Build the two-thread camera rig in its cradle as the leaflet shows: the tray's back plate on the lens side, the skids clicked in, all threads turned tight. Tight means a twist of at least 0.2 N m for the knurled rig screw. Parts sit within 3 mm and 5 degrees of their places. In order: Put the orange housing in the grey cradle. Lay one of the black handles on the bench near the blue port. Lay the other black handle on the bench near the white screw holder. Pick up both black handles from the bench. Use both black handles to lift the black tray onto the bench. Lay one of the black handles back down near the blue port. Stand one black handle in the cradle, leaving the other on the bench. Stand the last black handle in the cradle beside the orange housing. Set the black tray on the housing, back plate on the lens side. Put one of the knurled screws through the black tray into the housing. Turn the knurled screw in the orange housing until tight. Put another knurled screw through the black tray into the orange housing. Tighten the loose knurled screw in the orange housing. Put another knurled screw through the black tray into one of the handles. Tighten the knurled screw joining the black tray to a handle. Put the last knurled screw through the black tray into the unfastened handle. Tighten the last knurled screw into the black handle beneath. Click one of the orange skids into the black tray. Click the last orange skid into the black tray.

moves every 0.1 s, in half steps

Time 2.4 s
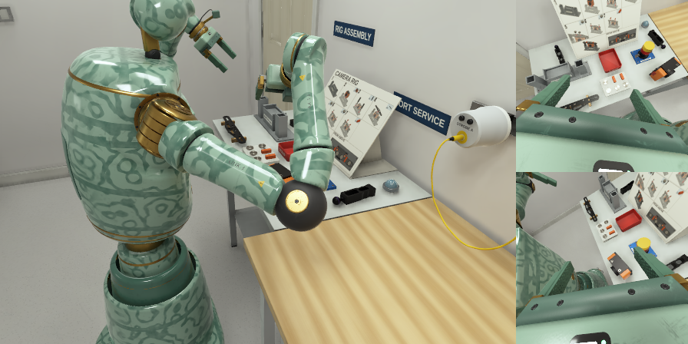C529 R513568468484562577599513509110e516588378 L474569568568573499480518404110e399576608

hold
R498494499e498492496 L498494499e491490499
R498484499e492474487 L498484499e475470497
R496472499e487456484 L496472499e465450495
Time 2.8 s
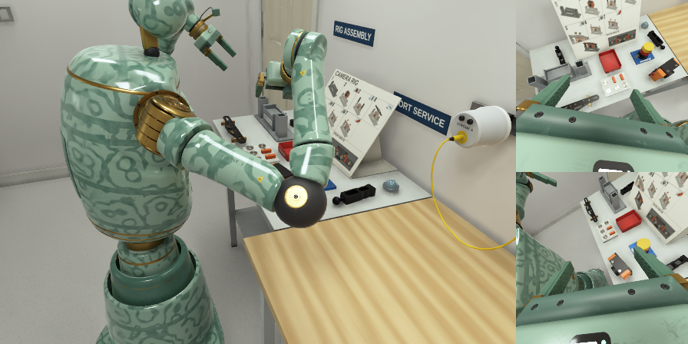C529 R513565468484562577599513509110e516585377 L474566568568573499479518404110e396573608

R494460498501500498500e484446484 L495458497501500498500e461434493
R497450498e486440488 L497450498e458418490
R498450499e489440492 L498448499e477432494
R500454500e489446495 L501450498e501456498
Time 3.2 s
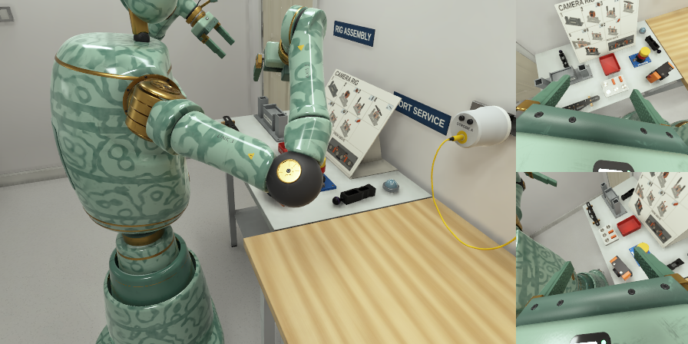C529 R512555467485562577599513510110e513572374 L473555568569573500480519404110e389557606

R500458500e489450495 L501456498e506464499
R500462500e489454495 L500464500e501468498
R498462499e491456496 L500462500e501468498
R498464499e491458496 L500462500e503468500
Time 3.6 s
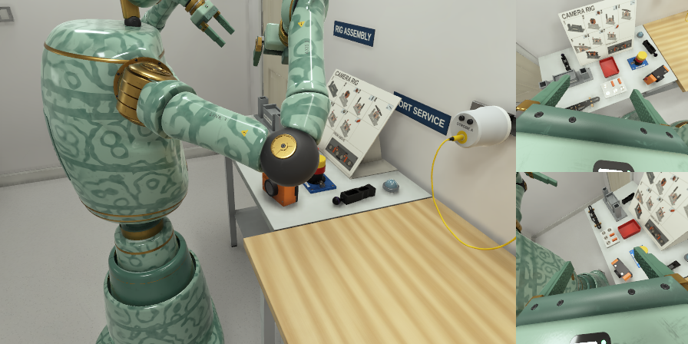C529 R512546467485562577599513510110e510562373 L474547568569573499480519404110e390549606

R500466500e491460496 L500466500e501470498
R500464500e491460499 L500466500e500468497
R500462500e491456499 L498460499e500464497
R500462500e491454496 L498460499e500462497
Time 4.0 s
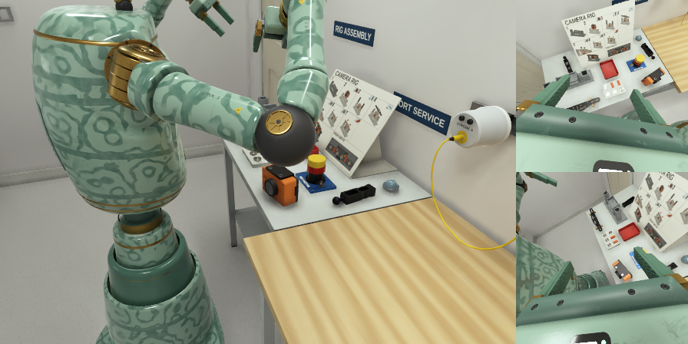C529 R512538467485562577599513510110e509553372 L474539568569573500480519404110e390542605

R501462498e492454497 L501462498e500462497
R501466498e492458497 L503466500e500464497
R502470501e492462497 L502470501e495466497
R502478501499500502500e489464495 L500478500499500502500e488466496
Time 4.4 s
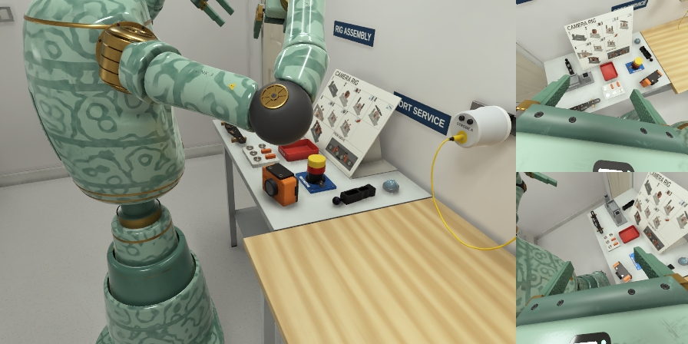C529 R513531468485562577599513510110e507543371 L474532568569573500480519404110e390534605

Re492478494 L500490500e488476496
hold
hold
hold
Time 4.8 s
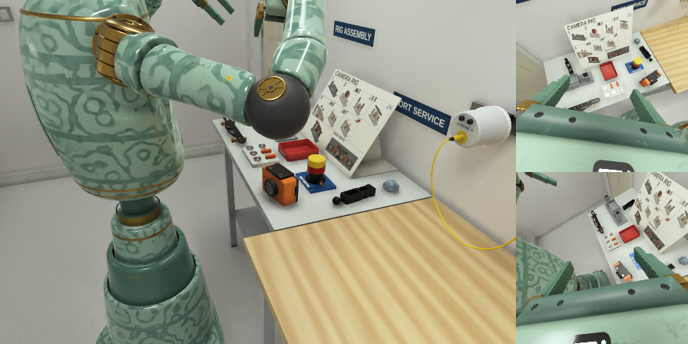C529 R513530468484562577599514509110e506541371 L474531568568573499480518404110e388531604

hold
hold
B500501496
L500498500 B499503487
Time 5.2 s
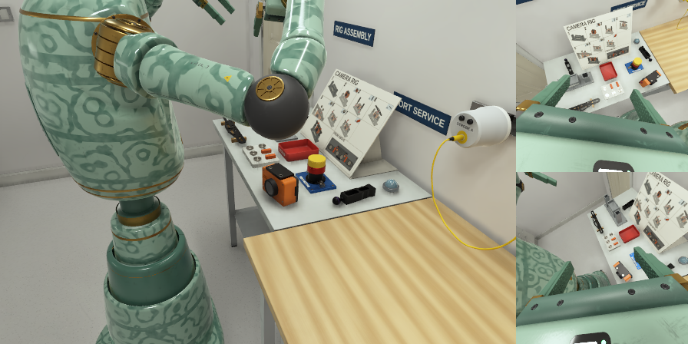C529 R513530467485562577599514509110e505540370 L475531568568573499479518404110e389531604

B498505476
B498507465
B497510455
B496512447
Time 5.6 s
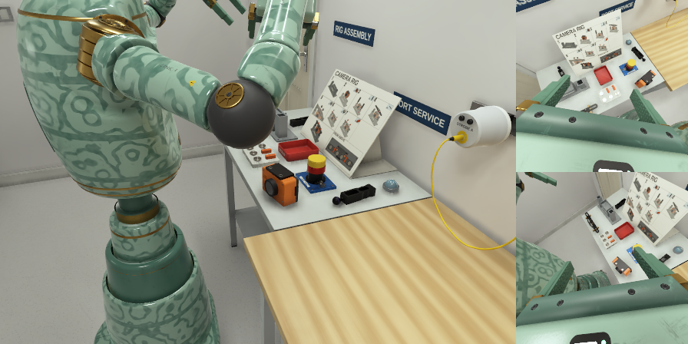C529 R511530459492562578599514499110e493540364 L483531563568573492469518407110e401531608

B496513439
B496514433
B496515429
B496516425
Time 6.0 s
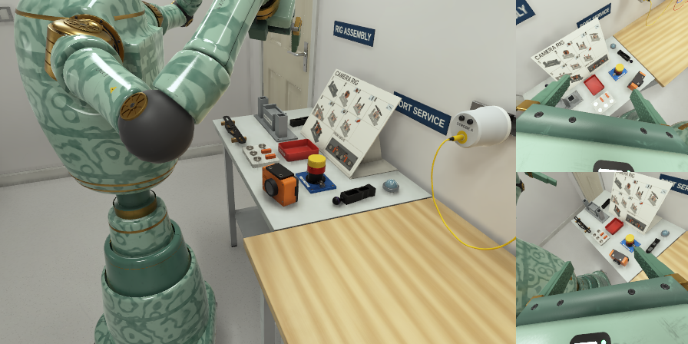C529 R503530444508562578597514479110e467540354 L497531551565573478451518415110e427531612

B496517423
B496517423
B496516425
B496515429
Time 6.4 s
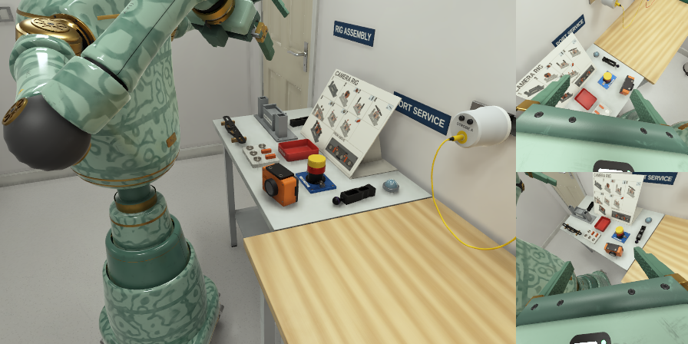C529 R491530428527562574589513456110e434540350 L511531535558573464432518429110e457531610

B496515433
B496513439
B496511446
B497510455
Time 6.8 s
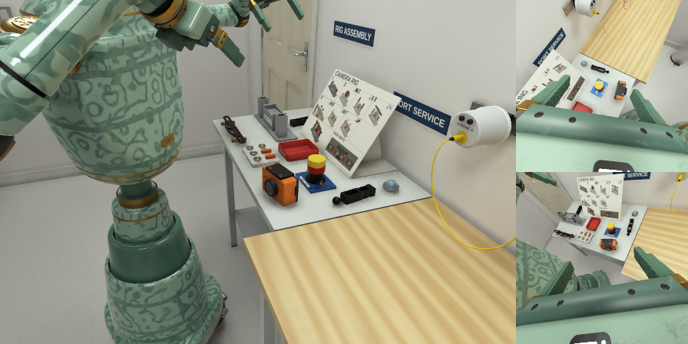C529 R478530417541562566578513439110e408540352 L519531517549573452419518444110e480531603

B498508465
B499505475
B499503486
hold
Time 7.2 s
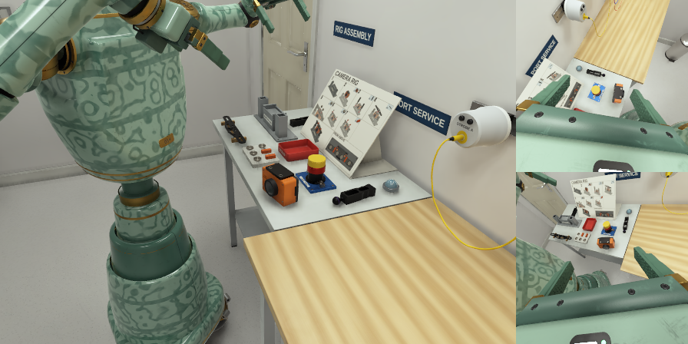C529 R474530415546562564574514434110e397540354 L522531511546573449415518450110e490531599

hold
hold
hold
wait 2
L498500499
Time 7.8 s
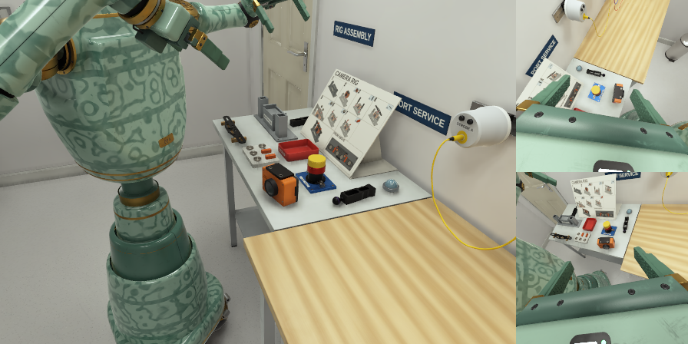C529 R474530415546562564574513434110e397540354 L521531511546573449415518450110e489531599

L496502492499504502500
L490502483495508504500
L483504471490512508500
L477506462488516511500e505506496
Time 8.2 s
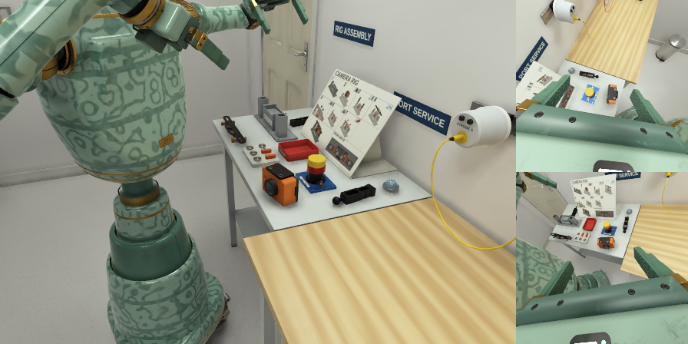C529 R474530415546562564574513434110e397540354 L519532508540572444412513454110e491532598

L472506453484520513500
L463504445480524515500
L455500439474526521500e510520490
L449492437467528526500e506520492
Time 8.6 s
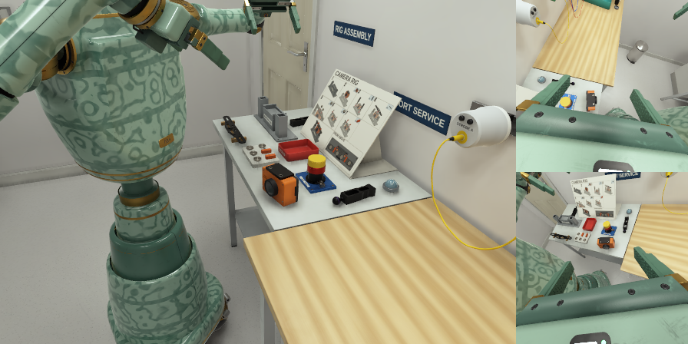C529 R474530415546562564574514434110e397540354 L510533494517564425404492472110e493536596

L443482436462528530500e508524489
L440472436458526536500e509528487
L440460439455522544500e509532487
L447446446450520551500e508536481
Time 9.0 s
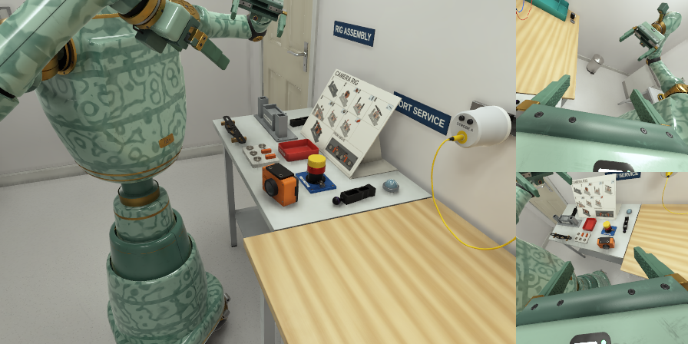C529 R474530415546562564574514434110e398541354 L497526480487537408409459497110e495542592

L460434455446516557500e504542483
L480424466444508566500e501546484
L504422476444502573500e498550482
L534426487448496578500e497552481
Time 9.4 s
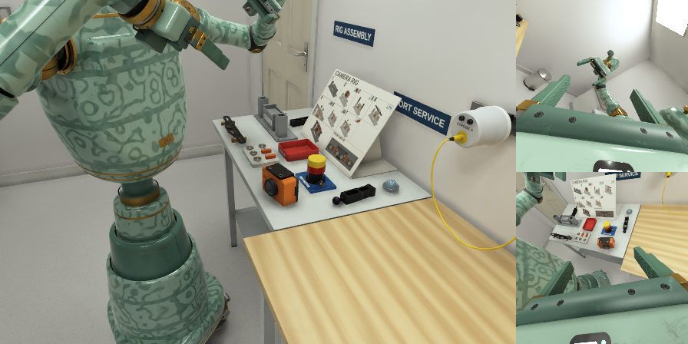C529 R474530415546562564574514434110e397540354 L495510473477486404440424525110e496551588

L564440496452490583500e494554481
L591464502456484591500e488554482
L614496508463478596500
L627532510471474597500
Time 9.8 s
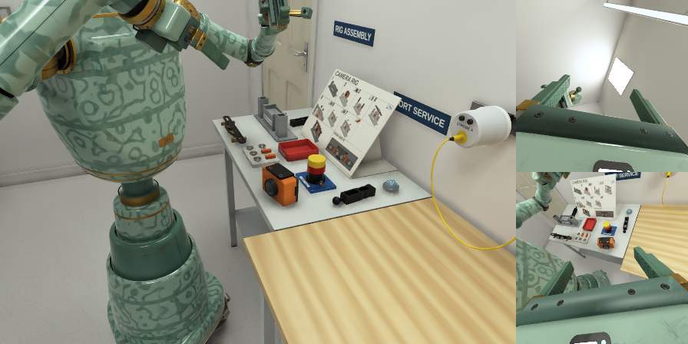C529 R474530415546562564574514434110e397540354 L517505474513452413495412547110e494563584

L630570513479470597500e478554482
L622608514487470599500e473556483
L605642514496470597500e470552487
L579668513504472596500e468546487
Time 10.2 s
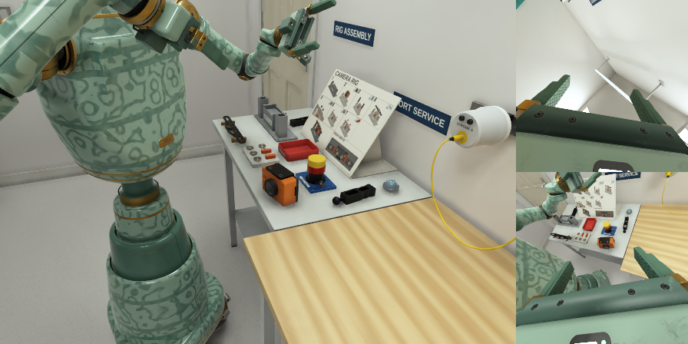C529 R474530415546562564574514434110e397540354 L539527476556469424538427558110e488574581

L549686514511474593500e468544487
L519692515517478587500e465542488
L490690518522482581500e464538489
L465678519523486575500e465532490
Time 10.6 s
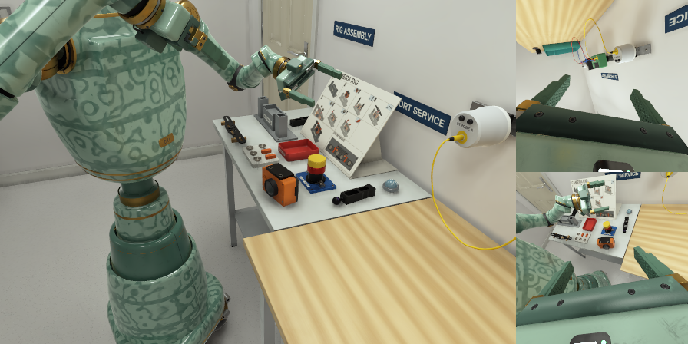C529 R474530415546562564574514434110e397540354 L543573481572528436569460560110e480583578

L445662520525492569500e467530492
L434644522527496563500e470526491
L426624522526498554500e470524491
L424602522523502548500e471520492
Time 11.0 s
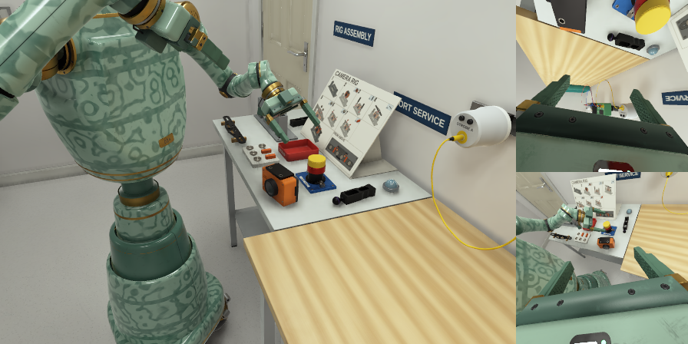C529 R474530415546562564574514434110e397540354 L527604485552567447580484557110e472590577

L427582520520504541500e477516494
L434564518519504533500e480512493
L444550517515504527500e485510494
L456536514511504522500e488508496
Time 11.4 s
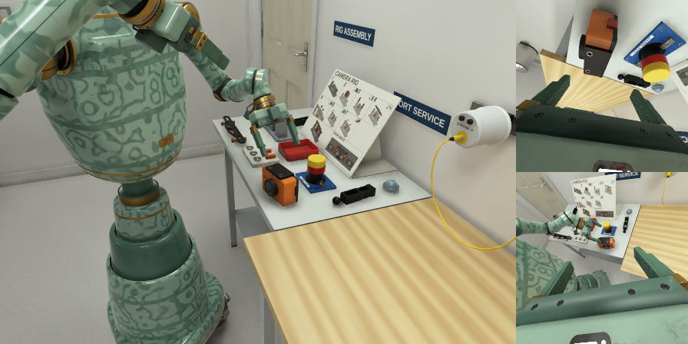C529 R474530415546562564574514434110e397540354 L514617489532583455584497554110e467593576

L469524510509504516500e492506497
L481512506506502509500
L492506501
hold
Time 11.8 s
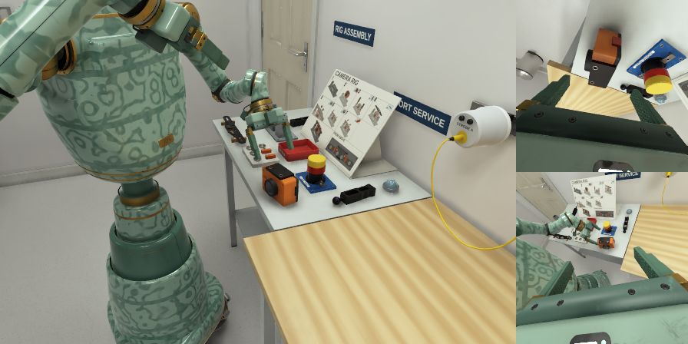C529 R474530415546562564574514434110e397540354 L510620490526587458585500553110e465594575

L500498500
hold
hold
hold
L503514492501502498485
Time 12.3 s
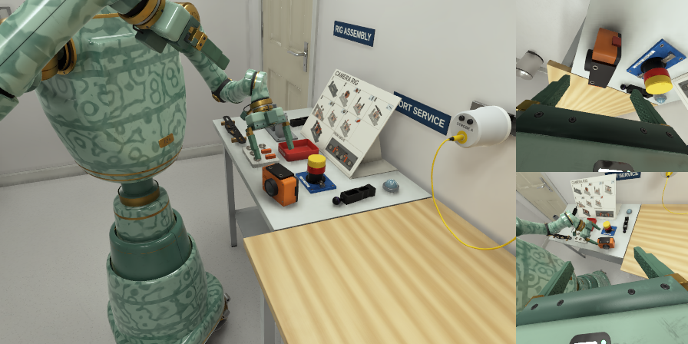C529 R474530415546562564574513434110e397540354 L510620490526587458585500553110e466594575

L507530483501502498470
L509538480
L510540478500502500500
L509536480
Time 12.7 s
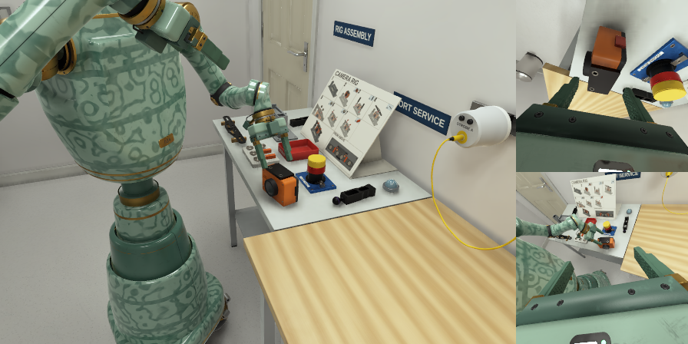C529 R474530415546562564574513434110e398540354 L512628486526587458586500551080e465596571

L508530486
L505522489
L505514493
L502506497
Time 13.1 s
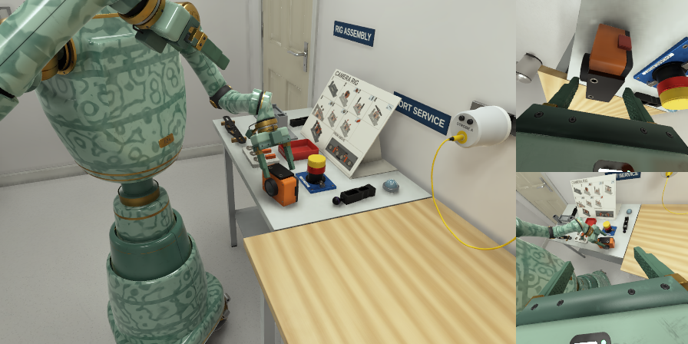C529 R474530415546562564574513434110e398540354 L514633483526587458586499551080e464598568

hold
hold
L499498502500500500460
L499498502500500500460
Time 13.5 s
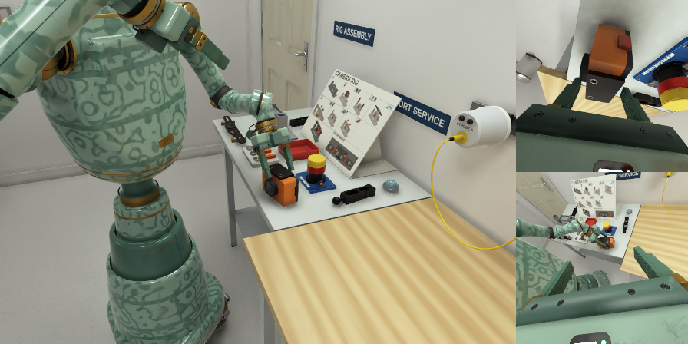C529 R474530415546562564574514434110e397540354 L514633483526587458586499551072e464598568

L500500500500500500460
L500500500500500500490
L500500500500500500490
L500500500500500500490
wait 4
L498484503
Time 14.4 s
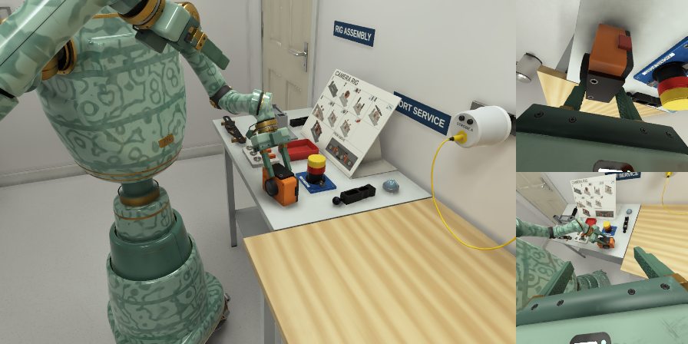C529 R474530415546562564574514434110e397540354 L513633483526587458586499551052e464598568

L499466509
L502452526
L500442546498502499500e506474543
L499440568498504499500e503462566
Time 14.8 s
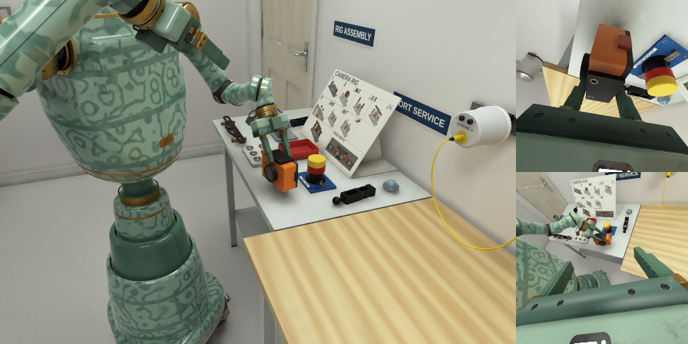C529 R474530415546562564574514434110e397540354 L513622491525587457587500550052e466594574

L501442583500504500500
L499442589500504500500
L500440590501504498500
L500440590501504498500e479420583
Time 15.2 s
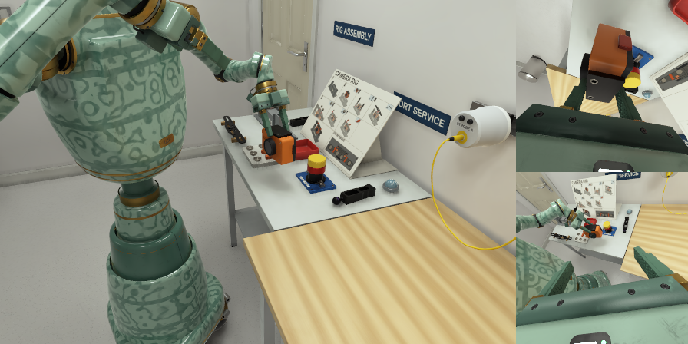C529 R474530415546562564574514434110e398541354 L514609511524587456588500547052e466579593

L499442589500504500500e462428569
L499450592500504500500e445446554
L501462596501504498500e430472537
L501478600501504498500
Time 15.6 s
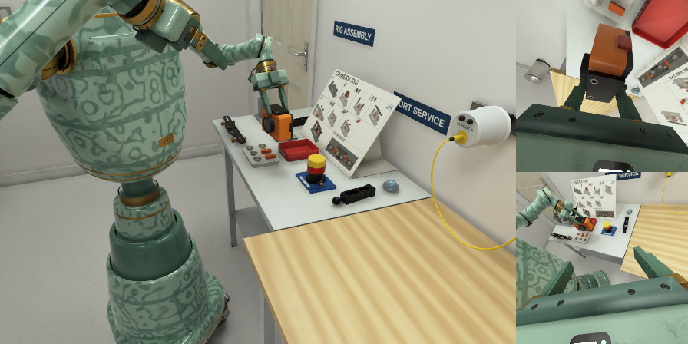C529 R474530415546562564574514434110e397540354 L513600531522587455590500544052e454568605

L502490606501504498500
L501496608501504498500
L501498608500504500500
L501500608500504500500e452504498
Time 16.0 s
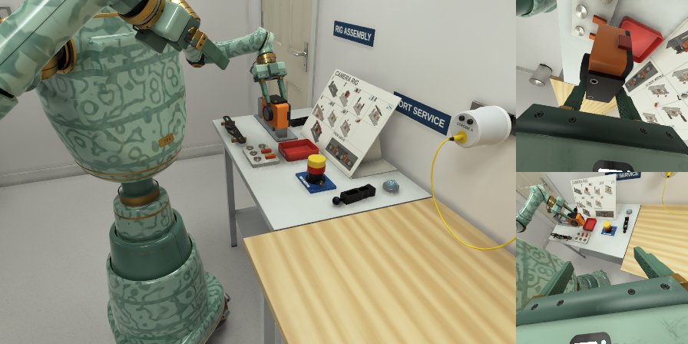C529 R474530415546562564574514434110e397540354 L514599554520587454591500541052e439567607

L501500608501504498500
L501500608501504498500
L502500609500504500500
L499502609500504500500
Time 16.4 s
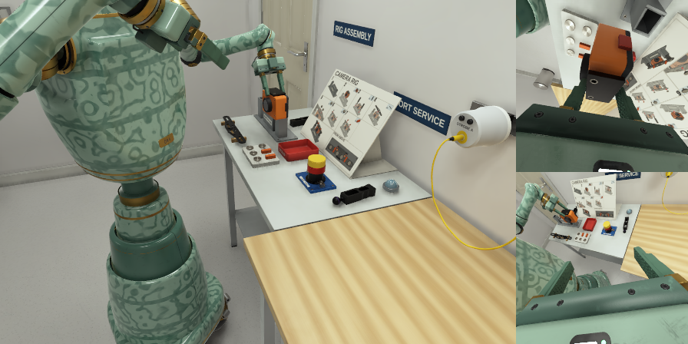C529 R474530415546562564574513434110e397540354 L514599575519586453593500538052e433566608

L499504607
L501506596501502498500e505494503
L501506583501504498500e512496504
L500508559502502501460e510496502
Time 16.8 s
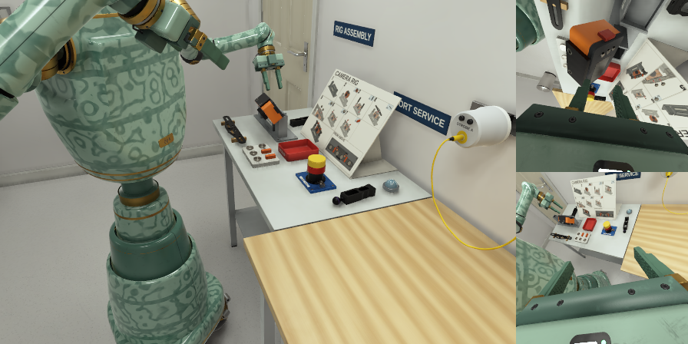C529 R474530415546562564574514434110e397540354 L514600597518586452594500535037e433565609

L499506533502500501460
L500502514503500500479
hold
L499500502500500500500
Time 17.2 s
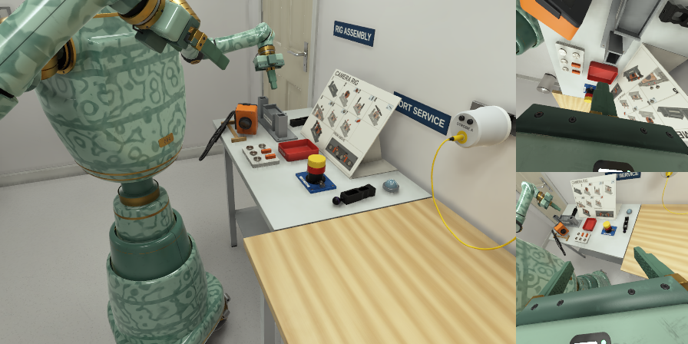C529 R474530415546562564574514434110e397540354 L514601600518587453594499534000e434564609

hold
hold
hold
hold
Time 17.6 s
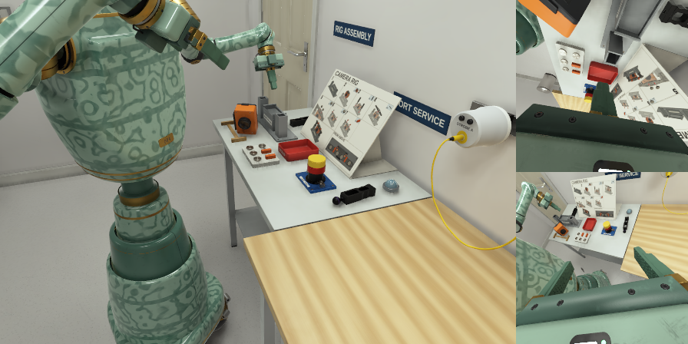C529 R474530415546562564574513434110e397540354 L514601600518586453594500534000e434564609

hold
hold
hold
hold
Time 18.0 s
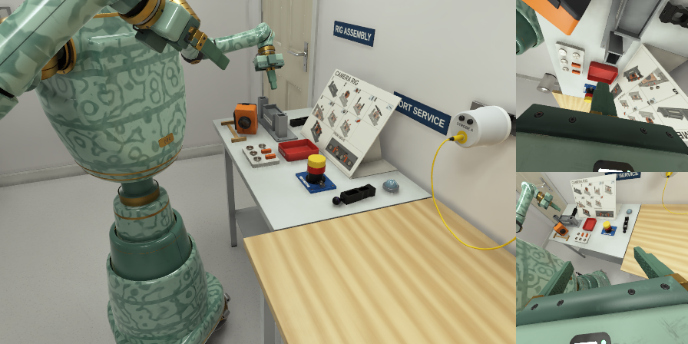C529 R474530415546562564574513434110e397540354 L514601600518586453594500535000e434564609

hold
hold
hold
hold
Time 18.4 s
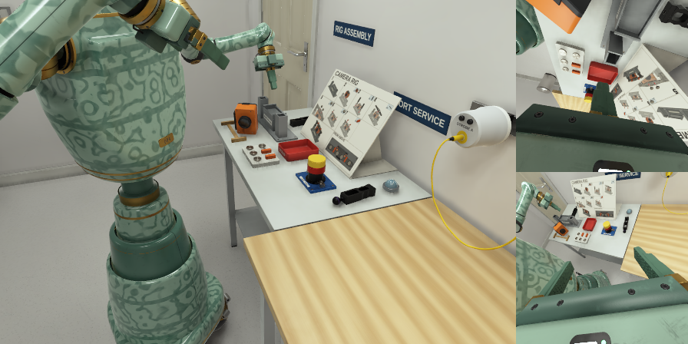C529 R474530415546562564574513434110e397540354 L514601600518586453594500535000e434564609

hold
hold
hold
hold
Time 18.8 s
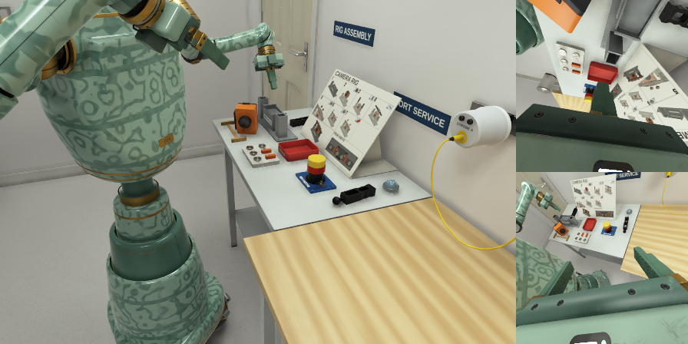C529 R474530415546562564574513434110e397540354 L514601600518586453594500535000e434564609

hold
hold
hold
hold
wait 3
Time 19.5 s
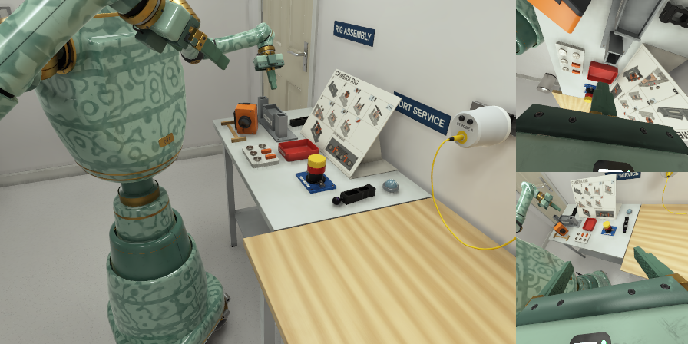C529 R474530415546562564574513434110e397540354 L514601600518586453594500535000e434564609

L478500504499486494510
L453500508500470490527
L430506512498458486500
L421518516496450485517
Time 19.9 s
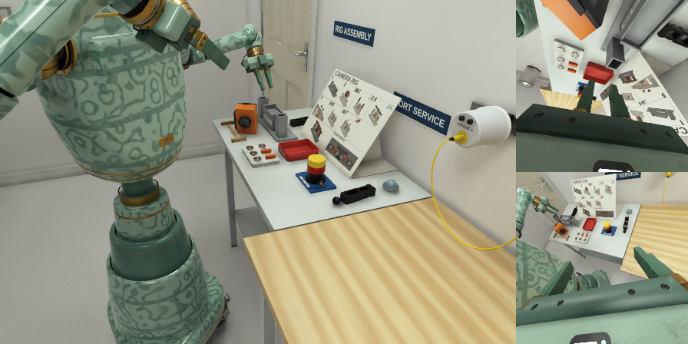C529 R474530415546562564574514434110e397540354 L505602602533584458585494553027e419571603

L417530518497448483500e393566399
L417540518497448483516e408566380
L417546518497448483500e425558370
L421542518498452486500e443544375
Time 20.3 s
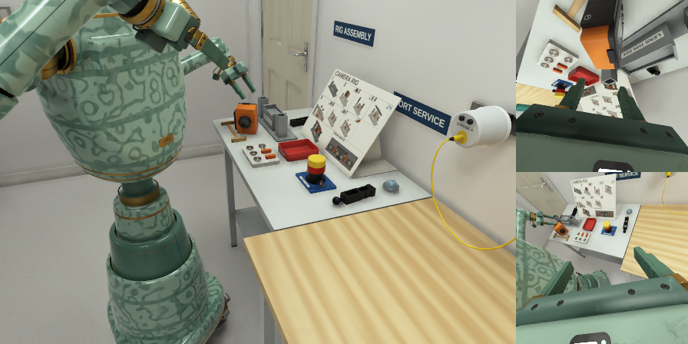C529 R474530415546562564574513434110e397540354 L486610606558577475555485582060e398584577

L450526512499470492500e463514428
L483510503e472484488
L493506503500496500517e475476507
L467518509499480494500
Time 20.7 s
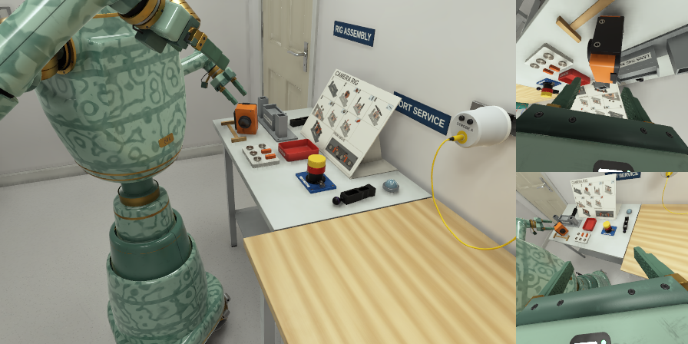C529 R474530415546562564574513434110e397540354 L479613607564575483542484589077e391584568

L442530513498466489500e467504421
L458520507499474492500e464484453
L485506504e466464503
Le470456525
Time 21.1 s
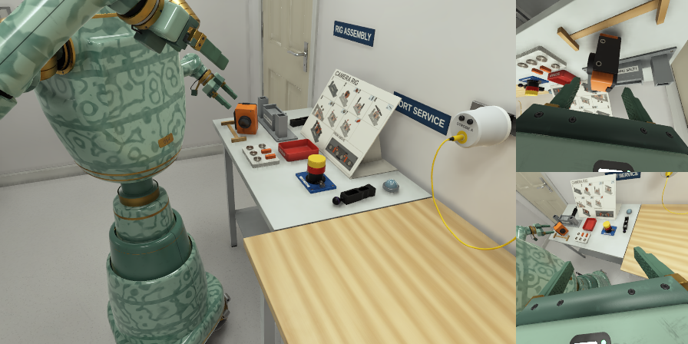C529 R473530414546562564574514434110e397540354 L471617609570571494525482595077e384581559

L499500502500500500503e473456528
L486504502500494497500e480474501
L478510504498486496500
L483508503500490497500
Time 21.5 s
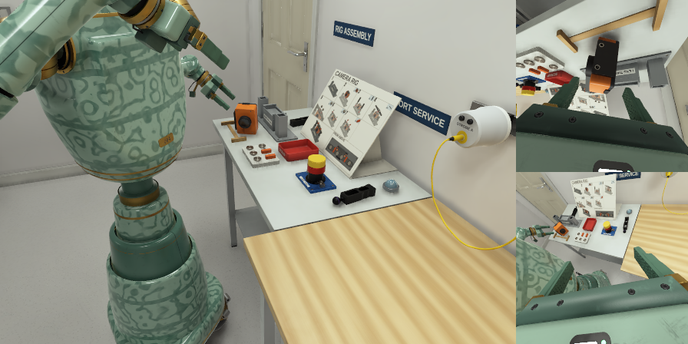C529 R473530415546562564574513434110e397540354 L469618610571570497522483596080e379575559

L493504503
hold
hold
L513510499
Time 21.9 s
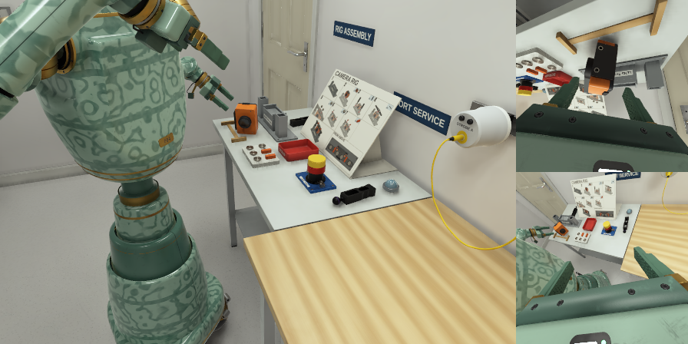C529 R474530415546562564574514434110e397540354 L468619610572570499519483597080e379576558

L526520498498502499500
L533528501497502500500
L535530502499502502500
L530528499
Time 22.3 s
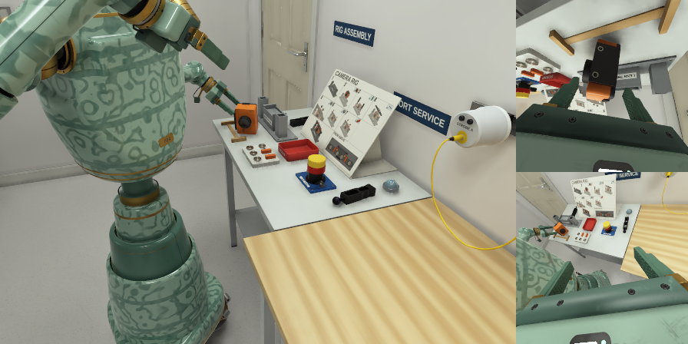C529 R474530415546562564574513434110e397540354 L474625610571570497520484597080e384580561

L526524498
L518516498
L511510498
L504506501
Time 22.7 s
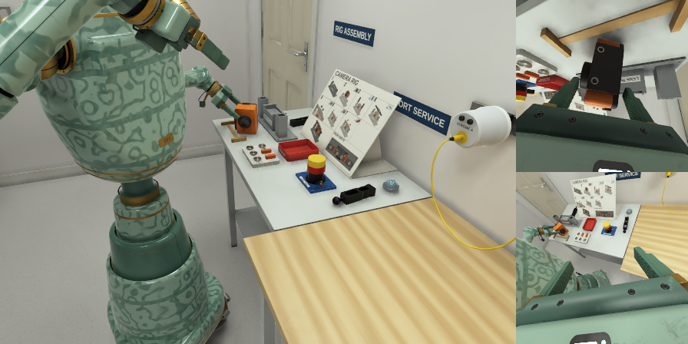C529 R474530415546562564574513434110e397540354 L479629610571570497520484597080e387583562

hold
hold
L500498500500500500460
L500498500500500500460
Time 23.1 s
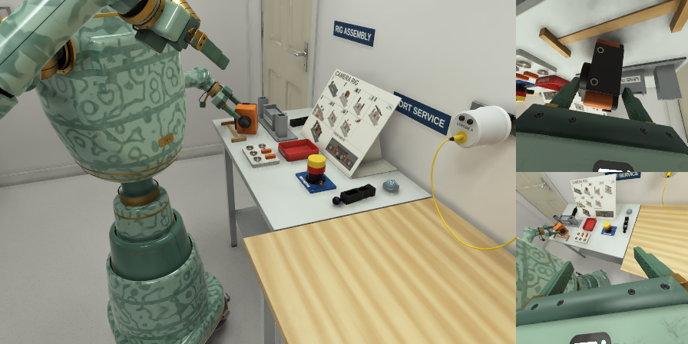C529 R474530415546562564574513434110e397540354 L479630610571570497520484597062e387583562

L500500500500500500460
L500500500500500500490
L500500500500500500490
L500500500500500500490
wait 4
L500484500502502501500
L503464500502502504500e492488514
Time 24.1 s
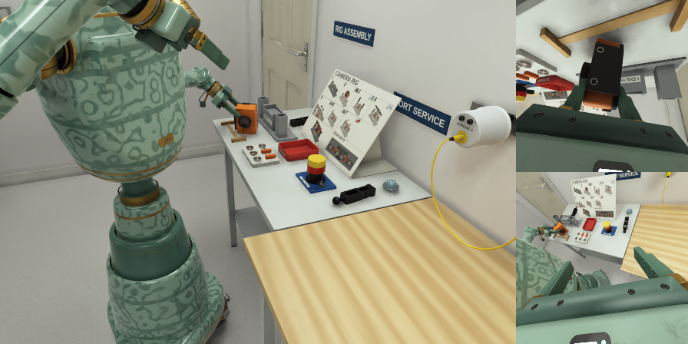C529 R474530415546562564574514434110e397540354 L479628610571571497521483596052e387582563

L513444502509506511500e494476537
L521428505518512520500e498458567
L531420505524518529500e519456589
L540418506528522537500e547466601
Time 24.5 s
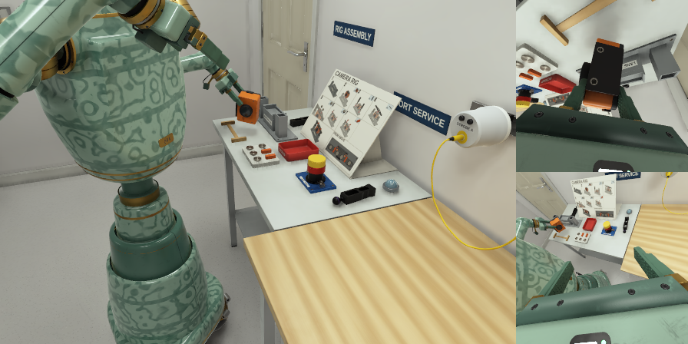C529 R473530415546562564574513434110e397540354 L483614611558581501532476592052e388575576

L543428508531524539500e572478599
L544444511531524539500e587482592
L544464511531524539500e599488579
L544482511533524540500e601484568
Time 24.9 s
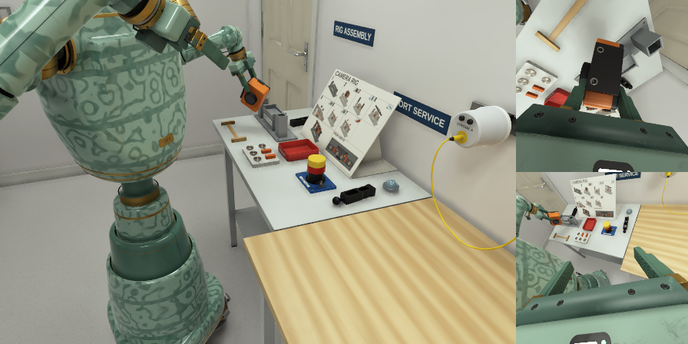C529 R474530415546562564574513434110e397540354 L493602613531594514557470577052e406570597

L544492511533524540500e604478558
L544496511531524539500e602462554
L542500513531522539500e603456545
L542506513531522539500e602462532
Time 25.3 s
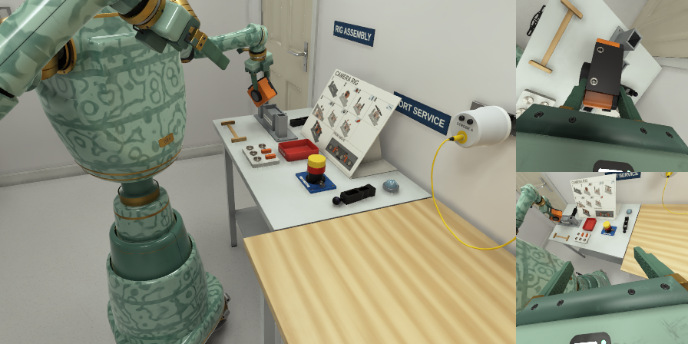C529 R474530415546562564574513434110e397540354 L502602616505594535578475558052e429562609

L539512510528522537500e594460522
L533516508524518532500e581464513
L524512504517512521500e557476506
L513506502511508512500e535482502
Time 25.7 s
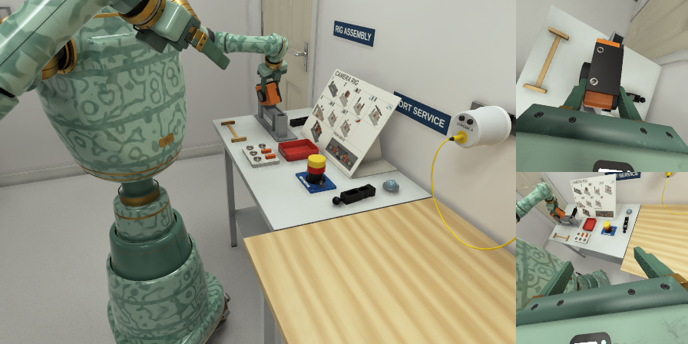C529 R474530415546562564574513434110e397540354 L510605618489585552589486543052e447555613

L504502501e516490501
Le504496501
hold
hold
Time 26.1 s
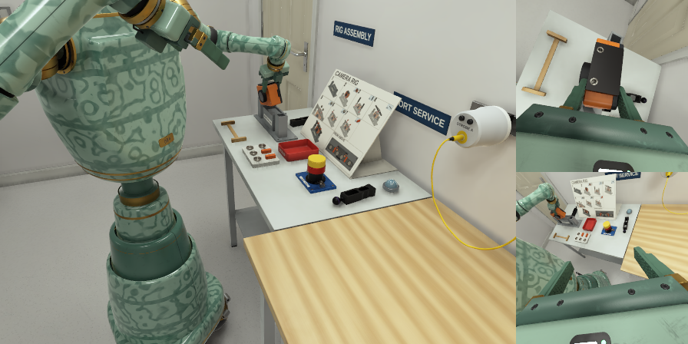C529 R474530415546562564574513434110e397540354 L511606618488584553590487541052e449553613

L505502503507504507500
L511506505514510515500
L519510504516512519500
L523514506517512521500
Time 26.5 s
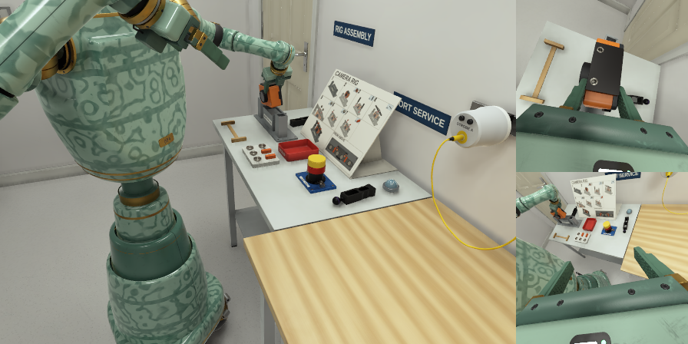C529 R474530415546562564574513434110e397540354 L513608619483578561593493535052e457549613

L523516506515510517500
L518518505509508511500
L510520502505504506500
L504522501503502502500
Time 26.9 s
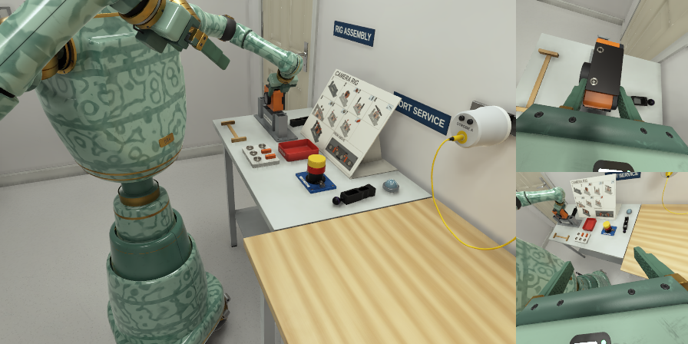C529 R474530415546562564574513434110e397540354 L517613620480571568596500529052e468543610

L501522498
L500522497
L498520499
L500518497
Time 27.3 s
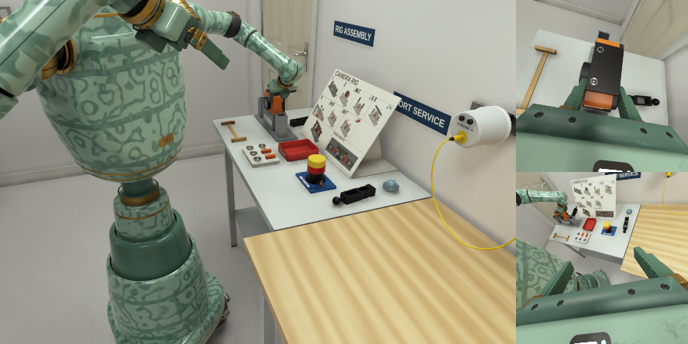C529 R474530415546562564574513434110e397540354 L517618621480570568596500529052e473541609

L501512498e511496495
L501506498e501508498
L500504497e497508500
Le497504500
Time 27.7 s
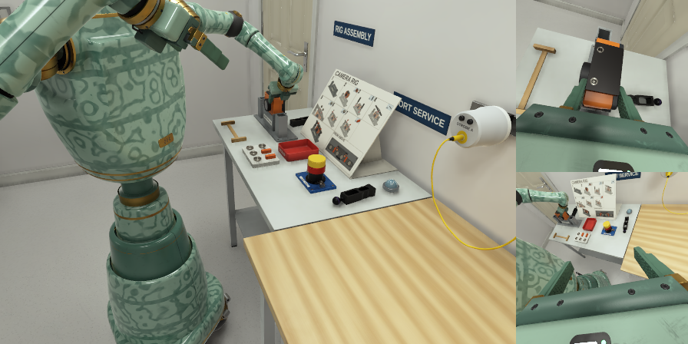C529 R473530415546562564574513434110e397540354 L517619621479570569596500529052e474540608

hold
hold
L500502497
L498500499498500499516
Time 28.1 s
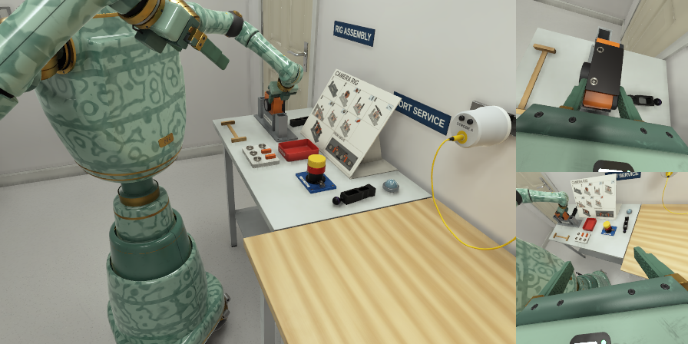C529 R473530415546562564574513434110e397540354 L517619621479570569596500529052e474540608

hold
hold
hold
L501498498
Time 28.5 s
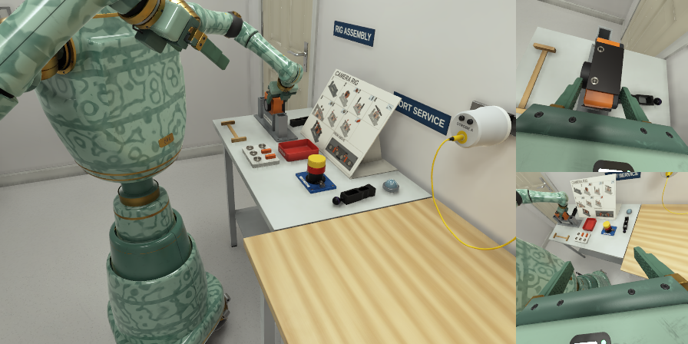C529 R474530415546562564574513434110e397540354 L517619620479570568596500529068e473541608

L504486491
L505472482500502500500
L508456479496508502500
L513444485492514504497
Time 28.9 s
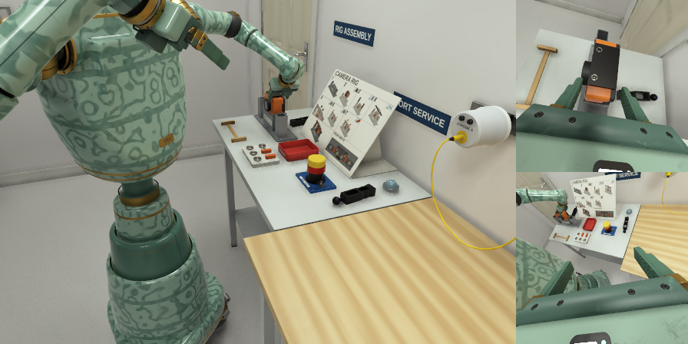C529 R474530415546562564574514434110e397540354 L519614617481571568597501526068e471542609

L516440499487524505500
L519444511482534509500
L522464518478542511500
L523484519476546510496
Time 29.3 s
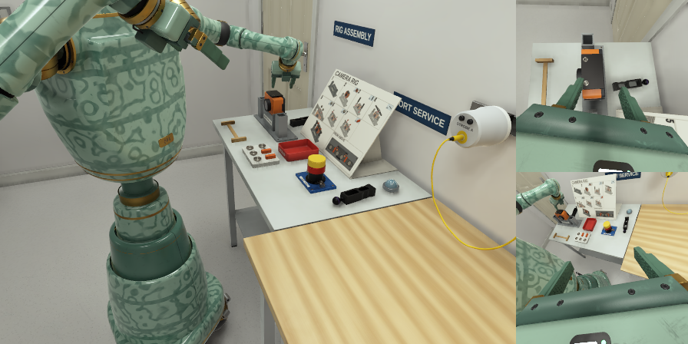C529 R474530415546562564574514434110e397540354 L522603617490578561599508506065e461550611

L523494519475546512500
L523500519475548512500
L523502516475548512500
L521504515475548512496
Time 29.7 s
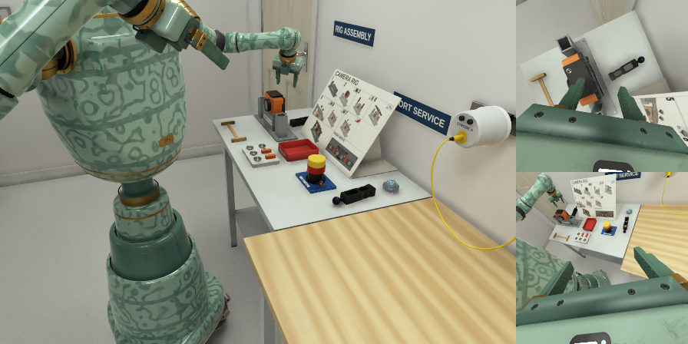C529 R474530415546562564574514434110e397540354 L528602622502590543592515464061e456557610

L521502515473548511500
L521502515473548511500
L520504514475548512500
L518508513476546510497
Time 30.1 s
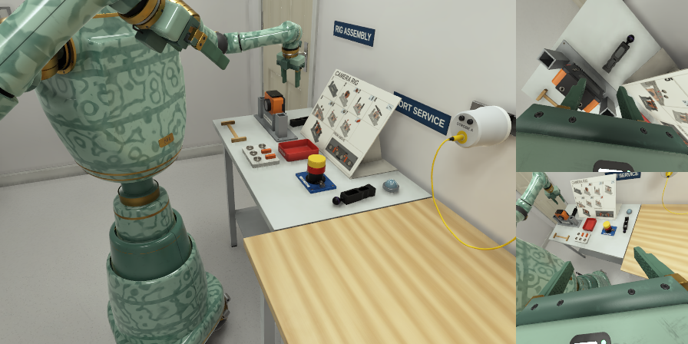C529 R474530415546562564574513434110e397540354 L533603625505598521571512431057e458559609

L516526511479540510500
L513546509483532507500
L510570507487524505500
L507590505489520505500
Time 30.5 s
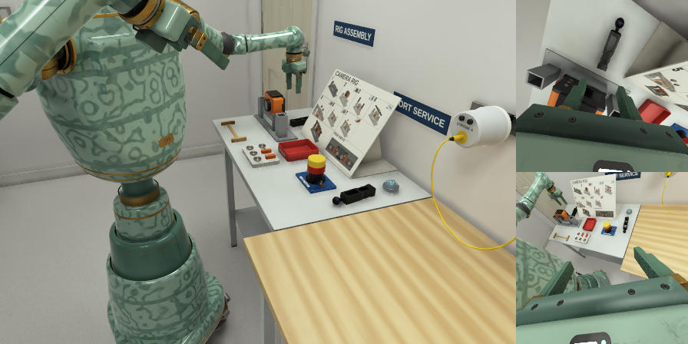C529 R474530415546562564574513434110e397540354 L536611627502600507553505415054e465559607

L507594505492516501500
L505588503494514501500
L503566502496510502500
L503540500497506500500
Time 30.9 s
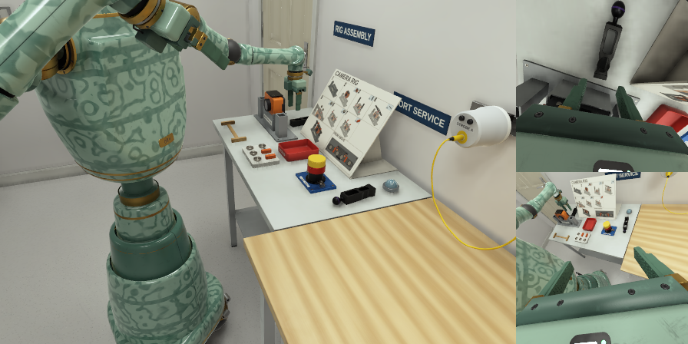C529 R474530415546562564574513434110e397540354 L537632628499600500542500409054e471565601

L500520500
hold
hold
hold
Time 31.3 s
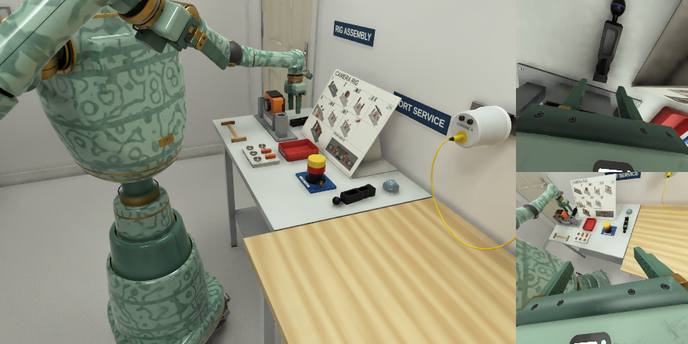C529 R474530415546562564574513434110e397540354 L537635628500600499541500409054e472566600

L499516502500502500500
L498534503502502501500
L499544502503502500500
L499546502
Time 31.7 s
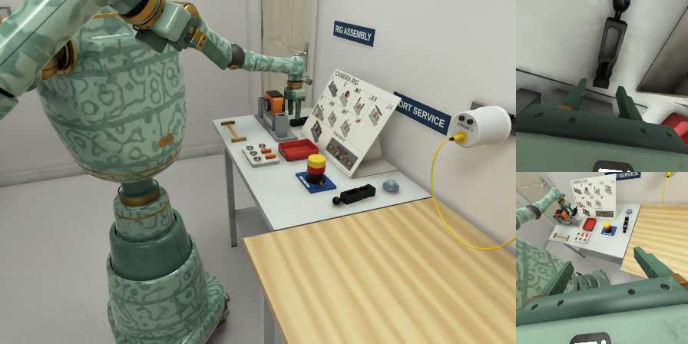C529 R474530415546562564574514434110e397540354 L537642629499600500540500408054e474568597

L499544502
L500536500
L500526500
L500516500
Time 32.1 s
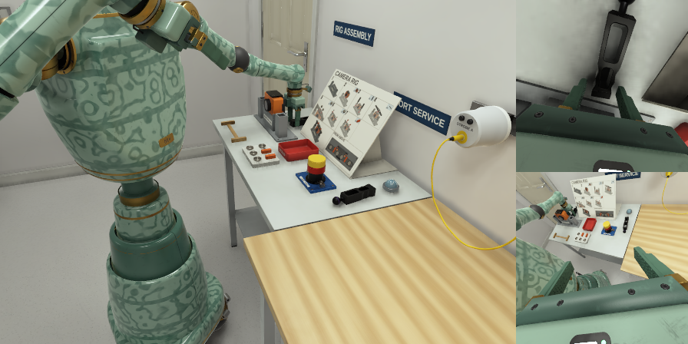C529 R474530415546562564574513434110e397540354 L537650629500600500540500408054e479570593

L500508500
hold
hold
L500500500500500500460
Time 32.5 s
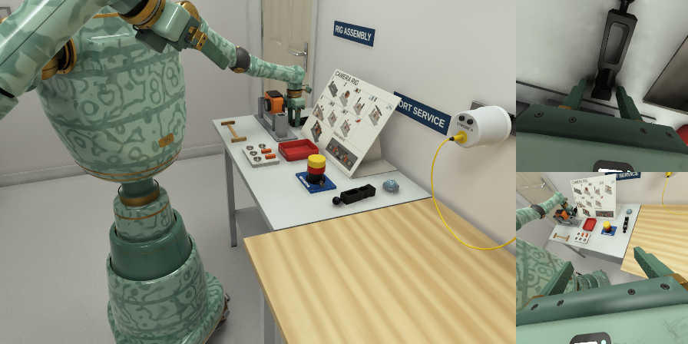C529 R474530415546562564574513434110e397540354 L537650629500600501539501408053e480570592

L500500500500500500460
L500498500500500500461
hold
hold
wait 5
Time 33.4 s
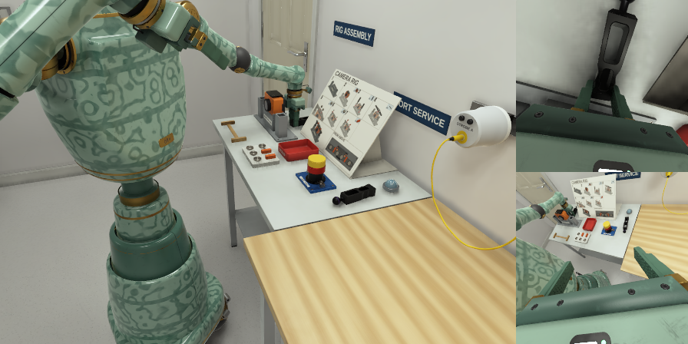C529 R474530415546562564574513434110e397540354 L537650629499600500539501408032e480570592

L499480502
L499460502
L502444504500498500500
L508432506500494500500
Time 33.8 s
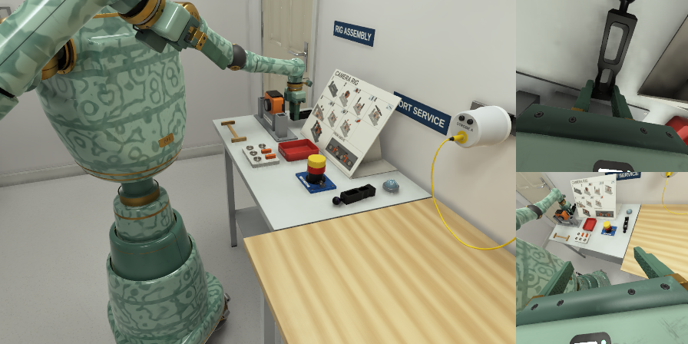C529 R474530415546562564574513434110e397540354 L537641630499600501541501409032e476568596

L514426508500486500500
L519424508500480500500
L514426500500474500500
L503430485498468499500
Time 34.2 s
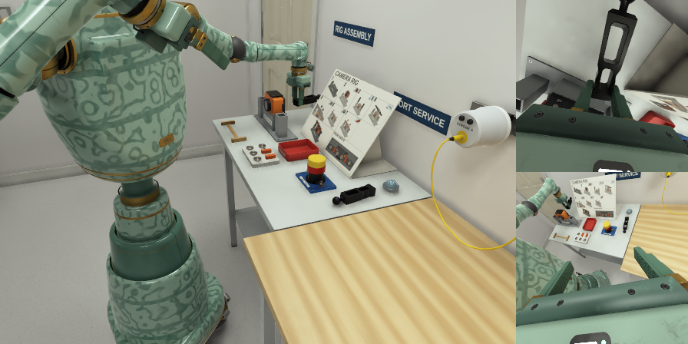C529 R474530415546562564574514434110e397540354 L541627630499600501553501415032e475562600

L486436468498458499500
L470442455499452502500
L462446447499448502500
L460448443499446502500
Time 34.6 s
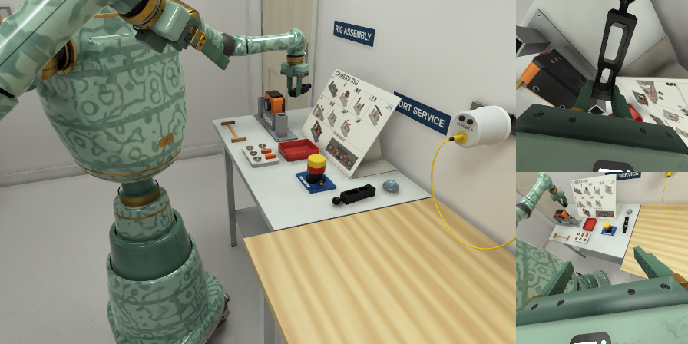C529 R474530415545562564574514434110e397540354 L535612619500600501583501444032e465560607

L461450441497446500500
L459454440496448502500
L456464438498450503500
L452476435499454502500
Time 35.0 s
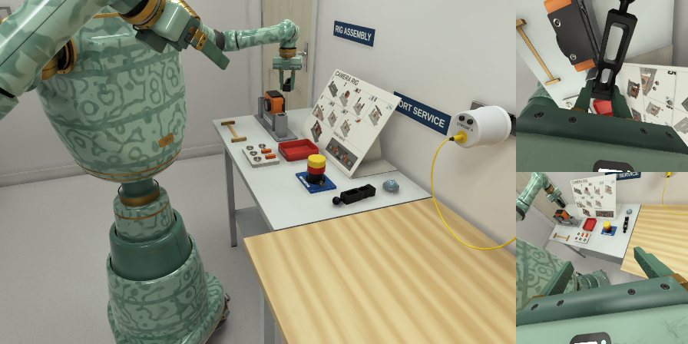C529 R474530415546562564574514434110e397540354 L526603606500600501598501480032e455557611

L455490432499456502500
L461506429497456500500e476502503
L470522428497458500500
L478532426497458500500
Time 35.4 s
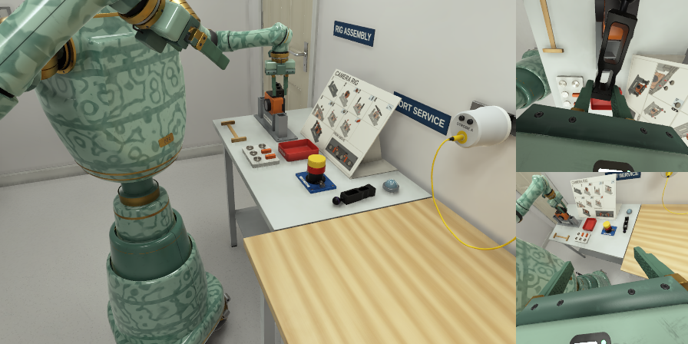C529 R474530415546562564574513434110e397540354 L518606590500600500599500513032e449556612

L482538424499458502500
L484540425499458502500
L484540425497458500500
L485538424498458499500
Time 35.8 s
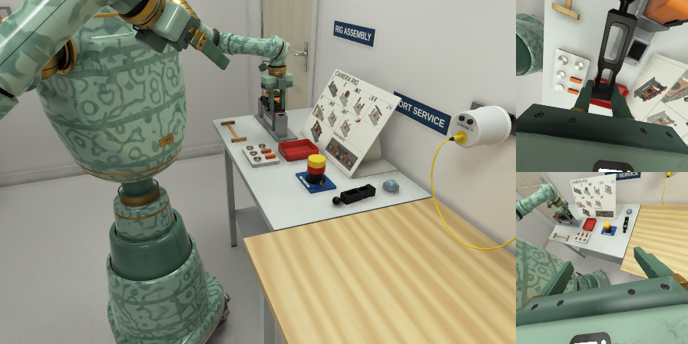C529 R474530415546562564574513434110e397540354 L514615573499600500590501544032e453555612

L490538423500454500500e542494493
L497536420499450502500e558486490
L503530422497448500500
L507526427497448500500
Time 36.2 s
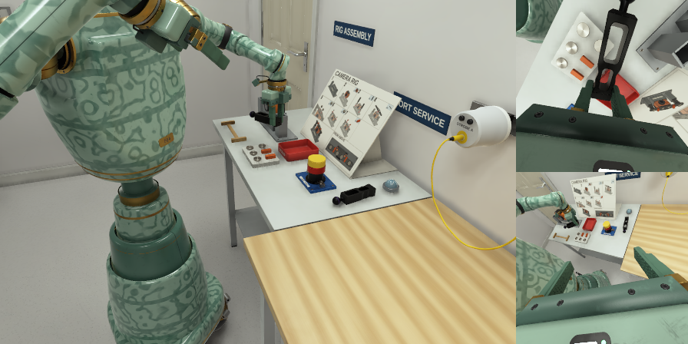C529 R474530415546562564574513434110e397540354 L514622558499600500571501571032e465551609

L508524432498448499500e555510473
L509524435498448499500e528562463
L508524430497450500500e520582453
L509524424499450502500e523584443
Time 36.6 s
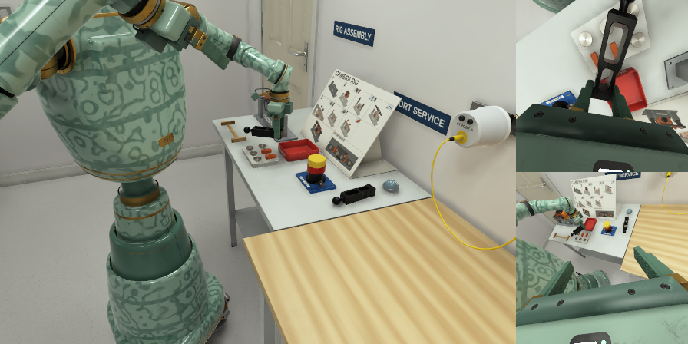C529 R474530415546562564574513434110e397540354 L516628542500600499533501594032e474561602

L513524419500452500500
L514522417500456500500
L512520416499460502500
L514518417498462499500
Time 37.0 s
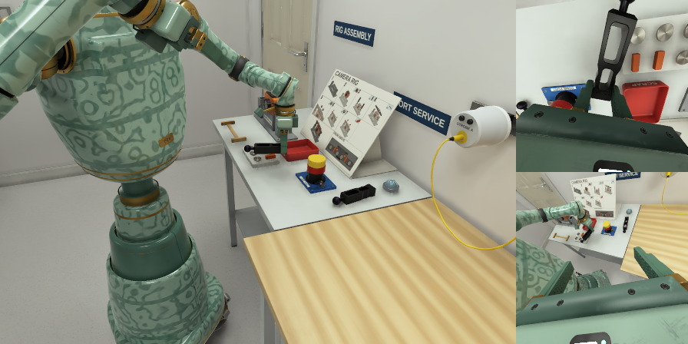C529 R474530415546562564574513434110e397540354 L519634523500600500500500600032e480576586

L513518419498462499500
L513520419499464502500e516544421
L513520419499466502500e513540419
L511518418500468500500
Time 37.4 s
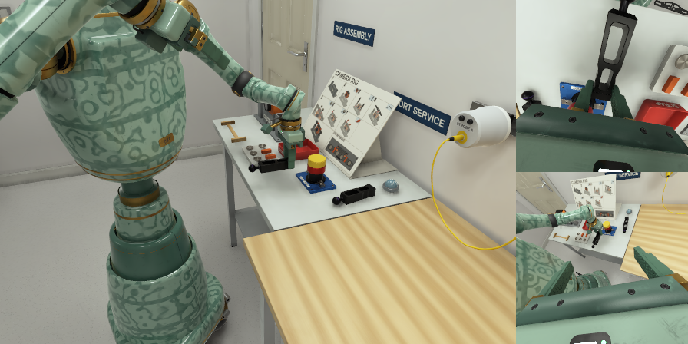C529 R474530415546562564574513434110e397540354 L522638507500600500476500597032e484586568

L509518421500472500500
L504520425500478500500
L500524434498484499500
L499530453498488499500
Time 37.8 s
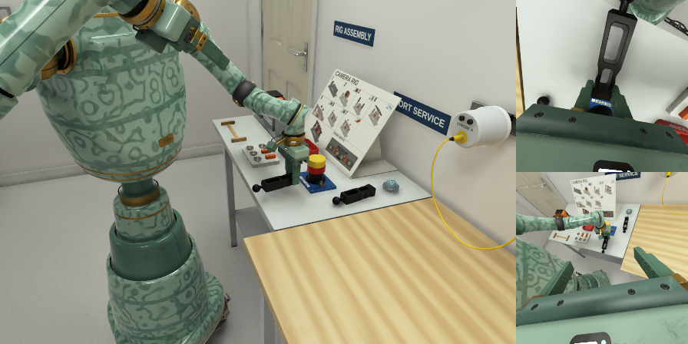C529 R474530415546562564574513434110e397540354 L523644489501600500458500591032e486590552

L498532472
L498530489499498502500
L498524499
L499516502
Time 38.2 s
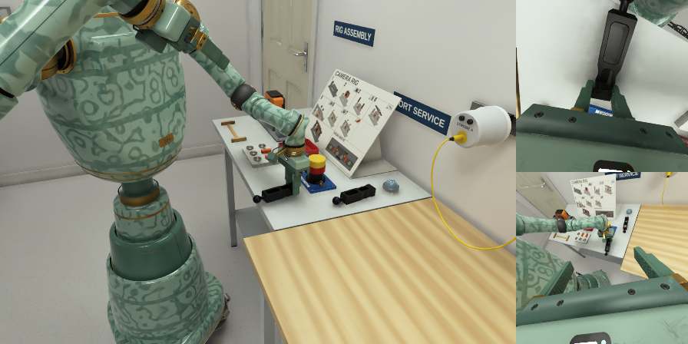C529 R474530415546562564574514434110e397540354 L523650486500600500457500590032e485592547

L499508502
hold
hold
L499498502500500500515
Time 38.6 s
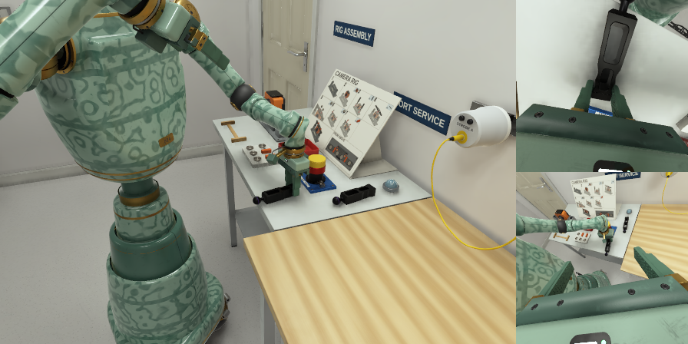C529 R474530415546562564574514434110e397540354 L523651486500600500457500590032e485592547

hold
hold
L499486502
L500470503
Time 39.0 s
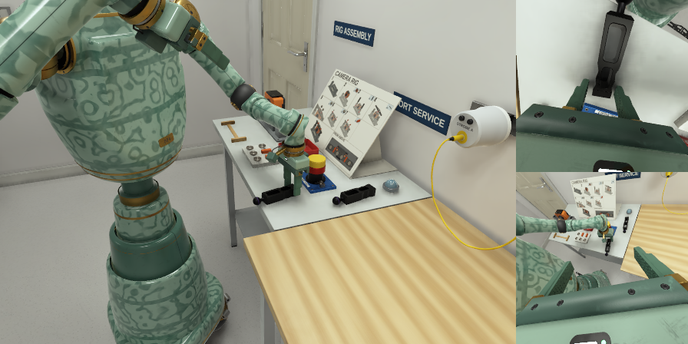C529 R474530415546562564574514434110e397540354 L523649486500600500457500590047e485592547

L503452500502508501500
L507436497503520502500
L512426496508532503500
L517422497511544505500
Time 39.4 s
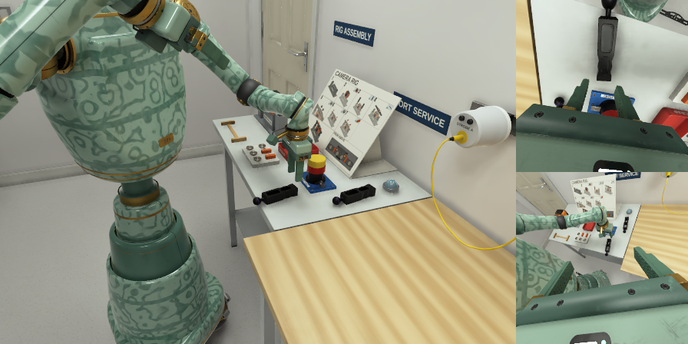C529 R474530415546562564574514434110e397540354 L525636486499600503470497595047e491588547

L519434497513550506500
L522452496515554506500e533470467
L522472496515554506500
L522488493513554506500e523474470
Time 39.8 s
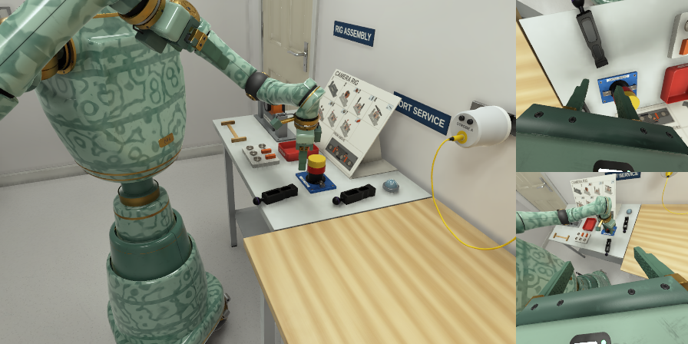C529 R474530415546562564574513434110e397540354 L530625485498599514510486598047e498581540

L523496494513552506500e521476473
L522498496514552505503e512484469
L522500496514554505500
L523498494513554506500
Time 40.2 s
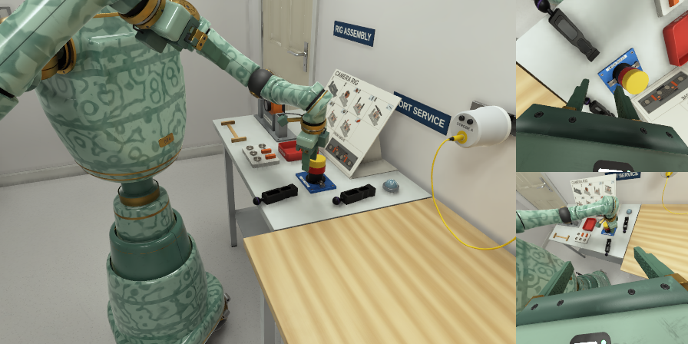C529 R474530415546562564574513434110e397540354 L536625484501597526554478581047e501577534

L523498494511552505500
L525498496512552504500
L523500494514554505500
L525498493514554505500
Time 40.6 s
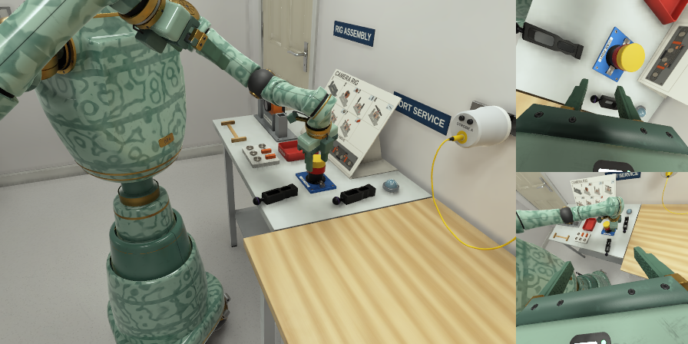C529 R474530415546562564574514434110e397540354 L541625482509594533583475550050e501575528

L525496493512554504500
L525498493511554505500
L526498494513554506500
L527498492514554505500
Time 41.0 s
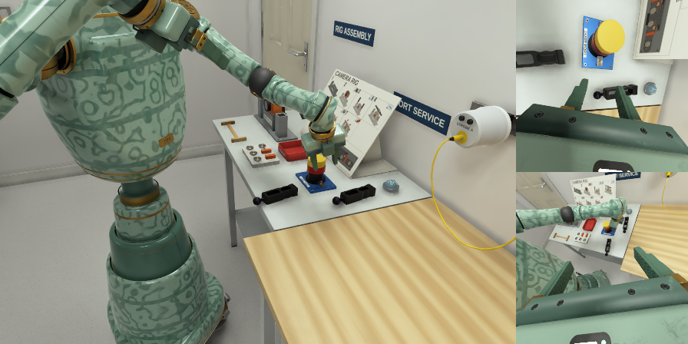C529 R474530415546562564574513434110e397540354 L547625481519591537597476510050e502573524

L526498491512554504500
L524498490511552505500
L525498493514552505500
L525498493514554505500
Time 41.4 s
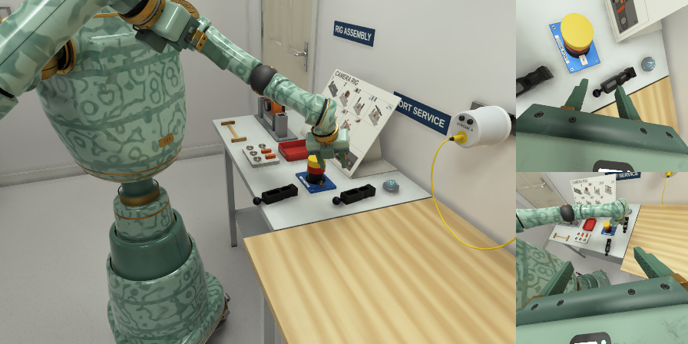C529 R474530415546562564574514434110e397540354 L553625479530589536593482468050e503571523

L526498491511554505500
L527500489511554505503
L524512490513554506500
L524522490514554505500
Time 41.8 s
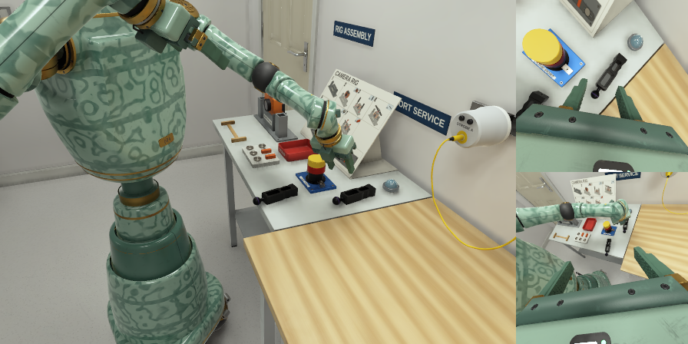C529 R474530415546562564574514434110e397540354 L559627477539587530573491432053e505569524

L524534490512552504500
L521542488511548505500
L516536491509538504500
L509524494505524503500
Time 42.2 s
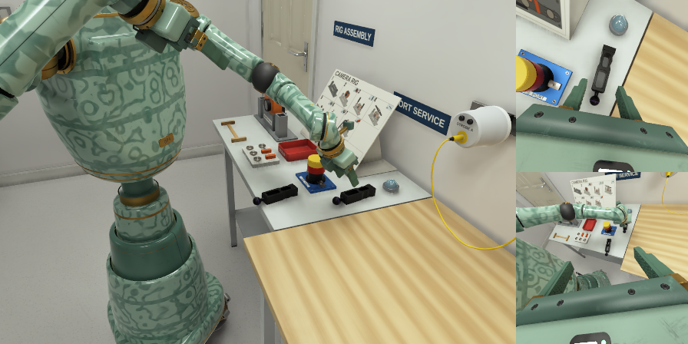C529 R474530415546562564574514434110e397540354 L563634475544586524547500412053e504569523

L504512498502512501500
hold
hold
L502518504499502502500
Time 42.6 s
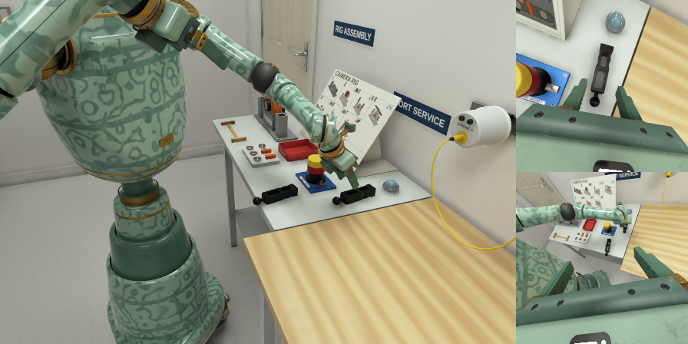C529 R474530415546562564574513434110e397540354 L564636474545587522544500410053e504570523

L509536508
L514544512500502500500
L516544511500502500500
L516540511
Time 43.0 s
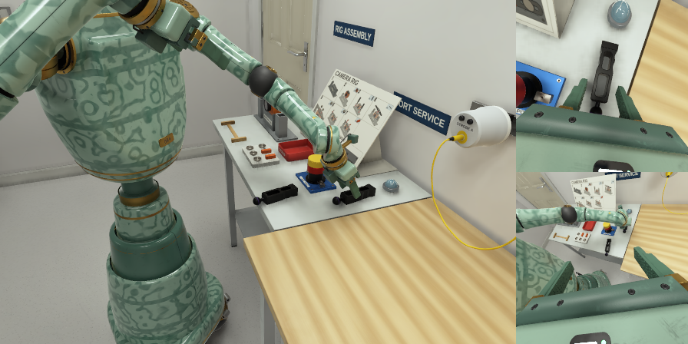C529 R474530415546562564574513434110e397540354 L567646477544587522543501410053e502571519

L516534509
L513524506
L507514505
L503506502
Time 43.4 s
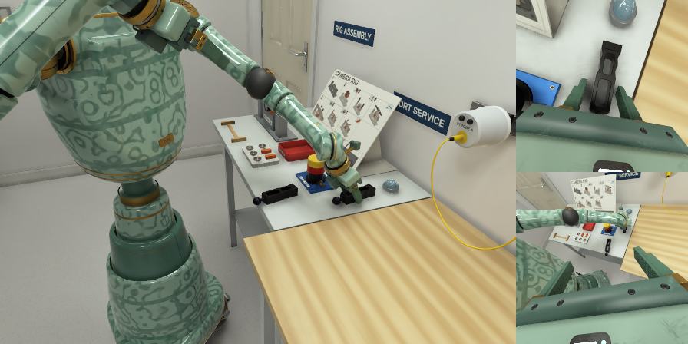C529 R474530415546562564574513434110e397540354 L570651478544587522543501410053e500571514

hold
hold
L500498500500500500460
L500498500500500500460
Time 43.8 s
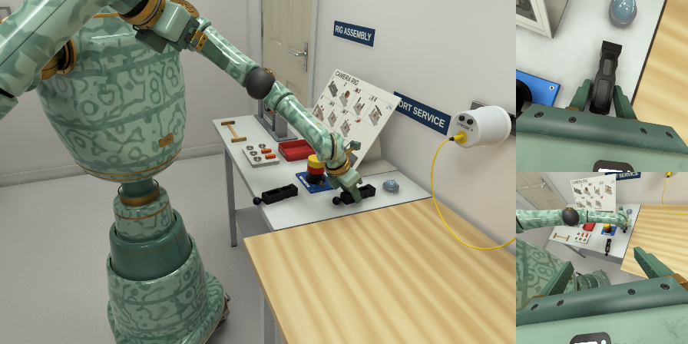C529 R474530415546562564574514434110e397540354 L570651478544587521543501410031e500571513

L500498500500500500460
hold
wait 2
L497482500
L497462500
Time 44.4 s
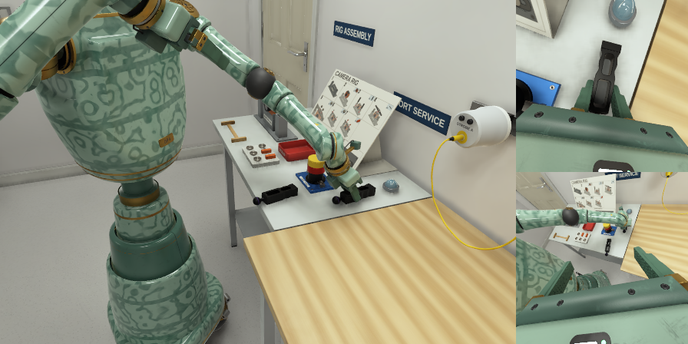C529 R474530415546562564574514434110e397540354 L570651478544587522543501410032e501571515

L495444504
L488428506500502500500
L480416511500504500500e526482567
L474410513500504500500e524478563
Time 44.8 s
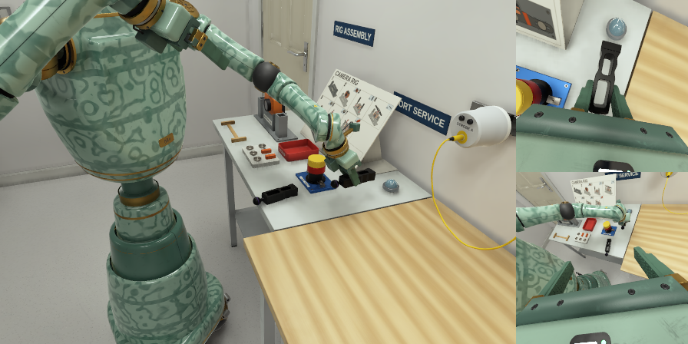C529 R474530415546562564574514434110e397540354 L567635479545587520541500409032e506569528

L470410515500504500500
L463416518500506500500
L450436523502508501500
L435460530502510501500
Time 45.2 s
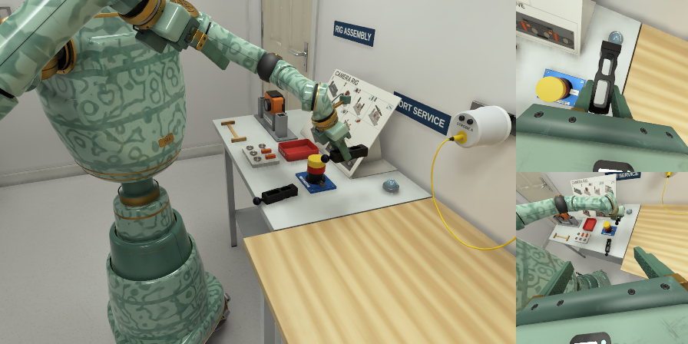C529 R474530415546562564574514434110e397540354 L559617483546587518536500407032e509565541

L422482536502512501500
L413494541502514501500
L409500544500514500500
L407502542500514500500
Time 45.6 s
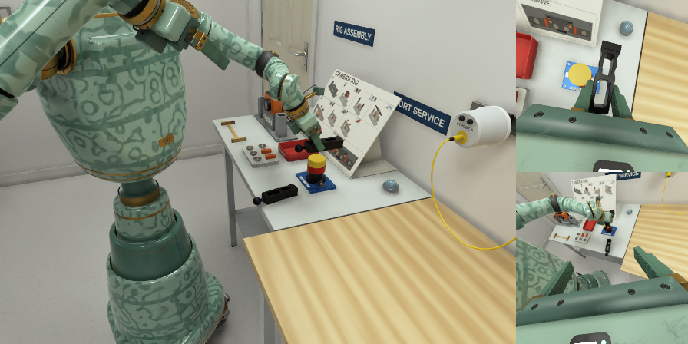C529 R474530415546562564574514434110e397540354 L543614490548587513528500404032e506567556

L408502541502514501500
L408504541500516503500
L410506542500516503500
L413508541502514501500
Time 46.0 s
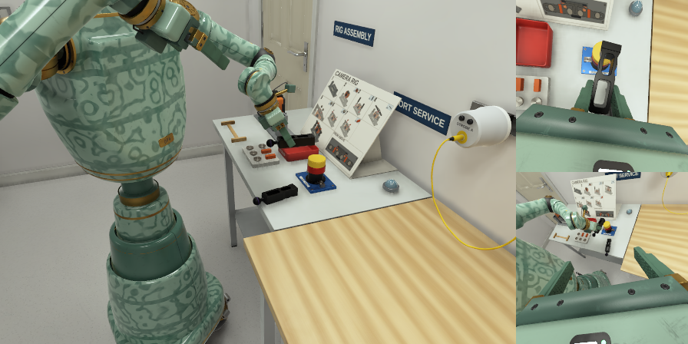C529 R474530415546562564574514434110e397540354 L523615499549587507516499401032e501567569

L423524534502512501500
L435544528500510500500
L451566522500506500500
L464584516500506500500
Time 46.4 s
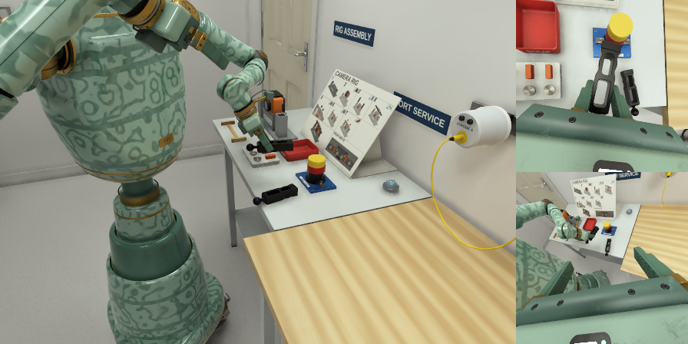C529 R474530415546562564574514434110e397540354 L506624507550587503507500400032e495570575

L470590511
L473586511500504500500
L482574509
L489560505499502502500
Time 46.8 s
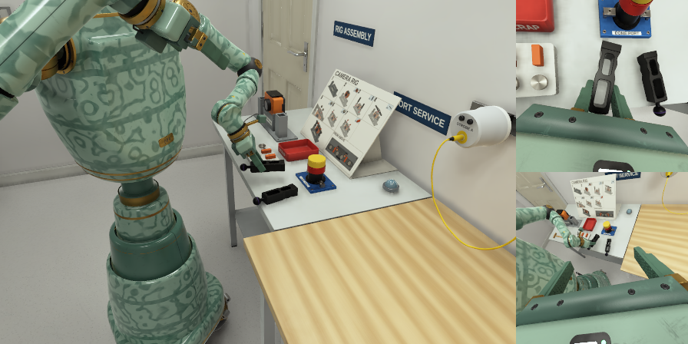C529 R474530415546562564574514434110e397540354 L500643509550587502504500400032e490576576

L493544503e499508492
L497528500
L500516500
L500508500
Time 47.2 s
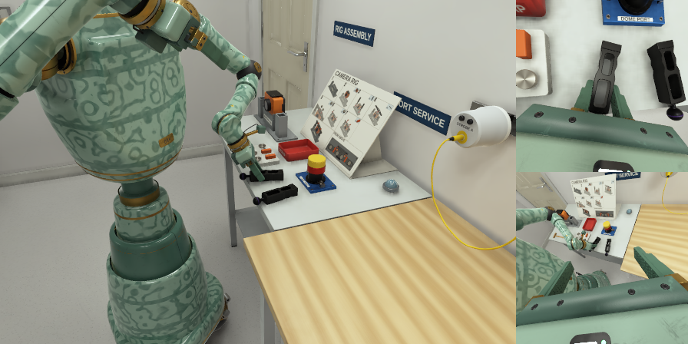C529 R474530415546562564574514434110e397540354 L500650509549587501503499400032e490578574

L499502502
hold
hold
L500498500
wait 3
L500500500500500500515
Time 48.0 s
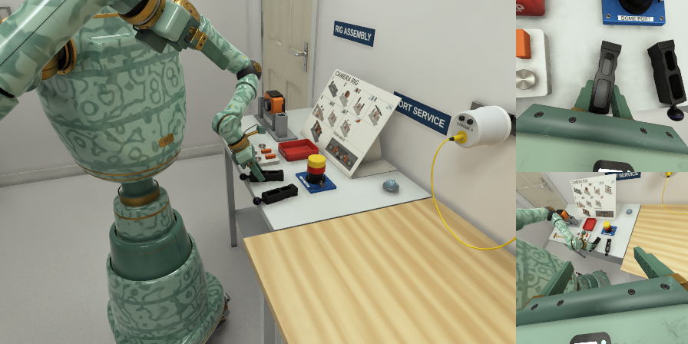C529 R474530415546562564574514434110e397540354 L500651509549587501503499400032e490578574

hold
hold
hold
L496494502
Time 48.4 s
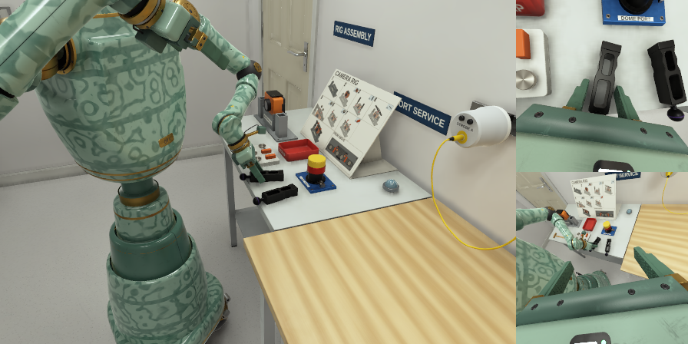C529 R474530415546562564574514434110e397540354 L500650509549587501503499400047e490578574

L489480502
L484464501501500498503
L486452500
L488448499
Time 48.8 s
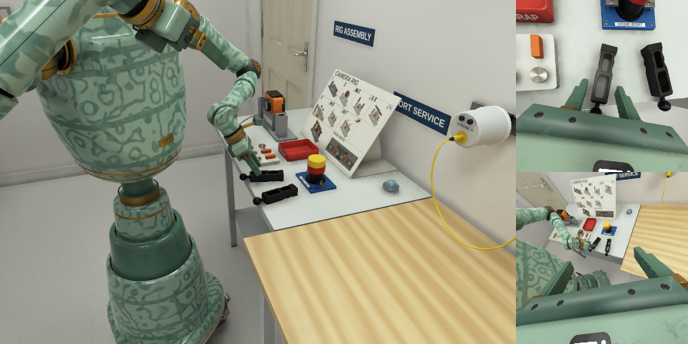C529 R474530415546562564574514434110e397540354 L497642510550587501503500400050e489577576

L494454501
L499468502
L500484500
L500496500500500500503
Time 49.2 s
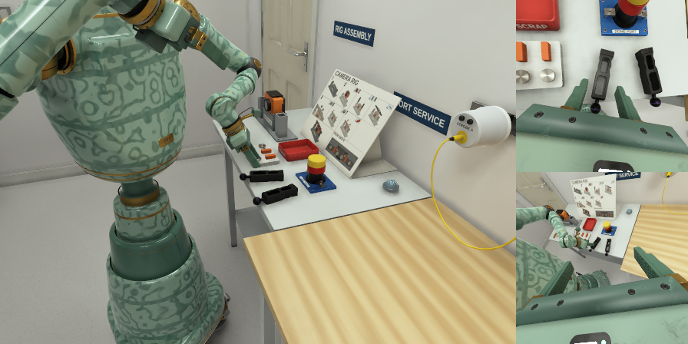C529 R474530415546562564574514434110e397540354 L496636510550587501503500400050e490576577

hold
hold
hold
hold
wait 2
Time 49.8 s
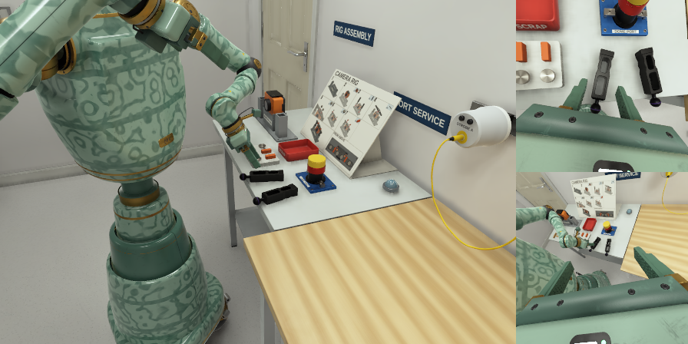C529 R474530415546562564574513434110e397540354 L497636510550587501503500400053e490576577

B500499502
B498495510
B495490523
B493484537
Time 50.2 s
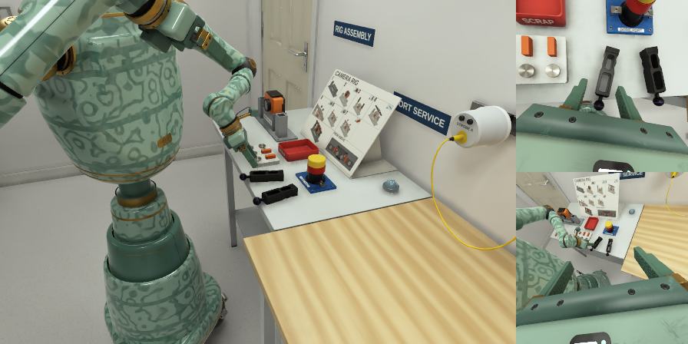C529 R475530416543562565576514437110e400540353 L494636511549587503507500400053e485576578

B491478549
L498498499 B490473559
B489470566
B488468570
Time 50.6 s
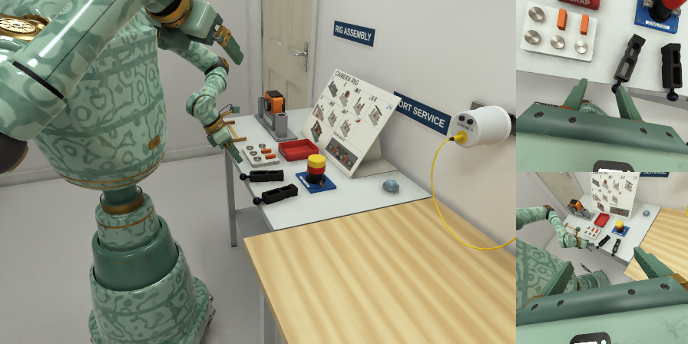C529 R478530422529562573587514453110e416540346 L478636520548587513527500404053e459576583

B488468572
B488468571
B488470567
B489473561
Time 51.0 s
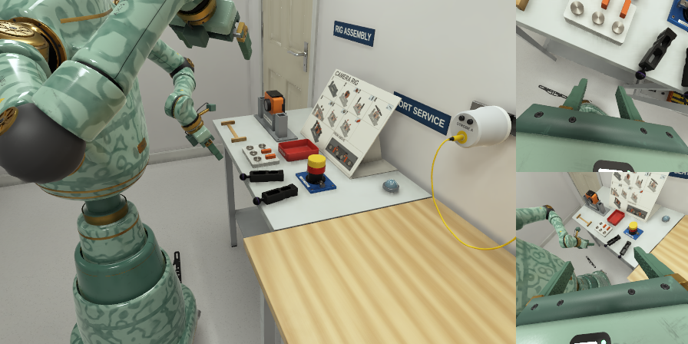C529 R480530429515562577595514471110e436540342 L461636524545587522545500410053e427576583

B491476553
B493481542
B495487529
B497493515
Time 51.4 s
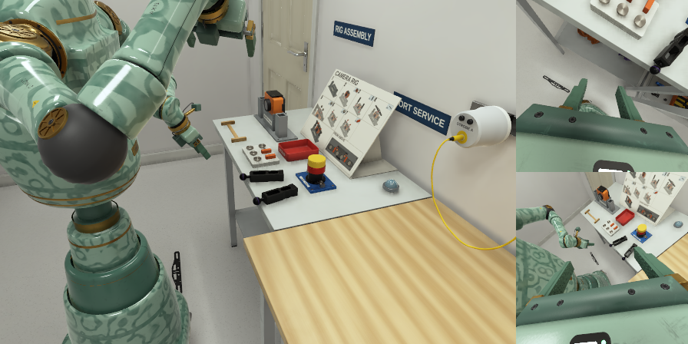C529 R481530433504562578598514484110e449540342 L449636526541587528557500418053e408576579

hold
hold
hold
hold
hold
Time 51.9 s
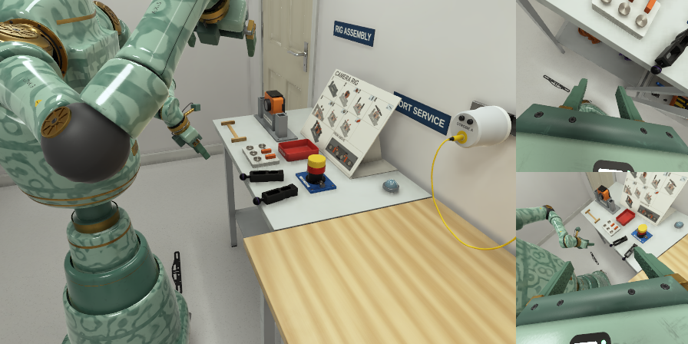C529 R481530434504562578598514484110e449540342 L449636526541587528557500418053e407576579

R499500502
R504502508503498500500
R512508518508496499500
R521514529515496496500
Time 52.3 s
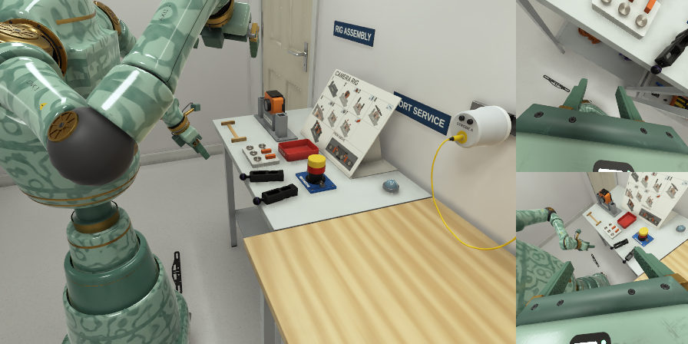C529 R482531436503560580598513486110e450542343 L449636526541587528557500418053e407576579

R529518542521494495500e509532516
R537524552526494494500e510538521
R544534560532496493500e508552527
R549544566537500492500e504566532
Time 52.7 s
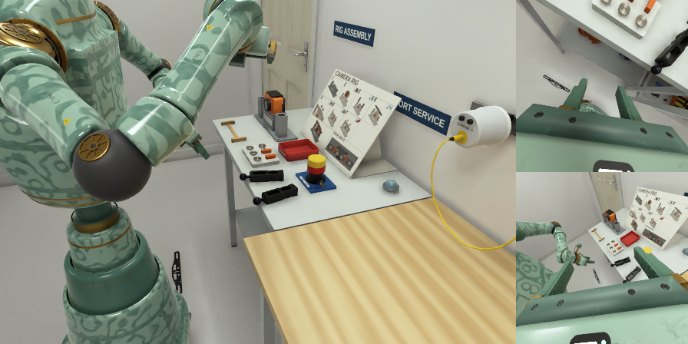C529 R492538449502540592599511493110e452551348 L449636526541587528557500418053e407576579

R554552569540506491500e498574538
R557562569542514493500e490582542
R556576566540522491500e481588545
R557592559536530494500e470590547
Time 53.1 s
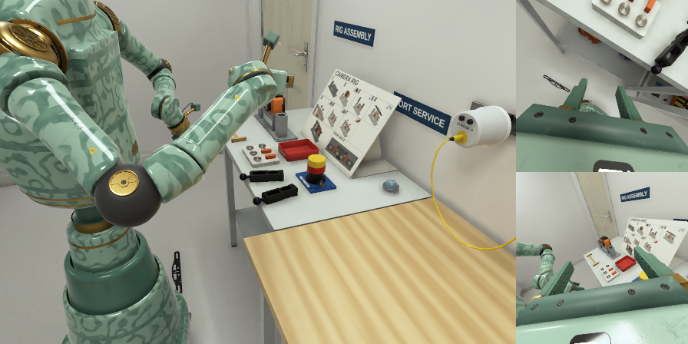C529 R503551462512514598599508487110e451568357 L449636526541587528557500418053e407576579

R552608551532538496500e459590552
R542622541527544497500e446590553
R529634532519548501500e438584554
R514642522510552502500e432576552
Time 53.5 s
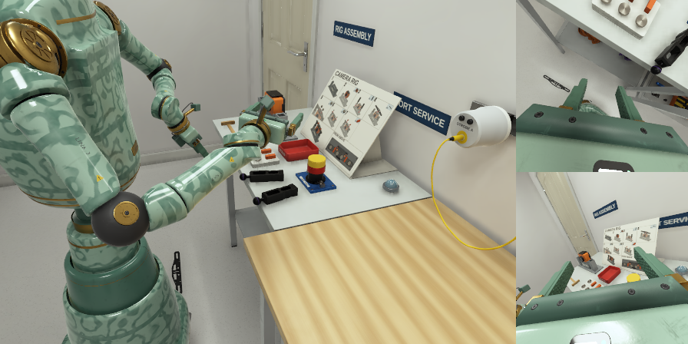C529 R513578471542495591590511459110e440588369 L449636526541587528557500418053e407576579

R498650513500552503500e425566552
R482650505491550506500e424556549
R467642499487548508500
R455628495484542509500
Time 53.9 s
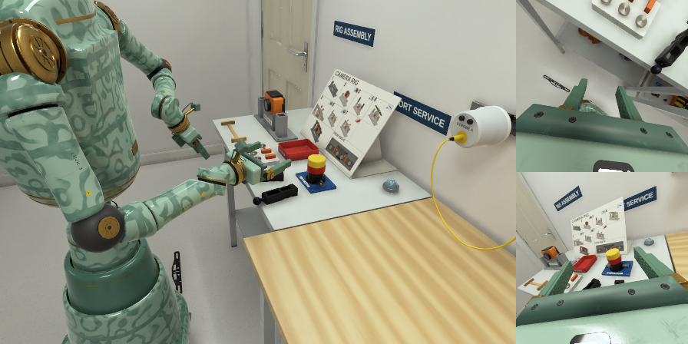C529 R508614473575502566565511425110e423601381 L449636526541587528557500418053e407576579

R449616493480536511500
R447598492479530510500e444520532
R450578492482524509500e453514526
R459556493485518507500e464510521
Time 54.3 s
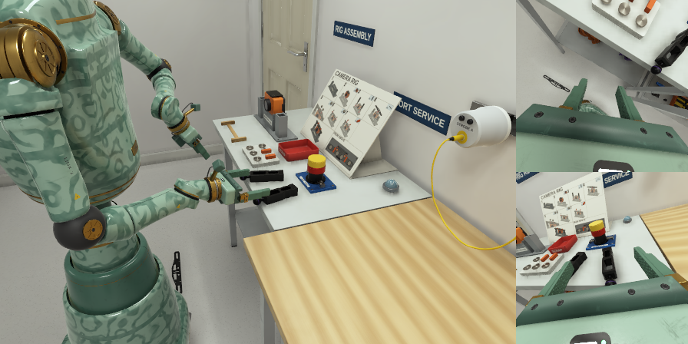C529 R497634471587516547548503412110e410606388 L449636526541587528557500418053e407576579

R471536497489512505500
R484520499
R494506501499502502500
R500500500
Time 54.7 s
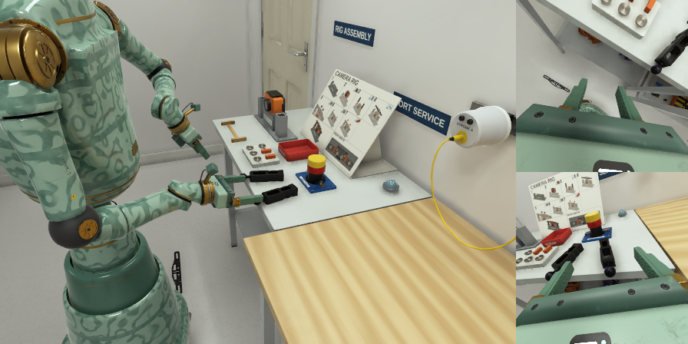C529 R494638471588519543544500410110e406607390 L449636526541587528557500418053e407576579

hold
hold
R501514496500498500467 L531498495502506490500
R503526492500496500460 L564496489508514479500
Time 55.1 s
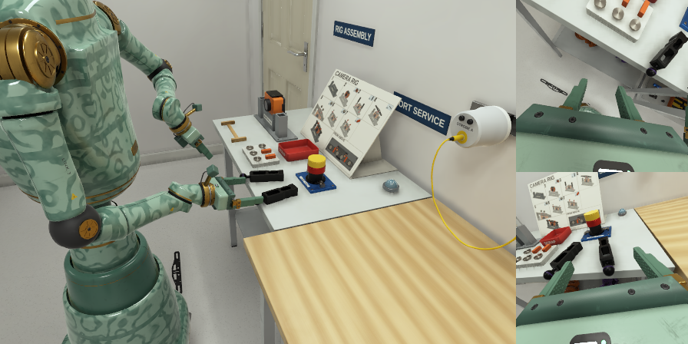C529 R494640470588519544545500410093e407606390 L454636525547584528554498416053e408576578

R506528492500496500460 L585496483512520469500
R505524493500496500475 L590500475512524462500
R501514496 L582506460513526458500
L565512448515528454500
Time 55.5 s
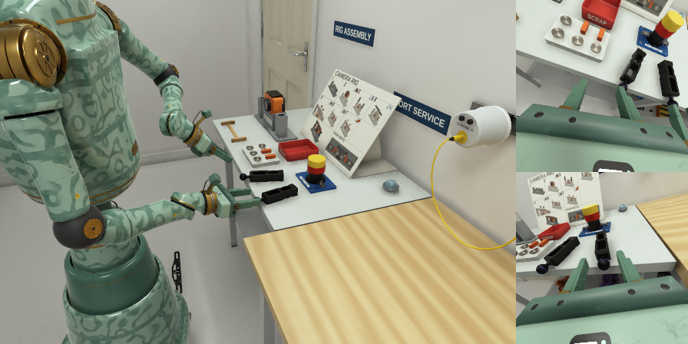C529 R495644469587519546547500411052e409606389 L471637520570567525539494408053e414579573

L551520445516530453500e530524457
R500498500 L538524449516530453500
L531524463514530456500
L520524478511528459500
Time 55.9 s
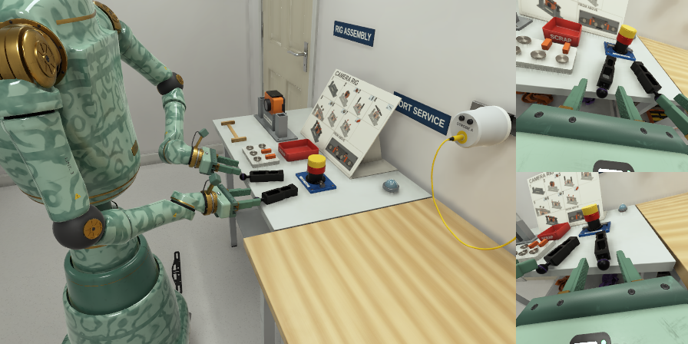C529 R495644469587519546546500411052e409606389 L481642509594532511513497401053e419584563

L512518489510522468500
L506512495507514480500
L502506497503506492500
L500502497501502498500
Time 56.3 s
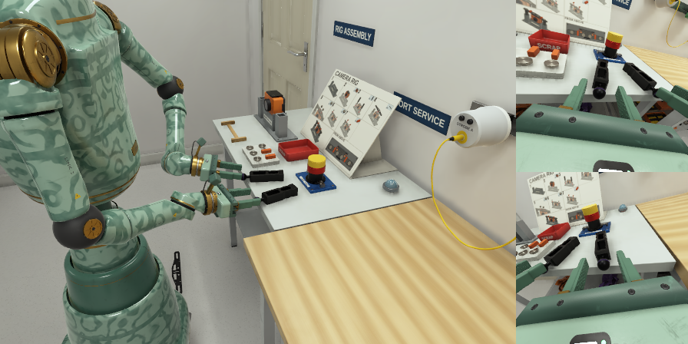C529 R495644469587519546546500411052e409606389 L482644508598519504504500400053e420587560

hold
hold
R506506502503502495500 L506504502499500494500
R513512506505502489500 L512510504499500487500
R516514511506500487500 L518514503501500484500
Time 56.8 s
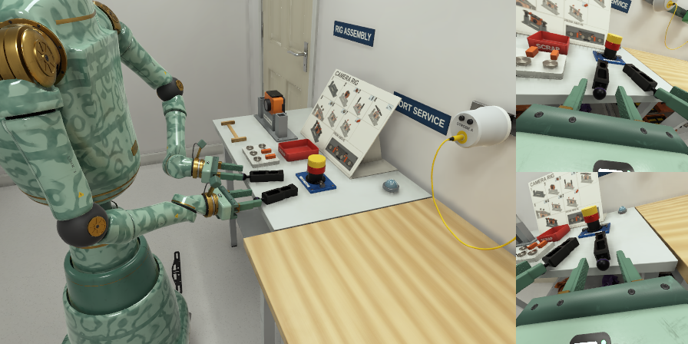C529 R496645469588516545546500411052e411606391 L483645508599516504504500400053e420588558

R518514513508500486500 L520514502501500484500
R520512514506500487500 L520512502500500486500
R521510512506500492500 L523508502500500490500
R519506511 L523506502
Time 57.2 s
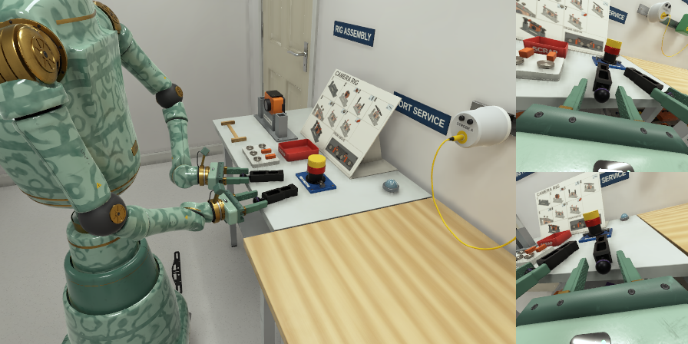C529 R501648472589505546546500411052e419605398 L488648509600504503503500400053e420591552

R519504511 L520504502
R518502510500500500500 L519502501500500500500
R517502507 L519500501
R513502506 L514500500
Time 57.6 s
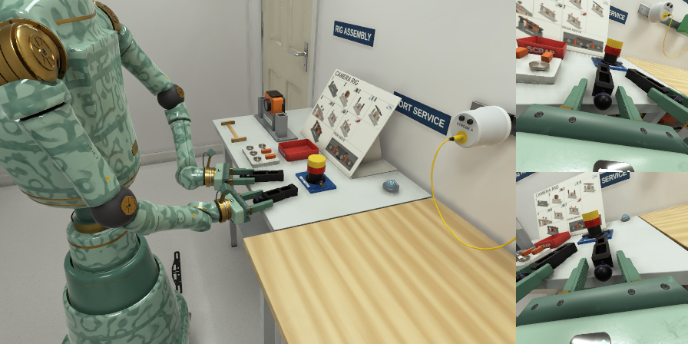C529 R505649474589503546546500411052e422604403 L493649509600503503503500400053e422591550

R508502503 L507500500
R503500502 L503500500
hold
hold
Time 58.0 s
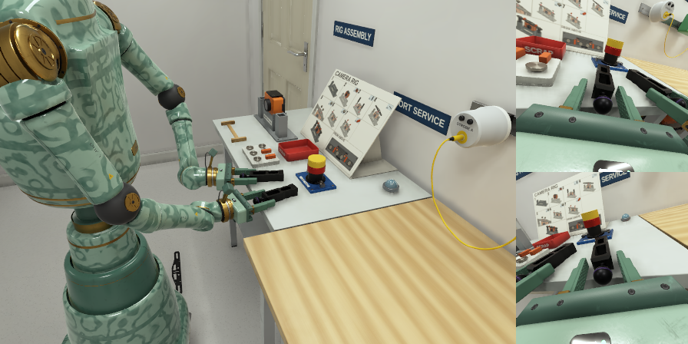C529 R507649475589503545545500411052e423603404 L495649509600503503503500400053e423591549

R498500499500500500460 L498500499500500500460
R498500499500500500460 L498500499500500500460
R500500500500500500460 L500500500500500500460
R500500500500500500490 L500500500500500500490e507498497
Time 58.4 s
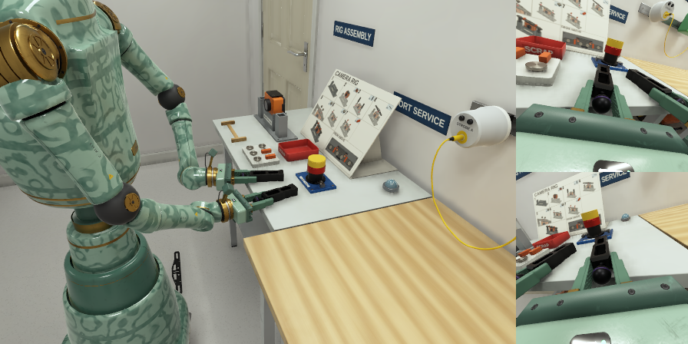C529 R507649475589503545545500411032e423603404 L495650509600503503503500400032e423591549

R500500500500500500490 L500500500500500500490
R500500500500500500490 L500500500500500500490
hold
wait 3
R497486498 L497486500
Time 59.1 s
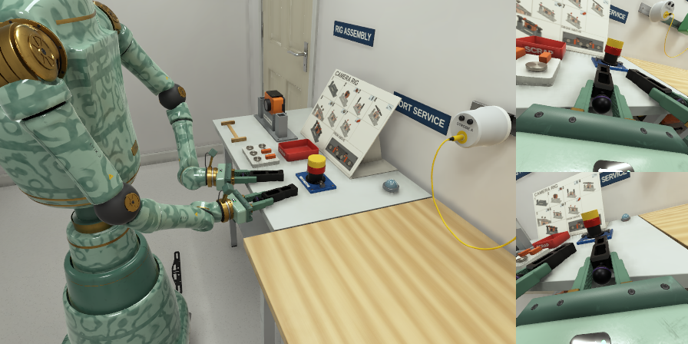C529 R507649475589503545545500411032e423603404 L495650509600504504504500400032e424591549

R492472494499500502500 L494472501499500502500
R484458484497502508500 L492458501500500507500
R472452473495504514500 L486452500500500514500
R460450463495506518500e432510443 L482448502498500520500
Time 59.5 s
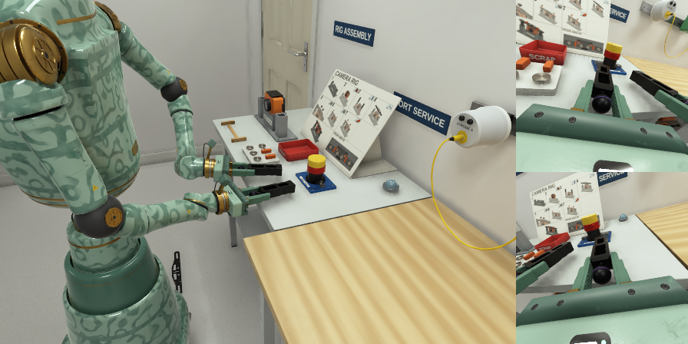C529 R504643473589510544545501410032e414606395 L493643509600509504504500400032e424586557

R452448454494506523500e439504438 L481450503498500528500
R452448450492506529500e458496434 L479452502498498530500
R455452449491506530500e480488437 L474454502497498532500
R462458449490506532500 L472460502498500535500
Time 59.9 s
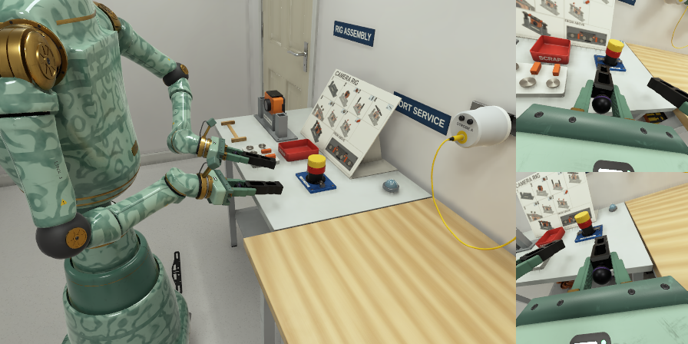C529 R492631461586533539539505408032e405605380 L487631510594535505505499400032e424576569

R471464451489506534500 L469468503498500535500e504460532
R477470452489506534500 L469470503499498533500e504464525
R478476451489508534500 L469472503498498535500e502468521
R472490453489508534500 L463476501498498535500e502470521
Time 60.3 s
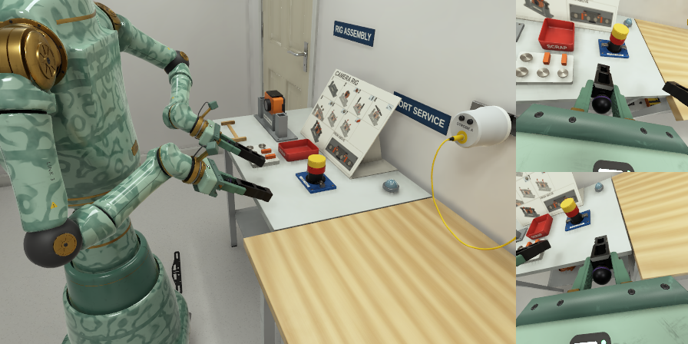C529 R487625452577555533534508406032e405602373 L481625510583556504506499400032e425568575

R464506458487508532500 L458484500498500535500
R457522460487508532500 L454500502498498535500
R450534463489508534500 L448518501498498535500
R449538462489508534500 L444528500498498535500
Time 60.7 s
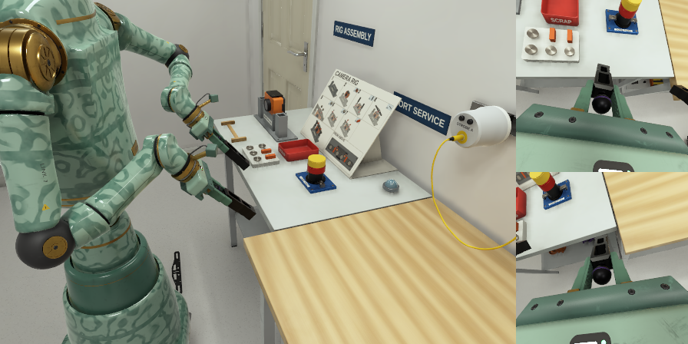C529 R478627443562575524528508404032e402603372 L471624510564577503507498400032e425564578

R447540463489508534500 L441536500496498537500
R447540463489508534500 L440540499498498535500
R447540463489508534500 L441544500498498535500
R446540462488508535500 L451556500499498533500
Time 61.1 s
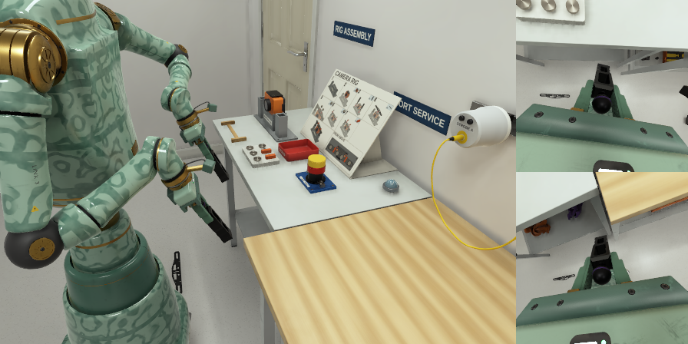C529 R464637434538591515520507402032e397603373 L457633510538593502509498400032e424564578

R446538462488508535500e476506517 L463570501498500530500
R449540465487508532500e477506518 L474584499499500526500
R455544466488506531500e485504514 L483596500498498523500
R472558471489506526500e498502506 L484600501498498523500
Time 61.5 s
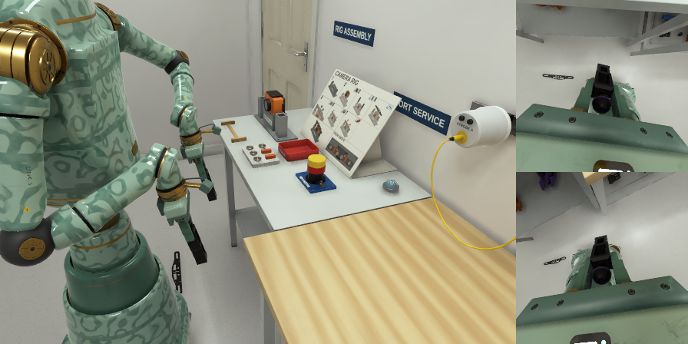C529 R453646426514599505514503401032e392604376 L450652510517599501511500401032e425569574

R492572477493504520500e513500502 L487600501498500523500
R511582484495502514500e524500500 L490600500499500519500
R522590489496502509500e534502504 L494598501498500513500
R523596492498502506500e533504508 L499594502500500507500
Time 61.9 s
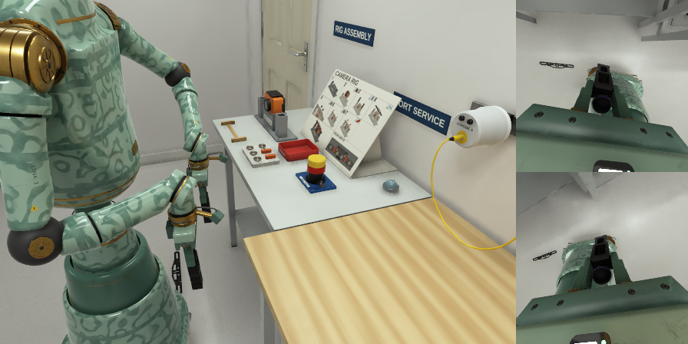C529 R454664422502600501511501401032e397604376 L448675511501600500511500401032e426578565

R519596494e531504512 L502588501500500503500
R512594496499500502500e529504518 L503568500
R508588499 L503544500
R506568499 L502522501
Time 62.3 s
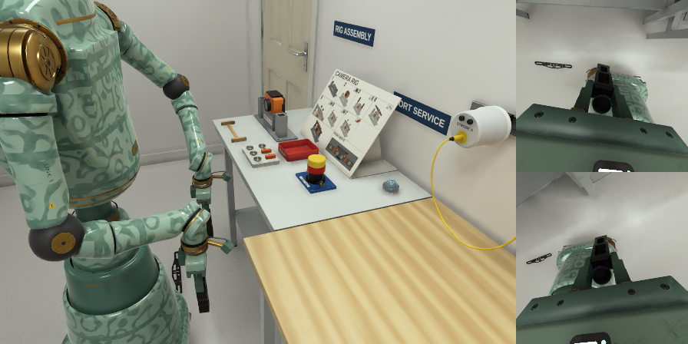C529 R457683421499600500511500401032e404605380 L448690511500600500511500401032e426585556

R503544502
R500522503 L500498500
R500506500
hold
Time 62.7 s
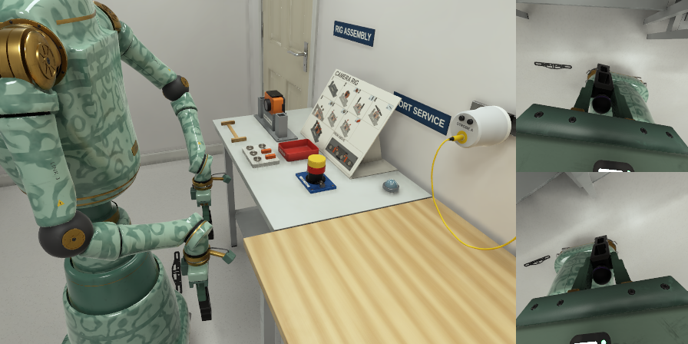C529 R458692422500600500511500401032e406605382 L448692511500600500511500401032e426586556

hold
B498500501
B489502505
B475505511
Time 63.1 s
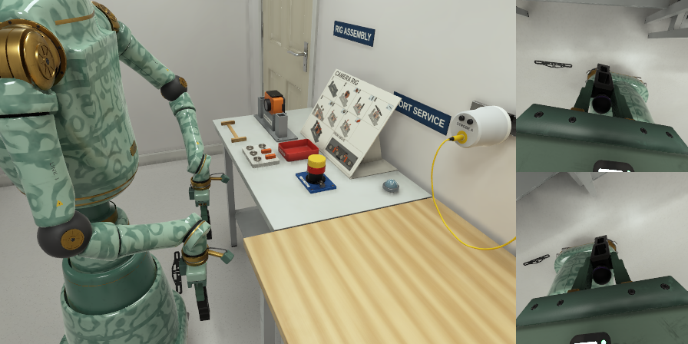C529 R456693422499600500512501401032e405605382 L445692512499600500512500401032e423585556

B461507517
B451509522
B445509524
B444509524
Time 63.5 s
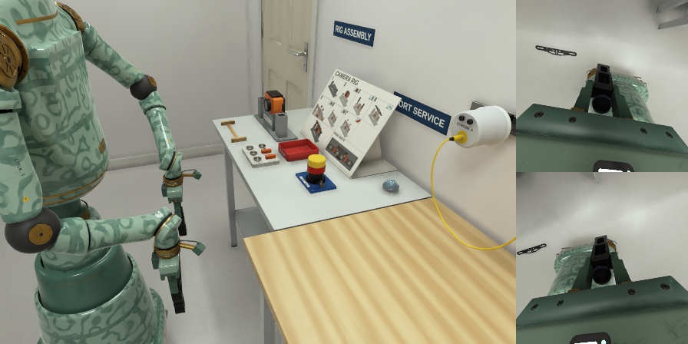C529 R438692428500600500518500402032e389605385 L422692517500600500517500402032e396585560

B447509523
B455508520
B467506515
B481504509
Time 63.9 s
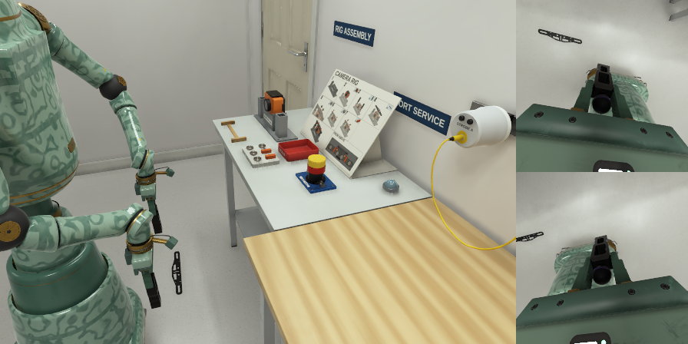C529 R418692433500600500524500403032e373605387 L397692520501600500524500403032e369586562

hold
B500504500
B501510499
B501516500
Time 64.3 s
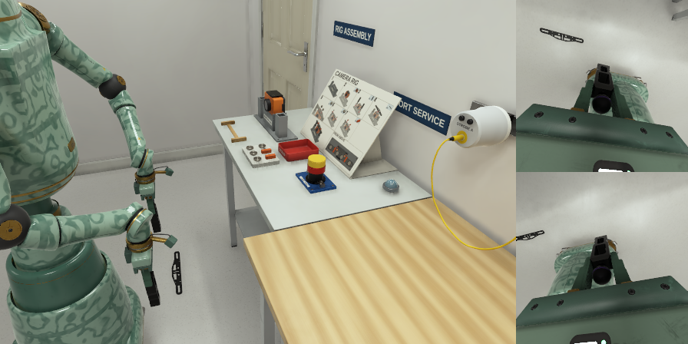C529 R417692435499600501524501403032e371605389 L396692522500600501524501403032e367586564

B501522500
B501528500
B502533499
B502537499
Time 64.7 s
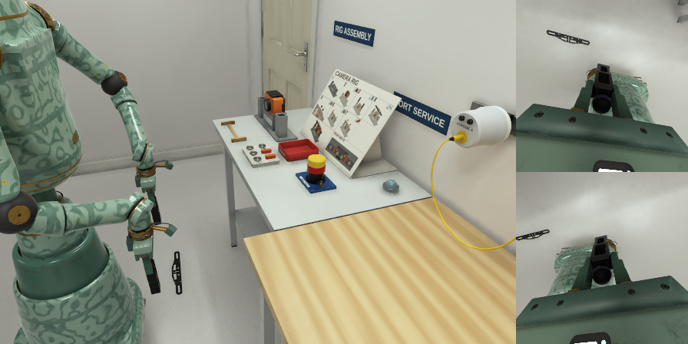C529 R415692447500600500524500403032e369605401 L393692534500600500524500403032e365586576

B502542500
R500498500 B502546500
B503549499
B503552499
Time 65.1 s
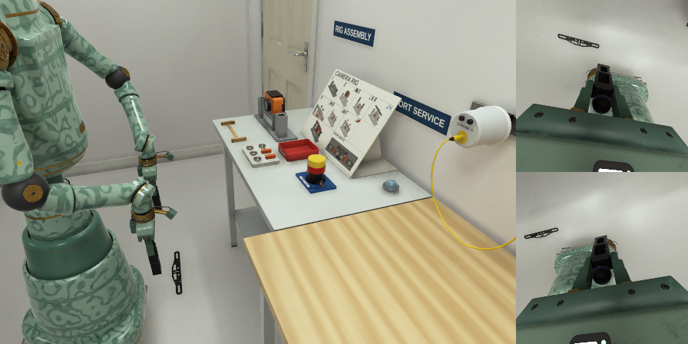C529 R410692469500600500524500403032e365605421 L389692557500600500524500403032e361585596

B503555499
B503556499
B503557499
B503558500
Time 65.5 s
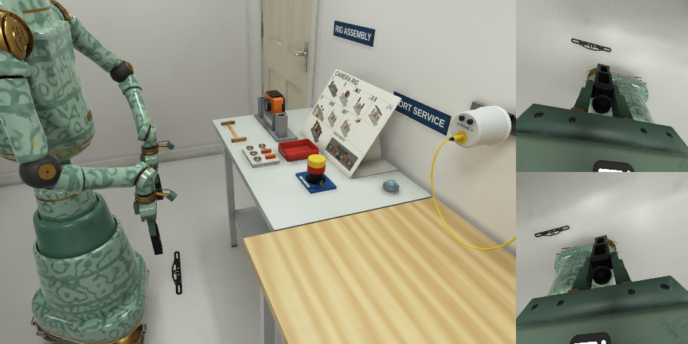C529 R406692491500600500524500403032e360605445 L385692579500600500523500403032e357585620

B503558500
B503557499
B503556499
B502554499
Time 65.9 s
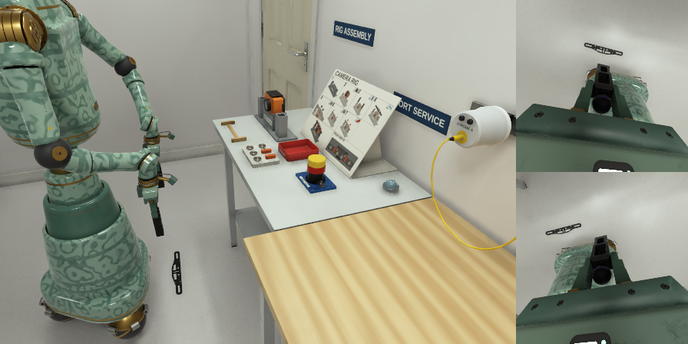C529 R401692519500600500523500403032e355605471 L380692607500600500523500403032e352585645

B502551499
B503548500
B503544500
B502540499
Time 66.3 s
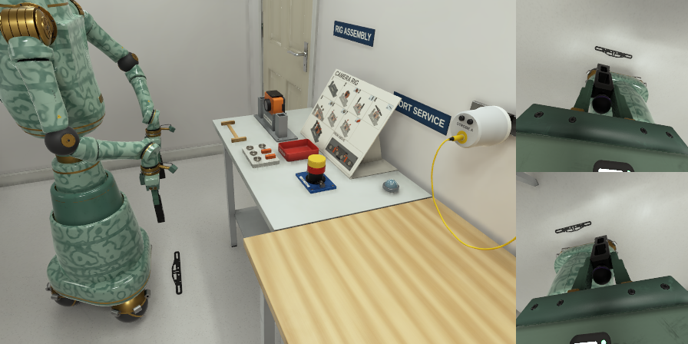C529 R397692540500600500523500403032e351605492 L376692627500600500523500403032e348585667

B502536499
B501531500
B501525500
B501520500
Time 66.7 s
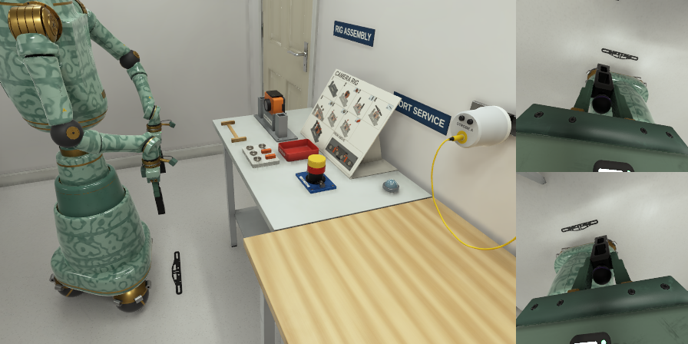C529 R395692552500600500523500403032e348605506 L374692640500600500523500403032e346585680

B501514500
B501508500
hold
hold
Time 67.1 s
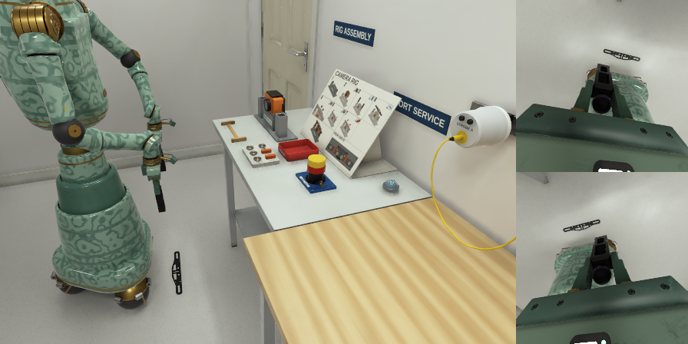C529 R394692555500600500523500403032e348605510 L373692643500600500523500403032e345585685

hold
L500500500
R499506502e506506495 L499506502e499508502
R498514499e510514492 L498514499e498518503
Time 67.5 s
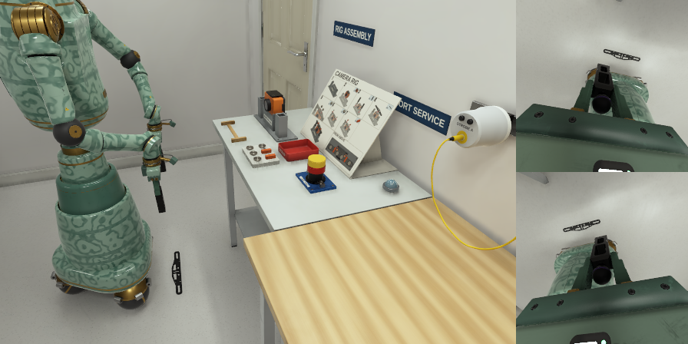C529 R394694555500600500523500403032e348606509 L373694643500600500523500403032e345586684

R498520499e510520490 L498520499e499526504
R500526500e511526491 L500526500e499530504
R499532502e510532492 L499532502e501538506
R500538500e510536492 L497538500e501542506
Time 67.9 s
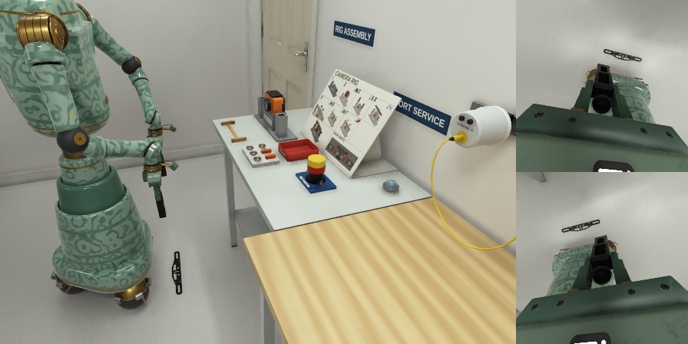C529 R394699555500600500523500403032e351611507 L373699643500600500523500403032e345593685

R500544500e513538495 L498544499e502546501
R498550499e514538498 L500550500e501548498
R498544499e511538495 L500544500e502546501
R499538502e509538494 L498540499e502544504
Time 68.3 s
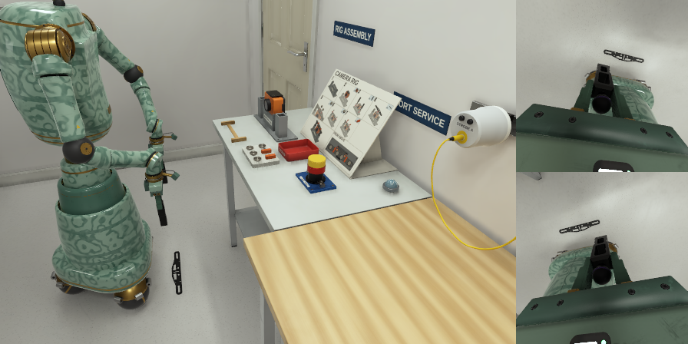C529 R394711555500600500523500403032e353620506 L373711643500600500523500403032e346604685

R500536500e509538494 L497538500e503542507
R498538499499500502500e508538496 L499538502499500502500e503542507
R498536499e506538495 L500534500e504542508
R500536500e507538493 L500536500e504542508
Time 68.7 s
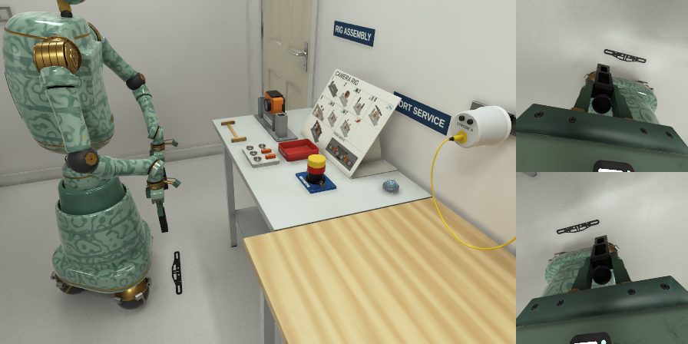C529 R394720555499600500523500403032e355628505 L373720643499600500523500403032e346613687

R500538500e509538494 L500540500e504544505
R499538502e507538493 L498538499e504544505
R498540499e507538493 L498538499e504544505
R498538499e507538493 L500538500e504544505
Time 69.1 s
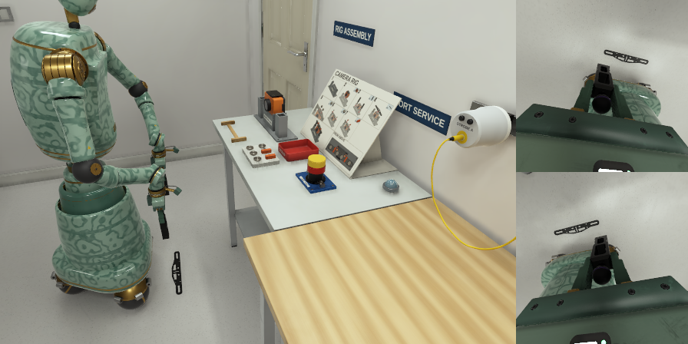C529 R394729555499600500523500403032e357637504 L373729643499600500523500403032e347623688

R500536500e507538493 L500538500e504542508
R500540500e508540496 L500540500e505544506
R500540500e508540496 L499540502e505544506
R500536500e507538493 L500538500e504544508
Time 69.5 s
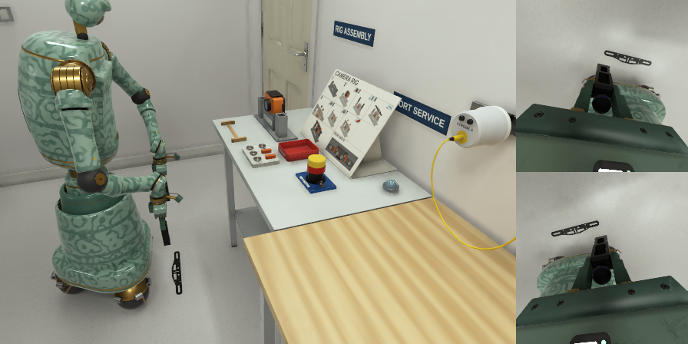C529 R394737555499600500523500403032e359646503 L373737643499600500523500403032e348633689

R498536499e507538493 L498536499e504544508
R498540499e509538494 L498538499e504544505
R499540502502500501500e509538497 L500540500e504544505
R499536502e508538496 L500538500e504544505
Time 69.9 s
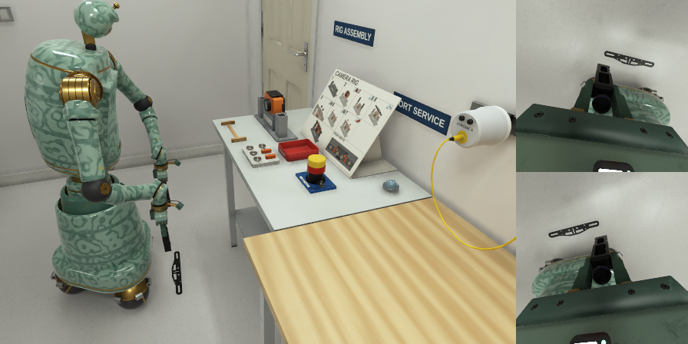C529 R393747555498600500523500403032e361654502 L372747642499600500523500403032e349643691

R500536500e509538494 L500536500e504542508
R500536500e509538494 L500534500e504542508
R500538500e509538494 L500538500e504544505
R498536499e509538494 L500538500e504544505
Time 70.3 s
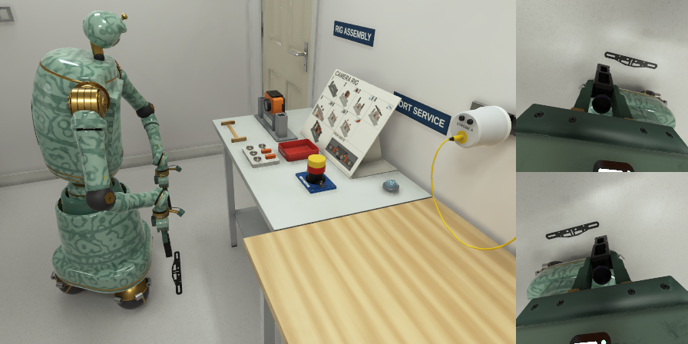C529 R393756555498600500523500403032e363663501 L373756642499600500523500403032e350652692

R498538499e509538494 L499538502e504544505
R500540500e509538497 L500538500e504544505
R502538501e509538497 L498540499e505544503
R500536500e511538495 L498538499e504544505
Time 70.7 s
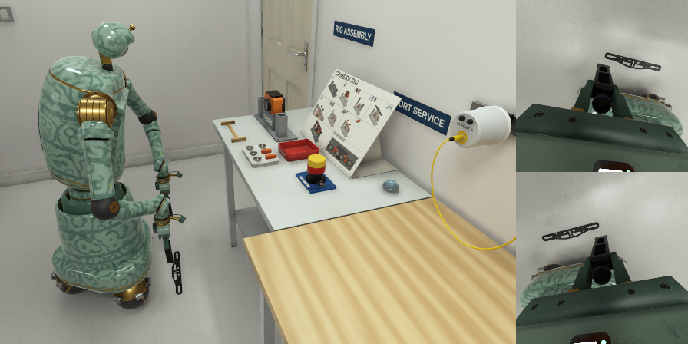C529 R393764555498600500523501403032e365671500 L372765642499600500523500403032e351662693

R498536499e509538494 L500536500e503544507
R500538500e511538495 L499538502e503544507
R500538500e511538495 L500538500e504544505
R500538500e511538495 L500538500e504544505
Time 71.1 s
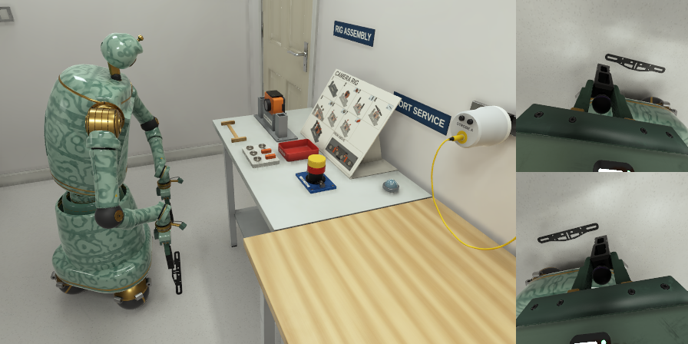C529 R393773555498600500523500403032e367680499 L373773642499600500523500403032e351672695

R502538501e511538495 L500538500e504544505
R502538501e512538496 L502538501e502544504
R500536500e513536495 L502536501e502544504
R501532498501500498500e513534492 L500532500e501542506
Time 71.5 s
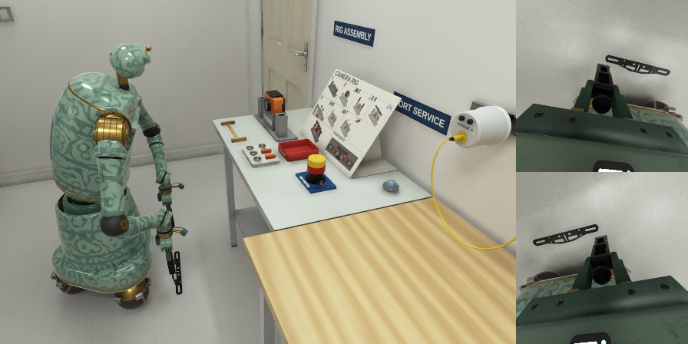C529 R394782555499600500523500403032e370688498 L373782643499600500523500403032e352682696

R503526500e511534491 L502526501501500498500e501540508
R502518501e509526494 L502520501e500532507
R500512500e509516497 L503514500e499520502
R500506500e509506501 Le497510498
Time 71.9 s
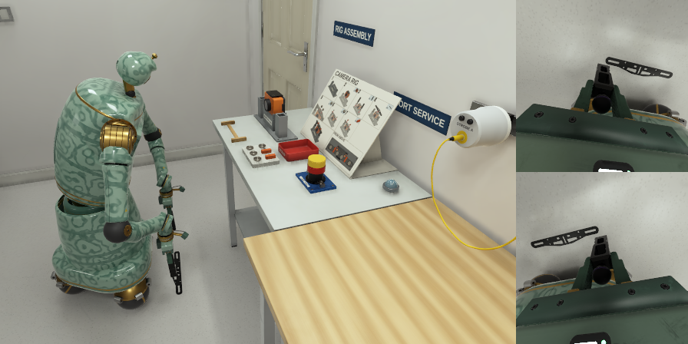C529 R394786555499600500523501403032e372694497 L373786643500600500523500403032e352689697

Re506502502
R500500500
hold
L500500500
hold
R500510500 L499510502
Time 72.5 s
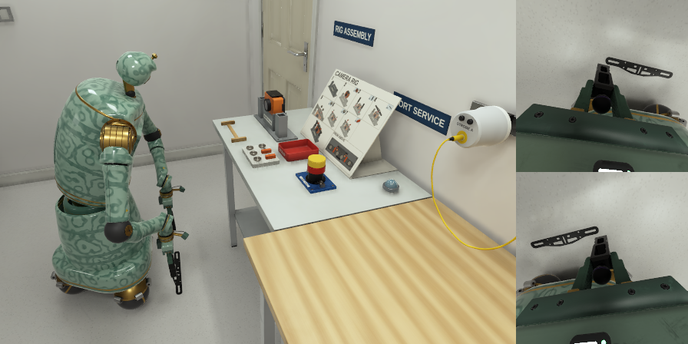C529 R394786555499600500523501403032e373694497 L373786643500600500523500403032e352689697

R502530497 L499530504
R505548493 L497550508497500500500
R504562491502500501500 L496564509496500502500
R507570490 L498570510
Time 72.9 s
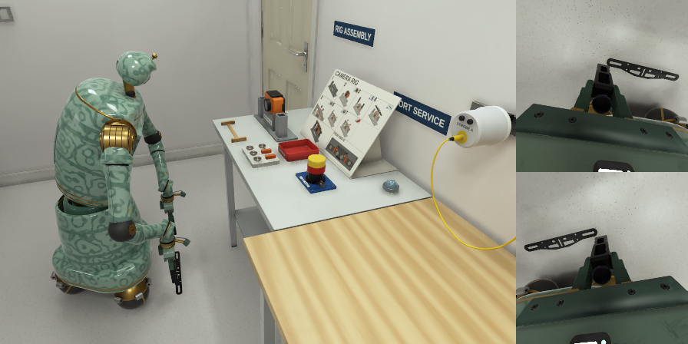C529 R395796554499600501523501403032e375696501 L373797644499600499523499403032e353692693

R506572487502498501500 L496572512497500500500
R507570490504498501500 L496570512496500502500
R505564493 L499566509
R503554495 L498556506
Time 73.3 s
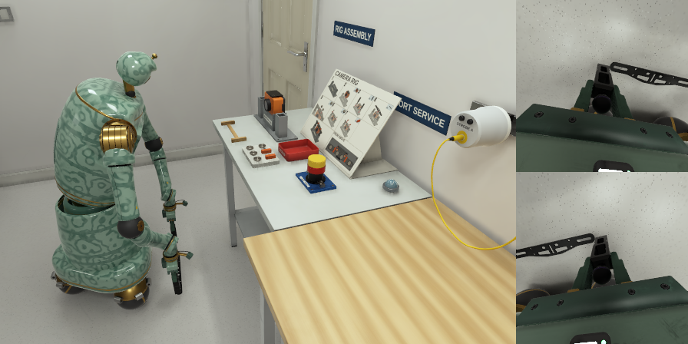C529 R397813552498600503524504403032e379700511 L373813647498600496523497403032e356697683

R501542496 L498542503500500500500
R500530497 L499530502
R498518499 L499518502
R500508500499500502500 L499508502
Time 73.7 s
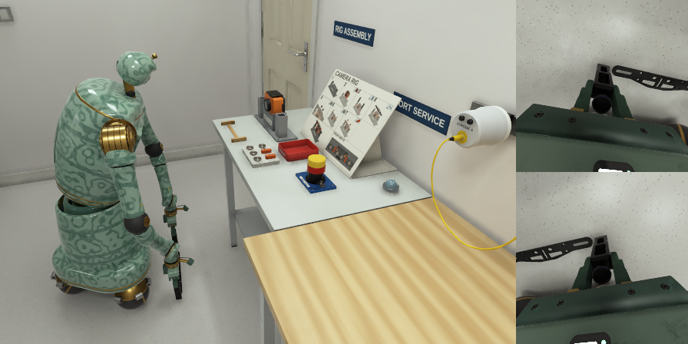C529 R397820551498600503524503403032e381702519 L372820647498600496523497403032e358699674

L500502500
hold
hold
hold
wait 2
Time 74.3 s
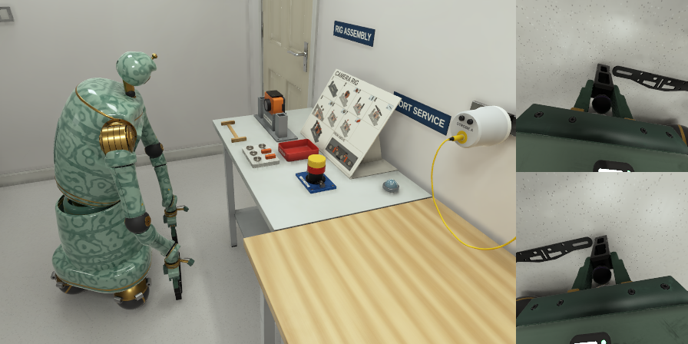C529 R397820551497600503524503403032e382702519 L372821647498600496523497403032e358700673

L499500502
hold
L498500499
hold
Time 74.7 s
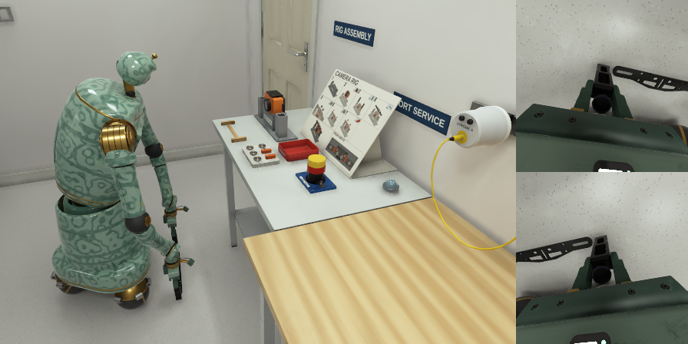C529 R397820551497600503524503403032e382702519 L372821647498600496523497403032e358700673

hold
R502504501 L501502498
R502508504 L501506496
R501510506503498500500 L502508494
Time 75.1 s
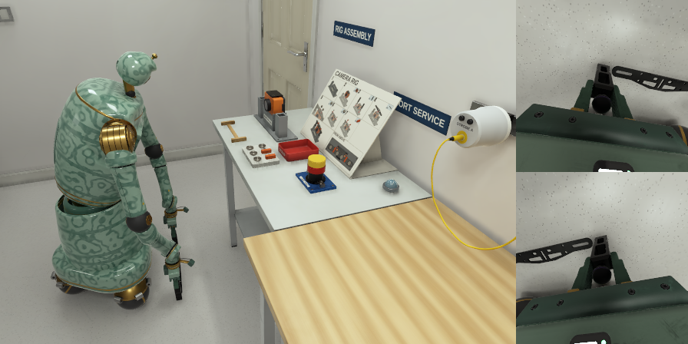C529 R397822551497600503524503403032e382702521 L372822647497600496523497403032e359700671

R501510506 L502508494
R499510504 L500510493498500499500
R499508504 L501510496
R502504501 L501506496
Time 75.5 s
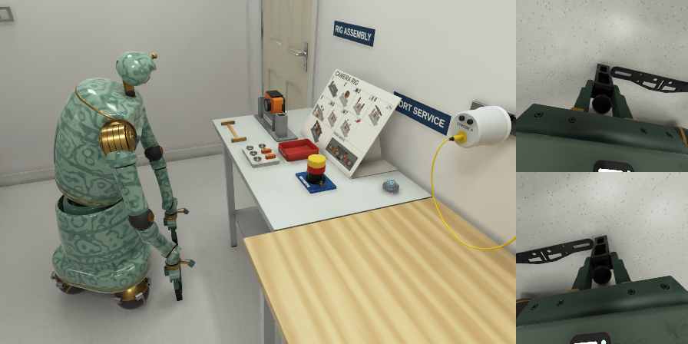C529 R397824552497600503525504403032e383703526 L373824645497600496523497403032e360701667

R500506500 L501506498
R500506500 L501508498
R500508500 L500510500
hold
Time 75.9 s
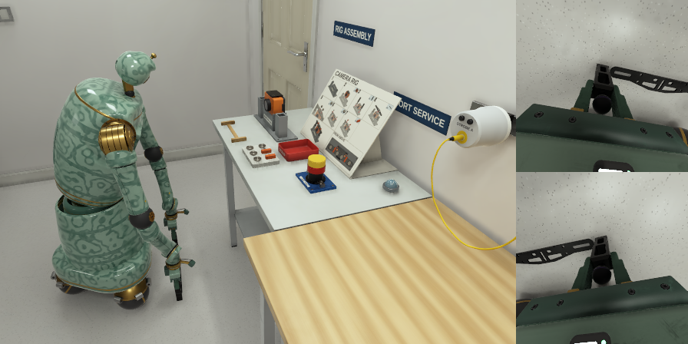C529 R397824553497600503525503403032e384702527 L373824645497600496522497403032e360701665

L499510502
hold
hold
hold
R500502497 L496504502
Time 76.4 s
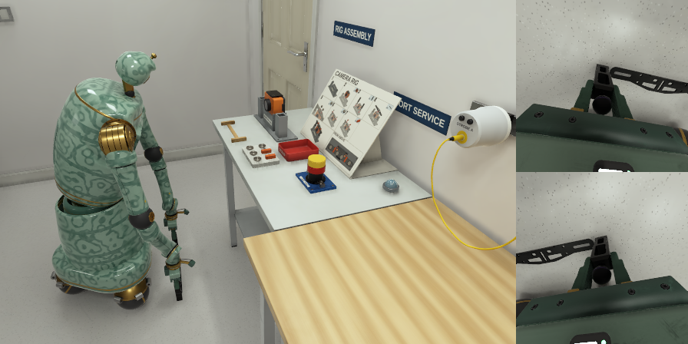C529 R397824553497600503525504403032e384703527 L373825645498600496523497403032e360701665

R500498497 L496498502
L499496502
hold
hold
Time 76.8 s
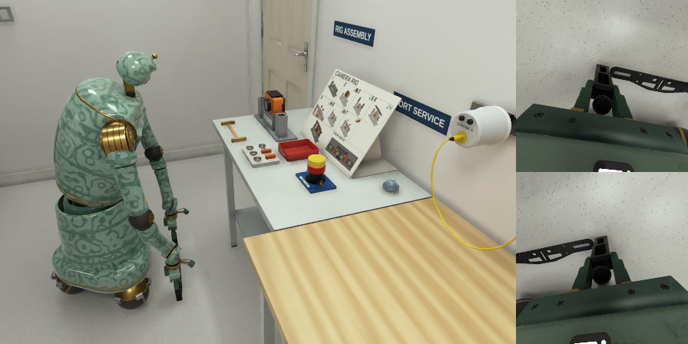C529 R397824552497600504525504403032e383703525 L373825645498600495523496403032e360701667

hold
R499498504 L500498497
R500498507 L502500494
R500498507 L503500492
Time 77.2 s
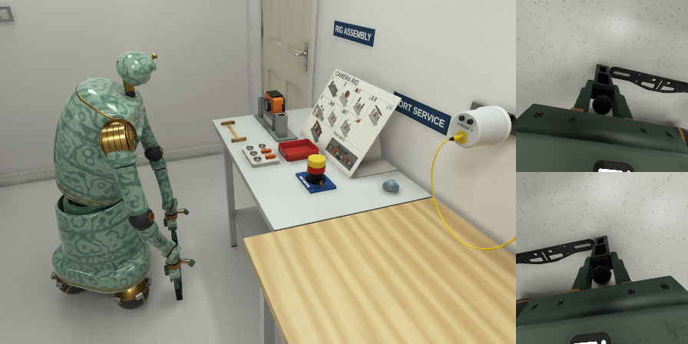C529 R398824553498600504525504403032e383703526 L373825644498600496523496403032e360701666

R500498507 L503500492
R500498507 L503498492
R498498506 L502498494
hold
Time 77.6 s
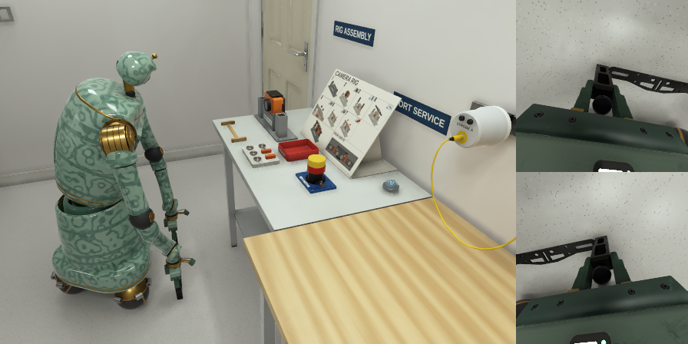C529 R398824554498600503525503403032e383703527 L374825643498600497523497403032e360701664

hold
hold
R499500502
hold
R498500503 L499498494
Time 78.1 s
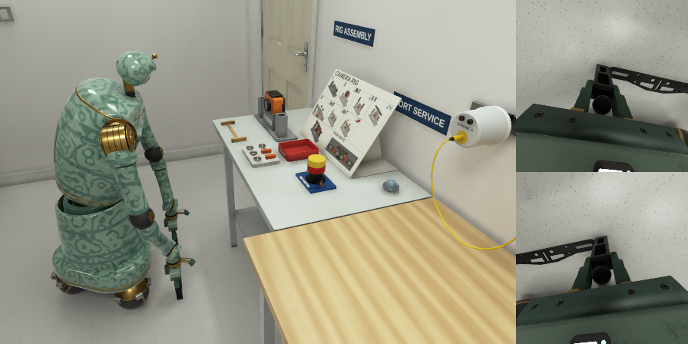C529 R398824554498600503525503403032e383703527 L374825643498600497523497403032e360701664

R498498506 L500498493
R497498508
L501498491
R497498508
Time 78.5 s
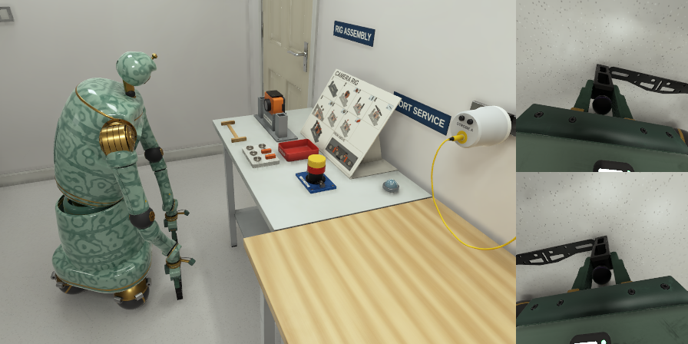C529 R397824555498600502525502403032e383703528 L374825643498600497523498403032e360701664

hold
hold
R497496508
L500496493
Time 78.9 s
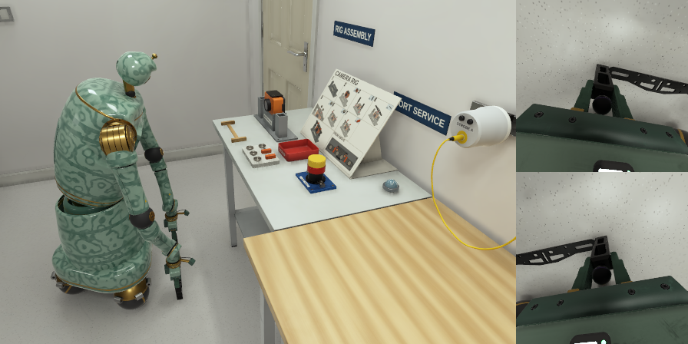C529 R397824555498600501525502403032e383703528 L374825643497600498523498403032e360701663

R497492508 L500492493
R497488508 L502488494
R498486506 L503486492
R498486506 L500486493
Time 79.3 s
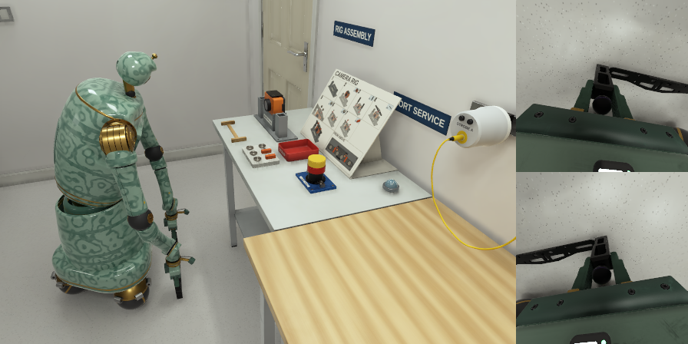C529 R397822555498600501525502403032e383703525 L374823643497600498523498403032e360701667

R497484508 L500484493
R497482508 L500482493
R498482506 L500482493
R498484506 L502484494
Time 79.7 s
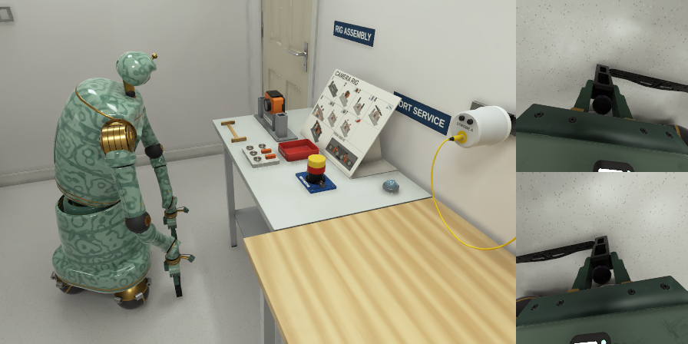C529 R397819555498600501525502403032e382702521 L374820643497600498523498403032e359700672

R498488506 L503488492
L500492493
hold
R497496508
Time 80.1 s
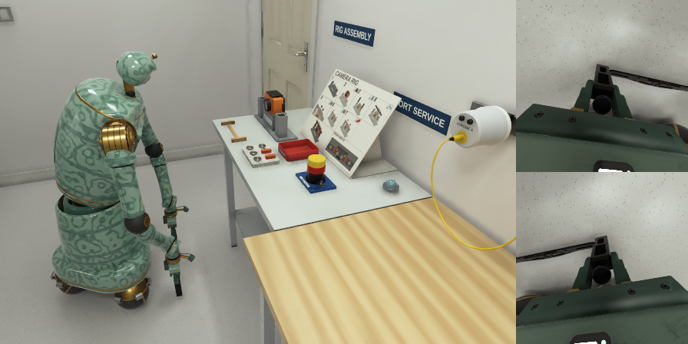C529 R397818555498600501525502403032e381702519 L374819643497600498523498403032e358700673

hold
hold
R494494505 L500492493
R492490504 L499490492
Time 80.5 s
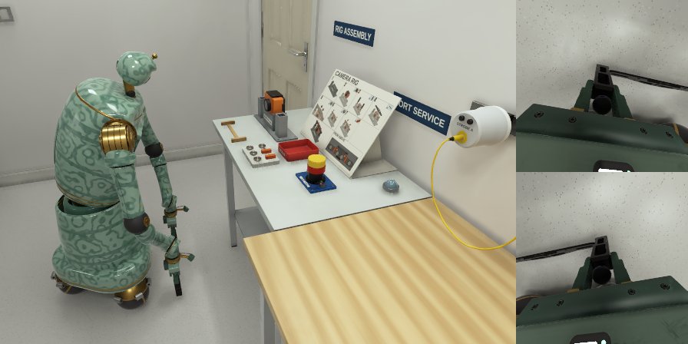C529 R397817555498600501525502403032e381702519 L374818643497600498523499403032e358700674

R494488505 L497490491
R495490507 L496490492
R495492507
R495496507
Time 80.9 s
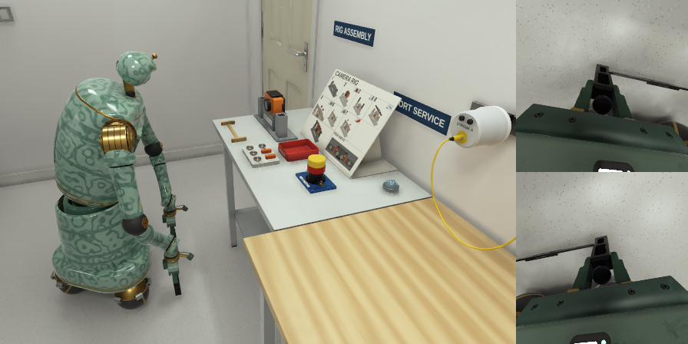C529 R396816555498600501525502403032e380701517 L373817643497600498523498403032e357699676

R494500505 L499498492
R494502505 L496500492
R491504506 L494504491
R491504506 L496504492
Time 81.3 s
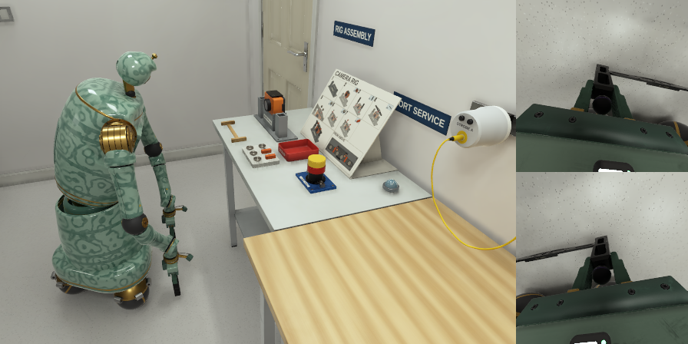C529 R395817554498600502525502403032e380701517 L372818642498600498523498403032e357699675

R494502505 L499502492
L500502493
R498500506
hold
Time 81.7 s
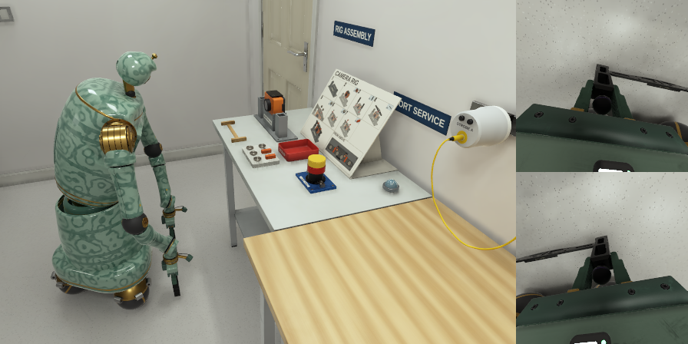C529 R395817554498600502525502403032e380702518 L372818642497600498523498403032e357700674

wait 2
R497498508 L501498491
R498498510
L502498490
R498498510 L502498490
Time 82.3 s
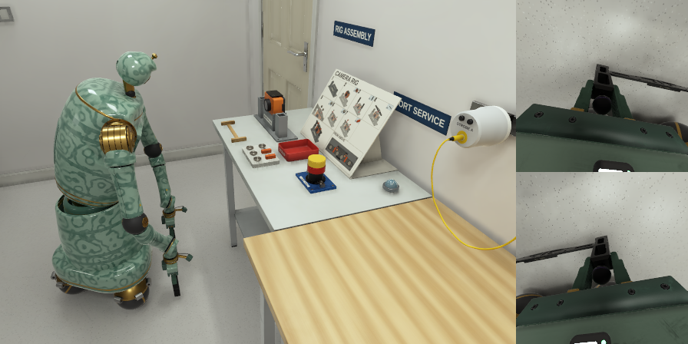C529 R395817554498600501525502403032e380702518 L372818642497600498523499403032e357700674

hold
L501498488
hold
hold
R498496510 L502496490
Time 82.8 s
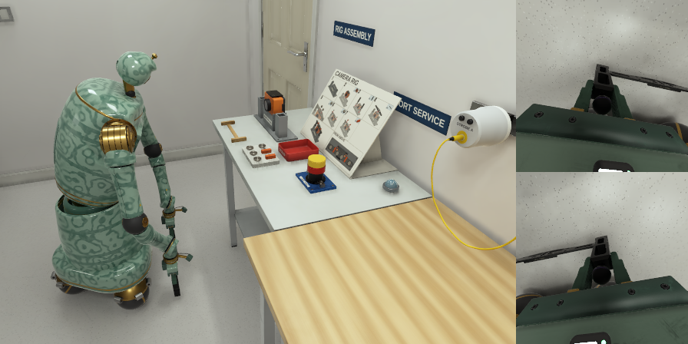C529 R395817554498600501525501403032e380702518 L371818642497600499523499403032e357700673

R499486512e505488496 L507486490e499488502
R502470511507502500500e509470497 L510468492493500495500e493470500
R502456511e511456495 L507454490e487458498
R498454510e508454499 L501454488e486456495
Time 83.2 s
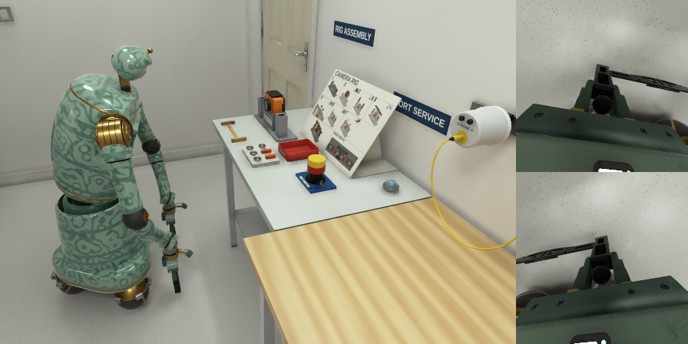C529 R396811555499600501524501403032e381696518 L373811642499600499522499403032e356694673

R492464509e506460502 L496464488e487464491
R489482509507500505500e508478503 L495482489493500500500e490482490
R490494510e507494500 L496494488
Re503500495 L498498489
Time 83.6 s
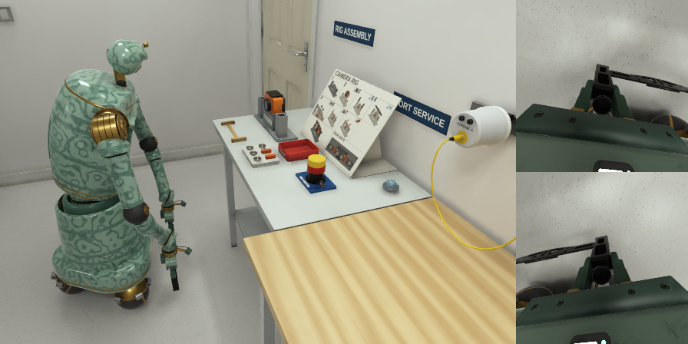C529 R395808555498600500524501403032e382691520 L372809642498600499522499403032e354690671

L502496490
R496496509
hold
R500486510 L507484490
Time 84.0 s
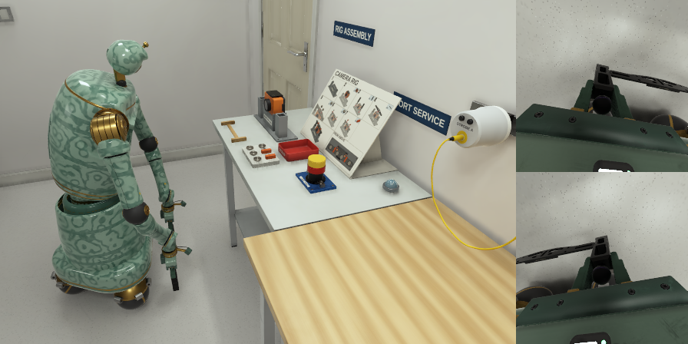C529 R395807554498600500524501403032e382691519 L372808642498600499522499403032e354690671

R506470512 L510470492
R508458513 L515458493
R511450512 L516450494
R515442513 L519442494
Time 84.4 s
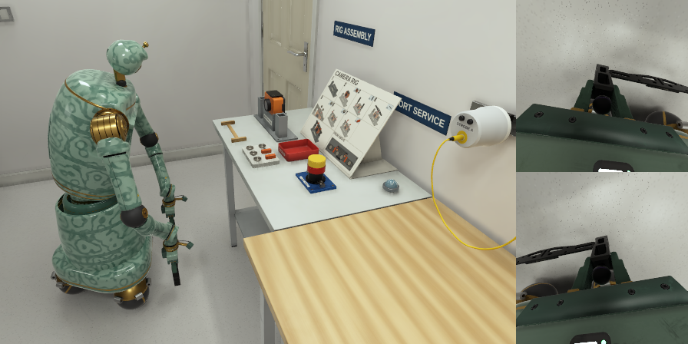C529 R398800555498600500524501403032e383689512 L374801643498600499523500403032e353687679

R517436514 L522436496
R517434514 L522434496
R518434513 L522432496
R518434513 L521432495
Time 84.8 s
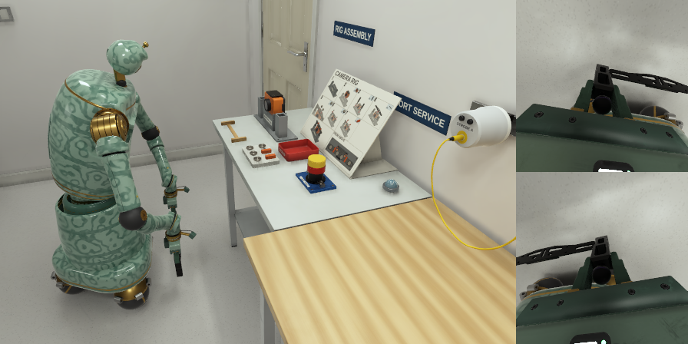C529 R402784556498600500524501403032e385685503 L379785644498600499523499403032e352682689

R518434513 L522434496
R518432513 L522434496
R518432513 L522432496
R516436511 L521434498
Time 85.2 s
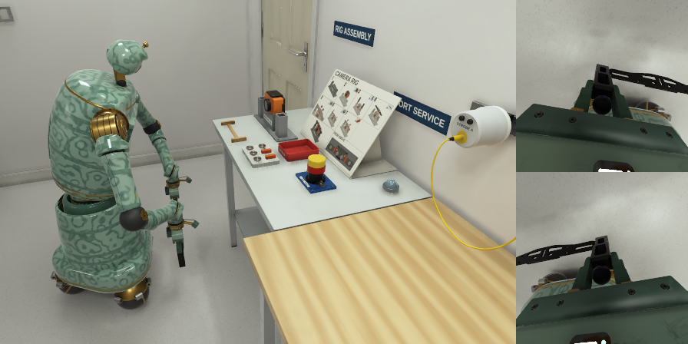C529 R407770557498600501524501403032e388682497 L383771644498600499523499403032e353678696

R516438511 L519438497
R514444512 L518444495
R512454511 L513452495
R508466510 L512464494
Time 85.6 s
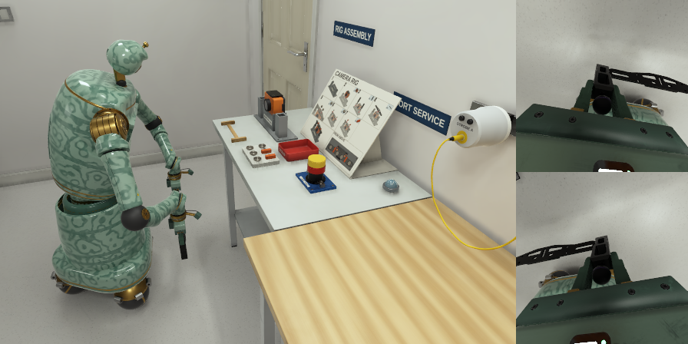C529 R410760558498600501524501403032e392679494 L387761645498600499523499403032e355674701

R503476509 L509476494
R501484508 L505484493
hold
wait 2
R497494508 L501494491
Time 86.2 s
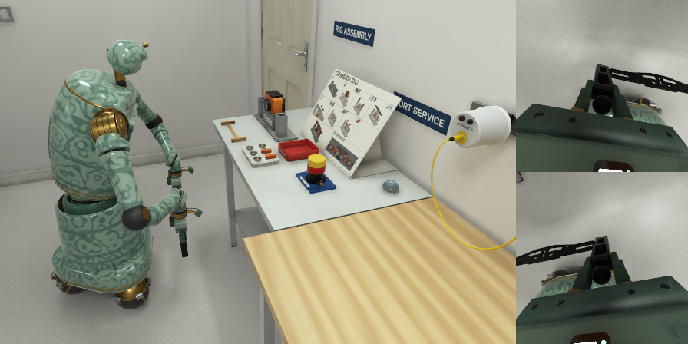C529 R411758558497600501524502403032e393678493 L388759645498600499523499403032e355673702

R497486508507500500500e498490496 L503488492e496490502
R497478508e498480496 L503478492e494480501
R497472508e500470497 L501470491e494472501
R497466508e498464499 L501466491e494464498
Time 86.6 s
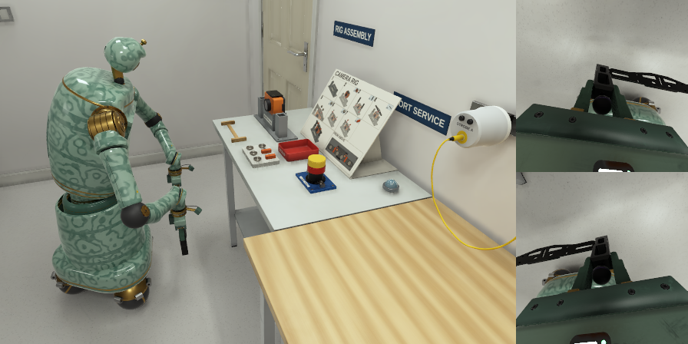C529 R411755558498600501524502403032e392674493 L388756646498600499523499403032e355669702

R497460508e498456499 L503458492e492456497
R497452508e498452499 L501452491e491452499
R497446508506500499500e498450496 L501446491494500498500e490450500
R496444509e498450496 L500444493e489450502
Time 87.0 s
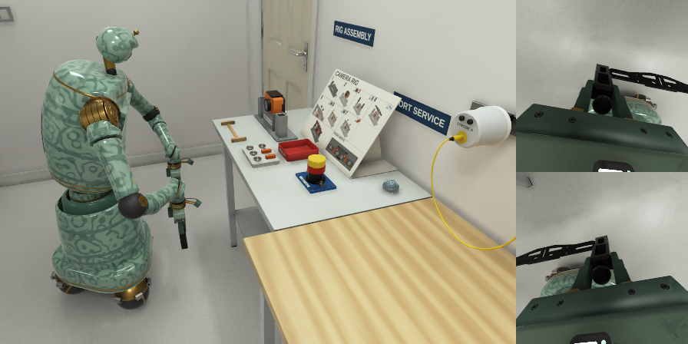C529 R412744558499600501524501403032e392664493 L388745646498600499523499403032e353659701

R496452509e497452498 L500450493e490452500
R497458508e496454499 L499458492494500498500e492454497
R497456508e494454498 L500456490e491454499
R494456508e494454498 L500456493e490454498
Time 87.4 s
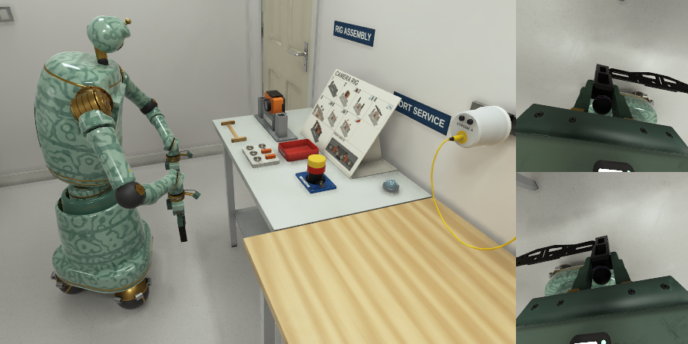C529 R412734559500600501524501403032e392654494 L388735646499600499523499403032e352649700

R494458508e494454498 L500458493e490454498
R495456507e494454498 L499456492e491454499
R495456507e494454498 L500456490e492454497
R495460507e493454500 L501458491e491456496
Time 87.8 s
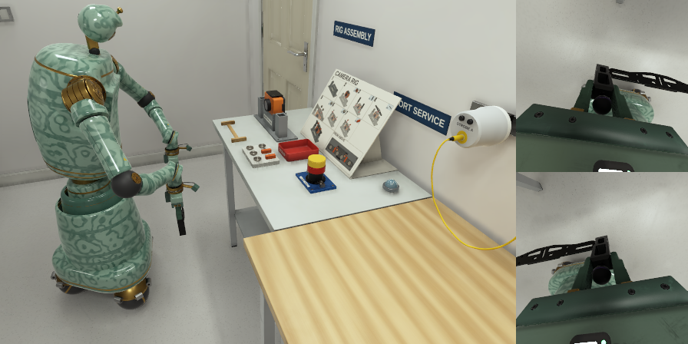C529 R412725559499600501524501403032e390644494 L388726646499600499523499403032e351639698

R497458508e493454500 L500456490e491454496
R497456508e493454500 L499456492e491454496
R494454508e494454498 L500454493e491454499
R494456508e494456498 L500456493e491454499
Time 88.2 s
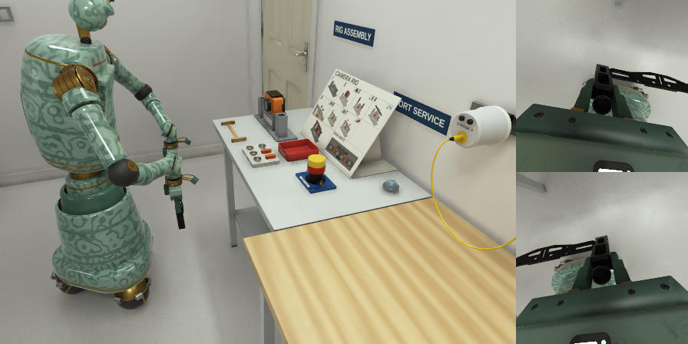C529 R412717559499600501524501403032e389634495 L388718646498600499523499403032e350629697

R495458507e493456500 L501458491e492456497
R495460507e493456500 L501460491e491456496
R494456508e493456500 L499456492e491456496
R496456509e494456501 L499456492e490456498
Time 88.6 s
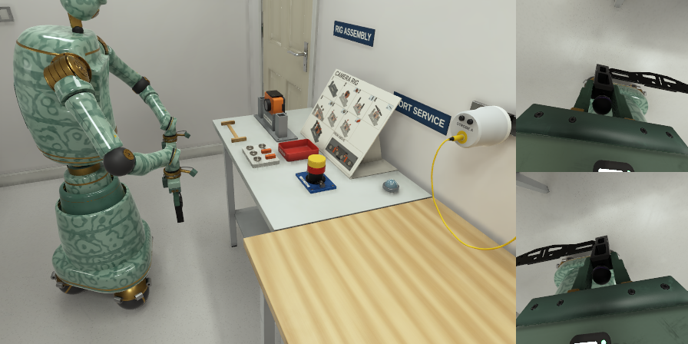C529 R412707559500600501524501403032e388624496 L388708646499600499523499403032e348619696

R497460508e494456501 L499460492e491458496
R495460507e493456500 L500458490e492456497
R494456508e493456500 L501456491e492456497
R494456508e493456500 L500456493e491456499
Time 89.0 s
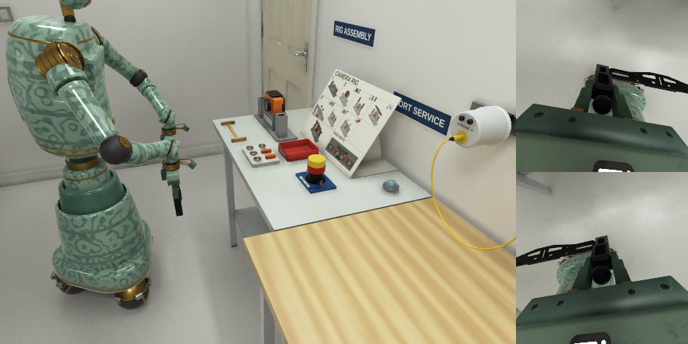C529 R412699558499600501524501403032e387615496 L388700645498600499523499403032e347610694

R495458507e493456500 L499456492e491456499
R495458507507500505500e494456501 L499458492e491458496
R494456508e494456501 L500458490e492458497
R497458508e494458501 L501458491e493458495
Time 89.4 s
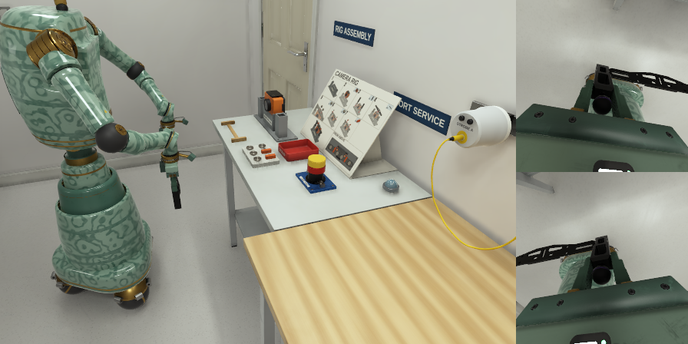C529 R411690558498600501524502403032e386605497 L388691646498600499523499403032e346600693

R497460508e493458500 L501458491e492458497
R494458508e493456500 L500456493e491458499
R494458508e493456500 L499456492493500500500e492458497
R494458508e494456501 L500458490e492458497
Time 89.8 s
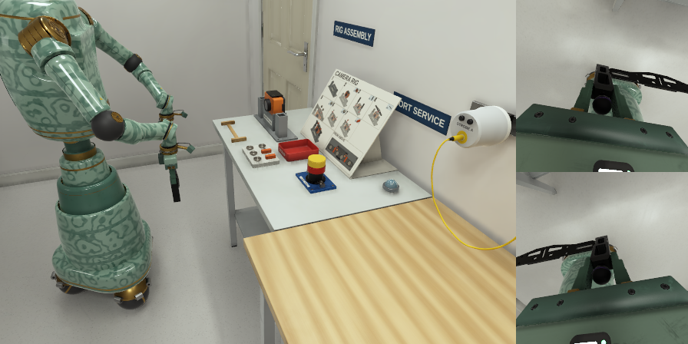C529 R411680558498600501524502403032e385595498 L388681646498600499523499403032e345591691

R494464508e493458503 L501464491e492460494
R494470508e491460506 L501470491e491464492
R494476508e493472503 L499476492e492472494
R495484507e497484500 L500482490e494486501
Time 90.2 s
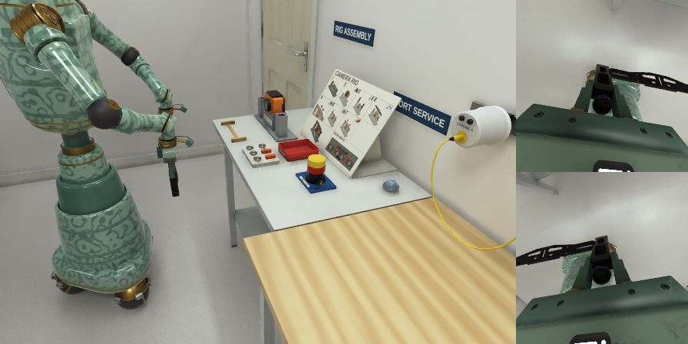C529 R411675558498600501524501403032e384587500 L388676646498600499523499403032e344583689

hold
hold
R496494509
L500494493
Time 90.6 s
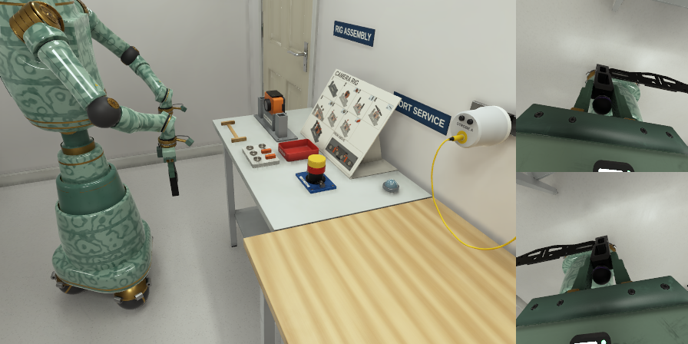C529 R411674558498600501524501403032e384587500 L388675645498600499523499403032e344583689

hold
hold
R501484508 L505484493
R505468511 L509468494
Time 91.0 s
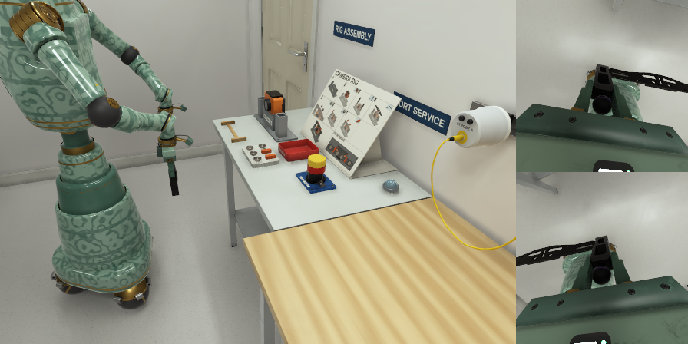C529 R411673558498600501524502403032e384586499 L388674646498600499523499403032e344582690

R508454510 L513454495
R510448510506500502500 L513448495
R515442510 L516440494
R516434511 L519434497
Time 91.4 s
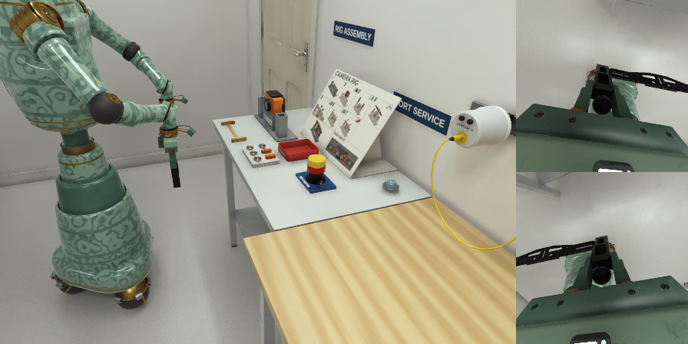C529 R414662559498600501524501403032e387582497 L391663646498600499523499403032e346578693

R516432511 L519432497
R516432511 L519430497
R516430511 L519430497
R516432511 L519430497
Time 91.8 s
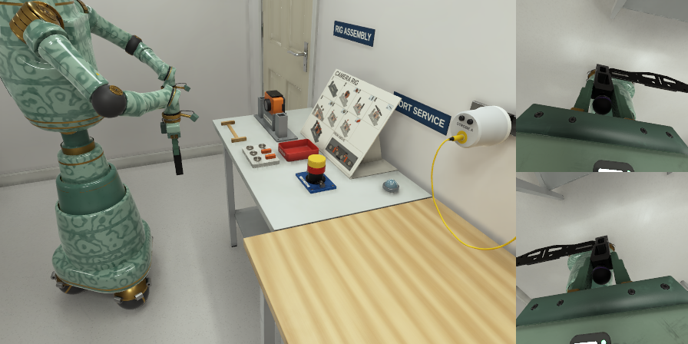C529 R418648560498600501524501403032e392576495 L395649647498600499523499403032e349571697

R518432513 L521430498
R521432512 L523432499
R522432510 L524432500
R524434512 L526432498
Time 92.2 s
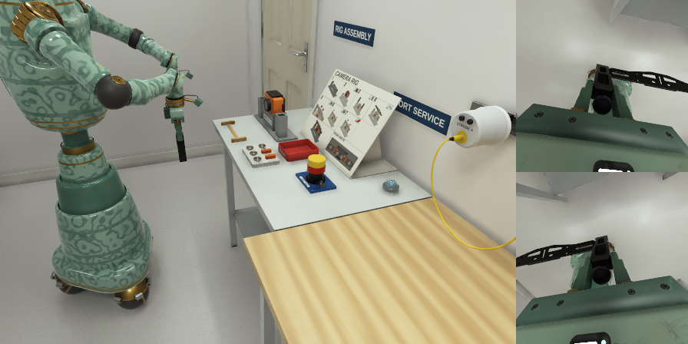C529 R423634561498600501524502403032e397570495 L400635648498600498523499403032e352564699

R525434513 L527434499
R525434513 L529434501
R524438512 L527436499
R524442512 L526440498
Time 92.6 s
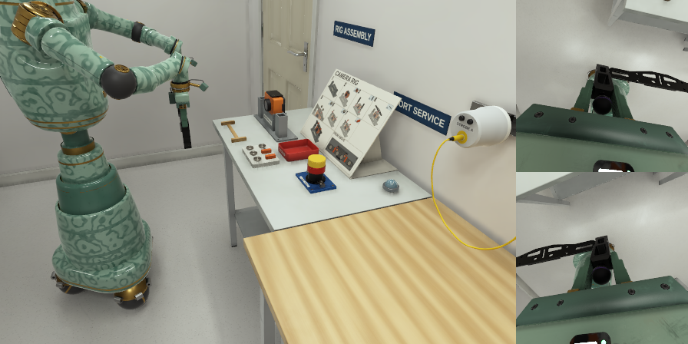C529 R429622563498600501524502403032e401563496 L405623649498600498523499403032e356557700

R519448511 L523448499
R515458510 L518458498
R510468510 L512468496
R507476507 L509476494
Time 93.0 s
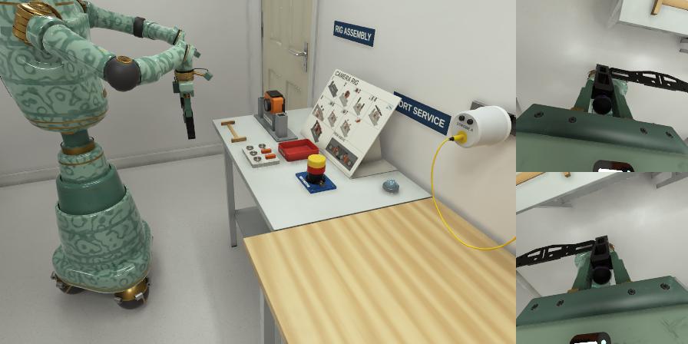C529 R433612564498600501524502403032e404558497 L410613650498600498523499403032e358552700

R503486507 L506486495
hold
hold
hold
B501500500
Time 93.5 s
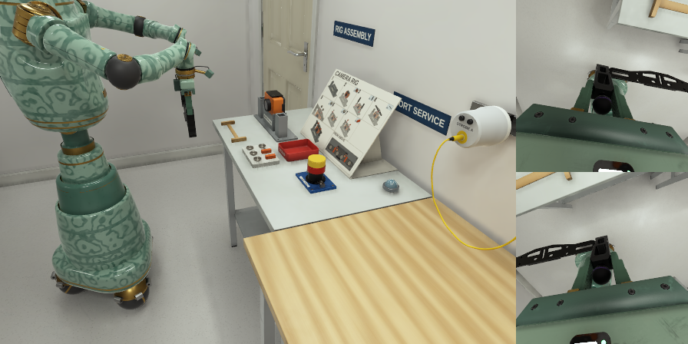C529 R434611564498600501524502403032e405557498 L411612651498600498523499403032e359552700

B503500500
B505500501
B508500501
B511500501
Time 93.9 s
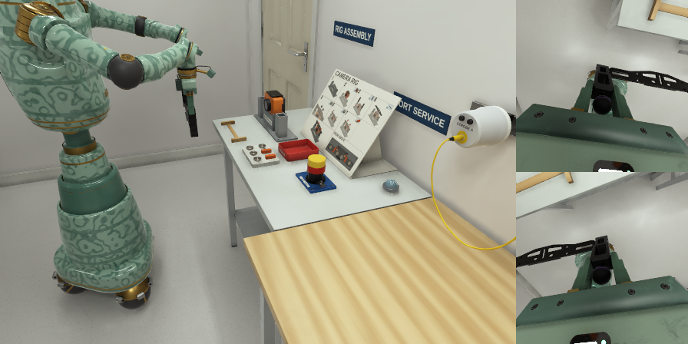C529 R436611565498600501524502403032e407557498 L413612651498600498524499403032e361552701

B513499501
B514499502
B516499502
B518499502
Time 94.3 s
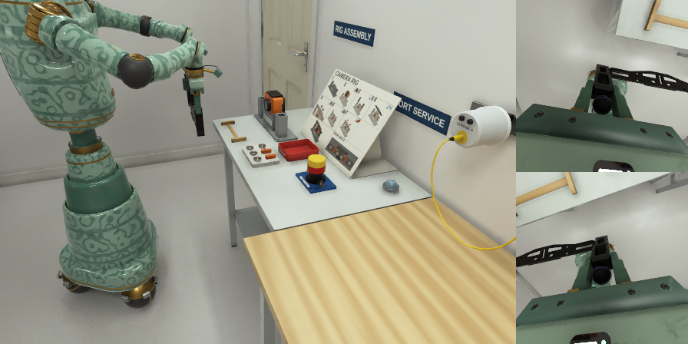C529 R443611566498600501525502403032e414557500 L419612653498600498524499403032e367552702

B520498502
B522498502
B523499502
B524499503
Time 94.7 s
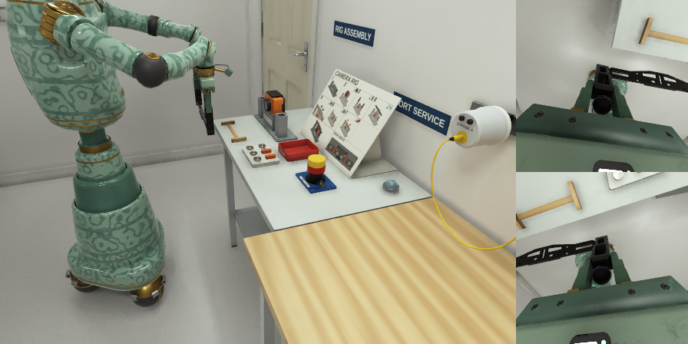C529 R451611568498600501525502403032e424557502 L427612655498600498525499403032e375552704

B525498503
B526498503
B526498503
B526498503
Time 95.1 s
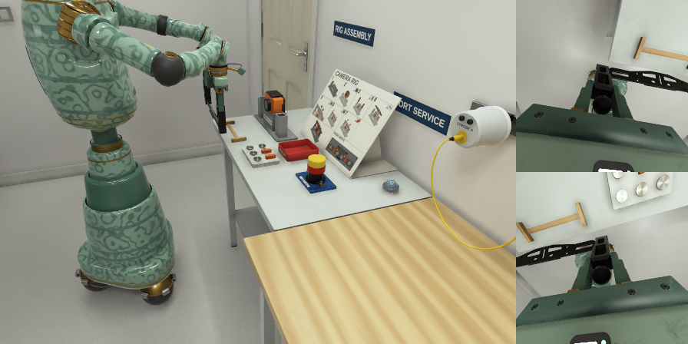C529 R464611572498600501526502404032e436557505 L439612658498600498526499403032e385552706

B527499503
B527499503
B526498502
B525498502
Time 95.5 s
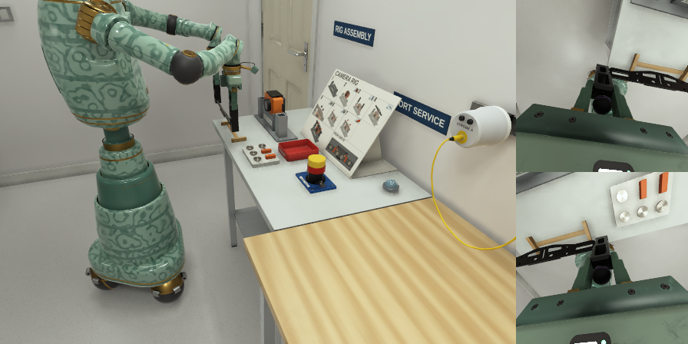C529 R476611576498600501527502404032e448557508 L450612661498600498526499404032e396552709

B524498503
B523499503
B522499502
B521499502
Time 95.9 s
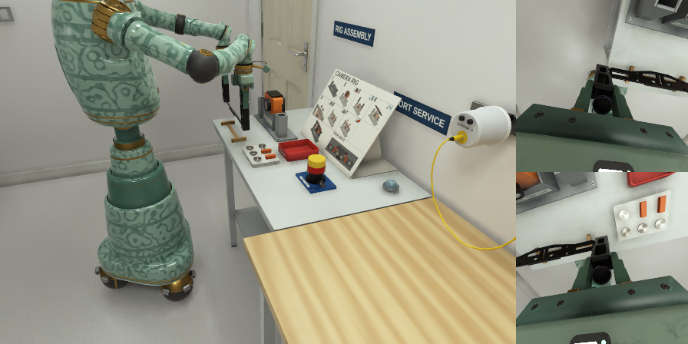C529 R486611579498600501528502404032e459557511 L459612664498600498527499404032e405552711

B519499502
B517499502
B516499502
B514499502
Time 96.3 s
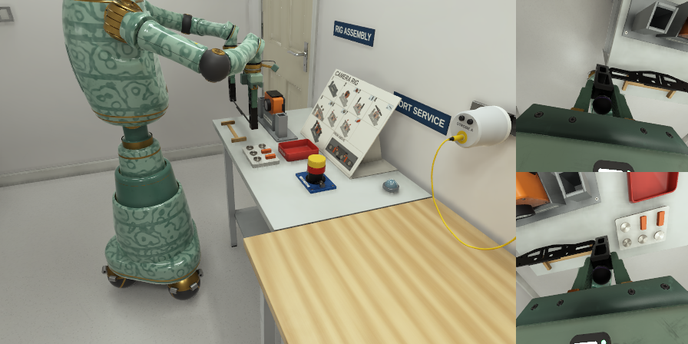C529 R494611581498600501529502404032e467557514 L467612666498600498528499404032e412552713

B511499501
B508499501
B506499501
B504500500
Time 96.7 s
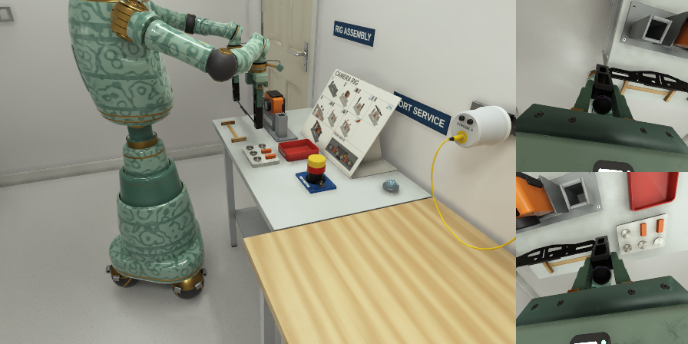C529 R498611582498600501529502404032e472557515 L470612667498600498528499404032e416552714

hold
hold
hold
hold
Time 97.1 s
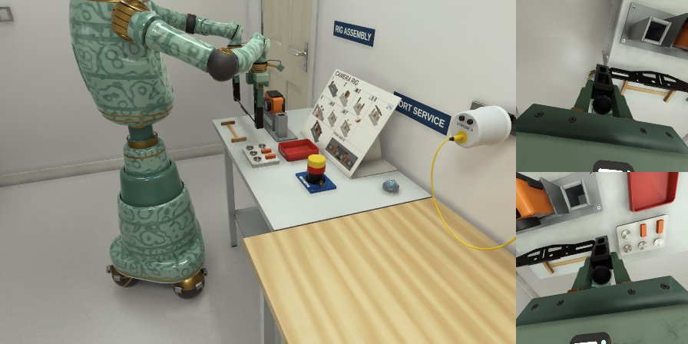C529 R498611582498600501529502404032e472557515 L471612668498600498528499404032e416552714

hold
R495510507 L500510493
R495522507 L500524493
R494532505 L499534492
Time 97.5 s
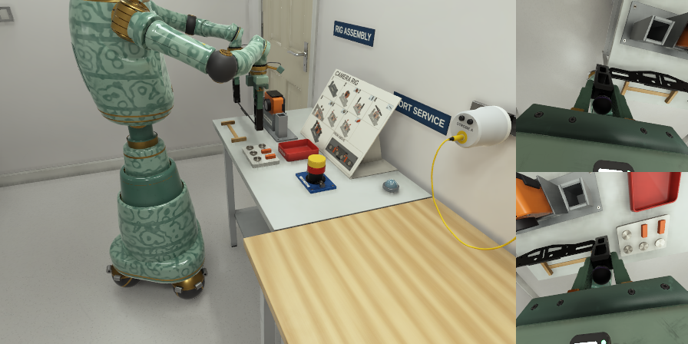C529 R498613582498600501529502404032e471559515 L471614668498600498528499404032e416553714

R494538505 L499538494
R494534505 L499534494
R492528504 L496528492
R489520505 L494522491
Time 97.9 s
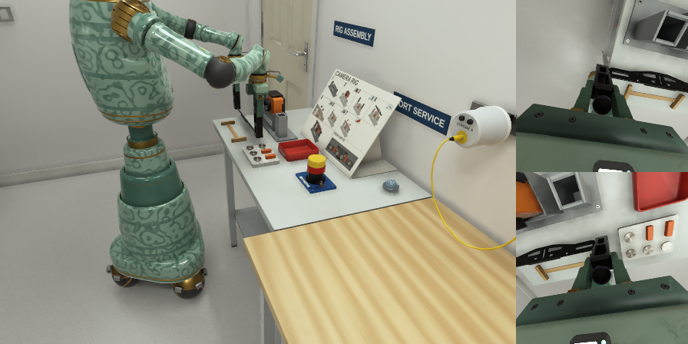C529 R498621582498600501529502404032e469563515 L470622668498600498528499404032e415558713

R488514504 L494516491
R486512502 L494512491
R486512502 L492512490
R488512504 L492512490
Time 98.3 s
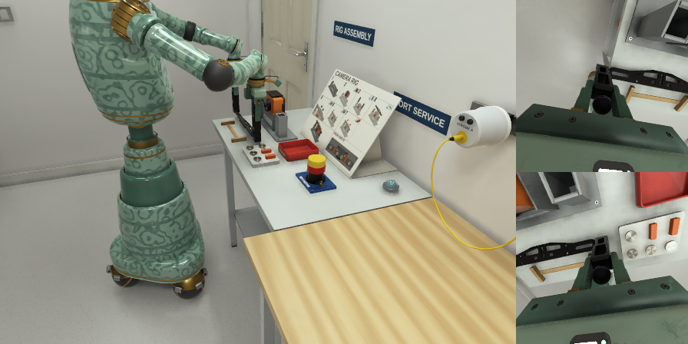C529 R496625581498600501529502404032e468565515 L469626667498600498528499404032e414560712

R489510505 L494510491
R489508505 L497506493
R491504506 L497504493
R494502505 L499502492
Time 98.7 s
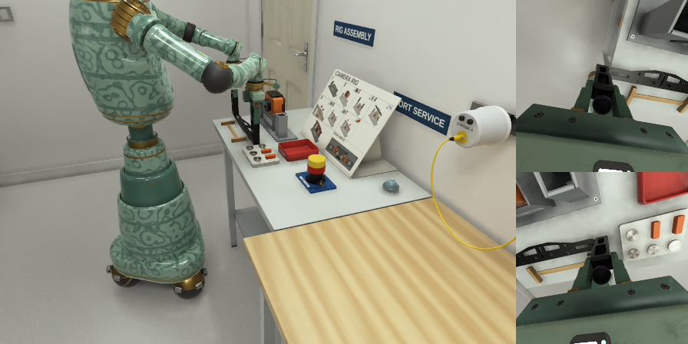C529 R495628581498600501529502404032e467566514 L468629667498600498528499404032e414561712

L500500493
hold
hold
R497498505 L499498494
R498498503 L500500497
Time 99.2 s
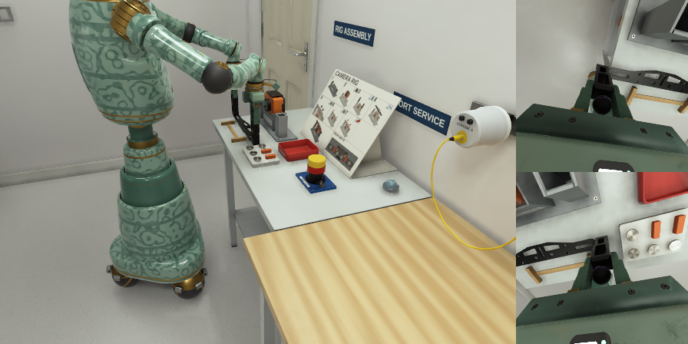C529 R494628581498600501529502404032e467566514 L468630667498600498528499404032e413561712

R498498499 L498500499
R501498496 L498498503
R500498493 L497496508
R501498488 L496496509
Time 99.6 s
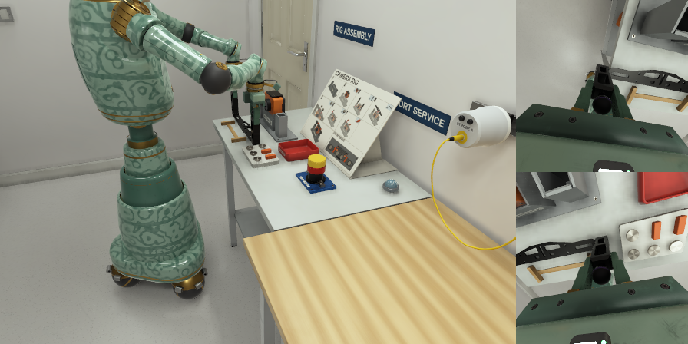C529 R495628580497600504529505404032e467567513 L468630668499600496528496404032e412562713

R501496488 L496496509
R501492491 L496490509
R499476492 L493474507
R490458490 L486458502
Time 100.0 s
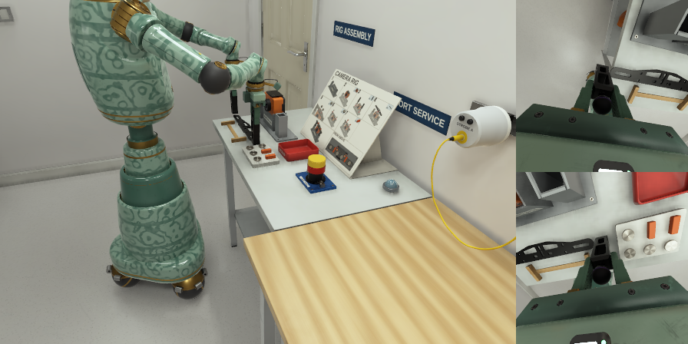C529 R495627578497600504529505404032e466565510 L467628670499600495528496404032e410560715

R475444490 L472444495
R462438488 L459438489
R454442485 L453442487
R451452486 L451452486
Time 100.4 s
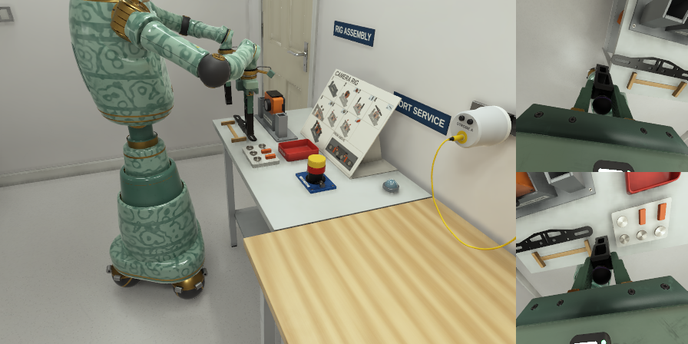C529 R488613576498600504529505404032e467558505 L459614668499600496528496404032e407553720

R461466490 L461468490
R473480493 L473482493
R486492495 L485492497
hold
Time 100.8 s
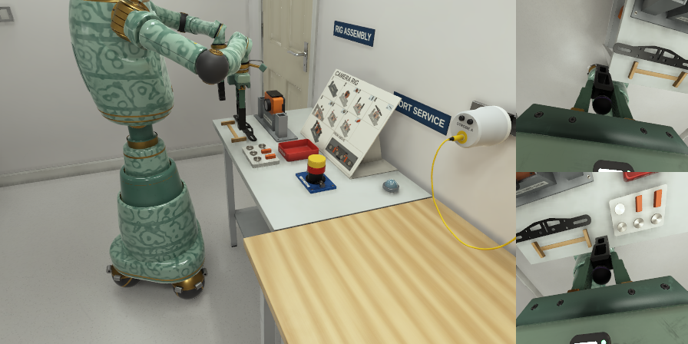C529 R481608574497600504529504404032e466555501 L453610666499600495528496404032e405551722

hold
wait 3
L500496497
hold
hold
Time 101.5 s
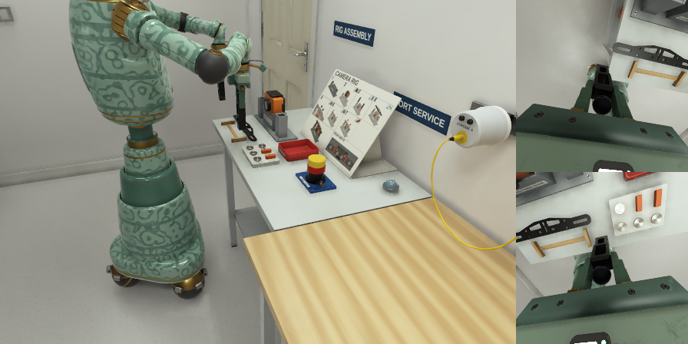C529 R481608574497600504529504404032e466555501 L453610666499600495528496404032e406551722

hold
B501498498
B503492492
L501498498 B505483483
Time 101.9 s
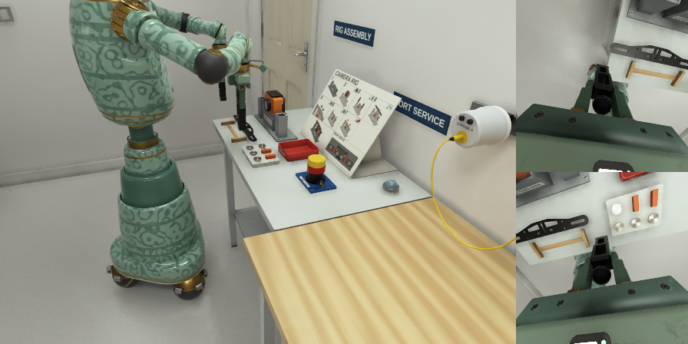C529 R482608571497600503527504404032e466555499 L455610663499600495526496404032e408551720

L503498495502502501500 B508474474
B510466465
L501498496 B512458458
B514452452
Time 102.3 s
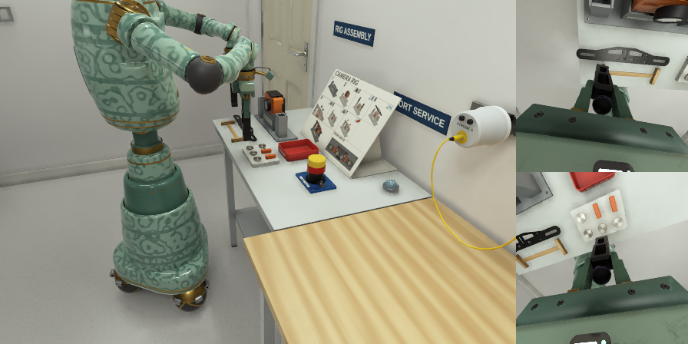C529 R488608543498600504516504401032e464555477 L472610638498600496514496401032e429551703

B516446446
B516441441
B517438438
B517436436
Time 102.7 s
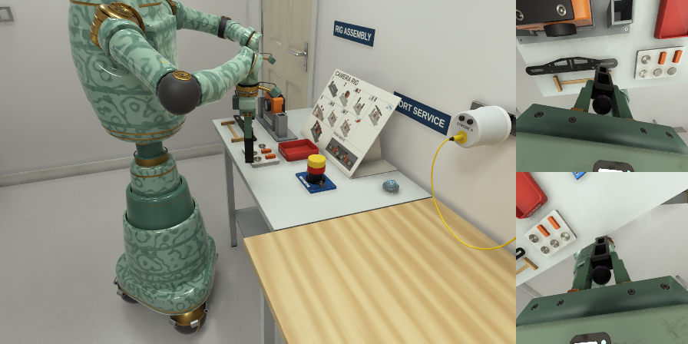C529 R490609499498600504497504400032e455555440 L492610595497600497496496400032e461551668

B517436435
B517436436
B517438438
B517441441
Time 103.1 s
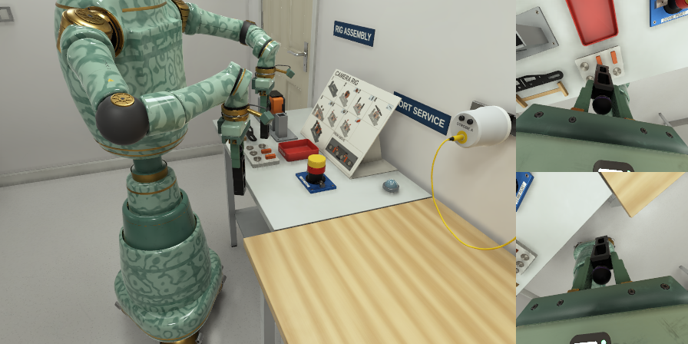C529 R485609458499600505480505402032e437555401 L503610552496600497478497402032e488551624

B515445445
B514451450
B512458457
B511465465
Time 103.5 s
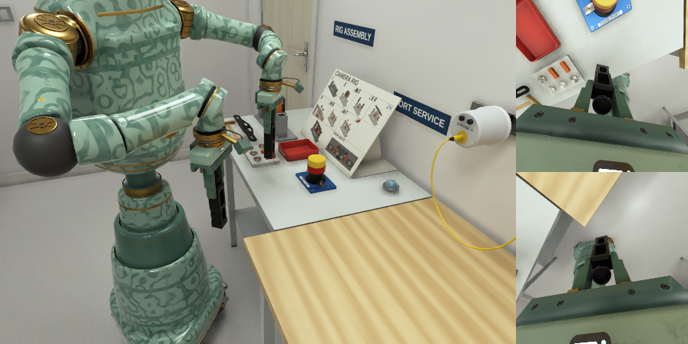C529 R472609419500600505464505407032e418555374 L506610509496600498462497407032e503551586

B509472473
B506481481
B503491490
hold
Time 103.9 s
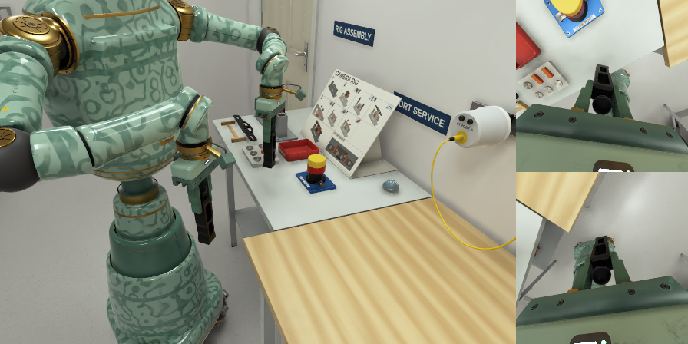C529 R467609408500600505459505409032e409556364 L506610496496600498458497409032e507551570

hold
hold
hold
hold
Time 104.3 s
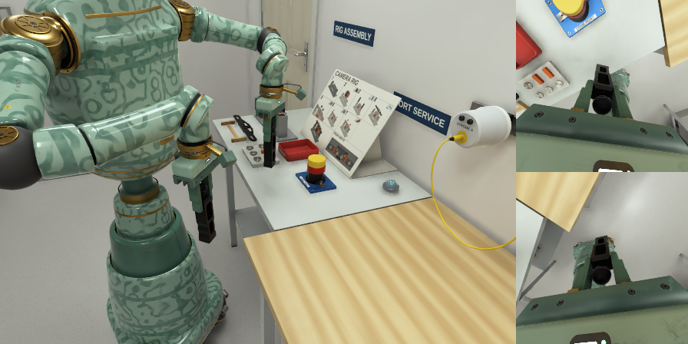C529 R468609409500600505459504409032e409555364 L506610497496600498458496409032e507551570

hold
hold
L497506508504506505500
L494516513510514510500
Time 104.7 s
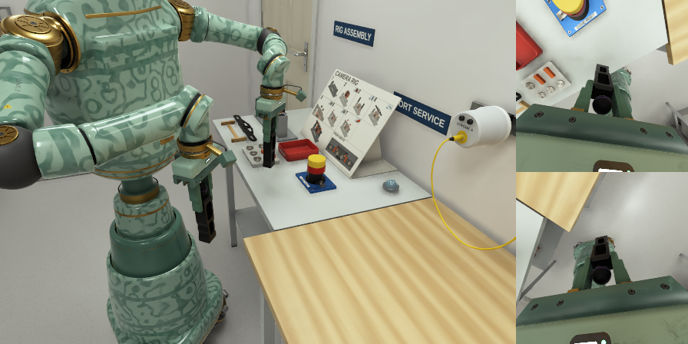C529 R468608409500600505459504409032e409555364 L506610498494600499456497410032e507551570

L492524519512520514500
L491528523516524516500
L490530525516524516500
L490530525516524516500
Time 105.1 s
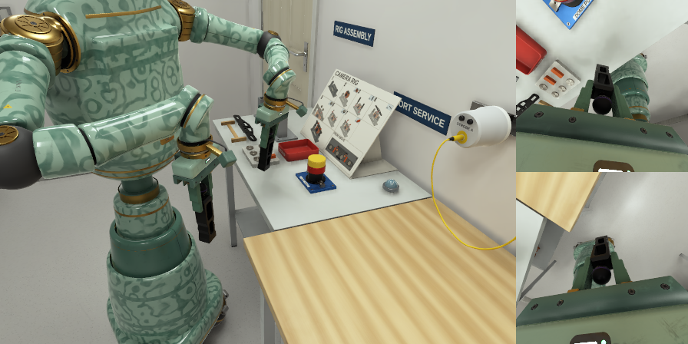C529 R468609409500600505459504409032e409555364 L504618503482597514440501420032e508553567

L490530525517526517500
L491530523517526517500
L493530524516524516500
L493528524514522515500
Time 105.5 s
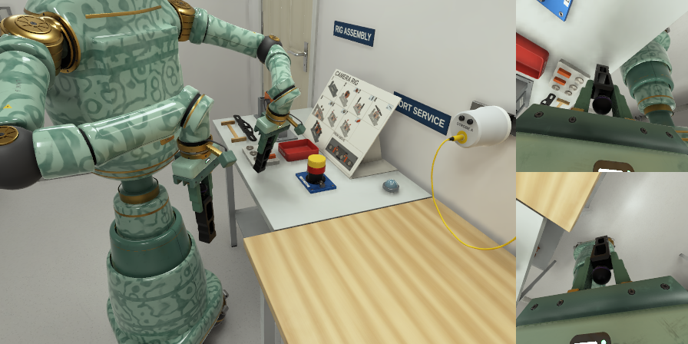C529 R468609409500600505459504409032e409555364 L502625508474592530425501434032e508556562

L496528517512518511500
L500528507505512506500
L506526495497506498500
L514524483489502492500
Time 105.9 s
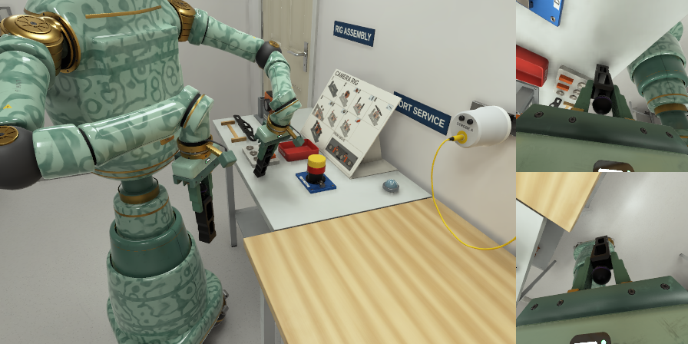C529 R468608409500600505459504409032e409555364 L503631509475591534420500440032e507560559

L519524472480500486500
L524530466474498482500
L524536466470498479500
L523540467470500477500
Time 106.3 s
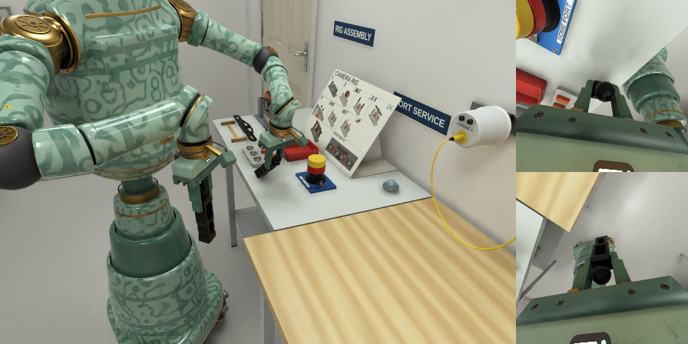C529 R468609409500600505459505409032e409556364 L509636501487597518420500440032e505564560

L521544470469500478500
L520546475467498477500
L517544480470498477500
L511538484472500481500
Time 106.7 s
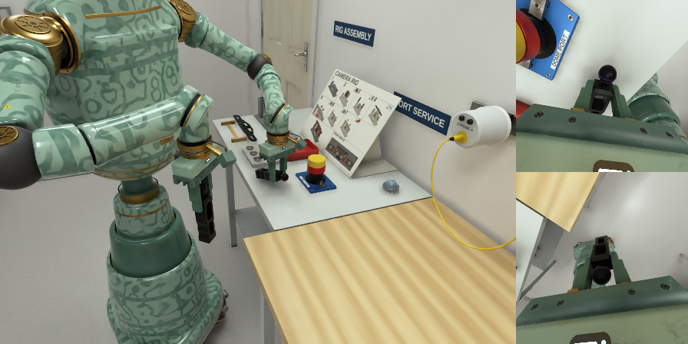C529 R468609409500600505459504409032e409556364 L512645496500600500421500439032e499571565

L508532489477500484500
L506526492480500486500
L503516495487500491500
L501508498492500494500
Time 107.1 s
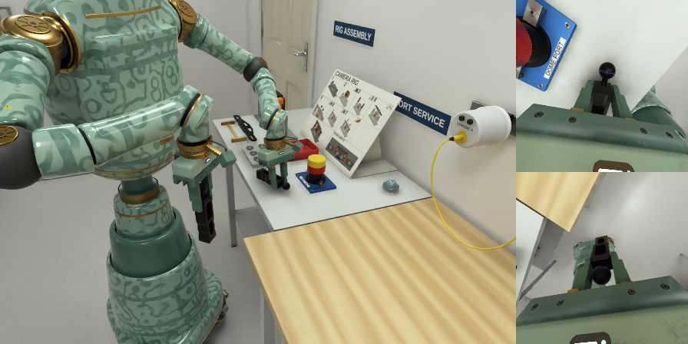C529 R468608409500600505459504409032e409555364 L514650495509599488420500440032e496574569

L500504500
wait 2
L499502502
hold
L500502500
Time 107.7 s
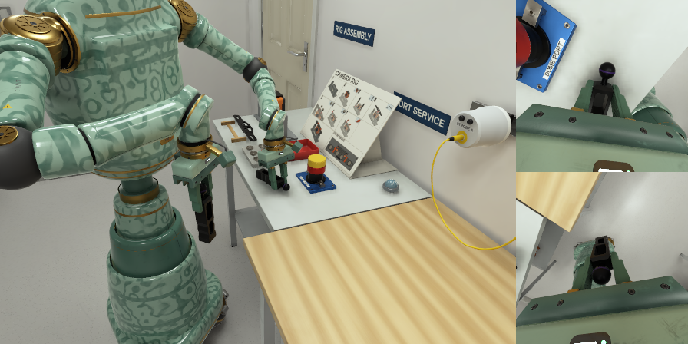C529 R468609409500600505459504409032e409555364 L514651495510599487420500440032e495575569

L500504500498500499515
L500502500
L499496502
L498480503
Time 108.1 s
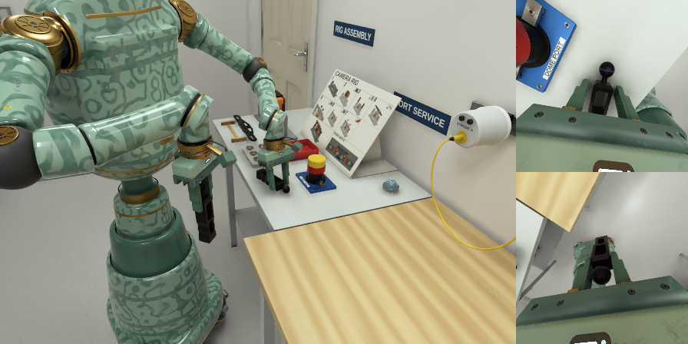C529 R468609409500600505459504409032e409556364 L514650495510599487420500440047e495575569

L497466505497496500500
L494460505496490502500
L492462509494482508500
L488468511491470513500
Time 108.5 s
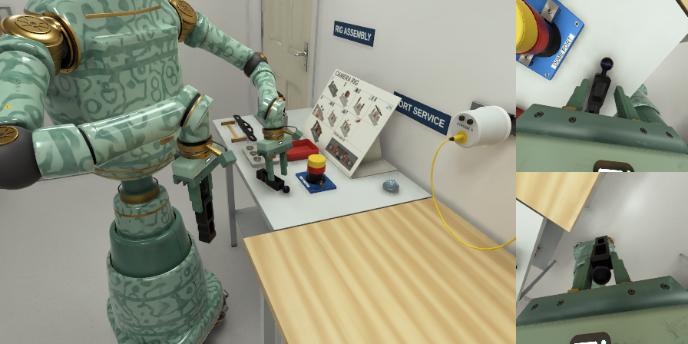C529 R468608409500600505459504409032e409555364 L512642496508598484427495432047e496571573

L485476514489458516500
L483480515486454520500
L483482515485452521500
L484482516483450520500
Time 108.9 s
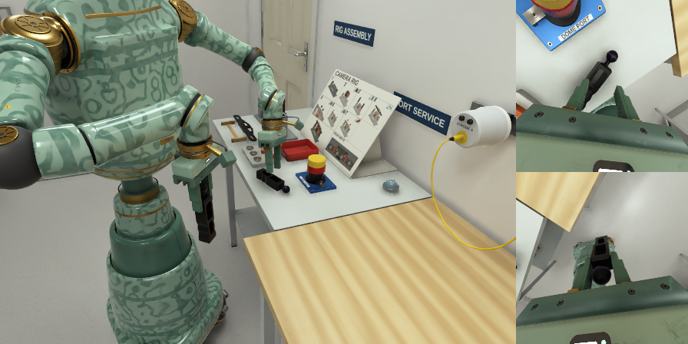C529 R468608409500600505459504409032e409555364 L509638499501597475458478412047e494568581

L484482516485450519500
L485484514486452520500
L485486514485452521500
L487490515485450521500
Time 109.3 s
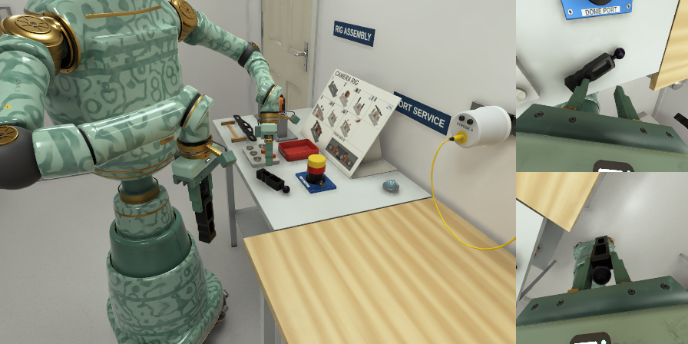C529 R468609409500600505459504409032e409555364 L505634503499593464499464407047e489565589

L487492515486450520503
L487496515485452519500
L487496515483452520500
L487498515485452521500
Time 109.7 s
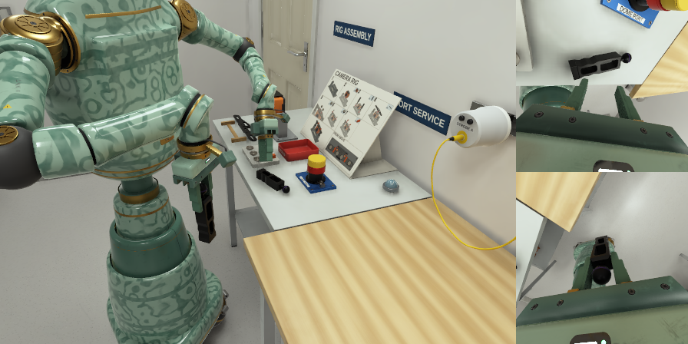C529 R468608409500600505459504409032e409555364 L503633506501588453539457419050e484562597

L487498515485450519500
L487498515485450519500
L489498516486452520500
L489498516485452521500
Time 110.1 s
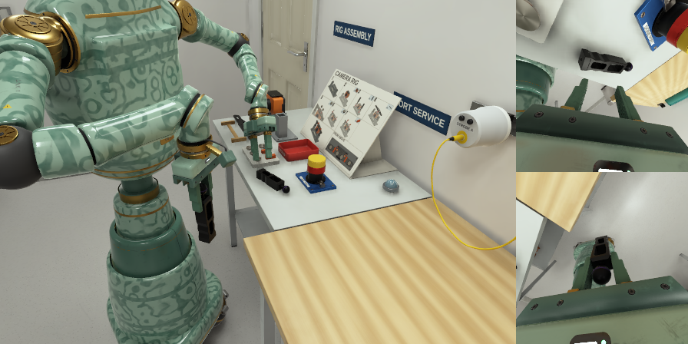C529 R468608409500600505459504409032e409555364 L500633509508583445572458446050e479559603

L489498516483450520500
L490500518485450519500
L490502518486450520500
L490504518485450521500
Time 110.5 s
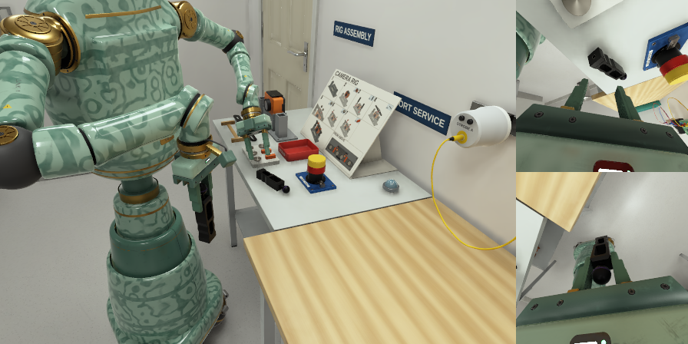C529 R468608409500600505459504409032e409555364 L498633513518579441592466483050e473557607

L490506518483450520500
L490508518485450519500
L489508519486450520500
L491510520485450521500
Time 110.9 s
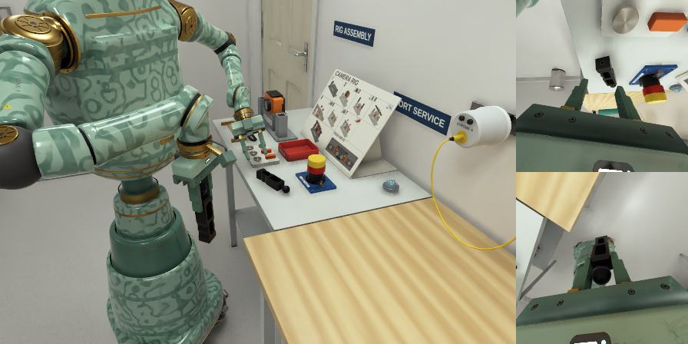C529 R468608409500600505459504409032e409555364 L495635517529575441595481523050e465558611

L491510520485450519503
L491510520486452517500
L490508518487456518500
L494506513491468513500
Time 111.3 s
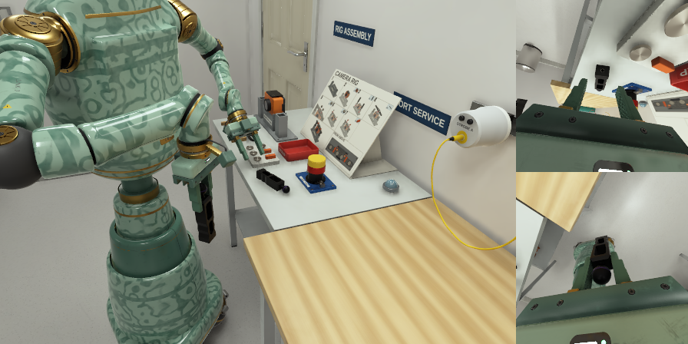C529 R468608409500600505459504409032e409555364 L493637521539574445583497555053e452564612

R500498500 L496504509494480508500
L497502505498490503500
hold
L500500500500500500500
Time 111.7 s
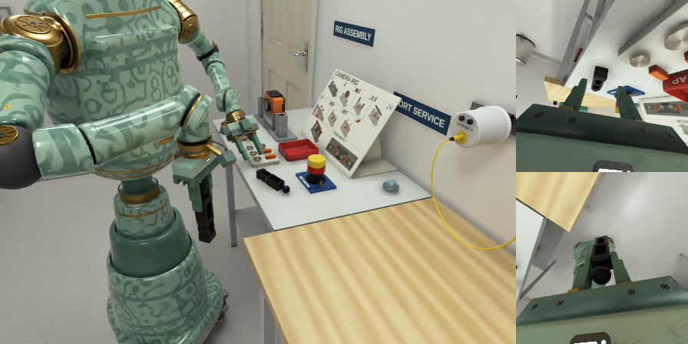C529 R468608409500600505459504409032e409555364 L493637522541574447579500561053e448565612

hold
L501502498
L504508491
L508518481498502499500
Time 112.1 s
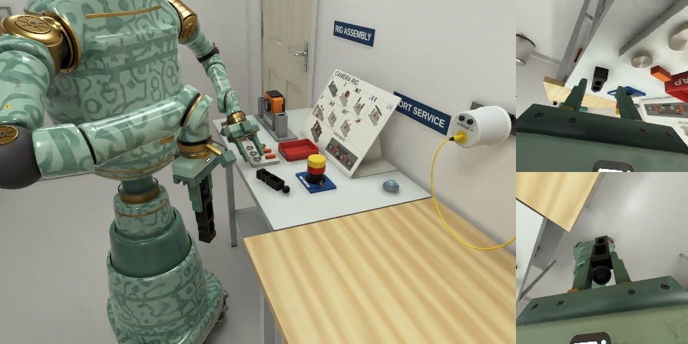C529 R468608409500600505459504409032e409555364 L494638521541574447580500561053e448567611

L514526476
L518530474
L517528473
L514526476499502502500
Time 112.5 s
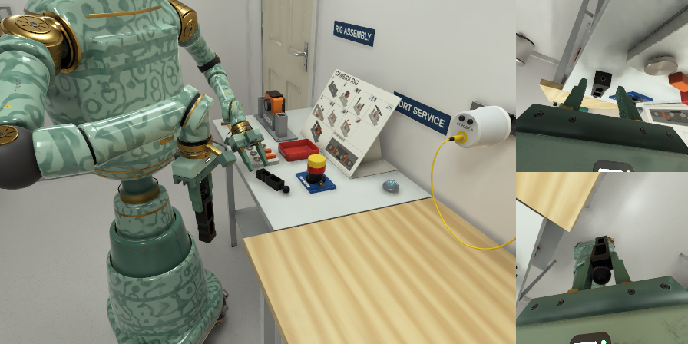C529 R468608409500600505459504409032e409555364 L498646515540574446580500560053e450575606

L514524480
L511520484
L507514490
L505508493
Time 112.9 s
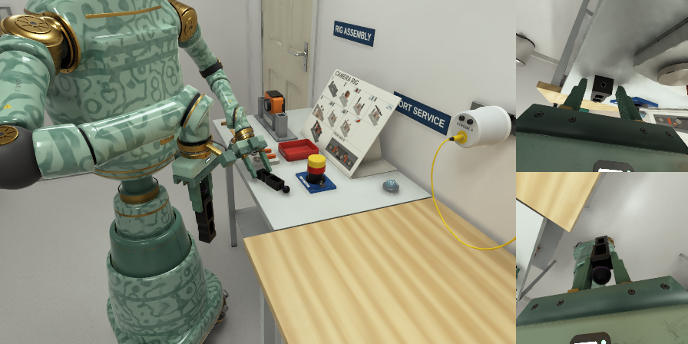C529 R468608409500600505459504409032e409555364 L500650512540574445581501559053e452579602

hold
hold
L499500502500500500460
L500500500500500500460
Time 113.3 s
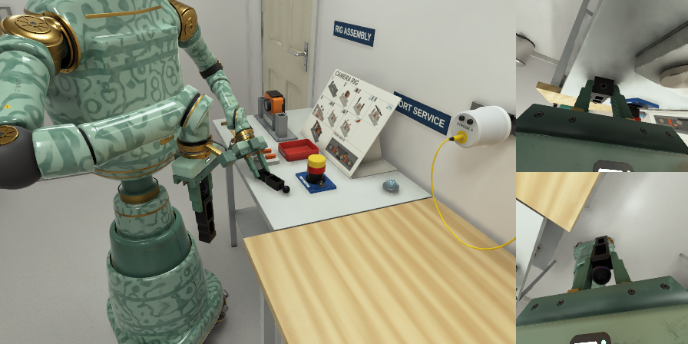C529 R468608409500600505459504409032e409555364 L500650511540574445581501559032e452580601

L500500500501500498468
hold
hold
hold
L499482502
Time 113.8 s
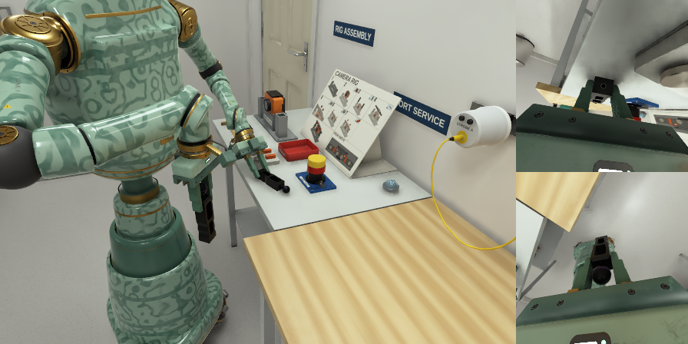C529 R468608409500600505459504409032e409555364 L500650511540574445581500559032e452580601

L501464506
L507452515507506497500
L514448529515514493500
L523450548526524491500
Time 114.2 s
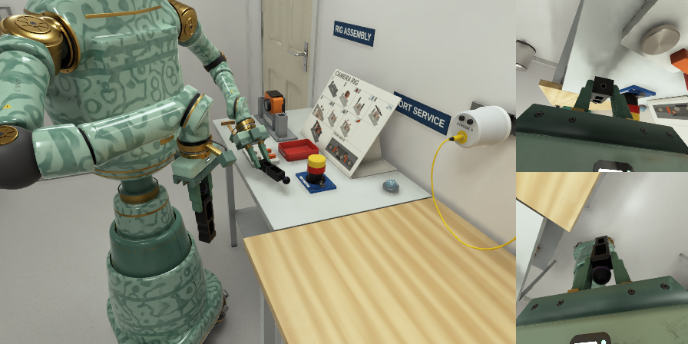C529 R468608409500600505459504409032e409555364 L501642514539575447582497556032e457572606

L531454563534530490500
L537454572538534487500
L538456575540536484500
L538456575540536484500
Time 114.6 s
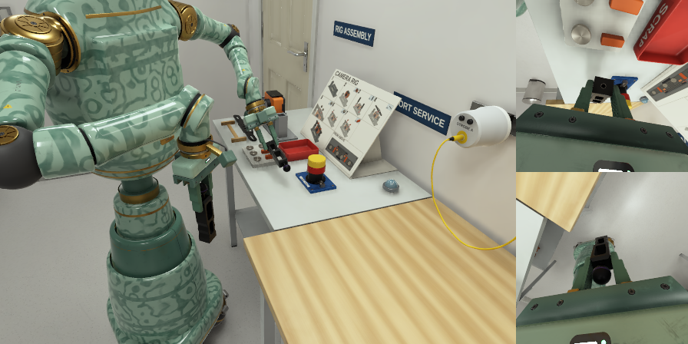C529 R468608409500600505459504409032e409555364 L509631530535586462593475528032e470549611

L537456577542534485500
L534454577542534485500
L530454577540534484500
L526454574539534486500
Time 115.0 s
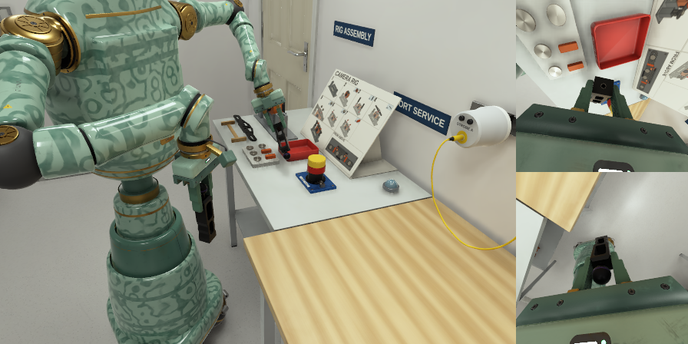C529 R468608409500600505459504409032e409555364 L516622545536591479593462496032e475528612

L522454574541534487500
L517454573542536485500
L514454571542536485500
L510452570541534487500
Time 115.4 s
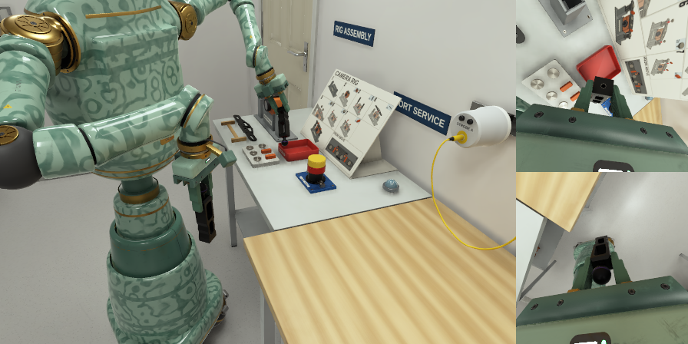C529 R468608409500600505459504409032e409555364 L521611564543590499580461454032e475507608

L505452569539534486500
L499452568540534484500
L496450568542534485500
L495450567541534487500
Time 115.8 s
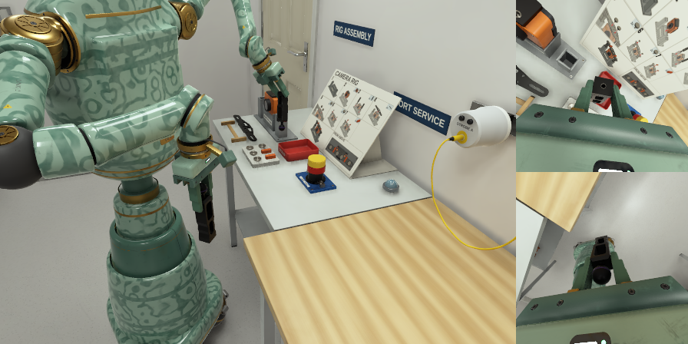C529 R468608409500600505459504409032e409555364 L521600579554583513560473424032e471492603

L494450564541534487500
L494452561539532486500
L496458555535530488500
L497468542526522491500
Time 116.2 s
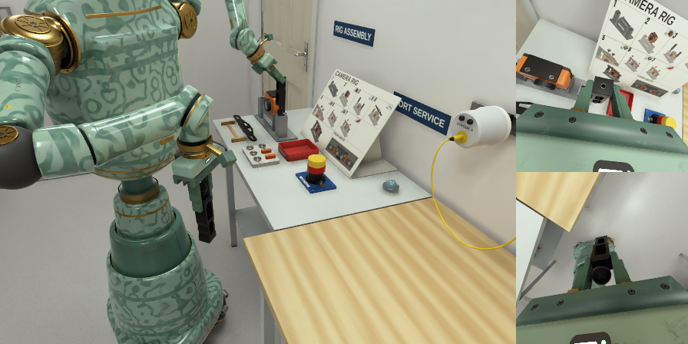C529 R468608409500600505459504409032e409555364 L520590591565573520539491408032e464483600

L498478528516514494500
L498488513508506496500
hold
hold
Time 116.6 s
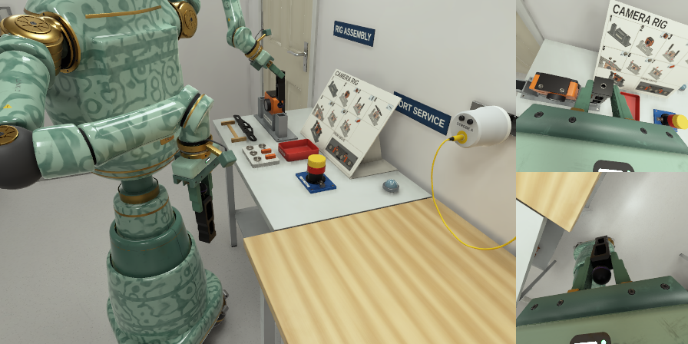C529 R468608409500600505459504409032e409555364 L520586596570568522530500405032e461481600

hold
L502506501502500501500
L504514501
L506522502
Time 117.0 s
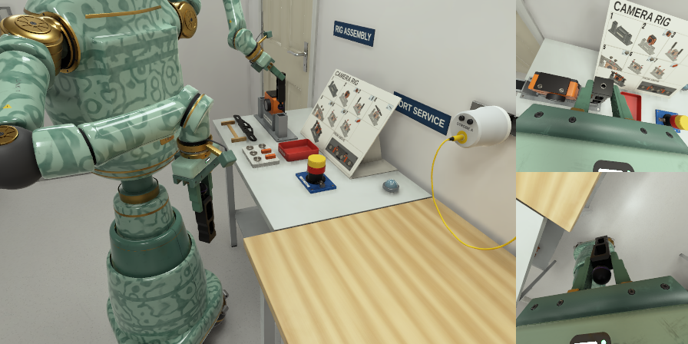C529 R468608409500600505459504409032e409555364 L521589596569569522530501405032e463483601

L506526502502500501500
L503528502
L502532501
L500538500
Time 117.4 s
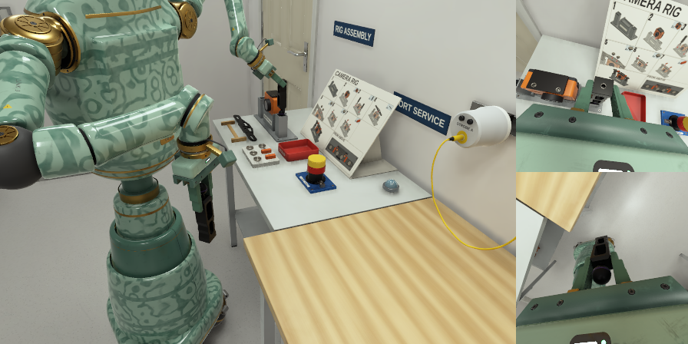C529 R468608409500600505459504409032e409555364 L522596597569569523530502405032e467490604

L498540499
L497540500
L497536500
L498534499
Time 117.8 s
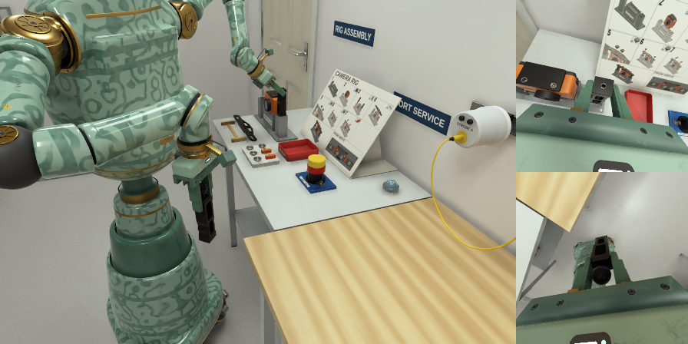C529 R468608409500600505459504409032e409555364 L522604597569569523530502405032e469499608

L500538497
L501540498
L501538498
L500532497
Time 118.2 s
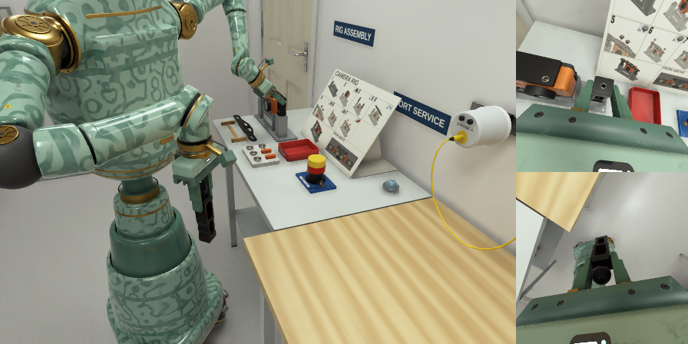C529 R468608409500600505459504409032e409555364 L522614597569569523530502405032e471509611

L500526497
L500518497
L500508497
L500502497
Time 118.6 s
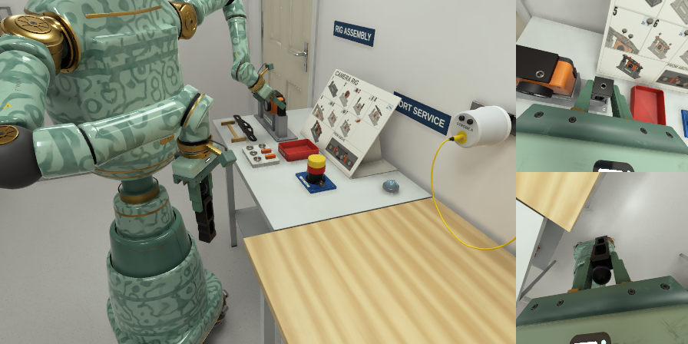C529 R468608409500600505459504409032e409555364 L522617597569569523530502405032e472514612

hold
hold
R507502525503510502500
R518506551508520506500
R527508570510528507500
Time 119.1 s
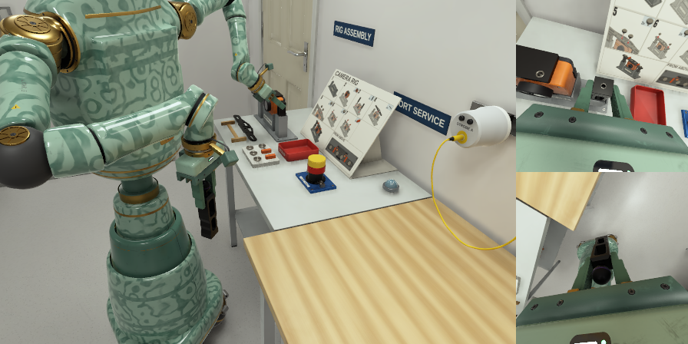C529 R469609414498600508452506412032e413557366 L522617597569569523530502405032e472514612

R531510582511532508500
R530510589513534509500
R532510591513536509500
R532512591513536509500
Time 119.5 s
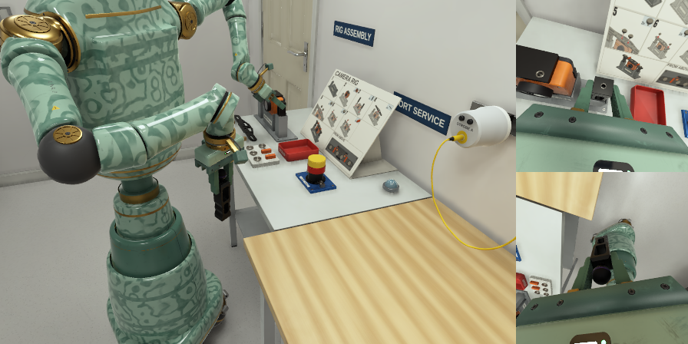C529 R477612434494598518431509429032e427560375 L522617597569569523530502405032e472514612

R534510592514536508500
R534510592514536508500
R532510591516536509500
R533510589516536509500
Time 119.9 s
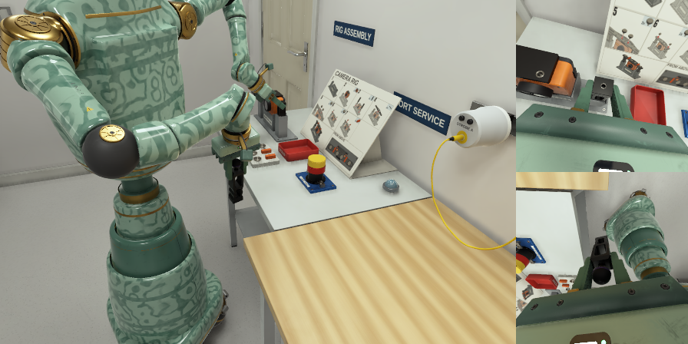C529 R484615454494595530413510451032e437564386 L522617597569569523530502405032e472514612

R534510587513534509500
R532512583511530508500e528528561
R530514579511528505500e521528561
R529514574509524504500
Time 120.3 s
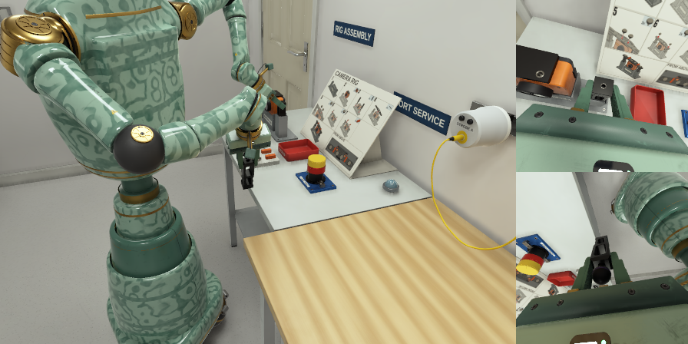C529 R491618473496592539404506474032e444570400 L522617597569569523530502405032e472514612

R527514570508520503500
R526516567508518503500
R526518564508516503500
R528516565505516503500
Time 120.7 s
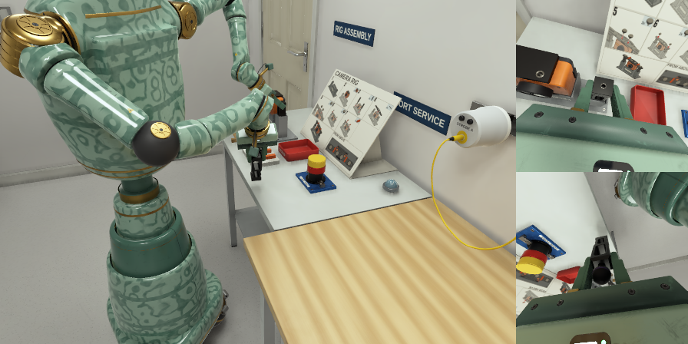C529 R497622489498589545401504488032e447573413 L522617597569569523530502405032e472514612

R528516565505518503500
R524516563508518503500
R523518558508516503500
R521520544504512501500
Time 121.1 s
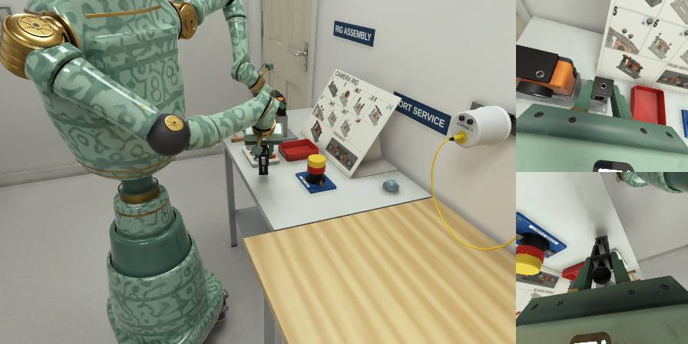C529 R503626503501587549400500501032e450574427 L522617597569569523530502405032e472514612

R513522526503508500500
R506522502500504500500
R501522481494500501500
R498526464490500500500
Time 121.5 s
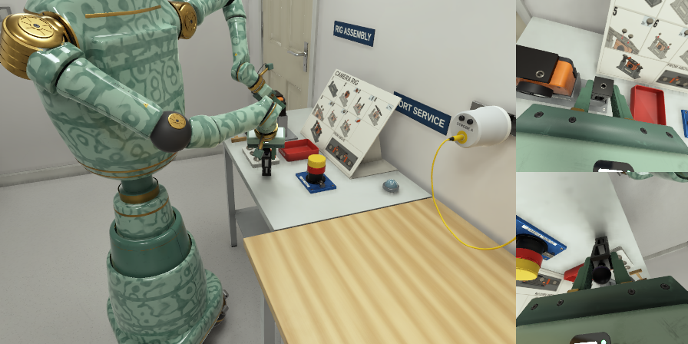C529 R505630505502587549400499505032e450575431 L522617597569569523530502405032e472514612

R499536453484500499500
R499540453483500500500
R497542459483500500500
R497544462483500500500
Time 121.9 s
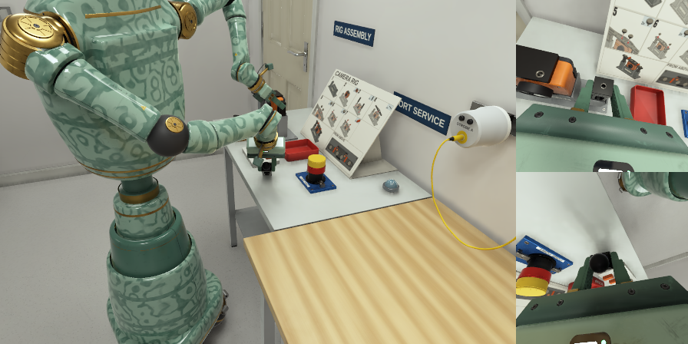C529 R504637496502591541400500505032e449576428 L522617597569569523530502405032e472514612

R498544464483500500500
R499546470483500500500
R497544476484500501500
R499534484487500501500
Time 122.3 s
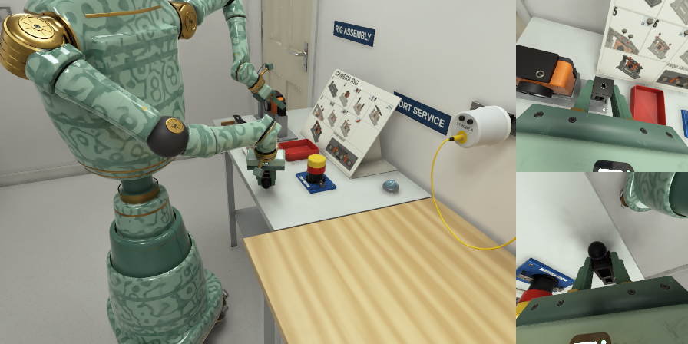C529 R504645491502595532400500505032e448577430 L522617597569569523530502405032e472514612

R499526487488500499500
R499518492490500500500
R499512494
hold
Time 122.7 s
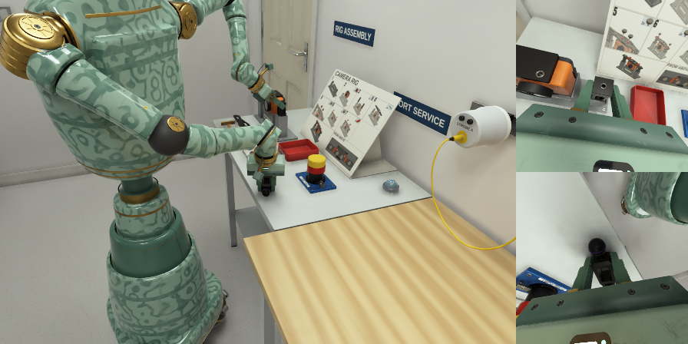C529 R504650489501596527400500505032e448577432 L522617597569569523530502405032e472514612

hold
hold
L500498497
R500502497497500500516 L500498497497500500515
hold
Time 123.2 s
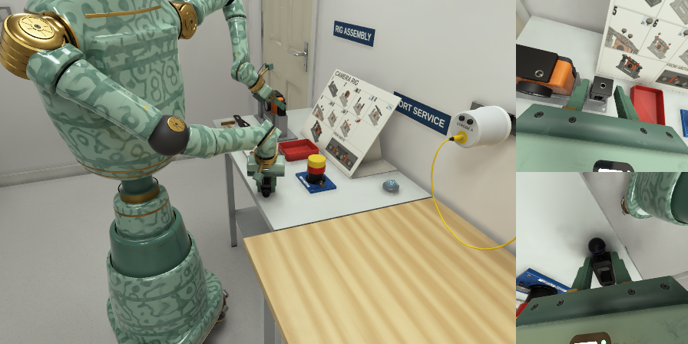C529 R504651488501596527400500505047e448577432 L522617597569569523530502405047e472514612

R498500499
L500498500
R500494500 L497496500
R501482496 L490486498
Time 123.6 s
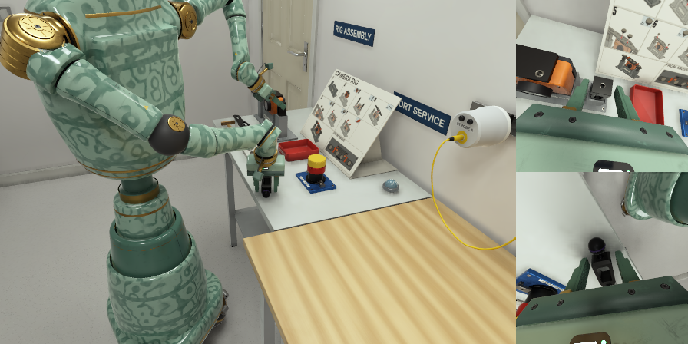C529 R504650488501597526400500505048e448577432 L521617597569569522530501405047e472513612

R498464489500498500500 L481476492
R493452478498494499500 L473466486
R490446466498490499503 L470462479500500500504
R481446450497482498500 L478468465
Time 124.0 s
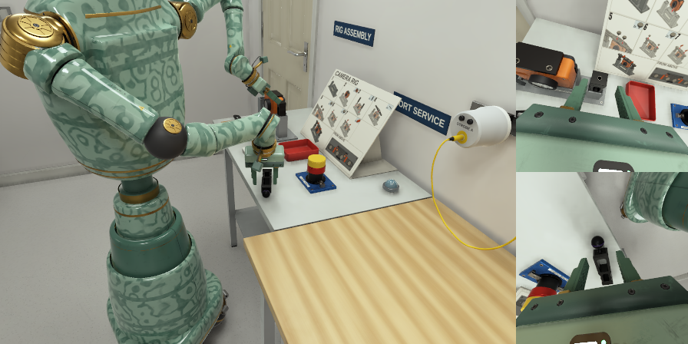C529 R502639483501597525400501499051e449575423 L516609593569569522530501405051e471506610

R472450435495474497500 L485476455
R467458426495470497500e488478416 L493484458
R464462419495466497503 L497490469
R462466415493464495500 L498496482
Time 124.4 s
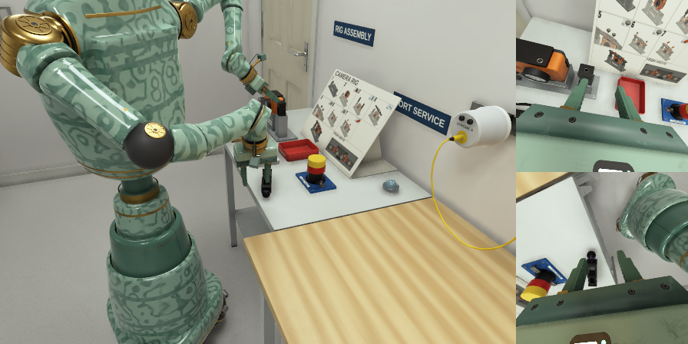C529 R495629466500598521403505476054e446571405 L514606585569569522530501405051e471507611

R463470413493464495500
R464474412494466498500
R464474409494466498504
R464476409493466495500
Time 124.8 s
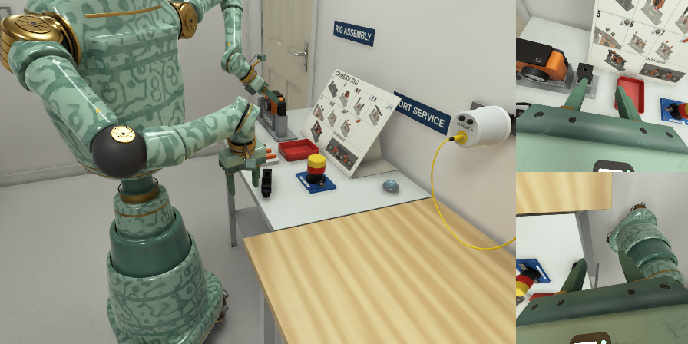C529 R488624448499599516411506454058e438566388 L514607585569569522530501405051e471508611

R464478412493466495500
R466478416494466498500
R469480425494470498500
R478486444497478498500
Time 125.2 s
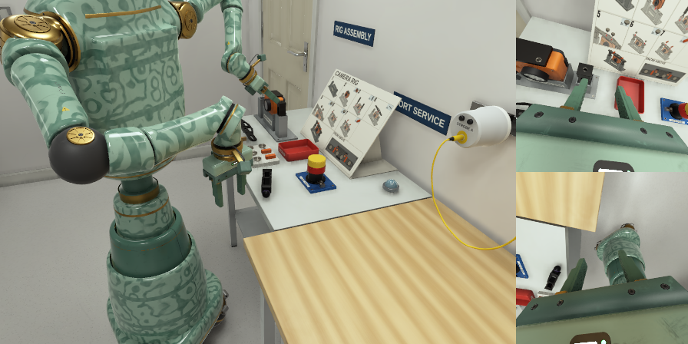C529 R480619429499599511427507432058e428561376 L514606585569569522530501405051e471508611

R486490464498486499503
R493496483
hold
R498500499
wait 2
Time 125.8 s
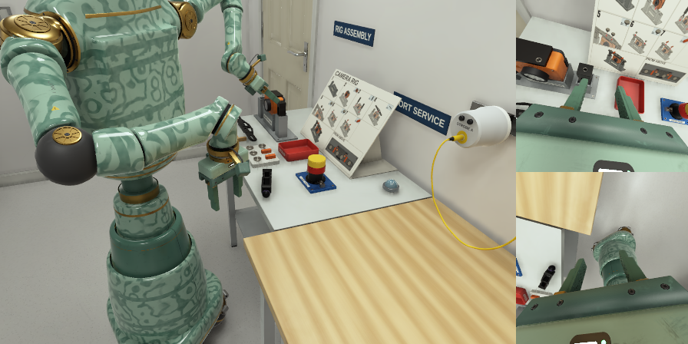C529 R479618425499599511430507429061e424560373 L514606585569569522530501405051e471508611

hold
L501500498
L499506494494496501500e507504497
L496514485484488501500
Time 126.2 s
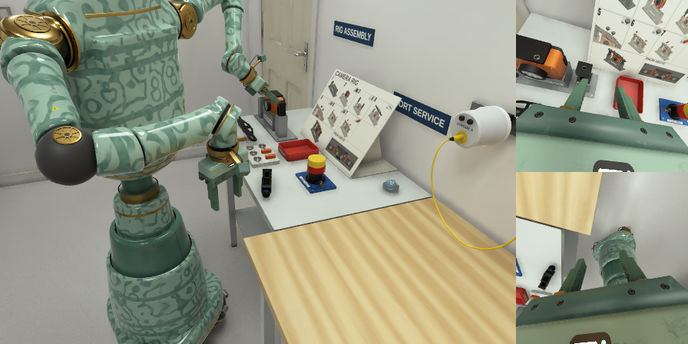C529 R479618425499599511430507429061e425560373 L514608584568570522532498405051e471508610

L491526474474478502500e510528502
L486536464465468505500e512540504
L482544453457456506500e513552506
L477548442448446508500e510562507
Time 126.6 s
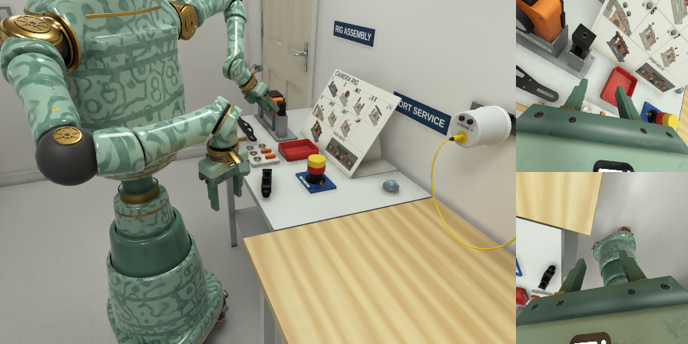C529 R479618425499599511430507429061e425560373 L512615576561577519554477419051e474517611

L468554434440436512500e504570508
L460554428435424516500e497576505
L453552421433412519500
L448548417433402526500e479588505
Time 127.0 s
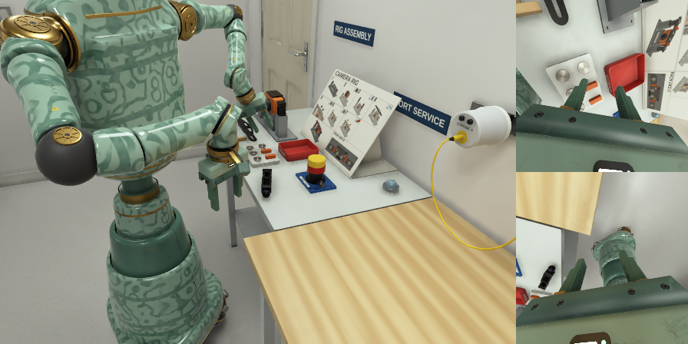C529 R479618425499599511430507429061e425560373 L503627560543590510589459479051e473535613

L445540415434394532500e470588501
L440530419438386537500e457588499
L443518421441380542500e445584498
L445510428447376548500e436580494
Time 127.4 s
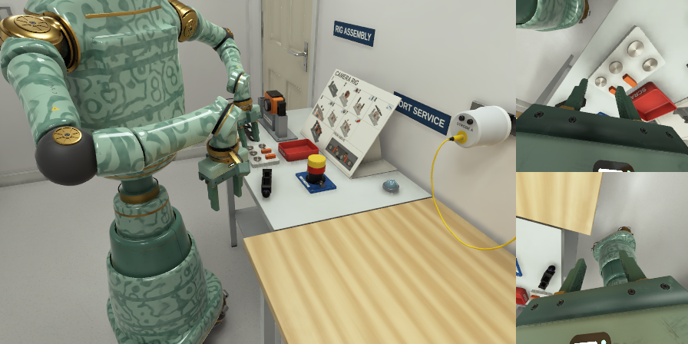C529 R479618425499599511430507429061e425560373 L489635540513598487563502578051e464555613

L452500435452374555500e428572491
L459490447457378558500e421560491
L465484459463382560500e416552488
L473480469469388562500e415546485
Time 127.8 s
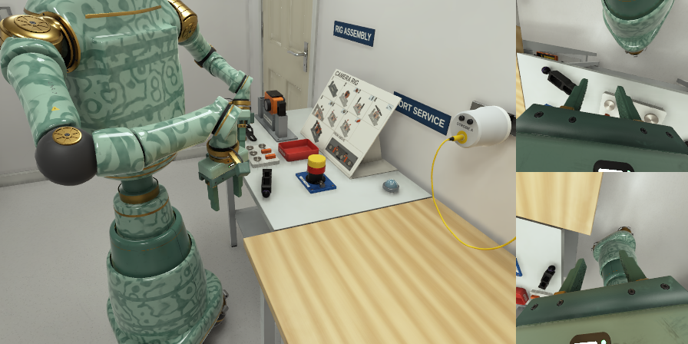C529 R479618425499599511430507429061e425560373 L480632529495592460466536587051e446569610

L482478480472398561500e417536483
L489476492474408558500e419526483
L493478500478420553500e428518484
L494480505482432546500e438512484
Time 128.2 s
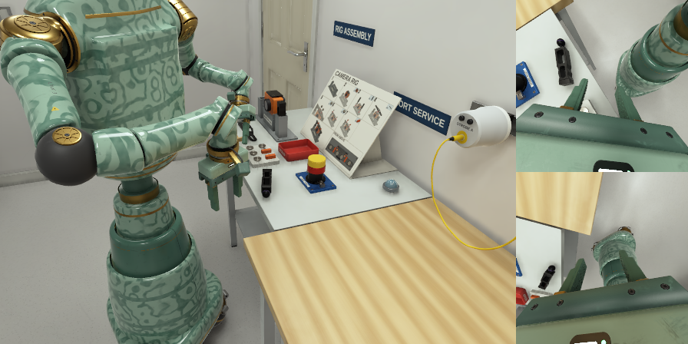C529 R479618425499599511430507429061e425560373 L478627527493579440409519536051e429575607

L497482508485444539500e447506485
L499486509488456531500e459504489
L498490506492470521500e471502492
L500494503495484511500e485502494
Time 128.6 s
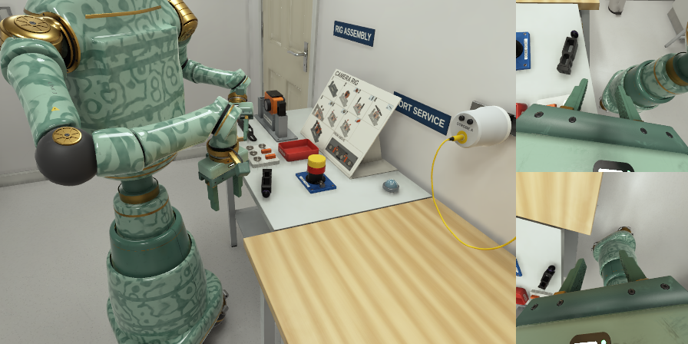C529 R479618425499599511430507429061e425560373 L478624529496573432400501506051e419576604

hold
hold
hold
L523510494
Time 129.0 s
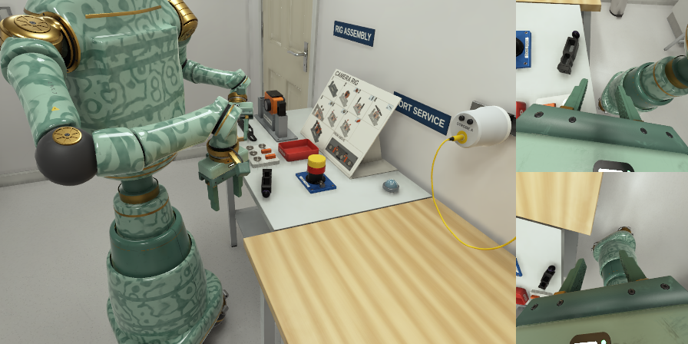C529 R479618425499599511430507429061e425560373 L478624529497573432400500505051e419576604

L551522487
L573530483e572534484
L583534482e579538474
L584534481e578536469
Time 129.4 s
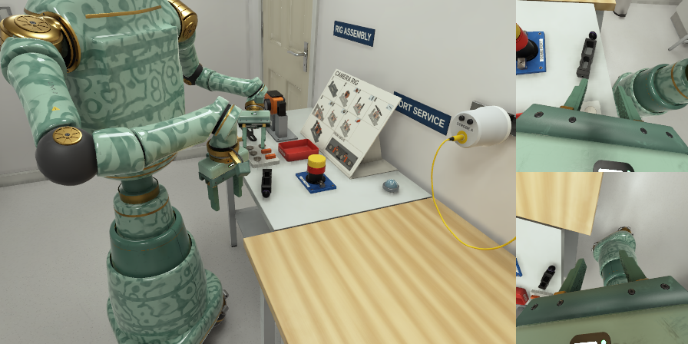C529 R479618425499599511430507429061e425560373 L495632525496573432400500506051e434583600

L580532480e570532466
L559524485e552522471
L538514490e531514480
L518506495
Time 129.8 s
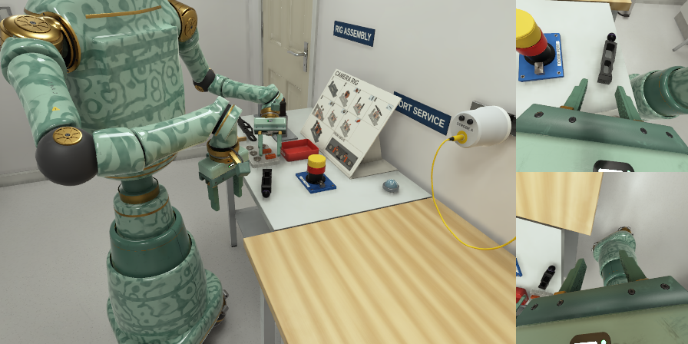C529 R479618425499599511430507429061e425560373 L507637522496573432400500505051e446588594

hold
hold
L493514493503500500500
L487530484504500501500
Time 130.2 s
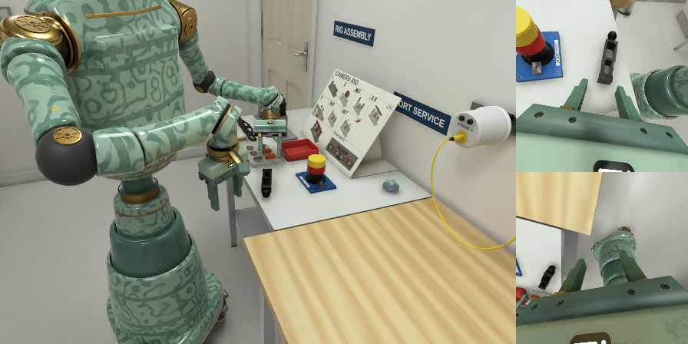C529 R479618425499599511430507429061e425560373 L506639521496574433400500506051e446589593

L487536476
L488538472502500501500
L492534473
L496530475
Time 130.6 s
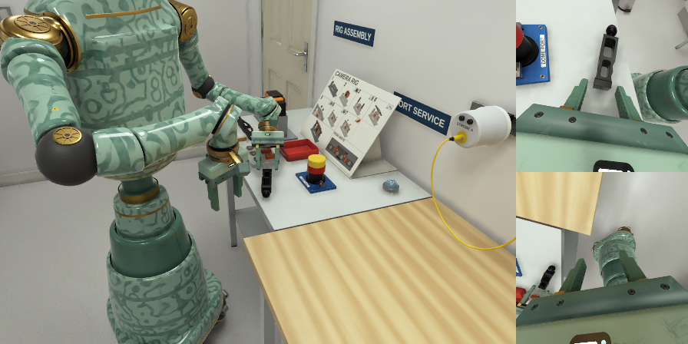C529 R479618425499599511430507429061e425560373 L504647515496575434400499506051e445593588

L499522480
L499514487
hold
hold
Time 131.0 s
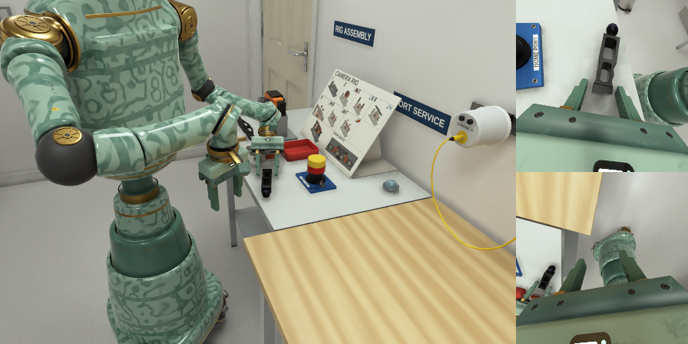C529 R479618425499599511430507429061e425560373 L504650512496575434400499506051e445596585

L500498500500500500460
L500500500500500500460e499502494
L500500500500500500460e498502496
L499500502500500500490e500502497
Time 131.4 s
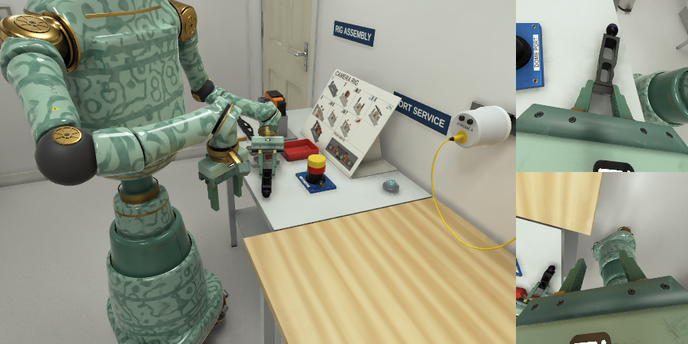C529 R479618425499599511430507429061e425560373 L504650512496575434400499506032e445596584

L499500502500500500490
L500500500500500500490
hold
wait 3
L499482502
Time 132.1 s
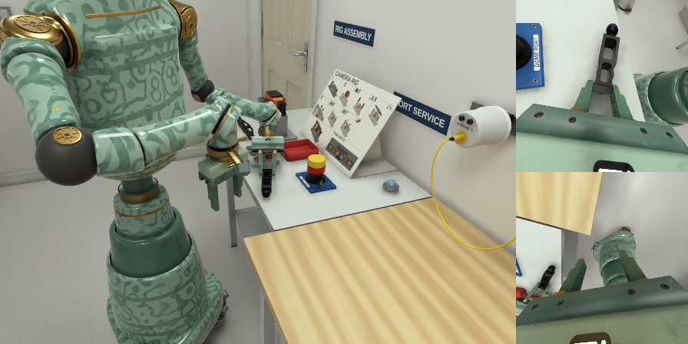C529 R479618425499599511430507429061e425560373 L504650512496575434400499506032e445596584

L498464506501502498500
L497452522502508497500
L492450543505512493500
L489456568506518487500e494458554
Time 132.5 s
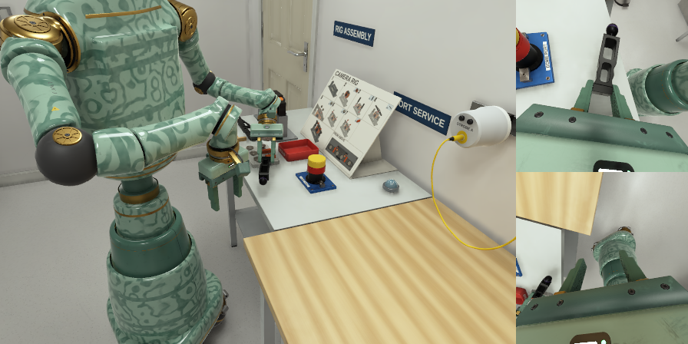C529 R479618425499599511430507429061e425560373 L503640520495577437401503513032e446590592

L487462589508524486500e487450557
L486466600510528485500e484444557
L485468602511530484500e479442554
L487468603513530482500e477444547
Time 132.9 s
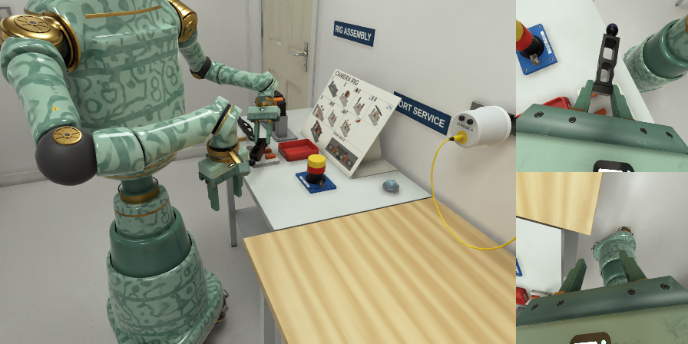C529 R479618425499599511430507429061e425560373 L500632541492583444407514534032e442578604

L487468603513528482500e470448540
L487468603511528484500e467456530
L487468603511528484500e464462524
L488466604513528482500e463466518
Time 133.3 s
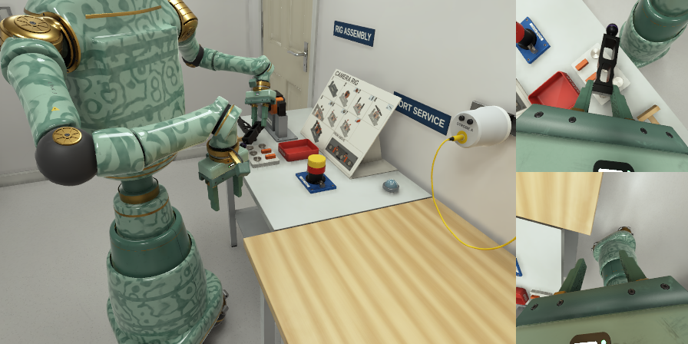C529 R479618425499599511430507429061e425560373 L497625564492588454419521555032e434568612

L490462602515528481500e464468514
L491452596517528480500e465468512
L493442590519528479500e467474509
L497434585520528478500e471492499
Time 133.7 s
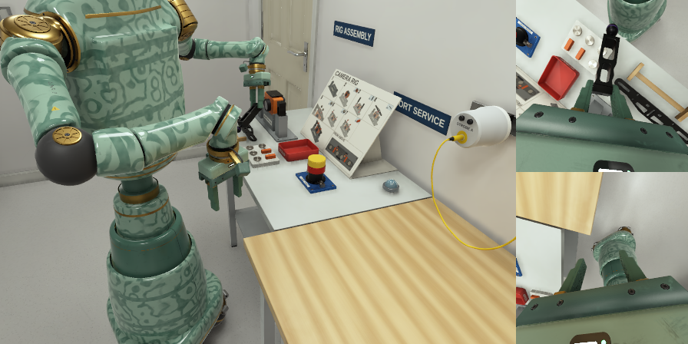C529 R479618425499599511430507429061e425560373 L496613585498594467437524574032e426562614

L499430585520528478500e473498496
L501428583522528476500e480504493
L501428583522528476500e483508493
L501428583522528476500e488502496
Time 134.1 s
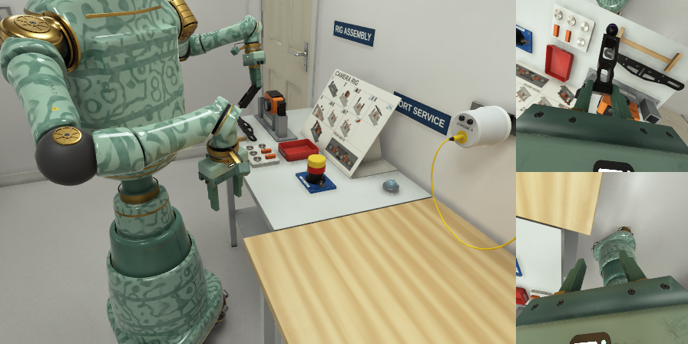C529 R479618425499599511430507429061e425560373 L496599600508598480457522588032e421563613

L501426583523526477500e488498499
L501426583523526477500e494502498
L502432584522524476500
L505452587521516470500
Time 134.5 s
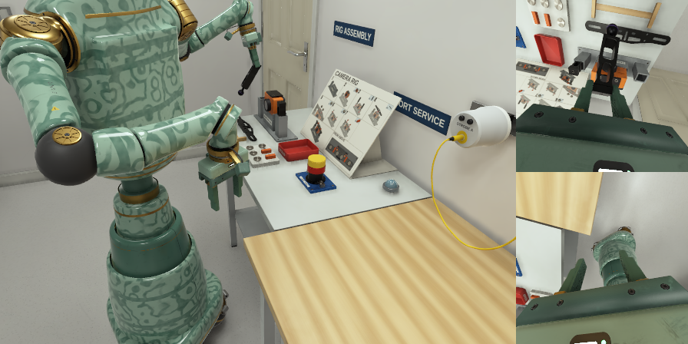C529 R479618425499599511430507429061e425560373 L497583618523597493479512597032e420563613

L509474592521508466500
L515502598521496459500
L518526600519486455500
L515534586516482460500
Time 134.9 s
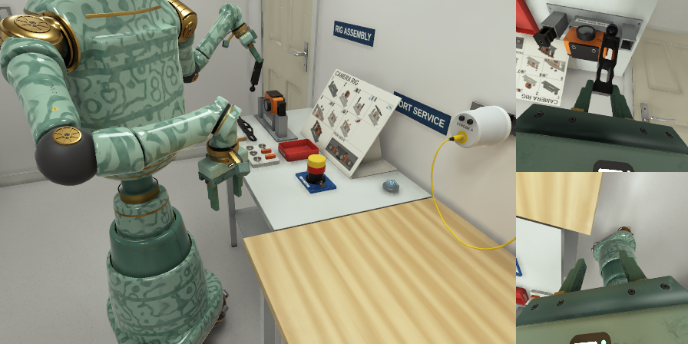C529 R479618425499599511430507429061e425560373 L501583642554583510480502598032e428582601

L512532570513484468500
L507524549510488478500
L502516528506492487500
L501508513503496492500
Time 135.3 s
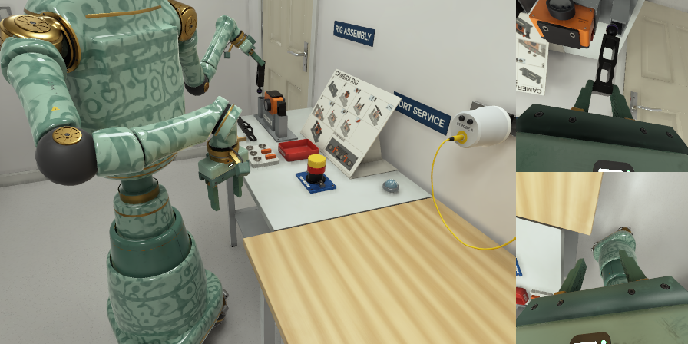C529 R479618425499599511430507429061e425560373 L502587651565574519473499596032e438591591

hold
hold
hold
L503506507501500496500
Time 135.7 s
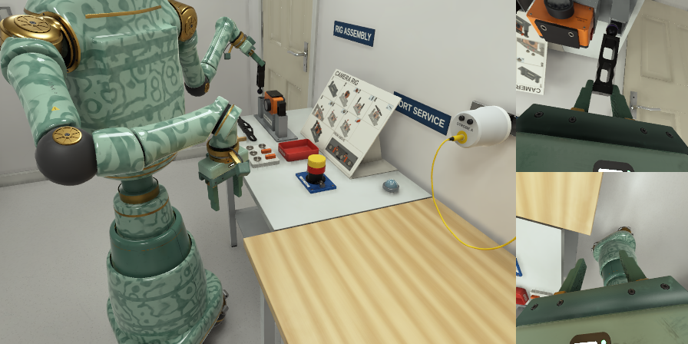C529 R479618425499599511430507429061e425560373 L502587652566573520473499596032e439592591

L505512513502498494500
L505518513502496494500
L505524511500498493500
L503530507
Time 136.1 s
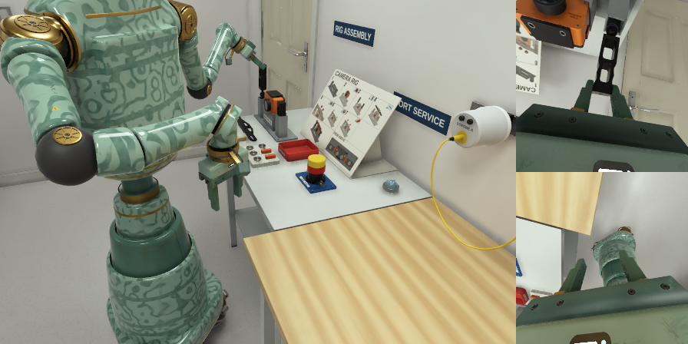C529 R479618425499599511430507429061e425560373 L504592654569569521471500596032e441594588

L500534503501500498500e512512479
L499536502
L500540500
L500538500
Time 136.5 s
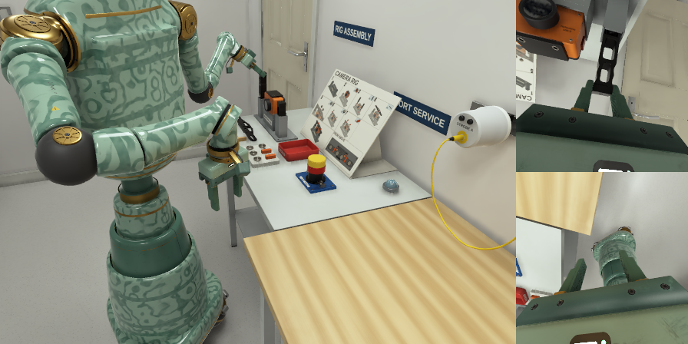C529 R479618425499599511430507429061e425560373 L504601655570569521471499596032e443597583

L500534500
L498536499
L498538499
L498536499
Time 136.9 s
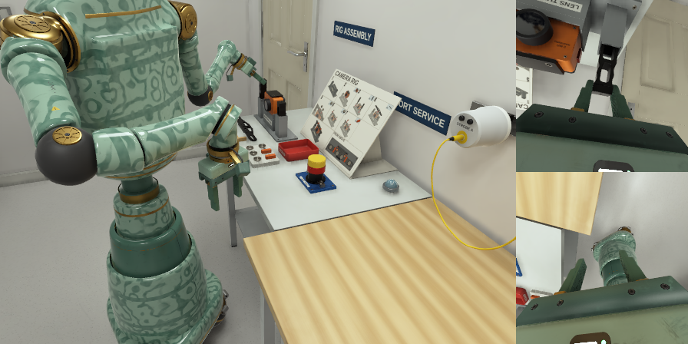C529 R479618425499599511430507429061e424560373 L504609655570569521471499596032e442598580

L498536499e506508485
L498532499
L500524500
L498516499
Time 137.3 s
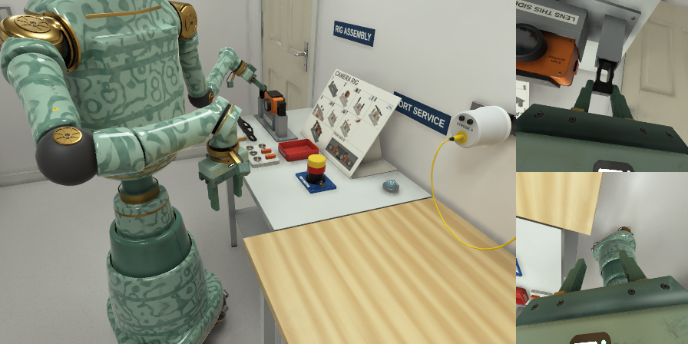C529 R479618425499599511430507429061e425560373 L504616655570569521471499596032e443600577

L498510499
hold
hold
hold
L500504500
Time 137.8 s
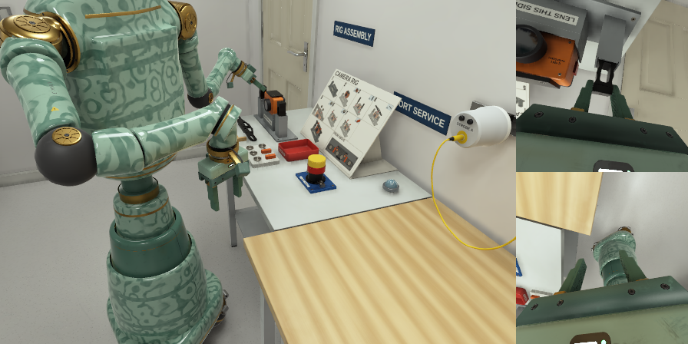C529 R479618425499599511430507429061e425560373 L504616655570568522471499596032e443600577

L500500500499500502515
hold
hold
hold
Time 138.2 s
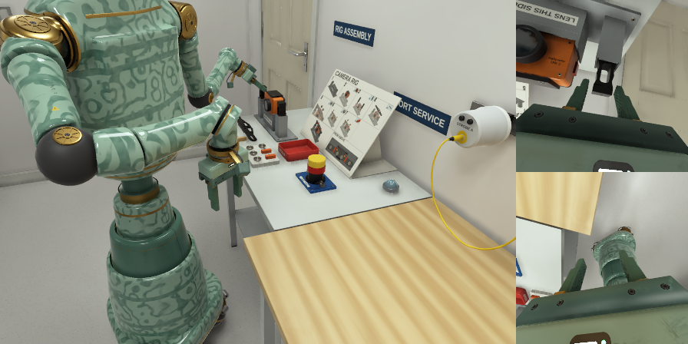C529 R479618425499599511430507429061e425560373 L504616655569569521471499596047e443600577

L497496500
L490488498
L480476493
L471468489502502501500
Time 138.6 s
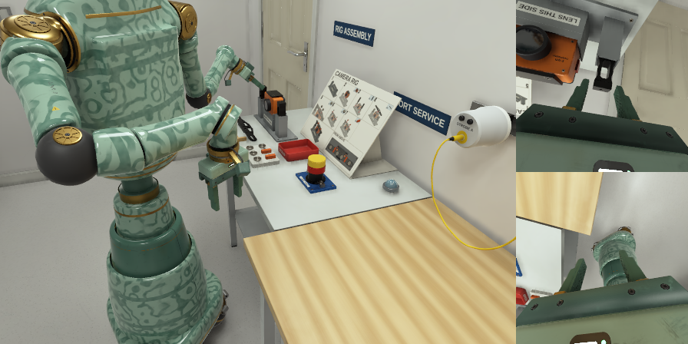C529 R479618425499599511430507429061e425560373 L501613654569569521471499596047e441600577

L469466485502508504500e479498505
L474476482503518509500
L482486477504528515504
L486494471507538522500
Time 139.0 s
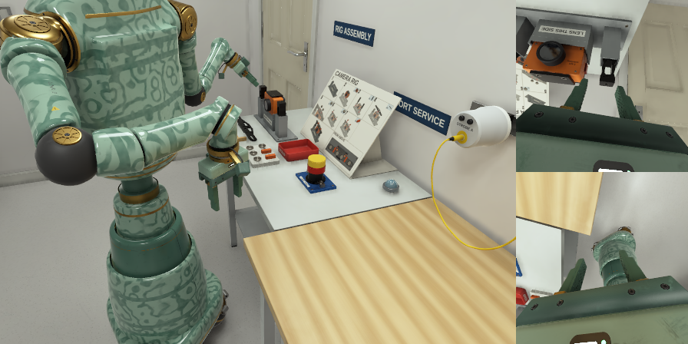C529 R479618425499599511430507429061e425560373 L496608650567573515484495599051e435599580

L488500468509544526500
L488502468511546527500e476478534
L490502469511548527503e480476535
L490504469509548526500e478472536
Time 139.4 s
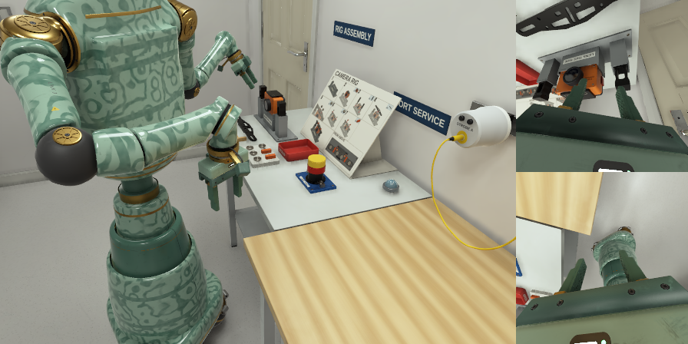C529 R479618425499599511430507429061e425560373 L493609642550586498525487596054e429594588

L487504469509546526500e478470536
L485502470509546526500e480470535
L486500471509546526504e483468535
L488502472511546527500e486466534
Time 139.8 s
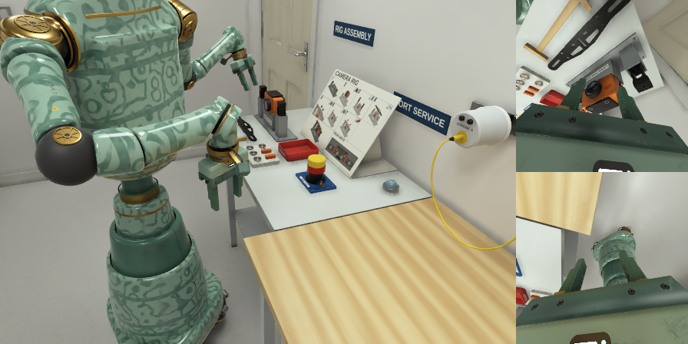C529 R479618425499599511430507429061e425560373 L490609635529595491560489580058e425587595

L488502472511546527500
L487502474509546526500e481452541
L486506475507544525503e485454539
L488524479507540522500e497474522
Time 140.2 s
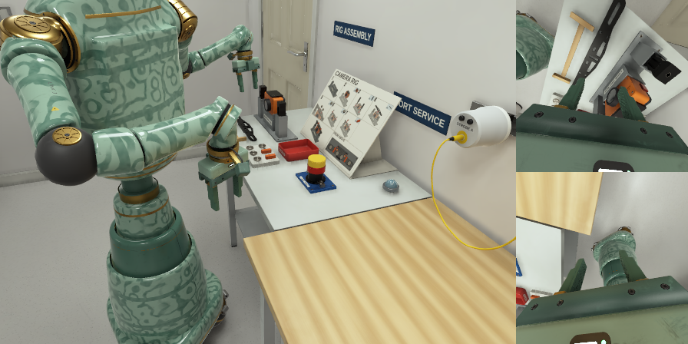C529 R479618425499599511430507429061e425560373 L487611630506599491584499554061e421578603

L491544482506534519500e501490508
L493568485506526516500
L494584488505520511500
L497588491504516508500
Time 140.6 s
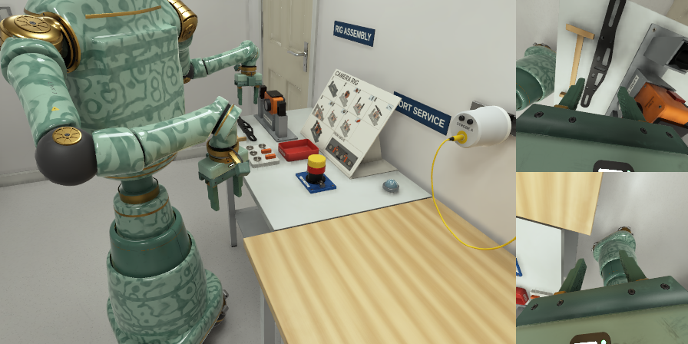C529 R479618425499599511430507429061e425560373 L486627627494600495593508536061e423581601

L496582492504514508500
L497562493503510507500e516534467
L498540496502506504500
L498518499
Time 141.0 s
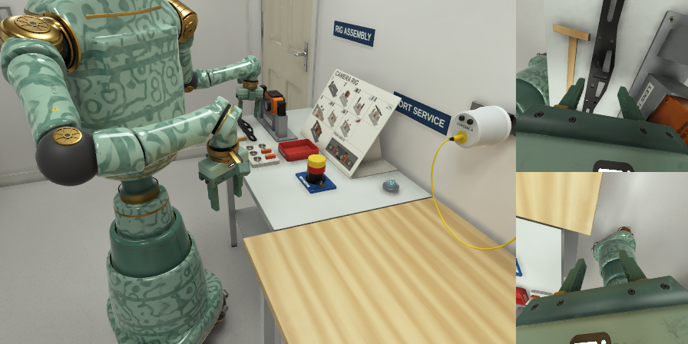C529 R479618425499599511430507429061e425560373 L485640626489599497595512530061e427589594

L498504499
hold
hold
L496516499500502500500
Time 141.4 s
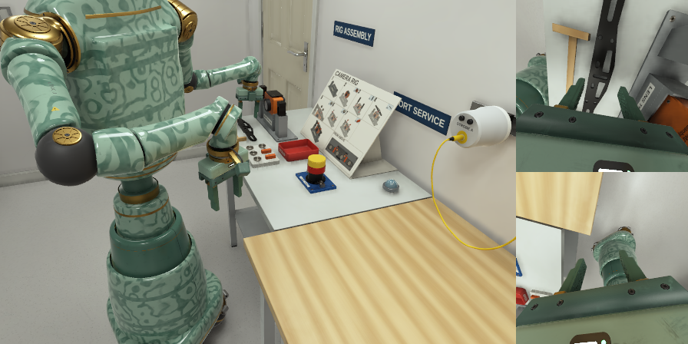C529 R479618425499599511430507429061e425560373 L485640625489599498595511530061e427589594

L491534496500504500500
L491540496
L492538497501502498500
L494530498
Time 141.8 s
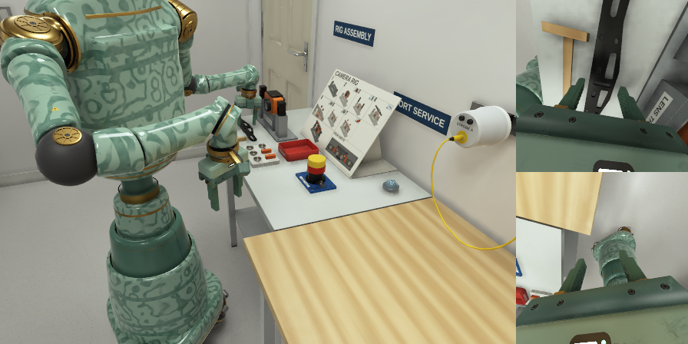C529 R479618425499599511430507429061e425560373 L483649625489599498595511528061e426591591

L496518499
L498508499
L500502500
hold
L500498500500500500460
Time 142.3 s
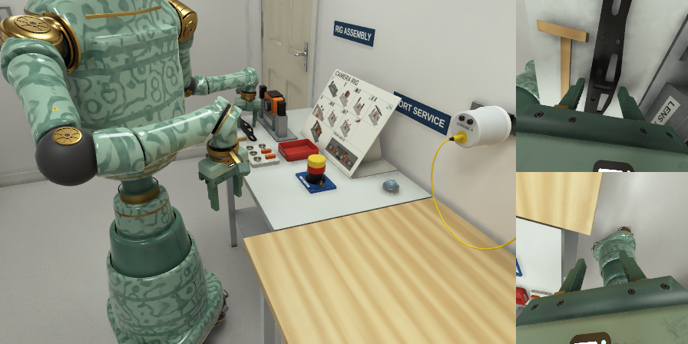C529 R479618425499599511430507429061e425560373 L483651625489599498595511528061e426592590

L500498500500500500460
L500500500500500500460
L500500500500500500490
L500500500500500500490
L500500500500500500490
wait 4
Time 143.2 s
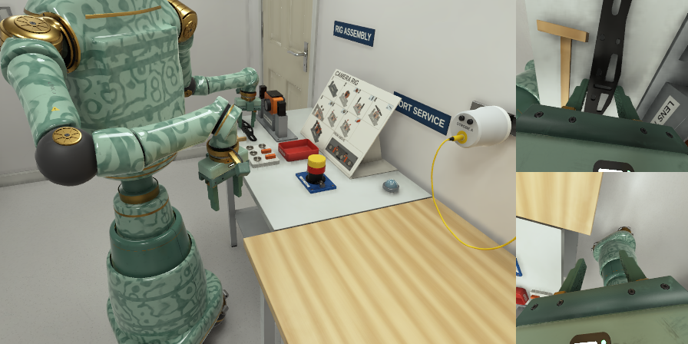C529 R479618425499599511430507429061e425560373 L483651625489599498595511528048e426592590

L500486500
L500468500
L502448501e498490510
L504432501
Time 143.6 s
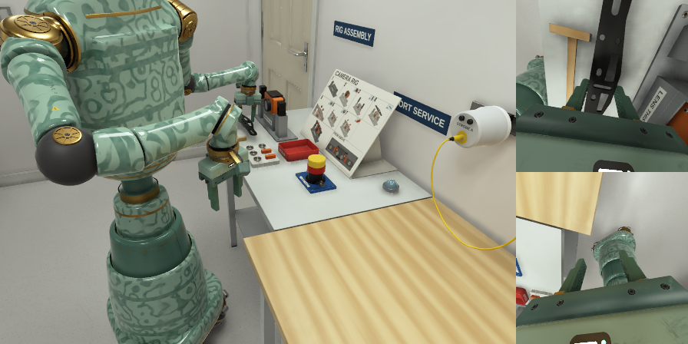C529 R479618425499599511430507429061e425560373 L483642625490599498595510528048e425591591

L508418499500500500500
L511408498
L513402499500500497500
L516402499e496438555
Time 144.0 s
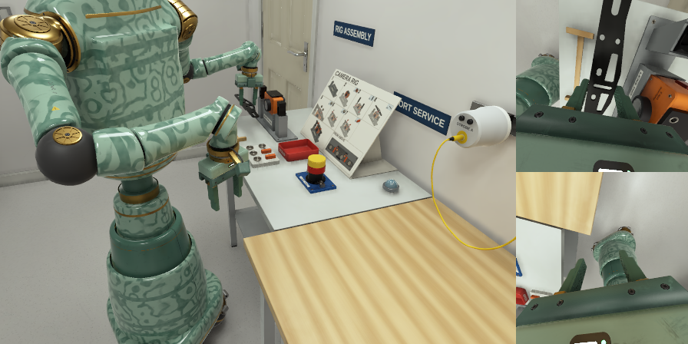C529 R479618425499599511430507429061e425560373 L485625624491600499596509528048e423581601

L521408498500500497500e506438551
L532420496501500496500
L547444492502498494500
L556468490501498491500
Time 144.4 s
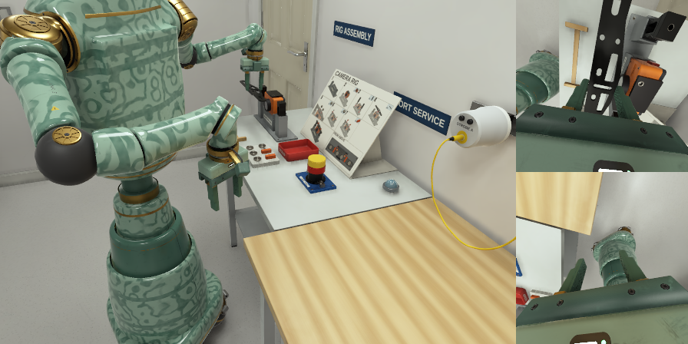C529 R479618425499599511430507429061e425560373 L493608623494600499596506529048e427569610

L551484494501500491500
L538494495502500494500
L518498498
hold
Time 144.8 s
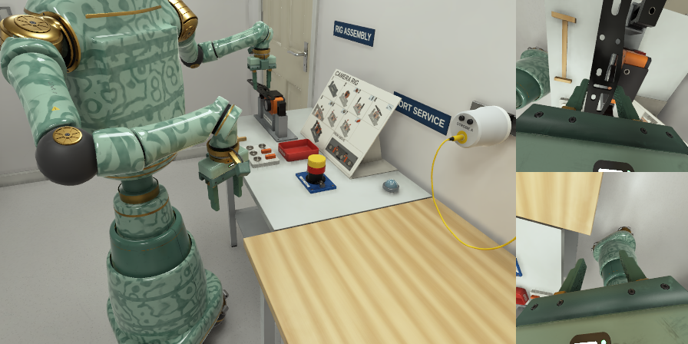C529 R479618425499599511430507429061e425560373 L501606622498600501596501529048e433569611

L498498499
L498498499
L502498501
L514500505e515508496
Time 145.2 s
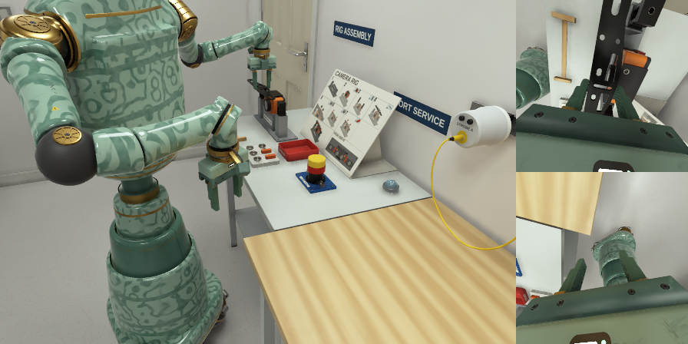C529 R479618425499599511430507429061e425560373 L502606622499600500596501529048e433569611

L529502508e529508496
L538504512501500498500e537502499
L542504513
L536508511
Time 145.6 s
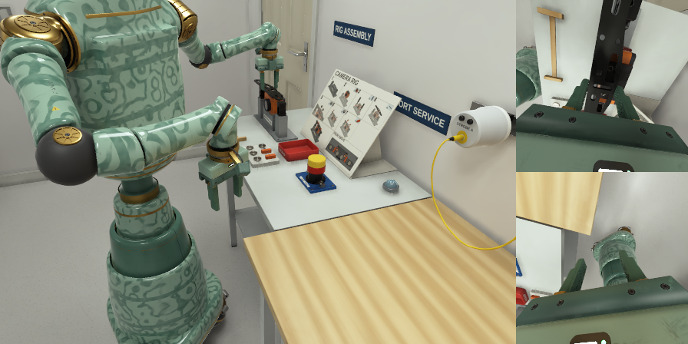C529 R479618425499599511430507429061e425560373 L509608624499600501596501529048e441570611

L526510508
L514514505
L504516501
L501512498
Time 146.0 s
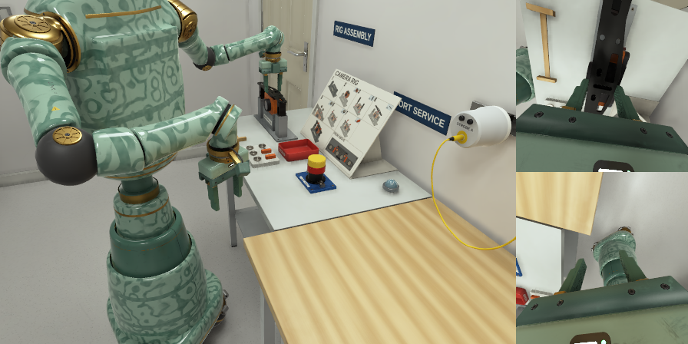C529 R479618425499599511430507429061e425560373 L513611626499600501596501529048e444571609

L500506500
L502504501
L502502501
L502502501
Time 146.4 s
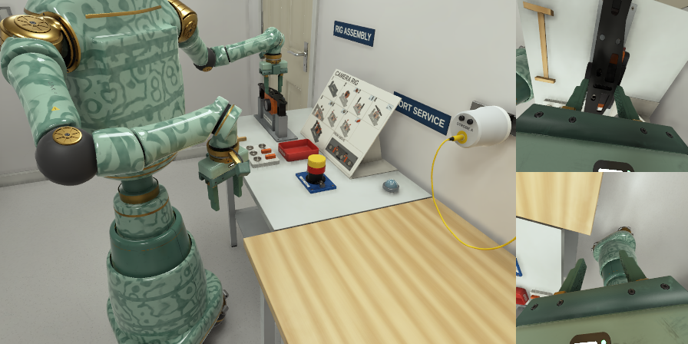C529 R479618425499599511430507429061e425560373 L514612626499600501596500529048e445572609

L500502500
hold
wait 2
L498500499499500502515
hold
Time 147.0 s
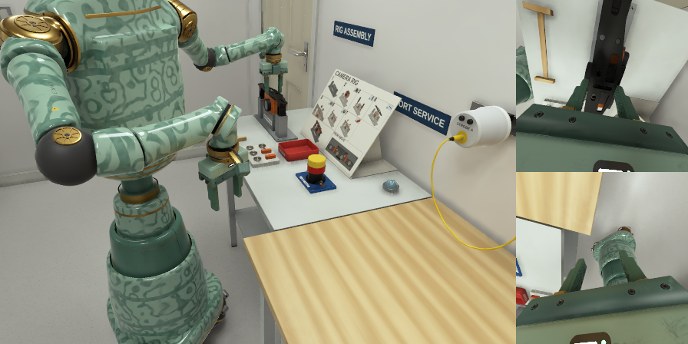C529 R479618425499599511430507429061e425560373 L514612626499600501596501529049e445572609

hold
hold
L500496500
L500484500
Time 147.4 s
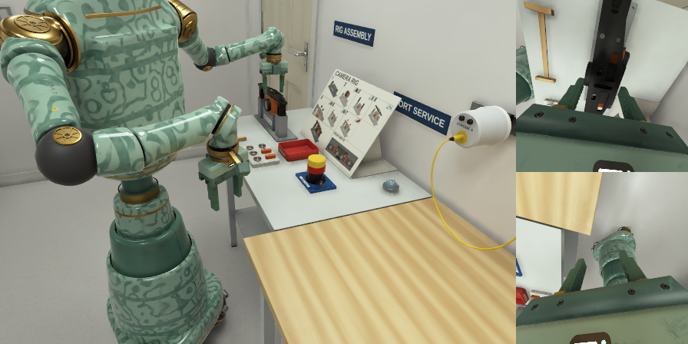C529 R479618425499599511430507429061e425560373 L514612626499600501596501529063e445572609

L498470496500496500500
L495466482498486499500
L492468465498474499495
L488478440500456500500e479480512
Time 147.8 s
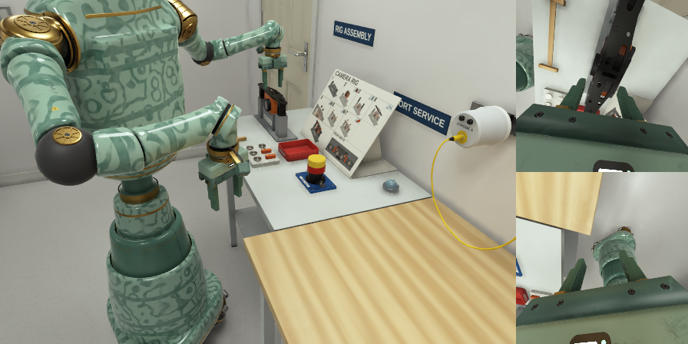C529 R479618425499599511430507429061e425560373 L513606622500600500592500539058e443567612

L483490420499442502496e478482511
L480496410497434500500
L480498406497430500496
L480500403497428500500
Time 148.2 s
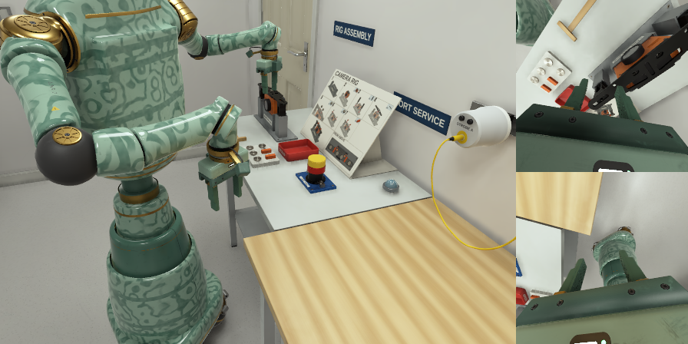C529 R479618425499599511430507429061e425560373 L509604600500600501557500582050e439562615

L479504405497428500497
L481514411497434500500e511486505
L484530421497442500500
L486550432497450500500
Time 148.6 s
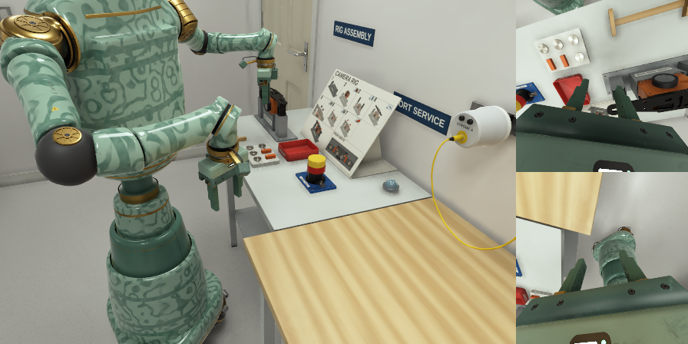C529 R479618425499599511430507429061e425560373 L505610581500600500513500599047e441558617

L490568442497456500496
L491578447498462499500e514528488
L490582452498464499500e513538482
L492578453498466499500e509542480
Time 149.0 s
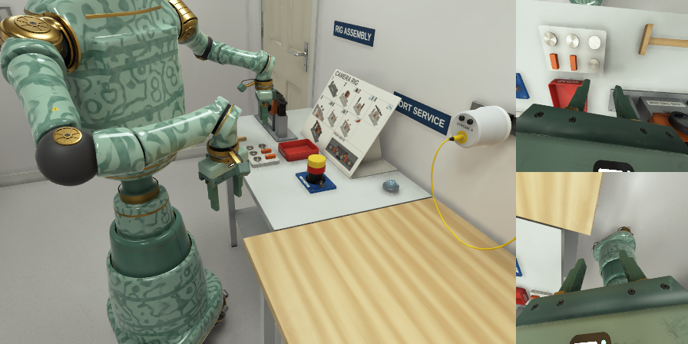C529 R479618425499599511430507429061e425560373 L502627570500600500483500599043e445562614

L494570459498470499500
L495552469498478499500
L497534481498486499500
L498516489
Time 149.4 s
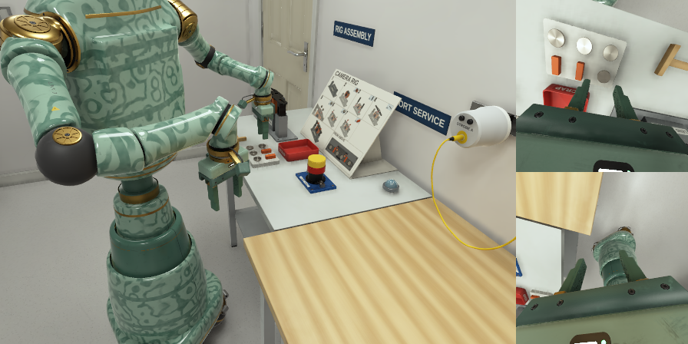C529 R479618425499599511430507429061e425560373 L501637564500600500469500595043e446570610

hold
L500500500
hold
L499502502
L498516503500502500500
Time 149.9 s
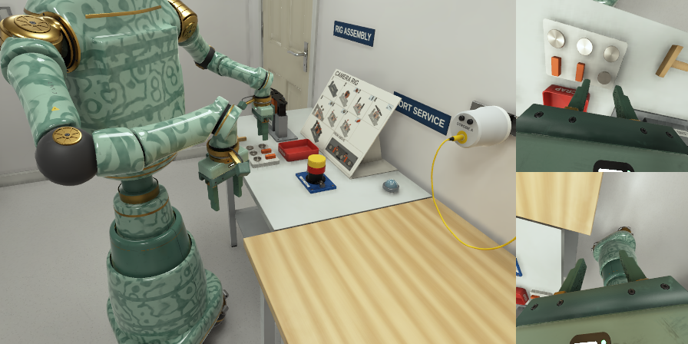C529 R479618425499599511430507429061e425560373 L501638564501600500469500595043e446570610

L497532505502504501500
L499538504
L499538504500502500500
L499528502
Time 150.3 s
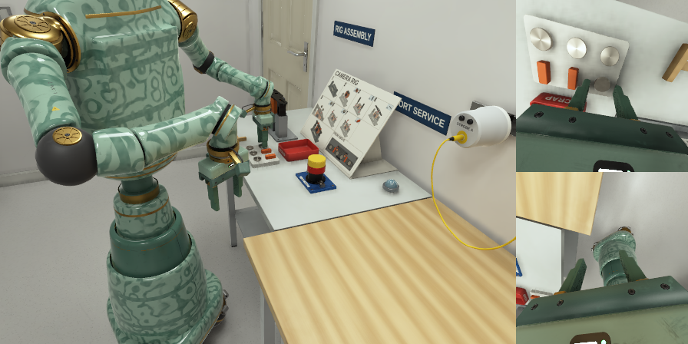C529 R479618425499599511430507429061e425560373 L501647565500600500471500596043e445574607

L500516500
L499508502
hold
hold
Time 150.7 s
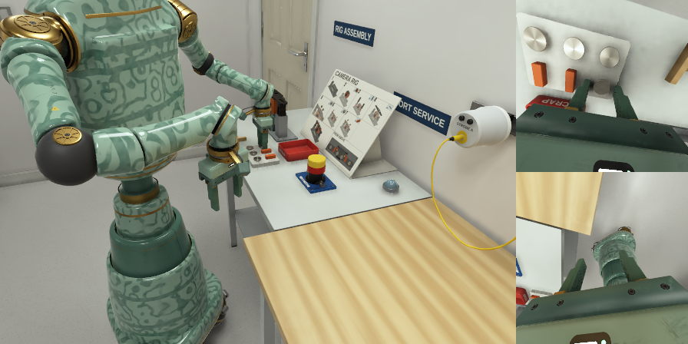C529 R479618425499599511430507429061e425560373 L501648565500600500471500596043e444575607

L500500500500500500460
L498500499500500500460
L498498499500500500471
hold
hold
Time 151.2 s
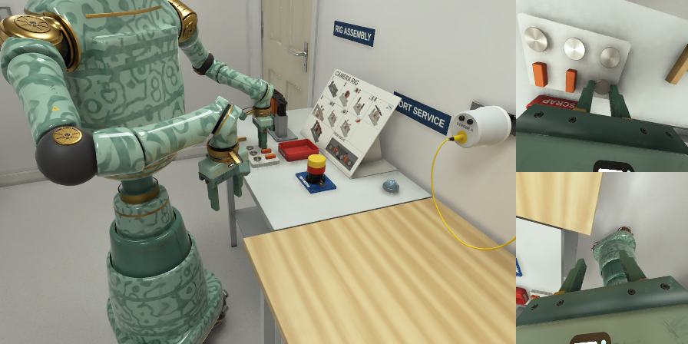C529 R479618425499599511430507429061e425560373 L501648565500600500471500596028e444575607

hold
L500492500
L500480500
L499468502e501486508
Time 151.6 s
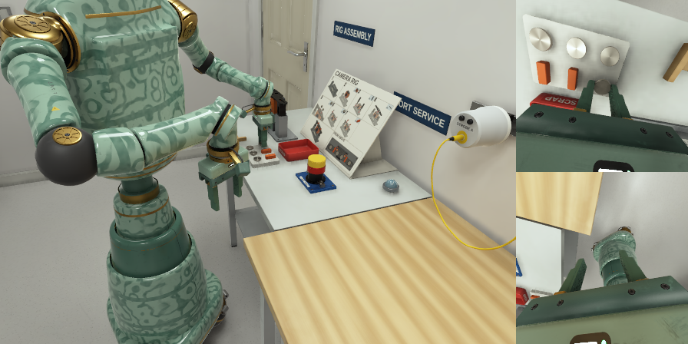C529 R479618425499599511430507429061e425560373 L501645565500600500471500596028e445574607

L499456504500498500500e502480514
L502438511500490500500e507464522
L503424519502484501500e508452527
L505414531502476501500e502448528
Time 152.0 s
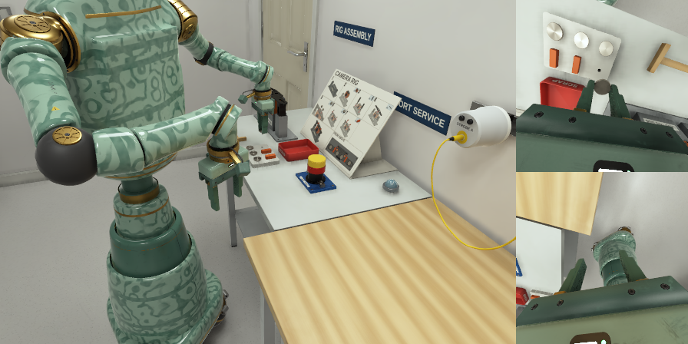C529 R479618425499599511430507429061e425560373 L501630568500600500462500593028e445567612

L507408539500468500500e494448525
L509404540500466500500e492452521
L509404543500464503500e495456518
L510412548500460503500
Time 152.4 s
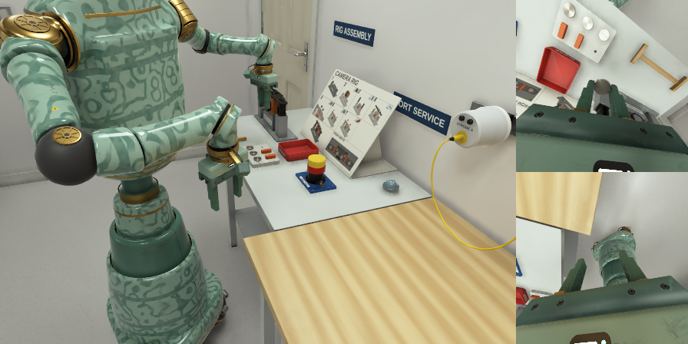C529 R479618425499599511430507429061e424560373 L503612576500600500442500582028e443557617

L513426558502452501500e493480507
L517452573502438501500e486498502
L520474587502426501500e486496502
L522494598502418501500e489496502
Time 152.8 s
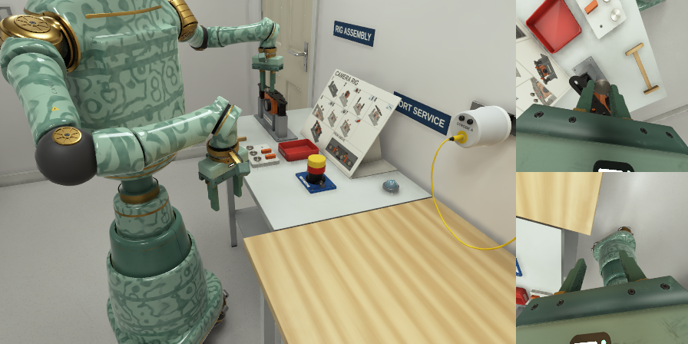C529 R479618425499599511430507429061e425560373 L507600592499600501412499548028e440554618

L524506602502416501500
L523516599500418500500
L520522590500424500500
L515518566503444500500
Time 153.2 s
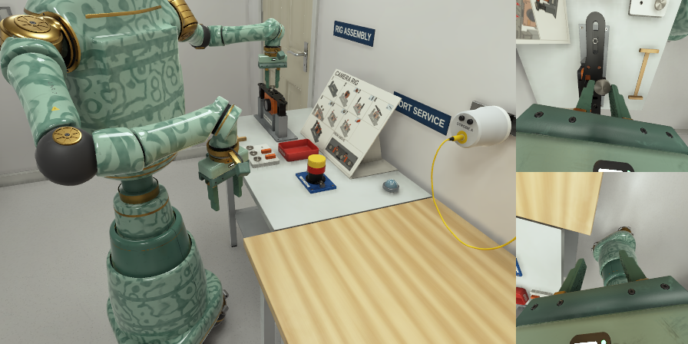C529 R479618425499599511430507429061e424560373 L512604614498600500401498483028e441552618

L509512543503464500500
L504506522501482498500
L500502507500494500500
hold
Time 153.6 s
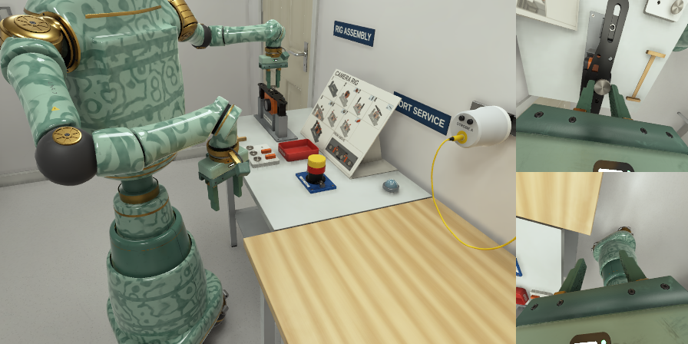C529 R479618425499599511430507429061e425560373 L513605619498600500404498471028e441552618

hold
L499504502501500498500
L498510503
L498510503
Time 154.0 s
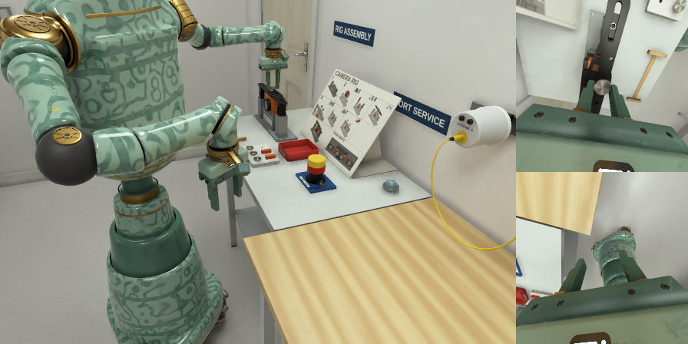C529 R479618425499599511430507429061e425560373 L513606619499600501404499471028e441553618

L498508506
L498510503
L498510499
L500508500
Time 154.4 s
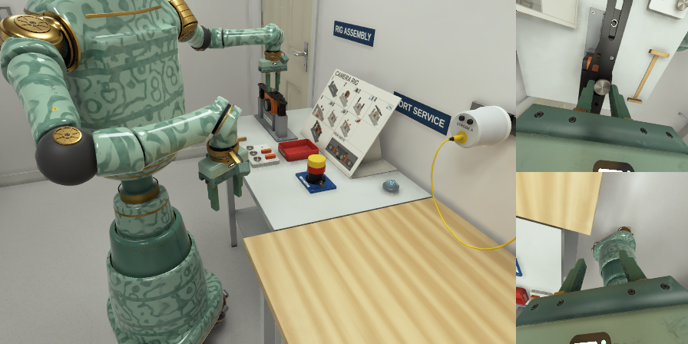C529 R479618425499599511430507429061e425560373 L513609619499600501404499471028e441554618

L500506500
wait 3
L500500500
L501500498
L501502498
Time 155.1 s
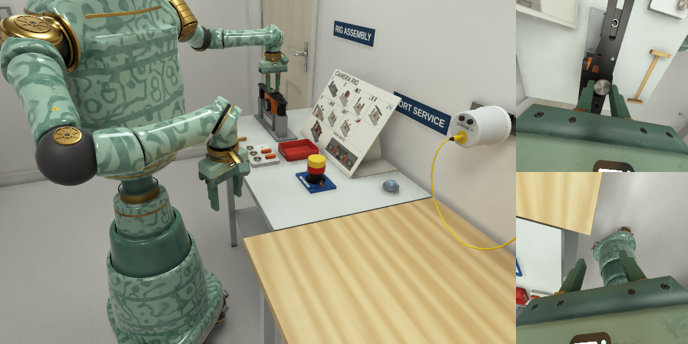C529 R479618425499599511430507429061e425560373 L513610619499600501404499471028e441554618

L501504498
L500504500
L500504500
hold
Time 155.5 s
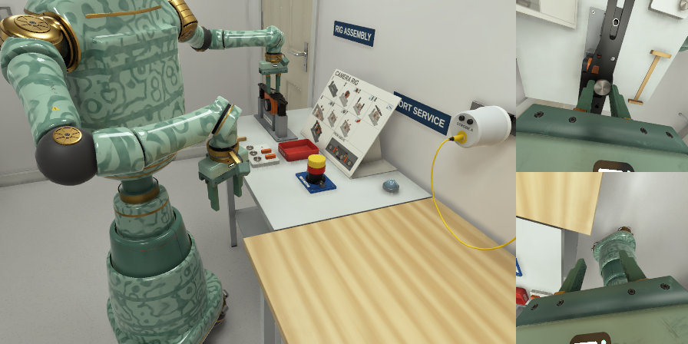C529 R479618425499599511430507429061e425560373 L513611619499600501404499471028e441554618

hold
L498502499500542497500e496516495
L498502499500586497500
L500502500500602500500
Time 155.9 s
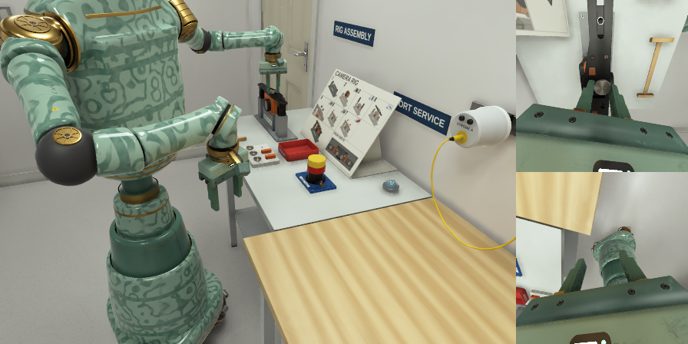C529 R479618425499599511430507429061e425560373 L513611619500600501400500503028e441557617

L501502498499604502500e504524491
L498502499499604502500
L498502499498602499500
L498502499498602499500
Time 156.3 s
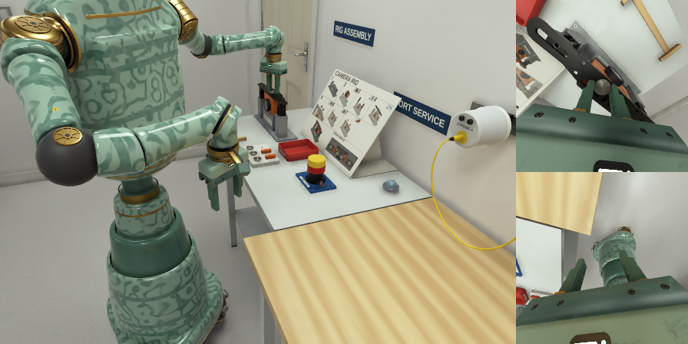C529 R479618425499599511430507429061e425560373 L513611619499600501431499573028e442561615

L497502500499604502500e504522488
L497502500499602502500
L497502500497602500500
L497502500497602500500e505522489
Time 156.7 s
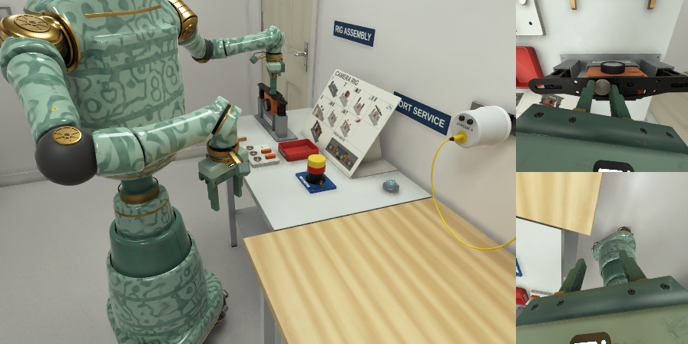C529 R479618425499599511430507429061e424560373 L513611619498600501504499600028e442565613

L497502500497602500500
L497504500499602502500
L496504502499602502500e506524485
L495502504499602502500
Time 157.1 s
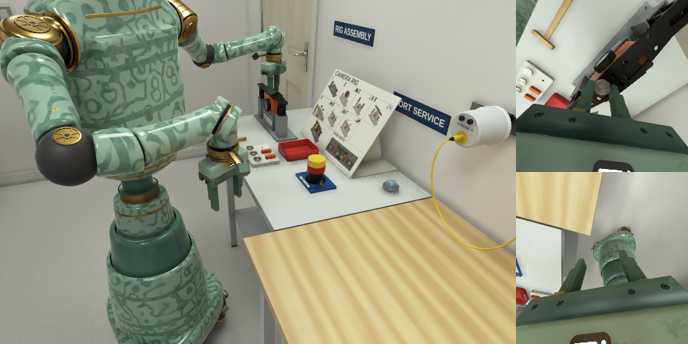C529 R479618425499599511430507429061e424560373 L513611619498600501573501568028e444570610

L497502505499602502500
L497502505499602502500
L497504505500602500500e503512492
L497504505500602500500
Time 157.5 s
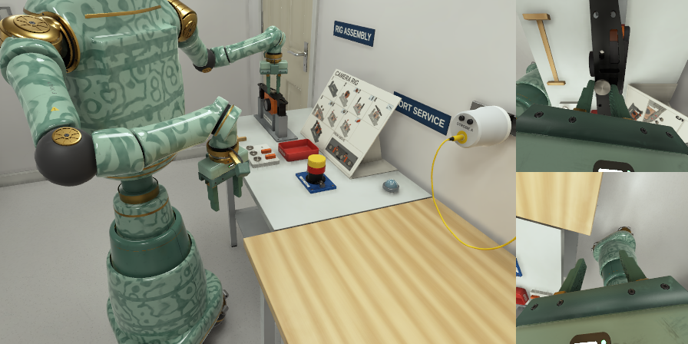C529 R479618425499599511430507429061e425560373 L513611619498600500600502506028e445573608

L498502506502602501500e501502498
L498502506502602501500
L499502504500602500500e497500500
L499502504500602500500
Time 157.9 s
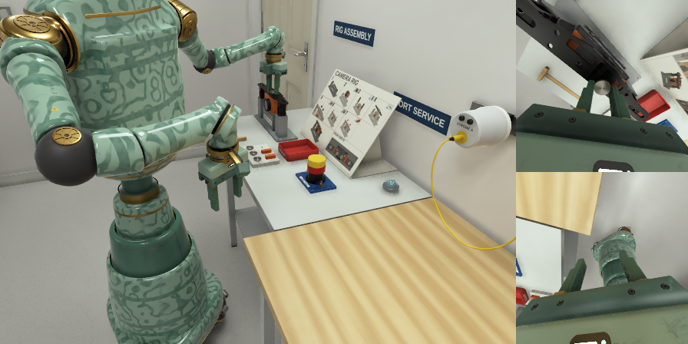C529 R479618425499599511430507429061e425560373 L513611619498600501575502433028e445574608

L499500504500602500500e498496503
L499498504500602500500
L500498503500602500500
L500496503500602500500
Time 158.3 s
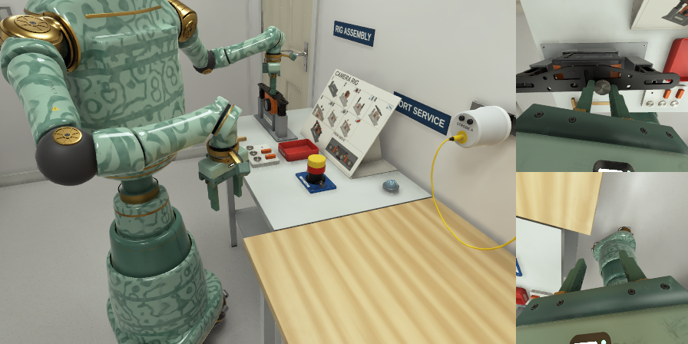C529 R479618425499599511430507429061e425560373 L513611619498600502496502400028e445575607

L500496500498596499500
L500496500500558497500
L500496500501520498500
hold
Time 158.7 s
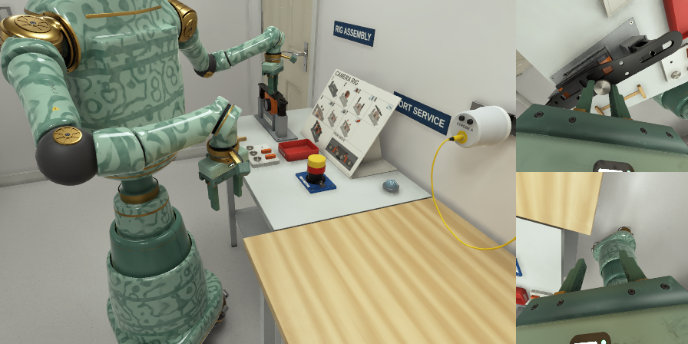C529 R479618425499599511430507429061e425560373 L513611619499600502451501413028e446577605

L500496500500500500500
hold
L500496500500500500510
hold
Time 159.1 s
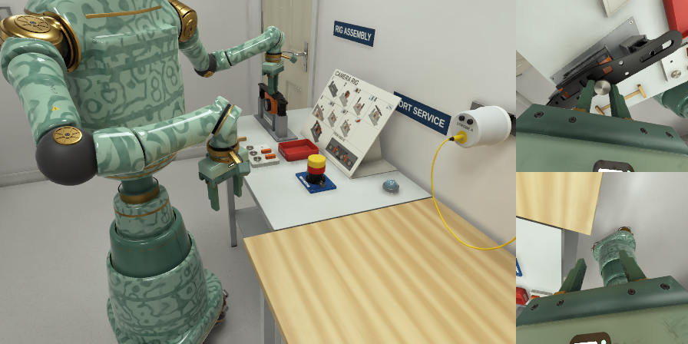C529 R479618425499599511430507429061e425560373 L513610619499600501451501413037e446577605

hold
hold
L498500499501492498500e501506496
L498500499501454498500e496498502
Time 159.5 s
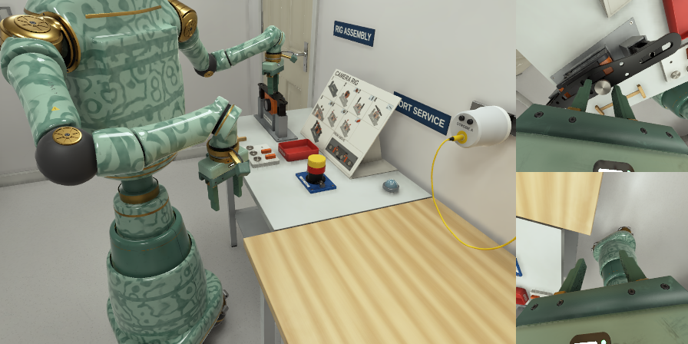C529 R479618425499599511430507429061e425560373 L513610619499600502453501412038e446577605

L500502500500416500500
L499502502500400500500
L499500502501396498500e492480514
L498498499501394498500
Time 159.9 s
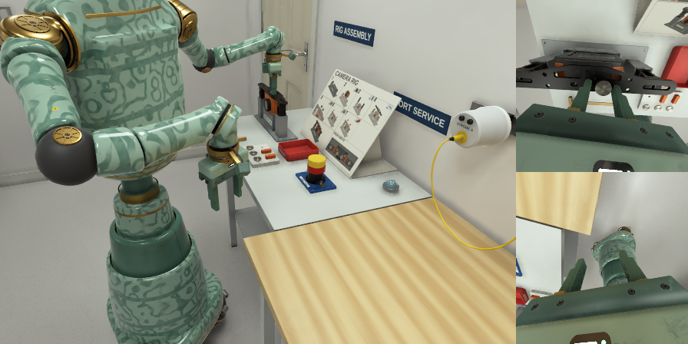C529 R479618425499599511430507429061e424560373 L513611619499600502523503403038e444573608

L500498497498394499500
L500500500498396499500e495480514
L499498502501396498500
L500498500500396500500
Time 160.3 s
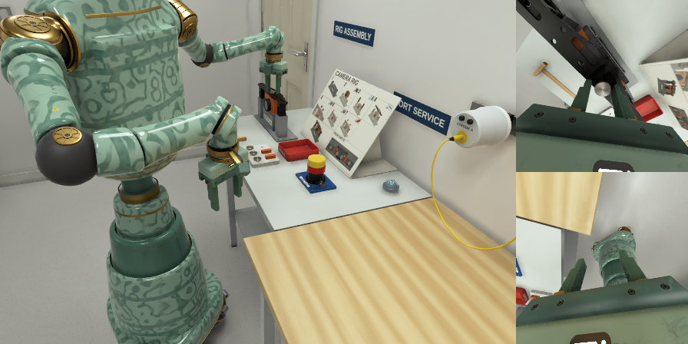C529 R479618425499599511430507429061e425560373 L513611619499600502581502441038e443568612

L500498500500396500500e498480510
L500500500500396500500
L498500499501396498500
L498498499501396498500
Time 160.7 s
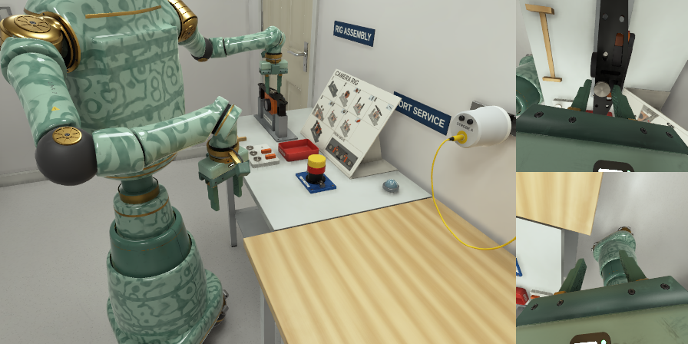C529 R479618425499599511430507429061e425560373 L513611619498600502598502518038e442563614

L500498500500394500500e500484507
L500498500500394500500
L500500500500396500500
L499500502500396497500
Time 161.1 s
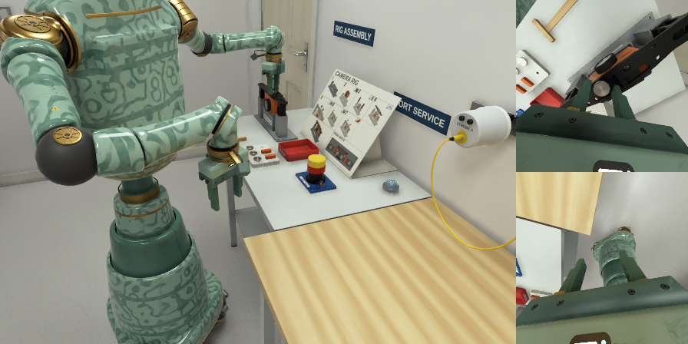C529 R479618425499599511430507429061e425560373 L513611619498600501546500589038e442558616

L499498502501396498500
L498498499500396500500
L500500500500396500500e499488504
L500500500501396498500e500508497
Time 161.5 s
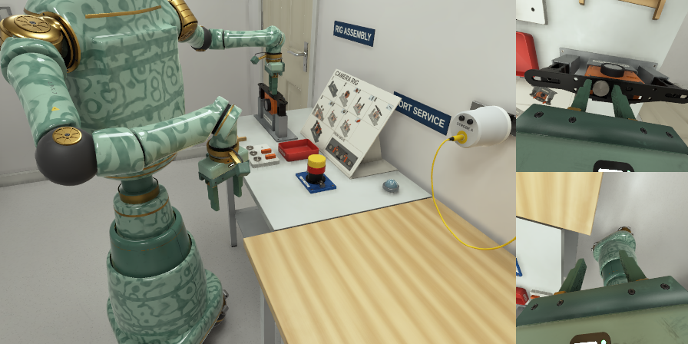C529 R479618425499599511430507429061e425560373 L513611619498600501468498595038e441554618

L500498500500396497500
L498498499498396499500e498492503
L498498499500394500500e501504498
L500500500500394500500
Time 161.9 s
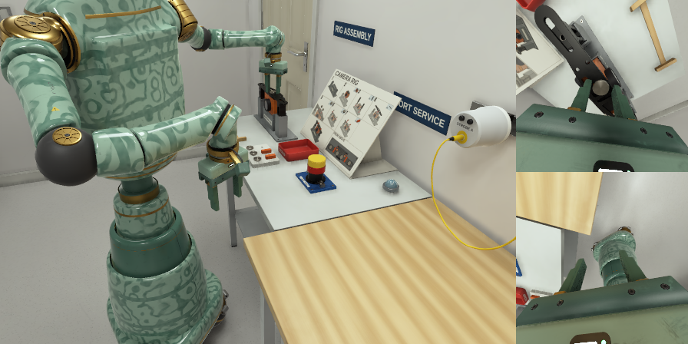C529 R479618425499599511430507429061e425560373 L513610619499600501409498542038e441555618

L500500500501396498500e500492503
L499500502501396498500
L500498500501404498500e499494502
L500498500500440500500
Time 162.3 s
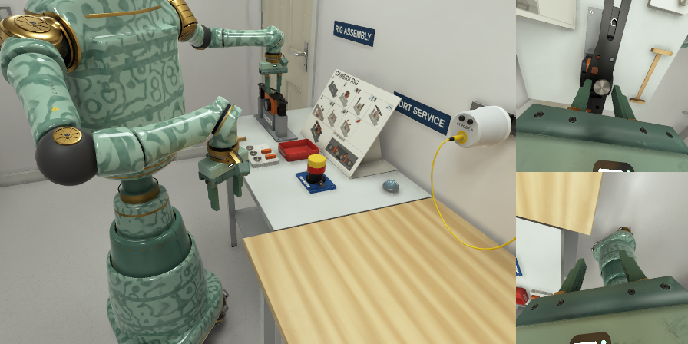C529 R479618425499599511430507429061e425560373 L513611619499600502406500466038e441553618

hold
hold
L500500500500500500462
hold
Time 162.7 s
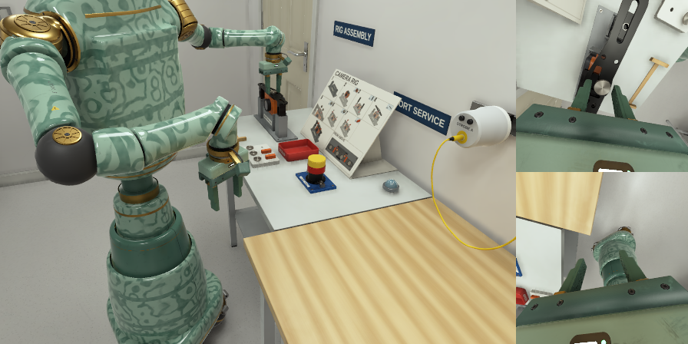C529 R479618425499599511430507429061e424560373 L513611619499600502409499458036e441553618

hold
hold
L498498499500508500500
L498498499500546500500
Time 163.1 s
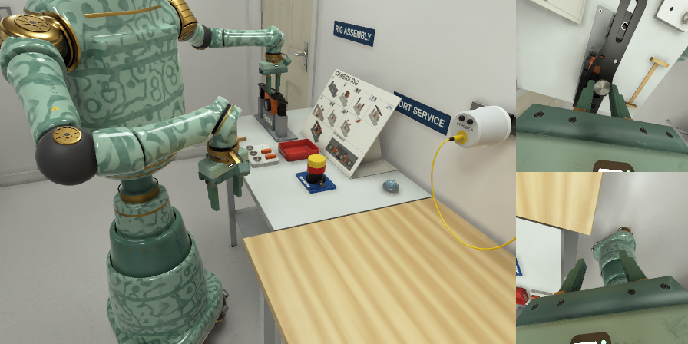C529 R479618425499599511430507429061e424560373 L513611619499600502408499460028e441553618

L500498500500588500500
L500498500500606500500e500522493
L498498499499608502500
L498498499499608502500
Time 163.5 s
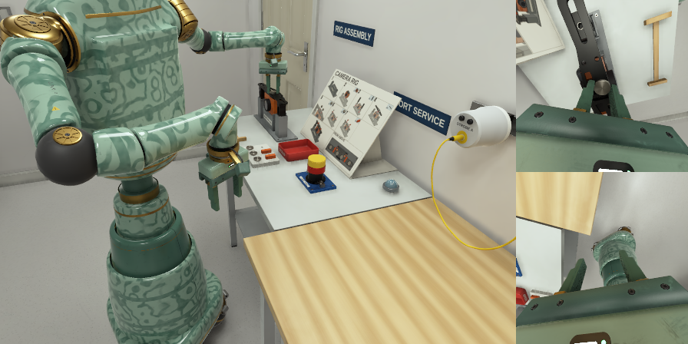C529 R479618425499599511430507429061e425560373 L513611619499600502406499533028e441557617

L498498499499608502500e502524490
L497498500499608502500
L497498500500608503500
L497500500502608501500
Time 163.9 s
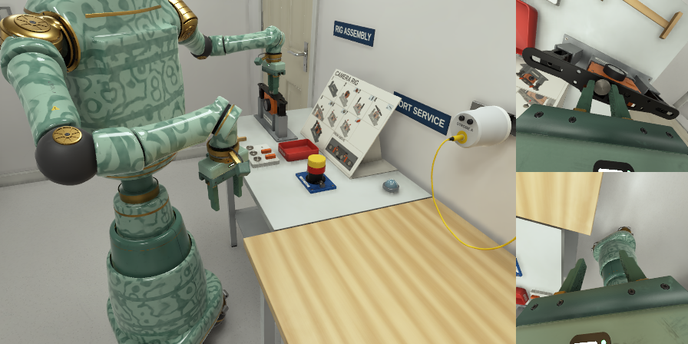C529 R479618425499599511430507429061e424560373 L513611619499600501461499592028e442562615

L497500500502608501500e502522490
L497500500500608503500
L499500502500606503500
L498500503500608500500e505524486
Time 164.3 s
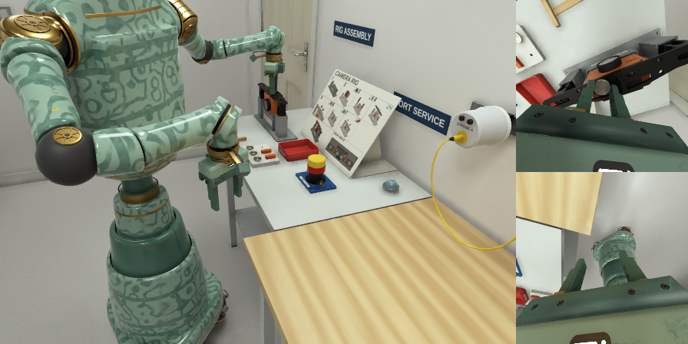C529 R479618425499599511430507429061e424560373 L513611619498600501541500591028e443566613

L496500502500608500500
L496500502502608501500e505524486
L498500503502608501500
L498500503502608501500e509524484
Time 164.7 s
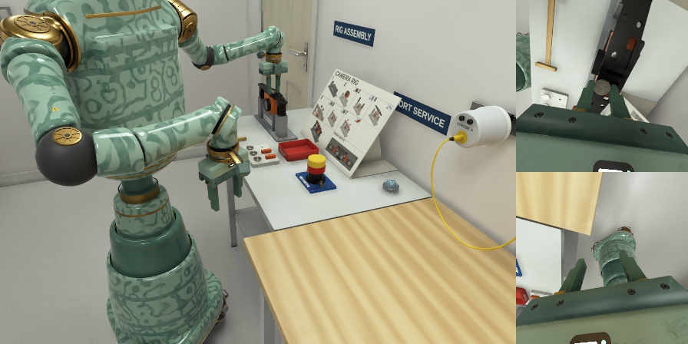C529 R479618425499599511430507429061e425560373 L513611619499600501595501531028e444571610

L498500503502608501500
L498502503502608501500e502506497
L498502503500608503500
L499500504500606503500e502496501
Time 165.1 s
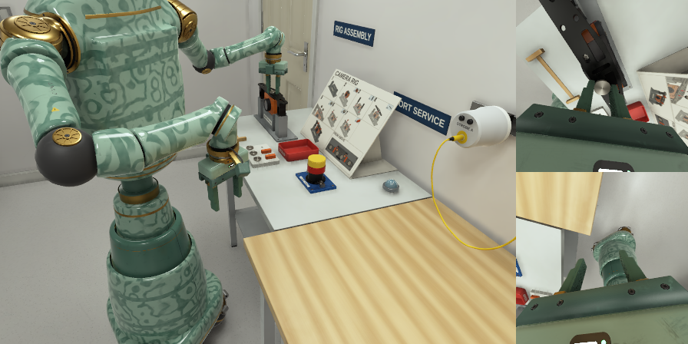C529 R479618425499599511430507429061e425560373 L513611619499600502591502459028e444574608

L499500504502606501500
L498500503500608500500e499498502
L498500503502608501500
L499500502502608501500e502498501
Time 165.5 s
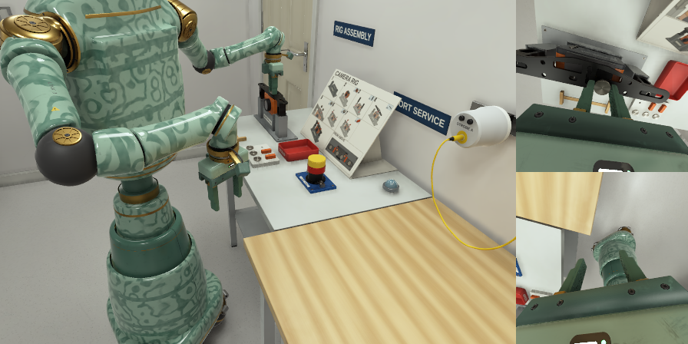C529 R479618425499599511430507429061e425560373 L513611619499600501522502402028e444574607

L500500503502608501500
L499500502502608501500
L500500500500600500500
L500500500500562500500
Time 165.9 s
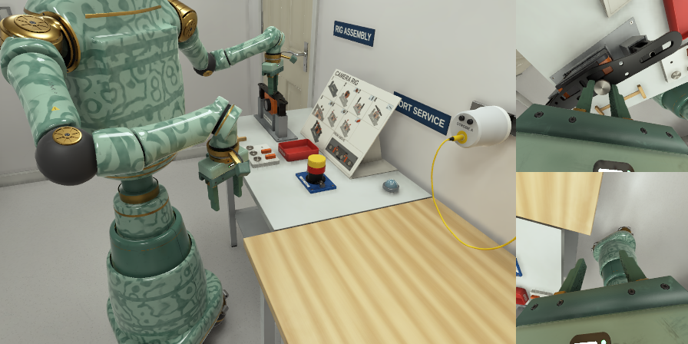C529 R479618425499599511430507429061e425560373 L513611619499600502445501417028e445576606

L500500500500522500500
hold
hold
L500500500500500500510
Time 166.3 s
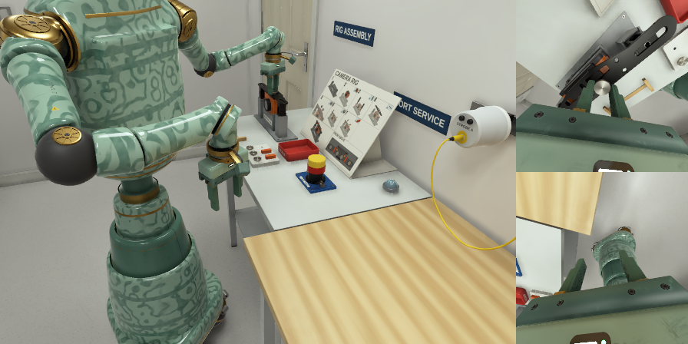C529 R479618425499599511430507429061e425560373 L513611619499600502437501423028e446577605

hold
hold
hold
L498498499500492500500
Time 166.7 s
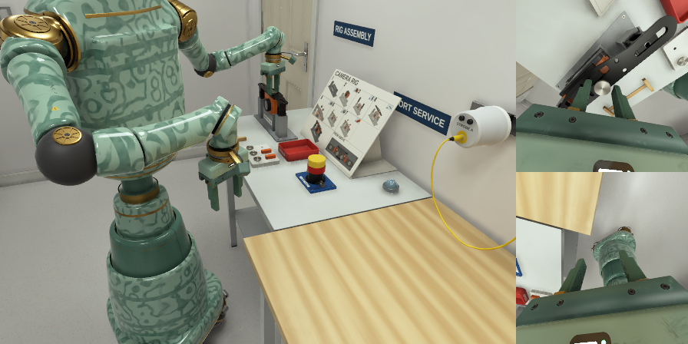C529 R479618425499599511430507429061e424560373 L513611619499600502437501422038e446577605

L498498499500452500500e497494505
L500498500500412500500
L499500502500396500500
L499500502501392498500e491480516
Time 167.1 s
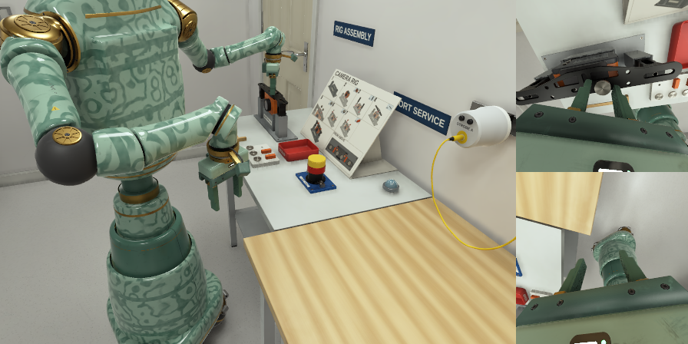C529 R479618425499599511430507429061e424560373 L513611619498600501487501401038e444573608

L500498500501392498500
L500498500500392500500
L498500499498392499500e494480513
L498500499500392497500
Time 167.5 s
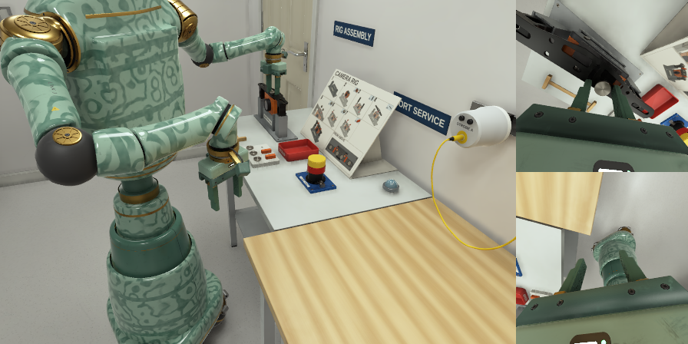C529 R479618425499599511430507429061e425560373 L513611619499600501573502431038e443568611

L500498500501394498500
L500498500500394500500e498480510
L500498500500392500500
L499500502500392500500
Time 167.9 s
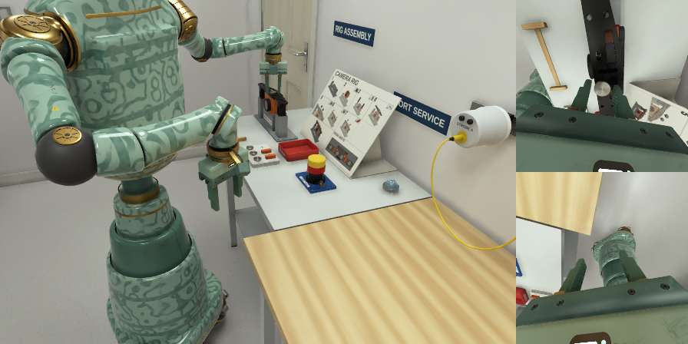C529 R479618425499599511430507429061e425560373 L513611619499600502600501507038e442564614

L499500502498392499500
L500498500498392499500e497484508
L498498499500392500500
L498498499500392500500
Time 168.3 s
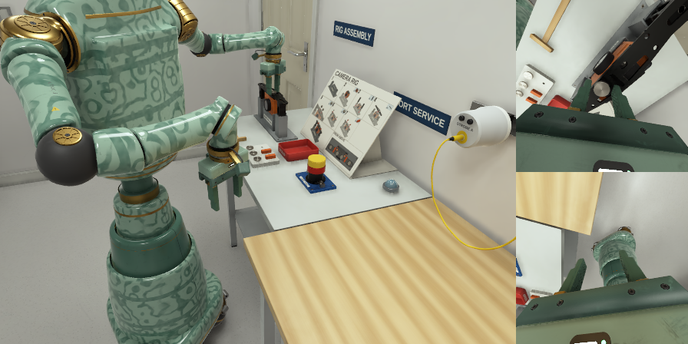C529 R479618425499599511430507429061e425560373 L513611619499600501562500579038e441559616

L500498500500392500500
L500500500500392500500e499486504
L500500500501392498500
L500500500501394498500
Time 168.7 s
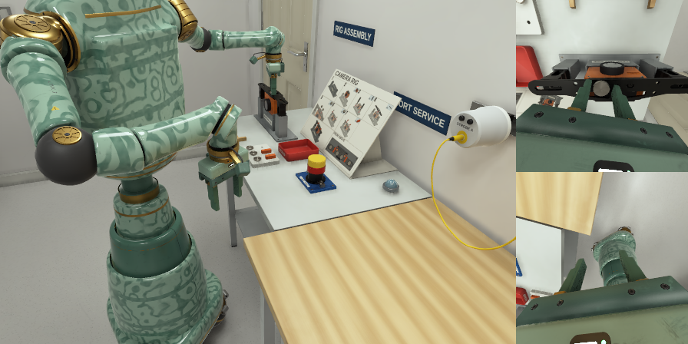C529 R479618425499599511430507429061e424560373 L513611619499600502483498599038e441555617

L500498500498394499500e500502500
L500498500498392499500
L499500502500392500500e498504499
L497500500500392500500e500508497
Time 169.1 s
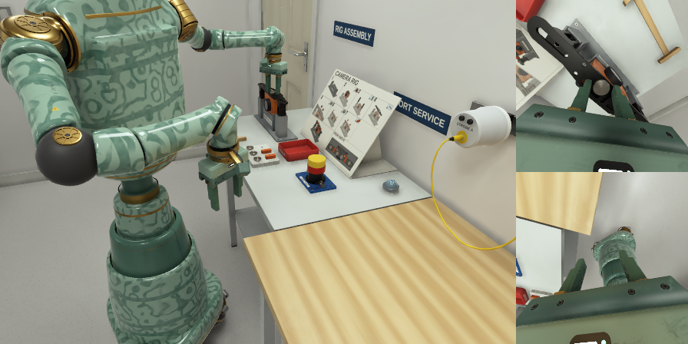C529 R479618425499599511430507429061e425560373 L513611619499600502416498554038e441555618

L498498499501392498500
L500498500501392498500e500500500
L500500500498392499500e500508497
L500500500498400499500
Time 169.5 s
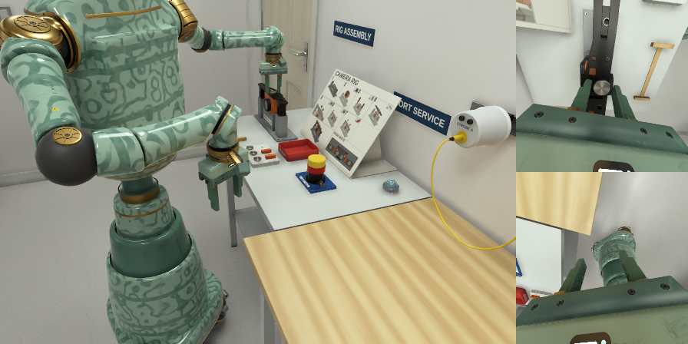C529 R479618425499599511430507429061e425560373 L513611619499600501403499475038e441555617

L500498500500438500500
hold
hold
L498500499500500500462
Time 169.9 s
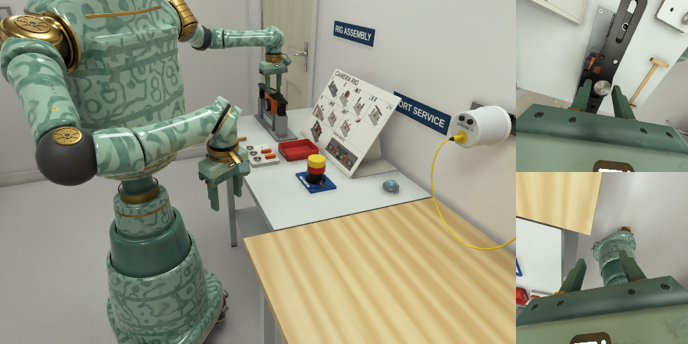C529 R479618425499599511430507429061e425560373 L513611619499600502409500458038e441554618

hold
hold
hold
L499500502500508500500
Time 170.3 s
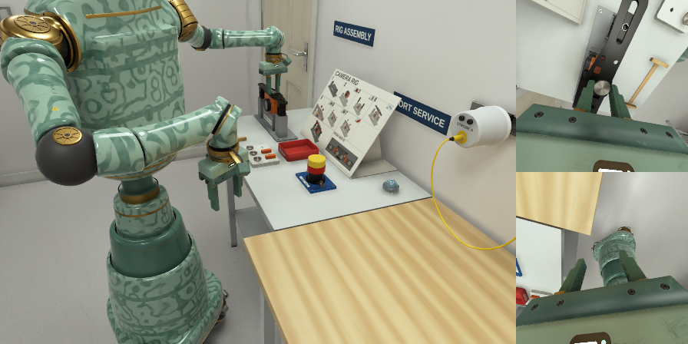C529 R479618425499599511430507429061e425560373 L513611619499600501409499459028e441554618

L499500502500546500500
L500500500500588500500
L500500500500604500500e499524492
L500500500500606500500
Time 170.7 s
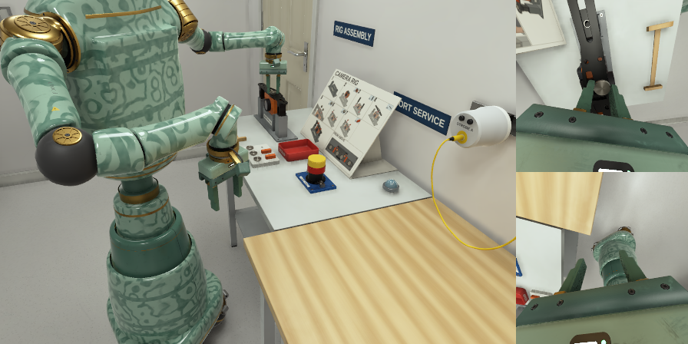C529 R479618425499599511430507429061e425560373 L513611619499600502401499512028e441557617

L500500500500608500500
L497500500500608500500
L497500500500608500500e501526488
L497500500502608501500
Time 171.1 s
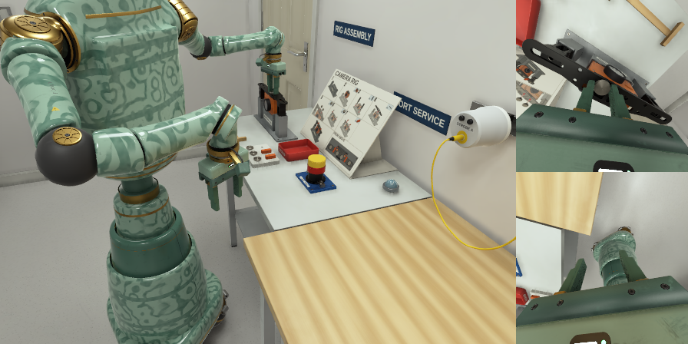C529 R479618425499599511430507429061e425560373 L513611619500600501451499587028e441562615

L499500502500608503500
L499500502500608503500
L499500502502608501500e504522488
L497500500502608501500
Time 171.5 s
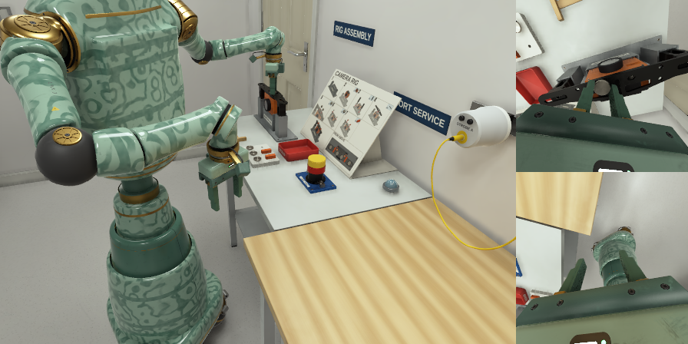C529 R479618425499599511430507429061e424560373 L513611619499600501531499595028e442566613

L497500500502606501500e505524486
L498500503502606501500
L498500503500608500500
L498500503500608500500e506524485
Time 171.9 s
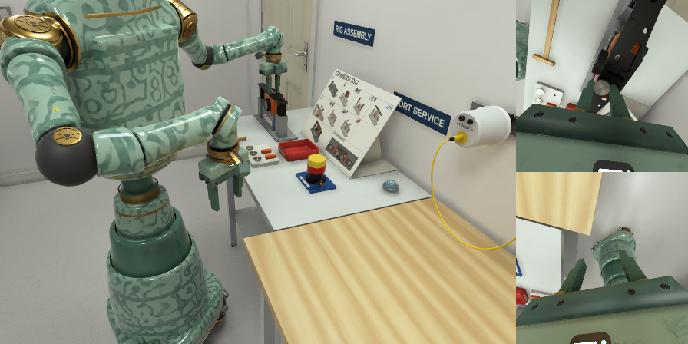C529 R479618425499599511430507429061e425560373 L513611619499600501591500541028e443570610

L499502502502608501500
L499502502502608501500
L498500503500608500500e501506496
L498500503500608500500
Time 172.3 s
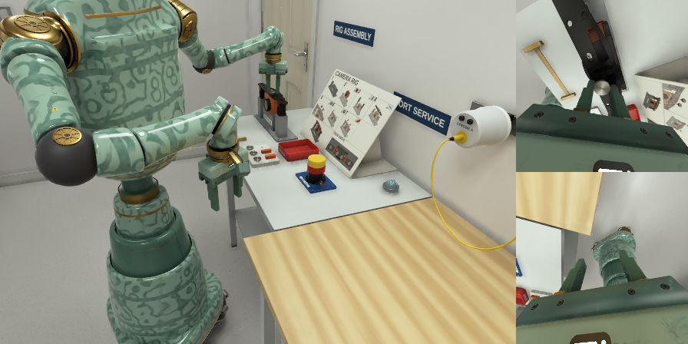C529 R479618425499599511430507429061e425560373 L513611619499600501595501470028e444574608

L498500503502606501500e501502498
L499500502502606501500
L499500502502608501500e500496503
L499500502502608501500
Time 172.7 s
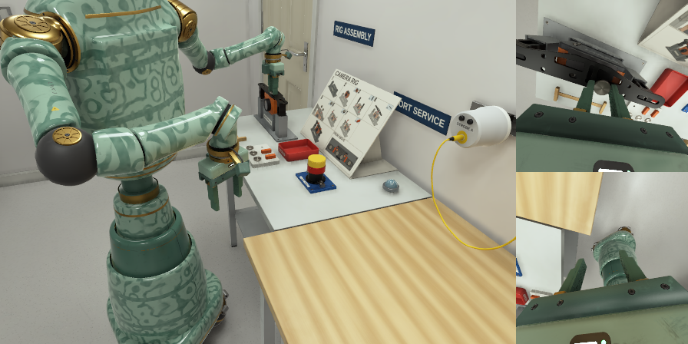C529 R479618425499599511430507429061e425560373 L513611619499600501533501406028e444575607

L499500502502608501500e500496503
L499500502502608501500
L499500502502608501500
L499500502502600501500
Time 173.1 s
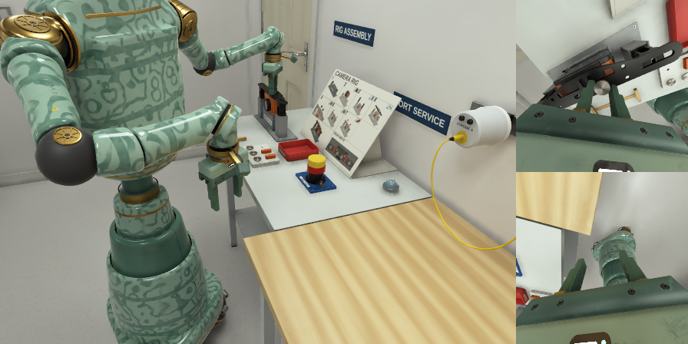C529 R479618425499599511430507429061e425560373 L513611619499600501453501412028e445576606

L500500500502562501500
hold
hold
hold
L500500500500500500510
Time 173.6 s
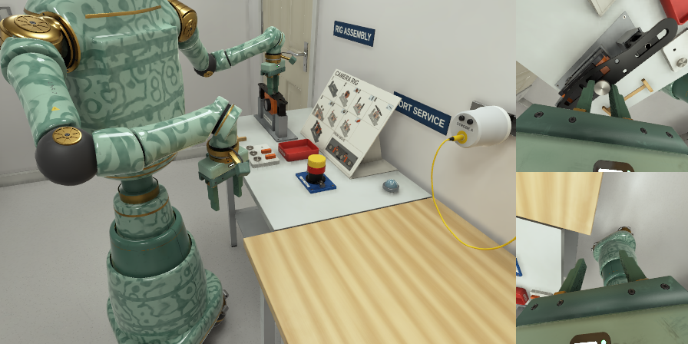C529 R479618425499599511430507429061e425560373 L513611619499600502438500421028e446577605

hold
hold
hold
L499500502501476498500
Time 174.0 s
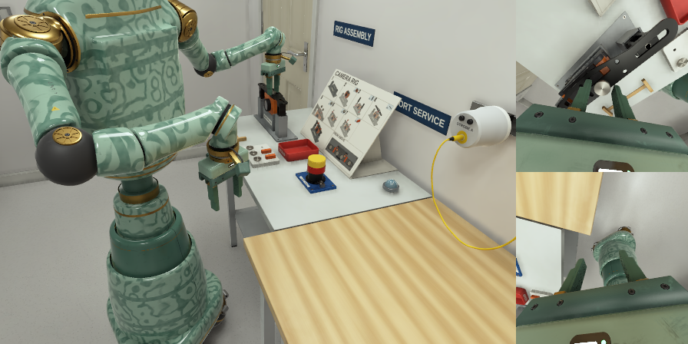C529 R479618425499599511430507429061e425560373 L513611619498600502438500422038e446577605

L499502502501432498500e493492507
L500500500500402500500
L500500500500392500500e492480514
L498500499501392498500
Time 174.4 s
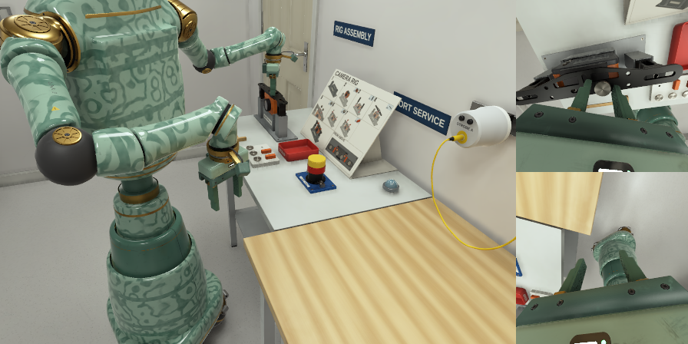C529 R479618425499599511430507429061e424560373 L513611619498600502488502401038e444573608

L498498499501392498500
L499498502501392498500e494478515
L499500502500392500500
L500498500498392499500
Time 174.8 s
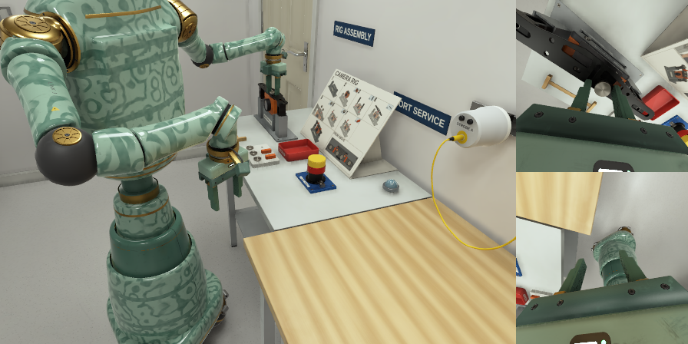C529 R479618425499599511430507429061e425560373 L513611619498600502573503432038e443568611

L498498499501392498500e496482509
L498498499501394498500
L500500500500394500500
L500500500500392500500
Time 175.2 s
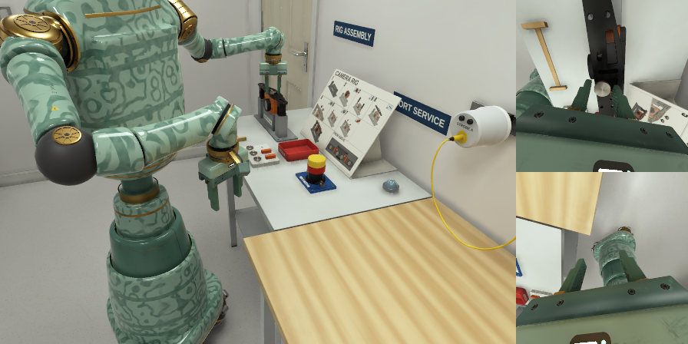C529 R479618425499599511430507429061e424560373 L513611619498600502600502508038e442563614

L500500500501392498500e499484509
L500498500501392498500
L500498500500392500500
L500498500498392499500
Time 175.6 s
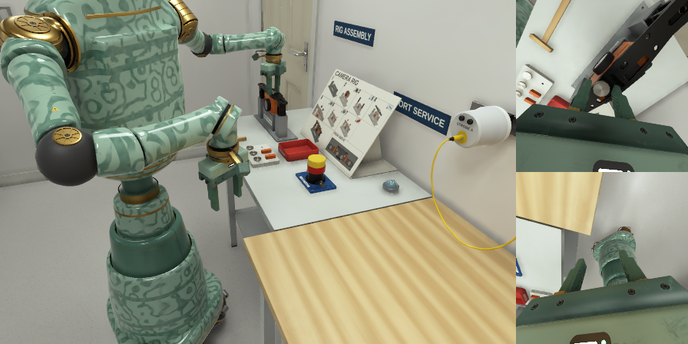C529 R479618425499599511430507429061e425560373 L513611619498600502561500579038e442559616

L498498499500392497500
L498498499501392498500e499488504
L500500500500394500500
L500500500500394500500e500492503
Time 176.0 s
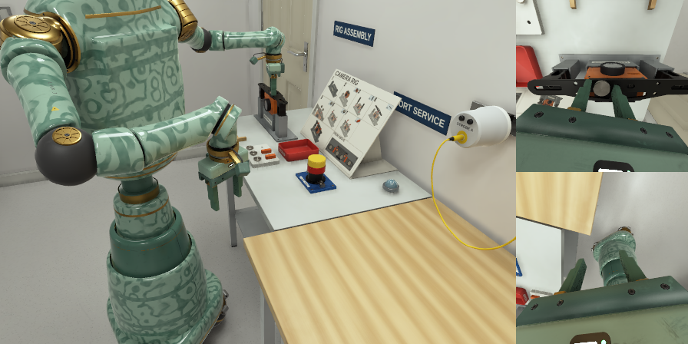C529 R479618425499599511430507429061e425560373 L513611619498600501483498598038e442555618

L500500500500392500500e498504499
L499498502501392498500
L499498502501392498500e497498500
L498500499500392497500e497506498
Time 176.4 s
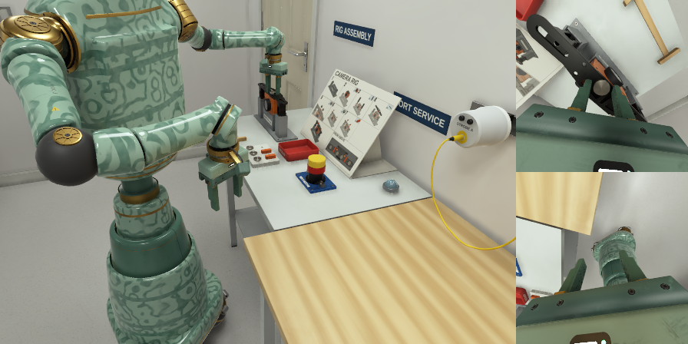C529 R479618425499599511430507429061e425560373 L513611619499600502416498553038e441555618

L498500499498392499500
L500500500500392500500
L500498500501392498500e502496501
L500498500501418498500e501514496
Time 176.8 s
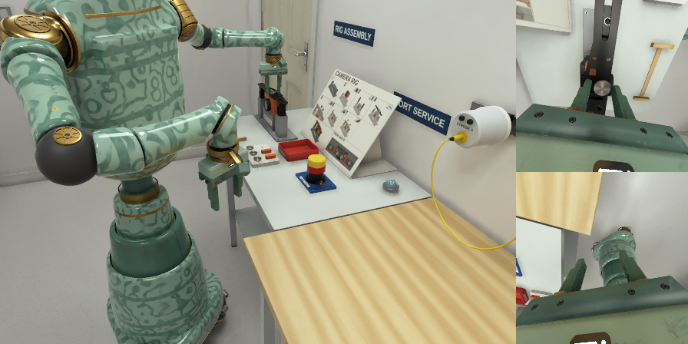C529 R479618425499599511430507429061e424560373 L513611619499600502404499473038e441553618

L500500500500462500500
hold
hold
L497498500500500500462
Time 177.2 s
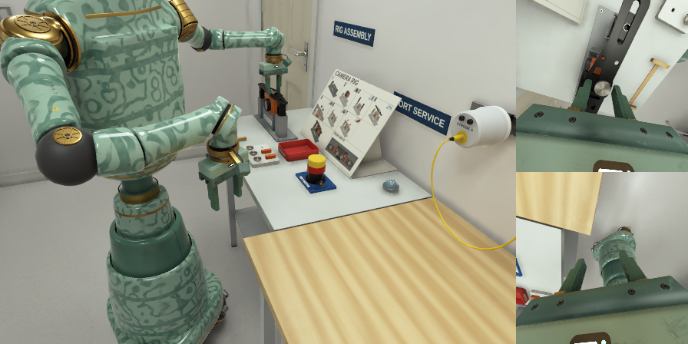C529 R479618425499599511430507429061e425560373 L513612619499600502410500457038e441555618

hold
hold
L500500500
L500500500500526500500
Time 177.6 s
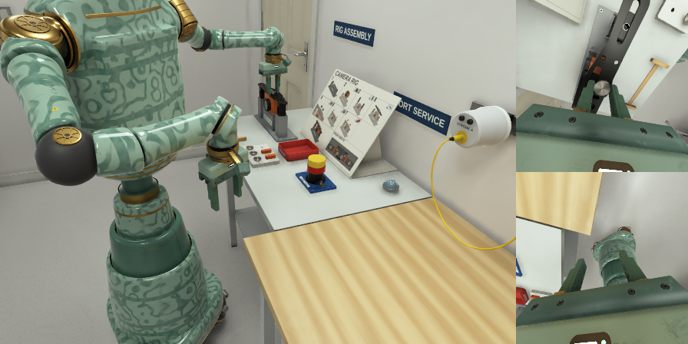C529 R479618425499599511430507429061e425560373 L513611619499600502410500457028e441555618

L500500500500570500500
L500500500499598502500e499522492
L500500500499606502500
L498500499499608502500
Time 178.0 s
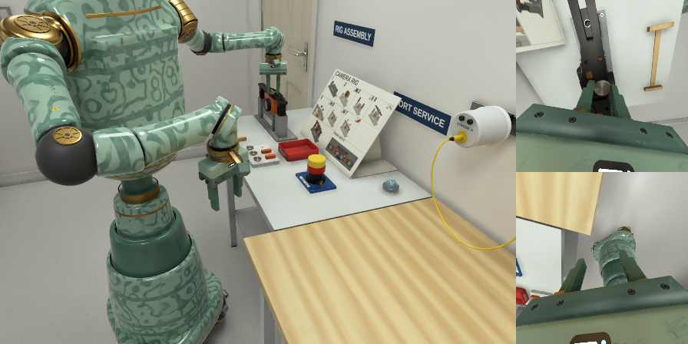C529 R479618425499599511430507429061e425560373 L513611619499600501402499522028e441558616

L498500499499608502500
L498500499500608503500e504520491
L497500500502608501500
L497500500502608501500
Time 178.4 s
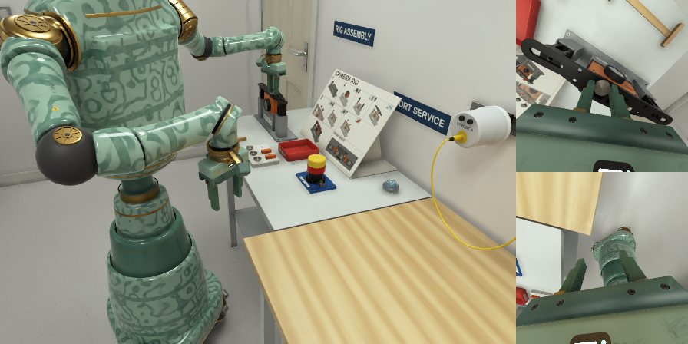C529 R479618425499599511430507429061e424560373 L513611619499600501450499587028e442563614

L497500500500608503500e506518492
L499500502500608503500
L499500502500608503500
L497500500500608500500e505522486
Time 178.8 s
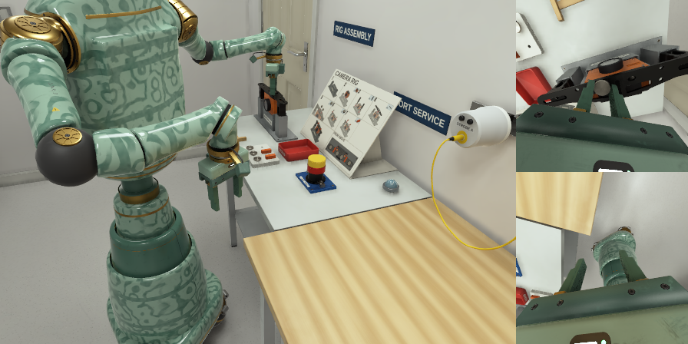C529 R479618425499599511430507429061e425560373 L513611619498600501521499598028e443566612

L496500502500608500500
L499500502500608500500e506524485
L498502503500608503500
L498502503500608503500e508522486
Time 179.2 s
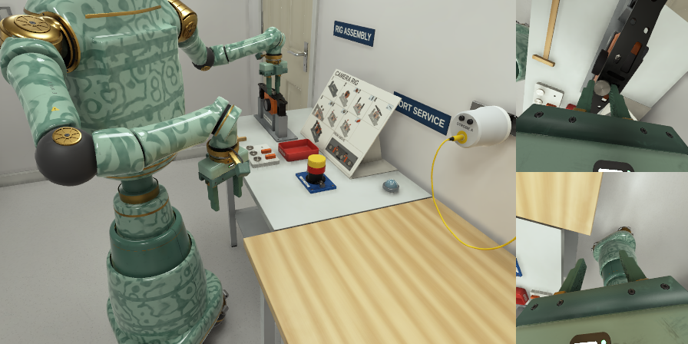C529 R479618425499599511430507429061e424560373 L513611619498600502591501541028e444572609

L498502503500608500500
L498502503500608500500e501506496
L498500503500608503500
L498500503500608503500e501502498
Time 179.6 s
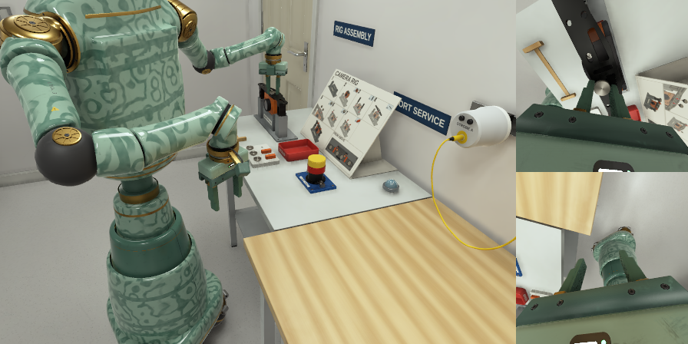C529 R479618425499599511430507429061e424560373 L513611619499600502592502460028e444574607

L499500504502608501500
L498502503500608500500e499498502
L499502502502608501500
L499500502502608501500e500496503
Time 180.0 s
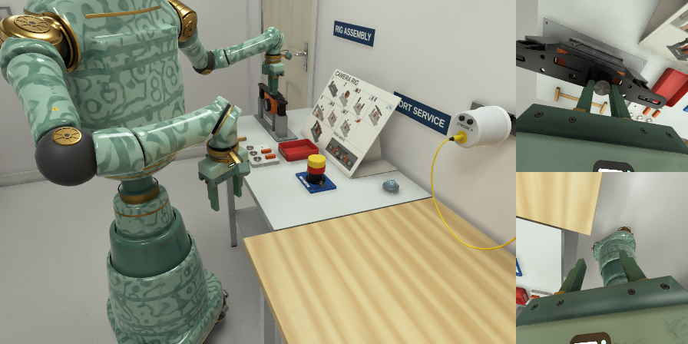C529 R479618425499599511430507429061e425560373 L513611619499600502532502405028e444575607

L499500502500608503500
L499500502499610502500
L499500502500610500500
L499500502500586500500
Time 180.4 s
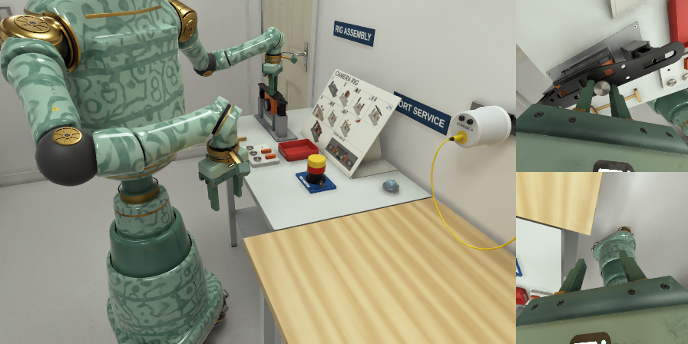C529 R479618425499599511430507429061e425560373 L513612619499600502453501412029e445577605

L500500500500542500500
hold
hold
L500500500500502500513
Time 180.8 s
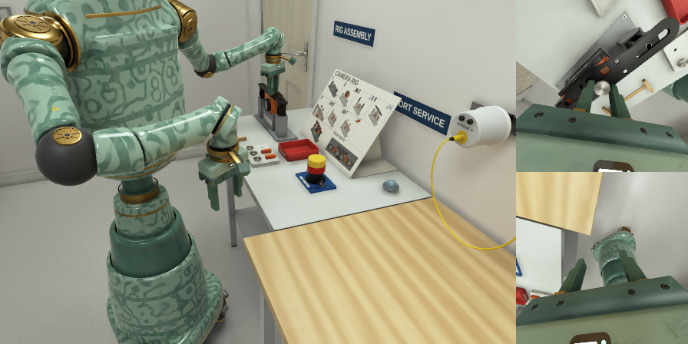C529 R479618425499599511430507429061e425560373 L513612619499600502438501422028e446578605

hold
hold
hold
L498496499
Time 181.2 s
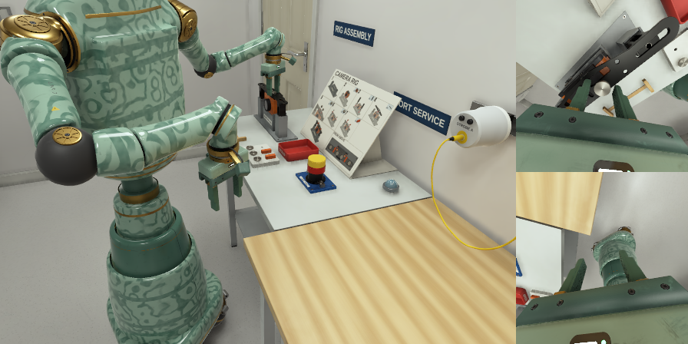C529 R479618425499599511430507429061e425560373 L513612619499600502437501422041e446578605

L498484499
L499468494500496500500
L494464477500484500500
L489468453500472500500
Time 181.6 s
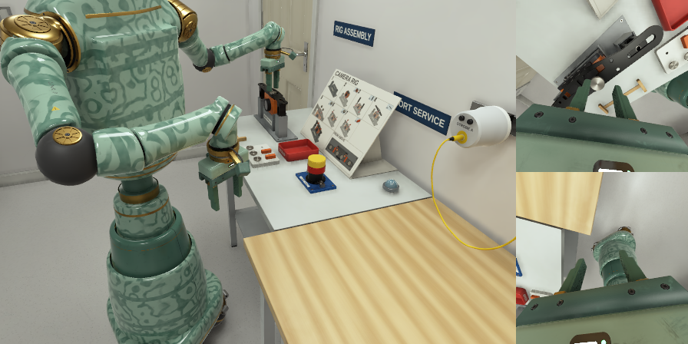C529 R479618425499599511430507429061e425560373 L512605615499600502444501417041e444573609

L484482428500456500500
L480498410498444499500
L478514402498440499500e485490507
L478528402497440500500e494498501
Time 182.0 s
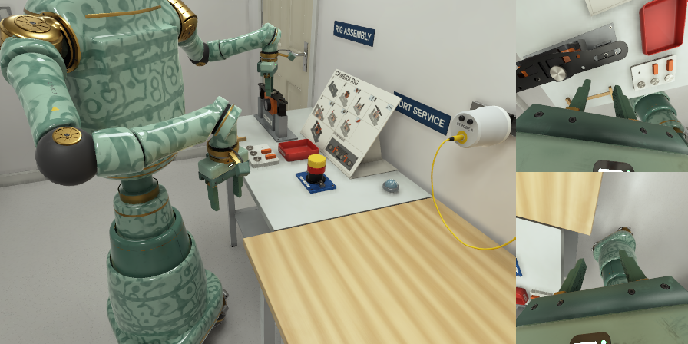C529 R479618425499599511430507429061e425560373 L508606596499600502482502402041e440567612

L479540405497442500500e501504498
L480548406497442500500e506510495
L480552406498442499500e513512492
L480550406498442499500e520514489
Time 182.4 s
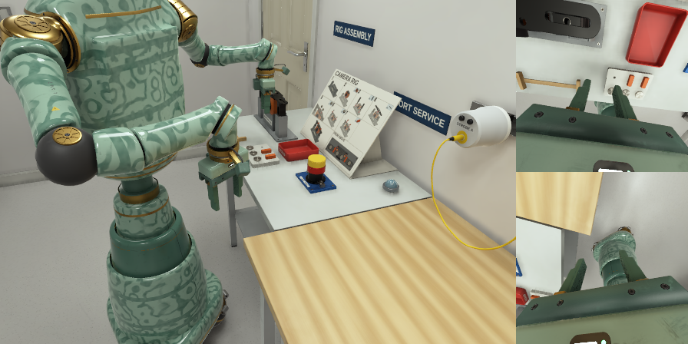C529 R479618425499599511430507429061e425560373 L504617575499600502526502404041e442568611

L480550406498442499500e525520486
L480550406498444499500e529528479
L482550407498444499500e531538470
L483550405497444498500e526550459
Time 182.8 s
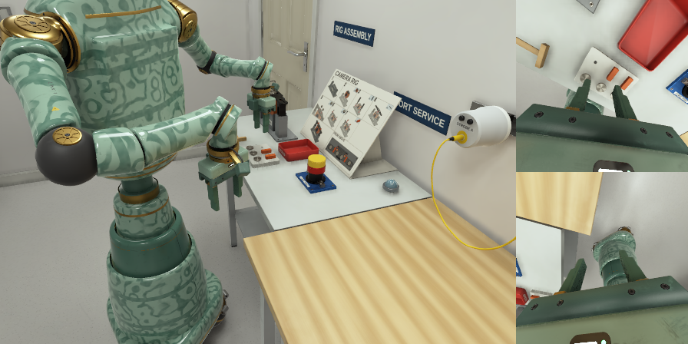C529 R479618425499599511430507429061e425560373 L500627557499600502560502420041e449574607

L482548410497446498500e518558449
L482544417498450499500e510560444
L487534435498462499500e503548451
L493522458498476499500e500532466
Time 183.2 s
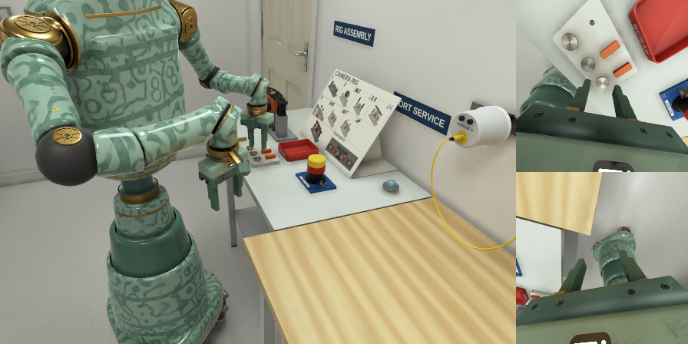C529 R479618425499599511430507429061e425560373 L496637539500600501586501449041e451586596

L497510481500488500500e500514483
Le499504494
hold
hold
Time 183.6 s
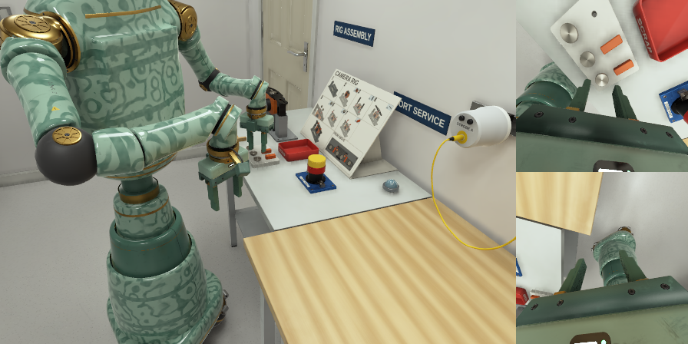C529 R479618425499599511430507429061e424560373 L496638538500600501588501452041e451588593

L498514499497498500500
L500530497
L500534497500498500500
L498532499
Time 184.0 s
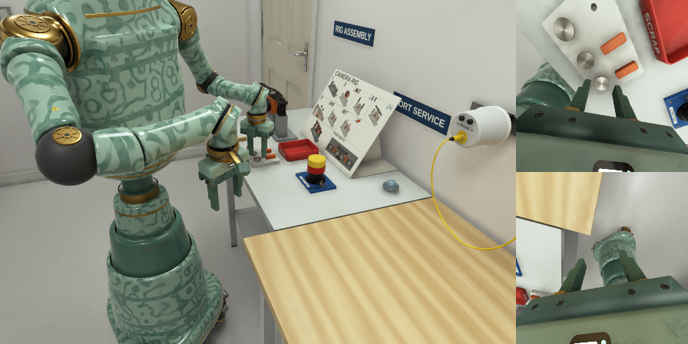C529 R479618425499599511430507429061e424560373 L496645537499600500588501453041e449590592

L500524500
L499516502
hold
hold
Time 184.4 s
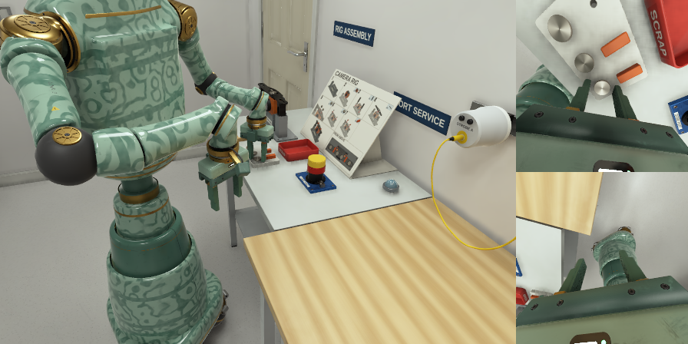C529 R479618425499599511430507429061e424560373 L496648537499600500588501453041e448591591

hold
L500500500500500500460
hold
hold
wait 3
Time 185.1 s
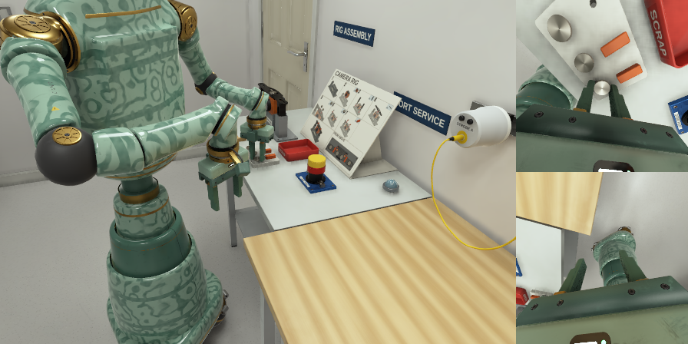C529 R479618425499599511430507429061e424560373 L496648537499600500588501453028e448591591

L500490500
L500480500
L499470502500498500500e505496506
L499462504500494500500e509492508
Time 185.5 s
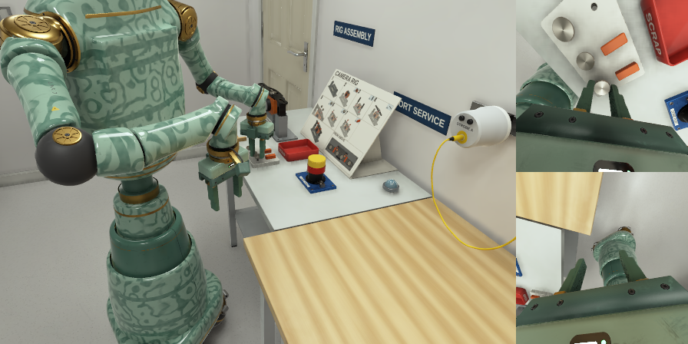C529 R479618425499599511430507429061e425560373 L496644537500600500589501454028e449590592

L499460512499484504500e511484515
L501464520500472507500e511480520
L501474530499458509500e506478523
L503482538498448510500e499476526
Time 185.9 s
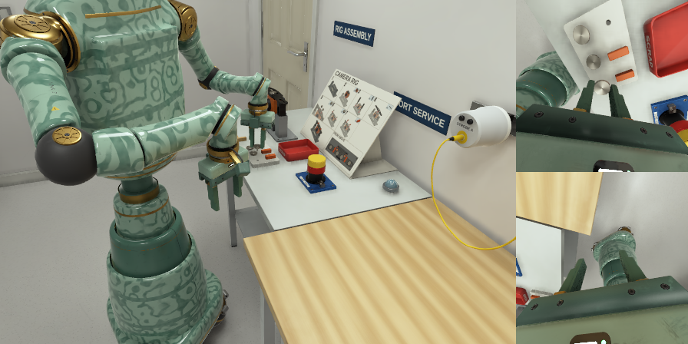C529 R479618425499599511430507429061e424560373 L496636542496600499596504474028e451586596

L503486541499444512500e496476527
L503486541499444512500e494476525
L503486541499444512500e492474526
L503486541499444512500e490474525
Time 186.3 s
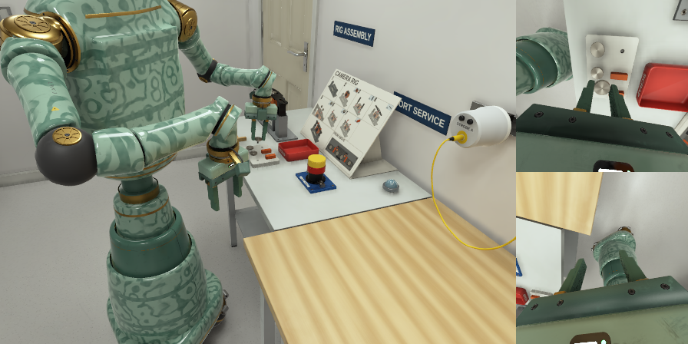C529 R479618425499599511430507429061e424560373 L497633551488599495598512517028e449580602

L501486540498442510500e487476522
L504486539499442512500e487476522
L504486539499444512500e486478520
L505486542499444512500e485478519
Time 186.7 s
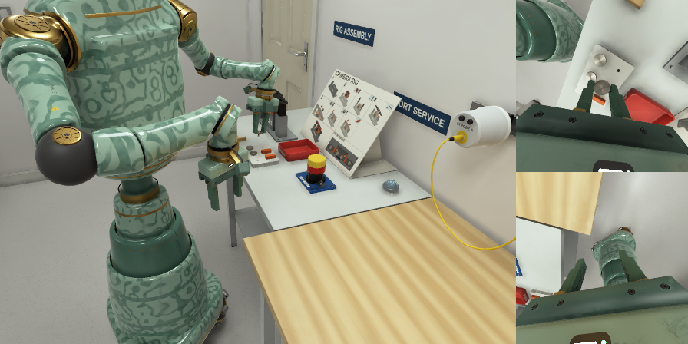C529 R479618425499599511430507429061e424560373 L497630558484598488583520553028e446575606

L502480546500444507500e475478519
L501472552502446504500e467476519
L498458562506446499500e457472519
L496446573509448494500e447470519
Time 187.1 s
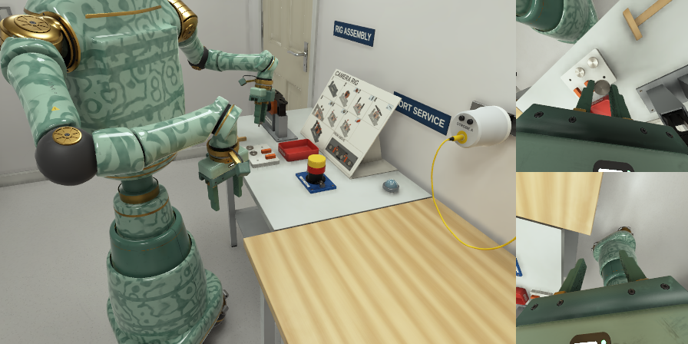C529 R479618425499599511430507429061e424560373 L498623571488598482547521585028e438570611

L492440582510448492500e443470516
L491436586511448491500e443470512
L491434586514450490500e450470509
L492436585514450490500e457482502
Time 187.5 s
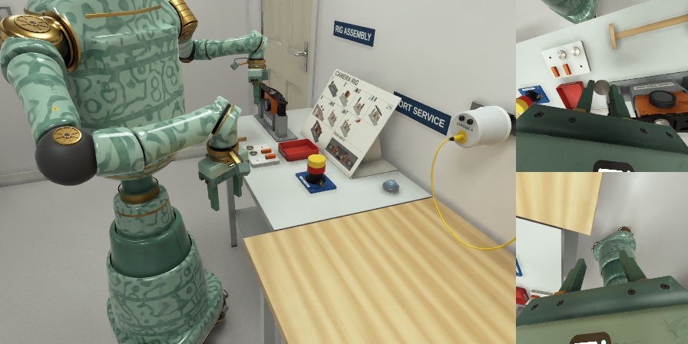C529 R479618425499599511430507429061e424560373 L496609590502599489511511599028e426563613

L494444579513448492500e470492498
L497456574511446495500e482500497
L505474559506444499500e501504498
L511492547502444501500e508498503
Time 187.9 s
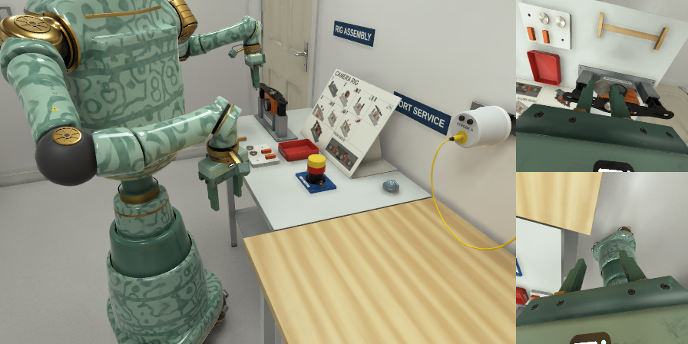C529 R479618425499599511430507429061e425560373 L496599606509600498470505595028e421563613

L515502537500444503500e511488508
L516506536499442502500e516486509
L518506534499442502500e520504502
L516508533498442503500e523506502
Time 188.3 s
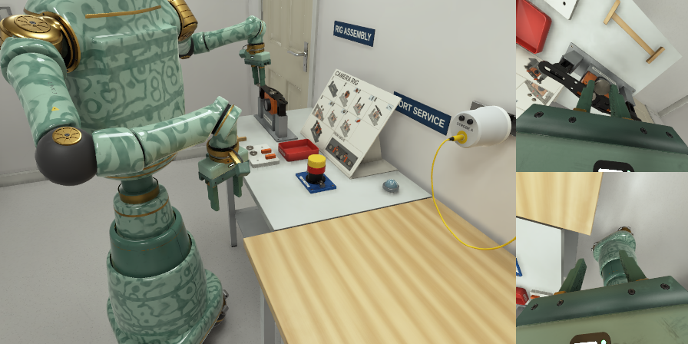C529 R479618425499599511430507429061e425560373 L499600613507600501435504576028e425561614

L516508533498442503500e521494505
L516506533498442503500e519486508
L516506533499442502500e520484509
L516508533499442502500e521486508
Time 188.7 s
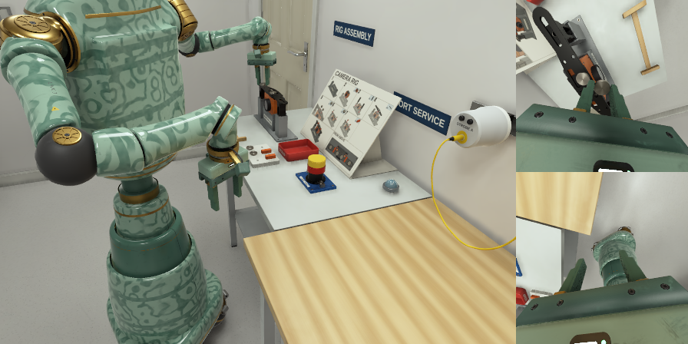C529 R479618425499599511430507429061e425560373 L503602622504600502406503535028e430559616

L516506533498442503500e526502501
L516506533498444503500e527504499
L515506530499446502500e525494503
L515506527500450503500e524488504
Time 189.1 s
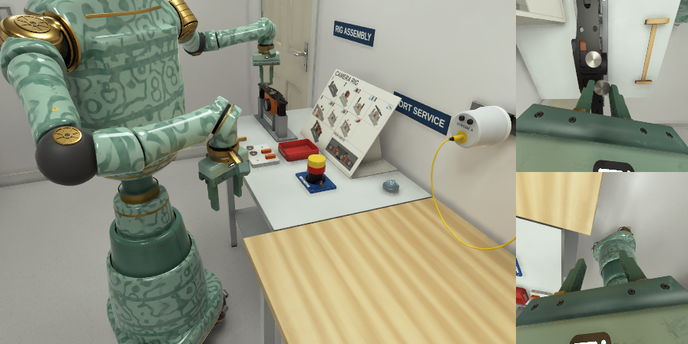C529 R479618425499599511430507429061e424560373 L507604629500600502400501491028e436558617

L511504522499462502500
L507500515500476500500
L503500507500488500500
hold
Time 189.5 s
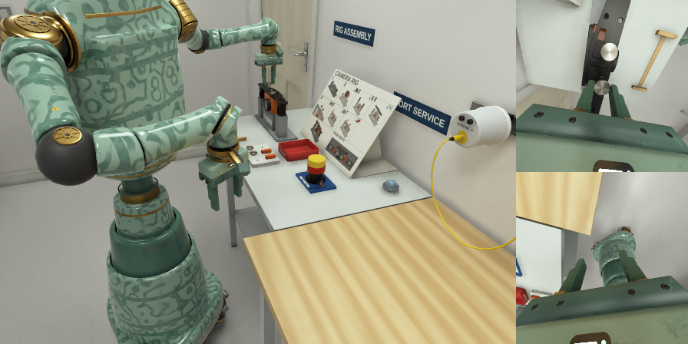C529 R479618425499599511430507429061e424560373 L509605633499600501404500471028e439556617

hold
L500504497
L501510496
L500512497
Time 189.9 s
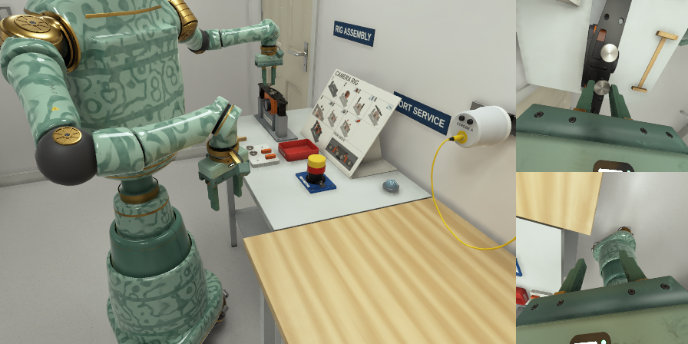C529 R479618425499599511430507429061e424560373 L509606632499600501404499471028e439557617

L500510497498500499500
L500510497
L500510500
L499508502
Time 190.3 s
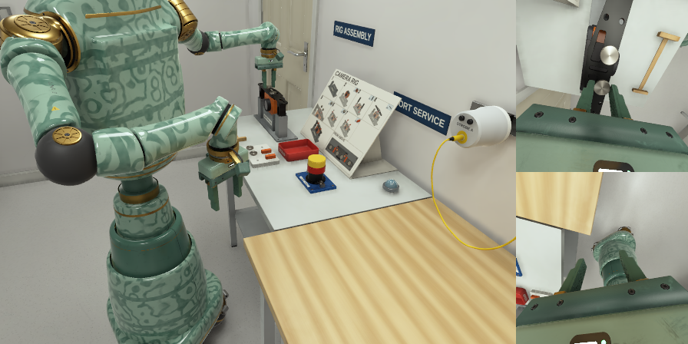C529 R479618425499599511430507429061e424560373 L509608632499600501404500471028e439558617

L498506503
L498504503
L499504502
L500506500
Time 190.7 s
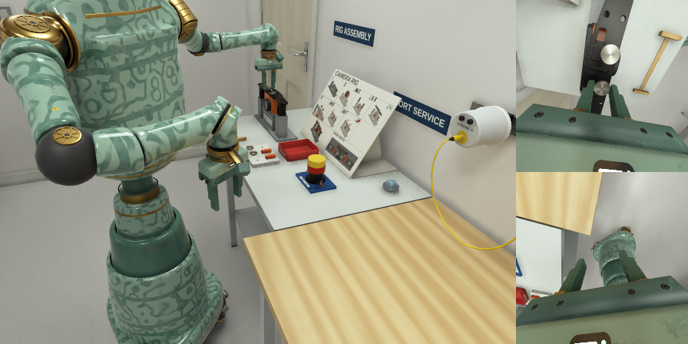C529 R479618425499599511430507429061e424560373 L509610632500600500404500471028e438558616

L500506500
hold
hold
L499506502502544501500
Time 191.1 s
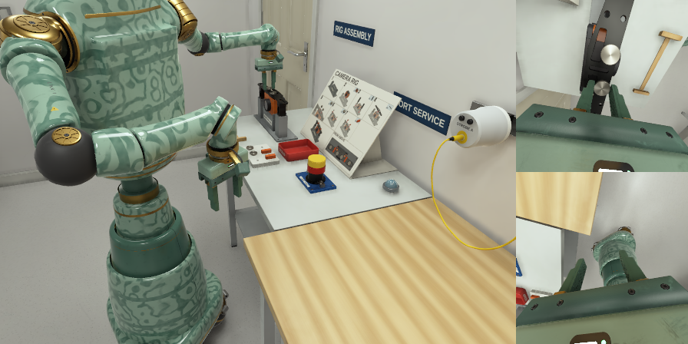C529 R479618425499599511430507429061e424560373 L509610632500600501404500471028e439558616

L499506502502590501500
L499506502500606500500e505526489
L499506502500608500500
L499506502502608501500
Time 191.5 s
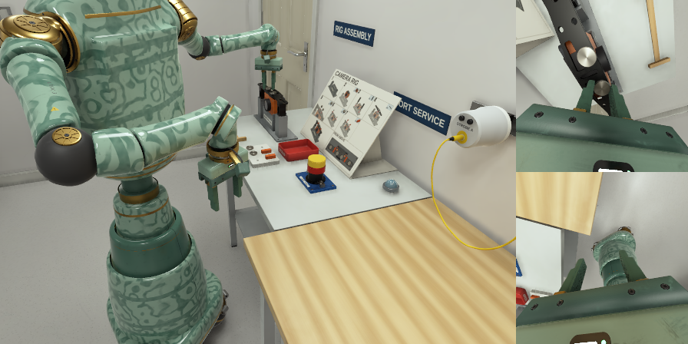C529 R479618425499599511430507429061e424560373 L509610632499600501410499543028e439562615

L499506502502608501500
L500506500500608500500e505526486
L500506500503608500500
L500506500503608500500
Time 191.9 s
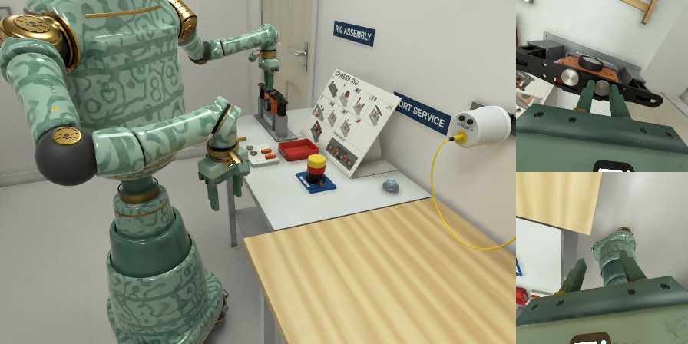C529 R479618425499599511430507429061e425560373 L509610632500600501470499596028e440567613

L499506502502608501500e506522487
L499506502502608501500
L500506500502608501500
L500506500501608498500e509524484
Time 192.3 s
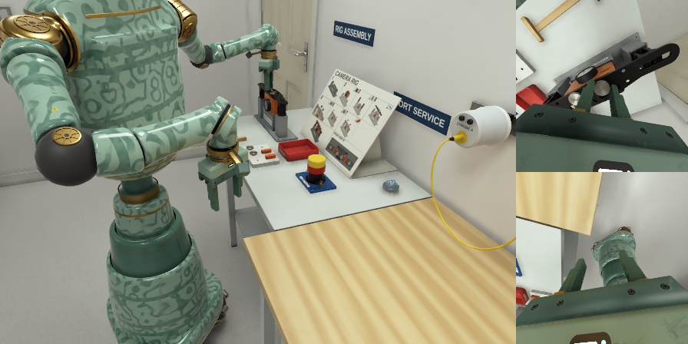C529 R479618425499599511430507429061e425560373 L509610632500600501550500587028e442570611

L500506500501610498500
L500506500503610500500e509524484
L500506500503608500500
L500506500501608498500
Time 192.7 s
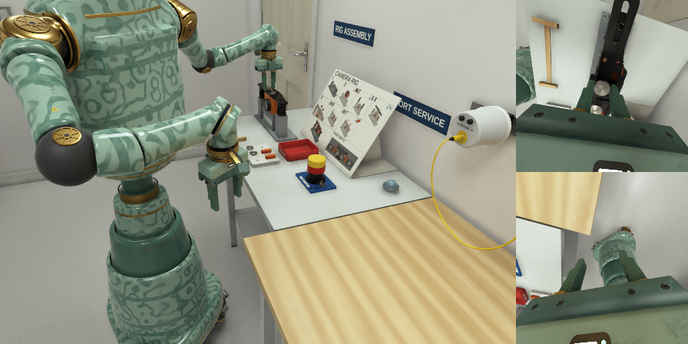C529 R479618425499599511430507429061e425560373 L509610632500600501595500532028e444574608

L500506500500608500500e501506496
L500506500500608500500
L500504500501608498500e497500500
L500502500501608498500
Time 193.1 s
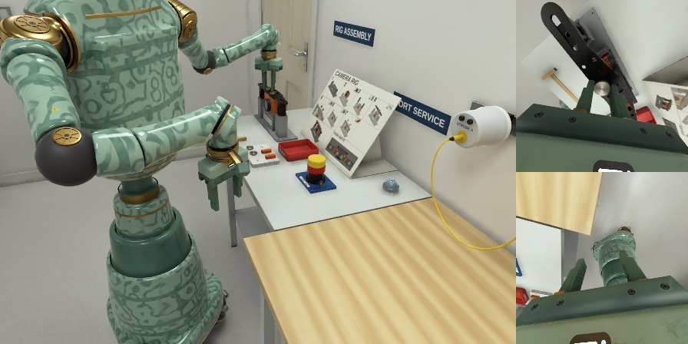C529 R479618425499599511430507429061e425560373 L509610632500600500582500443028e444574608

L498502499500608500500e497498500
L498500499500608500500
L498498499500608500500e499498502
L500496500500608500500e498496503
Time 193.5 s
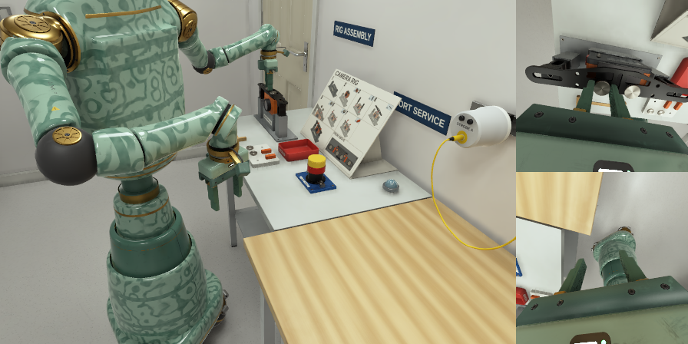C529 R479618425499599511430507429061e425560373 L509610632499600500514500401028e444574608

L500494500500600500500
L500494500501562498500
hold
hold
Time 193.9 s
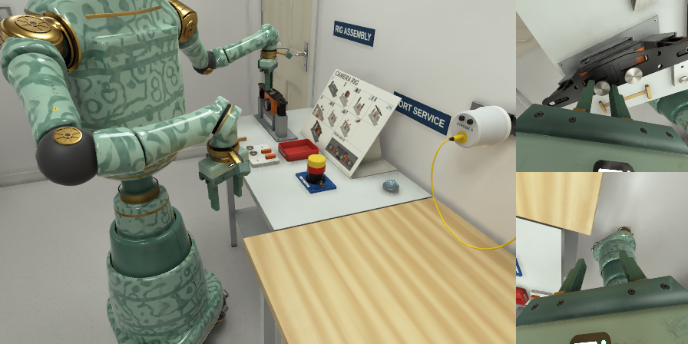C529 R479618425499599511430507429061e425560373 L509610632499600500466500406028e444575607

L500496500500500500500
hold
L498498499
hold
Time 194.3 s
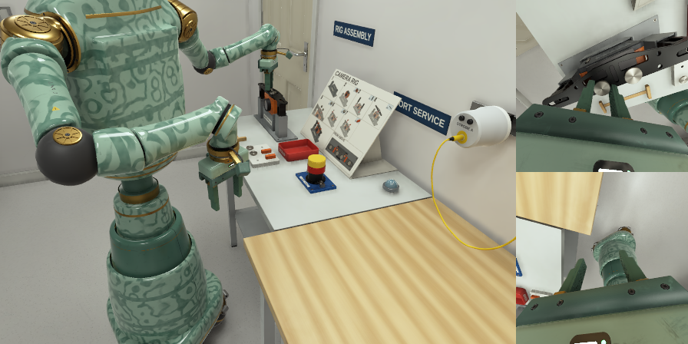C529 R479618425499599511430507429061e425560373 L509610632499600500466500406028e444575607

hold
hold
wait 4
L498498499500500500510
hold
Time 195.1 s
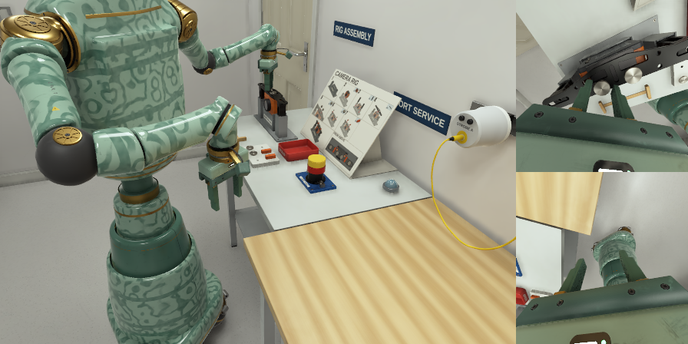C529 R479618425499599511430507429061e425560373 L509610632499600500466500406035e444575607

hold
L500500500500472500500
L500498503500428500500
L499498502500402500500
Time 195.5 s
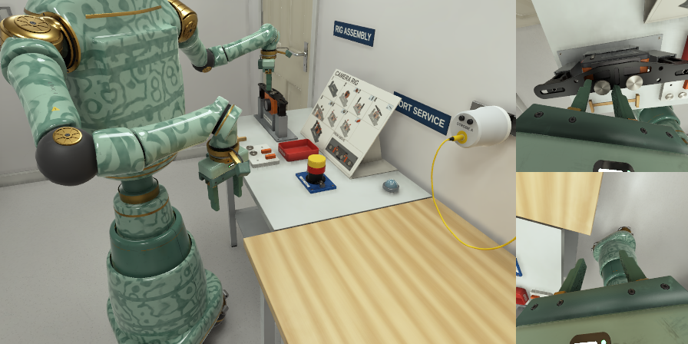C529 R479618425499599511430507429061e425560373 L509610632499600500502500400038e443573609

L498498499500396500500e492484511
L500498500500394500500
L500500500500394500500
L500500500500394500500
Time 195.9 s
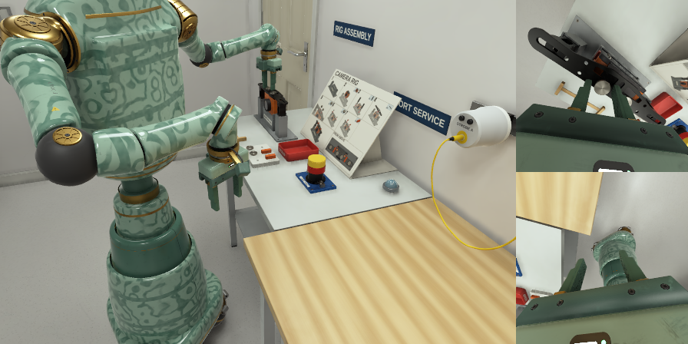C529 R479618425499599511430507429061e425560373 L509610632499600501567501426038e441569611

L500498500500396500500e496484509
L498498499497396500500
L497500500497394500500
L499500502500394500500
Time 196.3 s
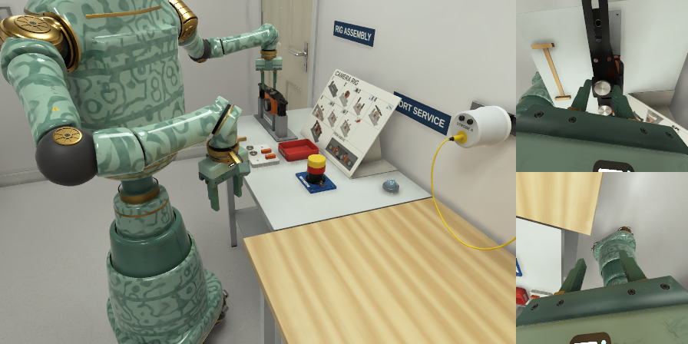C529 R479618425499599511430507429061e425560373 L509610632499600500600501508038e440564614

L500498500502394501500e497484508
L500498500500394500500
L500500500500396500500
L500500500499396502500
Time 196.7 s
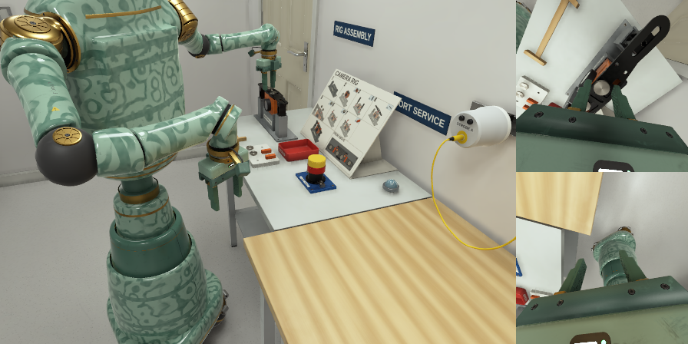C529 R479618425499599511430507429061e425560373 L509610632499600501563500578038e439560616

L500498500499394502500
L498498499500394500500
L498498499500396500500e497486505
L500498500500396500500e500500500
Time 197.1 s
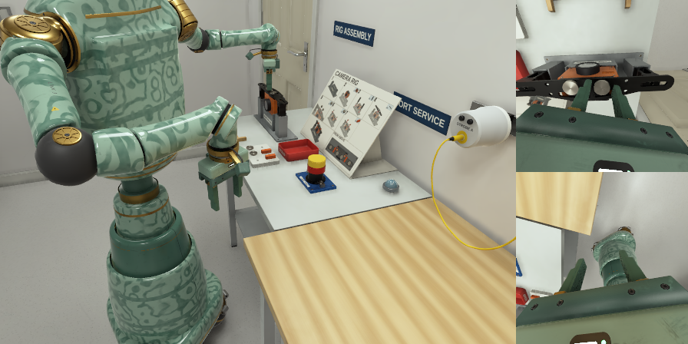C529 R479618425499599511430507429061e425560373 L509610632499600501497499600038e439556617

L500500500500394500500e500506497
L500500500500394500500
L499498502500394500500e500500500
L497498500498394499500e498506499
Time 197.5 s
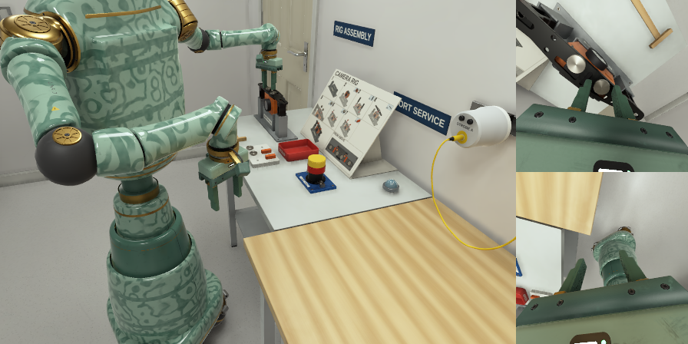C529 R479618425499599511430507429061e424560373 L509610632499600501425499566038e439556617

L498500499498394499500e497500500
L500500500500394500500e501504498
L500500500500394500500
L500500500500396500500
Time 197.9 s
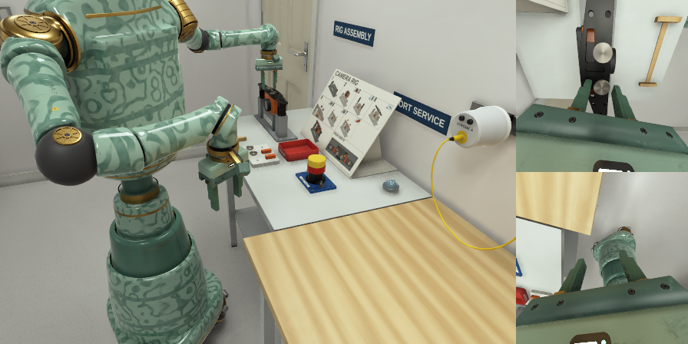C529 R479618425499599511430507429061e425560373 L509610632499600500402499481038e438556617

L500498500499396502500e501484506
L500498500500422500500
L500498500500466500500
hold
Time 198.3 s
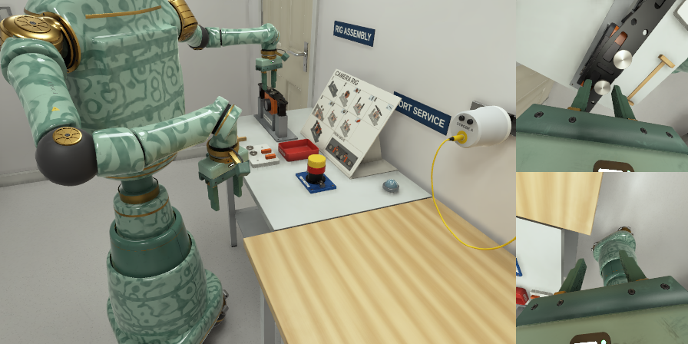C529 R479618425499599511430507429061e425560373 L509610632499600500420499440038e439553618

L498500499500500500462
hold
hold
hold
hold
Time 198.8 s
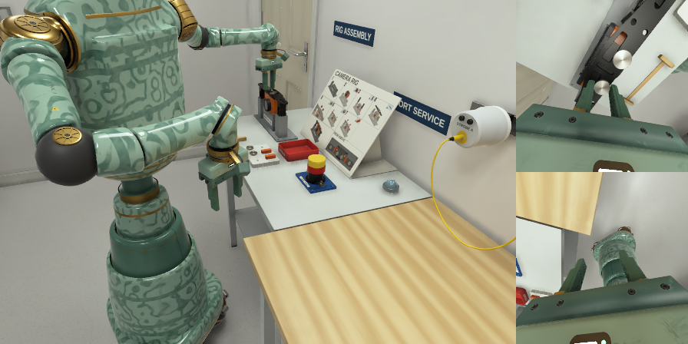C529 R479618425499599511430507429061e425560373 L509610632499600500420499440028e438553618

L500498500500530500500
L500500500500574500500
L500500500500600500500
L500500500498606499500
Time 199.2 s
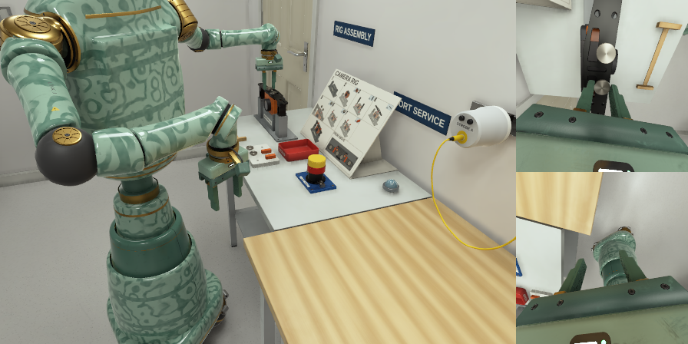C529 R479618425499599511430507429061e425560373 L509610632499600500400499493028e439555618

L500500500498608499500e500526490
L498500499501608498500
L500500500501608498500
L500500500500608500500
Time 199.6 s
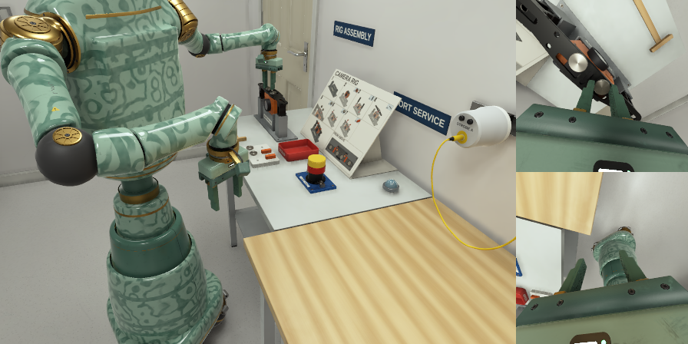C529 R479618425499599511430507429061e425560373 L509610632499600500428499569028e439560616

L500500500500608500500e504524488
L500500500500608497500
L498500499500608497500
L497500500500608500500
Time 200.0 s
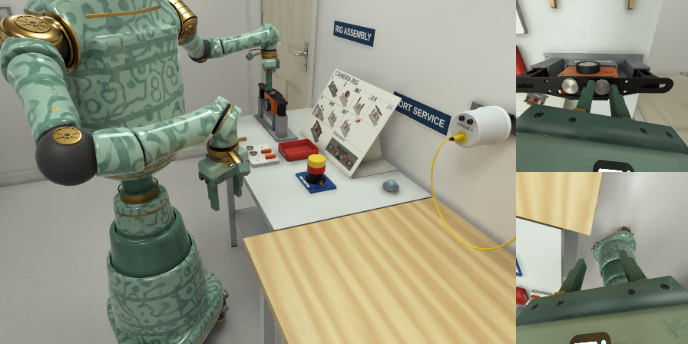C529 R479618425499599511430507429061e425560373 L509610632499600501502499600028e440564614

L500500500500608500500e508522489
L500500500500608500500
L500500500500608500500
L499500502500608500500e508522486
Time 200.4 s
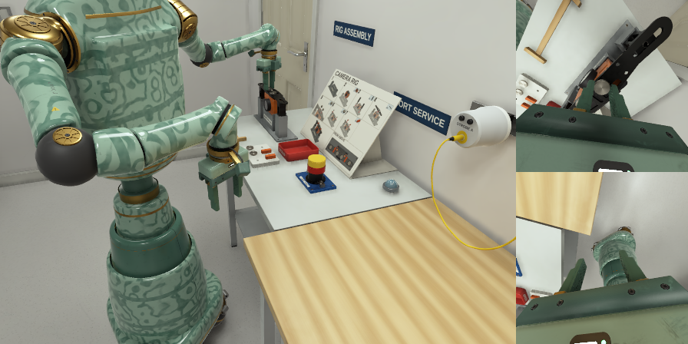C529 R479618425499599511430507429061e425560373 L509610632499600500576501565028e442568612

L497500500501608498500
L500500500501608498500
L500500500500608500500e510520485
L500500500500608500500e507514490
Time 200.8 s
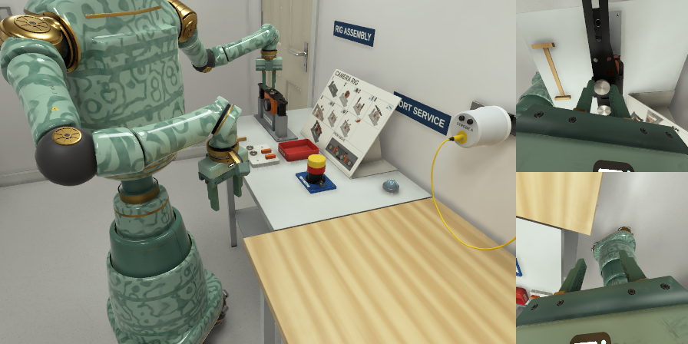C529 R479618425499599511430507429061e425560373 L509610632499600500600501498028e444573608

L500500500501608498500e500504497
L500500500501608498500e497500500
L500500500500608497500e497500500
L500500500498608499500
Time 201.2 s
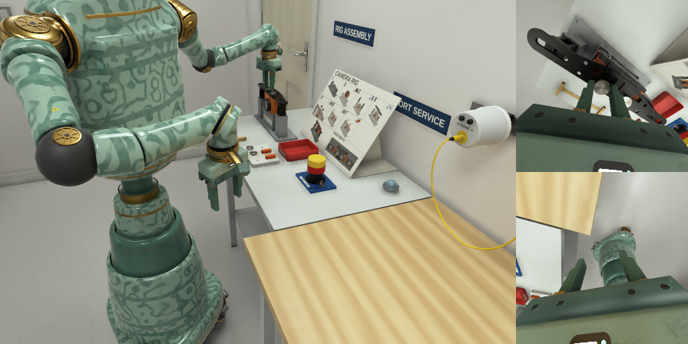C529 R479618425499599511430507429061e425560373 L509610632499600501558501418028e444573608

L500500500498608499500e498500499
L500500500500608497500
L498500499500608497500
L498500499500608500500
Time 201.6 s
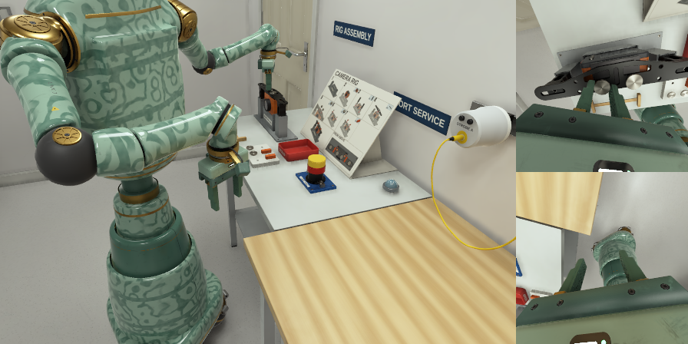C529 R479618425499599511430507429061e425560373 L509610632500600500489500401028e444575607

L500500500500580500500
L500500500500534500500
hold
hold
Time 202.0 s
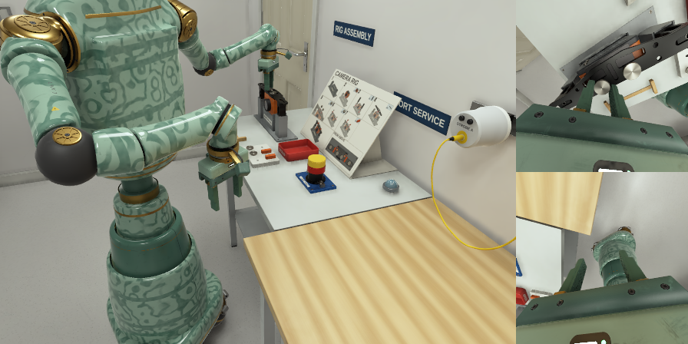C529 R479618425499599511430507429061e425560373 L509610632499600501455500411028e445576606

L500500500500500500510
hold
hold
hold
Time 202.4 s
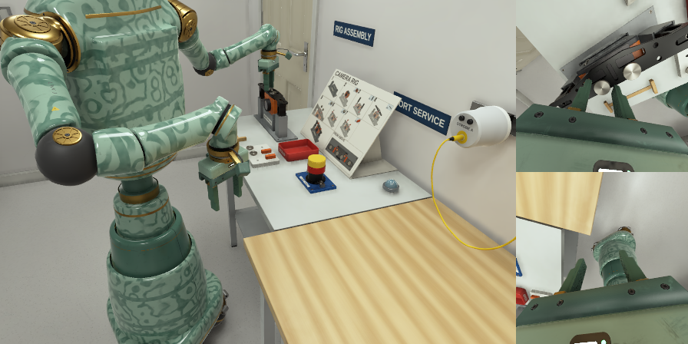C529 R479618425499599511430507429061e425560373 L509610632499600500455500411038e445576606

L500500500500490500500
L500500500500450500500e498498503
L499500502500410500500
L500500500498394499500
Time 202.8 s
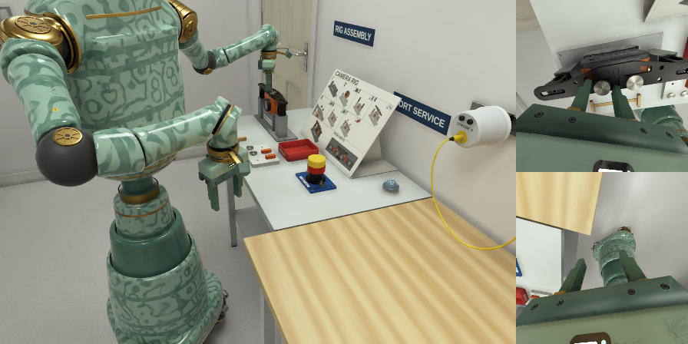C529 R479618425499599511430507429061e425560373 L509610632499600501490500401038e444575607

L498500499498392499500e490484510
L498500499500392500500
L500500500500392500500
L500498500499392502500e494482513
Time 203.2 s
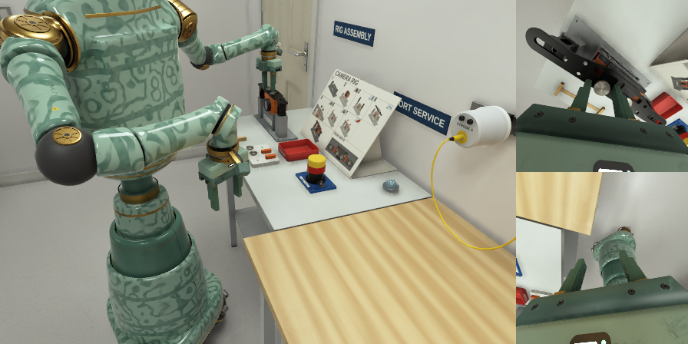C529 R479618425499599511430507429061e424560373 L509611632500600501567501426038e442571610

L499498502499394502500
L499500502500394500500
L498498499500392500500
L498498499500392500500e494486508
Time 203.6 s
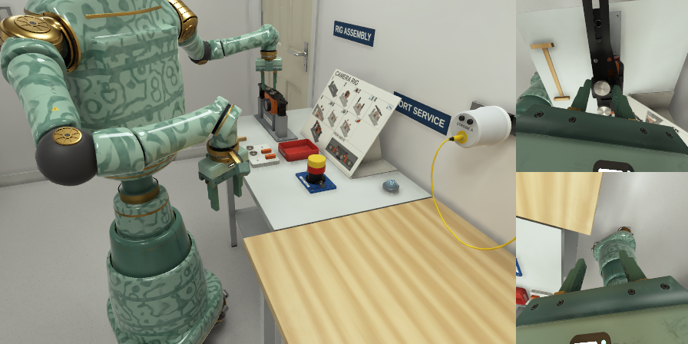C529 R479618425499599511430507429061e425560373 L509610632499600501600501499038e440566613

L500500500500392500500
L500500500498392499500
L500498500498392499500
L500498500500392500500
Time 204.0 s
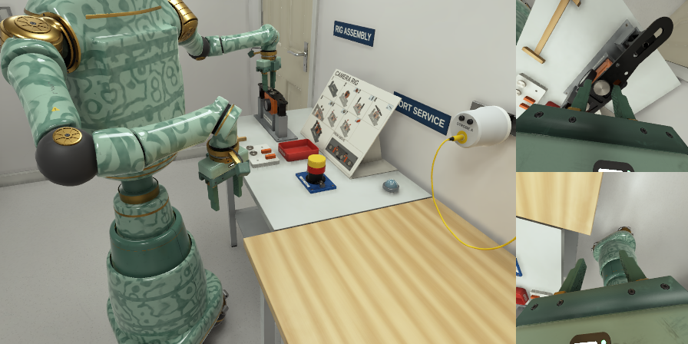C529 R479618425499599511430507429061e425560373 L509610632500600501560499580038e439562615

L500498500499392502500e498484506
L500498500499394502500
L497500500500394500500
L497500500500392500500
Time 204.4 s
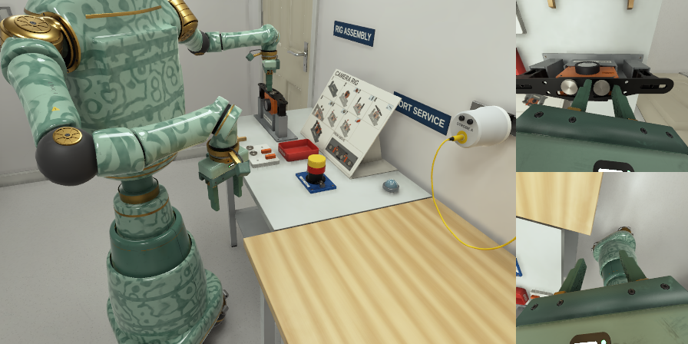C529 R479618425499599511430507429061e425560373 L509611632499600501492499600038e439558617

L500498500498392499500
L500498500498392499500e500500500
L498500499500392500500e500508497
L498500499500392500500
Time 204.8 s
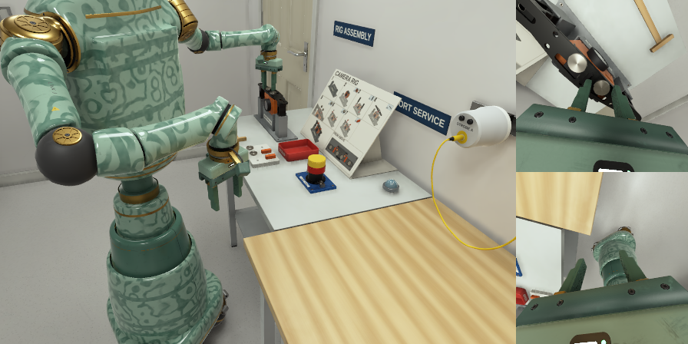C529 R479618425499599511430507429061e425560373 L509611632499600501415499552038e439556617

L500498500500394500500e500500500
L500498500499394502500e502508497
L500500500498392499500
L500500500500392500500
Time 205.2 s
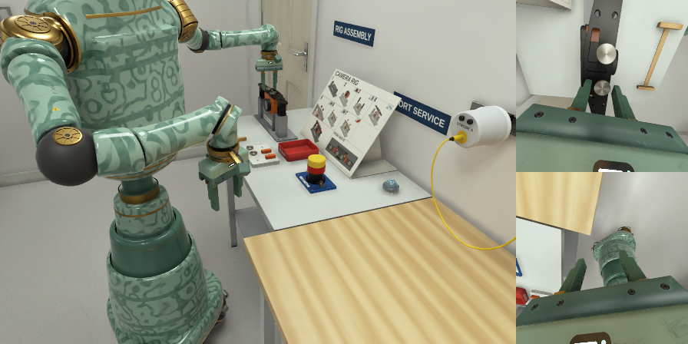C529 R479618425499599511430507429061e425560373 L509611632499600500404499473038e439556617

L498498499500402500500
L500498500500442500500
hold
hold
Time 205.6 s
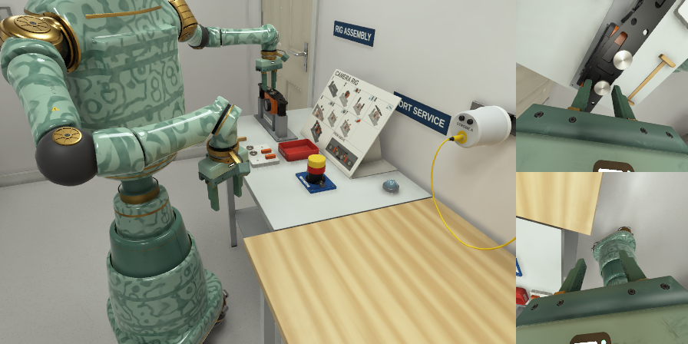C529 R479618425499599511430507429061e425560373 L509610632499600500420499440038e439553619

L498500499500502500462
hold
hold
hold
L500500500500510500500
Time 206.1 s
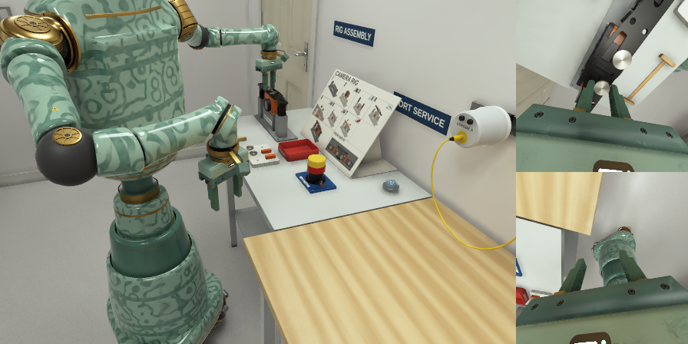C529 R479618425499599511430507429061e425560373 L509610632499600500419499441028e438553618

L500500500500550500500
L499500502500590500500
L499500502500604500500e501524491
L500500500500608500500
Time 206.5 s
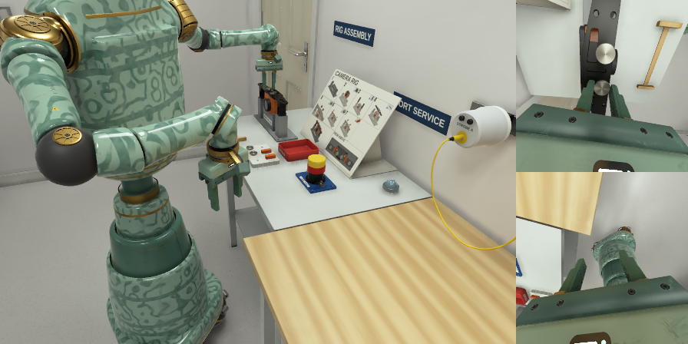C529 R479618425499599511430507429061e425560373 L509610632499600500400499494028e439556617

L500500500500608500500
L498500499500608500500
L498500499501608498500
L500500500501608498500e504524491
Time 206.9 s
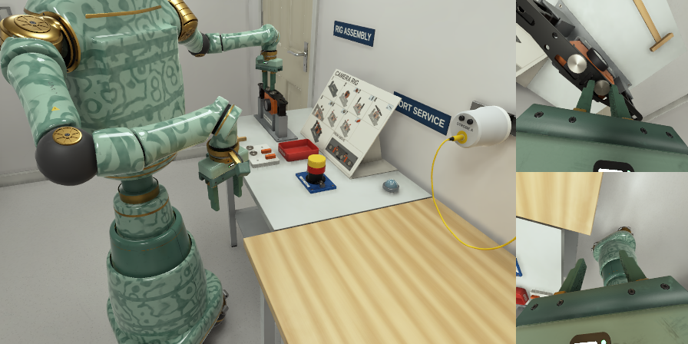C529 R479618425499599511430507429061e424560373 L509610632499600501422499562028e439560616

L500500500500608500500
L500500500500608500500
L500500500500608500500e505522489
L500500500500608500500
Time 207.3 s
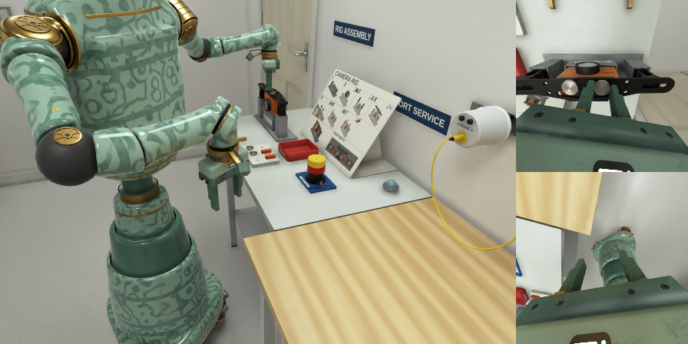C529 R479618425499599511430507429061e425560373 L509610632499600501504499600028e440564614

L500500500500608500500
L500500500501608498500e504522488
L500500500501608498500
L500500500500608500500e508522486
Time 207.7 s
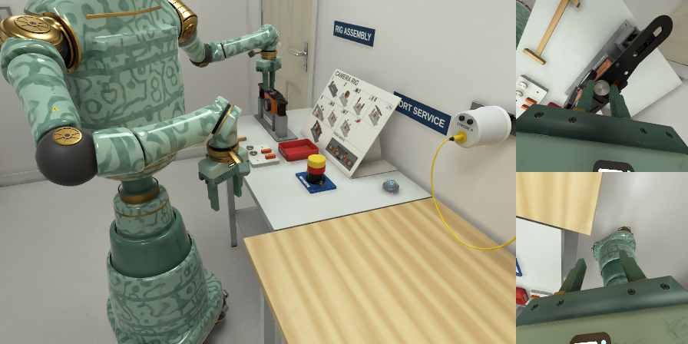C529 R479618425499599511430507429061e425560373 L509611632499600501577500564028e441569611

L500500500500608500500
L500500500501608498500
L498500499501608498500e508522486
L500500500501608498500
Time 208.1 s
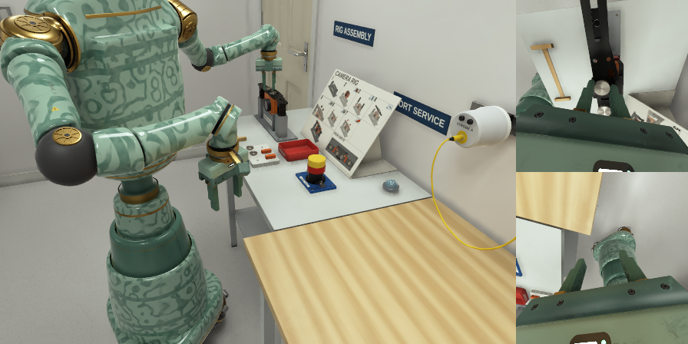C529 R479618425499599511430507429061e425560373 L509611632499600501600501497028e443573609

L500500500501608498500e503508495
L500500500501606498500
L500500500500608500500
L500500500500608500500e500498500
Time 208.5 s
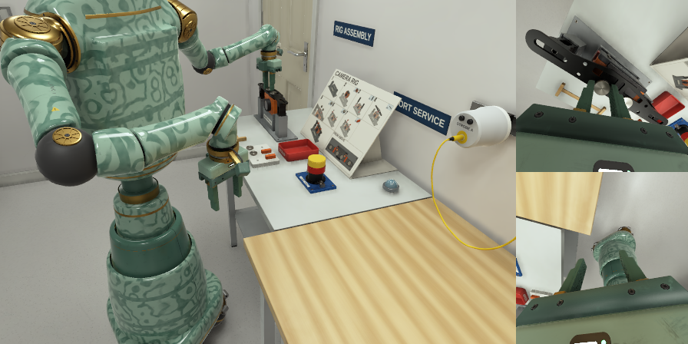C529 R479618425499599511430507429061e425560373 L509611632499600501565501424028e444575607

L498500499498608499500
L498500499498608499500
L500500500500608500500
L500500500500598500500
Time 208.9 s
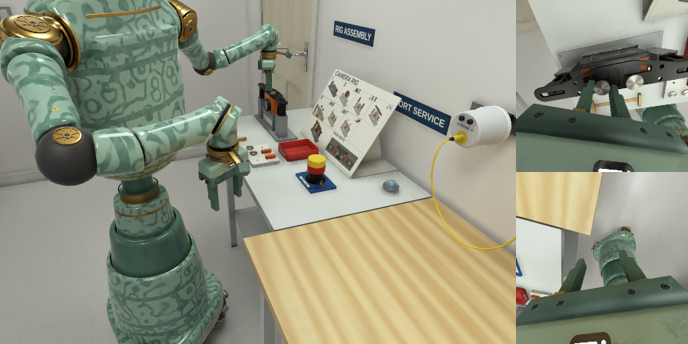C529 R479618425499599511430507429061e425560373 L509611632499600500478500403028e445576606

L498500499500558500500
hold
hold
hold
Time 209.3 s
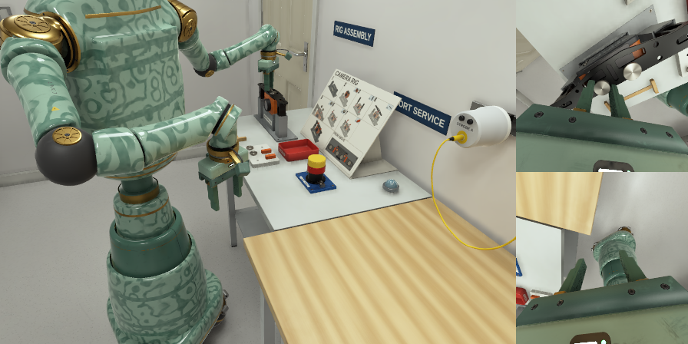C529 R479618425499599511430507429061e425560373 L509611632499600501454500411028e446577605

L500500500500500500510
hold
hold
hold
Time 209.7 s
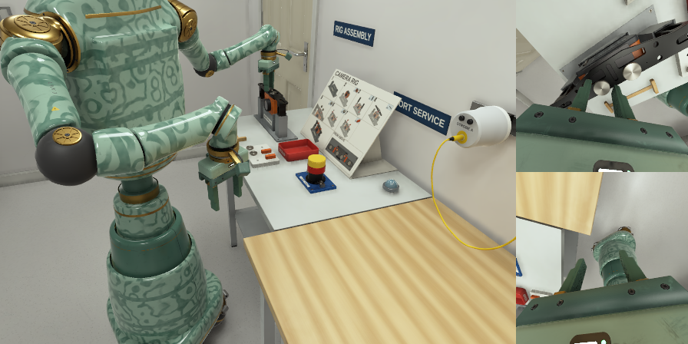C529 R479618425499599511430507429061e425560373 L509611632499600501454500411038e446577605

L500500500500490500500
L500500500498450499500e498496503
L499498502498410499500
L499498502500394500500e488484514
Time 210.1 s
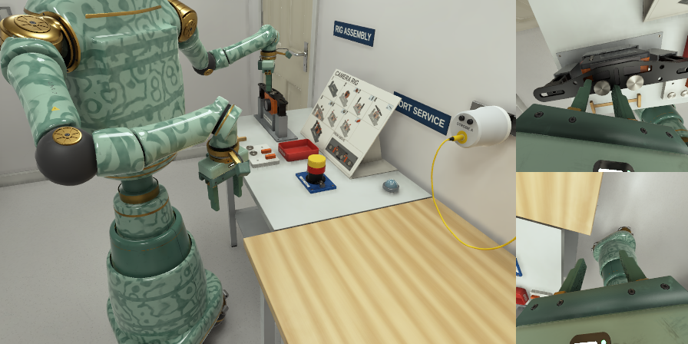C529 R479618425499599511430507429061e424560373 L509611632500600500489500401038e445575606

L498498499500392500500
L500498500500392500500e491484513
L500500500499392502500
L500500500499392502500
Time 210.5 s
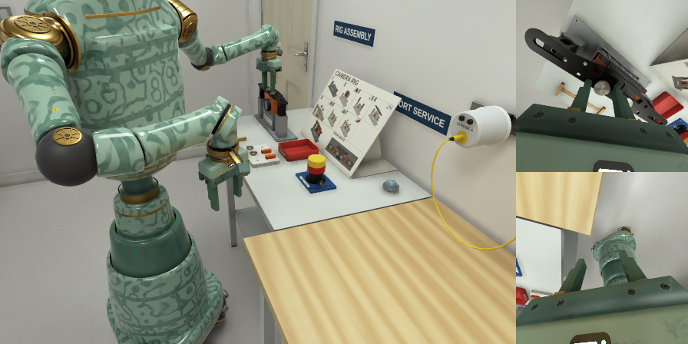C529 R479618425499599511430507429061e425560373 L509611632499600500574501432038e442572610

L500498500500392500500e493484510
L498498499500392500500
L498498499500394500500
L500500500500394500500e494484508
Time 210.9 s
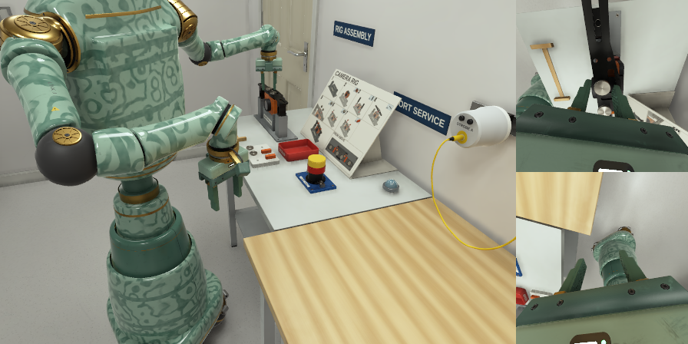C529 R479618425499599511430507429061e425560373 L509611632499600501600501508038e441567612

L500500500498392499500
L499498502500392500500
L499498502500392500500
L500498500500392500500e497486508
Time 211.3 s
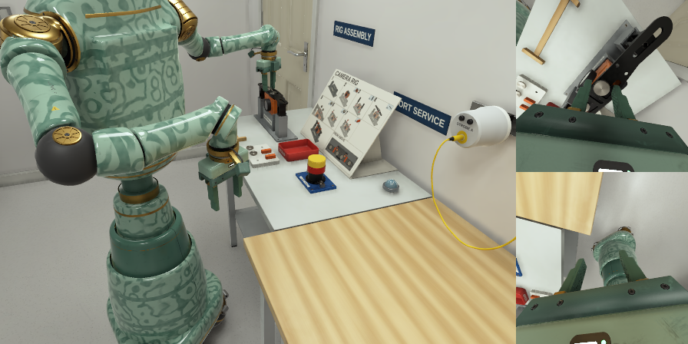C529 R479618425499599511430507429061e424560373 L509611632499600501561499579038e439563614

L498498499498392499500
L498500499498392499500
L500500500499392502500
L500498500499392502500
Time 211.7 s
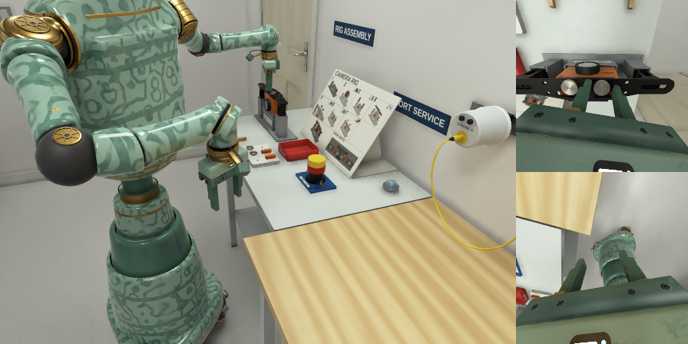C529 R479618425499599511430507429061e425560373 L509611632499600501482499598038e439559616

L500498500500392500500e498484506
L500498500500392500500
L498500499498394499500e502498501
L498500499498394499500e500508497
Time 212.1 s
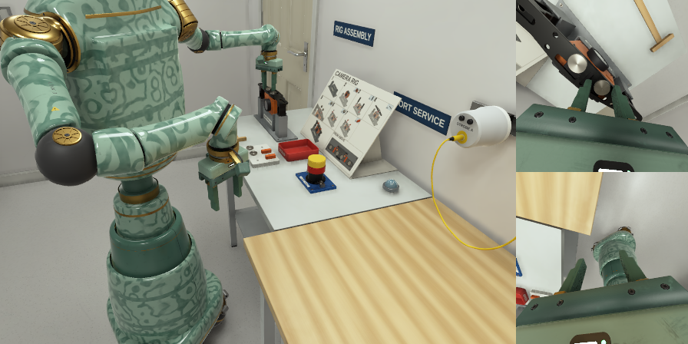C529 R479618425499599511430507429061e425560373 L509611632499600500415499553038e439556617

L499500502500392500500
L500498500500392500500e502498501
L498498499500392500500e501506498
L498500499500392500500
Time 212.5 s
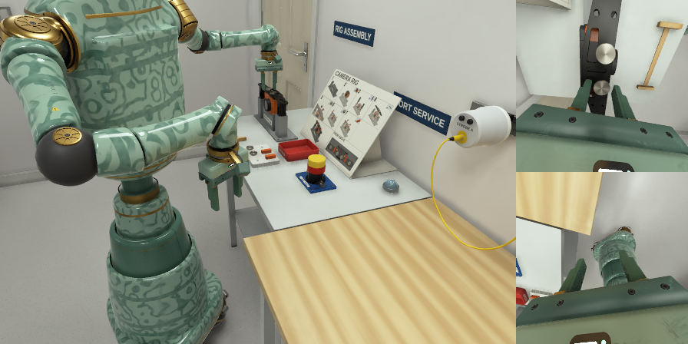C529 R479618425499599511430507429061e425560373 L509611632499600500404499473038e439556617

L500500500500402500500
L500498500500442500500
hold
hold
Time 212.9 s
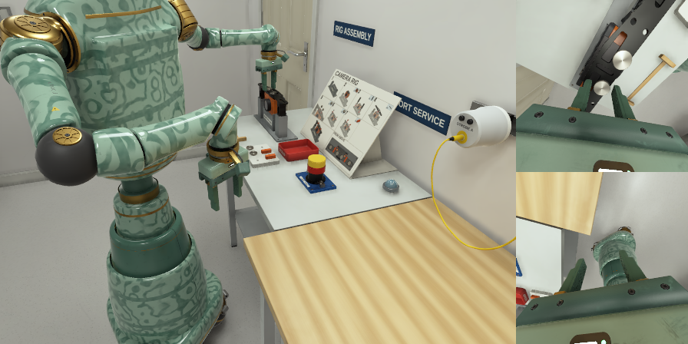C529 R479618425499599511430507429061e425560373 L509611632499600500420499440038e439554618

L500500500500502500462
hold
hold
hold
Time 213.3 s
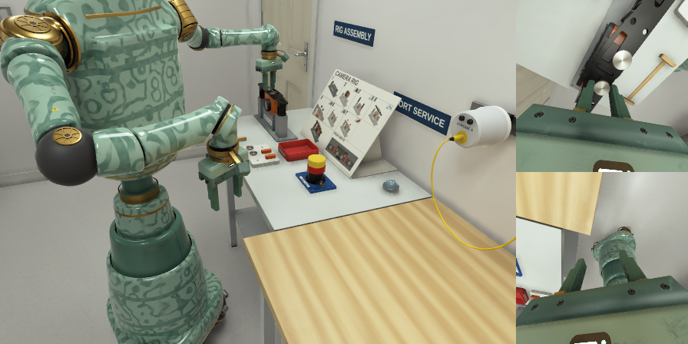C529 R479618425499599511430507429061e425560373 L509611632499600500419499441028e439554618

L499500502498510499500
L499500502500550500500
L498500499500590500500
L498500499501606498500e501526491
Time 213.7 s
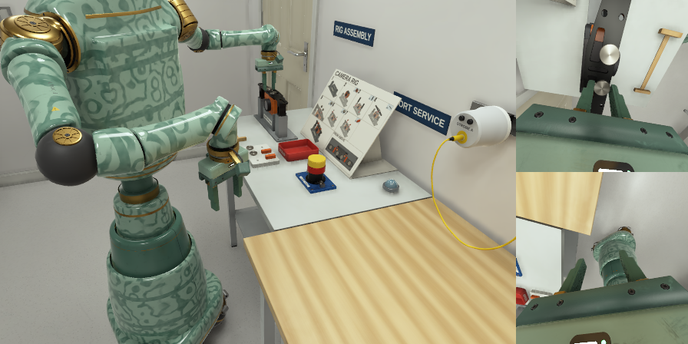C529 R479618425499599511430507429061e425560373 L509611632499600500401499484028e439555618

L500500500501608498500
L500500500500608500500
L500500500500606500500
L500500500500606500500
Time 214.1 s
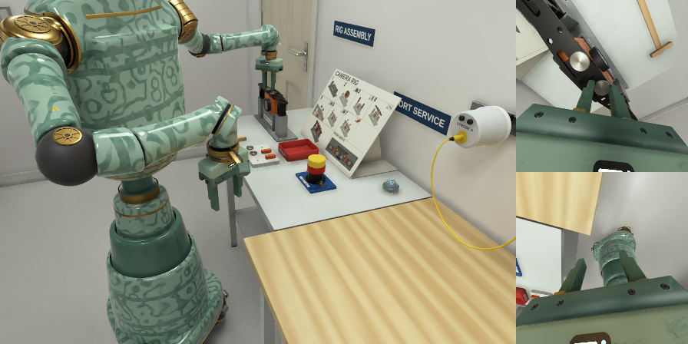C529 R479618425499599511430507429061e425560373 L509611632498600501421498562028e439560616

L500500500501608498500e502524490
L500500500501608498500
L500500500500608500500
L499500502500608500500e506524487
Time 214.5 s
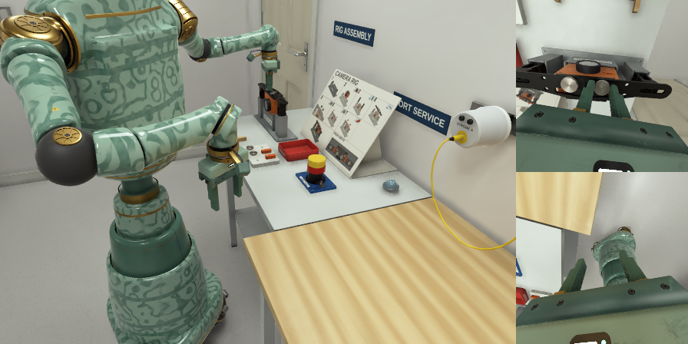C529 R479618425499599511430507429061e425560373 L509611632499600501483499598028e440564614

L500500500500608500500
L500500500500608500500
L498500499500608500500
L500500500501608498500e506522487
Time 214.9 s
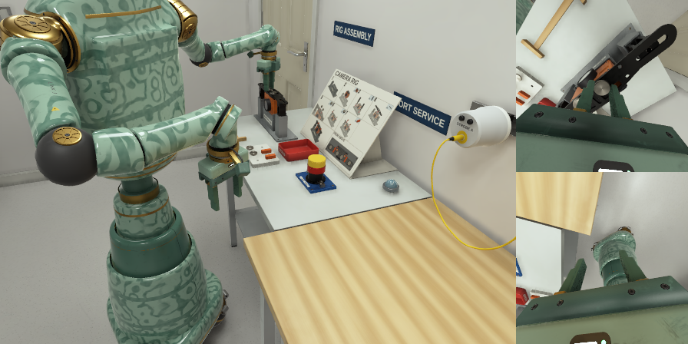C529 R479618425499599511430507429061e425560373 L509611632499600501569500572028e441568612

L500500500501608498500
L500500500500608500500e508522486
L500500500501608498500
L500500500501608498500
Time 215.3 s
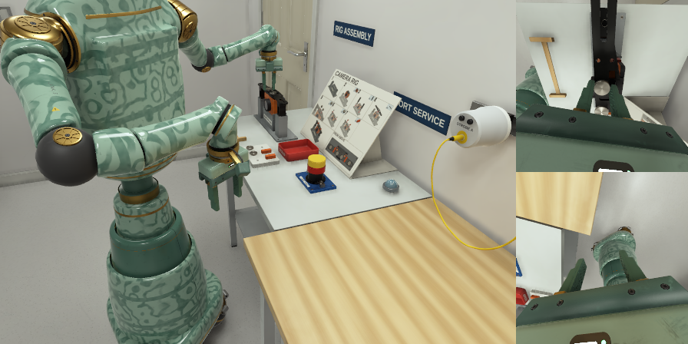C529 R479618425499599511430507429061e425560373 L509611632499600501600501508028e443573609

L500500500501608498500e508518486
L500500500501608498500e502508494
L500500500501608498500
L498500499500608500500e498500499
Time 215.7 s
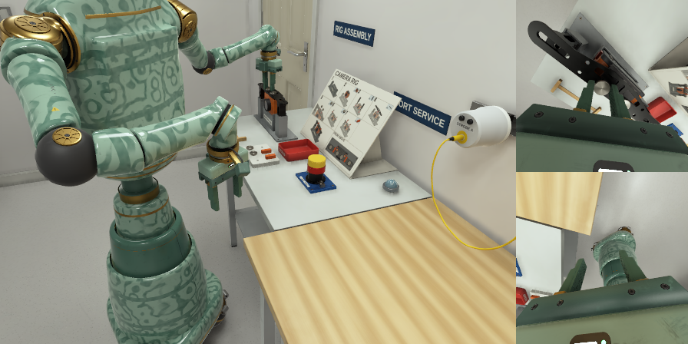C529 R479618425499599511430507429061e425560373 L509611632499600501565501424028e444575607

L500500500500608500500
L500500500500608500500
L498500499498608499500
L498500499498610499500
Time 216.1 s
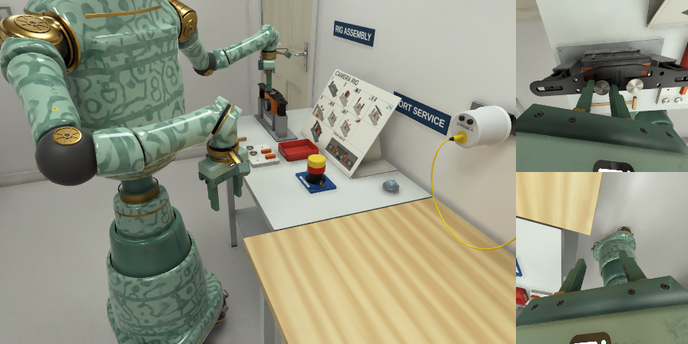C529 R479618425499599511430507429061e424560373 L509611632499600500489500401029e445576606

L500502500500600500500
L500500500500558500500
L498500499500520500500
hold
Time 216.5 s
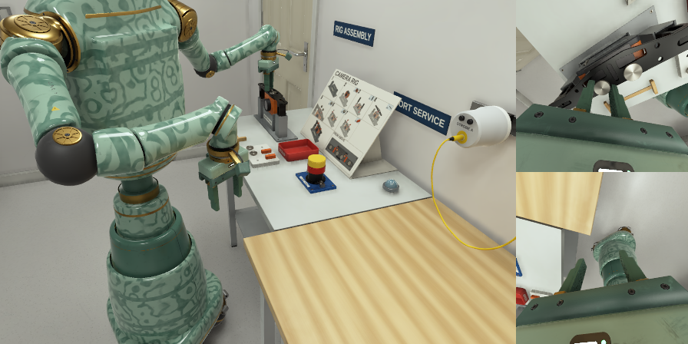C529 R479618425499599511430507429061e425560373 L509611632499600500454500411028e446577605

hold
L500500500500502500514
hold
hold
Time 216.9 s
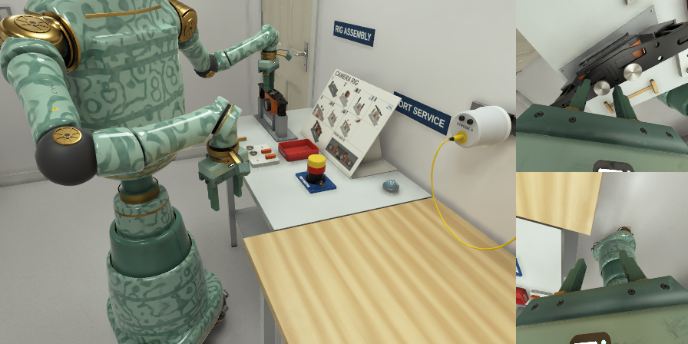C529 R479618425499599511430507429061e424560373 L509611632499600500454500411042e446578605

hold
L498496499
L498482499
L498470496500496500500
L494466481500486500500
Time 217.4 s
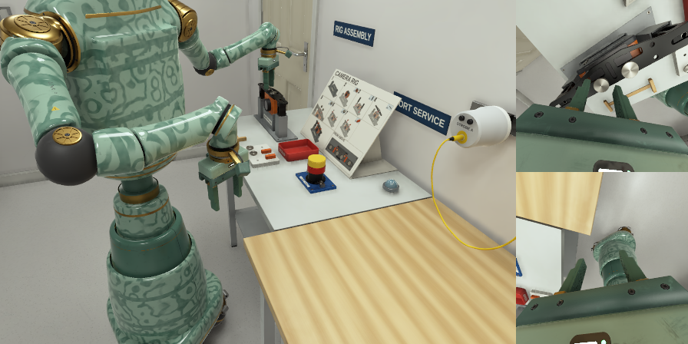C529 R479618425499599511430507429061e424560373 L509608632499600500454500411042e445575607

L489468460500476500500
L480482437500462500500
L476498420500450500500e456488511
L473516413497444500500e459498503
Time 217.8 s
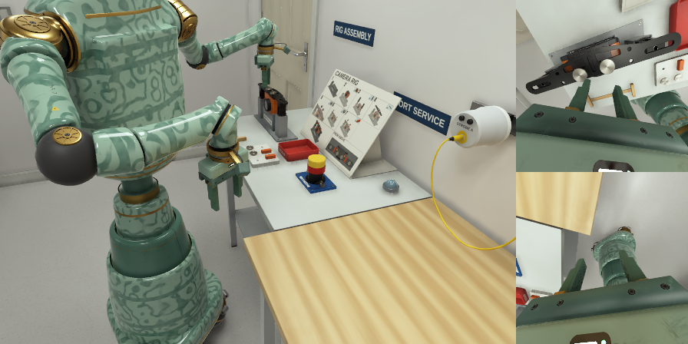C529 R479618425499599511430507429061e425560373 L505604619500600502481501402042e437570611

L473530413497444500500e463504496
L475540414497446500500e470512491
L475548417498448499500e473518486
L475552417500448500500e478522482
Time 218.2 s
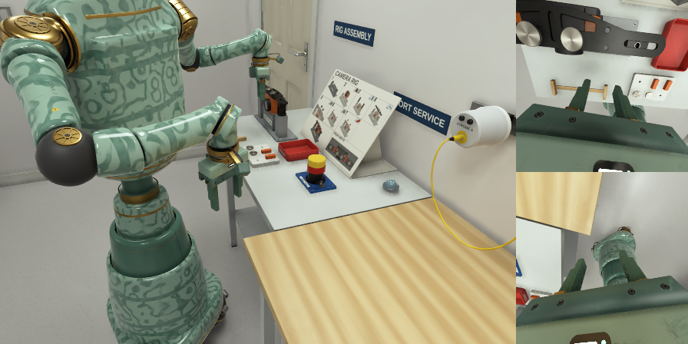C529 R479618425499599511430507429061e425560373 L500612600500600501522501402042e430572609

L475552417499448502500
L477552418497450500500
L477552418498450499500e488532475
L477552418500448500500e491536472
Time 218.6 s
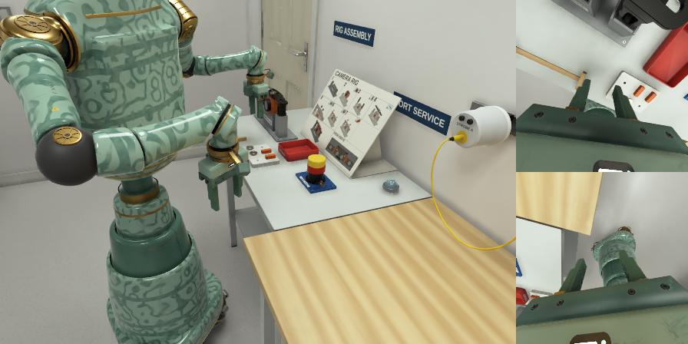C529 R479618425499599511430507429061e425560373 L494624582500600501558501419042e427578604

L476550420500448500500e494536467
L477546425498452499500e492538463
L479542432498458499500e492536463
L487530449500470500500e496530468
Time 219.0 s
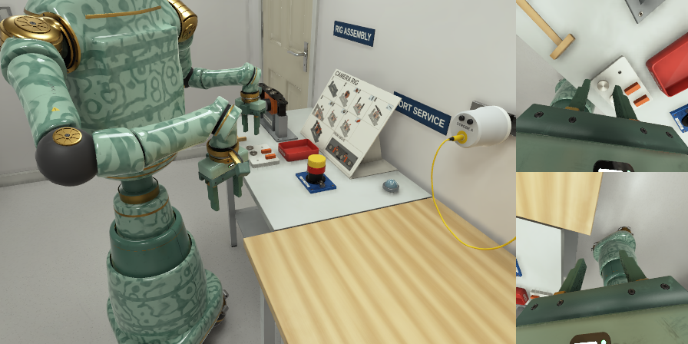C529 R479618425499599511430507429061e425560373 L489635565500600502583501445042e425586597

L492518470500480500500e496518478
L495510487
hold
hold
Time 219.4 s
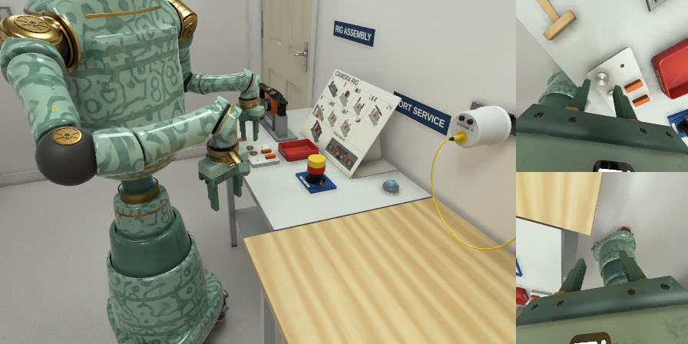C529 R479618425499599511430507429061e425560373 L488638561500600502588501453042e425589594

hold
hold
L500514500
L498530499499498502500
L498536499
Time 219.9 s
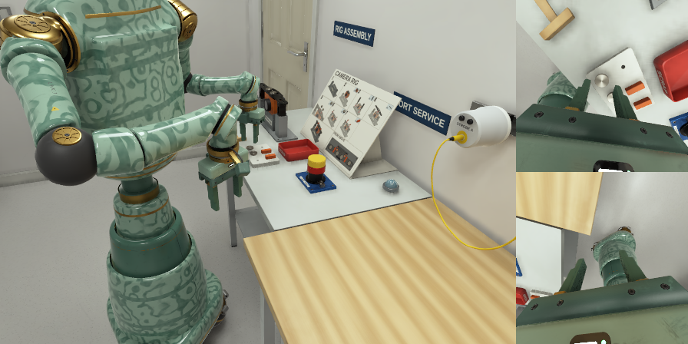C529 R479618425499599511430507429061e424560373 L488641561499600501588501453042e424590592

L498536499
L499526502e489510485
L499516502
hold
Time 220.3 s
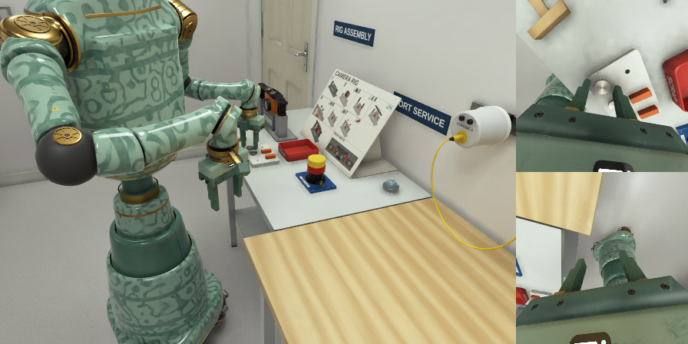C529 R479618425499599511430507429061e425560373 L488647561499600501588502453042e423592589

hold
L500500500
L500500500500500500460
hold
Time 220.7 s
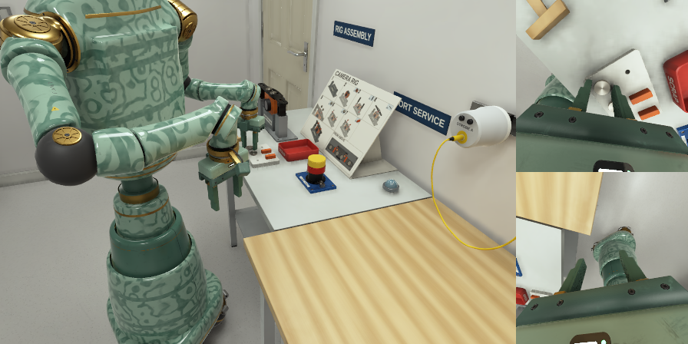C529 R479618425499599511430507429061e425560373 L488648561499600501588502453028e423592589

hold
hold
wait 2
L498490499
L500480500
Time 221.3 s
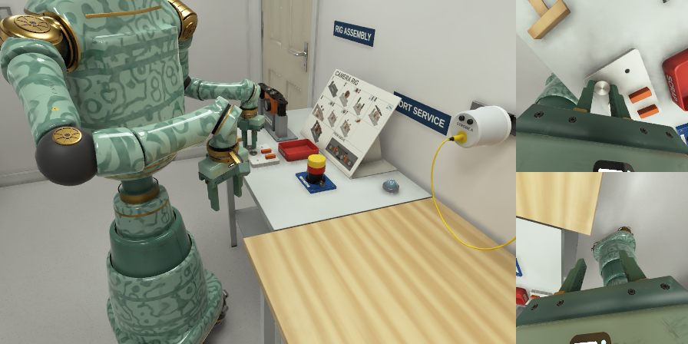C529 R479618425499599511430507429061e425560373 L488647561499600501588502453027e423592589

L502468501500498500500
L504458505500494500500
L514450512500484500500e521488519
L526444523502472501500e538484526
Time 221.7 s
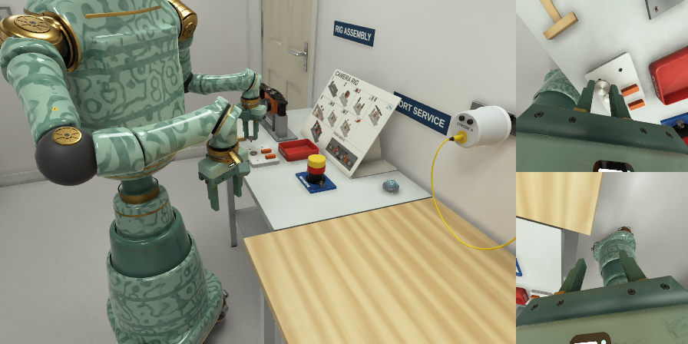C529 R479618425499599511430507429061e424560373 L490636563499600501592501462027e426589593

L534444536503460507500e552472541
L533446547503450509500
L516448555501446516500
L496448558498448523500
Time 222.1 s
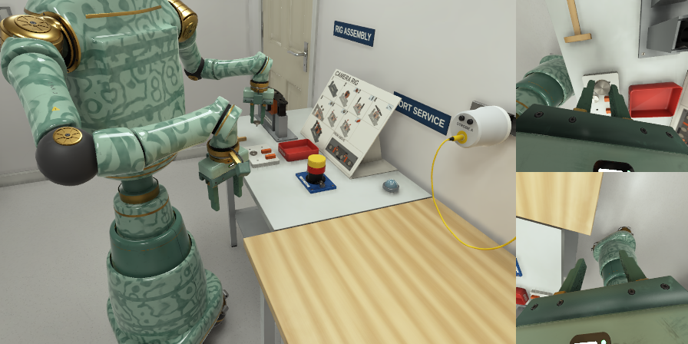C529 R479618425499599511430507429061e424560373 L495624574489599501599511499027e436579604

L488448560496452527500
L490448559496456524500
L513450555499466509500e509454526
L541452550503478492500e512478511
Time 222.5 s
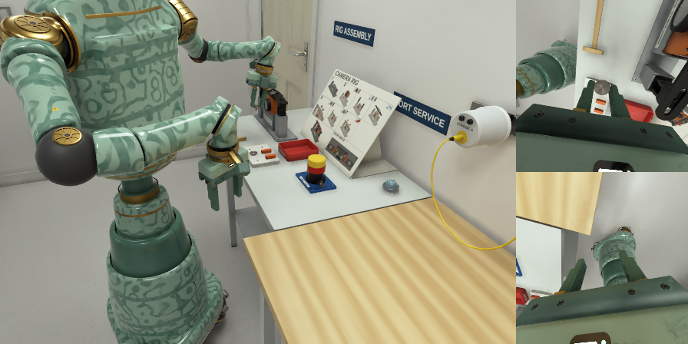C529 R479618425499599511430507429061e425560373 L497613586480598494594521527027e440564614

L564456545507490480500e519496501
L576460538508498471500
L563470529508502474500
L541480519505502482500
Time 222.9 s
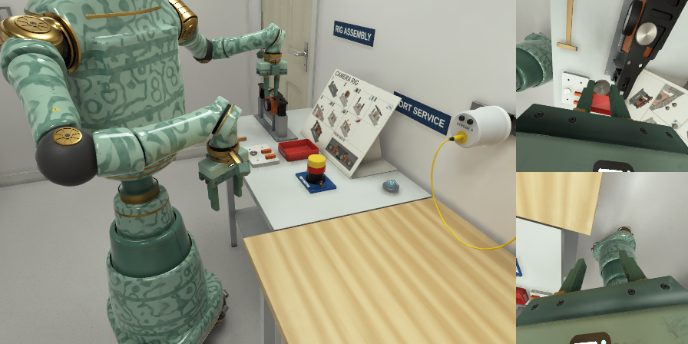C529 R479618425499599511430507429061e425560373 L511605594497600499595503530027e444565613

L520490509502502490500
hold
L500500500501500498500
hold
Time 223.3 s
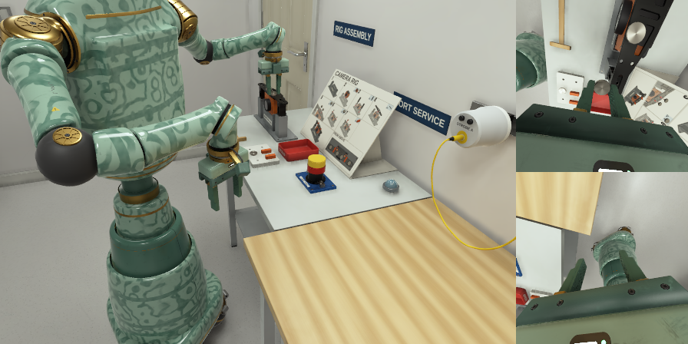C529 R479618425499599511430507429061e425560373 L513605595500600500596500530027e444566613

hold
L510500502
L521502505500500503500
L530504506
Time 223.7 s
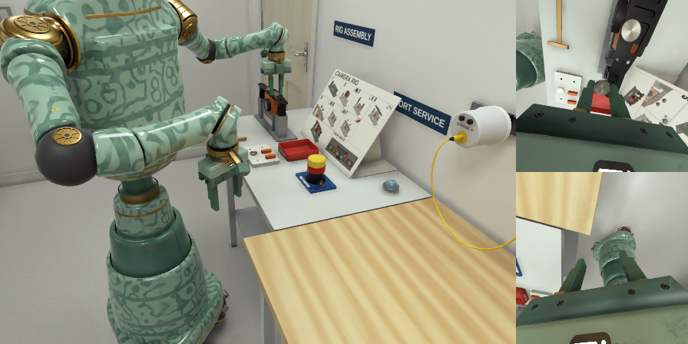C529 R479618425499599511430507429061e425560373 L516605595499600500596501530027e447565613

L533504508
L526502508
L517502504500498500500
L507512500
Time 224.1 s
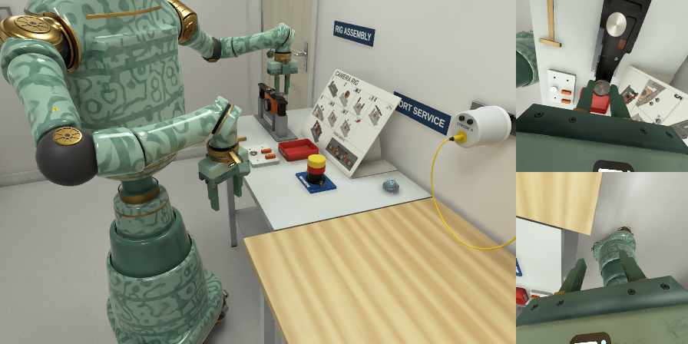C529 R479618425499599511430507429061e425560373 L521606597498600500595502530027e452564612

L503520500
L500516500e500518490
L497508500
L497504500
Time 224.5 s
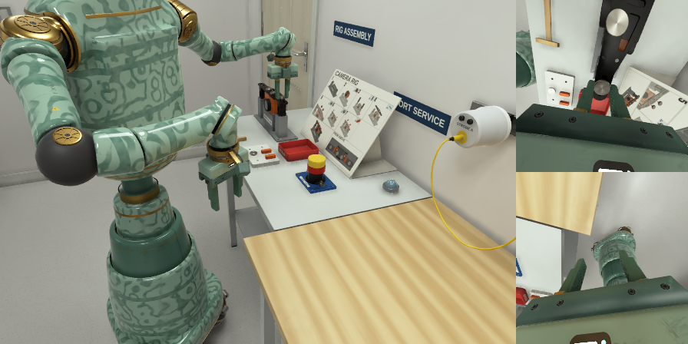C529 R479618425499599511430507429061e425560373 L521609597498600500595502530027e452567611

L497504498
L497506498
L498504499
hold
hold
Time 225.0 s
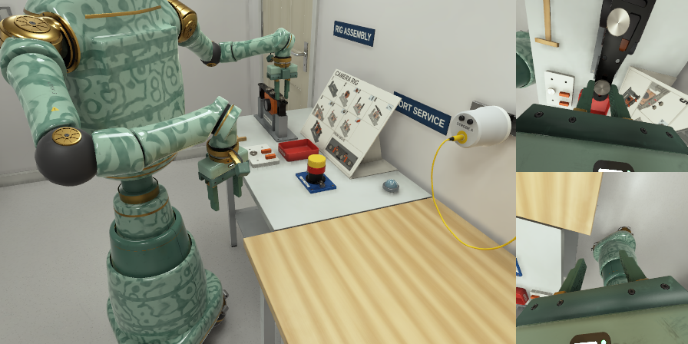C529 R479618425499599511430507429061e425560373 L521610597499600500595501530027e452567610

L499506502500544500500
L499506502500588500500e501526484
L499506502500602500500
L498506499500604500500
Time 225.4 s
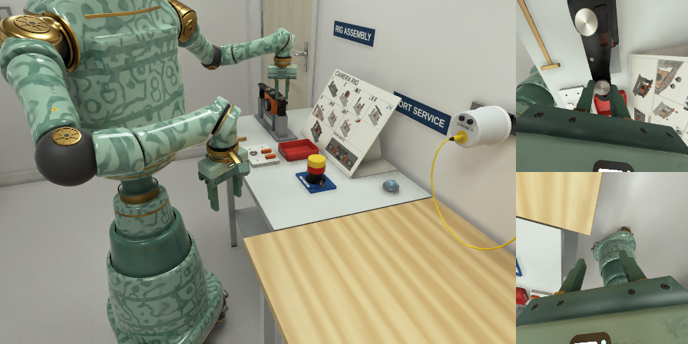C529 R479618425499599511430507429061e425560373 L521610597498600500599502489027e452571608

L498506499500606500500
L500506500498604499500
L500506500498604499500e497510493
L500504500500604497500
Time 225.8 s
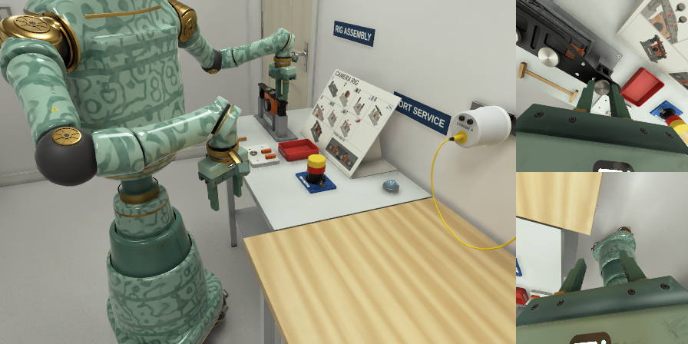C529 R479618425499599511430507429061e425560373 L521610597498600501553501415027e453573606

L500504500498604499500e497500500
L500502500498604499500
L498500499498604499500e497502500
L498498499498604499500
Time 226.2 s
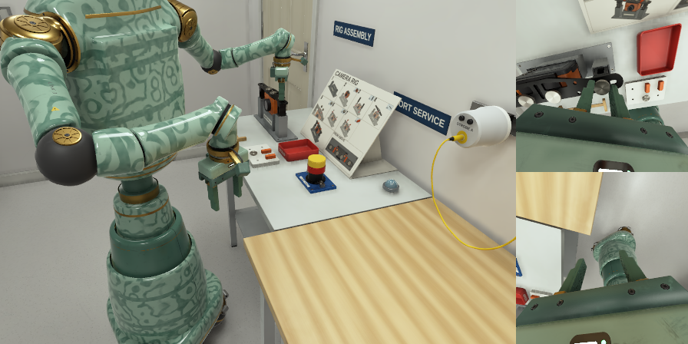C529 R479618425499599511430507429061e425560373 L521610597499600501477500403027e452574606

L498496499498604499500
L500496497498596499500
L500496497498560499500
hold
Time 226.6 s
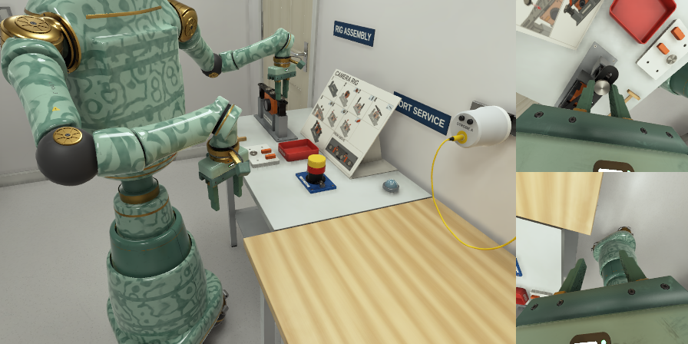C529 R479618425499599511430507429061e425560373 L521610597499600500424500435027e453577604

hold
L498496499500500500500
L498498499
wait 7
L500498500500500500511
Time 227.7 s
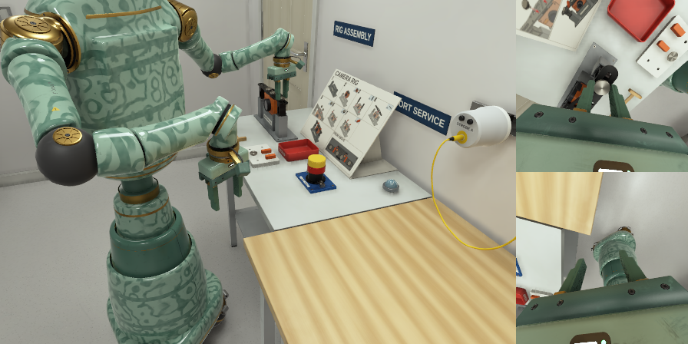C529 R479618425499599511430507429061e425560373 L521610597500600500422500438027e453577604

hold
hold
L498500499499472502500
L498500499499428502500
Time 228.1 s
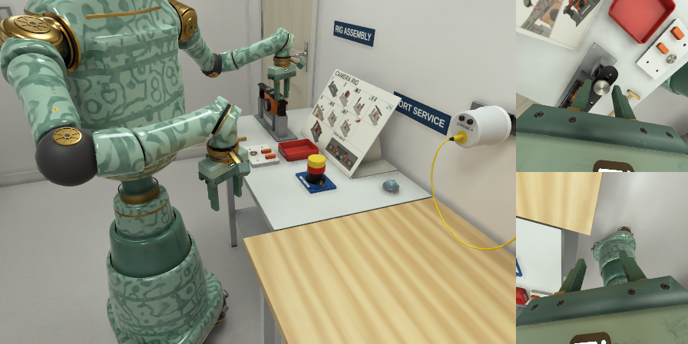C529 R479618425499599511430507429061e425560373 L521610597499600500427500431038e453576605

L500500500500400500500e495478518
L500498500500394500500
L500498500498394499500
L500498500500394500500e495478514
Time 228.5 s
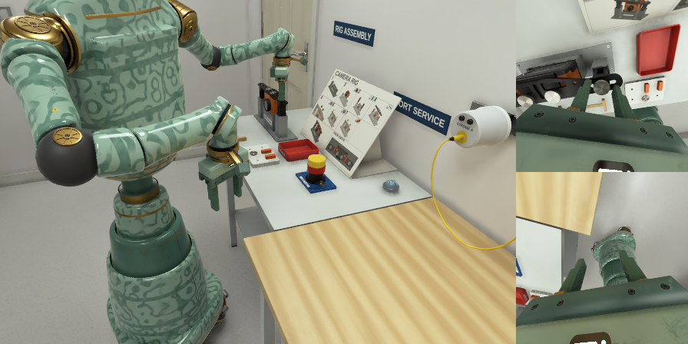C529 R479618425499599511430507429061e425560373 L521610597499600500487500401038e451570609

L500498500499394502500
L500500500499394502500
L499500502500394500500e495478514
L499498502500394500500
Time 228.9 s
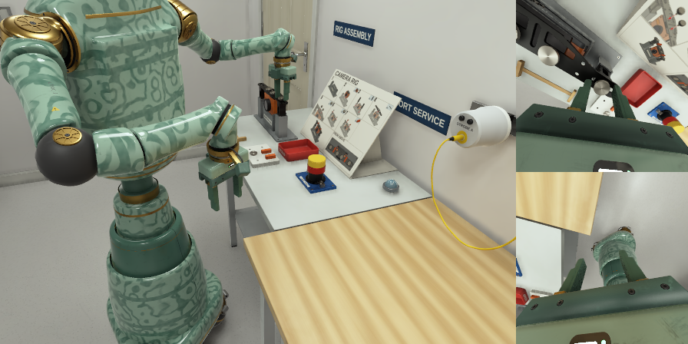C529 R479618425499599511430507429061e425560373 L521610597500600500571500430038e451565612

L498498499500394500500
L498500499499394502500e499480509
L500500500499394502500
L499498502500394500500
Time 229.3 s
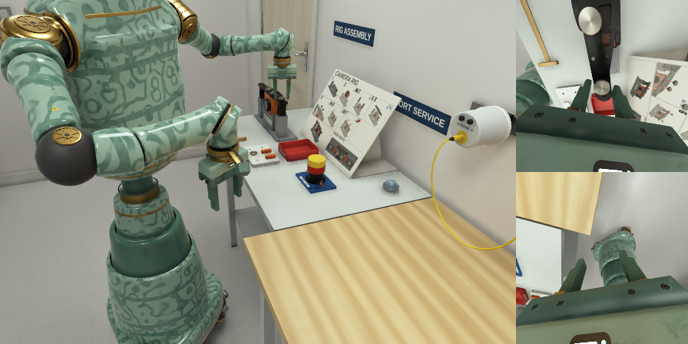C529 R479618425499599511430507429061e425560373 L521610597500600500600500505038e451560614

L499498502500394500500
L500498500499394502500e500484507
L500500500499394502500
L498500499500396500500
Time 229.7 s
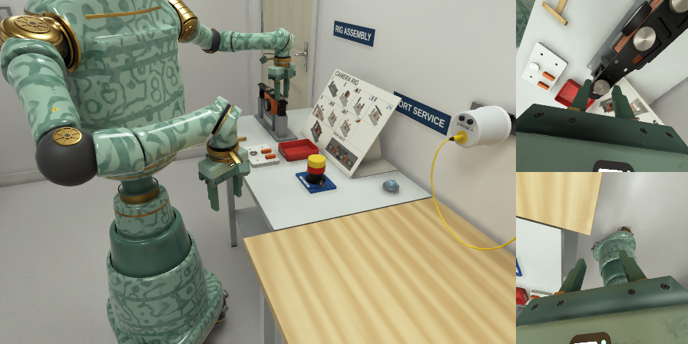C529 R479618425499599511430507429061e425560373 L521610597500600501572500569038e452555616

L498498499500394500500
L500498500500394500500
L499500502499394502500
L499500502497394500500
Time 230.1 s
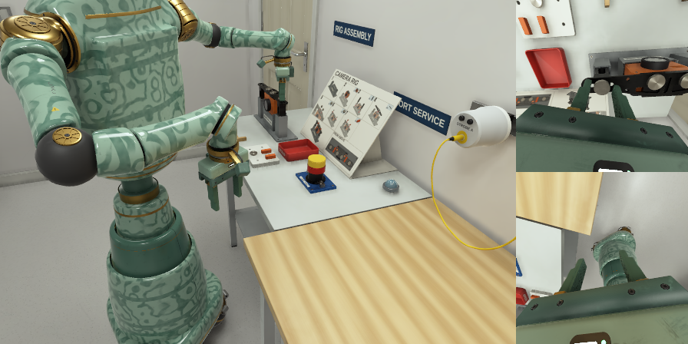C529 R479618425499599511430507429061e425560373 L521610597499600501489499599038e452551617

L500498500498394499500
L498498499500394500500
L498498499499394502500e502494501
L500500500499394502500e498506499
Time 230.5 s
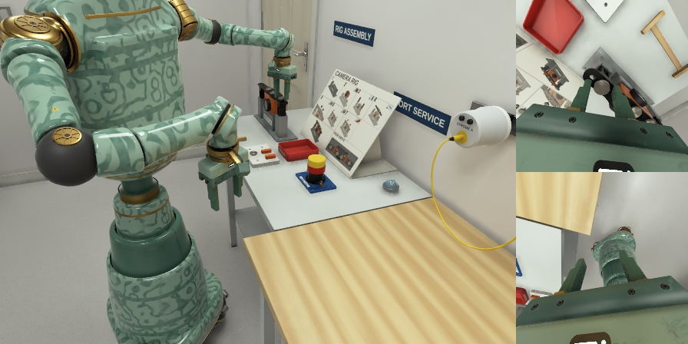C529 R479618425499599511430507429061e425560373 L521610597499600500420499560038e452548618

L500500500500394500500
L500498500500394500500
L498498499500422500500
L498500499500466500500
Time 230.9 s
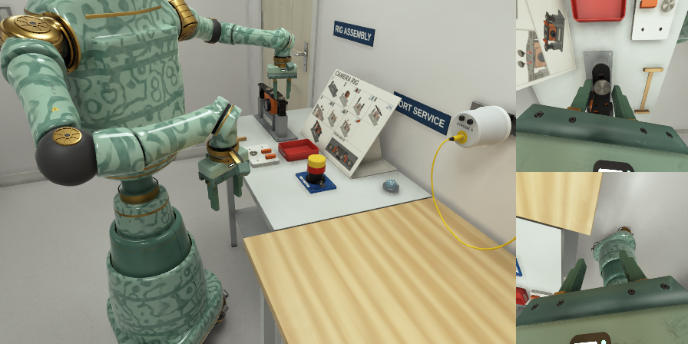C529 R479618425499599511430507429061e425560373 L521610597499600500400499491038e453547618

hold
L499500502500500500462
hold
hold
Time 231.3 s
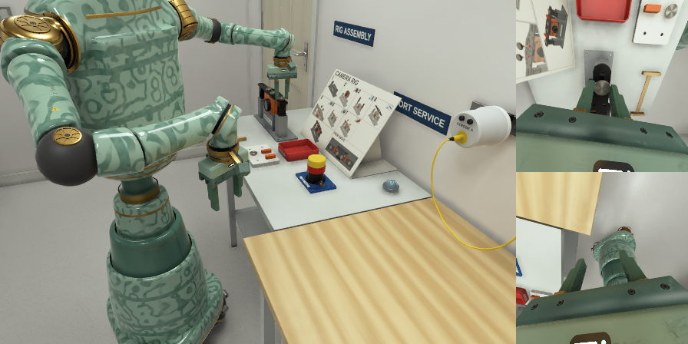C529 R479618425499599511430507429061e425560373 L521610597499600500401499487027e453547618

hold
hold
L500498500500530500500
L500498500500574500500
L500500500500600500500
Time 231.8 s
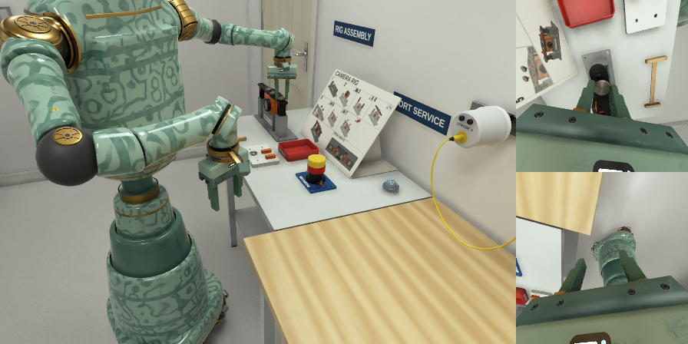C529 R479618425499599511430507429061e425560373 L521610597499600500403499524027e452548618

L500500500501608498500e496522495
L500500500501608498500
L500500500500608500500
L500500500500608500500
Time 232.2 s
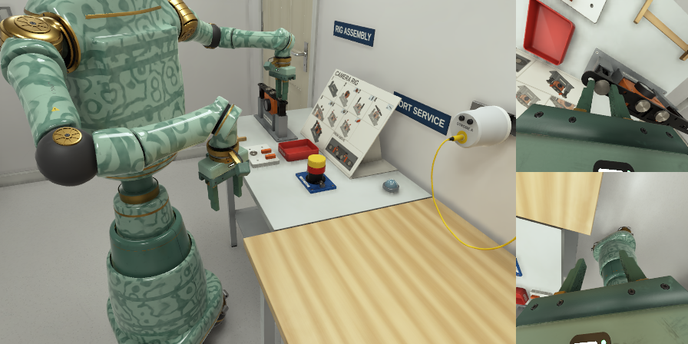C529 R479618425499599511430507429061e425560373 L521610597499600501444499583027e452552617

L500500500501608498500
L500500500500608497500
L500500500500608500500e496526492
L500500500500608500500
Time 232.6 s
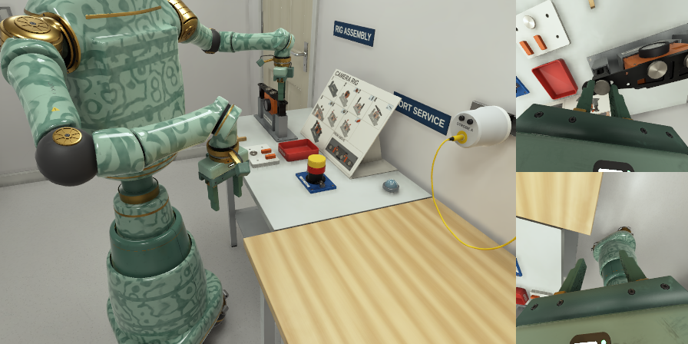C529 R479618425499599511430507429061e425560373 L521610597499600501524499597027e451556616

L500500500500608500500
L500500500501608498500
L501500498500608497500
L501500498501608498500e496528488
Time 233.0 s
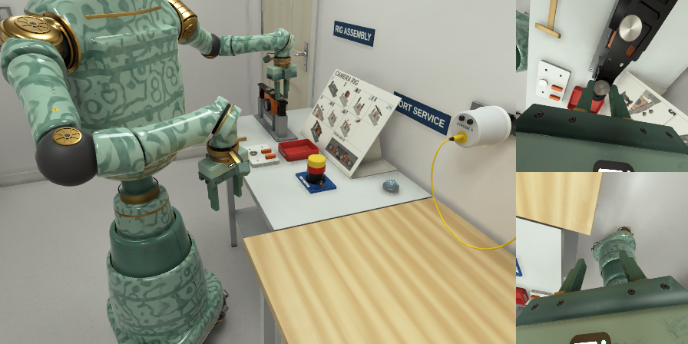C529 R479618425499599511430507429061e425560373 L521610597500600500588500548027e451561614

L498500499501608498500
L498500499500608497500
L500500500500608497500e500528486
L501500498501608498500
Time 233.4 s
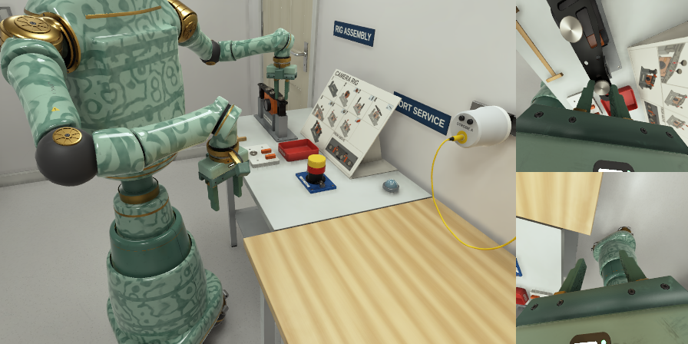C529 R479618425499599511430507429061e425560373 L521610597499600500591501458027e451566611

L501500498501608498500e501528484
L500500500498608499500
L500500500498608499500e502530480
L500500497500608497500
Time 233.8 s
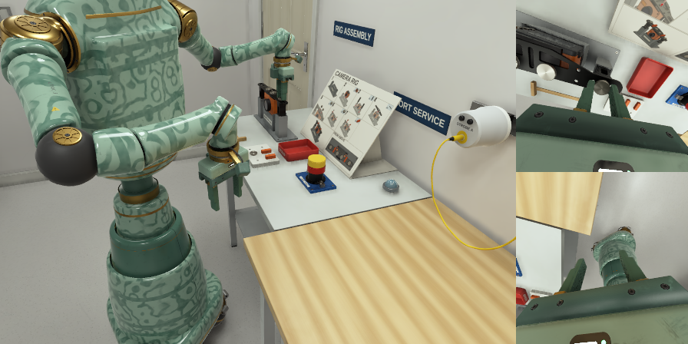C529 R479618425499599511430507429061e425560373 L521610597499600500529501404027e452572608

L500500497500608497500e500516490
L498500499498608499500
L498500499498606499500
L498500499500606500500
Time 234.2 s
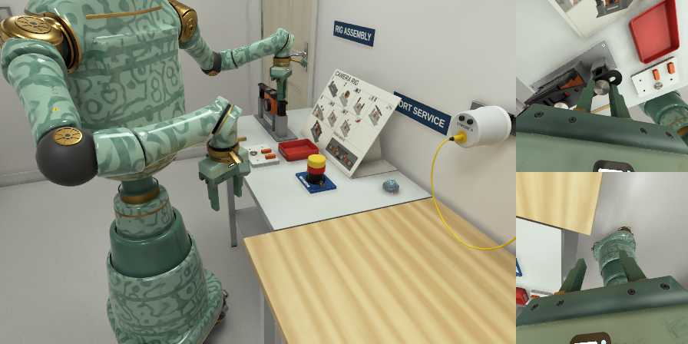C529 R479618425499599511430507429061e425560373 L521610597500600500459500409027e452576605

L498500499500608500500e509526477
L500500500500580500500
L500500500500534500500
hold
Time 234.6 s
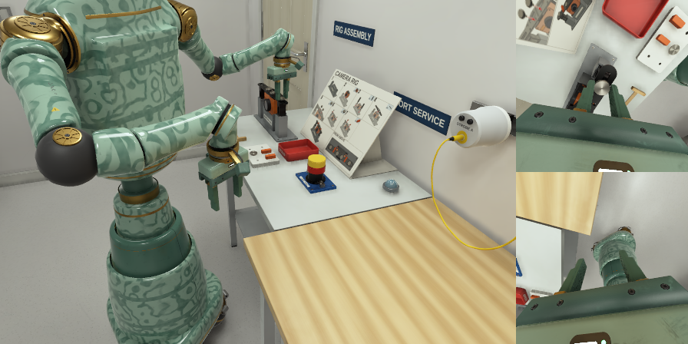C529 R479618425499599511430507429061e425560373 L521610597499600500416500445027e453579602

hold
L498500499500500500511
hold
hold
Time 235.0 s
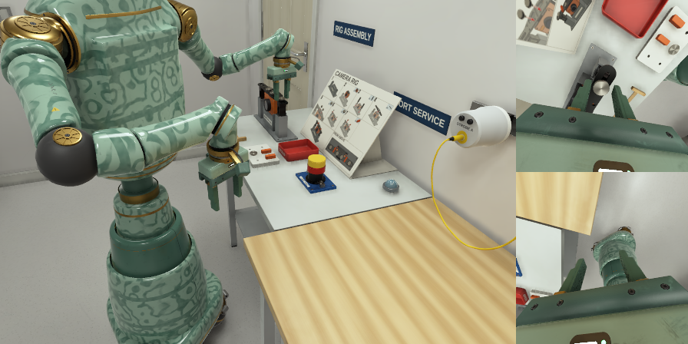C529 R479618425499599511430507429061e425560373 L521610597499600500416500446038e453579602

hold
L500498500500490500500
L500498500499450502500
L499500502499410502500e495480518
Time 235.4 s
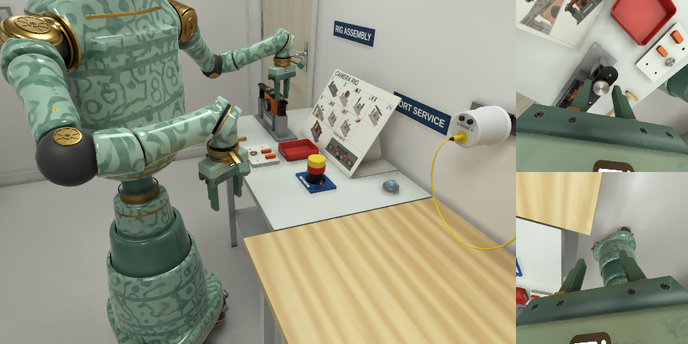C529 R479618425499599511430507429061e425560373 L521610597499600500433499425038e453578603

L499500502500396500500
L500498500500394500500
L500498500500392500500e495476518
L500498500500392500500
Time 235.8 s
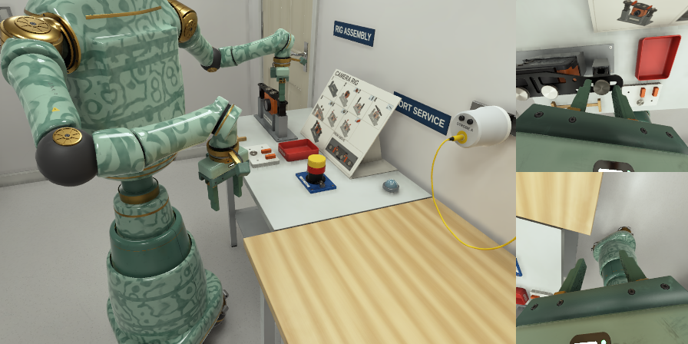C529 R479618425499599511430507429061e425560373 L521610597499600500510500400038e452572608

L500498500500394500500
L500498500500394500500e496478512
L500500500500392500500
L500500500500392500500
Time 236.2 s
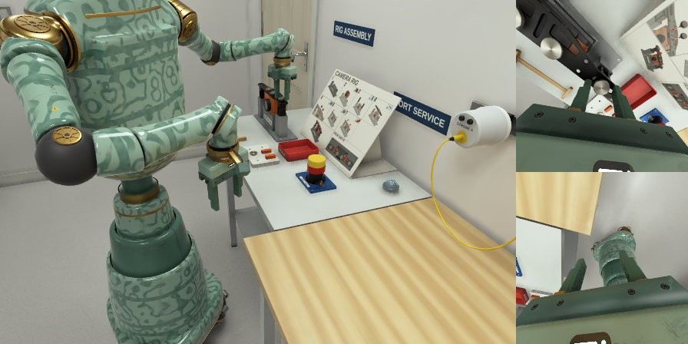C529 R479618425499599511430507429061e425560373 L521610597500600501580501440038e451567611

L497500500500394500500e499480512
L499498502498394499500
L500498500498392499500
L498498499499392502500
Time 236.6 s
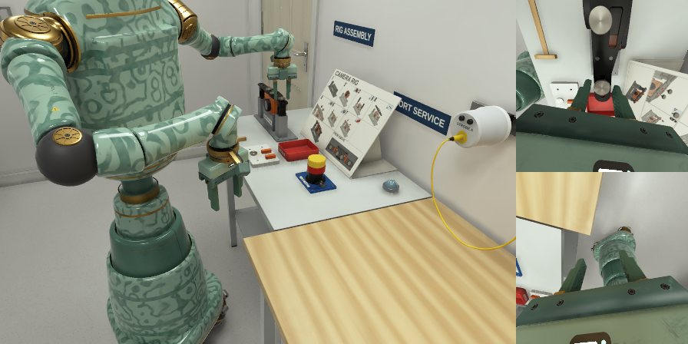C529 R479618425499599511430507429061e425560373 L521610597500600501600500508038e451562614

L498498499499394502500e501480508
L500500500500394500500
L500500500500392500500
L499498502499392502500
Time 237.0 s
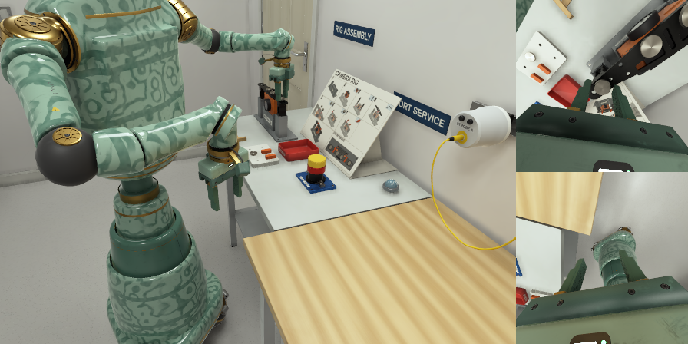C529 R479618425499599511430507429061e425560373 L521610597500600501553499585038e451557616

L499498502499394502500
L500500500500394500500
L500498500500392500500
L498498499500392500500e500490503
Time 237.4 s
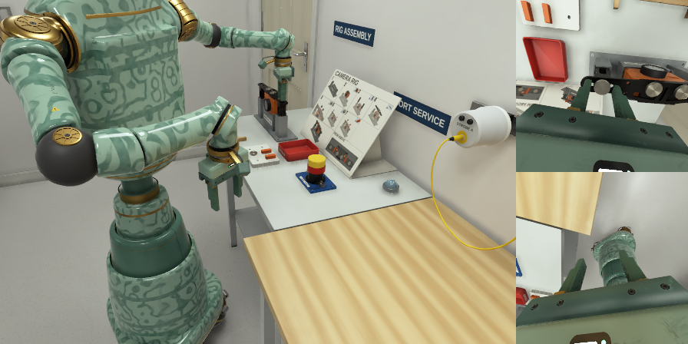C529 R479618425499599511430507429061e425560373 L521610597499600501473498596038e452551617

L498500499500394500500
L500500500498394499500
L500498500498392499500
L498498499499392502500
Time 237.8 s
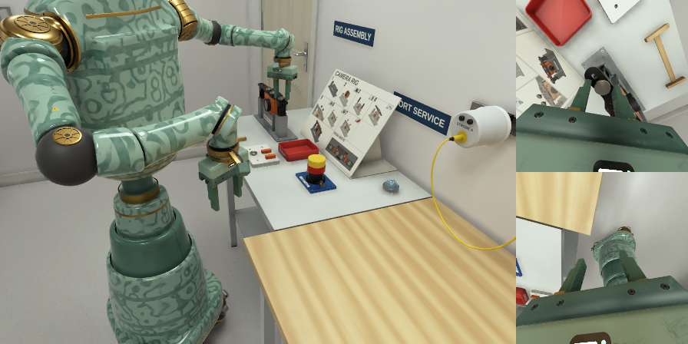C529 R479618425499599511430507429061e425560373 L521610597499600501411499546038e452549618

L497500500499394502500e501506498
L500500500500404500500
L500500500500442500500
hold
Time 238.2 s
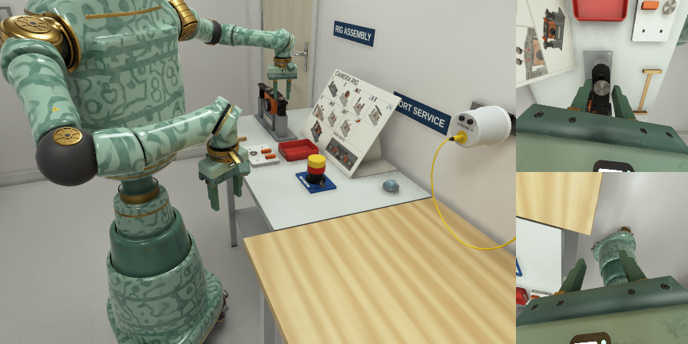C529 R479618425499599511430507429061e425560373 L521610597499600500400499491038e453549618

hold
L500498500500502500462
hold
hold
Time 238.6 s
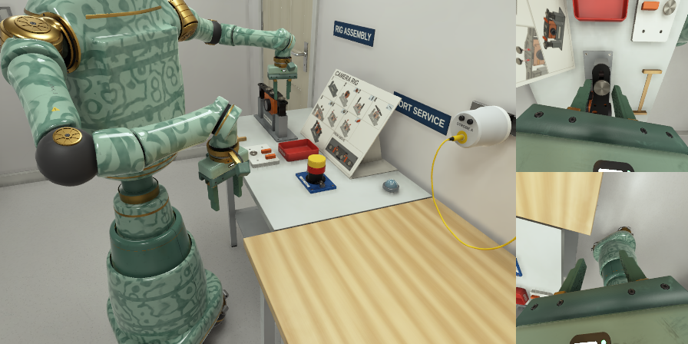C529 R479618425499599511430507429061e425560373 L521610597499600500400499492038e453549618

hold
hold
hold
L498500499501510498500
L498500499501550498500
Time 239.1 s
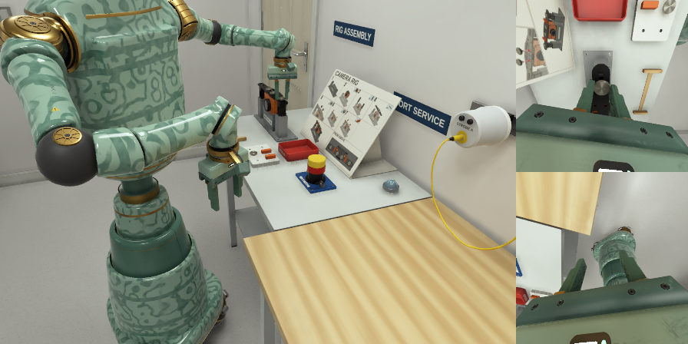C529 R479618425499599511430507429061e425560373 L521610597499600501400499495027e453549618

L500500500500590500500
L500500500500604500500
L500500500498608499500
L500500500498608499500
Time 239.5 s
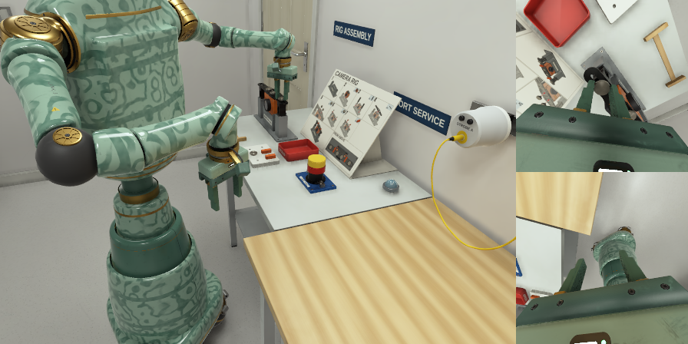C529 R479618425499599511430507429061e425560373 L521610597499600501424498564027e452552617

L500500500501608498500e497522493
L500500500501608498500
L500500500500608500500
L500500500500608500500e499524492
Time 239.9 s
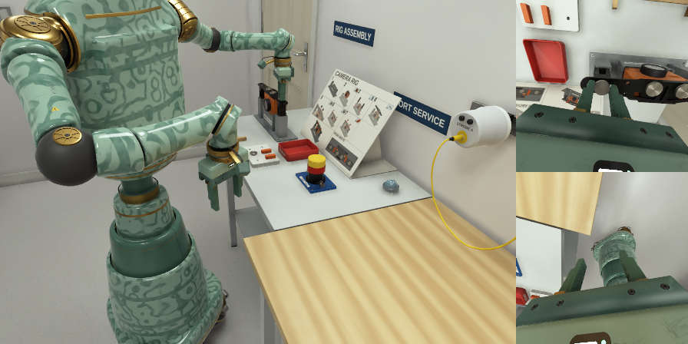C529 R479618425499599511430507429061e425560373 L521610597499600501486499599027e452556616

L500500500500608500500
L501500498500608500500
L501500498498608499500
L500500500498608499500e496530488
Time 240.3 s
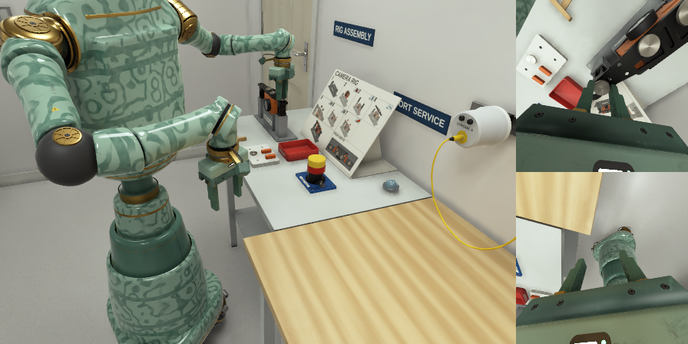C529 R479618425499599511430507429061e425560373 L521610597499600501564500577027e451560614

L498500499501608498500
L500500497501608498500
L501500498500608500500e500526486
L500500500498608499500
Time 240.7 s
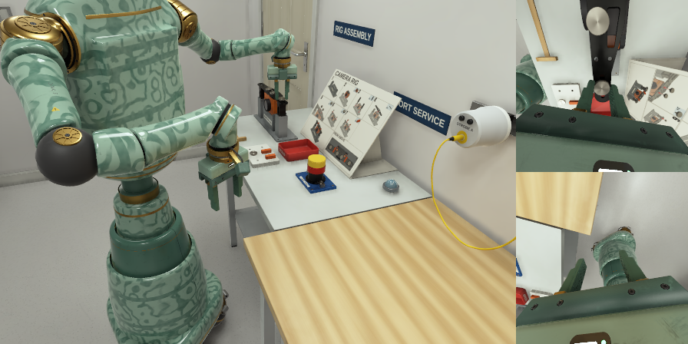C529 R479618425499599511430507429061e425560373 L521610597499600501600501494027e451566611

L498500499500608497500
L498500499500608497500e500530483
L501500498501608498500
L501500498501608498500e504528481
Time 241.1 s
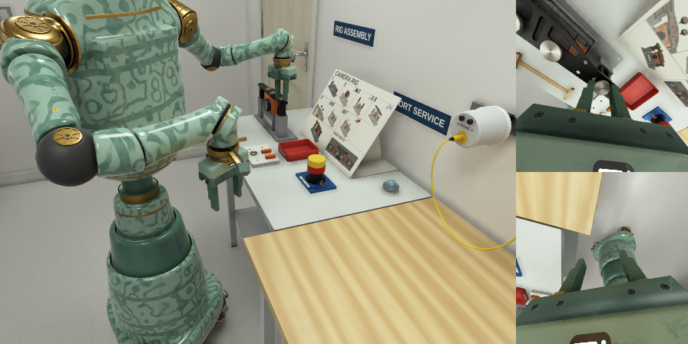C529 R479618425499599511430507429061e425560373 L521610597499600501563501422027e452572608

L498500499498608499500e500518486
L498500499498608499500
L498500499498608499500e500504497
L498500499500608500500
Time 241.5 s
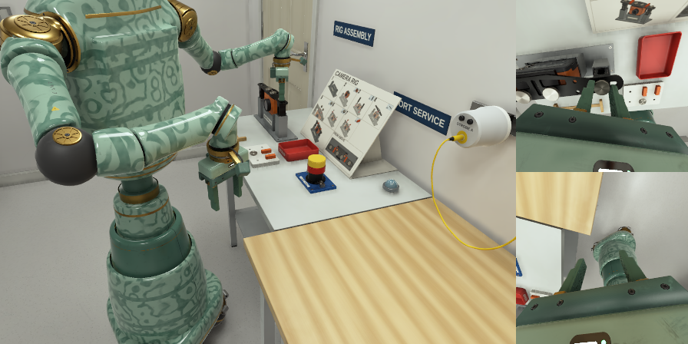C529 R479618425499599511430507429061e425560373 L521610597500600501485501401027e452575606

L498500499500608500500
L498500499500606500500
L500500500499596502500
L500500500499558502500
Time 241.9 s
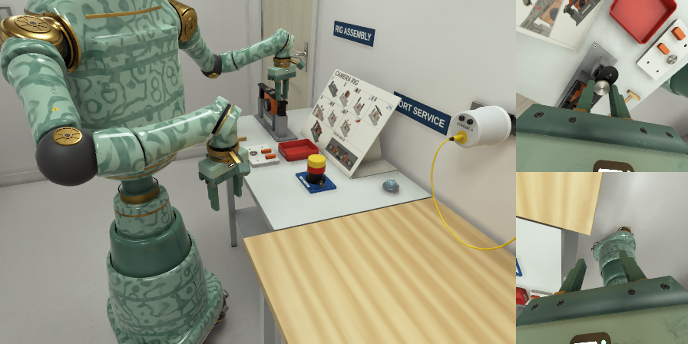C529 R479618425499599511430507429061e425560373 L521611597499600501419500441027e453578603

hold
L498500499498502499500
hold
hold
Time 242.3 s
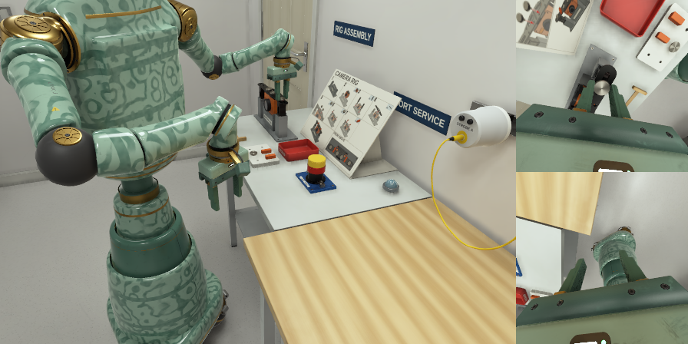C529 R479618425499599511430507429061e425560373 L521611597500600500414500448027e453578603

L498500499500500500511
hold
hold
hold
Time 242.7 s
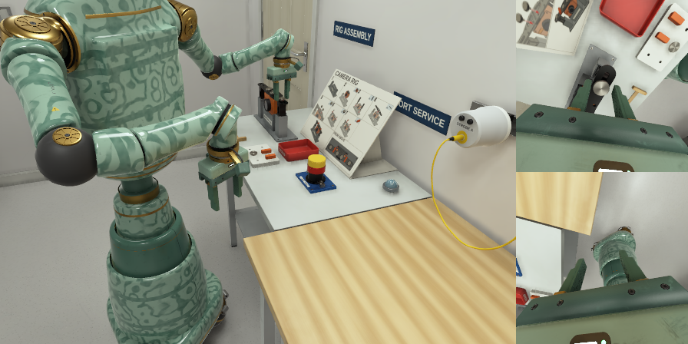C529 R479618425499599511430507429061e425560373 L521611596499600500414500449038e453579603

L499500502500490500500
L499500502500450500500e500492507
L500498500499410502500
L500498500499394502500e495474521
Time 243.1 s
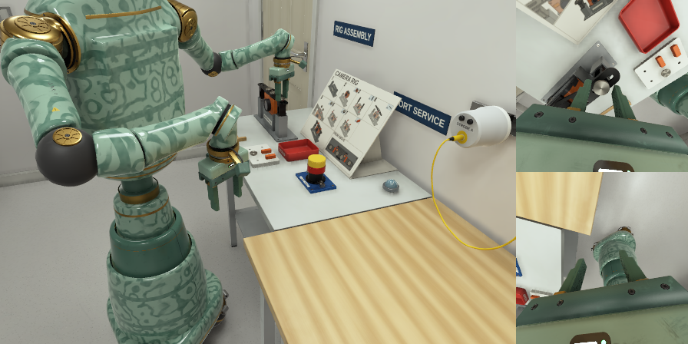C529 R479618425499599511430507429061e425560373 L521611597499600500447499415038e452576605

L500498500500392500500
L500498500500392500500
L500498500499392502500e496476517
L500500500499392502500
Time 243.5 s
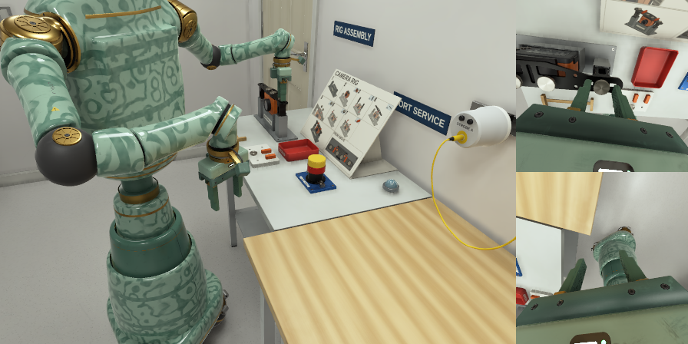C529 R479618425499599511430507429061e425560373 L521611597499600500528500404038e451570609

L500500500500394500500
L499498502500392500500e498478513
L498498499499392502500
L498500499499392502500
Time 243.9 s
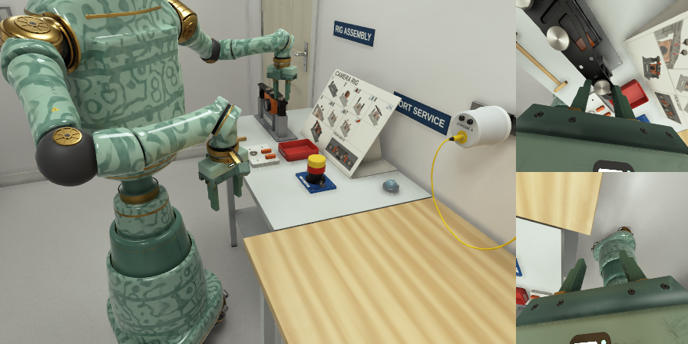C529 R479618425499599511430507429061e425560373 L521611597500600500585500447038e451565612

L500498500500392500500e500480510
L500498500500392500500
L500500500499394502500
L499500502499394502500
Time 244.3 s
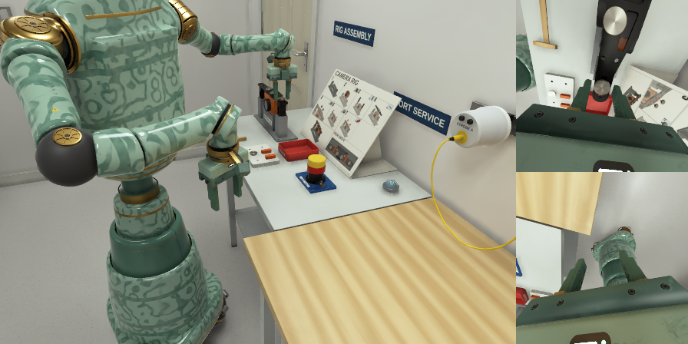C529 R479618425499599511430507429061e425560373 L521611597500600500593500536038e451560615

L499498502500392500500e500482507
L498498499500392500500
L498498499499392502500
L500500500499392502500
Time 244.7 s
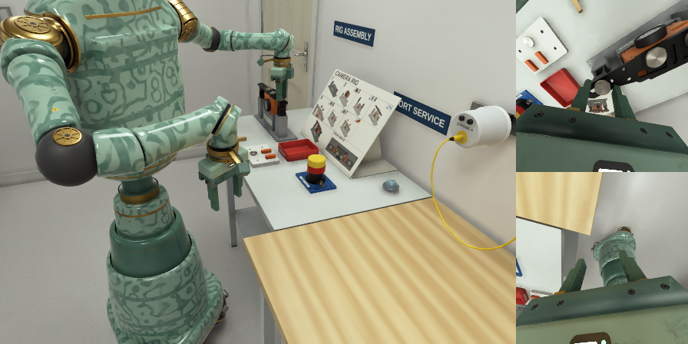C529 R479618425499599511430507429061e425560373 L521611597499600500536500593038e451555616

L500500500500392500500
L500498500500392500500
L499498502497392500500
L500498500497392500500
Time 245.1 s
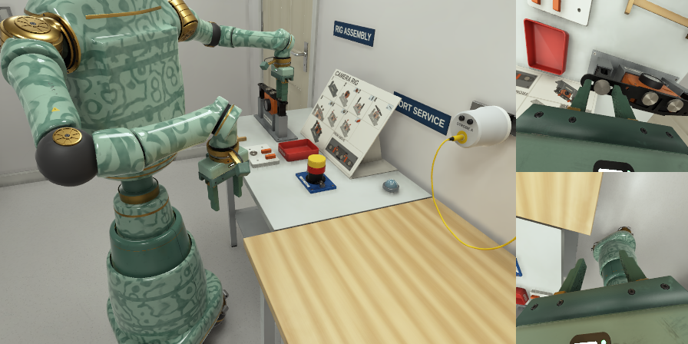C529 R479618425499599511430507429061e425560373 L521611597500600500455500589038e452551618

L498500499500392500500e502492501
L498500499500394500500
L500498500499392502500e500500500
L499498502499392502500
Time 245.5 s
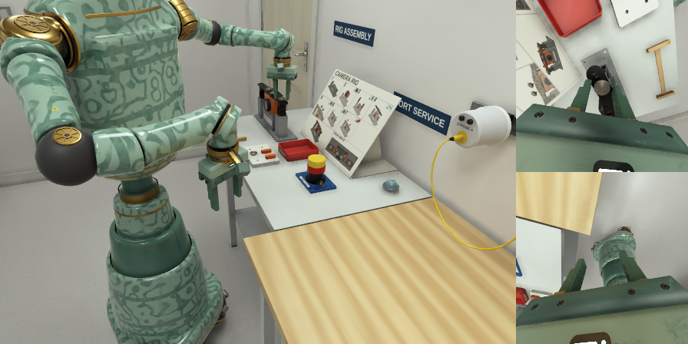C529 R479618425499599511430507429061e425560373 L521611597499600500404499527038e452549618

L500500500500404500500e499496502
L498500499500444500500
L498498499500482500500
hold
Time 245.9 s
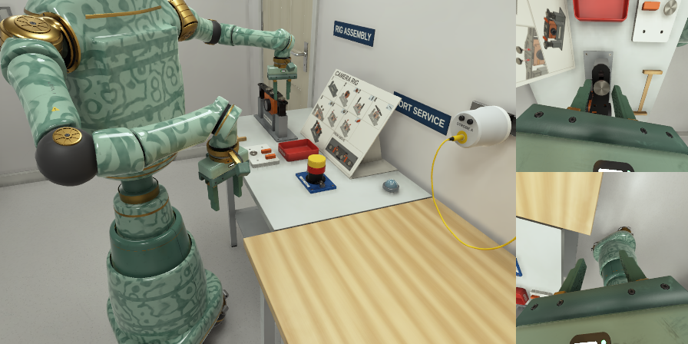C529 R479618425499599511430507429061e425560373 L521611597499600500400499491038e452548618

L500500500500500500462
hold
hold
hold
L500500500500510500500
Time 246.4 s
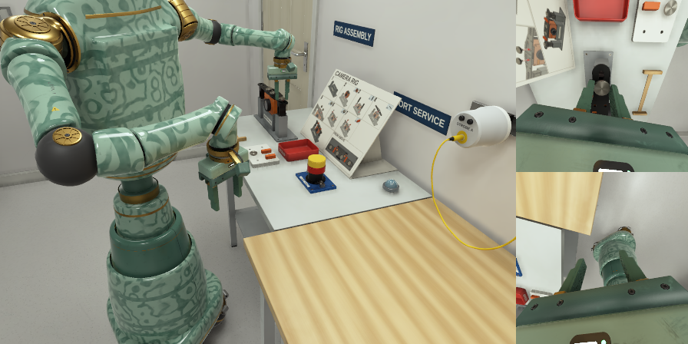C529 R479618425499599511430507429061e425560373 L521611597499600500400499491028e453548618

L500500500500550500500
L499500502500590500500
L500500500501606498500
L500500500501608498500
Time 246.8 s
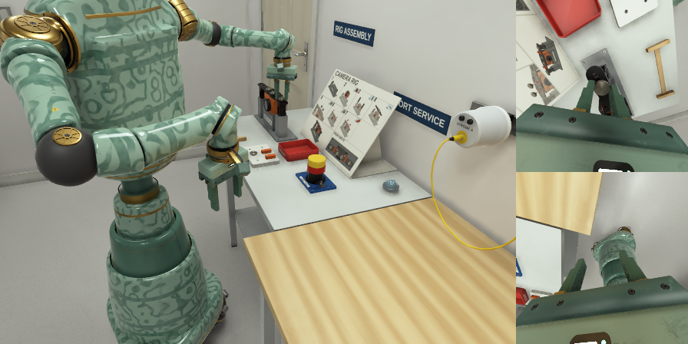C529 R479618425499599511430507429061e425560373 L521611597499600501412499547028e452550618

L500500500498608499500e495524494
L500500500498608499500
L500500500500606497500
L500500500500606497500
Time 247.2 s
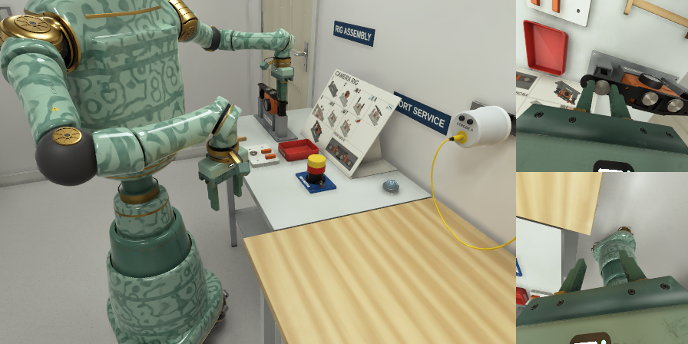C529 R479618425499599511430507429061e425560373 L521611597499600501475499597028e451555616

L501500498501608498500
L501500498501608498500e499524492
L501500498498608499500
L501500498500608500500
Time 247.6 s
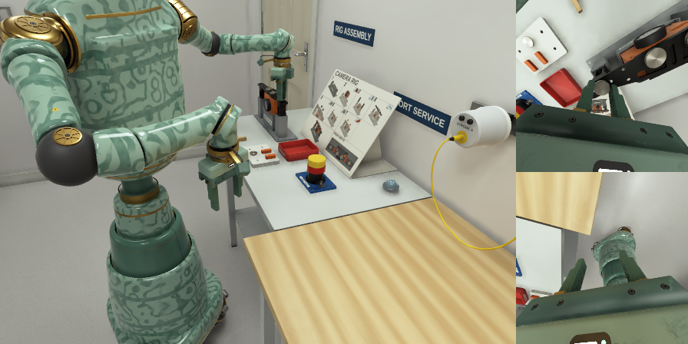C529 R479618425499599511430507429061e425560373 L521611597499600500554500584028e451559615

L501500498501608498500e498524489
L500500497500608497500
L500500497500606497500
L500500497500606497500e499528487
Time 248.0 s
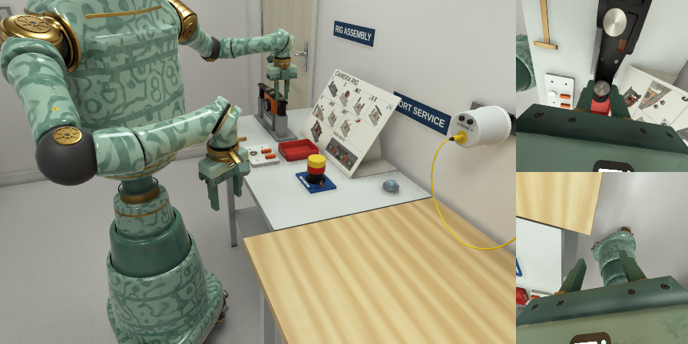C529 R479618425499599511430507429061e425560373 L521611597499600500599501517028e451564613

L501500498500608497500
L501500498500608497500e503530482
L500500497500608497500
L500500497500608497500e501530481
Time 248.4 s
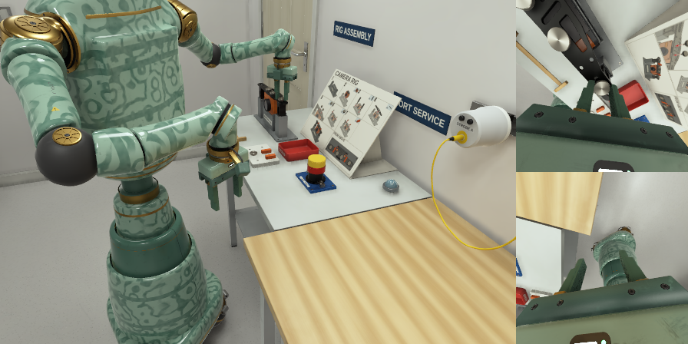C529 R479618425499599511430507429061e425560373 L521611597499600500579501439028e451569610

L500500497498608499500
L500500497498608499500e502530480
L498500499498606499500e500520486
L498500499498606499500e500510493
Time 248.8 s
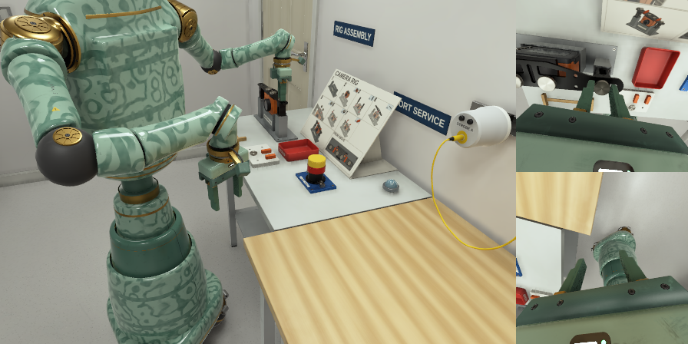C529 R479618425499599511430507429061e425560373 L521611597499600501508501400028e452574606

L498500499498608499500e497502500
L498500499498608499500
L500500500498608499500
L500500500498598499500
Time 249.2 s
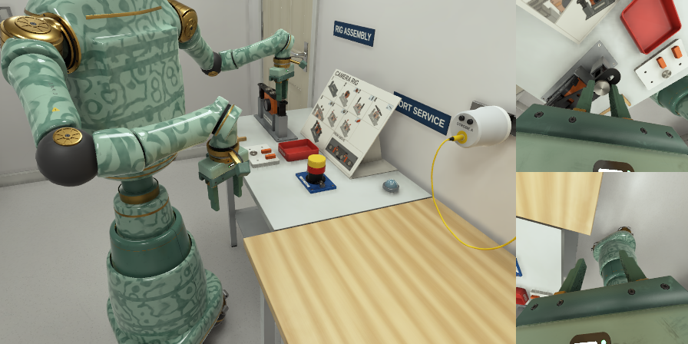C529 R479618425499599511430507429061e425560373 L521611597499600501432500427028e452576605

L498500499500556500500
L498500499500518500500
hold
hold
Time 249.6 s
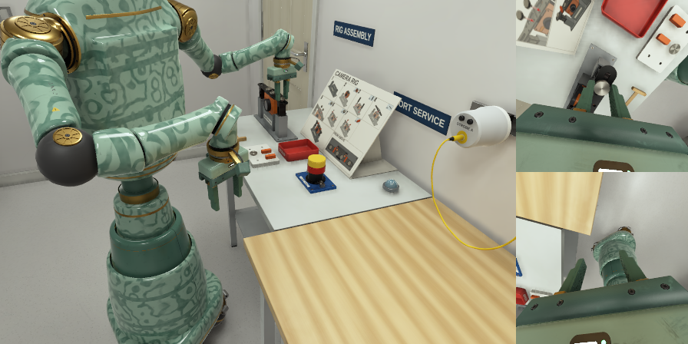C529 R479618425499599511430507429061e425560373 L521611597500600500416500446028e453578603

L500500500499500502510
hold
hold
hold
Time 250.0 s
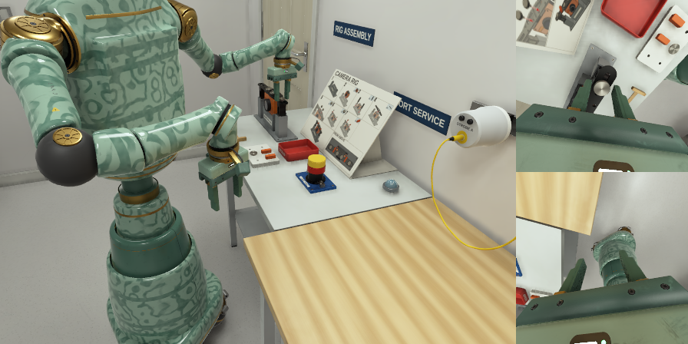C529 R479618425499599511430507429061e425560373 L521611597499600500416499447038e453578604

L497498500500488500500
L497500500500448500500e495492507
L500500500500410500500
L500498500500396500500
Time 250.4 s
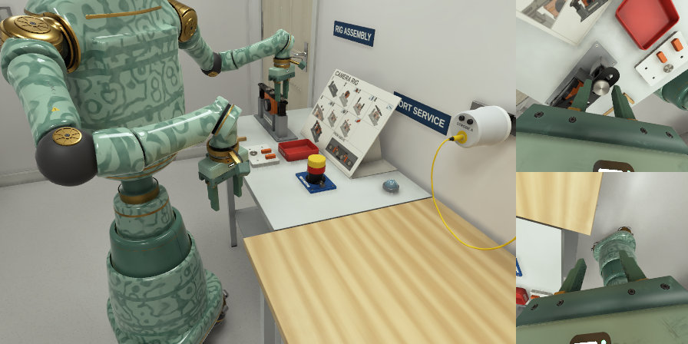C529 R479618425499599511430507429061e425560373 L521611597499600500441499419038e452575605

L500498500500394500500e496476517
L500498500500392500500
L500500500500392500500
L500500500500392500500e497480515
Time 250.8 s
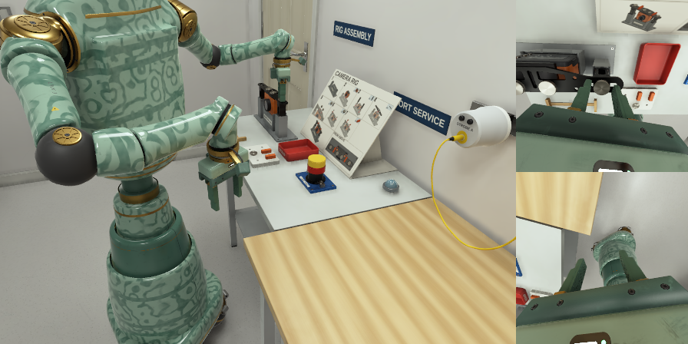C529 R479618425499599511430507429061e424560373 L521611597500600500520500402038e451569610

L500498500497392500500
L500498500497394500500
L497498500500394500500e499476512
L498498499500392500500
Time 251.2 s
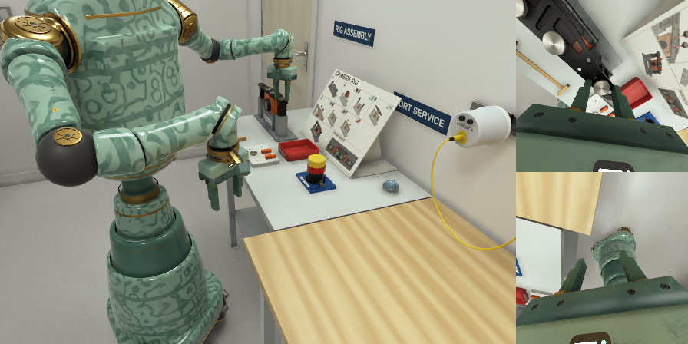C529 R479618425499599511430507429061e425560373 L521611597500600500580500440038e451564613

L500500500499392502500
L499500502499392502500e501482508
L500498500500404500500
L500498500500444500500
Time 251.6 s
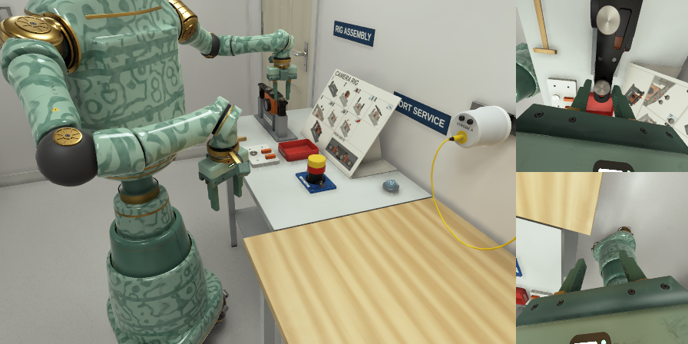C529 R479618425499599511430507429061e425560373 L521611597500600501597500525038e451560615

L500498500500482500500
hold
L500500500500500500462
hold
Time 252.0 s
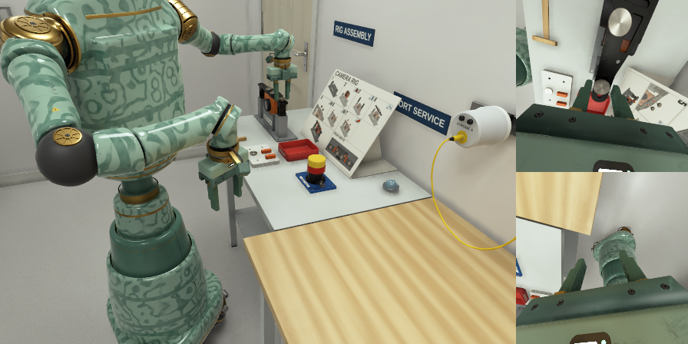C529 R479618425499599511430507429061e425560373 L521611597500600501594500533028e451559615

hold
hold
L497500500500512500500
L497500500500552500500
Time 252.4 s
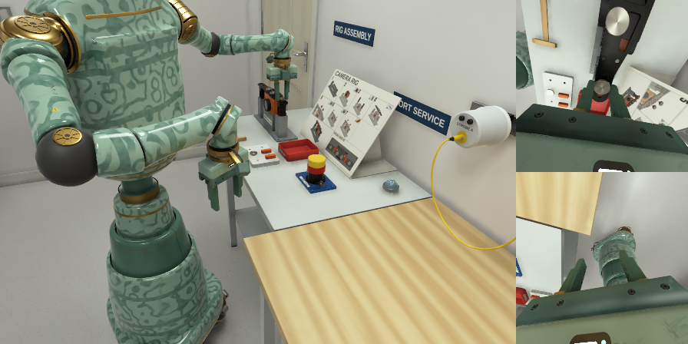C529 R479618425499599511430507429061e425560373 L521611597500600501597500524028e451559615

L500500500500588500500
L500500500500604500500e501524488
L500500500501608498500
L500500500501606498500
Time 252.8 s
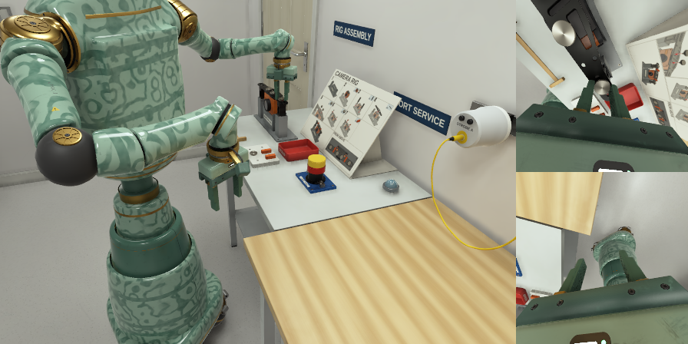C529 R479618425499599511430507429061e425560373 L521611597500600500585500448028e451564613

L500500500501606498500e499526487
L500500500501608498500
L500500500501608498500
L500500500501606498500e503526482
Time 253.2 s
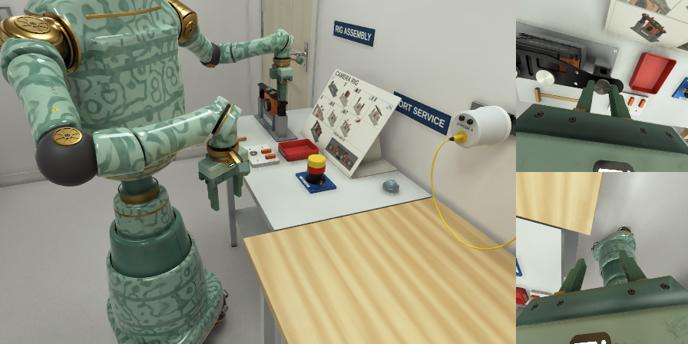C529 R479618425499599511430507429061e425560373 L521611597500600500520500402028e451568610

L501500498500606500500
L501500498500608500500e505528482
L498500499498610499500
L498500499498610499500
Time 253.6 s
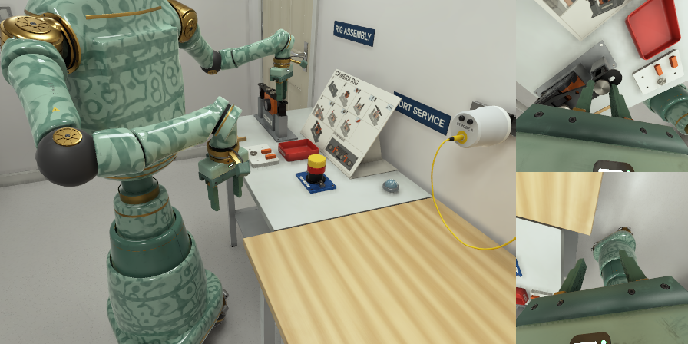C529 R479618425499599511430507429061e425560373 L521611597499600500442499419028e452574606

L498500499501598498500e505524479
L498500499500558500500
L500500497500520500500
hold
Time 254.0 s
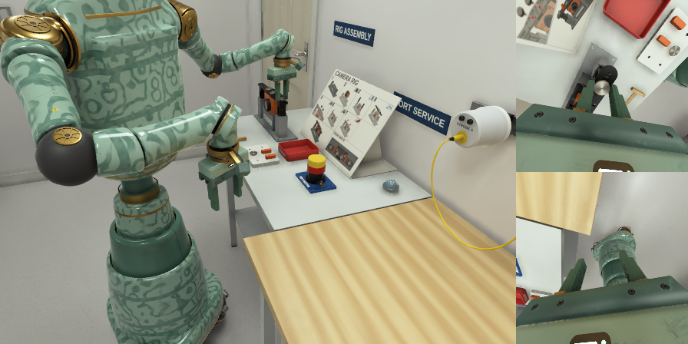C529 R479618425499599511430507429061e425560373 L521611597499600500417500444028e453577604

L498500499
L498500499500502500513
hold
hold
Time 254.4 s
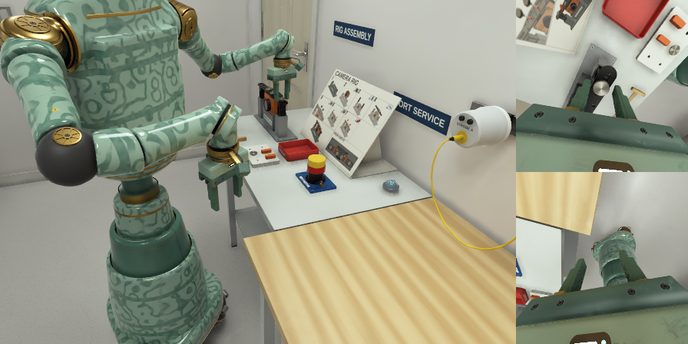C529 R479618425499599511430507429061e425560373 L521611596499600500416500445041e453578603

hold
L500496500
L500482500500498500500
L498470496500494500500
L489466485498484499500
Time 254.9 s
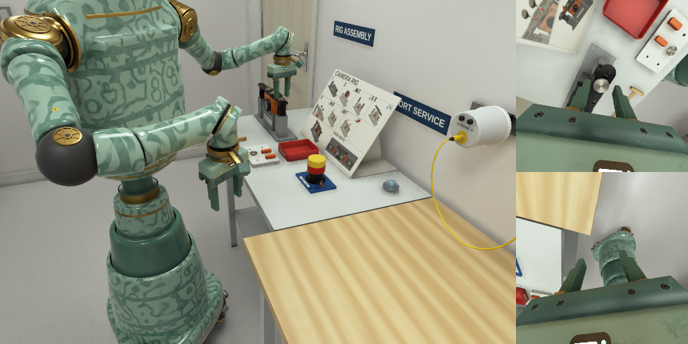C529 R479618425499599511430507429061e425560373 L521609596499600501417500444041e453574606

L481472472500468500500
L470486452499450502500
L463502438499434502500e481482516
L458522434500428500500
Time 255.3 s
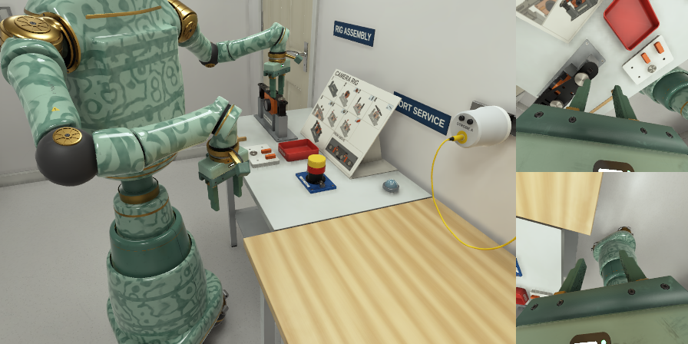C529 R479618425499599511430507429061e425560373 L515605586500600501443500418041e450568611

L458540434500428500500
L459552433497428500500
L460558435497430500500e485524487
L461560437500432500500e485532483
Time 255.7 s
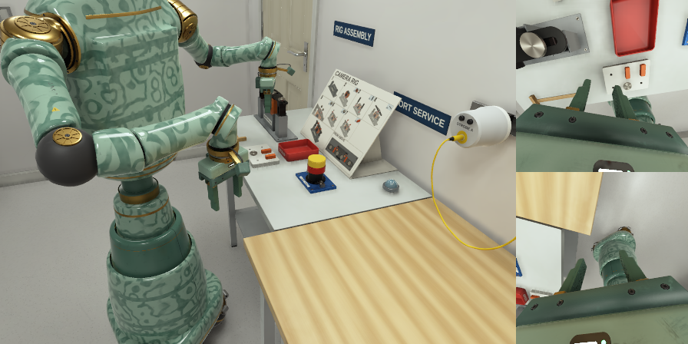C529 R479618425499599511430507429061e425560373 L506616572500600501495501400041e446571610

L461560437500432500500e488532479
L461560437500432500500e488536475
L463558438498432499500e487542469
L465554442498436499500e482546466
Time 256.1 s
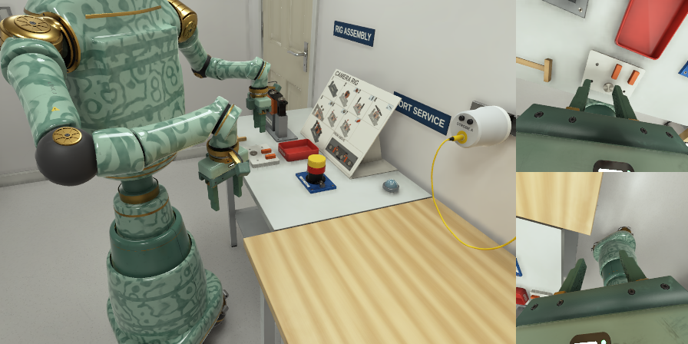C529 R479618425499599511430507429061e425560373 L498628559500600502540502408041e443579604

L468548448499444502500e482544463
L477534462499460502500
L484520477500476500500
L492510490498488499500
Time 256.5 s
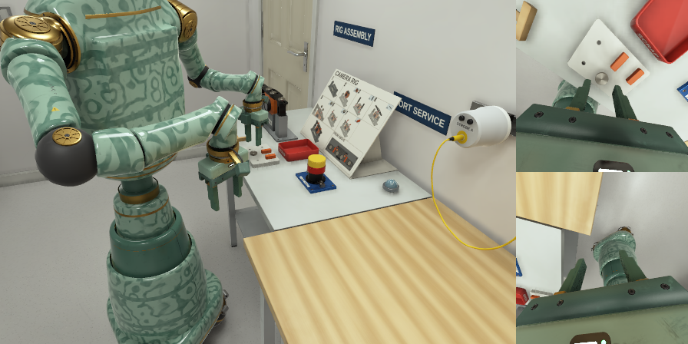C529 R479618425499599511430507429061e425560373 L492637549499600501571502430041e440586598

hold
L500500500500500500500
hold
hold
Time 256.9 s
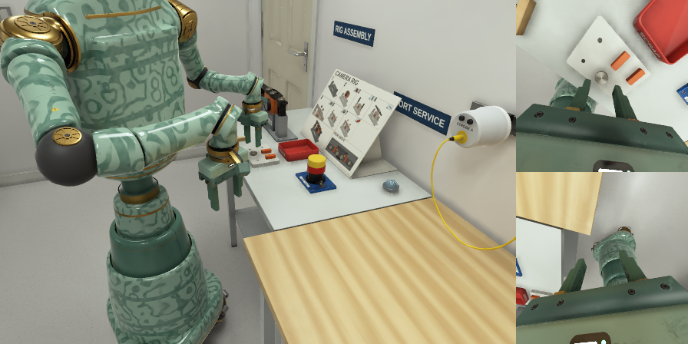C529 R479618425499599511430507429061e425560373 L492638549500600501573501431041e440586597

L499514502
L499530502
L499538502
L499536502499498502500e485514483
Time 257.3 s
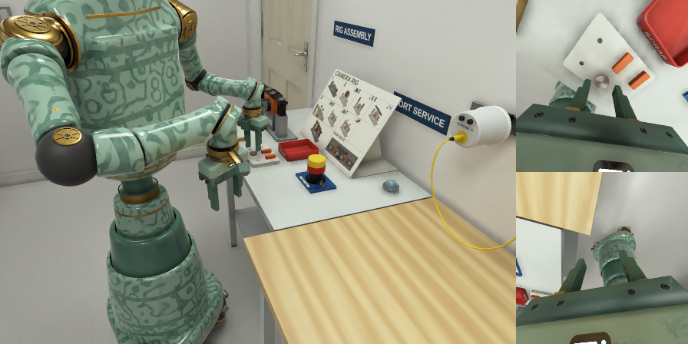C529 R479618425499599511430507429061e425560373 L492642549499600501572501431041e438588596

L499526502
L500514500
L500506500501500498500
hold
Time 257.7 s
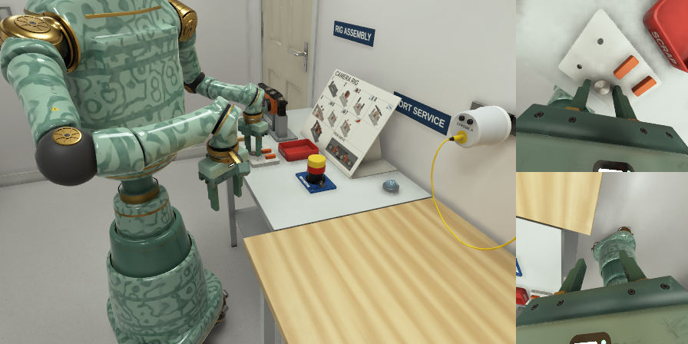C529 R479618425499599511430507429061e425560373 L492648549499600501573501432041e436590594

hold
L499500502500500500460
hold
L500500500
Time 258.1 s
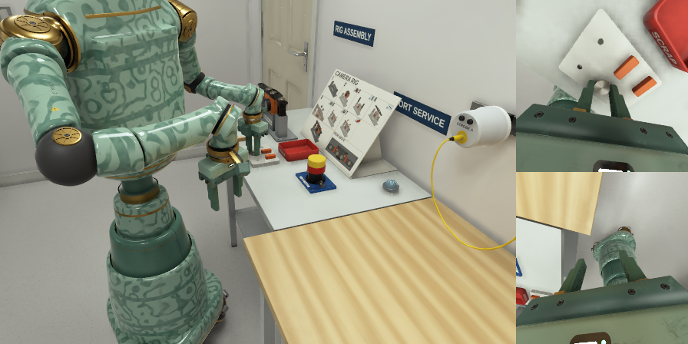C529 R479618425499599511430507429061e425560373 L492648549499600501573501432028e436590594

hold
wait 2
L500490500
L500480500
L499470502500498500500
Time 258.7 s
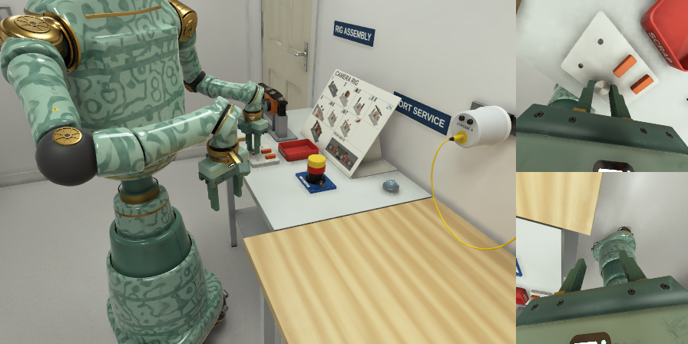C529 R479618425499599511430507429061e425560373 L492645549499600501573501432028e437589595

L498458506500494500500
L500442522500478500500e507478525
L501432537500458500500e504468532
L501428554500436503500e498454545
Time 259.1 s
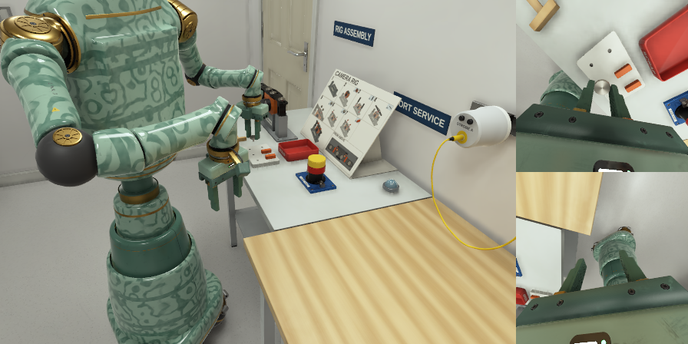C529 R479618425499599511430507429061e425560373 L492633554500600501584501446028e438584600

L500424566500422503500e495440550
L500422573502416501500e489434551
L501422576502414501500e485432546
L502426574502414501500e483436539
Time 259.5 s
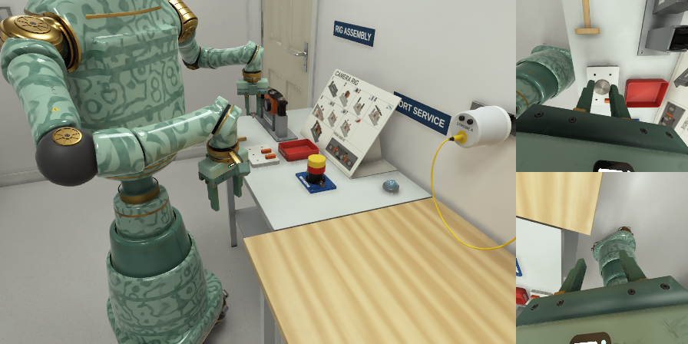C529 R479618425499599511430507429061e425560373 L492614571499600501599501513028e435570611

L503432576502412501500e478440531
L502450577502410501500e474454521
L503468580502408501500e468466514
L502486582502406501500e470492501
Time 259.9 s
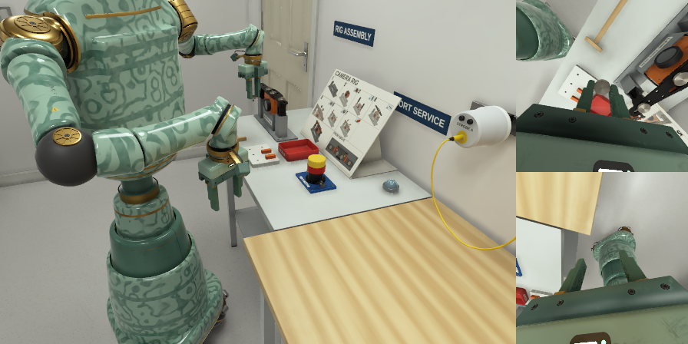C529 R479618425499599511430507429061e425560373 L493604588498600501568501574028e429560615

L503496580502406501500e475506494
L504500581503406500500e477498498
L502500582503406500500e483504496
L502500582503406500500e489508495
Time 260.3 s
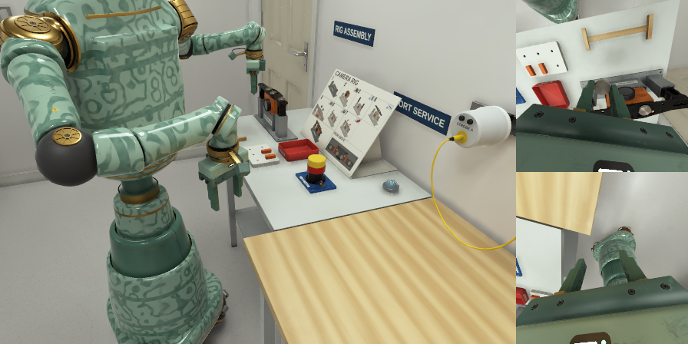C529 R479618425499599511430507429061e425560373 L493604604498600501510500599028e424561614

L503500580501406498500e494494501
L503500580501406498500e498502499
L502500582502406501500e503504500
L503500580502406501500e511492505
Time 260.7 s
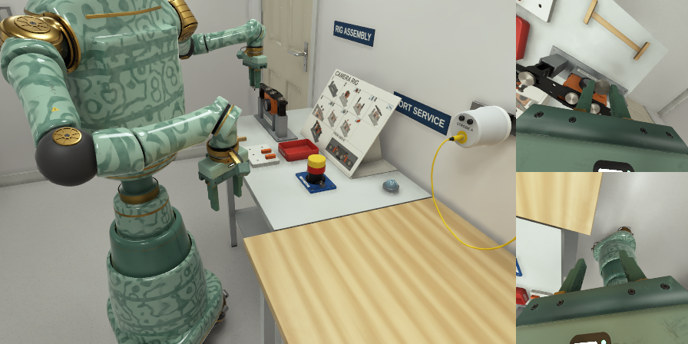C529 R479618425499599511430507429061e425560373 L494605622498600500441499581028e424561614

L503498580503406500500e515498503
L503500580503406500500e519504501
L503500580501406498500e521496505
L502500577503412500500e523486509
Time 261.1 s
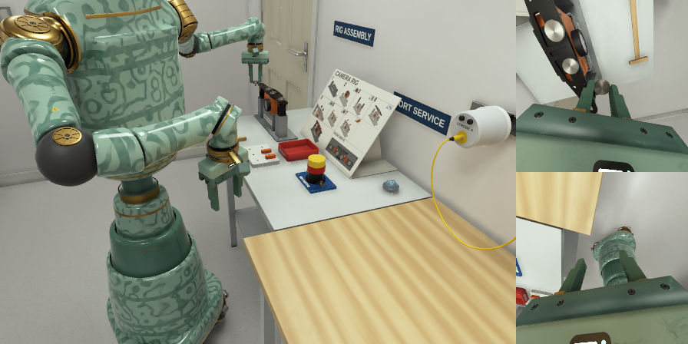C529 R479618425499599511430507429061e425560373 L495605640498600499402498521028e428560615

L502500570503418500500e523484509
L502498553503438500500
L502498533503460500500
L501498516501480498500
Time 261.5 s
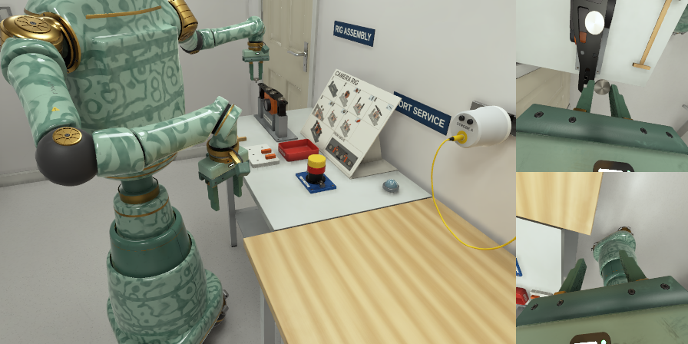C529 R479618425499599511430507429061e425560373 L495604652499600500404499471028e432556617

L501500506
hold
hold
L514502505
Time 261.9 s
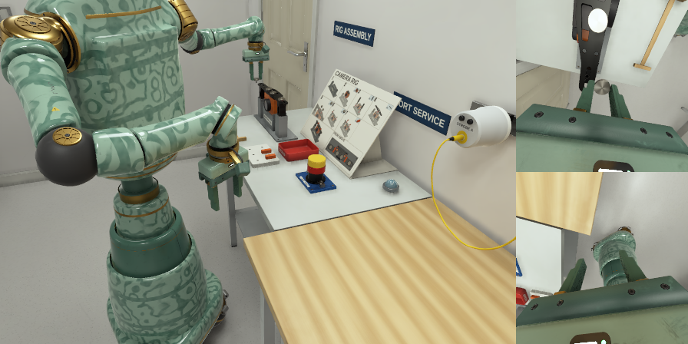C529 R479618425499599511430507429061e425560373 L496605652499600500405499470028e433557617

L529504511
L532504513
L526506511
L515512506501502498500
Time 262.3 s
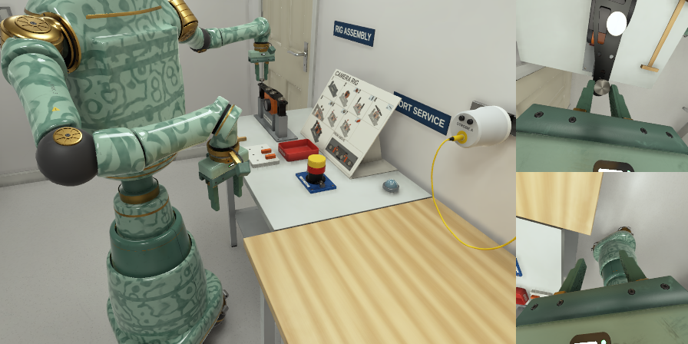C529 R479618425499599511430507429061e425560373 L502606655499600500405499470028e440555618

L504518501
L500514500
L500508500
L500506500
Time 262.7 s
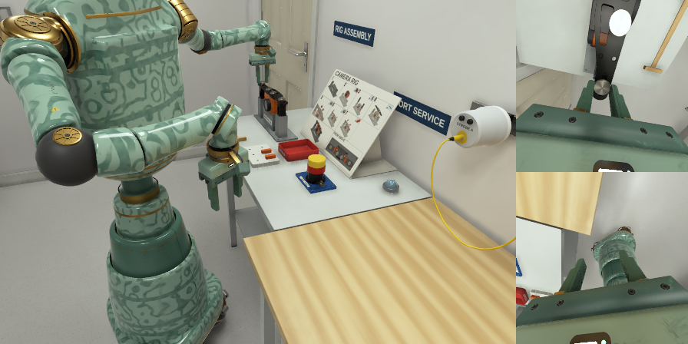C529 R479618425499599511430507429061e425560373 L503609655500600501404500471028e441557617

L500506500
L500504500
L500506500
hold
hold
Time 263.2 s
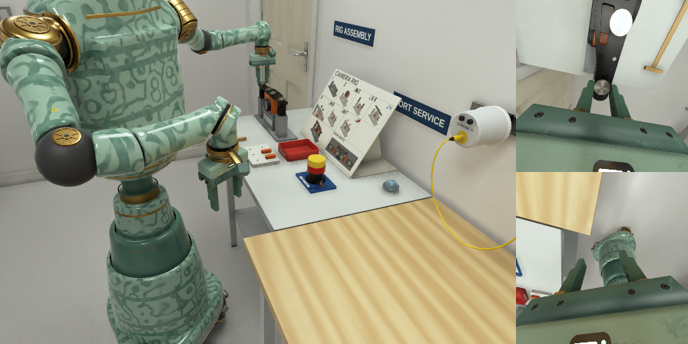C529 R479618425499599511430507429061e425560373 L503610655499600501404500471028e441557617

L500506500500542500500
L500506500500584500500
L498506499500598500500
L497506500500602500500
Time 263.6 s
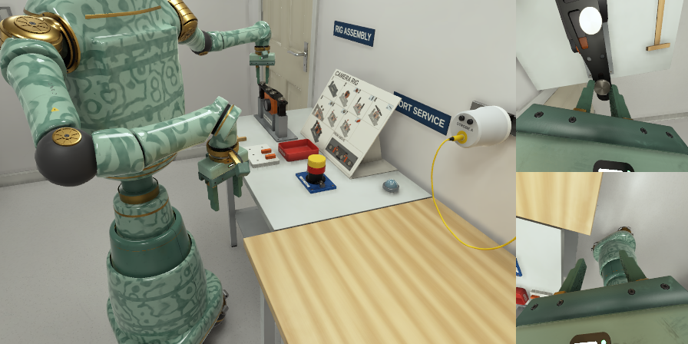C529 R479618425499599511430507429061e425560373 L503610655499600501401499511028e442558616

L497506500500602500500
L497506500500600500500e507518493
L497506500499600502500
L497506500500602500500
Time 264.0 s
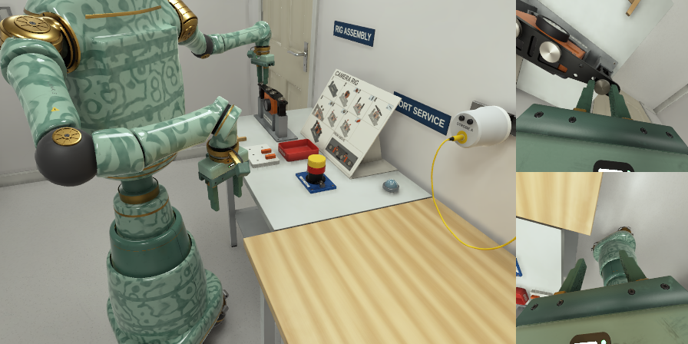C529 R479618425499599511430507429061e424560373 L503610655499600500444499583028e443561615

L497506500500602500500
L497506500502602501500
L497506500502600501500
L497506500502600501500
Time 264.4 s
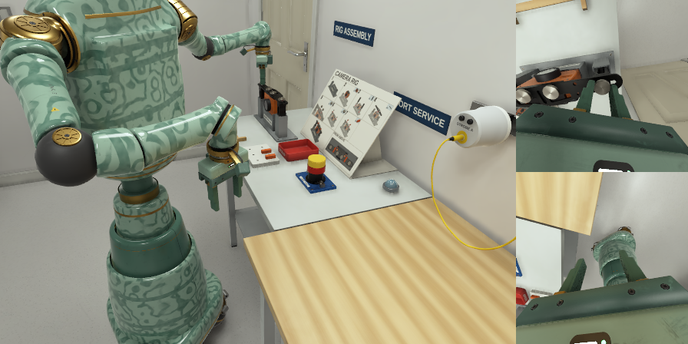C529 R479618425499599511430507429061e425560373 L503610655499600501518499598028e443563614

L498506503502602501500
L498506503502602501500
L499506502502600501500
L499506502500600500500e504516491
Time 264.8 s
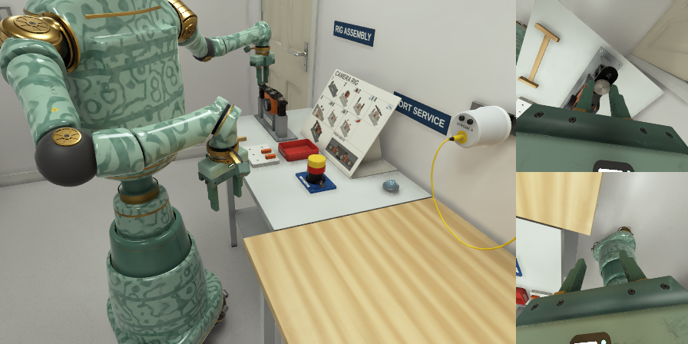C529 R479618425499599511430507429061e425560373 L503610655499600501576500565028e444564614

L499506502500602500500
L499506502503602500500
L498504503501600498500
L499504502500600500500
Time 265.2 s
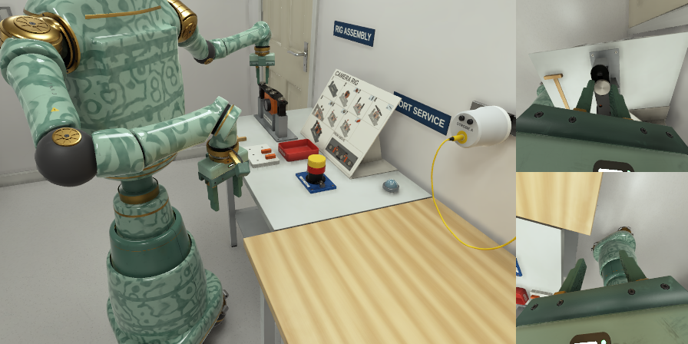C529 R479618425499599511430507429061e425560373 L503610655500600501599500485028e445566613

L499502502500602500500
L499500502501602498500
L499498502503600500500
L499498502502600501500
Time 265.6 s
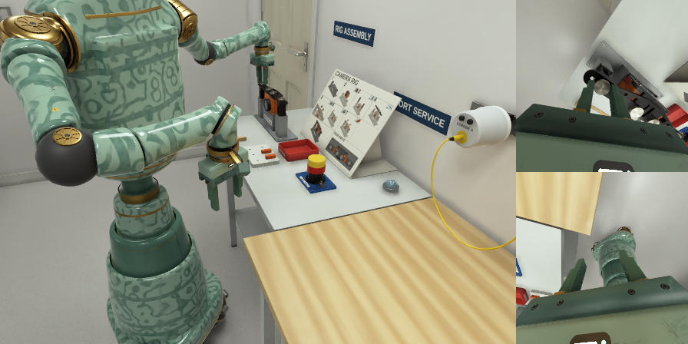C529 R479618425499599511430507429061e425560373 L502610655500600501560500420028e445567612

L500496500500600500500
L500494500501594498500
L500494500501558498500
hold
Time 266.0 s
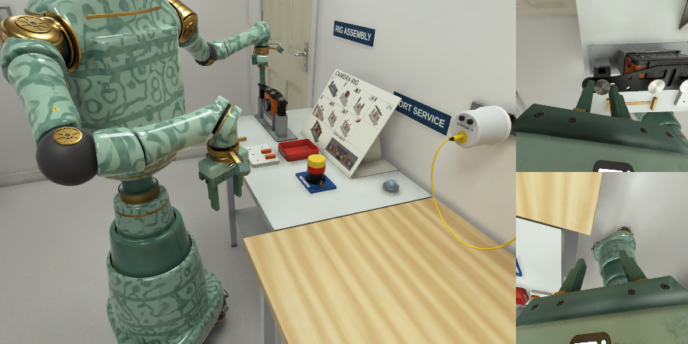C529 R479618425499599511430507429061e425560373 L502610655500600500501500400028e445567612

hold
hold
L498498499500500500500
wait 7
L498498499500500500510
hold
hold
hold
hold
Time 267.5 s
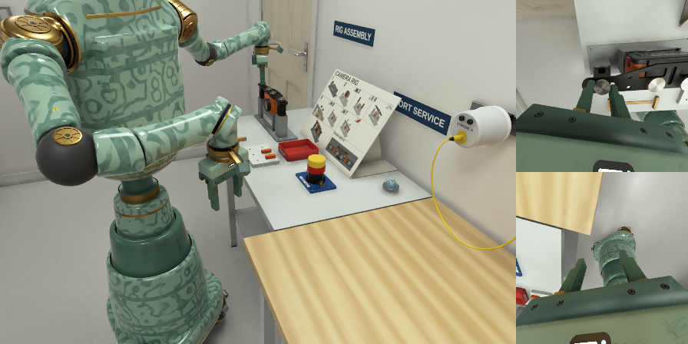C529 R479618425499599511430507429061e425560373 L502610655500600500501500400028e445567612

hold
hold
L500500500
L502500501500490500500
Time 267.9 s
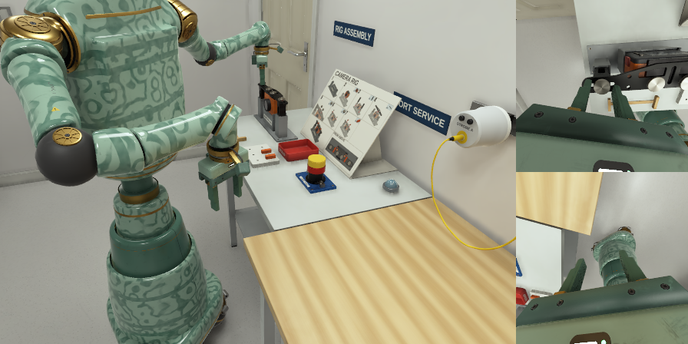C529 R479618425499599511430507429061e425560373 L502610655500600500502500400038e445567612

L502498501500450500500
L500498500500412500500
L500498500499396502500
L500500500499394502500
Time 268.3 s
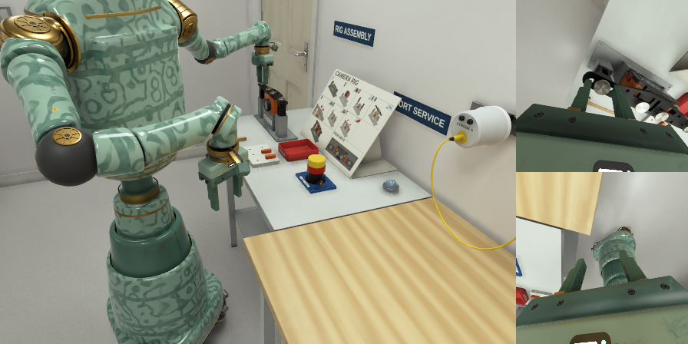C529 R479618425499599511430507429061e425560373 L503610655500600500554501416038e445566613

L500500500500392500500
L500498500498392499500
L497498500497394500500e499496502
L498498499499394502500
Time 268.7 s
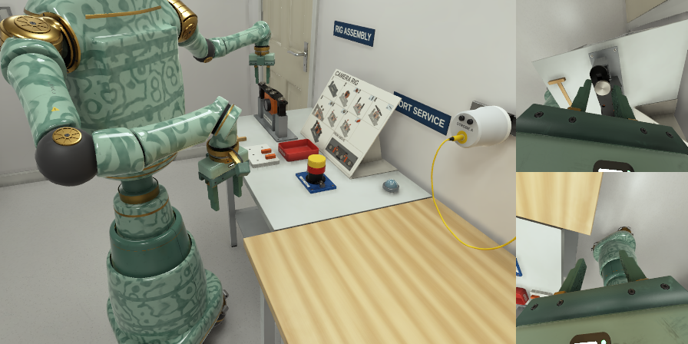C529 R479618425499599511430507429061e425560373 L502610655500600500599500483038e444564613

L500498500499392502500
L500498500500392500500
L500500500500394500500
L498500499497394500500
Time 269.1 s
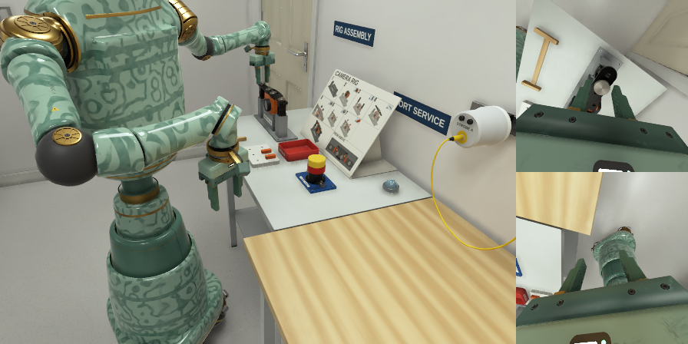C529 R479618425499599511430507429061e425560373 L503610655500600500573500569038e443562615

L500500500497394500500
L500500500499392502500
L498498499499392502500e500496503
L500498500498394499500
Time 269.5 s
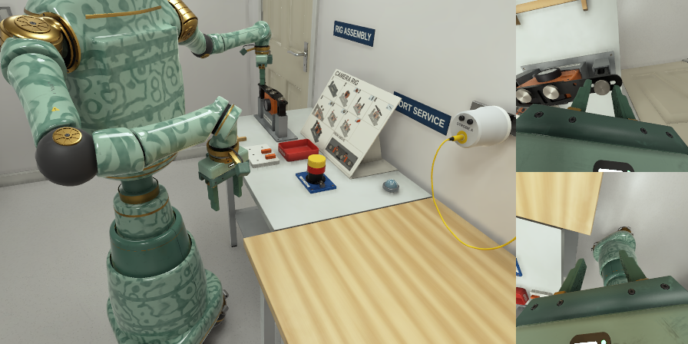C529 R479618425499599511430507429061e425560373 L503610655500600500499500600038e442560615

L500498500498394499500
L498500499499392502500
L500500500499392502500
L500498500497394500500
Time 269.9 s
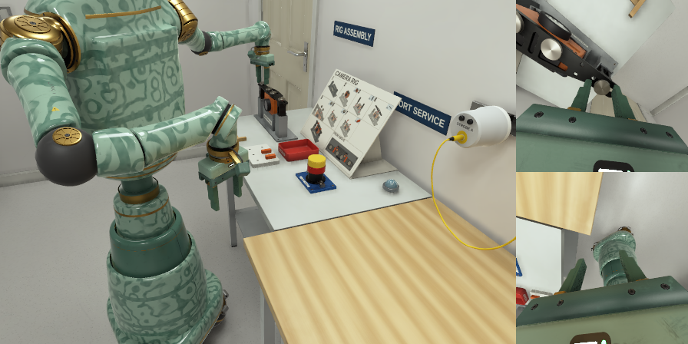C529 R479618425499599511430507429061e425560373 L503610655500600500425500567038e441558617

L500498500498394499500
L499498502500394500500
L497498500499392502500
L498500499497392500500
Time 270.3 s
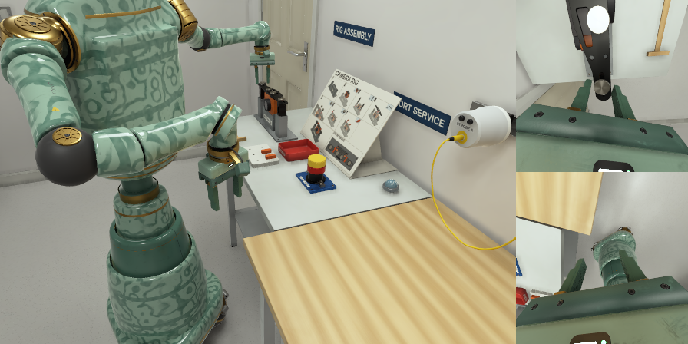C529 R479618425499599511430507429061e425560373 L503610655500600500400500490038e440555618

L500500500498394499500e499498502
L500498500500394500500e502512497
L500498500499394502500
L500500500497404500500
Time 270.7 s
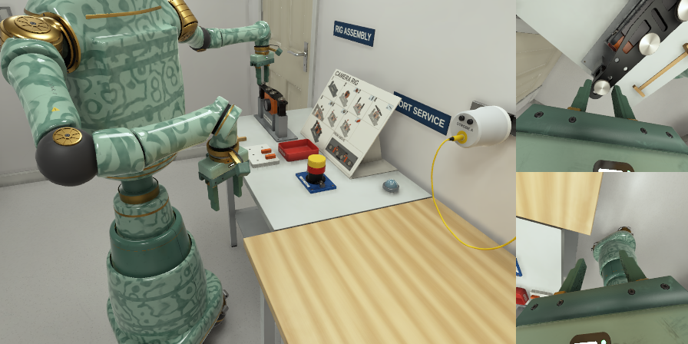C529 R479618425499599511430507429061e425560373 L503610655500600500438500421038e440555618

L500500500500442500500
hold
hold
L497498500500500500462
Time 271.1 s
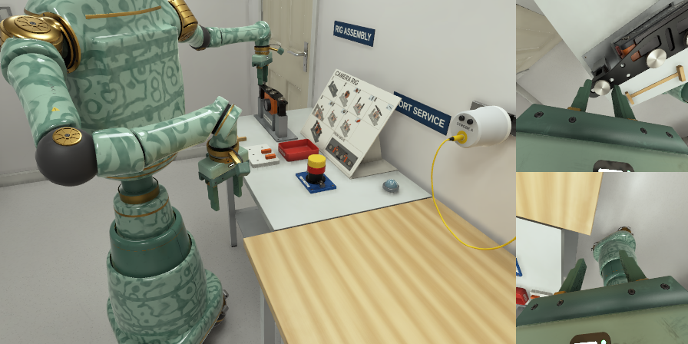C529 R479618425499599511430507429061e425560373 L503610655500600501452501412038e440553618

hold
L500500500
L500500500
L500500500500512500500
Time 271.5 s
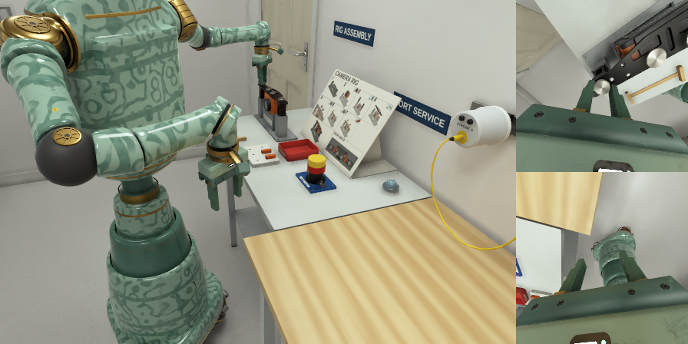C529 R479618425499599511430507429061e425560373 L503610655500600501451500413028e440553618

L500500500500552500500
L500500500501590498500
L500500500501604498500
L500500500501606498500
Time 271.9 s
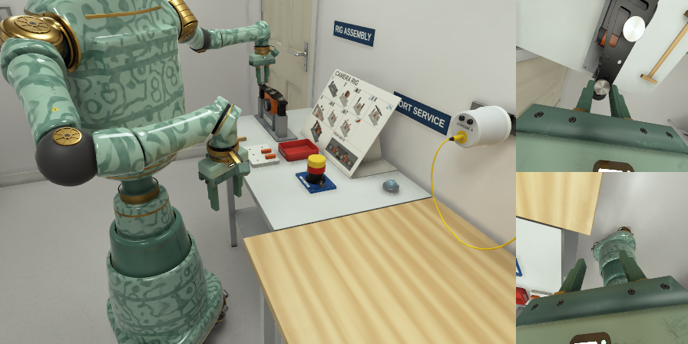C529 R479618425499599511430507429061e425560373 L503610655500600500408500462028e440555618

L500500500501608498500
L500500500501610498500
L500500500501608498500
L498500499501608498500e506520492
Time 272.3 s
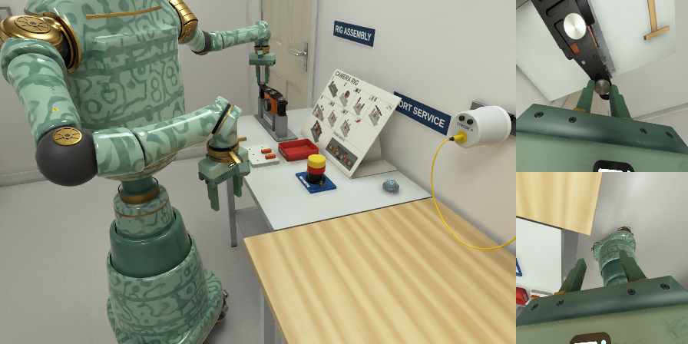C529 R479618425499599511430507429061e425560373 L503610655500600500410500543028e441558617

L498500499501608498500
L500500500501608498500
L500500500501608498500
L500500500501608498500
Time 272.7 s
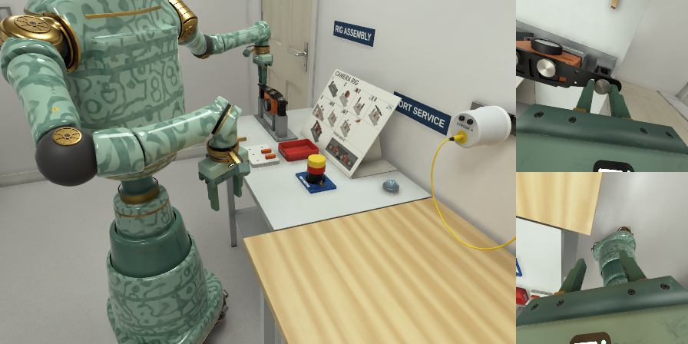C529 R479618425499599511430507429061e425560373 L503610655500600500471500596028e443561615

L498500499501608498500
L498500499501608498500
L497500500501608498500
L499500502503608500500
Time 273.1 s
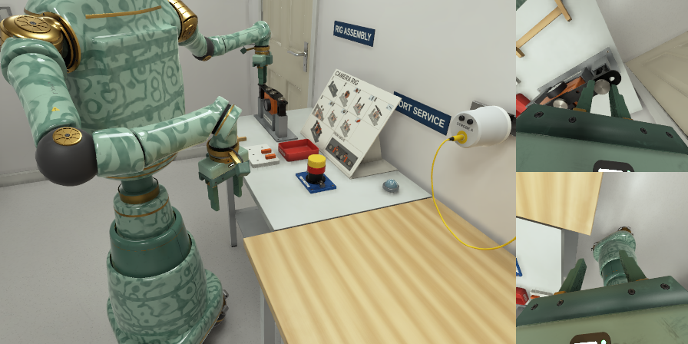C529 R479618425499599511430507429061e425560373 L503610655500600499551501586028e443563614

L499500502503608500500
L499502502503608500500
L499502502501608498500e506514492
L499502502501608498500
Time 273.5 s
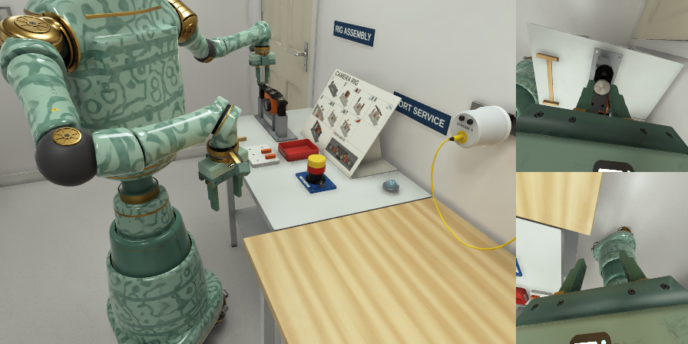C529 R479618425499599511430507429061e425560373 L503610655499600499598501520028e445565613

L499502502503608500500
L499502502502608497500
L499502502501608498500
L500500500501608498500
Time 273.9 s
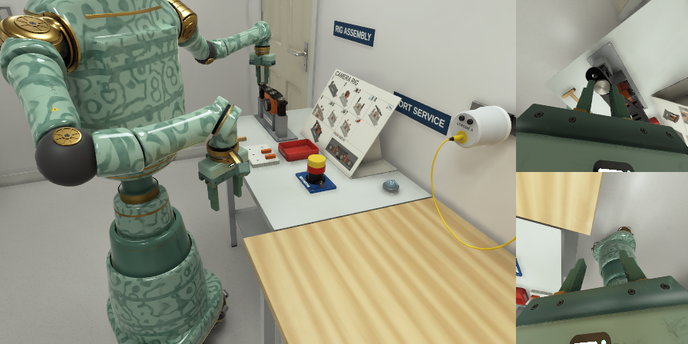C529 R479618425499599511430507429061e425560373 L502610655499600500586501449028e445566612

L500500500501608498500
L500502500501608498500
L500502500501608498500e506512492
L500502500501598498500
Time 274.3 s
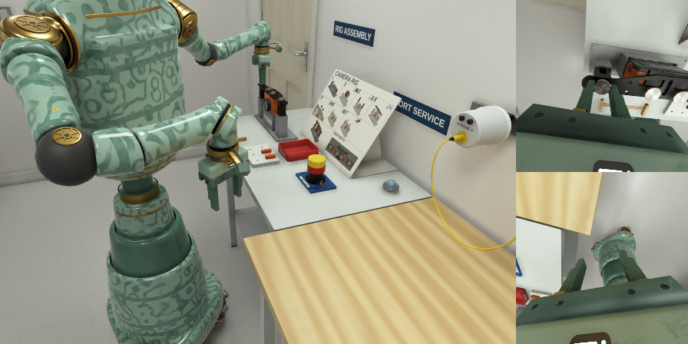C529 R479618425499599511430507429061e425560373 L502610655500600501520501402028e446568611

L500502500501556498500
L500500500500518500500
hold
hold
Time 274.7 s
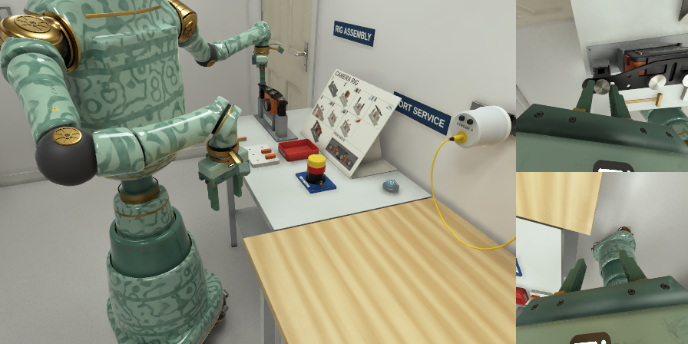C529 R479618425499599511430507429061e424560373 L502610655500600501495501400028e446568611

L500500500500500500510
hold
hold
hold
L500500500498488499500
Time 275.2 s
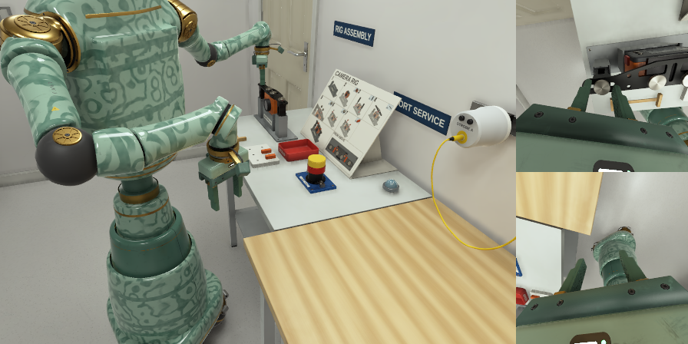C529 R479618425499599511430507429061e424560373 L503610655500600501495501400038e446568611

L500500500498448499500
L500500500500410500500
L499500502500396500500
L499500502500392500500
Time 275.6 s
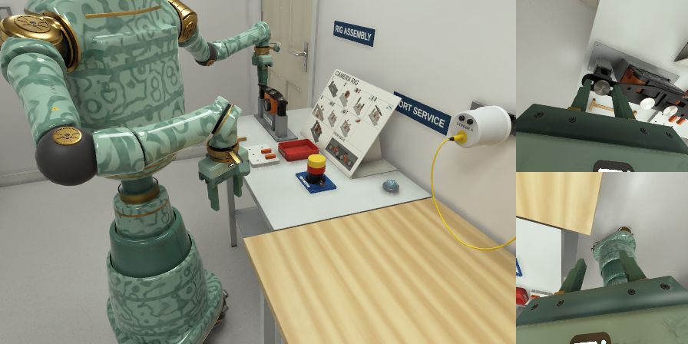C529 R479618425499599511430507429061e424560373 L503610655500600501550500414038e445567612

L498500499500392500500e497502500
L498500499500392500500
L500500500498392499500
L500498500498392499500
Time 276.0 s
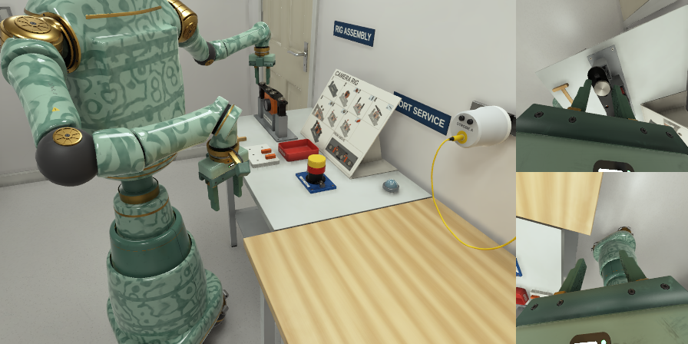C529 R479618425499599511430507429061e425560373 L503610655500600501598500479038e445567612

L500498500497392500500
L500498500499392502500
L497500500500392500500
L498500499498392499500e497498500
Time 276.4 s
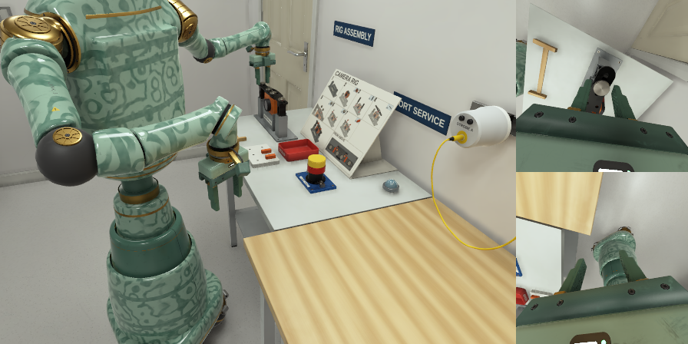C529 R479618425499599511430507429061e425560373 L503610655500600502581499558038e444565613

L498498499498392499500
L500498500499392502500
L500500500499392502500
L500500500498392499500
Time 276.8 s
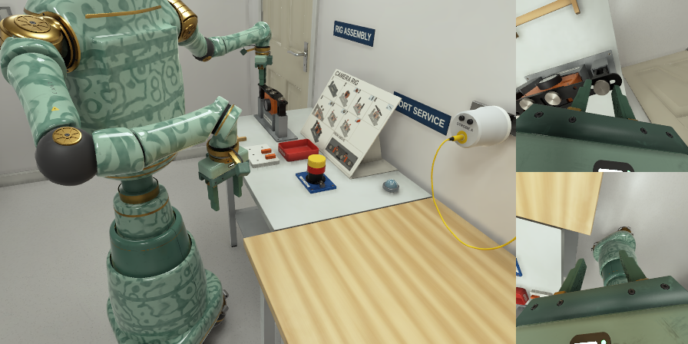C529 R479618425499599511430507429061e424560373 L503610655499600501511499599038e443563614

L497498500498392499500
L500498500500392500500e499496502
L500500500500394500500
L500500500498394499500
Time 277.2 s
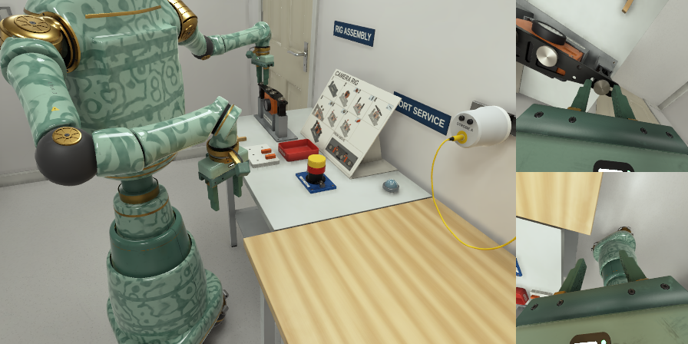C529 R479618425499599511430507429061e424560373 L503610655499600501442499582038e443562615

L498498499498392499500
L498498499498392499500
L500498500498392499500
L500500500497392500500
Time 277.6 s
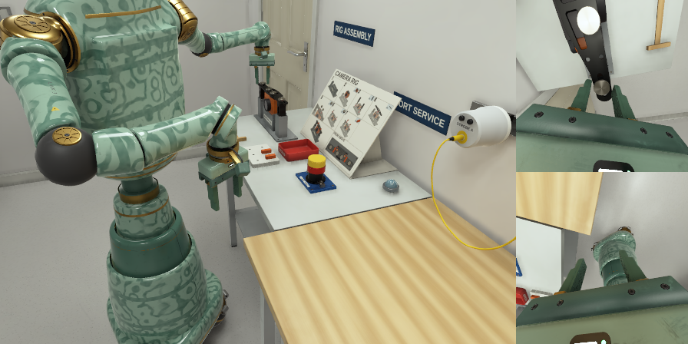C529 R479618425499599511430507429061e424560373 L502610655500600500400500502038e441559616

L500500500499392502500
L500498500500392500500e498494503
L500498500498392499500
L500500500498402499500
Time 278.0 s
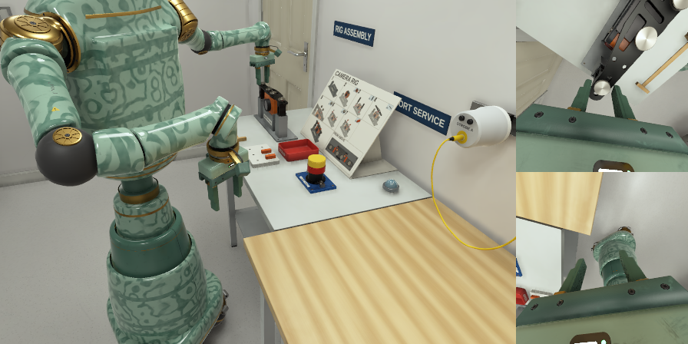C529 R479618425499599511430507429061e425560373 L503610655500600500431500427038e441557617

L498500499500442500500
L498498499
hold
L500500500500500500462
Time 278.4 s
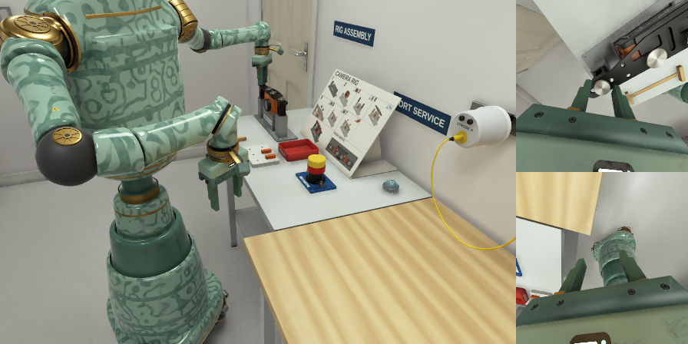C529 R479618425499599511430507429061e425560373 L503610655500600500452500412038e440556617

hold
hold
hold
L500498500500512500500
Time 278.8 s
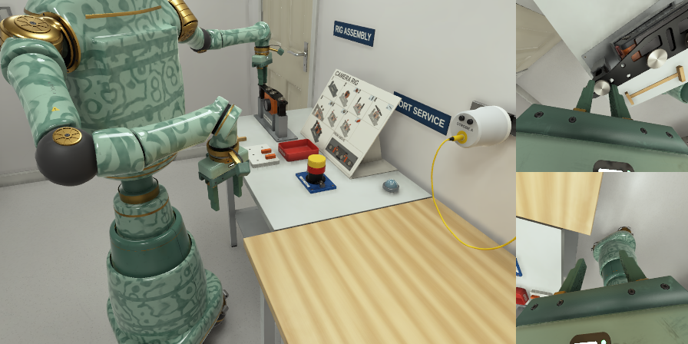C529 R479618425499599511430507429061e425560373 L503610655500600500452500412028e441556617

L500498500500552500500
L500498500501590498500
L497498500501604498500
L499498502502608501500
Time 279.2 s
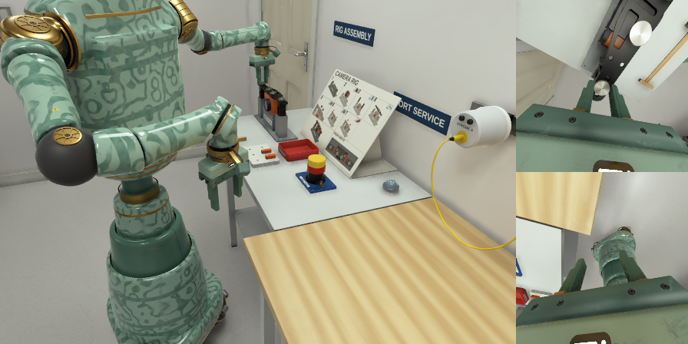C529 R479618425499599511430507429061e425560373 L503610655500600500417500444028e441557617

L500498500502608501500
L500498500503608500500
L499498502501608498500e505516493
L497500500500608500500
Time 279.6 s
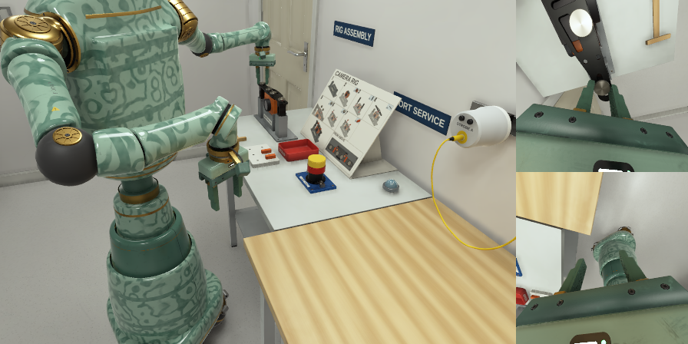C529 R479618425499599511430507429061e425560373 L503610655499600500406499533028e442560616

L499500502502608501500
L499500502503608500500
L499500502503608500500
L499500502502608501500
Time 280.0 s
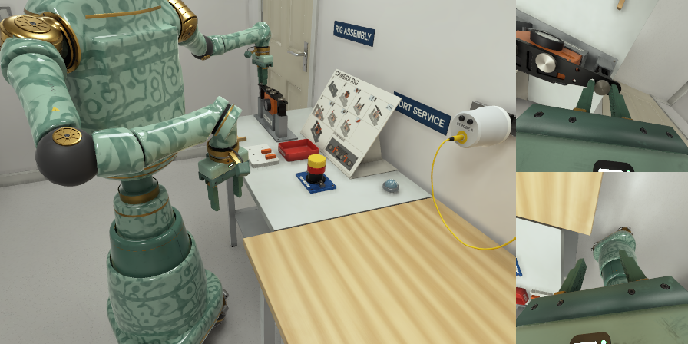C529 R479618425499599511430507429061e425560373 L503610655500600501461499592028e443562615

L499500502502608501500
L499500502503608500500e505514493
L499500502503608500500
L499500502503608500500
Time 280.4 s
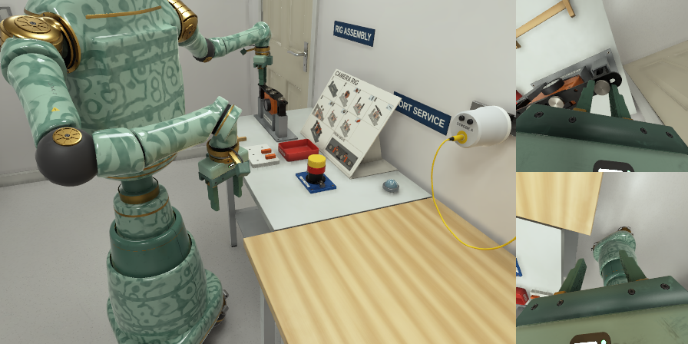C529 R479618425499599511430507429061e425560373 L503610655500600500542500591028e444564614

L499500502503608500500
L499500502503608500500
L499500502503608500500
L499500502503608500500
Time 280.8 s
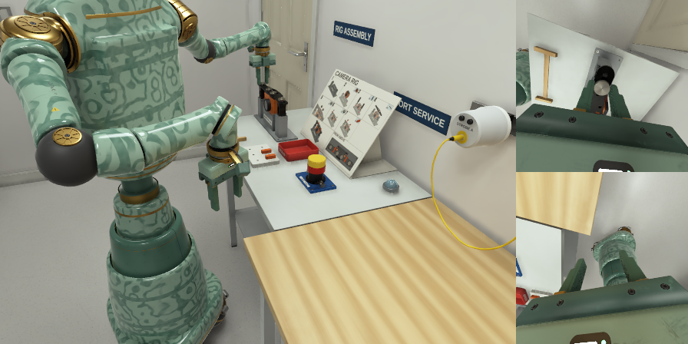C529 R479618425499599511430507429061e425560373 L503610655499600500592501540028e445565613

L499500502503608500500
L499500502501608498500e503512492
L500500500501608498500
L500500500501608498500
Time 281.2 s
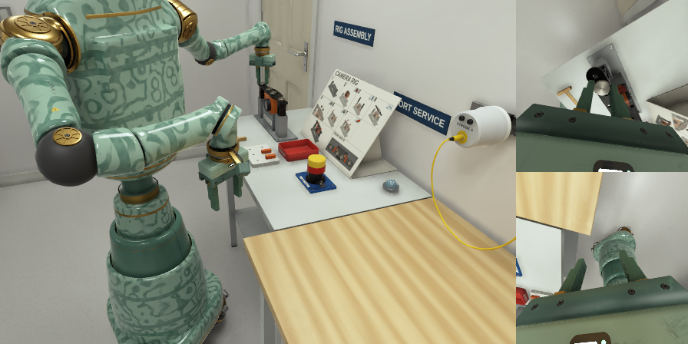C529 R479618425499599511430507429061e425560373 L503610655500600501586501450028e445567612

L500500500501608498500
L499500502501608498500
L499500502500608500500
L499500502500596500500
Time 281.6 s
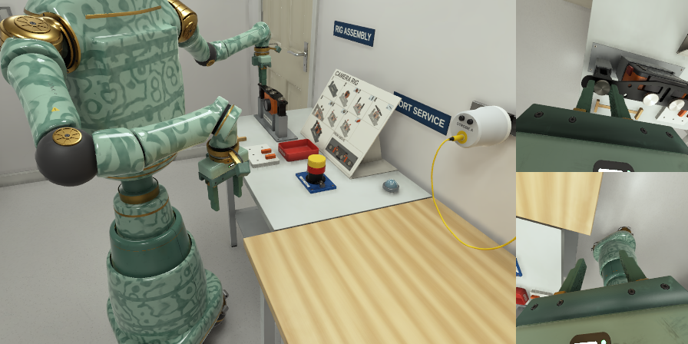C529 R479618425499599511430507429061e425560373 L503610655500600500521500402028e446568611

L500500500500556500500
L500500500500518500500
L500500500500504500500
hold
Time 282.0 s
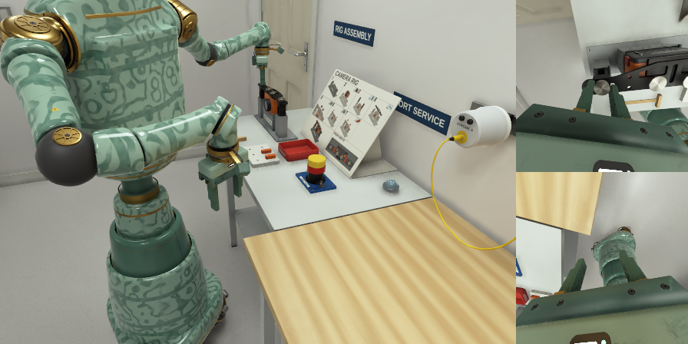C529 R479618425499599511430507429061e425560373 L503610655500600500495500400028e446568611

hold
L497500500500500500510
hold
L500500500
hold
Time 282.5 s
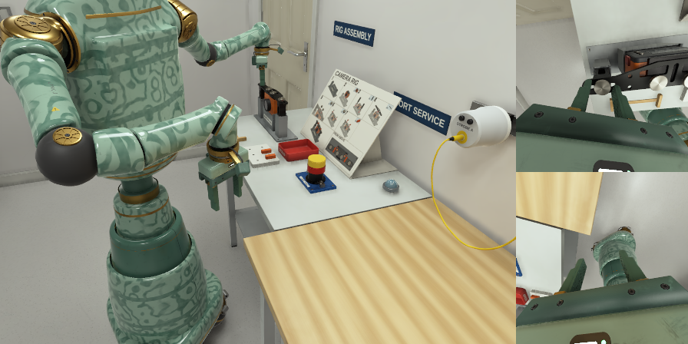C529 R479618425499599511430507429061e425560373 L502611655500600500495500400038e446568611

L500498500500488500500
L500498500500448500500e504504498
L500498500500410500500
L498498499500396500500
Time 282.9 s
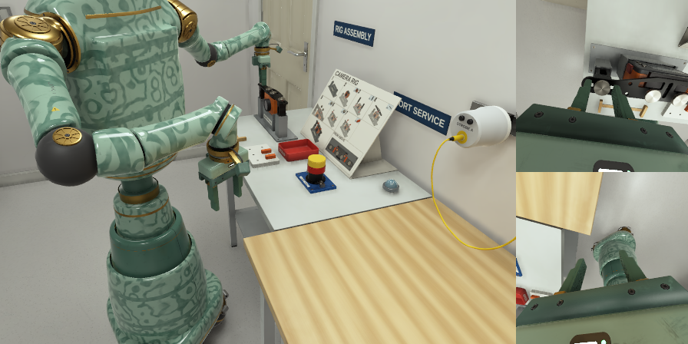C529 R479618425499599511430507429061e425560373 L503611655500600500532500405038e446568611

L498498499499394502500
L500498500499392502500
L500500500500392500500
L498500499498392499500
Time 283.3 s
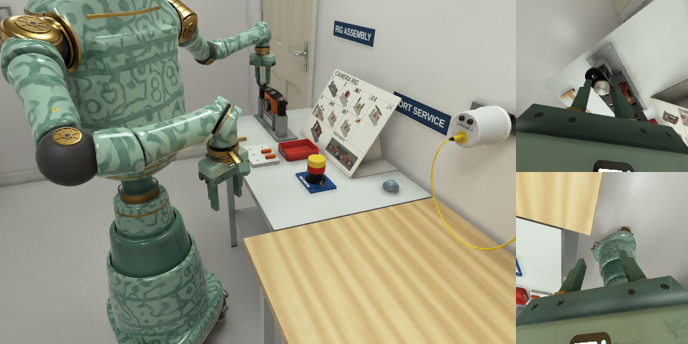C529 R479618425499599511430507429061e425560373 L503610655499600501591501460038e445566612

L497498500498392499500
L499498502499392502500e502496501
L500500500499392502500
L500500500499392502500
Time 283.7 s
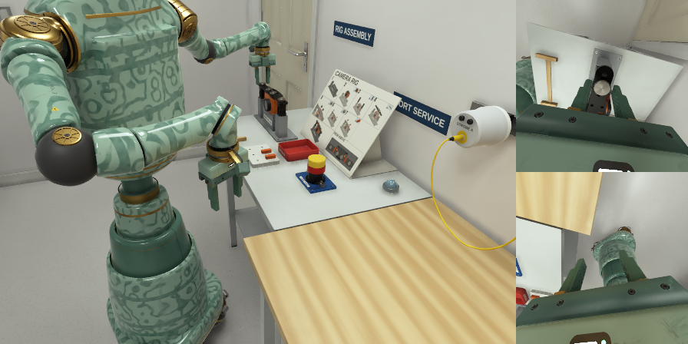C529 R479618425499599511430507429061e425560373 L503610655499600500595501531038e445565613

L500498500500392500500
L500498500498392499500
L498498499497392500500
L500500500499392502500
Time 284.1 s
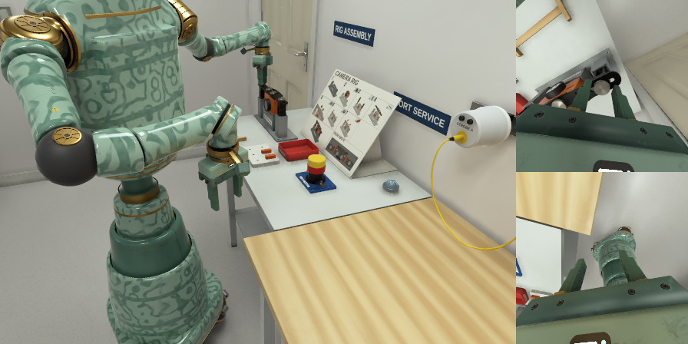C529 R479618425499599511430507429061e425560373 L503610655500600500531500595038e443563614

L500500500499392502500e499496502
L498498499498392499500
L498498499498392499500
L500500500499392502500
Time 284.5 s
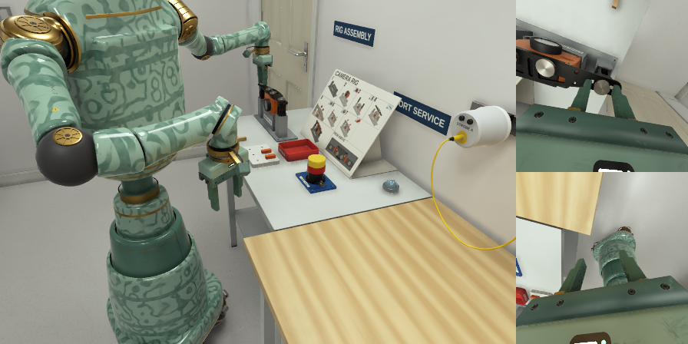C529 R479618425499599511430507429061e425560373 L503610655500600500451500587038e442562615

L500500500499392502500
L500500500500392500500
L500498500498394499500
L498498499498394499500e496496502
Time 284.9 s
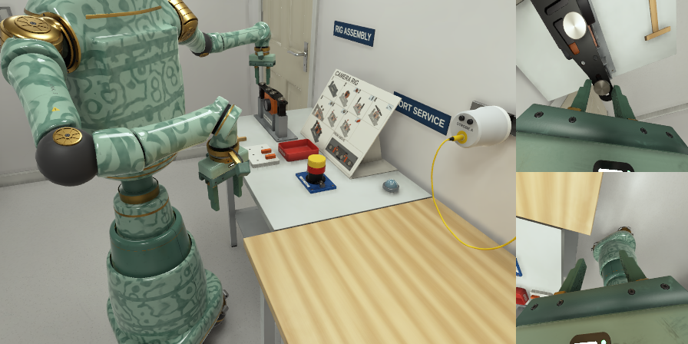C529 R479618425499599511430507429061e425560373 L503610655500600500403500522038e441559616

L500498500500392500500
L500498500499392502500
L499498502497392500500
L499500502498392499500
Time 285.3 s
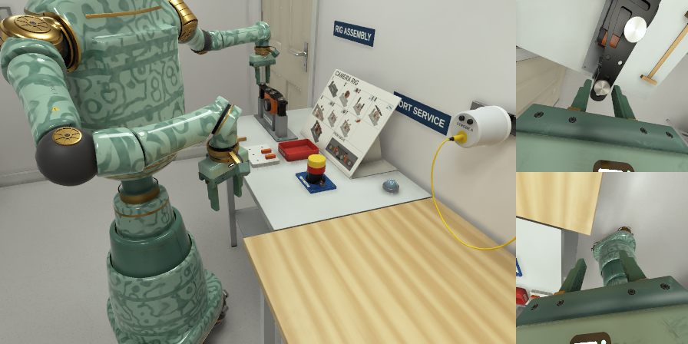C529 R479618425499599511430507429061e425560373 L503610655500600500418500443038e441556617

L498500499500402500500
L498498499500442500500
L500498500
hold
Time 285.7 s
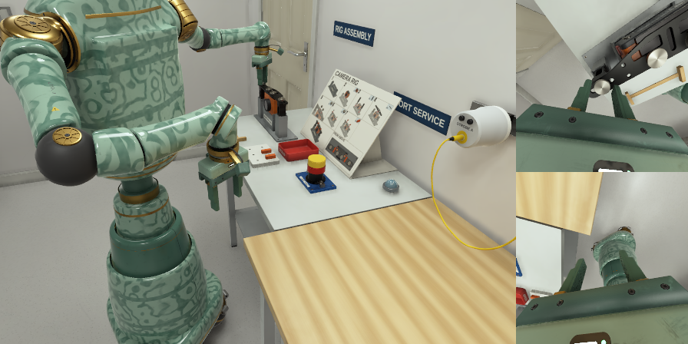C529 R479618425499599511430507429061e425560373 L502610655500600501453501412038e440555618

L500500500500500500462
hold
hold
hold
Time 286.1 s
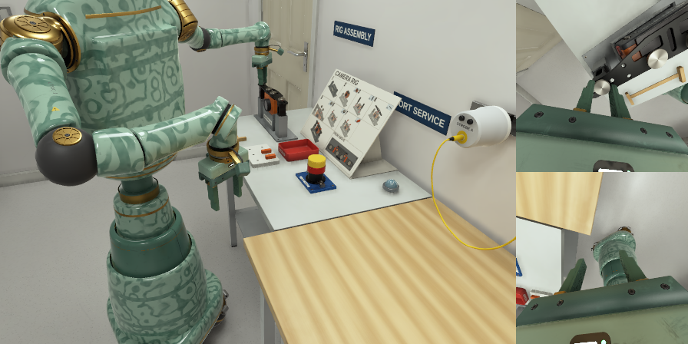C529 R479618425499599511430507429061e425560373 L503610655500600500453501412027e440555618

L498500499500512500500
L498500499500552500500
L500500500500590500500
L500500500500604500500
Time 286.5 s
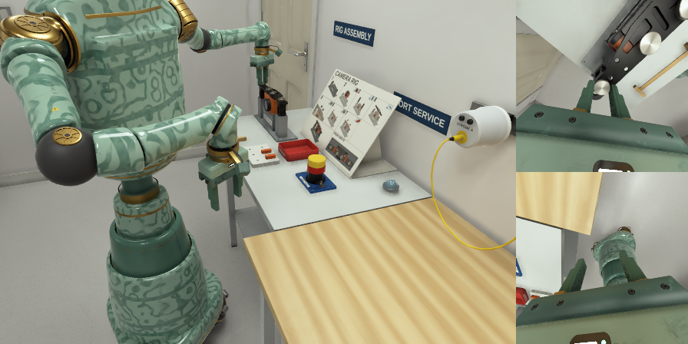C529 R479618425499599511430507429061e425560373 L503610655500600500424500435027e441556617

L498500499501608498500e505520493
L498500499501608498500
L498500499502608501500
L500500500503608500500
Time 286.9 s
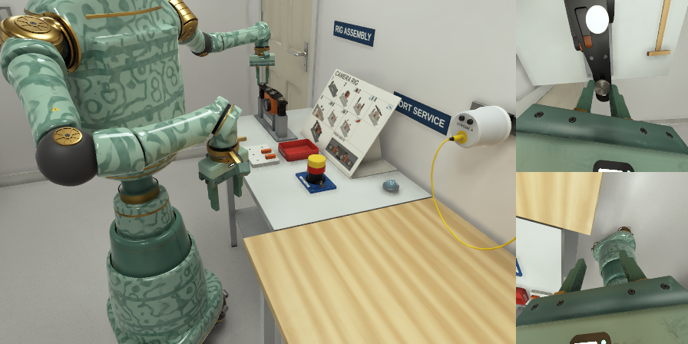C529 R479618425499599511430507429061e425560373 L503610655500600500401500513027e441559616

L498500499501608498500
L498500499500608500500
L497500500500608500500
L497500500500608500500
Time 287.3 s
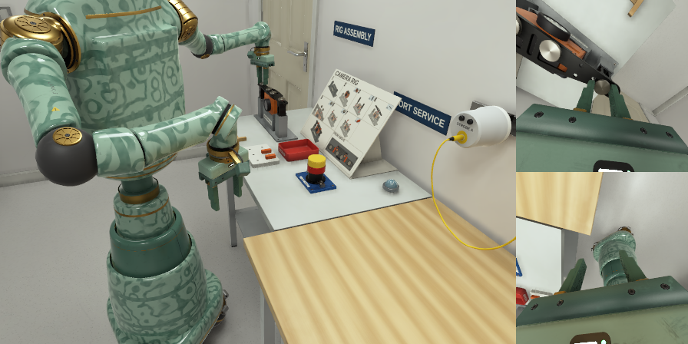C529 R479618425499599511430507429061e425560373 L503610655500600500443500582027e442561615

L497500500501608498500
L499500502501606498500e506514492
L499500502502606501500
L499500502503608500500
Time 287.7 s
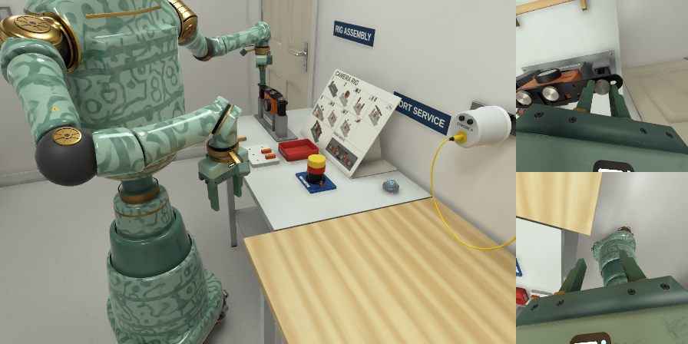C529 R479618425499599511430507429061e424560373 L503610655500600499511501599027e444563614

L497500500503608500500
L499500502503608500500
L499500502503608500500
L499500502503608500500
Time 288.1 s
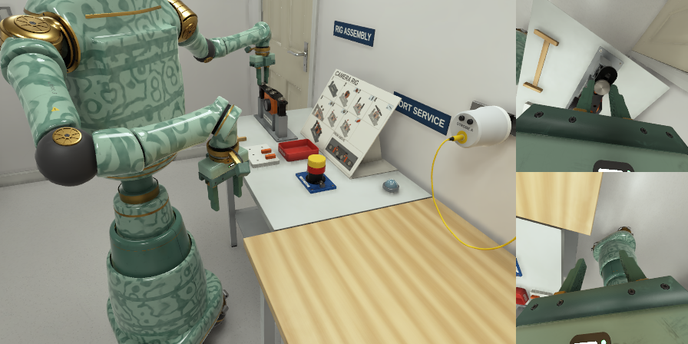C529 R479618425499599511430507429061e425560373 L503610655499600500587501550027e444565613

L499500502501608498500e505514493
L499500502501608498500
L499500502501608498500
L499500502501608498500
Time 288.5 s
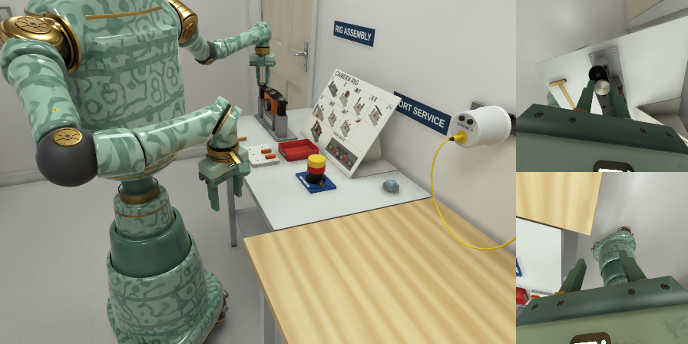C529 R479618425499599511430507429061e425560373 L503610655499600500595501470027e445567612

L499500502501608498500
L499500502501608498500
L499500502500608497500
L499500502500608497500
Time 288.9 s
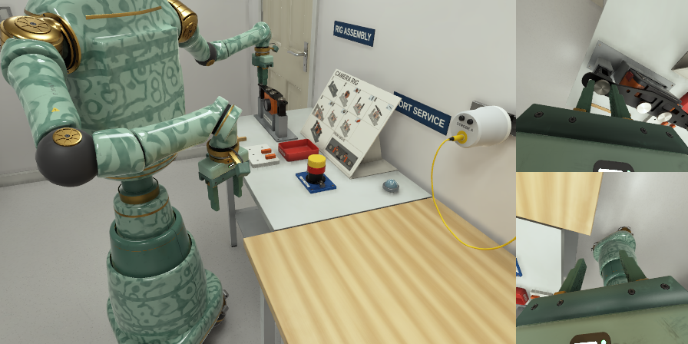C529 R479618425499599511430507429061e425560373 L503610655499600501551501414028e446568612

L499500502501600498500
L497500500503560500500
hold
L499500502500504500500
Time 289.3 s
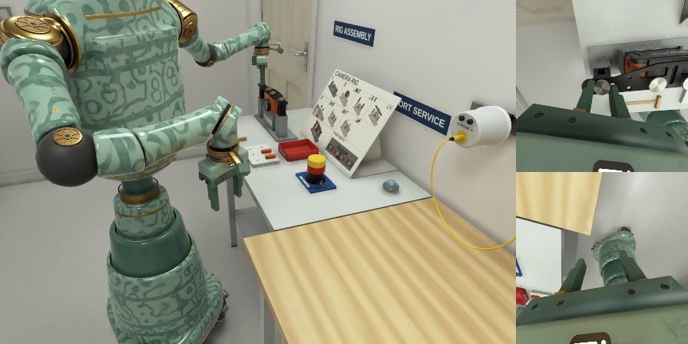C529 R479618425499599511430507429061e425560373 L503611655500600501498501400027e446568611

hold
hold
L499500502500500500511
hold
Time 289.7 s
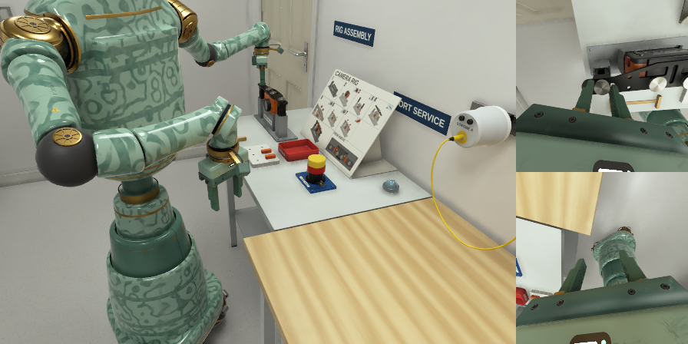C529 R479618425499599511430507429061e425560373 L502611655500600501497501400038e446568611

hold
hold
L501498498500490500500
L501498498500454500500
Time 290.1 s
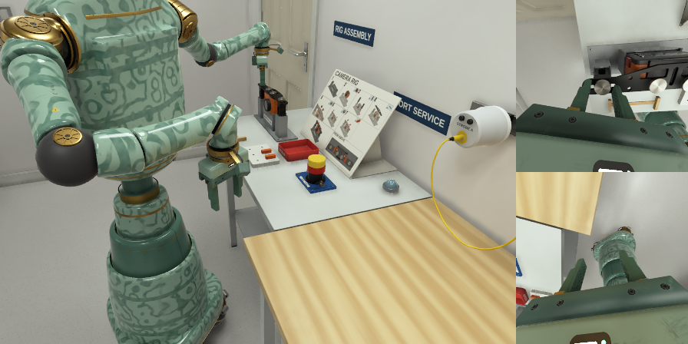C529 R479618425499599511430507429061e425560373 L502611655500600501500501400038e446568611

L500498500497416500500e503498500
L500500500497402500500
L500500500500410500500
L498498499500446500500
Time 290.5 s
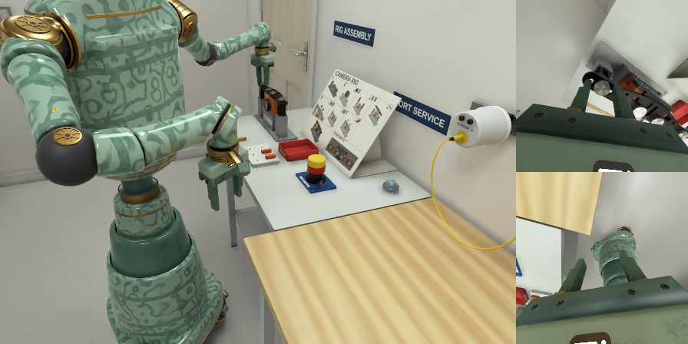C529 R479618425499599511430507429061e425560373 L503611655500600500562500422038e446568612

hold
L500500500500498500500
L500500500500500500462
hold
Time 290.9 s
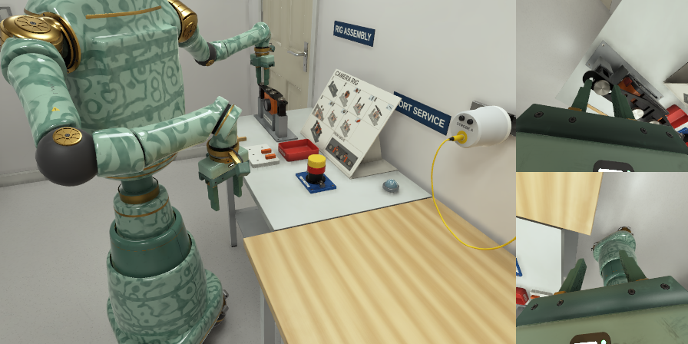C529 R479618425499599511430507429061e425560373 L503611655500600500568500427028e445567612

hold
hold
L499498502500510500500
L499498502500548500500
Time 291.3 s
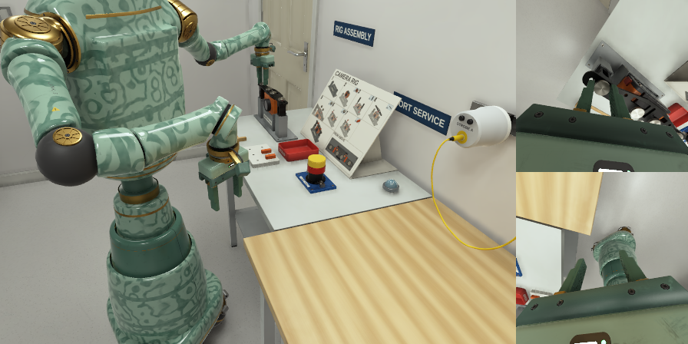C529 R479618425499599511430507429061e425560373 L503611655500600500562500422028e446567612

L498498499503586500500
L498498499503602500500
L497500500500594500500
L499500502500556500500
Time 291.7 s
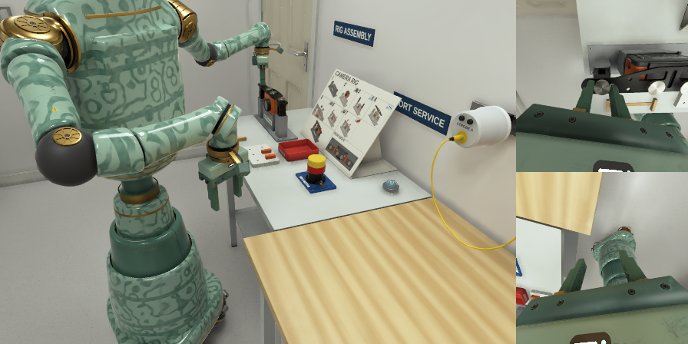C529 R479618425499599511430507429061e425560373 L503611655500600500500500400028e446568611

hold
L500500500500504500500
hold
L500500500500502500513
hold
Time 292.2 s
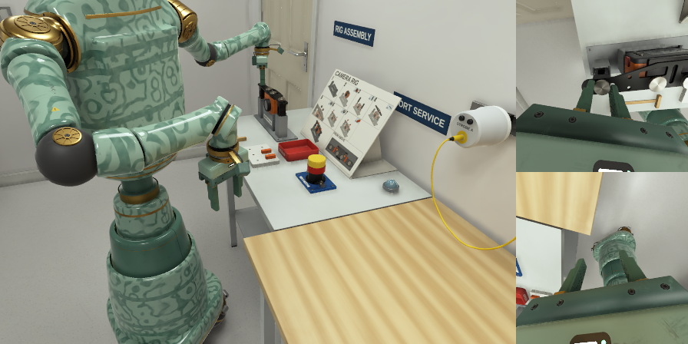C529 R479618425499599511430507429061e425560373 L503611655500600500497500400036e446568611

hold
hold
L498494499
L498480499
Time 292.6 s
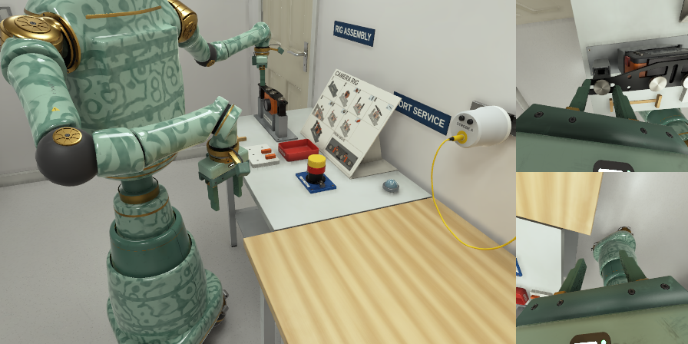C529 R479618425499599511430507429061e425560373 L503610655500600500496500400041e446568611

L499468494
L499466477501498496500
L498470454502496494500
L499480428501494491500e457520492
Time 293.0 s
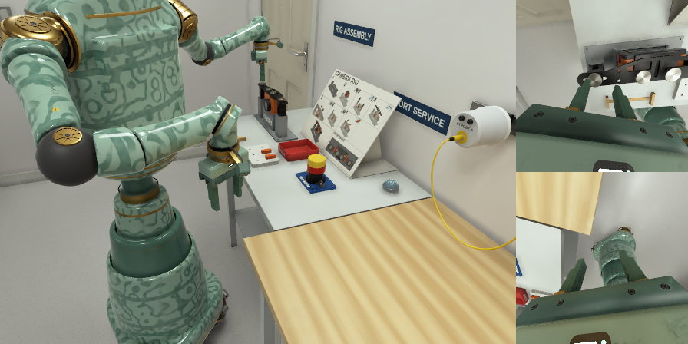C529 R479618425499599511430507429061e425560373 L503604650503600502498502400041e441567612

L500492410501492488497e451528486
L499500400501492488500e449528482
L499508397499492487500e453528480
L498518398498492489500e461534473
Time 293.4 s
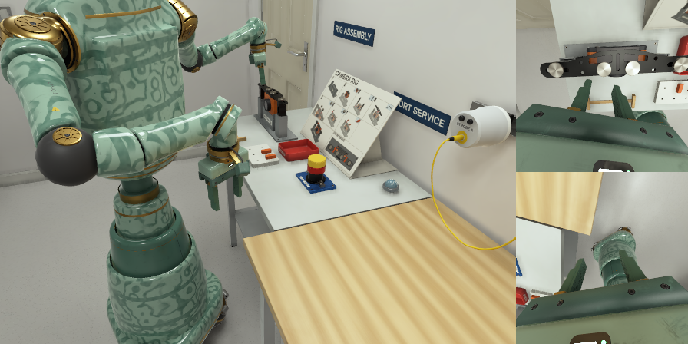C529 R479618425499599511430507429061e425560373 L503603629512599504504504400038e431574608

L499526400498492489500
L501532401499494487500
L500538402499494487497
L500538402499492487500e477552445
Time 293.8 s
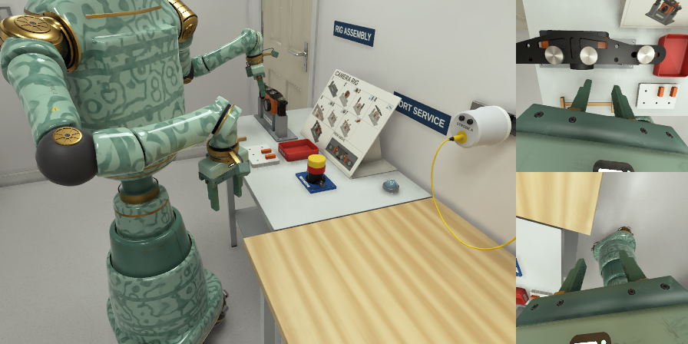C529 R479618425499599511430507429061e425560373 L503610607521598506509504401035e424583599

L500538402501492488500e482552439
L500538402501492488500e482548434
L499538404501492488500e480546430
L500536405501494488500e478542426
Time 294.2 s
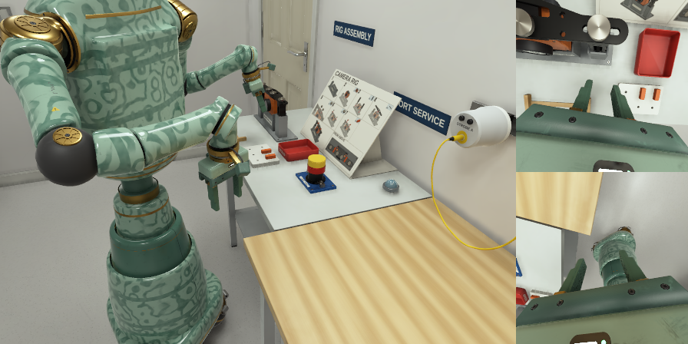C529 R479618425499599511430507429061e425560373 L503618588528596508515504401035e420594585

L500536405501494488497e477534425
L500536405501492488500e476528430
L499536404502492487500e474520433
L499536407502492487500e473514440
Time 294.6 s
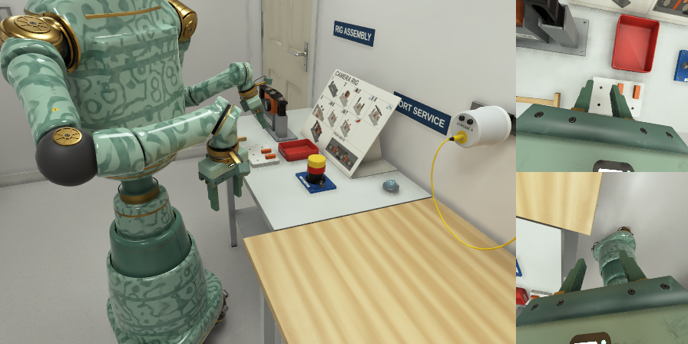C529 R479618425499599511430507429061e425560373 L503627564538592512522504402032e415601569

L498536408501494488500e478508448
L498536411501494488500e482506453
L499532421501494488500
L498522443500496493500
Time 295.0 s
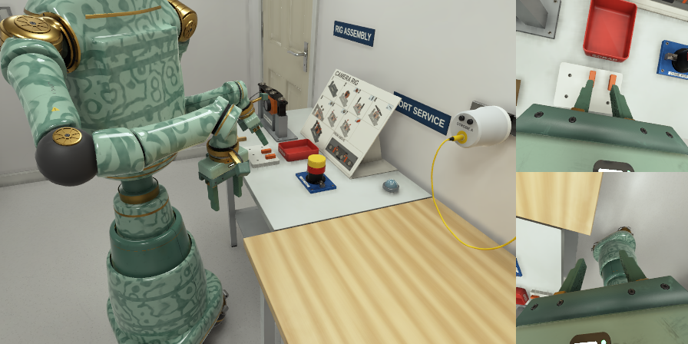C529 R479618425499599511430507429061e425560373 L502635544545588515527502404032e411602558

L500512466501498496500
L500506483
hold
hold
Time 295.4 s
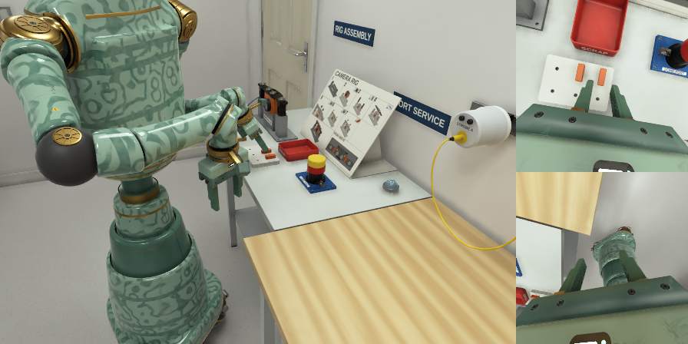C529 R479618425499599511430507429061e425560373 L502637539547587516528502404032e410602556

hold
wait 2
L500500503
hold
hold
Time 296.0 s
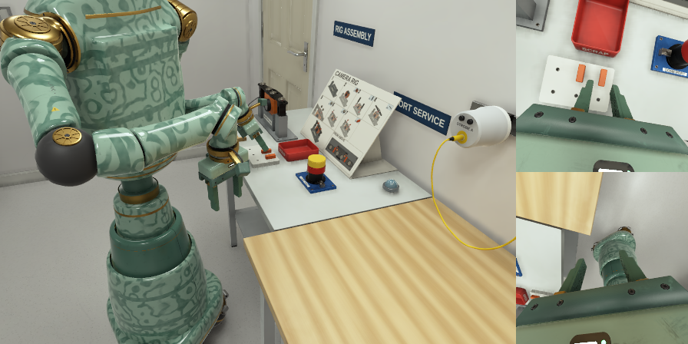C529 R479618425499599511430507429061e425560373 L502637539547587516528502404032e410602556

L500502500
L508514503498498499500
L518528505
L520534507498498499500
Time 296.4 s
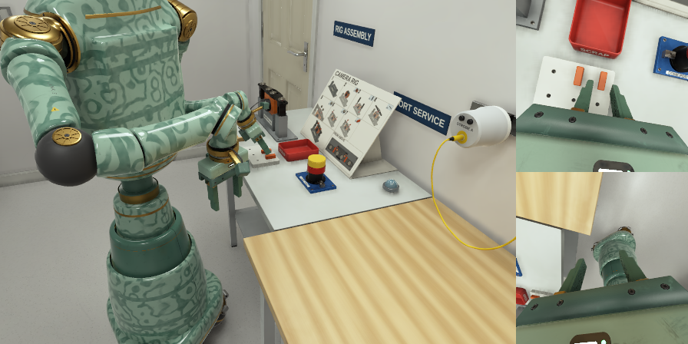C529 R479618425499599511430507429061e425560373 L505642540547587515529501404032e412603557

L518534505
L514526505
L508516503
L504506501
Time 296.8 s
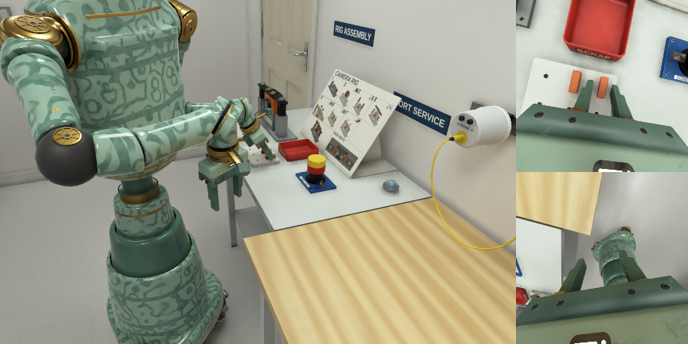C529 R479618425499599511430507429061e425560373 L508647541547587515529501404032e415603559

hold
hold
L498500499498500499468
L499500502
L499500502500500500500
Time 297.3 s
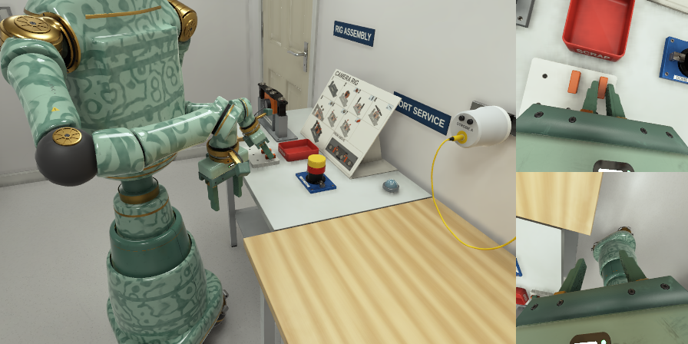C529 R479618425499599511430507429061e425560373 L508647541548587515529500404013e415603560

hold
hold
hold
L499488502
L499476502
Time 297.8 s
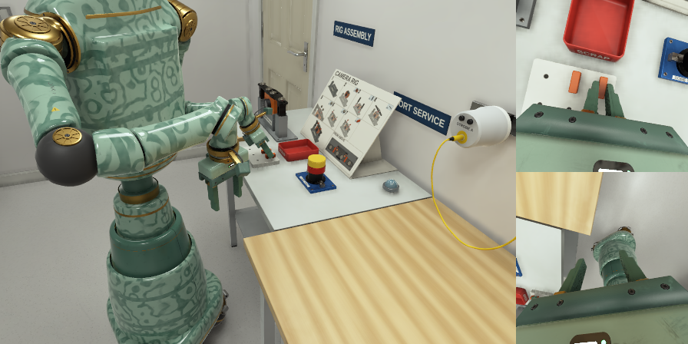C529 R479618425499599511430507429061e425560373 L508646541548587515529500404013e415603560

L500462507e499502484
L499454516500498500500
L497462539503494500500
L495478563503490500500
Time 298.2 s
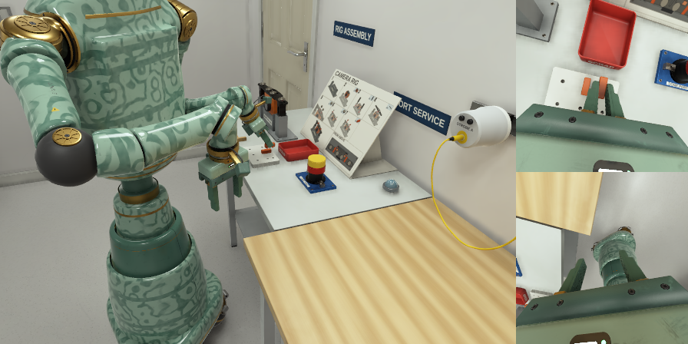C529 R479618425499599511430507429061e425560373 L507637547547586517532501405013e414603558

L494494586503488500500
L494506600503486500500
L491510604503486500500e484482545
L492504602503486500500e484480540
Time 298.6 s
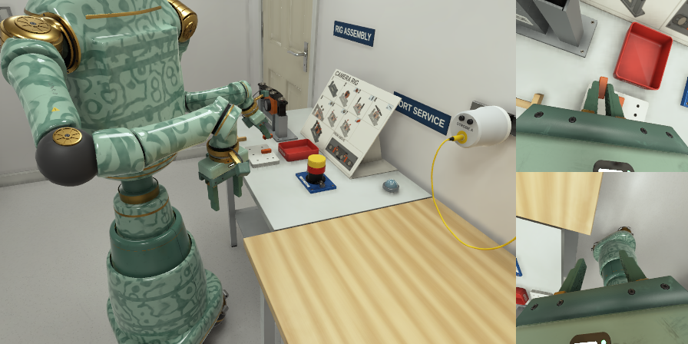C529 R479618425499599511430507429061e425560373 L506638569545586523542502409013e411600568

L492484592498492499500e487474547
L493464583491496499500
L494444571487502498500
L494428564482506497500
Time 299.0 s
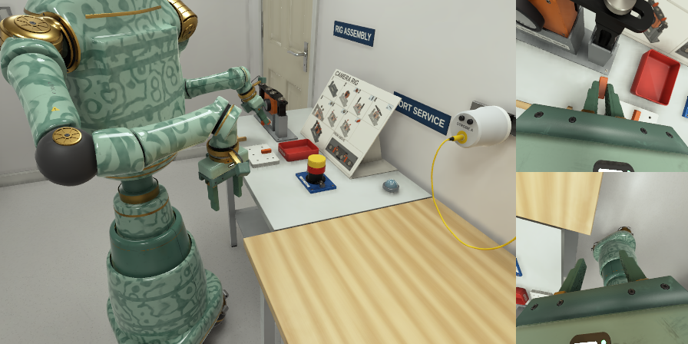C529 R479618425499599511430507429061e424560373 L504628587546587517543495410013e408593581

L495422560481508496500e491448569
L496420558481510496500e493444566
L496420558480510498500e495440563
L495420560480510498500e498440555
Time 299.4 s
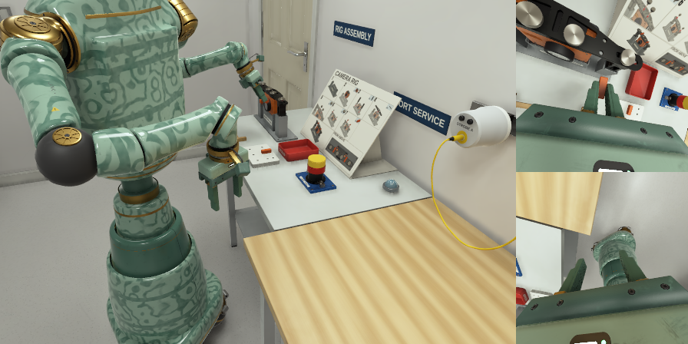C529 R479618425499599511430507429061e425560373 L504613598548588502537482409013e406580596

L497420561481510496500e500446546
L497426561483508496500
L499448568494506498500
L504474578504504501500
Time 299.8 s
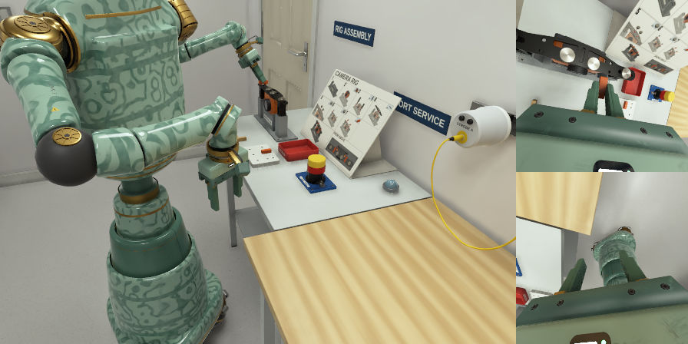C529 R479618425499599511430507429061e425560373 L503597615550586490530472409013e407569605

L508504591517502500500
L510528597529500501500
L511538596532498503500
L512536588532498503500e529526493
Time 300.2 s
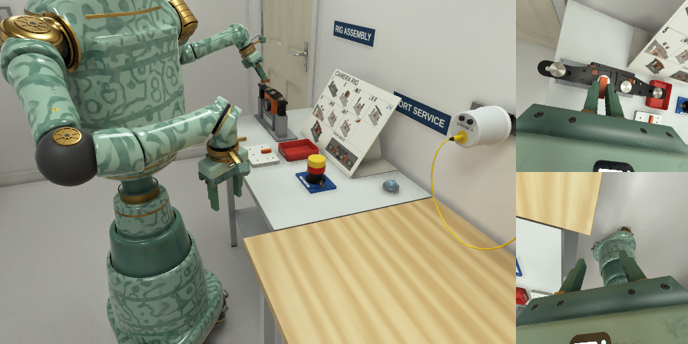C529 R479618425499599511430507429061e425560373 L506602636548587506530490405013e413570607

L508528566525500503500e523524492
L505520542516500501500
L501510520
L499502504
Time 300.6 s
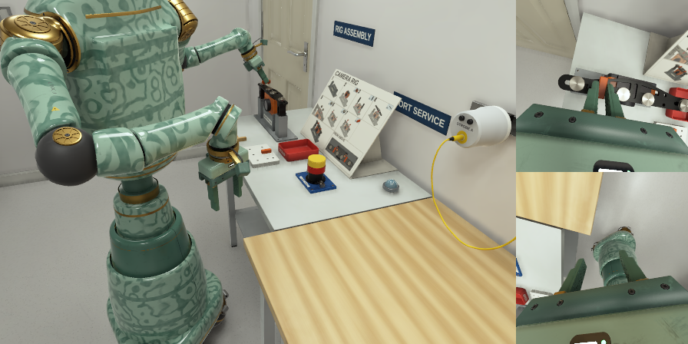C529 R479618425499599511430507429061e425560373 L507605644548587514530500404013e416573606

hold
hold
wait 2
L500500497
hold
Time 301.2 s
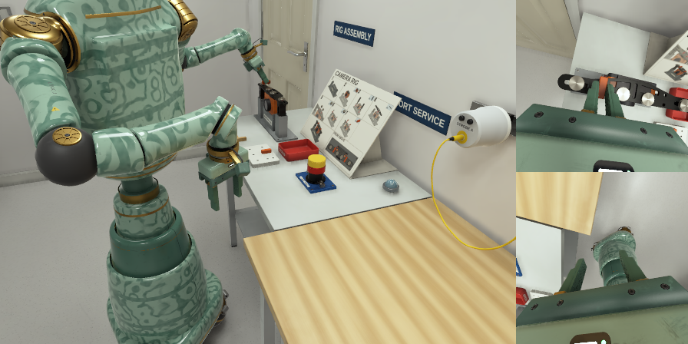C529 R479618425499599511430507429061e425560373 L507605644548587515530500405013e416573606

hold
hold
L501506498502500501500
L502514497503500502500
L502516497
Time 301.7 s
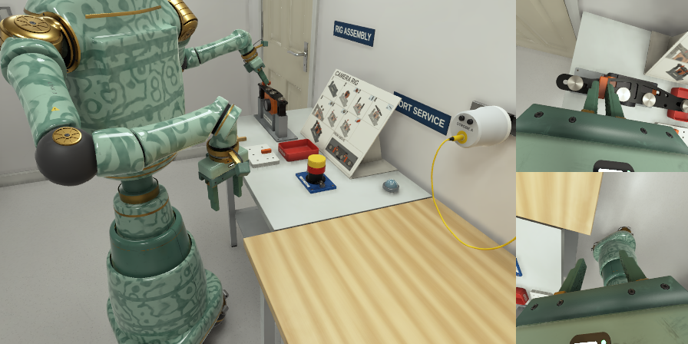C529 R479618425499599511430507429061e425560373 L507607643547587516530501405013e417574605

L501516498503498500500
L498512499
L498506499500500500500
L500504500
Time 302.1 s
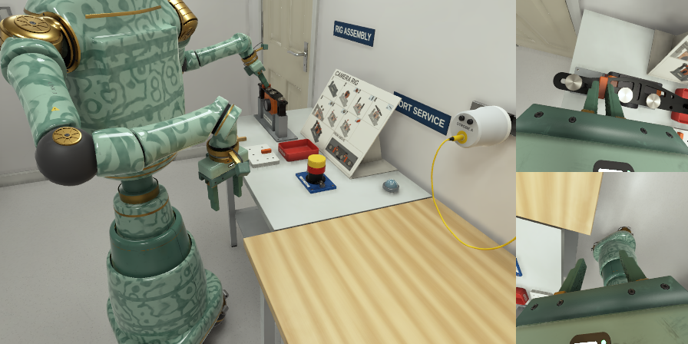C529 R479618425499599511430507429061e425560373 L507610643547587517531502405013e416575604

hold
hold
L500508500
L500514500
L500520500
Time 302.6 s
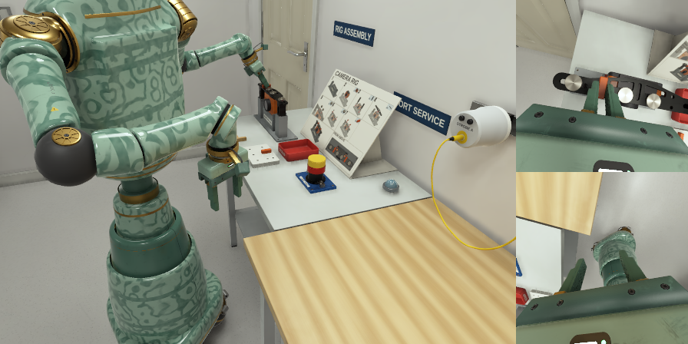C529 R479618425499599511430507429061e425560373 L507610643547586517530502405013e416575604

L500528500
L500532500
L498534499
hold
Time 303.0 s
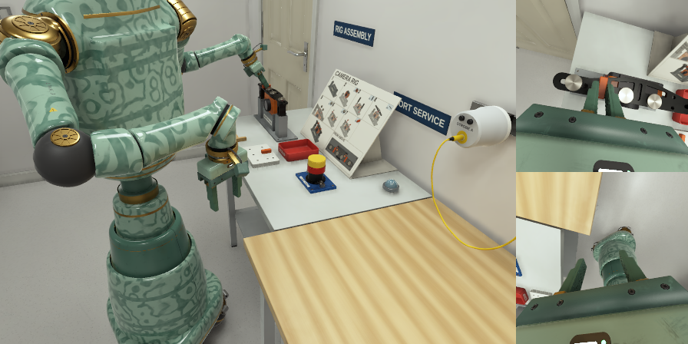C529 R478618425499599511430507429061e425560373 L507610643549586518531503405013e416576603

hold
L498524499
L500514497
L500504497
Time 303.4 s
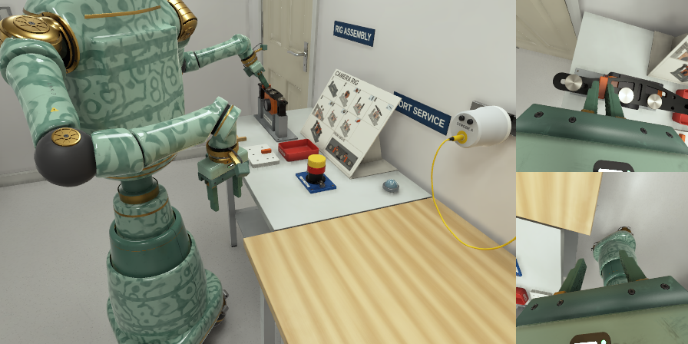C529 R479618425499599511430507429061e425560373 L507610643549585518531503405013e416576603

L500498497
L500496497
hold
hold
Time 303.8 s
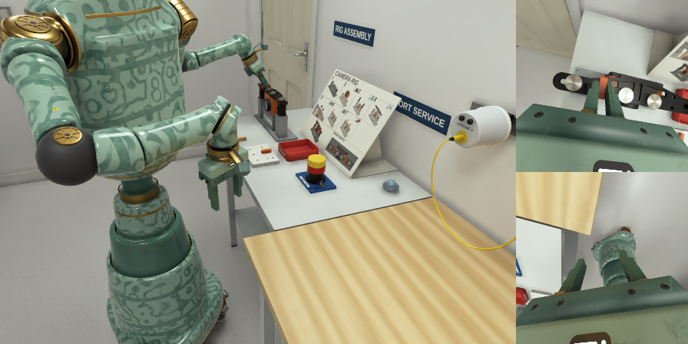C529 R479618425499599511430507429061e425560373 L507610643548586517531502405013e416575604

L498498499500500500500
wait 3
L500498500500500500500
hold
hold
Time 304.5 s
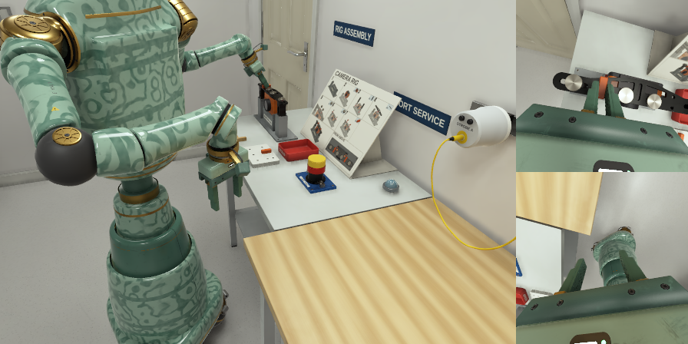C529 R479618425499599511430507429061e424560373 L507610643548586517531502405013e416575604

hold
L498498499500500500515
hold
hold
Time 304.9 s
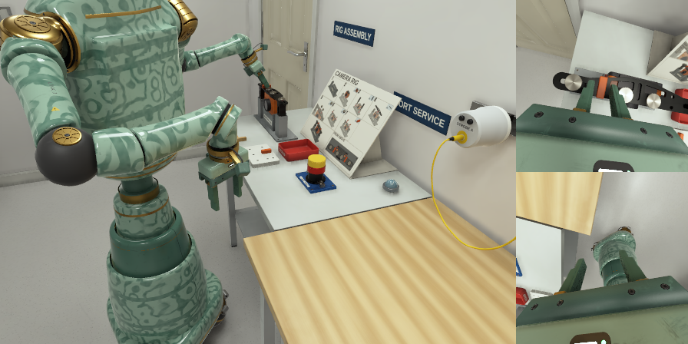C529 R479618425499599511430507429061e425560373 L507610643548586517531502405028e416575604

hold
L497498500
L492482497500500503500
L488468489
L486466471499502502500
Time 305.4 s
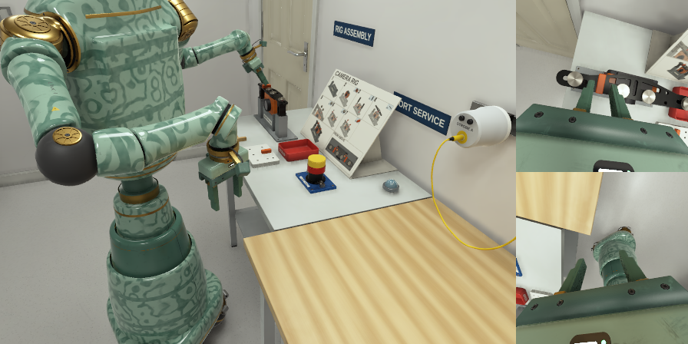C529 R479618425499599511430507429061e425560373 L505605641547587517530503405028e414573605

L485470451
L487482428
L492496409e477508484
L500510402e487518481
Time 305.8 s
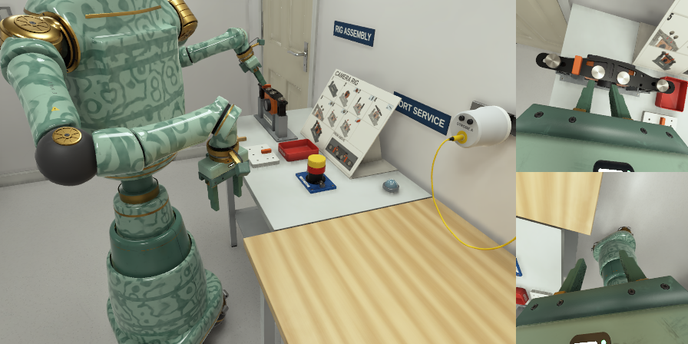C529 R479618425499599511430507429061e425560373 L503603624547587517530503405028e408572603

L505520401497500500500e495520482
L509534404e501526481
L512542406497502500500e508532479
L511546408e509538472
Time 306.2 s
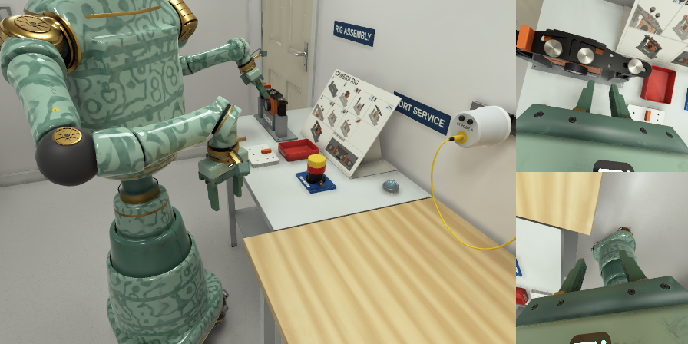C529 R479618425499599511430507429061e425560373 L505609606547587516530502405028e409578599

L506546407e508538467
L501546408e506538463
L496546407e503540458
L492544407e500540451
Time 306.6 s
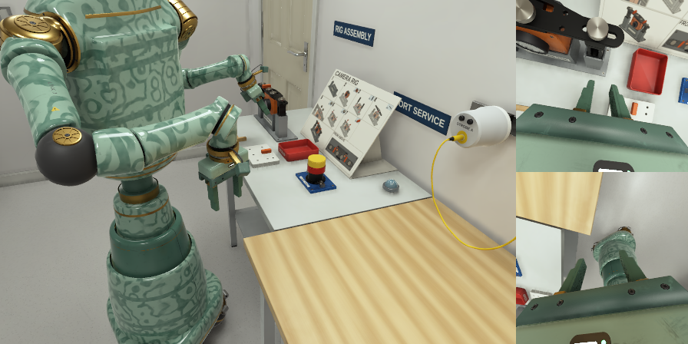C529 R479618425499599511430507429061e425560373 L505621582547587516530502405028e410587590

L489544407497502500500e496538446
L485544409e493534444
L482542410499500502503e488530443
L480540413e487522445
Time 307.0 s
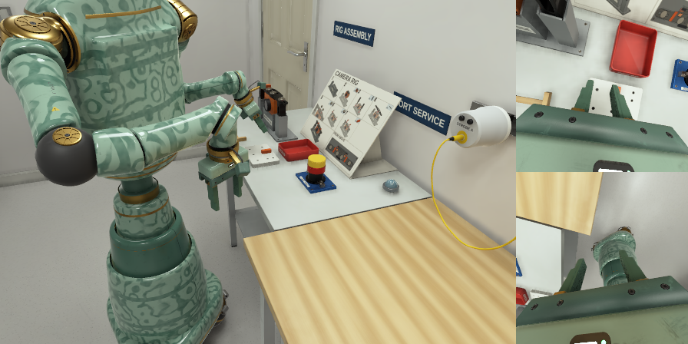C529 R479618425499599511430507429061e425560373 L502631562546587515529501404031e409595577

L482536421e487518452
L487528442498502499500e490512466
L491518464e492506480
L494508484e497502491
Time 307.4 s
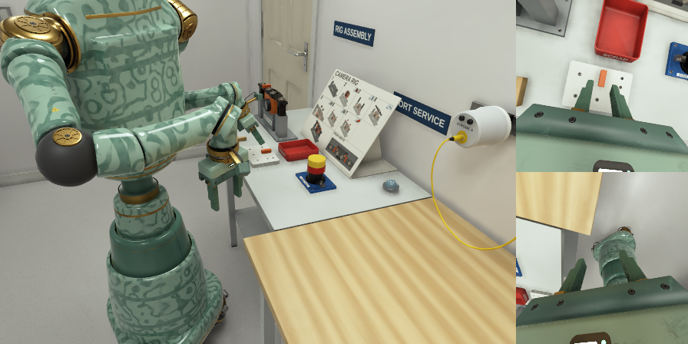C529 R479618425499599511430507429061e425560373 L499636551547587514529501404031e407598569

Le501500498
hold
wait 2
L502502501
L509516504
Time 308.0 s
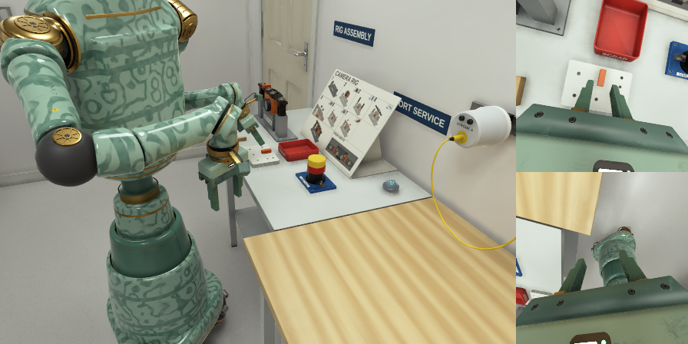C529 R479618425499599511430507429061e425560373 L499637551547587514528500404031e407598569

L515530506501498498500
L520536507
L520534507
L514526505
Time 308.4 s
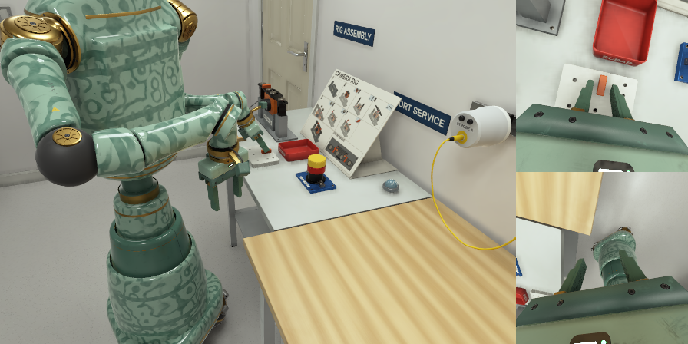C529 R479618425499599511430507429061e425560373 L504645552547587515529501404031e410599571

L508516503
L503508502
hold
hold
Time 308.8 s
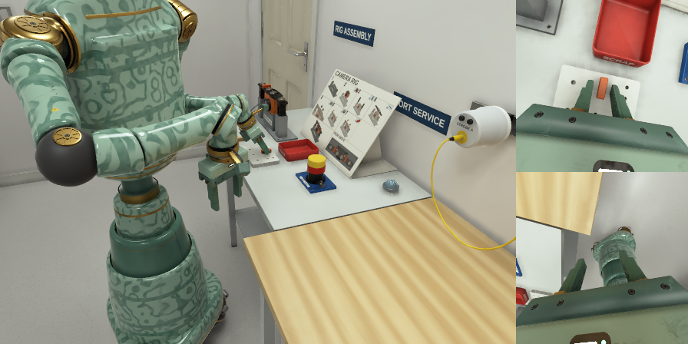C529 R479618425499599511430507429061e425560373 L504647552547587515529501404031e412599571

L500498500498500499469
hold
L500498500500500500500
hold
hold
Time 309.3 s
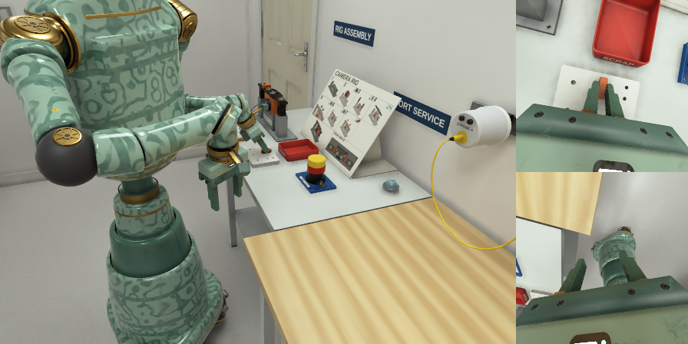C529 R479618425499599511430507429061e425560373 L504646552548587515529500404013e411599571

hold
L500490500
L499476502
L498462506
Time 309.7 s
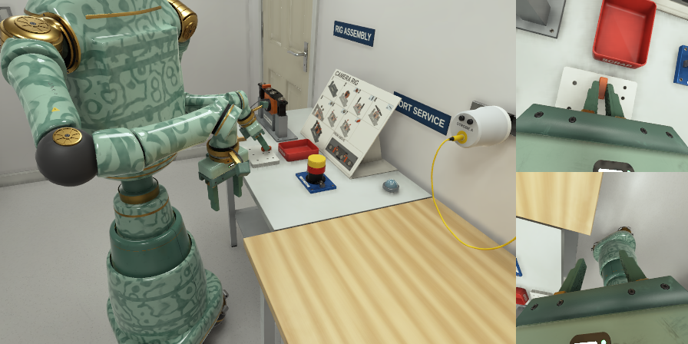C529 R479618425499599511430507429061e425560373 L504644553548587515529500404013e411599571

L501456516499500502500e501500498
L506466536498502503500
L510478556495502507500
L512478567493500510500
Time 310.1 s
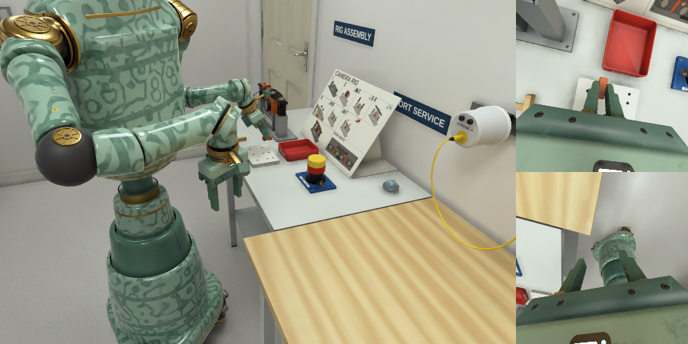C529 R479618425499599511430507429061e425560373 L506636562544589512529498404013e413597576

L513468572492500511500
L511446564490498515500e538484546
L511424554486496517500
L512414550486496517500
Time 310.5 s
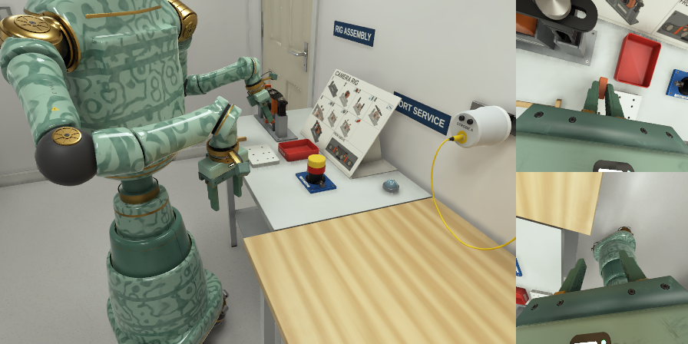C529 R479618425499599511430507429061e424560373 L509622576534594504531493405013e421593587

L510412548486496517500
L509412550485496519500
L510412548486496517500
L511420547488498514500e540426562
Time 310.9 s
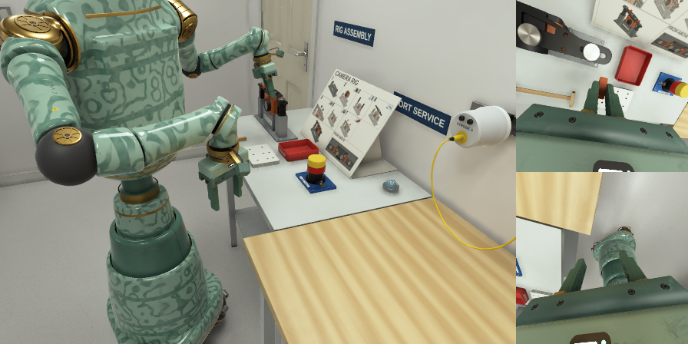C529 R479618425499599511430507429061e424560373 L511603587522597495535487407013e433577605

L513434548494498508500e529446539
L516468555506500495500e508492506
L518504561518502481500
L521532564526504469500
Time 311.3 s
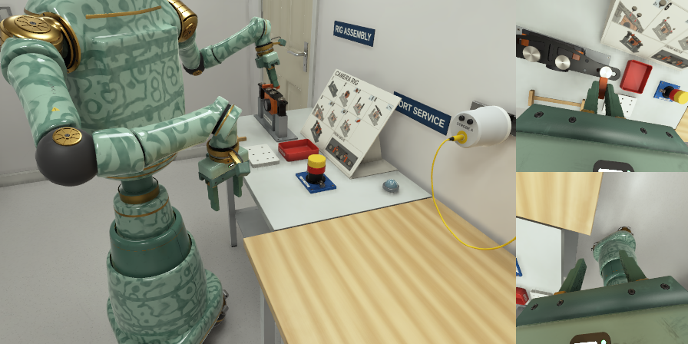C529 R479618425499599511430507429061e425560373 L515598600530596501533491406013e435575607

L520544558531504466500
L515540542528504473500
L509526526520502482500
L504514512510502490500
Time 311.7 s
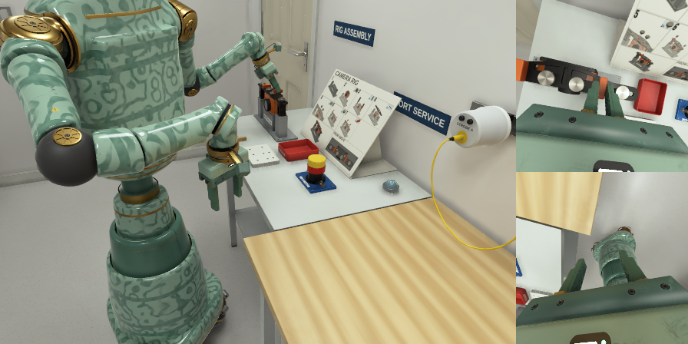C529 R479618425499599511430507429061e425560373 L518606608546588515530501405013e431592591

hold
L501500498501500498500
hold
hold
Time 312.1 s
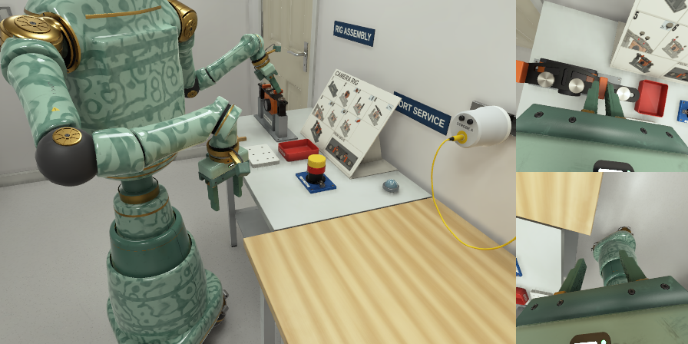C529 R479618425499599511430507429061e425560373 L519606608547587516530501404013e430593589

L500506500e501506491
L500514500497498500500e502508487
L500516500
L500514500
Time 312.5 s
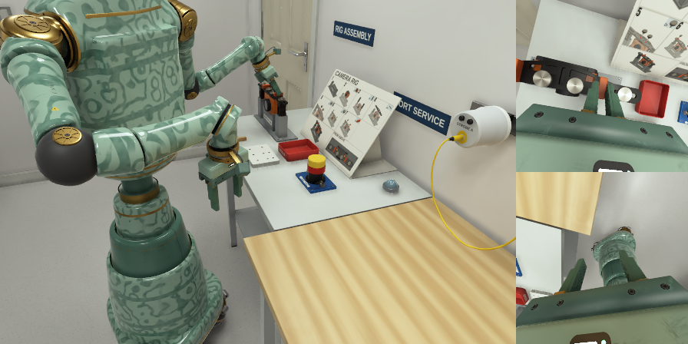C529 R479618425499599511430507429061e424560373 L519609608546587515530500405013e430594587

L499510502
L499506502
hold
L500502500
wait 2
L500508500
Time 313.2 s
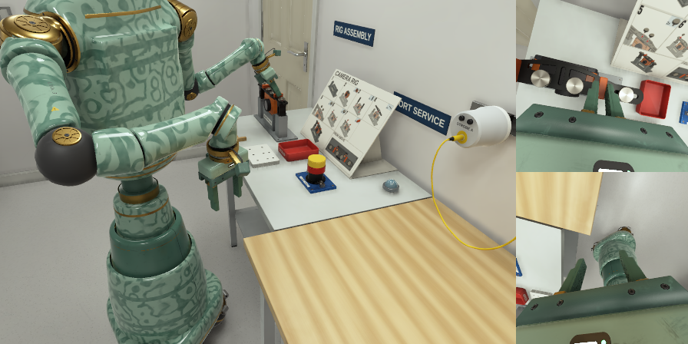C529 R479618425499599511430507429061e424560373 L519610608547587515530500405013e430594587

L500514500
L500522500
L500528500
L500532500
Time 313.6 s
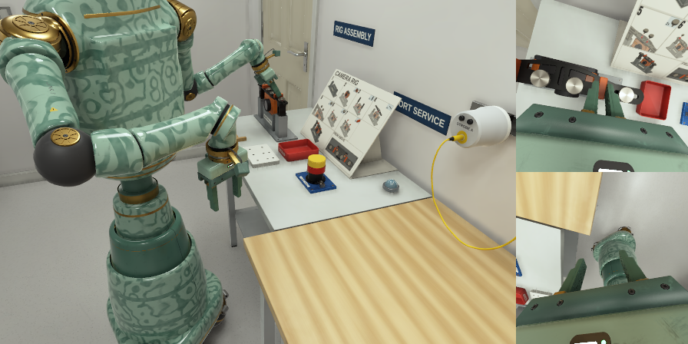C529 R478618425499599511430507429061e424560373 L519610608548586516530501405013e429595586

L500534500
hold
hold
L500524500
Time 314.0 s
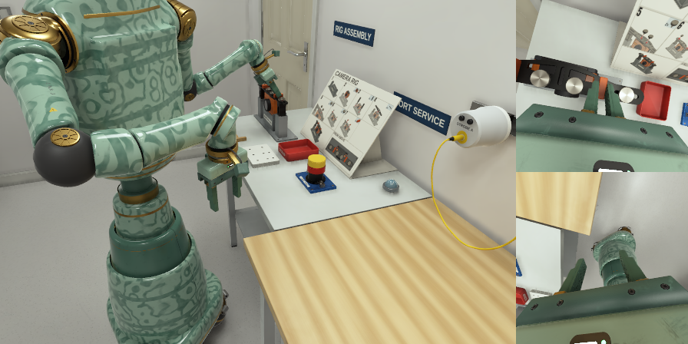C529 R478618425499599511430507429061e424560373 L519610608549586517530501405013e429595585

L500514500e507502500
L500506500
L500498500
L500496500
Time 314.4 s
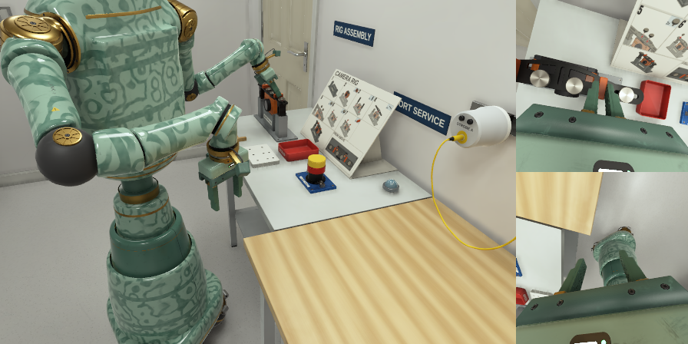C529 R479618425499599511430507429061e425560373 L519610608547587515530500405013e429595586

hold
hold
L498498499500500500500
hold
hold
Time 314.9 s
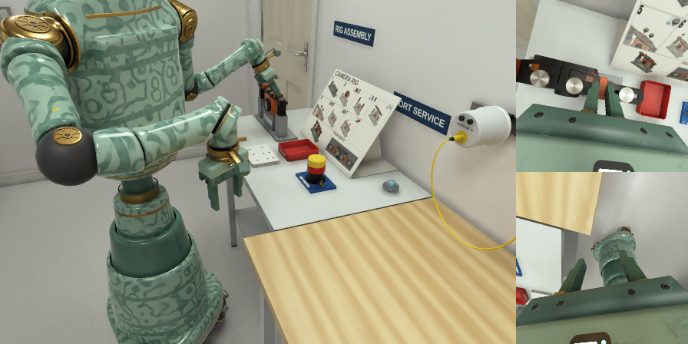C529 R479618425499599511430507429061e425560373 L519610608547587515530500405013e429595586

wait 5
L498498499500500500515
hold
hold
hold
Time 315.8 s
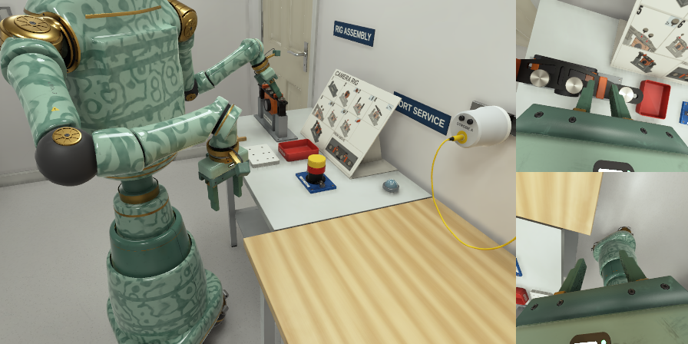C529 R479618425499599511430507429061e425560373 L519610608547587516530500405028e429595586

L499498502
L493484500499500502500
L487470498499500502503
L474462502
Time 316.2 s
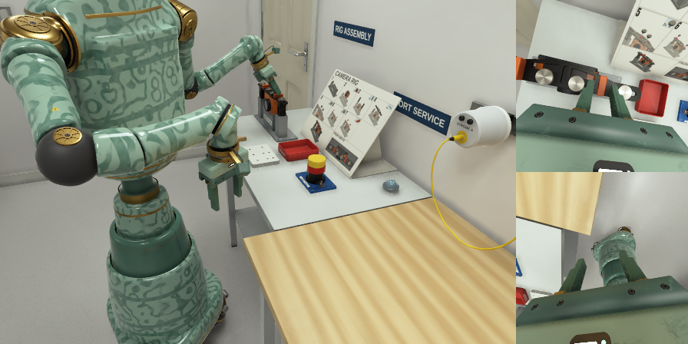C529 R479618425499599511430507429061e425560373 L517606608547587515530500405031e429593588

L464458509500500500514e480484518
L452458520e471482517
L443460529500500500513e460478516
L441464532e458476515
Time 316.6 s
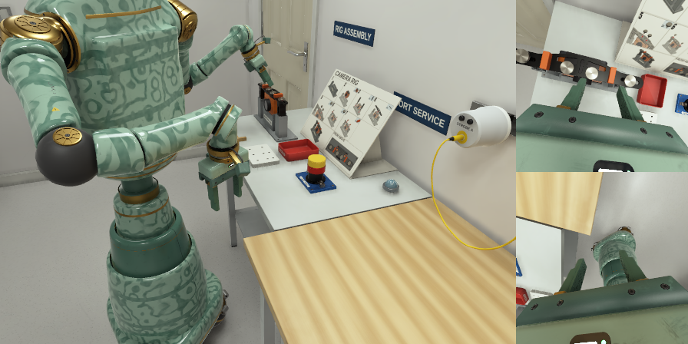C529 R479618425499599511430507429061e425560373 L507597612547587515530500405058e422589592

L447470531e462480510
L460478523e471484507
L475486514e485490504
hold
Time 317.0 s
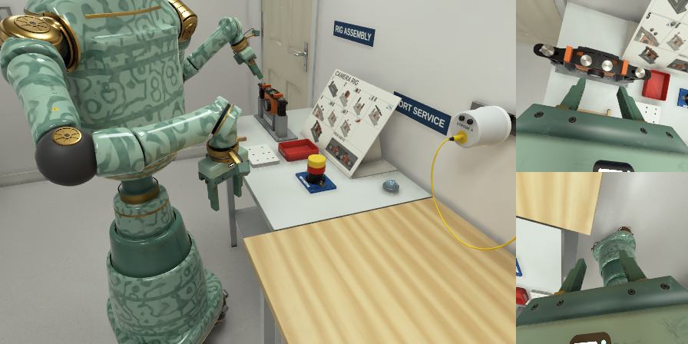C529 R479618425499599511430507429061e425560373 L498592617547587515530500405058e415586593

L499500502502500501503
L499500502
hold
hold
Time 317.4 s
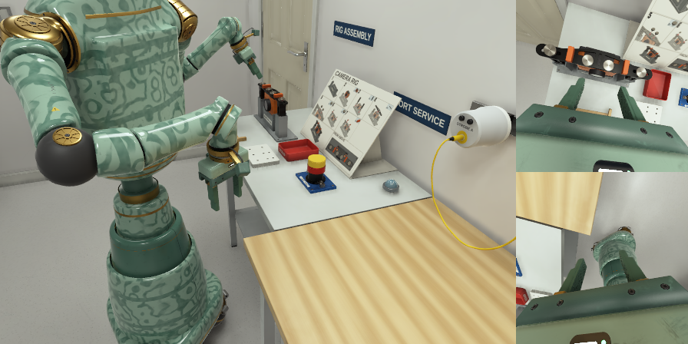C529 R479618425499599511430507429061e425560373 L498592617547587516530501405061e415586594

hold
hold
hold
hold
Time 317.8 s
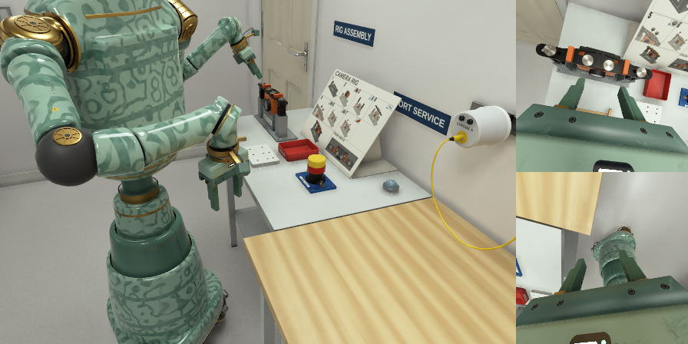C529 R479618425499599511430507429061e425560373 L498592617547587516530501405061e415586594

hold
hold
hold
hold
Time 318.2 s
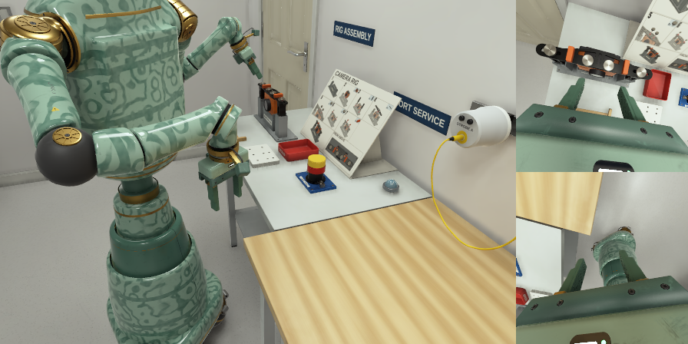C529 R479618425499599511430507429061e425560373 L498592617547587516530501405061e415586594

done
